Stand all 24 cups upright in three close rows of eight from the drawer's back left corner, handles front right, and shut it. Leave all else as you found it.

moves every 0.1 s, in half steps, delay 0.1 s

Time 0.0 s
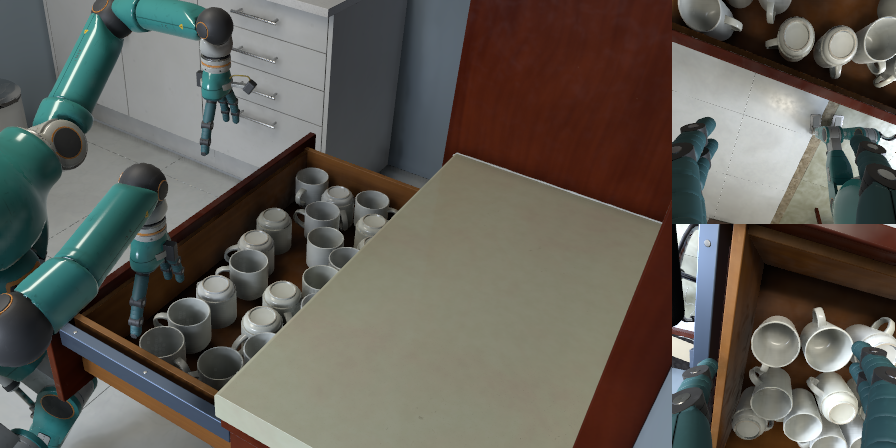C536 R436715487500600499525501597126t500425646i512574647m488574647e409667419 L449692598500600501475500403126t500575645i512426647m488426647e389648639

hold
R500496500 L500496500
R500484500e504506502 L500486500e503496505
R500470500e507504503 L498472501e508488509
R500460500e503490505 L500460500e508478509
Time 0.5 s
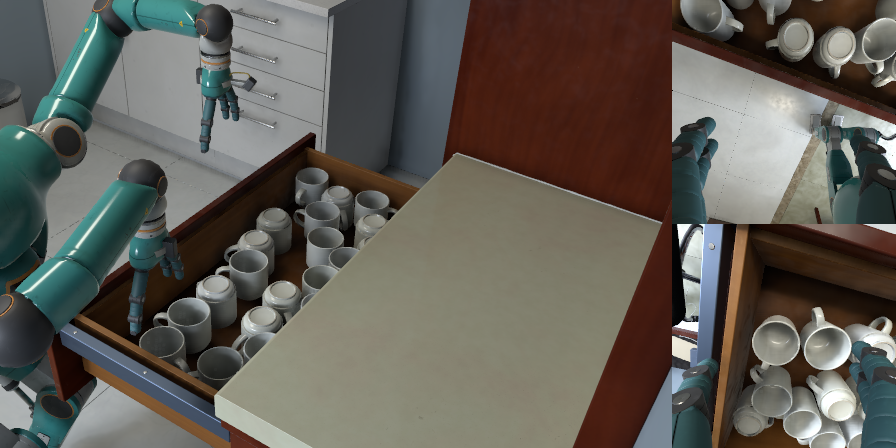C536 R436712487501600499525501597126t500425646i512574647m488574647e409667419 L449689598500600500475500403126t500575645i512426647m488426647e390648640

R500450500499500498500e502478506 L499450498499500498500e510474508
R500444500e500472507 L497444499e512474507
R498446501e497468507 L498446501e511472505
R500454500e496466505 L500454500e507468503
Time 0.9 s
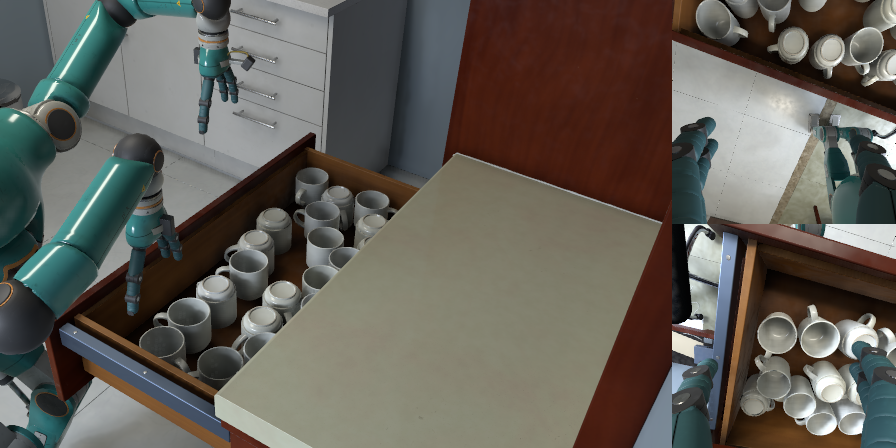C536 R436700487501600499525501597126t500425646i512574647m488574647e410663421 L449677598501600500475500403126t500575645i512426647m488426647e392643641

R500458500e493466504 L500458500e503464501
R500462500e493468504 L498462501e498462501
R498462501e492466503 L498460501501500497500e493454500
R498458501499500498500e491464504 L501456502e486442497
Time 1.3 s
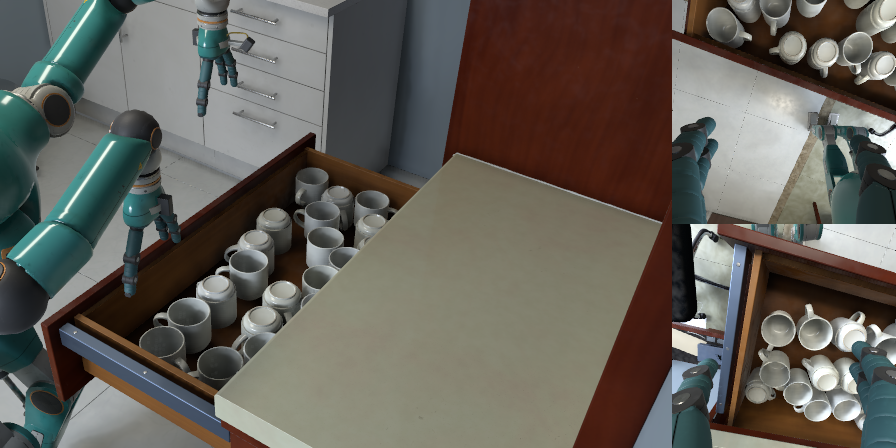C536 R436691487501600498525501597126t500425646i512574647m488574647e409656422 L449668598501600500475500403126t500575645i512426647m488426647e393635642

R500454500e489462505 L499454503e482430491
R500460500e487464506 L498460501e481428489
R500462500e484464506 L500462500e478424486
R500466500501500502500e483468507 L502464499e479422483
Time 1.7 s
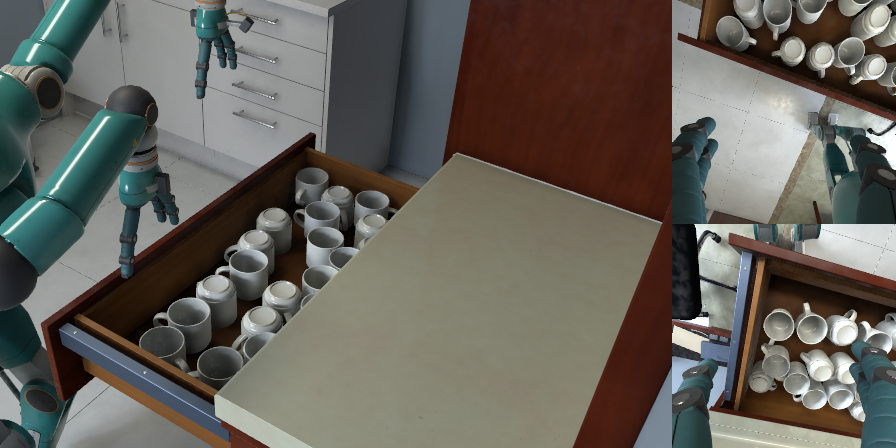C536 R436681487502600498525501597126t500425646i512574647m488574647e406647424 L448659598501600500475501403126t500575645i512426647m488426647e389620640

R502478499e481476508 L503476501501500502500e482424481
R502492499501500502500e486490507 L504492499e489442481
R503506501501500502500e495506503 L504504499499500503500e498474489
Re503512501
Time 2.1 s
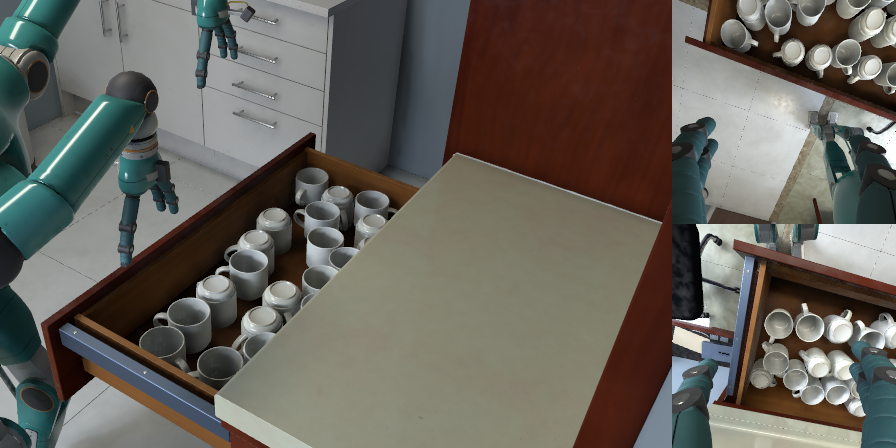C536 R436678487501600499525501597126t500425646i512574647m488574647e403642425 L449655598500600501475501403126t500575645i512426647m488426647e385604636

hold
hold
hold
hold
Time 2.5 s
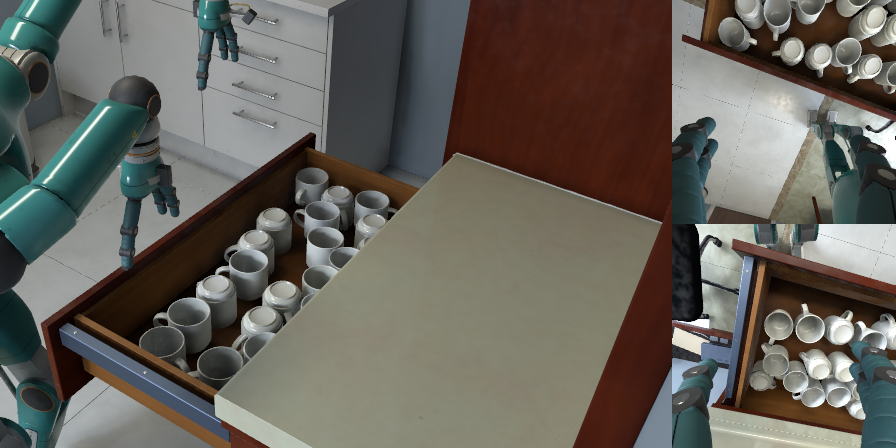C536 R436678487500600499525501597126t500425646i512574647m488574647e403643425 L449655598499600500475500403126t500575645i512426647m488426647e385604635

L501500502500496500500
L499500506499492498500
L499500510497488499500
L499500513497484499500
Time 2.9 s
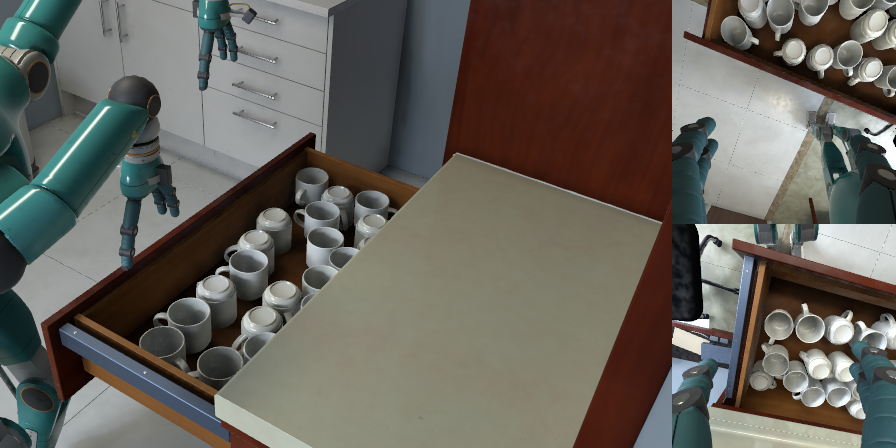C536 R436678487500600499525501597126t500425646i512574647m488574647e403643425 L449655599500600500479500402126t500575645i512426647m488426647e385605636

L498502516496480498500
L498506516494474499500e491516518
L499510517493470500500e492516517
L499510517493468500500
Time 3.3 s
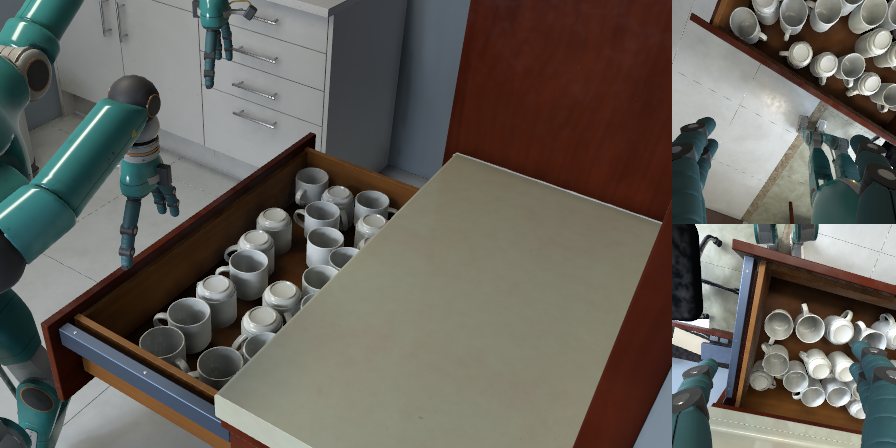C536 R436678487501600499525501597126t500425646i512574647m488574647e403643425 L449657602501600496499496400126t500575645i512426647m488426647e383609640

L500516514491464501500
L502520511491462504500e503534522
L503522505492462506500e508536519
L504524499490462507500e511538517
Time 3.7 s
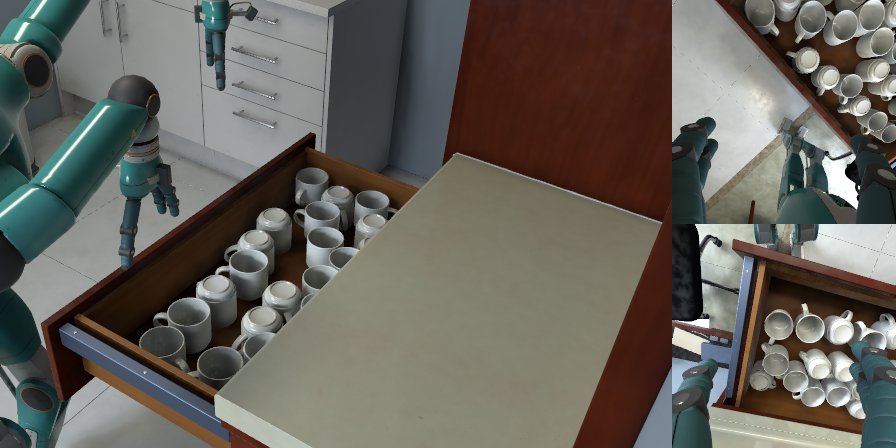C536 R436678487501600499525501597126t500425646i512574647m488574647e403643425 L450661605501599489527489404126t500575645i512426647m488426647e384617645

L506528491491460508500e517544515
L508526483493462507500e519542511
L508528476492462510500
L511524466493464512500e534536501
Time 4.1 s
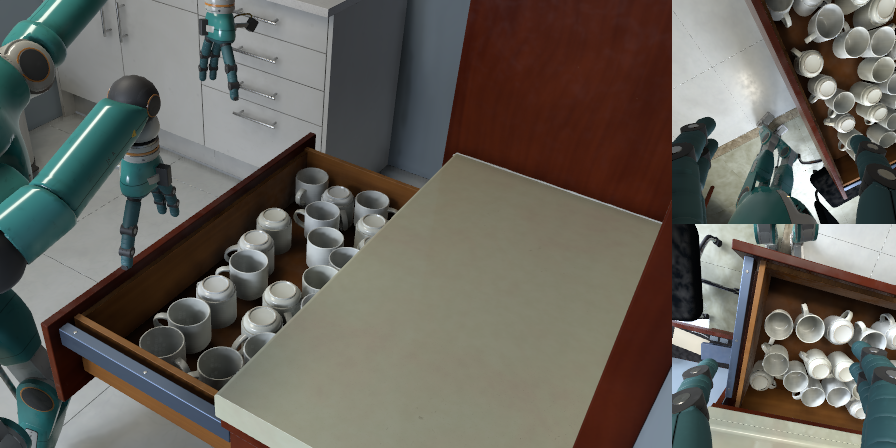C536 R436678487501600499525501597126t500425646i512574647m488574647e403643425 L451666602500599483552486416126t500575645i512426647m488426647e387624648

L511526459496466512500
L513520451499468510500e544532490
L512520449502468511500e545524484
L511514445504470509500e546514479
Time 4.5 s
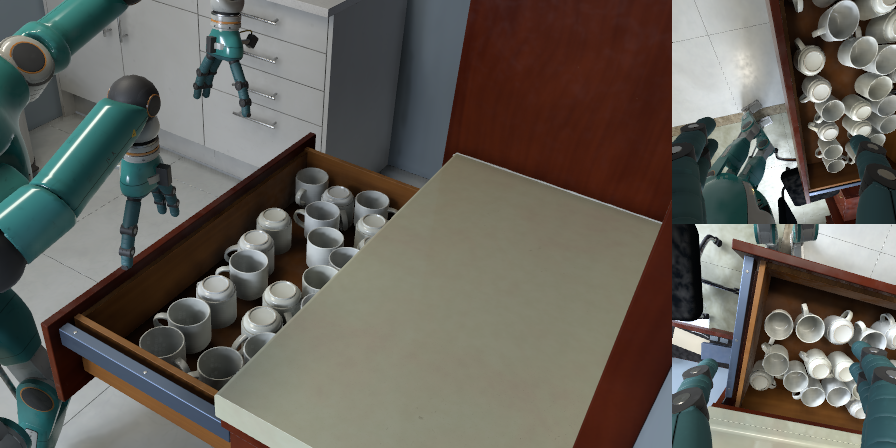C536 R436678487500600499525501597126t500425646i512574647m488574647e403643425 L453672593496598481573490432126t500575645i512426647m488426647e396631647

L509510441506472508500e545514477
L507506442506474506500e546506472
Re502504499 L504504445508476504500e542498469
L503496447511478502500e538490470
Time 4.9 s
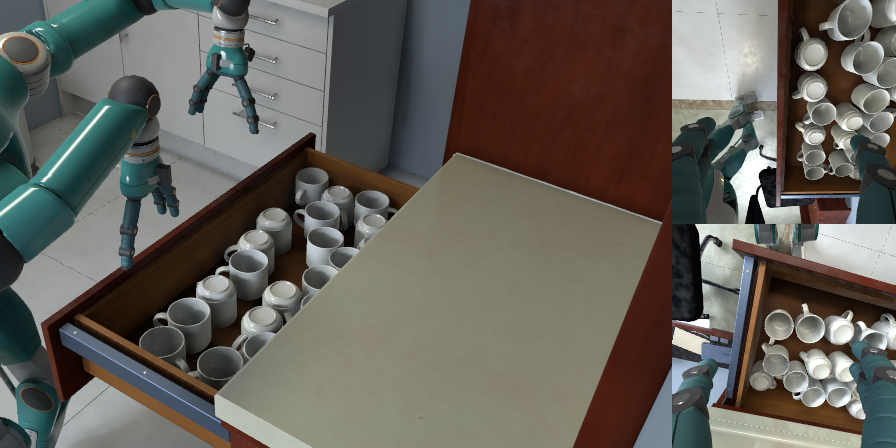C536 R436678487501600499525501597126t500425646i512574647m488574647e403643425 L455673581494599484586497449126t500575645i512426647m488426647e406634641

L503500450511480502500e538492467
L503488455511480498500e531482467
L501494461511482498500e528484469
L499494467509484496500e523486473
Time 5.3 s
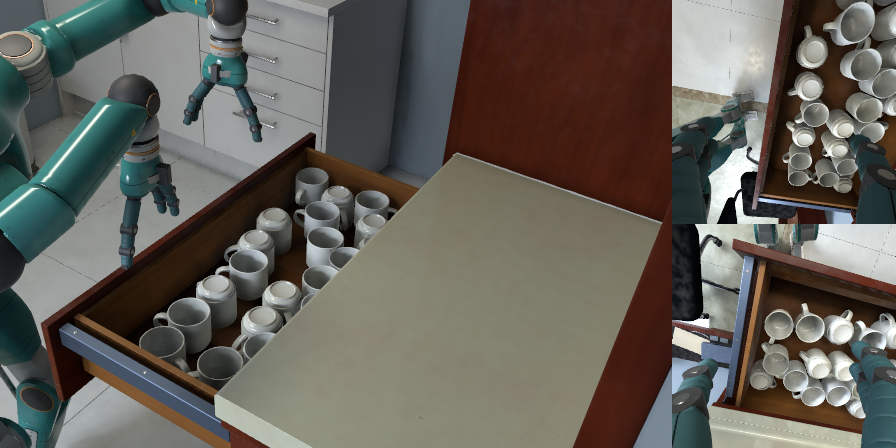C536 R436678487501600499525501597126t500425646i512574647m488574647e403643425 L456673570495600492593501463126t500575645i512426647m488426647e414632634

L500494471509486496500e519486475
L501490476507488496500e514484478
L499494481507492496500e511482481
L500496486505494497500
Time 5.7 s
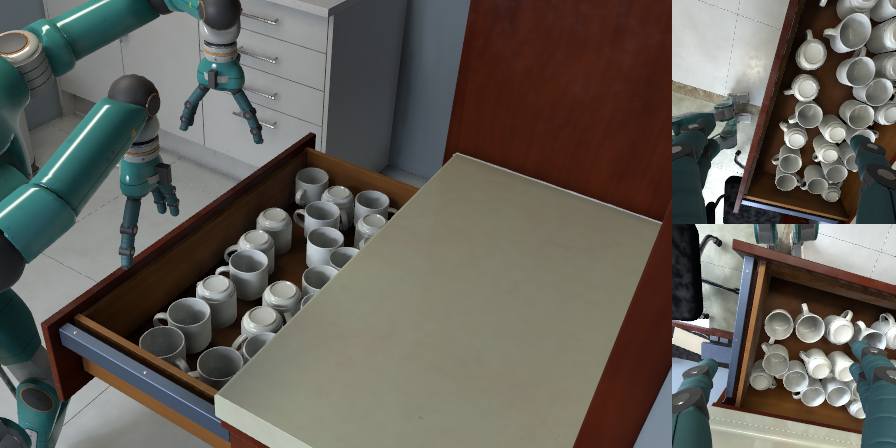C536 R436678487501600499525501597126t500425646i512574647m488574647e403643425 L456671565499600498596501472126t500575645i512426647m488426647e419628628

L499496491503496498500
L501498497
L500498500500498500500
hold
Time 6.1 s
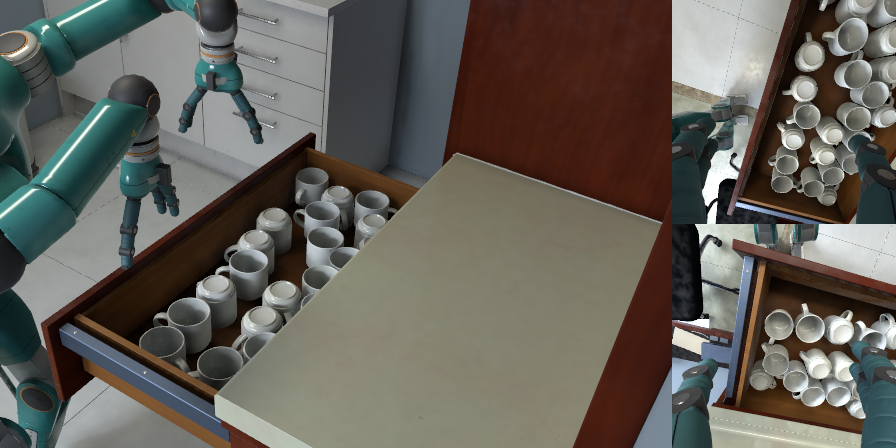C536 R436678487501600499525501597126t500425646i512574647m488574647e403643425 L456671563500600500597500475126t500575645i512426647m488426647e420627626

L500500500
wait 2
R503500501502502499500
R508502502502504496500
R516504502503506491500
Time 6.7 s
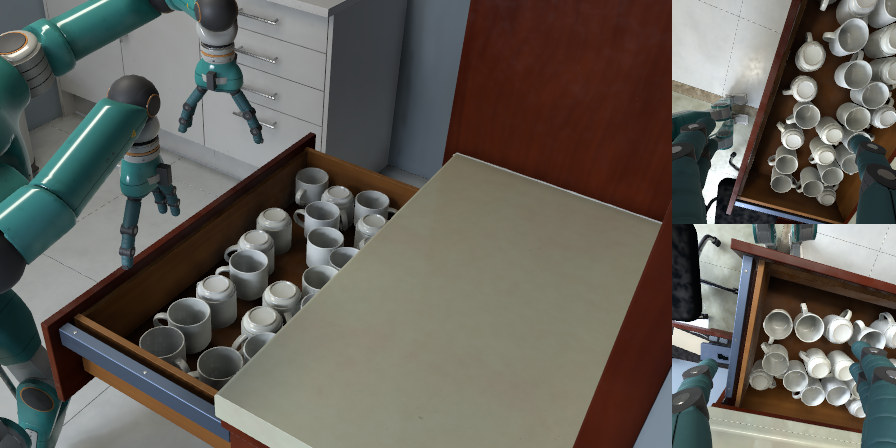C536 R437678487501600500526500597126t500425646i512574647m488574647e403643425 L456671563500600500597500475126t500575645i512426647m488426647e420627626

R522506504504506488500
R529506504507508486500e494498492
R537506504509512482500e491496487
R544504504511512476500e490498485
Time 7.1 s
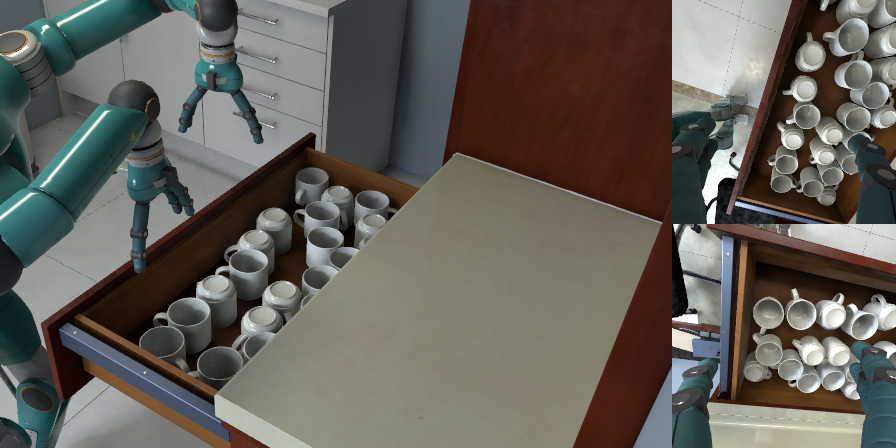C536 R444679488513599504533491594126t500425646i512574647m488574647e402643423 L456671563500600500597500475126t500575645i512426647m488426647e420626626

R549506506512512475500e492502484
R554502505514512471500e491500482
R559496506517512467500e489502481
R561488505517512464500e487500480
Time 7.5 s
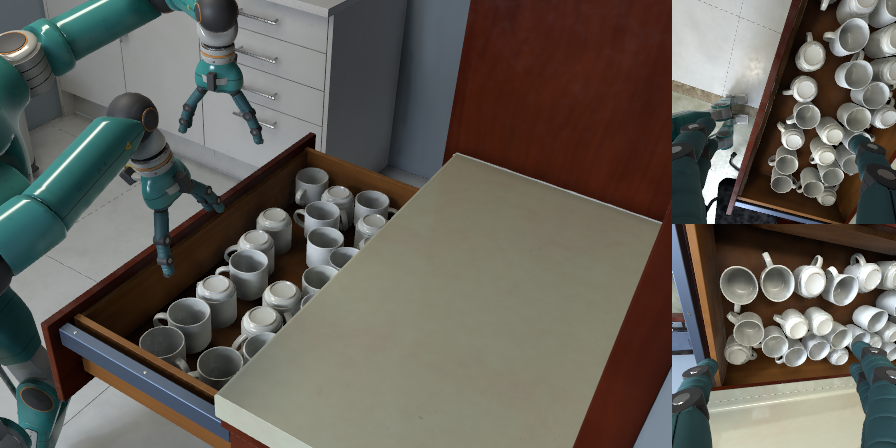C536 R455680490532594511537477590126t500425646i512574647m488574647e401643421 L456671563500600500597500475126t500575645i512426647m488426647e420627626

R563484504519510461500e486502478
R563476504520506458500e483500475
R561472505520502458500e483502475
R555464507522498457500e482502476
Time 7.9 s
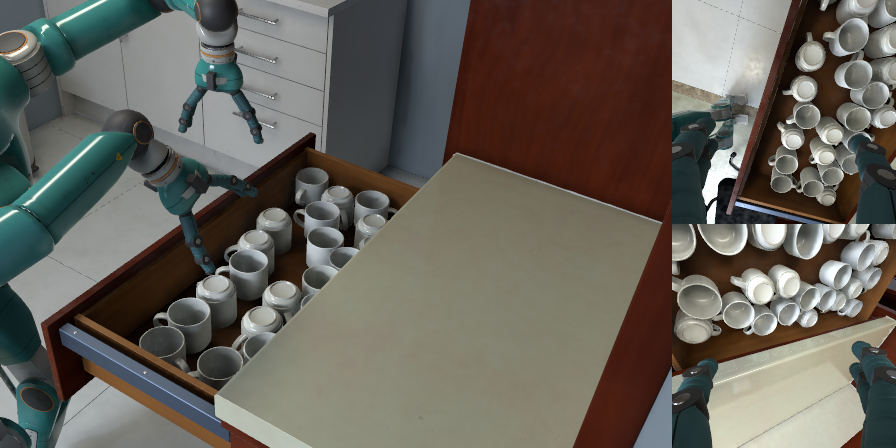C536 R469675491559578521532454583126t500425646i512574647m488574647e398643416 L456671563500600500597500475126t500575645i512426647m488426647e420627626

R547460509523494456500e479502473
R535456513522488457500e479500473
R523454516522484457500e479502473
R509450521519478456500e477500472
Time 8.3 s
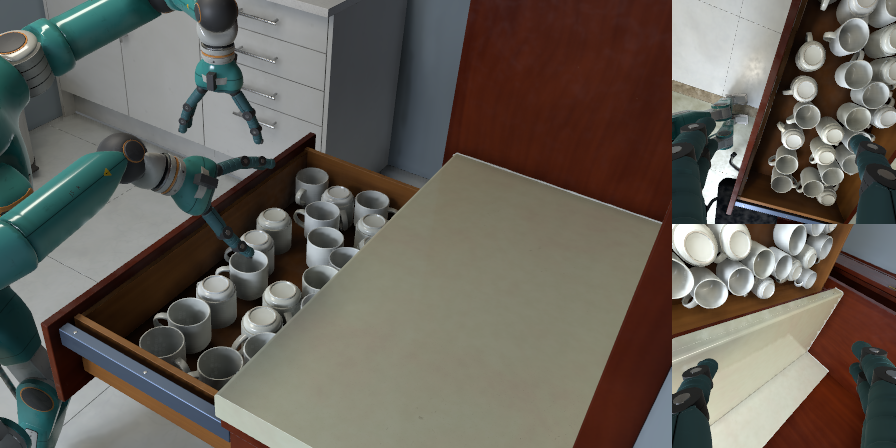C536 R479666494578551536508434575126t500425646i512574647m488574647e394644411 L456671563500600500597500475126t500575645i512426647m488426647e420627626

R491454523516472458500e474502472
R477454523512466461500e472500473
R468452521508462458500e472496473
R460444519503458457500e472492476
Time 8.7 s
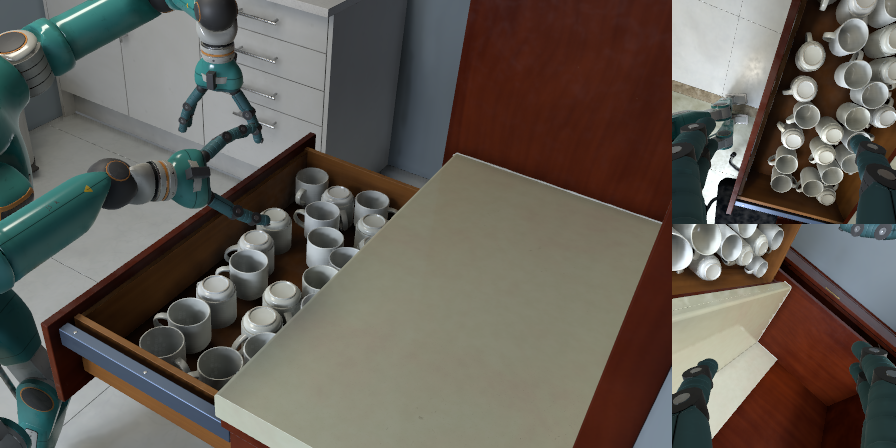C536 R476654499578521559471429564126t500425646i512574647m488574647e388643405 L456671563500600500597500475126t500575645i512426647m488426647e420626626

R450438519494456456500e473488477
R437436518490454456500
R427454517485452460500e476484482
R420466513477450462500e474480483
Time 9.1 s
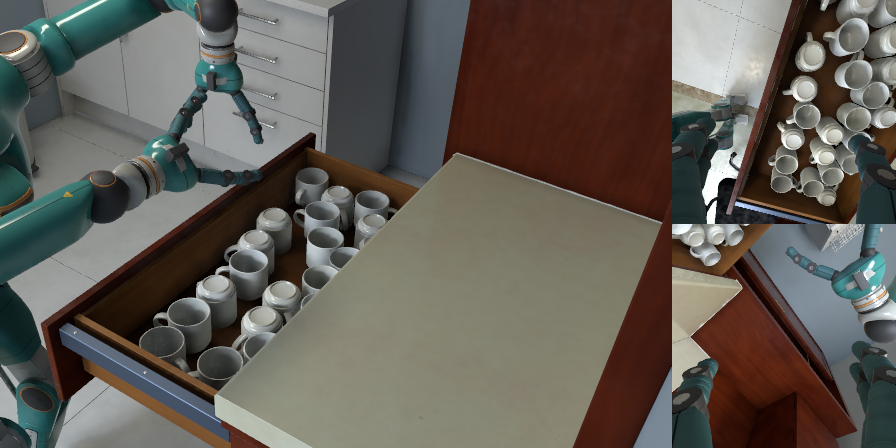C536 R464641504558502582431448550126t500425646i512574647m488574647e382640400 L456671563500600500597500475126t500575645i512426647m488426647e420627626

R417492502470452469500e476482485
R420514491464454476500e477484487
R425534481458458480500e478484488
R432546466453462483500e479482490
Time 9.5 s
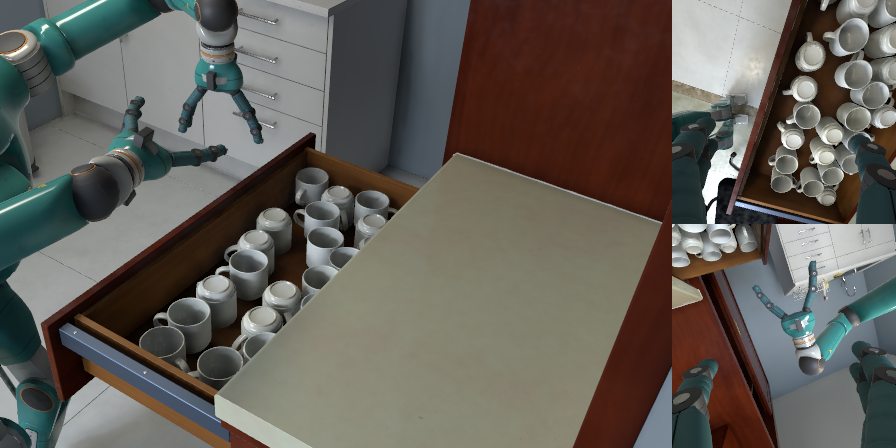C536 R445641504527514595408476530126t500425646i512574647m488574647e377636397 L456671563500600500597500475126t500575645i512426647m488426647e420626626

R441558451449466488500e479484490
R451562437447472492500e476484489
R460562426443478494500e477484491
R468562416443484497500e481486493
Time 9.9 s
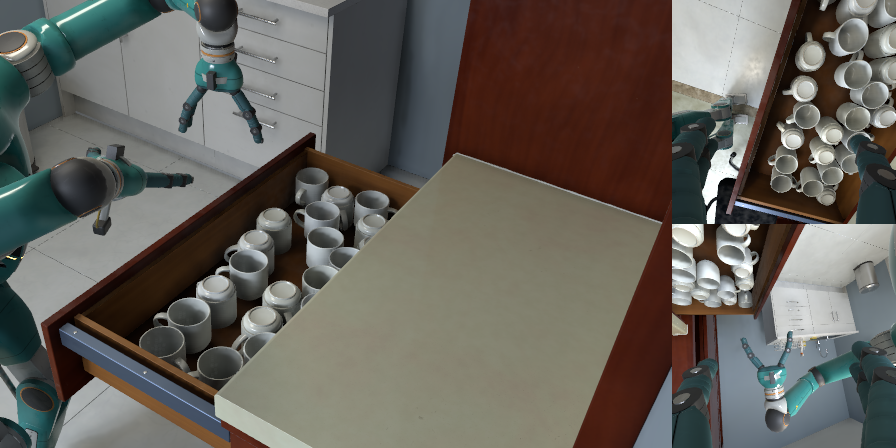C536 R432655492509549587401493514126t500425646i512574647m488574647e371633394 L456670563500600500597500475126t500575645i512426647m488426647e420626626

R474558407443490502500e481486493
R479548401445494503500e481488493
R484538397446498502500e482488495
R487528398450502504500e482488495
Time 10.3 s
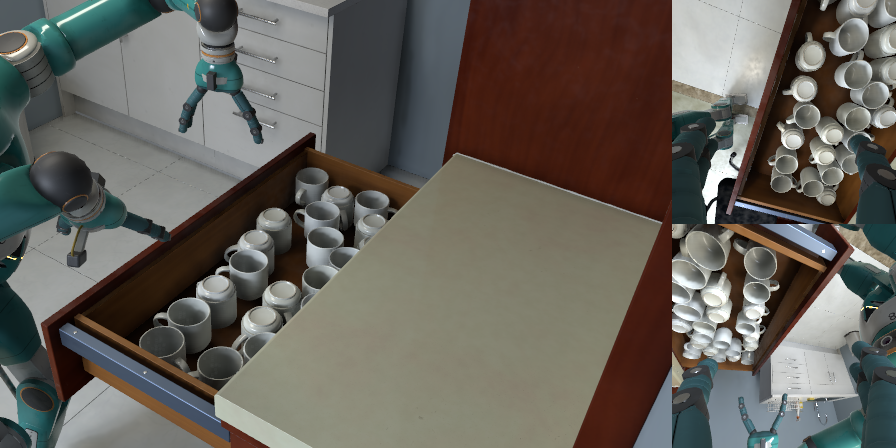C536 R427667470503580560400497509126t500425646i512574647m488574647e366630392 L456671563500600500597500475126t500575645i512426647m488426647e420627626

R488522402453506505500e485490496
R488514407457506504500e489492498
R488506414460508505500e489492498
R488500421464510504500e490490499
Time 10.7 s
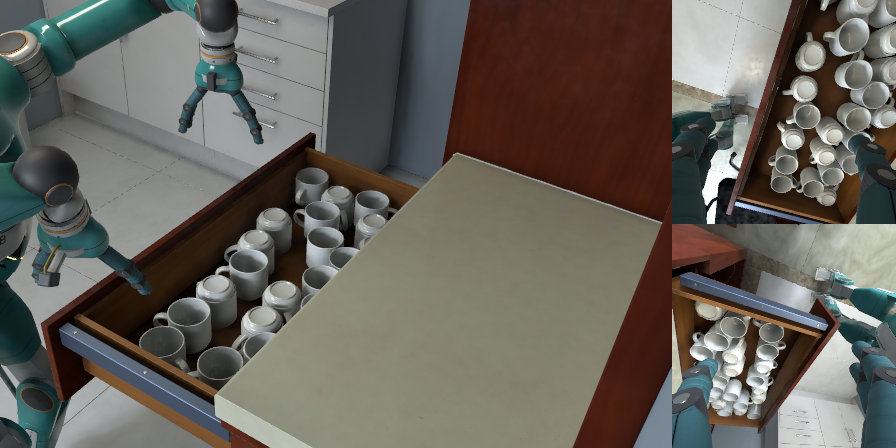C536 R424672448502596530401498515126t500425646i512574647m488574647e362628391 L456671563500600500597500475126t500575645i512426647m488426647e420627626

R488500431469510504500e488496496
R489496440473508503500
R492496452478506503500
R494496463482506502500
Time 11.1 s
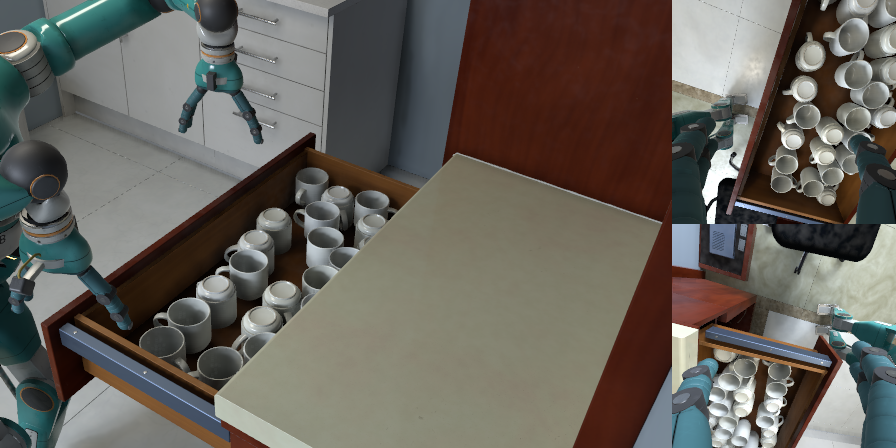C536 R422671433501600508402499522126t500425646i512574647m488574647e359627390 L456671563500600500597500475126t500575645i512426647m488426647e420627626

R495496474489506502500
R497498485494504502500
R498498494
hold
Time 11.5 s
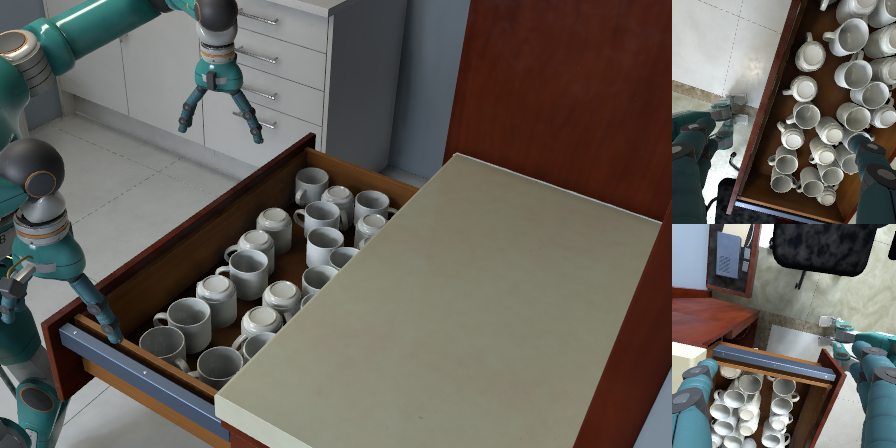C536 R421671427500600500403500526126t500425646i512574647m488574647e358626390 L456671563500600500597500475126t500575645i512426647m488426647e420626626

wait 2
Rt500507500i500494500m500494500 L500498500t500493500i500507500m500507500
R501502502499498498500t500512500i500488500m500488500 Lt500488500i500512500m500512500
Rt500511500 Lt500488500i500512500m500512500
Rt500509499i500490499m500490499 Lt500490500i500510500m500510500
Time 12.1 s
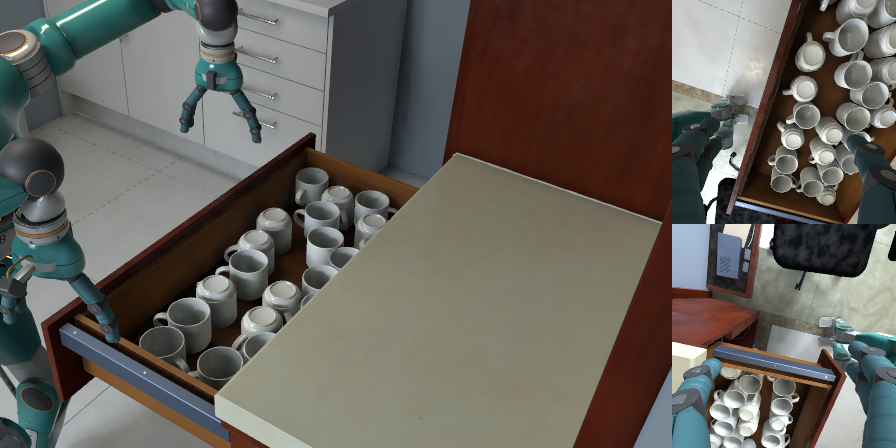C536 R421671428500600500403500525120t500431646i512568647m488568647e358626390 L456670563500600500597500475119t500569646i512432647m488432647e420626626

Rt500500501i500499500m500499500 Lt500500501i500501500m500501500
Rt500508502i500494501m500494501 Lt500493502i500506501m500506501
Rt500499500i500498500m500498500 Lt500501500i500502500m500502500
Rt500501499 Lt500499499
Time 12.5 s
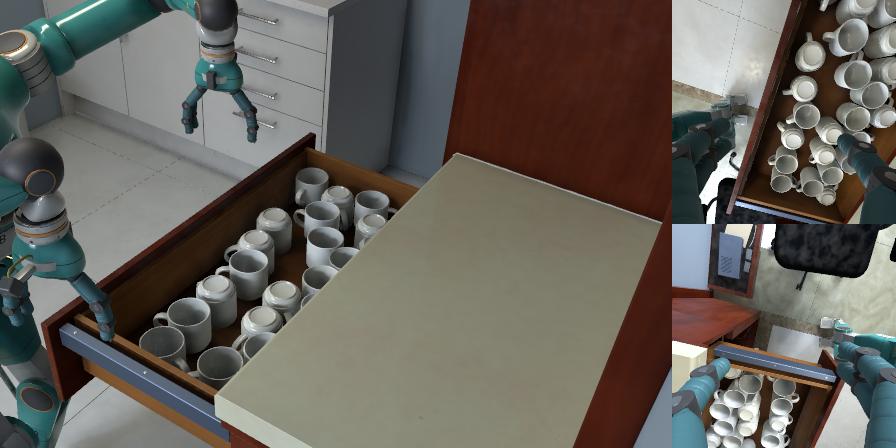C536 R421671428501600500403501525106t500438647i512560647m488560647e358626390 L456670563500600500597500475105t500562647i512440647m488440647e420626626

Rt500499499i500501500m500501500
Rt500509501i500493501m500493501 Lt500491500i500507500m500507500
Rt500501500i500501500m500501500 Lt500499500i500499500m500499500 B501502499
Rt500505500i500496500m500496500 Lt500494500i500504500m500504500 B502506497
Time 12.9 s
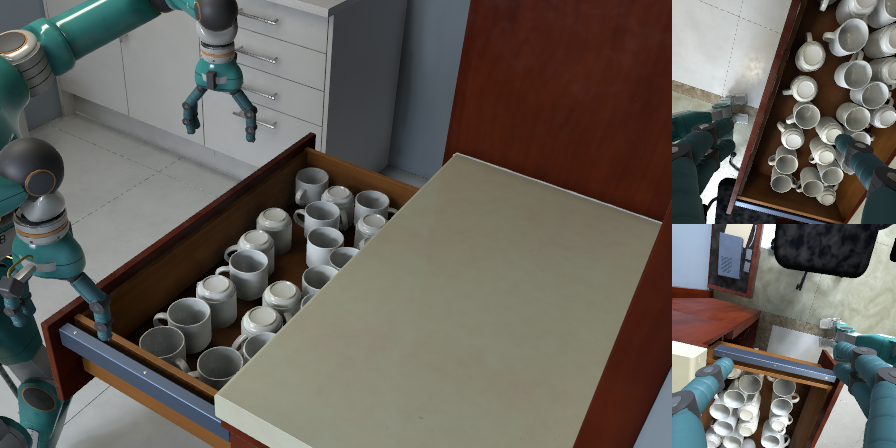C536 R421671428500600500403501525095t500443647i512556647m488556647e358626390 L456670563500600500597500475095t500557646i512445647m488445647e420626626

Rt500497499i500503499m500503499 Lt500503499i500496499m500496499 B503509496
Rt500498499 B504513495
B505516493
B506519491
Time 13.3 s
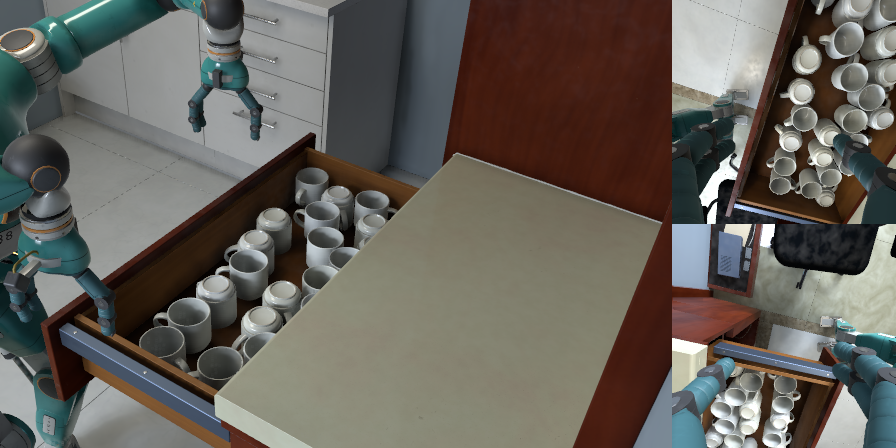C536 R422671430501600500403501526098t500442646i512557647m488557647e359626393 L459670565500600500597500474098t500558646i512443646m488443646e423626629

Ri500501500m500501500 B507522490
B508525489
B509527488
B510529487
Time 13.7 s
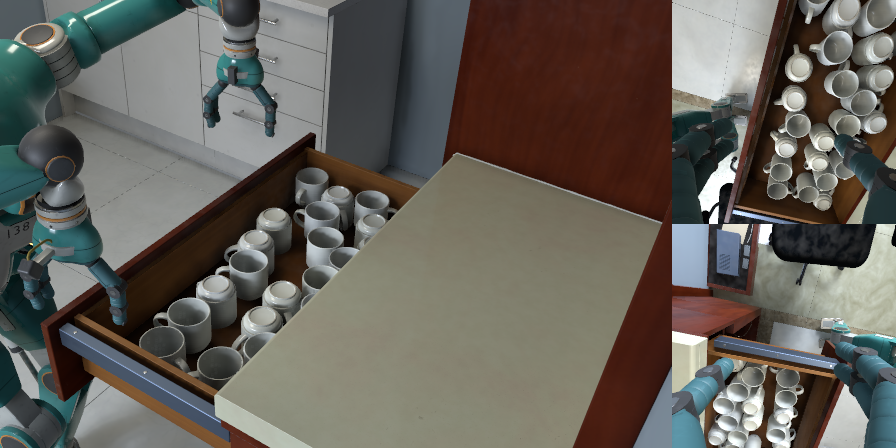C536 R425671437501600500404501529099t500441646i512558647m488558647e360626401 L466670570500600500596500471100t500559646i512442646m488442646e432626634

R500500500 B510531486
B511534485
B512535484
B512537484
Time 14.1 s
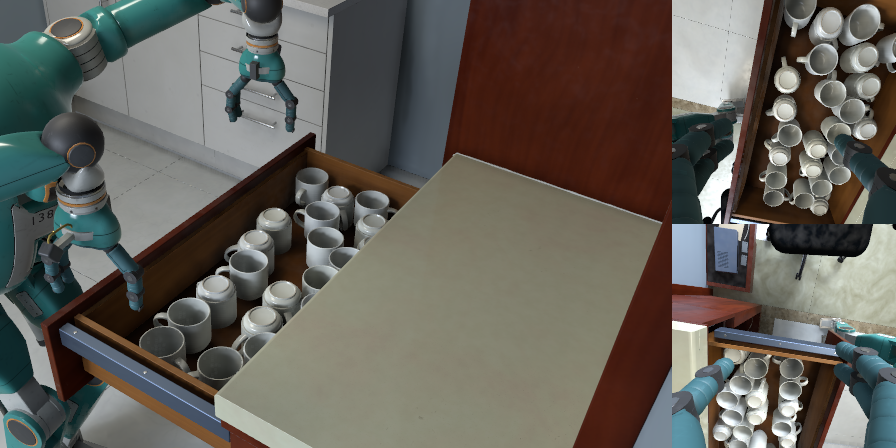C536 R429671445501600500406501533099t500441646i512558647m488558647e363626411 L476670577500600500594500467100t500559645i512442646m488442646e444626642

B513538483
B513537483
B513538483
B512539483
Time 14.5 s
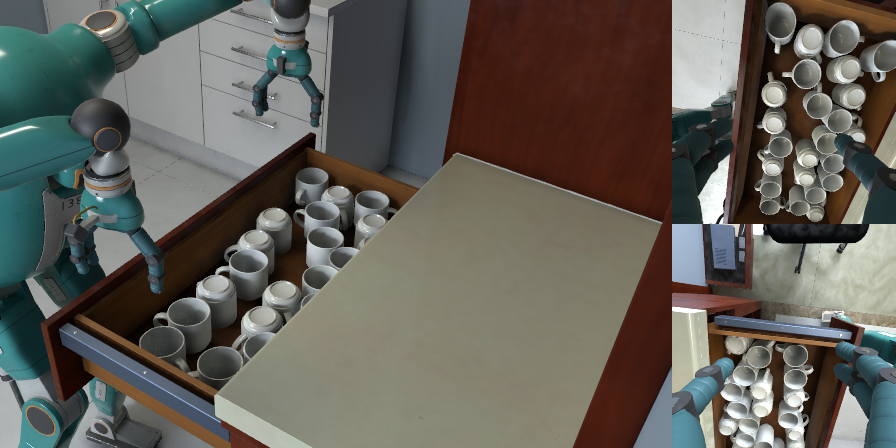C536 R435671455500600500408501538099t500441646i512558647m488558647e367626424 L489670584500600500592500462100t500559645i512442646m488442646e460626650

B512539483
B513537483
B513536484
B512535484
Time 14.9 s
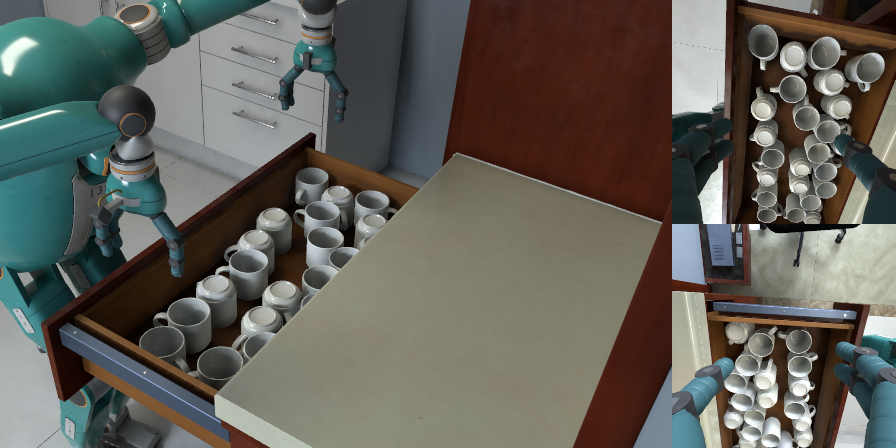C536 R441671464501600500410501543099t500441646i512558647m488558647e371626438 L501670591500600500590500457100t500559645i512442646m488442646e476626658

B511534485
B510532486
B510530487
B509527487
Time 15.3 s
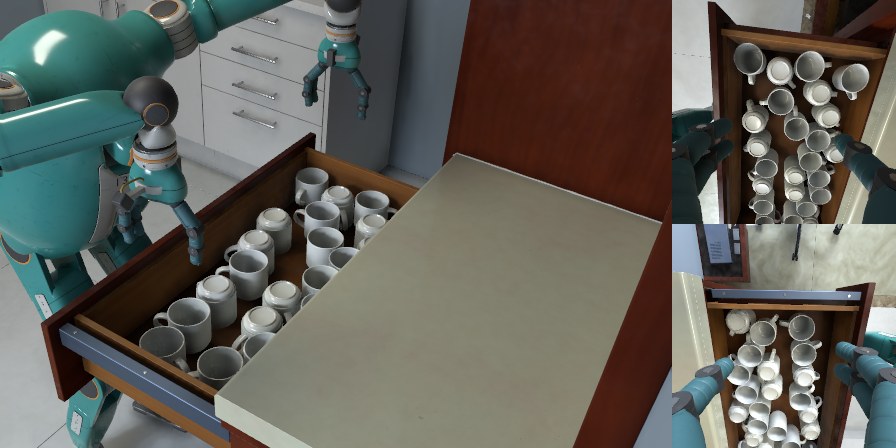C536 R447671472500600500412501547099t500441646i512558647m488558647e376626449 L513670596500600500588500453100t500559645i512442646m488442646e491626665

B508525488
B507523490
B506520492
B505516493
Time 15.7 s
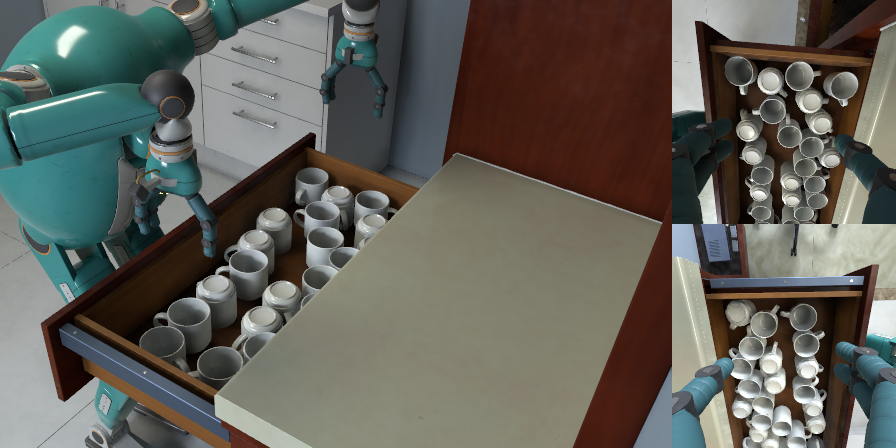C536 R451671478500600500413501550099t500441646i512558647m488558647e380626458 L521670599500600500587500450100t500559645i512442646m488442646e502626669

B505512494
B504509496
B502506497
hold
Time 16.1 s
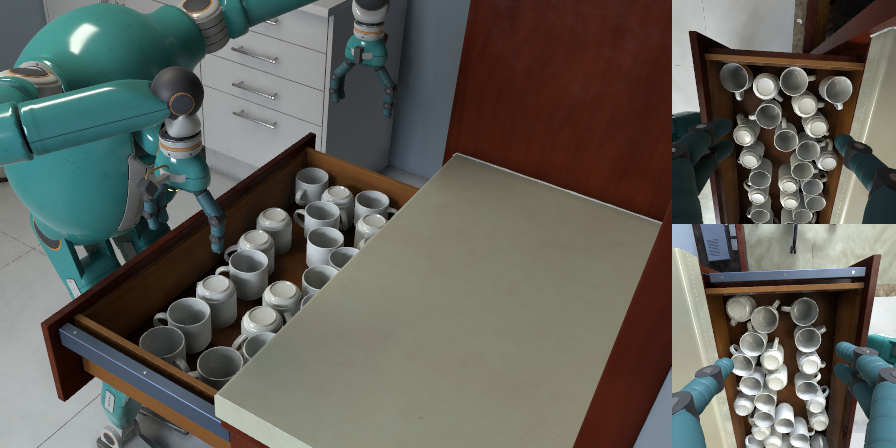C536 R453671480500600500414500551099t500441646i512558647m488558647e382626462 L526670600500600500586500449100t500559645i512442646m488442646e508626671

hold
hold
hold
hold
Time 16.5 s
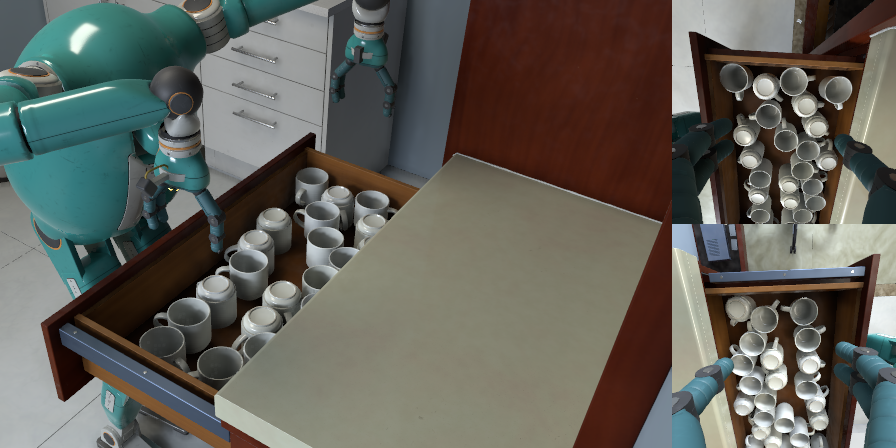C536 R453671480500600500414501551099t500441646i512558647m488558647e382626462 L525670600500600500586500449100t500559645i512442646m488442646e509626671

hold
hold
hold
L495510489t500491500i500508500m500508500
L489522473499502498500t500486500i500513500m500513500
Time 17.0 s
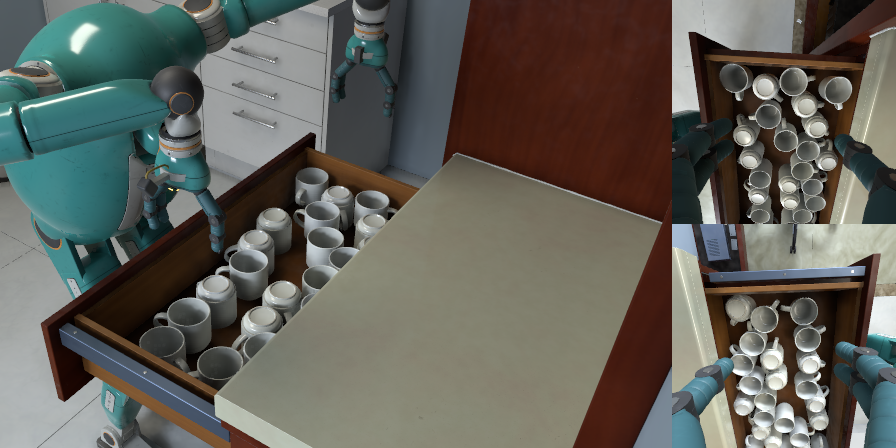C536 R453671481500600500414501551099t500441646i512558647m488558647e382626462 L526670600500600500586500449100t500559645i512442646m488442646e509626671

L481540453498502497500i500513500m500513500
L471554435497502495500i500513501m500513501
L468566423497504495500i500513500m500513500
L464572413494506494500t500498500i500512500m500512500
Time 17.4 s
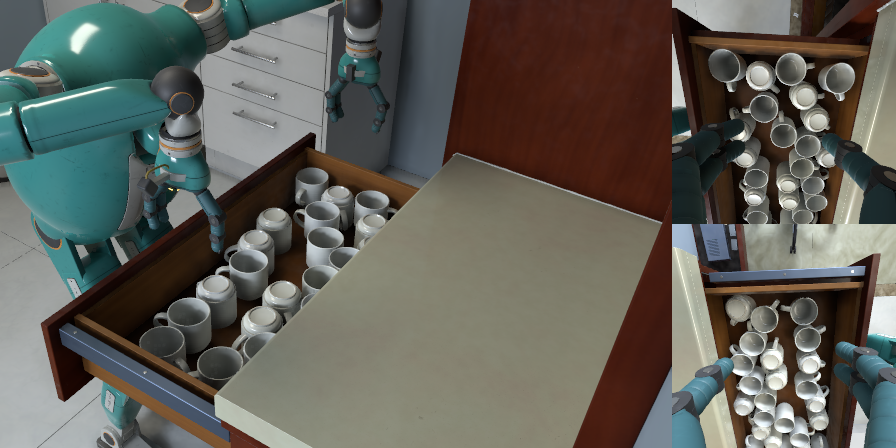C536 R453671481500600500414501551099t500441646i512558647m488558647e382626462 L522679591502600499585497448074t500546646i512455646m488455646e512629665

L463572412494504494500t500495500i500512500m500512500
L461572413496504493500t500492500i500512500m500512500e518528418
L460574411496504493500t500489500i500512500m500512500
L462574410494504494500t500488500i500512500m500512500
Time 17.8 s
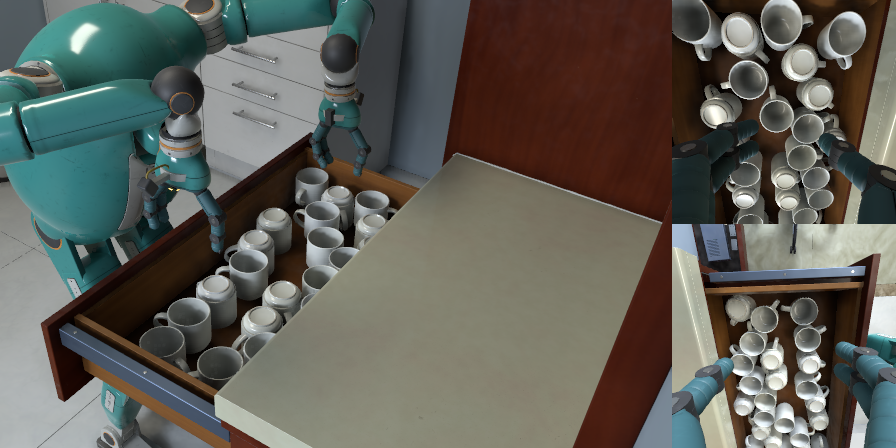C536 R453671481500600500414501551099t500441646i512558647m488558647e382626462 L514695571507600496583492445055t500542646i512469647m488469647e517636648

L463574412494504494500t500488500i500510500m500510500
L463574416496506493500t500488500i500505500m500505500
L466568420496506493500t500488500i500504500m500504500
L469558429497504495500t500497499i500503499m500503499
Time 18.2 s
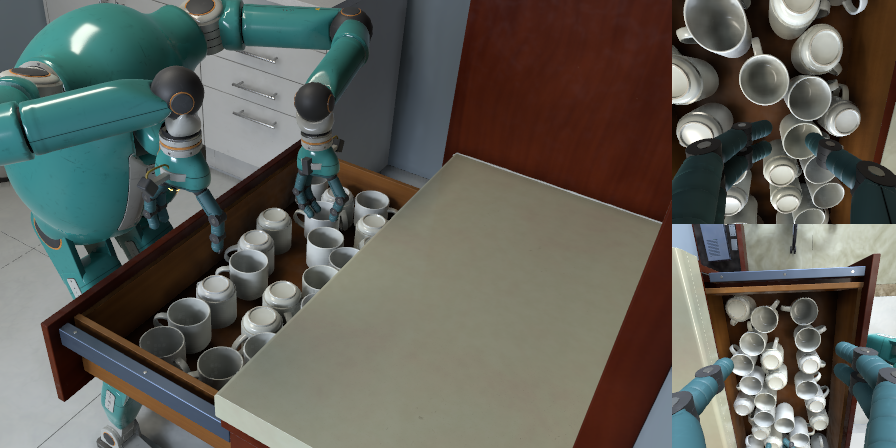C536 R453671481500600500414501551099t500441646i512558647m488558647e382626462 L506711552511599492580487442029t500528646i512481647m488481647e518645628

L477544448497502495500t500492497i500509498m500509498
L486526468t500498500i500501500m500501500
L494512484t500492498i500504499m500504499
Lt500500501i500496501m500496501
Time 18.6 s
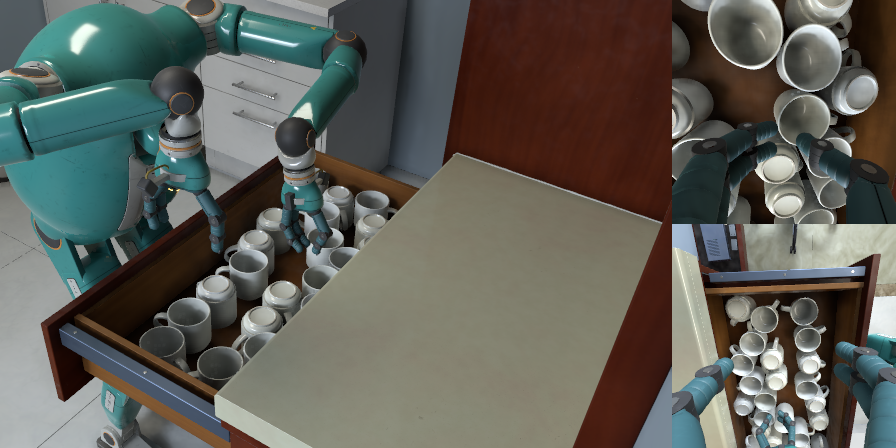C536 R453671480500600500414501551099t500441646i512558647m488558647e382626462 L501721540514599490579483441015t500519644i512487645m488487645e515652615

Lt500499500i500499500m500499500
Lt500501502i500497501m500497501
L500502500
L500508500t500500501
L501516502
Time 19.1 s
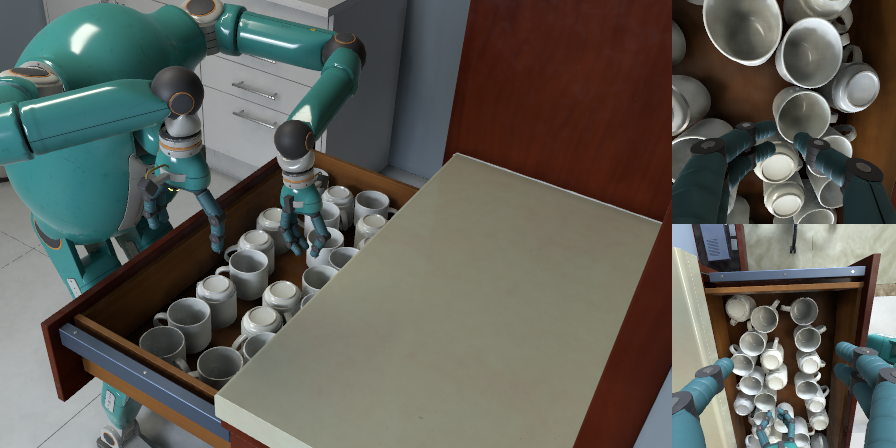C536 R453671481500600500414501551099t500441646i512558647m488558647e382626462 L501722539514599490579483441017t500518646i512484646m488484646e515653615

L503526501500502500500
L504536499e498514501
L503546501e497518499
L500550500
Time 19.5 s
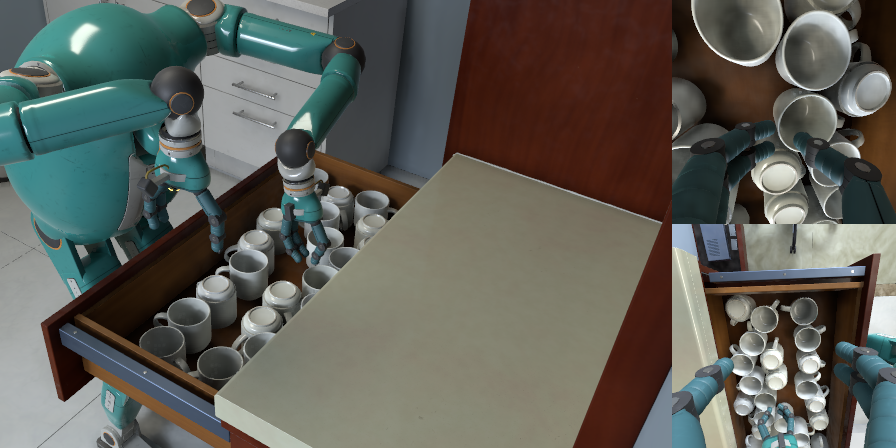C536 R453671481500600500414501551099t500441646i512558647m488558647e382626462 L501727539514599490578483440017t500518646i512484646m488484646e515655615

L500542500
L500526500497500499500
L500514500
L500504500500500500500
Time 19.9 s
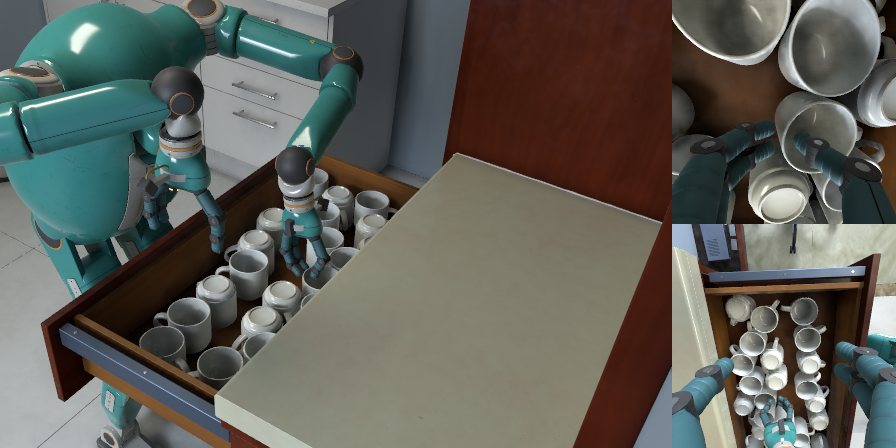C536 R453671480500600500414500551099t500441646i512558647m488558647e382626462 L501736539514598489578483441017t500518646i512484646m488484646e514660614

hold
hold
hold
Rt500505500i500496500m500496500 L500500500t500495500i500504500m500504500
Rt500512500i500488500m500488500 L500502500t500494500i500505500m500505500
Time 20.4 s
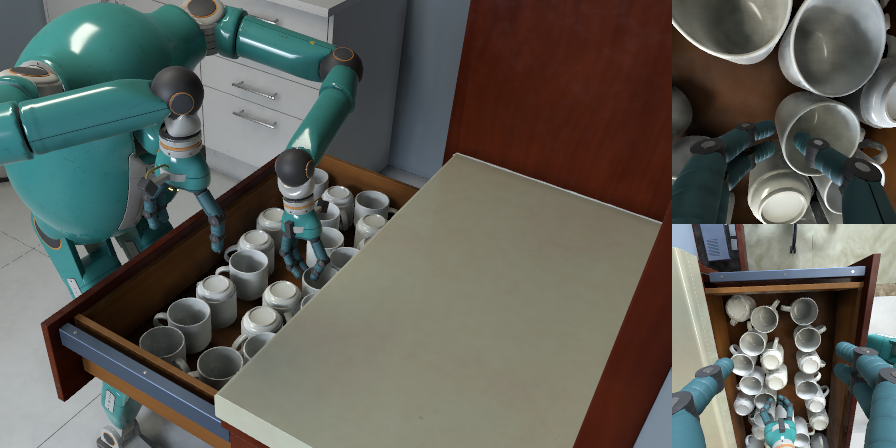C536 R453671481500600500414501551099t500441646i512558647m488558647e382626462 L501736539514598489578483441017t500518646i512484646m488484646e514660614

Rt500512500
Ri500488500m500488500 Lt500494500i500505500m500505500
Rt500504500i500488500m500488500 Lt500494500i500505500m500505500
Rt500503500i500488500m500488500 Lt500494500i500505500m500505500
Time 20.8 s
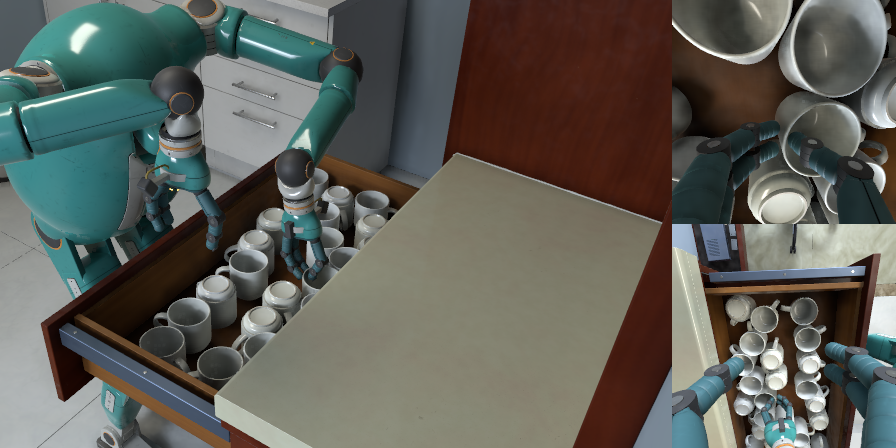C536 R453671481500600500414501551077t500453646i512547647m488547647e382626462 L501737539514598489578483441006t500512646i512488647m488488647e514660614

Rt500505500i500488500m500488500 Lt500495500i500505500m500505500
R501502502500498500500t500507500i500488500m500488500 Lt500498499i500501500m500501500
R507508503500486500500t500509500i500488500m500488500 Lt500490495i500507497m500506497
R516518506497472499500t500511500i500488500m500488500 Lt500482490i500512494m500512494
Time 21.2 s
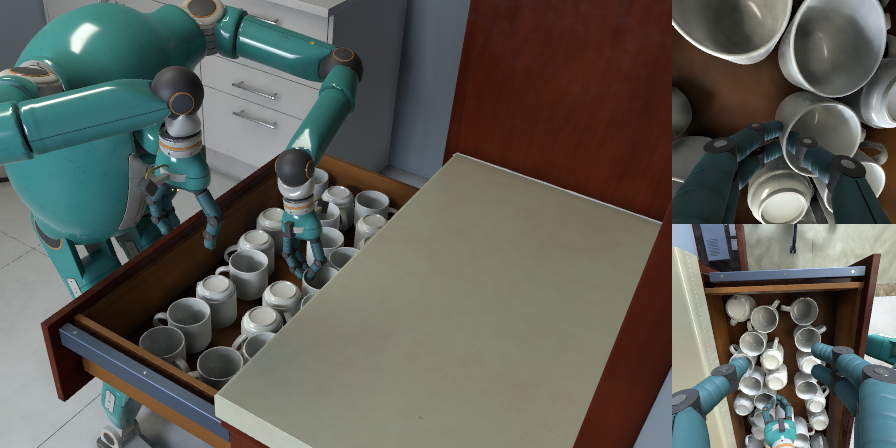C536 R453671481500600500414501551059t500457646i512533647m488533647e382626462 L501736539514598489578482441000t500509647i512492647m488492647e514660614

R529534512496448498500t500512500i500488500m500488500 Lt500477486i500517491m500516491
R539546519495426496500t500512500i500495500m500495500
R548558521493412497500t500512500i500494500m500494500 L500492500t500479488m500516492
R552562523489404498500t500507500i500499500m500499500 L500482500
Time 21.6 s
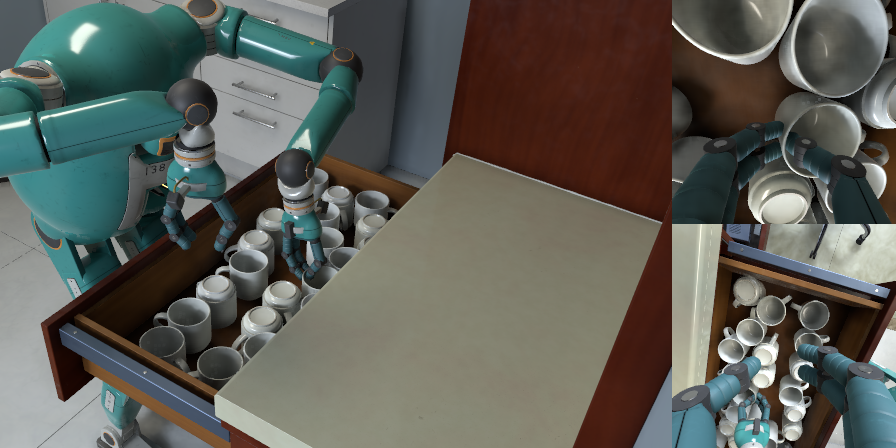C536 R459678483502600498401502515033t500470646i512520647m488520647e388630462 L501737539514598489579483441000t500506645i512493646m488493646e514660614

R554564524488398501500t500505498i500493498m500493498e551528504 L500466500
R553562525488398501500t500503500i500498500m500498500e550528507 L500448500
R553562525488400501500t500505499i500497499m500497499e550530510 L500426500
R553566525488400503500t500510497i500494498m500494498e551532512 L500412500
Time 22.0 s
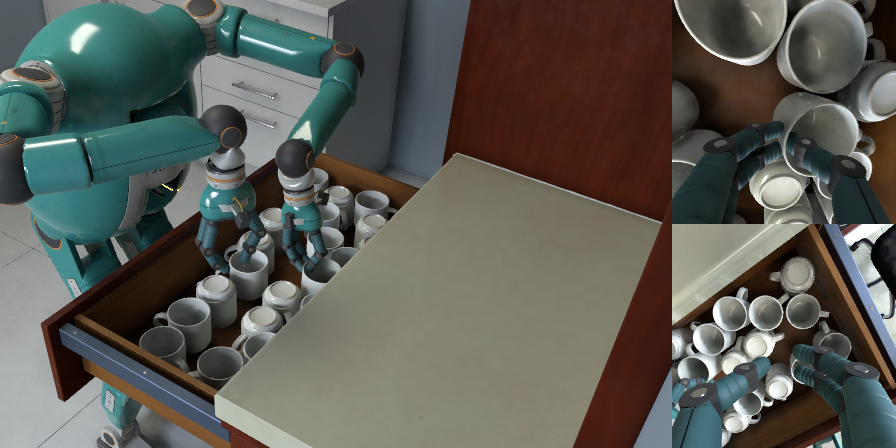C536 R471691488506600492417500444020t500478645i512516646m488516646e400636463 L501730539514598489578483440000t500507645i512493646m488493646e515656615

R554562524486400504500t500501500i500500501m500500501 L500406500
R553566525484398506500t500504499i500497499m500497499 L500402500
R552560523484400506500t500497502i500504501m500504501 L502392499
R552562523483402507500 L500388500
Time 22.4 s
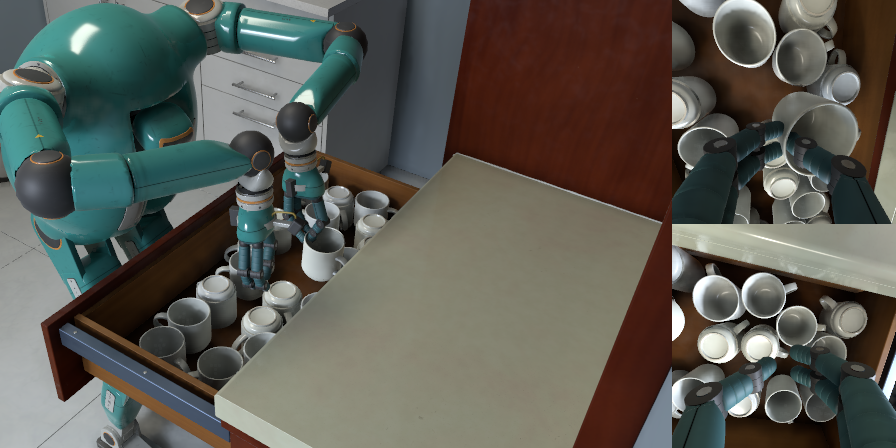C536 R483706494510599488479490403014t500483644i512514646m488514646e412644466 L501710539514598489578483440000t500507645i512493646m488493646e515645616

R549560523483408507500 L503382501
R542552520484420508500 L509386503500504500500
R532538515487440506500 L527404508502514499500
R521522510492462503500 L549430516503526501500
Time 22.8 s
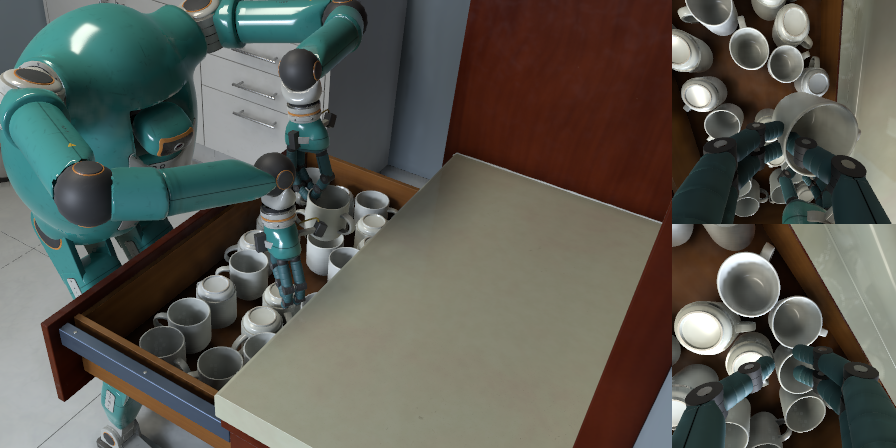C536 R494719498513598483546479414017t500482645i512516646m488516646e422650472 L502684540513598489578483439000t500507645i512493646m488493646e514633617

R509512503497482502500 L579458524503542501500
L603480532503554501500
L615494536501560502500
R500498500500500500500 L619500538501564502500
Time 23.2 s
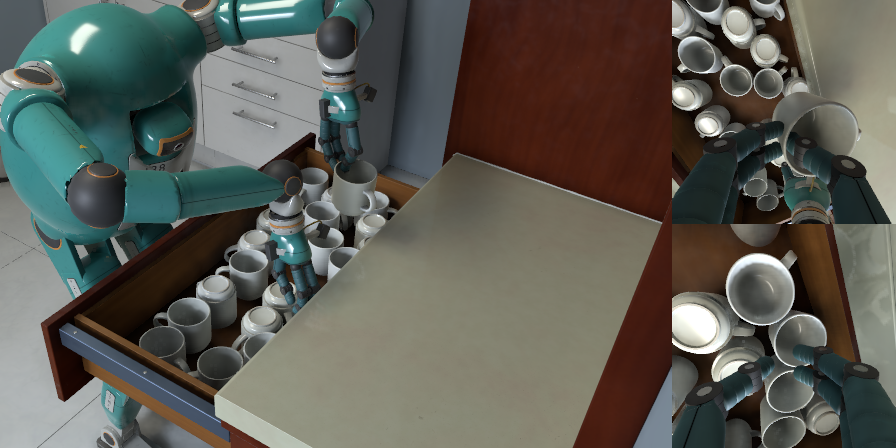C536 R496722499514597482561477424018t500482645i512517646m488517646e425652474 L518674545509599488557485419000t500507645i512493646m488493646e515631625

L620500540500566500500
L619498538499566498500
L610500535498560497500
L598500531498554497500
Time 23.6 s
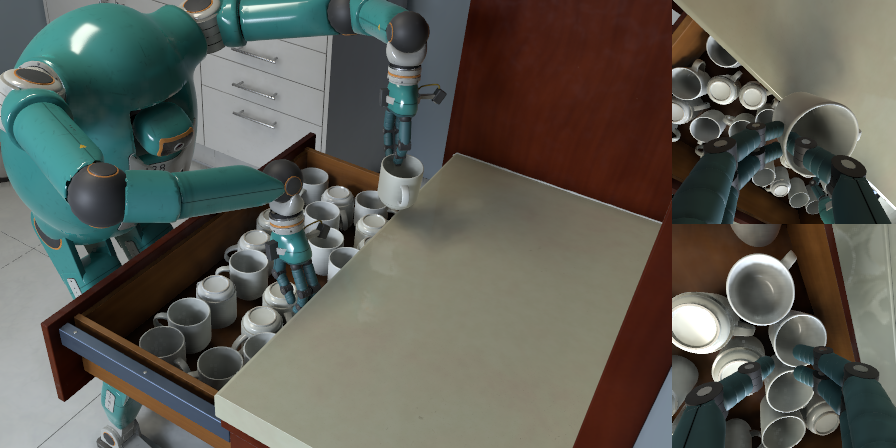C536 R497722499514597482561477424018t500482645i512517646m488517646e425652474 L544674553500599485513485402000t500507645i512493646m488493646e517634629

L570498523498540497500
L545498513496526498500
R498500501 L521498506499514498500
L506498501
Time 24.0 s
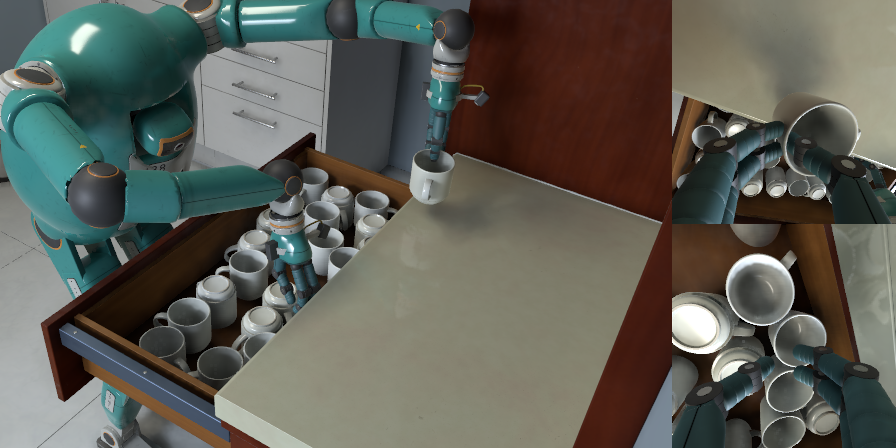C536 R497722499514597482561477424018t500482645i512517646m488517646e425651474 L560674559496598483483482403000t500507645i512493646m488493646e516635624

hold
L500498500499500498500
hold
hold
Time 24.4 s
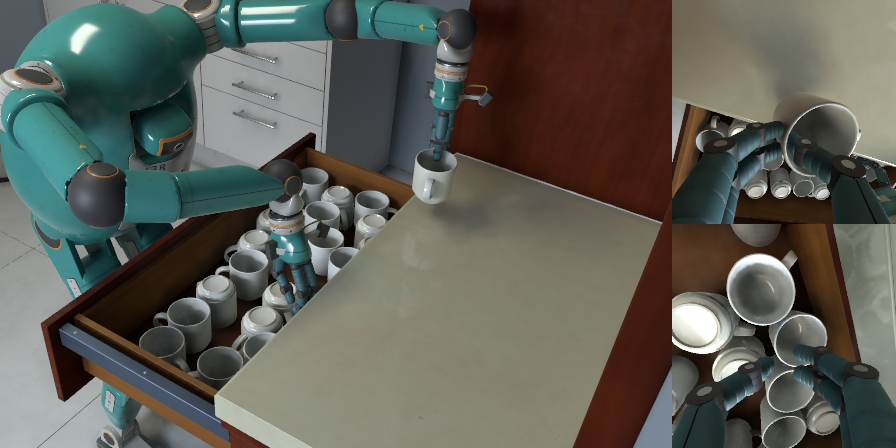C536 R496722499514597482561477424018t500482645i512517646m488517646e425652474 L561674559497598483480483403000t500507645i512493646m488493646e516635623

R500508500 L497508499498498501500
R500518500 L496518498497494502500
R502534499 L495526496496494501500
R502542499 L495528496496494501500
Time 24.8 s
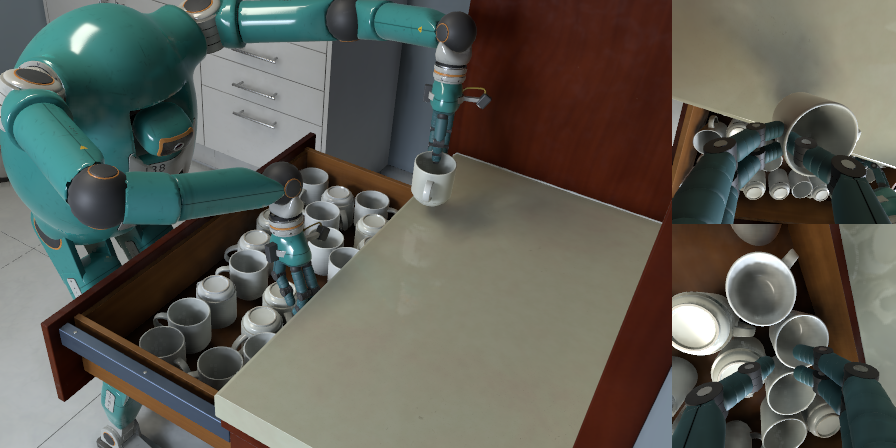C536 R496724499514597482561477424018t500482645i512517646m488517646e425653474 L561676559496598482482482403000t500507645i512493646m488493646e516636624

R502548499 L497528499
R502546499 L499522498
R500536500 L500512500
R500522500 L500506500
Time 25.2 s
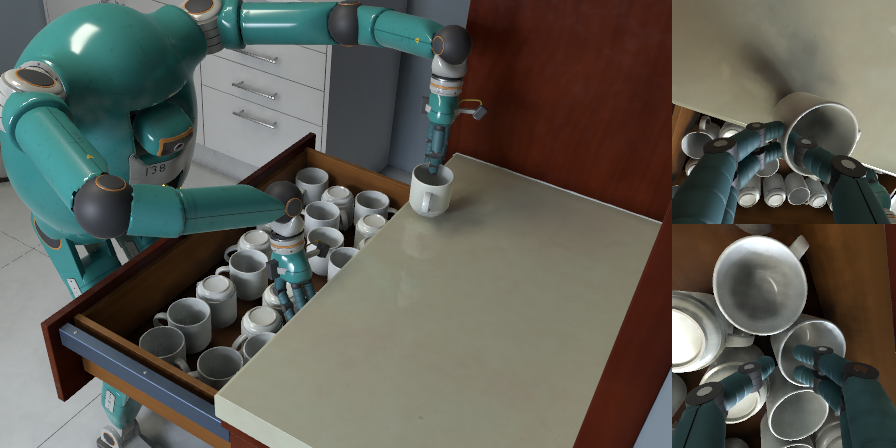C536 R497733499514597482561477424018t500482645i512517646m488517646e426658475 L560682558497598480485480403000t500507645i512493646m488493646e517639627

R499512498
hold
hold
hold
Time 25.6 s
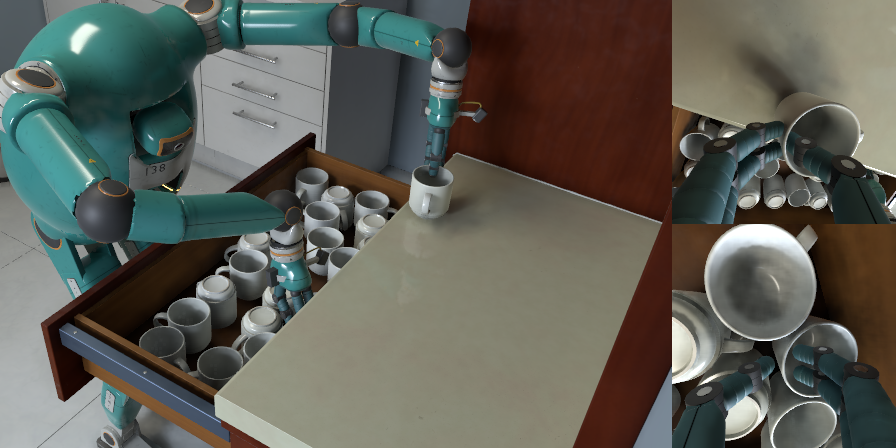C536 R497737499514597482561477424018t500482645i512517646m488517646e426660475 L560683558497598480485480403000t500507645i512493646m488493646e517640627

Rt500505500i500496500m500496500 L500500500t500489495i500508497m500508497
R500500500 Lt500499500i500501500m500501500
Lt500502500i500499500m500499500
Rt500505500i500496500m500496500 Lt500503500i500497500m500497500
Rt500505500i500496500m500496500 Lt500503499i500496499m500496499
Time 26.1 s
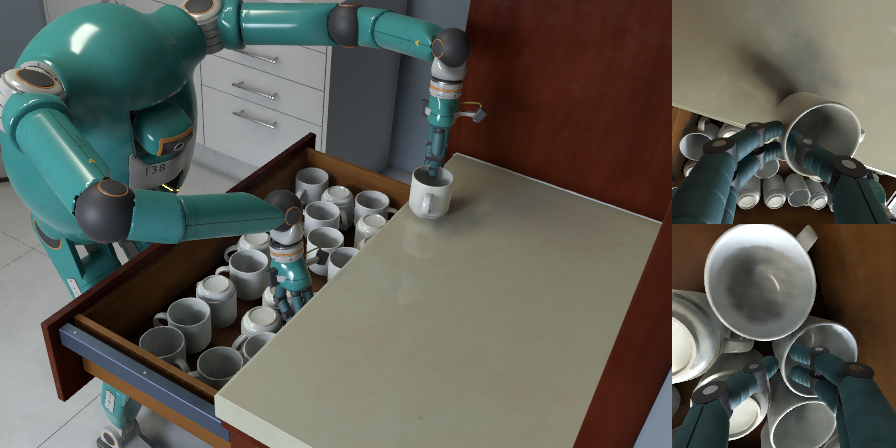C536 R497737499514597482561477424009t500487645i512513646m488513646e426660475 L560683558497598480485480403000t500509646i512491647m488492646e517640627

Lt500508500i500492500m500491500
Rt500499500i500496500m500496500 Lt500508500m500493500
Ri500496500m500501500
Rt500505498i500498499m500497499
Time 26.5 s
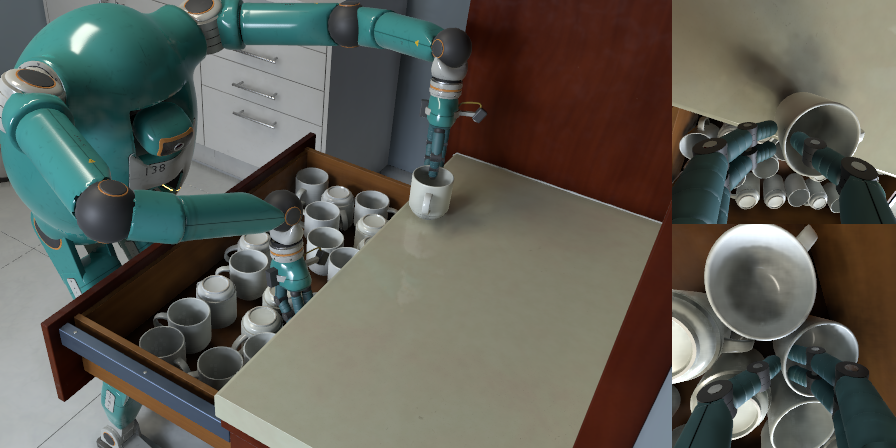C536 R497737499514597482561477424004t500489646i512510647m488510647e426660475 L560683558497598480485480403015t500516646i512485646m488484646e517640627

Rt500514494i500492496m500491496
Rt500521490i500487493m500486493 L500494500
Rm500486494 L500486500
R500494500i500486494m500486494 L500468500
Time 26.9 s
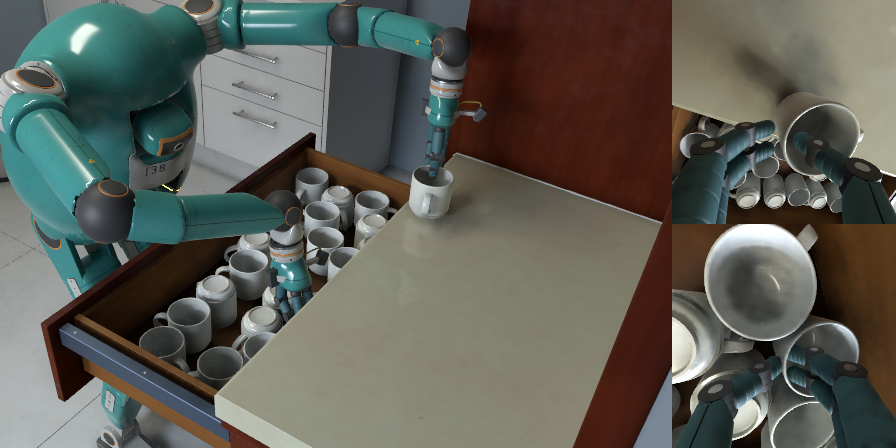C536 R497737499514597482561477424000t500492645i512509646m488509646e426660475 L560682558497598480485480403017t500518646i512483647m488483646e517640627

R500486500e499486498 L497454499500498500500
R500472500i500486493m500485493e498478497 L488446496503486501500
R498462501t500518490i500485492e497476495 L477448494504472502500
R497450502t500519490i500483492m500483492 L457464490508448504500
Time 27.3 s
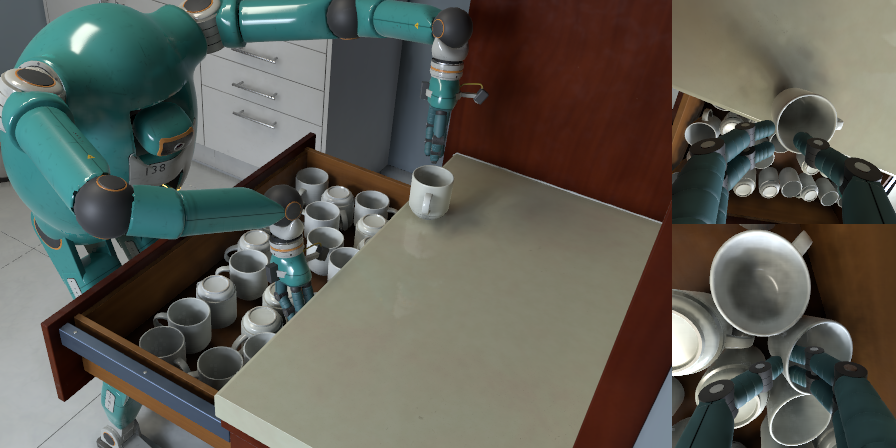C536 R497733499514597482561477424000t500492645i512509646m488510646e426657475 L559672557498598481492481402017t500518646i512483647m488483646e516635625

R493444504 L442480486509426506500
R490444507 L433490482508416504500e497478507
R485452510 L430496482508412504500e491458504
R482452512 L429498480507406503500e482440498
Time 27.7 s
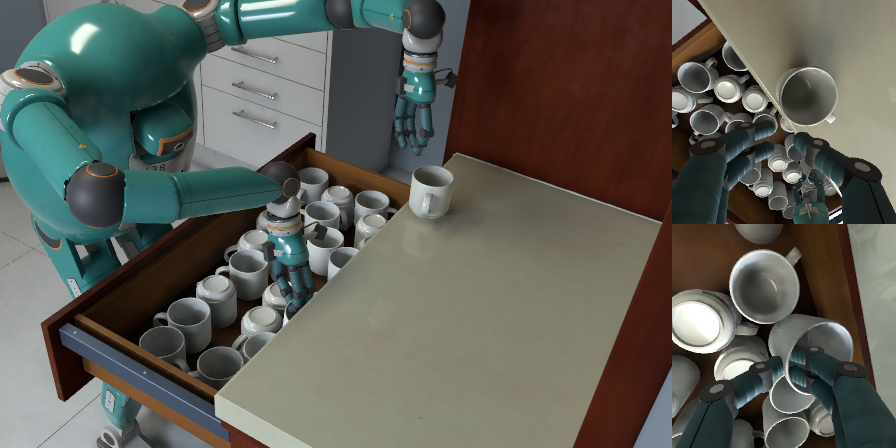C536 R495722500514597482561477424000t500492644i512509646m488510646e424651474 L546668554503599488545488412017t500518646i512483647m488483646e515630627

R479450512 L426500479506402501500e480446492
R482440509 L425498481503402498500
R484436508500500500500 L423504482502400496500
R485416510 L425500481500400493500
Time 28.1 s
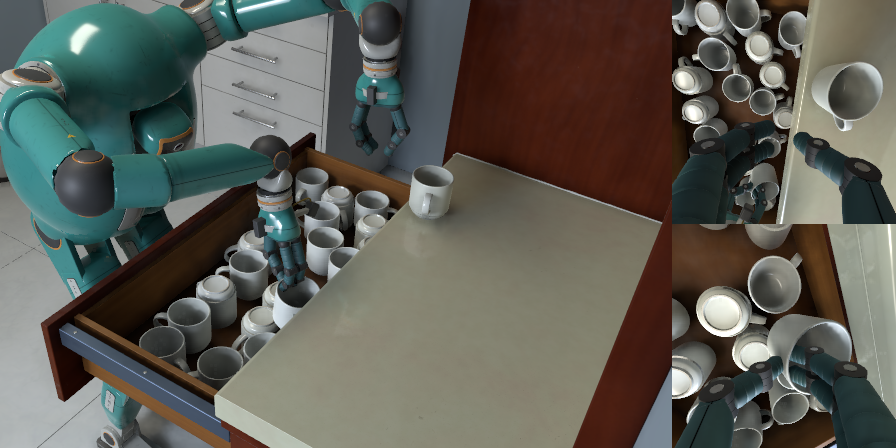C536 R491710502514597482561477424000t500492644i512509646m488510646e422645472 L530668550509600497593490464017t500518646i512483647m488483646e512619625

R480400513 L426508479499404491500
R477384516 L436526483499418491500
R474378515 L453552488498440494500
R474384508500506500500e483440507 L473584492498462497500
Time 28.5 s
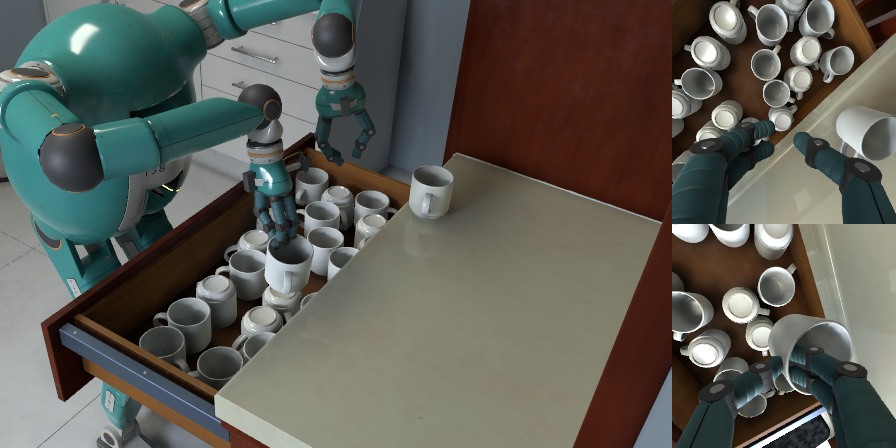C536 R486687505515597482561477424000t500492644i512509646m488510646e418635472 L515672546516599505595483527017t500518646i512483647m488483646e508615618

R473402496500518500500e480444506 L489608498499482498500
R487430477500528500500 L497620499
R509464456498534501500 L500626500e515556490
R542494441498528501500 L499618498e510552486
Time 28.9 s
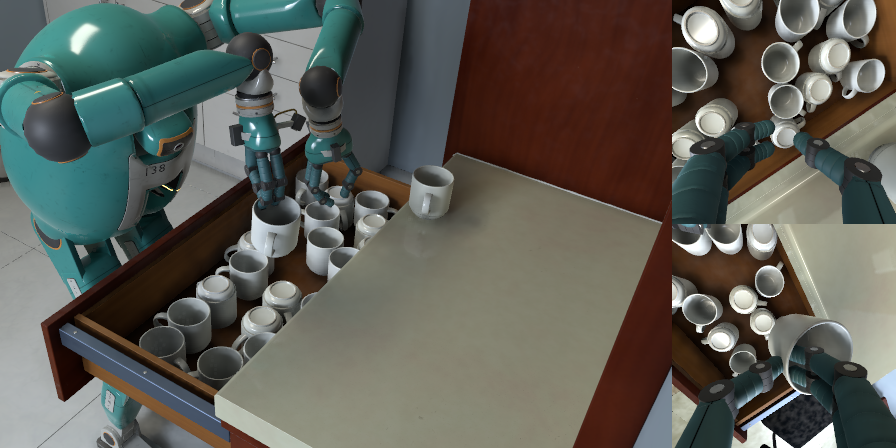C536 R482669502512597480548477416000t500492644i512509646m488510646e415624473 L513696546516598507590482539017t500518646i512483647m488483646e510624614

R575514436500516500500 L500612500e508554487
R593524438500506500500 L500594500e507550488
R595522441 L502560499e503532493
R579520452 L498534501
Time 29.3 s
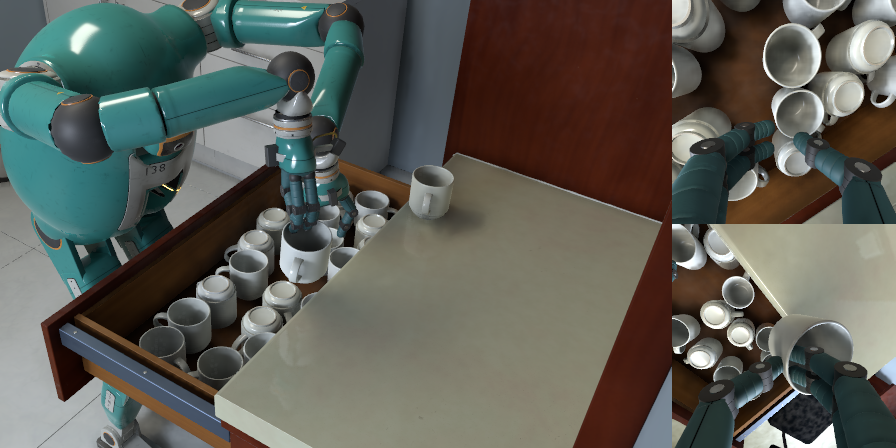C536 R499671489509597480539478411000t500492644i512509646m488510646e422626477 L513718545516598507590483539017t500518646i512483647m488483646e512635611

R555512468 L499514503
R531506482
hold
hold
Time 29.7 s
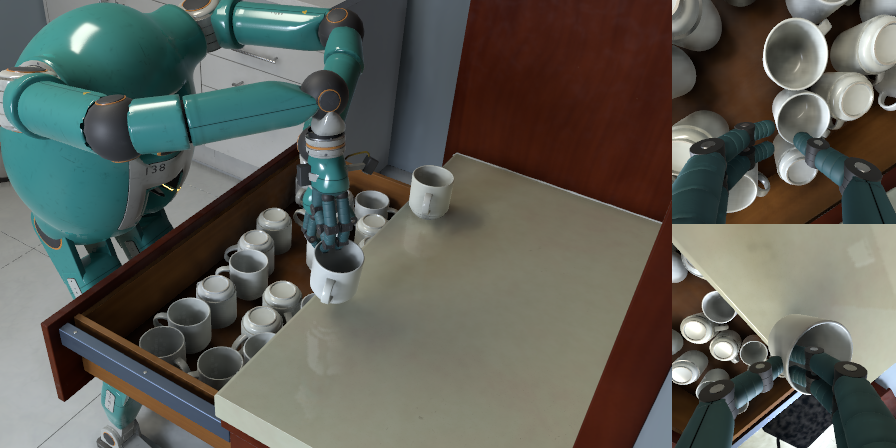C536 R509674482509597479539477411000t500492644i512509646m488510646e431629483 L513721546516598507590482539017t500518646i512483647m488483646e512638611

R500500500
hold
hold
R500506500496500498500t500518491i500483491m500482491 L500508500
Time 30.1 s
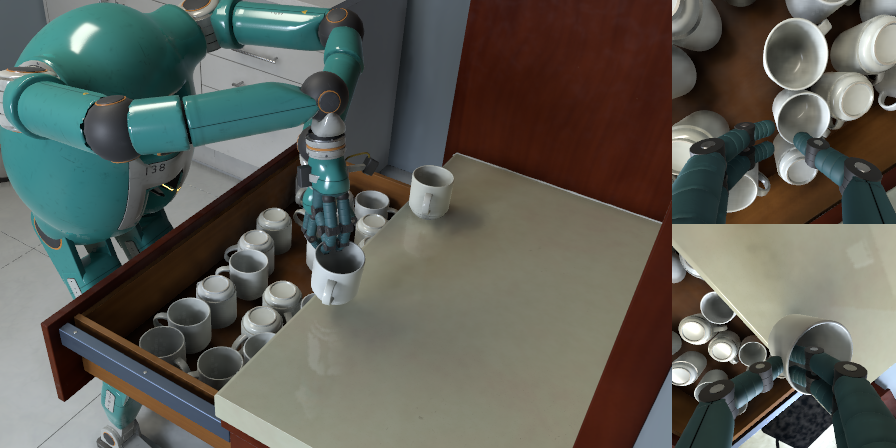C536 R509674482509597479539477411000t500492644i512509646m488510646e431629483 L513721546516598507590482539017t500518646i512483647m488483646e512638611

R500516500492500498500 L500518500
R500528500492500498500 L500532500
R503532501492500498500 L500542500
R502528499 L500548500
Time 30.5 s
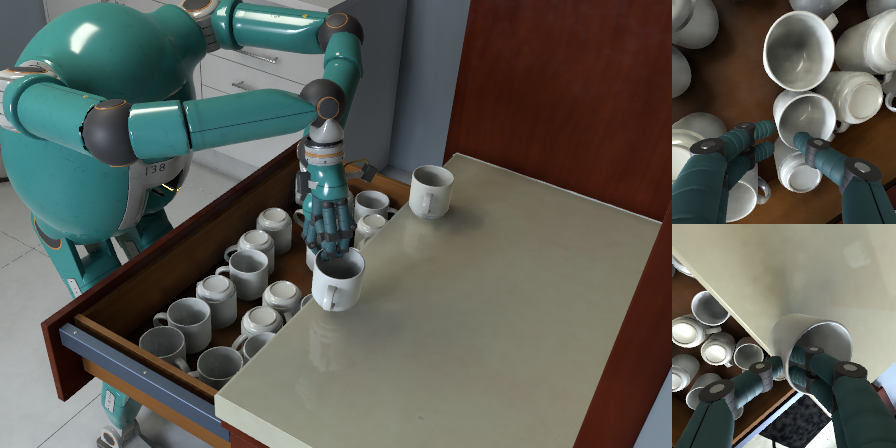C536 R509679482511596474539472412000t500492645i512509646m488510646e431630482 L513726546516598507590482539017t500518646i512483647m488483646e512640610

R500520500 L503546501
R498512501499500498500 L501536502
R498506501 L498522501498498501500
R500502500 L500510500
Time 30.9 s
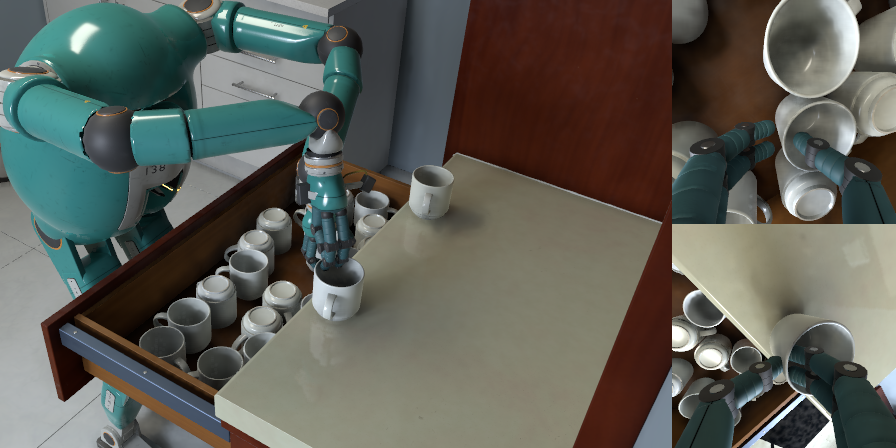C536 R509683482511595472539470413000t500492645i512509646m488510646e431632481 L513735546516598507590483539017t500518646i512483647m488483646e512646608

L500504500500500500500
hold
hold
R500500500t500514493i500487494m500487494 L500500500t500495500i500504500m500503501
Rt500505498i500496498m500495498 L502502499i500505500m500504501
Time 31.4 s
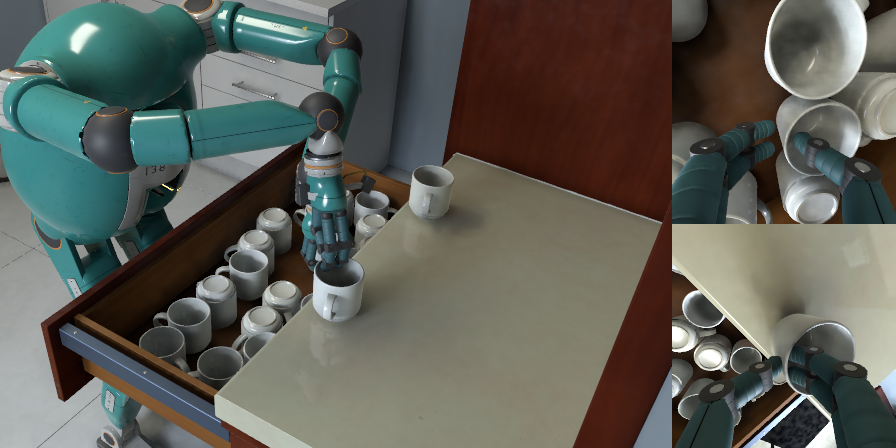C536 R509683482511595472539470413000t500492645i512509646m488509646e431632481 L513736546516599507590483540017t500518646i512483647m488483646e512647608

R500500500t500499500i500501500m500501500 Lt500495500i500505500m500504500
Rt500498500i500502500m500502500 Lt500495500i500505500m500506500
Rt500497500i500503500m500503500 Lt500495500i500505500m500506500
Rt500496500i500504500m500504500 Lt500495500i500505500
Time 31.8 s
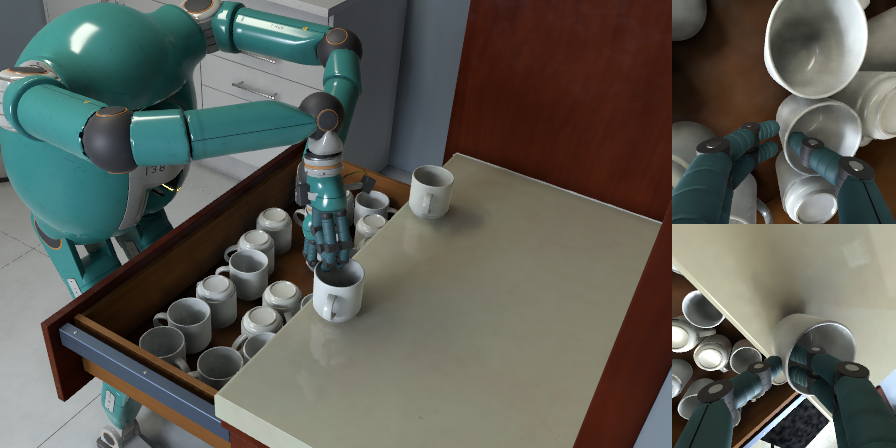C536 R509683482511595472539470413004t500490645i512511647m488512647e431632481 L513736546516599507590483540007t500512646i512488647m488487647e512647608

R500494500t500492500i500506500m500506500 Li500505500m500506500
R500486500t500494500i500504500m500504500 Lt500498499i500501499m500502499
R500468500 Lt500491496i500506497m500507497
R498454501502502499500 Lt500483491i500512494m500512494
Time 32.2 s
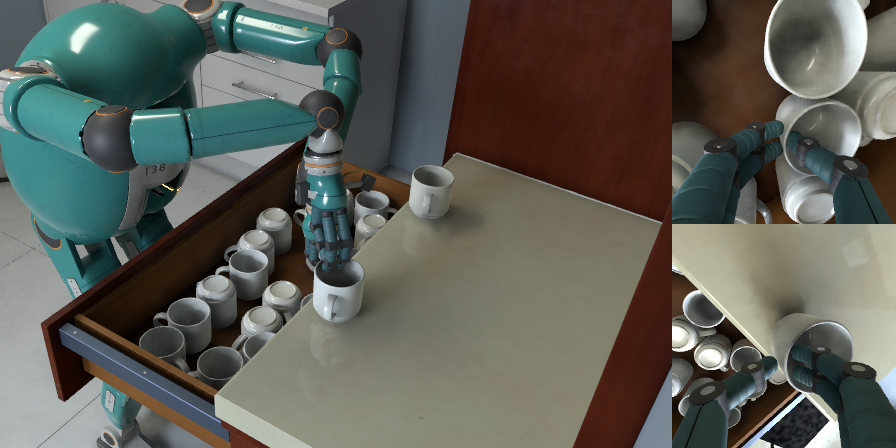C536 R509682482511595472539470413015t500484645i512516646m488516647e431632482 L513736546516599507590483540000t500510646i512492647m488492647e512647608

R497446507505512497500 Lt500478487i500516492m500516492
R493448514507526493500 L498498501m500516492
R490462528516548487500 L500492500i500516492m500516492
R485478539524570482500 L500482500t500480489
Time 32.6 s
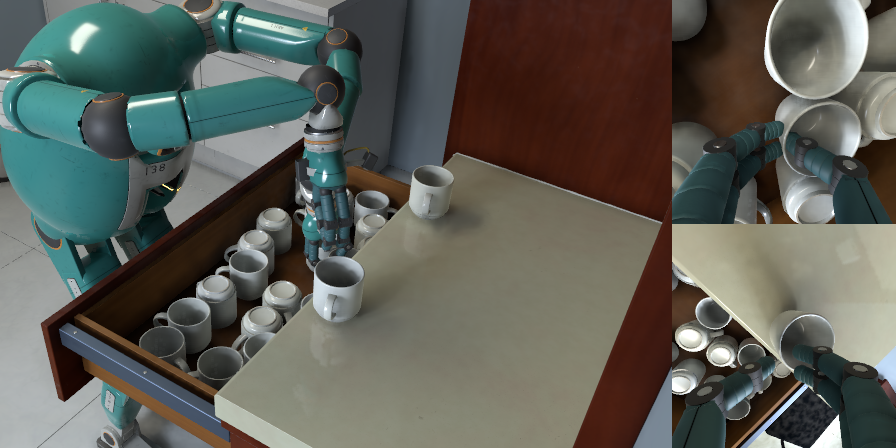C536 R509671483512596474529472408017t500483645i512516646m488517647e430627483 L513737546516599507590483540000t500507645i512493646m488493646e512647608

R482492545528584481500 L500462500
R479498552529592483500 L500444500
R479500552532596486500 L500424500
R479500552533596488500 L500410500
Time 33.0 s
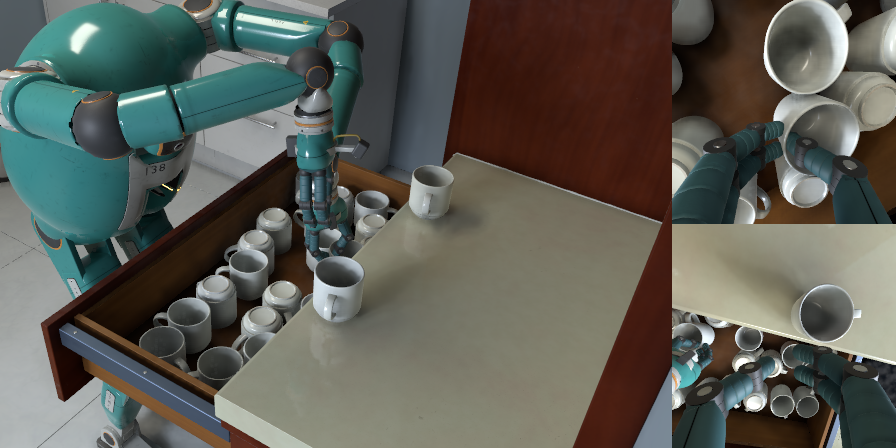C536 R505668494514598487468492406017t500483645i512516646m488517647e427626481 L513729546516599506590483540000t500507645i512493646m488493646e513643610

R481504551533592492500 L498400501e494438513
R482514545531586496500 L493398504
R486540536525568498500 L488390508
R489568524517548501500 L483384511
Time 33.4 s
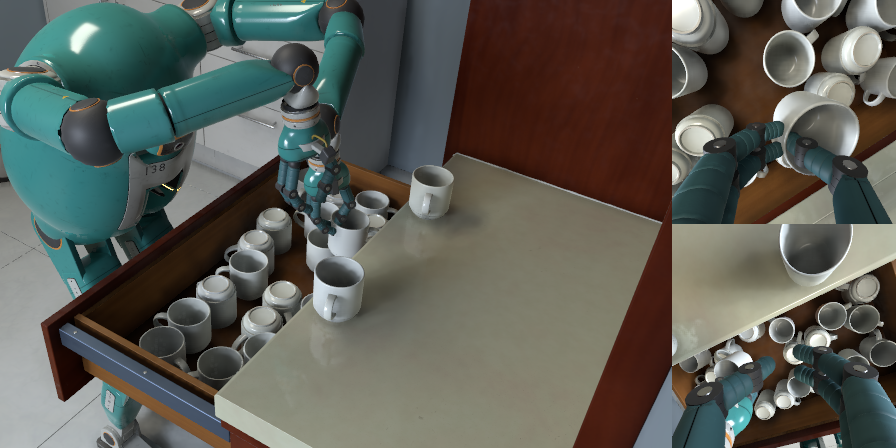C536 R501670505516599501416514448017t500483645i512516646m488517647e424628477 L512708546516599506590483540000t500507645i512493646m488493646e512630613

R496596512510526501500e494538484 L479378512
R499614506 L477378516
R498626501501502502500 L483386526501508502500
R500624500 L497402538501522502500
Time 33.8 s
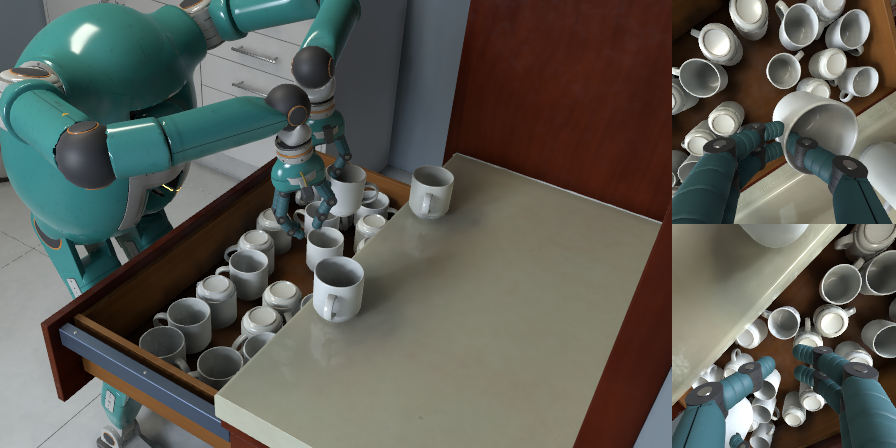C536 R500689509517598505406518470017t500483645i512516646m488517647e423637474 L508682549516599506590483539000t500507645i512493646m488493646e509617619

R501616502 L518434560502544503500
R500604500 L539462580502564506500e512496600
R500578500 L555484598502580506500
R500548500 L564496606501590504500
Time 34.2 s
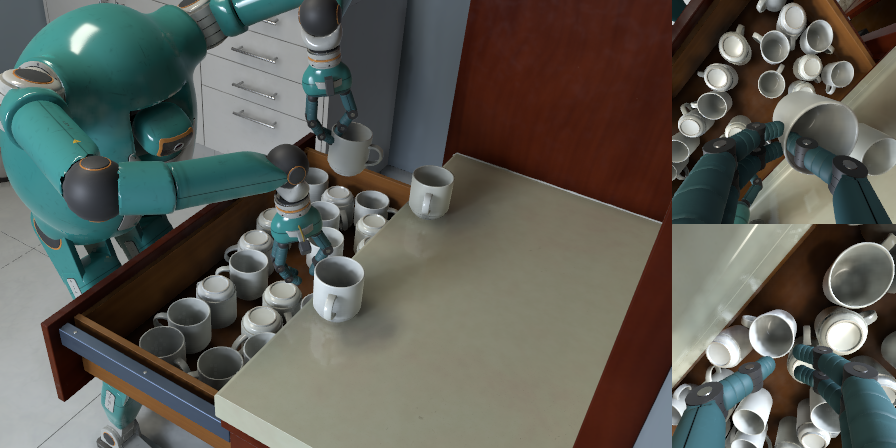C536 R499715508516599506406517470017t500483645i512516646m488517647e424650473 L511667562514599502599486509000t500507645i512493646m488493646e510612635

R500526500 L568502609499596503500
L566500603497592499500
R500498500 L567500597497588495500e484538607
L566502588497584495500
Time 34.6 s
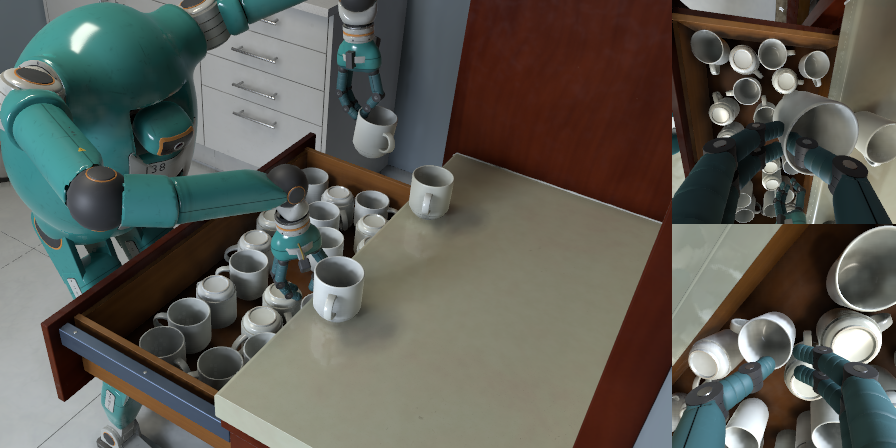C536 R500722509516599505406517470017t500483645i512517646m488517647e424653474 L525666585509599491582487444000t500507645i512493646m488493646e510619662

L576506560498570494500
L587508522498548494500
L596516482499528496500
L602522451499512498500
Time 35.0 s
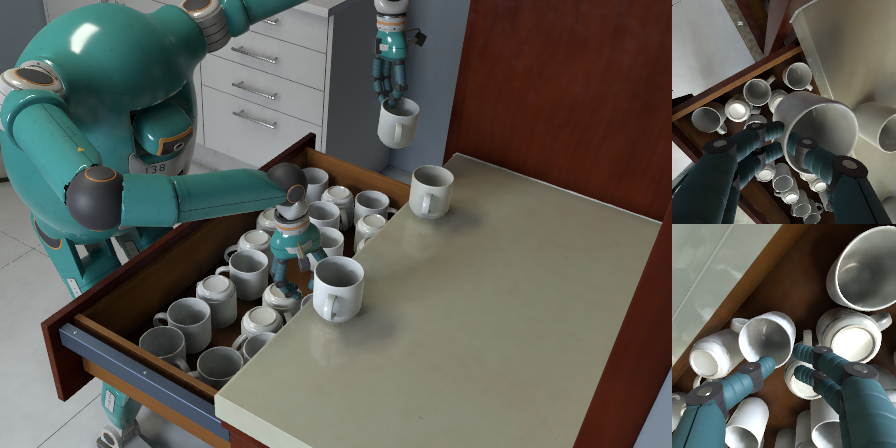C536 R500721509516599505406517470017t500483645i512516646m488517647e424653473 L542668598507599485544483412000t500508645i512493646m488493646e508625673

L599522439
L591520442501500497500
L570514453
L544508468
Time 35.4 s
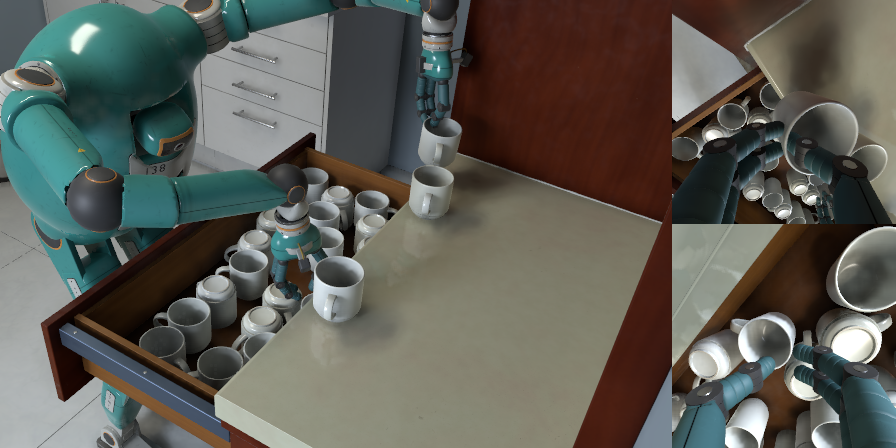C536 R500722509516599505406517470017t500483645i512516646m488517647e424653473 L564673587506599484539483410000t500508645i512493646m488493646e515630654

L522502483
L507498493
hold
hold
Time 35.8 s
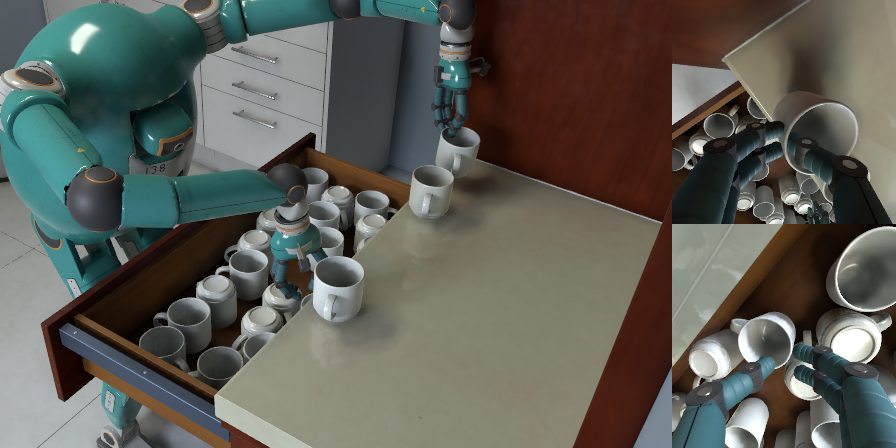C536 R500722509516599505406517470017t500483645i512516646m488517647e424653473 L570674583506599484539483410000t500508645i512493646m488493646e517631645

R500508500 L499508498497500499500
R500518500 L501518497496500498500
R498532501 L501526497496502498500
R498542501 L499528498
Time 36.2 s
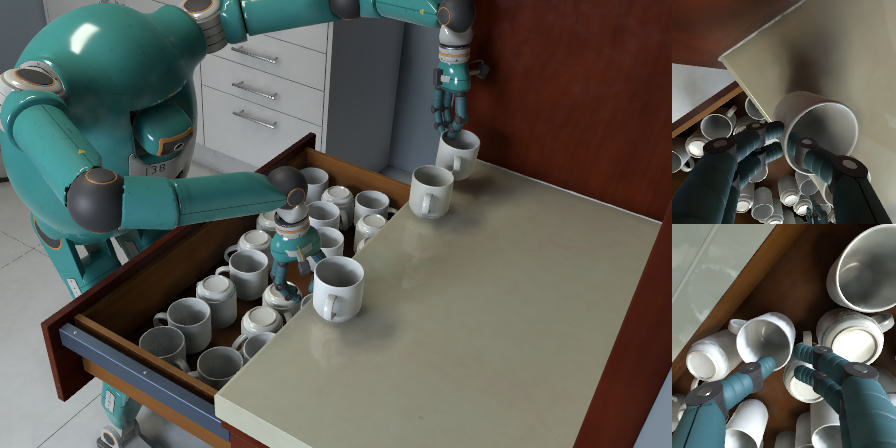C536 R500724509516599505406517470017t500483645i512516646m488517647e424654474 L570676582507598483539481410000t500508645i512493646m488493646e517632646

R500548500499500498500 L499528498
R500546500 L500520500497500499500e500500507
R500536500 L500512500e499498506
R498524501 L500506500
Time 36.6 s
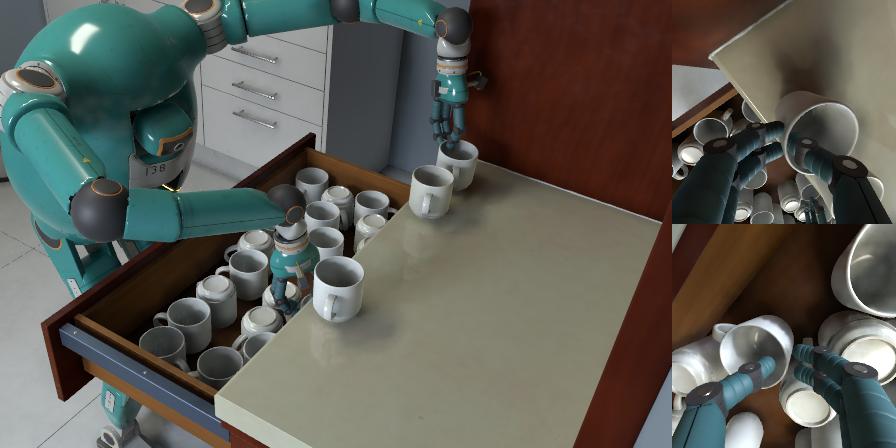C536 R500733509517598505406517470017t500483645i512516646m488517647e424659474 L570682582508598481538480410000t500508645i512493646m488493646e517634648

R500512500
hold
hold
hold
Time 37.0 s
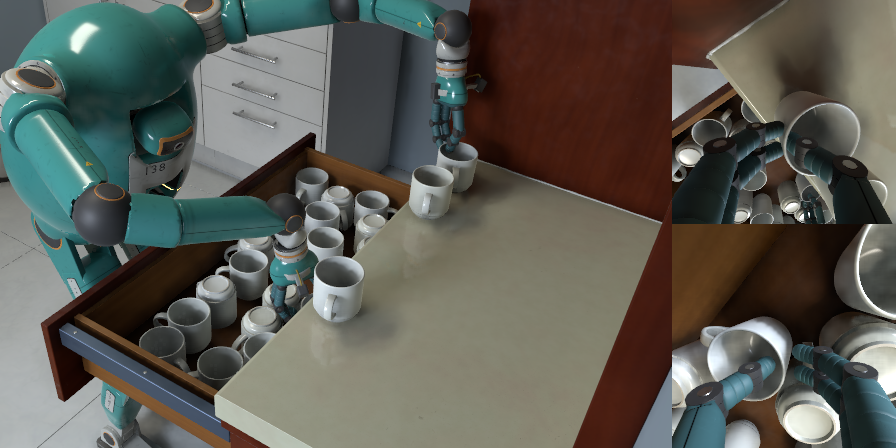C536 R500737509517598505406518470017t500483645i512516646m488517647e425661475 L570683582508598481538479410000t500507645i512493646m488493646e517634649

R500500500t500504500i500495500m500495500 L500500500t500489495i500508497m500508497
Lt500499500i500501500m500501500
Rm500495500 Lt500502500i500499500m500499500
Rt500504501i500495500m500495500 Lt500503500i500497500m500497500
Rt500504501i500495500m500495500 Lt500503499i500496499m500496499
Rt500504500i500495500m500495500 Lt500507500i500492500m500491500
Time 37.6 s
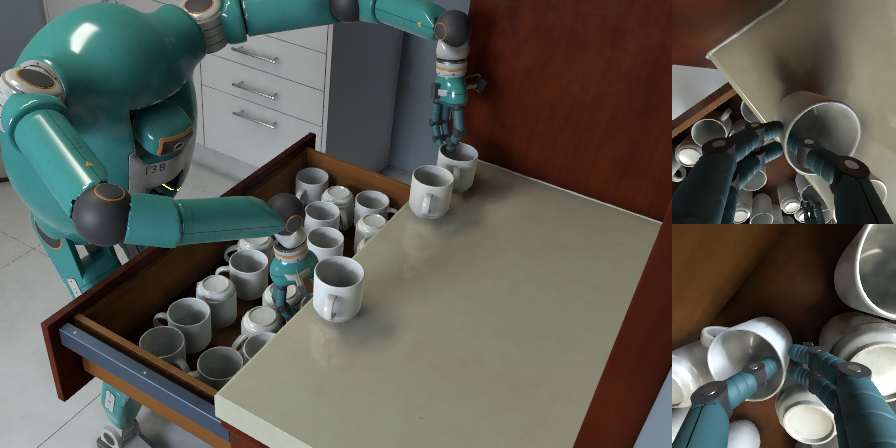C536 R500737509517598505406518470008t500487645i512512647m488512647e425661475 L570683582508598481538479410001t500510646i512491646m488492647e517634649

Rt500505500i500495500m500495500 L498496501t500507500
Rt500502500i500499500m500499500 L498488501
R500500500t500507497i500495498m500495498 L500472500
Rt500515492i500490494m500489494 L500460500
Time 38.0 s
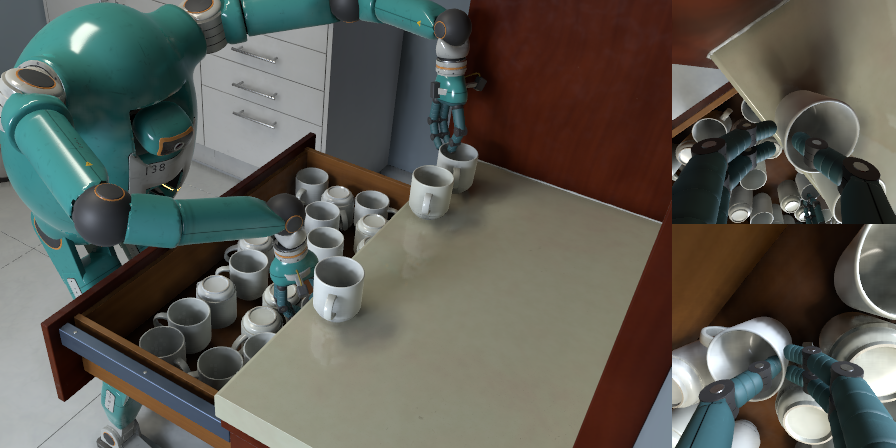C536 R500737509517598505406518470000t500491646i512507647m488508647e425661475 L570682582508598481538479410016t500517646i512484646m488484646e517634649

Rt500521487i500484491m500484491 L500450500
Rt500520488i500485492 L500446500
R500494500i500485493m500485493 L500458500
R500486500t500519489 L500474500
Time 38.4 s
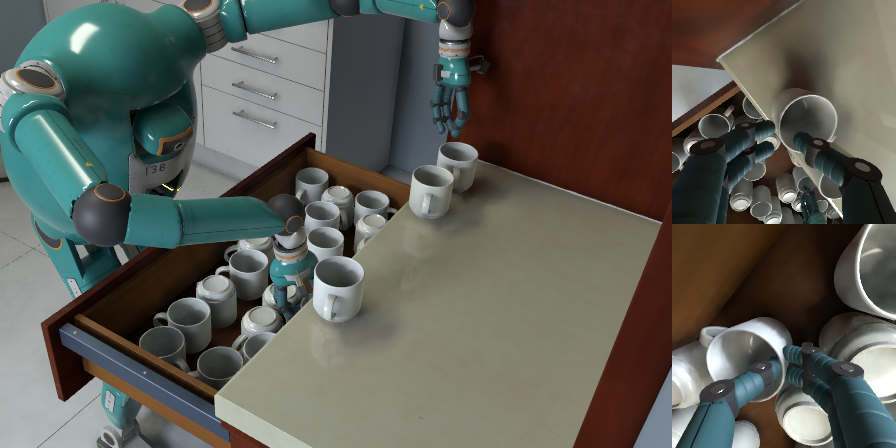C536 R500737509517598505406517470000t500493644i512506645m488506646e425661475 L570671582508598481538479410017t500518645i512483646m488483647e516630647

R500472500 L500486500
R500460500
R500448500 L500500500
R499442503
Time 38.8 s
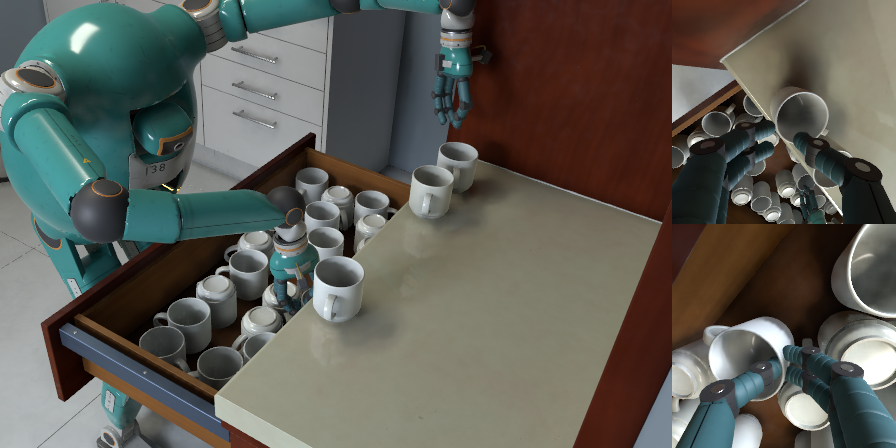C536 R499732509517598505406517470000t500493644i512506646m488506646e424659474 L570668582508598481538479410017t500518645i512483646m488483647e516628646

R495442503
R490444507
R482446509
R477446513
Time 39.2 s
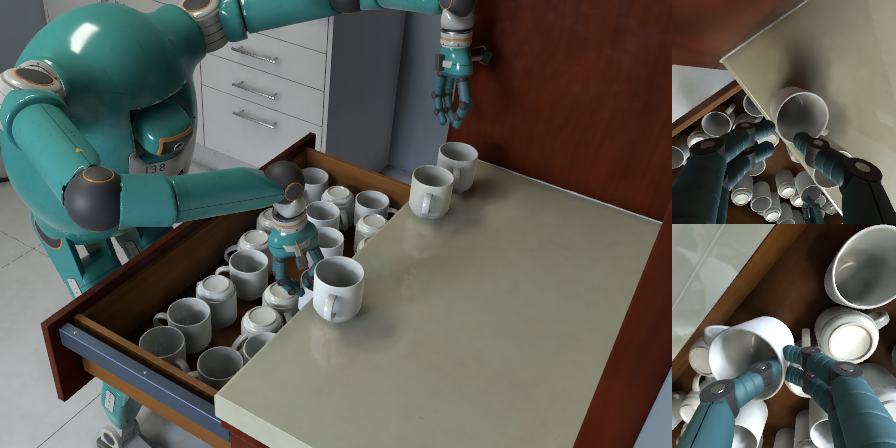C536 R498719510517598505406517470000t500493644i512506646m488506646e423652473 L570668582508598481538479410017t500518645i512483646m488483647e516628646

R473442513
R468434509e478458488
R460420505e471450486
R455402501e463446484
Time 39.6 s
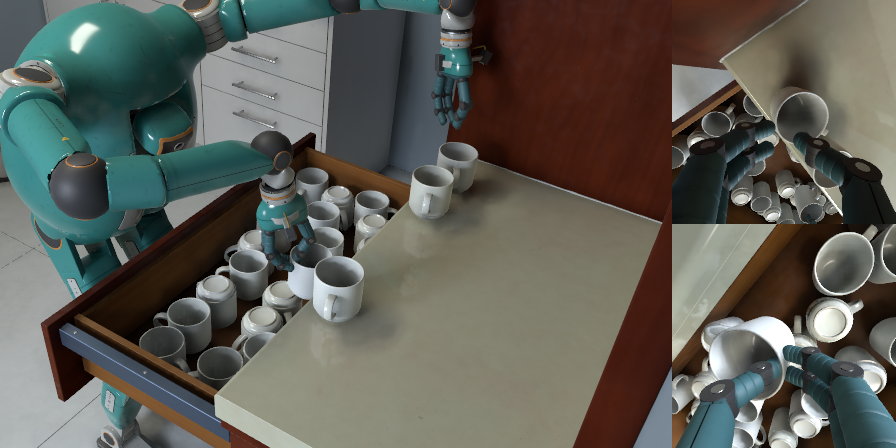C536 R492707512517598505406518470000t500493644i512506646m488506646e419645471 L570668582508598481538479410017t500518645i512483646m488483647e516628646

R450394500e457446486
R447388497e455444489
R447396492501508502500e454448492
R450410490502522503500e458454494
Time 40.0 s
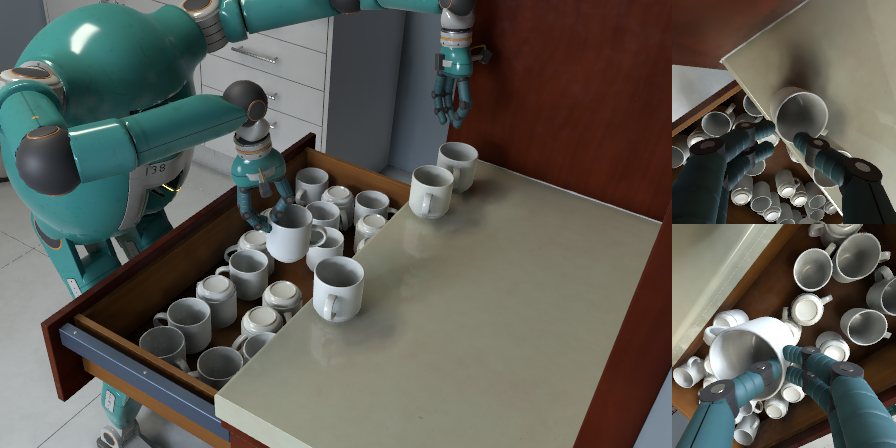C536 R482684512517598505406518470000t500493644i512506646m488506646e410633468 L570667582508598481538479410017t500518645i512483646m488483647e516628646

R459434482502546506500
R469462475503568508500
R474480469501586509500
R478494467500596507500
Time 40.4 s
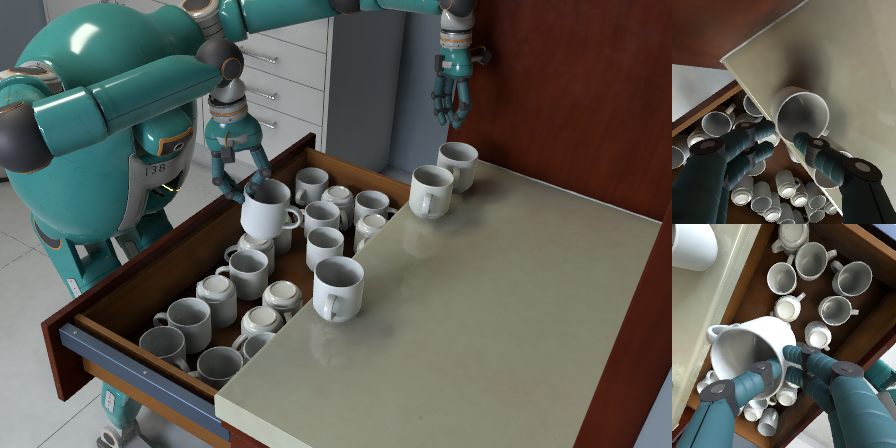C536 R472669508515599501401515503000t500493644i512506646m488506646e403624467 L570668582508598481538479410017t500518645i512483646m488483647e516628646

R478500464498604504500
R478500464497604502500e488482503
R479500466496602501500e486478504
R484498462493598497500
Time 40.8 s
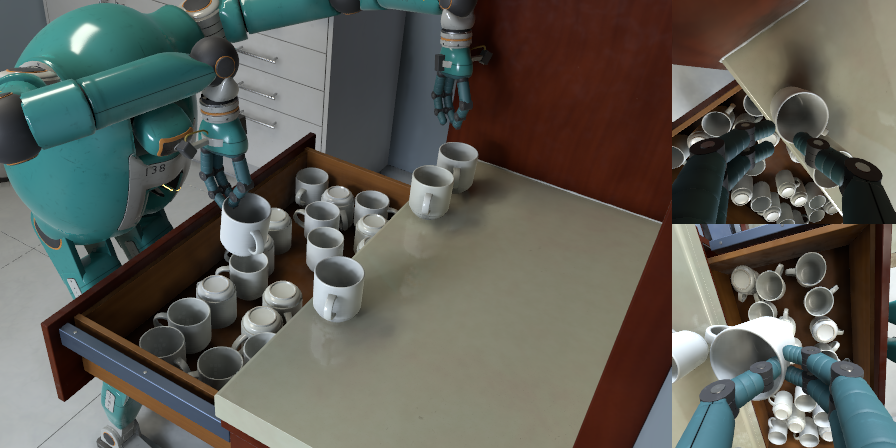C536 R467669500508599492430511570000t500493644i512506646m488506646e399621467 L570668582508598481538479410017t500518645i512483646m488483647e516628646

R501500454492586496500
R519506446493566497500
R547508433494540499500
R570510422496520498500
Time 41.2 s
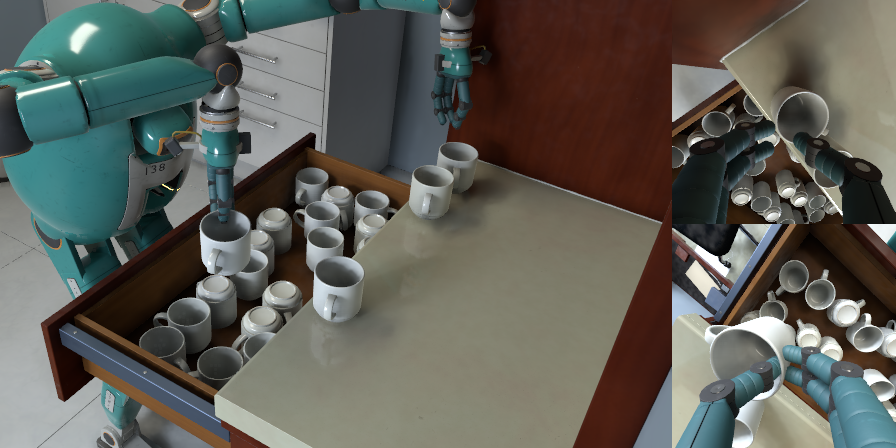C536 R467670490502599484485516598000t500493644i512506646m488506646e399620468 L570668582508598481538479410017t500518645i512483646m488483647e516628646

R583512416
R589512414
R585510419
R577510427
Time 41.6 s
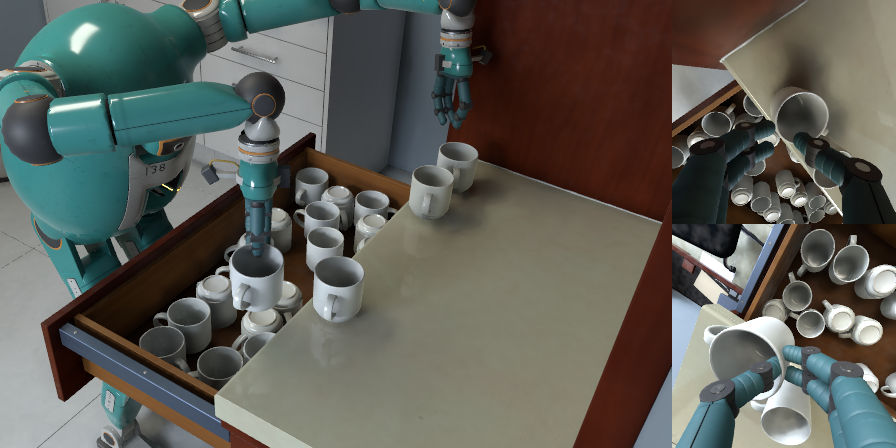C536 R484672472501599483494517598000t500493644i512506646m488506646e410624470 L570668582508598481538479410017t500518645i512483646m488483647e516628646

R555508446
R535504467
R518500483
R507498496499500498500
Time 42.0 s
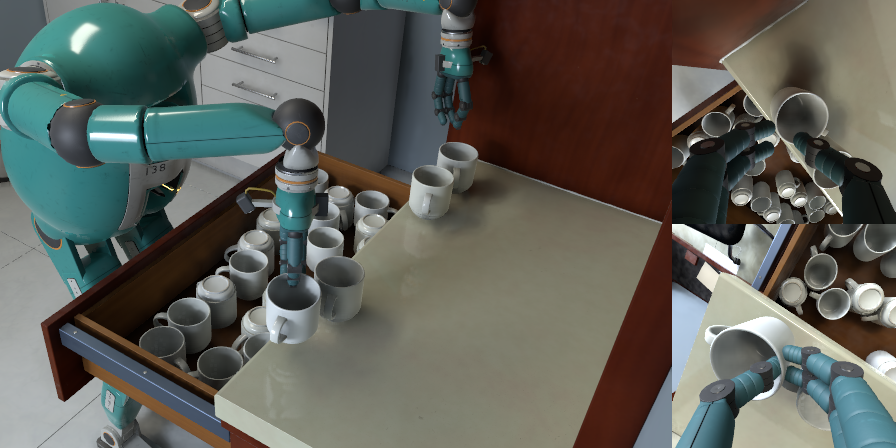C536 R496674459501599483494517598000t500493644i512506646m488506646e422627476 L570668582508598481538479410017t500518645i512483646m488483647e516628646

hold
hold
hold
R502508499497500499500 L487496509t500504500i500495500m500496500
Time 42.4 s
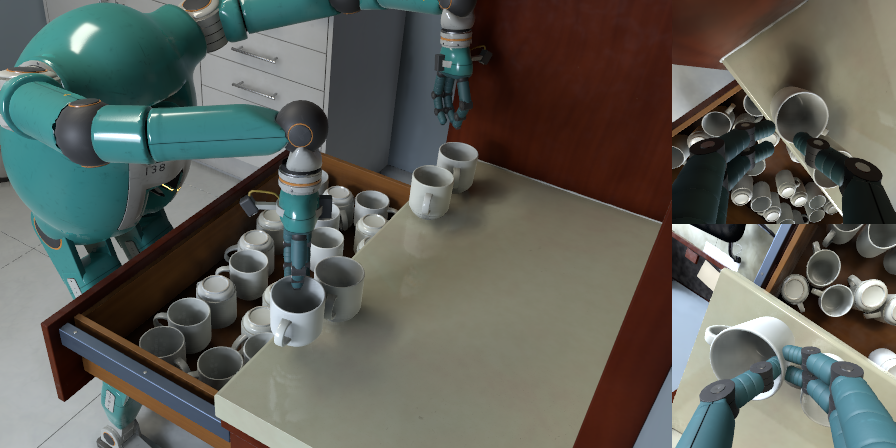C536 R497674459501598483494517598000t500493644i512506646m488506646e423627477 L570668582508598481538479410017t500518645i512483646m488483647e516628646

R502516499494502499500 L469490518t500513500i500487500m500487500
R502524499494504499500 L447480533t500521500i500479500m500480500
R502530499494504499500 L428474541501498502500t500526500i500474500m500475500
R500530500 L416474529498486504500t500523500i500476500m500476500
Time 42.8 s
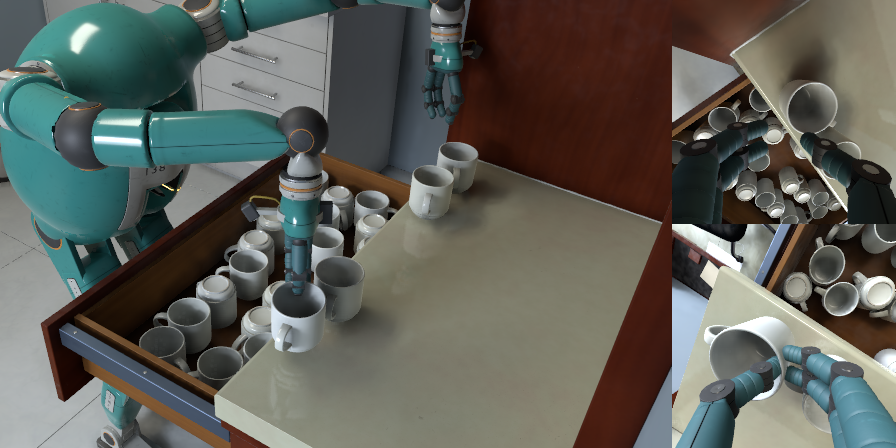C536 R498677458502598480496520598000t500493644i512506646m488506646e423629476 L564665586508598481538479410038t500528646i512473647m488473647e515627654

R500520500 L413478507493472504500
R500512500 L418484471488452508500
R500508500 L428490435483434511500e497484492
Re497496499 L430496410478422514500e504480466
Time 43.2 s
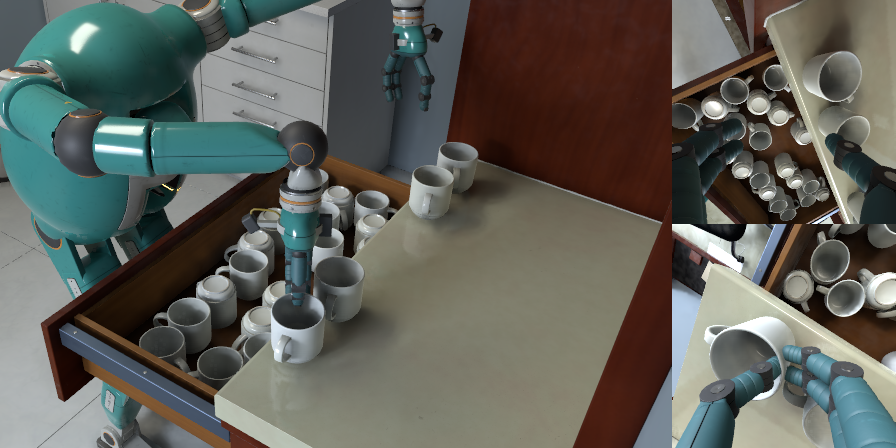C536 R498682458502598479497521598000t500493644i512506646m488506646e423631475 L545661587510597478557477421083t500550646i512451647m488451647e511624665

L432500398476414518500
L435500395474412519500
L436500396473414521500
L436502401472416523500
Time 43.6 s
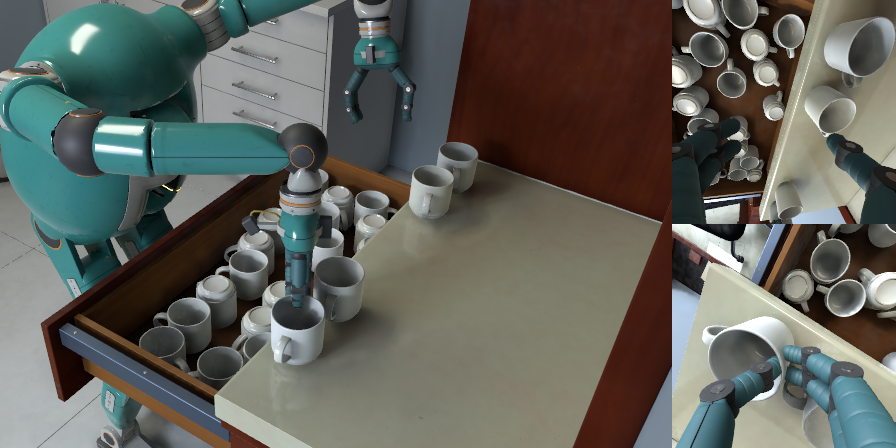C536 R498683458502598479497521598000t500493644i512506646m488506646e423630475 L531660565515594470594477474084t500551646i512450647m488450647e512620655

L438508404472422523500
L452528417476434521500e501494440
L469550436481450518500
L488578457488470511500
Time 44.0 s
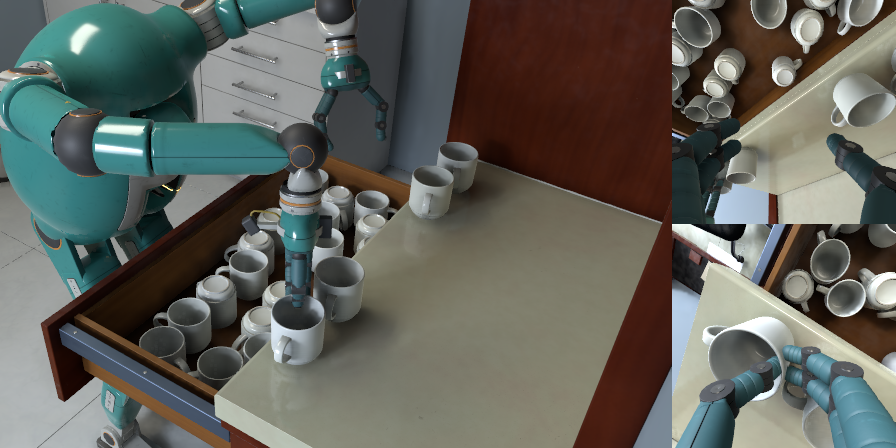C536 R498683458502598479497521598000t500493644i512506646m488506646e423630475 L518663545520591462594493533084t500551646i512450647m488450647e513618640

L504604478493486504500
L514618488
L515620490
L515618490e512556485
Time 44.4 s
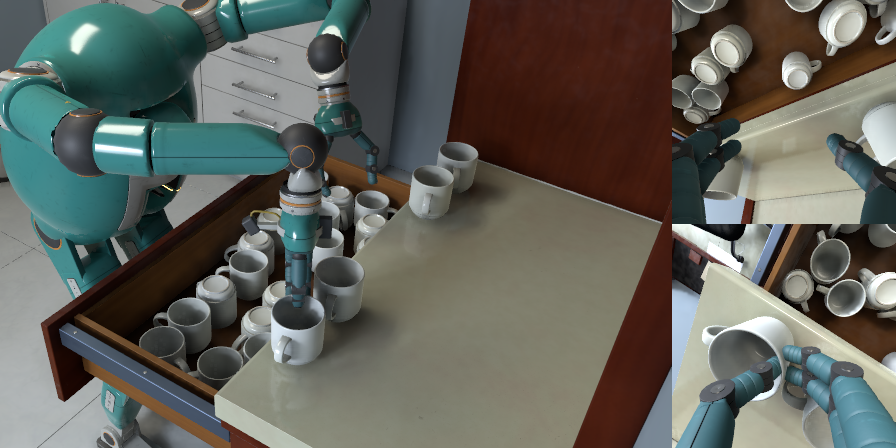C536 R498683458502598479497521598000t500493644i512506646m488506646e423630475 L518684538521589460588500547084t500551646i512450647m488450647e516628635

L516622492e509558484
L516610492e506558484
L514598493e503554483
L508574494e501540487
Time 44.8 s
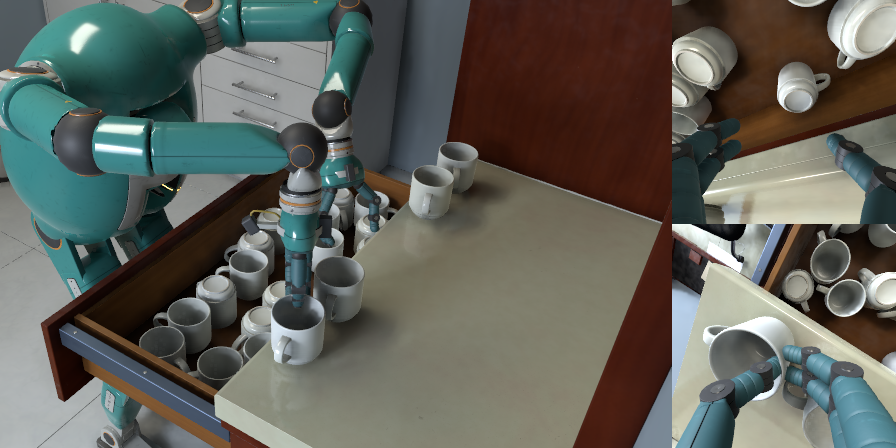C536 R498683458502598479497521598000t500493644i512506646m488506646e422630475 L522710536521589460588500547084t500551646i512450647m488450647e518640631

L505546497
L503520498
hold
hold
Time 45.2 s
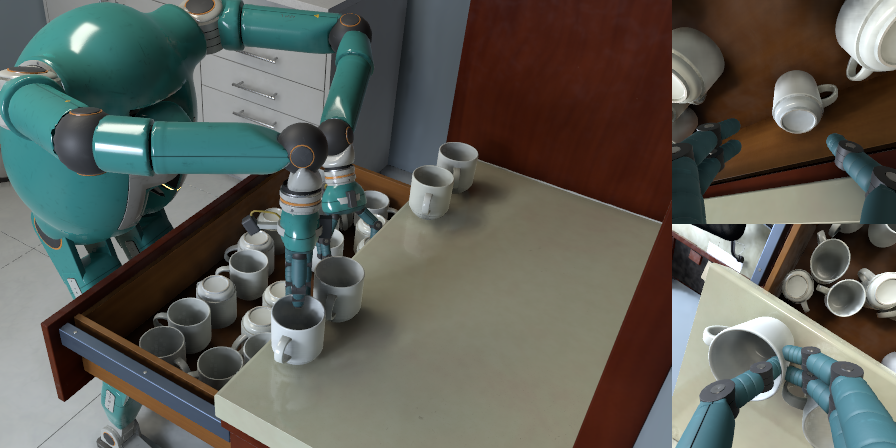C536 R498683458502598479497521598000t500493644i512506646m488506646e423630476 L523721535521589460588500547084t500551646i512450647m488450647e518647629

hold
hold
R500500500t500510495i500492497m500492497 L503510501
Rt500499500i500499500m500499500 L504522499
Rt500498500i500501500m500501500 L511536495
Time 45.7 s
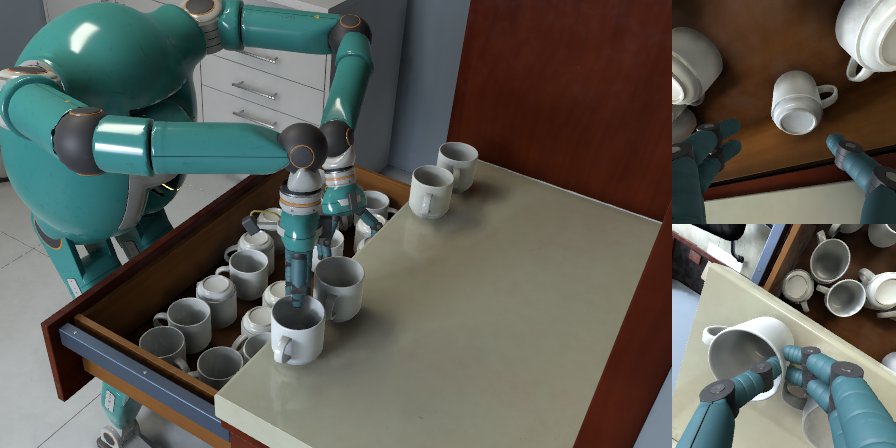C536 R498683458502598479497521598000t500493645i512506646m488506646e423630476 L524723535521589460588500547084t500551646i512450647m488450647e518647629

Rt500498500i500503500m500503500 L518544491
Rt500498500i500504500m500504500 L524548486
Rt500493500i500509500m500509500 L528546484
R500494500t500493500 L525546483
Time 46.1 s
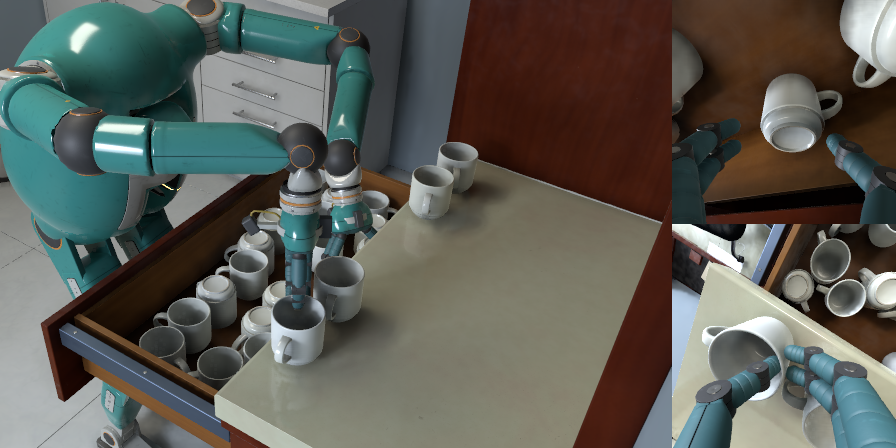C536 R498683458502598479497521598003t500489645i512509646m488509646e423630476 L528732532521589460588500547084t500551646i512450647m488450647e517654626

R500488500t500494500 L518548488e494526480
R500474500 L513538494
R500460500 L506526498
R498448501 L502512499
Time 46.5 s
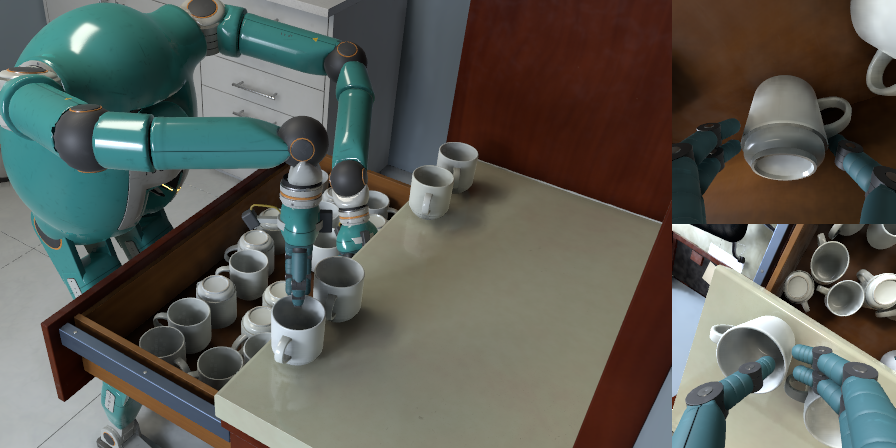C536 R498679458502598479497521598016t500483645i512516646m488516646e423629476 L532741530521589460588500547084t500551646i512450647m488450647e516659622

R498448501
R500458500i500501500 L500500500
R501474502
R501486502
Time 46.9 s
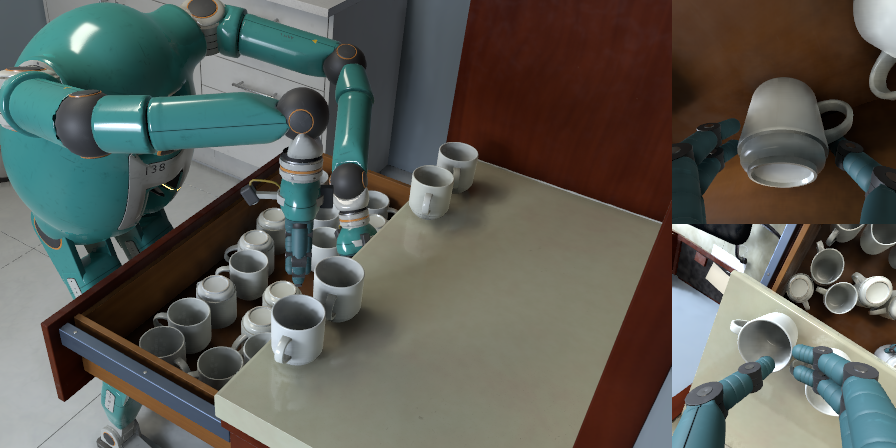C536 R497669458502598479497521598017t500482645i512516646m488517646e423625478 L532743530521589460588500547084t500551646i512450647m488450647e516661621

hold
hold
hold
R496502512508504494500 Lt500493500i500505500m500505500
R491506526518506488500
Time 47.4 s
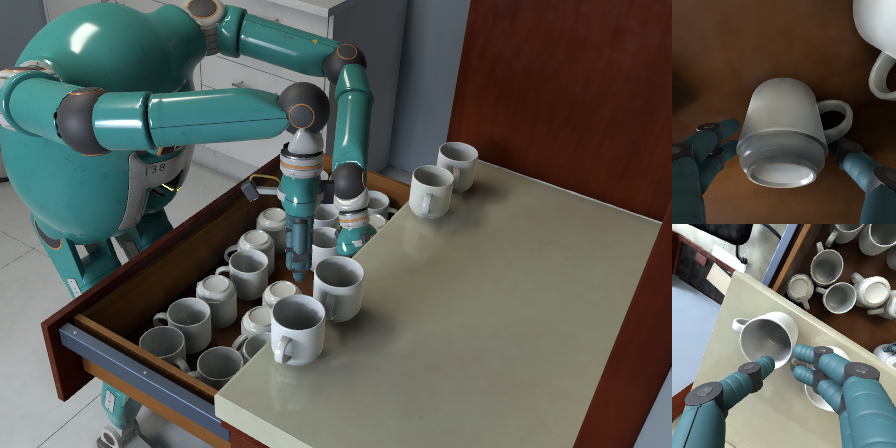C536 R498668458502598479497521598017t500482645i512517646m488517646e424624479 L532743530521589460588500547084t500551646i512450647m488450647e516661621

R483510543533510481500 Li500505500
R479510562545516474500 Lt500498500i500505500m500505500
R475512574555518471500 Lt500504500i500500501m500505500
R473514583560520472500 Li500499500m500500499
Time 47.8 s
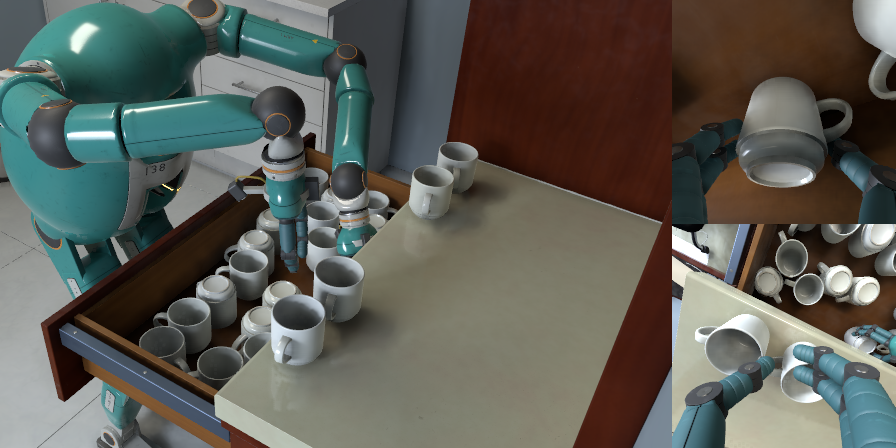C536 R495670468515599500506499600017t500482645i512517646m488517646e413627471 L532742530521589460588500547075t500546646i512453647m488454647e516661621

R472516584565520476500 L500500500t500494500i500506500m500505500
R473516585567518477500 Lt500483498i500514499m500512499
R473518585569516478500e420544474 Lt500474496i500521498m500519498
R473518585572512481500
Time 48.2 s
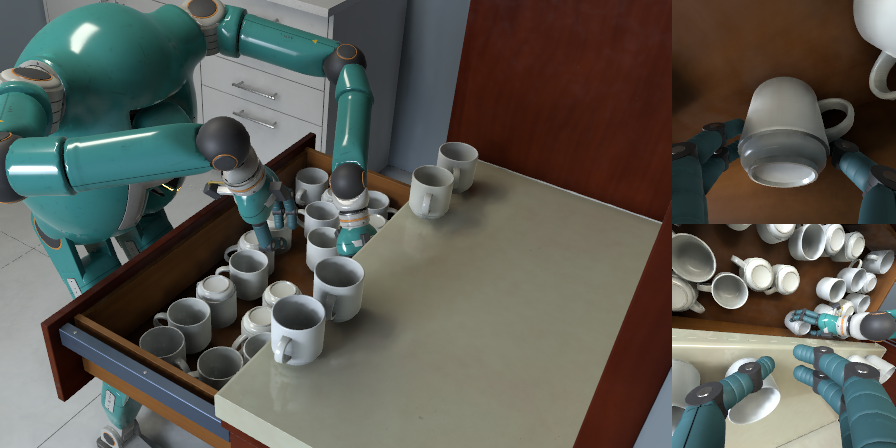C536 R489673488536584540515452587017t500482645i512517646m488517646e395636462 L532743530521589460588500547072t500546646i512455647m488456646e516661621

R474518584571510484500 L500496500t500475496i500521497m500521497
R474520584570508487500 L498490501i500521497
R477518580567506489500 L497474502
R478518572561504491500 L492462503
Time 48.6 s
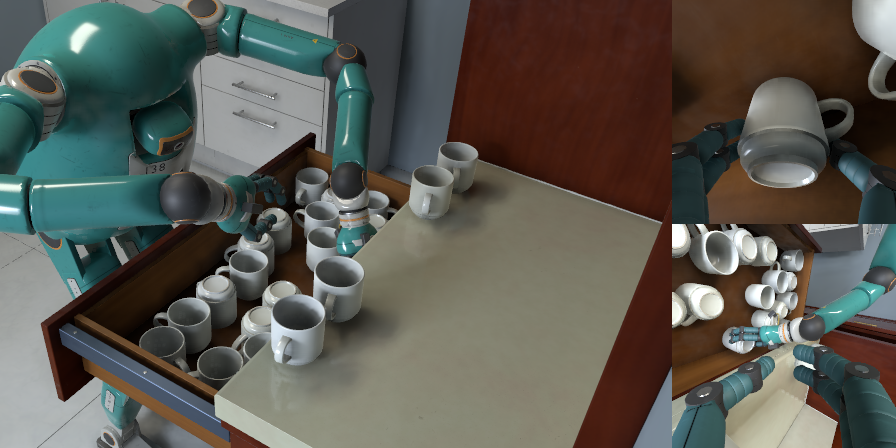C536 R484676507549549572513414550017t500482645i512517646m488517646e381647459 L532742530521589460588500547070t500545645i512456647m488457646e516660622

R485514553546500493500 L487454509
R491508533529500497500 L478452514
R495502518515500497500 L475450517
L473450518e505464518
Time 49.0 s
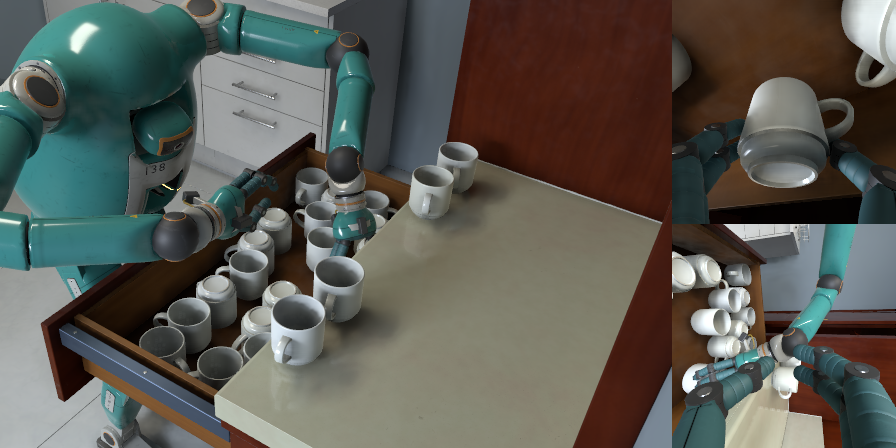C536 R481678520552519583509402517017t500482645i512517646m488517646e377661459 L529733532521589460588500547070t500545645i512456647m488457646e517655625

L476450514e504462517
R500502500 L479450512e503466515
L482448509502508499500e501468516
L485448510502518496500e501468519
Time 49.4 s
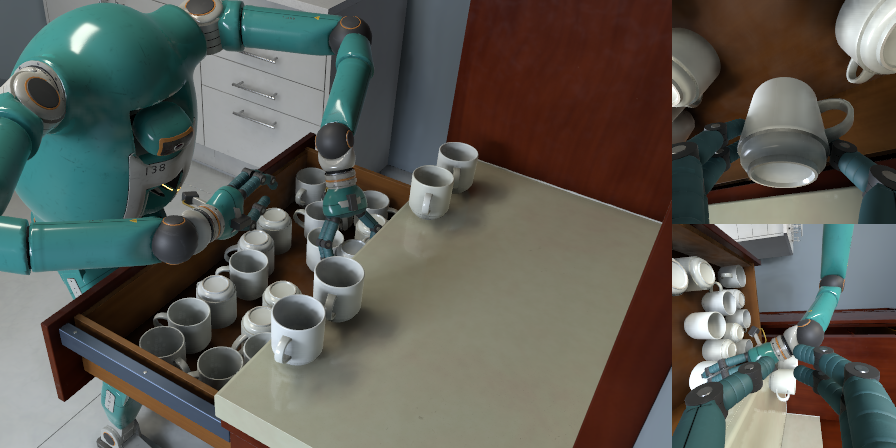C536 R480678520552517584509401515017t500482645i512517646m488517646e377662459 L523722535521589460588500547070t500545645i512456647m488457646e518647629

L484454508502538492500e501472523
L483464507501558487500e501478526
L480470506501576483500e499484532
L480472506497588478500e499488532
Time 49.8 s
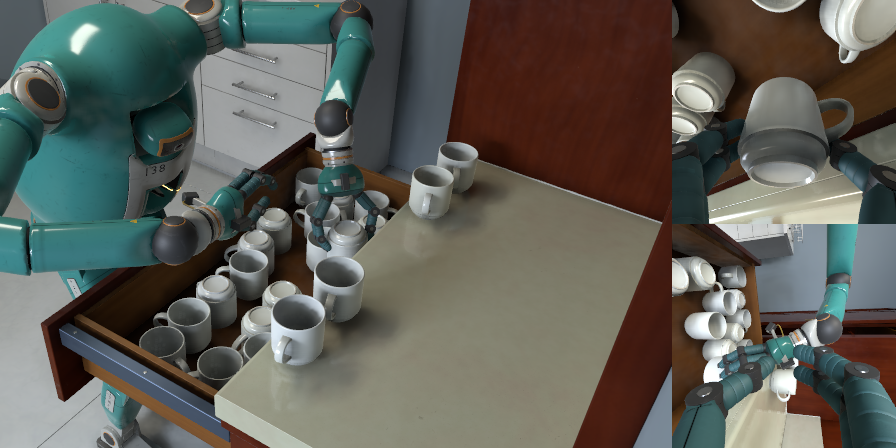C536 R480679521552517584509401515017t500482645i512517646m488517646e377662459 L520712537515588456598494521070t500545645i512456647m488457646e518641634

L479478509494590473500
L479480509490590471500
L478476507486590468500
L478478507481590467500
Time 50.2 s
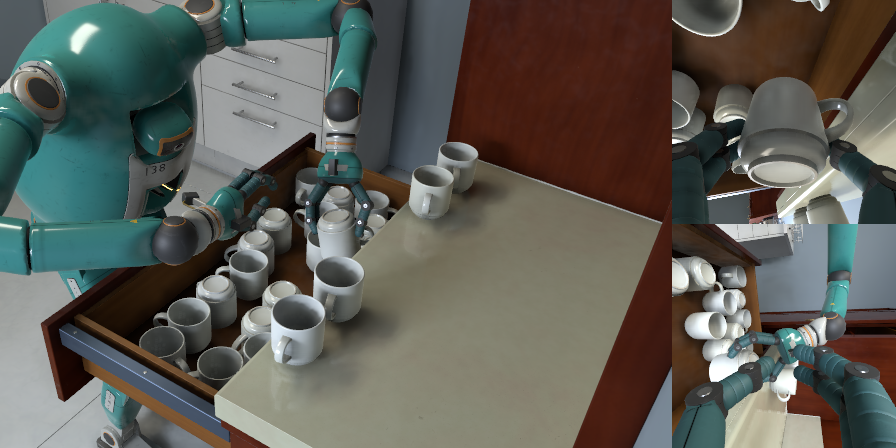C536 R480679520552517584509401515017t500482645i512517646m488517646e377662459 L515707538499585447587474457070t500545645i512456647m488457646e518640642

L478478507477588465500
L478478507474586462500
L478476507469584461500
L477478508466586460500
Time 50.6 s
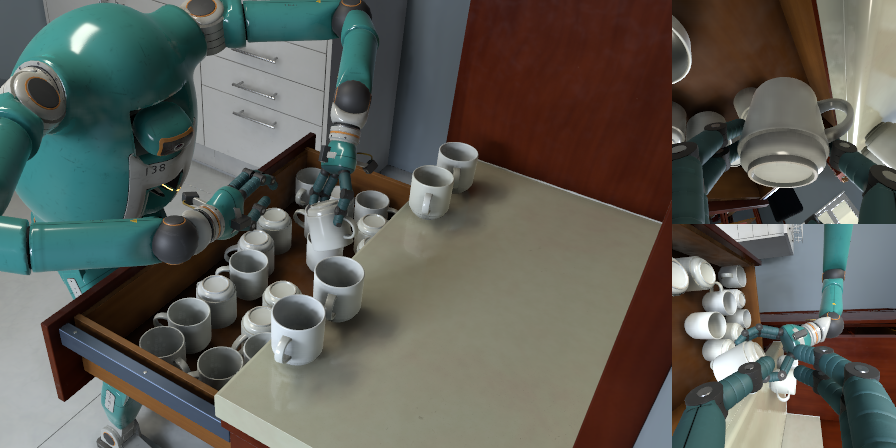C536 R480679520552517584509401515017t500482645i512517646m488517646e377662459 L509702540483578440534447422070t500545645i512456647m488457646e518645648

L477478508462584458500
L477476506457580457500
L477478506451578456500
L477478506448574455500
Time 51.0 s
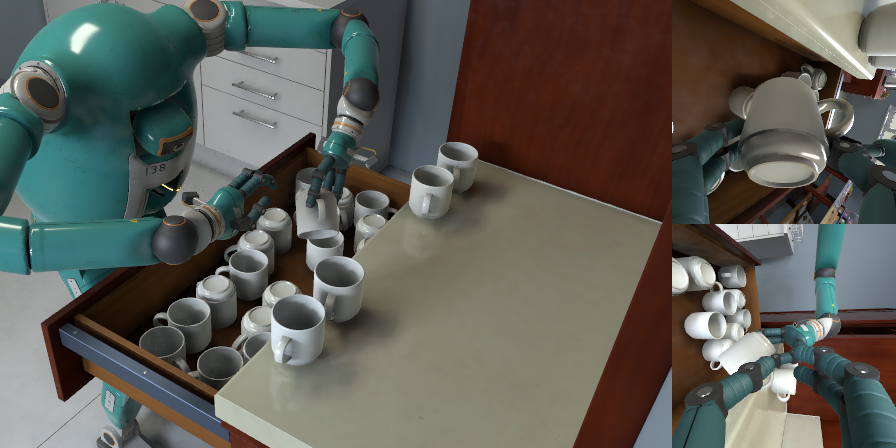C536 R480679520552517584509401515017t500482645i512517646m488517646e377662459 L504696541466568435468426440070t500545645i512456647m488457646e518654653

L477478506445570453500
L476478507440568453500e493548507
L478480507441562455500
L480480506442556457500
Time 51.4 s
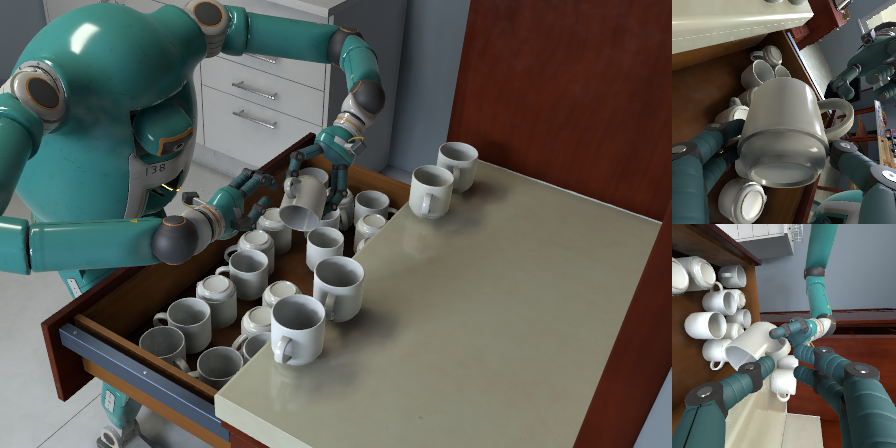C536 R480679520552517584509401515017t500482645i512517646m488517646e377662459 L498691543451554432426433501070t500545645i512456647m488457646e516665656

L483482504451544466500
L487488502466528477500
L494494502479516487500
hold
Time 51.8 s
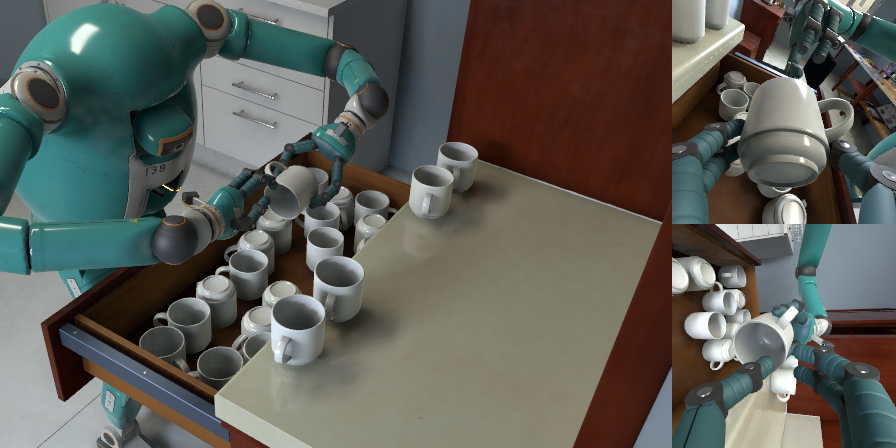C536 R480678520552517584509401515017t500482645i512517646m488517646e377662459 L495687543441544432419462546070t500545645i512456647m488457646e515674655

hold
R501500502
R504502514499502496500
R508504526496504491500
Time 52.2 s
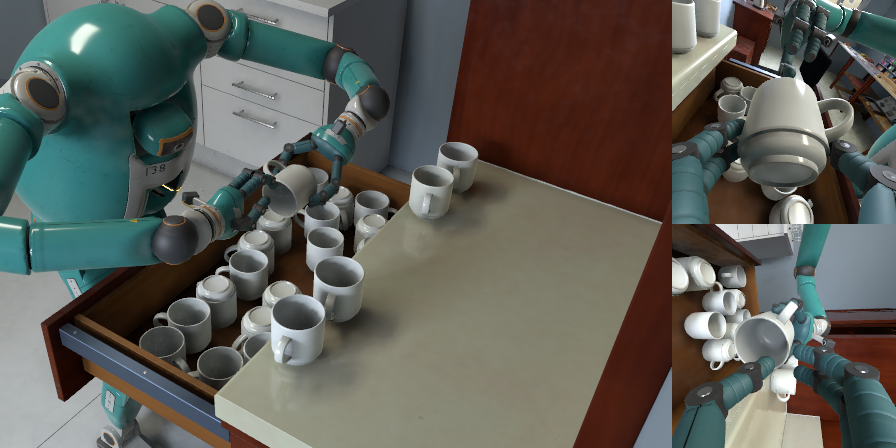C536 R480679521552517584509401515017t500482645i512517646m488517646e377662459 L494687544440543432420466549070t500545645i512456647m488457646e514675655

R517504539495506489500
R525502548495506489500
R523502542
R517500529
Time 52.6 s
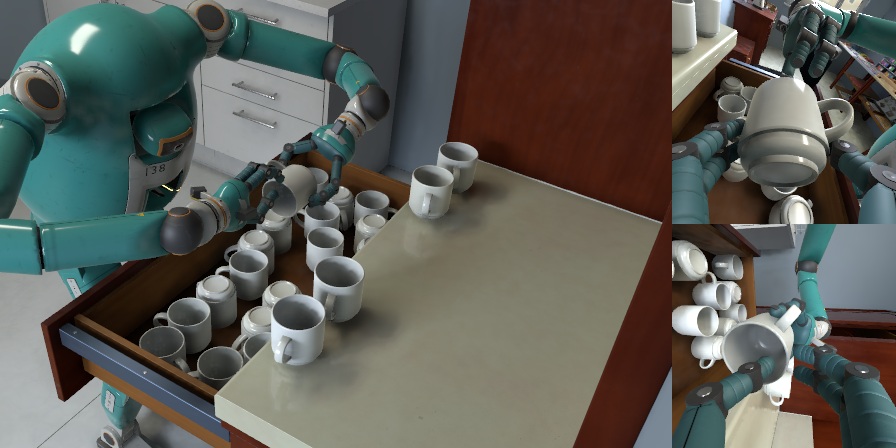C536 R484679528556515581501402518017t500482645i512517646m488517646e380665459 L494687544440543432420466549070t500545645i512456647m488457646e514675655

R507498514
hold
R500500500499500498500
hold
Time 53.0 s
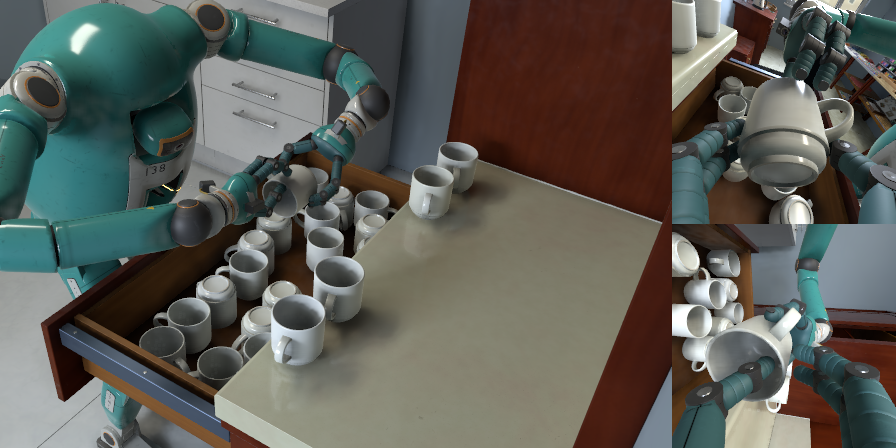C536 R486679532556515581501402518017t500482645i512517646m488517646e383665460 L494687544440543432420466549070t500545645i512456647m488457646e514675655

hold
Rt500503500i500497500m500497500
Rt500504500m500496500
Ri500496500
Rt500504500i500496500m500496500
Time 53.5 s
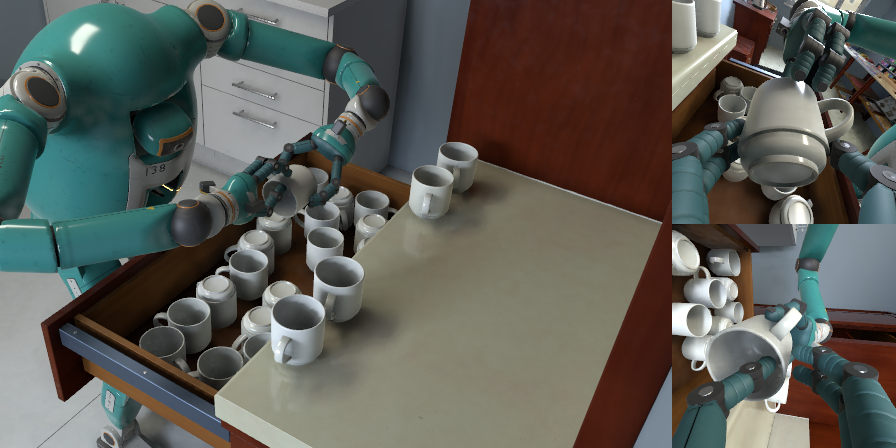C536 R486679532557515581500402518014t500484645i512515646m488515646e383665460 L494687544440543432420466549070t500545645i512456647m488457646e514675655

Rt500504500m500496500
Rt500504500i500496500m500496500
Rt500504500i500496500m500496500
Rt500504500m500496500
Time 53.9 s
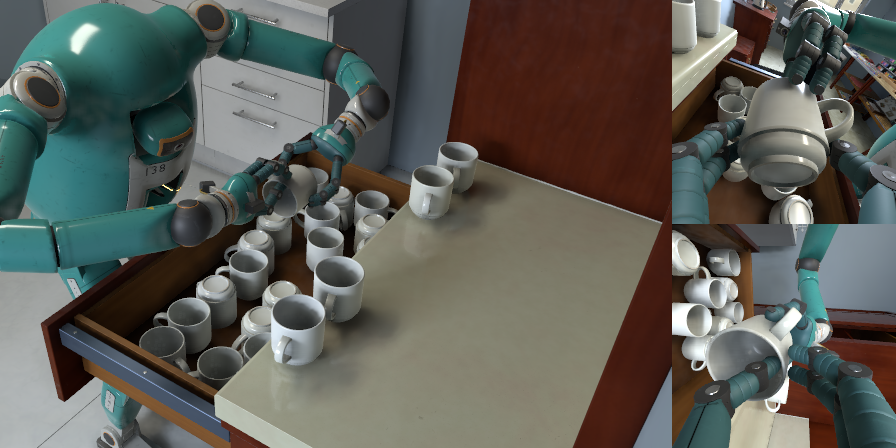C536 R486679532557515581500402518005t500489645i512512646m488510646e383665460 L494687544440543432420466549070t500545645i512456647m488457646e514675655

Rt500504500i500496500m500496500
Rt500499500i500496500m500498500
Rt500503498i500498499m500497499
Rt500512494i500492496m500491496
Rt500520489i500487493m500486493
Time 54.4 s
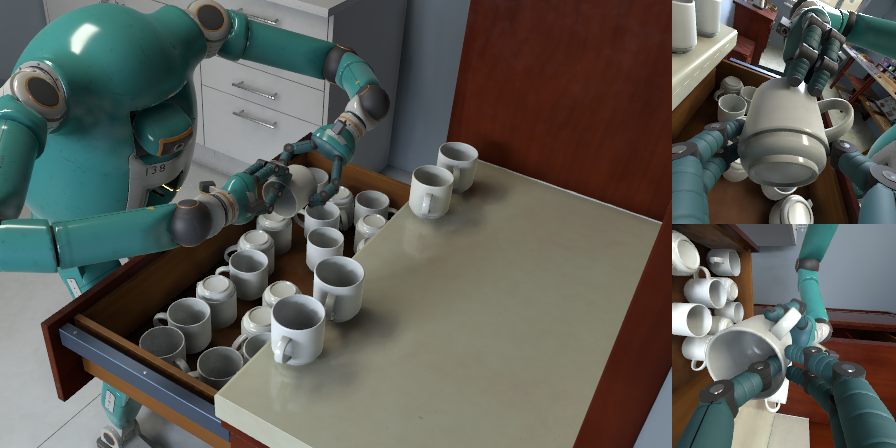C536 R486679532557515581500402518000t500491645i512508647m488508647e383665460 L494687544440543432420466549070t500545645i512456647m488457646e514675655

Rt500521489i500485493m500484492
Rt500520489i500485493
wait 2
Lt500487499i500511499m500510499
Lt500500499i500500501m500500501
Lt500502500i500498500m500499500
Lt500503500i500497500m500497500
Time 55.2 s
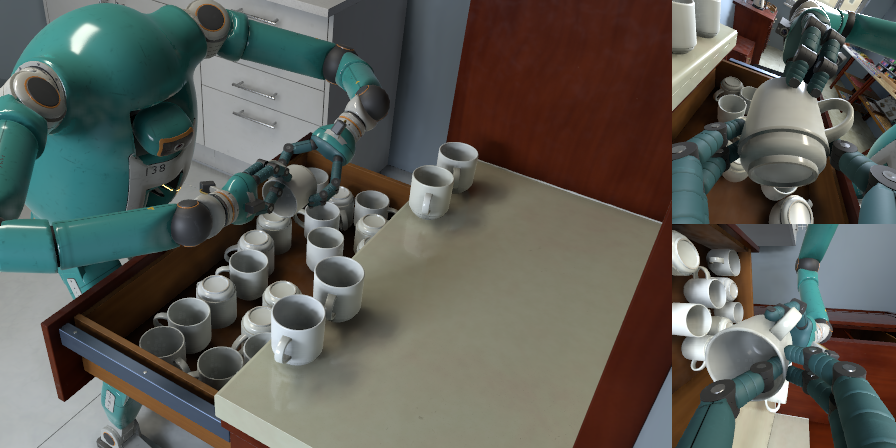C536 R486679533557515581500402518000t500493644i512507646m488507646e384666460 L494687544440543432420466549072t500545645i512456647m488457647e514675655

Lt500503500i500497499m500497499
R499500498 L501498502t500507500i500493500m500492500
R494500492 L504496507t500510500i500492500m500489500
R490500485 L511492512501498502500t500510500i500493500m500490500
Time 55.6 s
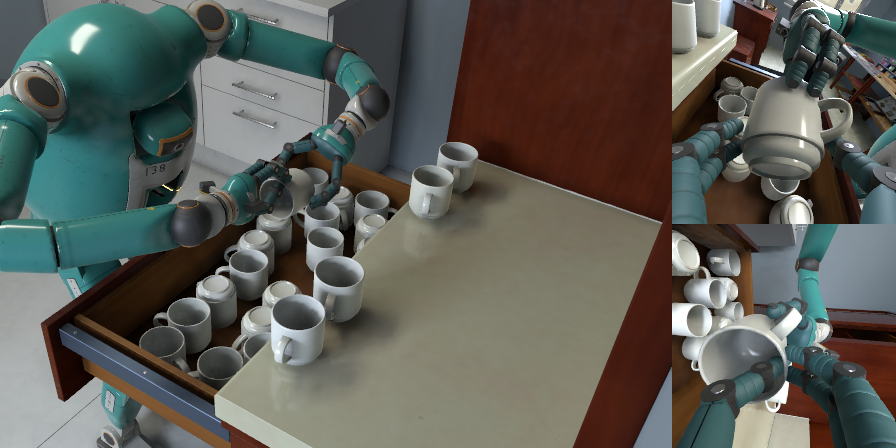C536 R486679532557515581500402518000t500494644i512508646m488506646e383665460 L494687544440543432420466549081t500550645i512452647m488452646e514675655

R486504476491500497500 L519490518509494506500m500496500
R487508470479500494500i500484492 L526488524521490513500t500501500
R493516468462496489500 L530488523538480521500t500498500m500501500
R503522472445494486500 L532492519552468531500m500501500
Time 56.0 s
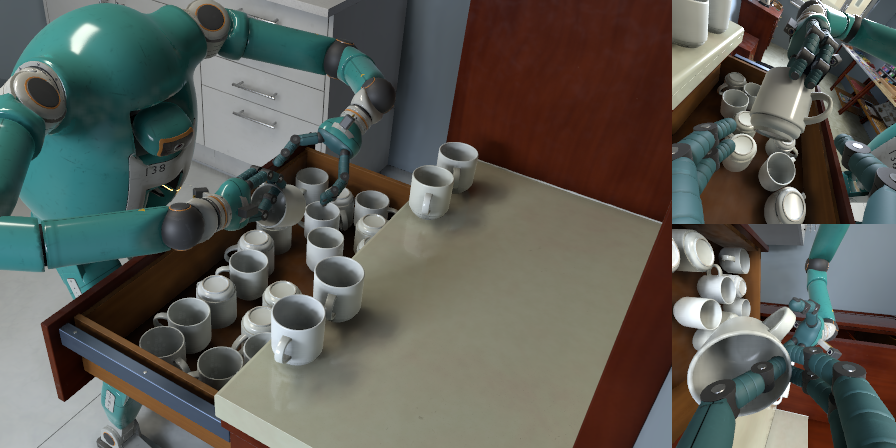C536 R484681527557520580498403526000t500494644i512508646m488507646e380663459 L498685548441545433420458543097t500559645i512446647m488444647e515672658

R509528474434488484500 L532496515563458537500m500501500
R513532479428484486500t500517491 L529498512567450539500t500499500
R514532478425478488500 L529498512569444538500e507432493
R516530477426474489500 L531498513568442537500
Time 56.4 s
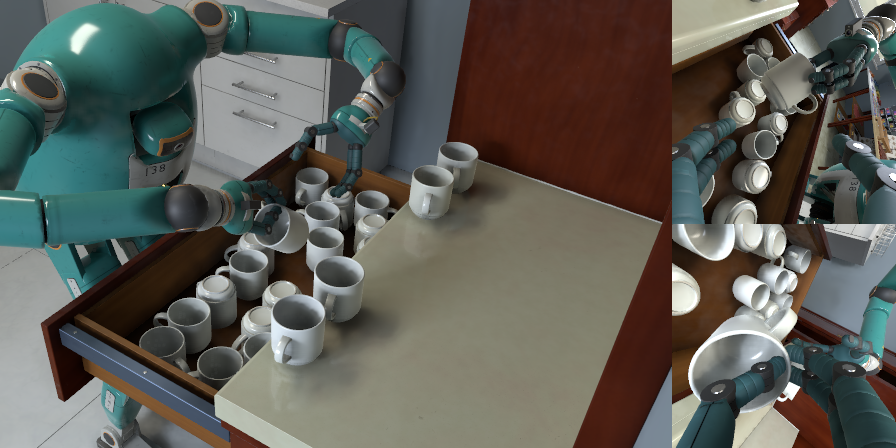C536 R485688521554549568484427566000t500494644i512508646m488506646e383650459 L505684551446558439430429494094t500557645i512445647m488444647e517660658

R517532479428470493500 L529496512564438534500
R516534480428464497500 L530498509563434533500
R516532480430460503500 L528498510560432529500
R517534482432458507500 L528498510558428526500
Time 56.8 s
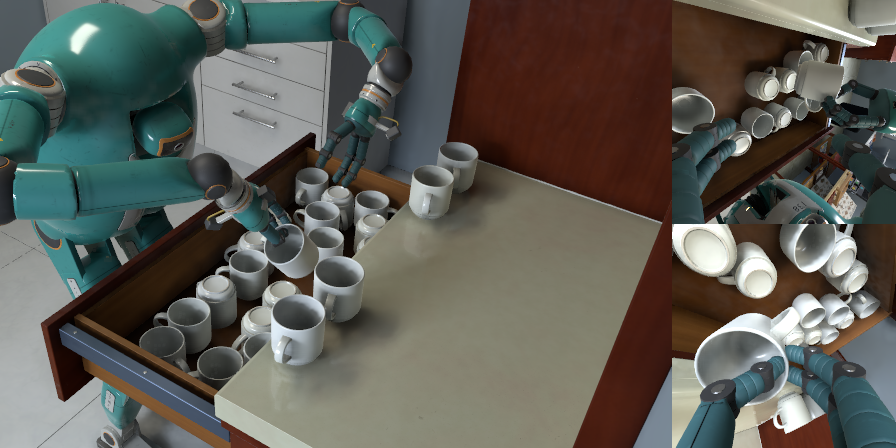C536 R488696516544578544462472588000t500494644i512508646m488506646e395642461 L512684554455573449468433433094t500556645i512445647m488444647e518647655

R518534481436456509500 L529498512556424523500
R517532482440454514500 L529498512553424522500
R515532483446456519500 L528498510551420519500e496458476
R513528487456460520500 L528498510547418517500e494456477
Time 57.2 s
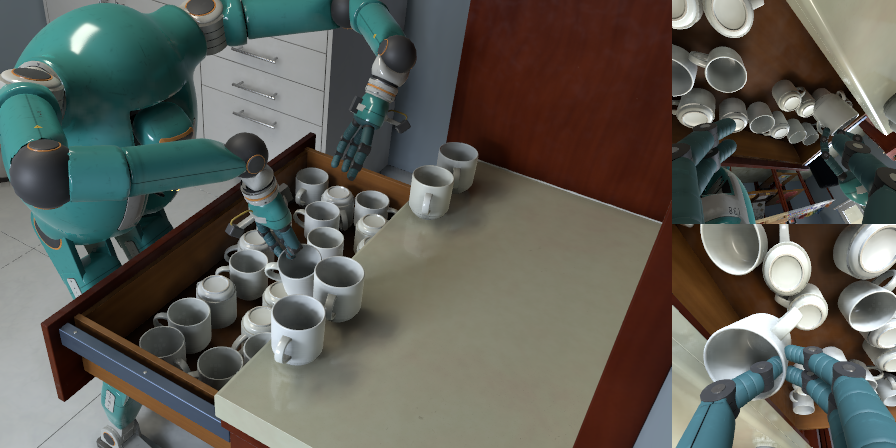C536 R492704511528595513433509574000t500493645i512508646m488506646e412638467 L519684557465585461524468408094t500556645i512445647m488444647e517638650

R509520489467468515500 L529498512545414513500
R506514494478480510500 L528500510543414510500
R503504498489492505500 L527496508539412505500
L528498510537410502500
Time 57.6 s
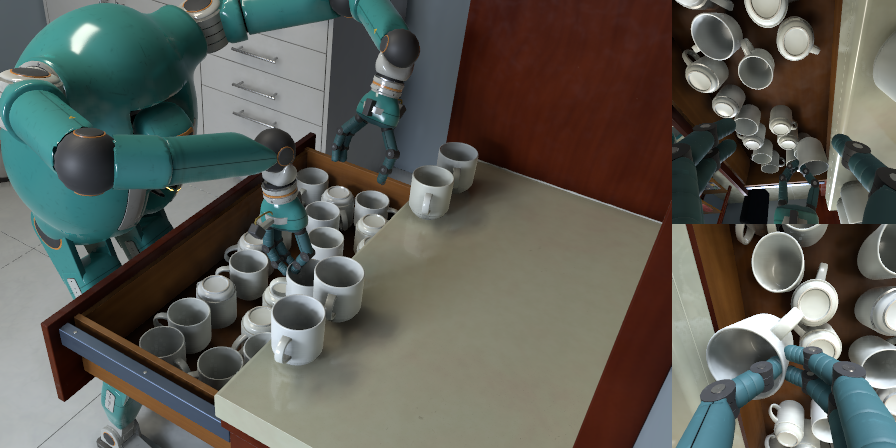C536 R494709508515599493417517552000t500493645i512507646m488506646e423637474 L525684559476593474577502437094t500556645i512445647m488444647e516629645

L529498512534408501500
R498500501 L528500510532408498500
L528502510527410494500e489468469
L526510509522414490500
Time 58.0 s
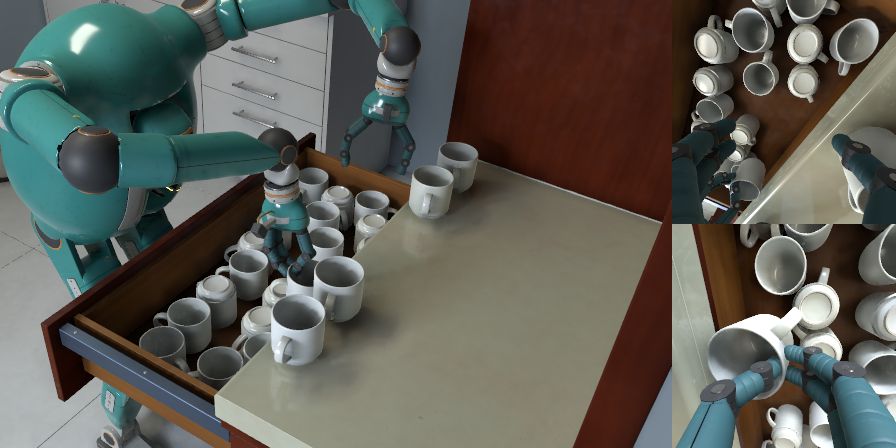C536 R494709508515599491416517552000t500493645i512507646m488506646e424637474 L532684562489599488599511502094t500556645i512445647m488444647e515623639

R500498500 L520530508518430491500
L516556506512448492500
L509584503507470496500
L504606502503488498500
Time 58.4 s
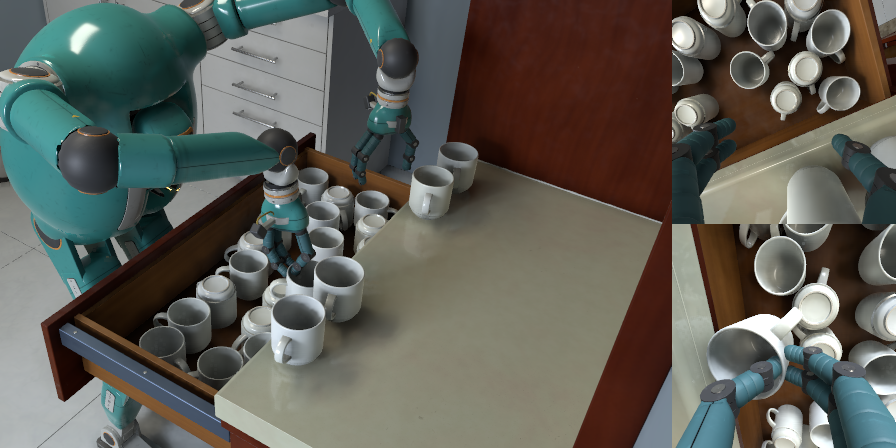C536 R494709508515599491416517552000t500493645i512507646m488506646e423637474 L537690564499600499585502553094t500556645i512445647m488444647e514621634

L501608502
L498598501
L498574501
L497546499
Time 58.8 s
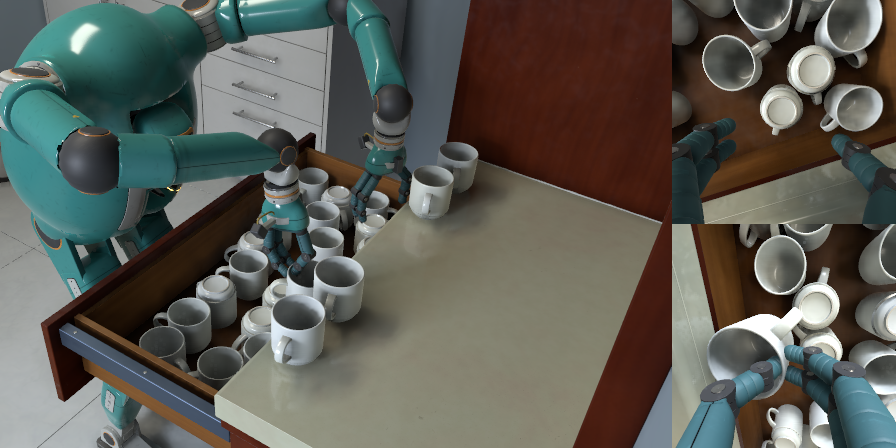C536 R494709508515599491416517552000t500493645i512507646m488506646e424637474 L537713564500600501581500558094t500556645i512445647m488444647e516631631

L500520500
L500506500
L500500500
hold
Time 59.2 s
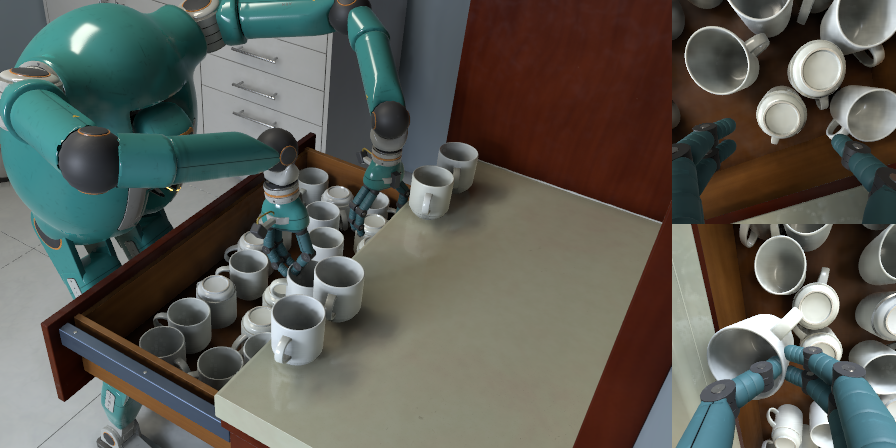C536 R494709508515599491416517552000t500493645i512507646m488506646e423637474 L537719564500600501581500558094t500556645i512445647m488444647e517635630

R500500500 Lt500496500i500504500m500504500
R500508500500498500500 L500508500i500503500m500503500
R502518499500496500500 L498518501t500489501i500509501m500509501
R505532497500494500500 L497532499500498500500t500500501i500501500m500501500
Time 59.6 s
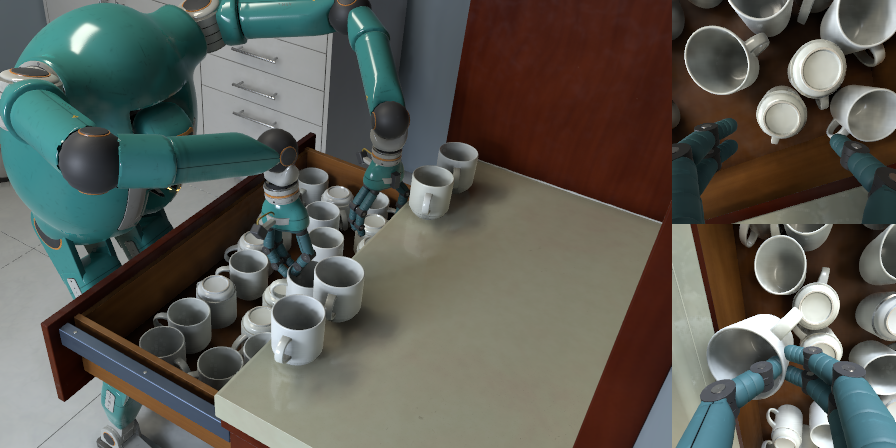C536 R494710508515599491416517551000t500493645i512507646m488506646e424637474 L537720564500600500581500558089t500554645i512447647m488447647e517635630

R508542494502494499500e507516503 L497542499t500493500i500507500m500507500
R515548490e511522505 L500548500500498500500t500503499i500498499m500499499
R523548487 L500552500t500498500i500503500m500503500
R521554488 L498554501t500503500i500497500m500497500
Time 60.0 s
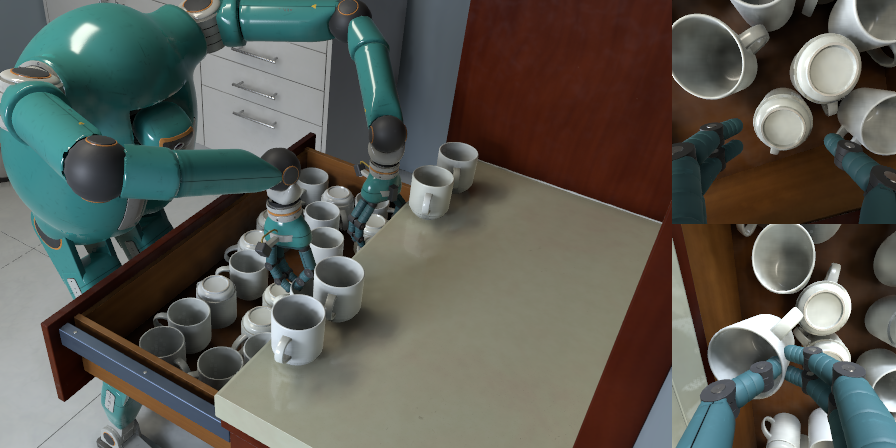C536 R496719506515599493414517548000t500493645i512507646m488506646e425642475 L537728564500600500581500559079t500548646i512453647m488452647e517639629

R517552489 L500550500t500502500m500498500
R513548491 L500538500
R512542492 L498526501e500508493
R514534493 L500512500
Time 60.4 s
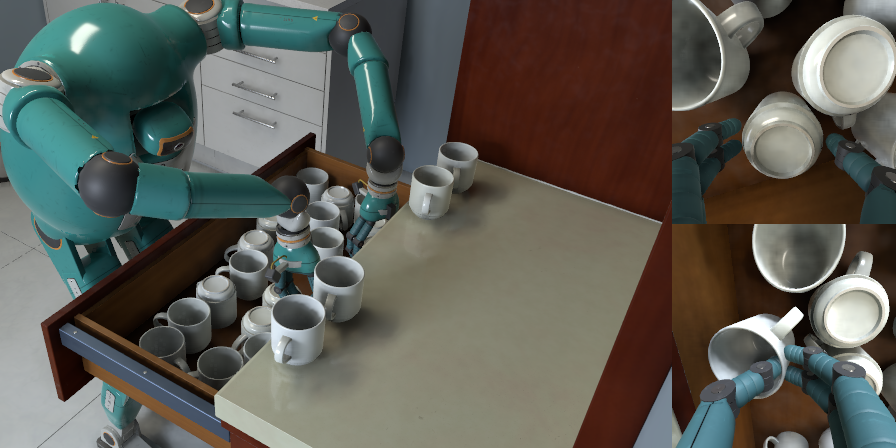C536 R500730504515599493414516548000t500493645i512507646m488506646e428649477 L537739564500600501581500559084t500551646i512450647m488450647e518646627

R513526491
R511514495
R505508497
hold
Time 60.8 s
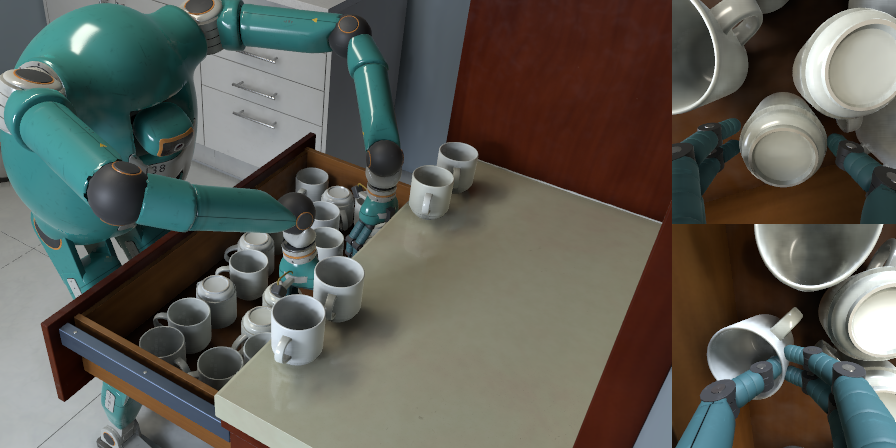C536 R503737502515599493414516548000t500493645i512507646m488506646e430653478 L537741564500600500581500559084t500551646i512450647m488450647e518646626

hold
hold
Rt500510495i500492496m500492496 L500500500t500494500i500504500m500505500
Rt500501500i500499500m500499500 L500502500
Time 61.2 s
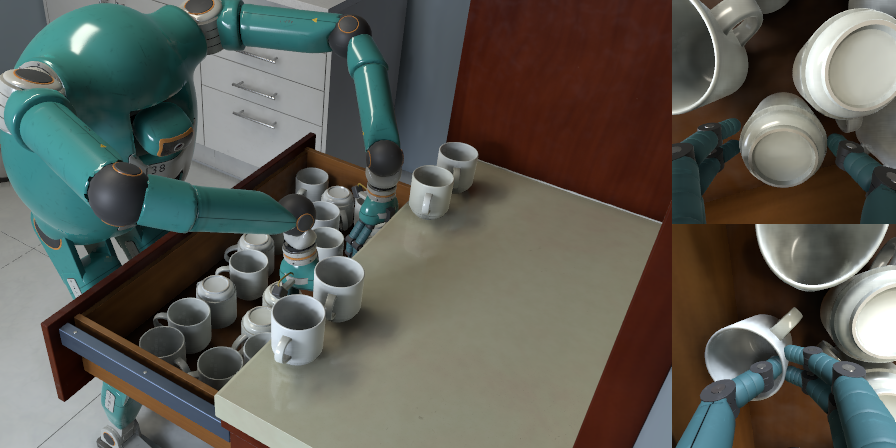C536 R503737502515599493414517548000t500493645i512507646m488506646e430654478 L537741564500600500581500559084t500551646i512450647m488450647e518646626

Rt500498500i500501500m500502500 Li500505500m500505500
Rt500497500i500503500m500503500 Li500505500m500505500
Rt500497500i500504500m500504500 Lt500504500i500505500m500505500
Rt500492500i500508500m500509500 Lt500504500i500505500m500501500
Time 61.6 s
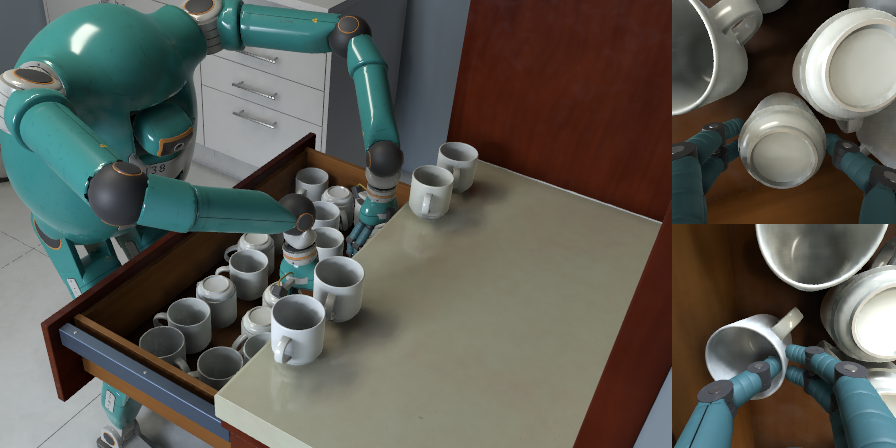C536 R503737502515599493414517548002t500490645i512510646m488508646e430654478 L537741564500600500581500559074t500546646i512455647m488455647e518646626

R498496501i500506500 Lt500497500i500503500m500503500
R495490503 Lt500486499i500509499m500510499
R490478507 Lt500476497i500515498m500517498
R487466509t500499500 L500498500t500476497i500518498m500517498
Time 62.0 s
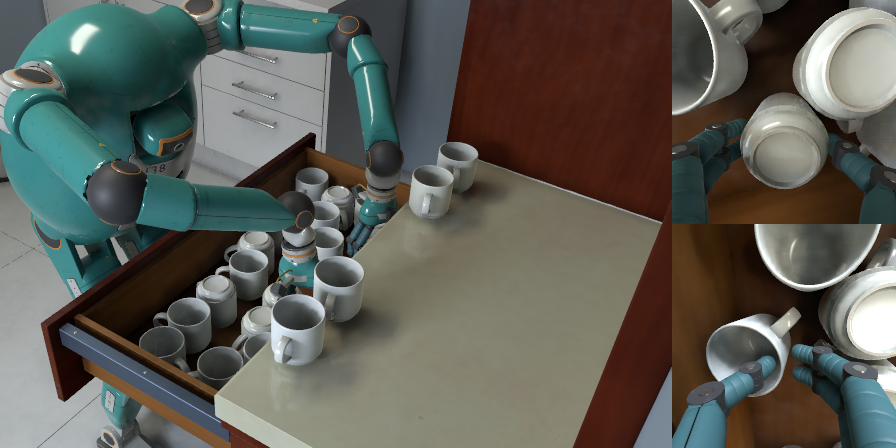C536 R502735503515599493414517548016t500483645i512516646m488516646e430653478 L537741564500600501581500559072t500547645i512458647m488457646e518646626

R485450510503504498500 L500492500t500474496i500521497m500520497
R484438513508508497500 L500486500m500521497
R487434516519518492500e467464479 L500472500
R488436522532532486500 L499462498
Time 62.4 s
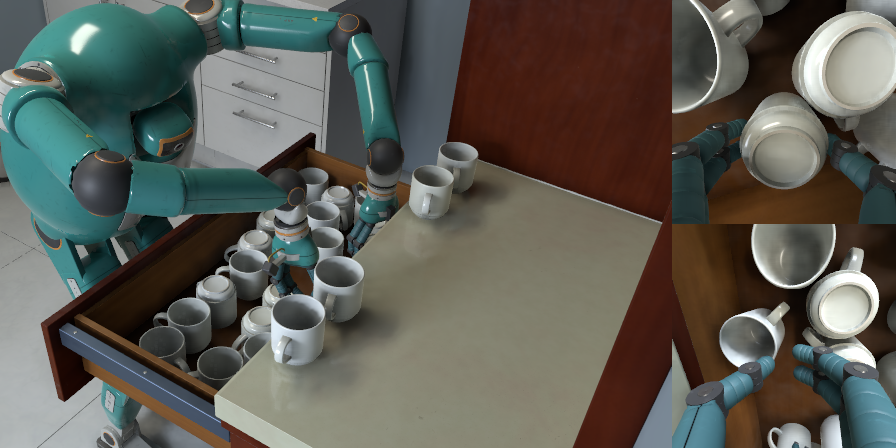C536 R499722506519598499419516556017t500482645i512516646m488517646e424645474 L537738564500600501581500559070t500545645i512458647m488458646e518644626

R488438529547544483500 L499448498
R486446536558550486500 L498444501500500500500
R484446537565552490500 L502438499
R485446539569548495500 L500440500
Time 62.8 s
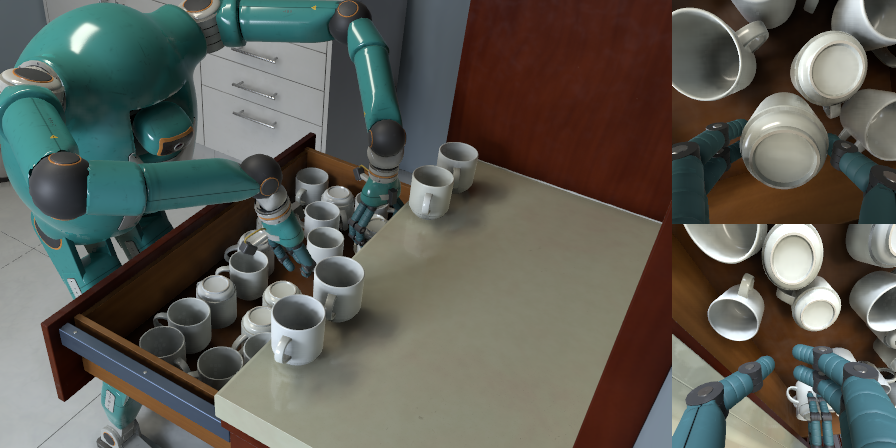C536 R497710513532592524442499581017t500482645i512516646m488517646e414644468 L537728564500600500581500559070t500546645i512458647m488458646e517639628

R487446538569546499500 L497442502
R487446538571542506500 L492444503497502502500
R487446538576538509500 L484448506490512507500
R488448539575534512500 L480454506482522509500
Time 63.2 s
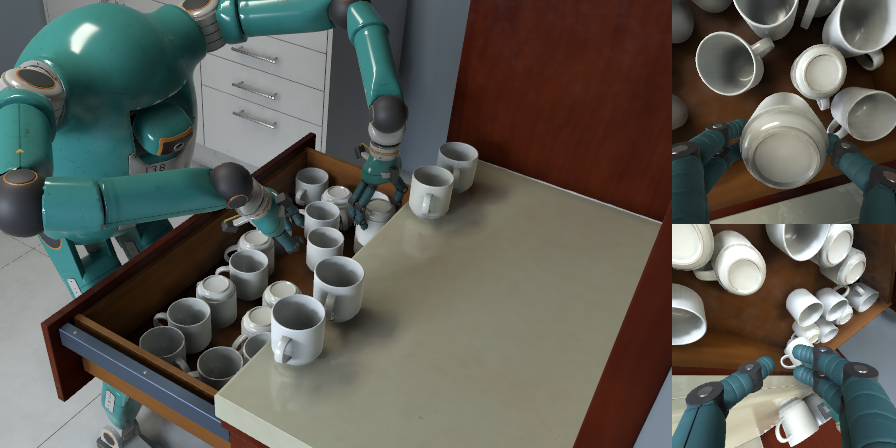C536 R494698522544571555472453584017t500482645i512516646m488517646e401648462 L536715565499600498582502558070t500546645i512458647m488458646e517633632

R488448539577530518500 L473460503470536513500
R486448540577524521500 L467466501458548516500
R488452537572518522500 L465472502448554516500
R489456534567512521500 L466472499443556512500
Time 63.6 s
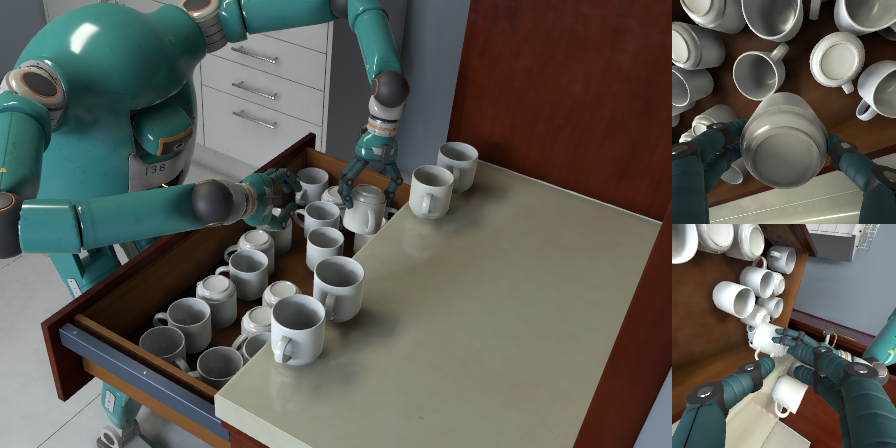C536 R491685532551539577497412547017t500482645i512516646m488517646e393657460 L529707564485595474594522527070t500546645i512458647m488458646e517632646

R493468526552506516500 L466472499441552506500
R495480518534502511500 L464474497436550502500
R498490508515500504500 L464474497433548497500
L464474497431544493500
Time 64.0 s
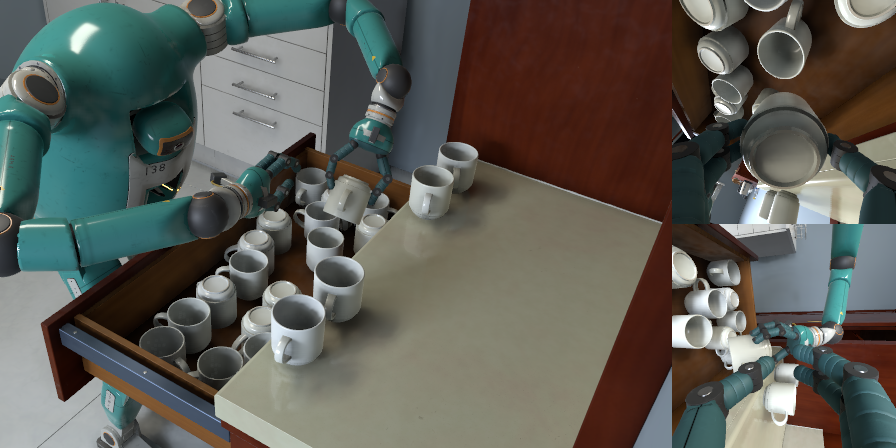C536 R490679537552518584509402516017t500482645i512516646m488517646e390666461 L521701563466575444594526478070t500546645i512458647m488458646e515641663

L464476497430538489500
R500500500 L464476497428532486500
L464476497426528482500
L463476496425522481500e481580525
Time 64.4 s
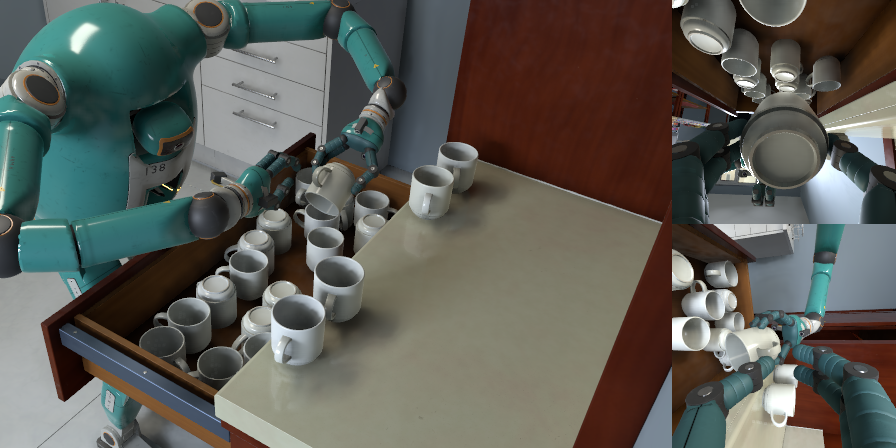C536 R490678537551518584509402515017t500482645i512516646m488517646e390667461 L513694562453543423585496447070t500546645i512458647m488458646e512655674

L465478494427516481500e479584519
L468480495435510481500e477586508
L476484497451506487500e479570504
L483486497467502491500e484546501
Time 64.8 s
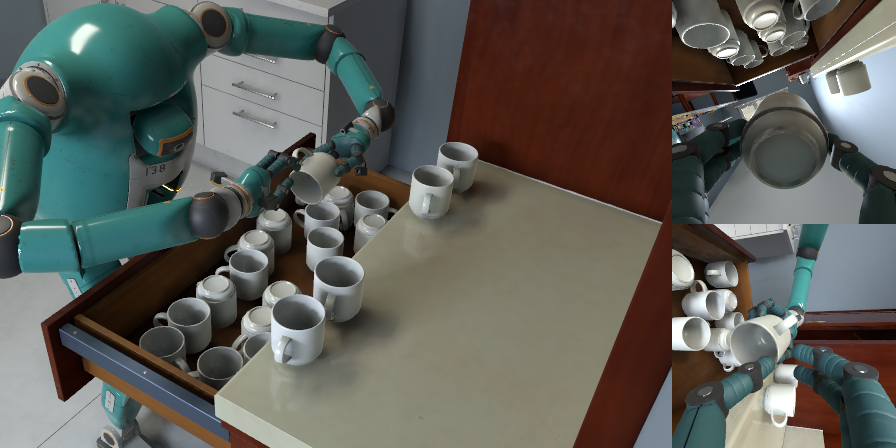C536 R490678537551518584509402515017t500482645i512516646m488517646e390667461 L505689561448508415576457450070t500545645i512458647m488458646e507673678

L492496498483500497500e492524498
L497498499494500499500
hold
hold
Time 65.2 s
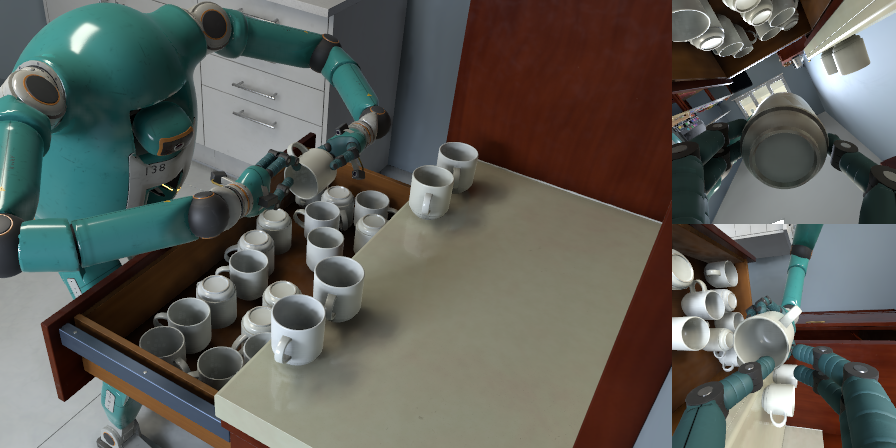C536 R490678537551518584509402515017t500482645i512516646m488517646e390667461 L504688561448500414574450455070t500545645i512458647m488458646e505679678

R504502509504500502500
R512502521507502503500
R521504534507502503500
R525502541506500501500
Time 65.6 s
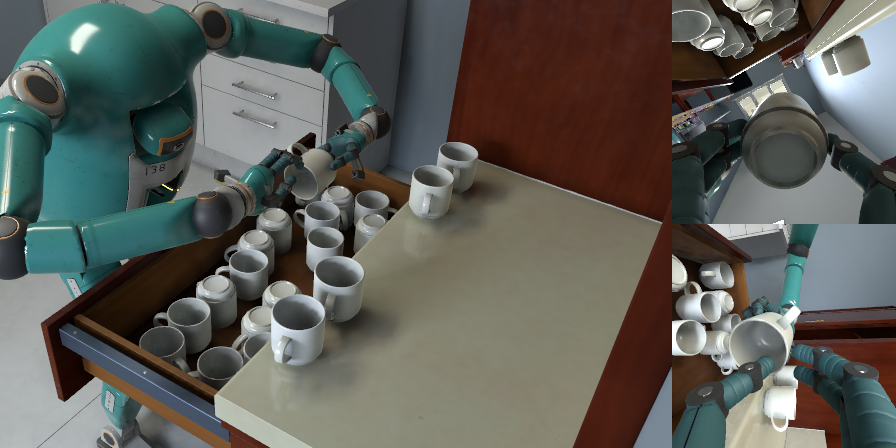C536 R492679540552516584511401512017t500482645i512516646m488517646e392668461 L504688561448500414574450455070t500545645i512458647m488458646e505679678

R523500535
R516500528
R508498516
hold
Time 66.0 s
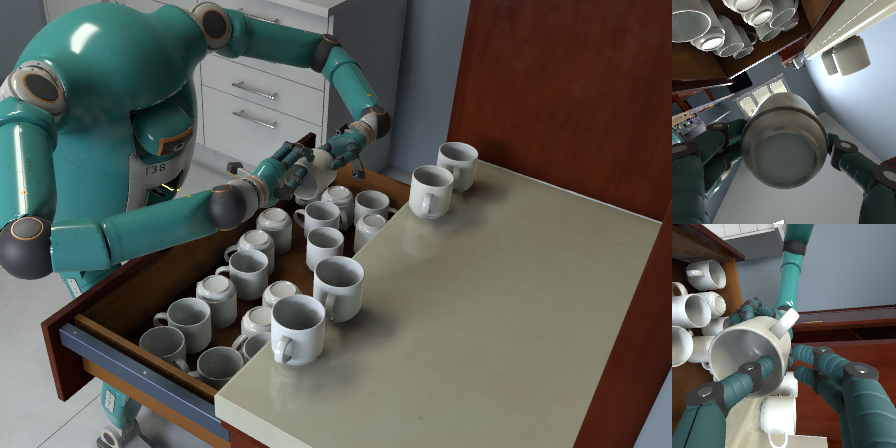C536 R496679547552514584511401510017t500482645i512516646m488517646e399669464 L504688561448500414574450455070t500545645i512458647m488458646e505679678

hold
Rt500504500i500497500m500497500
Rt500505500i500496500m500496500
Rt500505500
Rt500505500i500496500m500496500
Rt500505500i500496500m500496500
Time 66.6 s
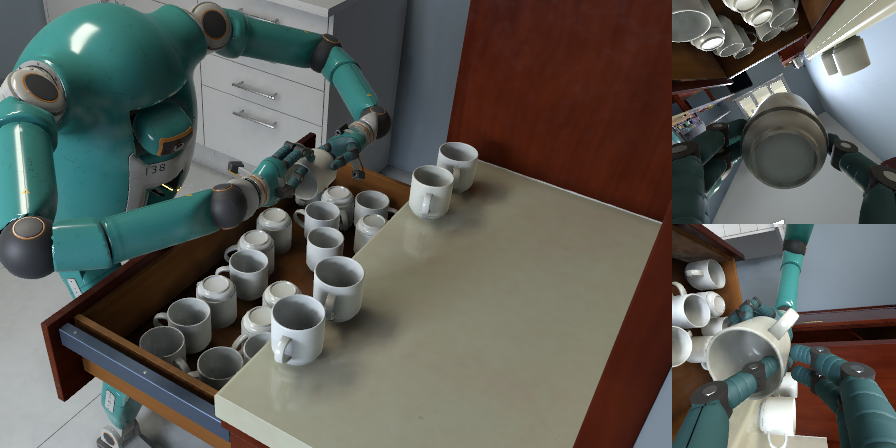C536 R496679547552514584511401510010t500486645i512513646m488514646e400669464 L504688561448500414574450455070t500545645i512458647m488458646e505679678

Rt500505500i500496500m500496500
Rt500503500i500496500m500496500
Rt500499499i500496500m500496500
R500500500t500499499i500496500m500496500
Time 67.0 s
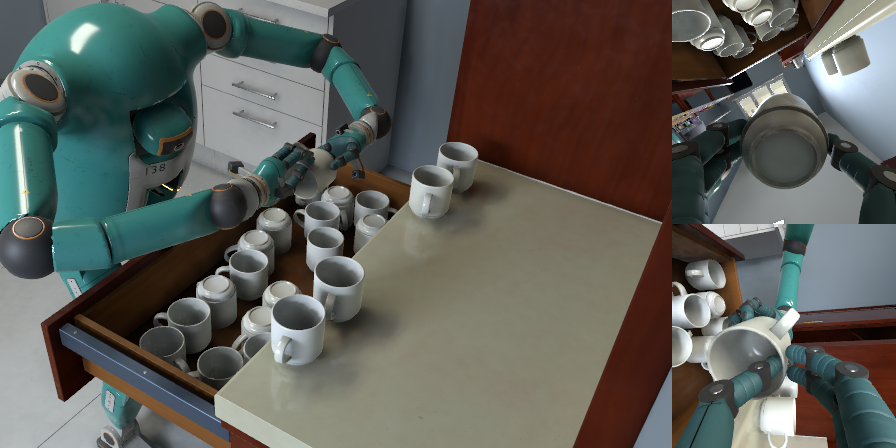C536 R496679547552514584511401510002t500491646i512509646m488510646e400669464 L504688561448500414574450455070t500546645i512458647m488458646e505679678

Ri500496500m500495500
Rt500510497i500496498m500496498
Rt500518492i500491495m500491495
Rt500524487i500487492m500486492
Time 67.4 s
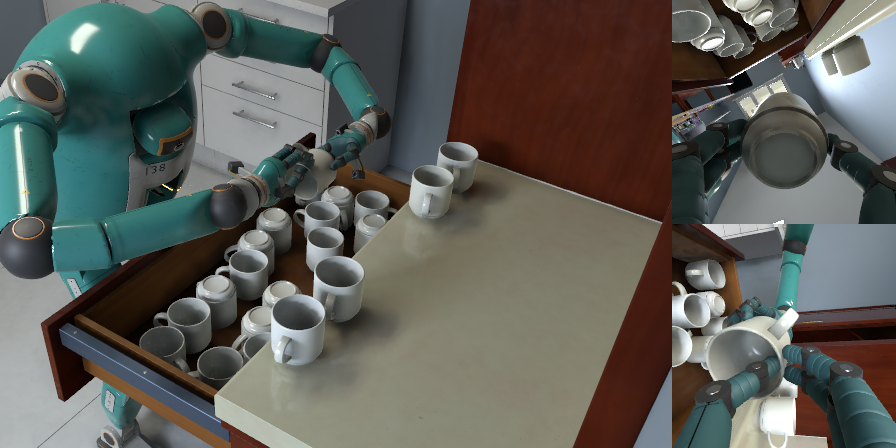C536 R496679547552514584511401510000t500489645i512506647m488506647e400669464 L504688561448500415574450455070t500545645i512458647m488458646e505679678

Rt500521488i500486492 Lt500481497i500516498m500515498
Ri500485493 Lt500493500i500505500m500505500
Rt500520489 L501500502t500501500i500499500m500499500
Lt500502500i500498500m500498500
Rm500485492 Lt500503500i500497500m500497500
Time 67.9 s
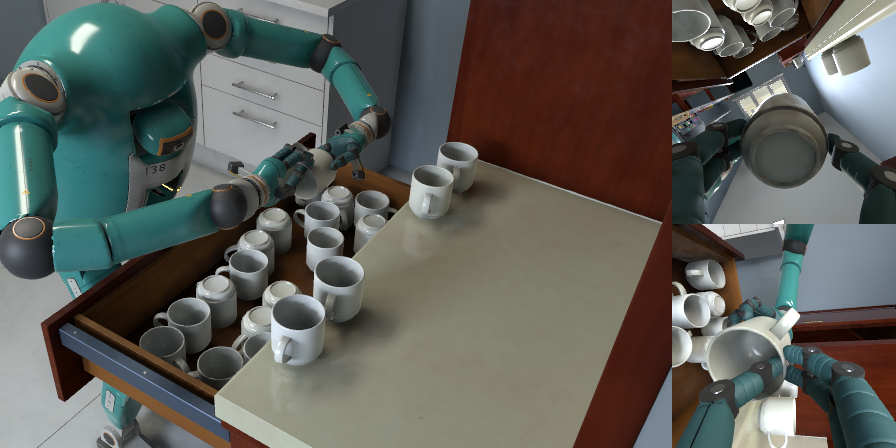C536 R496679547552514584511401510000t500493645i512506646m488506646e400669464 L504688561448500415574450455073t500547645i512457647m488456646e505679678

Lt500504500i500496500m500496500
R497500499 L501500502t500509500i500489500m500489500
R493500493 L506500508t500507500i500488499
R489500483 L510500515503500501500i500490499
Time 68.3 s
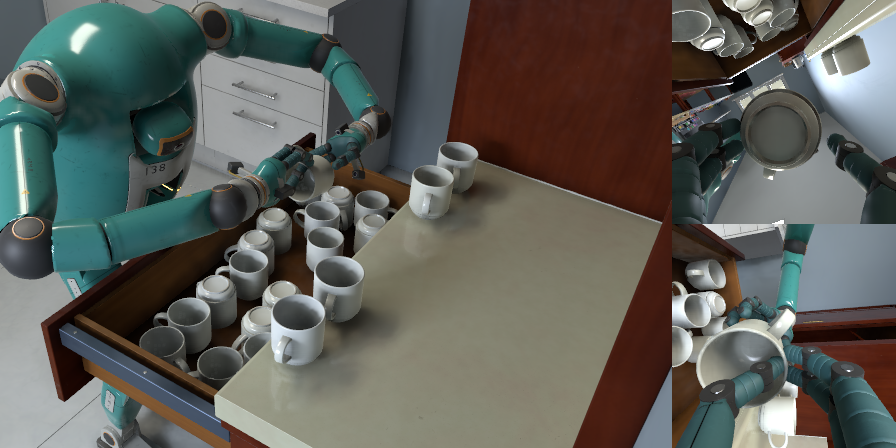C536 R496679547552514584511401510000t500493644i512507646m488506646e400669464 L504688561448500415574450455087t500553645i512448647m488450647e505679679

R488504474491502497500t500519490i500484492 L518504527511500502500i500497500
R489510469477500491500 L527510533523500506500i500501500
R496516469458498484500 L534520533541496511500i500503500
R502524474442496478500 L534528530558494514500
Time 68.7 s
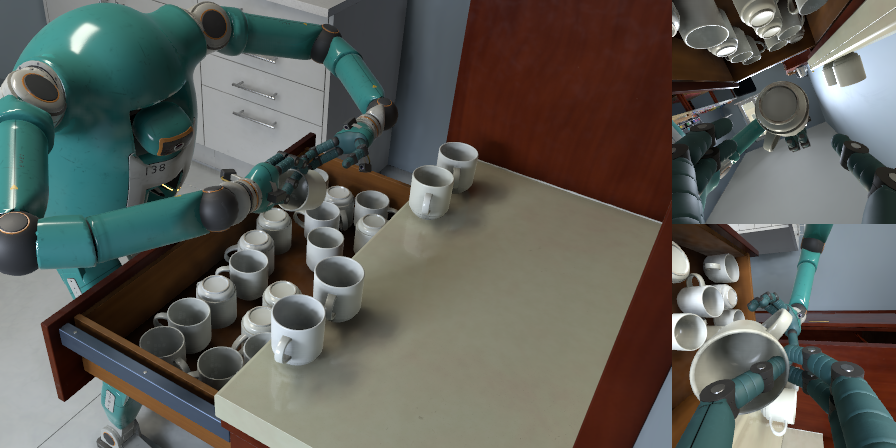C536 R493681541553522582506403522000t500493644i512507646m488506646e396666462 L509690567448509415576459450094t500556645i512443646m488445646e505674681

R508528480431490476500 L536530524569488517500
R514532481422486477500 L536532522576480517500
R517532482421480478500 L536534522578474516500
R515532483421476483500i500483491 L535534520574470513500
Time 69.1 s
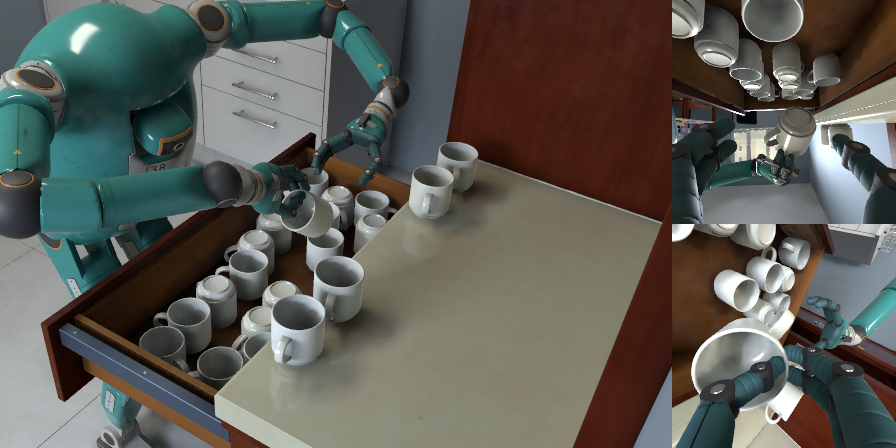C536 R496688536553553566487428568000t500493644i512507646m488506646e399649462 L517697573454546424585497447093t500556645i512445646m488445646e508657681

R516534484422470487500 L537534519572464510500
R518532483422466492500 L537534519571458506500
R518532483426462497500 L534536518569454502500
R516532484427458503500 L533536517567450499500
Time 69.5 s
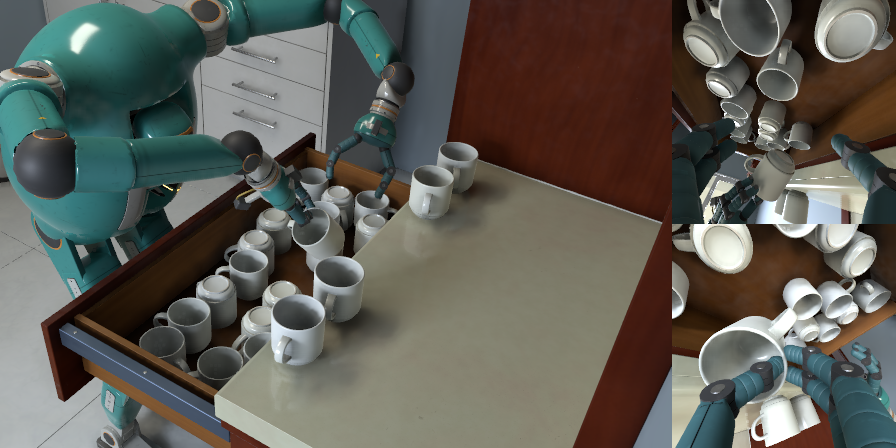C536 R499697532546580539462478590000t500493645i512507646m488506646e411635467 L525706578468579447595524480093t500556645i512445646m488445646e511646675

R514534486431456508500 L533536517562448495500
R516534487433454511500 L533534517557446488500
R516532487439456517500 L533534517552448484500
R512528489447460518500e561480563 L529530514545452484500
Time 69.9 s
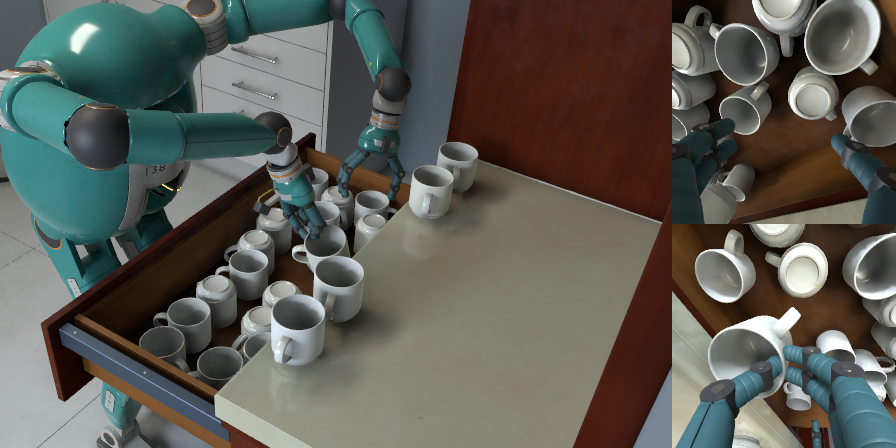C536 R502705528532595506433518572000t500493645i512506646m488506646e426629478 L533714582488597479594518528094t500556645i512445646m488445646e515640663

R509520492462468516500e546488551 L521524510533462485500
R507512496476480511500 L512514507521476488500
R503506498489492505500 L504506502510488493500
L500504500
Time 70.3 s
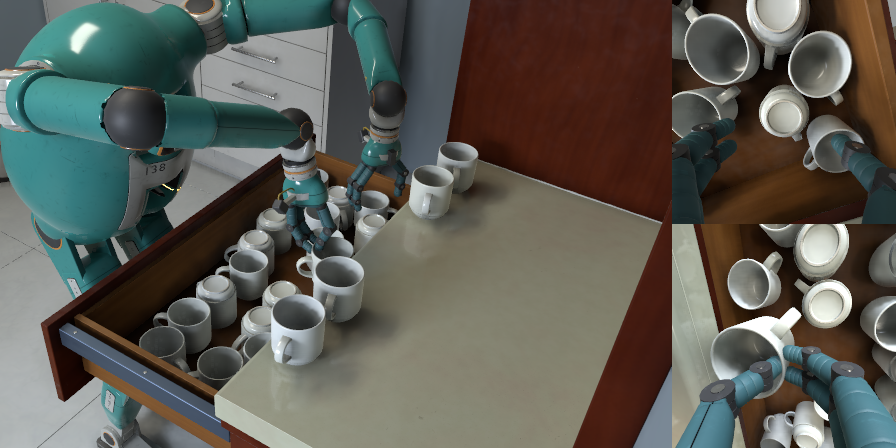C536 R504709526522597487418525551000t500492645i512506646m488506645e436627489 L537719585500600500585501552094t500556645i512445646m488445646e517638653

hold
hold
hold
R500508500498500501500 L498508501t500496500i500505500m500504500
R503520501 L498518501t500497501i500504501m500503501
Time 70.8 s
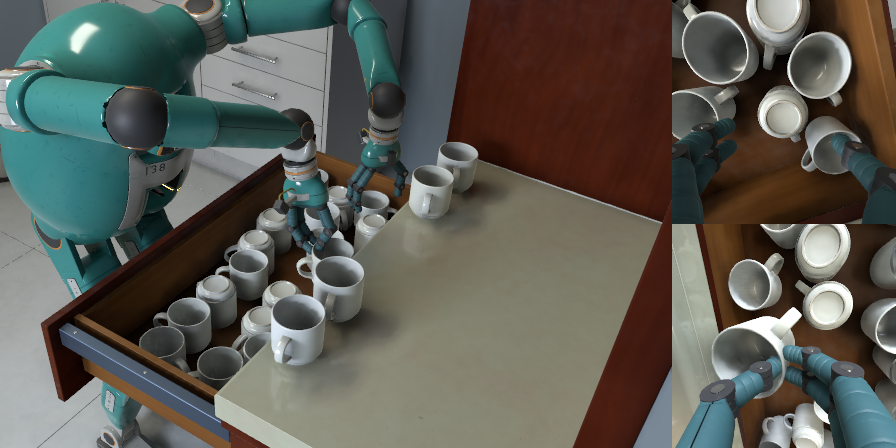C536 R504709526522597487418525551000t500492645i512506646m488506645e437627490 L537719585500600500585500553094t500556645i512445646m488445646e517638652

R508534497499500503500 L500532500t500490501i500509501m500509501
R514542493 L500542500t500501500i500502500m500501500
R521548488 L498550501t500495500i500506500m500506500
R526544485500502500500 L498552501t500502499i500498499m500498499
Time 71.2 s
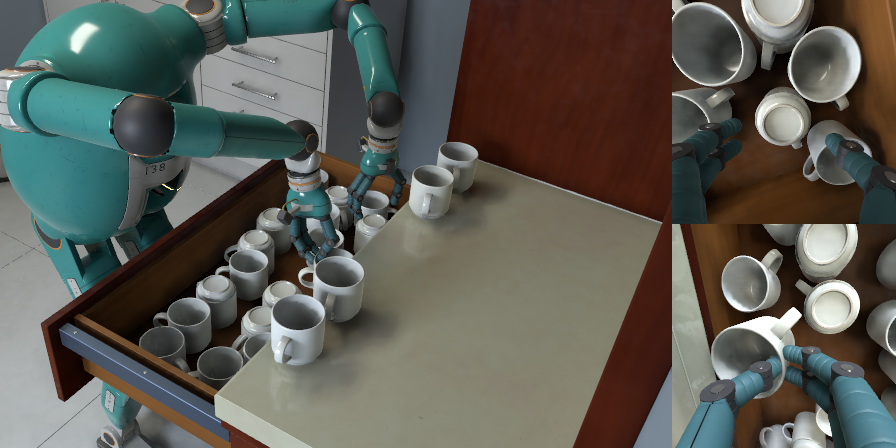C536 R506717525520597487417524551000t500492645i512506646m488506645e439632491 L537726585500600500585500553081t500550646i512451647m488451647e518641652

R524546486 L500552500i500498500
R520548487499500498500 L500550500
R518544488 L500540500m500499500
R516540487t500517491i500481490 L500528500
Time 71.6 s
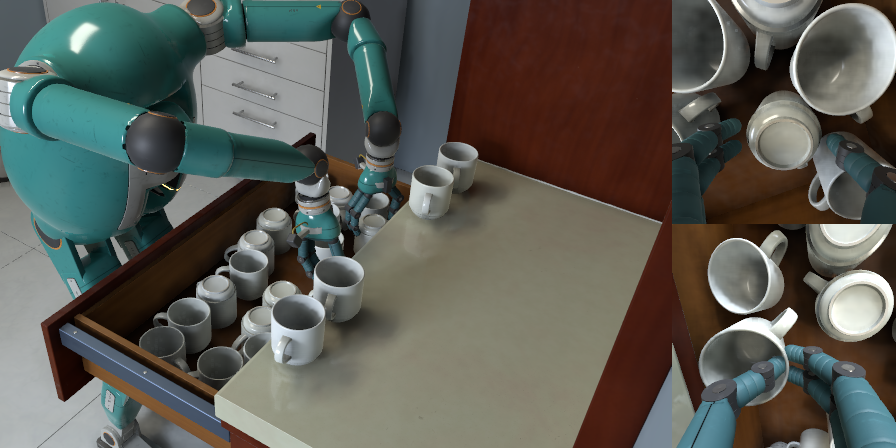C536 R510727523519597487417523551000t500494644i512508646m488507646e443640493 L537737585500600500585500553084t500551645i512450647m488450646e518647650

R512532492
R510524493t500519489i500483491 L500502500
R506516498
R502510499
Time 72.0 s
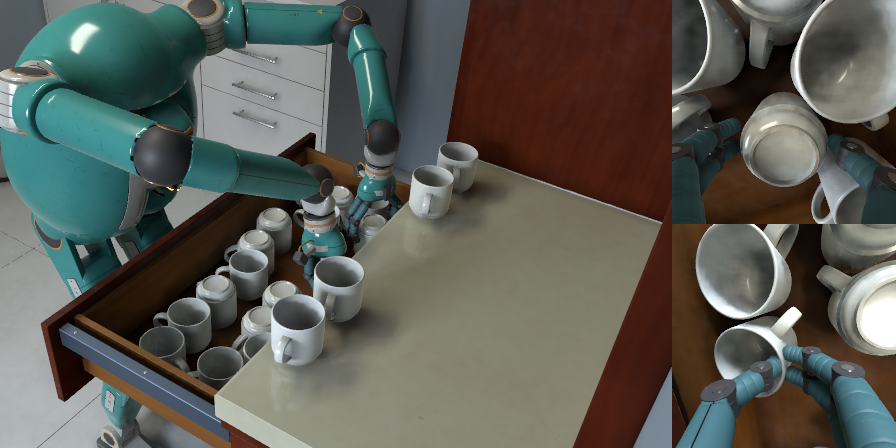C536 R514735520519597486418524551000t500492645i512506645m488506646e444646494 L537741585500600500585500553085t500551645i512450647m488449646e519649649

R502502499
hold
hold
Rt500515492i500488494m500489495 L500502500t500495500i500504500m500504500
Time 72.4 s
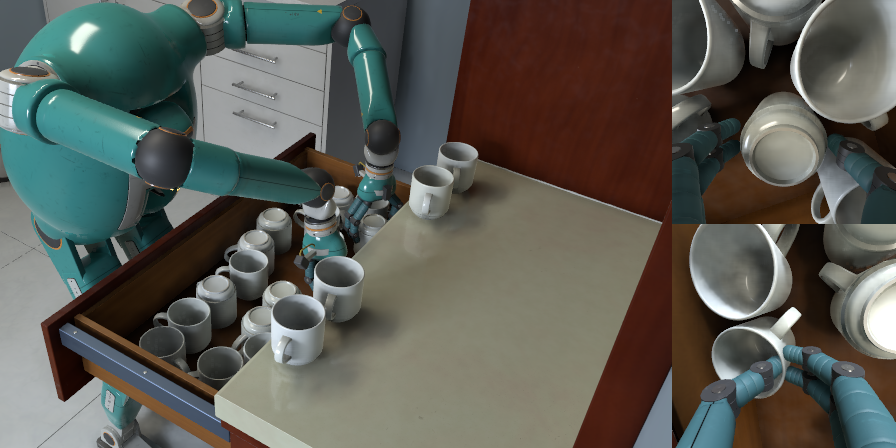C536 R514736520520597486418524551000t500493645i512506645m488506645e444647495 L537741585500600500585500553085t500551645i512450647m488450646e518649649

Rt500505498i500496499m500496499 Lt500494500i500505500m500505500
R500500500t500499500i500501500m500501500 L500502500m500505500
Rt500498500i500502500m500502500 Li500505500m500505500
Rt500497500i500503500m500504500 Li500505500m500505500
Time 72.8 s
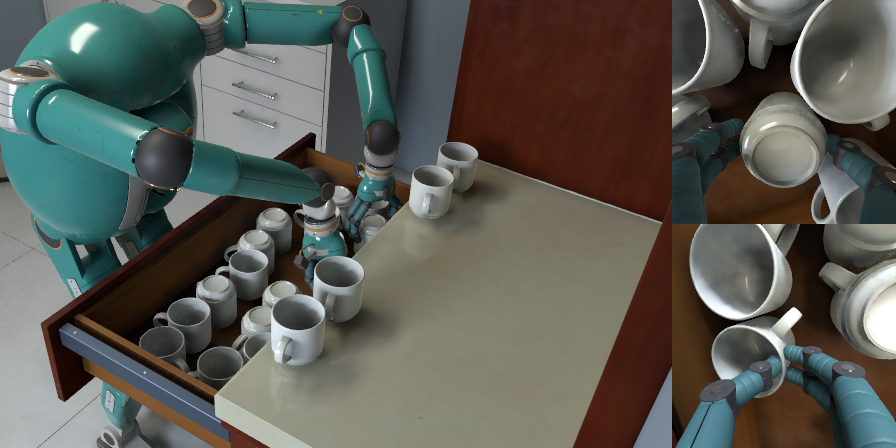C536 R514736520520597486418524551000t500491646i512507646m488507646e444647495 L537741585500600500585500553076t500547645i512454647m488453646e518649649

R498500501t500497500i500504500m500505500 Lt500503500i500505500m500501500
R498496501t500491499i500508500m500508500 Lt500499500i500502500m500503500
R498488501m500506501 Lt500488500i500508500m500509500
R493476504t500495500i500505501m500505501 Lt500479498i500515499m500516499
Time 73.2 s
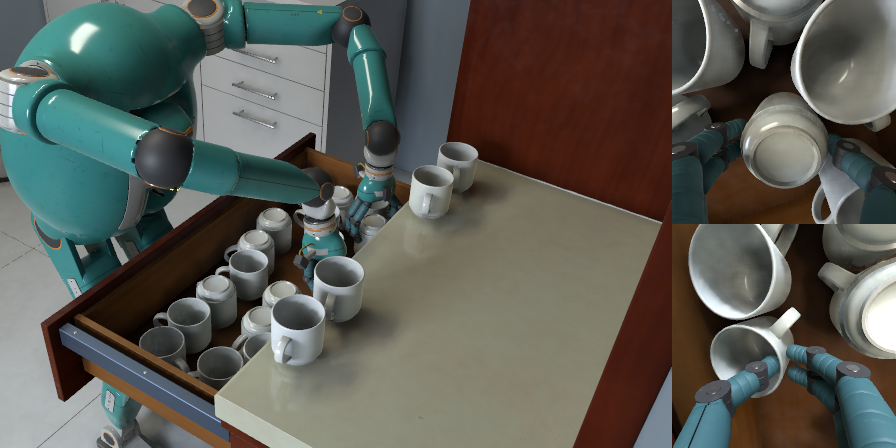C536 R514736520520597486418524551008t500487646i512511646m488512646e444647495 L537741585500600500585500553075t500548645i512457647m488455646e518650649

R488462508 L500498500t500476497i500518498m500518498
R487448509503504498500 L500492500t500475496i500521497m500521497
R486436507511510495500e477454477 L500482500m500521497e501484502
R482434509524520489500 L500462500e499474506
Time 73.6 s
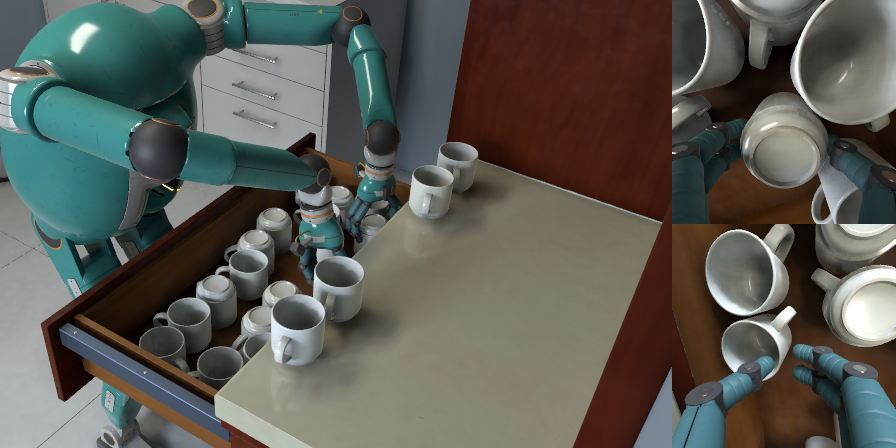C536 R512728522521597487418524552018t500482646i512517647m488516646e442641492 L537741585500600500585500553070t500545646i512458647m488457647e518649649

R479438512538530484500 L500444500e498468511
R478440514553540482500 L502422499e494458516
R475448517561546483500 L499412498499502503500
R473444518566548487500 L498408497495506503500
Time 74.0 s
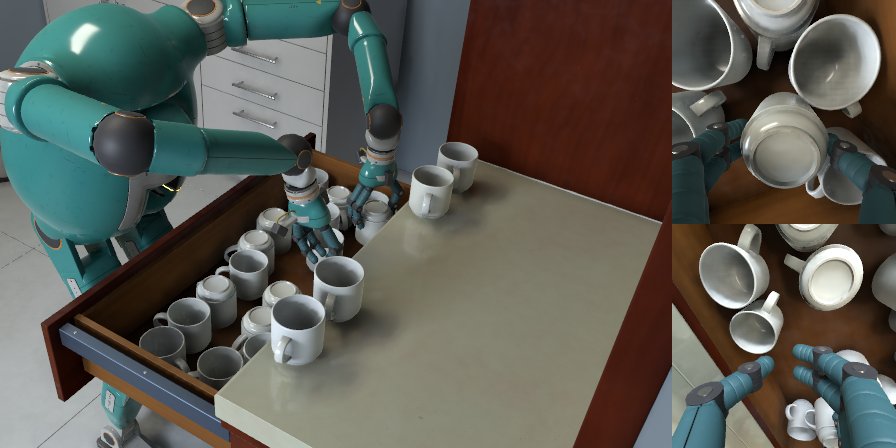C536 R507714525530595508435515574018t500482646i512517647m488516647e431635481 L537729585500600500585500553070t500545646i512458647m488457647e518642651

R472448519572546493500 L491420497490516507500
R473448518574542499500 L484436491479532509500
R473448518574538503500 L478450486468546514500
R474450519575534508500 L473466484458556513500
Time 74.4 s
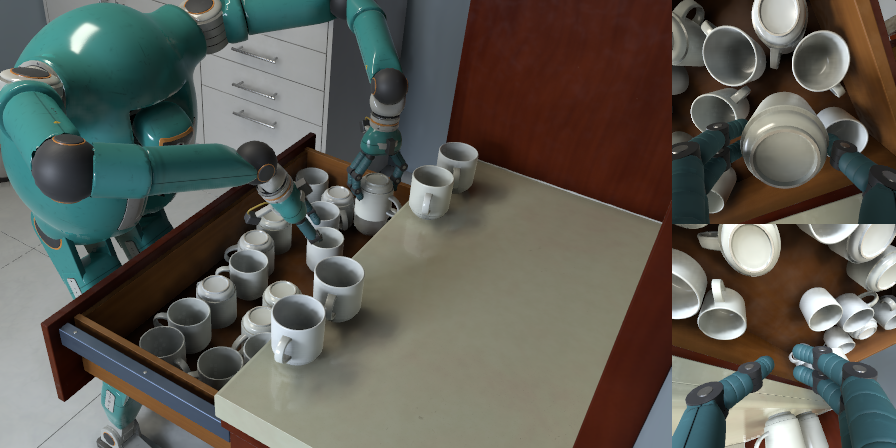C536 R502702530545579541465473590018t500482646i512517647m488516647e414639468 L535712584495599491591508540070t500545646i512458647m488458647e516636657

R474450519578530513500 L471472481451564509500
R476450521579524517500 L468474481446564505500
R476450521578520520500 L468474481441562501500
R476452518575514522500 L468476481439560495500
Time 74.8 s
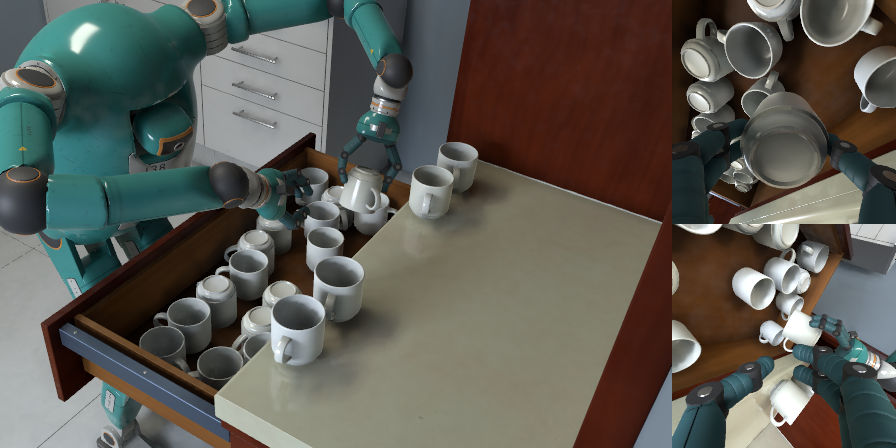C536 R496690535552551568489424565018t500482646i512517647m488516647e400649462 L528705579477590463597520490070t500545646i512458647m488458647e513640668

R478458517568508519500 L468478481436556490500
R484468516552502516500 L467476479431550486500
R491480511534500511500 L467476479430546482500e489542527
R494490506518498505500 L467476479427542477500e490548521
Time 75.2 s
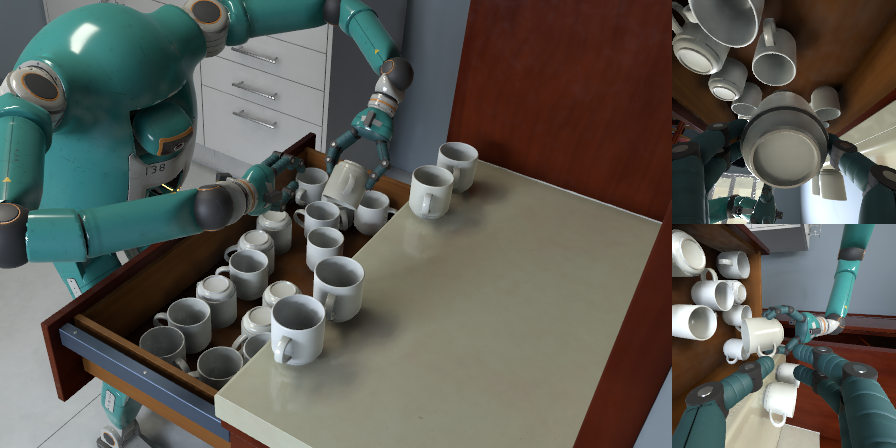C536 R492680539552522582507403522018t500482646i512517647m488516647e393663461 L520699574462567437584498446070t500545646i512458647m488458647e511648677

L466478477426536475500
R500500500500500500500 L466480477425530473500
L466478477423524472500
L467480479425516471500
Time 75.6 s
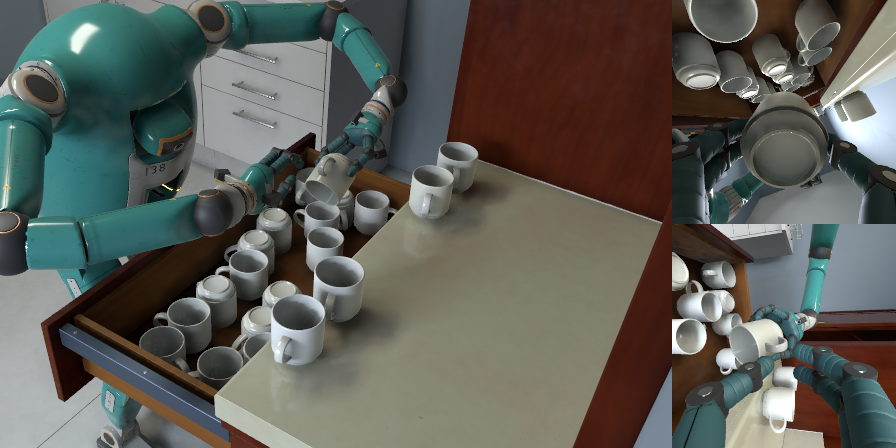C536 R491678539551517584509401515018t500482646i512517647m488516647e393666461 L513693568451535420563450440070t500545646i512458647m488458647e508661680

L471480481433510472500
L478486486451504480500
L486490490468502488500
L492494496484500494500
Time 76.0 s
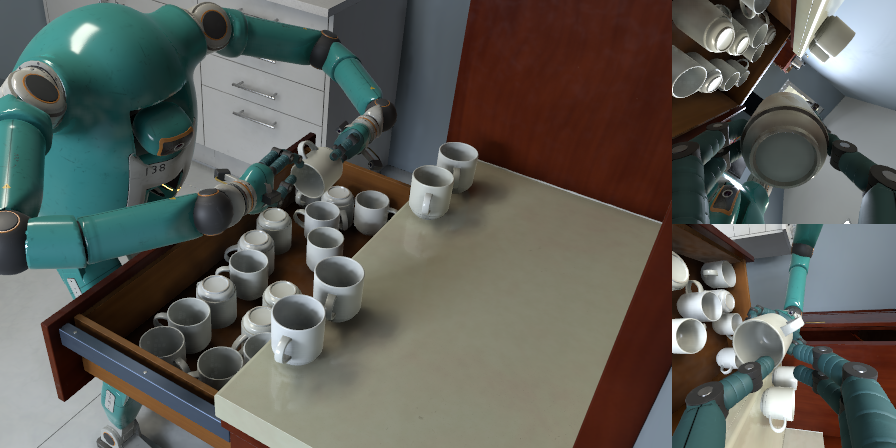C536 R491678539551517584509402515018t500482646i512517647m488516647e393665461 L507688564448504415546417468070t500545646i512458647m488457647e504679680

hold
hold
hold
R507502510503500501500
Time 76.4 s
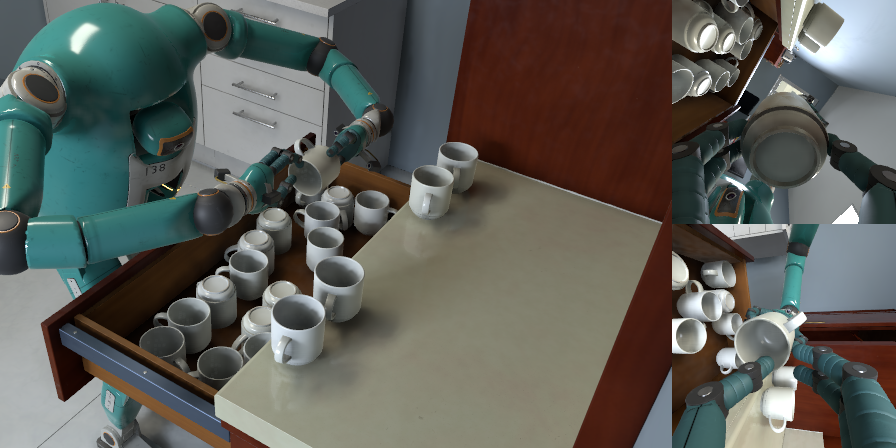C536 R491678539551517584509402515018t500482646i512517647m488516647e393665461 L506687564448500414543414474070t500545646i512458647m488457647e503682680

R514502522504500502500
R522502533505498504500
R526502543505498504500 L500500500
R524500539
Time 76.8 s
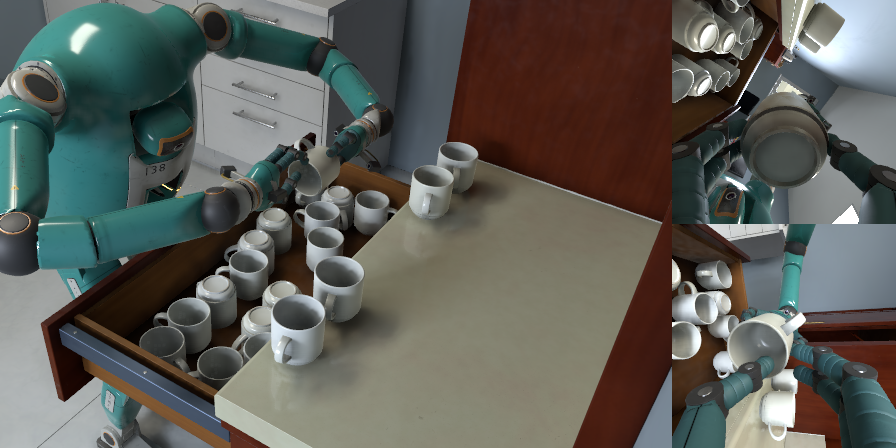C536 R494679544551516585510401512018t500482646i512517647m488516647e397667462 L506687564448500415543414474070t500545646i512458647m488457647e503682680

R516498528
R509498513
hold
hold
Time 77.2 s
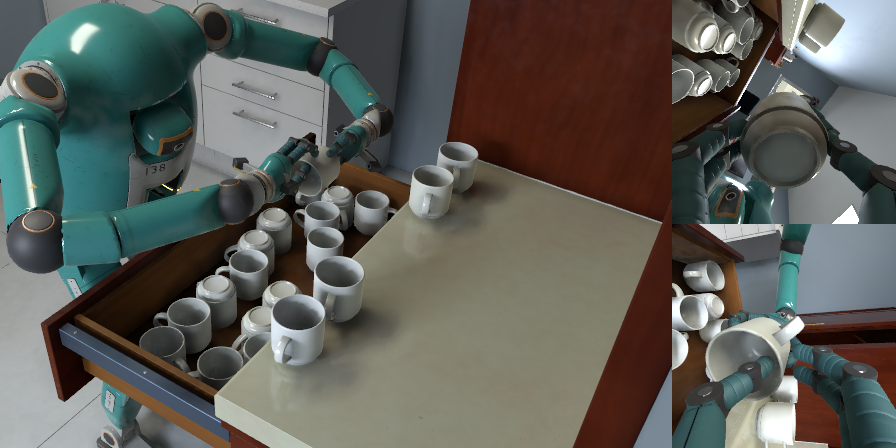C536 R498679550550515585511401511018t500482646i512517647m488516647e403667464 L506688564448500415543414474070t500545646i512458647m488457647e503682680

hold
Rt500506500i500494500m500495500
hold
Rt500506500m500495500
Rt500506500i500494500m500495500
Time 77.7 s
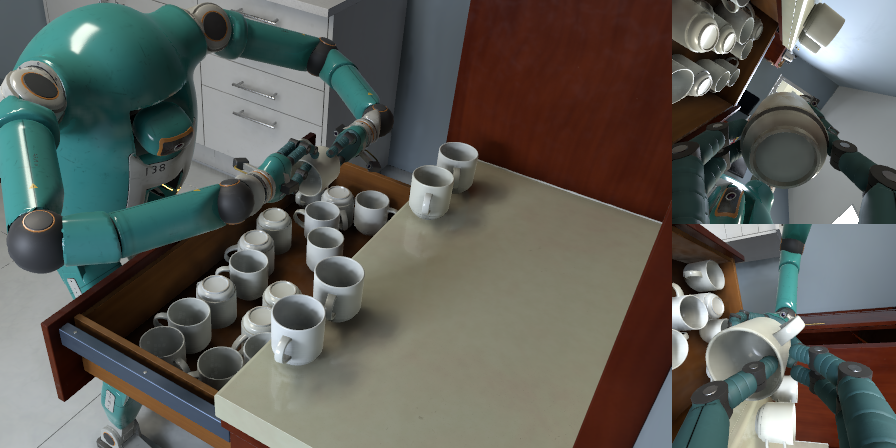C536 R498679550550515585511401511009t500486646i512512647m488513647e403667464 L506688564448500415543414474070t500545646i512458647m488457647e503682680

Rt500506500i500494500m500495500
Rt500506500i500494500m500495500
R500500500t500500499m500495500
Rt500505498i500496498m500497499
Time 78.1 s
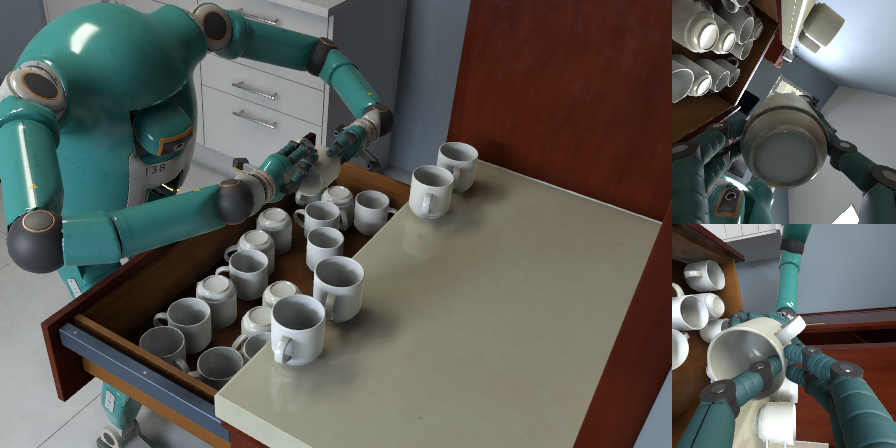C536 R498679550550515585511401511000t500491647i512507647m488508647e403667464 L506687564448500415543414474070t500545646i512458647m488457647e503682680

Rt500514493i500490495m500492496
Rt500522488i500485492m500487493
Rt500523487i500484492m500485492
hold
Ri500484492
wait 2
L501500502t500487499i500510499m500511499
Lt500499500i500500501m500500501
Lt500502500i500498500m500498500
Lt500503500i500498500m500497500
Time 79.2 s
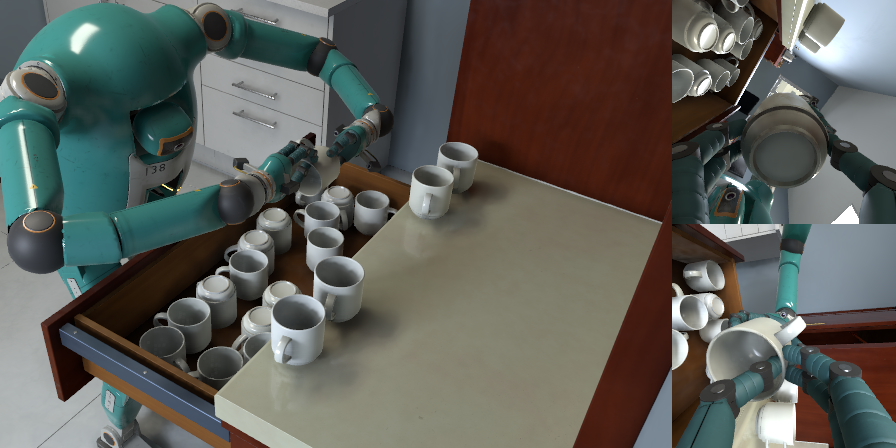C536 R498679550550515585511401511000t500492645i512506646m488506646e403667464 L506687564448499415543414474071t500545646i512458647m488457647e503682680

Lt500504500i500497499m500497499
R499500498 L501500502t500507500i500492500m500493500
R494500492 L506500508t500508500i500488499m500491500
R489500483497500499500 L509500518502500499500i500489499
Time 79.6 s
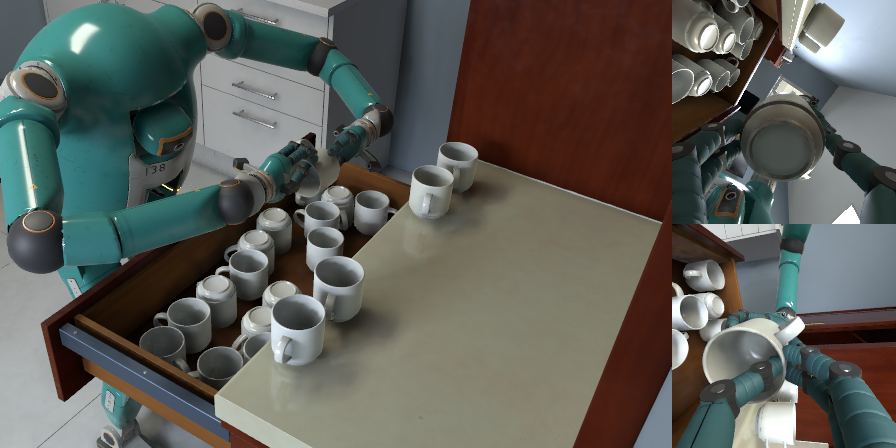C536 R498679550550515585511401511000t500492645i512506646m488506646e403667464 L506688564448500415543414474080t500550646i512452647m488452647e503682680

R489504476489500495500 L515502526509500496500i500494500
R492508474479498490500t500520489i500482491m500484492 L521506534521500496500i500499500
R501518480460494483500 L523512538537500494500i500502500
R511524488441492477500 L523518535551498490500i500503500
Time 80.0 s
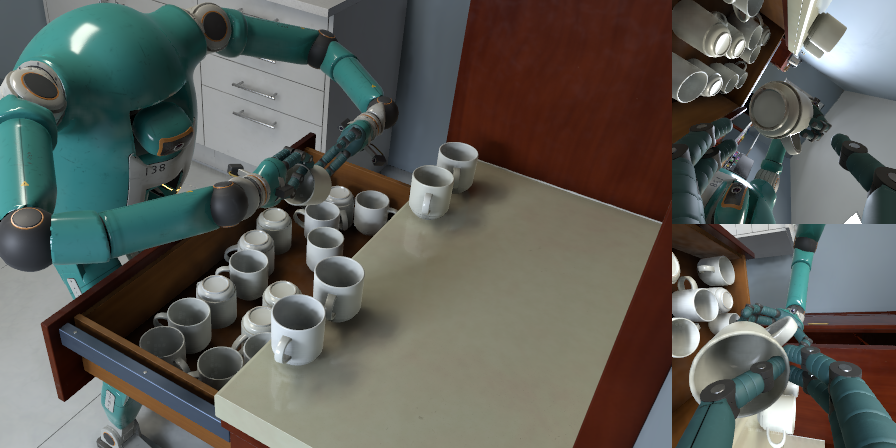C536 R496680545551521584508402519000t500493644i512506647m488507646e400664463 L509688569448507415542415467094t500556646i512442647m488445647e503676683

R520528494429486473500 L521520532562494488500
R523532499425480473500 L517522529567490484500
R526534499424474476500 L516522528567488484500
R526532499425468478500 L518520527565486483500
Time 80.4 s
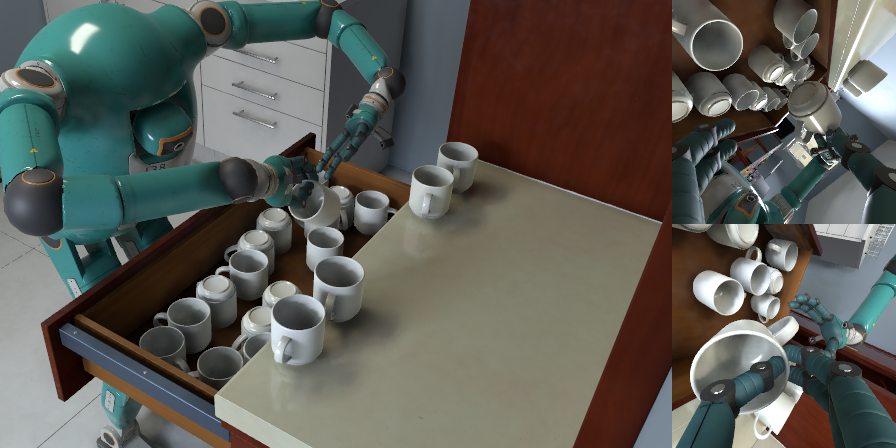C536 R500687543549550571485424564000t500493644i512506647m488507646e407647464 L513694576454548425537434435094t500556646i512445646m488445647e505657685

R528532498426462482500 L518522527564482481500
R526532499427460488500 L515524526563480479500
R527532501428456493500 L515524526564478477500
R527532501432452495500 L516524523560478474500
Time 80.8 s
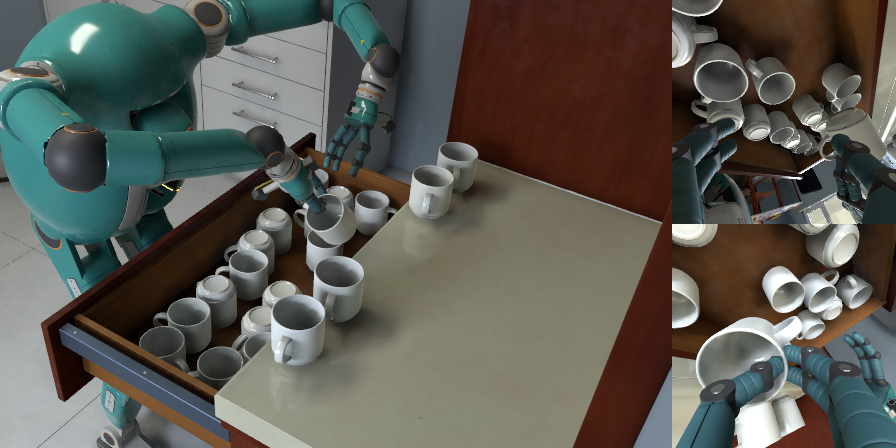C536 R505696542541578547456471585000t500493645i512506647m488506646e422634474 L517700583471583453540466415094t500556646i512445646m488445647e508646680

R527534501433448501500 L517522522557478474500
R526534502438446508500 L515520519548478475500
R525532505443448512500 L510516515536482478500e516492456
R521530503451454513500 L505512511523490487500e509492467
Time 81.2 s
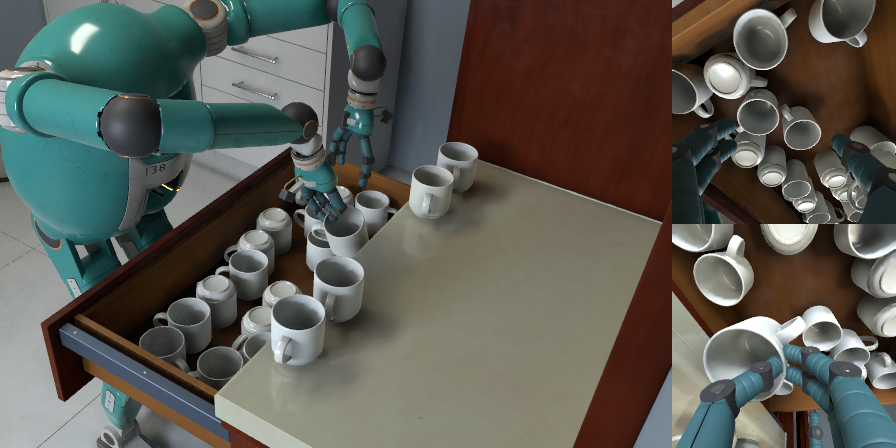C536 R511704542527595517425510565000t500493645i512506647m488506646e437629490 L522705589494599489551494414094t500556646i512445646m488445647e514643669

R516520502463464513500 L503506505513496494500
R511512502477476508500 L500502500503498498500
R504508502489488505500
hold
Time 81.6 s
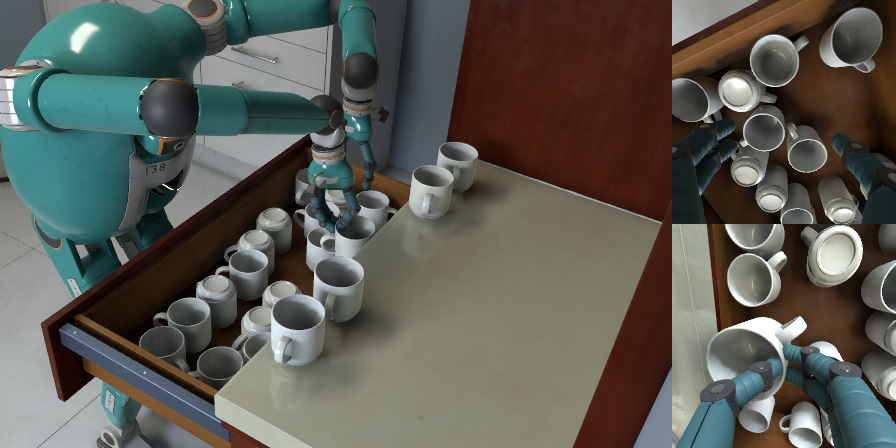C536 R515709542516598495409517538000t500492645i512506647m488506646e447630504 L523707591500600500555500417094t500556646i512445646m488445647e515642664

hold
hold
R502508499500500500500 L488490508t500497500i500505500m500504500
R503518498499500503500 L478480514500498500500t500489500i500512500m500511500
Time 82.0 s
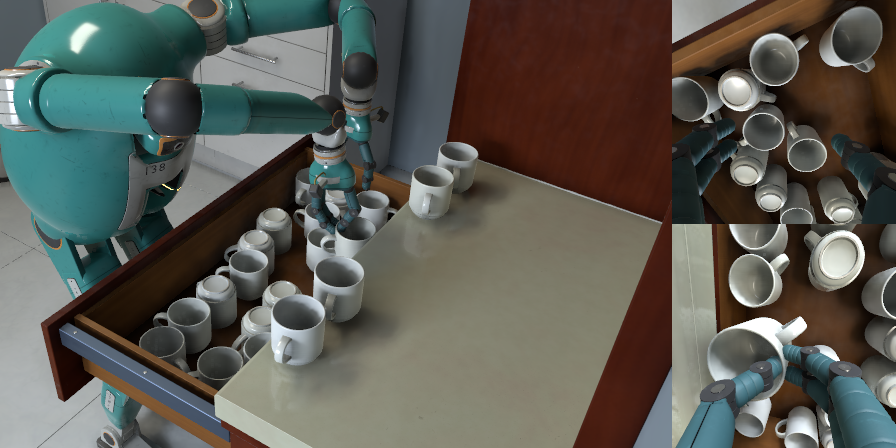C536 R515709542516599494408517536000t500492645i512506647m488506646e447630504 L522707591500600500555500417094t500556646i512445646m488445647e515642664

R507532496498500504500 L472472523501486497500t500489500i500512500m500511500
R510542493498498504500 L469470530501470497500t500491500i500512500m500512500
R518548491 L478474532500446493500t500495500i500512500m500512500
R524548486 L492484527498426489500t500496500i500512500m500512500
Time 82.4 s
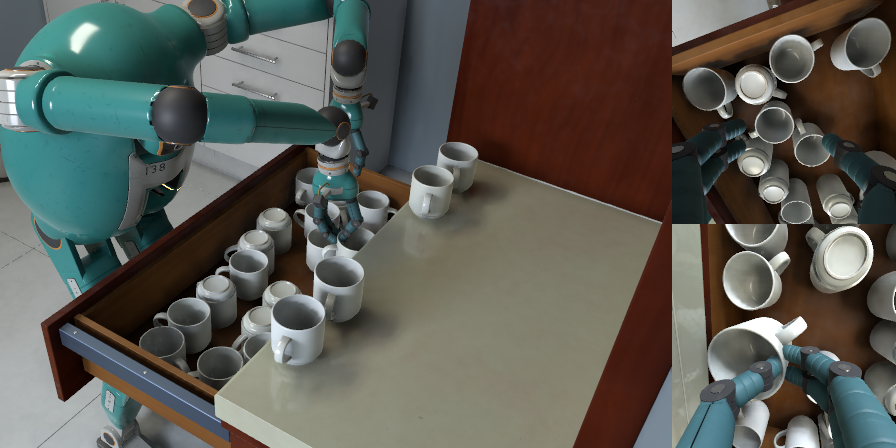C536 R516716541513599493407515535000t500492645i512506647m488506646e449635506 L517702595502600500564499423072t500546646i512457646m488456647e513638669

R521552488 L504492524497412488500t500495500i500512500m500512500
R515552490 L513500523494408487500t500493500i500512500m500512500
R513548491 L522508514494416487500t500489500i500512500m500512500e496492508
R514542493 L534518501492428488500t500488500i500512500m500513500
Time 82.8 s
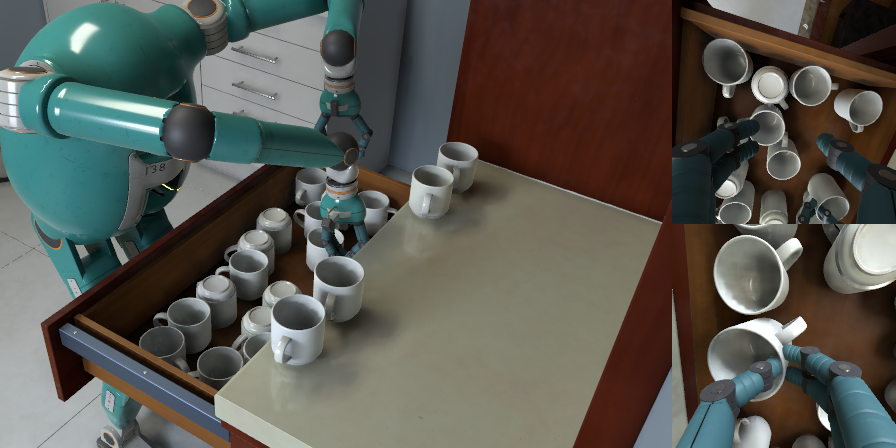C536 R521727538512599493407514535000t500492645i512506647m488506646e452644509 L517699601511599501596490475053t500540646i512470647m488469647e510636674

R513534491 L553530482494452492500t500488500i500505500m500506500
R513524491 L567544467497472495500t500488500i500505500m500506500
R512514492 L580554454t500493500i500501500m500502500
R508508497 L585558448499496498500t500495498i500507498m500507498
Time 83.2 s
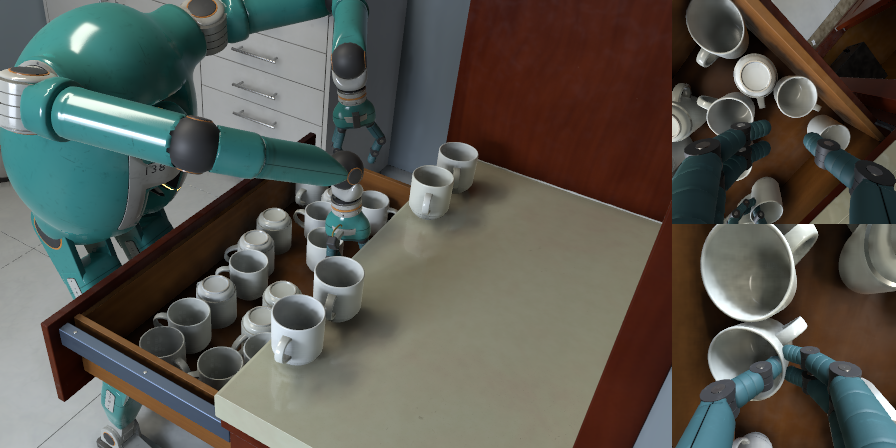C536 R524735536513599493407514535000t500492645i512506647m488506646e453651512 L528706598516599503598483515030t500526646i512480647m488480647e513639670

L582556450t500497500i500503500m500502500
L574550456t500495499i500503499m500503499
L554538466t500489497i500505498m500507498
L533524478t500499500i500500501m500501500
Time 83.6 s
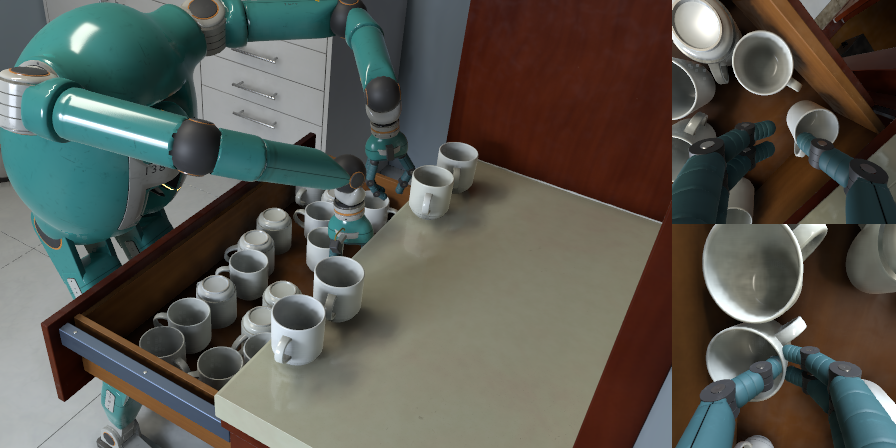C536 R525736536513599493407515535000t500492645i512506647m488506646e453652513 L546718587516599503597484517020t500521645i512484646m488484646e517648656

L517508489t500496499i500504500m500504499
Lt500503502i500497502m500496502
Lm500496501
L500500500
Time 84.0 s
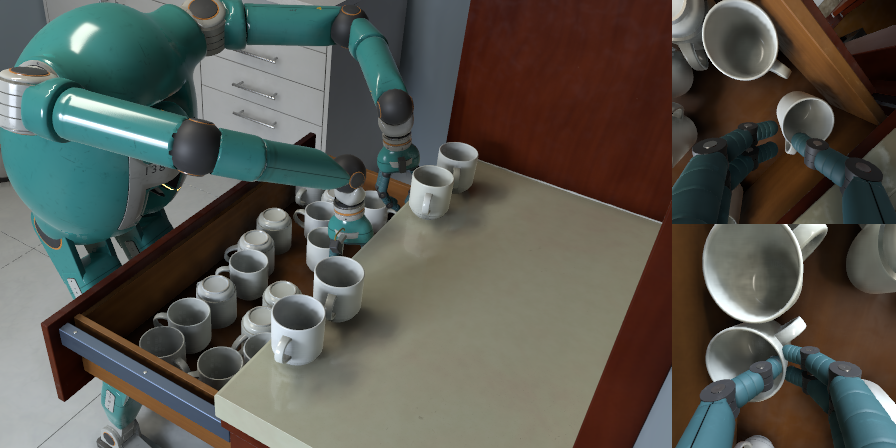C536 R525736536513599492407515535000t500492645i512506647m488506646e453652513 L551721585516599503597483517012t500516644i512486646m488487646e518651652

Rt500516492i500486493m500489495 Li500498500
Rt500506498i500495498m500496499 L500508500500502500500
Rt500499500i500501500m500501500 L498516501
Rt500498500i500502500m500502500 L500528500502502499500e502506496
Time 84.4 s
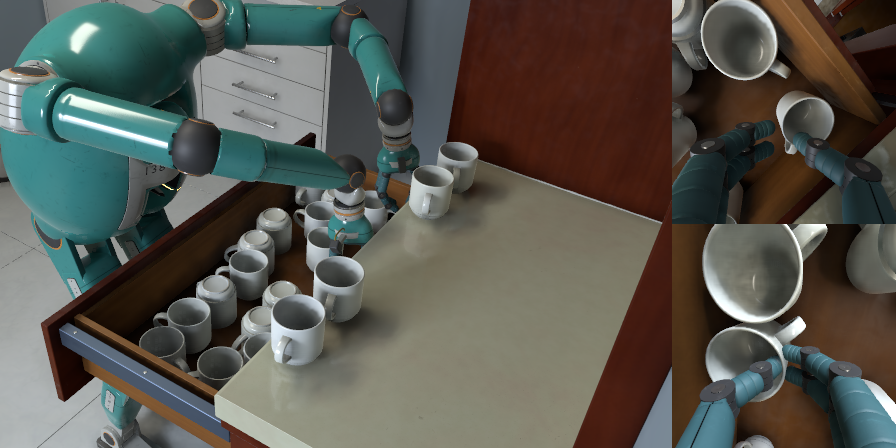C536 R525736536513599492407515535000t500492646i512506647m488506646e453652512 L551722584517599502597483516017t500518645i512483647m488483647e518651652

Rt500497500i500503500m500503500 L503540501e501512494
Rt500497499i500504500m500504500 L508546497500502500500e501522490
Rt500492499i500510500m500508500 L510546493e500524486
R497500502 L508542494
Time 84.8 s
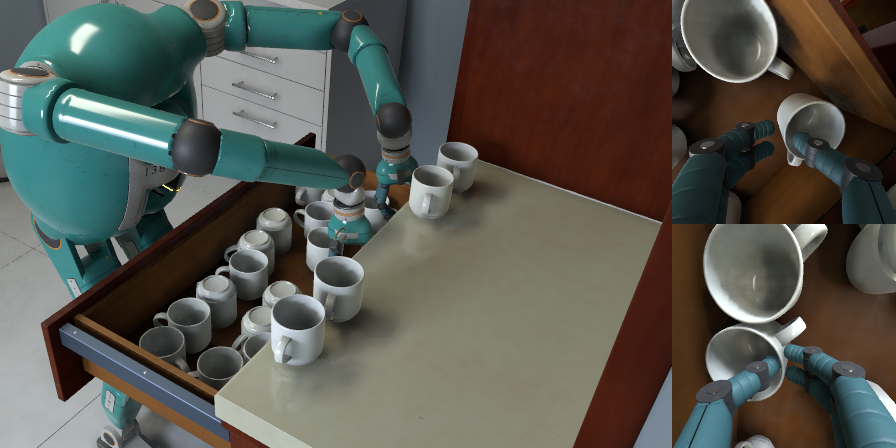C536 R525736536513599492407515535004t500488646i512509647m488509646e453652512 L552729584517598503597483515017t500518645i512483647m488483647e518654651

R495492503t500495500i500506500m500506500 L507528496
R491482504 L503514498
R487474506i500501500
R486458507
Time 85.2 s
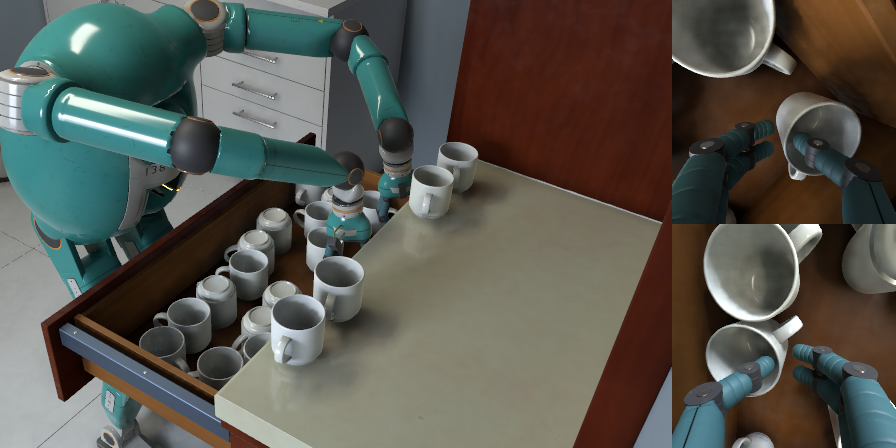C536 R523735536513599492407515535017t500482645i512516647m488516646e453650511 L553736583517599503597483514017t500518645i512483647m488483647e518658649

R481448508
R466444506
R449444503
R437452499
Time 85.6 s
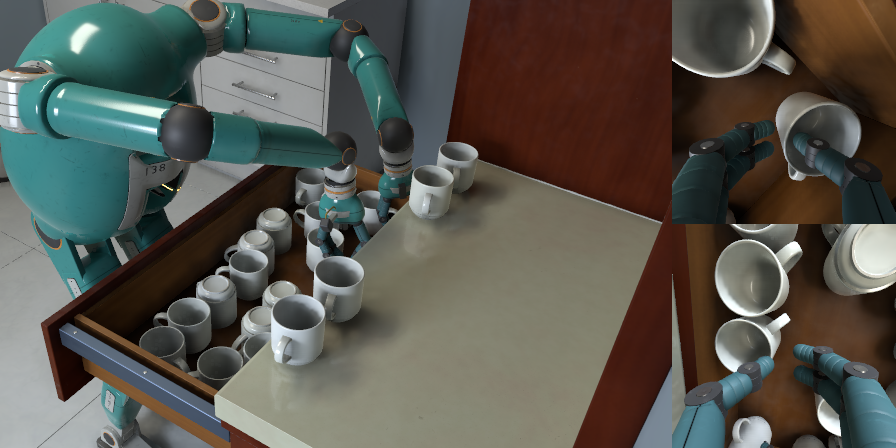C536 R518724538513599492407515535018t500482645i512517647m488517646e450641506 L553736583517599503597483514017t500518645i512483647m488483647e518658649

R431464498
R443476497
R460486498
R480494499
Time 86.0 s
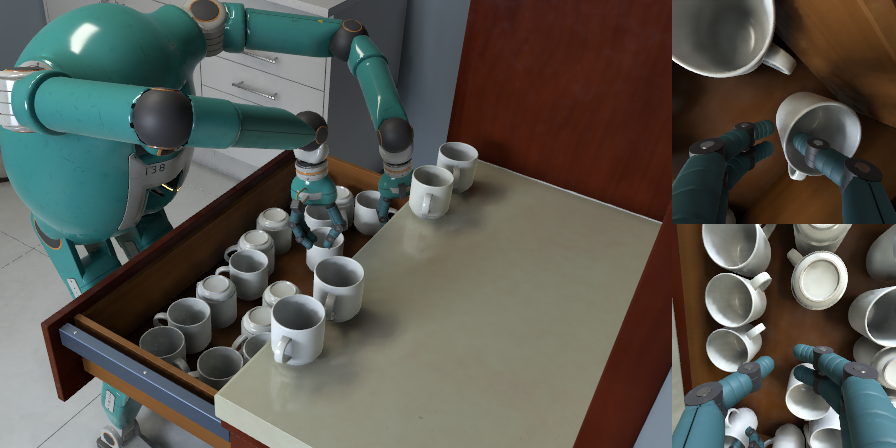C536 R505716538514599493408515535018t500482645i512517647m488517646e444631497 L553736583517599503597483514017t500518645i512483647m488483647e518658649

R494498502
hold
hold
L500500500t500496500i500504500m500504500
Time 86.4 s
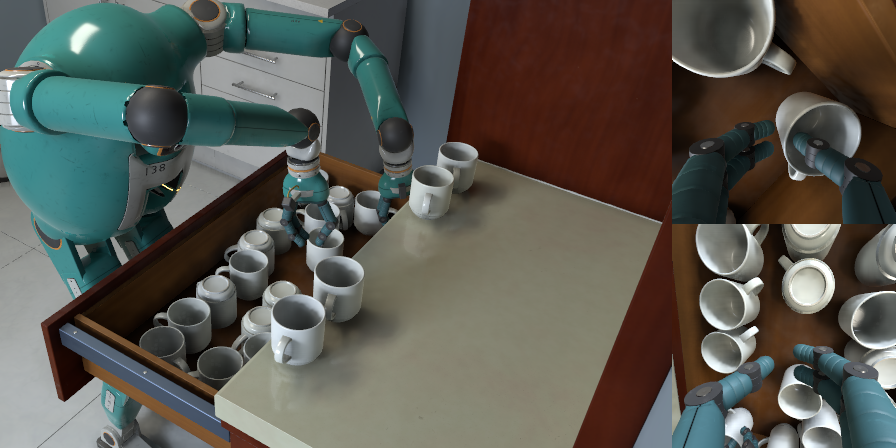C536 R502715538513599493407515535018t500482645i512517647m488517646e443630496 L553736583517599503597483514017t500518645i512483647m488483647e518658649

L500502500t500495500i500505500m500505500
Lm500505500
Lt500495500i500505500m500505500
Lt500495500i500505500m500505500
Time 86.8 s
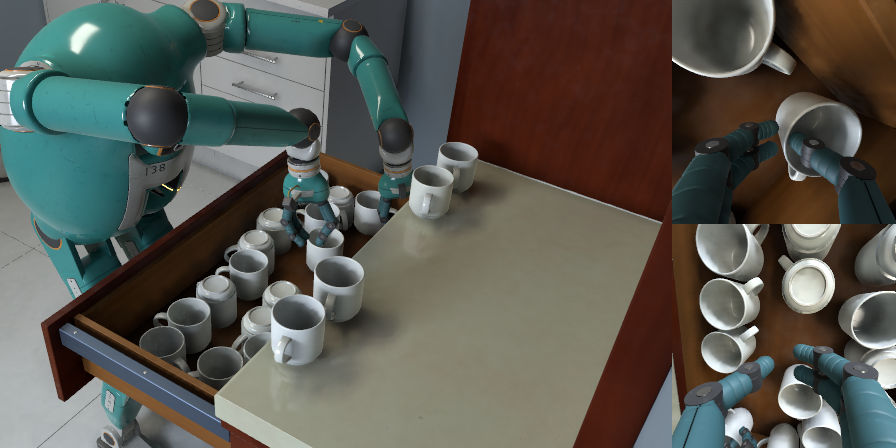C536 R502715538513599493407515535018t500482645i512517647m488517646e443630496 L553736583517599503597483514009t500513645i512487647m488487647e518658649

Lt500495500i500505500m500505500
Lt500495500i500505500m500505500
Lt500501500i500505500m500505500
Lt500495497i500504498m500503498
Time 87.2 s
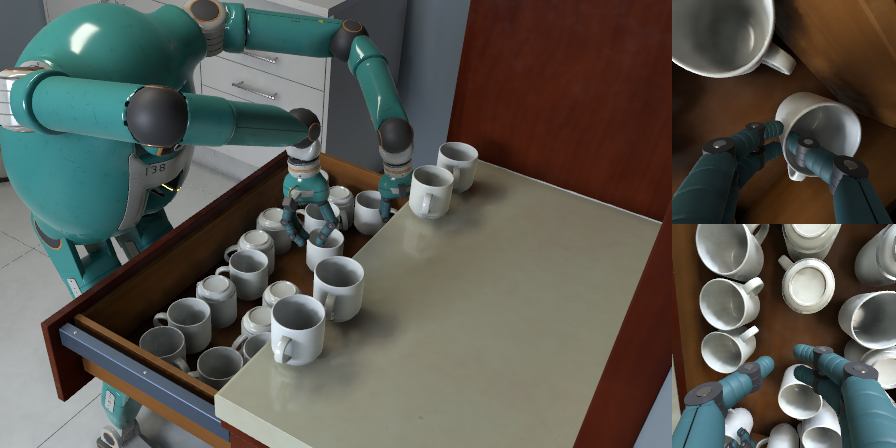C536 R502715538513599493407515535018t500482645i512517647m488517646e443630496 L553736583517598503597483514000t500509646i512492647m488493647e518658649

Lt500488494i500508496m500508496
Lt500480489i500512493m500512493
Lt500480489i500513493m500513493
L500494500i500514493m500514493
L498486501
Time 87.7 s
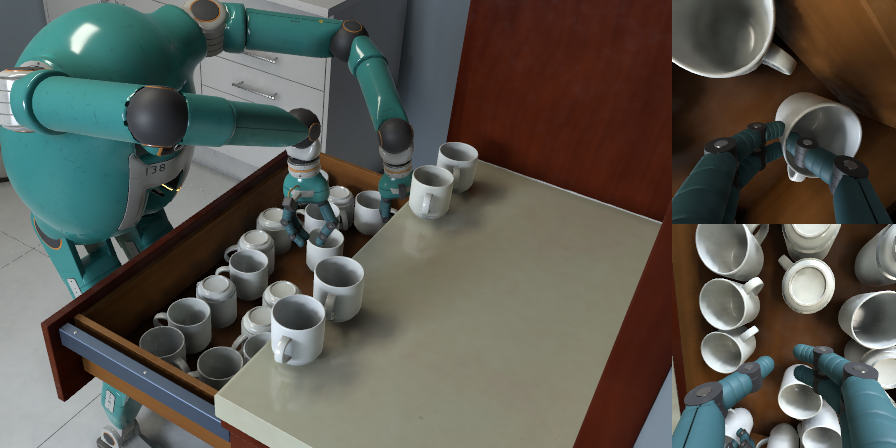C536 R502715538513599493407515535018t500482645i512517647m488517646e443630496 L553737583517599503597483514000t500507645i512494646m488494646e518658649

L495474503t500480489i500514493
L492464506m500515493
L488452508
L486446507i500515493
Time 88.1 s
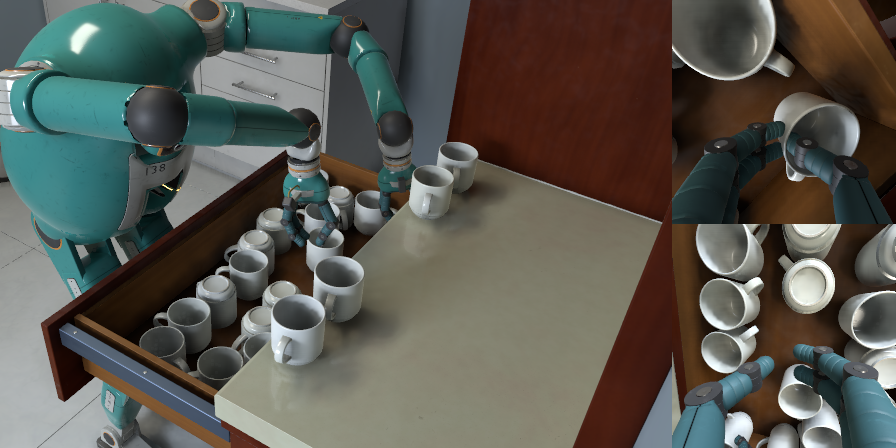C536 R502715538513599493407515535018t500482645i512517647m488517646e443630496 L552732584517599503597483514000t500507645i512494646m488494646e518655650

L485446510
L482448512
L480446513
R500500500 L479448512
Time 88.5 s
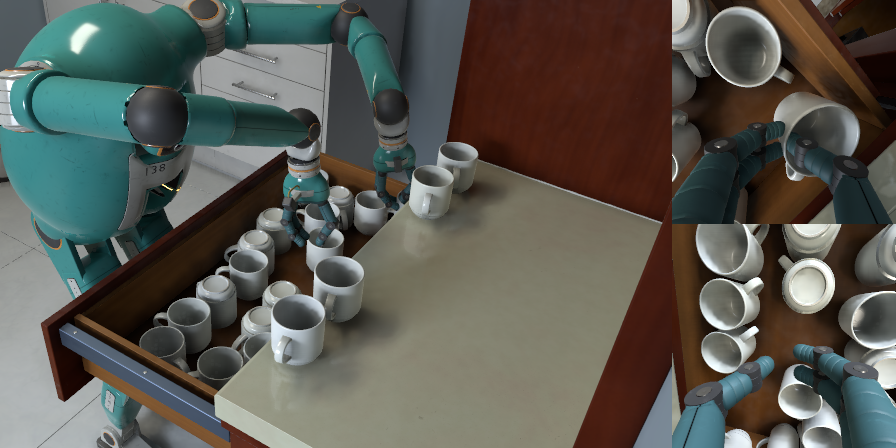C536 R502715538513599493407515535018t500482645i512517647m488517646e443630496 L548719587517598502597483514000t500507645i512494646m488494646e517648656

L479446512
L476440514500502500500
L462444516500510500500
L451450509500522500500
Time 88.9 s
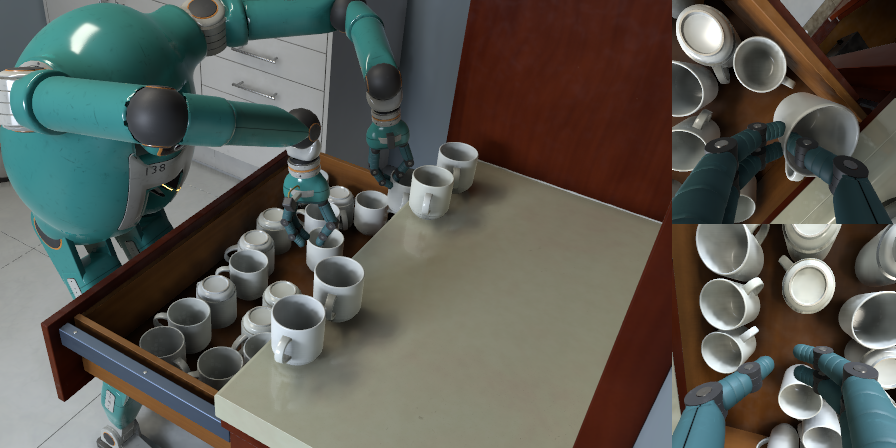C536 R502715538513599493407515535018t500482645i512517647m488517646e443630496 L543708589517599502598483514000t500507645i512494646m488494646e516643660

L446464491498544501500e492476517
L447478471497568502500e496484505
L452488453497586499500e502498492
L457496440497596495500e507506481
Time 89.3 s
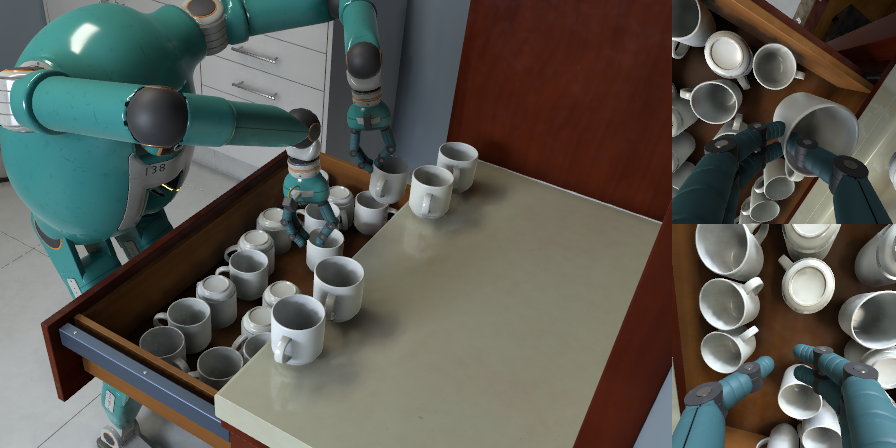C536 R502715538513599493407515535018t500482645i512517647m488517646e443630496 L532700587516599496597483482000t500507645i512494646m488494646e515639664

Re501494504 L467506436494592492500e509512474
L478514438493584490500e508516473
L497522445494566492500
L515536454498542494500
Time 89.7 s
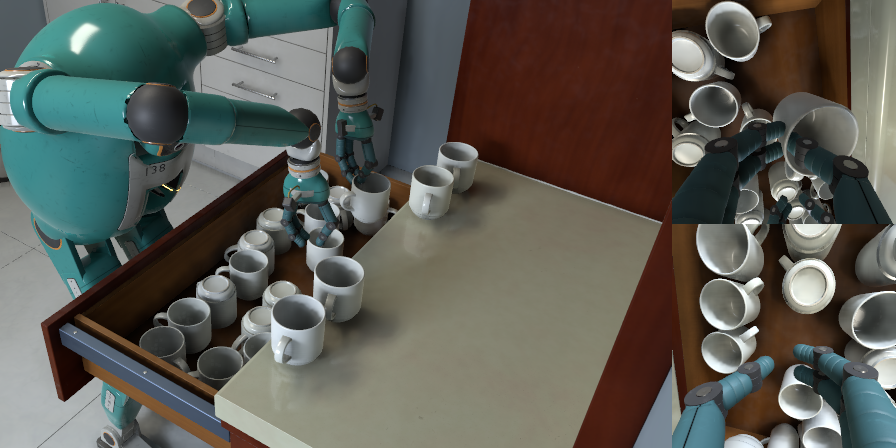C536 R502715538513599493407515535018t500482645i512517647m488517646e443629497 L525701573514597481562477425000t500507645i512494646m488494646e516641658

L526534466498520497500
L524526479
L514514493499500498500
hold
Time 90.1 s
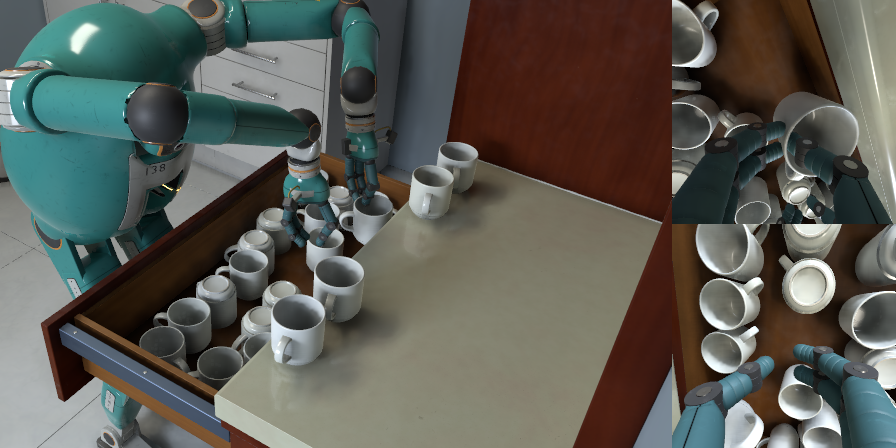C536 R502715538513599493407515535018t500482645i512517647m488517646e443629497 L529708565512597478546475415000t500507645i512494646m488494646e518646652

hold
hold
R493502486499498503500t500496500i500505500m500505500 L502506499
R483504471501496504500t500487500i500513500m500513500 L504516499
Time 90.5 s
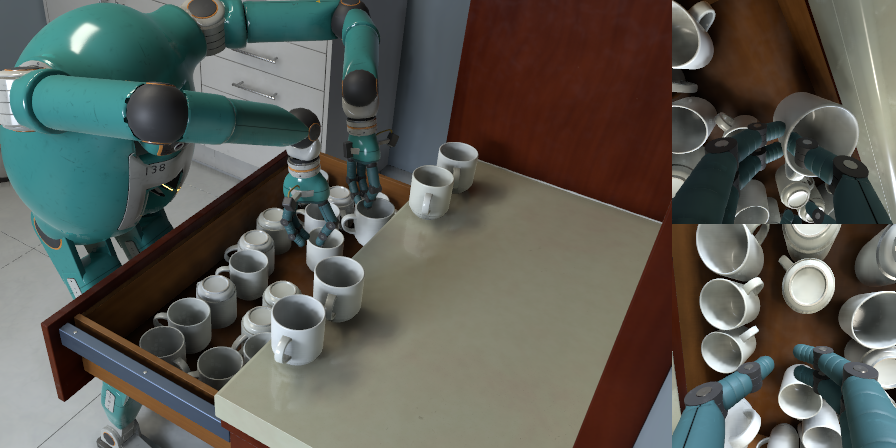C536 R502715538513599493407515535018t500482645i512517647m488517646e443629497 L530709565512597478546475415000t500507645i512494646m488494646e518646652

R468508449503494505500t500479500i500521500m500521500 L506532498501498502500
R458510430504492507500t500474500i500525500m500526500 L509542496502498503500
R448512412504490509500t500477500i500523500m500524500 L517548489
R444512405505488511500m500516500 L525546483
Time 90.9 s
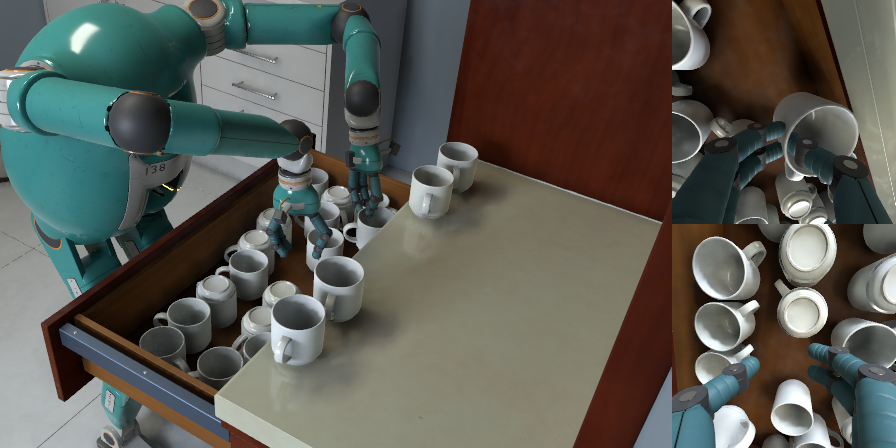C536 R496716527509599495405510531055t500463646i512535647m488535647e436630488 L531715565511597479547476415000t500507645i512494646m488494646e518650651

R446512408505488511500 L523550484
R452512421504490509500 L520548487
R467508443504492507500 L518546488m500517491
R479506461503494505500e474498483 L515544490499500498500
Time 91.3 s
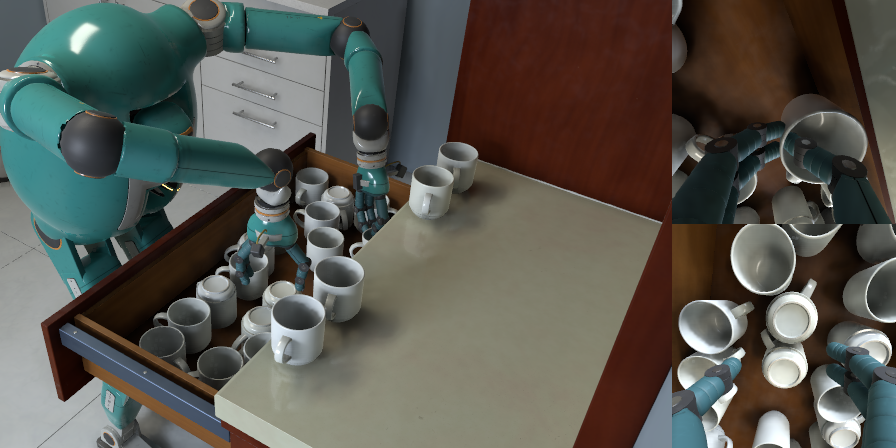C536 R484719508502600499403502523084t500449646i512550647m488550647e423632475 L536726562511597479547477415000t500506644i512494646m488492647e519656646

R491502482 L511538495
L511528495
L507516496
L502510496
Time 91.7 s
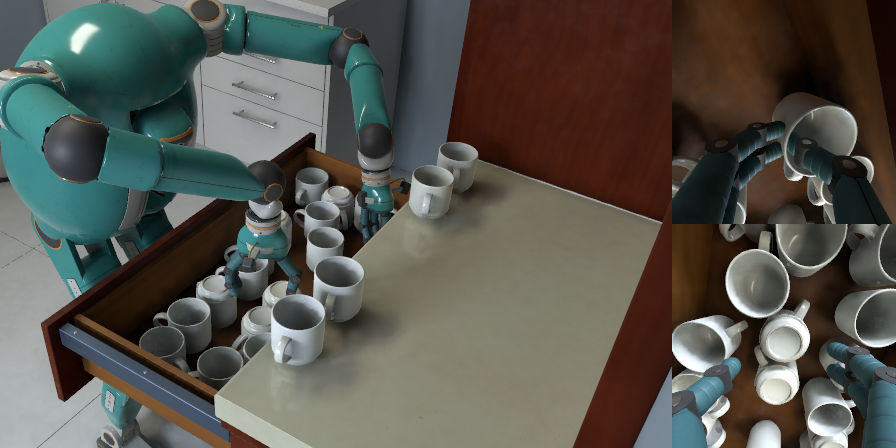C536 R481720503500600500402500520085t500448646i512550647m488550647e420632473 L539735560511597479547476415000t500507645i512494646m488493646e518661643

hold
hold
hold
R500508500 L501500502t500490495i500508497m500508497
R500520500 Lt500499500i500501500m500501500
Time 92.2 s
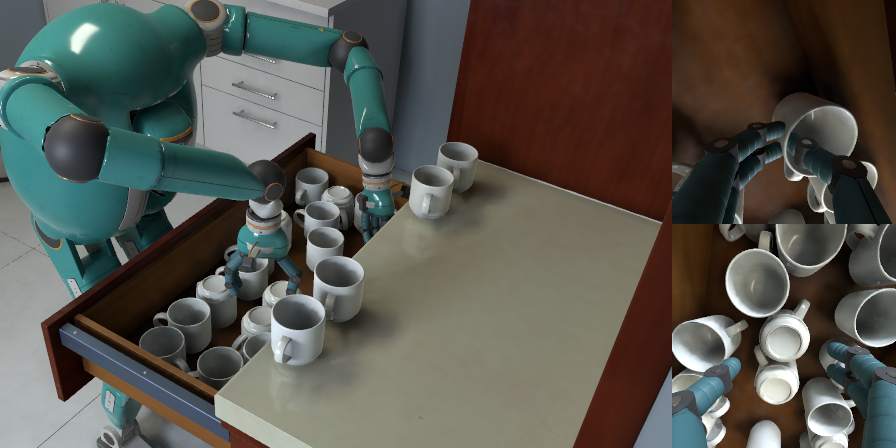C536 R481720503500600500402500520085t500448646i512550647m488550647e420632473 L539736560511597479547476415000t500507645i512494646m488493646e518662643

R498534501 Lt500501500i500498500m500499500
R498546501 Lt500502500i500497500m500497500
R498552501 Lt500503499i500496499m500496499
R501552502 Lt500508500i500491500m500491500
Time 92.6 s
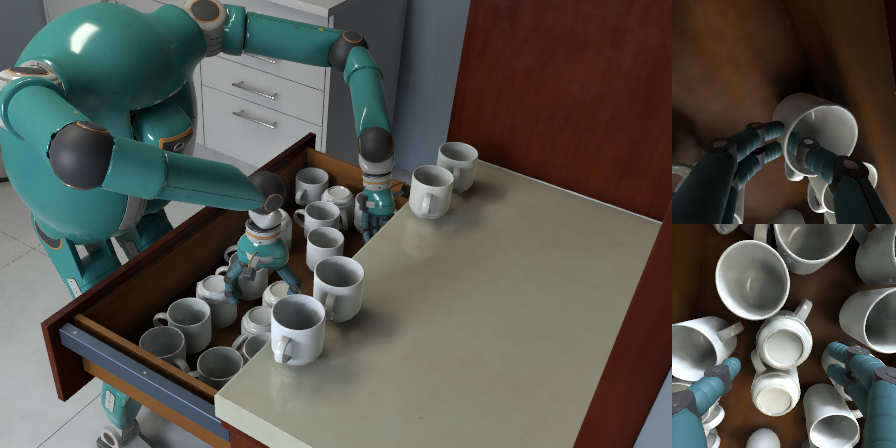C536 R481727503500600500402500520085t500448646i512550647m488550647e421635473 L539736560511597479547476415001t500509646i512492646m488492646e518662643

R500550500 L498496501t500508500m500493500
R498548501 L497492502
R500536500 L494482502
R500524500 L491472504
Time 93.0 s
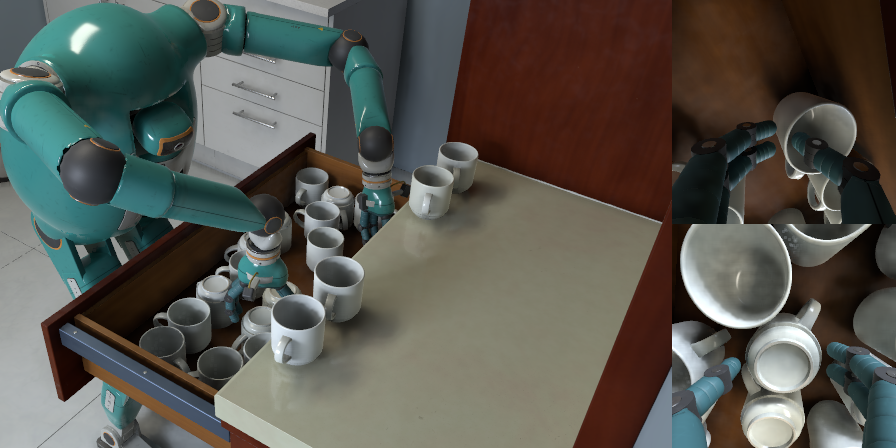C536 R481738503500600500402500520085t500448646i512550647m488550647e424642474 L539736560511597479547476415016t500517645i512484646m488484646e518661643

L488458508e502470511
L483450511
L473444518
L459446525
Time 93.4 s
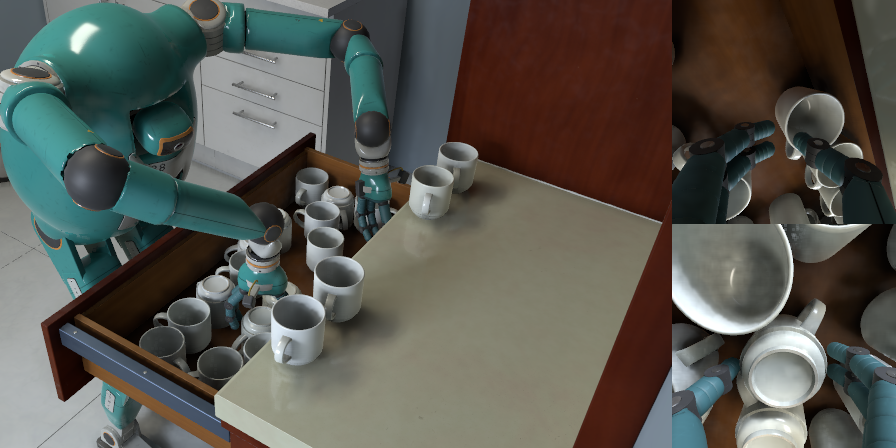C536 R481741503500600500402500520085t500448646i512550647m488550647e424644474 L536727562512597479547476415017t500518645i512483646m488484646e519656646

L449452532
R500500500 L446464534
L456474527
L469484518
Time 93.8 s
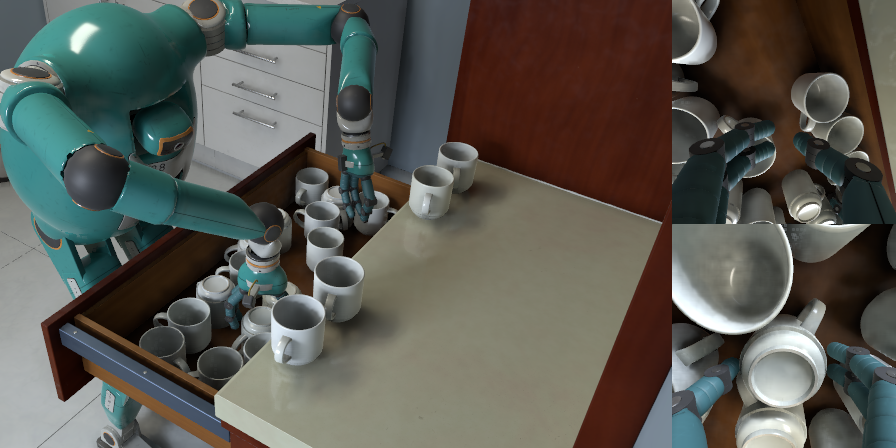C536 R481741503500600500402500520085t500448646i512550647m488550647e424644474 L526717568512597479547476415017t500518645i512483646m488484646e518650654

L484494508
hold
hold
Rt500506500i500497500m500496500 L499492498496490505500
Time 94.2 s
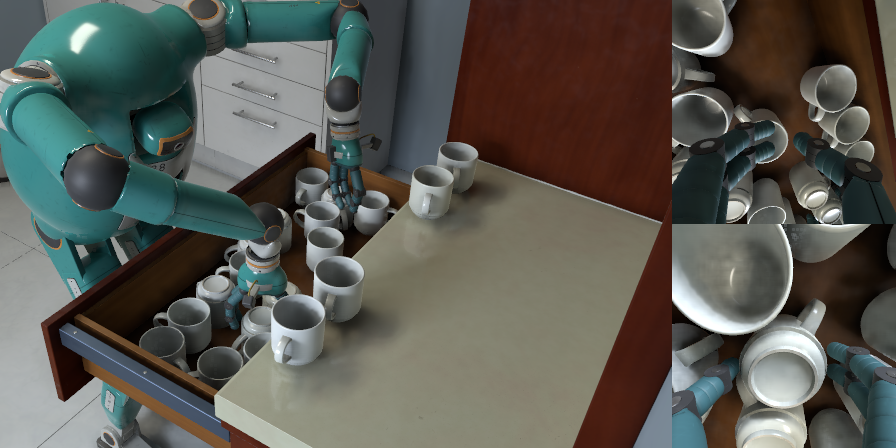C536 R481741503500600500402500520085t500448646i512550647m488550647e424644474 L522715571512597479547476415017t500518645i512483646m488484646e517648656

Rt500507500i500496500m500495500 L495480496490480514500
Rm500495500 L488466493482464524500
Rt500498500i500496500m500495500 L484454491476450533500
R500500500i500496500m500495500 L481444489476442543500e490484536
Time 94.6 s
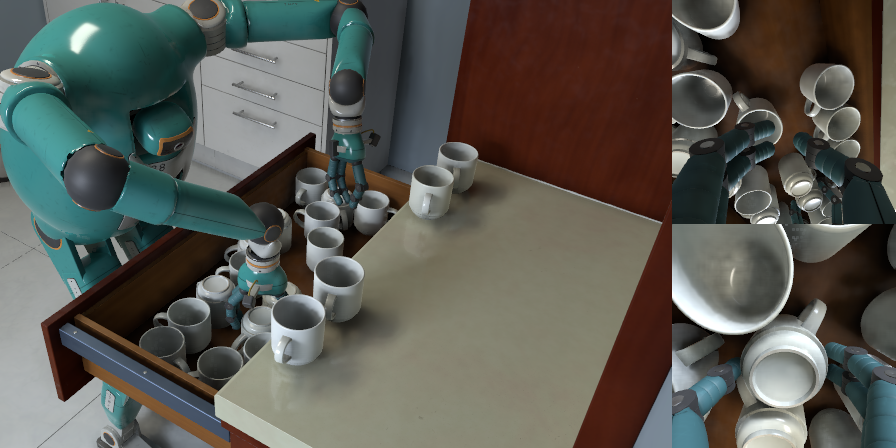C536 R481741503500600500402500520076t500453646i512547647m488546647e424644474 L520710569506596473562475426017t500518645i512483646m488484646e517648659

Ri500496500m500495500 L479438487474436551500e488482537
Ri500495500m500499500 L478436486477436556500
Rm500501500 L477438487481438561500
Ri500495500 L479438487484440563500
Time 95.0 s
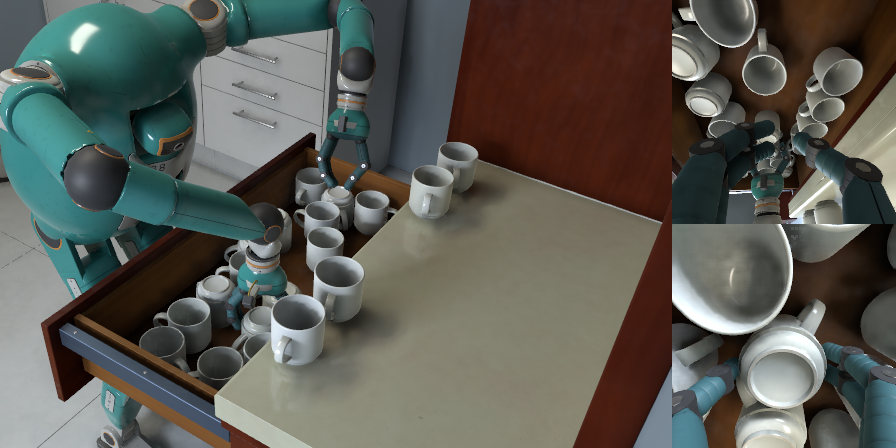C536 R481741503500600500402500520076t500450646i512543647m488543647e424644474 L515697566489588454594495467017t500518645i512483646m488484646e514645667

Rt500507500i500497500m500496500 L479438487487442567500
R500494500t500516499i500490499m500488499 L478438486491446569500
R500486500t500525497i500484497m500481498 L480438484494450571500
R500466500t500525497i500481497m500482498 L477438484498454576500
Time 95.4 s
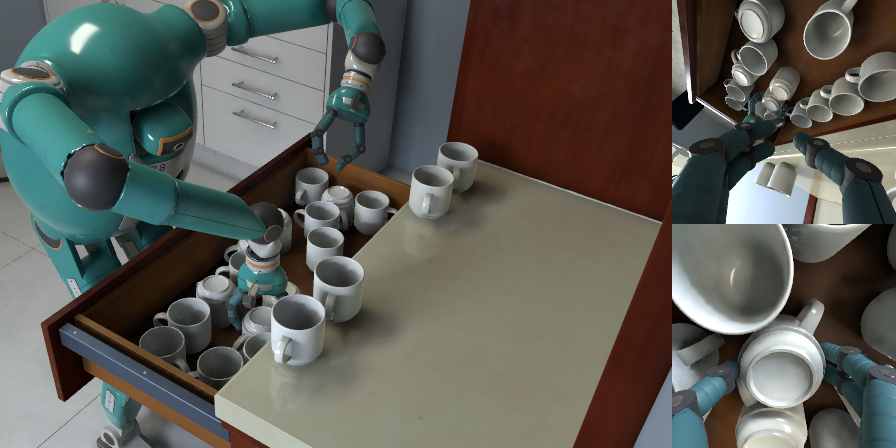C536 R481741503500600500402500520072t500452646i512542647m488541647e424644474 L510683563473573438591541507017t500518645i512483646m488484646e512644672

R500448500t500526496i500479496m500480497 L477440487501460577500
R500428500e487452499 L479444487503466573500
R500416500 L482452488503472565500
R501412502502506499500 L487464492502482549500
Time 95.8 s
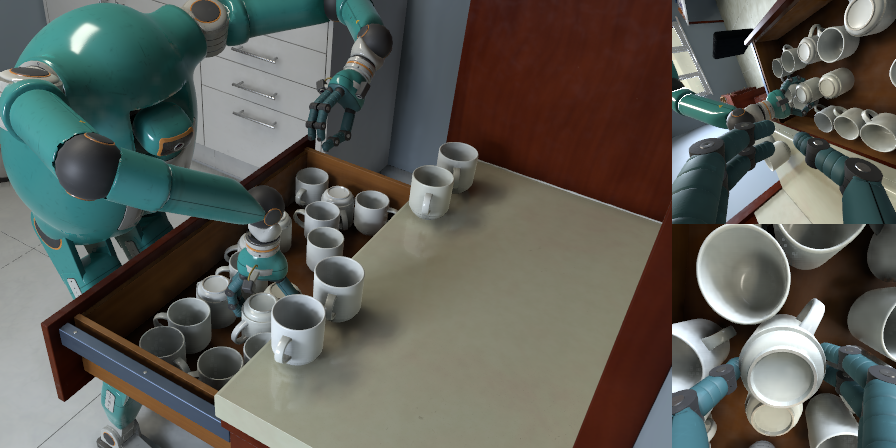C536 R481730503500600500402500520070t500454645i512541647m488541647e422637473 L505669559458553426549582531017t500518645i512483646m488484646e511644674

R501418504506516498500 L491476494502490532500
R501434509514532493500 L495490496501496516500
R503448515523548492500
R504462517532564493500 L500500500500500500500
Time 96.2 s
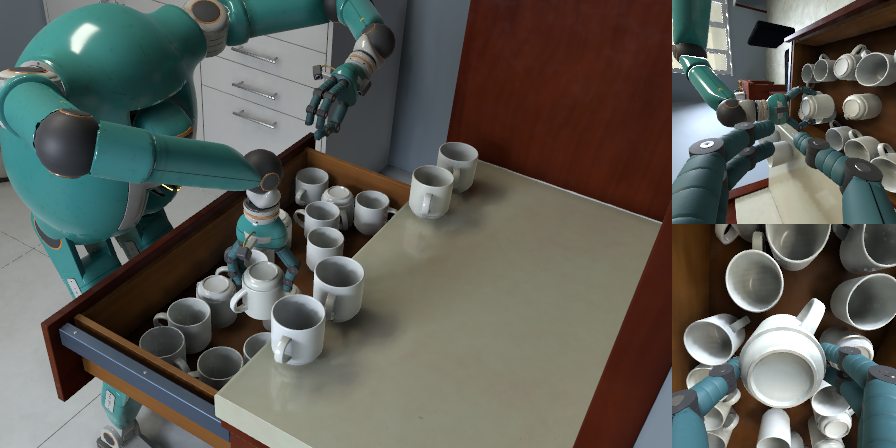C536 R481712505505600508407502538070t500454645i512541647m488541647e414628471 L503663558452542423522591536017t500518645i512483646m488484646e511645674

R506470520539574493500 L500500500
R504478521544576497500e455504479
R504476521549574501500e456504481
R506476523550572507500
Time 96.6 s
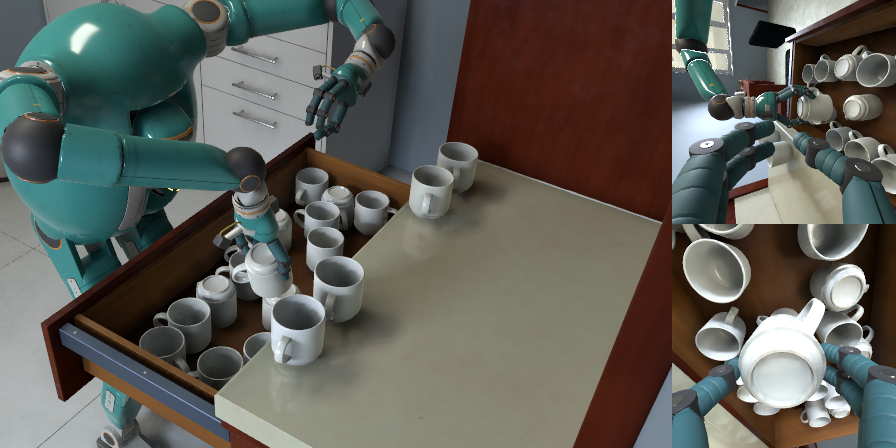C536 R482706510517595528435489576070t500454645i512541647m488541647e407629467 L503663558452542423522591536017t500518645i512483646m488484646e511644674

R506478523554570512500
R506474523556566516500
R503478522559564521500
R506478523562558524500
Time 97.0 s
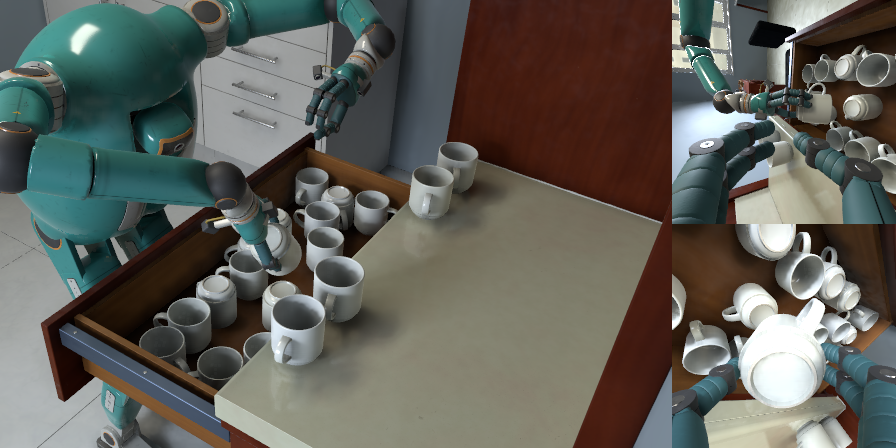C536 R484700515531580551484452586070t500453645i512541647m488540647e398632463 L503663558452542423522591536017t500518645i512483646m488484646e511644674

R506476523565554529500
R506476523565550533500
R506478523567546535500
R506478523569540535500
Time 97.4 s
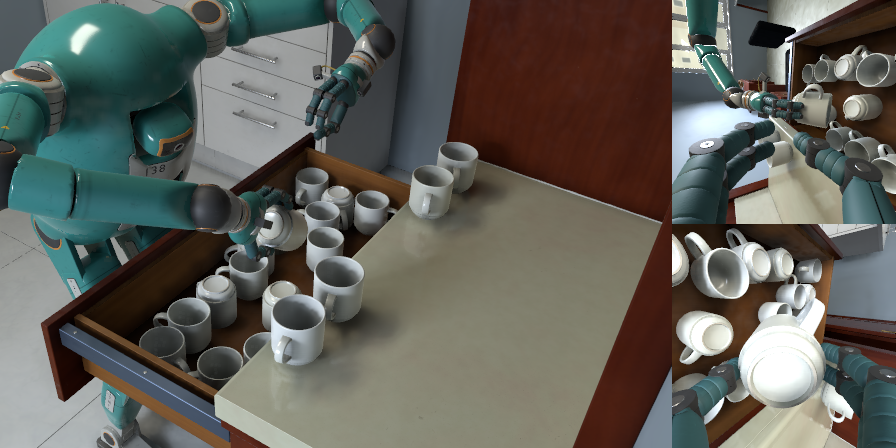C536 R485695521542559569529419551070t500453645i512541647m488540647e393638461 L503663558452542423522591536017t500518645i512483646m488484646e511645674

R506478523572536539500
R505478526574530542500
R506478527575524544500
R507478524573518545500
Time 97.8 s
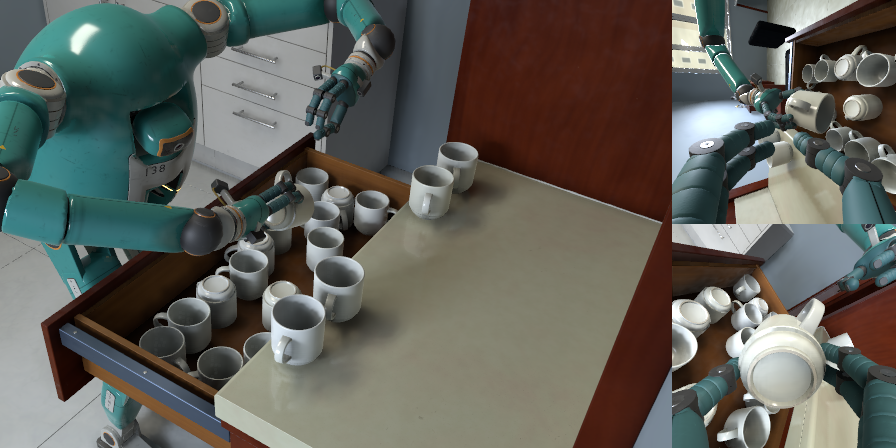C536 R487690526549532581561421493070t500453645i512541647m488540647e390647460 L503663558452542423522591536017t500518645i512483646m488484646e511645674

R507478524576512545500
R507478524576506545500
R507478524573500545500
R507478524569496543500
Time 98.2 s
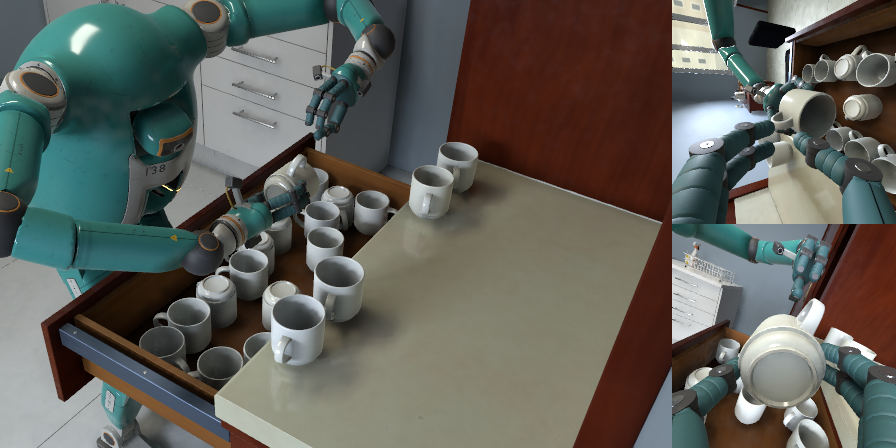C536 R488685532552502585580464452070t500453645i512541647m488540647e392658460 L503663558452542423522591536017t500518645i512483646m488484646e511645674

R507482522563492537500
R506486516545492525500
R502492511528494517500
R499496506513496508500
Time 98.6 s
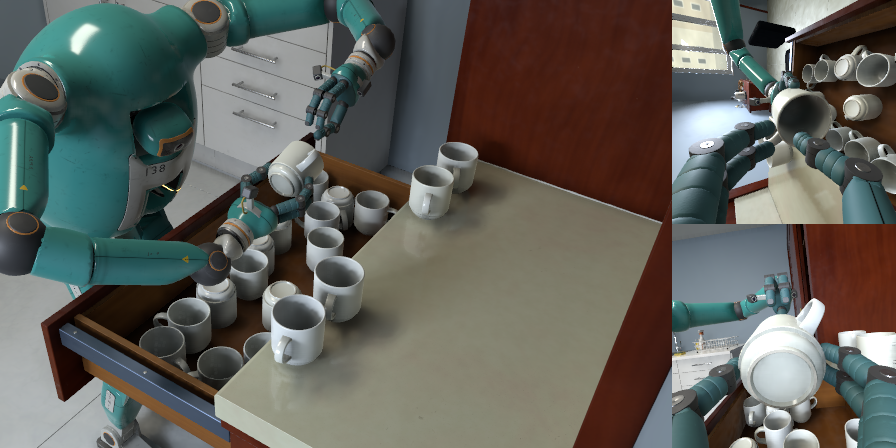C536 R490680536551477583586510450070t500453645i512541647m488540647e396667462 L503663558452542423522591536017t500518645i512483646m488484646e511645674

hold
R500500500502500499500
hold
L497500499
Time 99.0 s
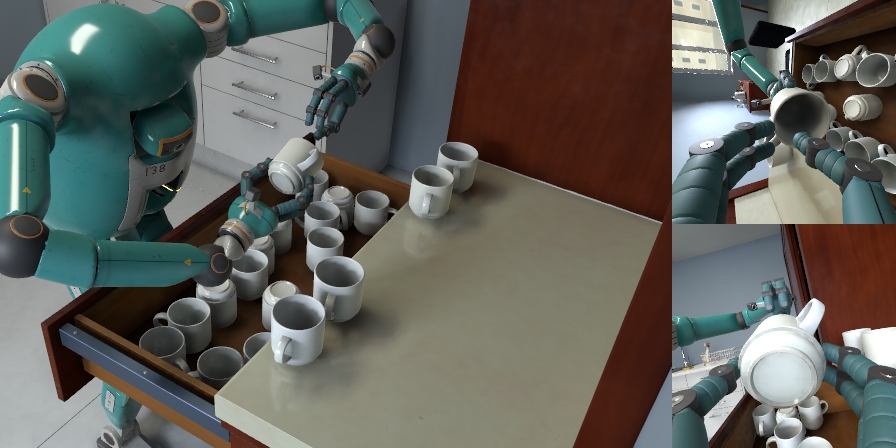C536 R490680537551474582586517452070t500453645i512541647m488540647e396668462 L503663558452542423522591536017t500518645i512483646m488484646e511645674

R500498500 L490500492501500497500
L483500482501500494500
L474502469501500494500
L469504461501498494500
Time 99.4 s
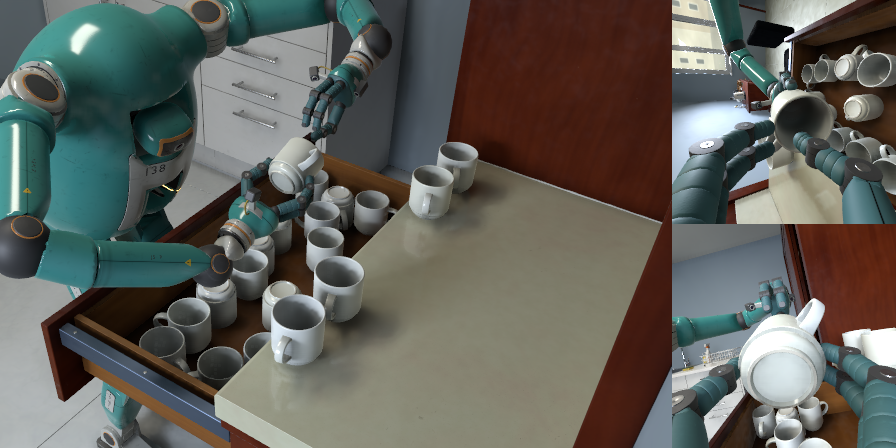C536 R490680537550474582586517452070t500453645i512541647m488540647e396668462 L501663556453543423524590536017t500518645i512483646m488484646e512644673

L474508465
L483506475499500498500
L491504487
L498502497
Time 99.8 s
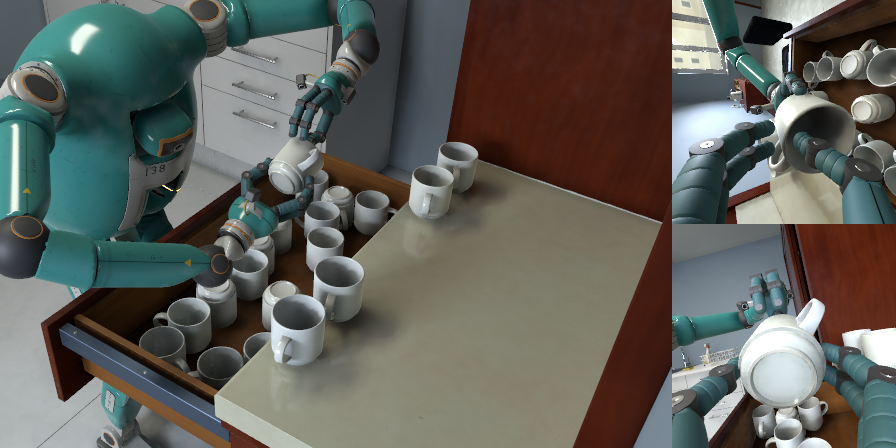C536 R490680537550474582586517452070t500453645i512541647m488540647e396668462 L495665549455545423526589537017t500518645i512483646m488484646e514644667

hold
hold
Lt500496500i500504500m500503500
Lt500495500i500505500m500504500
hold
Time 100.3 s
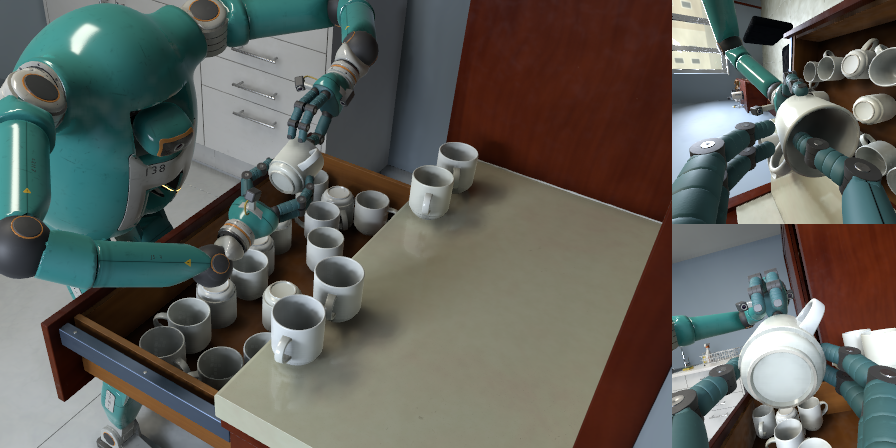C536 R490680537550474582586517452070t500453645i512541647m488540647e396668462 L495665548455545423526589537015t500516645i512484647m488485646e514644667

Lt500495500i500505500m500504500
Lt500495500i500505500m500504500
Lt500495500i500505500
Lt500495500i500505500m500504500
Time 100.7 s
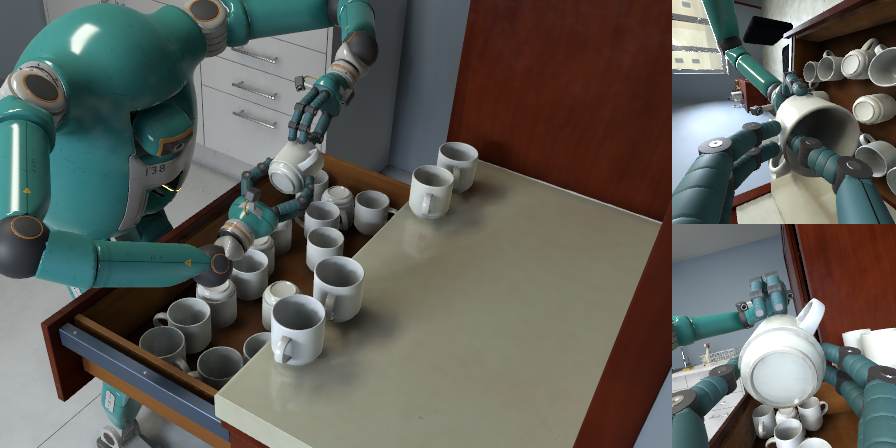C536 R490680537551474582586517452070t500453645i512541647m488540647e396668462 L495665548455545423526589537003t500510645i512490647m488489646e514644667

Lt500495500i500505500m500504500
Lt500501500m500504501
Lt500496498i500503498m500502499
Lt500488493i500509495m500508496
Lt500479489i500514493m500513493
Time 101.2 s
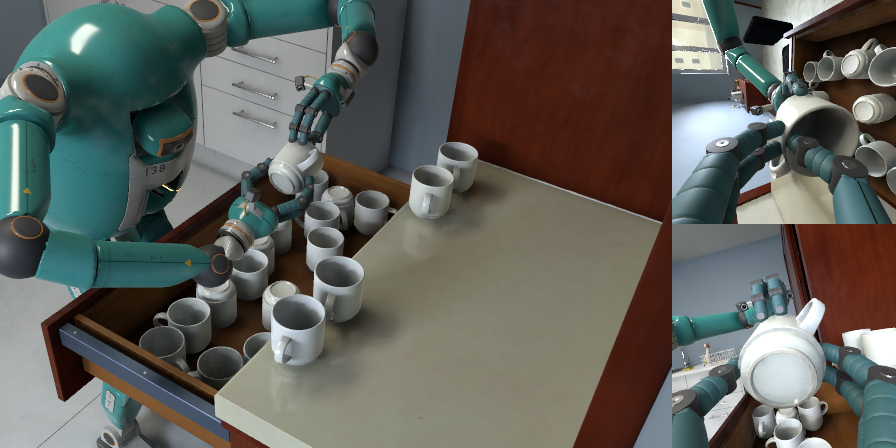C536 R490680537551474582586517452070t500453645i512541647m488540647e396668462 L495665548455545423526589537000t500509646i512493647m488492647e514644667

Lt500477487i500516492m500515492
Rt500520498i500485498m500485498 Lt500479488m500514493
R499500498t500507500i500495500m500495500
Rt500499500i500501500m500501500
Rt500498500i500502500m500502500
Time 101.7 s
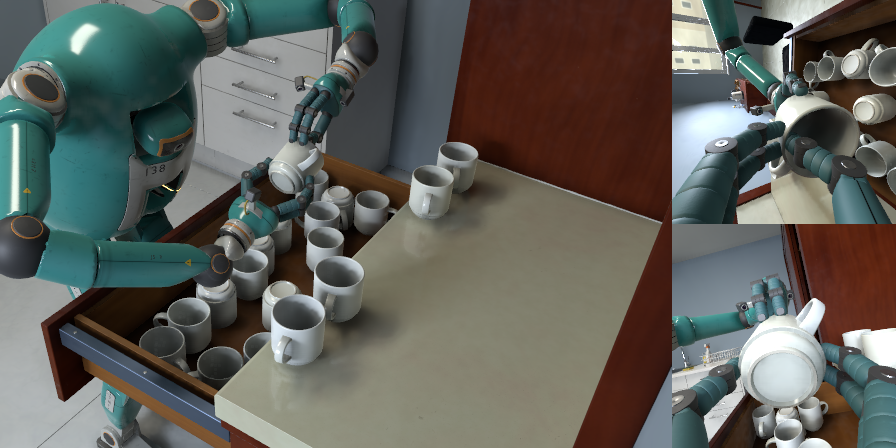C536 R490679537550474582586517452071t500453645i512542647m488541647e396668462 L495665548455545423526589536000t500507645i512494646m488493646e514644667

Rt500497500i500503500m500503500
Rt500496500i500504500m500504500
R499502498t500491500i500512500m500513500 L501498502
R496504493t500494500m500511500 L504496507
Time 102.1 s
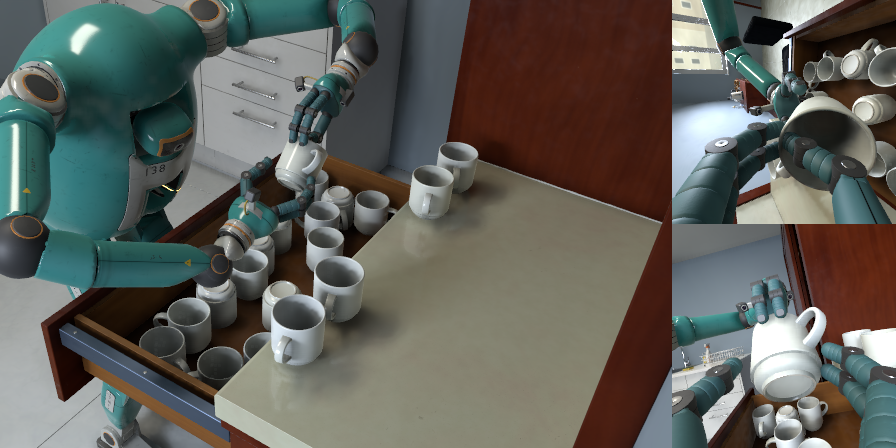C536 R490679537550474582586517452079t500449645i512545647m488545647e396668462 L495665548455545423526589537000t500506644i512494646m488493646e514644667

R491506487497500499500 L510494515499500498500
R484508479489502495500 L521498527501502490500
R479514476479506487500 L531506535502506477500
R477518479464508476500 L540524538505516461500
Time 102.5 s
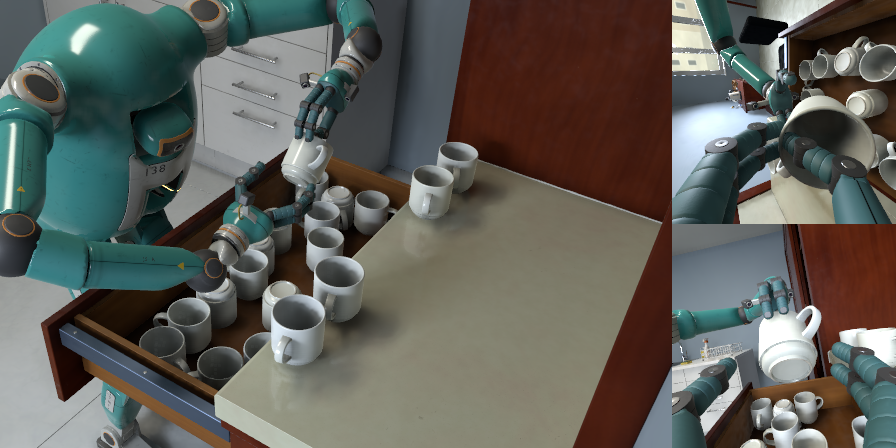C536 R487681533551477583586511450093t500444646i512555647m488555647e394667461 L498665553456548424531588537000t500506644i512494646m488493646e513643670

R476520482450508464500 L547540538507524445500
R478522488438508457500 L550552536509530434500e497482499
R479522494430504453500 L554560534513536429500
R481522496425498449500 L555560535517542428500
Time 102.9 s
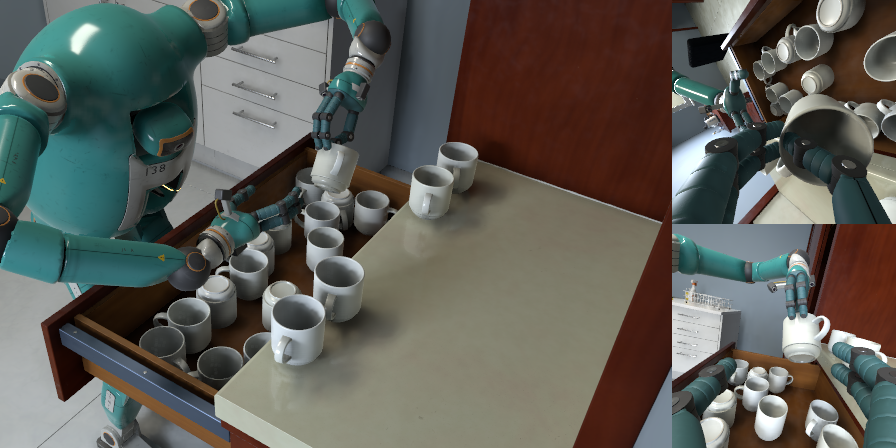C536 R482686530552497585580466450094t500444646i512555647m488555647e387662459 L509675561468568435571563531000t500506644i512494646m488493646e512641672

R481524496425494449500 L554562534521546433500
R479524497428488450500 L553562532524550438500
R479524497429482451500 L553564532528552441500t500481490i500517491m500514493
R481524496428476454500 L553564532530554444500
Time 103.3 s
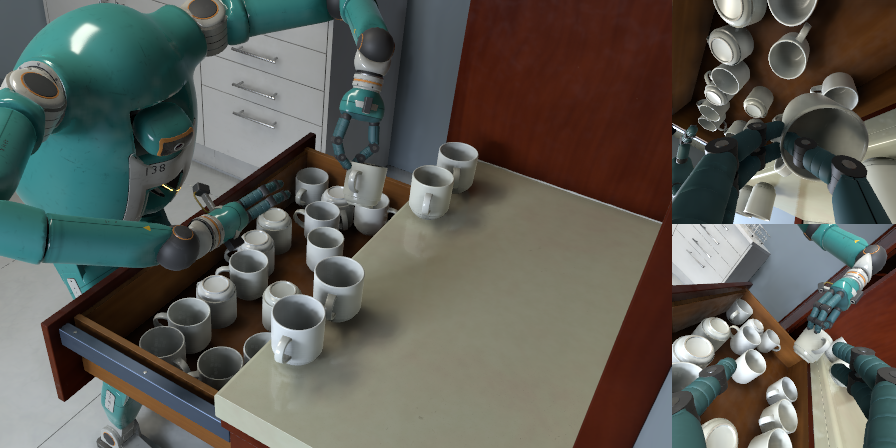C536 R478692529551524583558420488094t500444646i512555647m488555647e382653458 L522690569487589456598517505000t500506644i512494646m488493646e513640668

R481522496428472454500 L554562534535558448500
R479524497431466457500 L549558530536554457500
R479524497431460457500 L542552527534548465500
R481524496433456461500e517454508 L531538521525536476500
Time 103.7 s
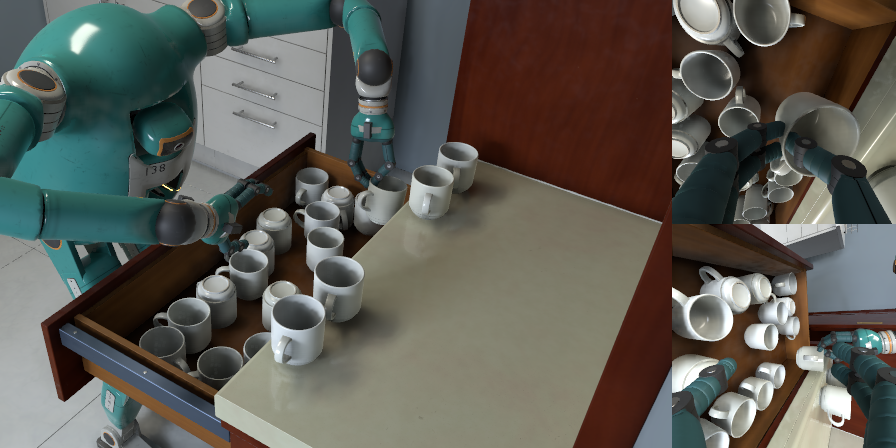C536 R473698528545550574523413544094t500444646i512555647m488555647e382644459 L533704577507598482592486464000t500507645i512494646m488493646e516642661

R481524496435452464500 L519522511516524484500
R480524499437446467500 L509510506509512492500
R479526497437442470500
R481524496441440472500
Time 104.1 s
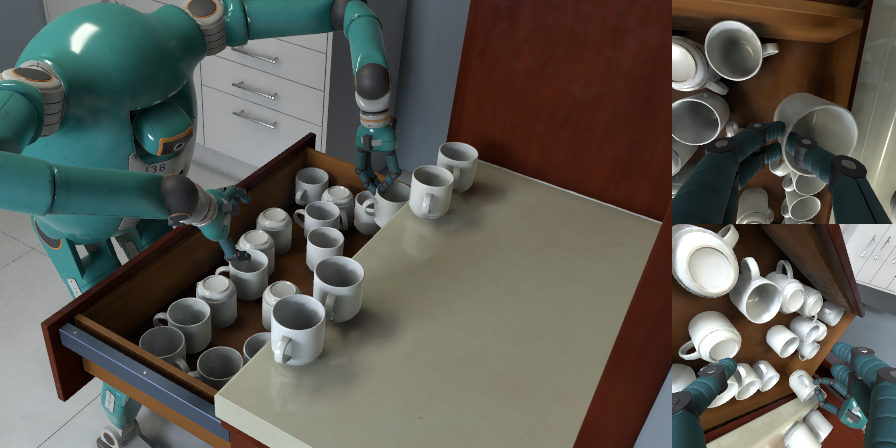C536 R469704527536572560477445580094t500444646i512555647m488555647e385636460 L537709579515599491584483448000t500507645i512494646m488493646e517643657

R482524498444436477500
R482526498445432482500
R482526498447428485500
R482526498452426489500e549484516
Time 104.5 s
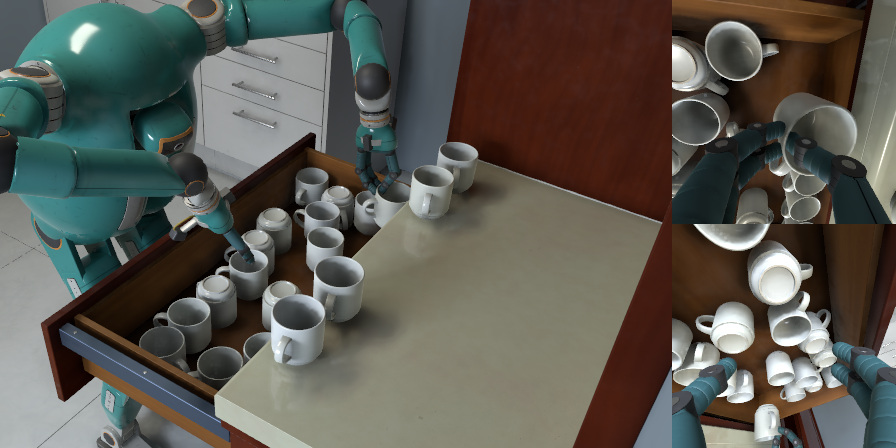C536 R464710526524588540431486571094t500444646i512555647m488555647e392632462 L537709579515599491584483448000t500507645i512494646m488493646e517643657

R482524498454424492500
R481524501457422497500
R481524501461422502500
R483524499466428506500e558492526
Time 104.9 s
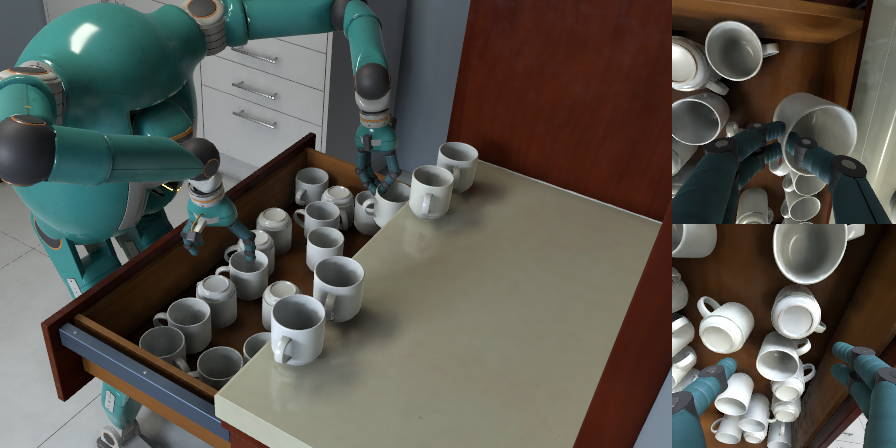C536 R460716525511598519402507521094t500444646i512555647m488555647e403629466 L537709579515599491584483448000t500507645i512494646m488493646e517643657

R484522498469436508500e555490528
R490516499478452507500
R493510500487470506500
R496504501495484503500
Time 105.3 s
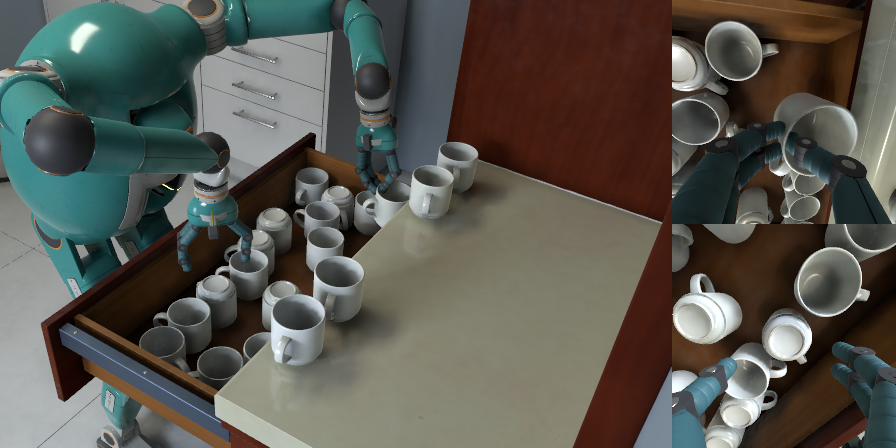C536 R457720525501600501403501477094t500444646i512555647m488555647e414628471 L537709579515598491584483448000t500507645i512494646m488493646e517643657

R500500500498496501500
hold
R500500500
Rt500504500i500496500m500496500 L500500500
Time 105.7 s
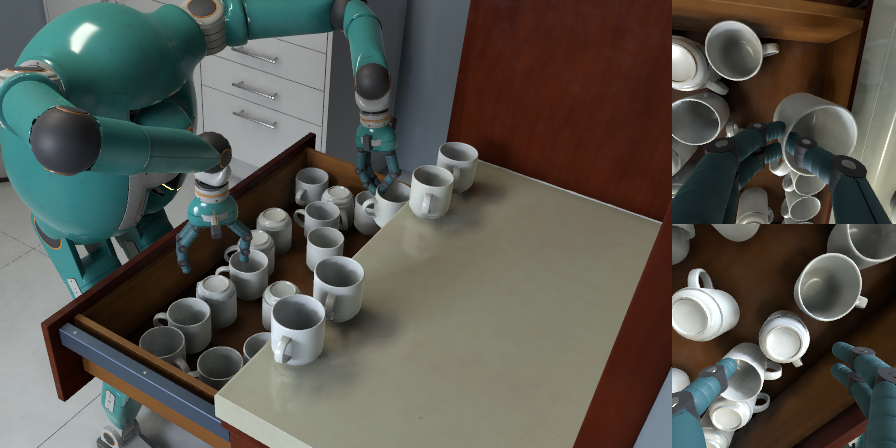C536 R456720524500600500404500473094t500444646i512555647m488555647e416628472 L537709579515599491584483448000t500507645i512494646m488493646e517643657

R500508500t500505500i500498500m500498500 L503506501499502498500
R498518501t500511500i500493500m500493500 L504516502496502498500
R498530501t500501500i500499500m500499500 L508532502496502498500
R500540500t500506500i500494500m500494500 L512542497
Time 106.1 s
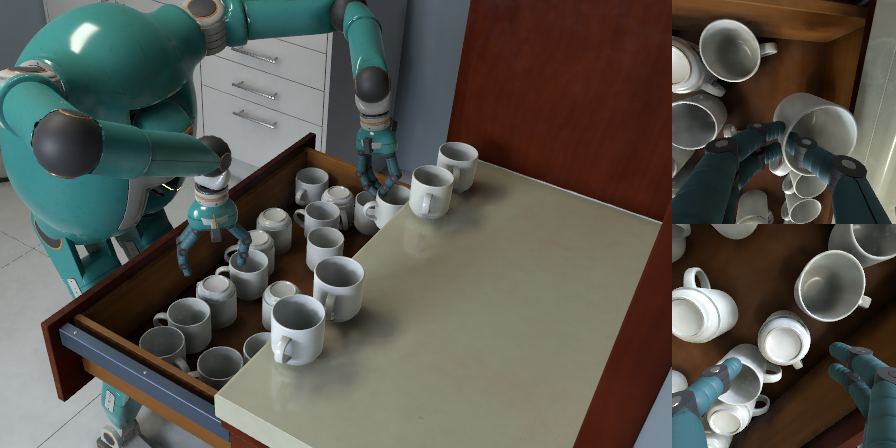C536 R456723525500600500404500473083t500451646i512551647m488551647e417629472 L538711580516598490583481448000t500507645i512494646m488493646e517644658

R500548500t500497500i500501500m500501500 L518548491499502498500
R500552500t500501500i500497500m500497500 L523548484
R500552500t500496500i500502500m500502500e517530503 L520550487e506522479
R500550500m500501500e515528504 L518550491e505520482
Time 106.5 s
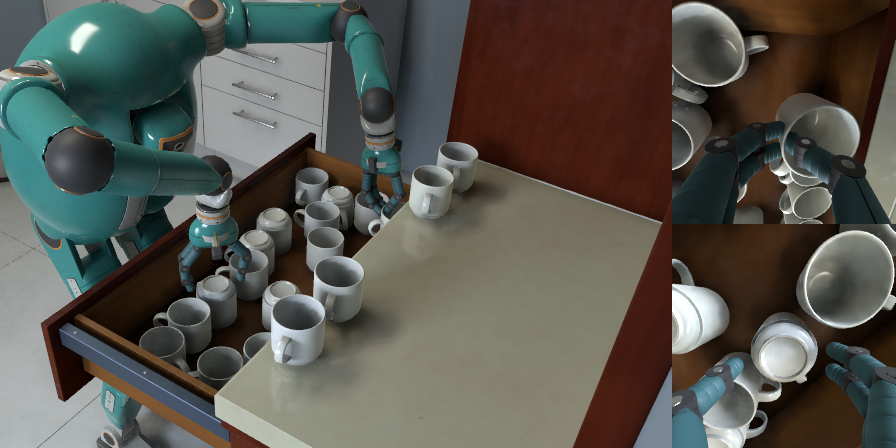C536 R456733525500600500404500473081t500451646i512549647m488549647e420636472 L542723578516598489583481447000t500506645i512493646m488493646e518650655

R500538500e512524504 L518546488i500517492m500516492
R500526500 L517542489
R500514500 L512538492
L513522491
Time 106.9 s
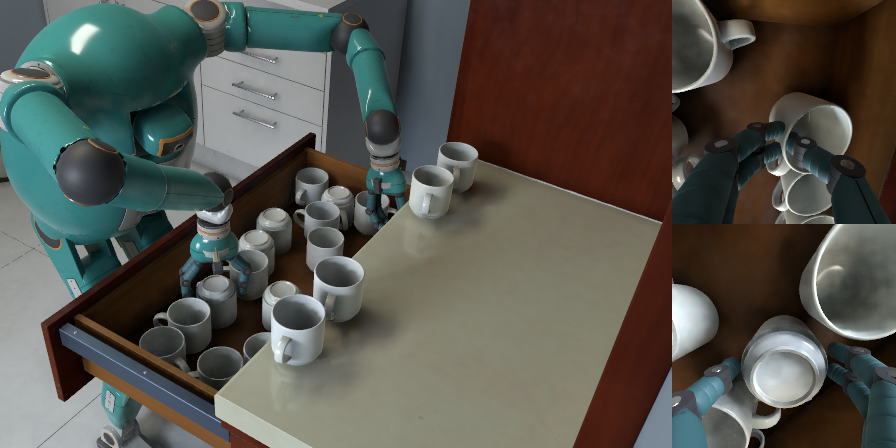C536 R456741525500600500404500473085t500448646i512550647m488550647e422641473 L546733575516598489583481447000t500506645i512494646m488493646e518655651

L508514494
L505508497
hold
hold
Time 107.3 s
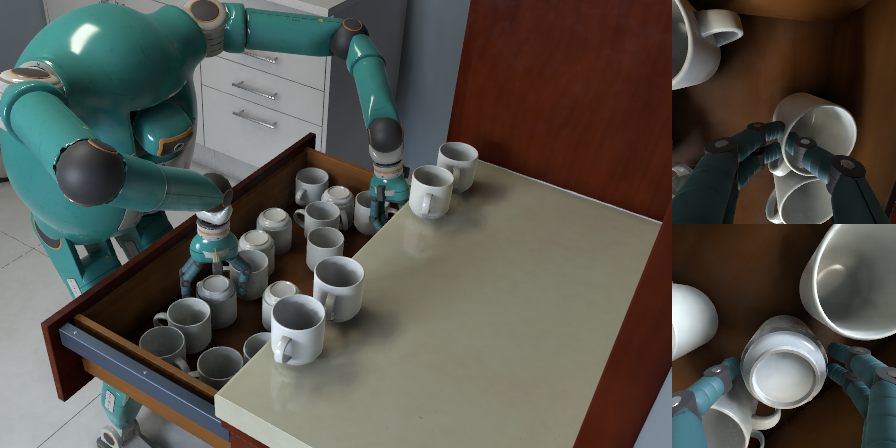C536 R456741525500600500404500473085t500448646i512550647m488550647e422641473 L547736574516598489583480447000t500506645i512494646m488493646e518657649

L500500500
hold
Rt500505500i500496500m500496500 Lt500485492i500512495m500511495
R500502500t500506500 Lt500495497i500504498m500504498
Ri500495500m500496500 Lt500501500i500499500m500499500
Ri500495500m500495500 Lt500502500i500498500m500498500
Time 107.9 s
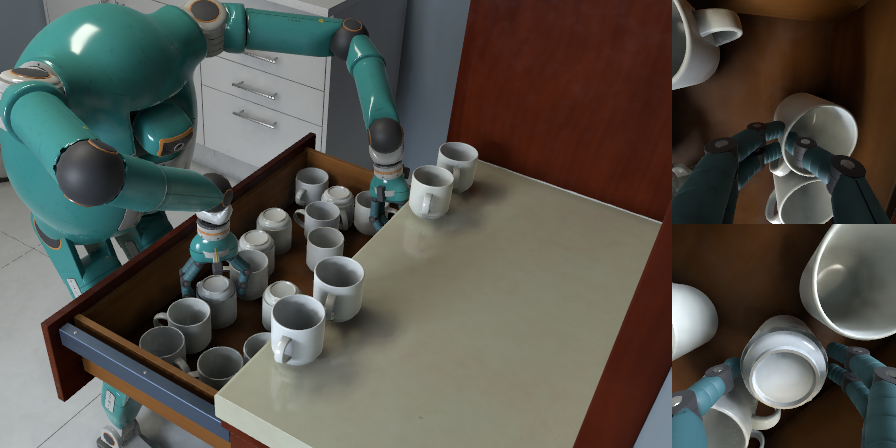C536 R456741525500600500404500473079t500452646i512548647m488548647e422642473 L547736574516598489583480447000t500507645i512493646m488493646e518657649

Ri500495500m500495500 Lt500503500i500497500m500497500
Ri500495500 Lt500504500i500496500m500496500
Rt500502500i500497500 Lt500510500i500491500m500491501
Rt500512499i500491499m500491499 L498496501t500508500i500493500m500493501
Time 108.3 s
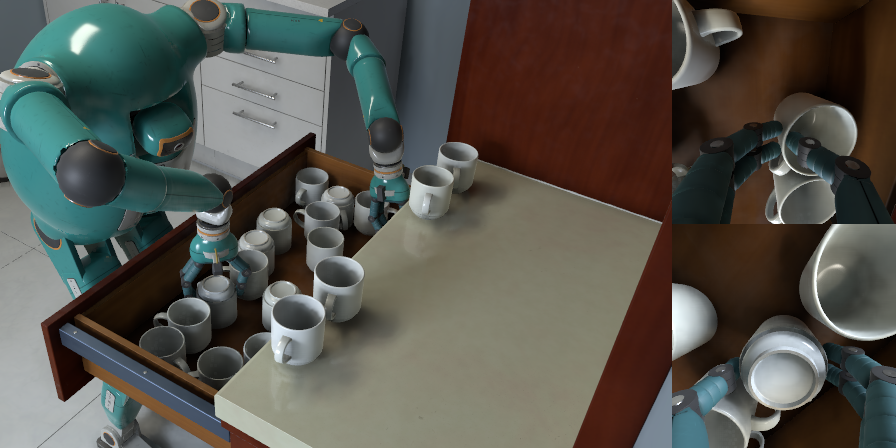C536 R456741525500600500404500473074t500453646i512544647m488544647e422642473 L547736574516598489583480447004t500511646i512490646m488489646e518657649

Rt500521497i500485498m500485498 L495490503
Rt500523497i500483498m500483498 L490478507
Rt500526496i500480498m500480498 L485466510
R500492500i500479498 L482450509497498502500
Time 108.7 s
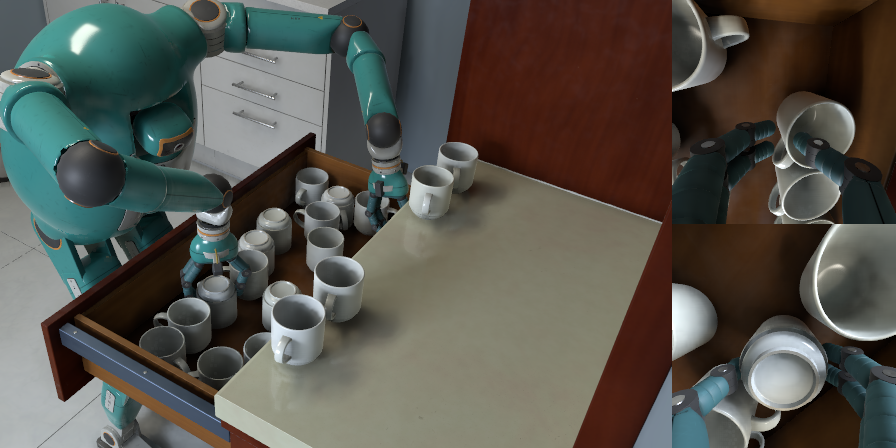C536 R456741525500600500404500473070t500455645i512543646m488543646e422642473 L546732575516598489583480447017t500518646i512484646m488483647e518656651

R500484500i500479497m500479497 L482438505492492506500
R500466500 L478432503483480514500
R500448500 L473438499473470525500
R500426500 L466442496462458537500
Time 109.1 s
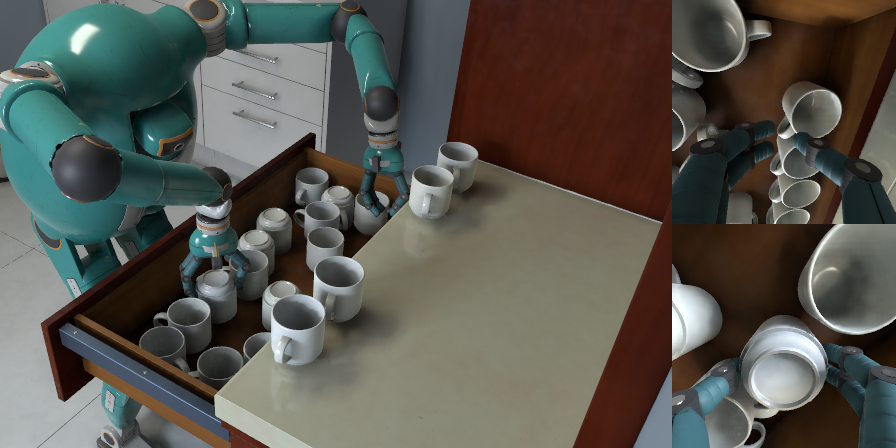C536 R456736525500600500404500473070t500455645i512543647m488542647e421639472 L541719576511597480589482458018t500518646i512483646m488483647e517650657

R501414502e474442498 L461444495459452547500e481488561
R503412501504504499500e469444497 L457444493460450555500e478490558
R507418503509512496500e461454492 L457446493462450559500
R516434506519524492500e457476486 L457452493467454563500
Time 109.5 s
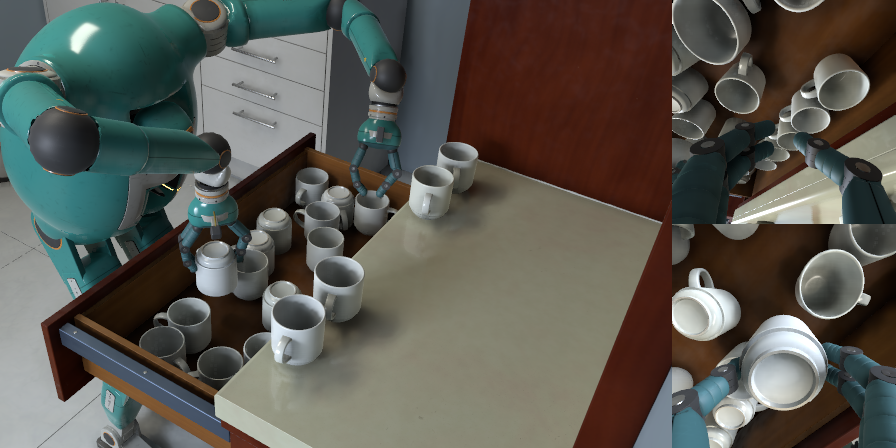C536 R457718525501600502403502476070t500455645i512543647m488542647e416628472 L532706574489587452599510495018t500518646i512483646m488483647e513647670

R527446511528536488500e451490480 L458448492471460568500
R533460514540550485500e442506474 L457446490474464573500
R537470516549556487500e445518474 L457448490476466576500
R540474517555556492500e450526476 L457450490480472578500
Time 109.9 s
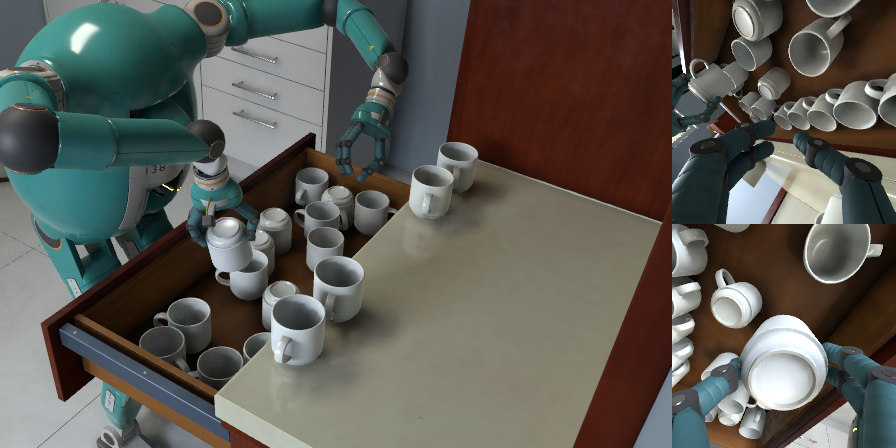C536 R463707528514596524401513508070t500455645i512543647m488542647e405625467 L522694571468563429579559517018t500518646i512483646m488483647e509649679

R541474518557556496500 L457450490483478579500
R541474518560554501500 L460452491486484577500
R541476518563548504500 L463456491489490570500
R541476518565544507500 L471468493492494553500
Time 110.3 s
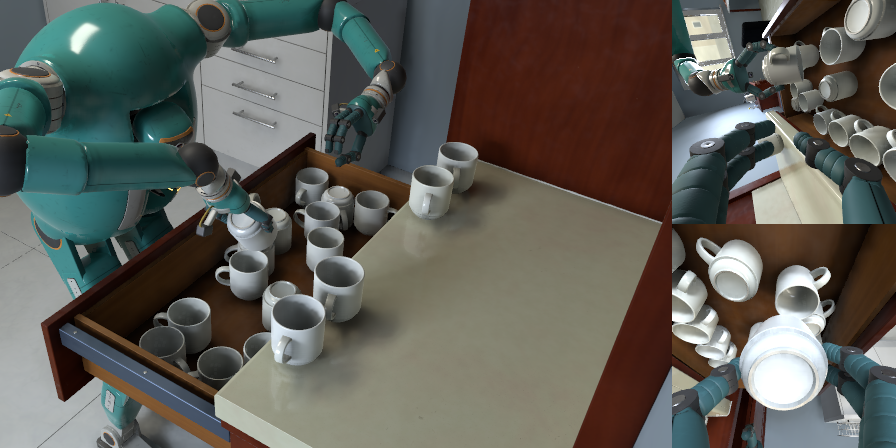C536 R473701533532578554414500551070t500455645i512543647m488542647e396632463 L512682569453531417530594517018t500518646i512483646m488483647e507653683

R541476518567540511500 L481480496496498534500
R542476520570536516500 L489490498497500517500
R540476521572532517500 L497498499
R542476523574526521500
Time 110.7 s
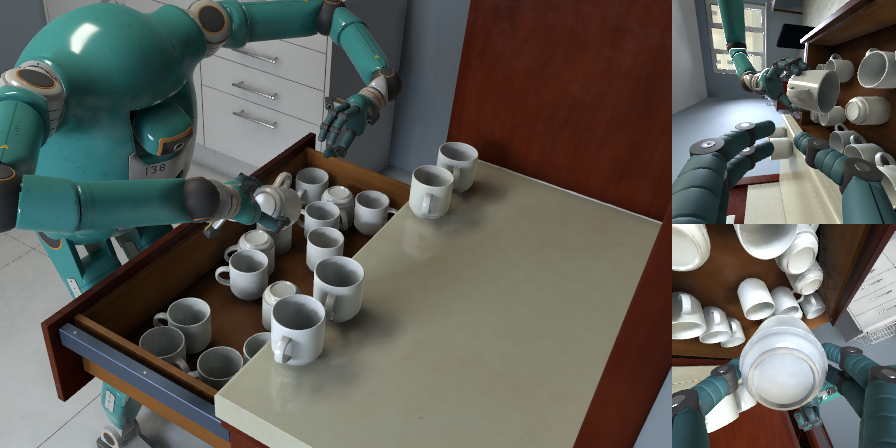C536 R482696538545548575434461564070t500455645i512542647m488542647e393646460 L509678568449517416509599514018t500518646i512483646m488483647e507657684

R540476521572520522500
R538478521569514521500
R534480518564510520500
R526486514546506515500
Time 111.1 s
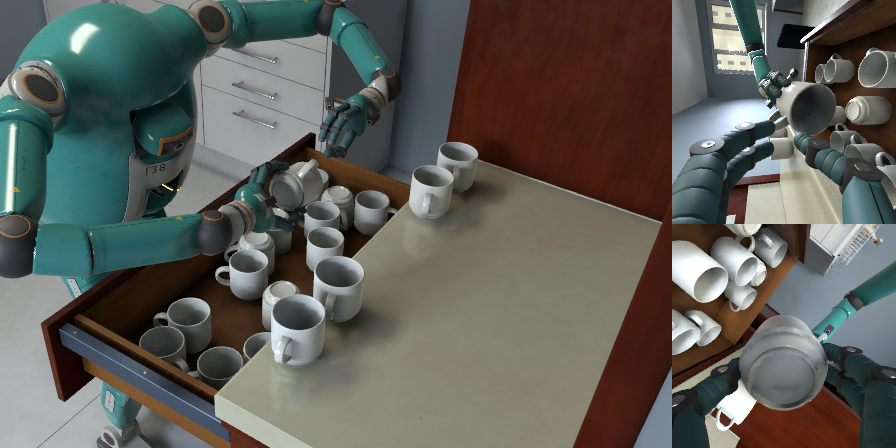C536 R491690542551513585452422541070t500455645i512542647m488542647e394667462 L509678568449517416509599514018t500518646i512483646m488483647e507657683

R516490509530502509500
R508494504
R501498502504500499500
hold
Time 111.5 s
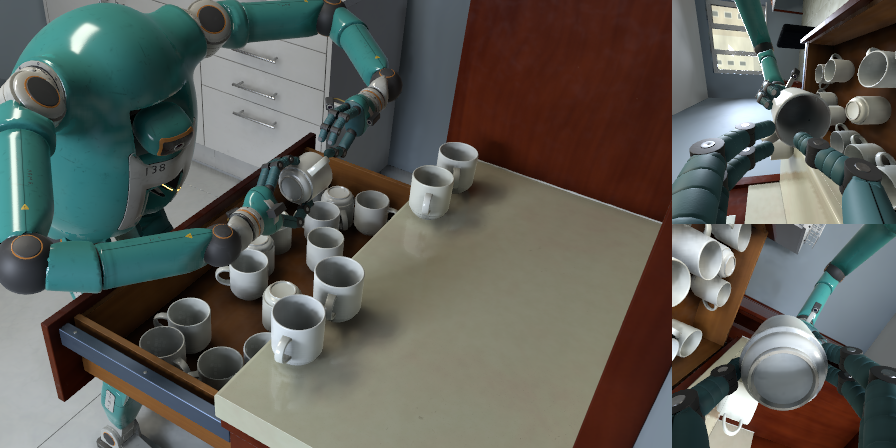C536 R494688544552500585457413526070t500455645i512542646m488542647e396678465 L509678568449517416509599514018t500518646i512483646m488483647e507657683

hold
L492498488
L484496477498498501500
L476494463497496502500
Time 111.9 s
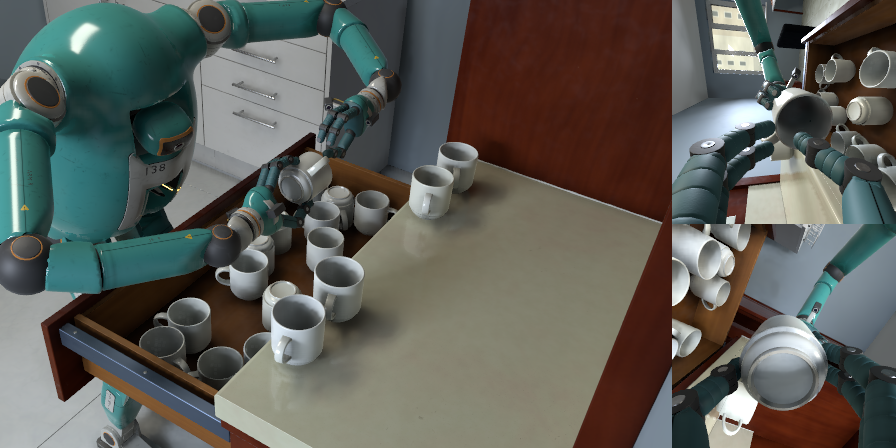C536 R494688544553500585457413526070t500455645i512542646m488542647e396679465 L508678566449517416509599514018t500518646i512483646m488483647e507657683

L470494455498496501500
L474496462
L482498473500498500500
L491500487
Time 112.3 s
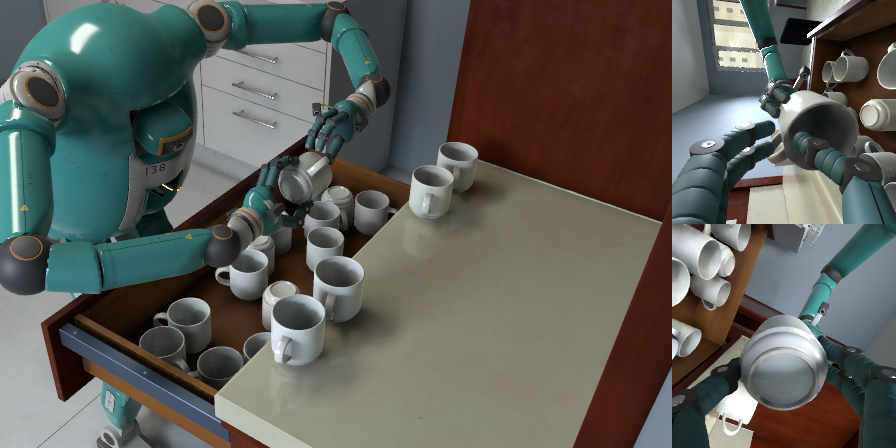C536 R494688544552500585457413526070t500455645i512542646m488542647e396678465 L502677558451516414508599513018t500518646i512483646m488483647e509659679

hold
L500500500
hold
Lt500495500i500504500m500505500
Li500505500
Lt500495500m500505500
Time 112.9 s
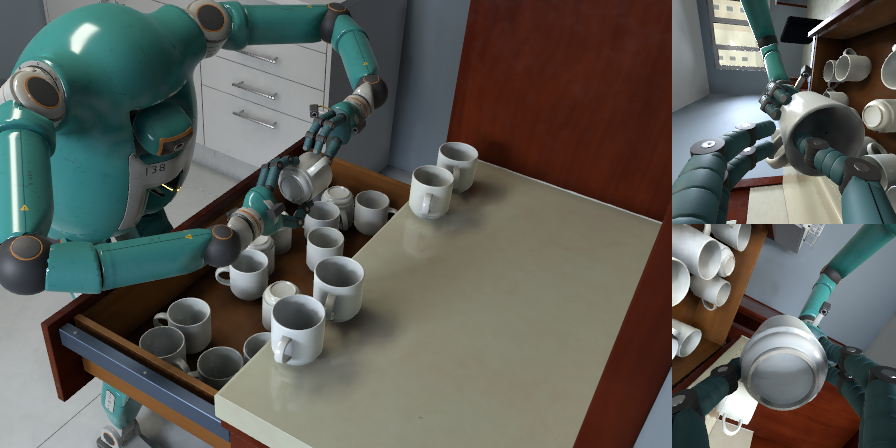C536 R494688544552500585457413526070t500455645i512542646m488542647e396678465 L502677557451515414508599513014t500516646i512485647m488485647e510659678

Lt500495500i500505500m500506500
Lt500495500i500505500m500505500
Lt500495500i500505500m500506500
Lt500500499i500505500m500506500
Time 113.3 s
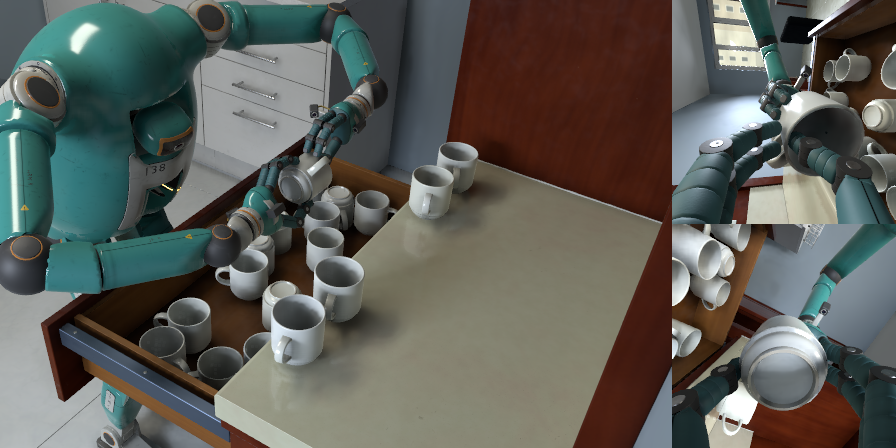C536 R494688544552500585457413526070t500455645i512542646m488542646e396678465 L502677557451515414508599513003t500511646i512490647m488491647e510659678

Lt500499500i500502500m500502500
Lt500490496i500505498m500506497
Lt500481491i500510495m500510494
Lt500476487i500515492m500515492
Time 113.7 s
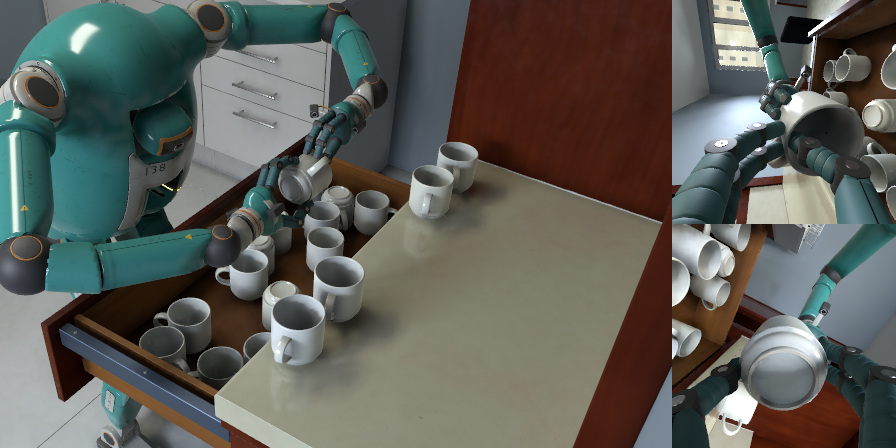C536 R494688544552500585457413526070t500455645i512542646m488542646e396679465 L502677557451515414508599513000t500510646i512493646m488494647e510659678

Lm500515492
R500500500 Li500515492m500516492
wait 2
Rt500513499i500490499m500490499
R499500498t500499500i500499500m500499500
Rt500499500i500502500m500502500
Rt500498500i500503500m500503500
Rt500497500i500504500m500504500
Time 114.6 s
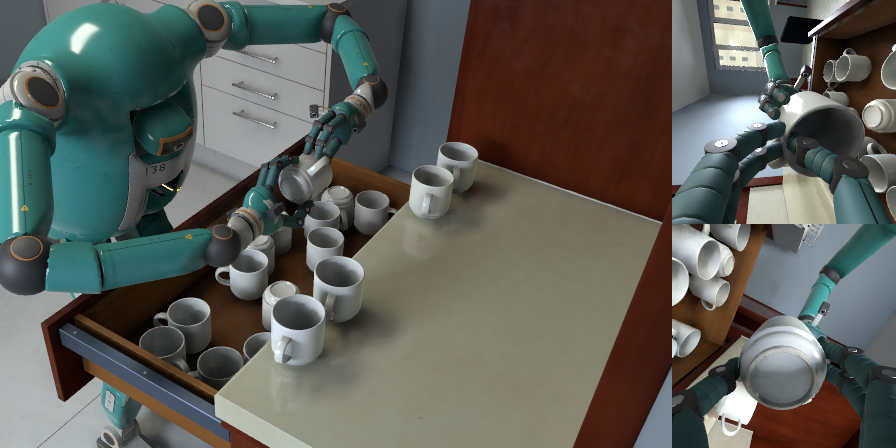C536 R494688544552500585457413526074t500453645i512544647m488544646e396679465 L502677557451515414508599513000t500508645i512494646m488494646e510659678

R499500498t500493500i500508500m500508500
R496500493t500490500i500510500m500510500 L504500507
R490500485497500499500t500490500 L511500517
R486504476489500495500t500496500 L520504530502500492500
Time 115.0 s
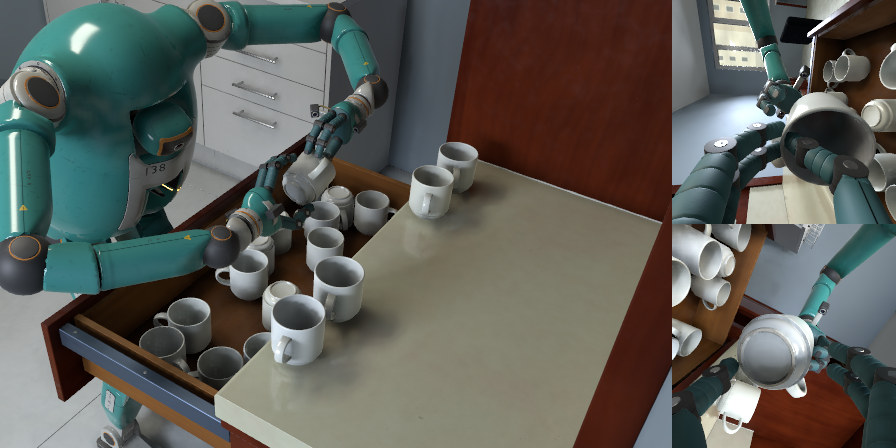C536 R493688543552500585457413526091t500444646i512552647m488552647e395678465 L502677558451516414508599513000t500508645i512494646m488494646e509659678

R483508471477498491500t500501500 L530510538503502479500
R486516471458496484500 L539518541508504461500
R492522477441492477500 L545524542512506446500
R497528481431486472500 L548528540517510436500
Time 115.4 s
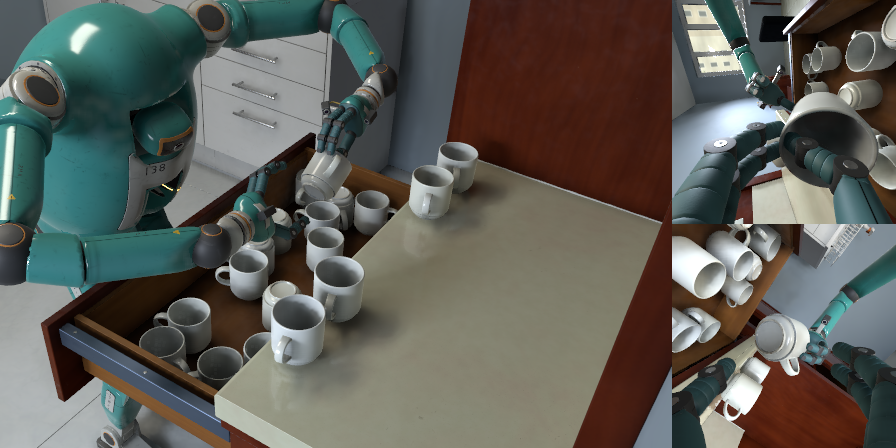C536 R490691537551515584449427544094t500443646i512555647m488555647e392671462 L510681566455530416529594517000t500507644i512493646m488494646e507655683

R499530484427480469500 L550532539521514431500
R499530484426474472500 L552534538523520430500t500480490i500517492
R499530484426470475500 L553534539526526430500
R502530484427464477500 L552534538528530433500
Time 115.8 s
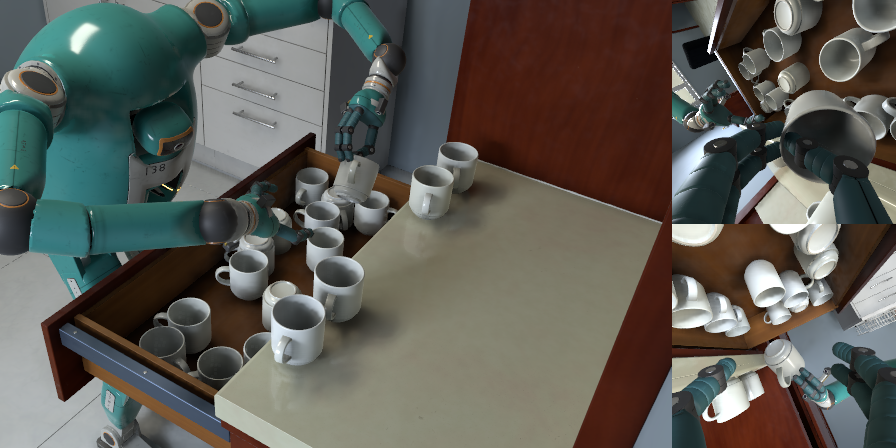C536 R490698533545549575427471563094t500444646i512555647m488555647e396656461 L521689575469563429574563523000t500507645i512493646m488494646e506646684

R501532487429458480500 L550534536530534437500
R503532486430452484500 L550534536533538442500
R502532484433448489500 L550534536537540444500
R500532486437444492500 L550536536539542447500
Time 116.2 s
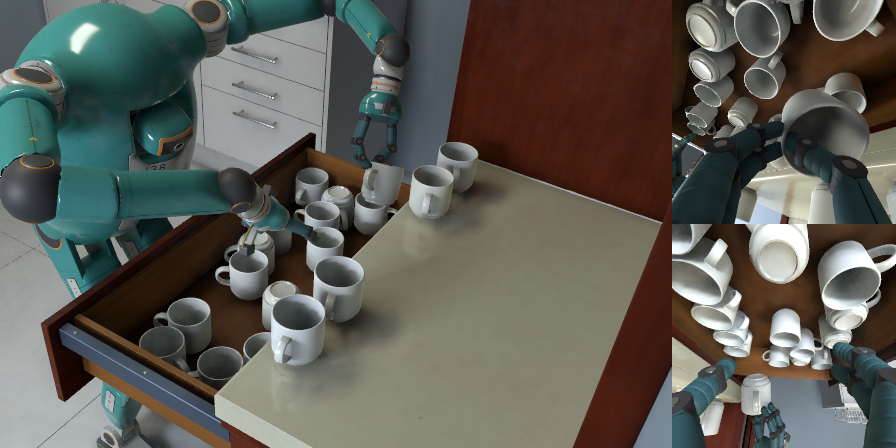C536 R490706529532578554408512538094t500444646i512555647m488555647e405644464 L533697584488587453598518508000t500508645i512493646m488494646e508643680

R501532487440442497500 L549536534540544452500
R502532489443438502500 L545534532541542461500
R502534489447436507500 L540530528540536466500
R499532488453440512500e565484548 L531522521529528476500
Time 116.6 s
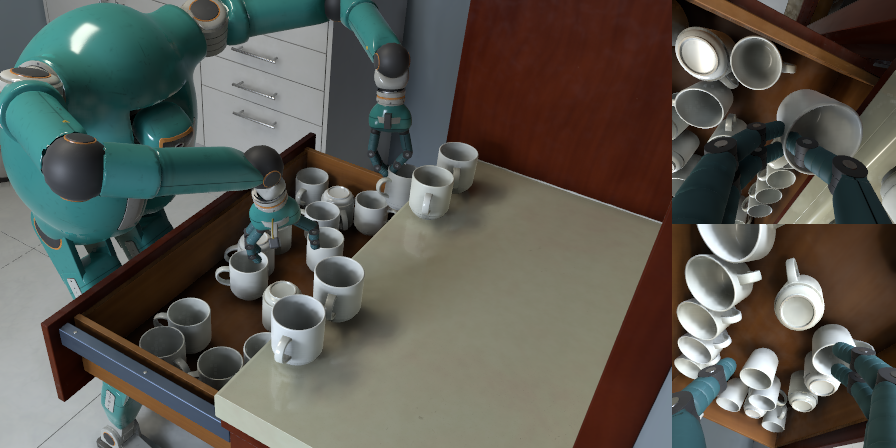C536 R490714525515596525403519485094t500444646i512555647m488555647e419638471 L544706592508598482596488477000t500508645i512493646m488494646e512643673

R501528490460446512500e558488548 L518512512519518485500e506496484
R500520493472458512500 L507504507510508493500
R499512496482472509500
R499508498
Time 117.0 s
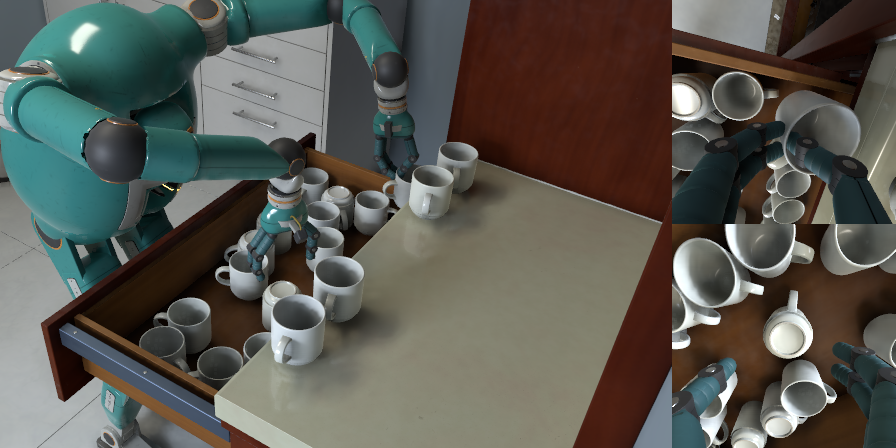C536 R490719523501600502414502448094t500444646i512555647m488555647e431636481 L548708595516598494592483464000t500508646i512494646m488494646e514643669

hold
R500500500500500500500
hold
hold
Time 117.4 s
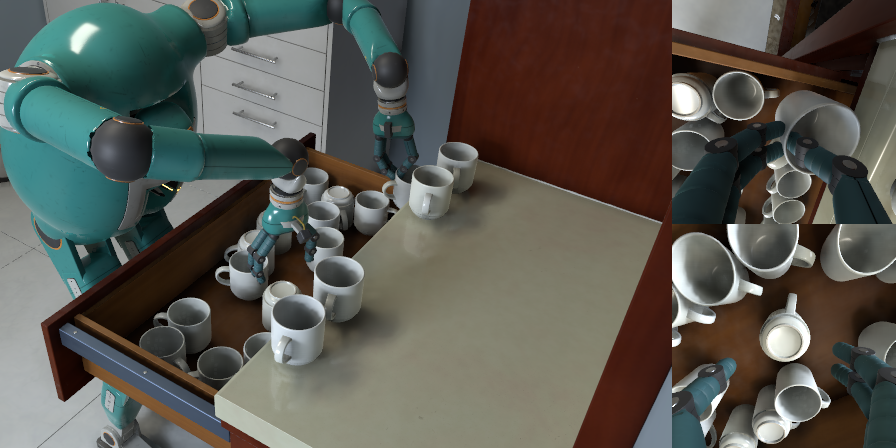C536 R490720522500600500416500445094t500444646i512555647m488555647e433637482 L547709595516599494592483464000t500508646i512494646m488494646e514643669

R498508501t500505500i500496500m500496500 L501508502500502500500
R498518501t500506500 L504518502497504499500
R500532500499502498500t500504500i500497500 L507532500496506501500
R500542500t500505500i500496500m500496500 L511542498
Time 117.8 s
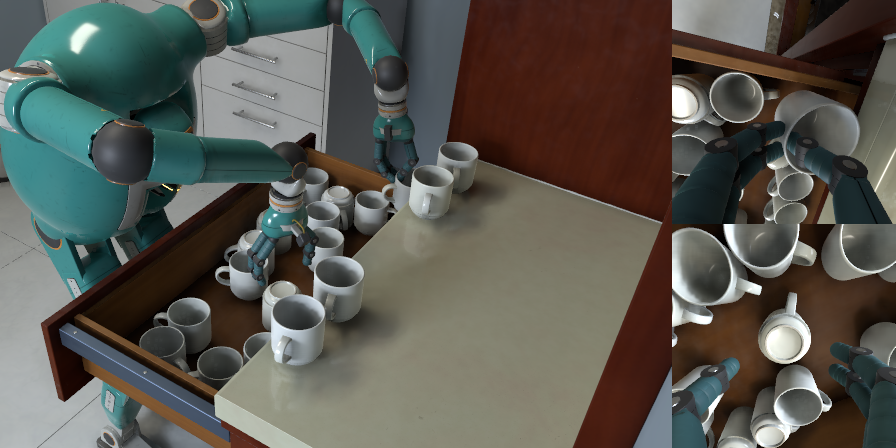C536 R490723522500600500416500445087t500448646i512552647m488552646e433638482 L548711595516598492591483462000t500508646i512494646m488494646e514644669

R499550498t500511500i500491500m500491500 L516548492497504499500
R499552498t500499500i500498500m500498500 L523550487499502498500
R500552500t500497500i500501500m500502500 L520552487
R500550500t500494500i500504500 L518552488
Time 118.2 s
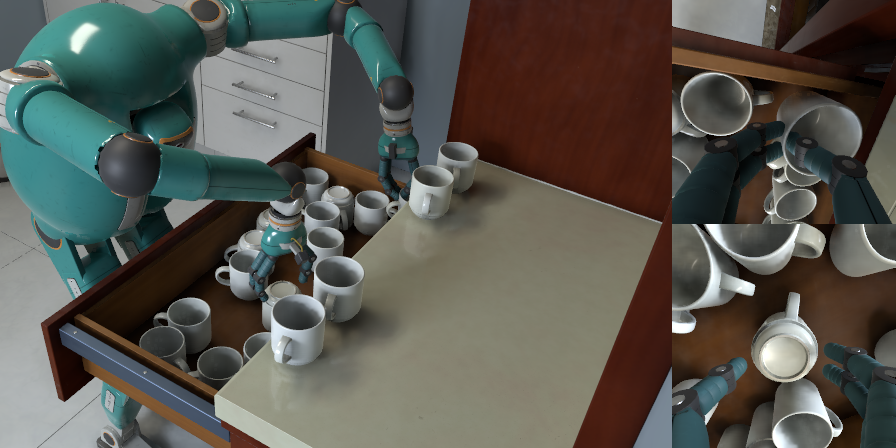C536 R489734522500600500416500446077t500453646i512547647m488547647e434644483 L551723594515599491590483461000t500507645i512493646m488494646e515649667

R502538499 L517546489
R500526500 L515544490i500518490m500517491
R500512500 L513536491
L514524493
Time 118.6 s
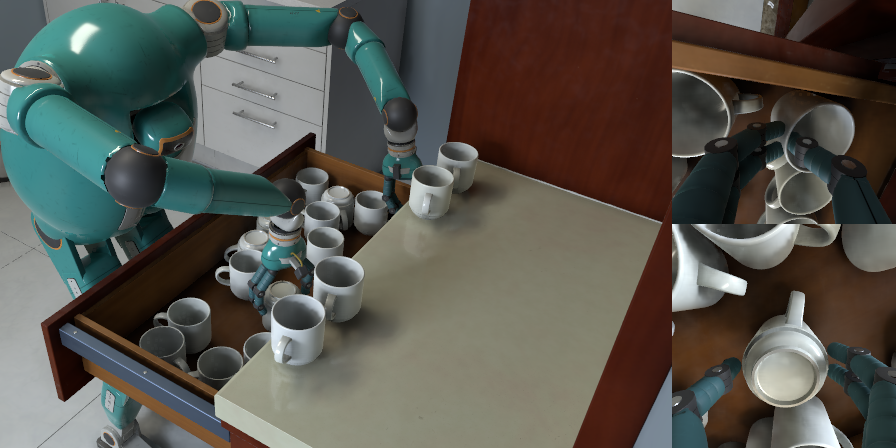C536 R489741522500600500416500446084t500449646i512550647m488550647e436649484 L555733591515598491590482461000t500508646i512494646m488494646e516656662

R500500500 L509514496
L505508497t500479487i500516492m500516492
hold
hold
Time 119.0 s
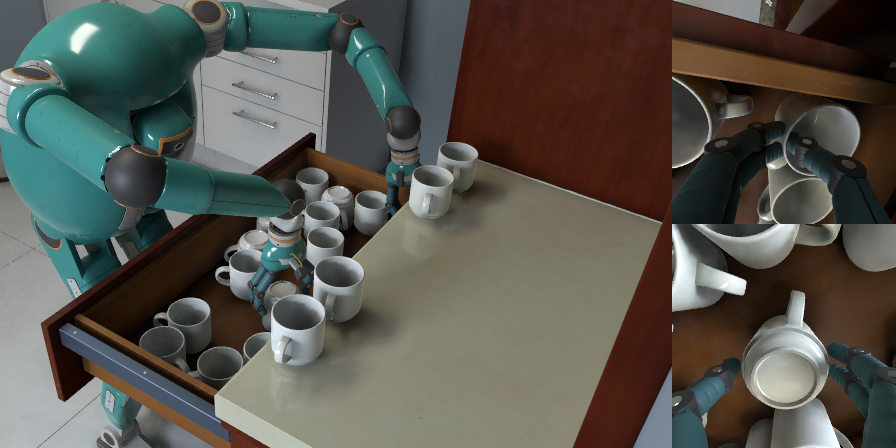C536 R490741522500600500416500446084t500449646i512550647m488550647e436649484 L557736590515598491590482461000t500508646i512494646m488494646e516658660

hold
Rt500506500i500496500m500496500 Lt500484491i500512494m500512494
R500502500t500507500i500495500m500495500 Lt500494497i500504498m500504498
Ri500495500m500495500 Lt500501500i500499500m500499500
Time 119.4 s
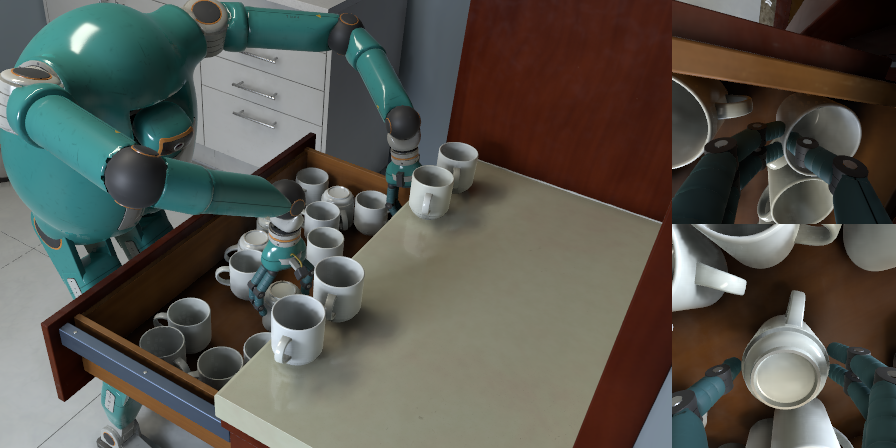C536 R490741522500600500416500446081t500451646i512549647m488549646e436649484 L557736590515598491590482461000t500508645i512494646m488494646e516658660

Rt500502500i500495500m500495500 Lt500502500i500498500m500498500
Rt500496500i500495500m500495500 Lt500503500i500497500m500496500
Ri500499500m500495500 Lt500503500i500496500m500496500
Rt500503500i500497500m500497500 L498496501t500508499i500492500m500491500
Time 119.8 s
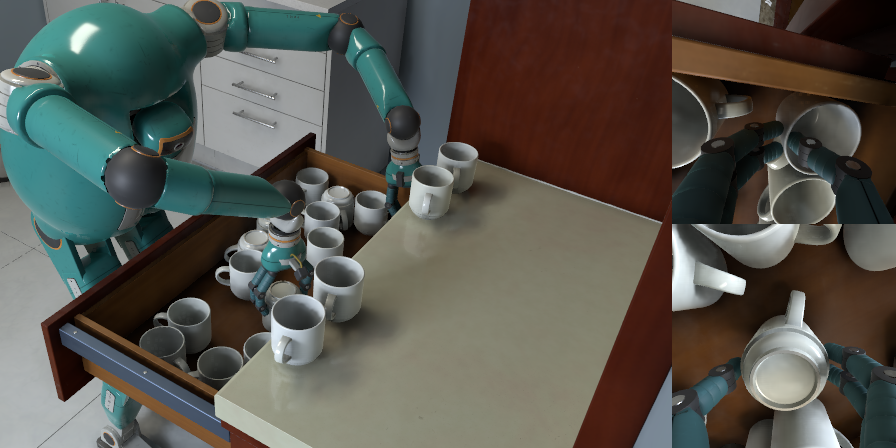C536 R489741522500600500416500446075t500452646i512544647m488544646e436649484 L557736590516598491590482461003t500512646i512491646m488491646e516658660

Rt500514499i500490499m500491499 L495492503t500506500
Rt500523497i500483498m500484498 L492480506
R500498500t500523497i500483498m500482498 L487468509
R500492500t500525496i500479497m500479497 L484452508498498501500m500499501e498468518
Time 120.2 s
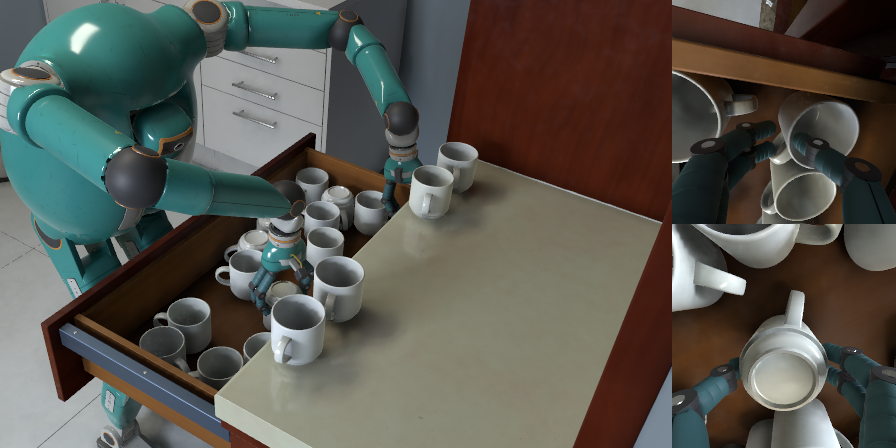C536 R490742522500600500416500446070t500455645i512542646m488542646e436650484 L556733591516598491590482461016t500518646i512484646m488484646e516657661

R500484500t500525496e499484498 L481444503494494506500e496464519
R500466500 L473440489487482513500
R500446500 L467438476477470520500
R498428501 L454444463469458533500
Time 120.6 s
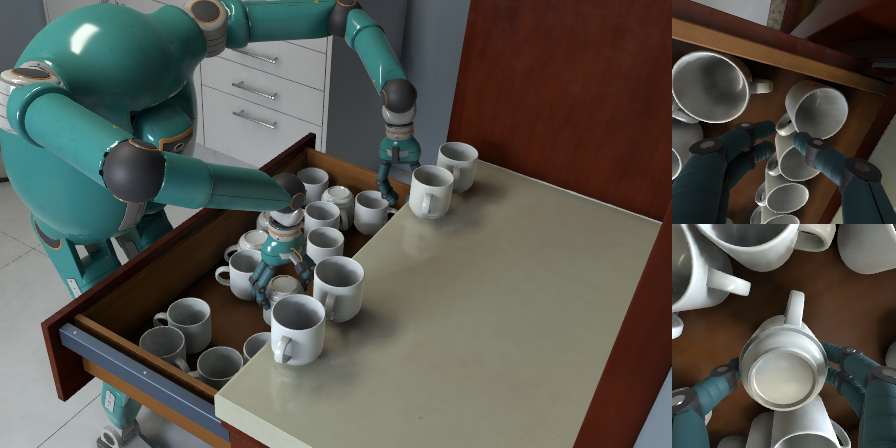C536 R489736522500600500416500446070t500455645i512542646m488541646e435647483 L550720590511598485595485471017t500518646i512484646m488483647e515650665

R500414500 L446450455466450542500
R500412500504498499500 L442452450466446549500
R497418499509494496500 L441454448467448555500
R494432499520486487500 L442454450472450559500
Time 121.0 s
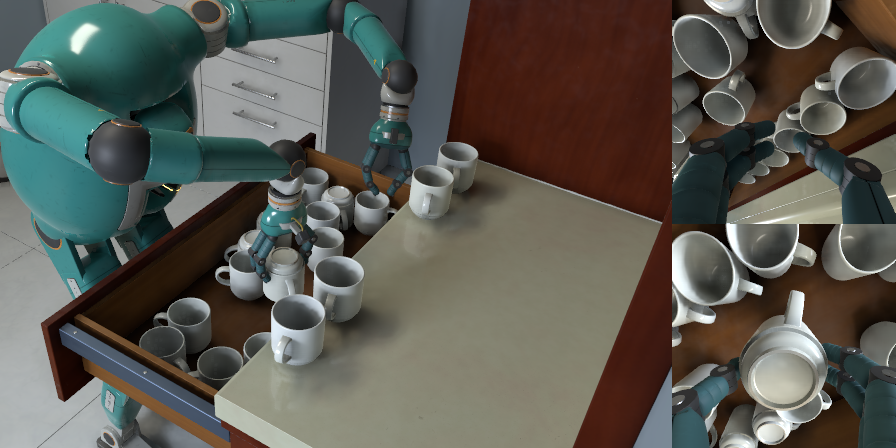C536 R489718522501600502416502445070t500455645i512542646m488541646e432637481 L538709579490591460598515509017t500518646i512483646m488483647e514649669

R493444497529476478500 L441452448476452562500
R489458495538470470500e419510443 L438454447479454567500
R488466496542466462500e409524443 L438454447483458572500
R487470499543466457500 L441456448487464574500
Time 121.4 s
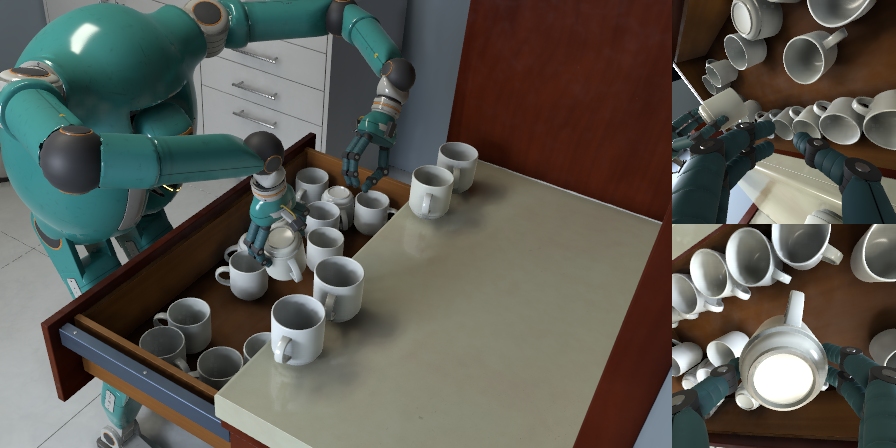C536 R488707523517595527431531434070t500455645i512542646m488541646e418635471 L524698567468572438571561535017t500518646i512483646m488483647e513651671

R487470499541466453500 L440458446488468575500
R488470496539468450500 L440456446492472578500
R489472498538472448500 L440456449494478578500
R489474498535474445500 L443458451497486574500
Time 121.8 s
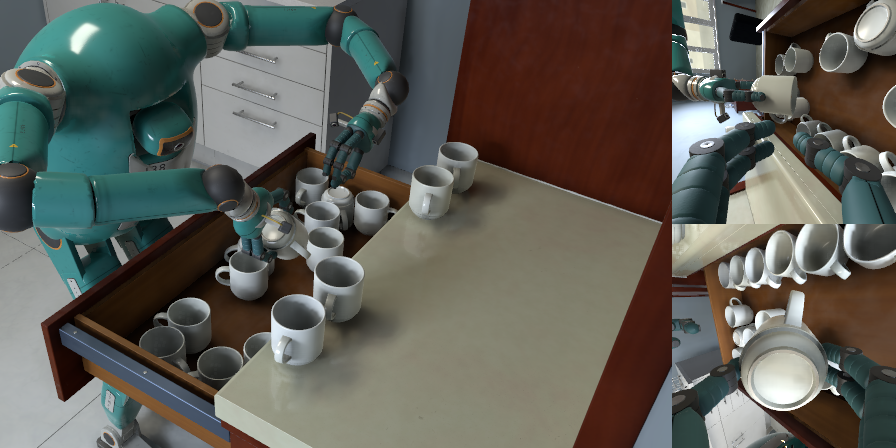C536 R485700523537572559466570437070t500455645i512542646m488541646e398646461 L511688555451543424517590540017t500518646i512483646m488483647e514657669

R489474498533478442500 L450466457498490566500
R490472499534482439500 L463474467500494550500
R489472502533486437500 L477482479499498532500
R489476502528490441500 L489492491498500516500
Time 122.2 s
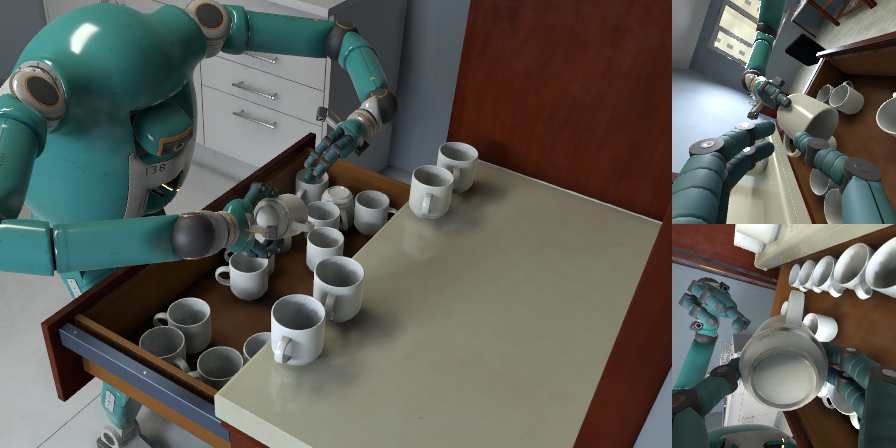C536 R484693524549534580511589455070t500455645i512542646m488541646e384664460 L501680546442518420473588539017t500518646i512483646m488483647e514664665

R492478498525494447500
R494484499519496461500e485570524 L500500500500500500500
R496490501512498475500
R497494502506500487500
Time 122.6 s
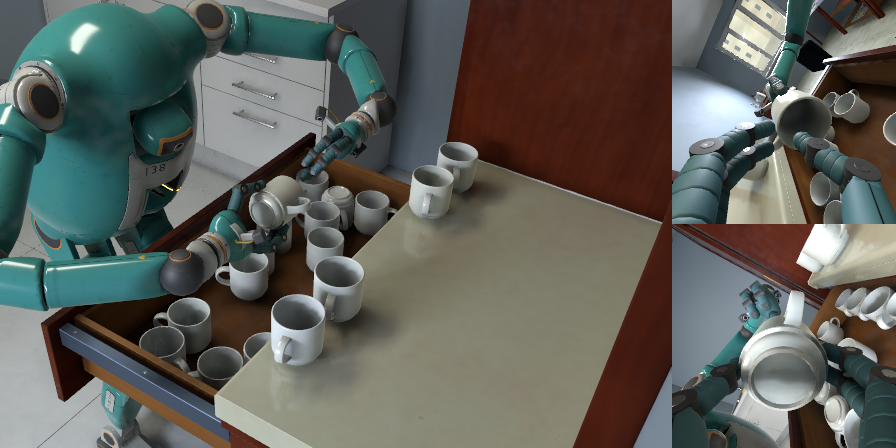C536 R482689524552503585542586471070t500455645i512542646m488541646e378684465 L500679546442515420470587539017t500518646i512483646m488483647e514666664

hold
hold
hold
hold
L491498489501502497500
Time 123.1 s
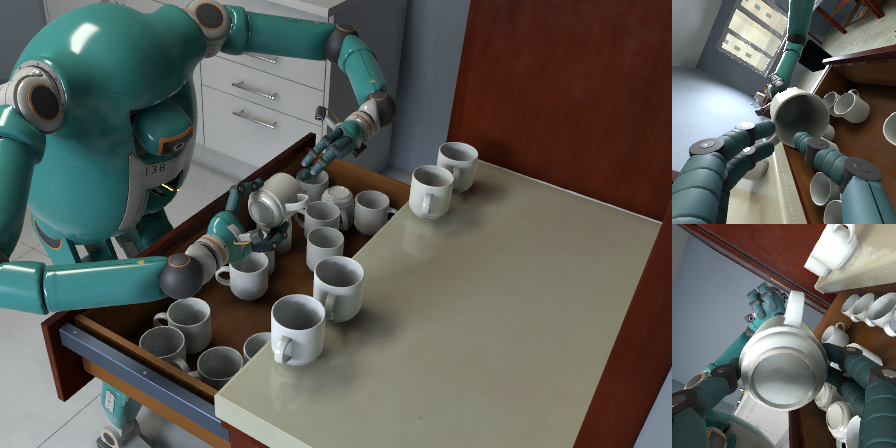C536 R482688524552500585546585472070t500455645i512542646m488541646e377687466 L500679546442515420470587539017t500518646i512483646m488483647e514666664

L482494476501502494500
L474492462503502493500
L470492455503502493500
L473496460
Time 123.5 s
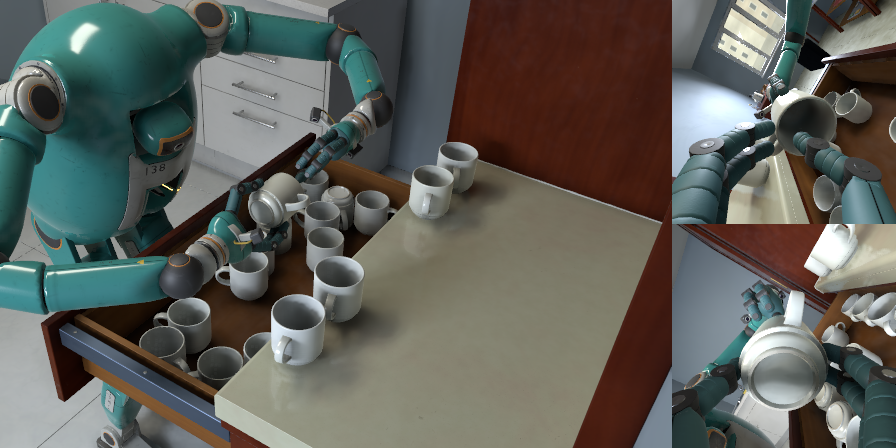C536 R482688524552500585546585472070t500455645i512542646m488541646e377687466 L497678541441518421473587540017t500518646i512483646m488483647e516665659

L481500472
L491500487
hold
L500500500
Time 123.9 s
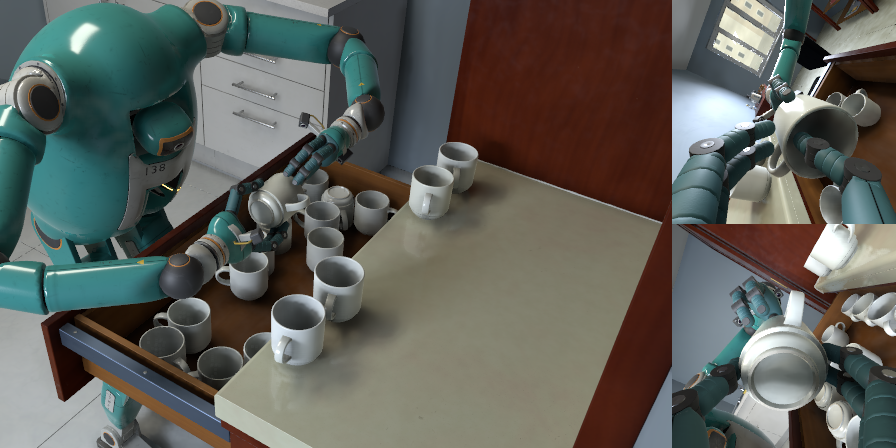C536 R482688524552500585545585472070t500455645i512542646m488541646e377687466 L493678534441520422475588541017t500518646i512483646m488483647e517664654

hold
Lt500495500i500503501m500505500
Li500504501m500506500
Lt500494500m500506500
Lt500494500i500506500m500506500
Lt500495500i500506500m500506500
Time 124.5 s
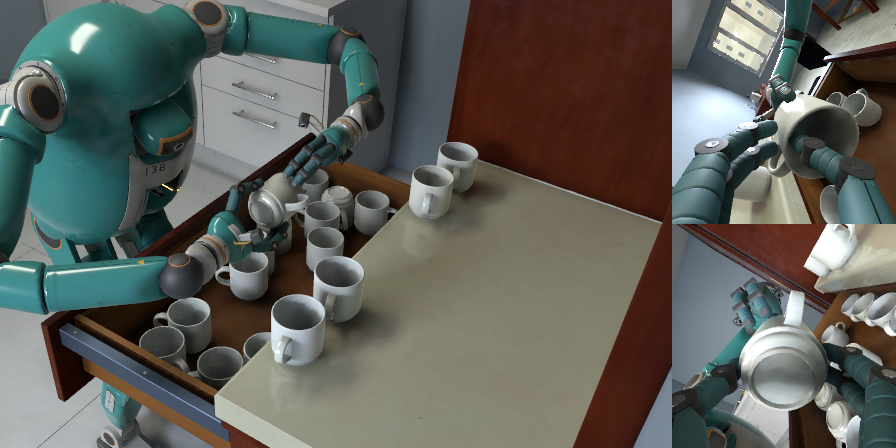C536 R482688524552500585545585472070t500455645i512542646m488541646e377687466 L493678534441520422475588541009t500513646i512486647m488488647e517664654

Lt500494500i500506500m500506500
Li500506499m500505499
Lt500493496i500506497m500507496
Lt500487493i500510495m500512494
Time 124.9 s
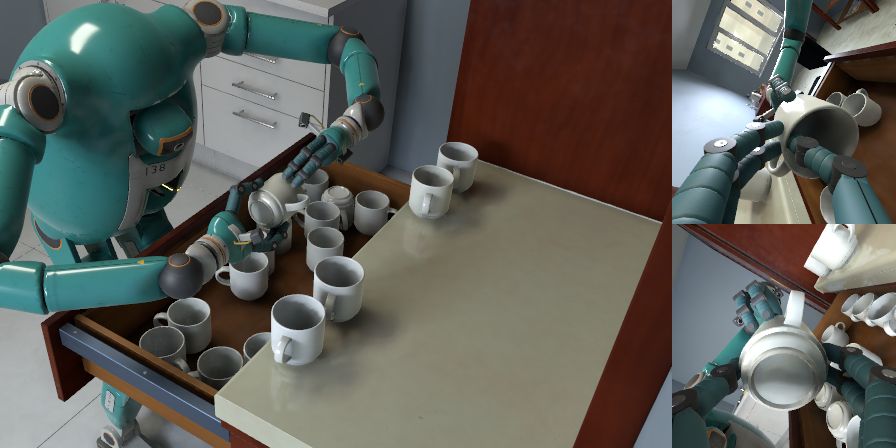C536 R482688524552500585545585472070t500455645i512542646m488541646e377687466 L493678534441520422475588541000t500509646i512492647m488492648e517664654

Lt500481489i500513493m500516492
Li500511494
Rt500519497i500485498m500485498 Lt500484492i500510496m500513494
Rt500507500i500495500m500495500 Lt500485492i500509496
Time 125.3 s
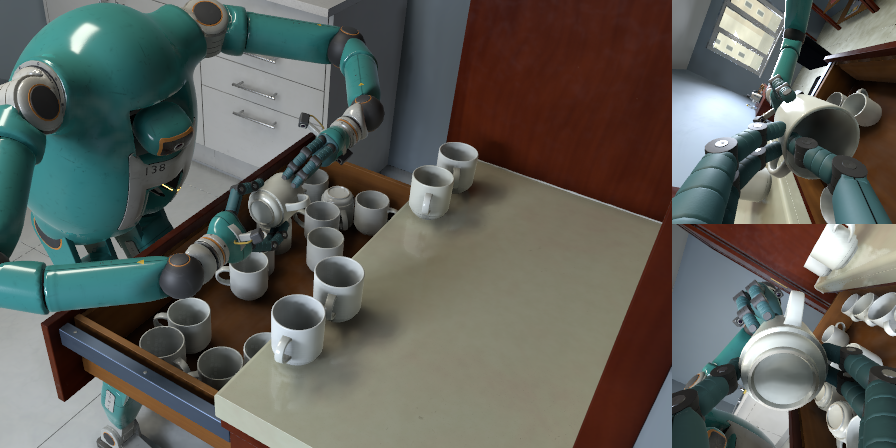C536 R482688524552500585545585472070t500455645i512542646m488542646e377687466 L493678534441520422475588541000t500507645i512494646m488493647e517664654

Rt500499500i500501500m500501500
R499500498t500498500i500502500m500502500 Lt500484492m500514494
Rt500497500i500503500m500503500 Lt500482490i500511494m500516492
Rt500496500i500503500m500503500 Lt500483491i500510495m500514493
R499500498t500490500i500511500m500512500 L501500502t500485492i500509496m500513494
R496500493t500492500i500509500m500512500 L504498507
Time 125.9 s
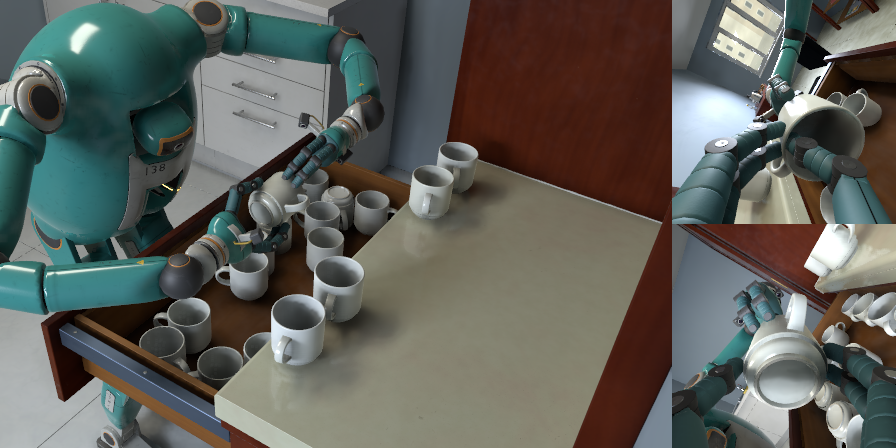C536 R482688524552500585546585472078t500452645i512546646m488547646e377687466 L493678534441520422475588541000t500507645i512494646m488494646e517664654

R492500484498500501500m500511500 L510498515499500498500
R484504472491502501500m500503500 L513500520499502491500
R477510462481502501500m500498500 L514504522498502479500
R473520456467504501500 L513510516497506463500
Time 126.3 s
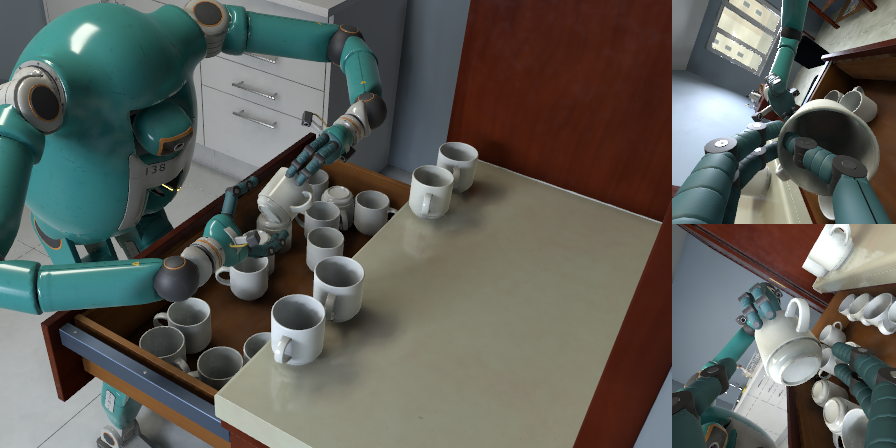C536 R480688520553503585545584469095t500444646i512554647m488558647e374685465 L494678537441521422478589541000t500506644i512493646m488493647e517663656

R473526453451506499500 L508518509498510446500
R473532453440504499500 L502526499499514433500
R474536455433500504500 L499528491499520426500
R477538455431498505500 L498528489502526424500
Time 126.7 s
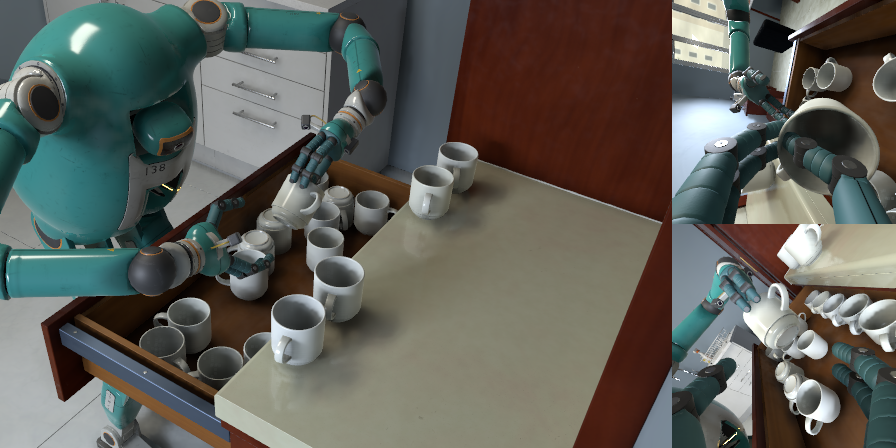C536 R474695510556530577544568442094t500444645i512555646m488556647e367672461 L496683539448541425515591540000t500506644i512493646m488494647e517655656

R477538455430494506500 L498528489505530425500
R476538456432490509500 L498530489507534428500
R476538456433488511500 L497530488509540431500t500487493i500511494m500512494
R477540455433486516500 L498530487513542433500
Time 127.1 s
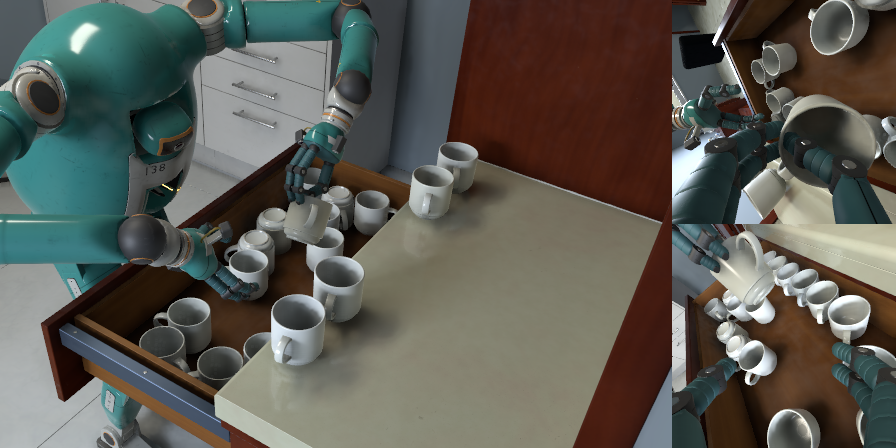C536 R469704499550568553545532417094t500444645i512555646m488556647e366656459 L496691537464569437569565532000t500506644i512493647m488494646e518644648

R477540455435484517500 L498530487517546436500
R479540454435482522500 L497530488521550438500
R478540457437480525500 L497530488523552441500
R481538460445480525500 L498530487527552446500t500486493i500511496
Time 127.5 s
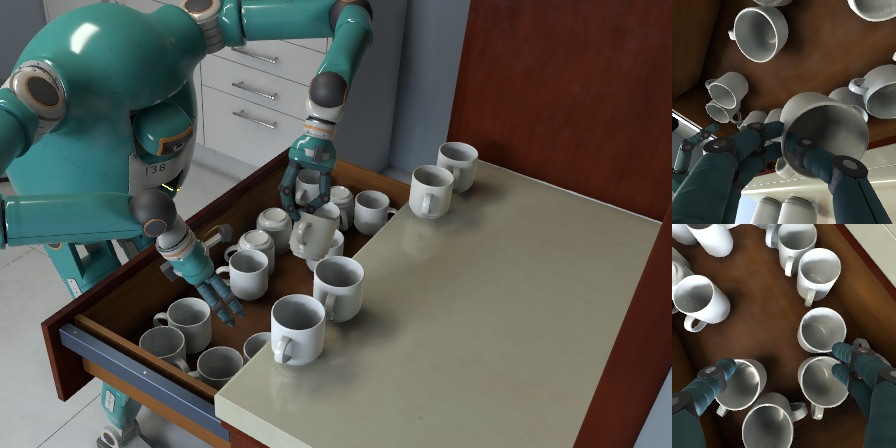C536 R463714487533593514555493417094t500444645i512555646m488556647e373653458 L496699534487590459599515502000t500507645i512493646m488494646e517636628

R484534465451482523500e548506499 L497530488530554451500t500485492m500512494e474472411
R489524473465486519500 L497528488531552460500t500483491i500513494m500514493
R492514484477492513500 L496524491530546466500t500480489i500515493m500515492
R496508493488496508500 L497518492524534474500t500482491i500513494m500514493
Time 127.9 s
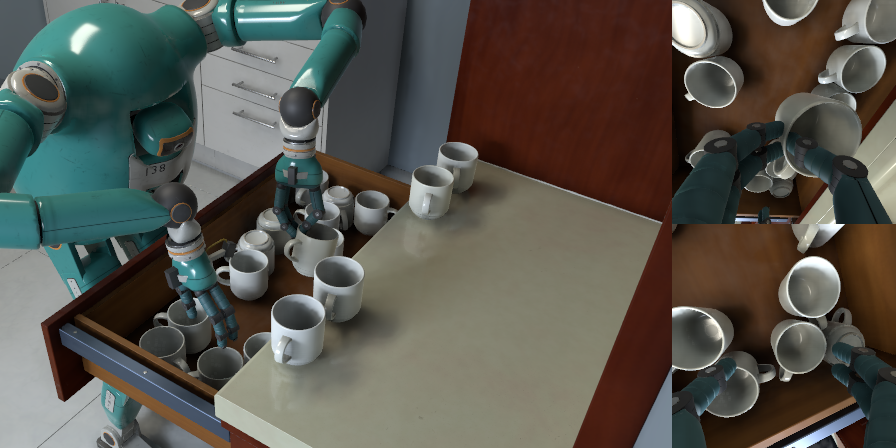C536 R459721480519597488566478429094t500444645i512555646m488556647e380654458 L496705532505598480594488467000t500507645i512493646m488495646e513632614

L498512494516520484500t500486493i500510496m500511495
R500500500 L499506498507510493500
R500500500
hold
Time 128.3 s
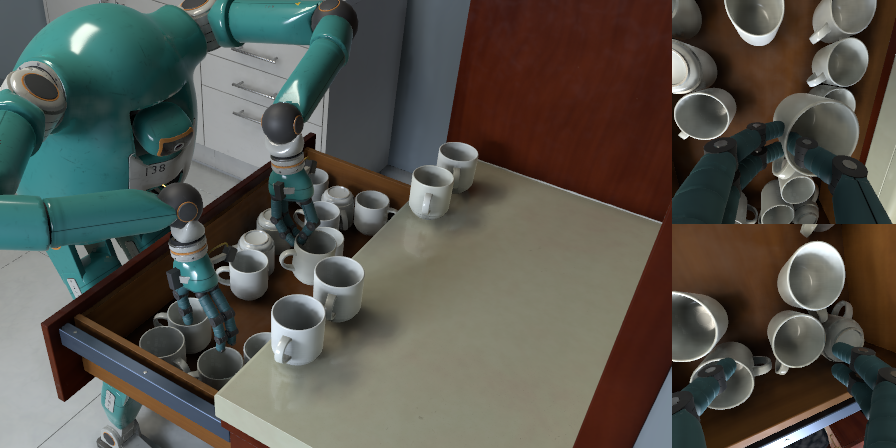C536 R459722479516597483568477431094t500444645i512555646m488555647e382654458 L496709531515598491584482448000t500507645i512493646m488494646e509631605

hold
hold
hold
R500502500t500508500i500491500m500492500 L500506500
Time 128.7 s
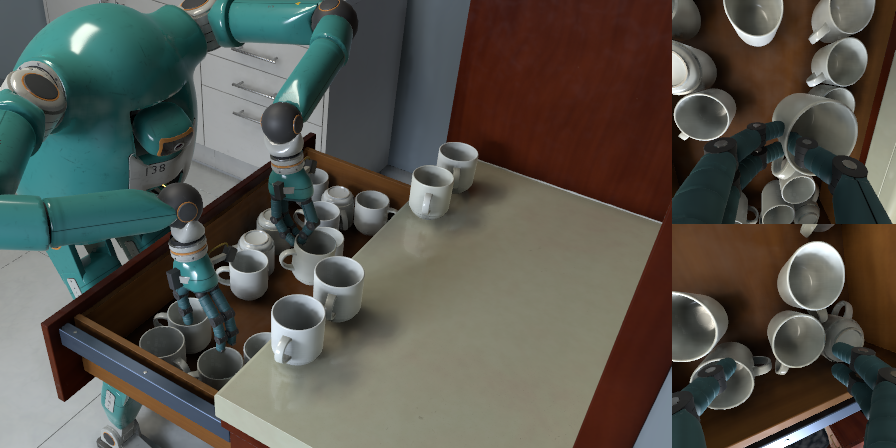C536 R459722479516597483568477431094t500444645i512555646m488556647e382654458 L496709531515598491584482448000t500508645i512493646m488494646e509631605

R500504500t500512500i500488500m500488500 L500516500501500497500
R498506501i500488500m500488500 L500534500502500496500
R498506501t500507500i500488500m500488500 L502550499501502494500
R500506500t500504500i500488500m500488500 L500568500
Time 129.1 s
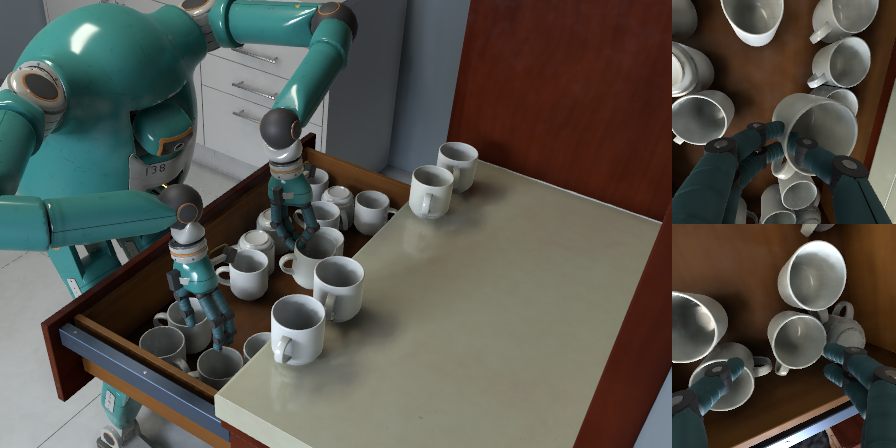C536 R459722479516597483568477431075t500453646i512545646m488546647e382655458 L496713531516598492584482448000t500508645i512493646m488494646e509633604

R500506500t500504500i500488500m500488500 L500574500
R500508500t500506500i500488500m500488500 L498572501
R500508500t500511500i500488500m500488500 L500558500
R500508500500502500500t500512500i500488500m500488500 L500544500
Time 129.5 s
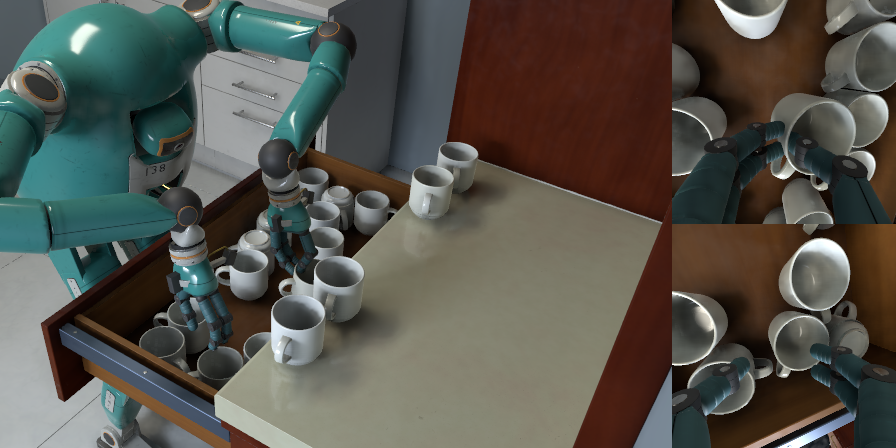C536 R459724479516597484568477431057t500458646i512532647m488533647e382655459 L496728531518598492583481448000t500508645i512493646m488494646e509643601

R500508500t500512500i500489500m500488500 L500530500
R500506500t500512500i500495500m500495500 L500516500e496504493
R500506500t500512500i500495500m500495500 L498508501
R501510502t500503499i500497499m500497499 L500502500
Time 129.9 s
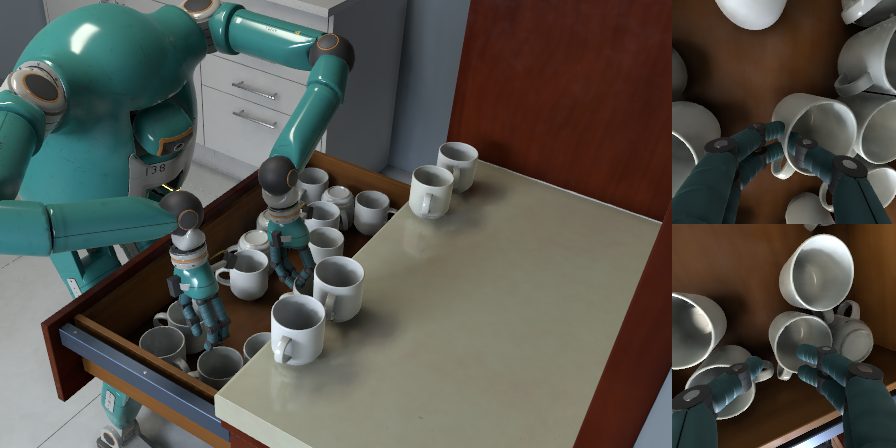C536 R459725479516597483568477430028t500474646i512519647m488520647e382656459 L496736531518598492583480448000t500508645i512493646m488494646e508646600

R501520502t500508497i500490497m500490497
R500532500t500502500i500499500m500499500
R498542501t500509498i500496499m500496499
R498540501t500499502i500504502m500503502 Lt500484492
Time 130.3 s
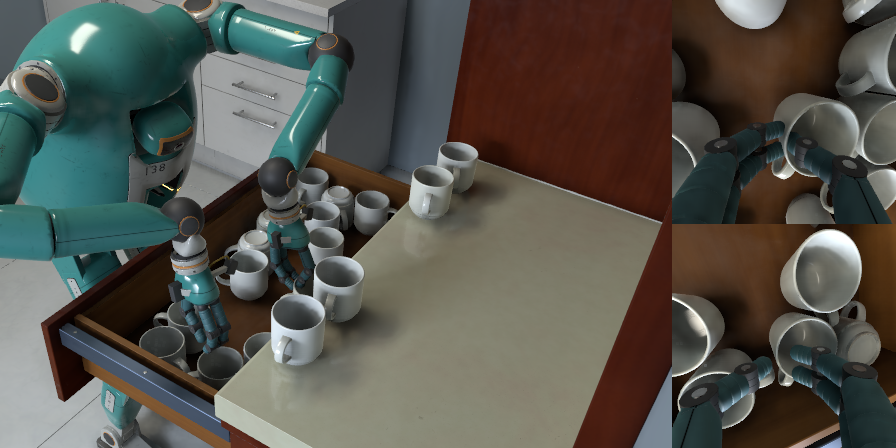C536 R459730479516597483568477430016t500481644i512513645m488514645e383659459 L496736531518598492583480448000t500508645i512494646m488494646e508647600

R500528500t500501500i500499500m500499500
R500514500t500498501i500503501m500502501
R500504500
hold
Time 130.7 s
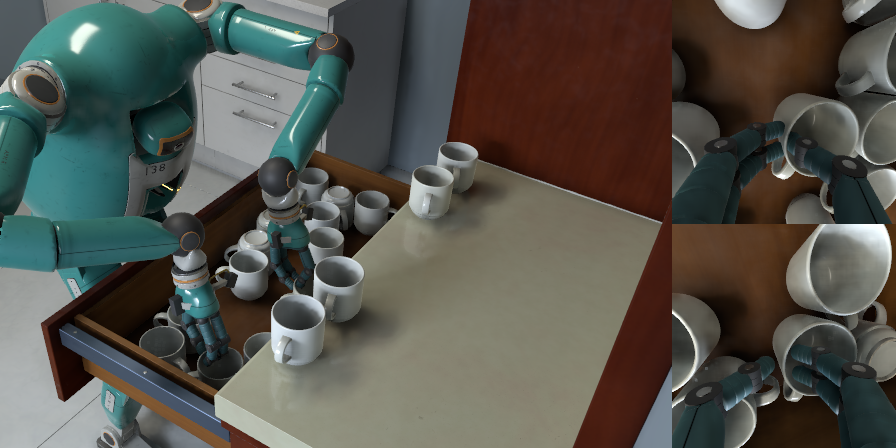C536 R459736479516597483568477430016t500482645i512515646m488515646e383662459 L496736531518598492583480448000t500507645i512493646m488494646e508647600

hold
R500500500t500504500i500496500m500495500 Lt500492496i500505498m500506497
R502502499 Lt500501500i500501500m500501500
Ri500495500m500495500 Lt500502500i500498500m500499500
Rt500504500i500495500m500495500 Lt500502500i500497500m500497500
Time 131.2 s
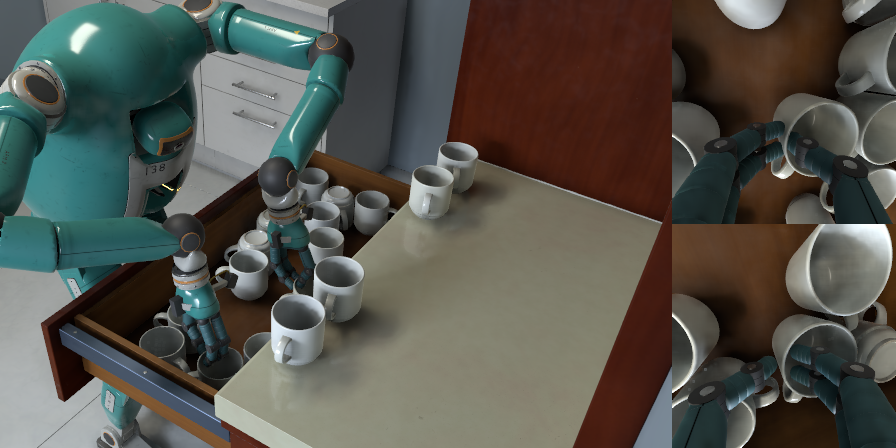C536 R459737479516597483568477430011t500485645i512514646m488513647e383662459 L496736531518598491583480448000t500509646i512493646m488494647e508647600

Rt500504500i500495500m500495500 Lt500503500i500496500m500496500
Ri500495500m500495500 Lt500507500i500492500m500491500
Rt500504501i500495500m500495500 L500494500t500507500i500492500m500490500
Rt500500501i500499500m500499499 L500486500t500506500i500494500m500493500
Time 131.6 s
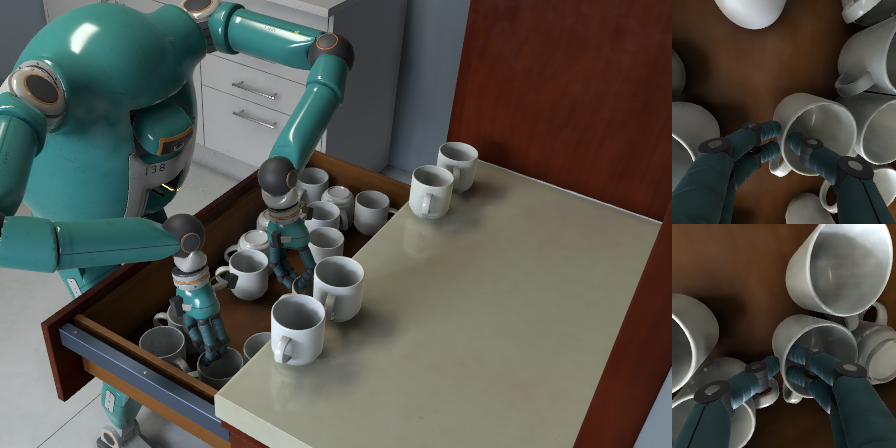C536 R459737479516597483568477430004t500488645i512509647m488509647e383662459 L496736531518598491583480448009t500514646i512488646m488488647e508647600

Rt500508496i500494497m500493496 L500472500m500497500
Rt500516491i500488493m500487493 L501458502
Rt500521487i500483491m500483491 L507448510503500501500
R500498500t500520489 L517448525505502504500
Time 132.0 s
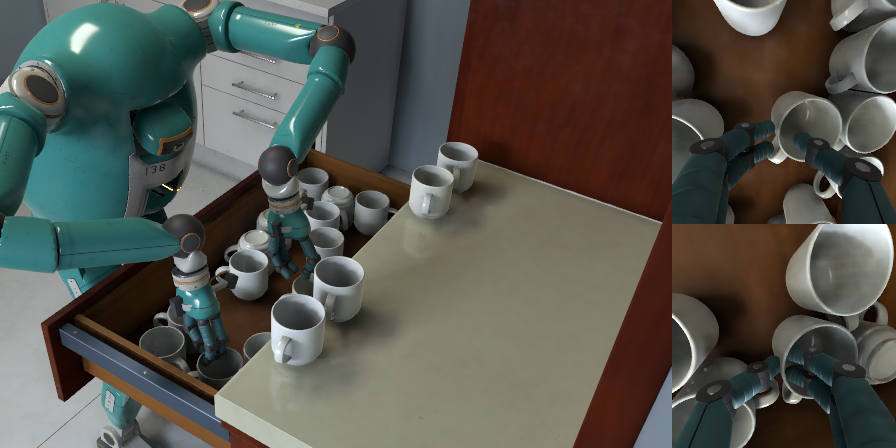C536 R459737479516597484568477430000t500490645i512508646m488507646e383662459 L497729532518598491583480448018t500518646i512483646m488483647e508643601

R500492500m500483492 L534462547506504508500
R500482500 L550476568507504510500
R501460502 L562490586511506512500
R501440502 L569496596512508514500
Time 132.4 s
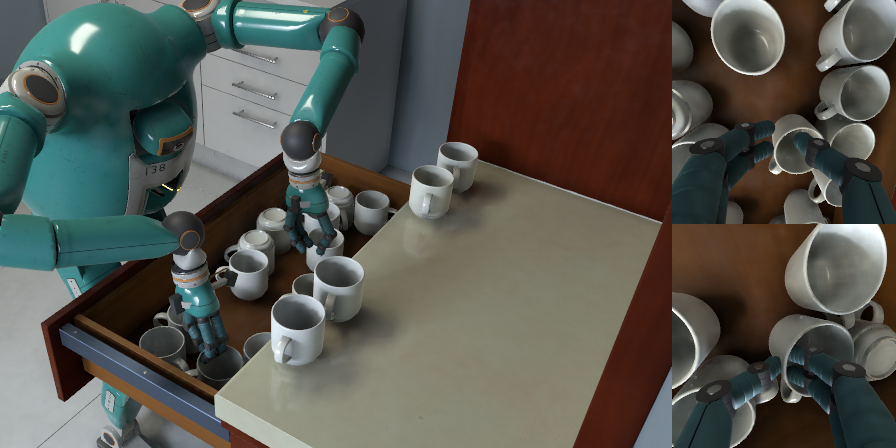C536 R459734479516597484568477430000t500491644i512508646m488508646e383661459 L505721544512599496582488444018t500518646i512483646m488483647e513638612

R500420500 L574500600513506516500
R501410502 L574502600513506516500e514498582
R509414513 L571502599511508517500e508498574
R519428526500502500500 L571500599510508515500
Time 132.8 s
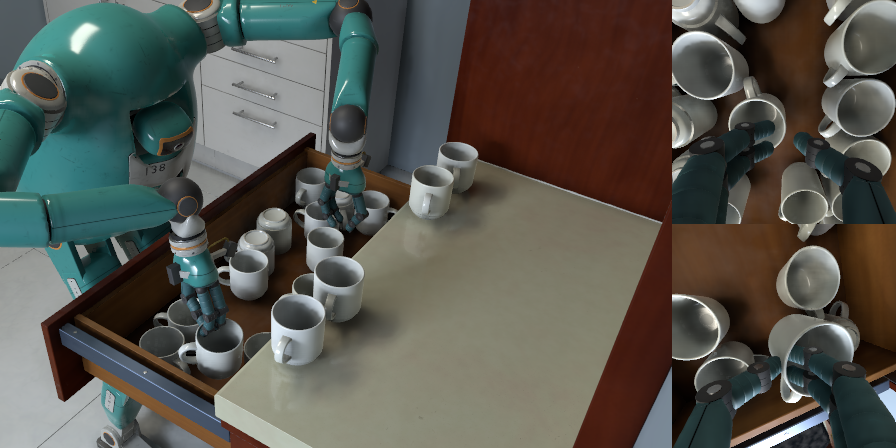C536 R459717480516597483568477430000t500491644i512508646m488508646e382654459 L520721566500600504580502439018t500518646i512483646m488483647e517638631

R540452550500504500500 L573502598510508515500
R559474574500506500500 L573502598510508515500
R571490592498508501500 L568502592510506515500
R577498598497508499500 L558500579509506513500
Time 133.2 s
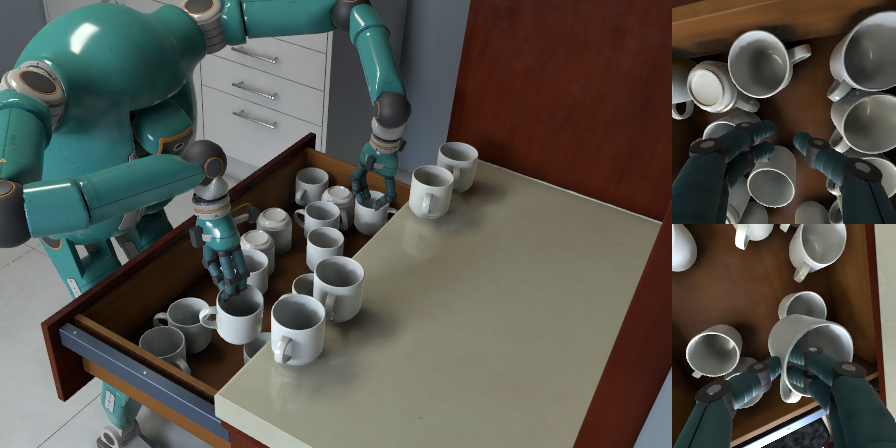C536 R469708492515597483565477428000t500491644i512508646m488508646e395652460 L536721587489599511575516436018t500518646i512483646m488483647e518639646

R575504594499506498500 L542500559507506507500
R567504585500506500500 L527500537505504504500
R548502564500506500500 L512500518
R531500542
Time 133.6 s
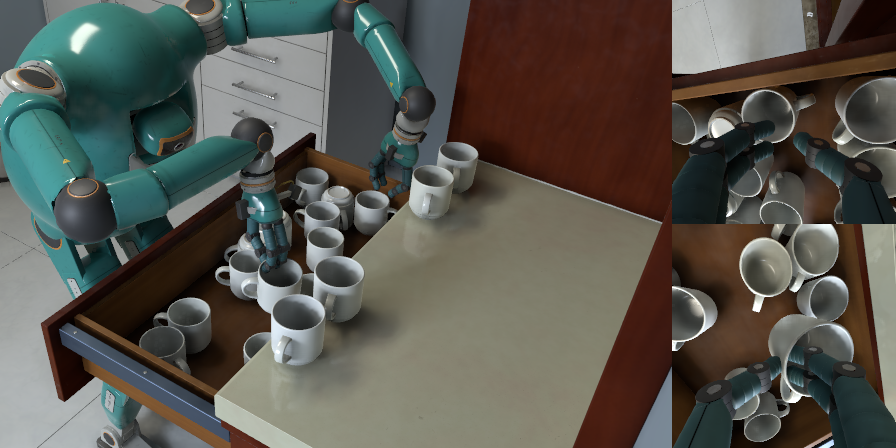C536 R484709512514597482562477425000t500491644i512508646m488508646e420657471 L544721599483597515571523434018t500518646i512483646m488483647e518641650

R513498520 L499500498500500500500
R503498505 L499500498
hold
hold
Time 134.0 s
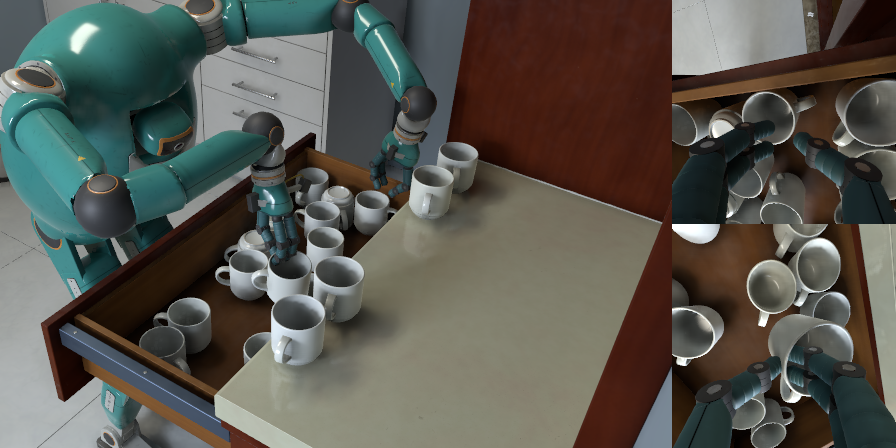C536 R487709516514597482561477424000t500491644i512508646m488508646e426657475 L544721599483597515571523434018t500518646i512483646m488483647e518641651

R500506500499500498500 L500506500
R502516499496502498500 L499514498
R503534498493502497500 L499528498500502500500
R503550498494502499500 L501538497500504500500
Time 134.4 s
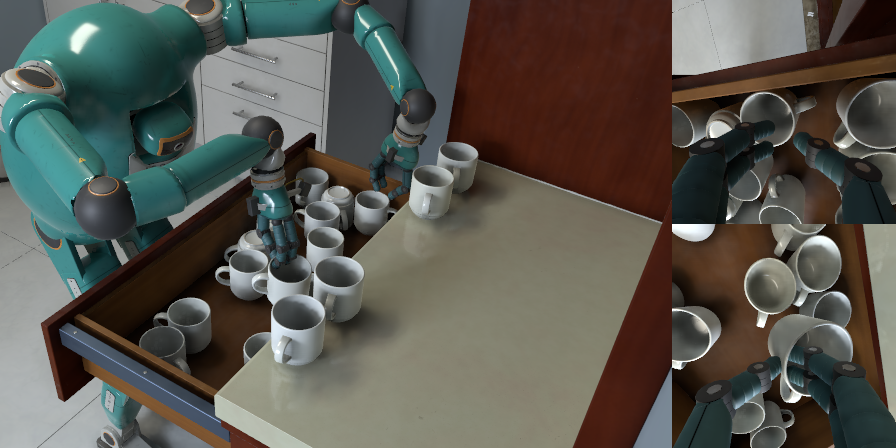C536 R488711515515597480560475424000t500491644i512508646m488508646e426658475 L543724599483597516571523434018t500518646i512483646m488483647e518642650

R502566499 L499546498
R500576500499500498500 L500548500e503518486
R500572500 L500540500
R500560500 L499528498
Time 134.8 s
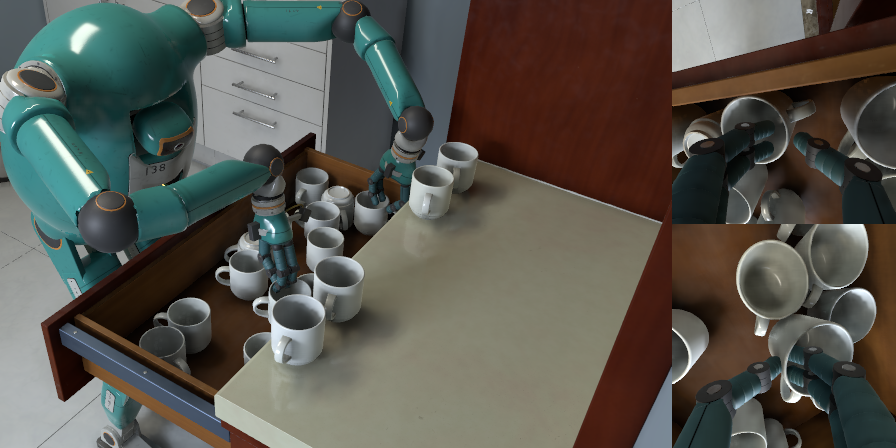C536 R488727515515596478559473424000t500491644i512508646m488508646e426665476 L544733599483597516570523433018t500518646i512483646m488483647e518646648

R500544500 L498514501
R500530500
R498516501 L500500500
R498508501
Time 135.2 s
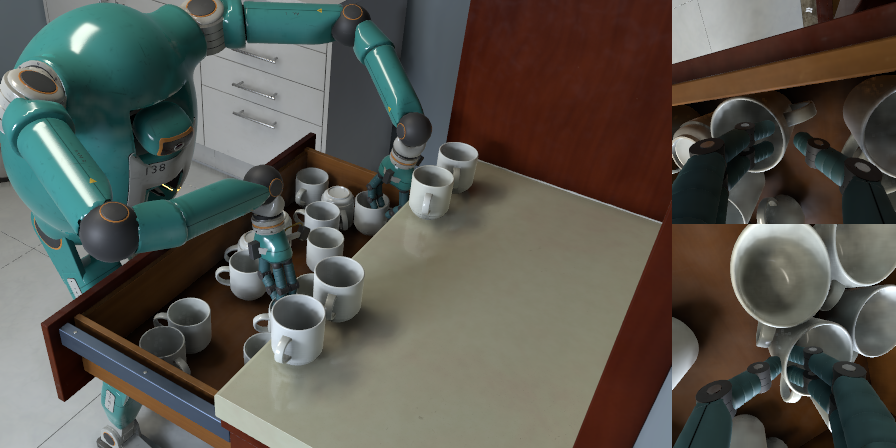C536 R488736515516596478559473424000t500491644i512508646m488508646e425671477 L543736599483597516570523433018t500518646i512483646m488483647e519648647

R501504502
hold
R500500500
hold
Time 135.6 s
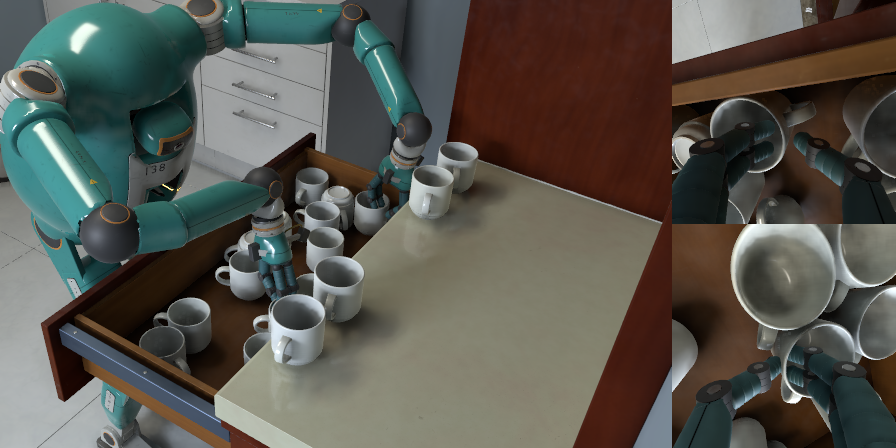C536 R488737515516596478559473424000t500491644i512508646m488507646e425671478 L543736599483597516570523433018t500518646i512483646m488483647e519648647

Rt500514493i500487494m500487494 Lt500495500i500504500m500504500
Rt500505498i500495498m500495498 Li500505500m500505500
R500500500t500499500i500501500m500501500 L501502502t500494500m500505500
Rt500498500i500502500m500502500 Lt500494500i500505500m500505500
Rt500497500i500503500m500503500 Lt500495500i500505500m500505500
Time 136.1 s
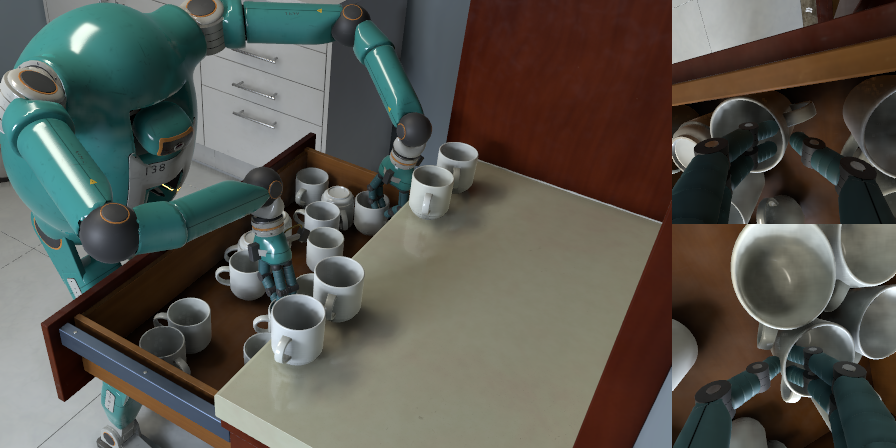C536 R488737515516596478559473424002t500489645i512509646m488508647e425671478 L543736599483597516570523433010t500514646i512487647m488487647e519648647

Rt500496500i500504500m500504500 Lt500499500i500505500m500505500
Rt500494500i500507500m500508500 Li500501500m500506500
R500494500t500494500 Lt500494497i500504498m500504498
R500488500t500497501 Lt500484493i500509496m500509496
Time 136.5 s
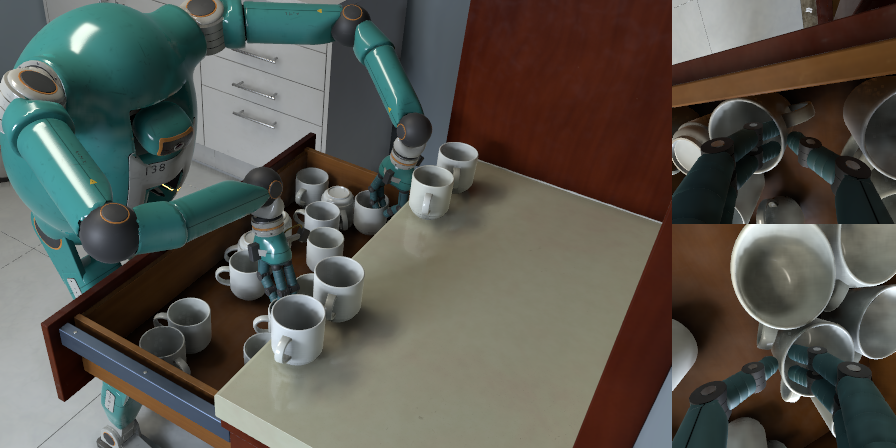C536 R488736515516596478559473424011t500485645i512513646m488512647e425671478 L543736599483597516570523433004t500512646i512490647m488491647e519648647

R500472500m500502500 Lt500477488i500515492m500514492
R499458498500502500500 Lt500477488i500516492m500516492
R497448492502510499500 Li500517492
R494448484507522496500
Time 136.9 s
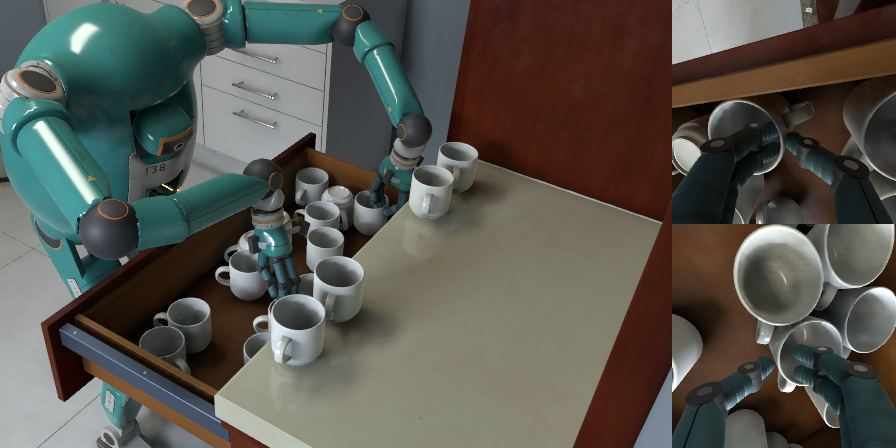C536 R488731515516596478559473424018t500482646i512517646m488517647e425668477 L544737599483597516570523433001t500509645i512491646m488491647e519648647

R490458471513540491500 L499492498
R486476454519560489500 L499484498
R481490443526578488500 L500466500
R479496437527588487500 L500448500
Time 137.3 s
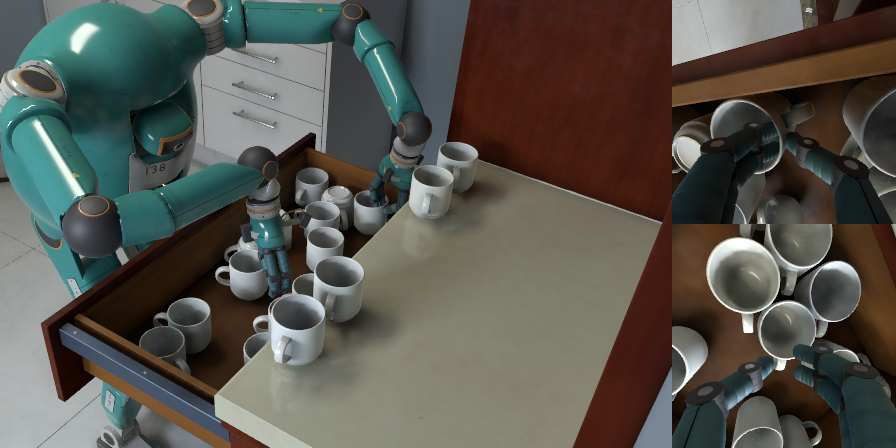C536 R486722509516597482532478408018t500482646i512517646m488517647e419665472 L543735599483597516570523433000t500508645i512490647m488491647e519647647

R477500433528592488500 L502428499
R477502433529594490500 L499416498
R477500433530594494500 L497414495500506500500
R477500433529592497500 L492422488498516501500
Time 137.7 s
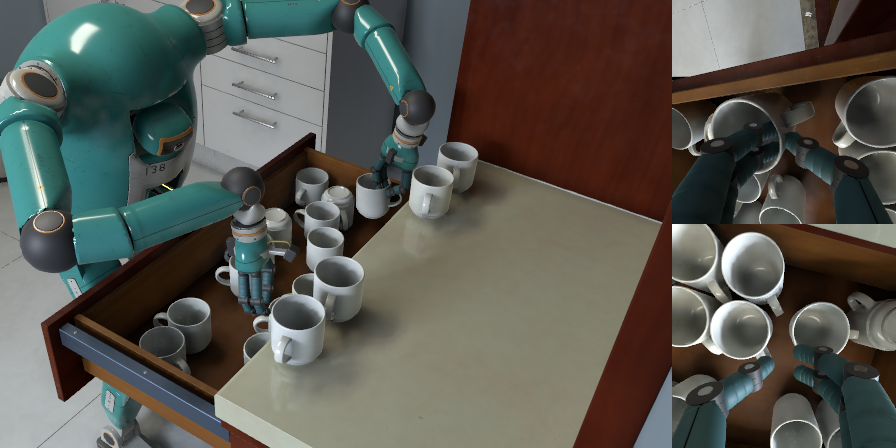C536 R481722495516598493464500407018t500482646i512517646m488517647e405668466 L543721599483597516570523433000t500508645i512490647m488491647e518640650

R479502440526584499500 L481442474494536502500
R482500447524574501500 L469464458488556501500
R486500461518556502500 L459482446486576500500
R492500474511536502500 L452494436484590498500e502492477
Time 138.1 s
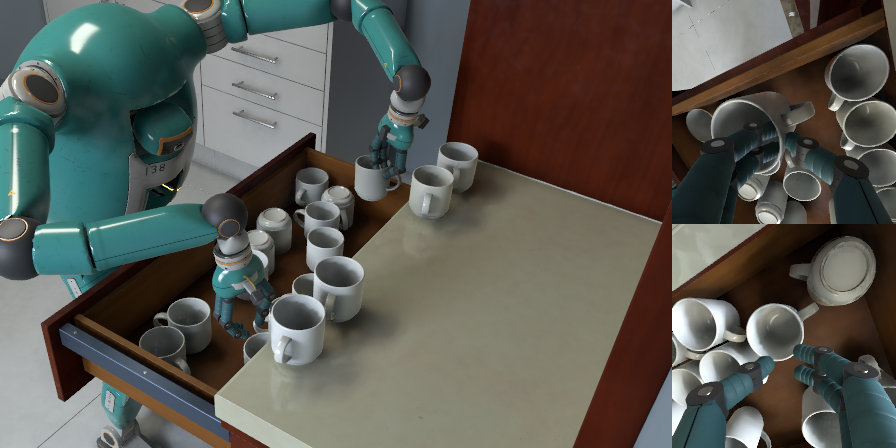C536 R477722482516599504416516448018t500482646i512517646m488517647e395669462 L540708593488598514550519416000t500508645i512490647m488491647e517635651

R497500488506518501500 L449500431486596497500e502494470
L447502432489596495500e502500467
L447500432491598494500e502500460
L447502432494598494500e502502456
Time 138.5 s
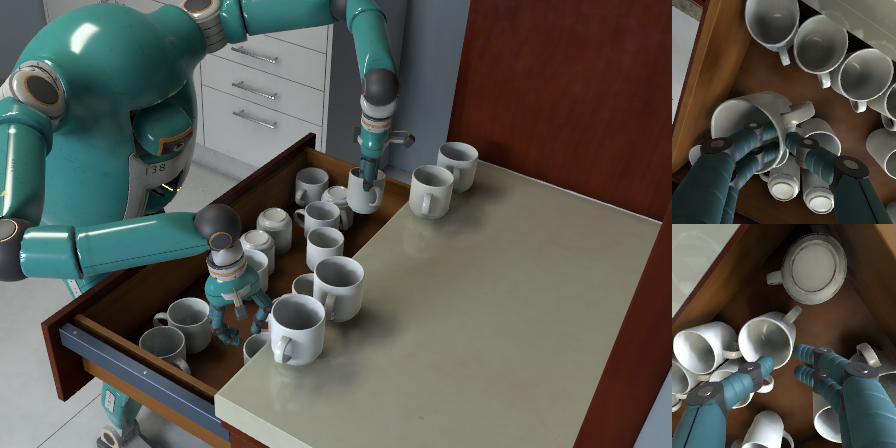C536 R475721479516598507408518465018t500482646i512517646m488517647e393669462 L529708579499600509483508402000t500508645i512490647m488491647e517634645

L449500431497598492500t500480489i500518491m500517491e500502450
L449500431499598488500e498500446
L447502432503598486500e494500441
L450500432504596485500e492496441
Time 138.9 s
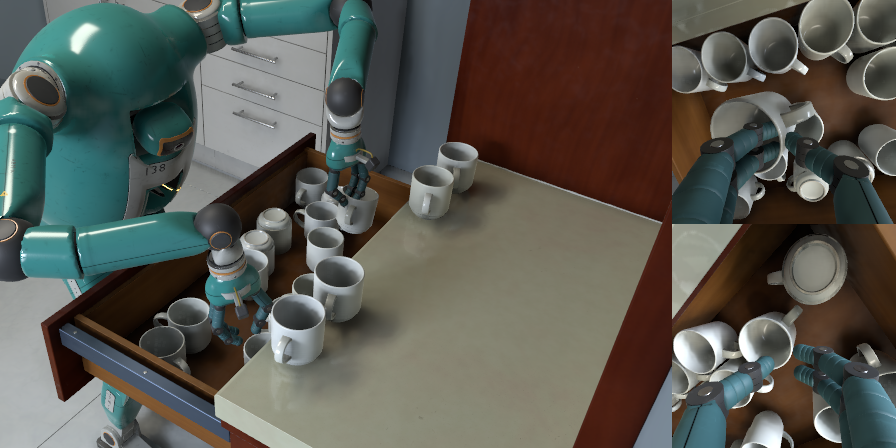C536 R475722479516598507408518464018t500482646i512517646m488517647e393669462 L518708563510599503421509439000t500508645i512490647m488491646e517634634

L453498437506588487500
L458502448508578487500
L469498461507558488500
L481500474504536492500
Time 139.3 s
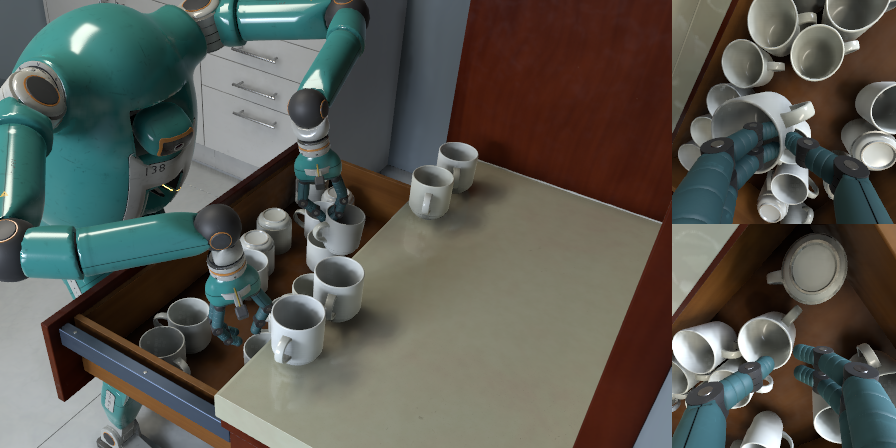C536 R475722479516598507408518464018t500482646i512517646m488517647e393669462 L508708549520598497402520502000t500508645i512490647m488491646e515634621

L489500488502518496500
hold
hold
R500510500 L501506502500502500500
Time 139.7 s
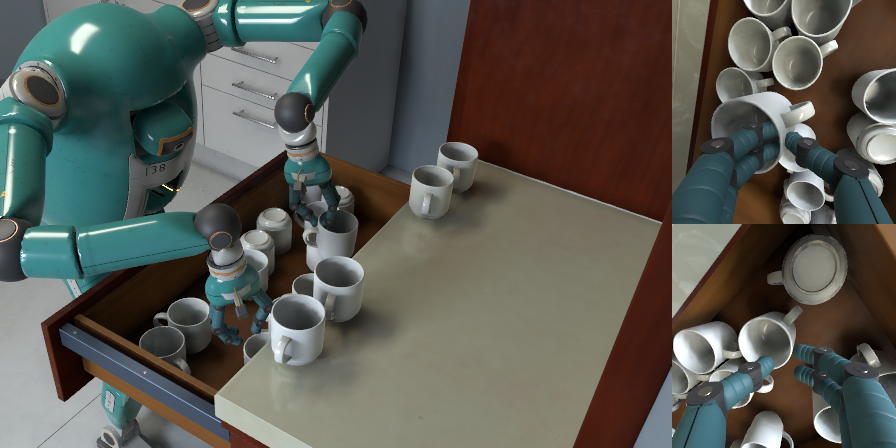C536 R475721479516598507408518464018t500482646i512517646m488517647e393669462 L505709546523597495405523519000t500508645i512490647m488491646e514634617

R500520500 L502516503
R499532503 L502534503501504497500
R499542503 L502550503502504496500
R498550501498500501500 L501566502
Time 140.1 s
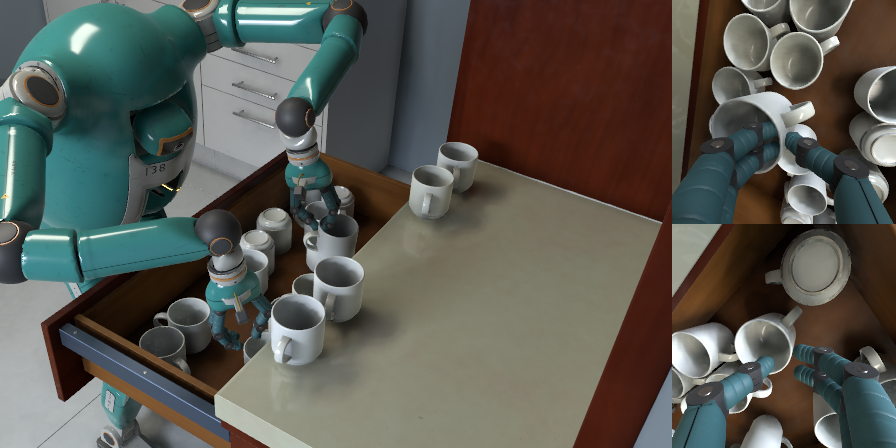C536 R476725479516598507408518464018t500482646i512517646m488517647e393671462 L506713546523597495405524521000t500508645i512490647m488491646e514636617

R499546498 L500574500500502500500
R500534500 L500570500
R498524501 L500562500
R498512501 L500546500
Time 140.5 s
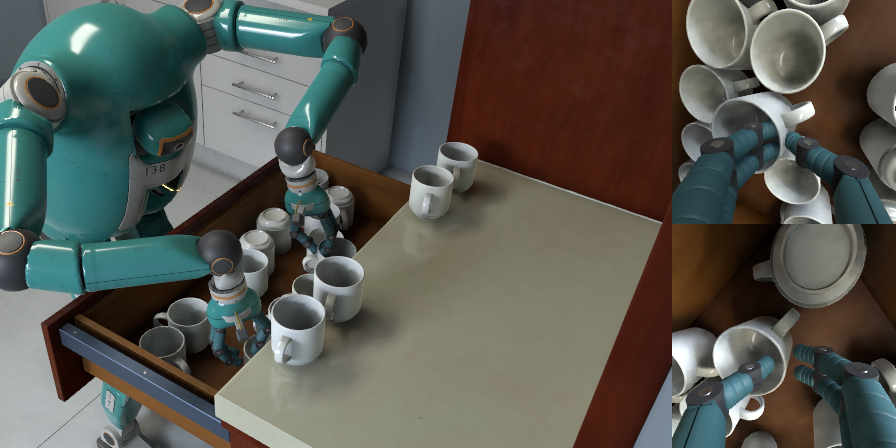C536 R475735479516599506408517464018t500482646i512517646m488517647e393675463 L506728547524597496406524523000t500508645i512490647m488491646e515645615

L500532500e497514492
L500516500
L500508500
hold
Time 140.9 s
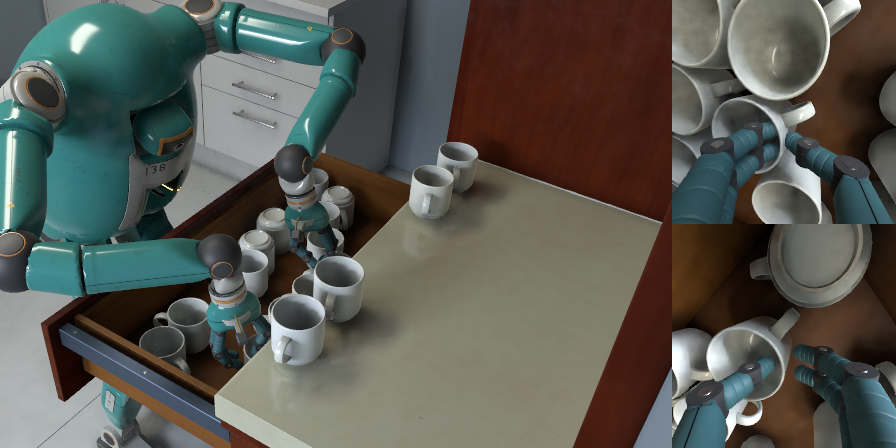C536 R475736479516599506408517464018t500482646i512517646m488517647e392676464 L506736546524597496406524523000t500508645i512490647m488491646e514649613

hold
hold
Rt500506500i500495500m500495500 L500500500t500490496i500510496m500509496
R502502499 Lt500499500i500501500m500500501
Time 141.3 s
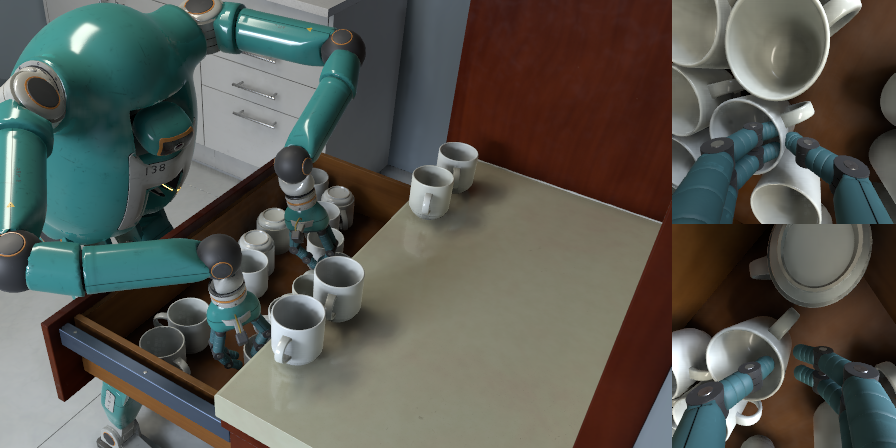C536 R475737479516599506408517464018t500482646i512517646m488517647e392676464 L506736547524597496406524523000t500508645i512490646m488491646e514650613

Rt500506500m500495500 Lt500502500i500499500m500498500
Rt500506500i500495500m500494500 Lt500503500i500497500m500497500
Rt500506500i500495500m500495500 Lt500503499i500497499m500497499
Rt500506500i500495500m500495500 Lt500507499i500494499m500494499
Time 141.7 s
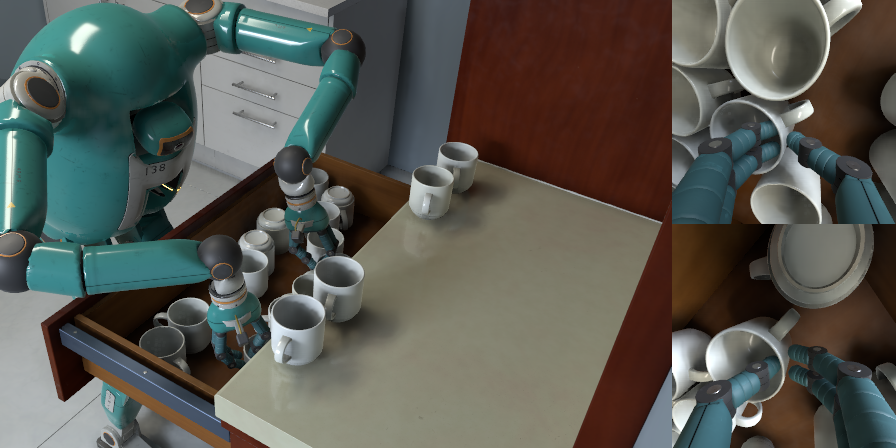C536 R475737479516599506408517464005t500489646i512511647m488511647e393676464 L506736547524597496406524523006t500511646i512488647m488489647e514650613

Rt500501500i500495500m500494500 L500494500t500506500m500495500
Ri500495500m500499500 L500486500i500497500m500496500
Rt500510495i500494497m500494497 L500468500
Rt500519490i500490494m500489494 L501452502498498501500
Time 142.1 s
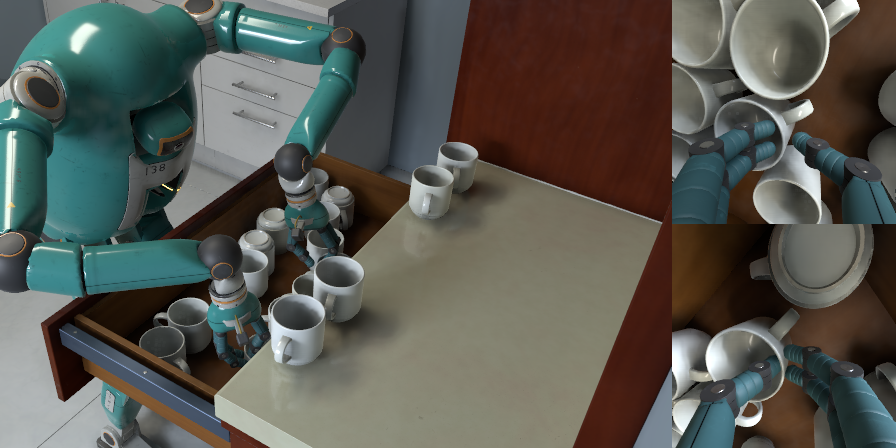C536 R475737479516599506408517464000t500490647i512507647m488508647e393676464 L506734547524597496406524523016t500517645i512483646m488484646e514649613

Rt500525486i500486492m500484492 L506444513497490507500
R500498500t500523487i500485492m500484492 L516448531496478515500
R501490502 L530462552492460527500
R501480502t500521488 L541480572491444537500
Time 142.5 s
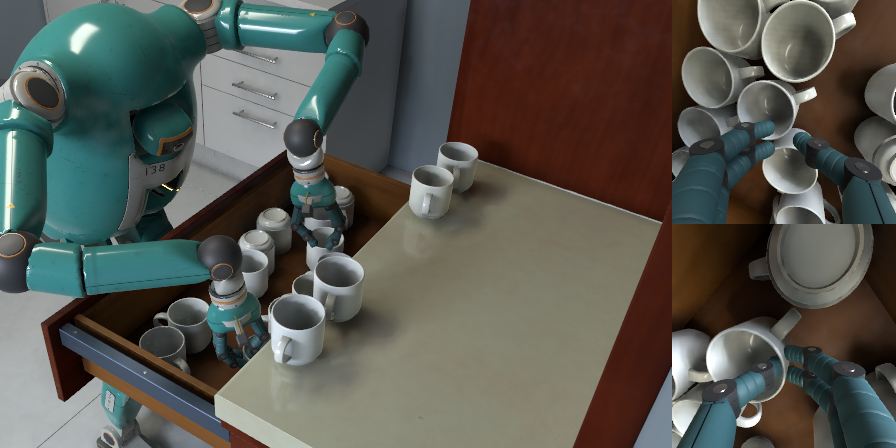C536 R475737479516599506408517464000t500493645i512507646m488507646e393676464 L508723551517598495402517511017t500517645i512483646m488483646e516643620

R500460500 L546492580494436542500
R500440500 L544498577498438540500
R498420501 L531500557501454531500
R498410501500504500500 L520500537502470521500
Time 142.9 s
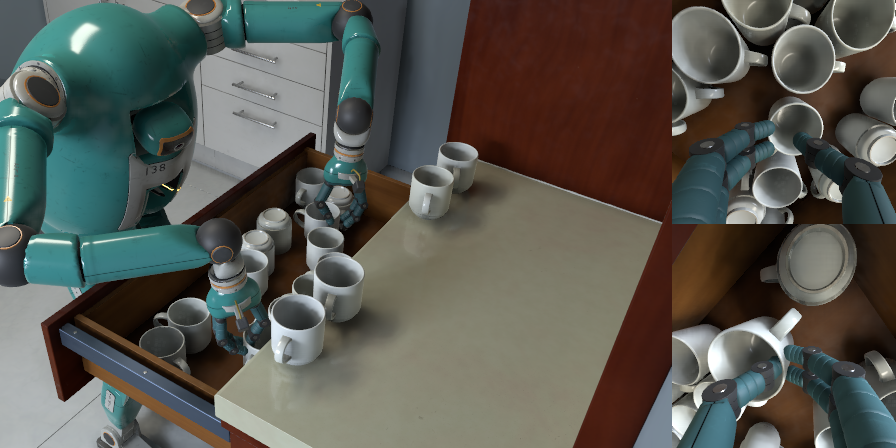C536 R475727479516599506408517464000t500493645i512507646m488507646e393673463 L517721568490599493407488466017t500518645i512483646m488483646e519644642

R503414505500514500500 L509500518502486511500e499496513
R509428513501528502500
R516452523501552502500
R522478533499574503500
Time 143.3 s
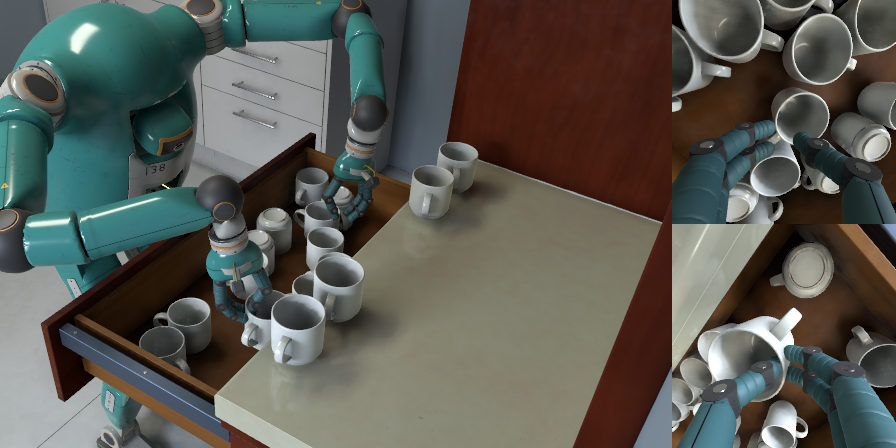C536 R477710481516599503404517480000t500493645i512507646m488507646e395665462 L518721571484598492411482457017t500518645i512483646m488483646e519644646

R527494537498586501500
R526500535499586498500
R519502528501568497500
R512502518499544498500 L500500500
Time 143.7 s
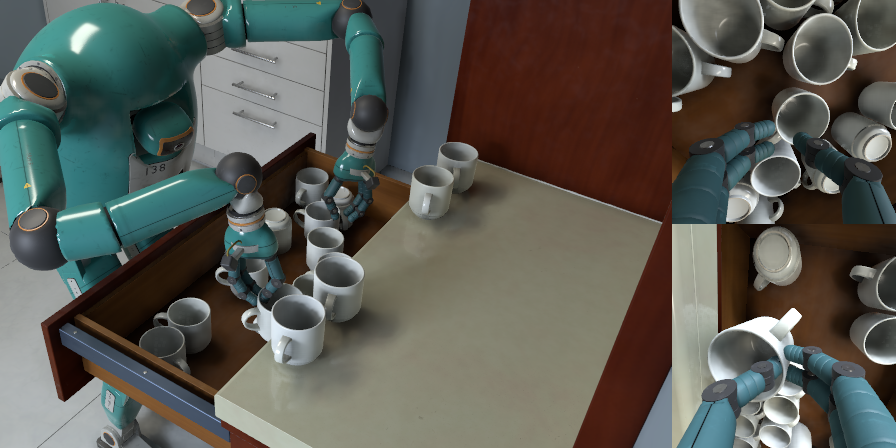C536 R482709488515599493409517538000t500493645i512507646m488507646e404666465 L518721571484598493411482458017t500518645i512483646m488483646e519644646

R506500508499522498500
hold
hold
R500510500 L500508500
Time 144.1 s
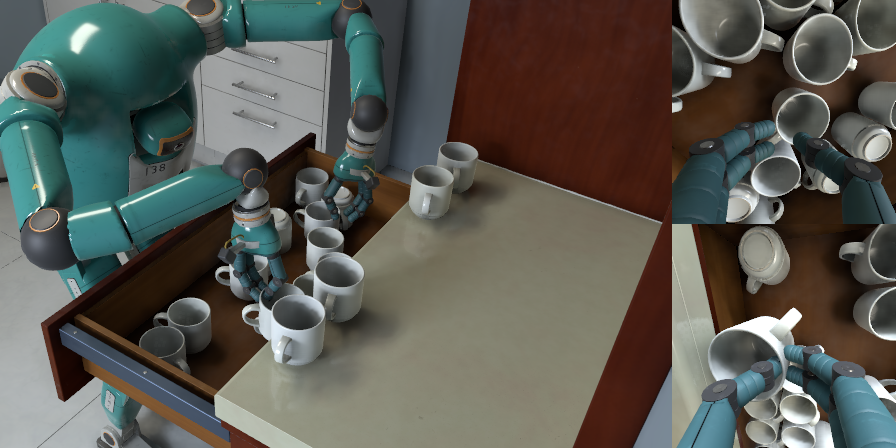C536 R483709490515598491416518551000t500493645i512507646m488507646e408667466 L519721571484598493411482458017t500518645i512483646m488483646e519644646

R502522499 L500518500
R507536496 L500532500
R513544491 L500542500
R518548488 L500548500
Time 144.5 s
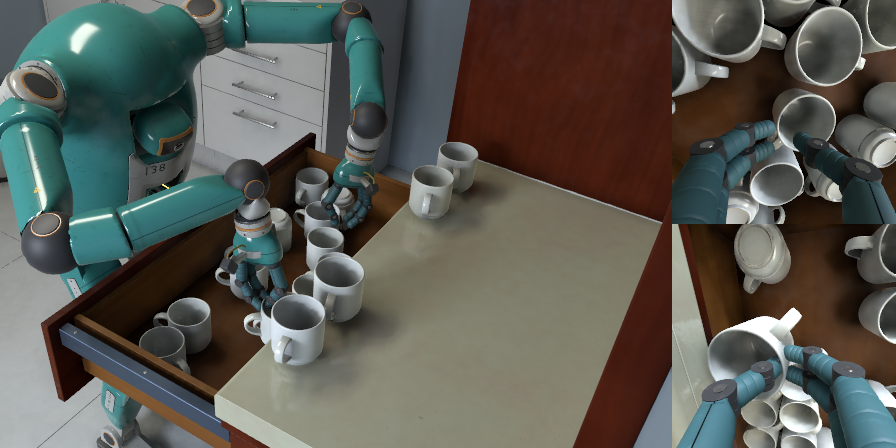C536 R484715489515598491416517551000t500493645i512507646m488507646e407669466 L519726571484598493411482458017t500518645i512483646m488483646e519646645

R522548486497500499500 L498546501
R520550487 L500536500499500498500
R518552491 L500524500
R517548489t500519489i500483492m500482491
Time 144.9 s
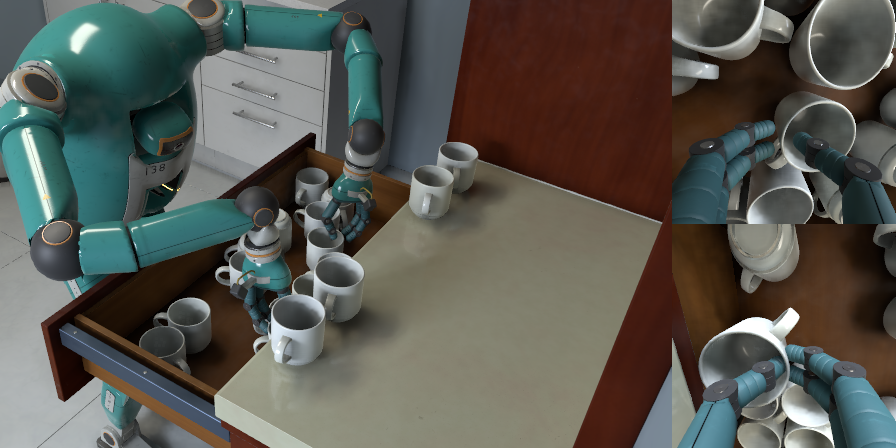C536 R488726487514598490416518551000t500495645i512508646m488508647e409674469 L518735571484598492411483458017t500518645i512483646m488483646e519651644

R515542490
R513532494 L500500500
R510522493
R508514494
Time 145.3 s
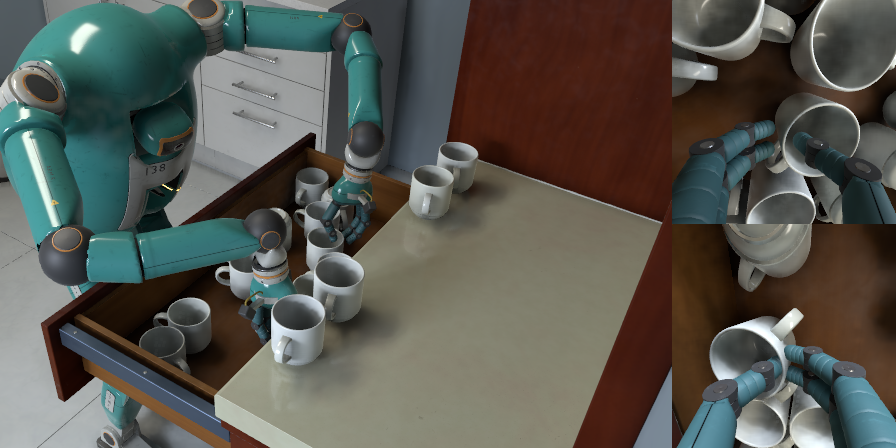C536 R491735485515598490416518551000t500494645i512508646m488507646e411678471 L519736571485598492411483458017t500518645i512483646m488483646e519652644

R505506497
R502502499
hold
R500500500
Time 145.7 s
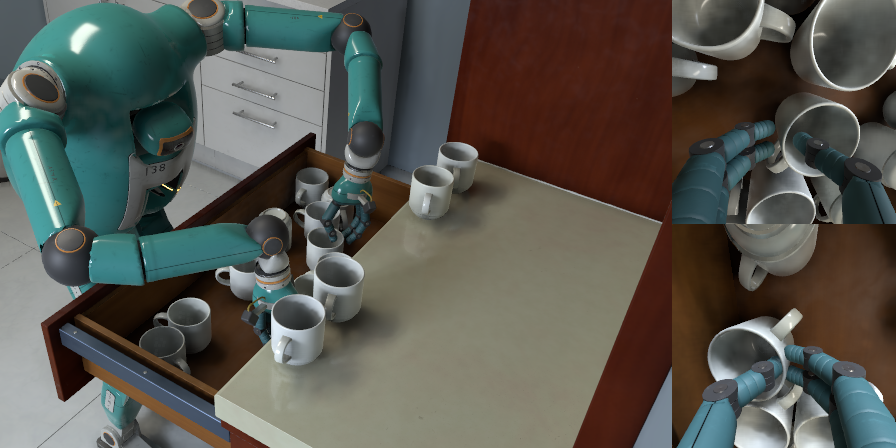C536 R492737484515598490416518551000t500494645i512508646m488507646e412679471 L518736571485598492411483458017t500518645i512483646m488483646e519652644

hold
Rt500516492i500487494m500487494 Lt500496500i500503500m500504500
Rt500505497i500496498m500496498 L500502500t500495500i500504500
R500500500t500499500i500501500m500501500 Li500504500m500504500
Rt500498500i500502500m500502500 Lt500495500i500504500m500505500
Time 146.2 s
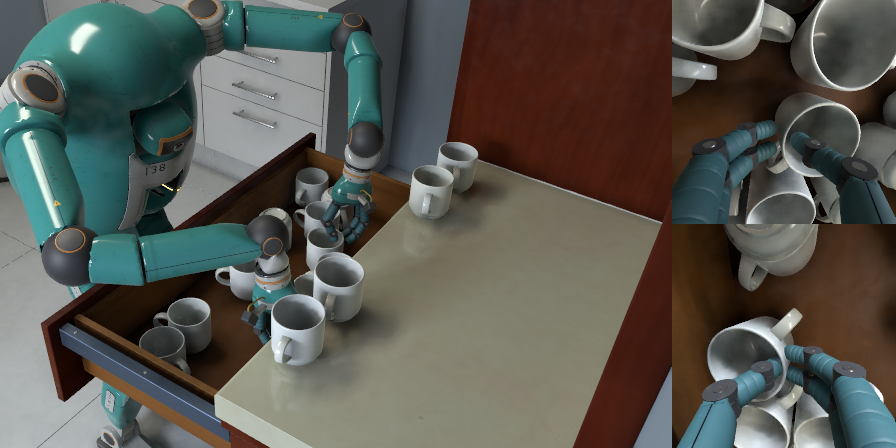C536 R492737484515598490416518551000t500493646i512508646m488508646e412679471 L518736571484598492411483458011t500514645i512486646m488486646e519652644

Rt500497500i500503500m500503500 Lt500495500i500504500m500505500
R500500500501500502500t500496500i500504500m500504500 Li500504500
Rt500491500i500509500m500509500 Lt500495500i500504500m500505500
R498496501i500506500m500507500 Lt500496500i500505500m500502500
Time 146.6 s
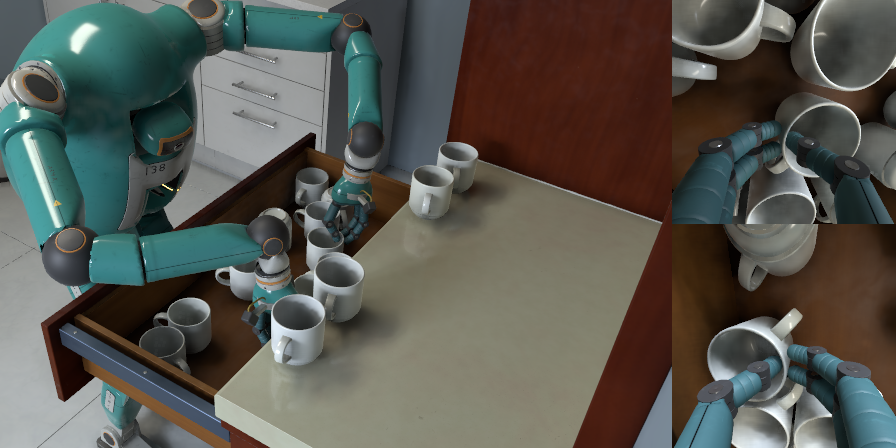C536 R492737484514598490416517551005t500489646i512512646m488511646e412679472 L518736571485598492411483458002t500509645i512490646m488491647e519652644

R495490503 Lt500501500i500505500m500499500
R490478507m500501500 Lt500498499i500501500m500502499
R487468509 Lt500490495i500506497m500508497
R484454513500494500500 Lt500481490i500511494m500514494
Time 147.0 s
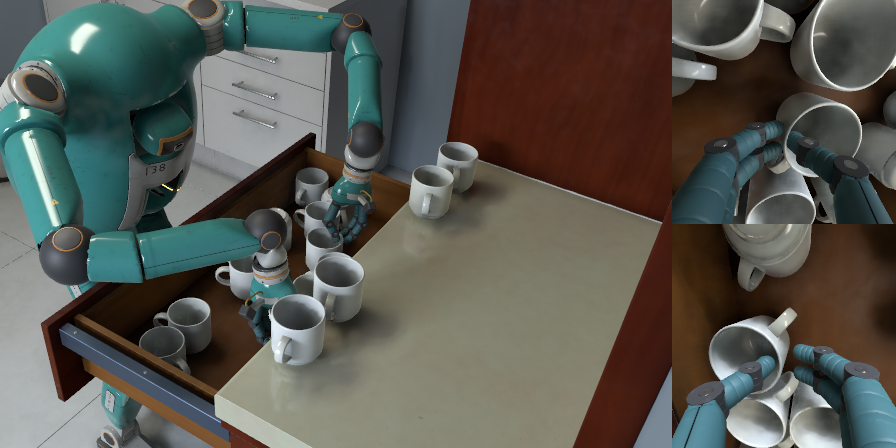C536 R491733485514598490416517551018t500482646i512517646m488517646e411678471 L518736571484598492411483458000t500509646i512492647m488491647e519652644

R481446522500486500500 Lt500477487i500515492m500517492
R474452541501468504500 L500494500i500515492
R467466563502446506500 L500484500
R457480587502422506500 L502466499t500479488
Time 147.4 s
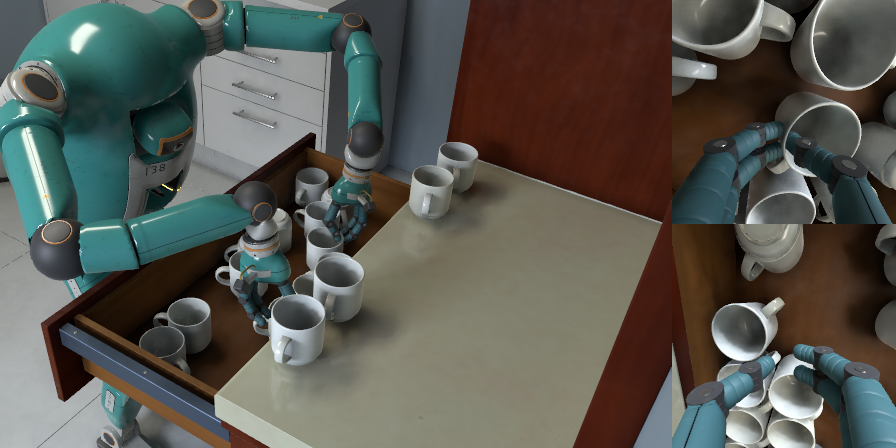C536 R486723492514599493408516535018t500482646i512517646m488517646e409673468 L518736571485599493411483458000t500507645i512493646m488493646e519652644

R449494604503406505500 L502450499
R447500612504400502500 L500432500
R447500612504400499500 L498420501501498502500
R450498605503404498500 L502414503500494500500e495452511
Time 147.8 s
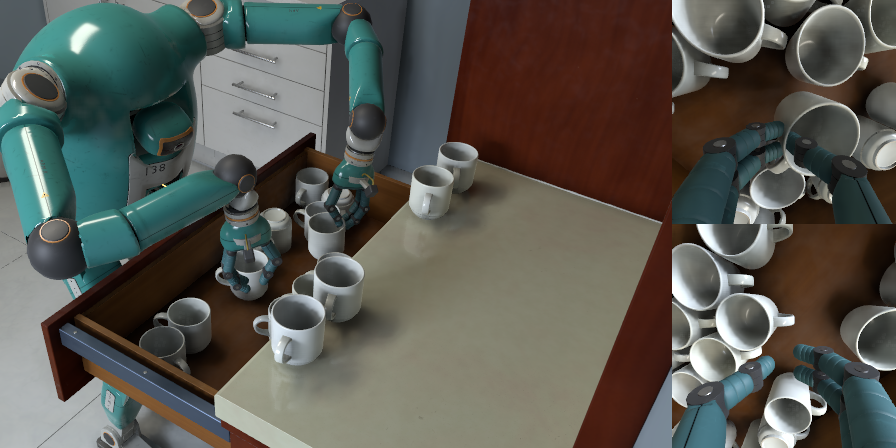C536 R475722515513599504407514467018t500482646i512517646m488517646e408672468 L519724571485599492411483457000t500507645i512493646m488493646e519647646

R456500592505416497500 L504422507502486499500e494454513
R467500570505436497500 L511440517504468499500e493462519
R479502545503460498500 L516462528506448498500
R491498523502482499500 L524478537507428496500
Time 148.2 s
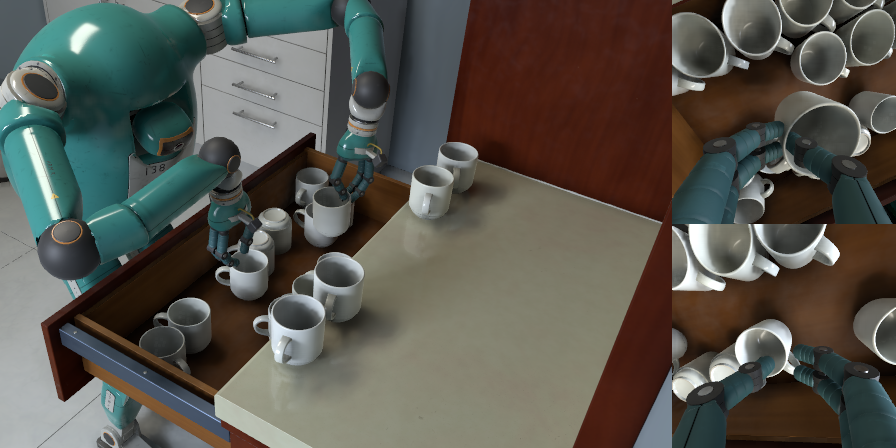C536 R466721533510599513439517422018t500482646i512517646m488517646e411674470 L520709573487599492420485442000t500507645i512493646m488493646e518638649

R497500507500494500500 L530494545507412496500
L531500549505406497500
L531500549504404495500
L531502549501404494500e486486540
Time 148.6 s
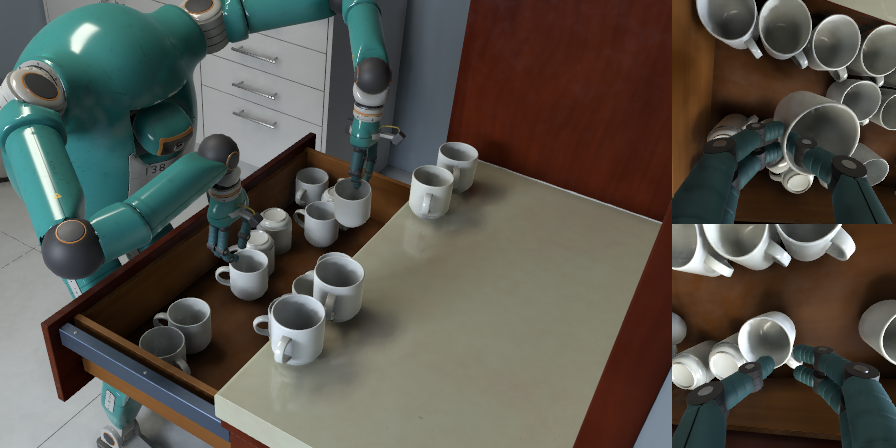C536 R465721535510599514443517419018t500482646i512517646m488517646e412674470 L527708583496600491473491404000t500507645i512493646m488493646e515634659

L532500548498402494500e484486542
L532500548495402496500e483488543
L531500549492404496500
L528500546492410496500
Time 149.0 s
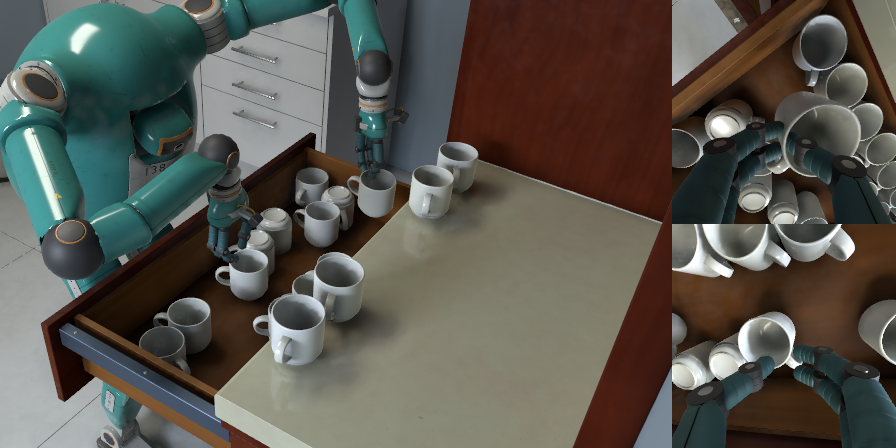C536 R465721535510599514443517419018t500482646i512517646m488517646e412674470 L534708594507599491544489411000t500507645i512493646m488493646e512632668

L524500539492424496500
L518502527492444496500
L511500517493462497500
L506498508
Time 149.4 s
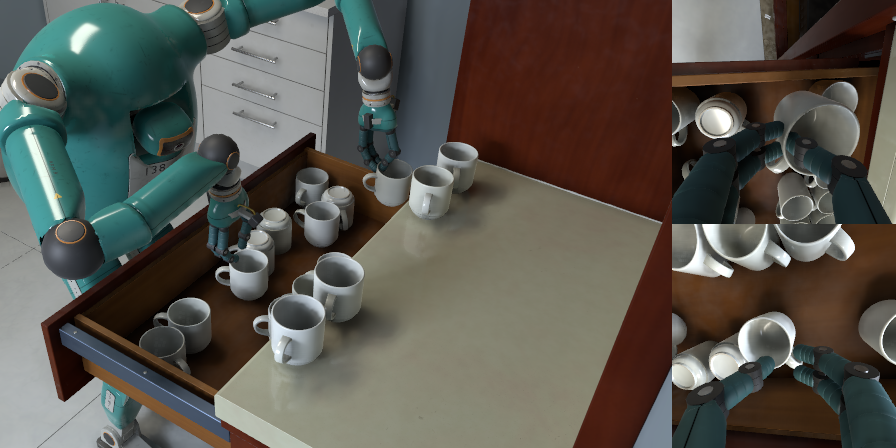C536 R465721535510599514443517419018t500482646i512517646m488517646e412674470 L539709602514599491581483444000t500507645i512493646m488493646e509631675

L502498503500494500500
hold
hold
R498508501 L500514500
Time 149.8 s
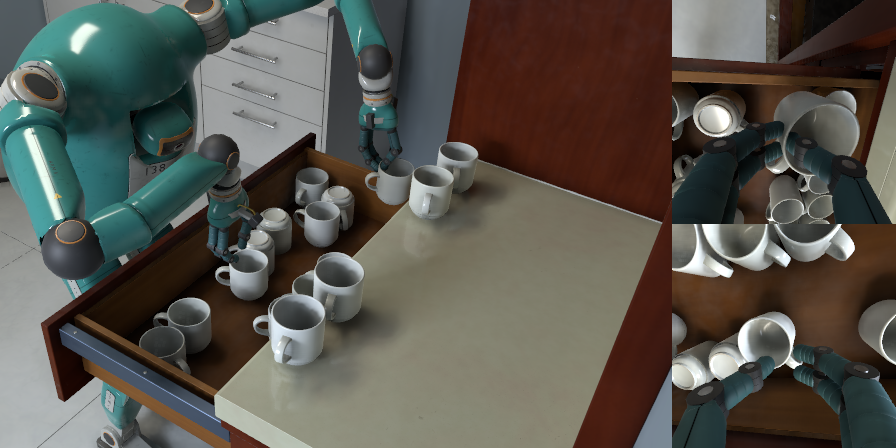C536 R465721535510599514443517419018t500482646i512517646m488517646e412674470 L539709603515599491584483449000t500507645i512493646m488493646e508631676

R498518501 L500534500
R500534500 L500562500498500501500e509518489
R500544500 L502580499e512522485
R500548500 L499584498
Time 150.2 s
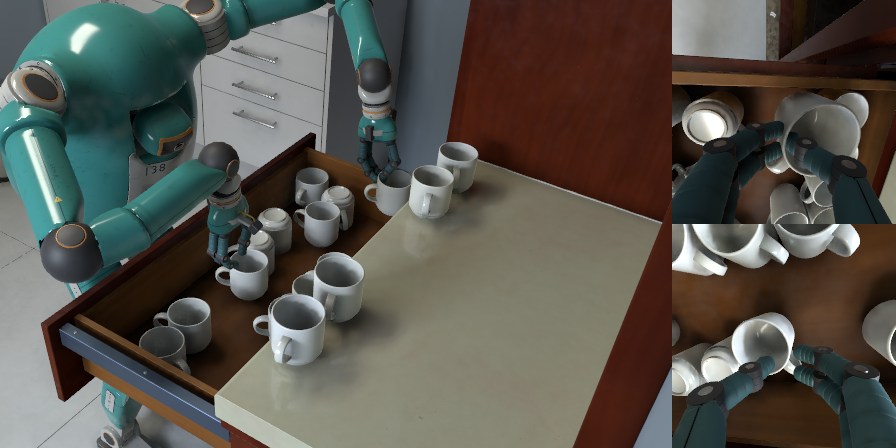C536 R465727535510599514443517419018t500482646i512517646m488517646e412677471 L540719602514599491584483449000t500507645i512493646m488493646e510634674

R500546500 L500574500
R498538501 L500558500
R500524500 L500538500
R500512500 L500522500
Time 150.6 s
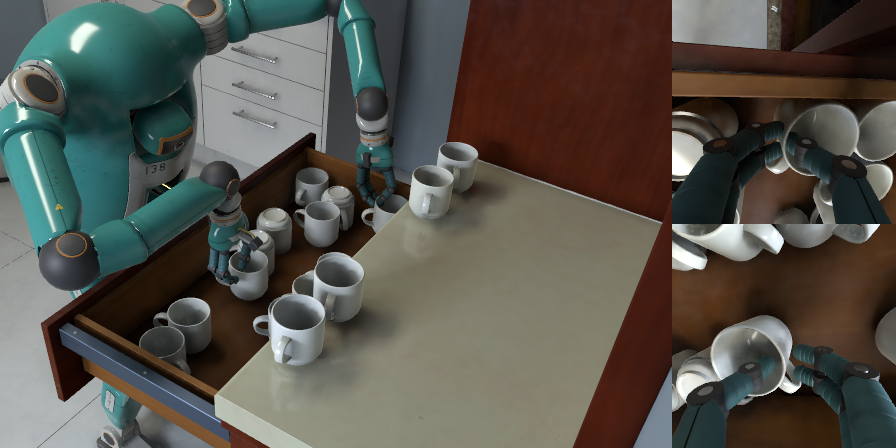C536 R465736535510599514443517419018t500482646i512517646m488517646e410681472 L540734602514599491585483449000t500507645i512493646m488493646e512641671

L497512499
hold
L500500500
hold
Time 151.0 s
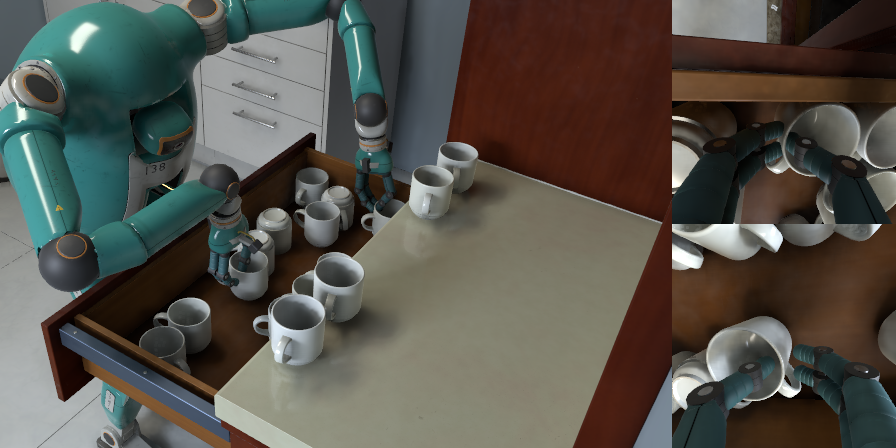C536 R465737535510599514443517419018t500482646i512517646m488517646e409682472 L539736602514599491584483449000t500507645i512493646m488493646e513642670

hold
Rt500505500i500497500m500496500 Lt500484492i500511495m500513494
R500502500t500506500i500496500m500495500 Lt500495497i500504498m500505498
Ri500496500 Lt500501500i500499500m500499500
Rt500506500i500496500m500495500 Lt500502500i500498500m500498500
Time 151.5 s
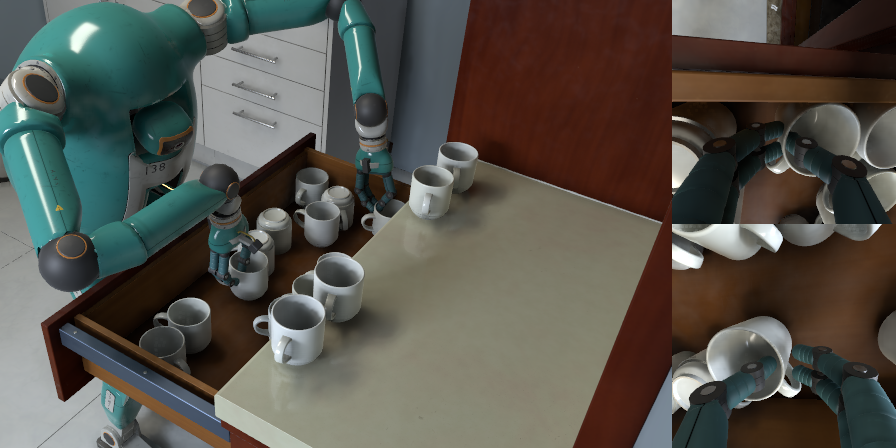C536 R465737535510599514443517419012t500485646i512515646m488514647e409682472 L540736602514599491584483449000t500507645i512493646m488493646e513642670

Rt500506500i500496500m500495500 Lt500503500i500497500m500496500
Rt500506500i500496500m500495500 Lt500504500i500496500m500496500
Rt500501499i500496500m500495500 L500496500t500508500i500491500m500492500
Ri500495500m500499500 L500488500i500493500
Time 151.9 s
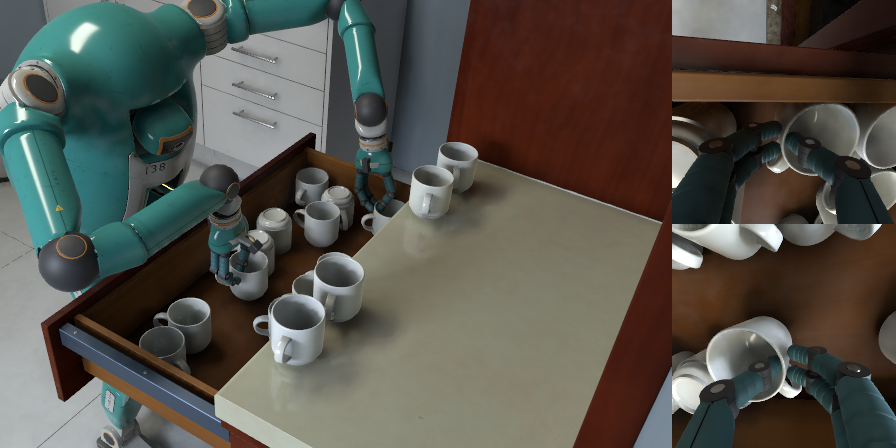C536 R465737535510599514443517419002t500491646i512511646m488509647e409682472 L540736602514598491584483449004t500511645i512489646m488490646e513642670

Rt500499499 L500472500i500496500m500495500
R500500500500502500500i500495500m500501500 L498458501500502500500
Rt500509497i500496498m500493498 L489448505504508502500t500501500
R500498500t500514494i500493496m500489496 L473448511509518503500
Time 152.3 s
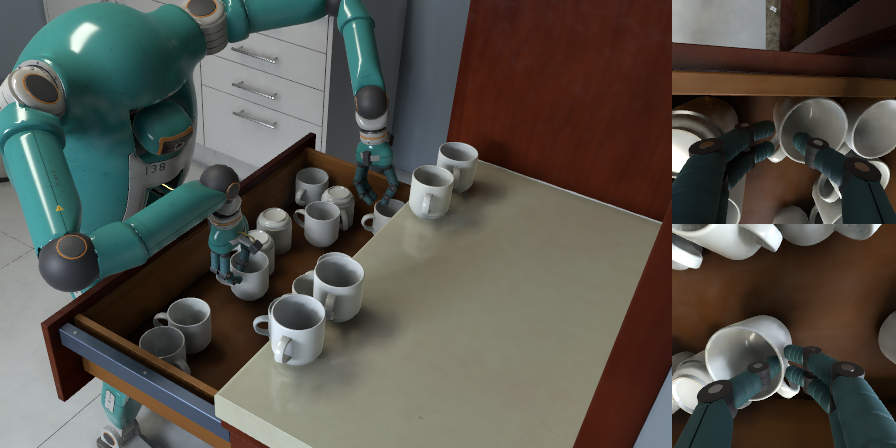C536 R465737535510599514443517420001t500490646i512507647m488508647e409682472 L539730602515598490584483449017t500517645i512483646m488483646e512640672

R500492500t500514494i500493496 L450460519518536505500
R500482500t500514493i500490495m500489495 L428474529524552508500
R500462500t500515492 L407488538529566512500e496480501
R502442499 L398498542532574515500
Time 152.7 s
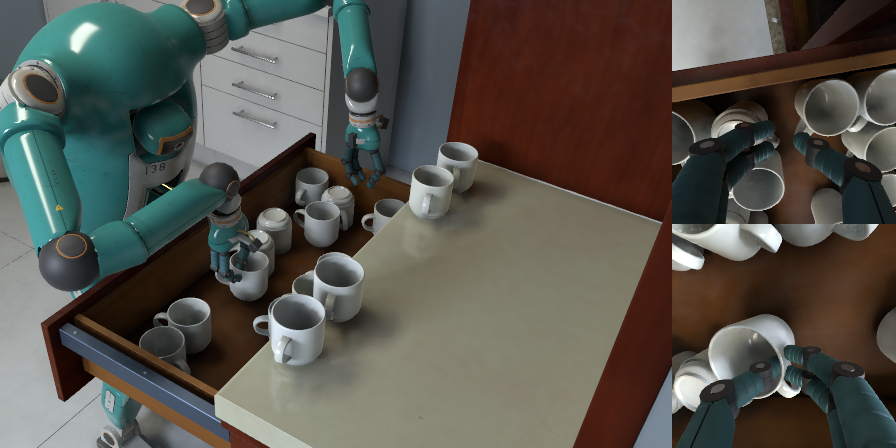C536 R465735535510599514443517420000t500492645i512507646m488506647e410682472 L529722607509600500568493427017t500518645i512483646m488483646e510635674

R500422500t500517491i500488494m500487493 L400502541529572519500
R502410499t500516492i500489495m500488494 L411502536526562521500
R514414496502498499500t500518490i500488494m500486493 L434502527519546518500
R527430489503496501500t500520489i500486493m500485493 L459500518511528512500
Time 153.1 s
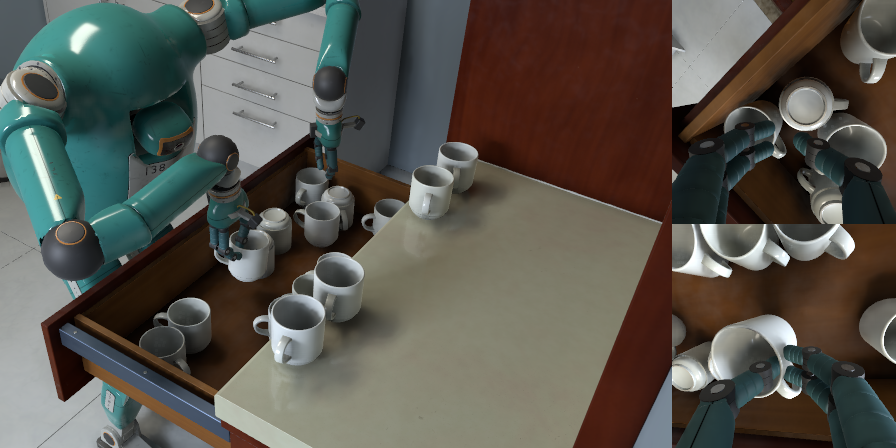C536 R465719535510599513443517420000t500492645i512507646m488506646e413674470 L507721616501598518522517404017t500518645i512483646m488483646e510633673

R549452479501494502500t500521488i500485493m500484492 L479500509504514507500
R564476474500492500500
R559492477500492500500
R542500484500494500500
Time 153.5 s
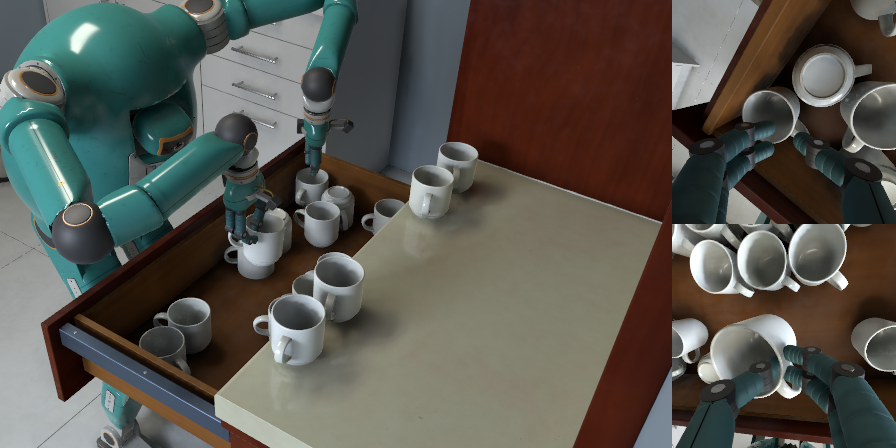C536 R475709531509599514446517418000t500492645i512507646m488506646e418667472 L502721618499597523507523403017t500518645i512483646m488483646e511634672

R523502492
hold
hold
hold
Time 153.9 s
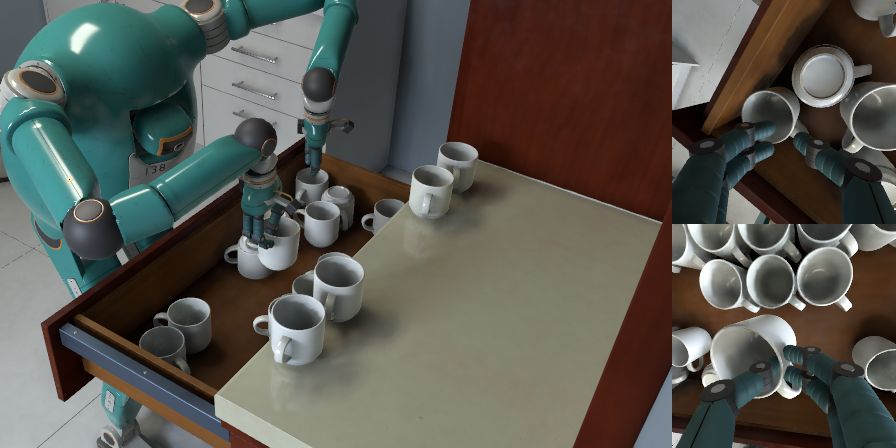C536 R481709529509599515448517416000t500492645i512507646m488506646e421667473 L502721618499597523507523403017t500518645i512483646m488483646e511634672

R499506498503496498500 L500508500
R501516497508494497500 L500520500
R502534499511492498500 L500534500
R503550501511492498500 L500542500e509516484
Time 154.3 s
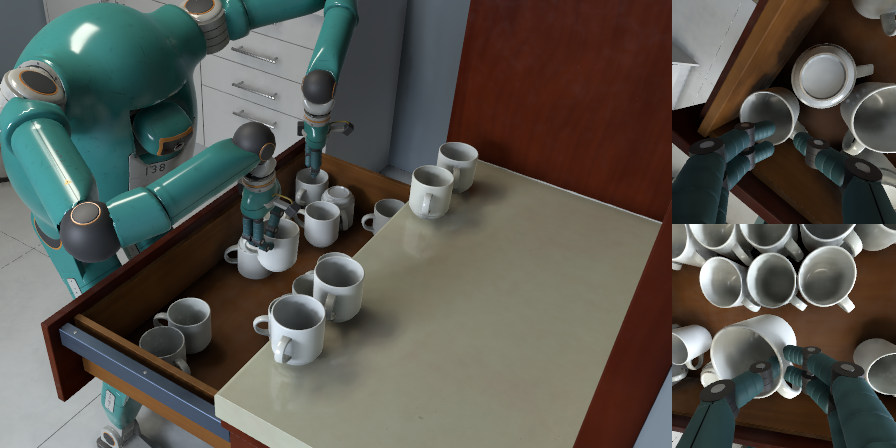C536 R481711529509598517450520415000t500492645i512507646m488506646e419668473 L502723618499597523507523403017t500518645i512483646m488483646e511635672

R503566501509496499500 L500546500e510518479
R502574499504498499500 L500544500500500500500
R500572500 L500536500
R500560500 L501524502
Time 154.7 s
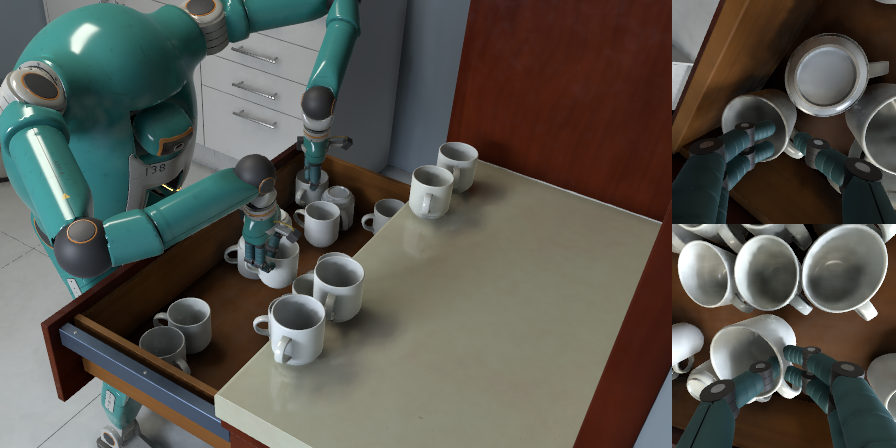C536 R482725529509597523454525415000t500492645i512507646m488506646e416676473 L502733618498597523507523403017t500518645i512483646m488483646e513639668

R500544500
R498530501
R498518501 L500500500
R500510500
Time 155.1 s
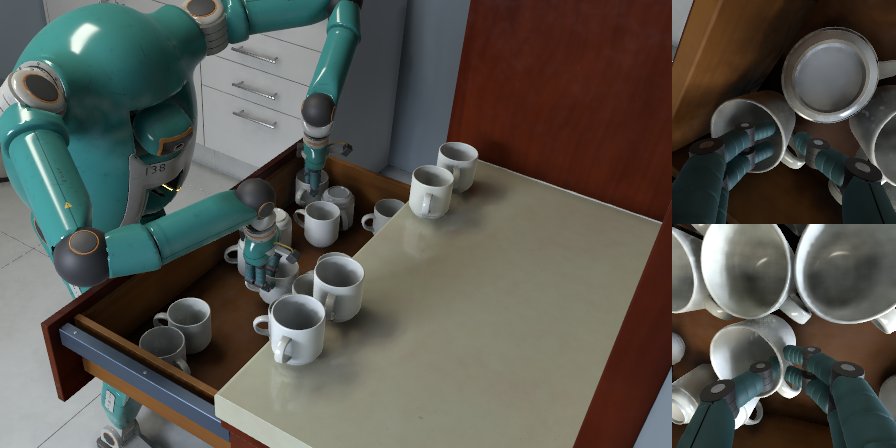C536 R482735529509597523454525415000t500492645i512507646m488506646e415681474 L502736618498597523508523403017t500518645i512483646m488483646e514641667

hold
hold
hold
R500500500t500511495i500493497m500492497 L500502500t500495500i500504500m500505500
Rt500501500i500499500m500499500
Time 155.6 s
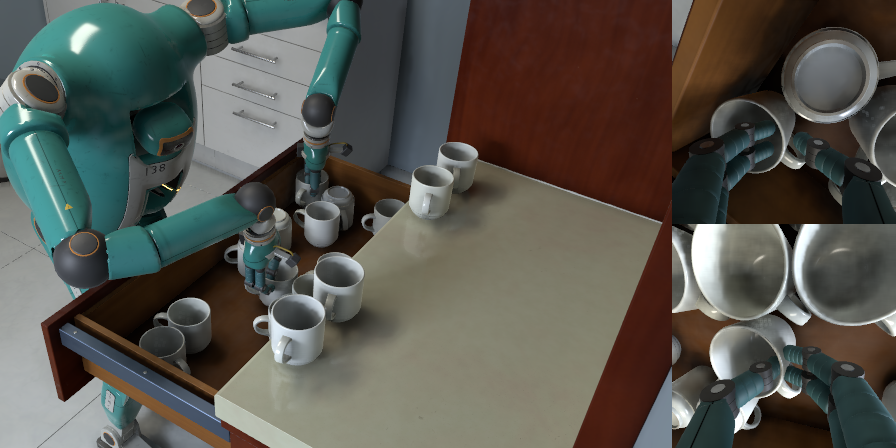C536 R482737529509597523454525415000t500492645i512506646m488506646e414682474 L502736618498597523508523403017t500518645i512483646m488483646e514641667

Rt500498500i500501500m500501500 Lt500495500
Rt500497500i500503500m500503500 Lt500495500i500504500m500505500
Rt500497499i500504499m500504499 Lt500495500i500504500m500505500
Rt500493500i500509500m500509500 Lt500495500i500504500m500505500
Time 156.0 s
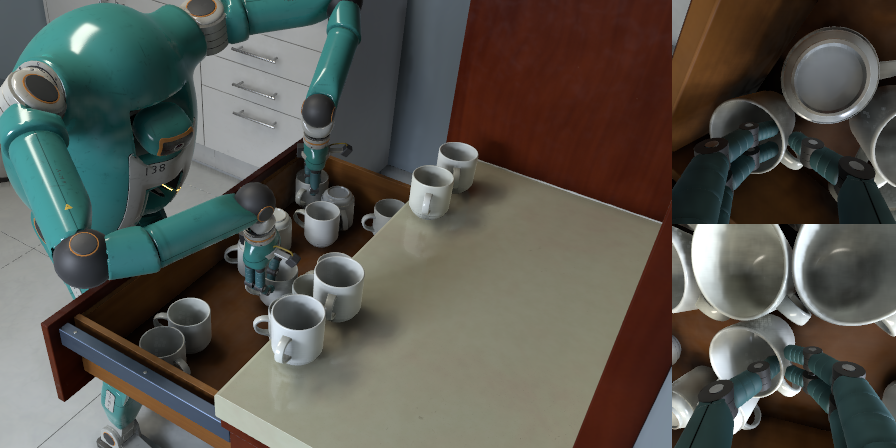C536 R482737529509597523454525415001t500490646i512508646m488508647e414682474 L502736618498597523508523403007t500512645i512487646m488488646e514641667

R499494498t500493500m500508500 Lt500500499i500504500m500502500
R499486498 Lt500498499i500501500
R500470500 Lt500491495i500506497m500508496
R499458498 Lt500482492i500511495m500514494
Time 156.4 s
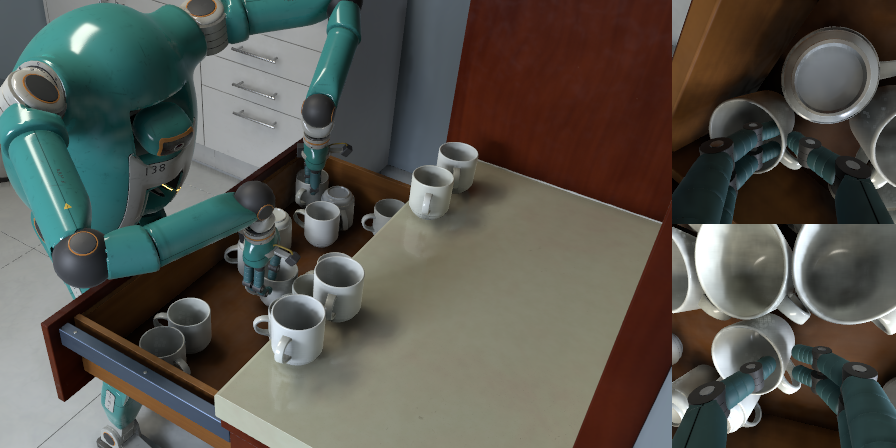C536 R482735529509597523454525415016t500483646i512516646m488516646e414682474 L502736618498597523508523403004t500511646i512490647m488490647e514641667

R497450488497508502500 Lt500478488i500516492m500518491
R494448470492518503500 Li500515493
R489462445487532506500 L500494500t500480489
R486478418481548508500 L500484500
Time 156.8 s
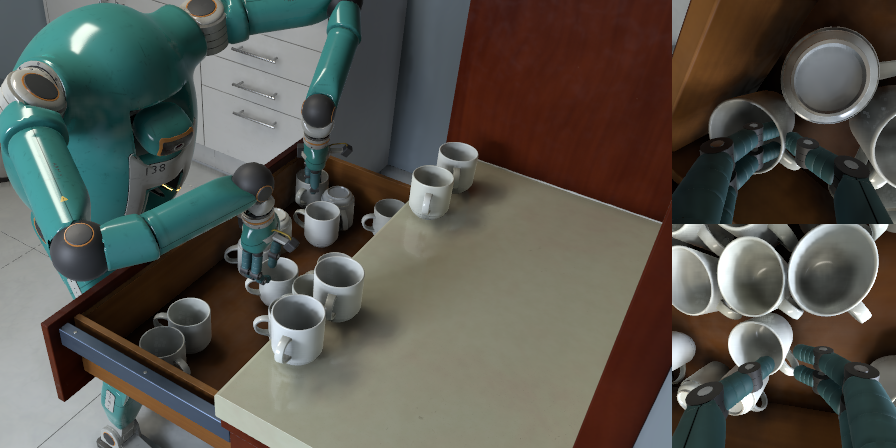C536 R481725525510598520448522417018t500482646i512517646m488517647e414676472 L502736618498597523508523403000t500508645i512491646m488491646e514641667

R483492398477560506500 L499466498
R478502387475568502500 L499448498
R476506384473570499500 L500428500
R478504385472570494500 L502416499
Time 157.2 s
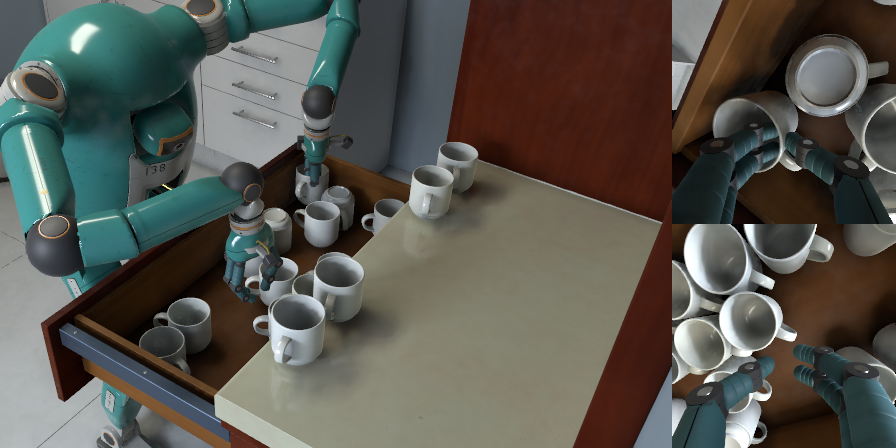C536 R477723501510599497414507450018t500482646i512517646m488517647e405669465 L502728618498597523508523403000t500508644i512491646m488491647e512636671

R479504382472572490500 L504414492500504500500
R478506385474568486500 L511424481501508502500e492464496
R480506391476564485500 L524444460501520502500e506474472
R483504403477556484500 L539464436500532500500e518486447
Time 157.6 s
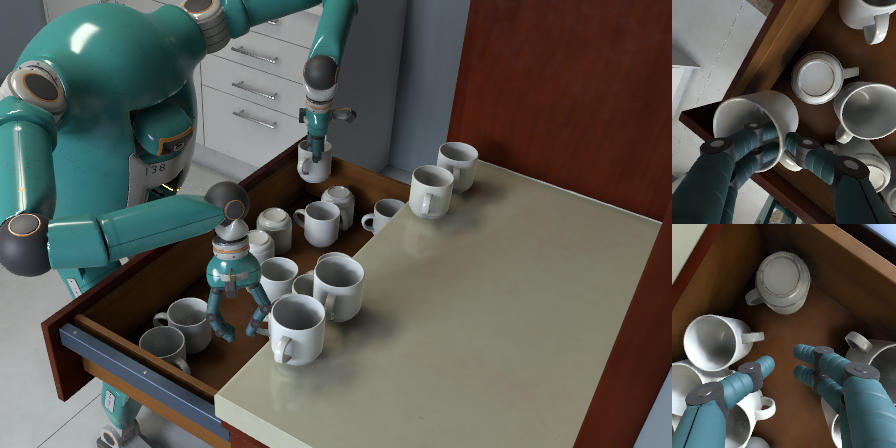C536 R472723478510596474401509493018t500482646i512517646m488517647e398668463 L503712616499597522505522403000t500508644i512491646m488491647e509630673

R487506430484540487500 L550486416500542500500e527500425
R493500454488526489500 L562496401499550498500e527506410
R496502479 L564504397501552497500e523512405
L564502397501552497500e517512410
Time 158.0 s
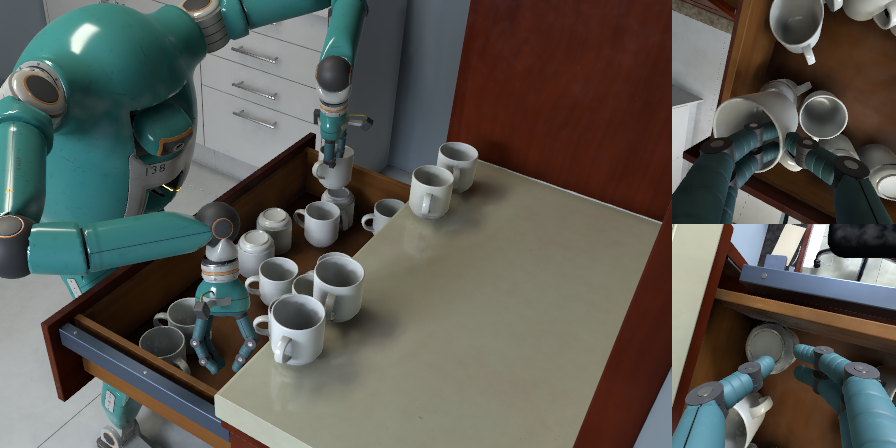C536 R470724461509591459405520523018t500482646i512517646m488517647e393668462 L514708599505598521475522406000t500508644i512491646m488491647e514629657

R500500500500500500500 L558502403502550499500e510512414
R500500500 L550502416502544499500
L540500437501532497500t500481490i500516492m500518491
L525502462501520497500
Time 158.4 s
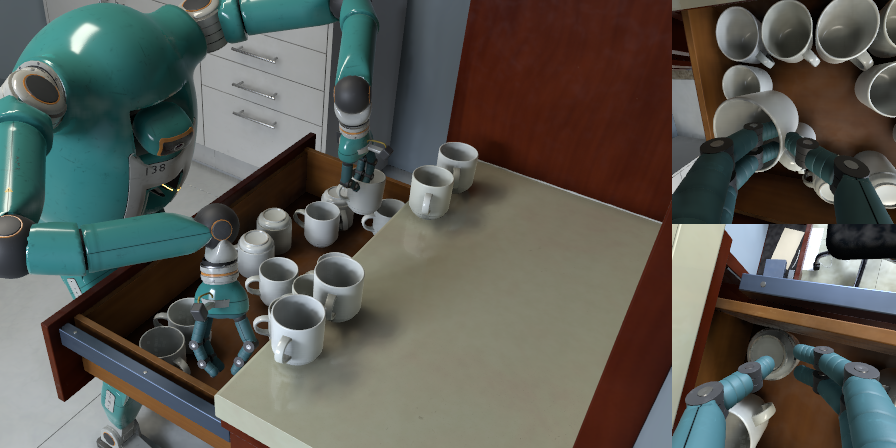C536 R470724460510590458405521524018t500482646i512517646m488517647e393667462 L527708578513597519443523421000t500508644i512491646m488491647e517632638

L512500482501510497500
hold
hold
L500498500
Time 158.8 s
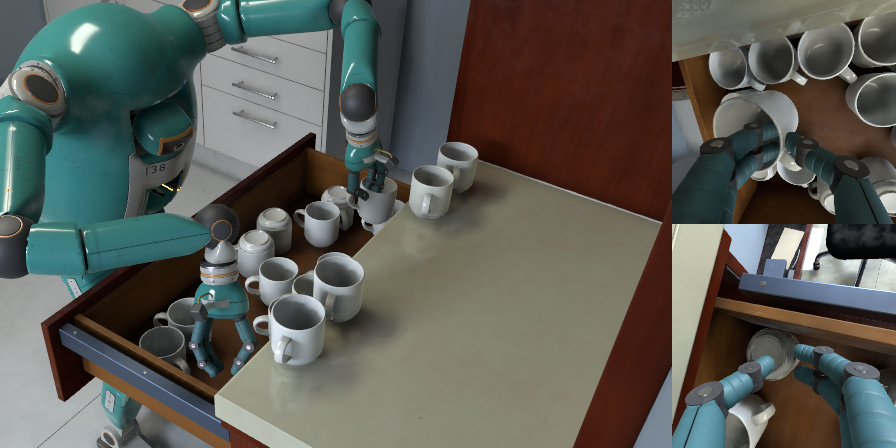C536 R469724460509591459405521524018t500482646i512517646m488517647e393668462 L530709573516597518436524427000t500508644i512491646m488491647e517633634

Rt500496500i500504500m500505500 L500500500
R500504500t500487500i500513500m500513500 L500506500502500499500
R501508502t500479500i500521500m500521500 L500516500503502498500
R501514502t500474500i500526500m500525500 L500532500504502499500
R502518499t500476500i500525500m500525500 L500550500504500499500
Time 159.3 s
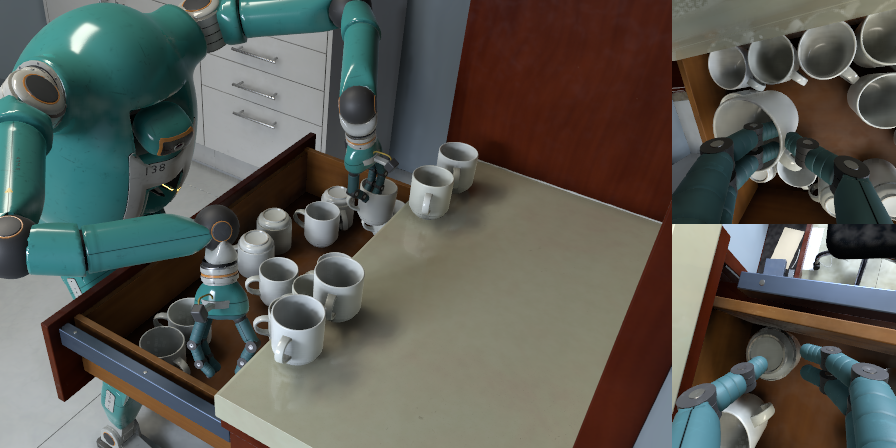C536 R470725460509591459405521524039t500471646i512527646m488527647e393668462 L530710573516597519436525428000t500508644i512491646m488491647e517634633

R502522499i500517500m500517500 L500566500504500499500
R504522499 L500576500
R509526496 L500570500
R516530492 L498560501
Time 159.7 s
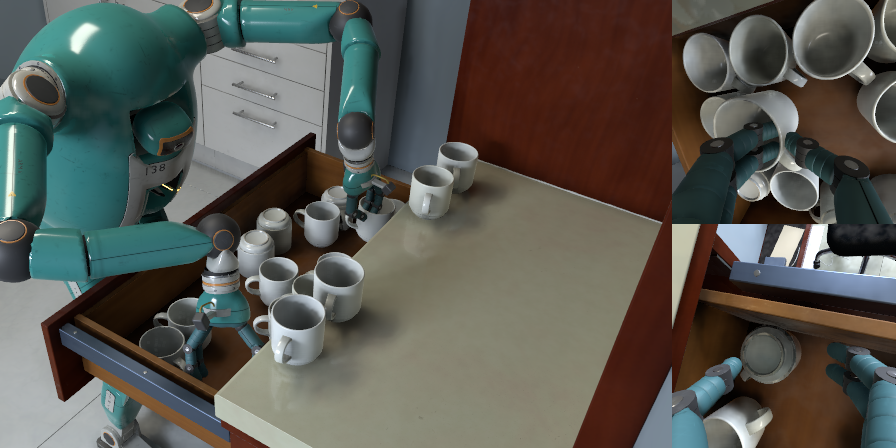C536 R470729460509591459405521524085t500449646i512550647m488550647e394670462 L530724573516596522435527429000t500508644i512491646m488491647e518641629

R523534487 L498544501
R528538484497500499500 L500530500t500482491m500519491
R524542486 L502516499
R518542488500500500500 L500510500
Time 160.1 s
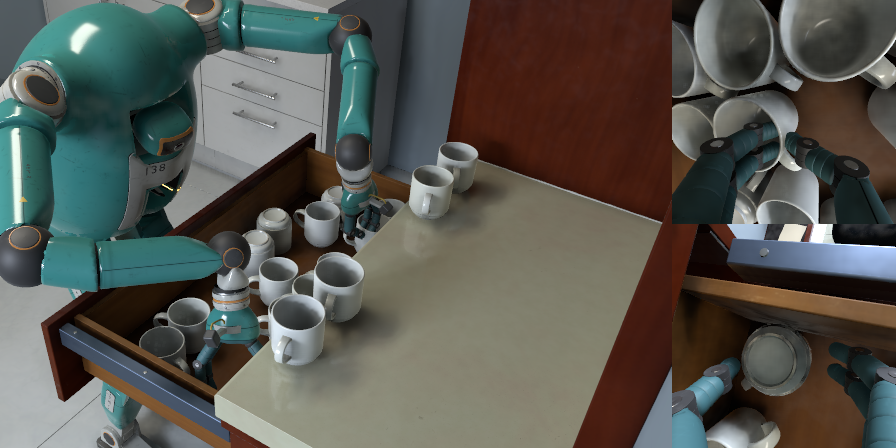C536 R475737457509590458405521524087t500448646i512551647m488551647e398674464 L531735573516596521436527428000t500508644i512491646m488491647e518647628

R510536493
R503524498
R500512500
hold
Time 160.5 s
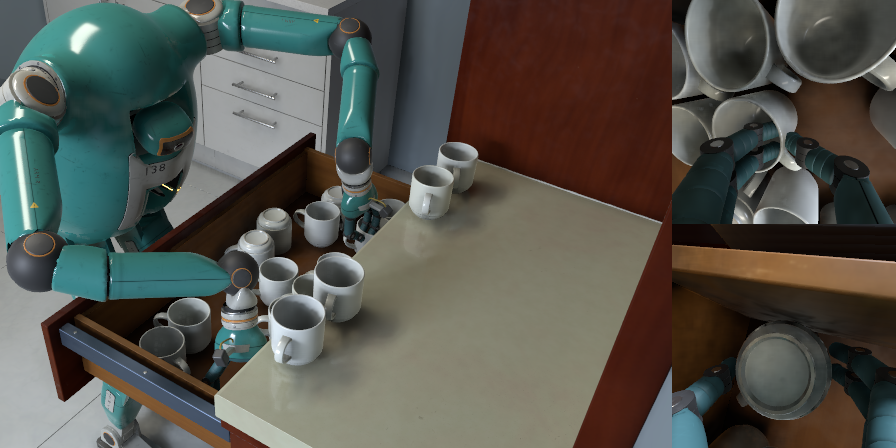C536 R478744456509590458405521524087t500448646i512551647m488551647e400678466 L531736573516596521436527428000t500508645i512491646m488491647e518648628

hold
R500502500t500506500i500496500m500496500 L500500500t500486493i500512494m500514493
Rt500507500i500495500 Lt500495498i500504498m500505498
Ri500495500m500496500 Lt500501500i500499500m500499500
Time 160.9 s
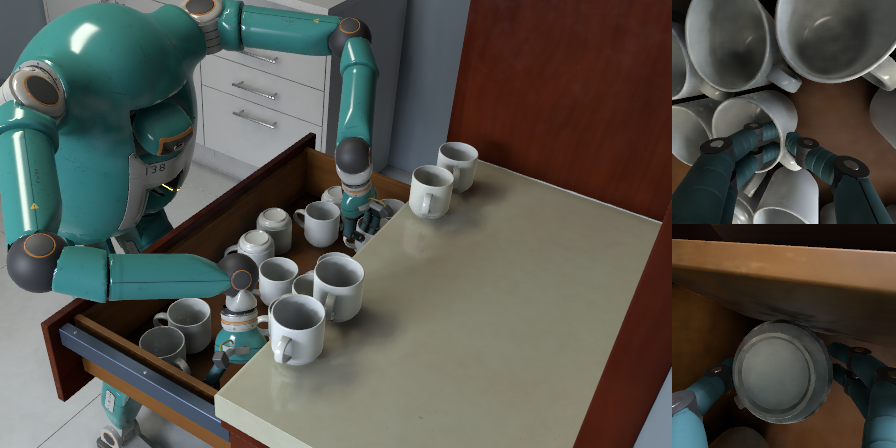C536 R477745456509590458405521524083t500450646i512550647m488550647e400678467 L531736573516596521436527428000t500508645i512491646m488491647e518648628

R500500500t500502500i500495500m500501500 Lt500502500i500498500m500498500
Rt500496500i500495500m500501500 Lt500503500i500497500m500497500
Ri500495500 Lt500504500i500496500m500496500
Rt500502500i500497500m500496500 L500494500t500507500i500494500m500494500e499490498
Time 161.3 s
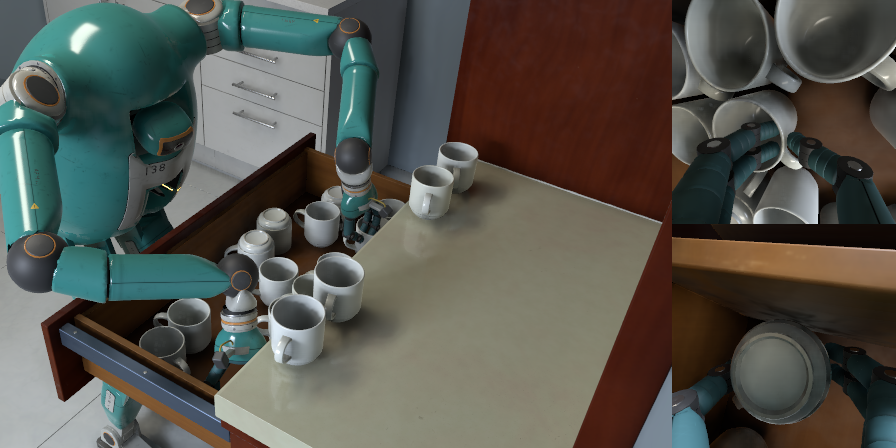C536 R477745456509590458405521524079t500452646i512545647m488549647e400678467 L530736573516596521436527428006t500512645i512488646m488488647e518648627

Rt500513499i500490500m500489500 L500486500i500496500
Rt500523498i500484499m500482499 L500472500
R500500500t500523497i500481498m500482499 L498458501498498501500
R498494501t500524496i500479497m500480498 L496444498496492501500
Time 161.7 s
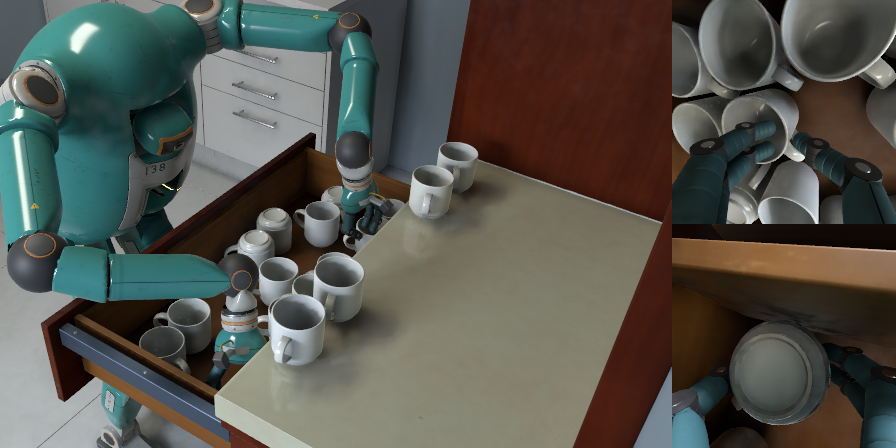C536 R478745456509590458405521524073t500454645i512543647m488546647e400678467 L530732573516596521436527428017t500518645i512484646m488483647e518646628

R498488501 L492440496489482502500
R497474502 L485444488479464504500
R490464507t500522497 L480450484471448507500
R482456512 L476458482467434512500
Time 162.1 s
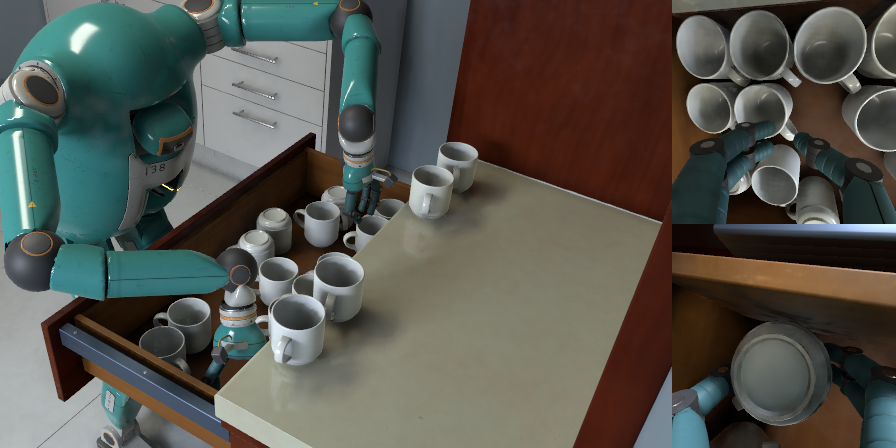C536 R477741456509590458405521524072t500455645i512543647m488546647e400677466 L528719571511599512451516414018t500518645i512484646m488483647e518640633

R474454515 L472464480465426519500e499488546
R475452517 L469466479465424523500
R476450514 L470464477468422528500
R481446511 L470468477472424533500
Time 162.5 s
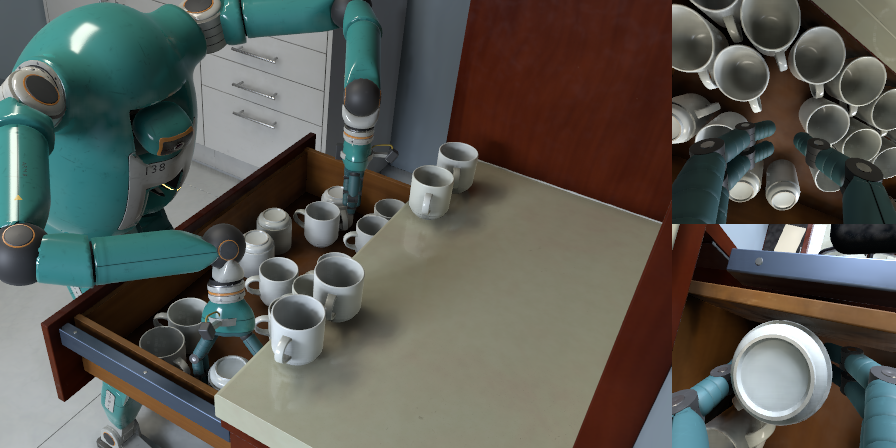C536 R471731459510590458405521524072t500455645i512543647m488546647e395672463 L521711566496599488505489401018t500518645i512484646m488483647e518637643

R490444507 L470468477475424538500
R498442511505500497500 L471466478478426543500
R502442518512500492500 L471466478482428548500e496500537
R504444536523502484500e479472490 L470468477485430553500e495500532
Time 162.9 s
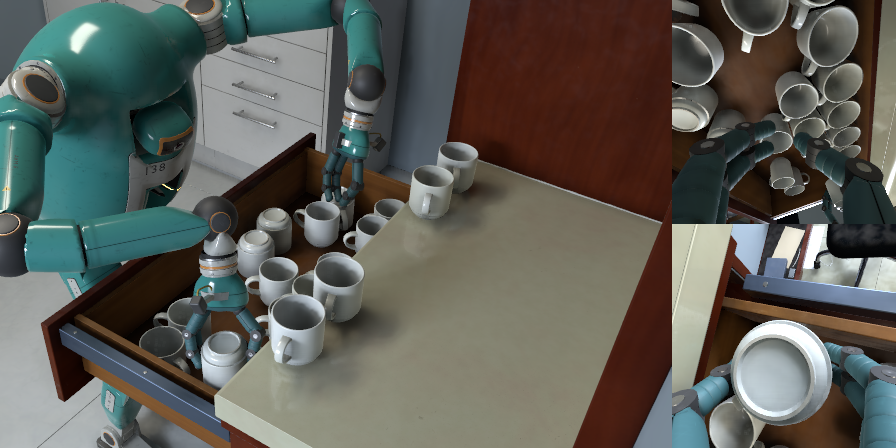C536 R470719462511591460406522524072t500455645i512543647m488546647e393667462 L515703560481591464561483423018t500518645i512484646m488483647e517638652

R507450553538502477500 L470468477487434557500
R512450569550502471500 L470464477489436560500
R513458580559504470500 L468470478492440563500
R512456583561504469500 L470470477494444567500
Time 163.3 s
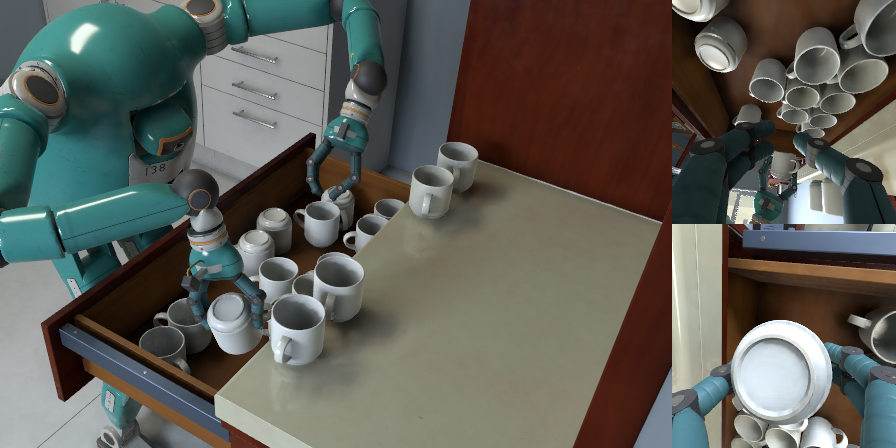C536 R472709475528595489411530534072t500455645i512543647m488546647e386663460 L508696554467576444592513463018t500518645i512484646m488483647e516639659

R513456585563504472500 L470468477496448573500
R513458585565502476500 L470468477498454576500
R516460585568500476500 L470470477501458577500
R516460585568500479500 L469470475503464580500
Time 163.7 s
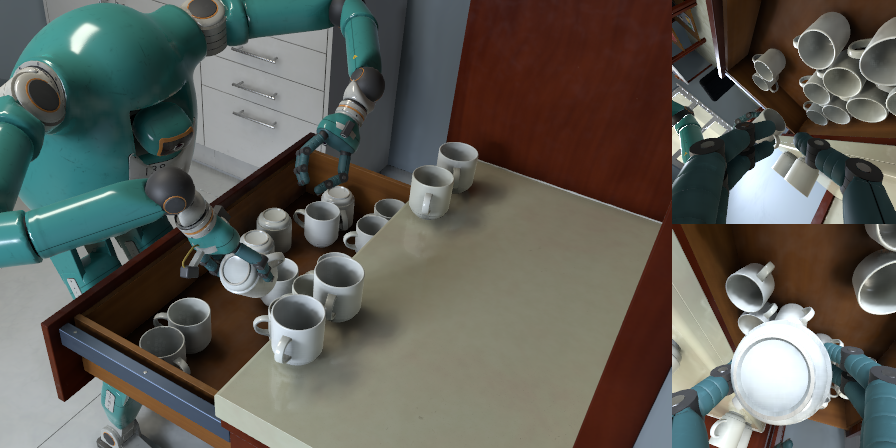C536 R475699495546583532417527550072t500455645i512543647m488546647e378666459 L501688549456553427579561497018t500518645i512484646m488483647e515643663

R515460584567498482500 L469468475504468582500
R514464579564496484500 L473472477505474576500
R513468570559496487500 L475476481505482569500
R510476551542496491500 L480482484503488551500
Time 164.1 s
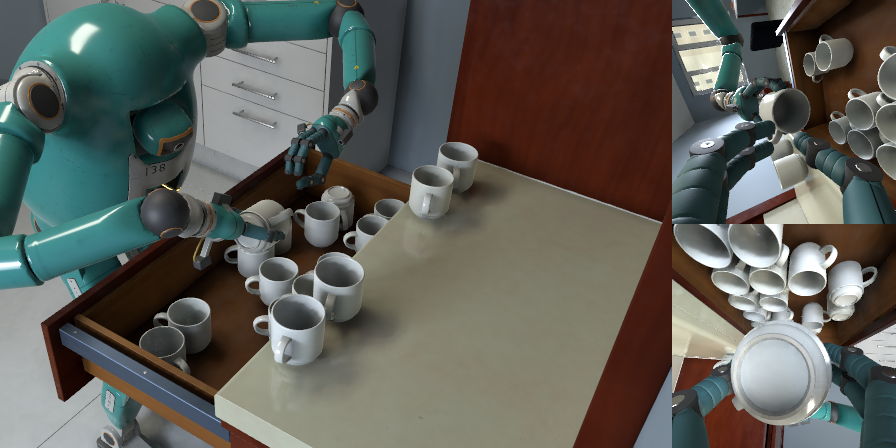C536 R478690514554552566419510558072t500455645i512543647m488546647e376679462 L494681543450528418531594513018t500518645i512484646m488483647e516650664

R506484534527496494500 L488486489501494533500
R502492518512498497500 L492494496500498514500
R501498504504500499500 L497500499
R500500500 L500500500500500500500
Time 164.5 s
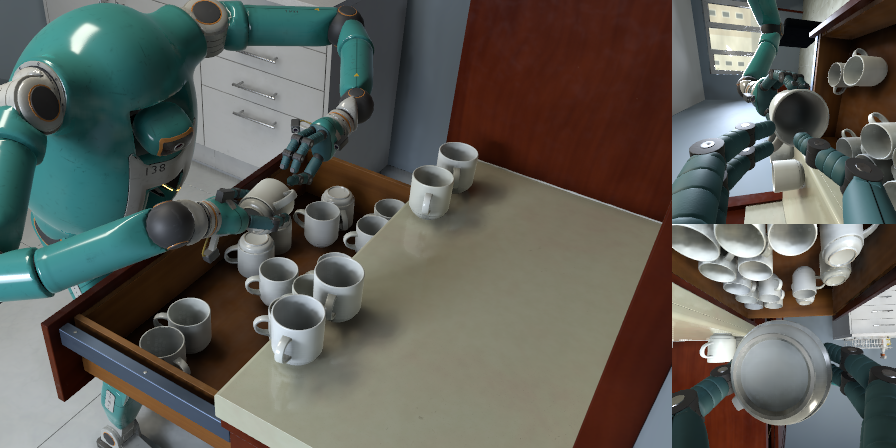C536 R480687521554537575418503557072t500455645i512543647m488546647e377687466 L492678541449518416509598515018t500518645i512484646m488483647e516655663

hold
L499500498
L490496492503494501500
L479492483506486498500
L468488471506484498500
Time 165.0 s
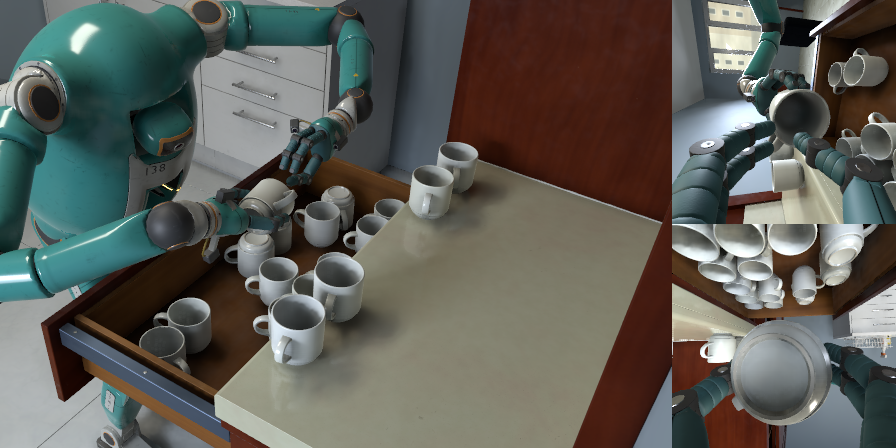C536 R480687521554537575418503557072t500455645i512543647m488546647e377687466 L491678540450518415509598516018t500518645i512484646m488483647e516655663

L466490460507484500500
L474496462
L484498472502496499500
L493502486
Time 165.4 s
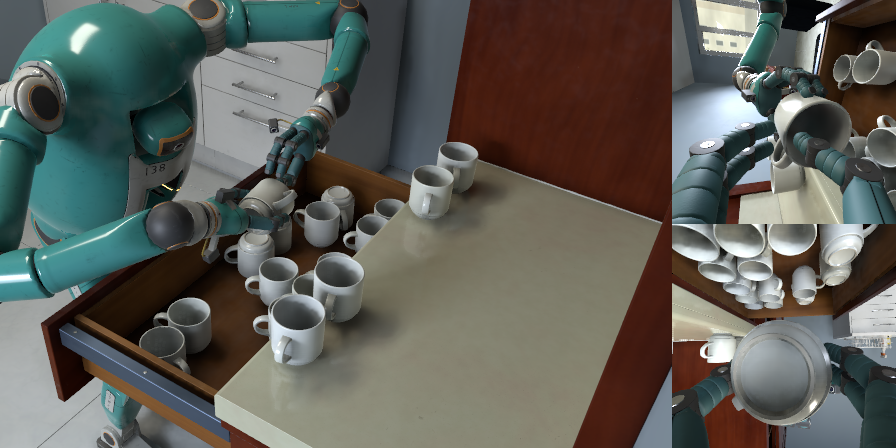C536 R480687521554537575418503557072t500455645i512543647m488546647e377687466 L485676533459522412507597521018t500518645i512484646m488483647e517648657

L498500497
hold
hold
Lt500497500i500503500m500505499
Lt500496500i500504500
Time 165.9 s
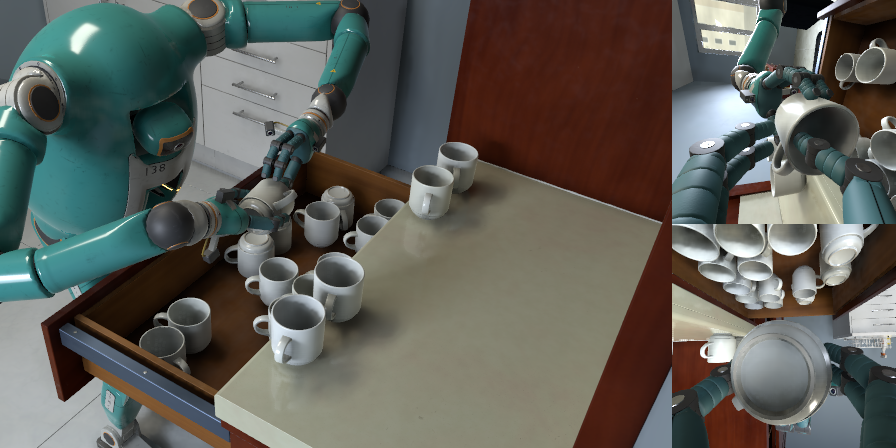C536 R480687521554537575418503557072t500455645i512543647m488546647e377687466 L484676531460523411507597522018t500518645i512484646m488483647e518648655

L500500500m500505500
Lt500496500i500504500m500504500
Lt500496500i500504500m500504500
Lt500496500i500504500m500505500
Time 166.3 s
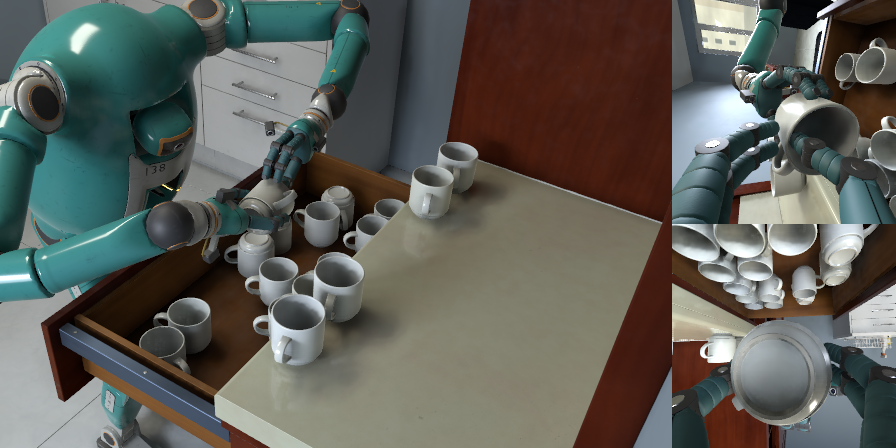C536 R480687521554537575418503557072t500455645i512543647m488546647e377687466 L484676531460523411507597522008t500513645i512488646m488488647e518648655

Lt500496500i500504500m500505500
Lt500501500i500504500m500505500
Lt500501500i500504500m500505500
Lt500499500i500499500m500501500
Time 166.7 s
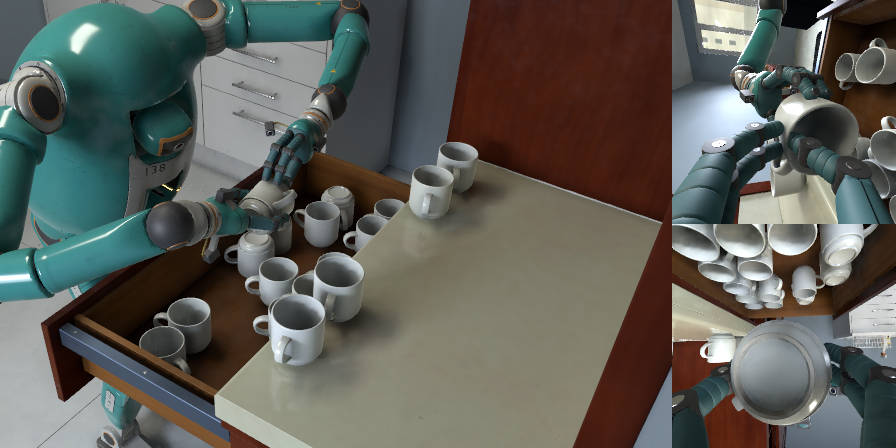C536 R480687521554537575418503557072t500455645i512543647m488546647e377687466 L484677531460523411507597522001t500511645i512492646m488493647e518648655

Lt500492497i500503498m500504498
Lt500488495i500506497m500506496
Lm500507496
Lt500490496i500506498m500509496
Lt500488495i500507497m500510496
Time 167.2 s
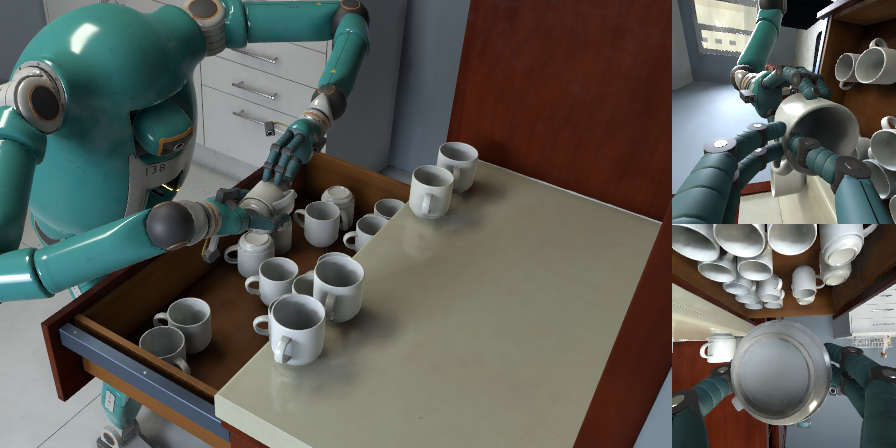C536 R480687521554537575418503557072t500455645i512543647m488546647e377687466 L484677531460523411507597522000t500509645i512495645m488495646e518648655

Lt500486493i500509496m500512494
hold
Rt500517499i500484498m500485499
Rt500506500i500495500m500495500 Lm500511495
R499500498t500499500i500501500m500501500
Rt500498500i500502500m500502500
Rt500497500i500503500m500503500
Rt500496500i500504500m500504500
R499500498t500490500i500509500m500509500
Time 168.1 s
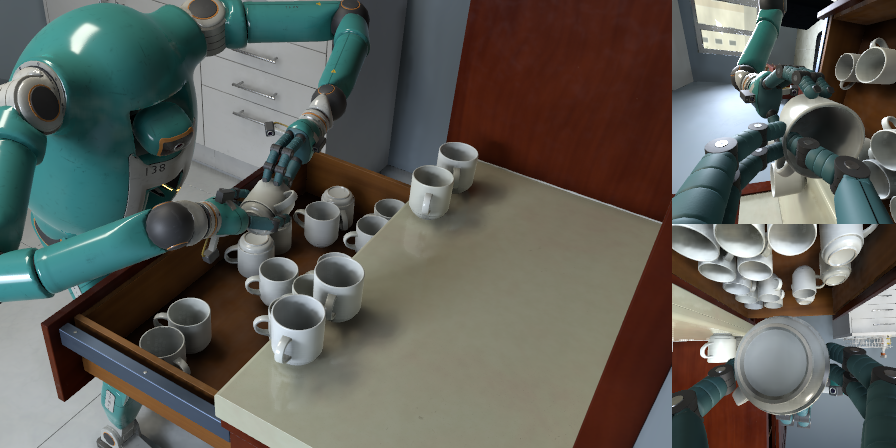C536 R480687521554537575418503557078t500452645i512547647m488549647e377687466 L484677531460523411507597522000t500508645i512495645m488495646e518648655

R494498494t500492500i500508500m500506500 L503498508t500487494i500511495
R491494487497500499500m500503500 L506498516500502500500
R492486474492498498500 L506498527498506494500
R497480459482494498500 L501502533498512487500
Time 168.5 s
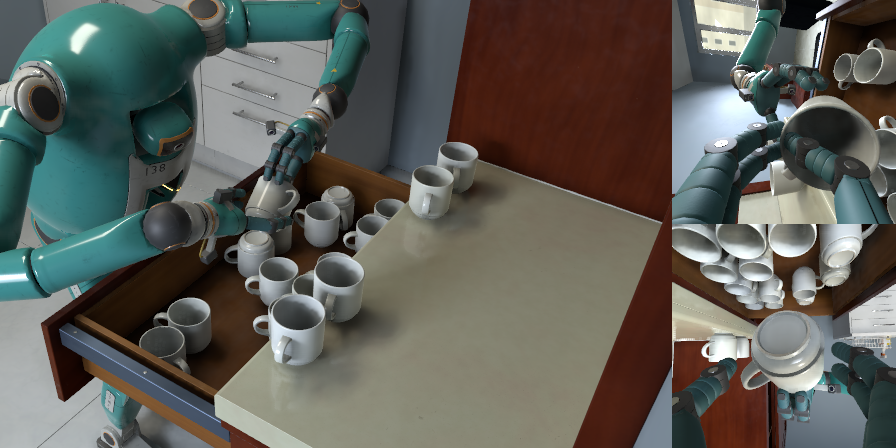C536 R479687519554538575418503557094t500444645i512555647m488555647e376686465 L485677532459523412508597522000t500508644i512494646m488495646e517648656

R511474445466490496500 L486510533496522476500
R528470433451484494500 L477516530494532466500
R542468429439478495500 L471524529496538457500
R549466426432472495500 L471532529498542453500
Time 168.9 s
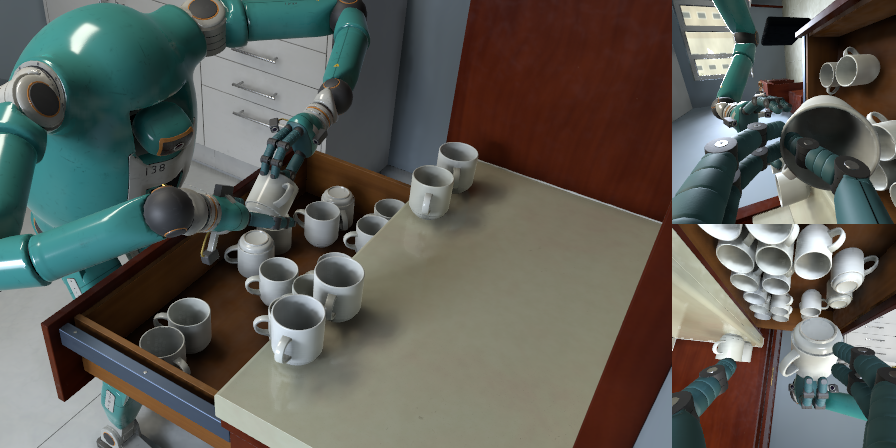C536 R481682507550554568414519548094t500444645i512555647m488555647e382676462 L482679540450528418528595516000t500508644i512494646m488495646e517647660

R552466427431468498500 L476538528498544451500i500512494
R552468427433464501500 L486544529500544450500
R553470428437462506500 L499546532503542450500
R553470428437460511500 L509548532504540449500
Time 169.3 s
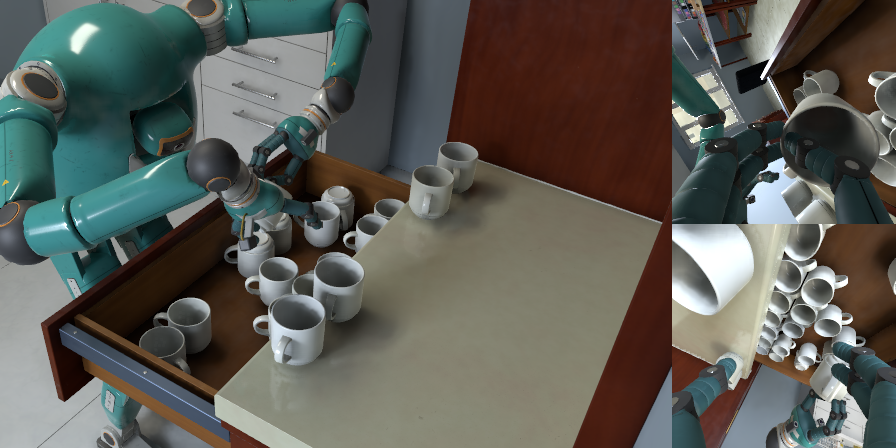C536 R492675490538582544408536512094t500444645i512555647m488555647e402659463 L477688546440548436563578500000t500508644i512494646m488496646e517642656

R549474436445460511500 L521548532507536450500
R543476442453462512500 L531548532509536448500
R532484457465472512500 L543544532511534447500
R520490472477482508500 L553540529512532446500i500512494m500509496
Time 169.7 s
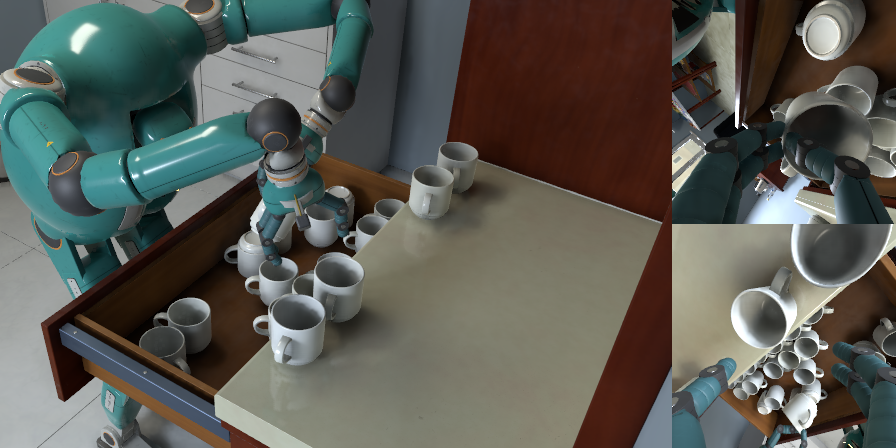C536 R502669474521596516408525471094t500444645i512555647m488555647e422643472 L481699554448573455585549481000t500508645i512494646m488496646e517636651

R510498486488492503500 L564532527513530448500
R505500497496498501500 L570524526514528450500t500485492i500513493m500510495
L576518524517524446500t500486493i500512494e492460477
L580510523518520447500t500483492i500513493m500511494e491460475
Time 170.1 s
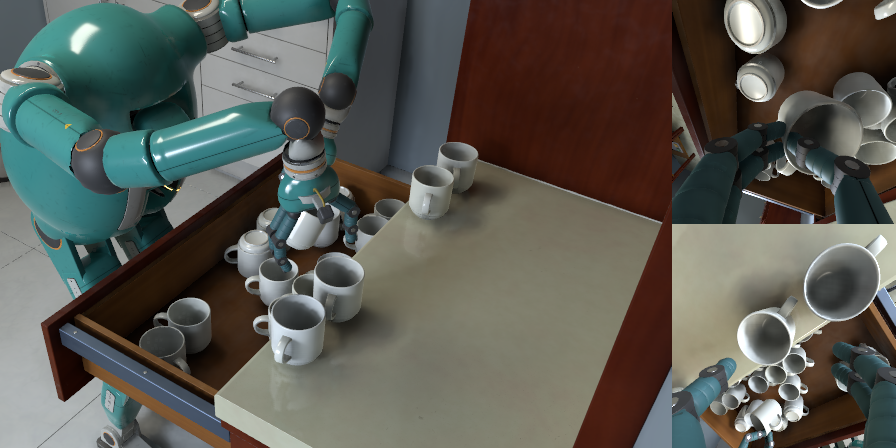C536 R504668470516599507410517461094t500444645i512555647m488555647e427639477 L495708561472592473591517463000t500509645i512495645m488496646e516630646

R498500501 L581500521517518450500t500481490i500515492m500513493e490464478
L572496517514514457500t500480489m500514493
L553494511512508468500
L534496508508504480500t500483491i500513493m500512494
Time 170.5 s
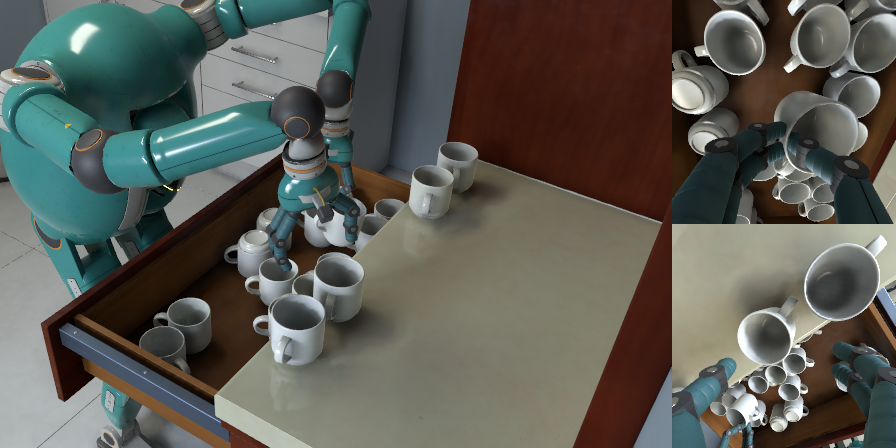C536 R504667470516599507410517461094t500444645i512555647m488555647e427639477 L513709566505599487587489451000t500509645i512495645m488496646e514623642

L516496502503504491500t500487494i500511495m500509496
L506496501
Lt500486493
Lm500509496
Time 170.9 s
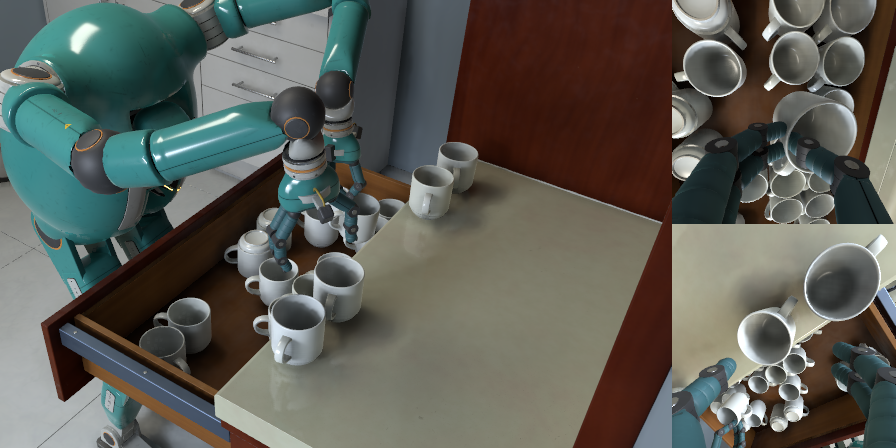C536 R504668470516599507410517461094t500444645i512555647m488555647e427639477 L518709567514599491584483448000t500509645i512495645m488496646e514621640

hold
hold
R502502499t500512500i500493500m500493500 L498506501497504495500
R502504499t500516500i500489500m500489500 L499516503495510489500
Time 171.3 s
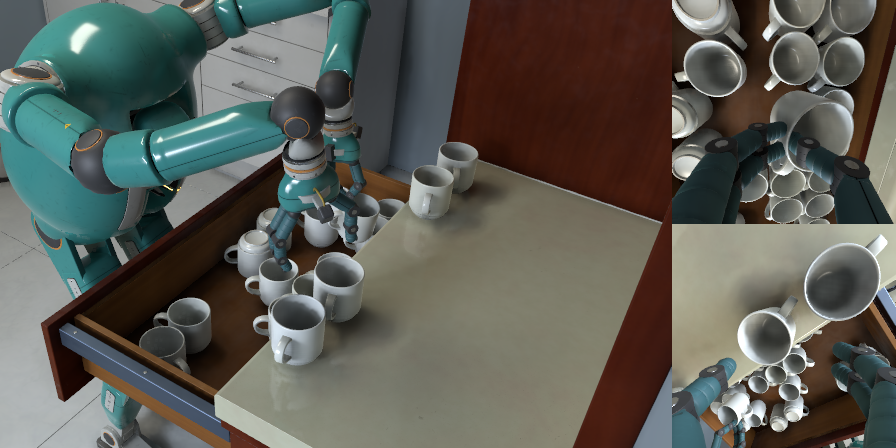C536 R504668470516599507410517461094t500444645i512555647m488555647e427639477 L518709567515598490584483448000t500509645i512495645m488496646e514621640

R500506500t500514500i500489500m500489500 L499534506494514487500
R499506498t500506500i500489500m500489500 L499550506492514488500
R501508497i500489500m500489500 L501568504494510492500
R501508497t500501500i500488500m500488500 L501574502497506495500e510540479
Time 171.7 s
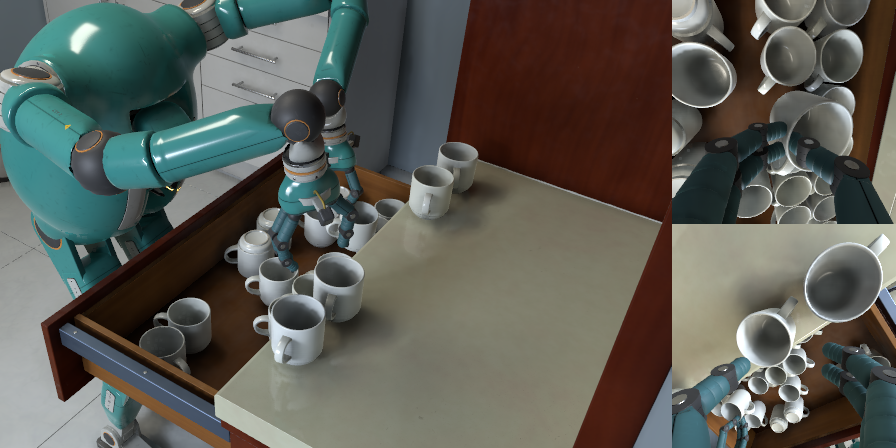C536 R504669470516598507410517461069t500458645i512544647m488544647e427639477 L518716568521597485577474442000t500509645i512495645m488495646e515625641

R501508497t500504500i500488500m500488500 L500570500e509536477
R501506497500502500500t500511500i500488500m500488500 L500560500e508534483
R499506498t500512500i500487500m500487500 L498546501
R499508498t500512500i500487500m500487500 L498530501
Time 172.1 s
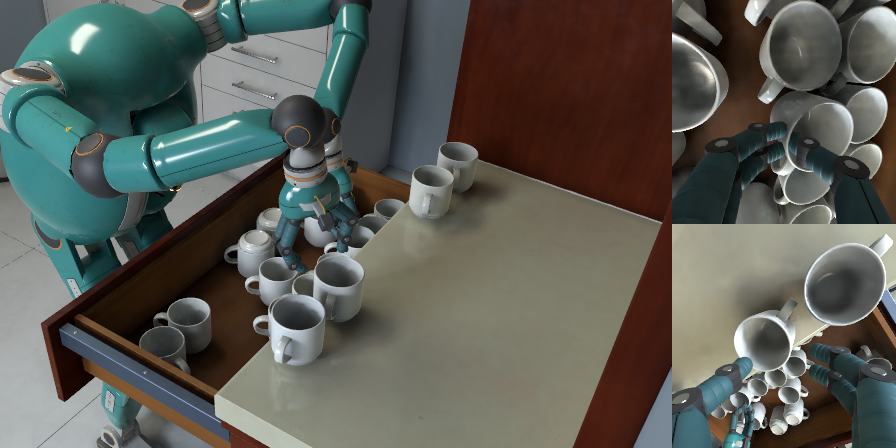C536 R505670470516599507409517461052t500462646i512531647m488531647e427640476 L519731568523596483575472440000t500509645i512495645m488495646e517633637

R501508497t500512500i500494500m500494500 L500518500
R502508499t500512500i500494500m500494500 L500510500
R500510500t500505498i500494498m500494498
R499516498t500503500i500497500m500497500
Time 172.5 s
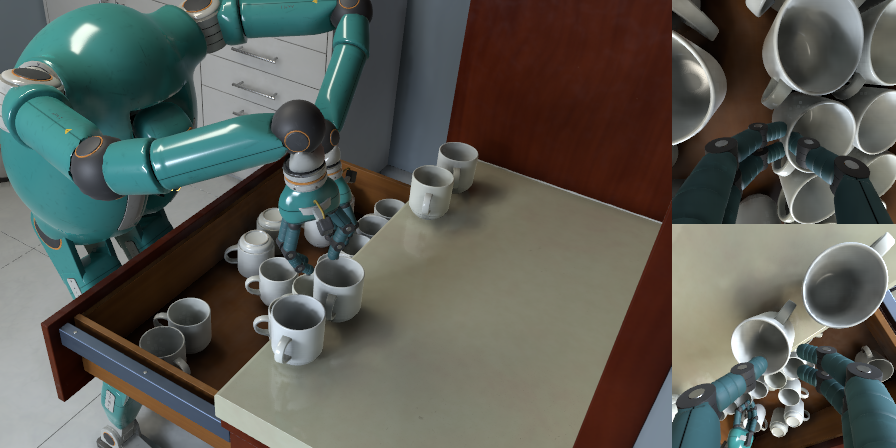C536 R505672469516599507409517461026t500477646i512520647m488520647e427641476 L518736568523596483575472441000t500509645i512495645m488496646e518636636

R501530497t500504499i500496499m500496499
R502542499t500511497i500493498m500493498
R500540500t500500501i500499500m500499500
R500528500t500499501i500502501m500502501
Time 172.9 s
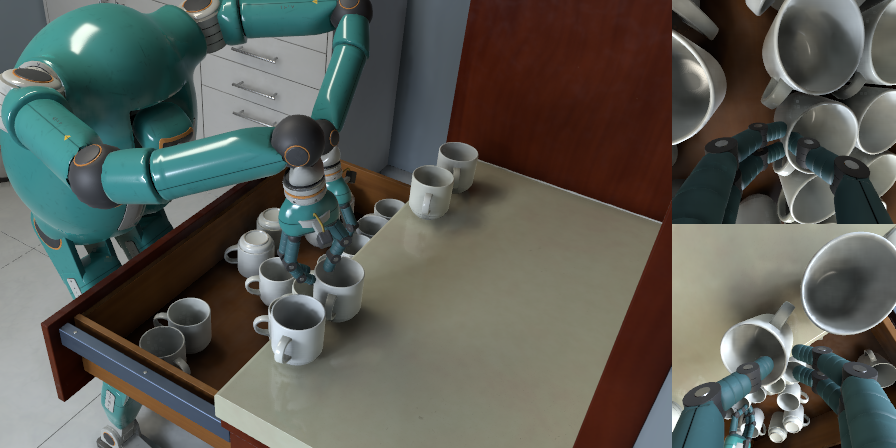C536 R505679469516599507409517461015t500483644i512515646m488515646e426645475 L518736568523596483575472441000t500509645i512495645m488496646e518637636

R500516500
hold
hold
Ri500501500m500501500
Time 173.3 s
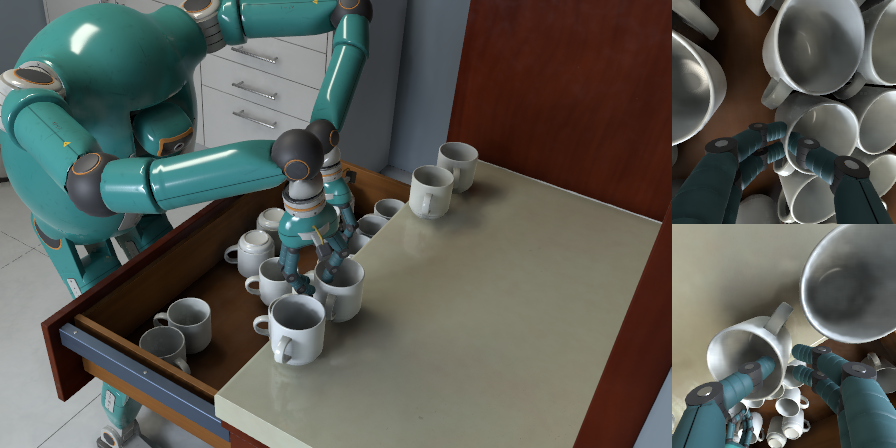C536 R505683469516599507409517461017t500482645i512516647m488516647e425647474 L518736568523596483575472441000t500509645i512495645m488496646e518637636

Rt500504500i500495500m500495500 Lt500489494i500508496m500506497
Lt500496498i500503499m500502499
R500502500t500505500i500494500m500494500 Lt500501500i500499500m500499500
Rt500505500i500494499m500494499 Lt500502500i500498500m500498500
Rt500504500i500494500m500494500 Lt500503500i500496500m500497500
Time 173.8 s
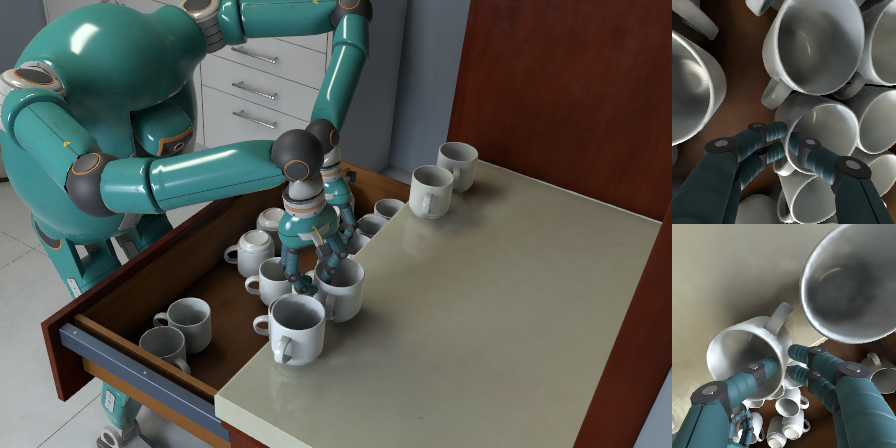C536 R505683469516599507409517461008t500486645i512511647m488511647e425647474 L518736568523596483575472441000t500511645i512494645m488495646e518637636

Rt500505500i500495500m500495500 Lt500504500i500495500m500495500
Rt500505500i500495500m500495500 Lt500508500i500491501m500490501
L500494500t500508499i500492501
Rt500507497i500494497m500494497 L500486500t500504500
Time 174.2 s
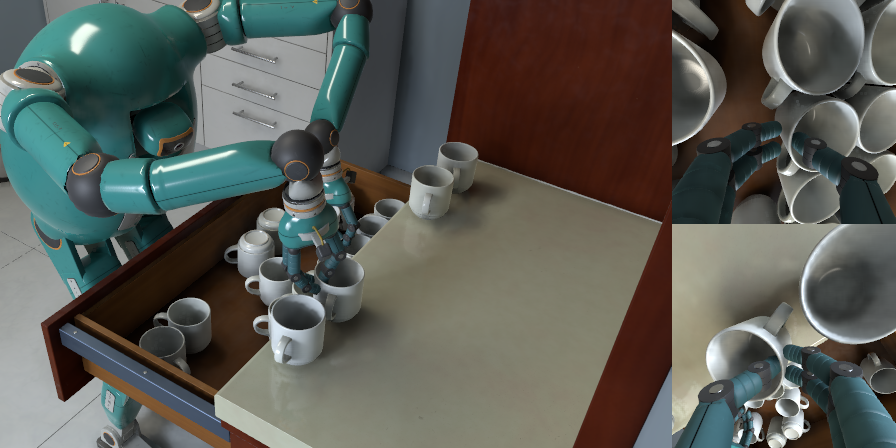C536 R505683469516599507409517461000t500491646i512507647m488507647e425647474 L518736568523596483575472441011t500517646i512488646m488488646e518637636

Rt500514492i500488494m500488494 L500470500t500501500i500497501m500497500
Rt500521487i500483490m500483490 L501456502t500498501
Rt500520488i500484491m500484491 L500446514503500501500t500498500i500499500
Rt500520489i500483492m500483492 L499446534505502504500i500499500m500499500e489458538
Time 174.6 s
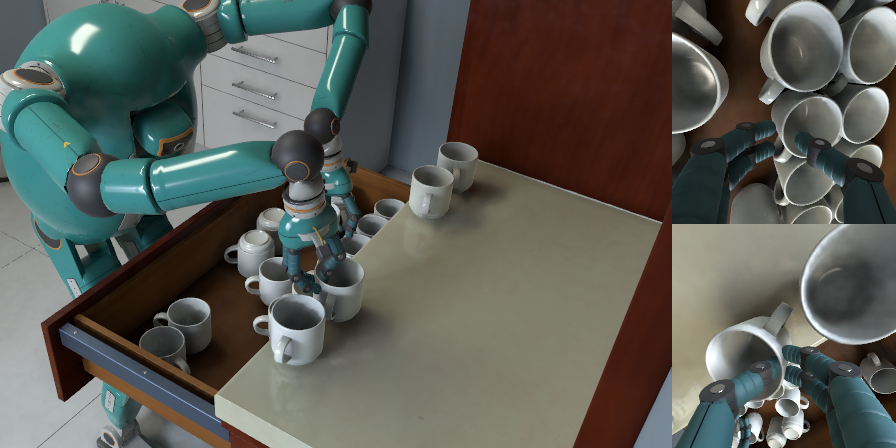C536 R505683469516599507409517461000t500492645i512505646m488505646e425647474 L518729568523596483575472440018t500519646i512484647m488484647e517633638

R501492502i500484492 L501458562508506509500e487462559
R500482500 L499474589513510513500e486476579
R500464500 L498486609514512514500e481484590
R497450502500504500500 L498494619515512519500
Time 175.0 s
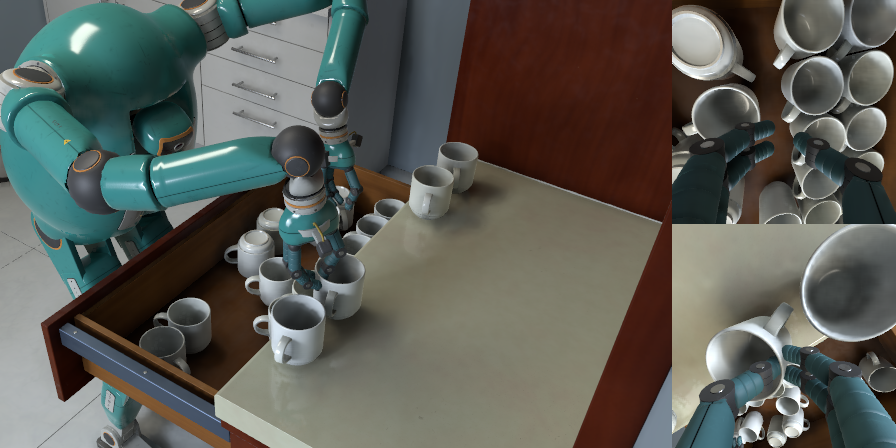C536 R505681469516599507409517461000t500492645i512505646m488505646e425646475 L518721584515598489573481435017t500518645i512483646m488483647e514625651

R486432504500514500500 L498496612514512517500
R472432504500528500500 L497498600513510516500
R451448506499550503500e455464475 L498498576511508512500
R431468508499572503500e430458463 L498498547507506507500
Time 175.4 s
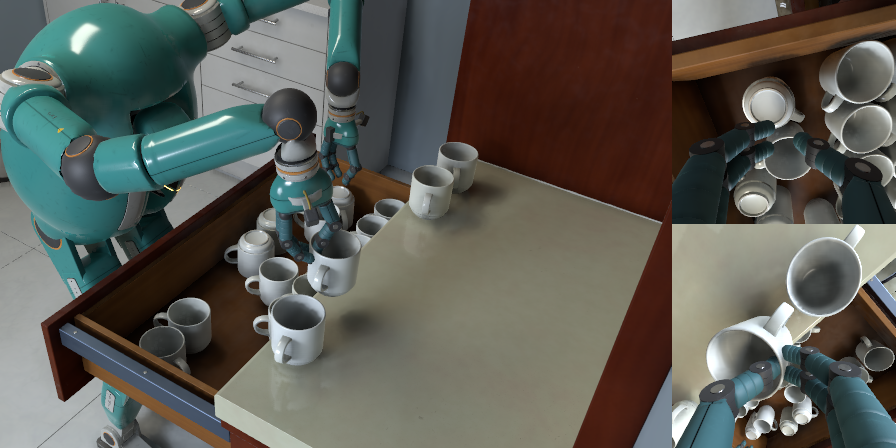C536 R500667470516599504404517476000t500492645i512505646m488505646e424640474 L517720607502600498569497428018t500518645i512483646m488483647e508625671

R416484511499586503500e411462461 L498500523
R410498512500594500500e413478464 L500500507
R418518511500586500500e423494472
R433538508501570497500e437506477
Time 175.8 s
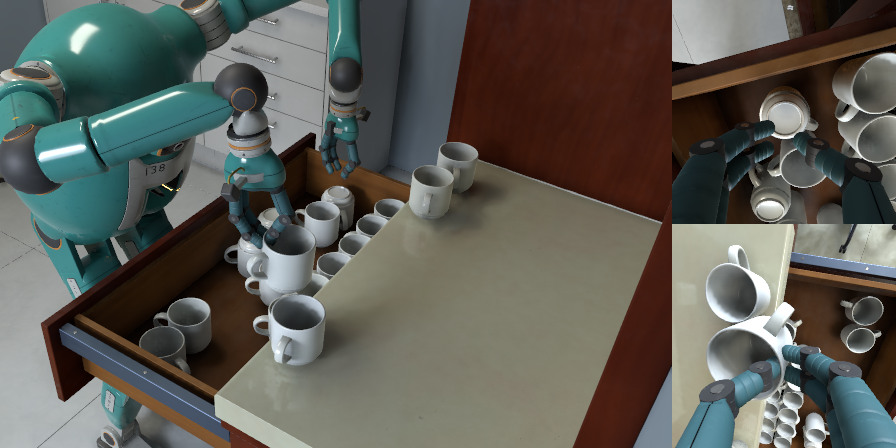C536 R482666472515599493409516539000t500492645i512505646m488505646e406633466 L516720612500600500568500426018t500518645i512483646m488483647e506625676

R457562507501548497500
R475592502500528500500
R491608501500512500500
R497614499
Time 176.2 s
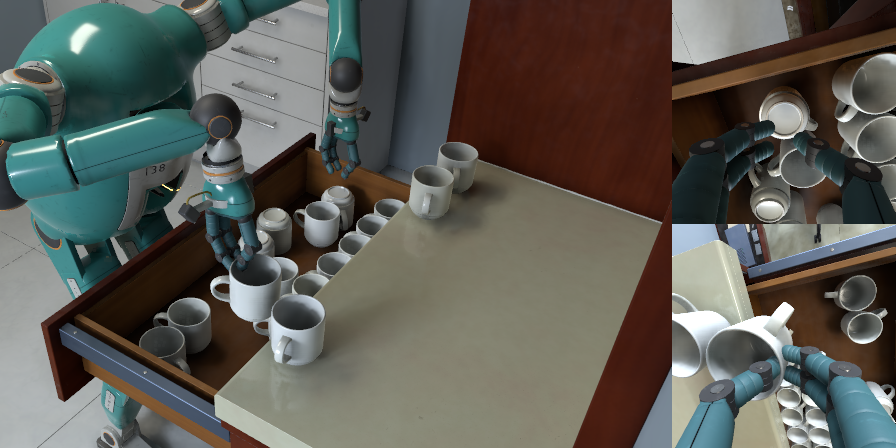C536 R473682473513598488426518565000t500492645i512505646m488505646e396637462 L517720612500600500568499426018t500518645i512483646m488483647e506625676

R500610500
R500596500
R501572502
R500546500
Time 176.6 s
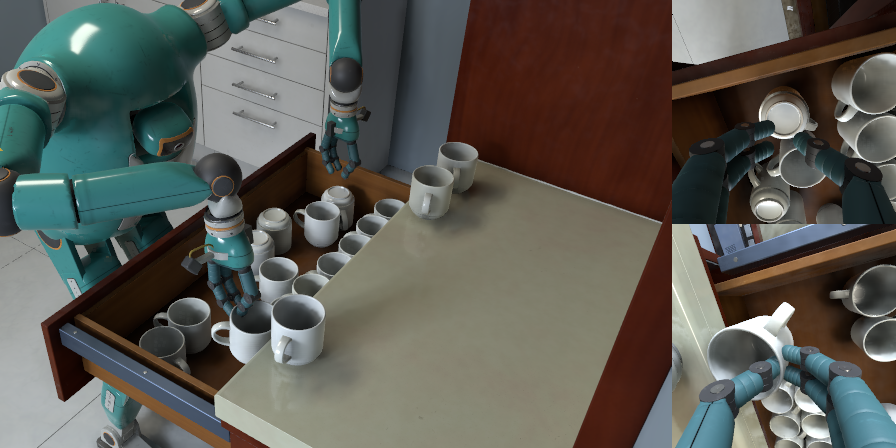C536 R473705473513599489426517565000t500492645i512505646m488505646e394647460 L517720612501600500568499426018t500518645i512483646m488483647e506625676

R500520500
R500504500
hold
hold
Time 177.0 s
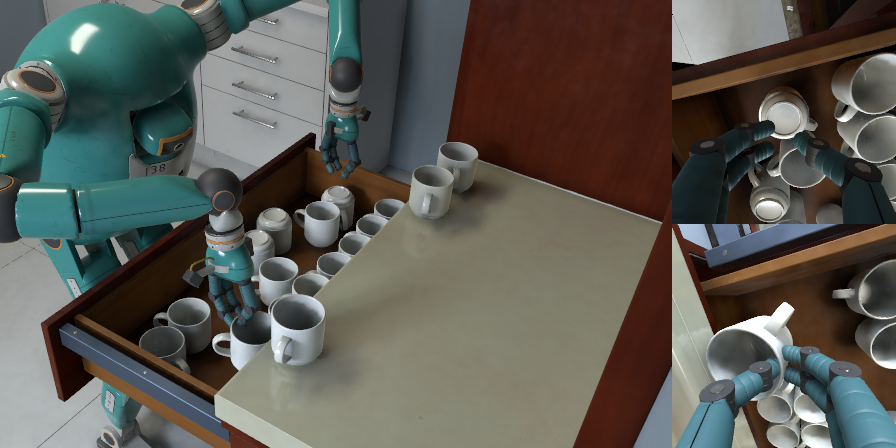C536 R473709473513598489426517565000t500492645i512505646m488505646e394650460 L517720612501600500568499426018t500518645i512483646m488483647e506625676

R500504500499498498500 L500504500t500504500i500496500m500496500
R499512498498496497500 L500510500t500513500i500487500m500487500
R499526498498494497500 L500516500t500521500i500480500m500480500
R502536499 L498522501t500526500i500475500m500475500
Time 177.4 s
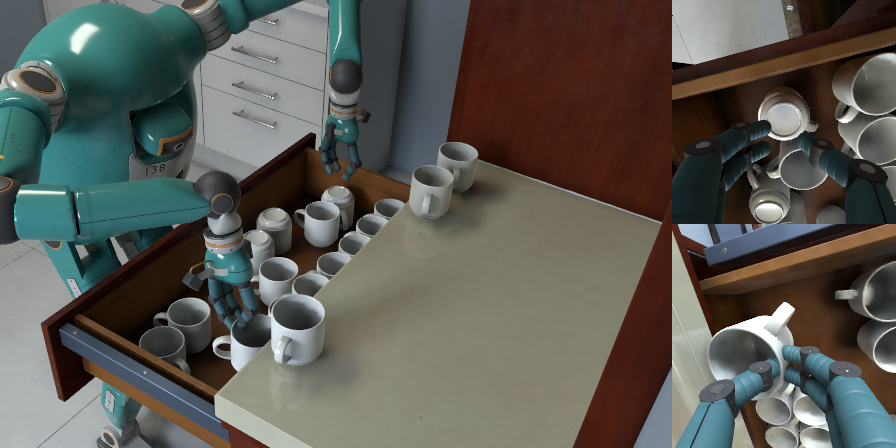C536 R473711473515598488425519563000t500492645i512505646m488505646e394651460 L517721612501600500568499426031t500525646i512477647m488477647e507625676

R508542494499496498500 L500524500t500523500i500476500m500476500
R517542489 L500528500
R521542488 L500536500
R523544484 L500546500
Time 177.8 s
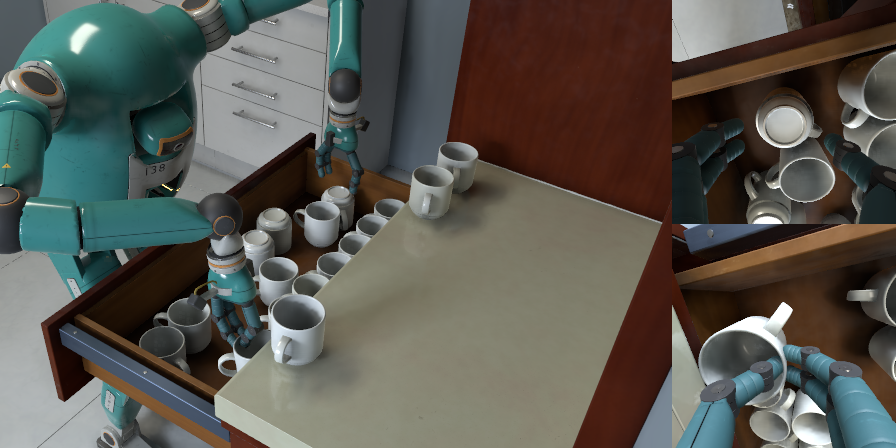C536 R475721472515598488423519561000t500493645i512506647m488505647e394655460 L517727612501600500568500426081t500550646i512452647m488451647e508627674

R520544487 L502552499501500502500e516516473
R515544490 L500554500
R514540493i500481490m500482490 L500544500
R513538494 L499530503
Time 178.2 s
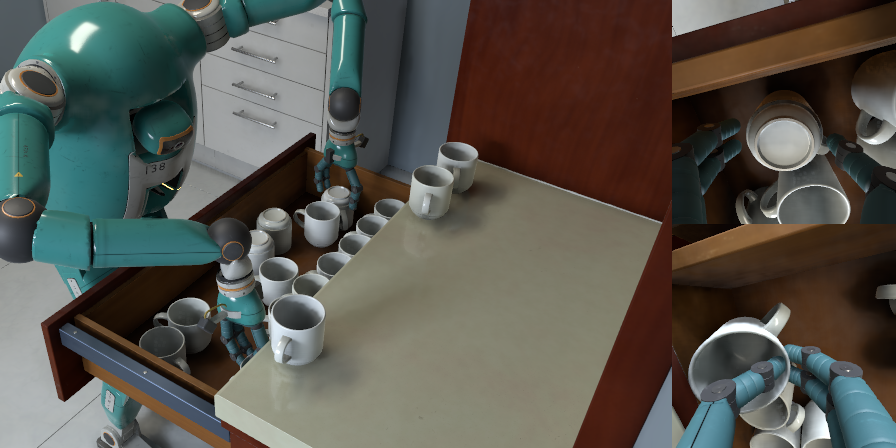C536 R479731469516598488424520562000t500494644i512506647m488506647e398660462 L517738612500600501568501426084t500551646i512450647m488450647e511631669

R513526494 L501512502
R510518493t500521488i500484493m500483492
R507512496
R505504497
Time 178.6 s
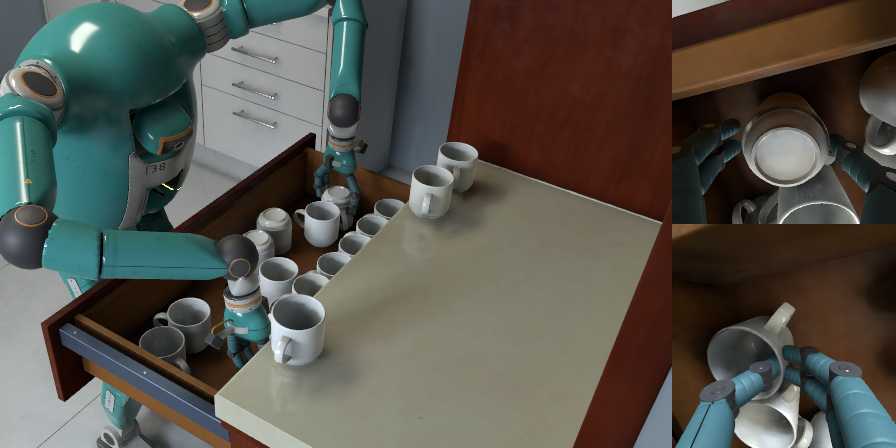C536 R482736468515598488424519561000t500492645i512505646m488505646e400664463 L517741612500600500568500426084t500551646i512450647m488450647e512634668

L500500500
R500500500
hold
hold
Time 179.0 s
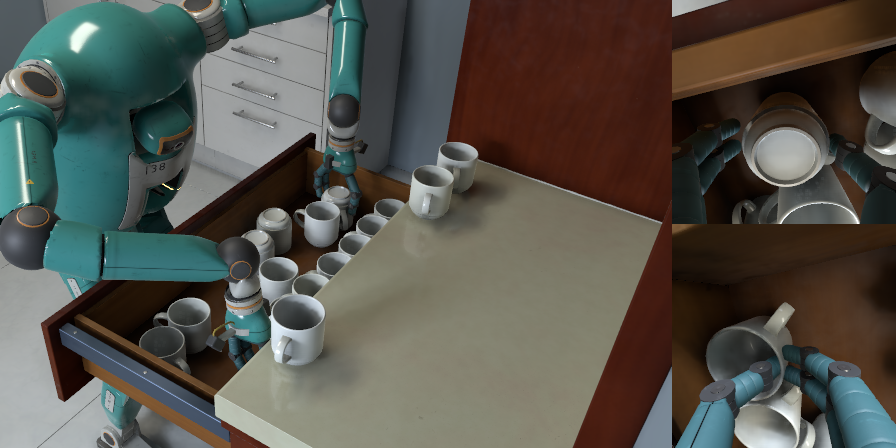C536 R482737468516598488424520561000t500492645i512505647m488505647e401664463 L517741612500600500568500427084t500551646i512450647m488450647e512634668

R500500500t500511495i500492496m500491496 L500502500t500493500i500505500m500504500
Rt500499500i500499500m500499500
Rt500498500i500502500m500501500
Rt500498500i500503500m500503500 Lt500502500i500505500m500504500
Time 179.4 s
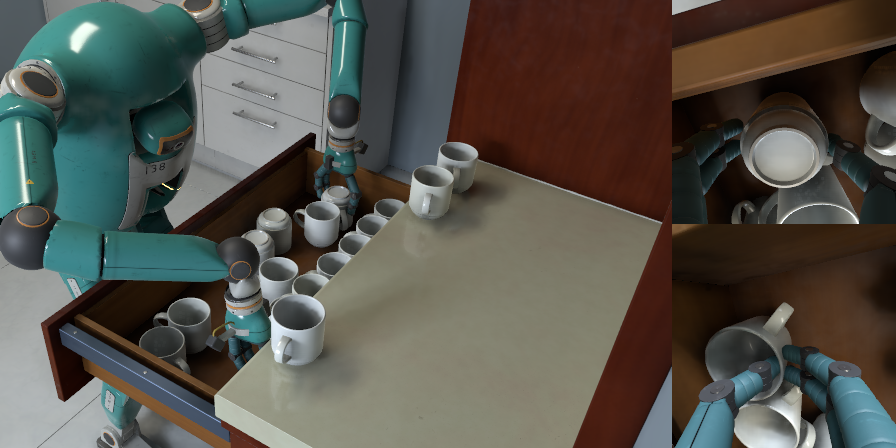C536 R482737467516598488424520561000t500490646i512506647m488505647e401664463 L517741612500600500568500426077t500547646i512453647m488452647e512634668

Rt500498500i500504500m500504500 Lt500504500i500505500m500504500
Rt500493500i500509500m500510500 Li500501500m500504500
R497496502t500490499i500509500m500510500 Li500499500m500504500
R495490503t500493499 Lm500504500
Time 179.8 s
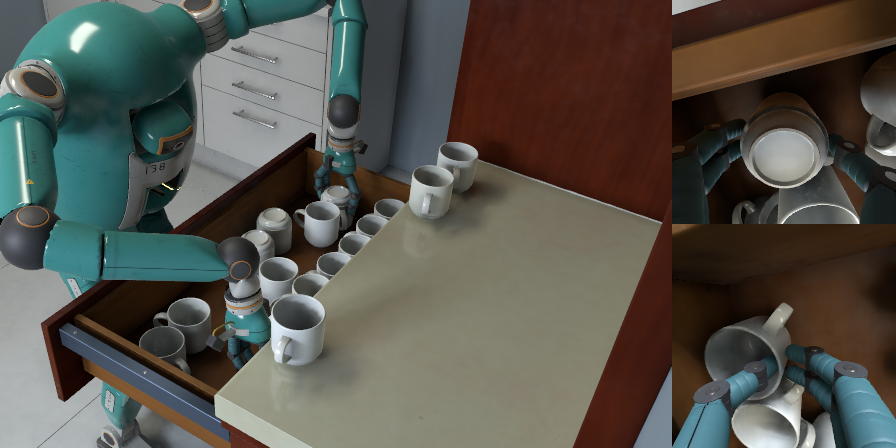C536 R482737468516598488424520561009t500485646i512511647m488511647e401665463 L517741612500600500568500427076t500550646i512456647m488456647e512634668

R492478506t500498500 Lt500498500i500501500m500500499
R488466508i500502500 Lt500489499i500508499m500506499
R486450512503502498500 L500494500t500480498i500515498m500513498
R489440519509508496500t500501500 L500484500t500474497i500519498m500518498
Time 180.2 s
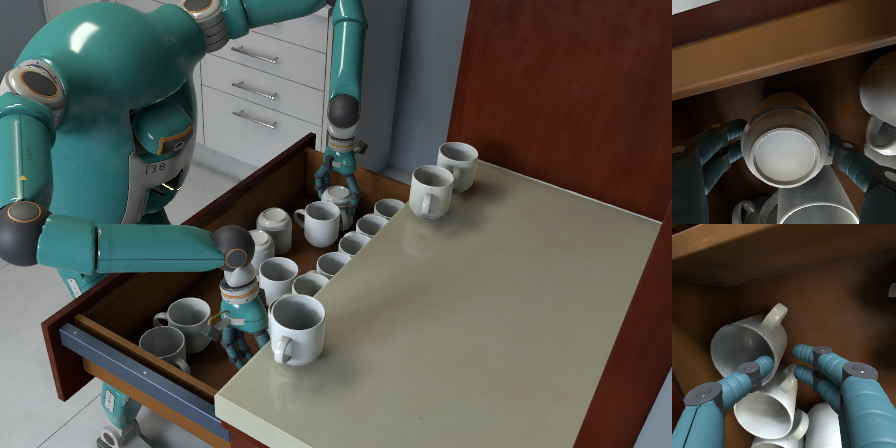C536 R480731469516598488424520562019t500481646i512517647m488517647e399662462 L517741612500600500568500426072t500547646i512457646m488457646e512634668

R496432534521518491500 L500466500t500476497m500518498
R506434552533526485500 L500450500t500474496i500520497m500521497
R511438567547536483500 L501430497t500475496
R512442579558544483500 L499418498
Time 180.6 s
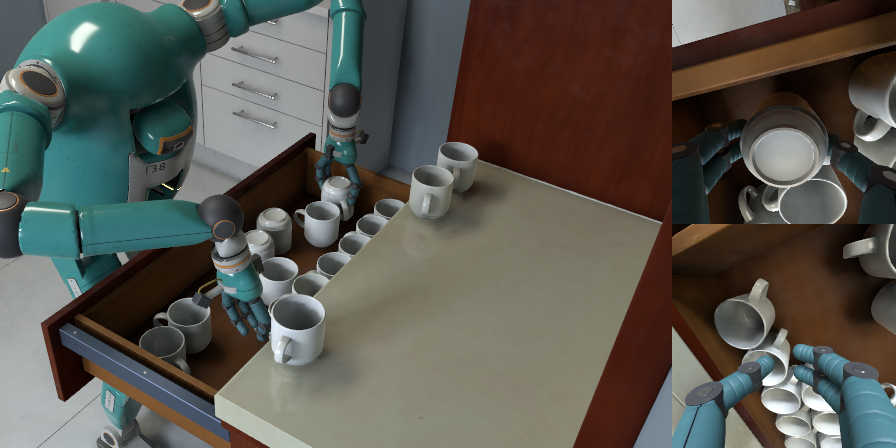C536 R480717479524597504436513576018t500482646i512517647m488517647e394657461 L517733612500600500568500426070t500545645i512458646m488458646e511631670

R514446587565546486500 L499416496497502502500
R516446588568546491500e486508497 L499418491493508504500e475470531
R517444587570542497500e481516496 L498430482484520508500e477480530
R516446585571538498500 L494446473474530512500e479494531
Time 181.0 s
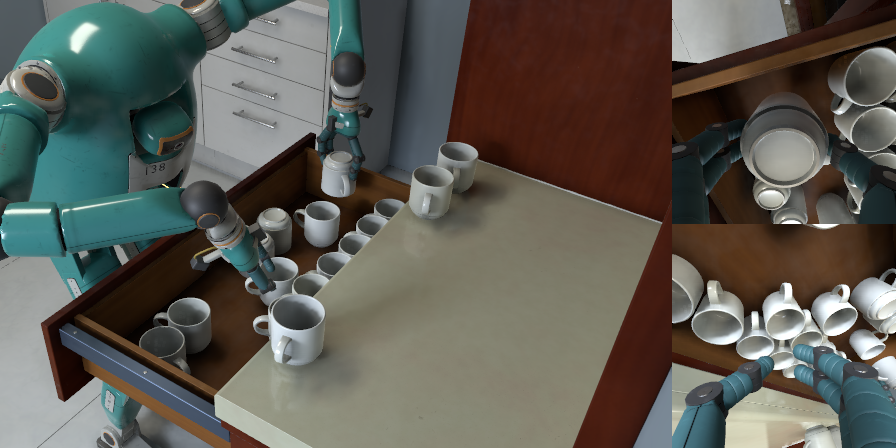C536 R484704499539584537466476591018t500482646i512517647m488517647e389658460 L516715610498600496564498423070t500545645i512458646m488458646e505624677

R516444588574534503500 L492458460462542516500
R516446588576530509500 L491468451452550515500
R517450587577524514500 L491474451447550511500
R517448587575520515500 L491474451445550508500
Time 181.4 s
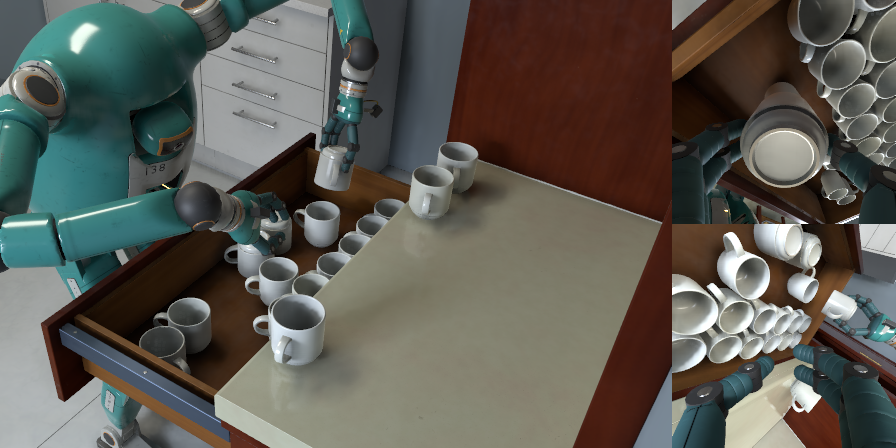C536 R487691519550556566490428569018t500482646i512517647m488517647e387665460 L514706600481593469537478410070t500545645i512458646m488458646e502625683

R516452581572514517500 L490476449442548503500
R514458575565510519500 L489476447438546501500
R511468555549504513500 L489476447436542497500
R506480534531502506500 L486476447435538493500
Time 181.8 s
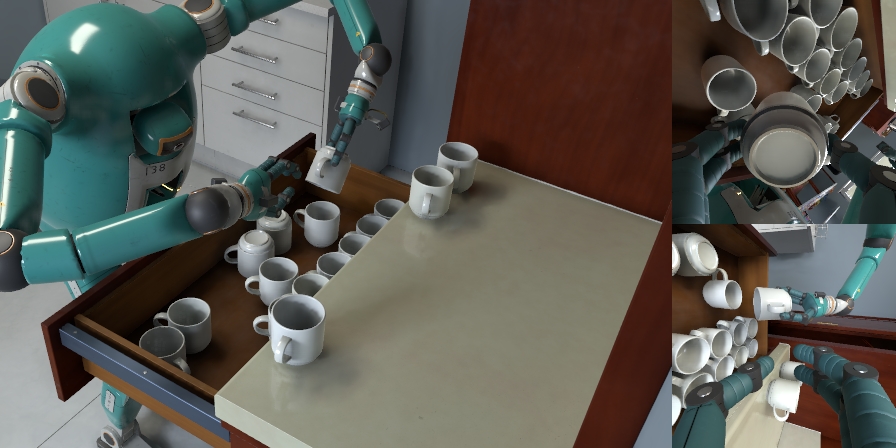C536 R491681536552525582507403525018t500482646i512517647m488517647e390675463 L512700588464572441507439421070t500545645i512458646m488458646e502630685

R504492517515500504500 L486476447431532491500
L488476446429528487500e519546485
L488478446430524484500e521556481
L485476445428520483500e522566476
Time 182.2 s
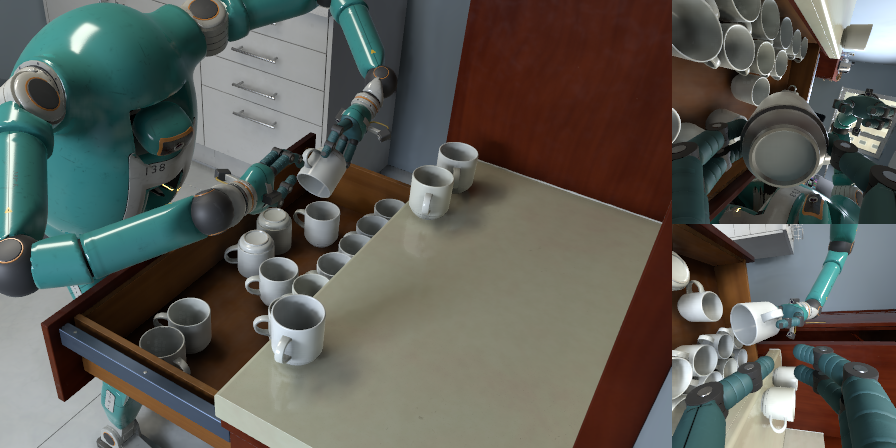C536 R491678540551518584509402515018t500482646i512517647m488517647e392679465 L509694576453540422486409462070t500545645i512458646m488458646e506639683

L486480450431514483500
L489478455438508483500
R500500500 L491486468456504488500
L494490477471500493500
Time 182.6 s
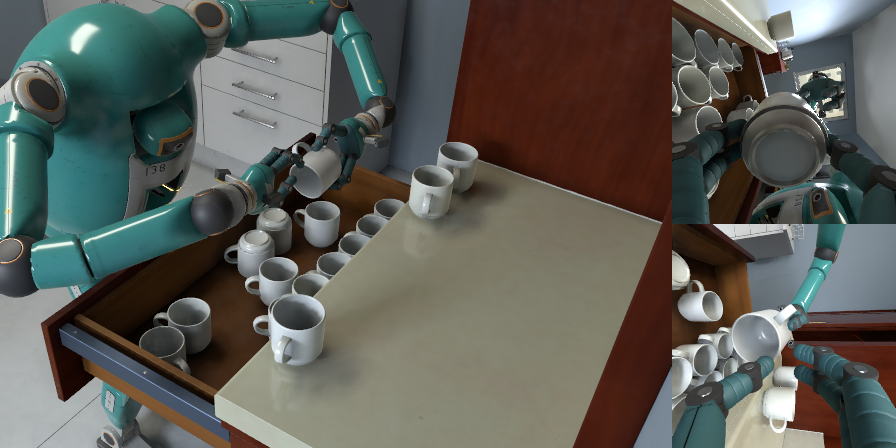C536 R491679539551518584509402515018t500482646i512517647m488517647e392679465 L506689565448507415473404509070t500545645i512458646m488458646e510654678

L498496489486500497500
hold
hold
R504502509501502497500
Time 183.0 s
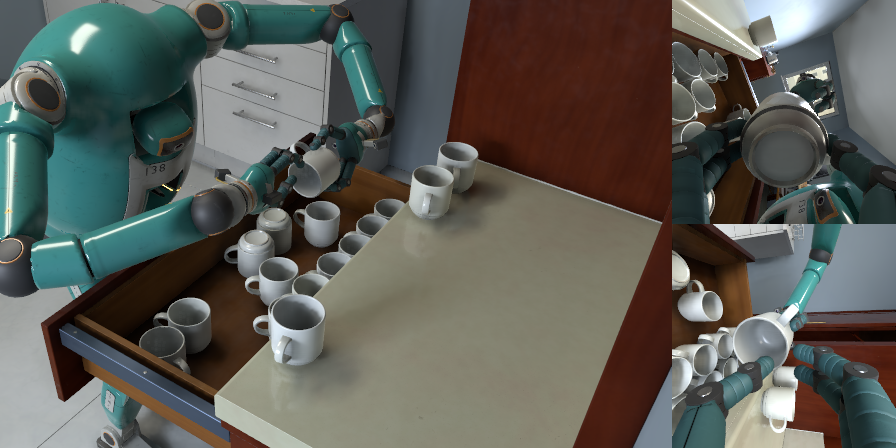C536 R491678539551518584509402515018t500482646i512517647m488517647e392679465 L506688563448500415471406518070t500545645i512458646m488458646e510659676

R510504522502502496500
R517506537504502495500
R524504544 L500498500
R521502539501502497500
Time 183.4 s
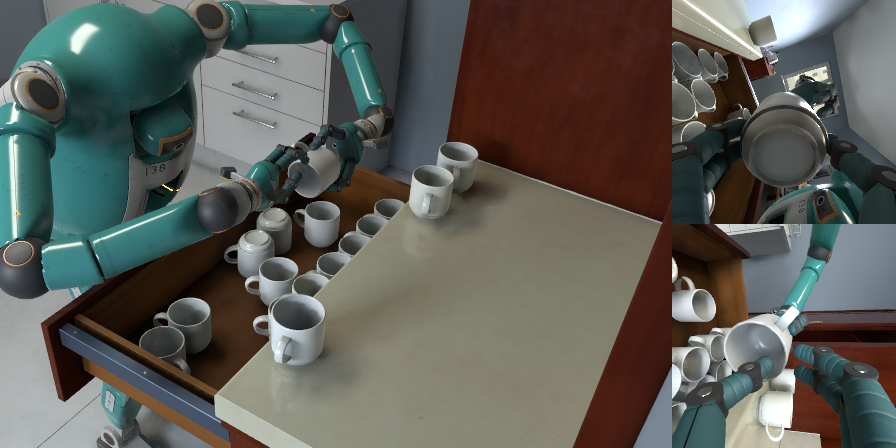C536 R494679545553514584506401513018t500482646i512517647m488517647e395681466 L506688563448500415471406518070t500545645i512458646m488458646e510659676

R516500528
R507502514
R502500503
hold
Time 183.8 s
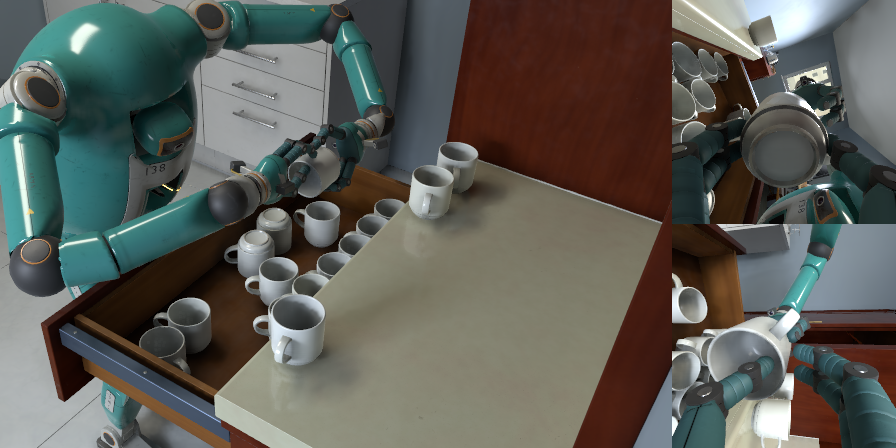C536 R497679550553514583505401513018t500482646i512517647m488517647e400681467 L506688563448500415471406518070t500545645i512458646m488458646e510659676

hold
Rt500505500i500495500m500494500
hold
Rt500505500i500495500
Rt500505500i500495500m500494500
Rt500505500i500495500m500494500
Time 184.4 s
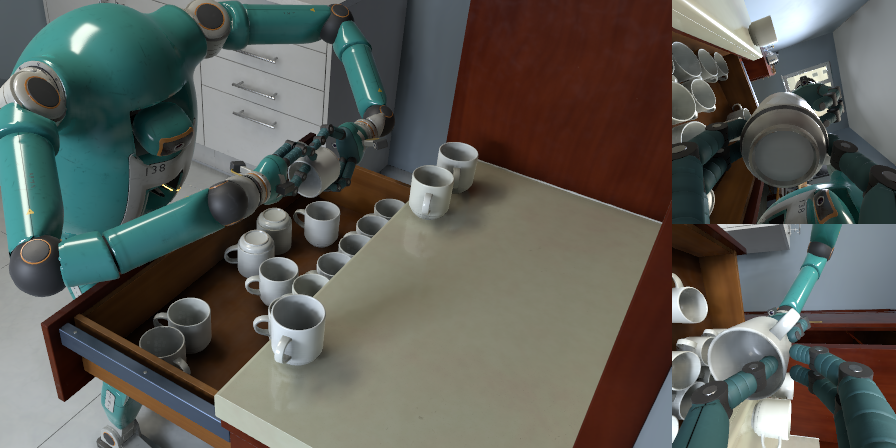C536 R497679550553514583505401513009t500486646i512513647m488512647e400681467 L506688563448500415471406518070t500545645i512458646m488458646e510659676

Rt500505500i500495500m500494500
Rt500505500i500494500m500495500
Rt500503499i500497499m500496499
Rt500510494i500493496m500491495
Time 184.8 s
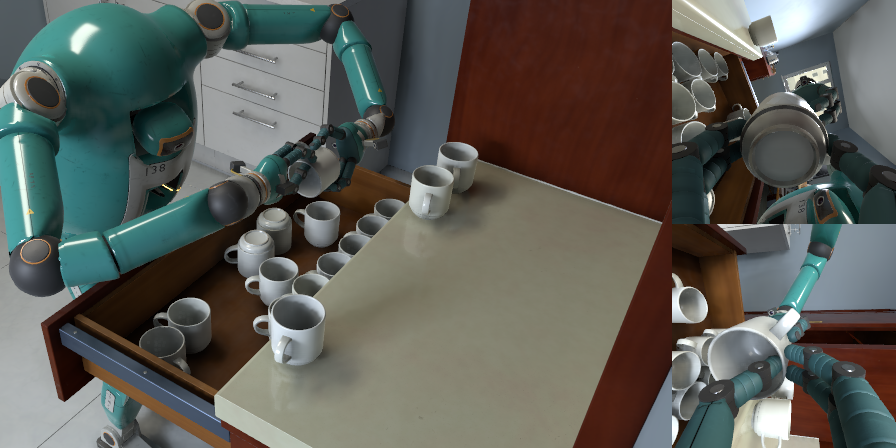C536 R497679550553514583505401513000t500491646i512508647m488508648e400681467 L506688563448500415471406518070t500545645i512458646m488458646e510659676

Rt500517490i500488493m500486492
Rt500519489i500486493m500485492
Rm500485493
Rm500485493
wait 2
L501500502t500487499i500510499m500511499
Lt500499500i500500501m500500501
Lt500502500i500499500m500499500
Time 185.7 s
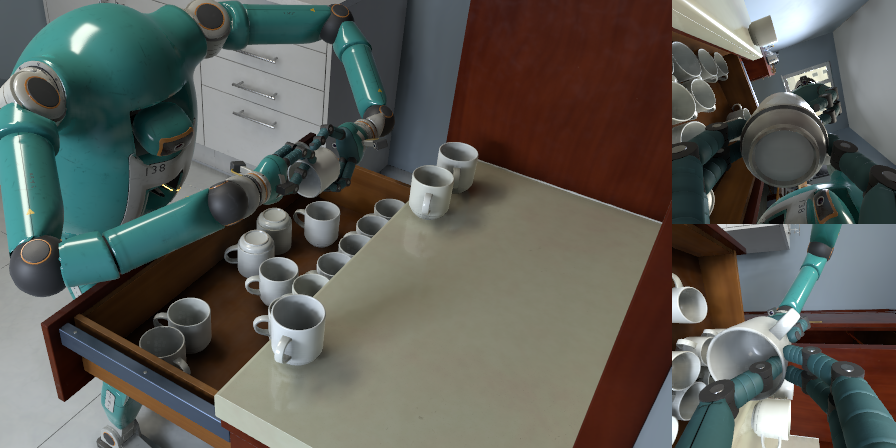C536 R497679550553514583505401513000t500492645i512506646m488506646e400681468 L506688563448500415471406518070t500545645i512458646m488458646e510659676

Rt500519489i500486493m500484492 Lt500503500i500498500m500498500
Lt500504500i500497499m500497499
R499498498 L499500503t500508500i500492500m500492500
R494498492 L503500508t500508500i500488500m500489500
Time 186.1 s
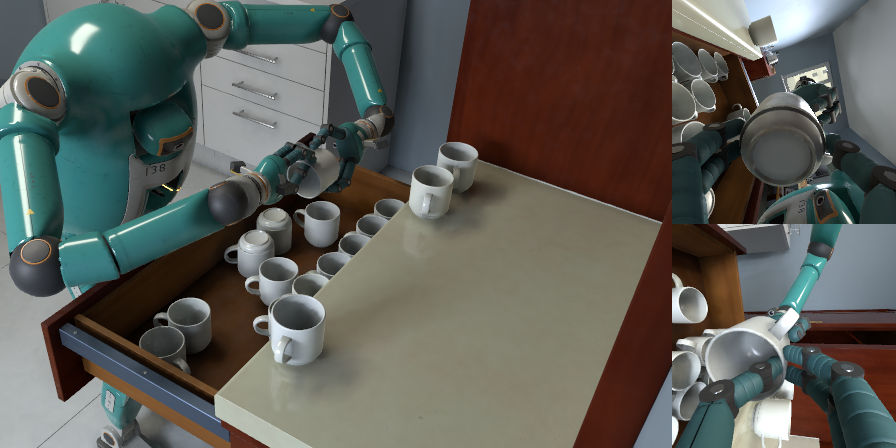C536 R497680550553514583505401513000t500492645i512506646m488506646e400681468 L506688563448500415471406518077t500548645i512454646m488454647e510659676

R489500483499500498500 L507500514i500488500m500489500
R481504474491498497500 L511504524507498500500i500495500
R474508469478498493500 L513510534518498502500i500500499m500499500
R471516467460498486500t500517491 L511516541532494505500i500502500m500502500
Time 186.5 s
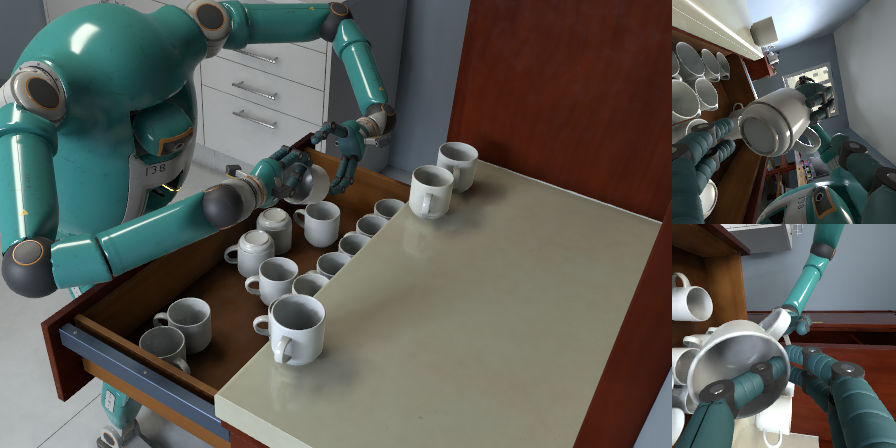C536 R495680547553516583504401516000t500493644i512507646m488506647e397680466 L508688566448502414471406516096t500556646i512443647m488442647e510658678

R468524471445494482500 L504524543545490506500m500503500
R466526474433488482500e485428481 L497532543558486507500
R467530476426482482500 L493536540565480507500
R467530476424478483500 L492536539565474507500
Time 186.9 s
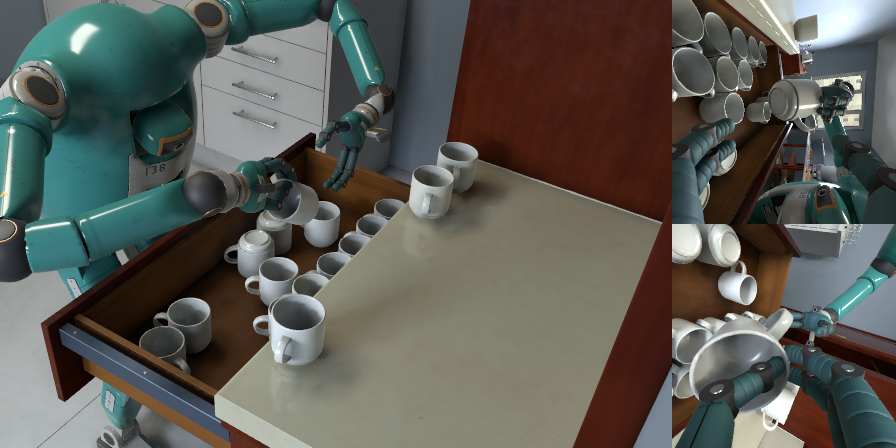C536 R488686540553541575491415552000t500493644i512507646m488506646e392668461 L509694575453527416476405483094t500556646i512444646m488444647e506646685

R468532478426474487500 L492538539563472508500
R471530478431470491500 L493534536558470504500
R472528480435468496500e514478500 L493532533554468502500e491452497
R474526483441468498500e531468506 L494530531550466500500
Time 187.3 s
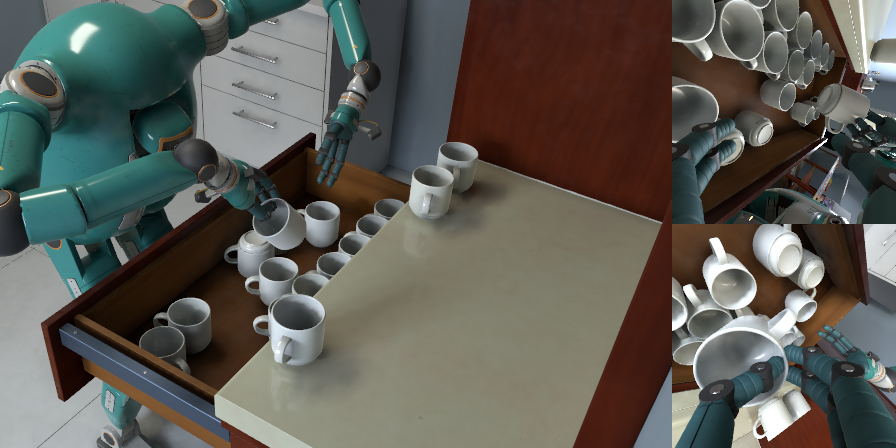C536 R481694534546571553470457585000t500493644i512507646m488506646e394655460 L507703584468562429489423437094t500556646i512444646m488444647e502634688

R476526485443464502500 L493530529548464499500
R474530483446464505500 L491534530545464499500
R476522485448462508500t500519490i500484492m500484492 L493528529544462494500
R474528483448460513500 L493534529543460493500e517476460
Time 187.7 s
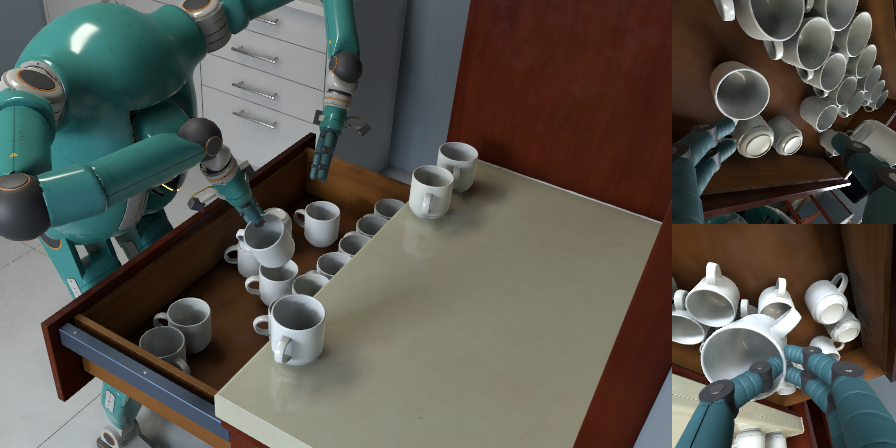C536 R475700530535589528447494585000t500493644i512507646m488505646e401649462 L505711591483584449509450414094t500556646i512444646m488444647e501628686

R474528483450460514500 L494534528539460491500
R474528483453460517500 L493532526537460487500
R481522486462466516500 L494524521528466488500
R487514492474476512500 L497516514518476491500
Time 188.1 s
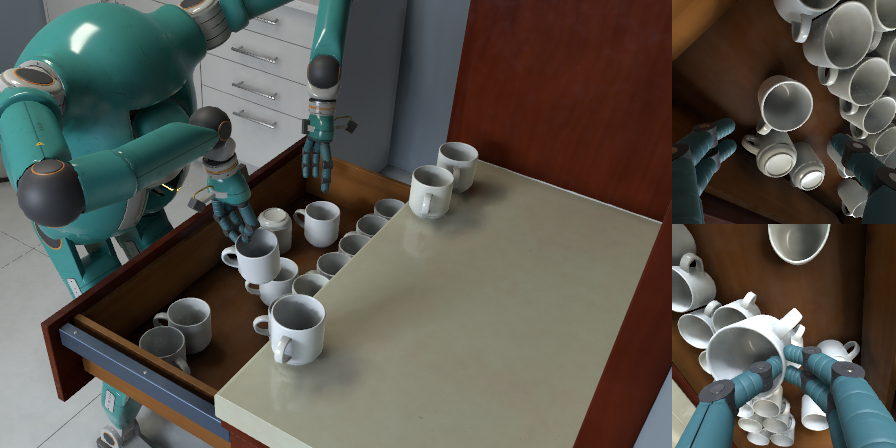C536 R468708525519598498421516559000t500492645i512507646m488505646e414646468 L504719599503597478535478409094t500556646i512444646m488444647e507623674

R493506497487488506500 L500508507509488496500
R497502499 L499502503504496499500
hold
hold
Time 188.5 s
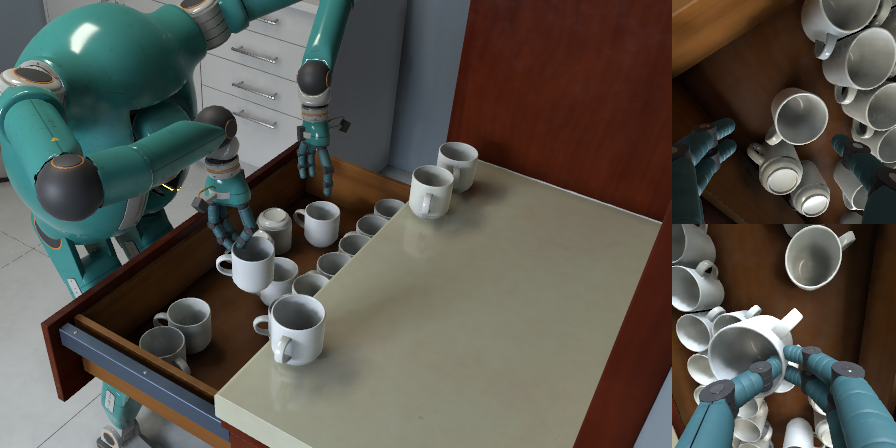C536 R467709524515598491416518551000t500492645i512507646m488505646e416646469 L504721600508598484542483411094t500556646i512444646m488444647e508623672

R500506500501498502500 L500502500t500499500i500503500m500503500
R500516500501494502500 L500504500t500490500i500511500m500511500
R500534500501492502500 L500508500t500489500i500512500m500512500
R500550500503494501500 L499508498t500490500i500512500m500512500
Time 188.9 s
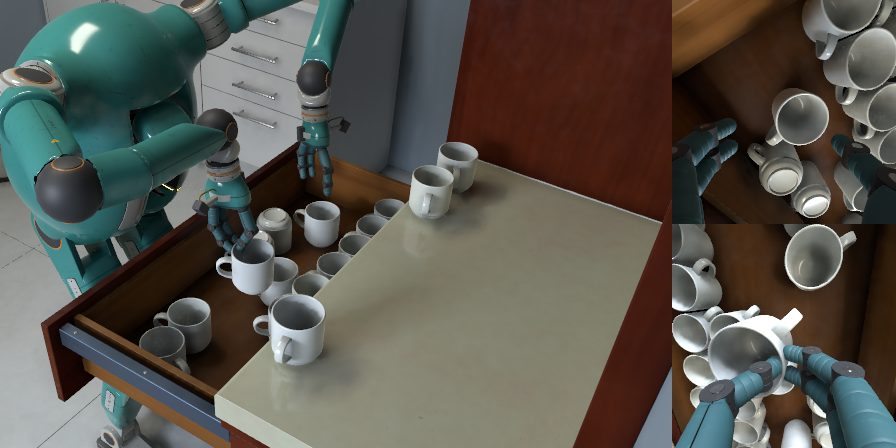C536 R467711524514599492415516549000t500492645i512507646m488505646e416647468 L504721600508599485542483411089t500554646i512447647m488447647e508624672

R500566500502496499500e503534501 L499508498t500494500i500512500m500512500
R500574500e505538504 L500508500t500496500i500512500m500512500e501500494
R500568500e502538503 L498510501t500495500i500512500m500512500
R500556500 L500508500t500494500i500512500m500512500
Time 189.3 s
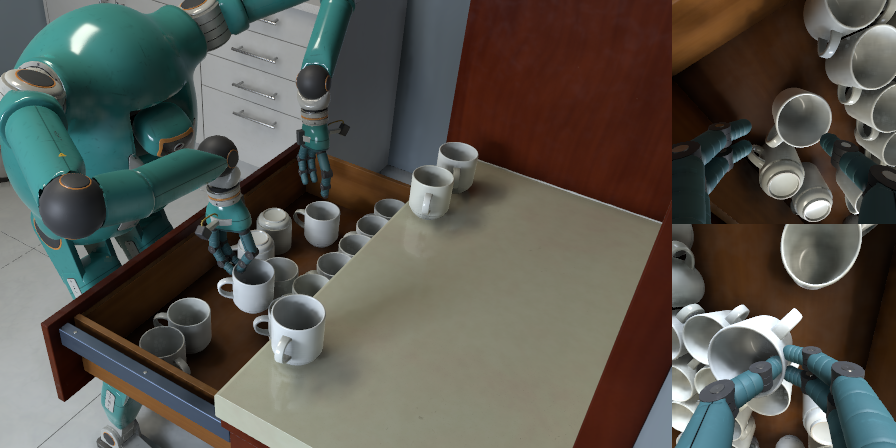C536 R467725524514599493413516546000t500492645i512507646m488505646e416654468 L504723600507599485542483411065t500544646i512462647m488462647e509624671

R500542500 L500510500t500489500i500512500m500512500
R500530500 L500508500t500488500i500512500m500512500
R500516500 L500508500t500488500i500511500m500511500
R498508501 L500508500t500488500i500505500m500505500
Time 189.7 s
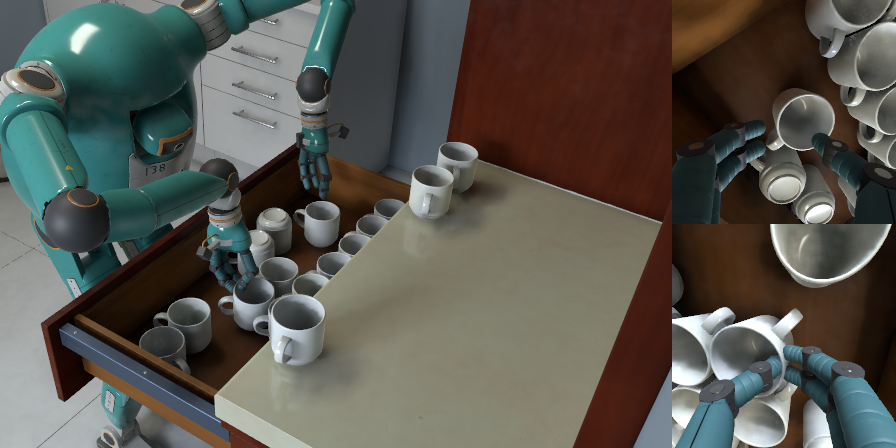C536 R467735524514599493413516547000t500492645i512506646m488505646e416661469 L504725600508599485542483411041t500534646i512476647m488476647e509625670

R500502500 L500512500t500488500i500504500m500504500
L498518501t500495499i500505499m500505499
R500500500 L498532501t500497500i500502500m500502500
L499542498t500495498i500503499m500503499
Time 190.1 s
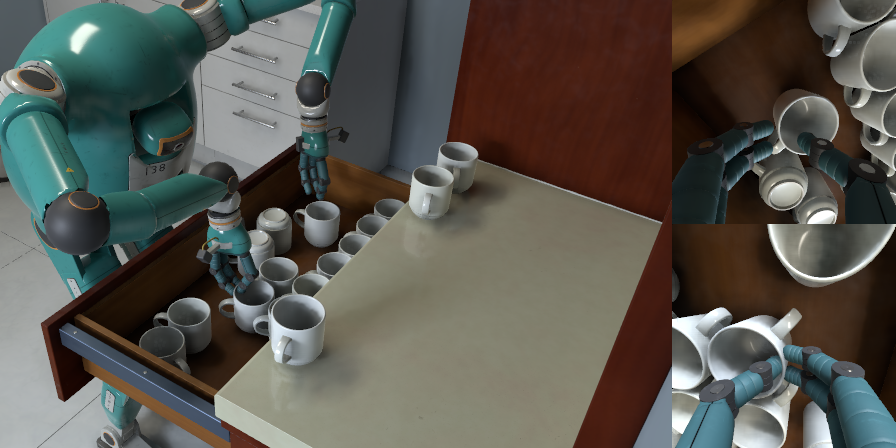C536 R467736524515599493413516547000t500492645i512506646m488505646e416661469 L504728600508599485542483411021t500521646i512482647m488483647e510626668

L499540498t500489497i500506498m500506498
L500530500t500499500i500501500m500501500
L500514500t500497499i500503499m500503499e504504492
L500504500t500504502i500496501m500496501e501496494
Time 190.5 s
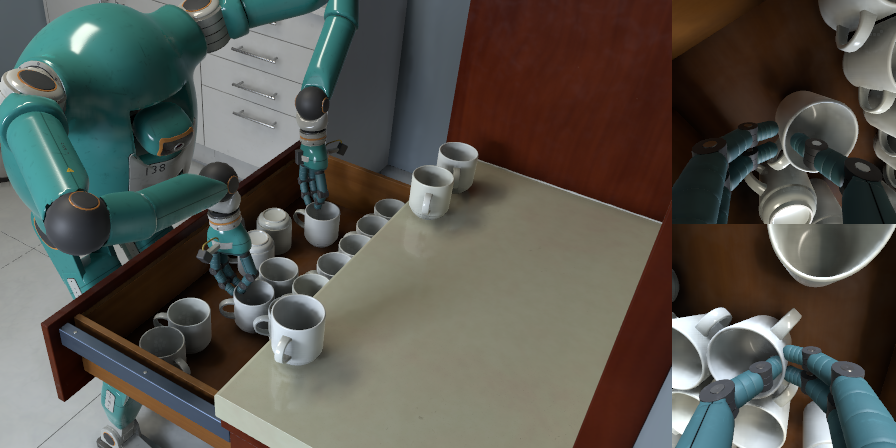C536 R467736524515599493413516547000t500492645i512506646m488505646e416661469 L504736600508599485542483411010t500514643i512487645m488487645e513631665

hold
Lm500496501
Rt500515492i500489495m500488494 Lt500497501i500503501m500503501
Rt500505497i500496498m500496498 L500500500t500496500
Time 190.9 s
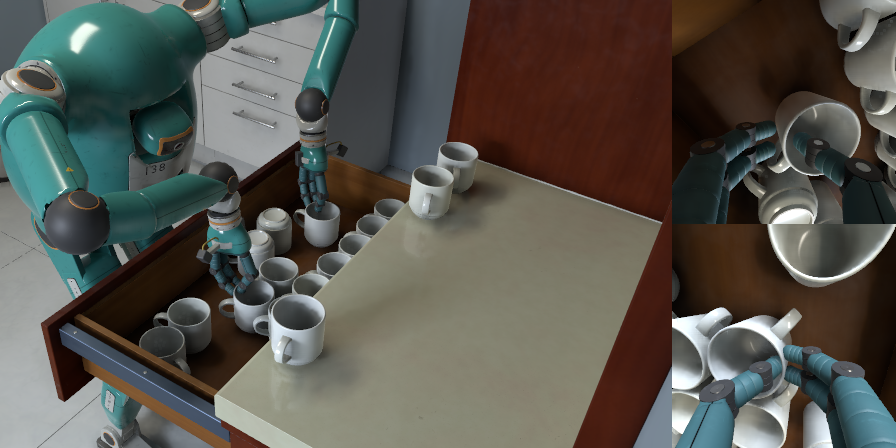C536 R467736524515599493413516547000t500492645i512506646m488505646e416661469 L504736600508599485542483411016t500518645i512484646m488484646e513631664

Rt500499500i500501500m500501500 L500502500t500495500
Rt500498500i500502500m500502500 Lt500495500i500505500m500505500
Rt500497500i500503500m500503500 Lt500495500i500505500m500505500
Rt500496500i500504500m500504500 Lt500495500i500505500m500505500
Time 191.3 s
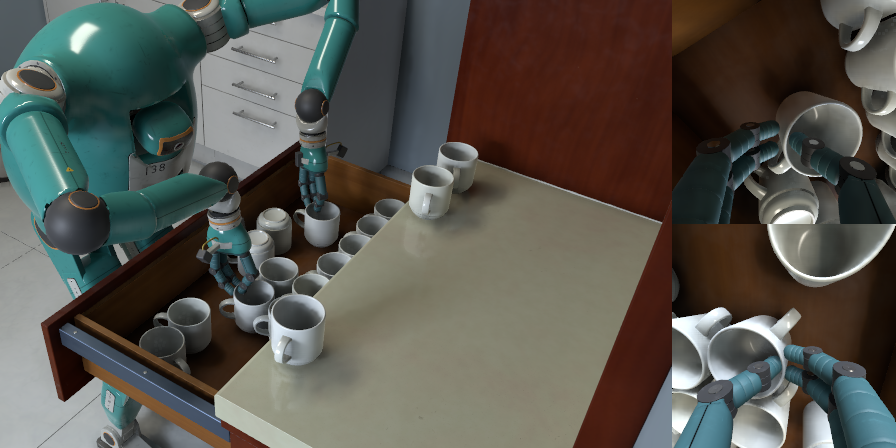C536 R467736524515599493413516547000t500490645i512508646m488507647e416661469 L504737600508599485542483411008t500513645i512488647m488488647e513631664

R500498500t500492500i500508500m500510500 Lt500495500i500506500m500506500
R500494500t500494500m500508500 Lt500499500i500501500m500501500
R500486500 Lt500492496i500506497m500506497
R500468500i500503501 L500500500t500484491i500512494m500511494
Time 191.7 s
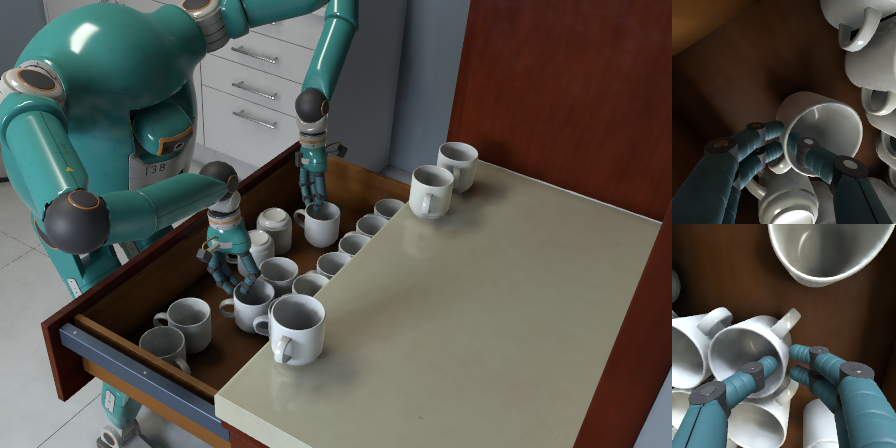C536 R467736524515599493413516547014t500483645i512514646m488514646e416661469 L504737600508599485542483411000t500510646i512492647m488493647e513631664

R501450502498496501500 Lt500478487i500516491m500516491
R501444509498484501500 Lt500480488m500515492
R502448521497466502500 L500498500t500480488i500516492m500515492
R504464538494442502500e526470514 L500492500t500480489m500515493
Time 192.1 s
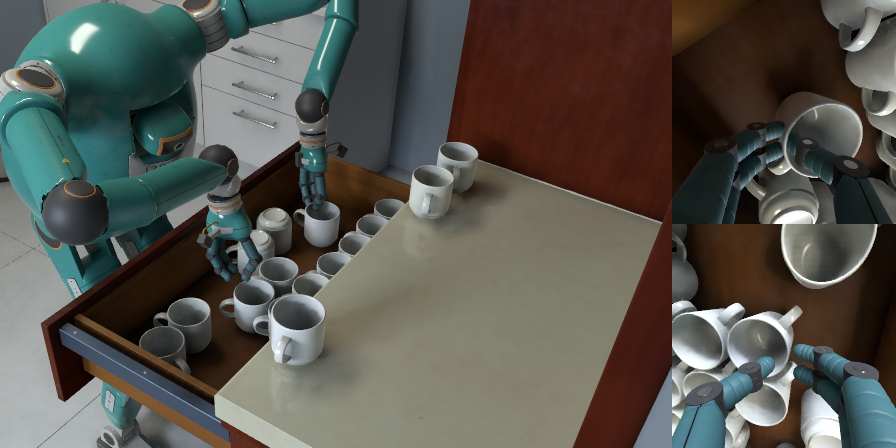C536 R467726525515599493411516542017t500482645i512517647m488517647e416655469 L504737600508599485542483411000t500508645i512494646m488494646e513631664

R507480553491418501500e536478522 L500484500
R507492560488402501500e542486527 L500470500
R509498564487396499500e544490531 L500454500
R507500565486394497500e544490533 L500434500
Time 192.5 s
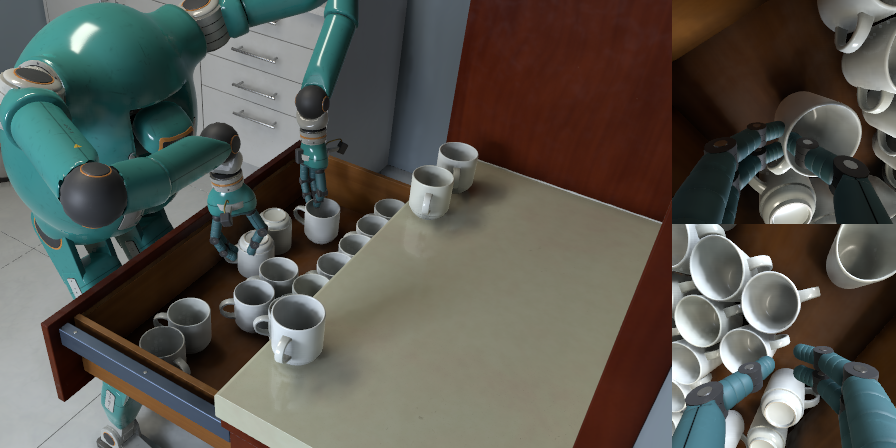C536 R469721535517598496402516485018t500482645i512517647m488517647e424651473 L504733600508599485542483411000t500508645i512494646m488494646e512629666

R508498567486392497500e544486538 L500420500
R507498565483394497500 L504418502500496500500
R508500562482396495500 L513424508500488500500
R507500560484400494500 L529440522500472500500
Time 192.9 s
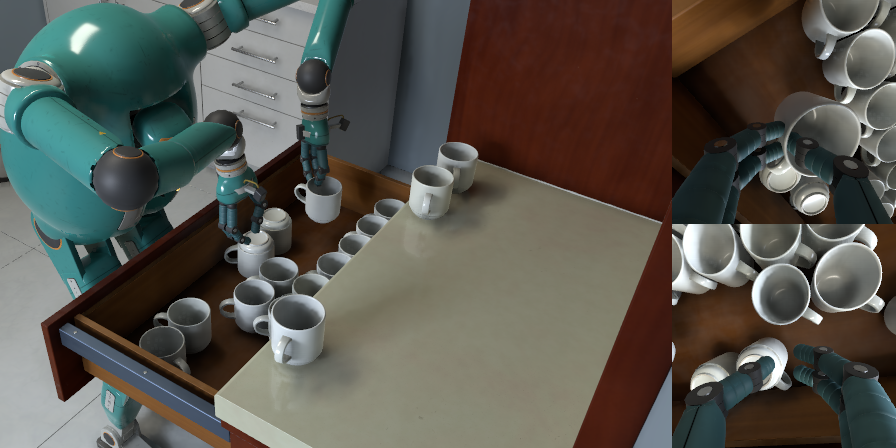C536 R470721550521598500444512418018t500482645i512517647m488517647e434648482 L504717600508599485543483412000t500508645i512494646m488494646e507622673

R506498556485410496500 L545460535500458500500
R506498542488434496500e526482531 L559482542500446500500
R503500527493458497500 L564496546500440500500
R501500512497480499500 L552502538499452498500
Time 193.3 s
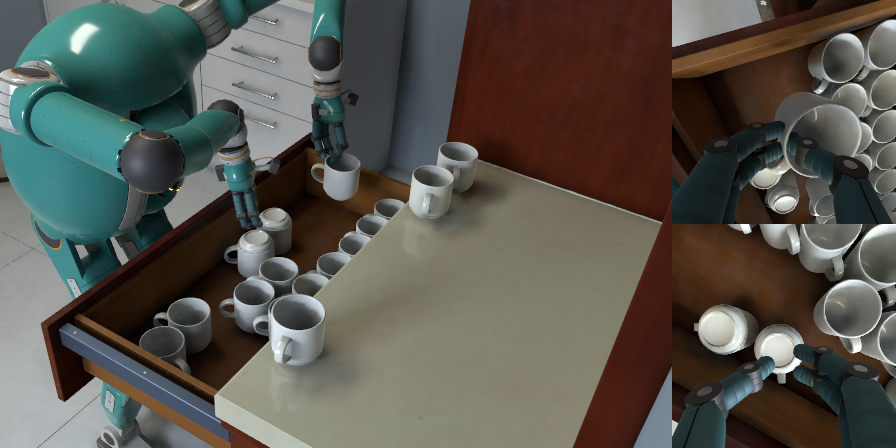C536 R472720562523597503506501400018t500482645i512517647m488517647e441645490 L513708607511599488567483428000t500508645i512494646m488494646e501621682

R499500503 L534502526499468498500
L515500512499484498500e495496503
hold
L502498499
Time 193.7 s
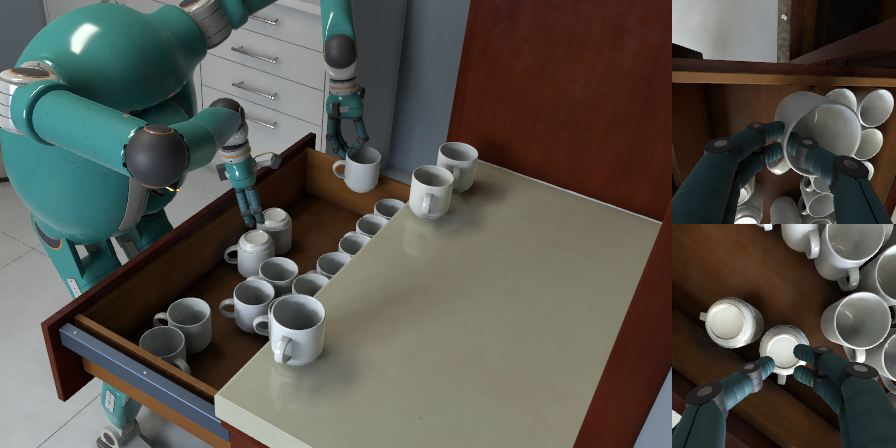C536 R472720563523597504515500401018t500482645i512517647m488517647e442644491 L521709613514599491584483449000t500508645i512494646m488494646e499622686

hold
Rt500495500i500504500m500505500 L500502500
R500504500t500487500i500512500m500513500 L500516500
R500510500t500479500i500520500m500521500 L500534500
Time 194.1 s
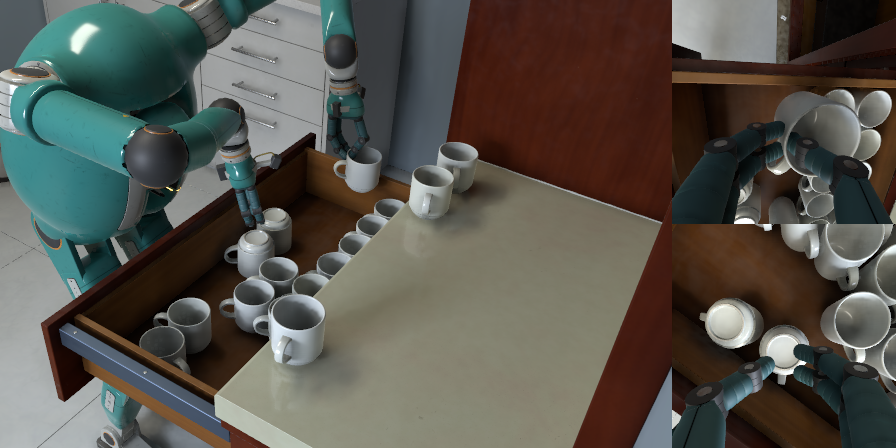C536 R472720563523597504515500401019t500482645i512518647m488517647e442644491 L522709613515598491584482449000t500508645i512494646m488494646e499622685

R502518499t500474500i500525500m500525500 L500558500501502502500
R502522499t500477500i500524500m500524500 L500578500
R503526501 L500582500501502502500e530532473
R501528502499502498500i500509499 L500576500
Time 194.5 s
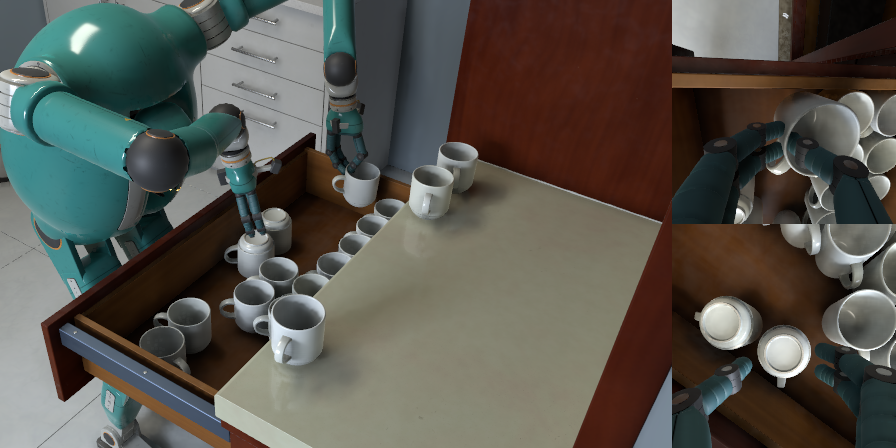C536 R472724563523597504515500401069t500456646i512542647m488542647e442647491 L522721613514599491584484448000t500508645i512494646m488494646e503625681

R500536500 L498558501498500501500
R500546500 L498538501
R500554500 L498524501500500500500
R500554500 L500512500
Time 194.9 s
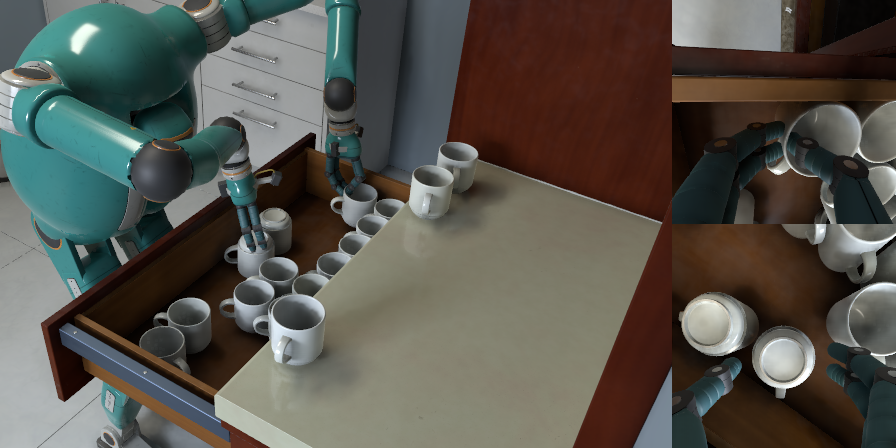C536 R473732563524597503514500401084t500449645i512550647m488550647e443653492 L522735613513599491584485447000t500508645i512494646m488494646e508631676

R500542500
R500528500 L500500500
R500514500
hold
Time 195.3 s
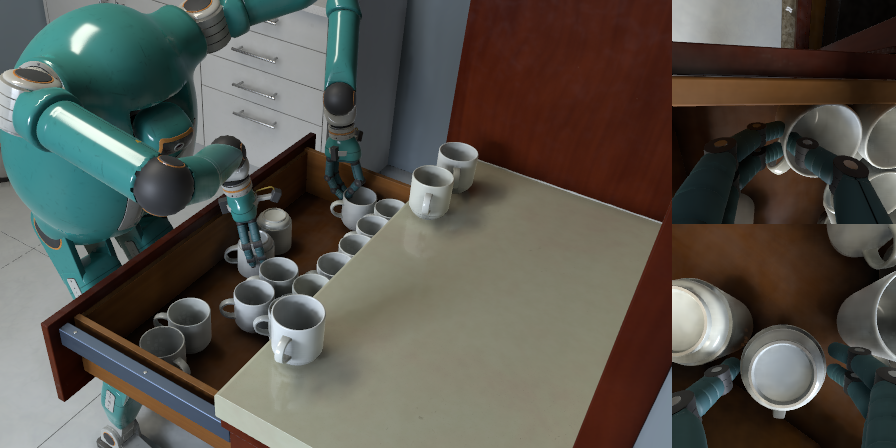C536 R473741563524597503514500401085t500449645i512551646m488550647e443659493 L522736613513599492584485447000t500508645i512494646m488494646e508631675

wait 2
R500502500t500507500i500495500m500495500 Lt500489495i500508497m500508497
Lt500499500i500501500m500501500
Ri500495500 Lt500502500i500499500m500499500
Rt500497500i500495500m500495500 Lt500503500i500497500m500497500
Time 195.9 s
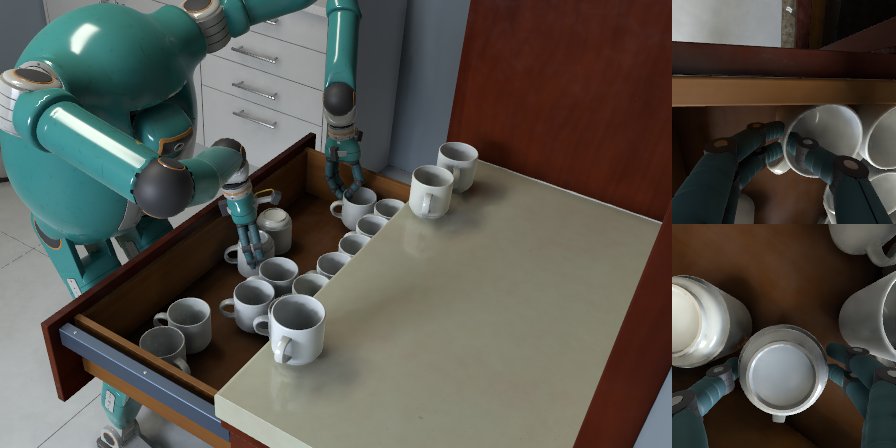C536 R473742563524597503514500401078t500453645i512548646m488547647e443660493 L522737613513599492584485447000t500508645i512493646m488493646e508631675

Ri500495500m500495500 Lt500503499i500496499m500496499
Ri500495500 Lt500507500i500492500m500491500
Ri500495500m500501500 L500494500i500492500
Ri500495500 L500486500
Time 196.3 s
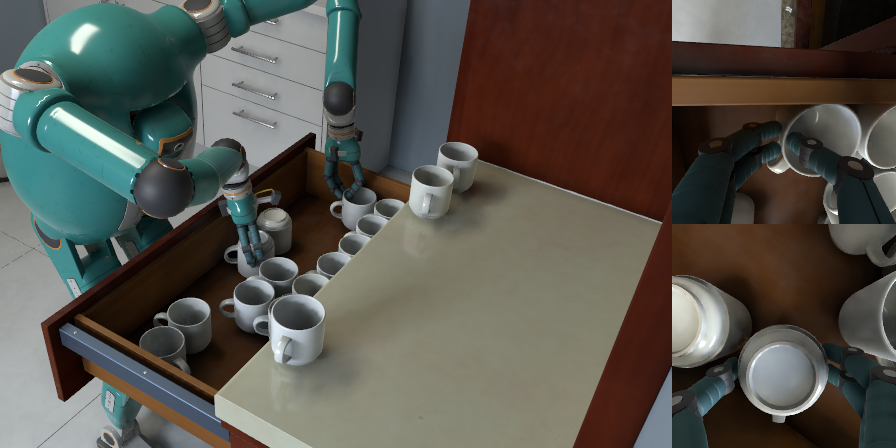C536 R473742563524597503514500401075t500451645i512543646m488543647e443660493 L522736613513599491584485447006t500512645i512489646m488489646e508631676

Rt500502500i500499500m500500499 L500472500i500497500
Rt500511500i500494500m500492500 L500456500t500501500
R500494500t500520499i500487499m500485499 L498442494496494505500t500501500
R500484500t500526497i500481497m500481498 L496434483488486511500
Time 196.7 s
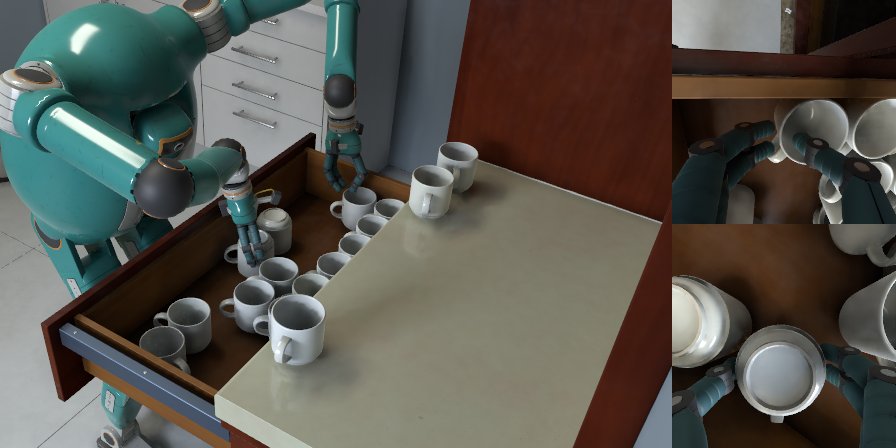C536 R473742563524597503514500401073t500451645i512541647m488543646e443660493 L522730613513599491584485447017t500517645i512483646m488483647e506629678

R500464500i500481497e501470497 L492434469476474518500e476480528
R500444500t500525496i500479496m500480497e499456496 L486438457468462528500
R500424500t500525496e497446492 L483444446465454538500
R498414501e494442492 L483448442462450544500
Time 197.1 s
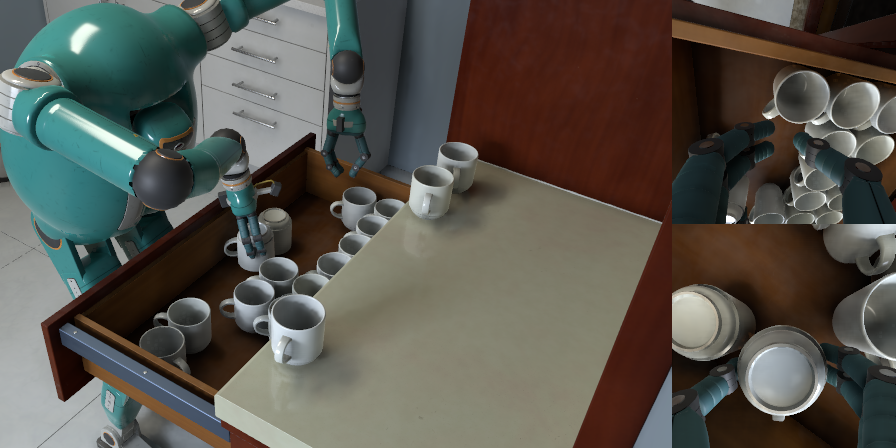C536 R473735563524597503514500401070t500454646i512540647m488541647e443654493 L519716607502597477594490467018t500518645i512483646m488483647e501625684

R502412499506506498500e487444484 L482448437462450552500
R504418495513516498500e478454478 L481448438466452557500
R507436486524532501500e464478461 L479450437471456560500
R513450479536548500500 L481448436473460564500
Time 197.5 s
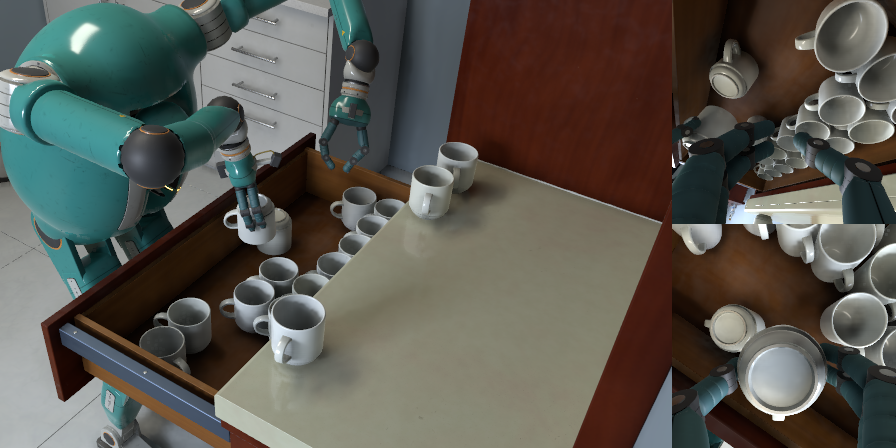C536 R473717563525597506509504400070t500454646i512540646m488541647e440643489 L515704593481584449597523502018t500518645i512483646m488483647e500626686

R515464476547562502500 L479452437476462569500
R518472473555568507500 L478450438479466569500
R520476472560570511500 L477450436481472573500
R519476471560570515500e425534449 L478450435483476576500
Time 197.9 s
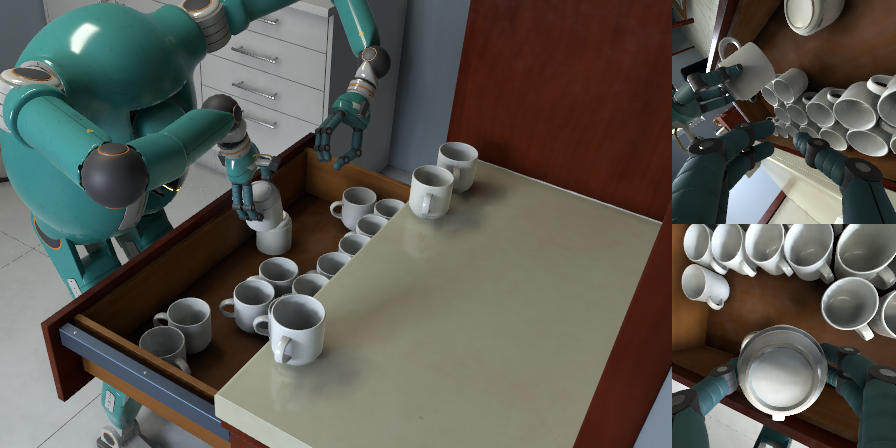C536 R476708558530592526466536413069t500454646i512540646m488541647e427646476 L510692578463559428571568519018t500518645i512483646m488483647e504629683

R517476472562566521500e429530458 L481454438486482572500
R517476472564562527500e433530465 L482458447488488565500
R517478472565558533500e441532472 L486470461492494549500
R518476473565554536500 L492480477494496531500
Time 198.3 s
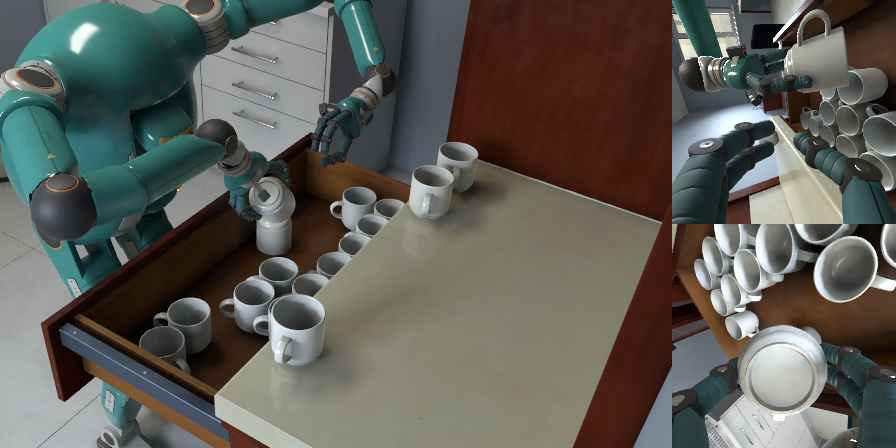C536 R480702553536579550425557465069t500454646i512540646m488541647e411654466 L506681565451527417523596517018t500518645i512483646m488483647e509635676

R518476473565552540500 L495490489497498517500
R518476473566548545500
R518476473565542548500
R518478473568538551500 L500500500
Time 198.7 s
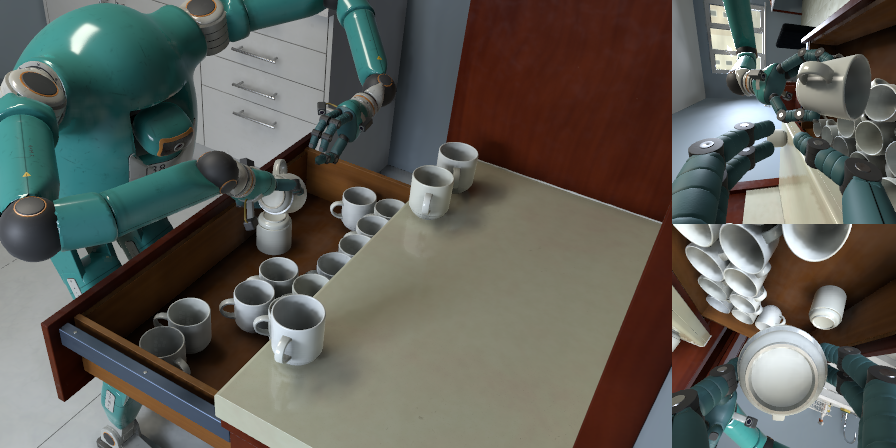C536 R484697547539560570408532523069t500454646i512540646m488541647e401661463 L505678562449517416509598515018t500518645i512483646m488483647e511637674

R519478475568532555500
R518478476567526557500
R516476477561520555500
R514480481555514550500
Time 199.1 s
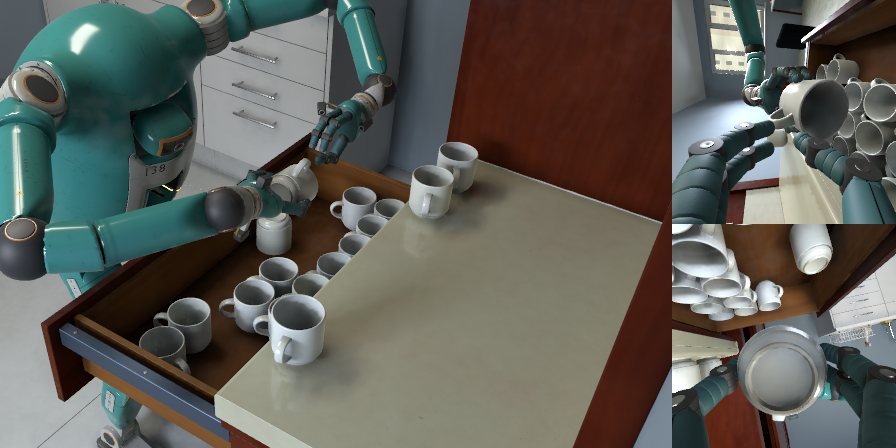C536 R489691542539536585416475549069t500454646i512540646m488541647e397671463 L505678562449517416509598515018t500518645i512483646m488483647e511637674

R512484485540510538500
R508492490527504526500
R503494498513502513500
hold
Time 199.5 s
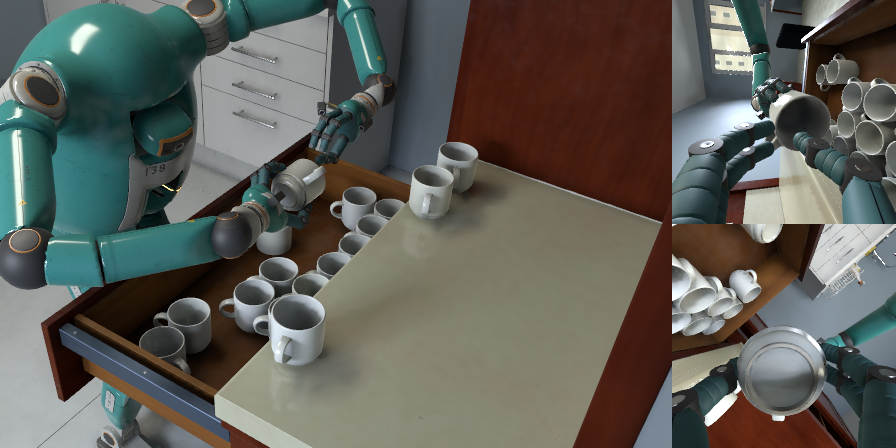C536 R491688538537520591433438541069t500454646i512540646m488541647e398675465 L505678562449517416509598515018t500518645i512483646m488483647e511637674

hold
hold
hold
Le501518504
Le499530513
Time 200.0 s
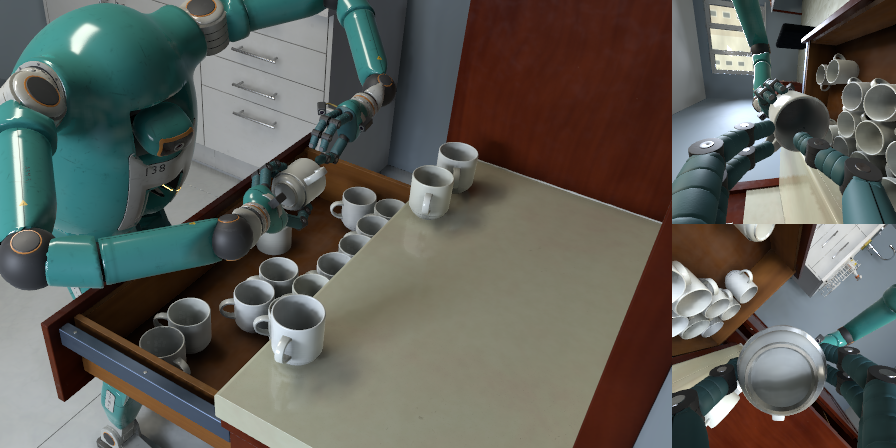C536 R491688538538519591435436540069t500454646i512540646m488541647e398676465 L505678562449517416509598515018t500518645i512483646m488483647e511637674

R500500500 Le497532514
L500500500e498534511
Le498534511
Le498536508
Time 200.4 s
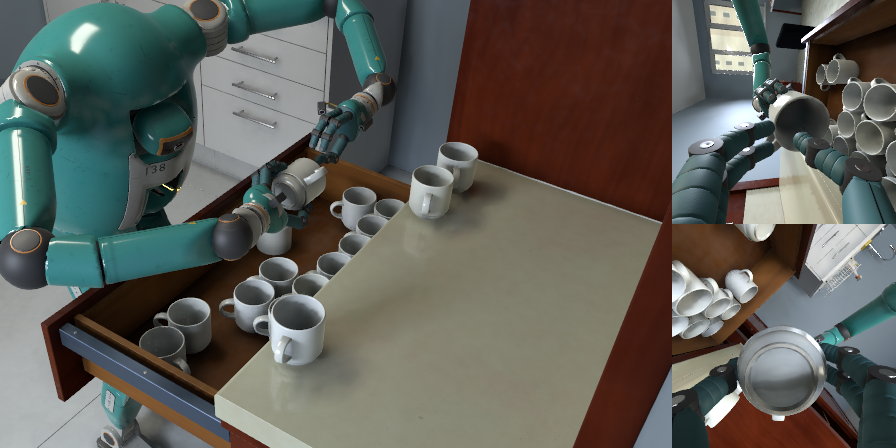C536 R491687538538519591435436540069t500454646i512540646m488541647e398675465 L505678562449518416509598515018t500518645i512483646m488483647e510644677

Le498536508
Le497534507
L499500498e497538507
Le496538505
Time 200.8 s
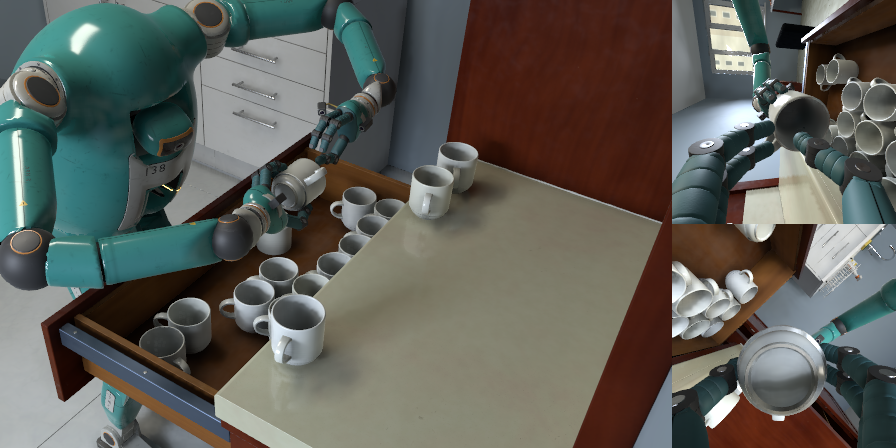C536 R491688538538519591435436540069t500454646i512540646m488541647e398676465 L505679562449518416509598516018t500518645i512483646m488483647e510652679

Le494542506
Le493540504
L500500500498500501500
hold
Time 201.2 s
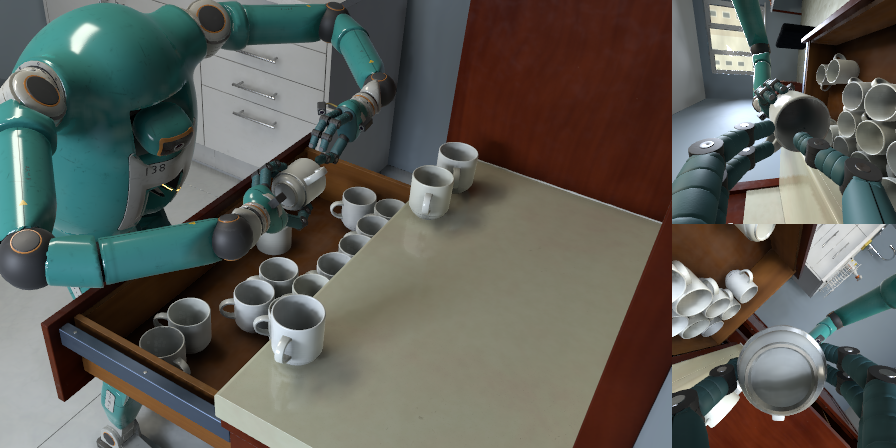C536 R491688538538519591435436540069t500454646i512540646m488541647e398675465 L505678562449518416509598516018t500518645i512483646m488483647e509660680

L500500500
hold
hold
L496498493499498498500
L487496484496494498500
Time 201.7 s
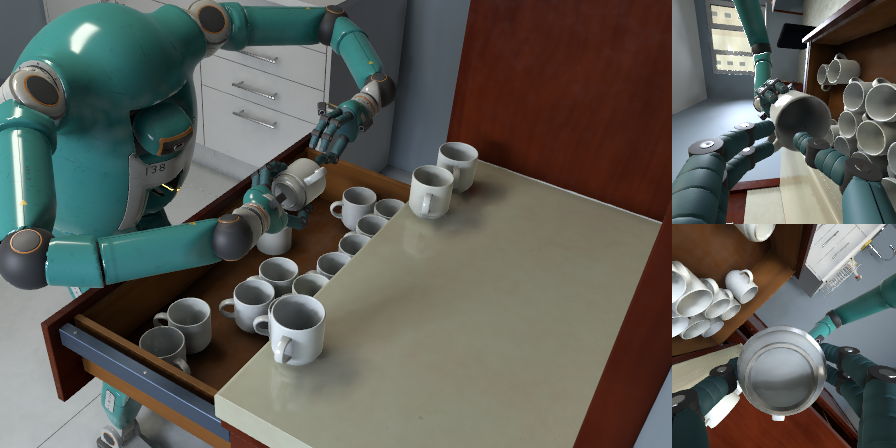C536 R491688538538519591435436540069t500454646i512540646m488541647e398675465 L505678561449517416509598515018t500518645i512483646m488483647e508661680

L478494471496494498500
L474494462496494498500
L478496464
L484498472
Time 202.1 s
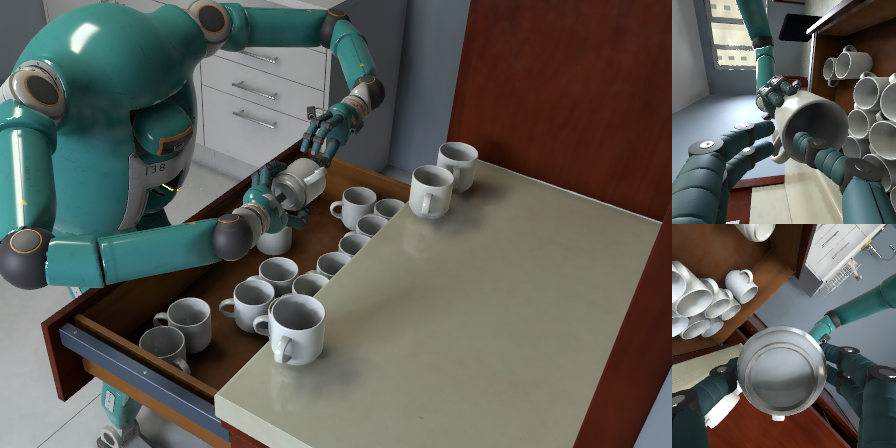C536 R491688538538519591435436540069t500454646i512540646m488541647e398675465 L500677555453516413510599512018t500518645i512483646m488483647e509662678

L492498484
hold
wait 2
Lt500495500i500504500m500505500
hold
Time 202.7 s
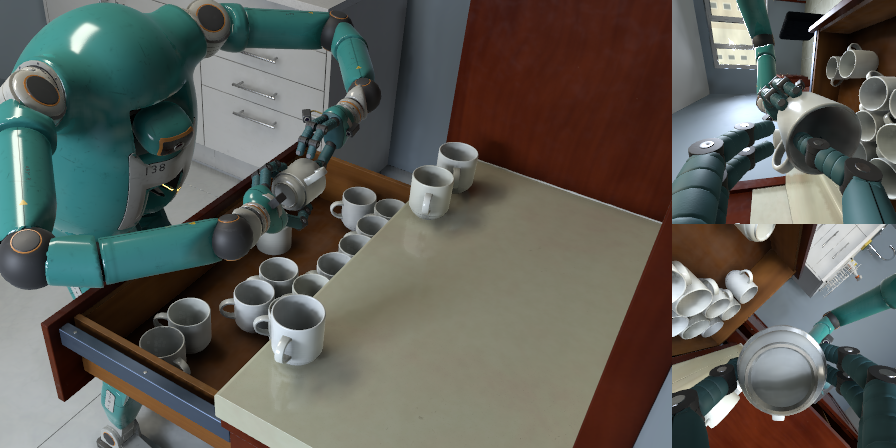C536 R491688538538519591435436540069t500454646i512540646m488541647e398675465 L499677552453516413510599512018t500518645i512483646m488483647e511663675

Lt500495500m500505500
Lt500495500i500504500m500505500
Lt500495500i500504500m500505500
Lt500495500i500504500m500505500
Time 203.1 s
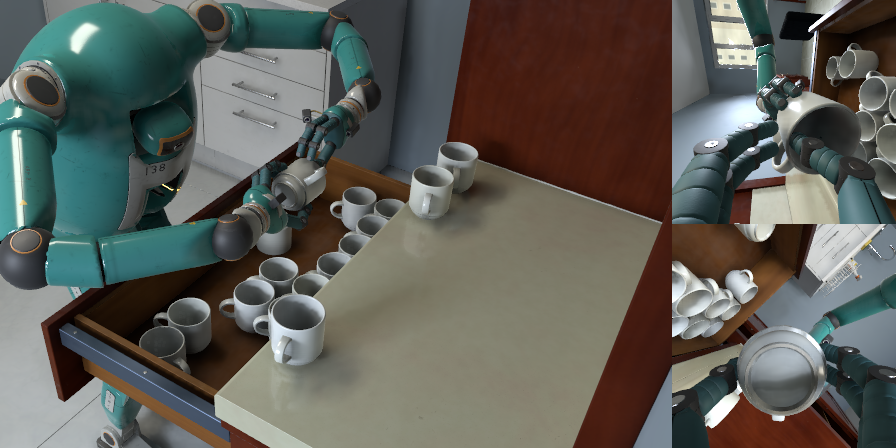C536 R491688538538519591435436540069t500454646i512540646m488541647e398675465 L499677552453516413510599512008t500513646i512487646m488488647e511663675

L498500501t500501500i500504500m500505500
Li500504501m500505500
Li500504500
Li500505500
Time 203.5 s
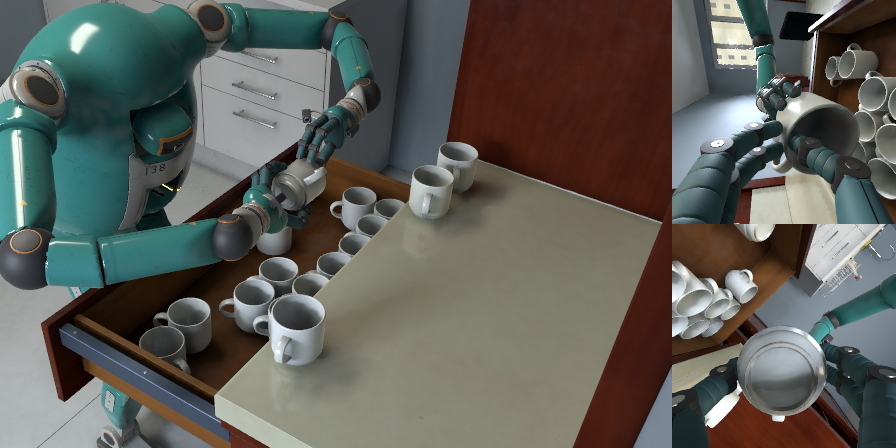C536 R491688538537519591435436540069t500454646i512540646m488541647e398675465 L499677552453516413510599512002t500512646i512491647m488494647e511663675

Lt500491496i500505497m500505497
Lt500485494i500507496m500508496
Lt500488495i500504497m500506496
R499500498t500513499i500490499m500490499 Lt500488495i500505497m500508496
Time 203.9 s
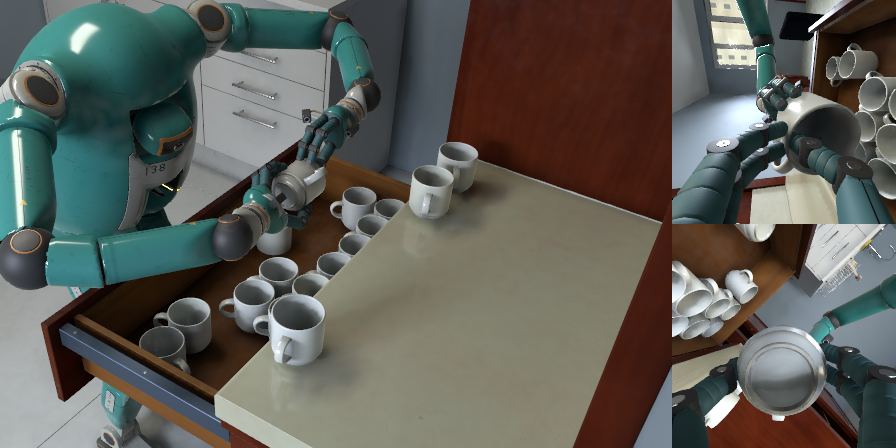C536 R491688538537519591435436540069t500454646i512540646m488541647e398675465 L499677552453516413510599512000t500510645i512496645m488496646e511663675

Rt500499500i500499500m500499500 Lt500487494i500507497m500511495
R499500496t500498500i500501500m500502500 Lt500486493i500508496m500512494
Rt500498500i500503500m500503500 Lt500485493i500509496
Rt500497500i500504500m500504500 Lt500484492i500509495m500513494
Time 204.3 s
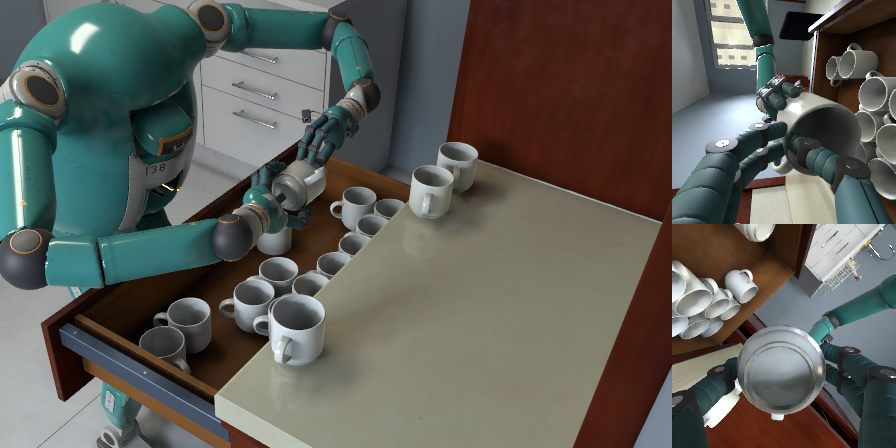C536 R491688538538519591435436540075t500451646i512542647m488543647e398675465 L499677552453516413510599512000t500509645i512496645m488496646e511663675

Rt500493500i500511500m500509500 Li500510495
R498498497t500489500i500513500m500511500 L503500505
R494498492t500493500i500510500 L508500512t500487494i500510495m500511494
R488500479496498498500t500499500 L511500519501500494500m500512494
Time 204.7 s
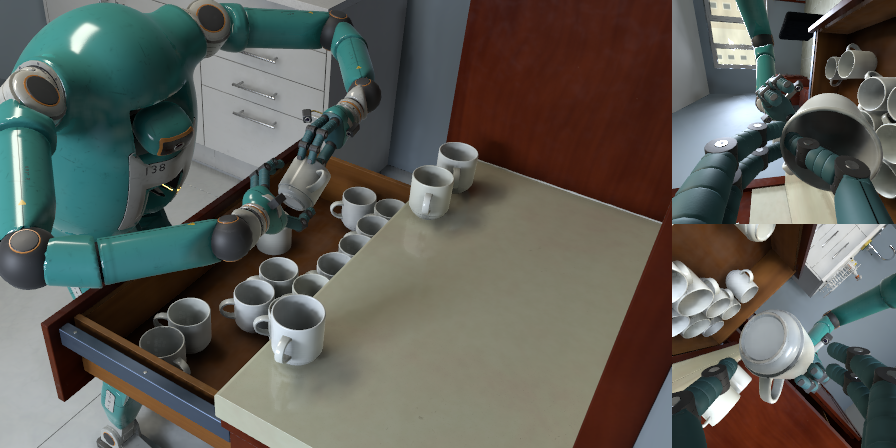C536 R491687537538519591435436540092t500443646i512552647m488551647e398675465 L499677553453516413510599513000t500508644i512495645m488496646e510663675

R478502464488496496500 L511506527502500484500
R468510452473492492500 L506512527506502469500
R460520447458484487500 L499520520510506450500
R455530446446476483500 L491526511513510436500
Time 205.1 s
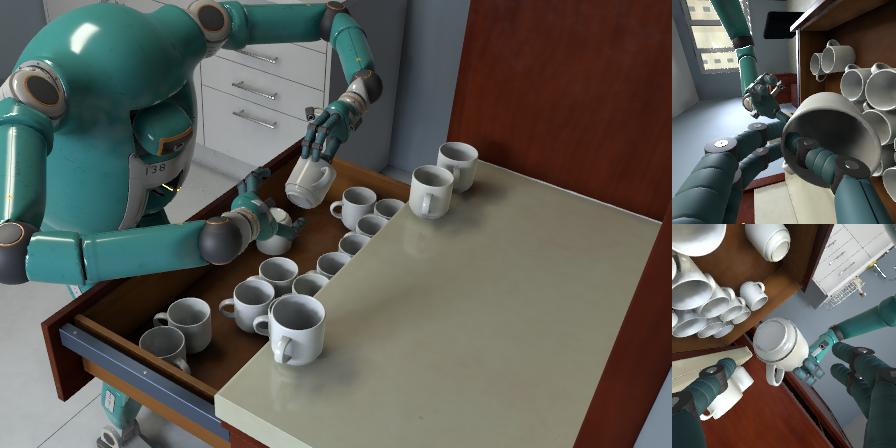C536 R484690527533534588428448547094t500443646i512555647m488554647e392669462 L501681558457531415533593517000t500508644i512495645m488496646e509656680

R452536446440470482500 L486530504516516430500
R449540445437466484500 L484532501518522426500e511450476
R449542445437462484500 L481534501522528425500e514456467
R448542448439458488500 L478534500524532428500
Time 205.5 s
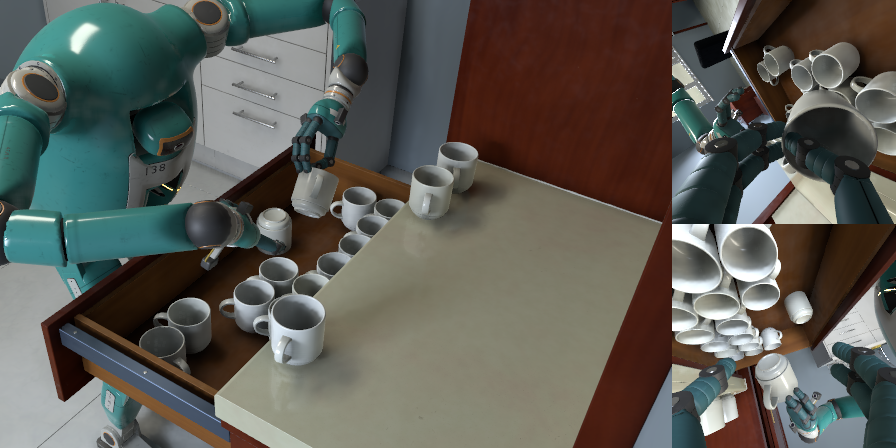C536 R474698516521564574414477545094t500443646i512555647m488554647e389660460 L498688559467558425574565519000t500509645i512495645m488496646e510647677

R448540448442454493500 L483532499527534432500
R451542448445450496500 L483536499530538437500
R451542448445448501500 L483534499534544439500
R451542448448446506500 L482534498537546444500
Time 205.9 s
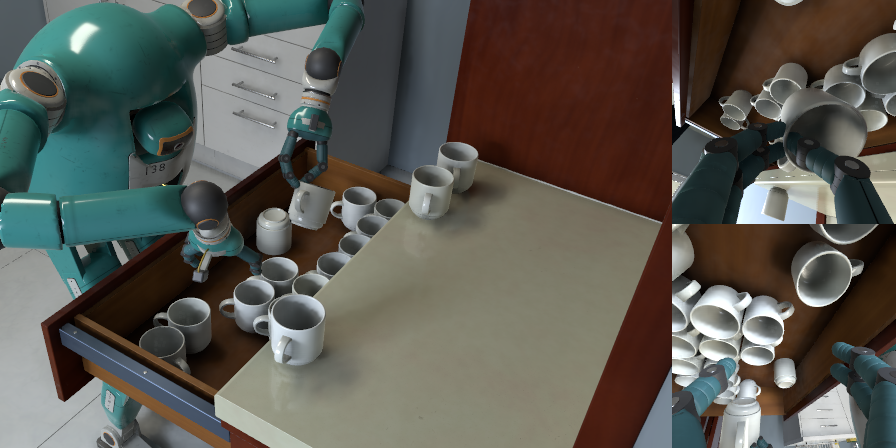C536 R463708504504590544401496516094t500443646i512555647m488554647e388654459 L494697560486584448598518502000t500509645i512495645m488497646e514640665

R451542451451444509500 L482536498538548448500
R452542453456446513500 L482534498539548455500e508480393
R456540455461450514500 L484532498539546462500e499480395
R464532464468460514500 L487526499534538472500
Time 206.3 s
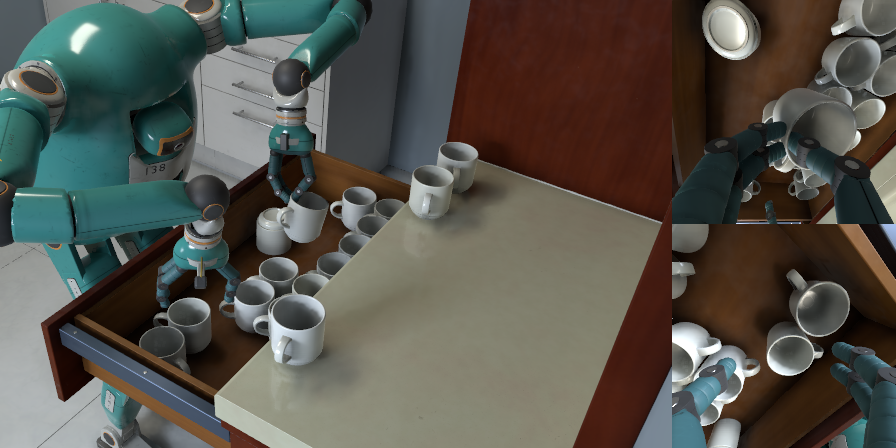C536 R452718492486599508403488478094t500444646i512555647m488554647e391652460 L491705560506597477593487467000t500509645i512495645m488497646e518637643

R476522478479472512500 L490518499524526482500
R487512487488484508500 L494510502515514490500
R495504496
hold
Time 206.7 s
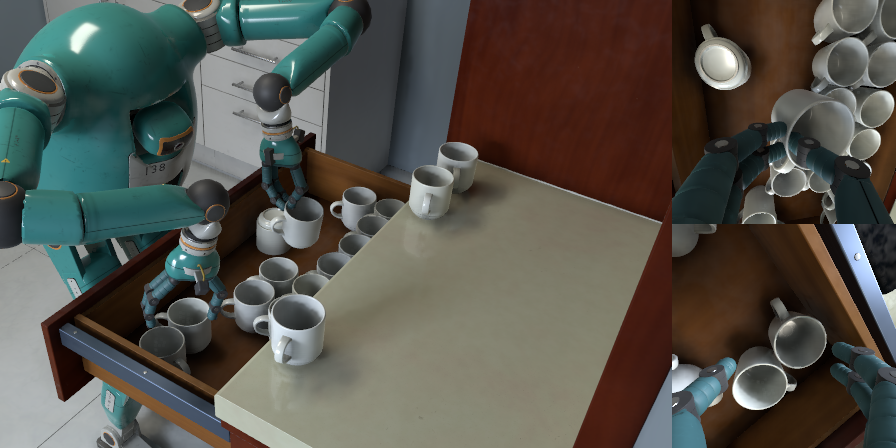C536 R447722487479597491410477462094t500444646i512555647m488554647e393652460 L489708560515599492584483448000t500510645i512495645m488497646e517635629

R498500501500500500500
R500500500
Rt500512500i500492500m500492500 L500504500498504497500
R500502500t500515500i500488500m500488500 L501510502496508493500
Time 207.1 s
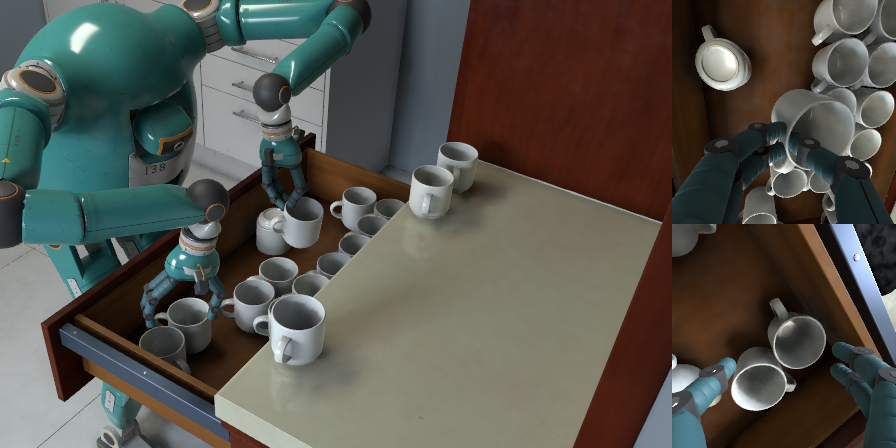C536 R447722487479597491410477462094t500444646i512555647m488554647e393652460 L489709560515599491584483448000t500510645i512495645m488497646e517635628

R500504500i500488500m500488500 L501524504493514493500
R500506500t500506500i500488500m500488500 L502540506492516491500
R499508503i500488500m500488500 L501558504494514492500
R498508501t500502500i500488500m500488500 L498572501497508495500e504542492
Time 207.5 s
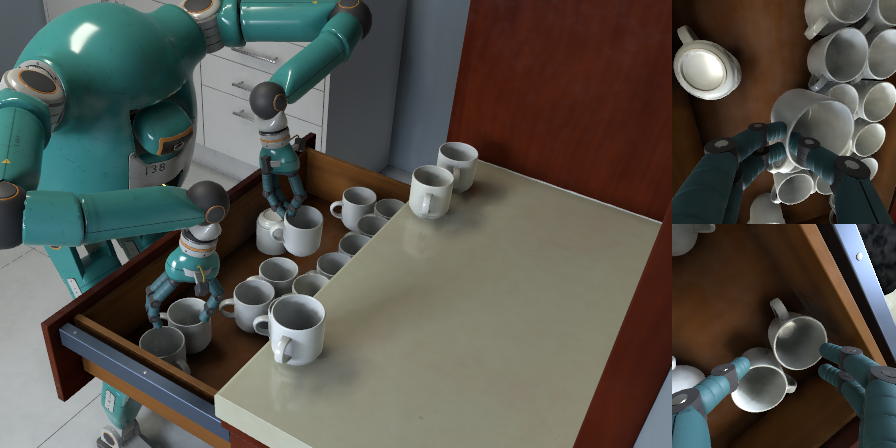C536 R447723487479597491410477462066t500458646i512541647m488540647e393653460 L490716561519597485577475441000t500510645i512495645m488497646e517639630

R499508498t500505500i500488500m500488500 L500574500i500509496m500510495e502542489
R499508498t500511500i500488500m500488500 L500566500
R500506500t500512500i500488500m500488500 L500552500
R501506502t500512500i500488500m500489500 L500538500
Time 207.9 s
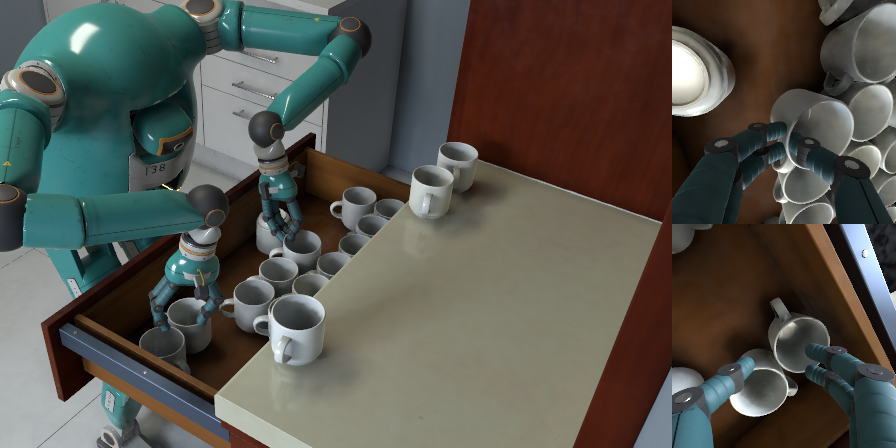C536 R447724487479597491410477462045t500464646i512527647m488527647e393654460 L490731561520597484576474440000t500510645i512495645m488496646e518648628

R500508500t500513500i500495500m500495500 L501524502
R498508501 L498512501
R498510501t500506498i500495498m500494498 L500506500
R500514500t500504500i500497500m500497500
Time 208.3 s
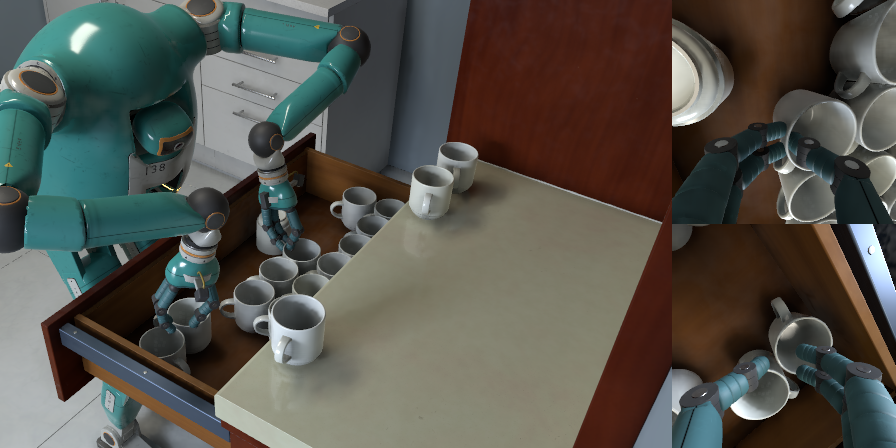C536 R447726487479597491410477462024t500478646i512520647m488520647e394655460 L490736561520597484576474440000t500509645i512495645m488497646e518653627

R500524500t500505498i500496499m500496499
R500538500t500511497i500494498m500494498
R500542500t500501500i500499500m500499500
R500534500t500503499i500497499m500497499
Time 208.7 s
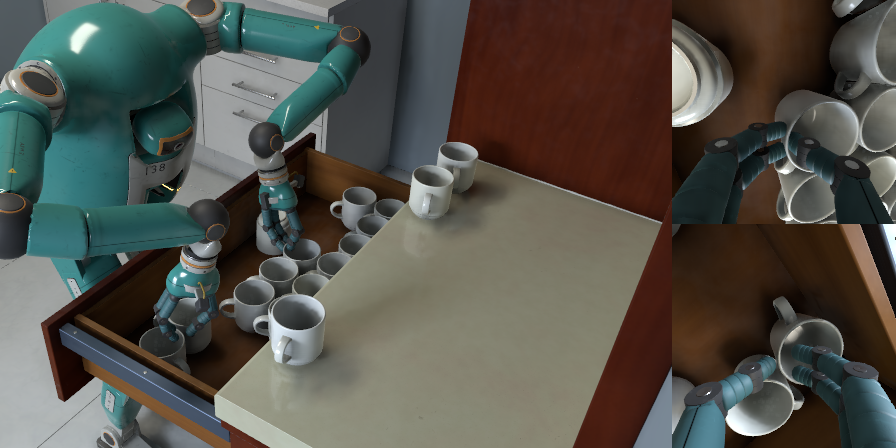C536 R446733487479597491410477462011t500486643i512514645m488514645e394658461 L490736561520597484576474440000t500509645i512495645m488497646e518653627

R500522500t500496502i500504501m500504501
Ri500503501m500503501
hold
R500500500
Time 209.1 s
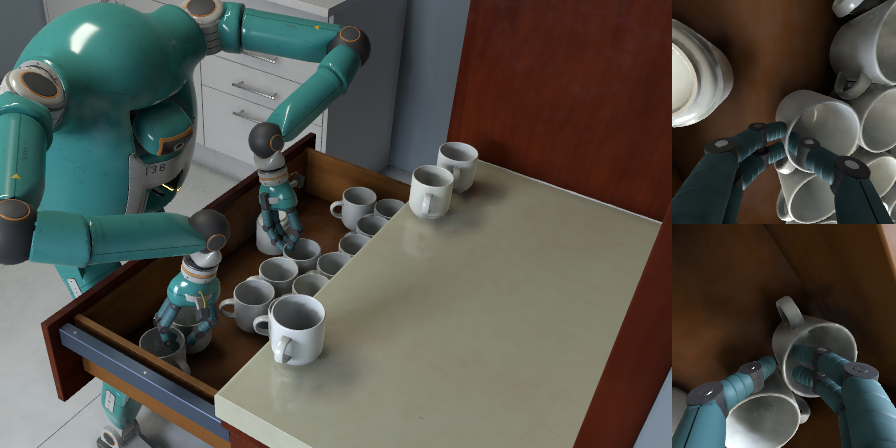C536 R447737487479597491410477462017t500483645i512517646m488516646e395660461 L490736561520597484576474440000t500509645i512495645m488497646e518653627

hold
Rt500504500i500496500m500496500 Lt500492497i500504499m500505498
R500502500 Lt500501500i500501500m500501500
Rt500504500i500496500m500496500 Lt500502500i500499500m500498500
Rt500504500i500496500m500496500 Lt500503500i500497500m500497500
Rt500504500i500496500m500496500 Lt500503500i500496500m500496500
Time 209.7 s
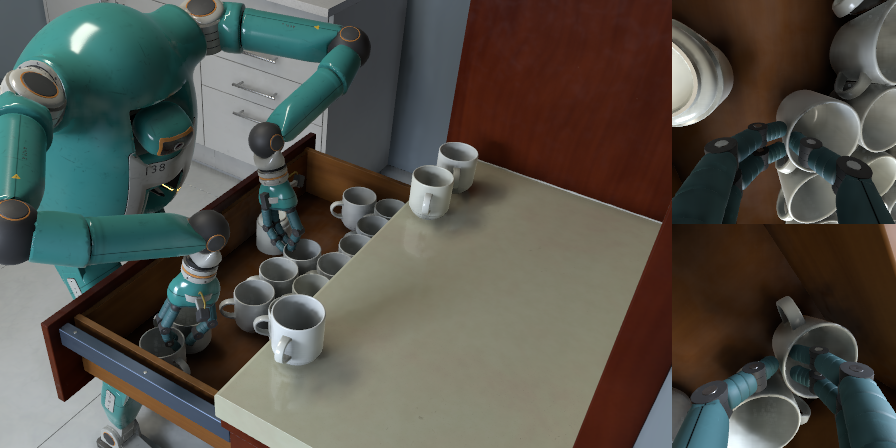C536 R447737487479597491410477462009t500486645i512513646m488513646e395660461 L490736561520597484576474440000t500512646i512495645m488496646e518653627

Rt500504500i500496500m500496500 Lt500507499i500491500m500489500
Rt500504500i500495500m500495500 L500498500t500507499i500492500
Rt500499500i500500501m500495500 L500492500t500507499i500493501m500491500
Rt500504498i500496498m500497498 L500476500t500501500m500495501
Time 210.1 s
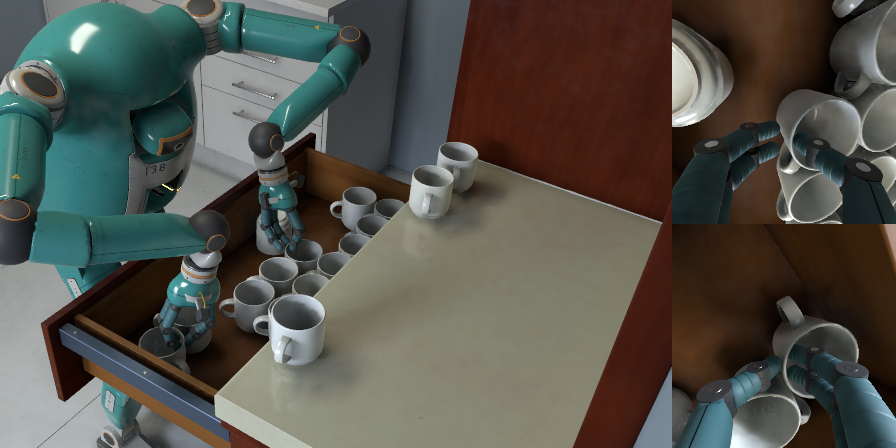C536 R447737487479597491410477462003t500489646i512510647m488509647e395660461 L490736561520597484576474440015t500519645i512487645m488487646e518653627

Rt500513493i500490495m500491495 L500460500i500497501
Rt500521489i500484492m500487493 L498450504502508499500e502458506
Rt500521488i500484492m500485492e502492499 L497444509506520498500t500498500
R500496500t500520489m500485493 L493452522513540498500
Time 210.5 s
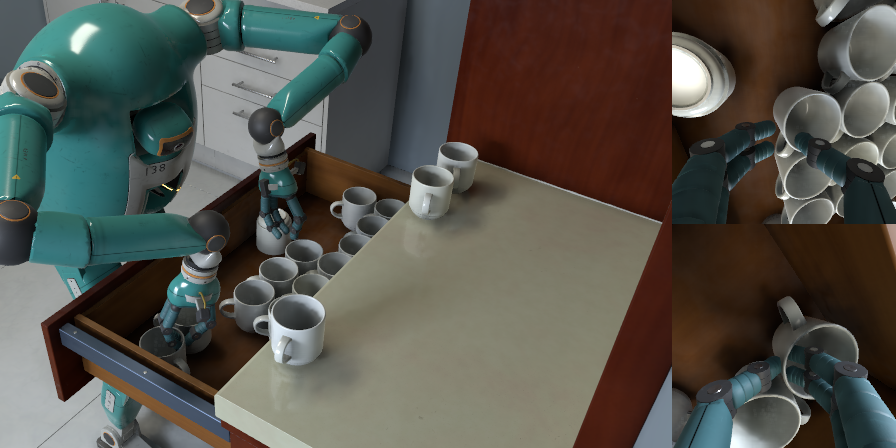C536 R447737487479597491410477462000t500491644i512509646m488508646e395661461 L490727562520597484573474436018t500519645i512484646m488483647e518647628

R502488499 L491468533519564499500
R500478500t500519490 L486486543522582500500
R500458500 L484492549523594499500
R500440500 L484496552523600502500e498474530
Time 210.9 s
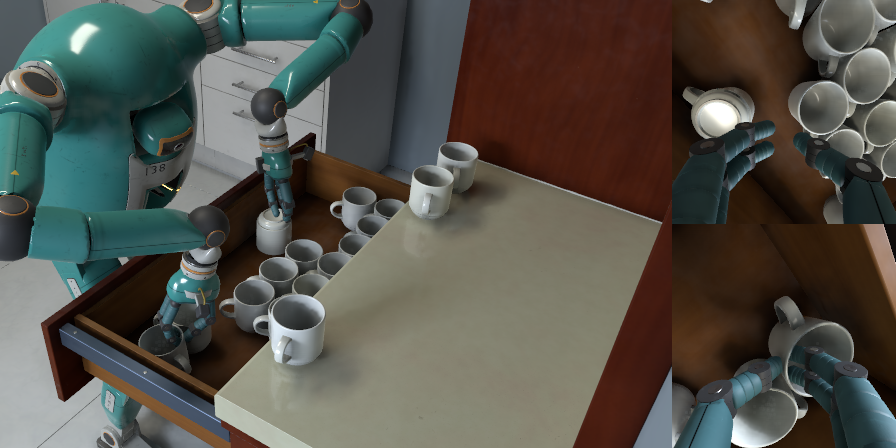C536 R447733487479597491410477462000t500491644i512509646m488508646e395658461 L487721570514598489531485406017t500518645i512483646m488483647e518639634

R500422500 L484498552521602506500e498476533
R500416500500502500500 L486498550518600505500e498482533
R504418499500508500500 L485498546514592507500e497488528
R513432498498524497500 L487498538512576507500
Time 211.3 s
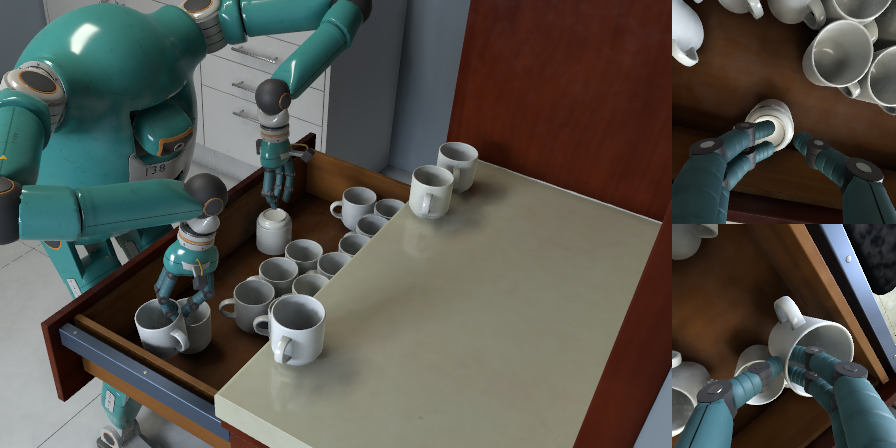C536 R447717487480598491410478464000t500491644i512509646m488508646e393651460 L483720581505600496458498409017t500518645i512483646m488483647e517634641

R526450495497544492500 L491498526506552506500
R536472493498566489500 L496498515504530502500
R544490490498584489500 L499500506501512502500
R549498491501592490500
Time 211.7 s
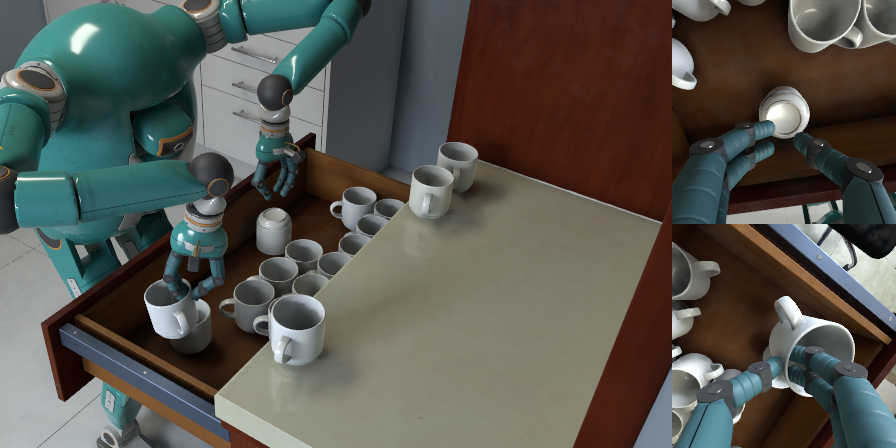C536 R453708486484599497401484502000t500492644i512509646m488508646e393646460 L481720586500600500430500429017t500518645i512483646m488483647e517633645

R551500490502594492500 L502500499500500500500
R551502490503598493500e515502504
R551502490504598495500e515500504
R551502490506598498500
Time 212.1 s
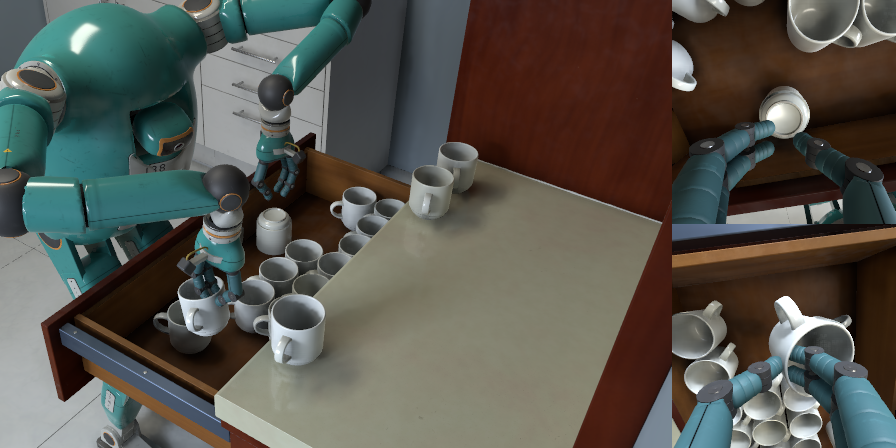C536 R464708484492599508427489567000t500492644i512509646m488508646e397648461 L481719586500600500429500429017t500518645i512483646m488483647e517633645

R551502490510596501500
R549500491511592502500
R544500490512584504500
R534502494511568505500
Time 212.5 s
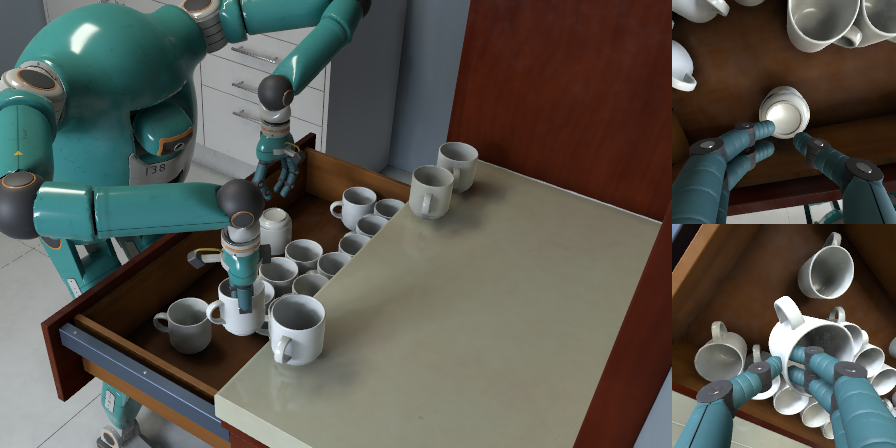C536 R476709482500598518488482598000t500492644i512509646m488508646e401649462 L481720586500600500429500429017t500518645i512483646m488483647e517633645

R523500494508548504500
R515500497506526501500
R506498498503510501500
R500498500500502500500t500518491i500484492m500484492
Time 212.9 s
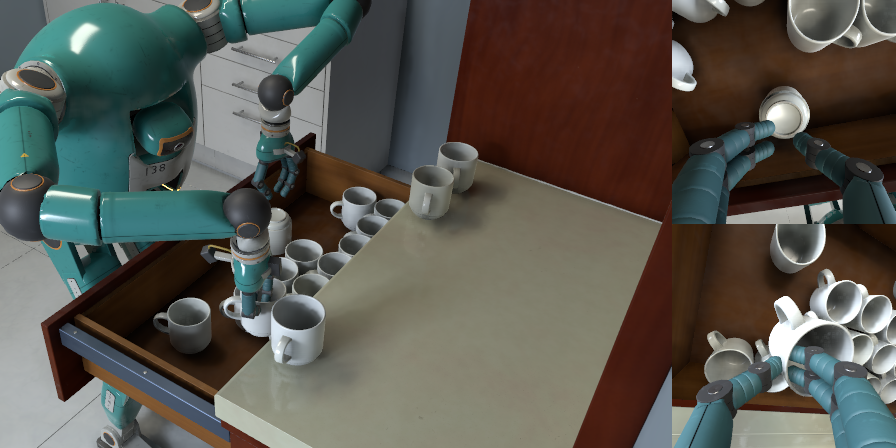C536 R481709481505597523519476595000t500492644i512509646m488508646e403651463 L481720586500600500429500429017t500518645i512483646m488483647e517633645

hold
hold
R500506500502500499500 L500504500t500509500i500491500m500491500
R499516498505502497500 L500510500t500518500i500483500m500483500
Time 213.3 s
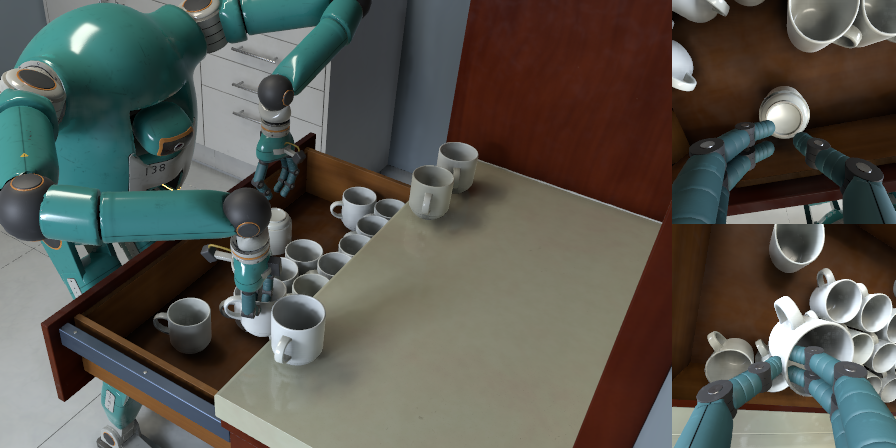C536 R480709481505597523519477595000t500491644i512509646m488508646e403651463 L481720586500600500429500429018t500518645i512483646m488483647e517633645

R497534499507504496500 L498518501t500525500i500476500m500477500
R498550501505502497500 L498522501t500527500i500473500m500473500
R500568500503502498500 L500524500i500480500
R502576499 L500528500
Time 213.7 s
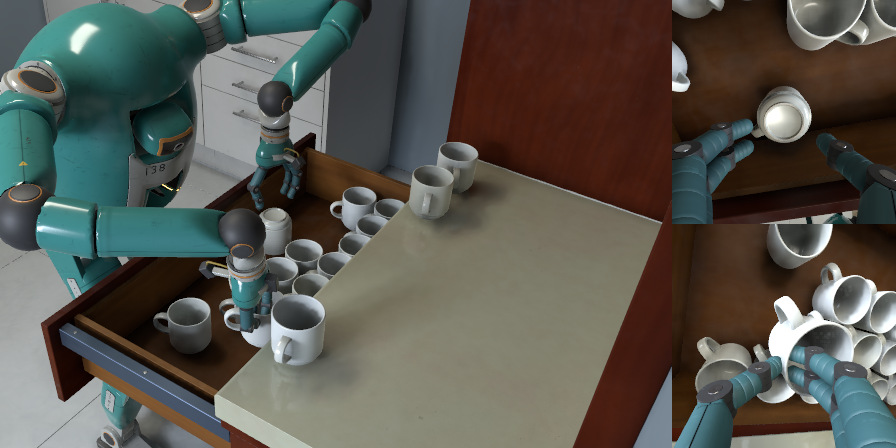C536 R480718481508596526520473594000t500491644i512509646m488508646e402655462 L481724586500600500430500429070t500545646i512458647m488458647e518635644

R500572500 L500538500
R498560501 L500546500
R500544500 L500550500e504530488
R500530500 L498552501e503530483
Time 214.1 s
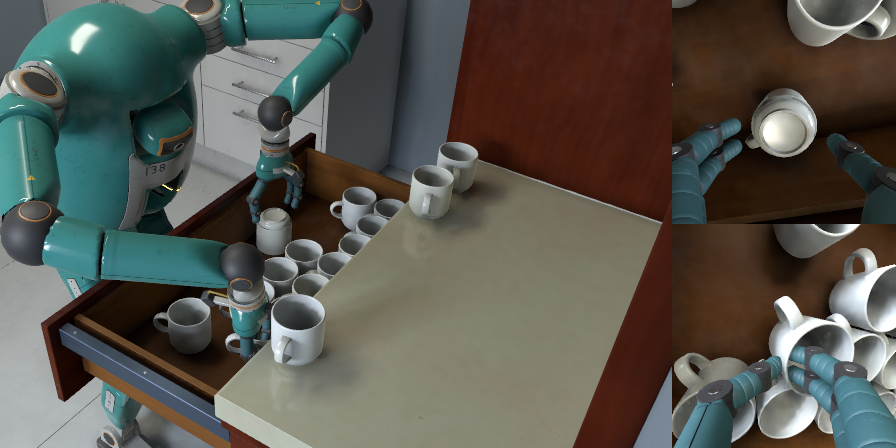C536 R480733481508596526521472594000t500491644i512509646m488508646e402662463 L481732586500600500430500429084t500551645i512450647m488450647e518641642

R500518500 L500544500e501528487
R500510500 L498530501
R500500500 L500512500500500500500
hold
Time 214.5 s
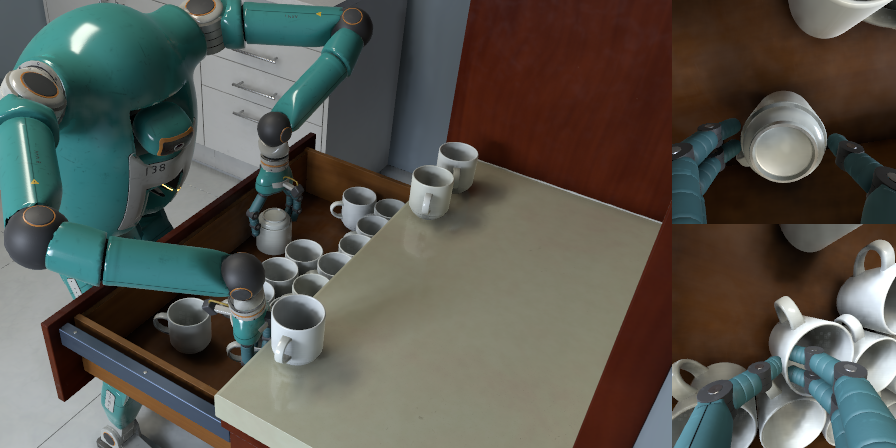C536 R480736481508596526521473594000t500491644i512509646m488508646e403664464 L481741586500600500430500429084t500552645i512450647m488450647e519647640

hold
R500498500
R500500500t500513494i500487494m500487494 L500500500t500493500i500504500m500503500
Rt500505498i500496498m500496498 Li500505500m500504500
Rt500499500i500501500m500501500 L500502500m500504500
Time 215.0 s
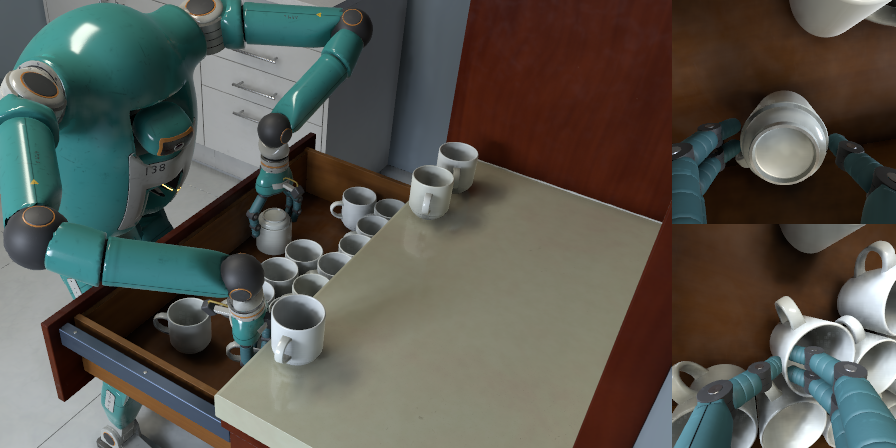C536 R480737481508596526521472594000t500491644i512509646m488508646e403665464 L481741586500600500430500429083t500551645i512450647m488450647e519647639

Rt500498500i500502500m500502500 Li500505500m500504500
Rt500497500i500503500m500503500 Lt500504500i500505500m500505500
Rt500496500i500504500m500504500 Li500501500
R500498500t500494500i500505500m500506500 Li500499500m500505500
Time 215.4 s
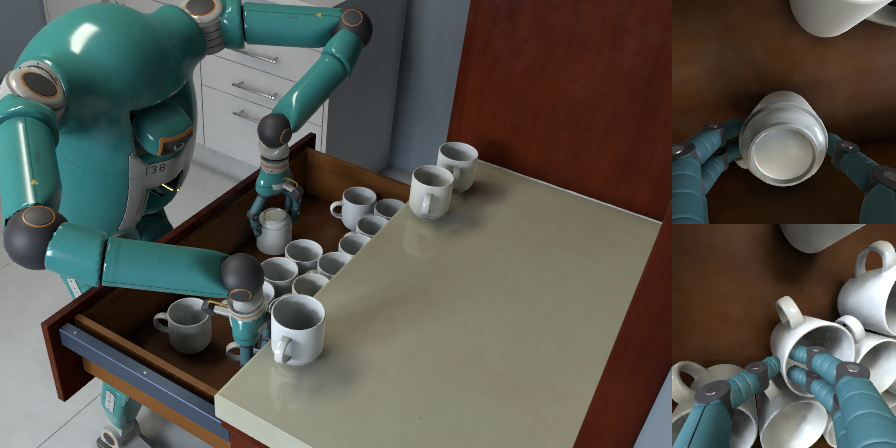C536 R480737481508596526521472594005t500488645i512511646m488510646e403665464 L481741586500600500430500429074t500546645i512455647m488455647e519647639

R500492500t500494500 Lm500505500
R500484500t500496500i500503500m500504500 Lm500505500
R500468500 Lt500490500i500507500m500505499
R501448502502500499500 Lt500480499i500515499m500512499
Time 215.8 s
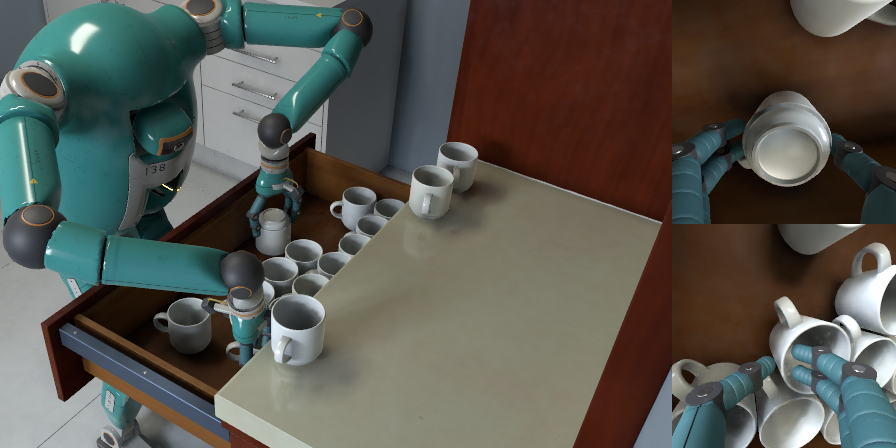C536 R480735481508596527521472594016t500482645i512516646m488516646e403664464 L481741586500600500430500429076t500550645i512454647m488459647e519648639

R499430510508502494500 L500494500t500473497i500520498m500517498
R496420519518506491500 L500484500m500519497
R492416534533512485500e454476485 L500464500t500475496i500520497m500521496
R490416550548514478500 L500446500t500475496
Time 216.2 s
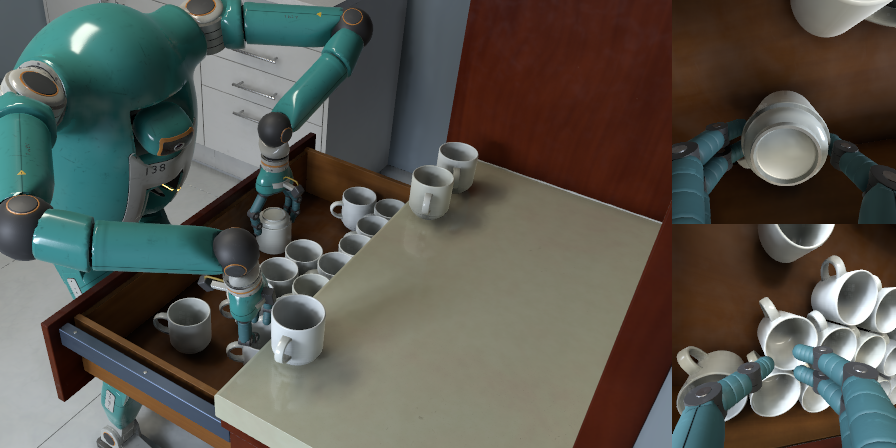C536 R480721484513594532522465591018t500482645i512517646m488517646e399658462 L481740586500600500430500429070t500546646i512458647m488459647e519647640

R489414560557516474500 L501424497
R489414563560518474500 L501412497
R490414564563516475500 L501412494497494502500
R490416564565514476500 L503418491492486506500e486452533
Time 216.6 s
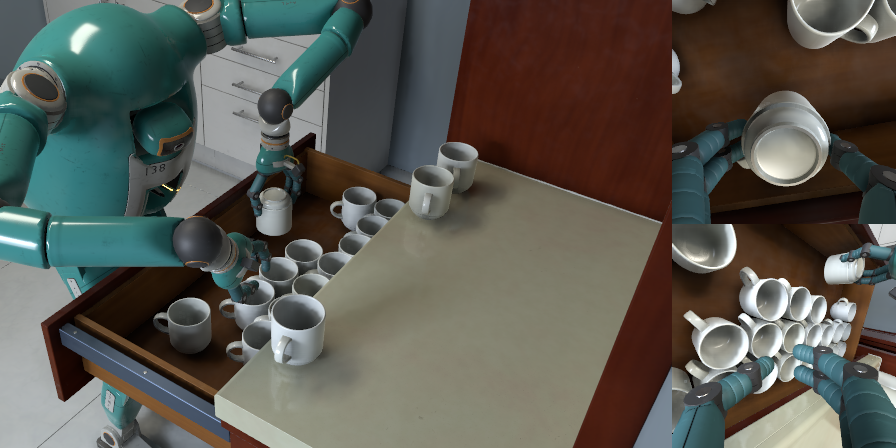C536 R478701497533571562522430568018t500482645i512517646m488517646e384658459 L481725586500600500430500429070t500546646i512458647m488459647e518637643

R491422562562512478500 L506434479483472514500e486464548
R493430555556510479500 L508448468475460524500
R496448541543506486500 L512462461471448532500
R496468527528504491500 L515472454468442538500
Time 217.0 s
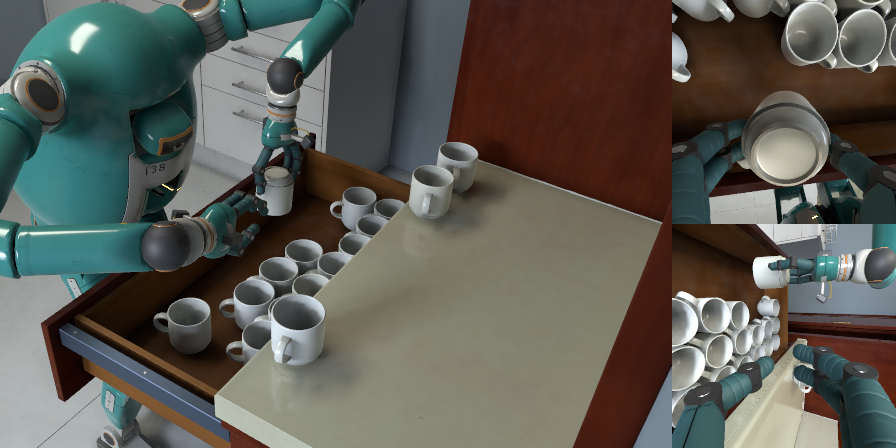C536 R477683511549531582512405528018t500482645i512517646m488517646e374664459 L482710581491599487446484418070t500546646i512458647m488459647e515629654

R499484513514502496500 L516474451469440544500
R501496504506500498500 L513474451471442550500
L513474451474446555500e494524535
L513476451477450559500e497528524
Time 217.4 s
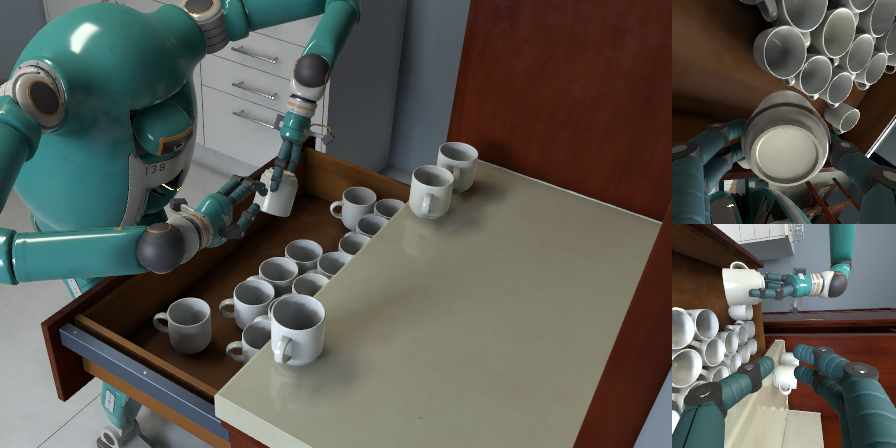C536 R476678515551517584509402515018t500482645i512517646m488517646e372668460 L484703570473586457496454411070t500546646i512458647m488459647e513634666

L513476451480452564500
L513474451482456567500
L510480450484462570500
L512478449486466572500
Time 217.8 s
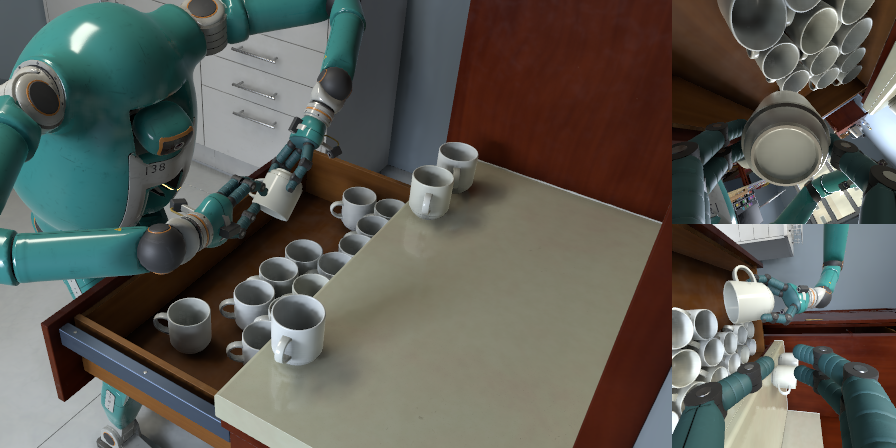C536 R476678515551517584509401515018t500482645i512517646m488517646e372668460 L487697558458561433550453427070t500546646i512458647m488459647e513643669

L511478447486472577500
L509478448487478578500
L507480452489486574500
L507480457491490566500
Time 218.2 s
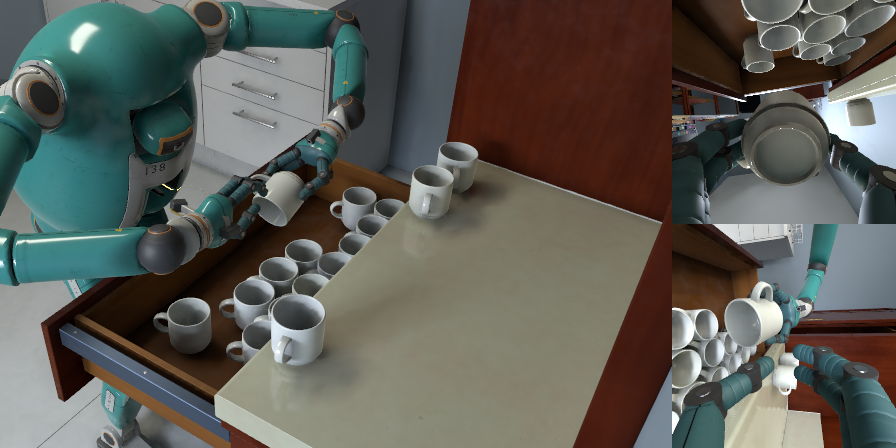C536 R476678515551517584509402515018t500482645i512517646m488517646e372668460 L489692546449526418582486445070t500546646i512458647m488459647e514662667

L505484468494494549500
L501490480495498532500
L499496491497500517500
hold
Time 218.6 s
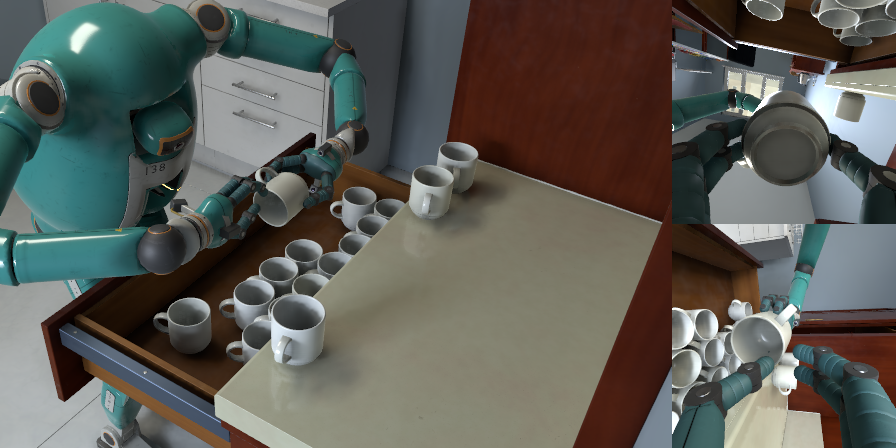C536 R476678514551517584509401515018t500482645i512517646m488517646e372668460 L491688539448501415584516449070t500546646i512458646m488460647e512676662

hold
hold
R505504511502500503500
R514506524504498507500
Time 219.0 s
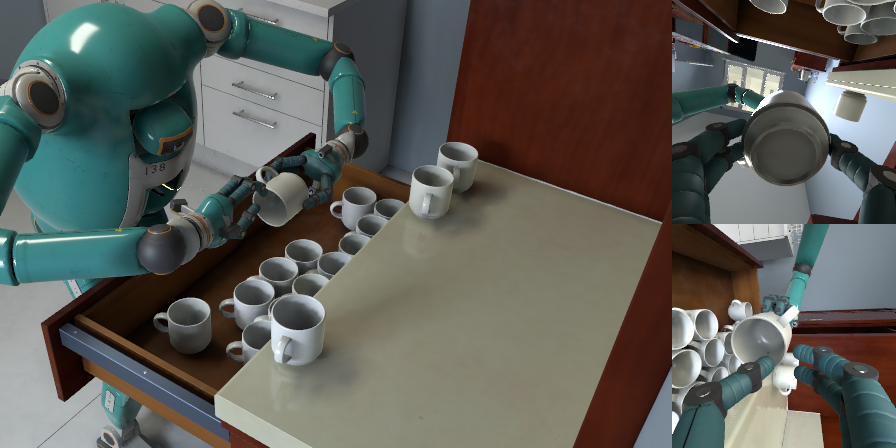C536 R477678515551517584509401515018t500482645i512517646m488517646e372668460 L491688539448500415584518449070t500546646i512458646m488460647e512677662

R524506537504498507500
R531506542504500507500
R524504539
R516502528501500502500 L500498500
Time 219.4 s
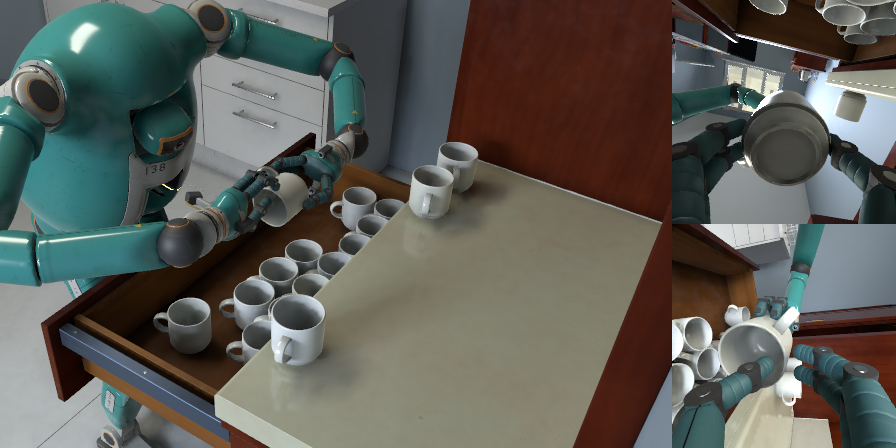C536 R482680523550517585514402511018t500482645i512517646m488517646e378670460 L491688539448500415584518449070t500546646i512458646m488460647e512677662

R507500514
hold
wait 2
Rt500504500i500495500m500495500
hold
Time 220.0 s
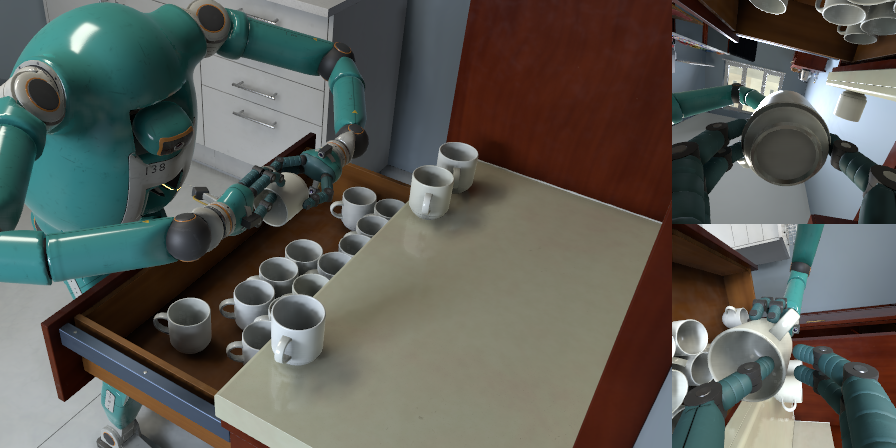C536 R483680526550517585514402511018t500482645i512517646m488517646e381671461 L491688539448500415584518449070t500546646i512458646m488460647e512677662

Rt500504501
Rt500504501i500495500m500495500
Rt500504500i500495500m500495500
Rt500505500i500495500m500495500
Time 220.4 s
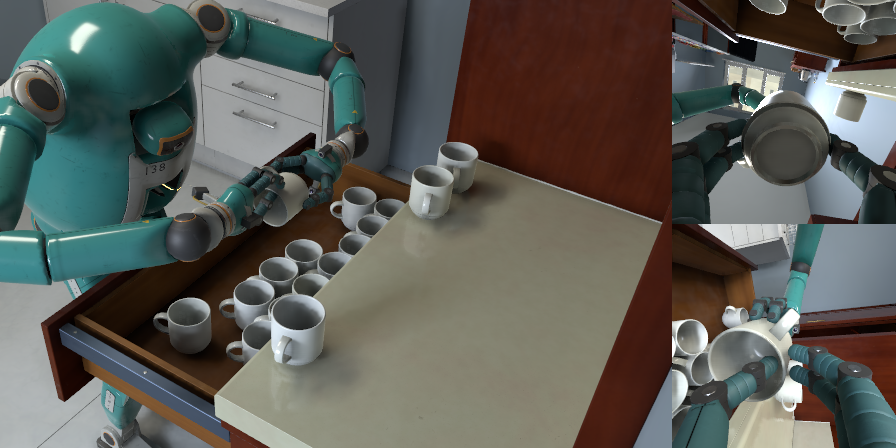C536 R483680526550517585514402511009t500486646i512512647m488512646e381671461 L491688539448500415584518449070t500546646i512458646m488460647e512677662

Rt500505500i500495500m500495500
Rt500505500i500495500m500495500
Rt500501500i500499500m500499500
Rt500508496i500493497m500493497
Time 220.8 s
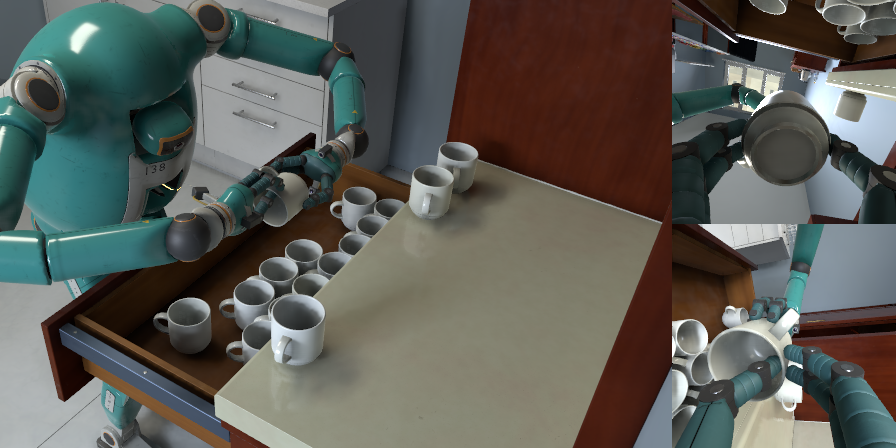C536 R483680525550517585514402511000t500491646i512507647m488508647e381671461 L491688539448500415584518449070t500546646i512458646m488460646e512677662

Rt500516491i500487493m500487493
Rt500522487i500483491m500483491
Rt500520488
Rt500521488i500483492 Lt500487499i500510499m500510499
Rm500484492 L501500502t500500499i500501500m500500501
Lt500501500i500498500m500499500
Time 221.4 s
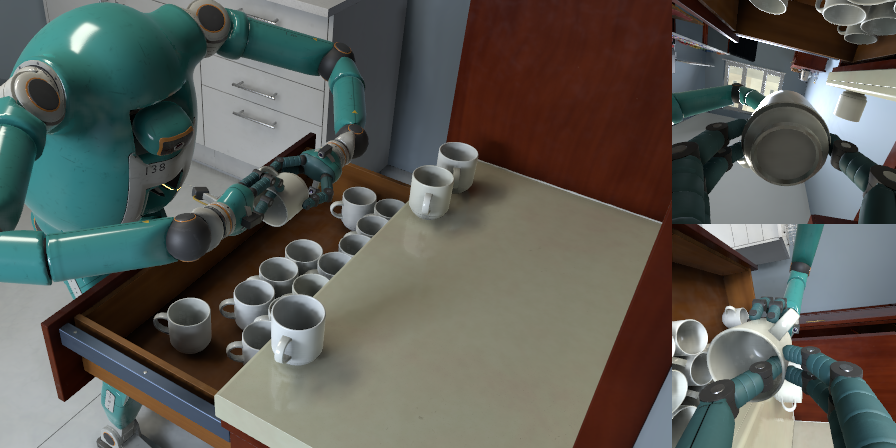C536 R483680526550516585514402511000t500492645i512506646m488506646e381671461 L491688539448500415584518449070t500546646i512458646m488459647e512677662

Lt500502500i500497500m500497500
Lt500503500i500496500m500496499
L501500502t500507500i500491500m500489500
R498498497 L503500505t500508500i500490500m500486499
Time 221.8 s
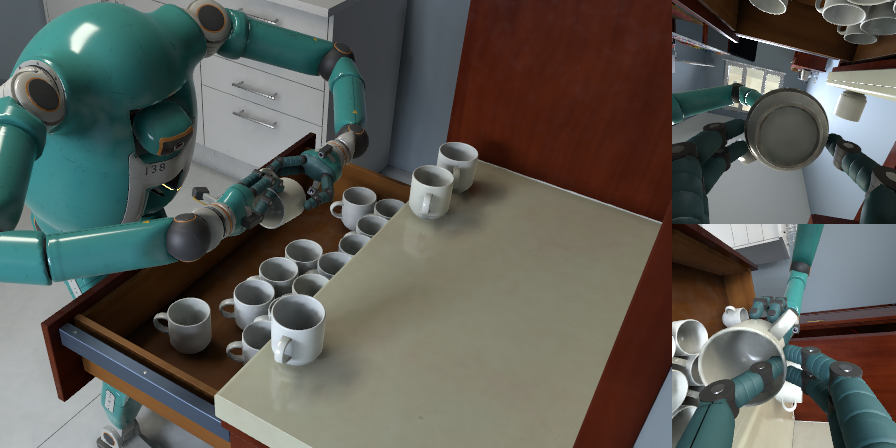C536 R483680526550517585514402511000t500493645i512506647m488506646e381671461 L491688539448500415584517449076t500549645i512455647m488456647e512677662

R493498490 L507500510t500506500m500487500
R487500477494500499500 L516498521504500499500m500495500
R480506463485500496500t500519490i500482491 L532494529512498497500m500501500
R477512455471498488500 L549488534526496495500
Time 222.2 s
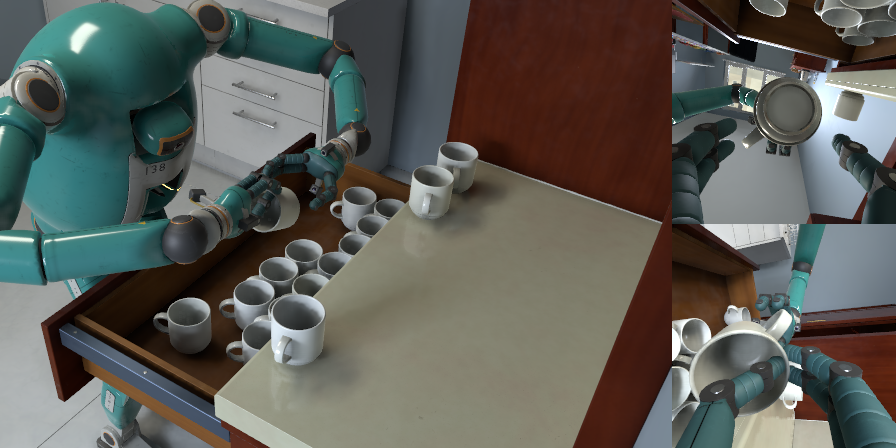C536 R482680523550518585514402513000t500493644i512506647m488506646e379670460 L493688542448501415584518449095t500556645i512446647m488442647e512675664

R477520451453494481500 L565480536540496492500m500502500
R478524450440488478500 L578474534551492490500
R478528450430484477500 L586470532560488489500
R479532451425478478500 L588468530563484487500
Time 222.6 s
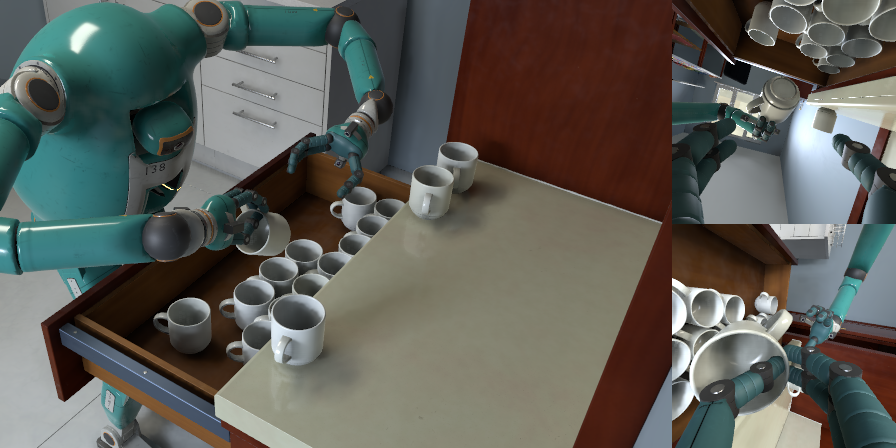C536 R477685512549539578501410544000t500493644i512506647m488506646e374662459 L506684549452527417587526458094t500556645i512446647m488445646e514654668

R479532451425472481500 L589466529565480486500
R482532452427468484500 L588468528564478484500
R482532452430464489500 L587468526560476482500
R481532453431460493500 L586468524559474480500
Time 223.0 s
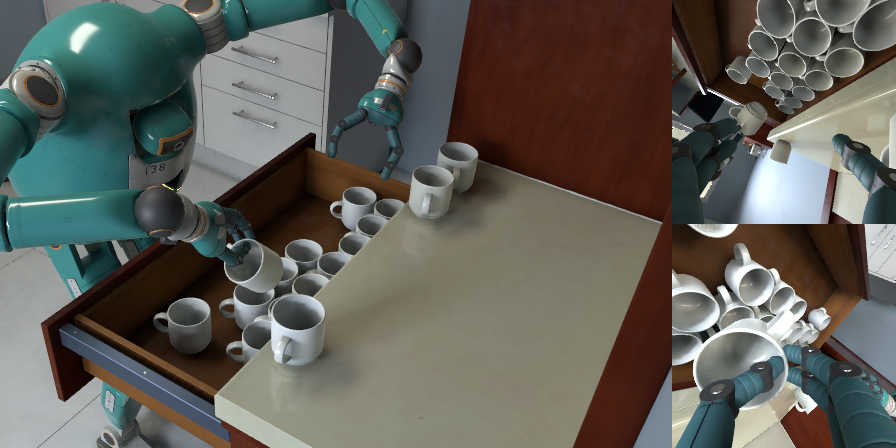C536 R472693501544570556476449583000t500493644i512506647m488506646e373653458 L526679556467568434594531485094t500556645i512446647m488445646e514631662

R481532453431456498500 L586468524560472479500
R482534452432452502500 L586470524558470476500
R482534452435450507500 L585472523555470475500e486450406
R482532455441452513500 L581474521552472473500
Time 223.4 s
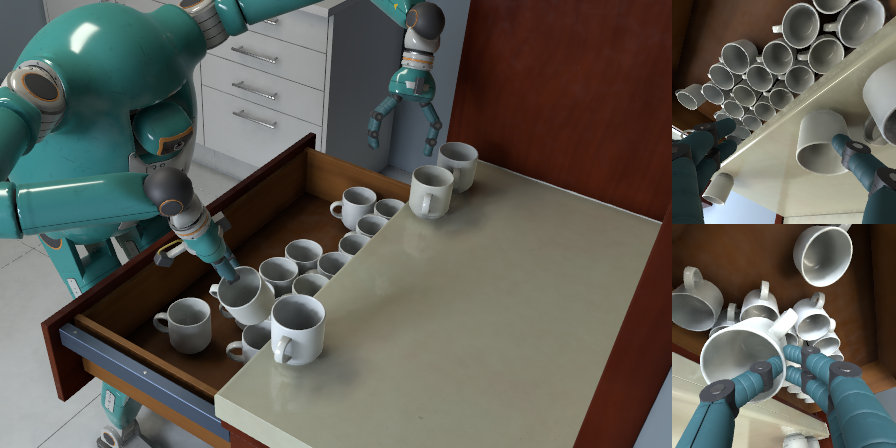C536 R468701489532591526446495584000t500492645i512506647m488506646e377649458 L546673563491593466597516517094t500556645i512445647m488445646e512618647

R484530458448454516500 L573476519547474473500
R488522467458462513500 L558478514538478477500
R491516479472474512500 L539488508525486483500
R495508489484486508500 L521496503515492490500
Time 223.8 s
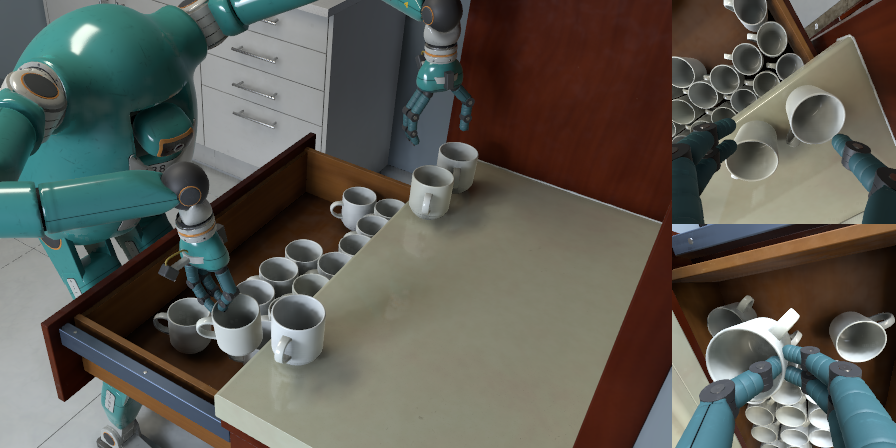C536 R464708480518598497420516558000t500492645i512506647m488506646e383650458 L563667569512599500592489537094t500556645i512445647m488445646e509612627

R498502497492494503500
L500502500502500499500
R500498500
hold
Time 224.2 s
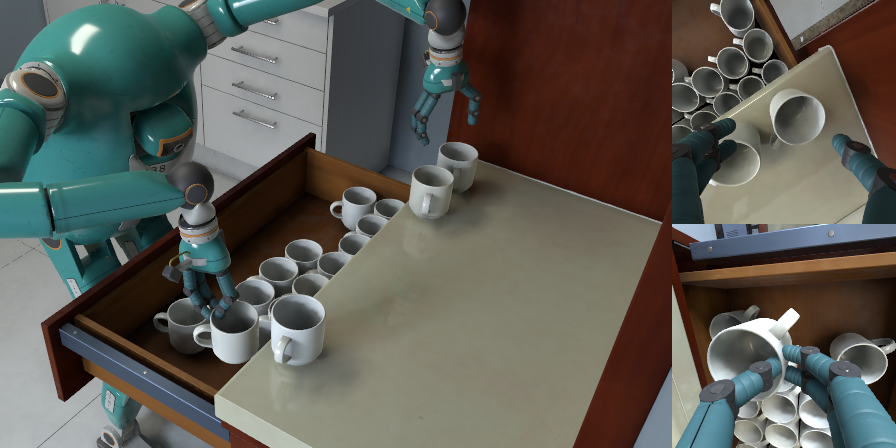C536 R463709478515598490416518551000t500492645i512506647m488506646e385650459 L566667570516598507590482540094t500556645i512445647m488445646e508613623

R500508500 L499502498t500492500i500508500m500509500
R500524500 L499504498t500488500i500512500m500512500
R500546500501500502500 L499506498i500512500m500512500
R500570500 L501508497500498500500t500492500i500512500m500512500
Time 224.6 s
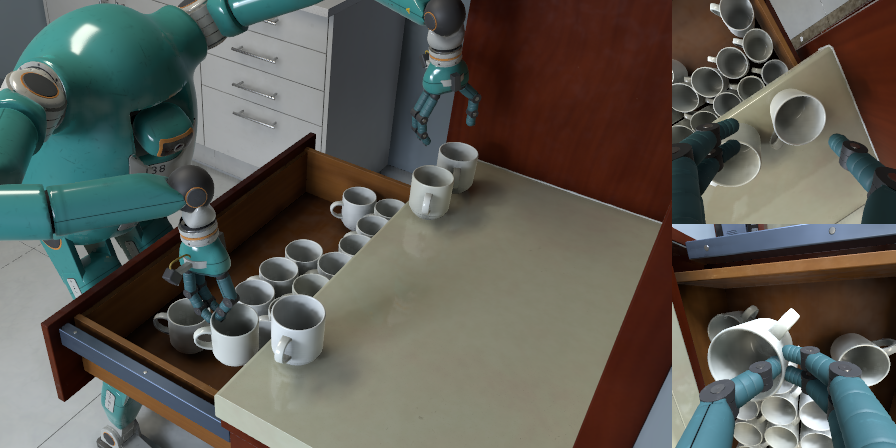C536 R463712478515598491416518551000t500492645i512506647m488506646e385651459 L565667570516598507590482539082t500551645i512451647m488451647e508613623

R500582500499502503500 L501510497i500512500m500512500
R500580500499502503500 L499510498500498500500t500496500i500512500m500512500
R500564500 L500508500500498500500t500494500i500512500m500512500
R500546500 L500508500500498500500t500489500i500512500m500512500
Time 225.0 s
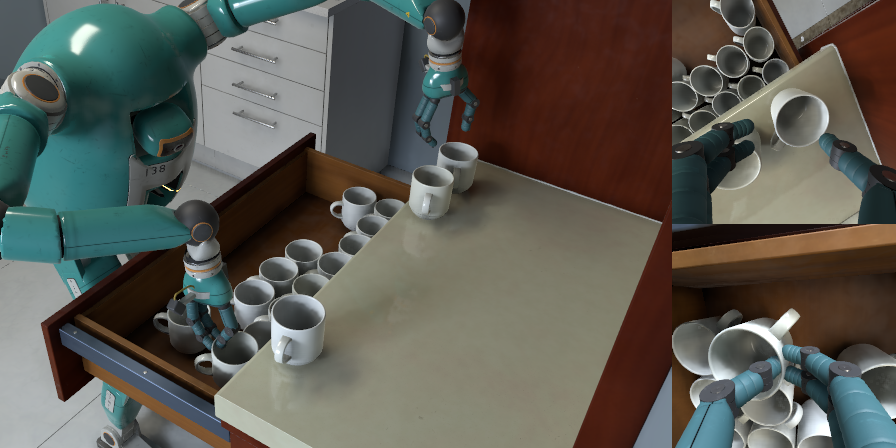C536 R464728478512599491416515552000t500492645i512506647m488506646e387660459 L565669569516598507590482541061t500543645i512465647m488465647e509613623

R500530500500500500500e504508502 L499510498500498500500t500488500i500512500m500512500
R500516500 L501510497500498500500t500488500i500512500m500512500
R501506502 L501510497500498500500t500488500i500505500m500505500
Ri500482490m500485493 L499510498500498500500t500488500i500505500m500505500
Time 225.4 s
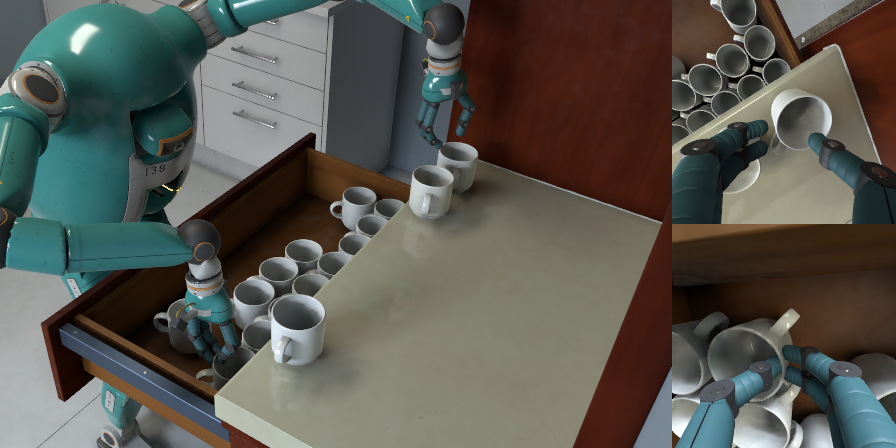C536 R464736478512599491416515552000t500492645i512506647m488506646e388663460 L566671569516598508589482542032t500529646i512480647m488480647e509614622

R500500500 L499510498500498500500t500497499i500503499m500503499
L501514497500498500500t500492497i500510497m500510497
L501526497t500499500i500501500m500501500
L500540500t500492498i500504499m500504499
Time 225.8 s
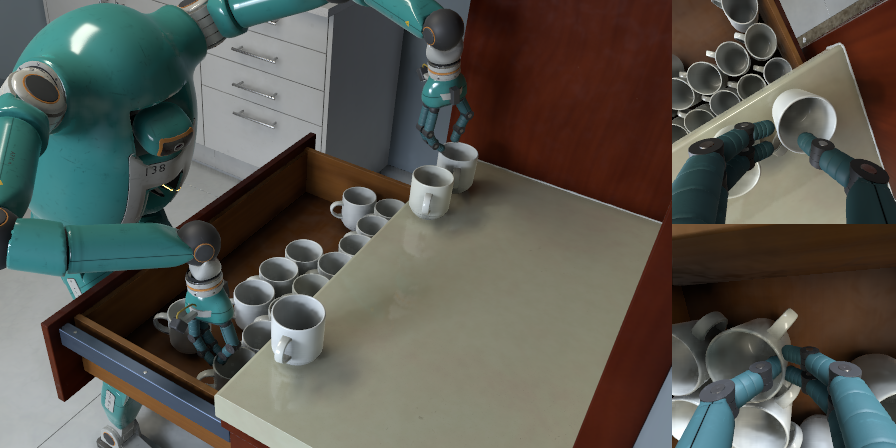C536 R463736478512599491416515552000t500492645i512505646m488506646e388663460 L565674569516598508588482544020t500522645i512484646m488484646e509615622

L500544500t500501502i500496502m500496502
L500534500t500499500i500501500m500501500
L500522500t500501502i500497501m500497501
hold
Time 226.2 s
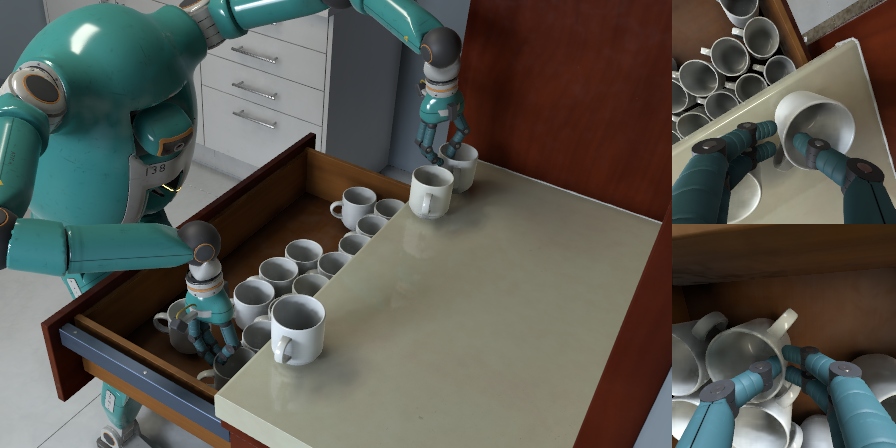C536 R464736478512599491416515552000t500492645i512505646m488506646e388663460 L565682568516598508588482544016t500518645i512485646m488485646e511618622

hold
hold
Rt500516492i500487494m500488495 L500500500t500495500i500504500m500504500
Rt500505498i500495498m500496499 L500502500t500494500i500505500
Rt500499500i500501500m500501500 Lt500494500m500505500
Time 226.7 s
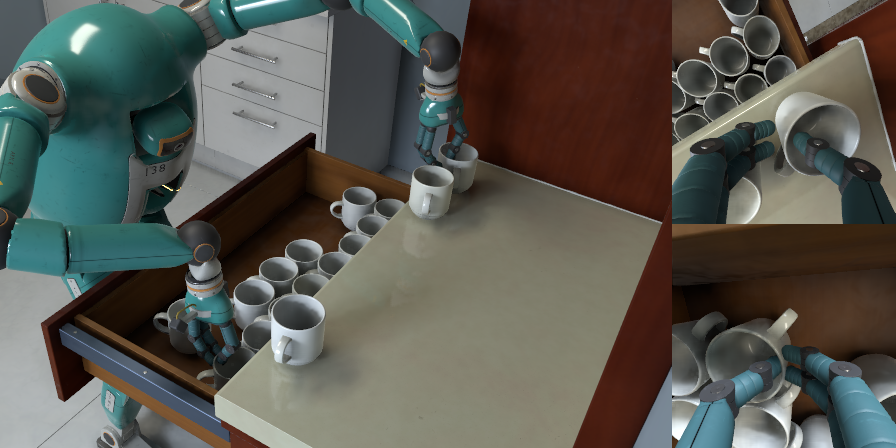C536 R463736478512599491416515552000t500492645i512505646m488506646e388663460 L565683568516598508588482544016t500517646i512484647m488484647e511618623

Rt500498500i500502500m500502500 Lt500494500i500505500m500505500
Rt500497500i500503500m500503500 Lt500494500i500505500m500505500
Rt500497500i500504500m500504500 Lt500494500i500505500m500505500
R500494500t500491500i500509500m500509500 Lt500499499i500505500m500505500
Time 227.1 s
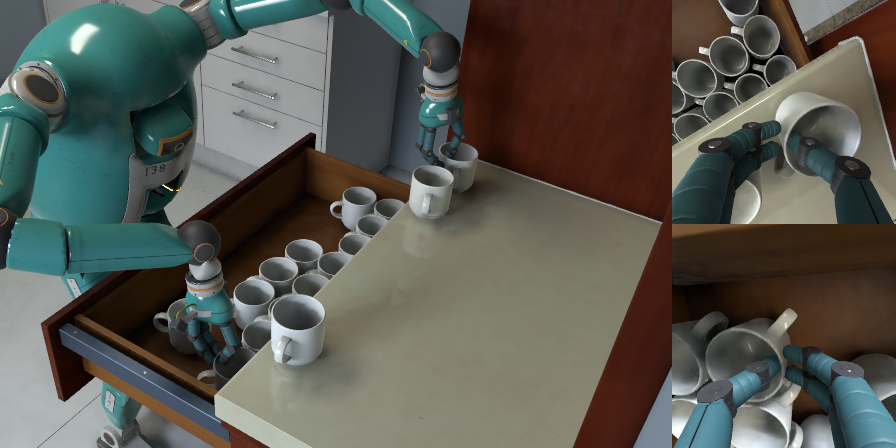C536 R464736478512599491416515552002t500489646i512507647m488508647e388663460 L565683569516598508588482544003t500510646i512490647m488490647e511619623

R500488500t500494500 L500500500i500502500m500505500
R500474500 Lt500490495i500506497m500505497
R498460501500498500500 Lt500481491i500511494m500510495
R492450506500490500500i500502500 Lt500475487i500515492m500514492
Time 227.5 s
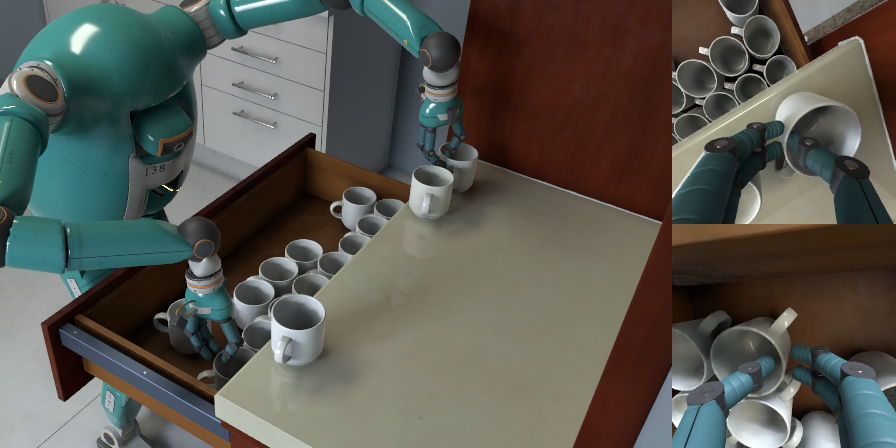C536 R464733478512599491416515552016t500482646i512515647m488516647e387661460 L565683569516598508588482544000t500509646i512493647m488494647e511619623

R484448513501480502500 L500498500t500478488i500516492
R469456526501462502500 L500492500
R452472539503442501500 L499482498m500515492
R437486549503422501500 L497460499
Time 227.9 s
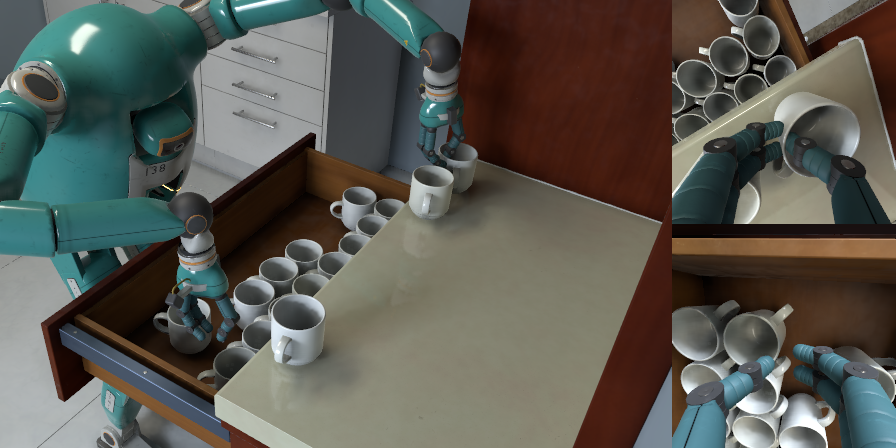C536 R460723481513599493408514537018t500482646i512517647m488517647e383655459 L566683569516598508588482544000t500506645i512493646m488493646e511619623

R428496558504412499500 L494440502500502500500
R430500557503414498500 L481430511500510500500
R440502550502424496500e455472504 L461434521501522502500
R455500537502444496500 L437454535499540503500
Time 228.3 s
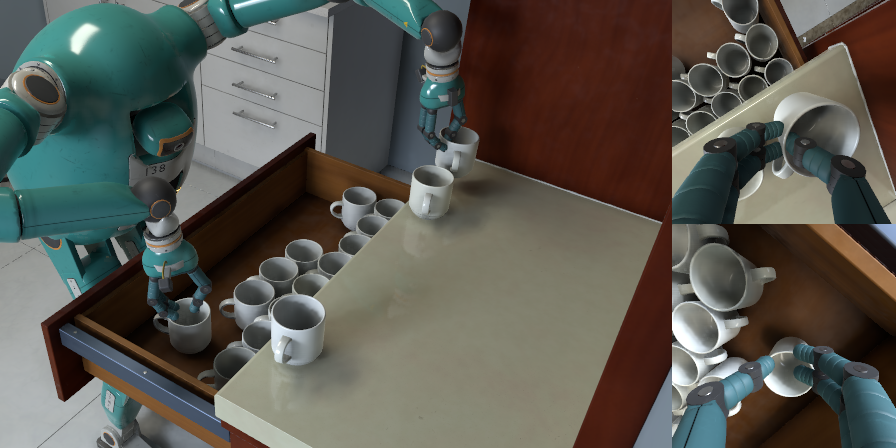C536 R445721493514599504404515478018t500482646i512517647m488517647e371650458 L564672569516598507590483541000t500506645i512493646m488493646e509614624

R472500523502464496500 L416476547501554504500
R486502512501482497500 L400492555501564504500
L390496559499570503500e481486619
L386500559501572502500e473490611
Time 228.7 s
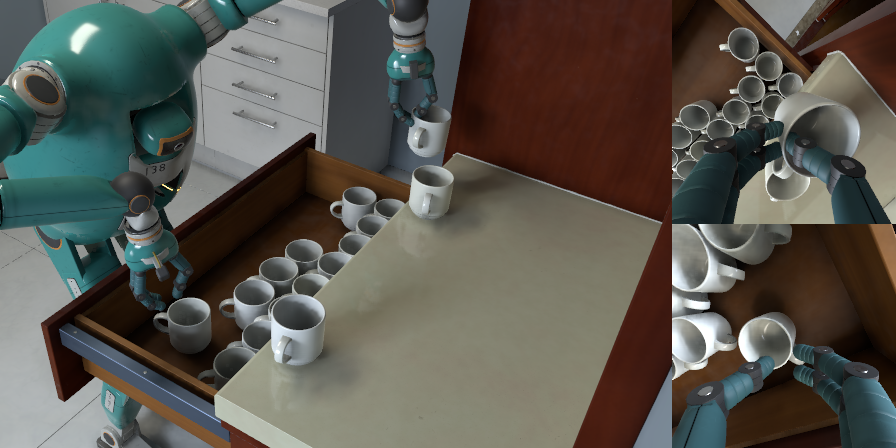C536 R438721499515598509415518450018t500482646i512517647m488517647e365647459 L546665579516599501599484504000t500506645i512493646m488493646e506606646

L386500559500572500500
L395508555500566500500
L406524550500558500500
L431552537500544500500
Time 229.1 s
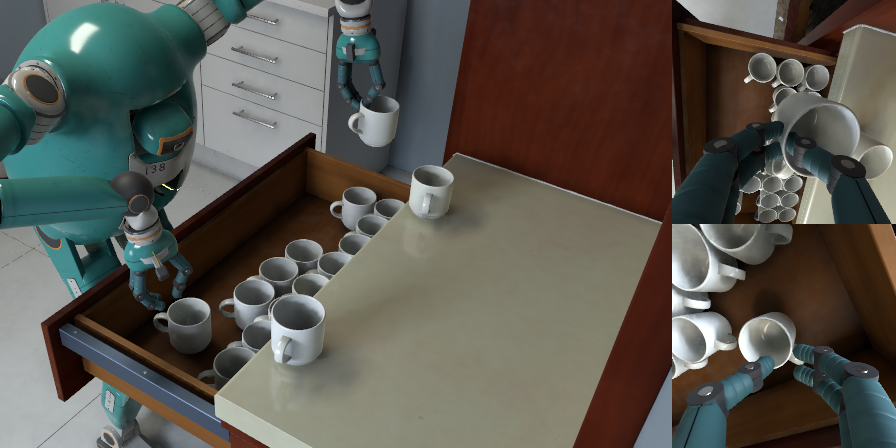C536 R438721499515598509415518450018t500482646i512517647m488517647e365647459 L522666591515599492587483454000t500506645i512493646m488493646e501606669

L457582522500528500500
L481608511500514500500e512528507
L495620503e519526489
L500616500e525526476
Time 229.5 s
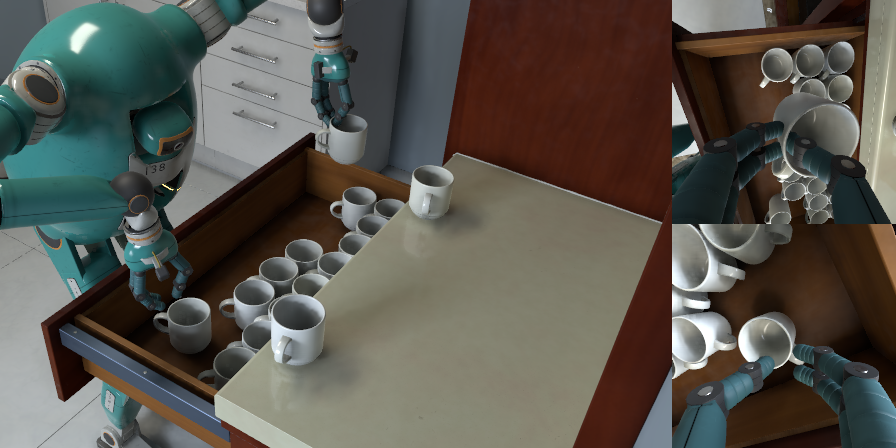C536 R438721499515598509415518450018t500482646i512517647m488517647e366647459 L511683597514598489574482435000t500506645i512493646m488493646e501613676

L500606500e526528478
L498580501e521524484
L498552501e514520486
L500524500e506506491
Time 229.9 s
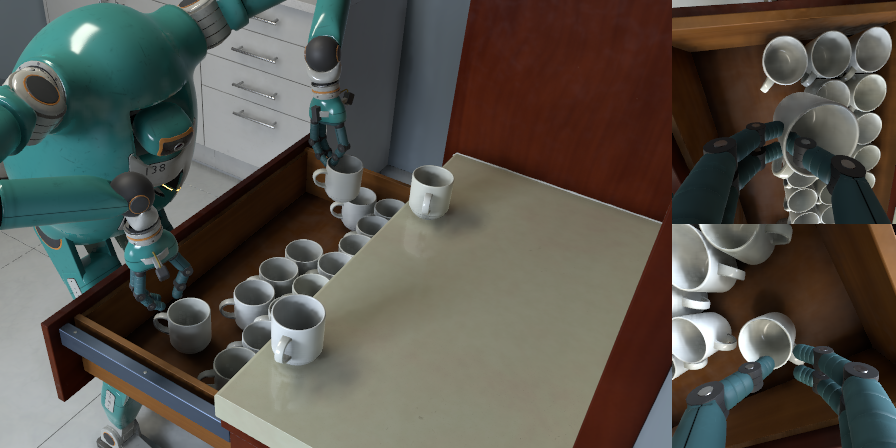C536 R438721499515598509415518450018t500482646i512517647m488517647e366647459 L511706597513598489574483435000t500506645i512493646m488493646e506619671

hold
L500498500
hold
L500500500
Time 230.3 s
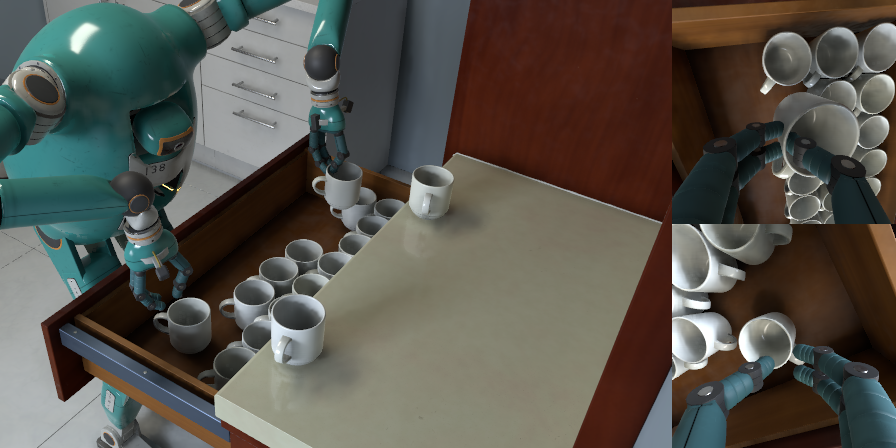C536 R438721499515598509415518450018t500482646i512517647m488517647e366647459 L511709597514598489574482435000t500506645i512493646m488493646e507619670

R500506500 L502504499500502500500
R500516500 L503512501
R498532501 L503530501
R498544501501500502500 L504548499501502502500
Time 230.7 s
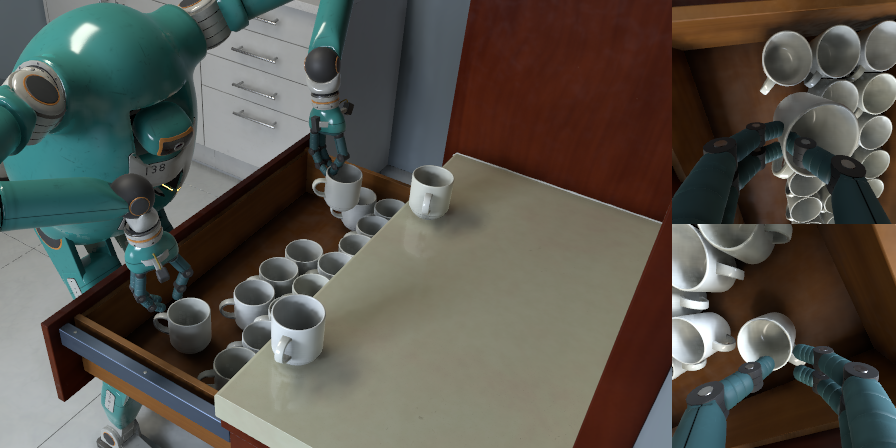C536 R438723499515598509415518450018t500482646i512517647m488517647e366648459 L511711597513598489573483434000t500506645i512493646m488493646e507620670

R500548500 L503566501
R500548500 L500576500
R500538500 L500570500e518528473
R498524501 L500558500t500480489i500517491
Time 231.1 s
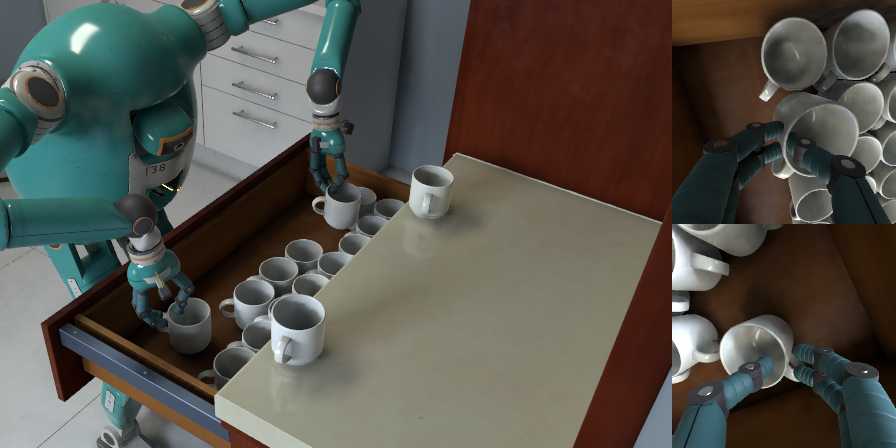C536 R438733499515598509415517450018t500482646i512517647m488517647e367654459 L512725597512599490573484434000t500506645i512493646m488493646e511626665

R498512501 L498544501
L497532502
L500516500
L502508499
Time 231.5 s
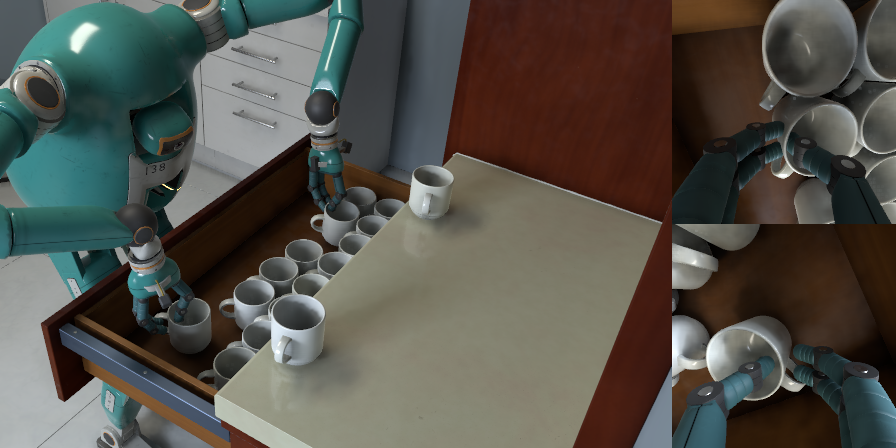C536 R438736499515598509415517450018t500482646i512517647m488517647e368656459 L512735597512599490573484434000t500506645i512493646m488494646e514632661

hold
L500500500
hold
hold
R500502500t500506500i500495500m500495500 L500500500t500488495i500509496m500508497
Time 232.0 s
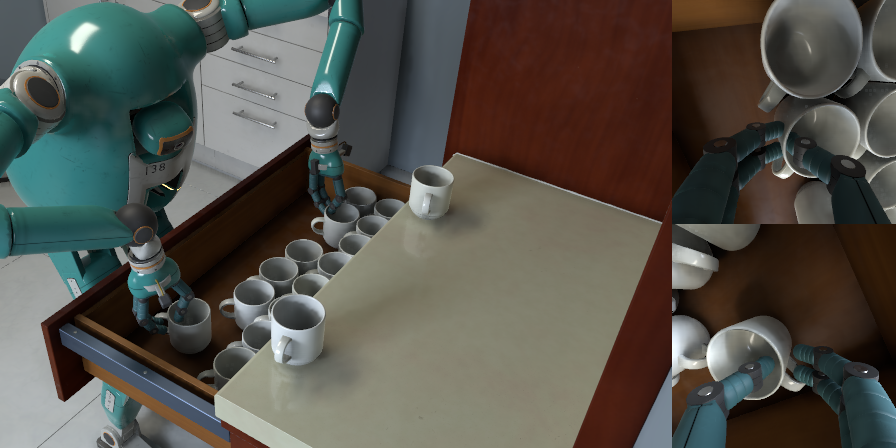C536 R438736499515598509415517450018t500482646i512517647m488517647e368656459 L512736597513599489573484434000t500506645i512493646m488494646e514632660

Lt500499500i500501500m500501500
Rt500506500i500495500m500495500 Lt500501500i500499500m500499500
Rt500506500i500495500m500495500 L500500500t500503500i500498500m500498500
Rt500506500i500495500m500495500 Lt500503499i500497499m500497499
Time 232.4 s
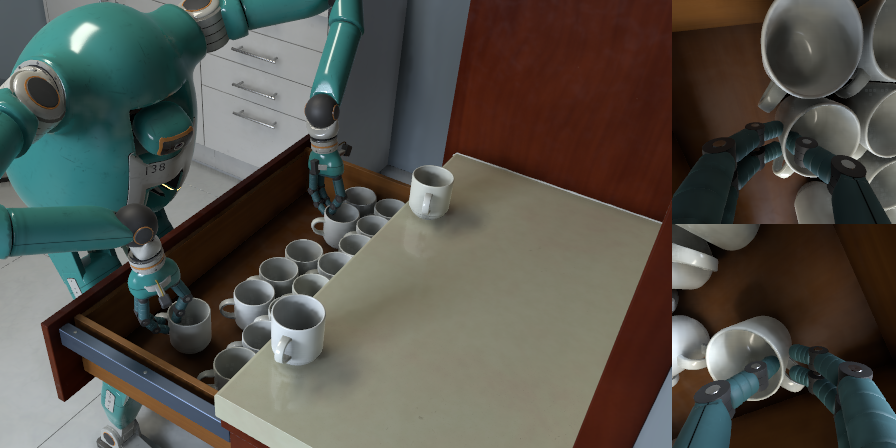C536 R438737499515598509415517450007t500488646i512512647m488512647e368656459 L512736597513599489573484434000t500508646i512491647m488492646e514632660

Rt500506500i500495500m500495500 Lt500508499i500493499m500493499
R502500499t500500499i500495500m500494500 L500494500t500509500i500490500m500491500
Rt500502499i500499500m500499500 L500486500t500507500i500493500m500494500
R500500500t500511495i500494497m500493497 L500472500i500497501m500497501
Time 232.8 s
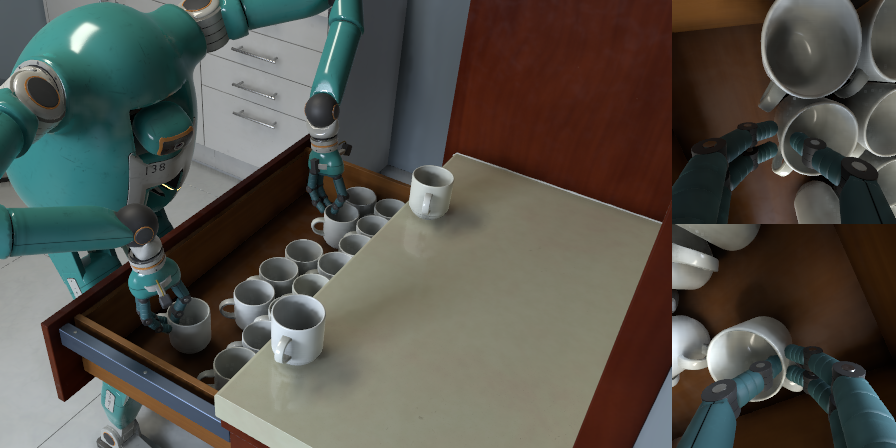C536 R438737499515598509415517450000t500490646i512508647m488508647e368656459 L512735597513599489573484434014t500516645i512484646m488485646e514632661

Rt500520490i500489494m500489494 L501456497
Rt500524487i500484492m500484491 L506440491500494500500e488464511
Rt500522487i500484492 L514428481500488500500e487458499
R500494500m500484492 L527422465501478502500
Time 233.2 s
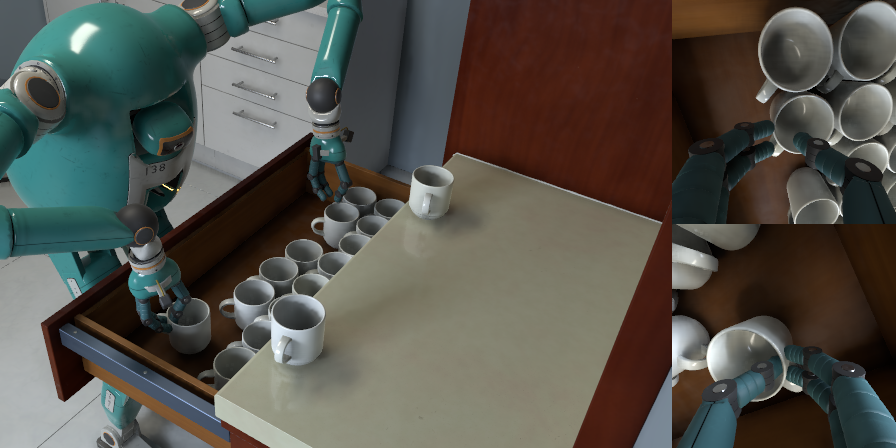C536 R438737499515598509415517450000t500494645i512508646m488507646e368656459 L513725596513599490575483436017t500518645i512483647m488483647e512627663

R500486500t500521488i500484492 L539420447501470502500
R500472500 L548424435501462502500
R502454499 L554420426501456502500
R500436500 L555420425500454500500e499470431
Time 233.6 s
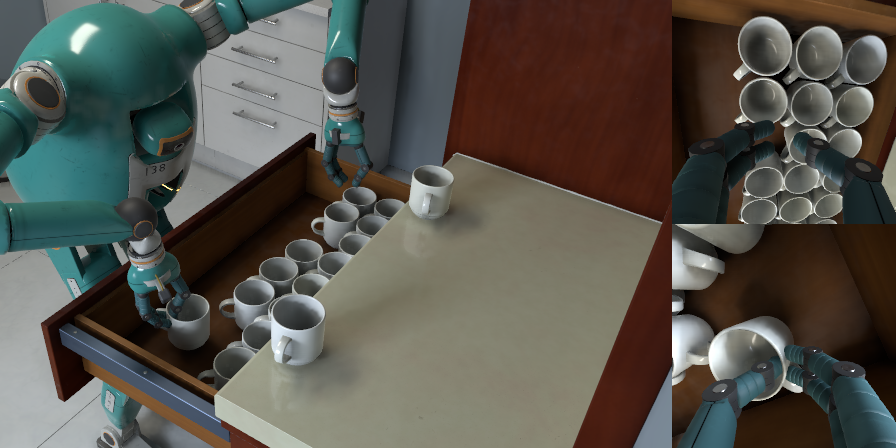C536 R438732499515598509415517450000t500494645i512507646m488507646e368654459 L522707583514599494589485456017t500518645i512483647m488483647e511620657

R500424500 L555422425500456500500e495468424
R504420499500498500500 L555422425500456500500e494478420
R511422498500494500500 L555422425501454497500e491482417
R531438492502486499500 L557420426499454496500
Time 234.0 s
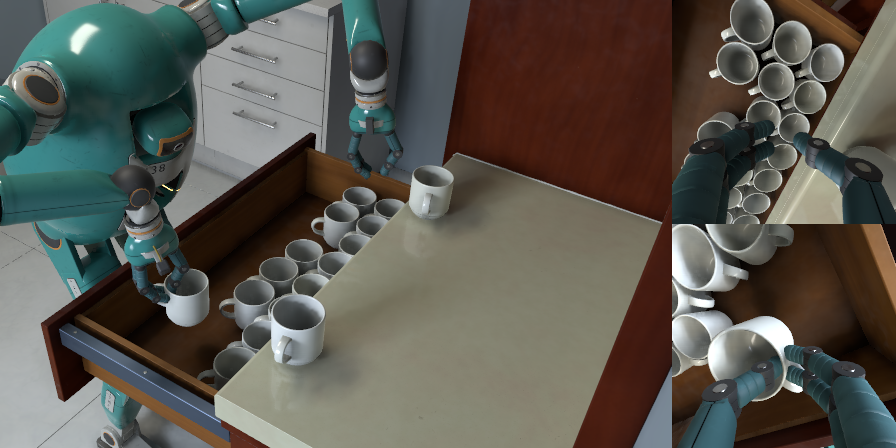C536 R439716499515599509416517449000t500494645i512507646m488507646e366646459 L534690567514599499598486489017t500518645i512483647m488483647e511614640

R550458488502476499500 L555422427499456496500
R568478486500470500500 L553428428499460496500
R574494484500468500500 L549434436499464496500
R559502487502472499500 L535452455498472497500
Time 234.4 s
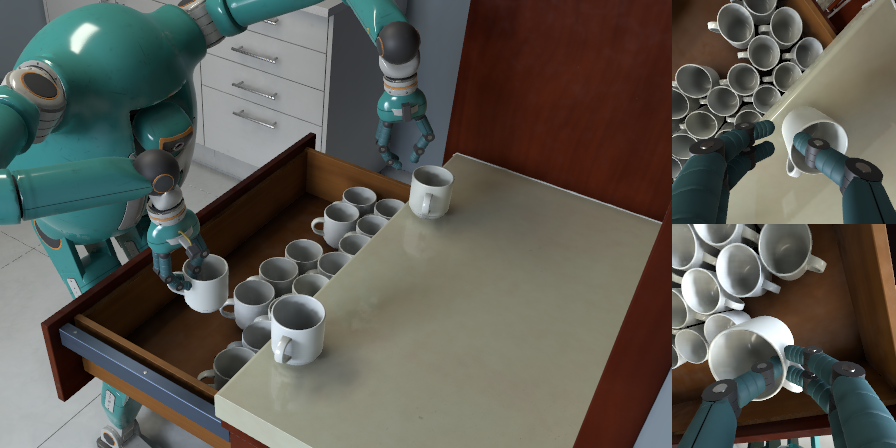C536 R451708496513599512426517434000t500494645i512507646m488507646e374646459 L546673551515599504597484520017t500518645i512483647m488483647e507612620

R538500492502482499500e534508501 L521470474498482497500
R518500498500492500500e517500501 L509484489
R506500501499498498500
hold
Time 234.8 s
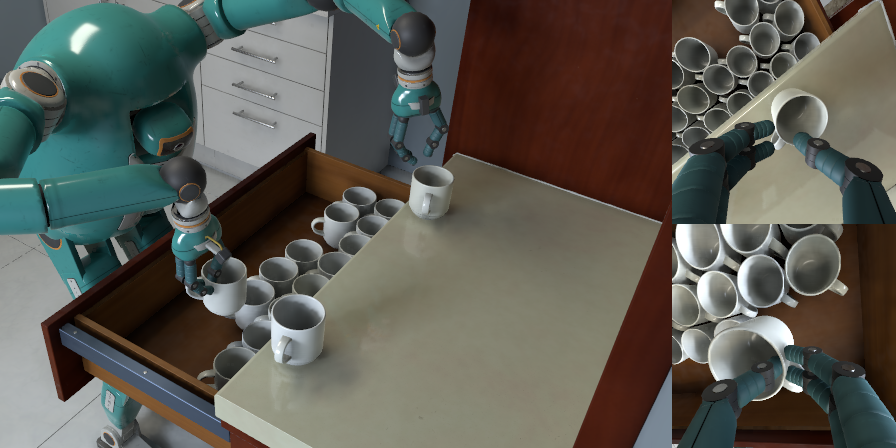C536 R458709495511598514435517426000t500494645i512507646m488507646e383649459 L550668546516599505594483531017t500518645i512483647m488483647e503614608

R499498498
hold
hold
R501506502 L500508500
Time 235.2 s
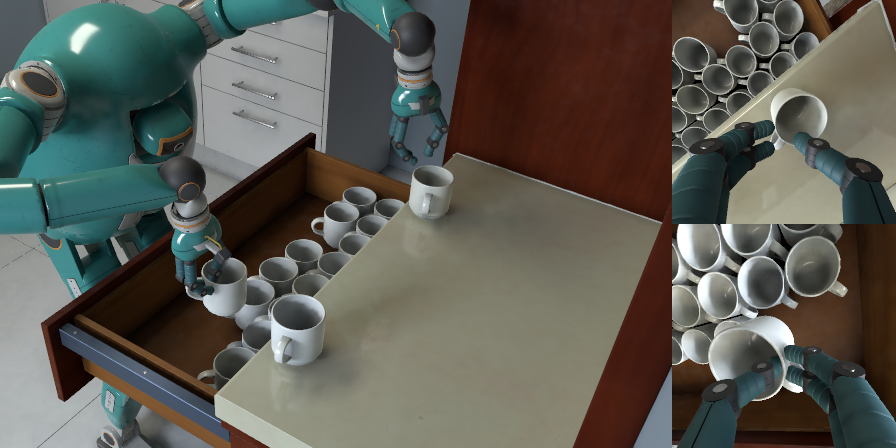C536 R458709494511598513435517426000t500494645i512507646m488507646e382649459 L550668546516599505594483531017t500518645i512483647m488483647e503614608

R501516502499502498500 L501516497
R501534502497504499500 L501530497500498500500
R503552501 L499540496
R503568501500502500500 L501548497
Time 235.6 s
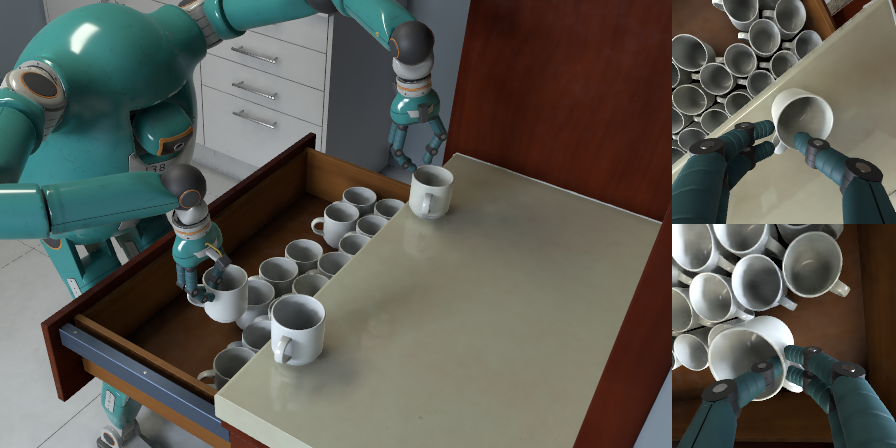C536 R458715495512599512433517427000t500494645i512507646m488507646e383651459 L550673546516599505593483531017t500518645i512483647m488483647e504615608

R500574500 L499550498
R500570500 L500540500
R500558500 L500526500
R498544501499500498500 L498514501
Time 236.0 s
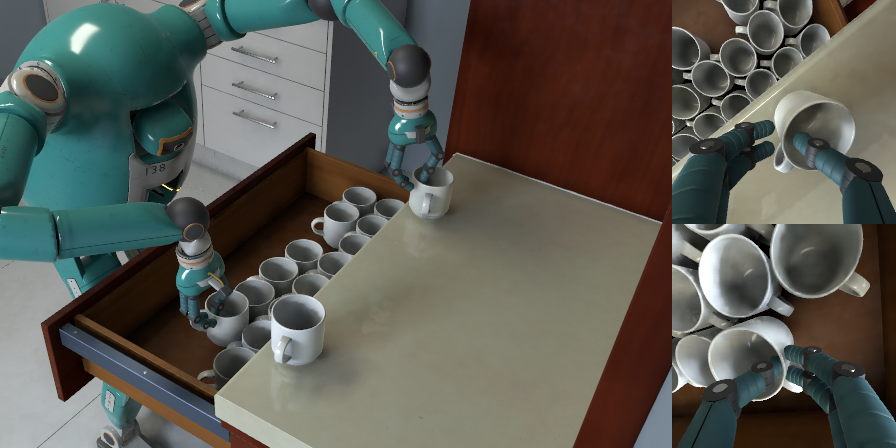C536 R458730495512599512433517428000t500494645i512507646m488507646e384659459 L550682545516598505593483532017t500518645i512483647m488483647e506619608

R500530500
R500516500 L500500500
R500508500
hold
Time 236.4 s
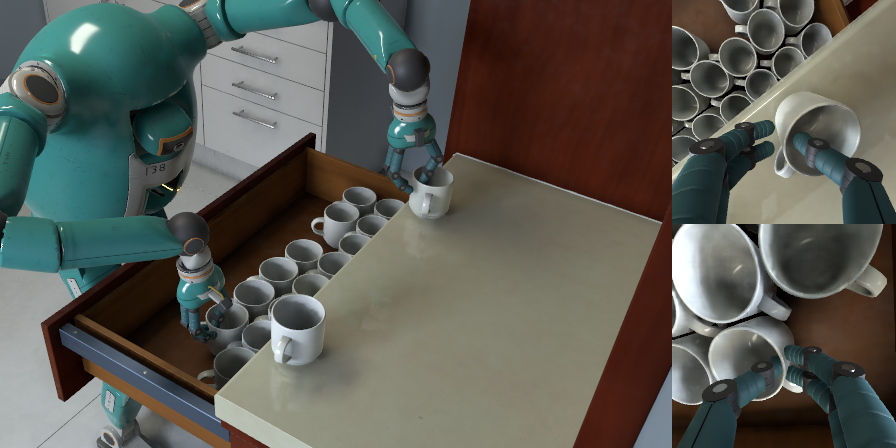C536 R458736495512599511433516428000t500494645i512507646m488507646e385663459 L550683545516598505593483532017t500518645i512483647m488483647e506620608

R500500500
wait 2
R500500500t500511495i500491496m500491496 Lt500496500i500505500m500505500
Rt500499500i500499500m500499500 L500502500
Rt500498500i500502500m500502500 Lt500496500i500505500m500505500
Rt500498500i500503500m500503500 Lt500496500i500505500m500505500
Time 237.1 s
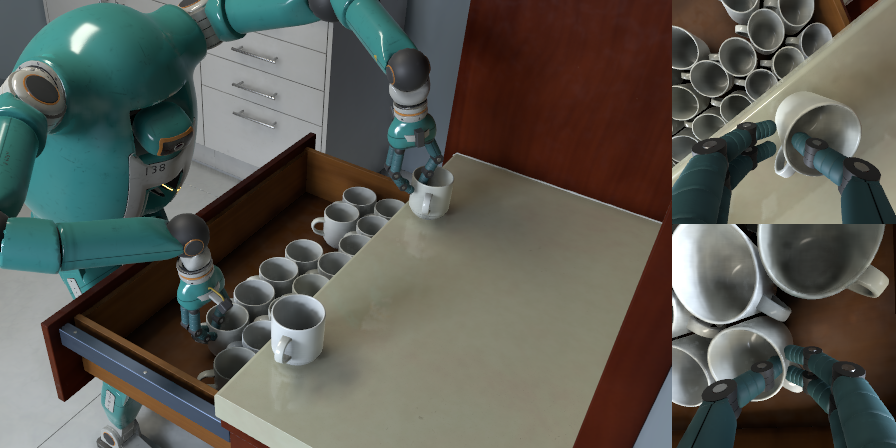C536 R458737495512599511433517428000t500493646i512508646m488507646e385663459 L550683545516599505593483532012t500515645i512486647m488486647e506620608

Rt500497500i500504500m500504500 Lt500496500i500505500m500505500
Rt500492500i500508500m500508500 Lt500496500i500505500m500505500
R498494501t500492500 Lt500496500i500506500m500505500
R498484501i500505500 Lt500496500i500505500m500504500
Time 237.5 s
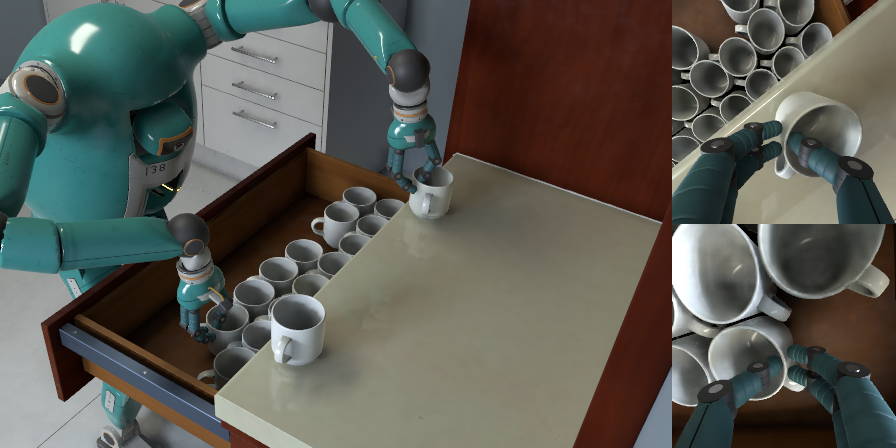C536 R458736495512599511433517428006t500488646i512512647m488512647e385663459 L550683545516599505593483532002t500511645i512491647m488492647e506620608

R500466500 Lt500499500i500501500m500501500
R502448496e498468497 Lt500492496i500506497m500506497
R510432486500504500500t500499500e499460496 Lt500484492i500512494m500512494
R517420474500510500500e501460497 L500498500t500479488i500517491m500516491
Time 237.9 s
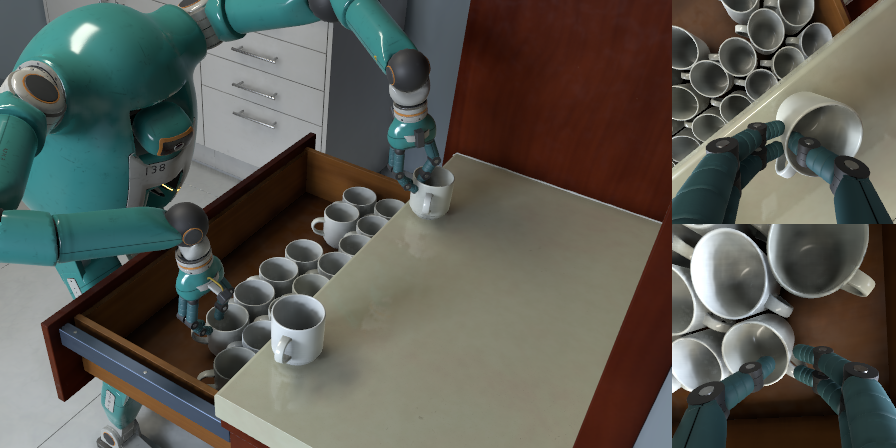C536 R458729495512599511433517428017t500483646i512517647m488517647e384659459 L550683545516599505593483532000t500510646i512493647m488494647e506620608

R528414455501516502500e504462499 L500492500
R540410437501522502500 L500482500t500480488m500516492
R548410427501526502500 L495470503500504500500t500480489
R550412423500528500500 L485458510503510501500m500515493
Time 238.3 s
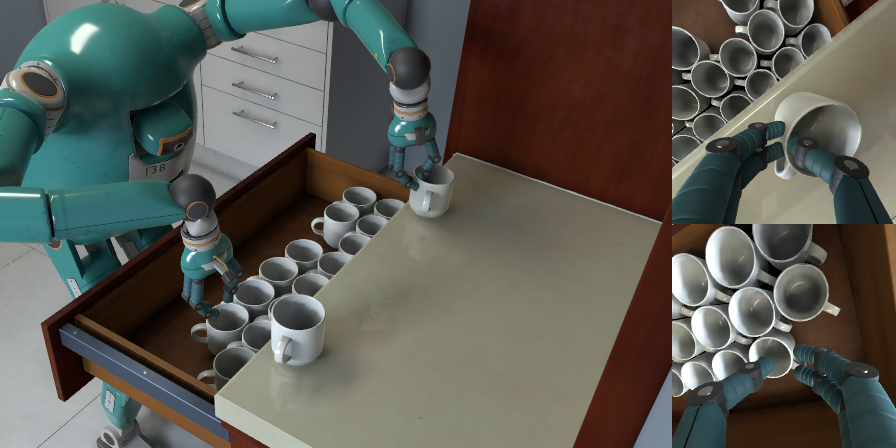C536 R464711485513599510425517436018t500482646i512517647m488517647e385650459 L550682545516599505593483532000t500508645i512494646m488495646e506619608

R550412421500528500500 L465456526501522502500
R550412421500528500500 L443464540499534503500
R549414426500526500500 L424480555499546503500e503450594
R546418428500526500500 L411494562501554502500
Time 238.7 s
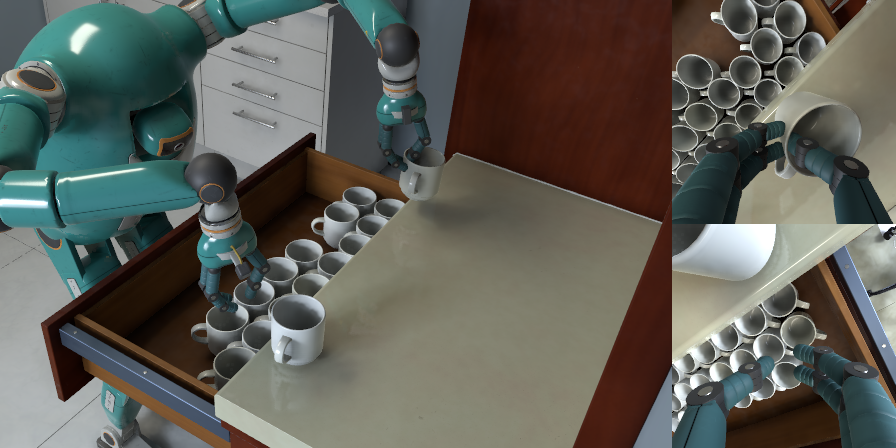C536 R476691467515599508413517454018t500482646i512517647m488517647e394644460 L542674550516599503597484516000t500508645i512494646m488495646e506612618

R544420430500526500500 L401500568501560502500
R544424432499524498500 L396500572501562502500
R535440445499518498500 L396500572501564502500
R522462464497512499500 L400506569500562500500
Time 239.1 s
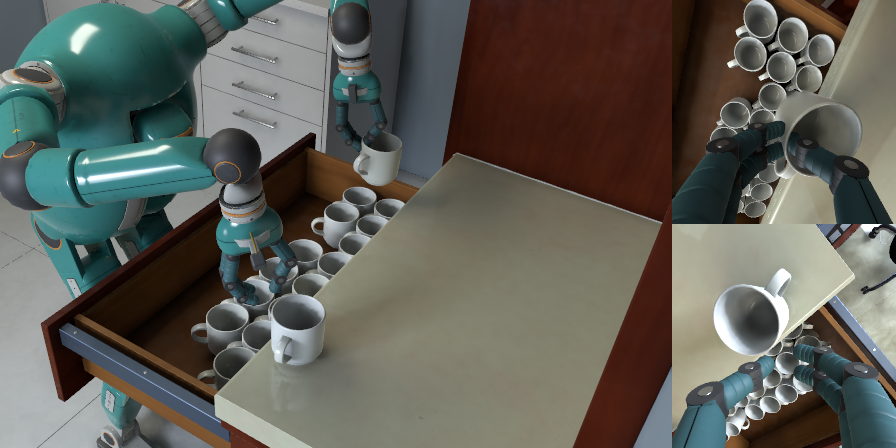C536 R486673452516598506406517471018t500482646i512517647m488517647e407637465 L521673565515599496595484473000t500508645i512494646m488495646e506605641

R511480481497508499500 L415524559499552498500e493506569
L435546546500540500500e499512549
L460578527500526500500e510524515
L482604512500512500500e521536488
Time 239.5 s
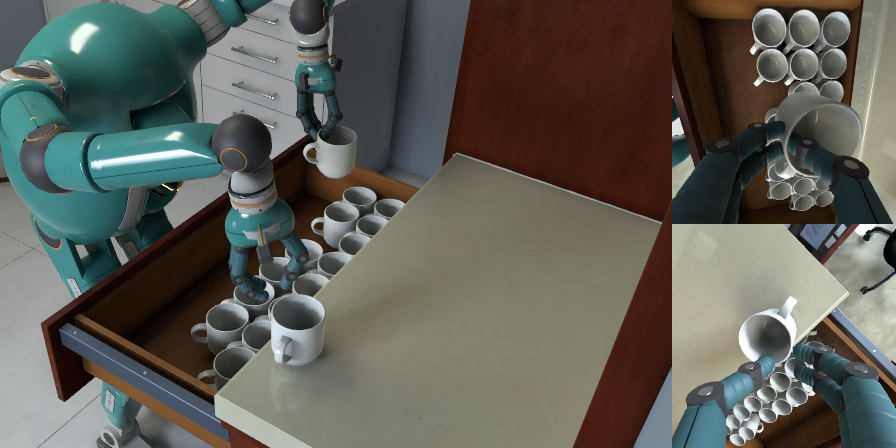C536 R489667447517598504404518477018t500482646i512517647m488517647e413634469 L503678578514598489577482439000t500508645i512494646m488495646e505606656

L493612504501504502500e527540475
L498604501e526540471
R500500500 L498580501e518530476
L498554501e513526484
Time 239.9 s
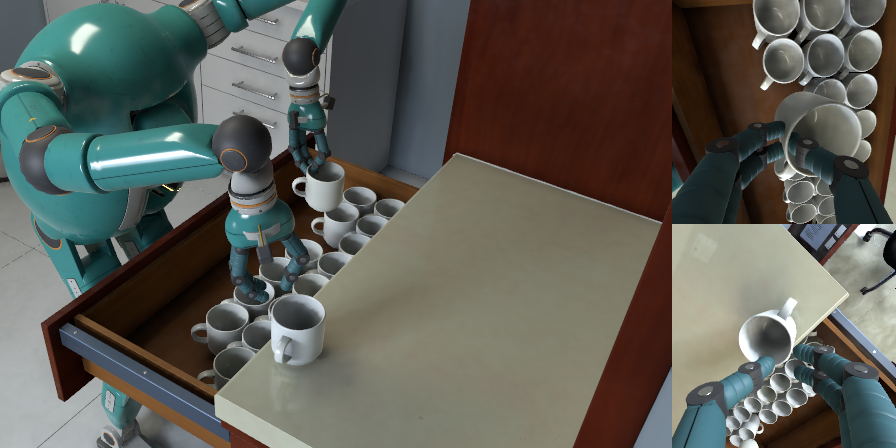C536 R489668447517598504404518477018t500482646i512517647m488517647e412634468 L501701579513599489574483435000t500508645i512494646m488495646e510614652

L500524500e506516491
Le502504499
R500504500501500502500
hold
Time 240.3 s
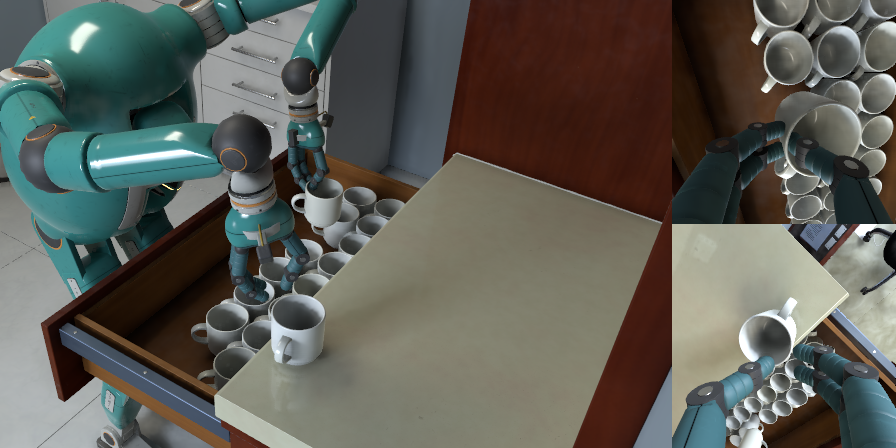C536 R489668447517598504404518477018t500482646i512517647m488517647e412634469 L500709579513599489574483435000t500508645i512494646m488495646e512618649

hold
R500508500 L500504500499502498500
R500518500 L503514501497504499500
R499532498 L503534501498506501500
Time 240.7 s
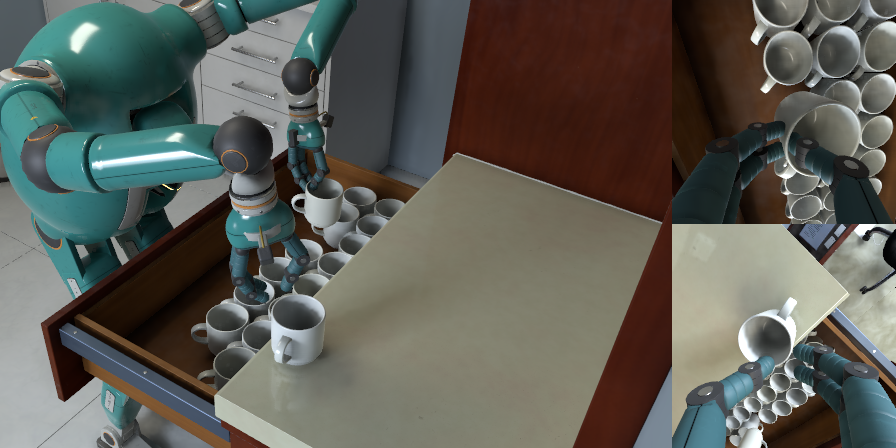C536 R489668447517598504404517477018t500482646i512517647m488517647e413634469 L500709579513598489574483435000t500508645i512494646m488495646e512618649

R501542497 L506552501498506501500
R501548497 L503568501498504501500e514534481
R501544497 L500574500
R499534498 L498568501
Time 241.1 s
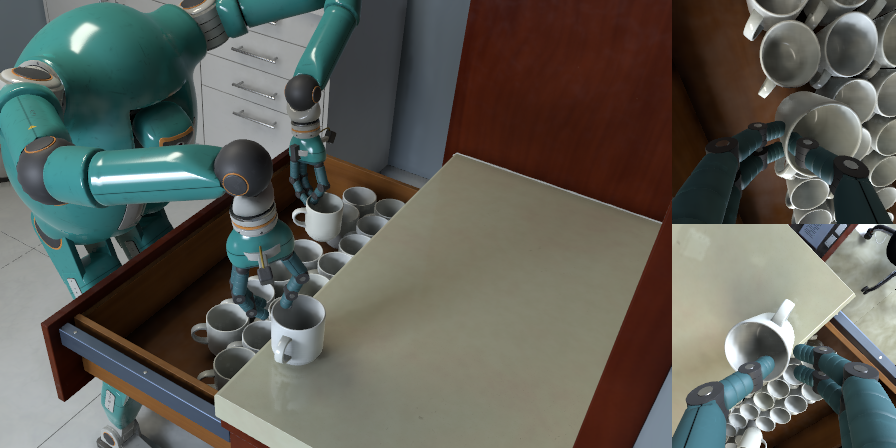C536 R489677447517599504404517477018t500482646i512517647m488517647e411639467 L501720579512598487571483432000t500508645i512494646m488495646e515624647

R499520498 L500558500
R498512501 L498546501
L498530501
R500500500 L500516500
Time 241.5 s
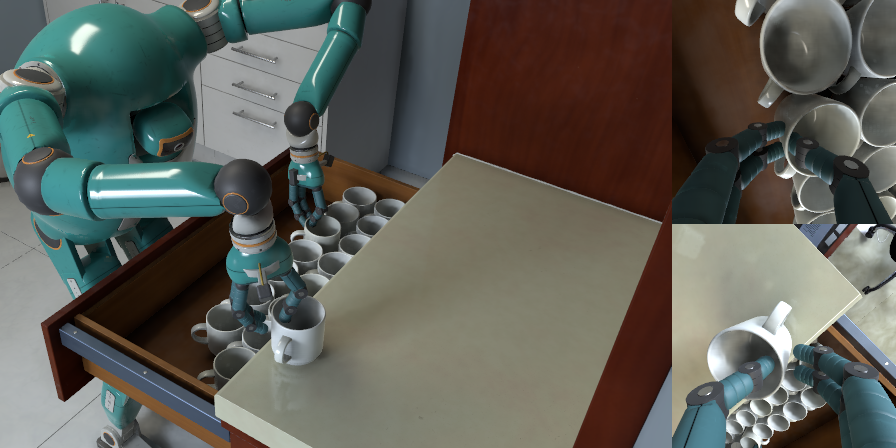C536 R489683446517599504404517477018t500482646i512517647m488517647e410642466 L501734579511599487571483432000t500508645i512494646m488495646e517633643

L500508500
L500502500
hold
hold
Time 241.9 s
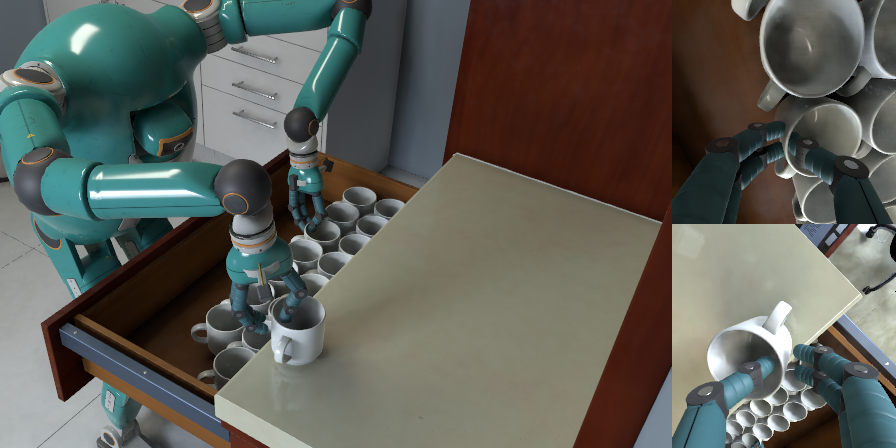C536 R489683446517599504404517477018t500482646i512517647m488517647e410642466 L501737579512598487571483432000t500508645i512494646m488495646e518635642

Rt500506500i500495500m500495500 L500500500500502500500t500489495i500509496m500508497
R500502500 Lt500501500i500501500m500501500
Rt500506500i500495500m500495500 L500500500500500500500t500502500i500498500m500499500
Rt500506500i500495500m500495500 Lt500503500i500497500m500497500
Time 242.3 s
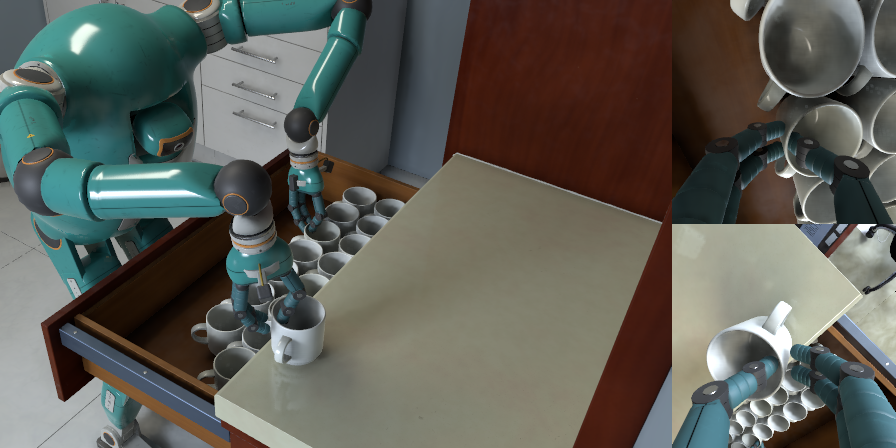C536 R489683446517599504404517477010t500487646i512513647m488513647e410642466 L501737579511598487571483432000t500510645i512494647m488494647e518635643

Rt500506500i500495500m500495500 Lt500503499i500496499m500496499
Rt500506500i500495500m500495500 L500498500t500507500i500491500m500490500
Rt500501500i500495500m500495500 L500494500t500506500m500490500
Rt500502499i500499500m500499500 L500488500m500493500e497486499
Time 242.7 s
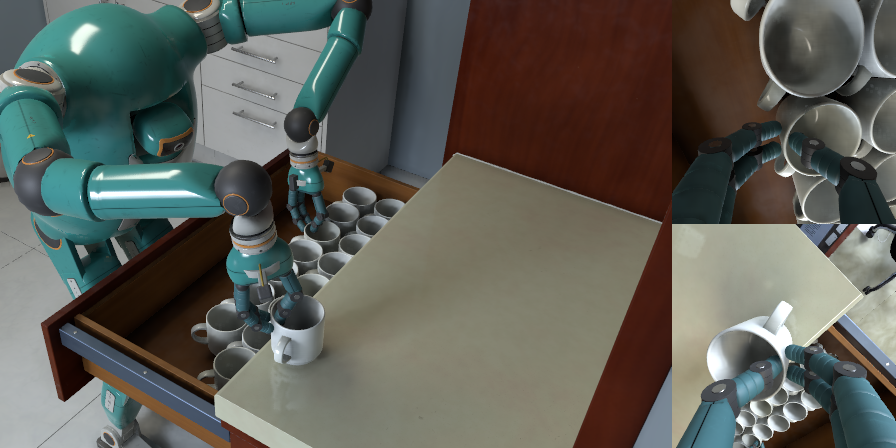C536 R489683446517598504404517477000t500492646i512509647m488509647e410642466 L501736579511598487571483432009t500515645i512488646m488488646e518635643

Rt500510495i500494497m500493497 L500474500e495476503
R500500500t500519490i500489494m500488494 L500460500t500501500m500499500e492470510
Rt500523487i500485492m500484492 L500450500
R500498500m500484492 L500448500
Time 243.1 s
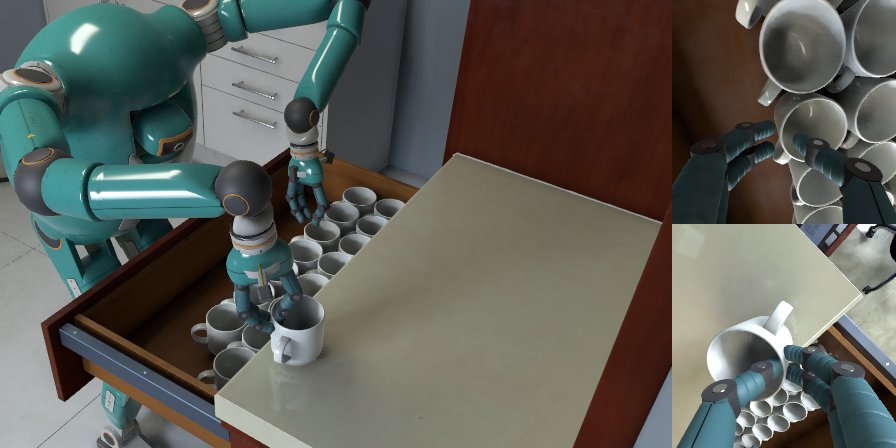C536 R489683446517599504404517477000t500493645i512507646m488507647e410642466 L501730579512598487571483432017t500517645i512483647m488484646e517631644

R500492500i500485493 L498460501
R498482501 L500472500
R494468506499504498500 L500486500
R487458513500508500500
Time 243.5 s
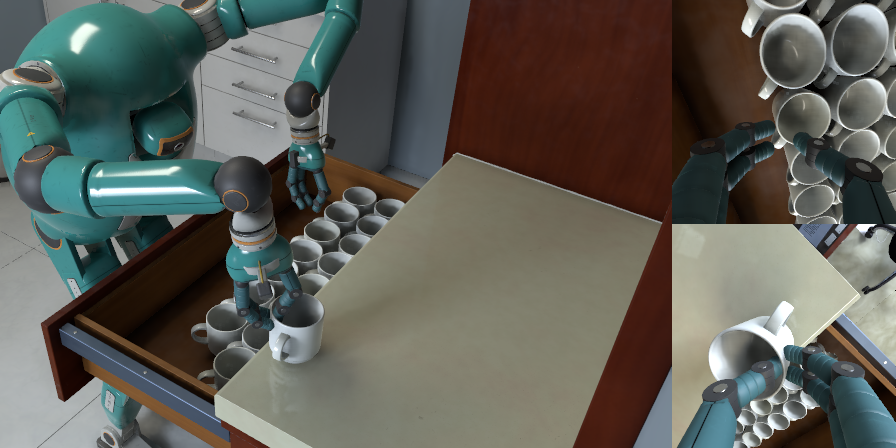C536 R489681446516599504404517477000t500494645i512507646m488507646e410641466 L501722579512598487571483432017t500518645i512483647m488483646e515626647

R468456531501520502500
R450462550501532502500
R432478567499544503500
R420492582499552503500
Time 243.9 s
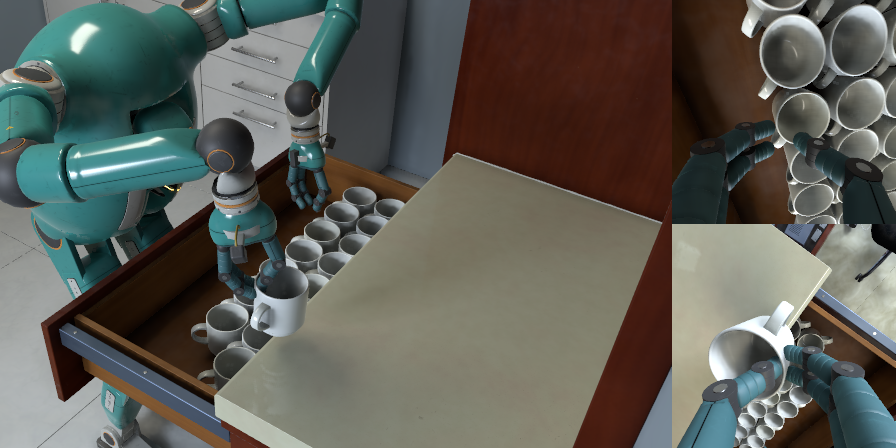C536 R480672455516599501401516495000t500494645i512507646m488507646e403637464 L501722579511598487571483432017t500518645i512483647m488483646e515625647

R413498589501556502500
R410498592500558500500e421478493
R411500590500558500500e432472499
R415506588500556500500
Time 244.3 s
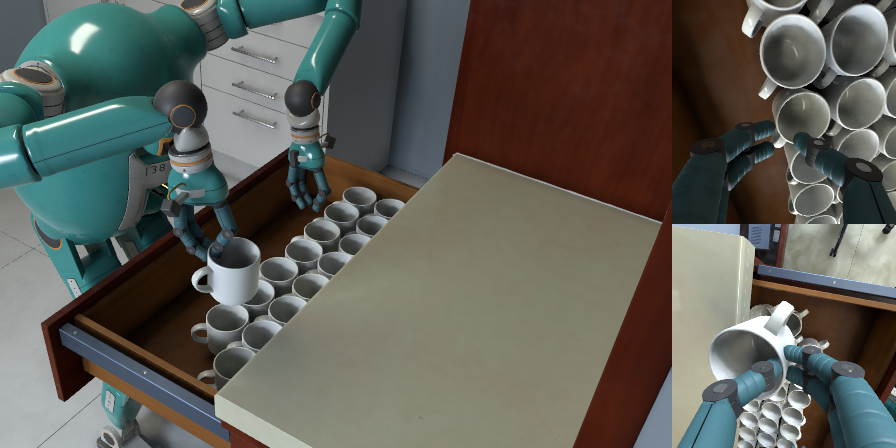C536 R461672474515599493408517536000t500494645i512507646m488507646e385634461 L501722579511598487571483432017t500518645i512483647m488483646e515625647

R431526573502548499500
R446548555502536499500
R467582534500522500500
R487606513500510500500
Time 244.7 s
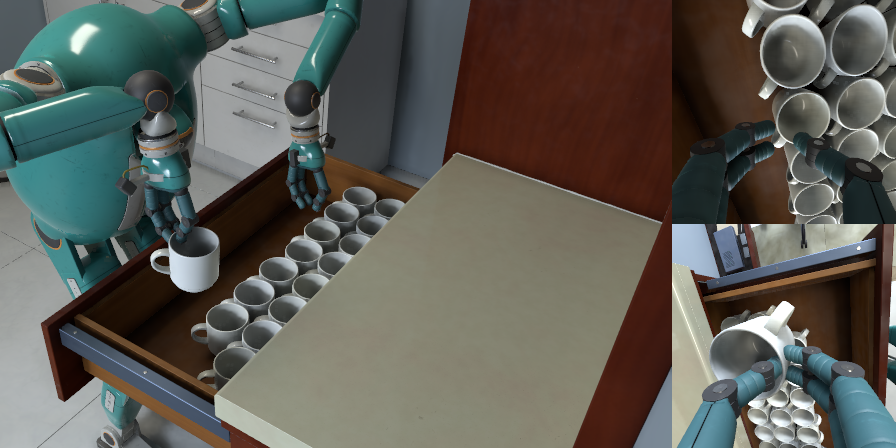C536 R447680488513598489425518563000t500494645i512507646m488507646e374631461 L501722579511598487571483432017t500518645i512483647m488483646e515626647

R498612504m500483491
R499604503
R498578501
R500550500
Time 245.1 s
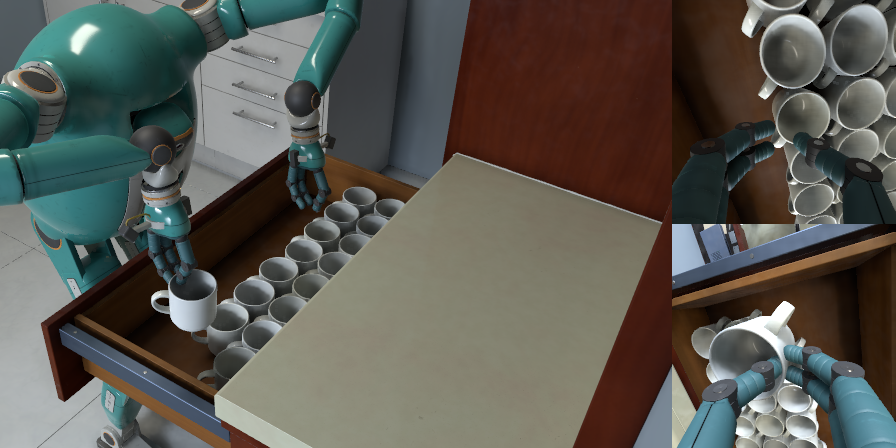C536 R446704490513599489426517565000t500494645i512507646m488507646e374640459 L501722579511598487571483432017t500518645i512483647m488483646e515626647

R500524500
hold
R500498500
hold
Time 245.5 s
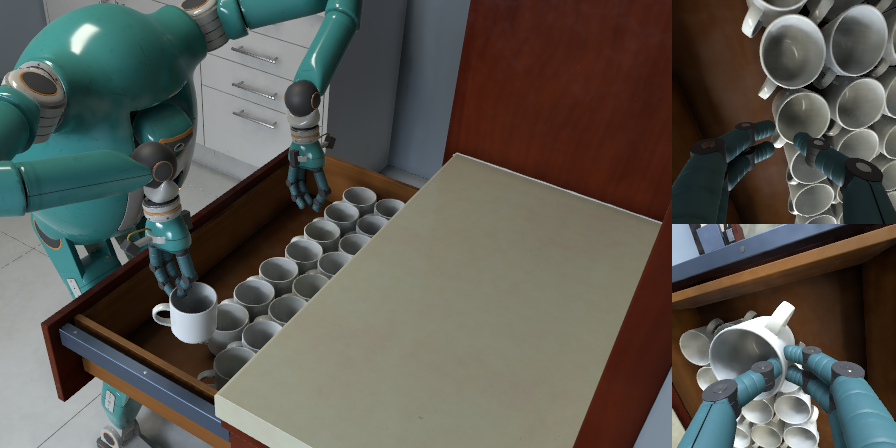C536 R446709490513599489426517565000t500494645i512507646m488507646e375643459 L501722579511598487571483432017t500518645i512483647m488483646e515626647

hold
R500504500499500498500e501496502
R501514502498498497500e497498499
R501532502498496497500
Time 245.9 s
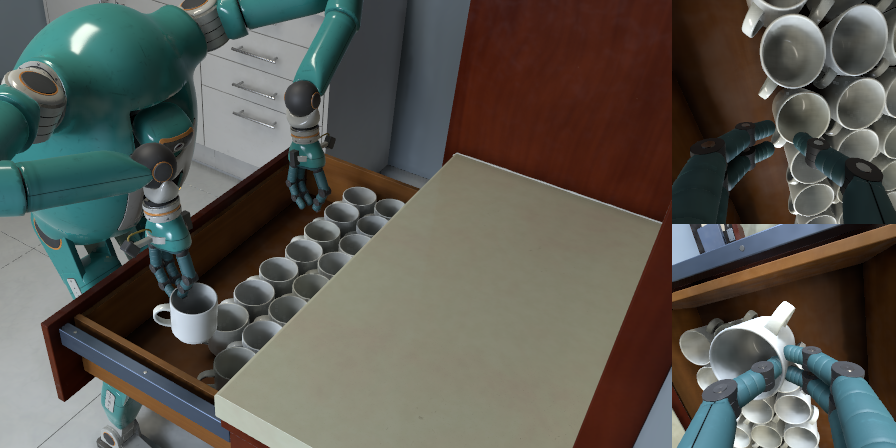C536 R446710490514598488426518565000t500494645i512507646m488507646e375643459 L501722579511598487571483432017t500518645i512483647m488483646e515625647

R499550503498496497500 L500500500
R498566501
R500574500
R500570500
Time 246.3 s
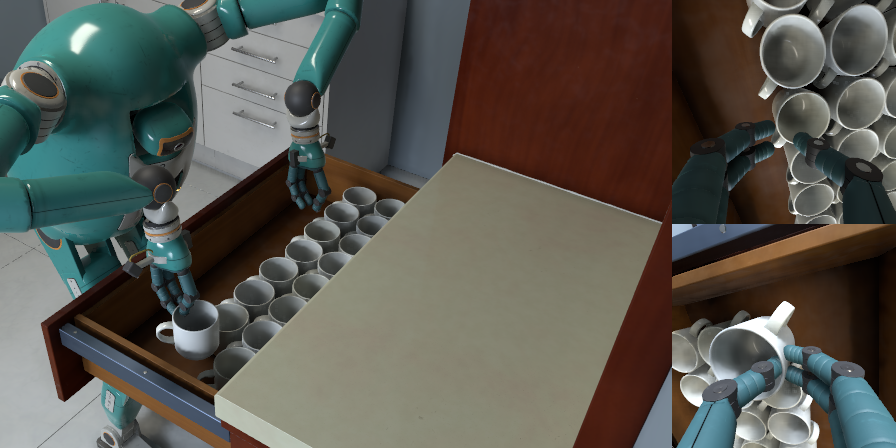C536 R446722490516598488425520563000t500494645i512507646m488507646e376647458 L501722579511598487571483432017t500518645i512483647m488483646e515625647

R500560500
R500544500
R500530500
R500518500
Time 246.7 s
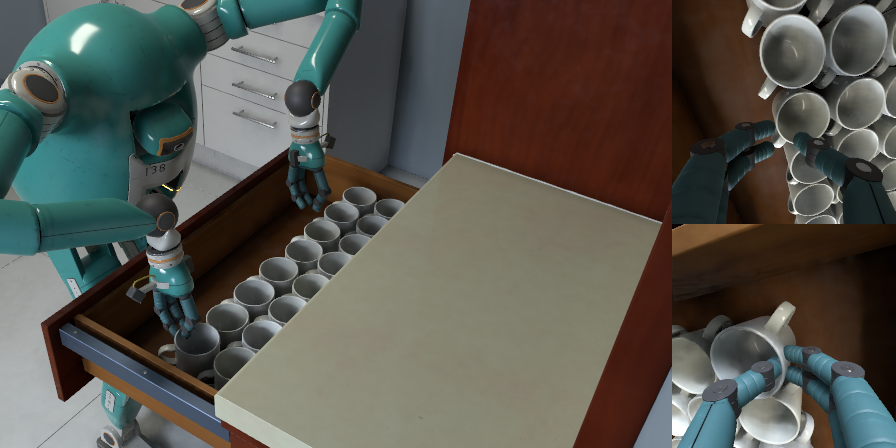C536 R446734490516598488425520563000t500494645i512507646m488507646e377655458 L501722579511598487571483432017t500518645i512483647m488483646e515625647

R498510501
R500502500
hold
hold
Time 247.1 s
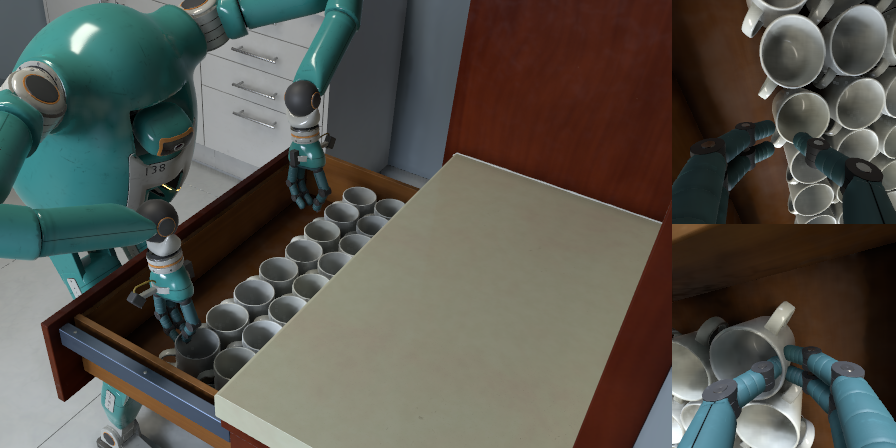C536 R446736490516598488425520563000t500494645i512507646m488507646e378657458 L501722579511598487571483432017t500518645i512483647m488483646e515625647

Rt500517491i500488495m500487494 L507486510501496502500
R500500500t500507497i500495498m500495498 L514468522505492504500
Rt500499500i500501500m500501500 L526442538507486507500
Rt500498500i500502500m500502500 L533420550509482511500e473460568
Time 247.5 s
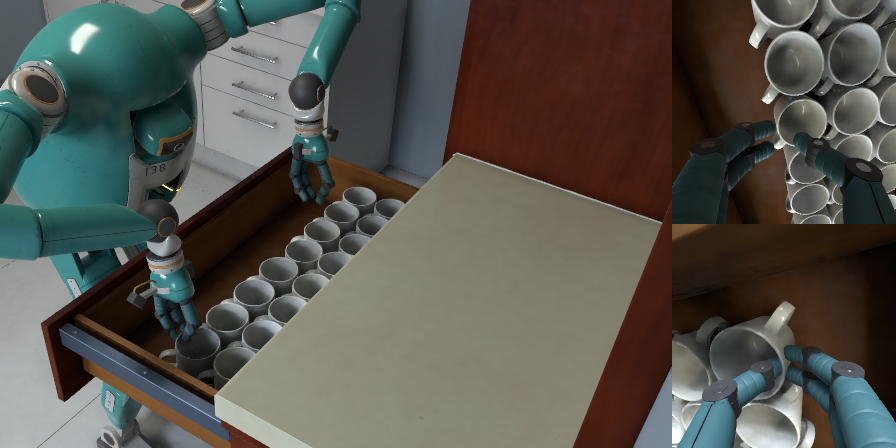C536 R447736490516598488425520563000t500493646i512507646m488507646e378657458 L503717583510599490574486434017t500518645i512483647m488483646e514624650

Rt500497500i500503500m500503500 L536410558511480512500e466464568
Rt500497500i500504500m500504500 L532416555511480512500e469474559
R500494500t500491500i500509500m500509500 L525436541509484511500
R500488500m500509500 L518458527507490507500
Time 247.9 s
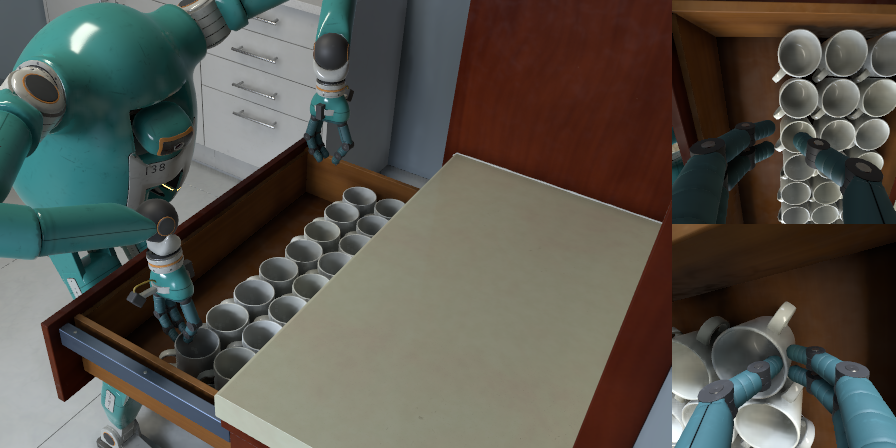C536 R446736490516598488425520563005t500489646i512511646m488511647e378657458 L510698595502600497584497445017t500518645i512483647m488483646e507616665

R500472500i500505500m500505500e496478498 L509480513
R500456500e497470499
R502436503501498502500e497462499 L500500500502500499500
R506420508503496505500
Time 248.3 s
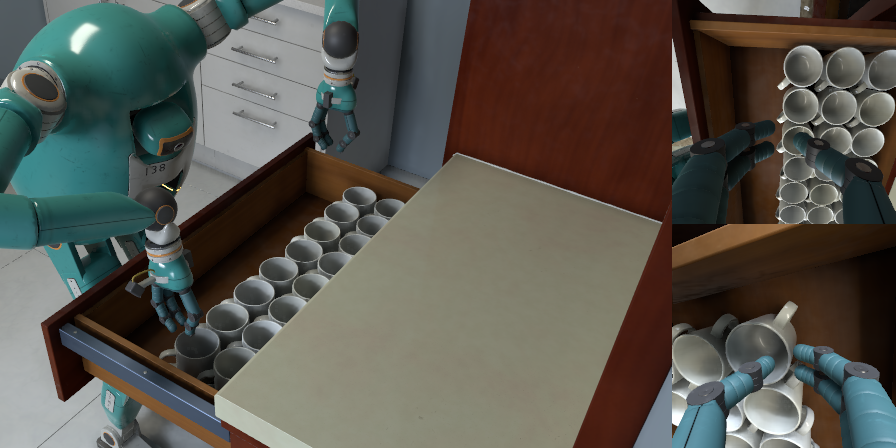C536 R446729490516598488425520563018t500482646i512517646m488518647e377653458 L511695597500600500585500448017t500518645i512483647m488483646e506615669

R510406515507492510500
R513400520510488515500
R516402523511486517500
R514410524511486517500
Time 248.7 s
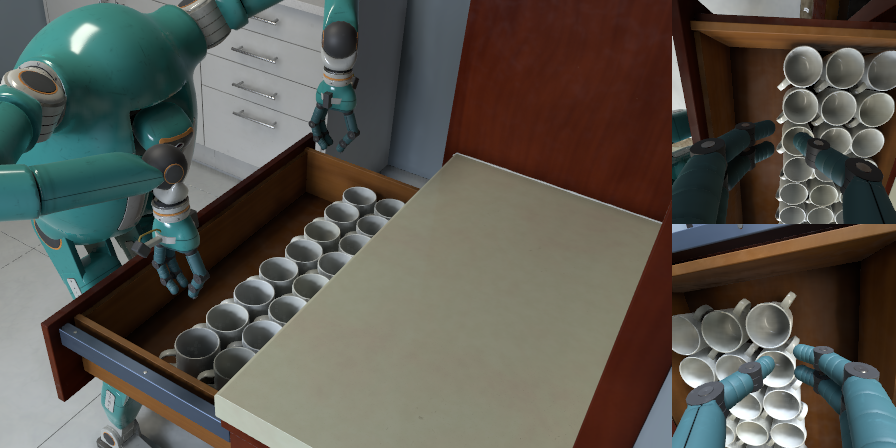C536 R449708494508599494419510558018t500482646i512517646m488517647e379644459 L511695597500600500585500448017t500518645i512483647m488483646e506615668

R511432519509488513500
R508458512506492508500
R503480505
R501494502501500502500
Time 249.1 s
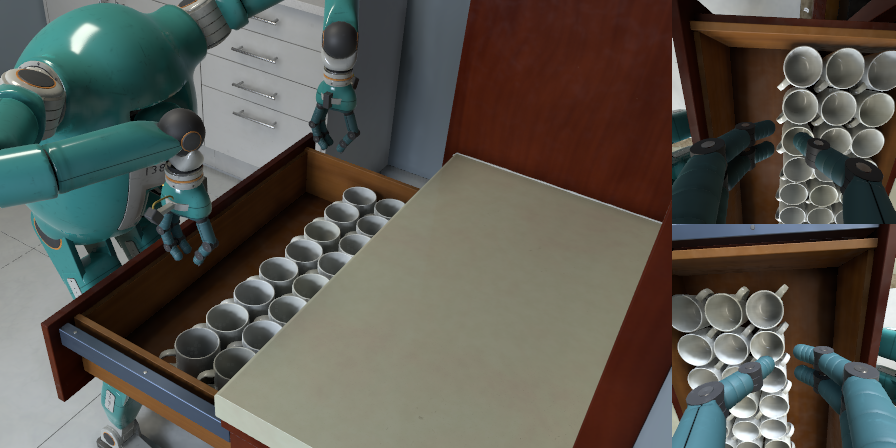C536 R450695497500600500415500552018t500482646i512517646m488517647e386640460 L512695597500600500585500448017t500518645i512483647m488483646e506615668

hold
hold
R501508516501490502500t500505500i500496500m500496500
R503516537504478502500t500506500i500495500m500495500e524504503
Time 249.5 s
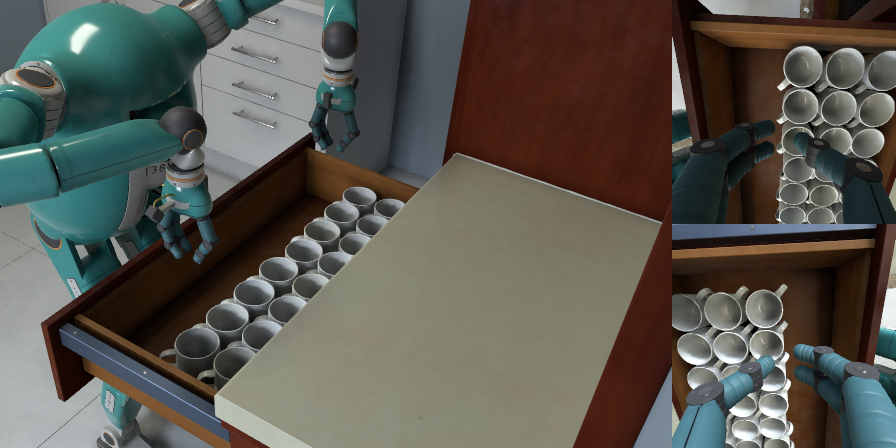C536 R451695498500600500414500552018t500482646i512517646m488517647e387640460 L511695597500600500585500448017t500518645i512483647m488483646e506615668

R502526564505462504500m500495500
R499532589506446506500t500506500i500495500m500495500
R496538609510434508500t500506500i500495500m500495500
R489538618512428507500t500506500i500495500m500495500
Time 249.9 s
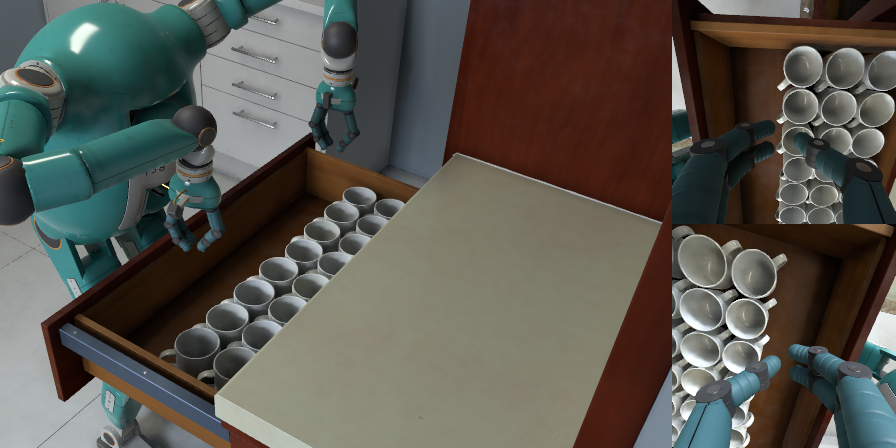C536 R450701514495600503402495520006t500489646i512512647m488512647e396643461 L511695597500600500585500448017t500518645i512483647m488483646e506615668

R478534618513428506500t500505500i500495500m500495500
R470530616515426504500i500495500m500495500
R460526613517426503500t500504498i500498499m500497499
R455524609517428503500t500510495i500493497m500492497e575534548
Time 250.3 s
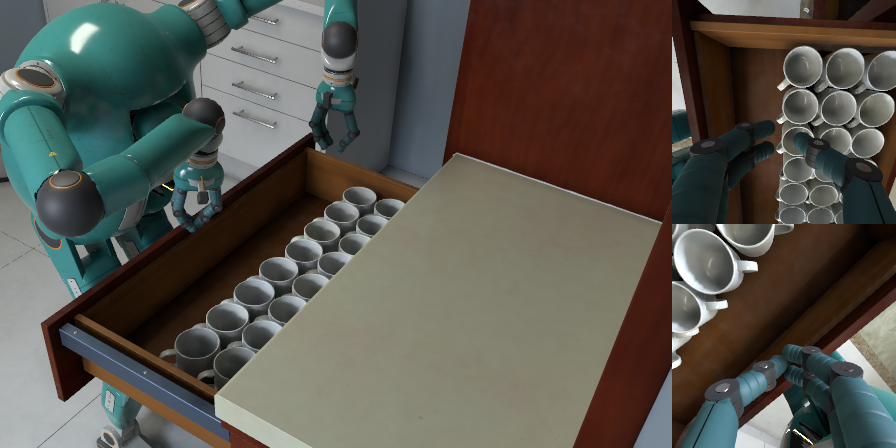C536 R445708540487599508407491464000t500495646i512506647m488506647e415652468 L512695597500600500585500448017t500518645i512483647m488483646e506615668

R454526593516438502500t500514492i500489495m500489495
R456532575513450501500t500517490i500486493m500486493
R466540549508470502500t500510495i500492497m500492496
R479546526504486499500t500503499i500498499m500498499
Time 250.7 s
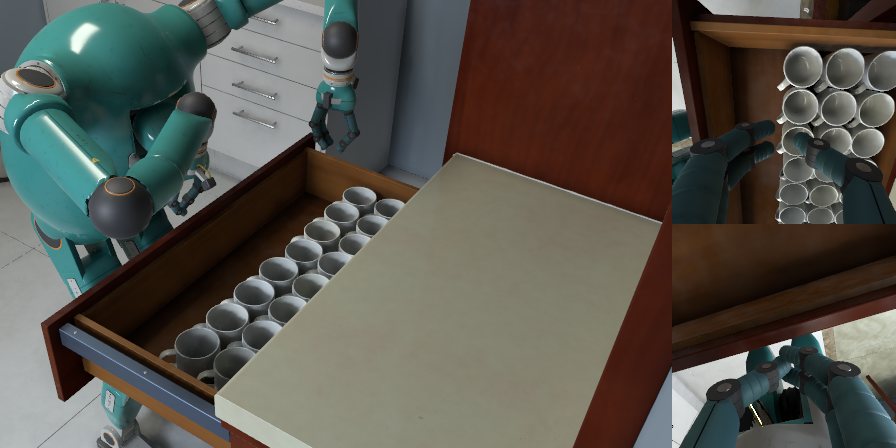C536 R435715559481598511431495428000t500498644i512503645m488503645e429660479 L512695597500600500585500448017t500518645i512483647m488483646e506615668

R491544508t500499500i500501500m500501500
R502536499
R510522493499500498500
R515512490498500497500
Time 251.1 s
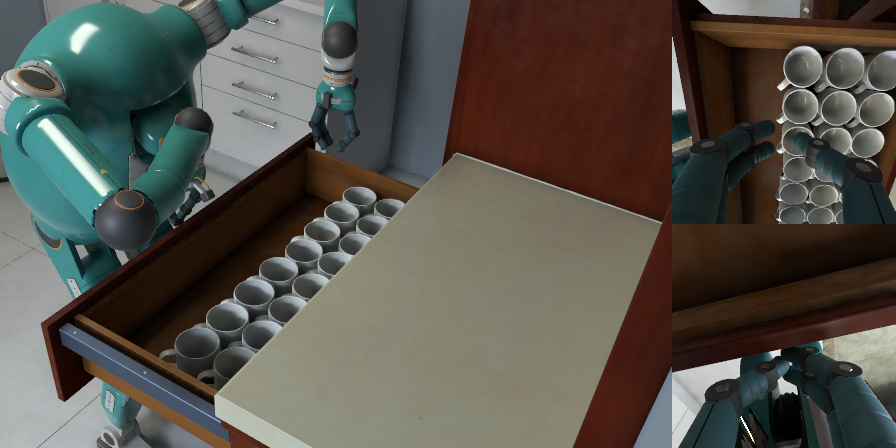C536 R434723561481598512434496425000t500497644i512505646m488505646e430668481 L511695597500600500585500448017t500518645i512483647m488483646e506615668

R520506487496500493500i500499500
R526504485493500490500
R536506478491500487500t500501500
R541508475492500484500t500502500m500498500
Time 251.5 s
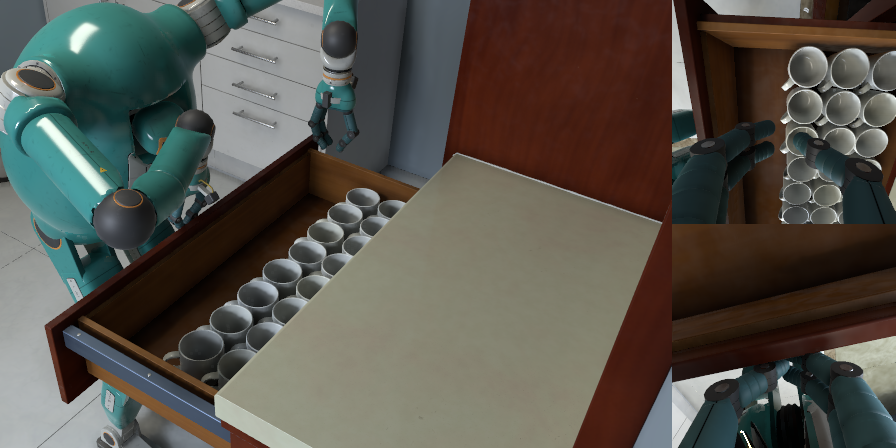C536 R438725558487599508434497425000t500497644i512506646m488505646e430667481 L511694597500600500585500448017t500518645i512483647m488483646e506615668

R547510469488500479500
R553512464484500477500
R561514462483500475500
R567514460483500471500
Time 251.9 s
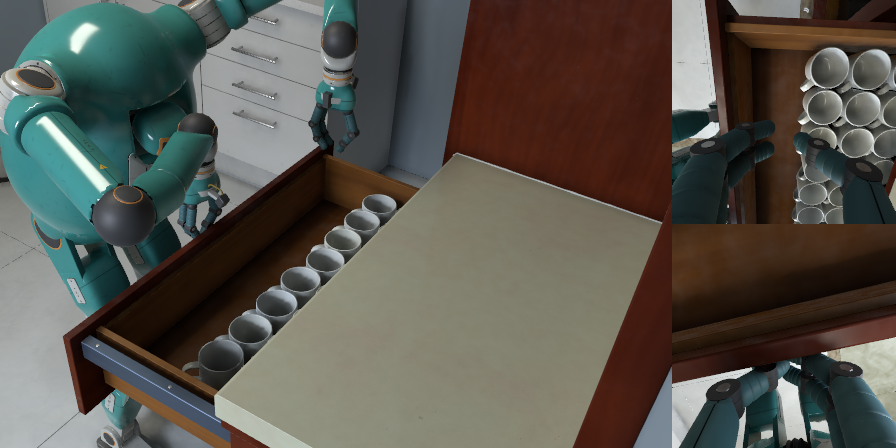C536 R448727552501600499434500425000t500497645i512506646m488505646e430665480 L511695597500600500585500448017t500518645i512483647m488483646e506615668

R569514456482500469500m500499499
R568514457482500469500e502490499
R568514457482502469500
R568510457482502469500
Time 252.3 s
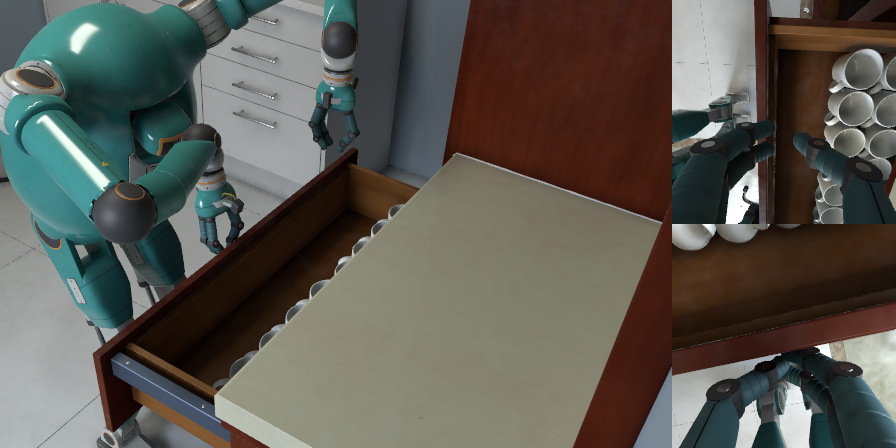C536 R462730543523596486435505425000t500497645i512506646m488505646e430664480 L511695597500600500585500448017t500518645i512483647m488483646e506615668

R568506457482500469500
R569504459480500470500
R568502457480500470500
R568500457482500469500
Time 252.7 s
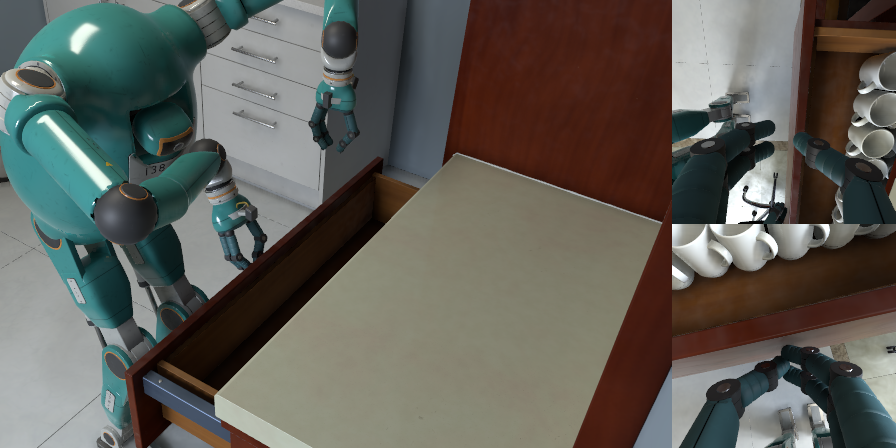C536 R476731534544586473436509424000t500497645i512506646m488505646e431664480 L511695597500600500585500448017t500518645i512483647m488483646e506615668

R568500457482500469500
R567502460482500469500e506504506
R565502461484500472500
R563500461486500476500
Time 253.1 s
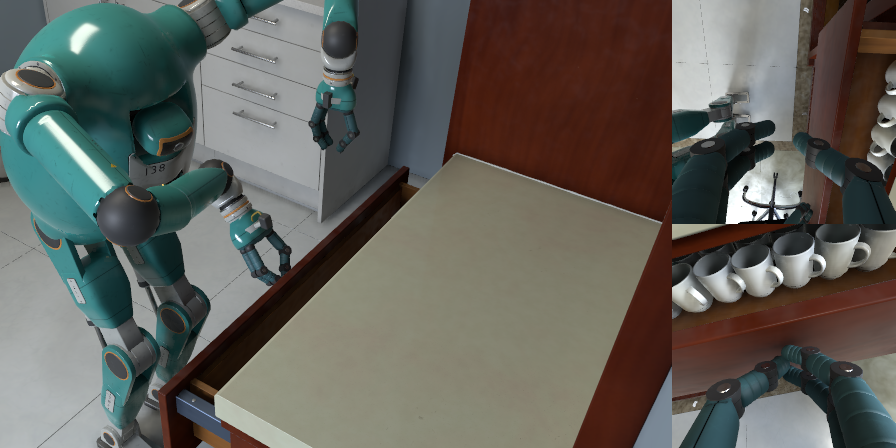C536 R491731525562569462438513422000t500497645i512506646m488505646e431666481 L511695597500600500585500448017t500518645i512483647m488483646e506615668

R559500463488500482500
R553500467491500487500e507492507
R546500472e508486504
R541500475e504490502
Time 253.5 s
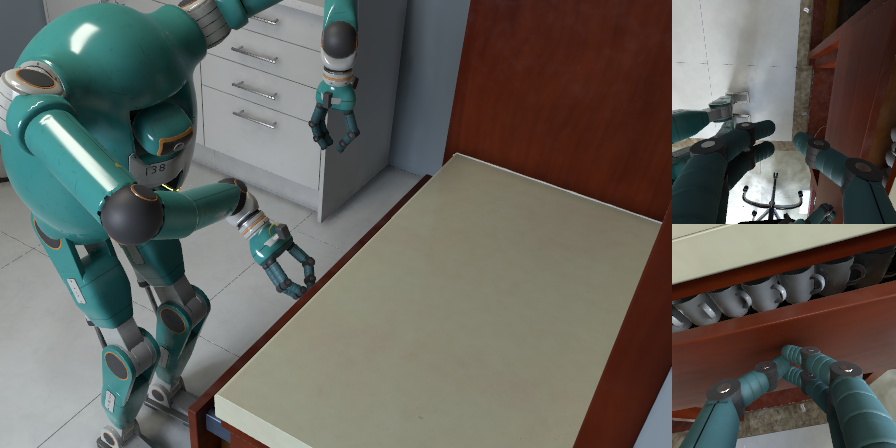C536 R503731518570558457440514421000t500497645i512506646m488505646e432666483 L511694597500600500585500448017t500518645i512483647m488483646e506615668

R534502479e503496501
R529502483502500499500e503496501
R526502485
R523500484500500500500
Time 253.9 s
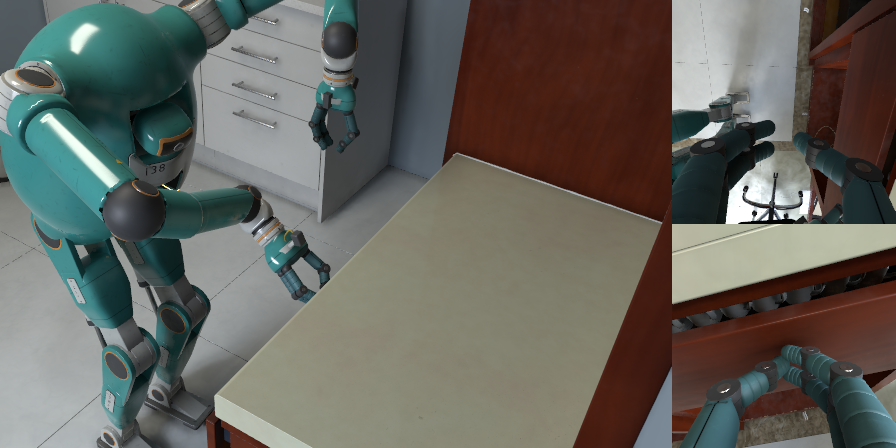C536 R510731513570557457440515421000t500497645i512505646m488505646e433664483 L511695597500600500585500448017t500518645i512483647m488483646e506615668

R520500487
R518500491
R513502494
R510502493
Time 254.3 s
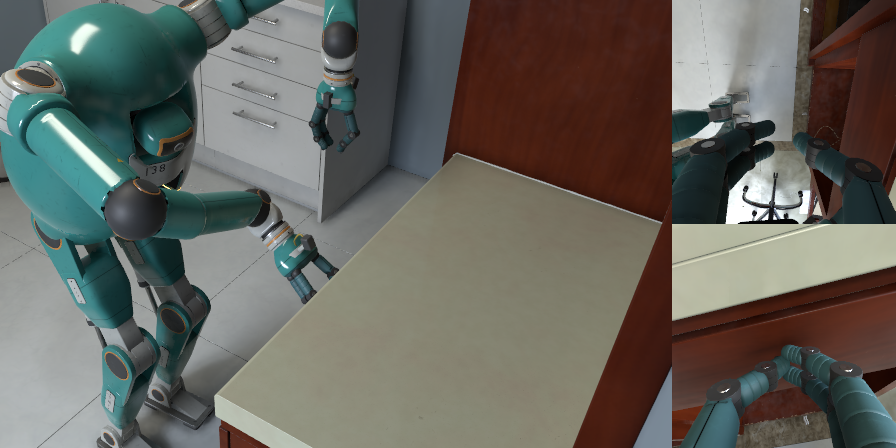C536 R515731511570557457440514421000t500497645i512506646m488505646e434664483 L512695597500600500585500448017t500518645i512483647m488483646e506615668

R507500496
R507500496
hold
hold
R497498502t500497500i500502501m500502500 Lt500509500i500491500m500491500
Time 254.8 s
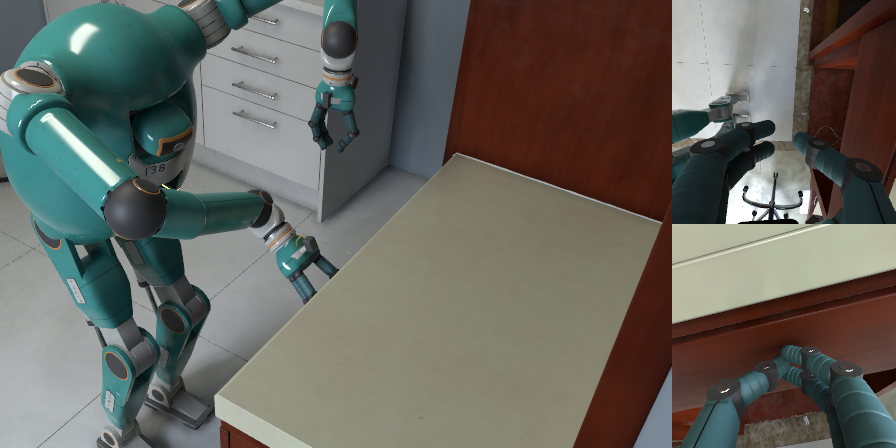C536 R515731510570557457440514421000t500497645i512505646m488505646e434664483 L511695597500600500585500448017t500518645i512483647m488483646e506615668

R482496509501500502500t500483502i500516502m500515502 Lt500517500i500483500m500483500
R455494518506500508500t500465502i500526502m500526502 Lt500524500i500477500m500476500
R432486524510500515500t500463501i500530501m500530501 Lt500519500i500480500m500480500
R416474525514500524500e477460472 Lt500512500
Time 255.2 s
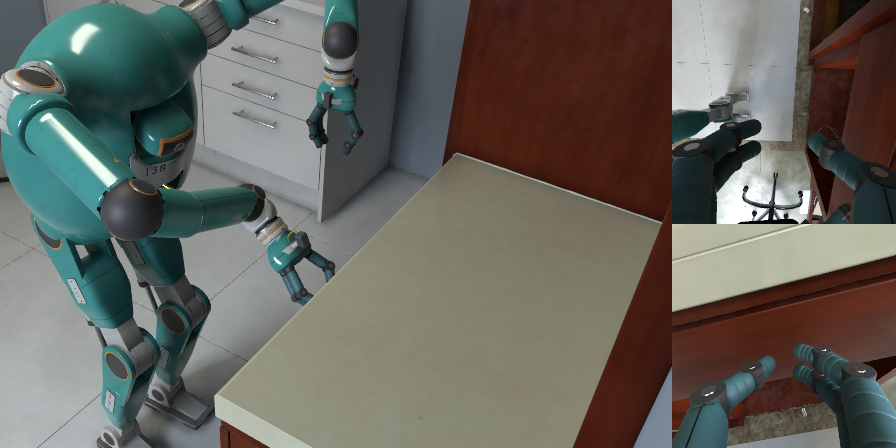C536 R509730513567561459439514422029t500476647i512522648m488521648e433663482 L512695597500600500585500448052t500536645i512466647m488466647e506615668

R407468523519500533500t500487498i500516498m500517498e472446468
R410468519521500534500
R417470517519500533500i500506499m500506499
R438476512515500526500
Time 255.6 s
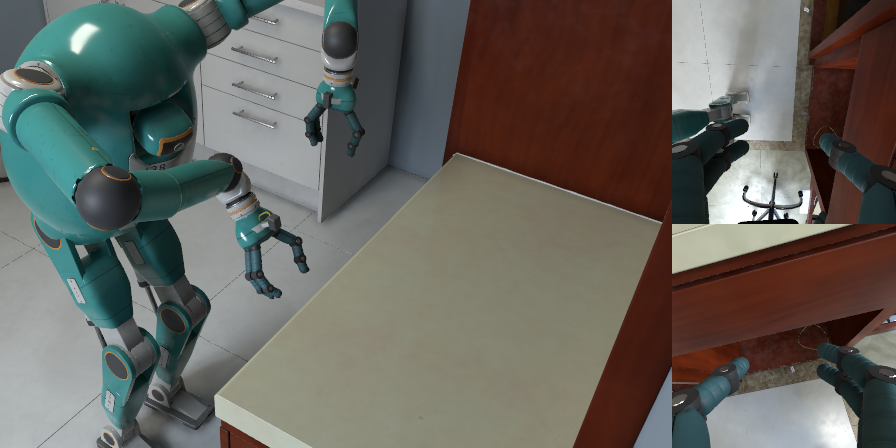C536 R489724518552580468437511423068t500457645i512541647m488541647e427654475 L512695597500600500585500448069t500544645i512458647m488457646e506615668

R460484508509500518500
R481492503506500508500
hold
hold
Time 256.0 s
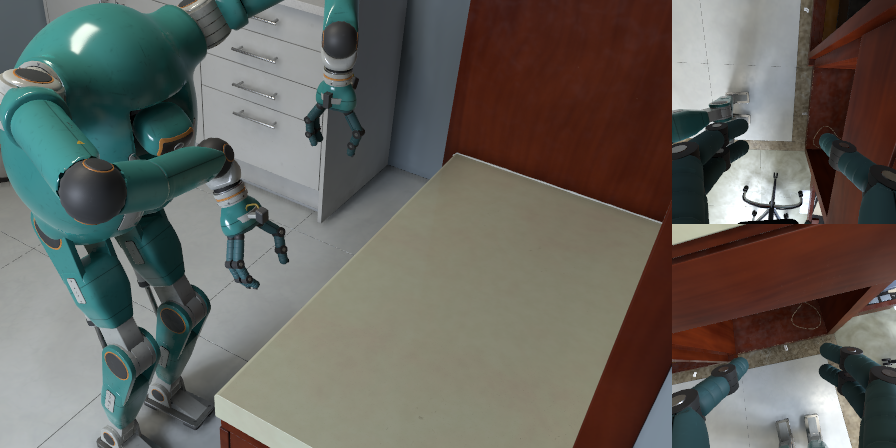C536 R481721520543586474436509424069t500456645i512543647m488543647e422649472 L512695597500600500585500448069t500544645i512457647m488457646e506615668

hold
hold
R500500500
hold
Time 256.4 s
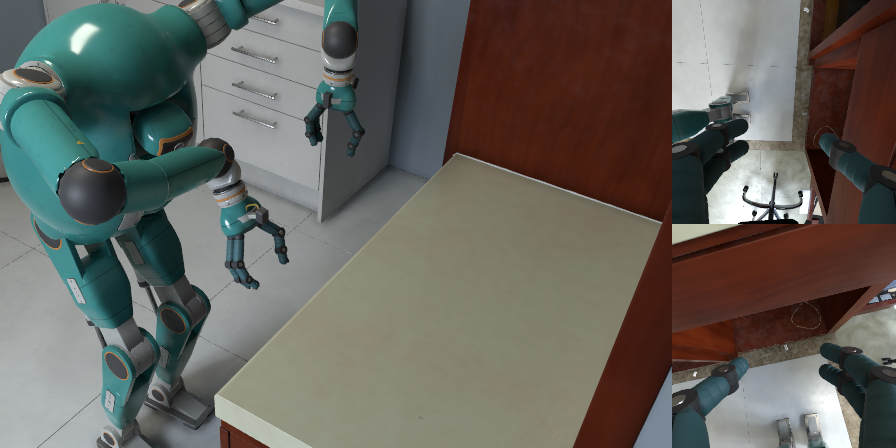C536 R481721520543587474436509424069t500456645i512543647m488543647e422649472 L512695597500600500585500448069t500544645i512457647m488457646e506615668

hold
hold
hold
hold
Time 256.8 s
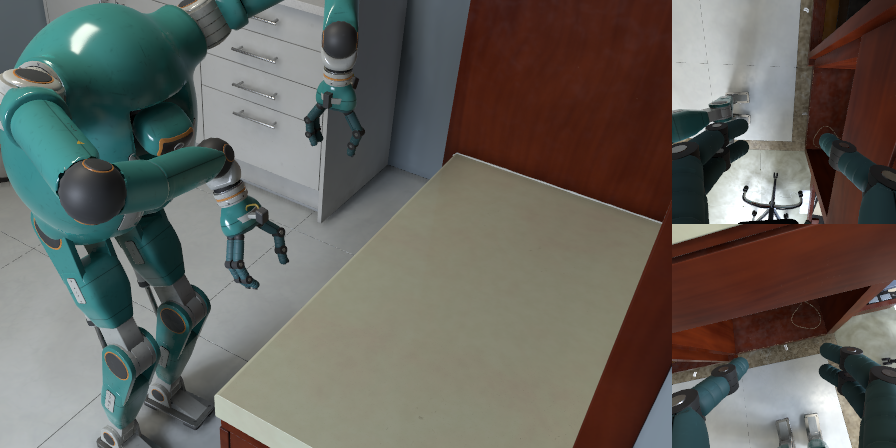C536 R481721520543586474436509424069t500456645i512543647m488543647e422649472 L512695597500600500585500448069t500544645i512457647m488457646e506615668

done
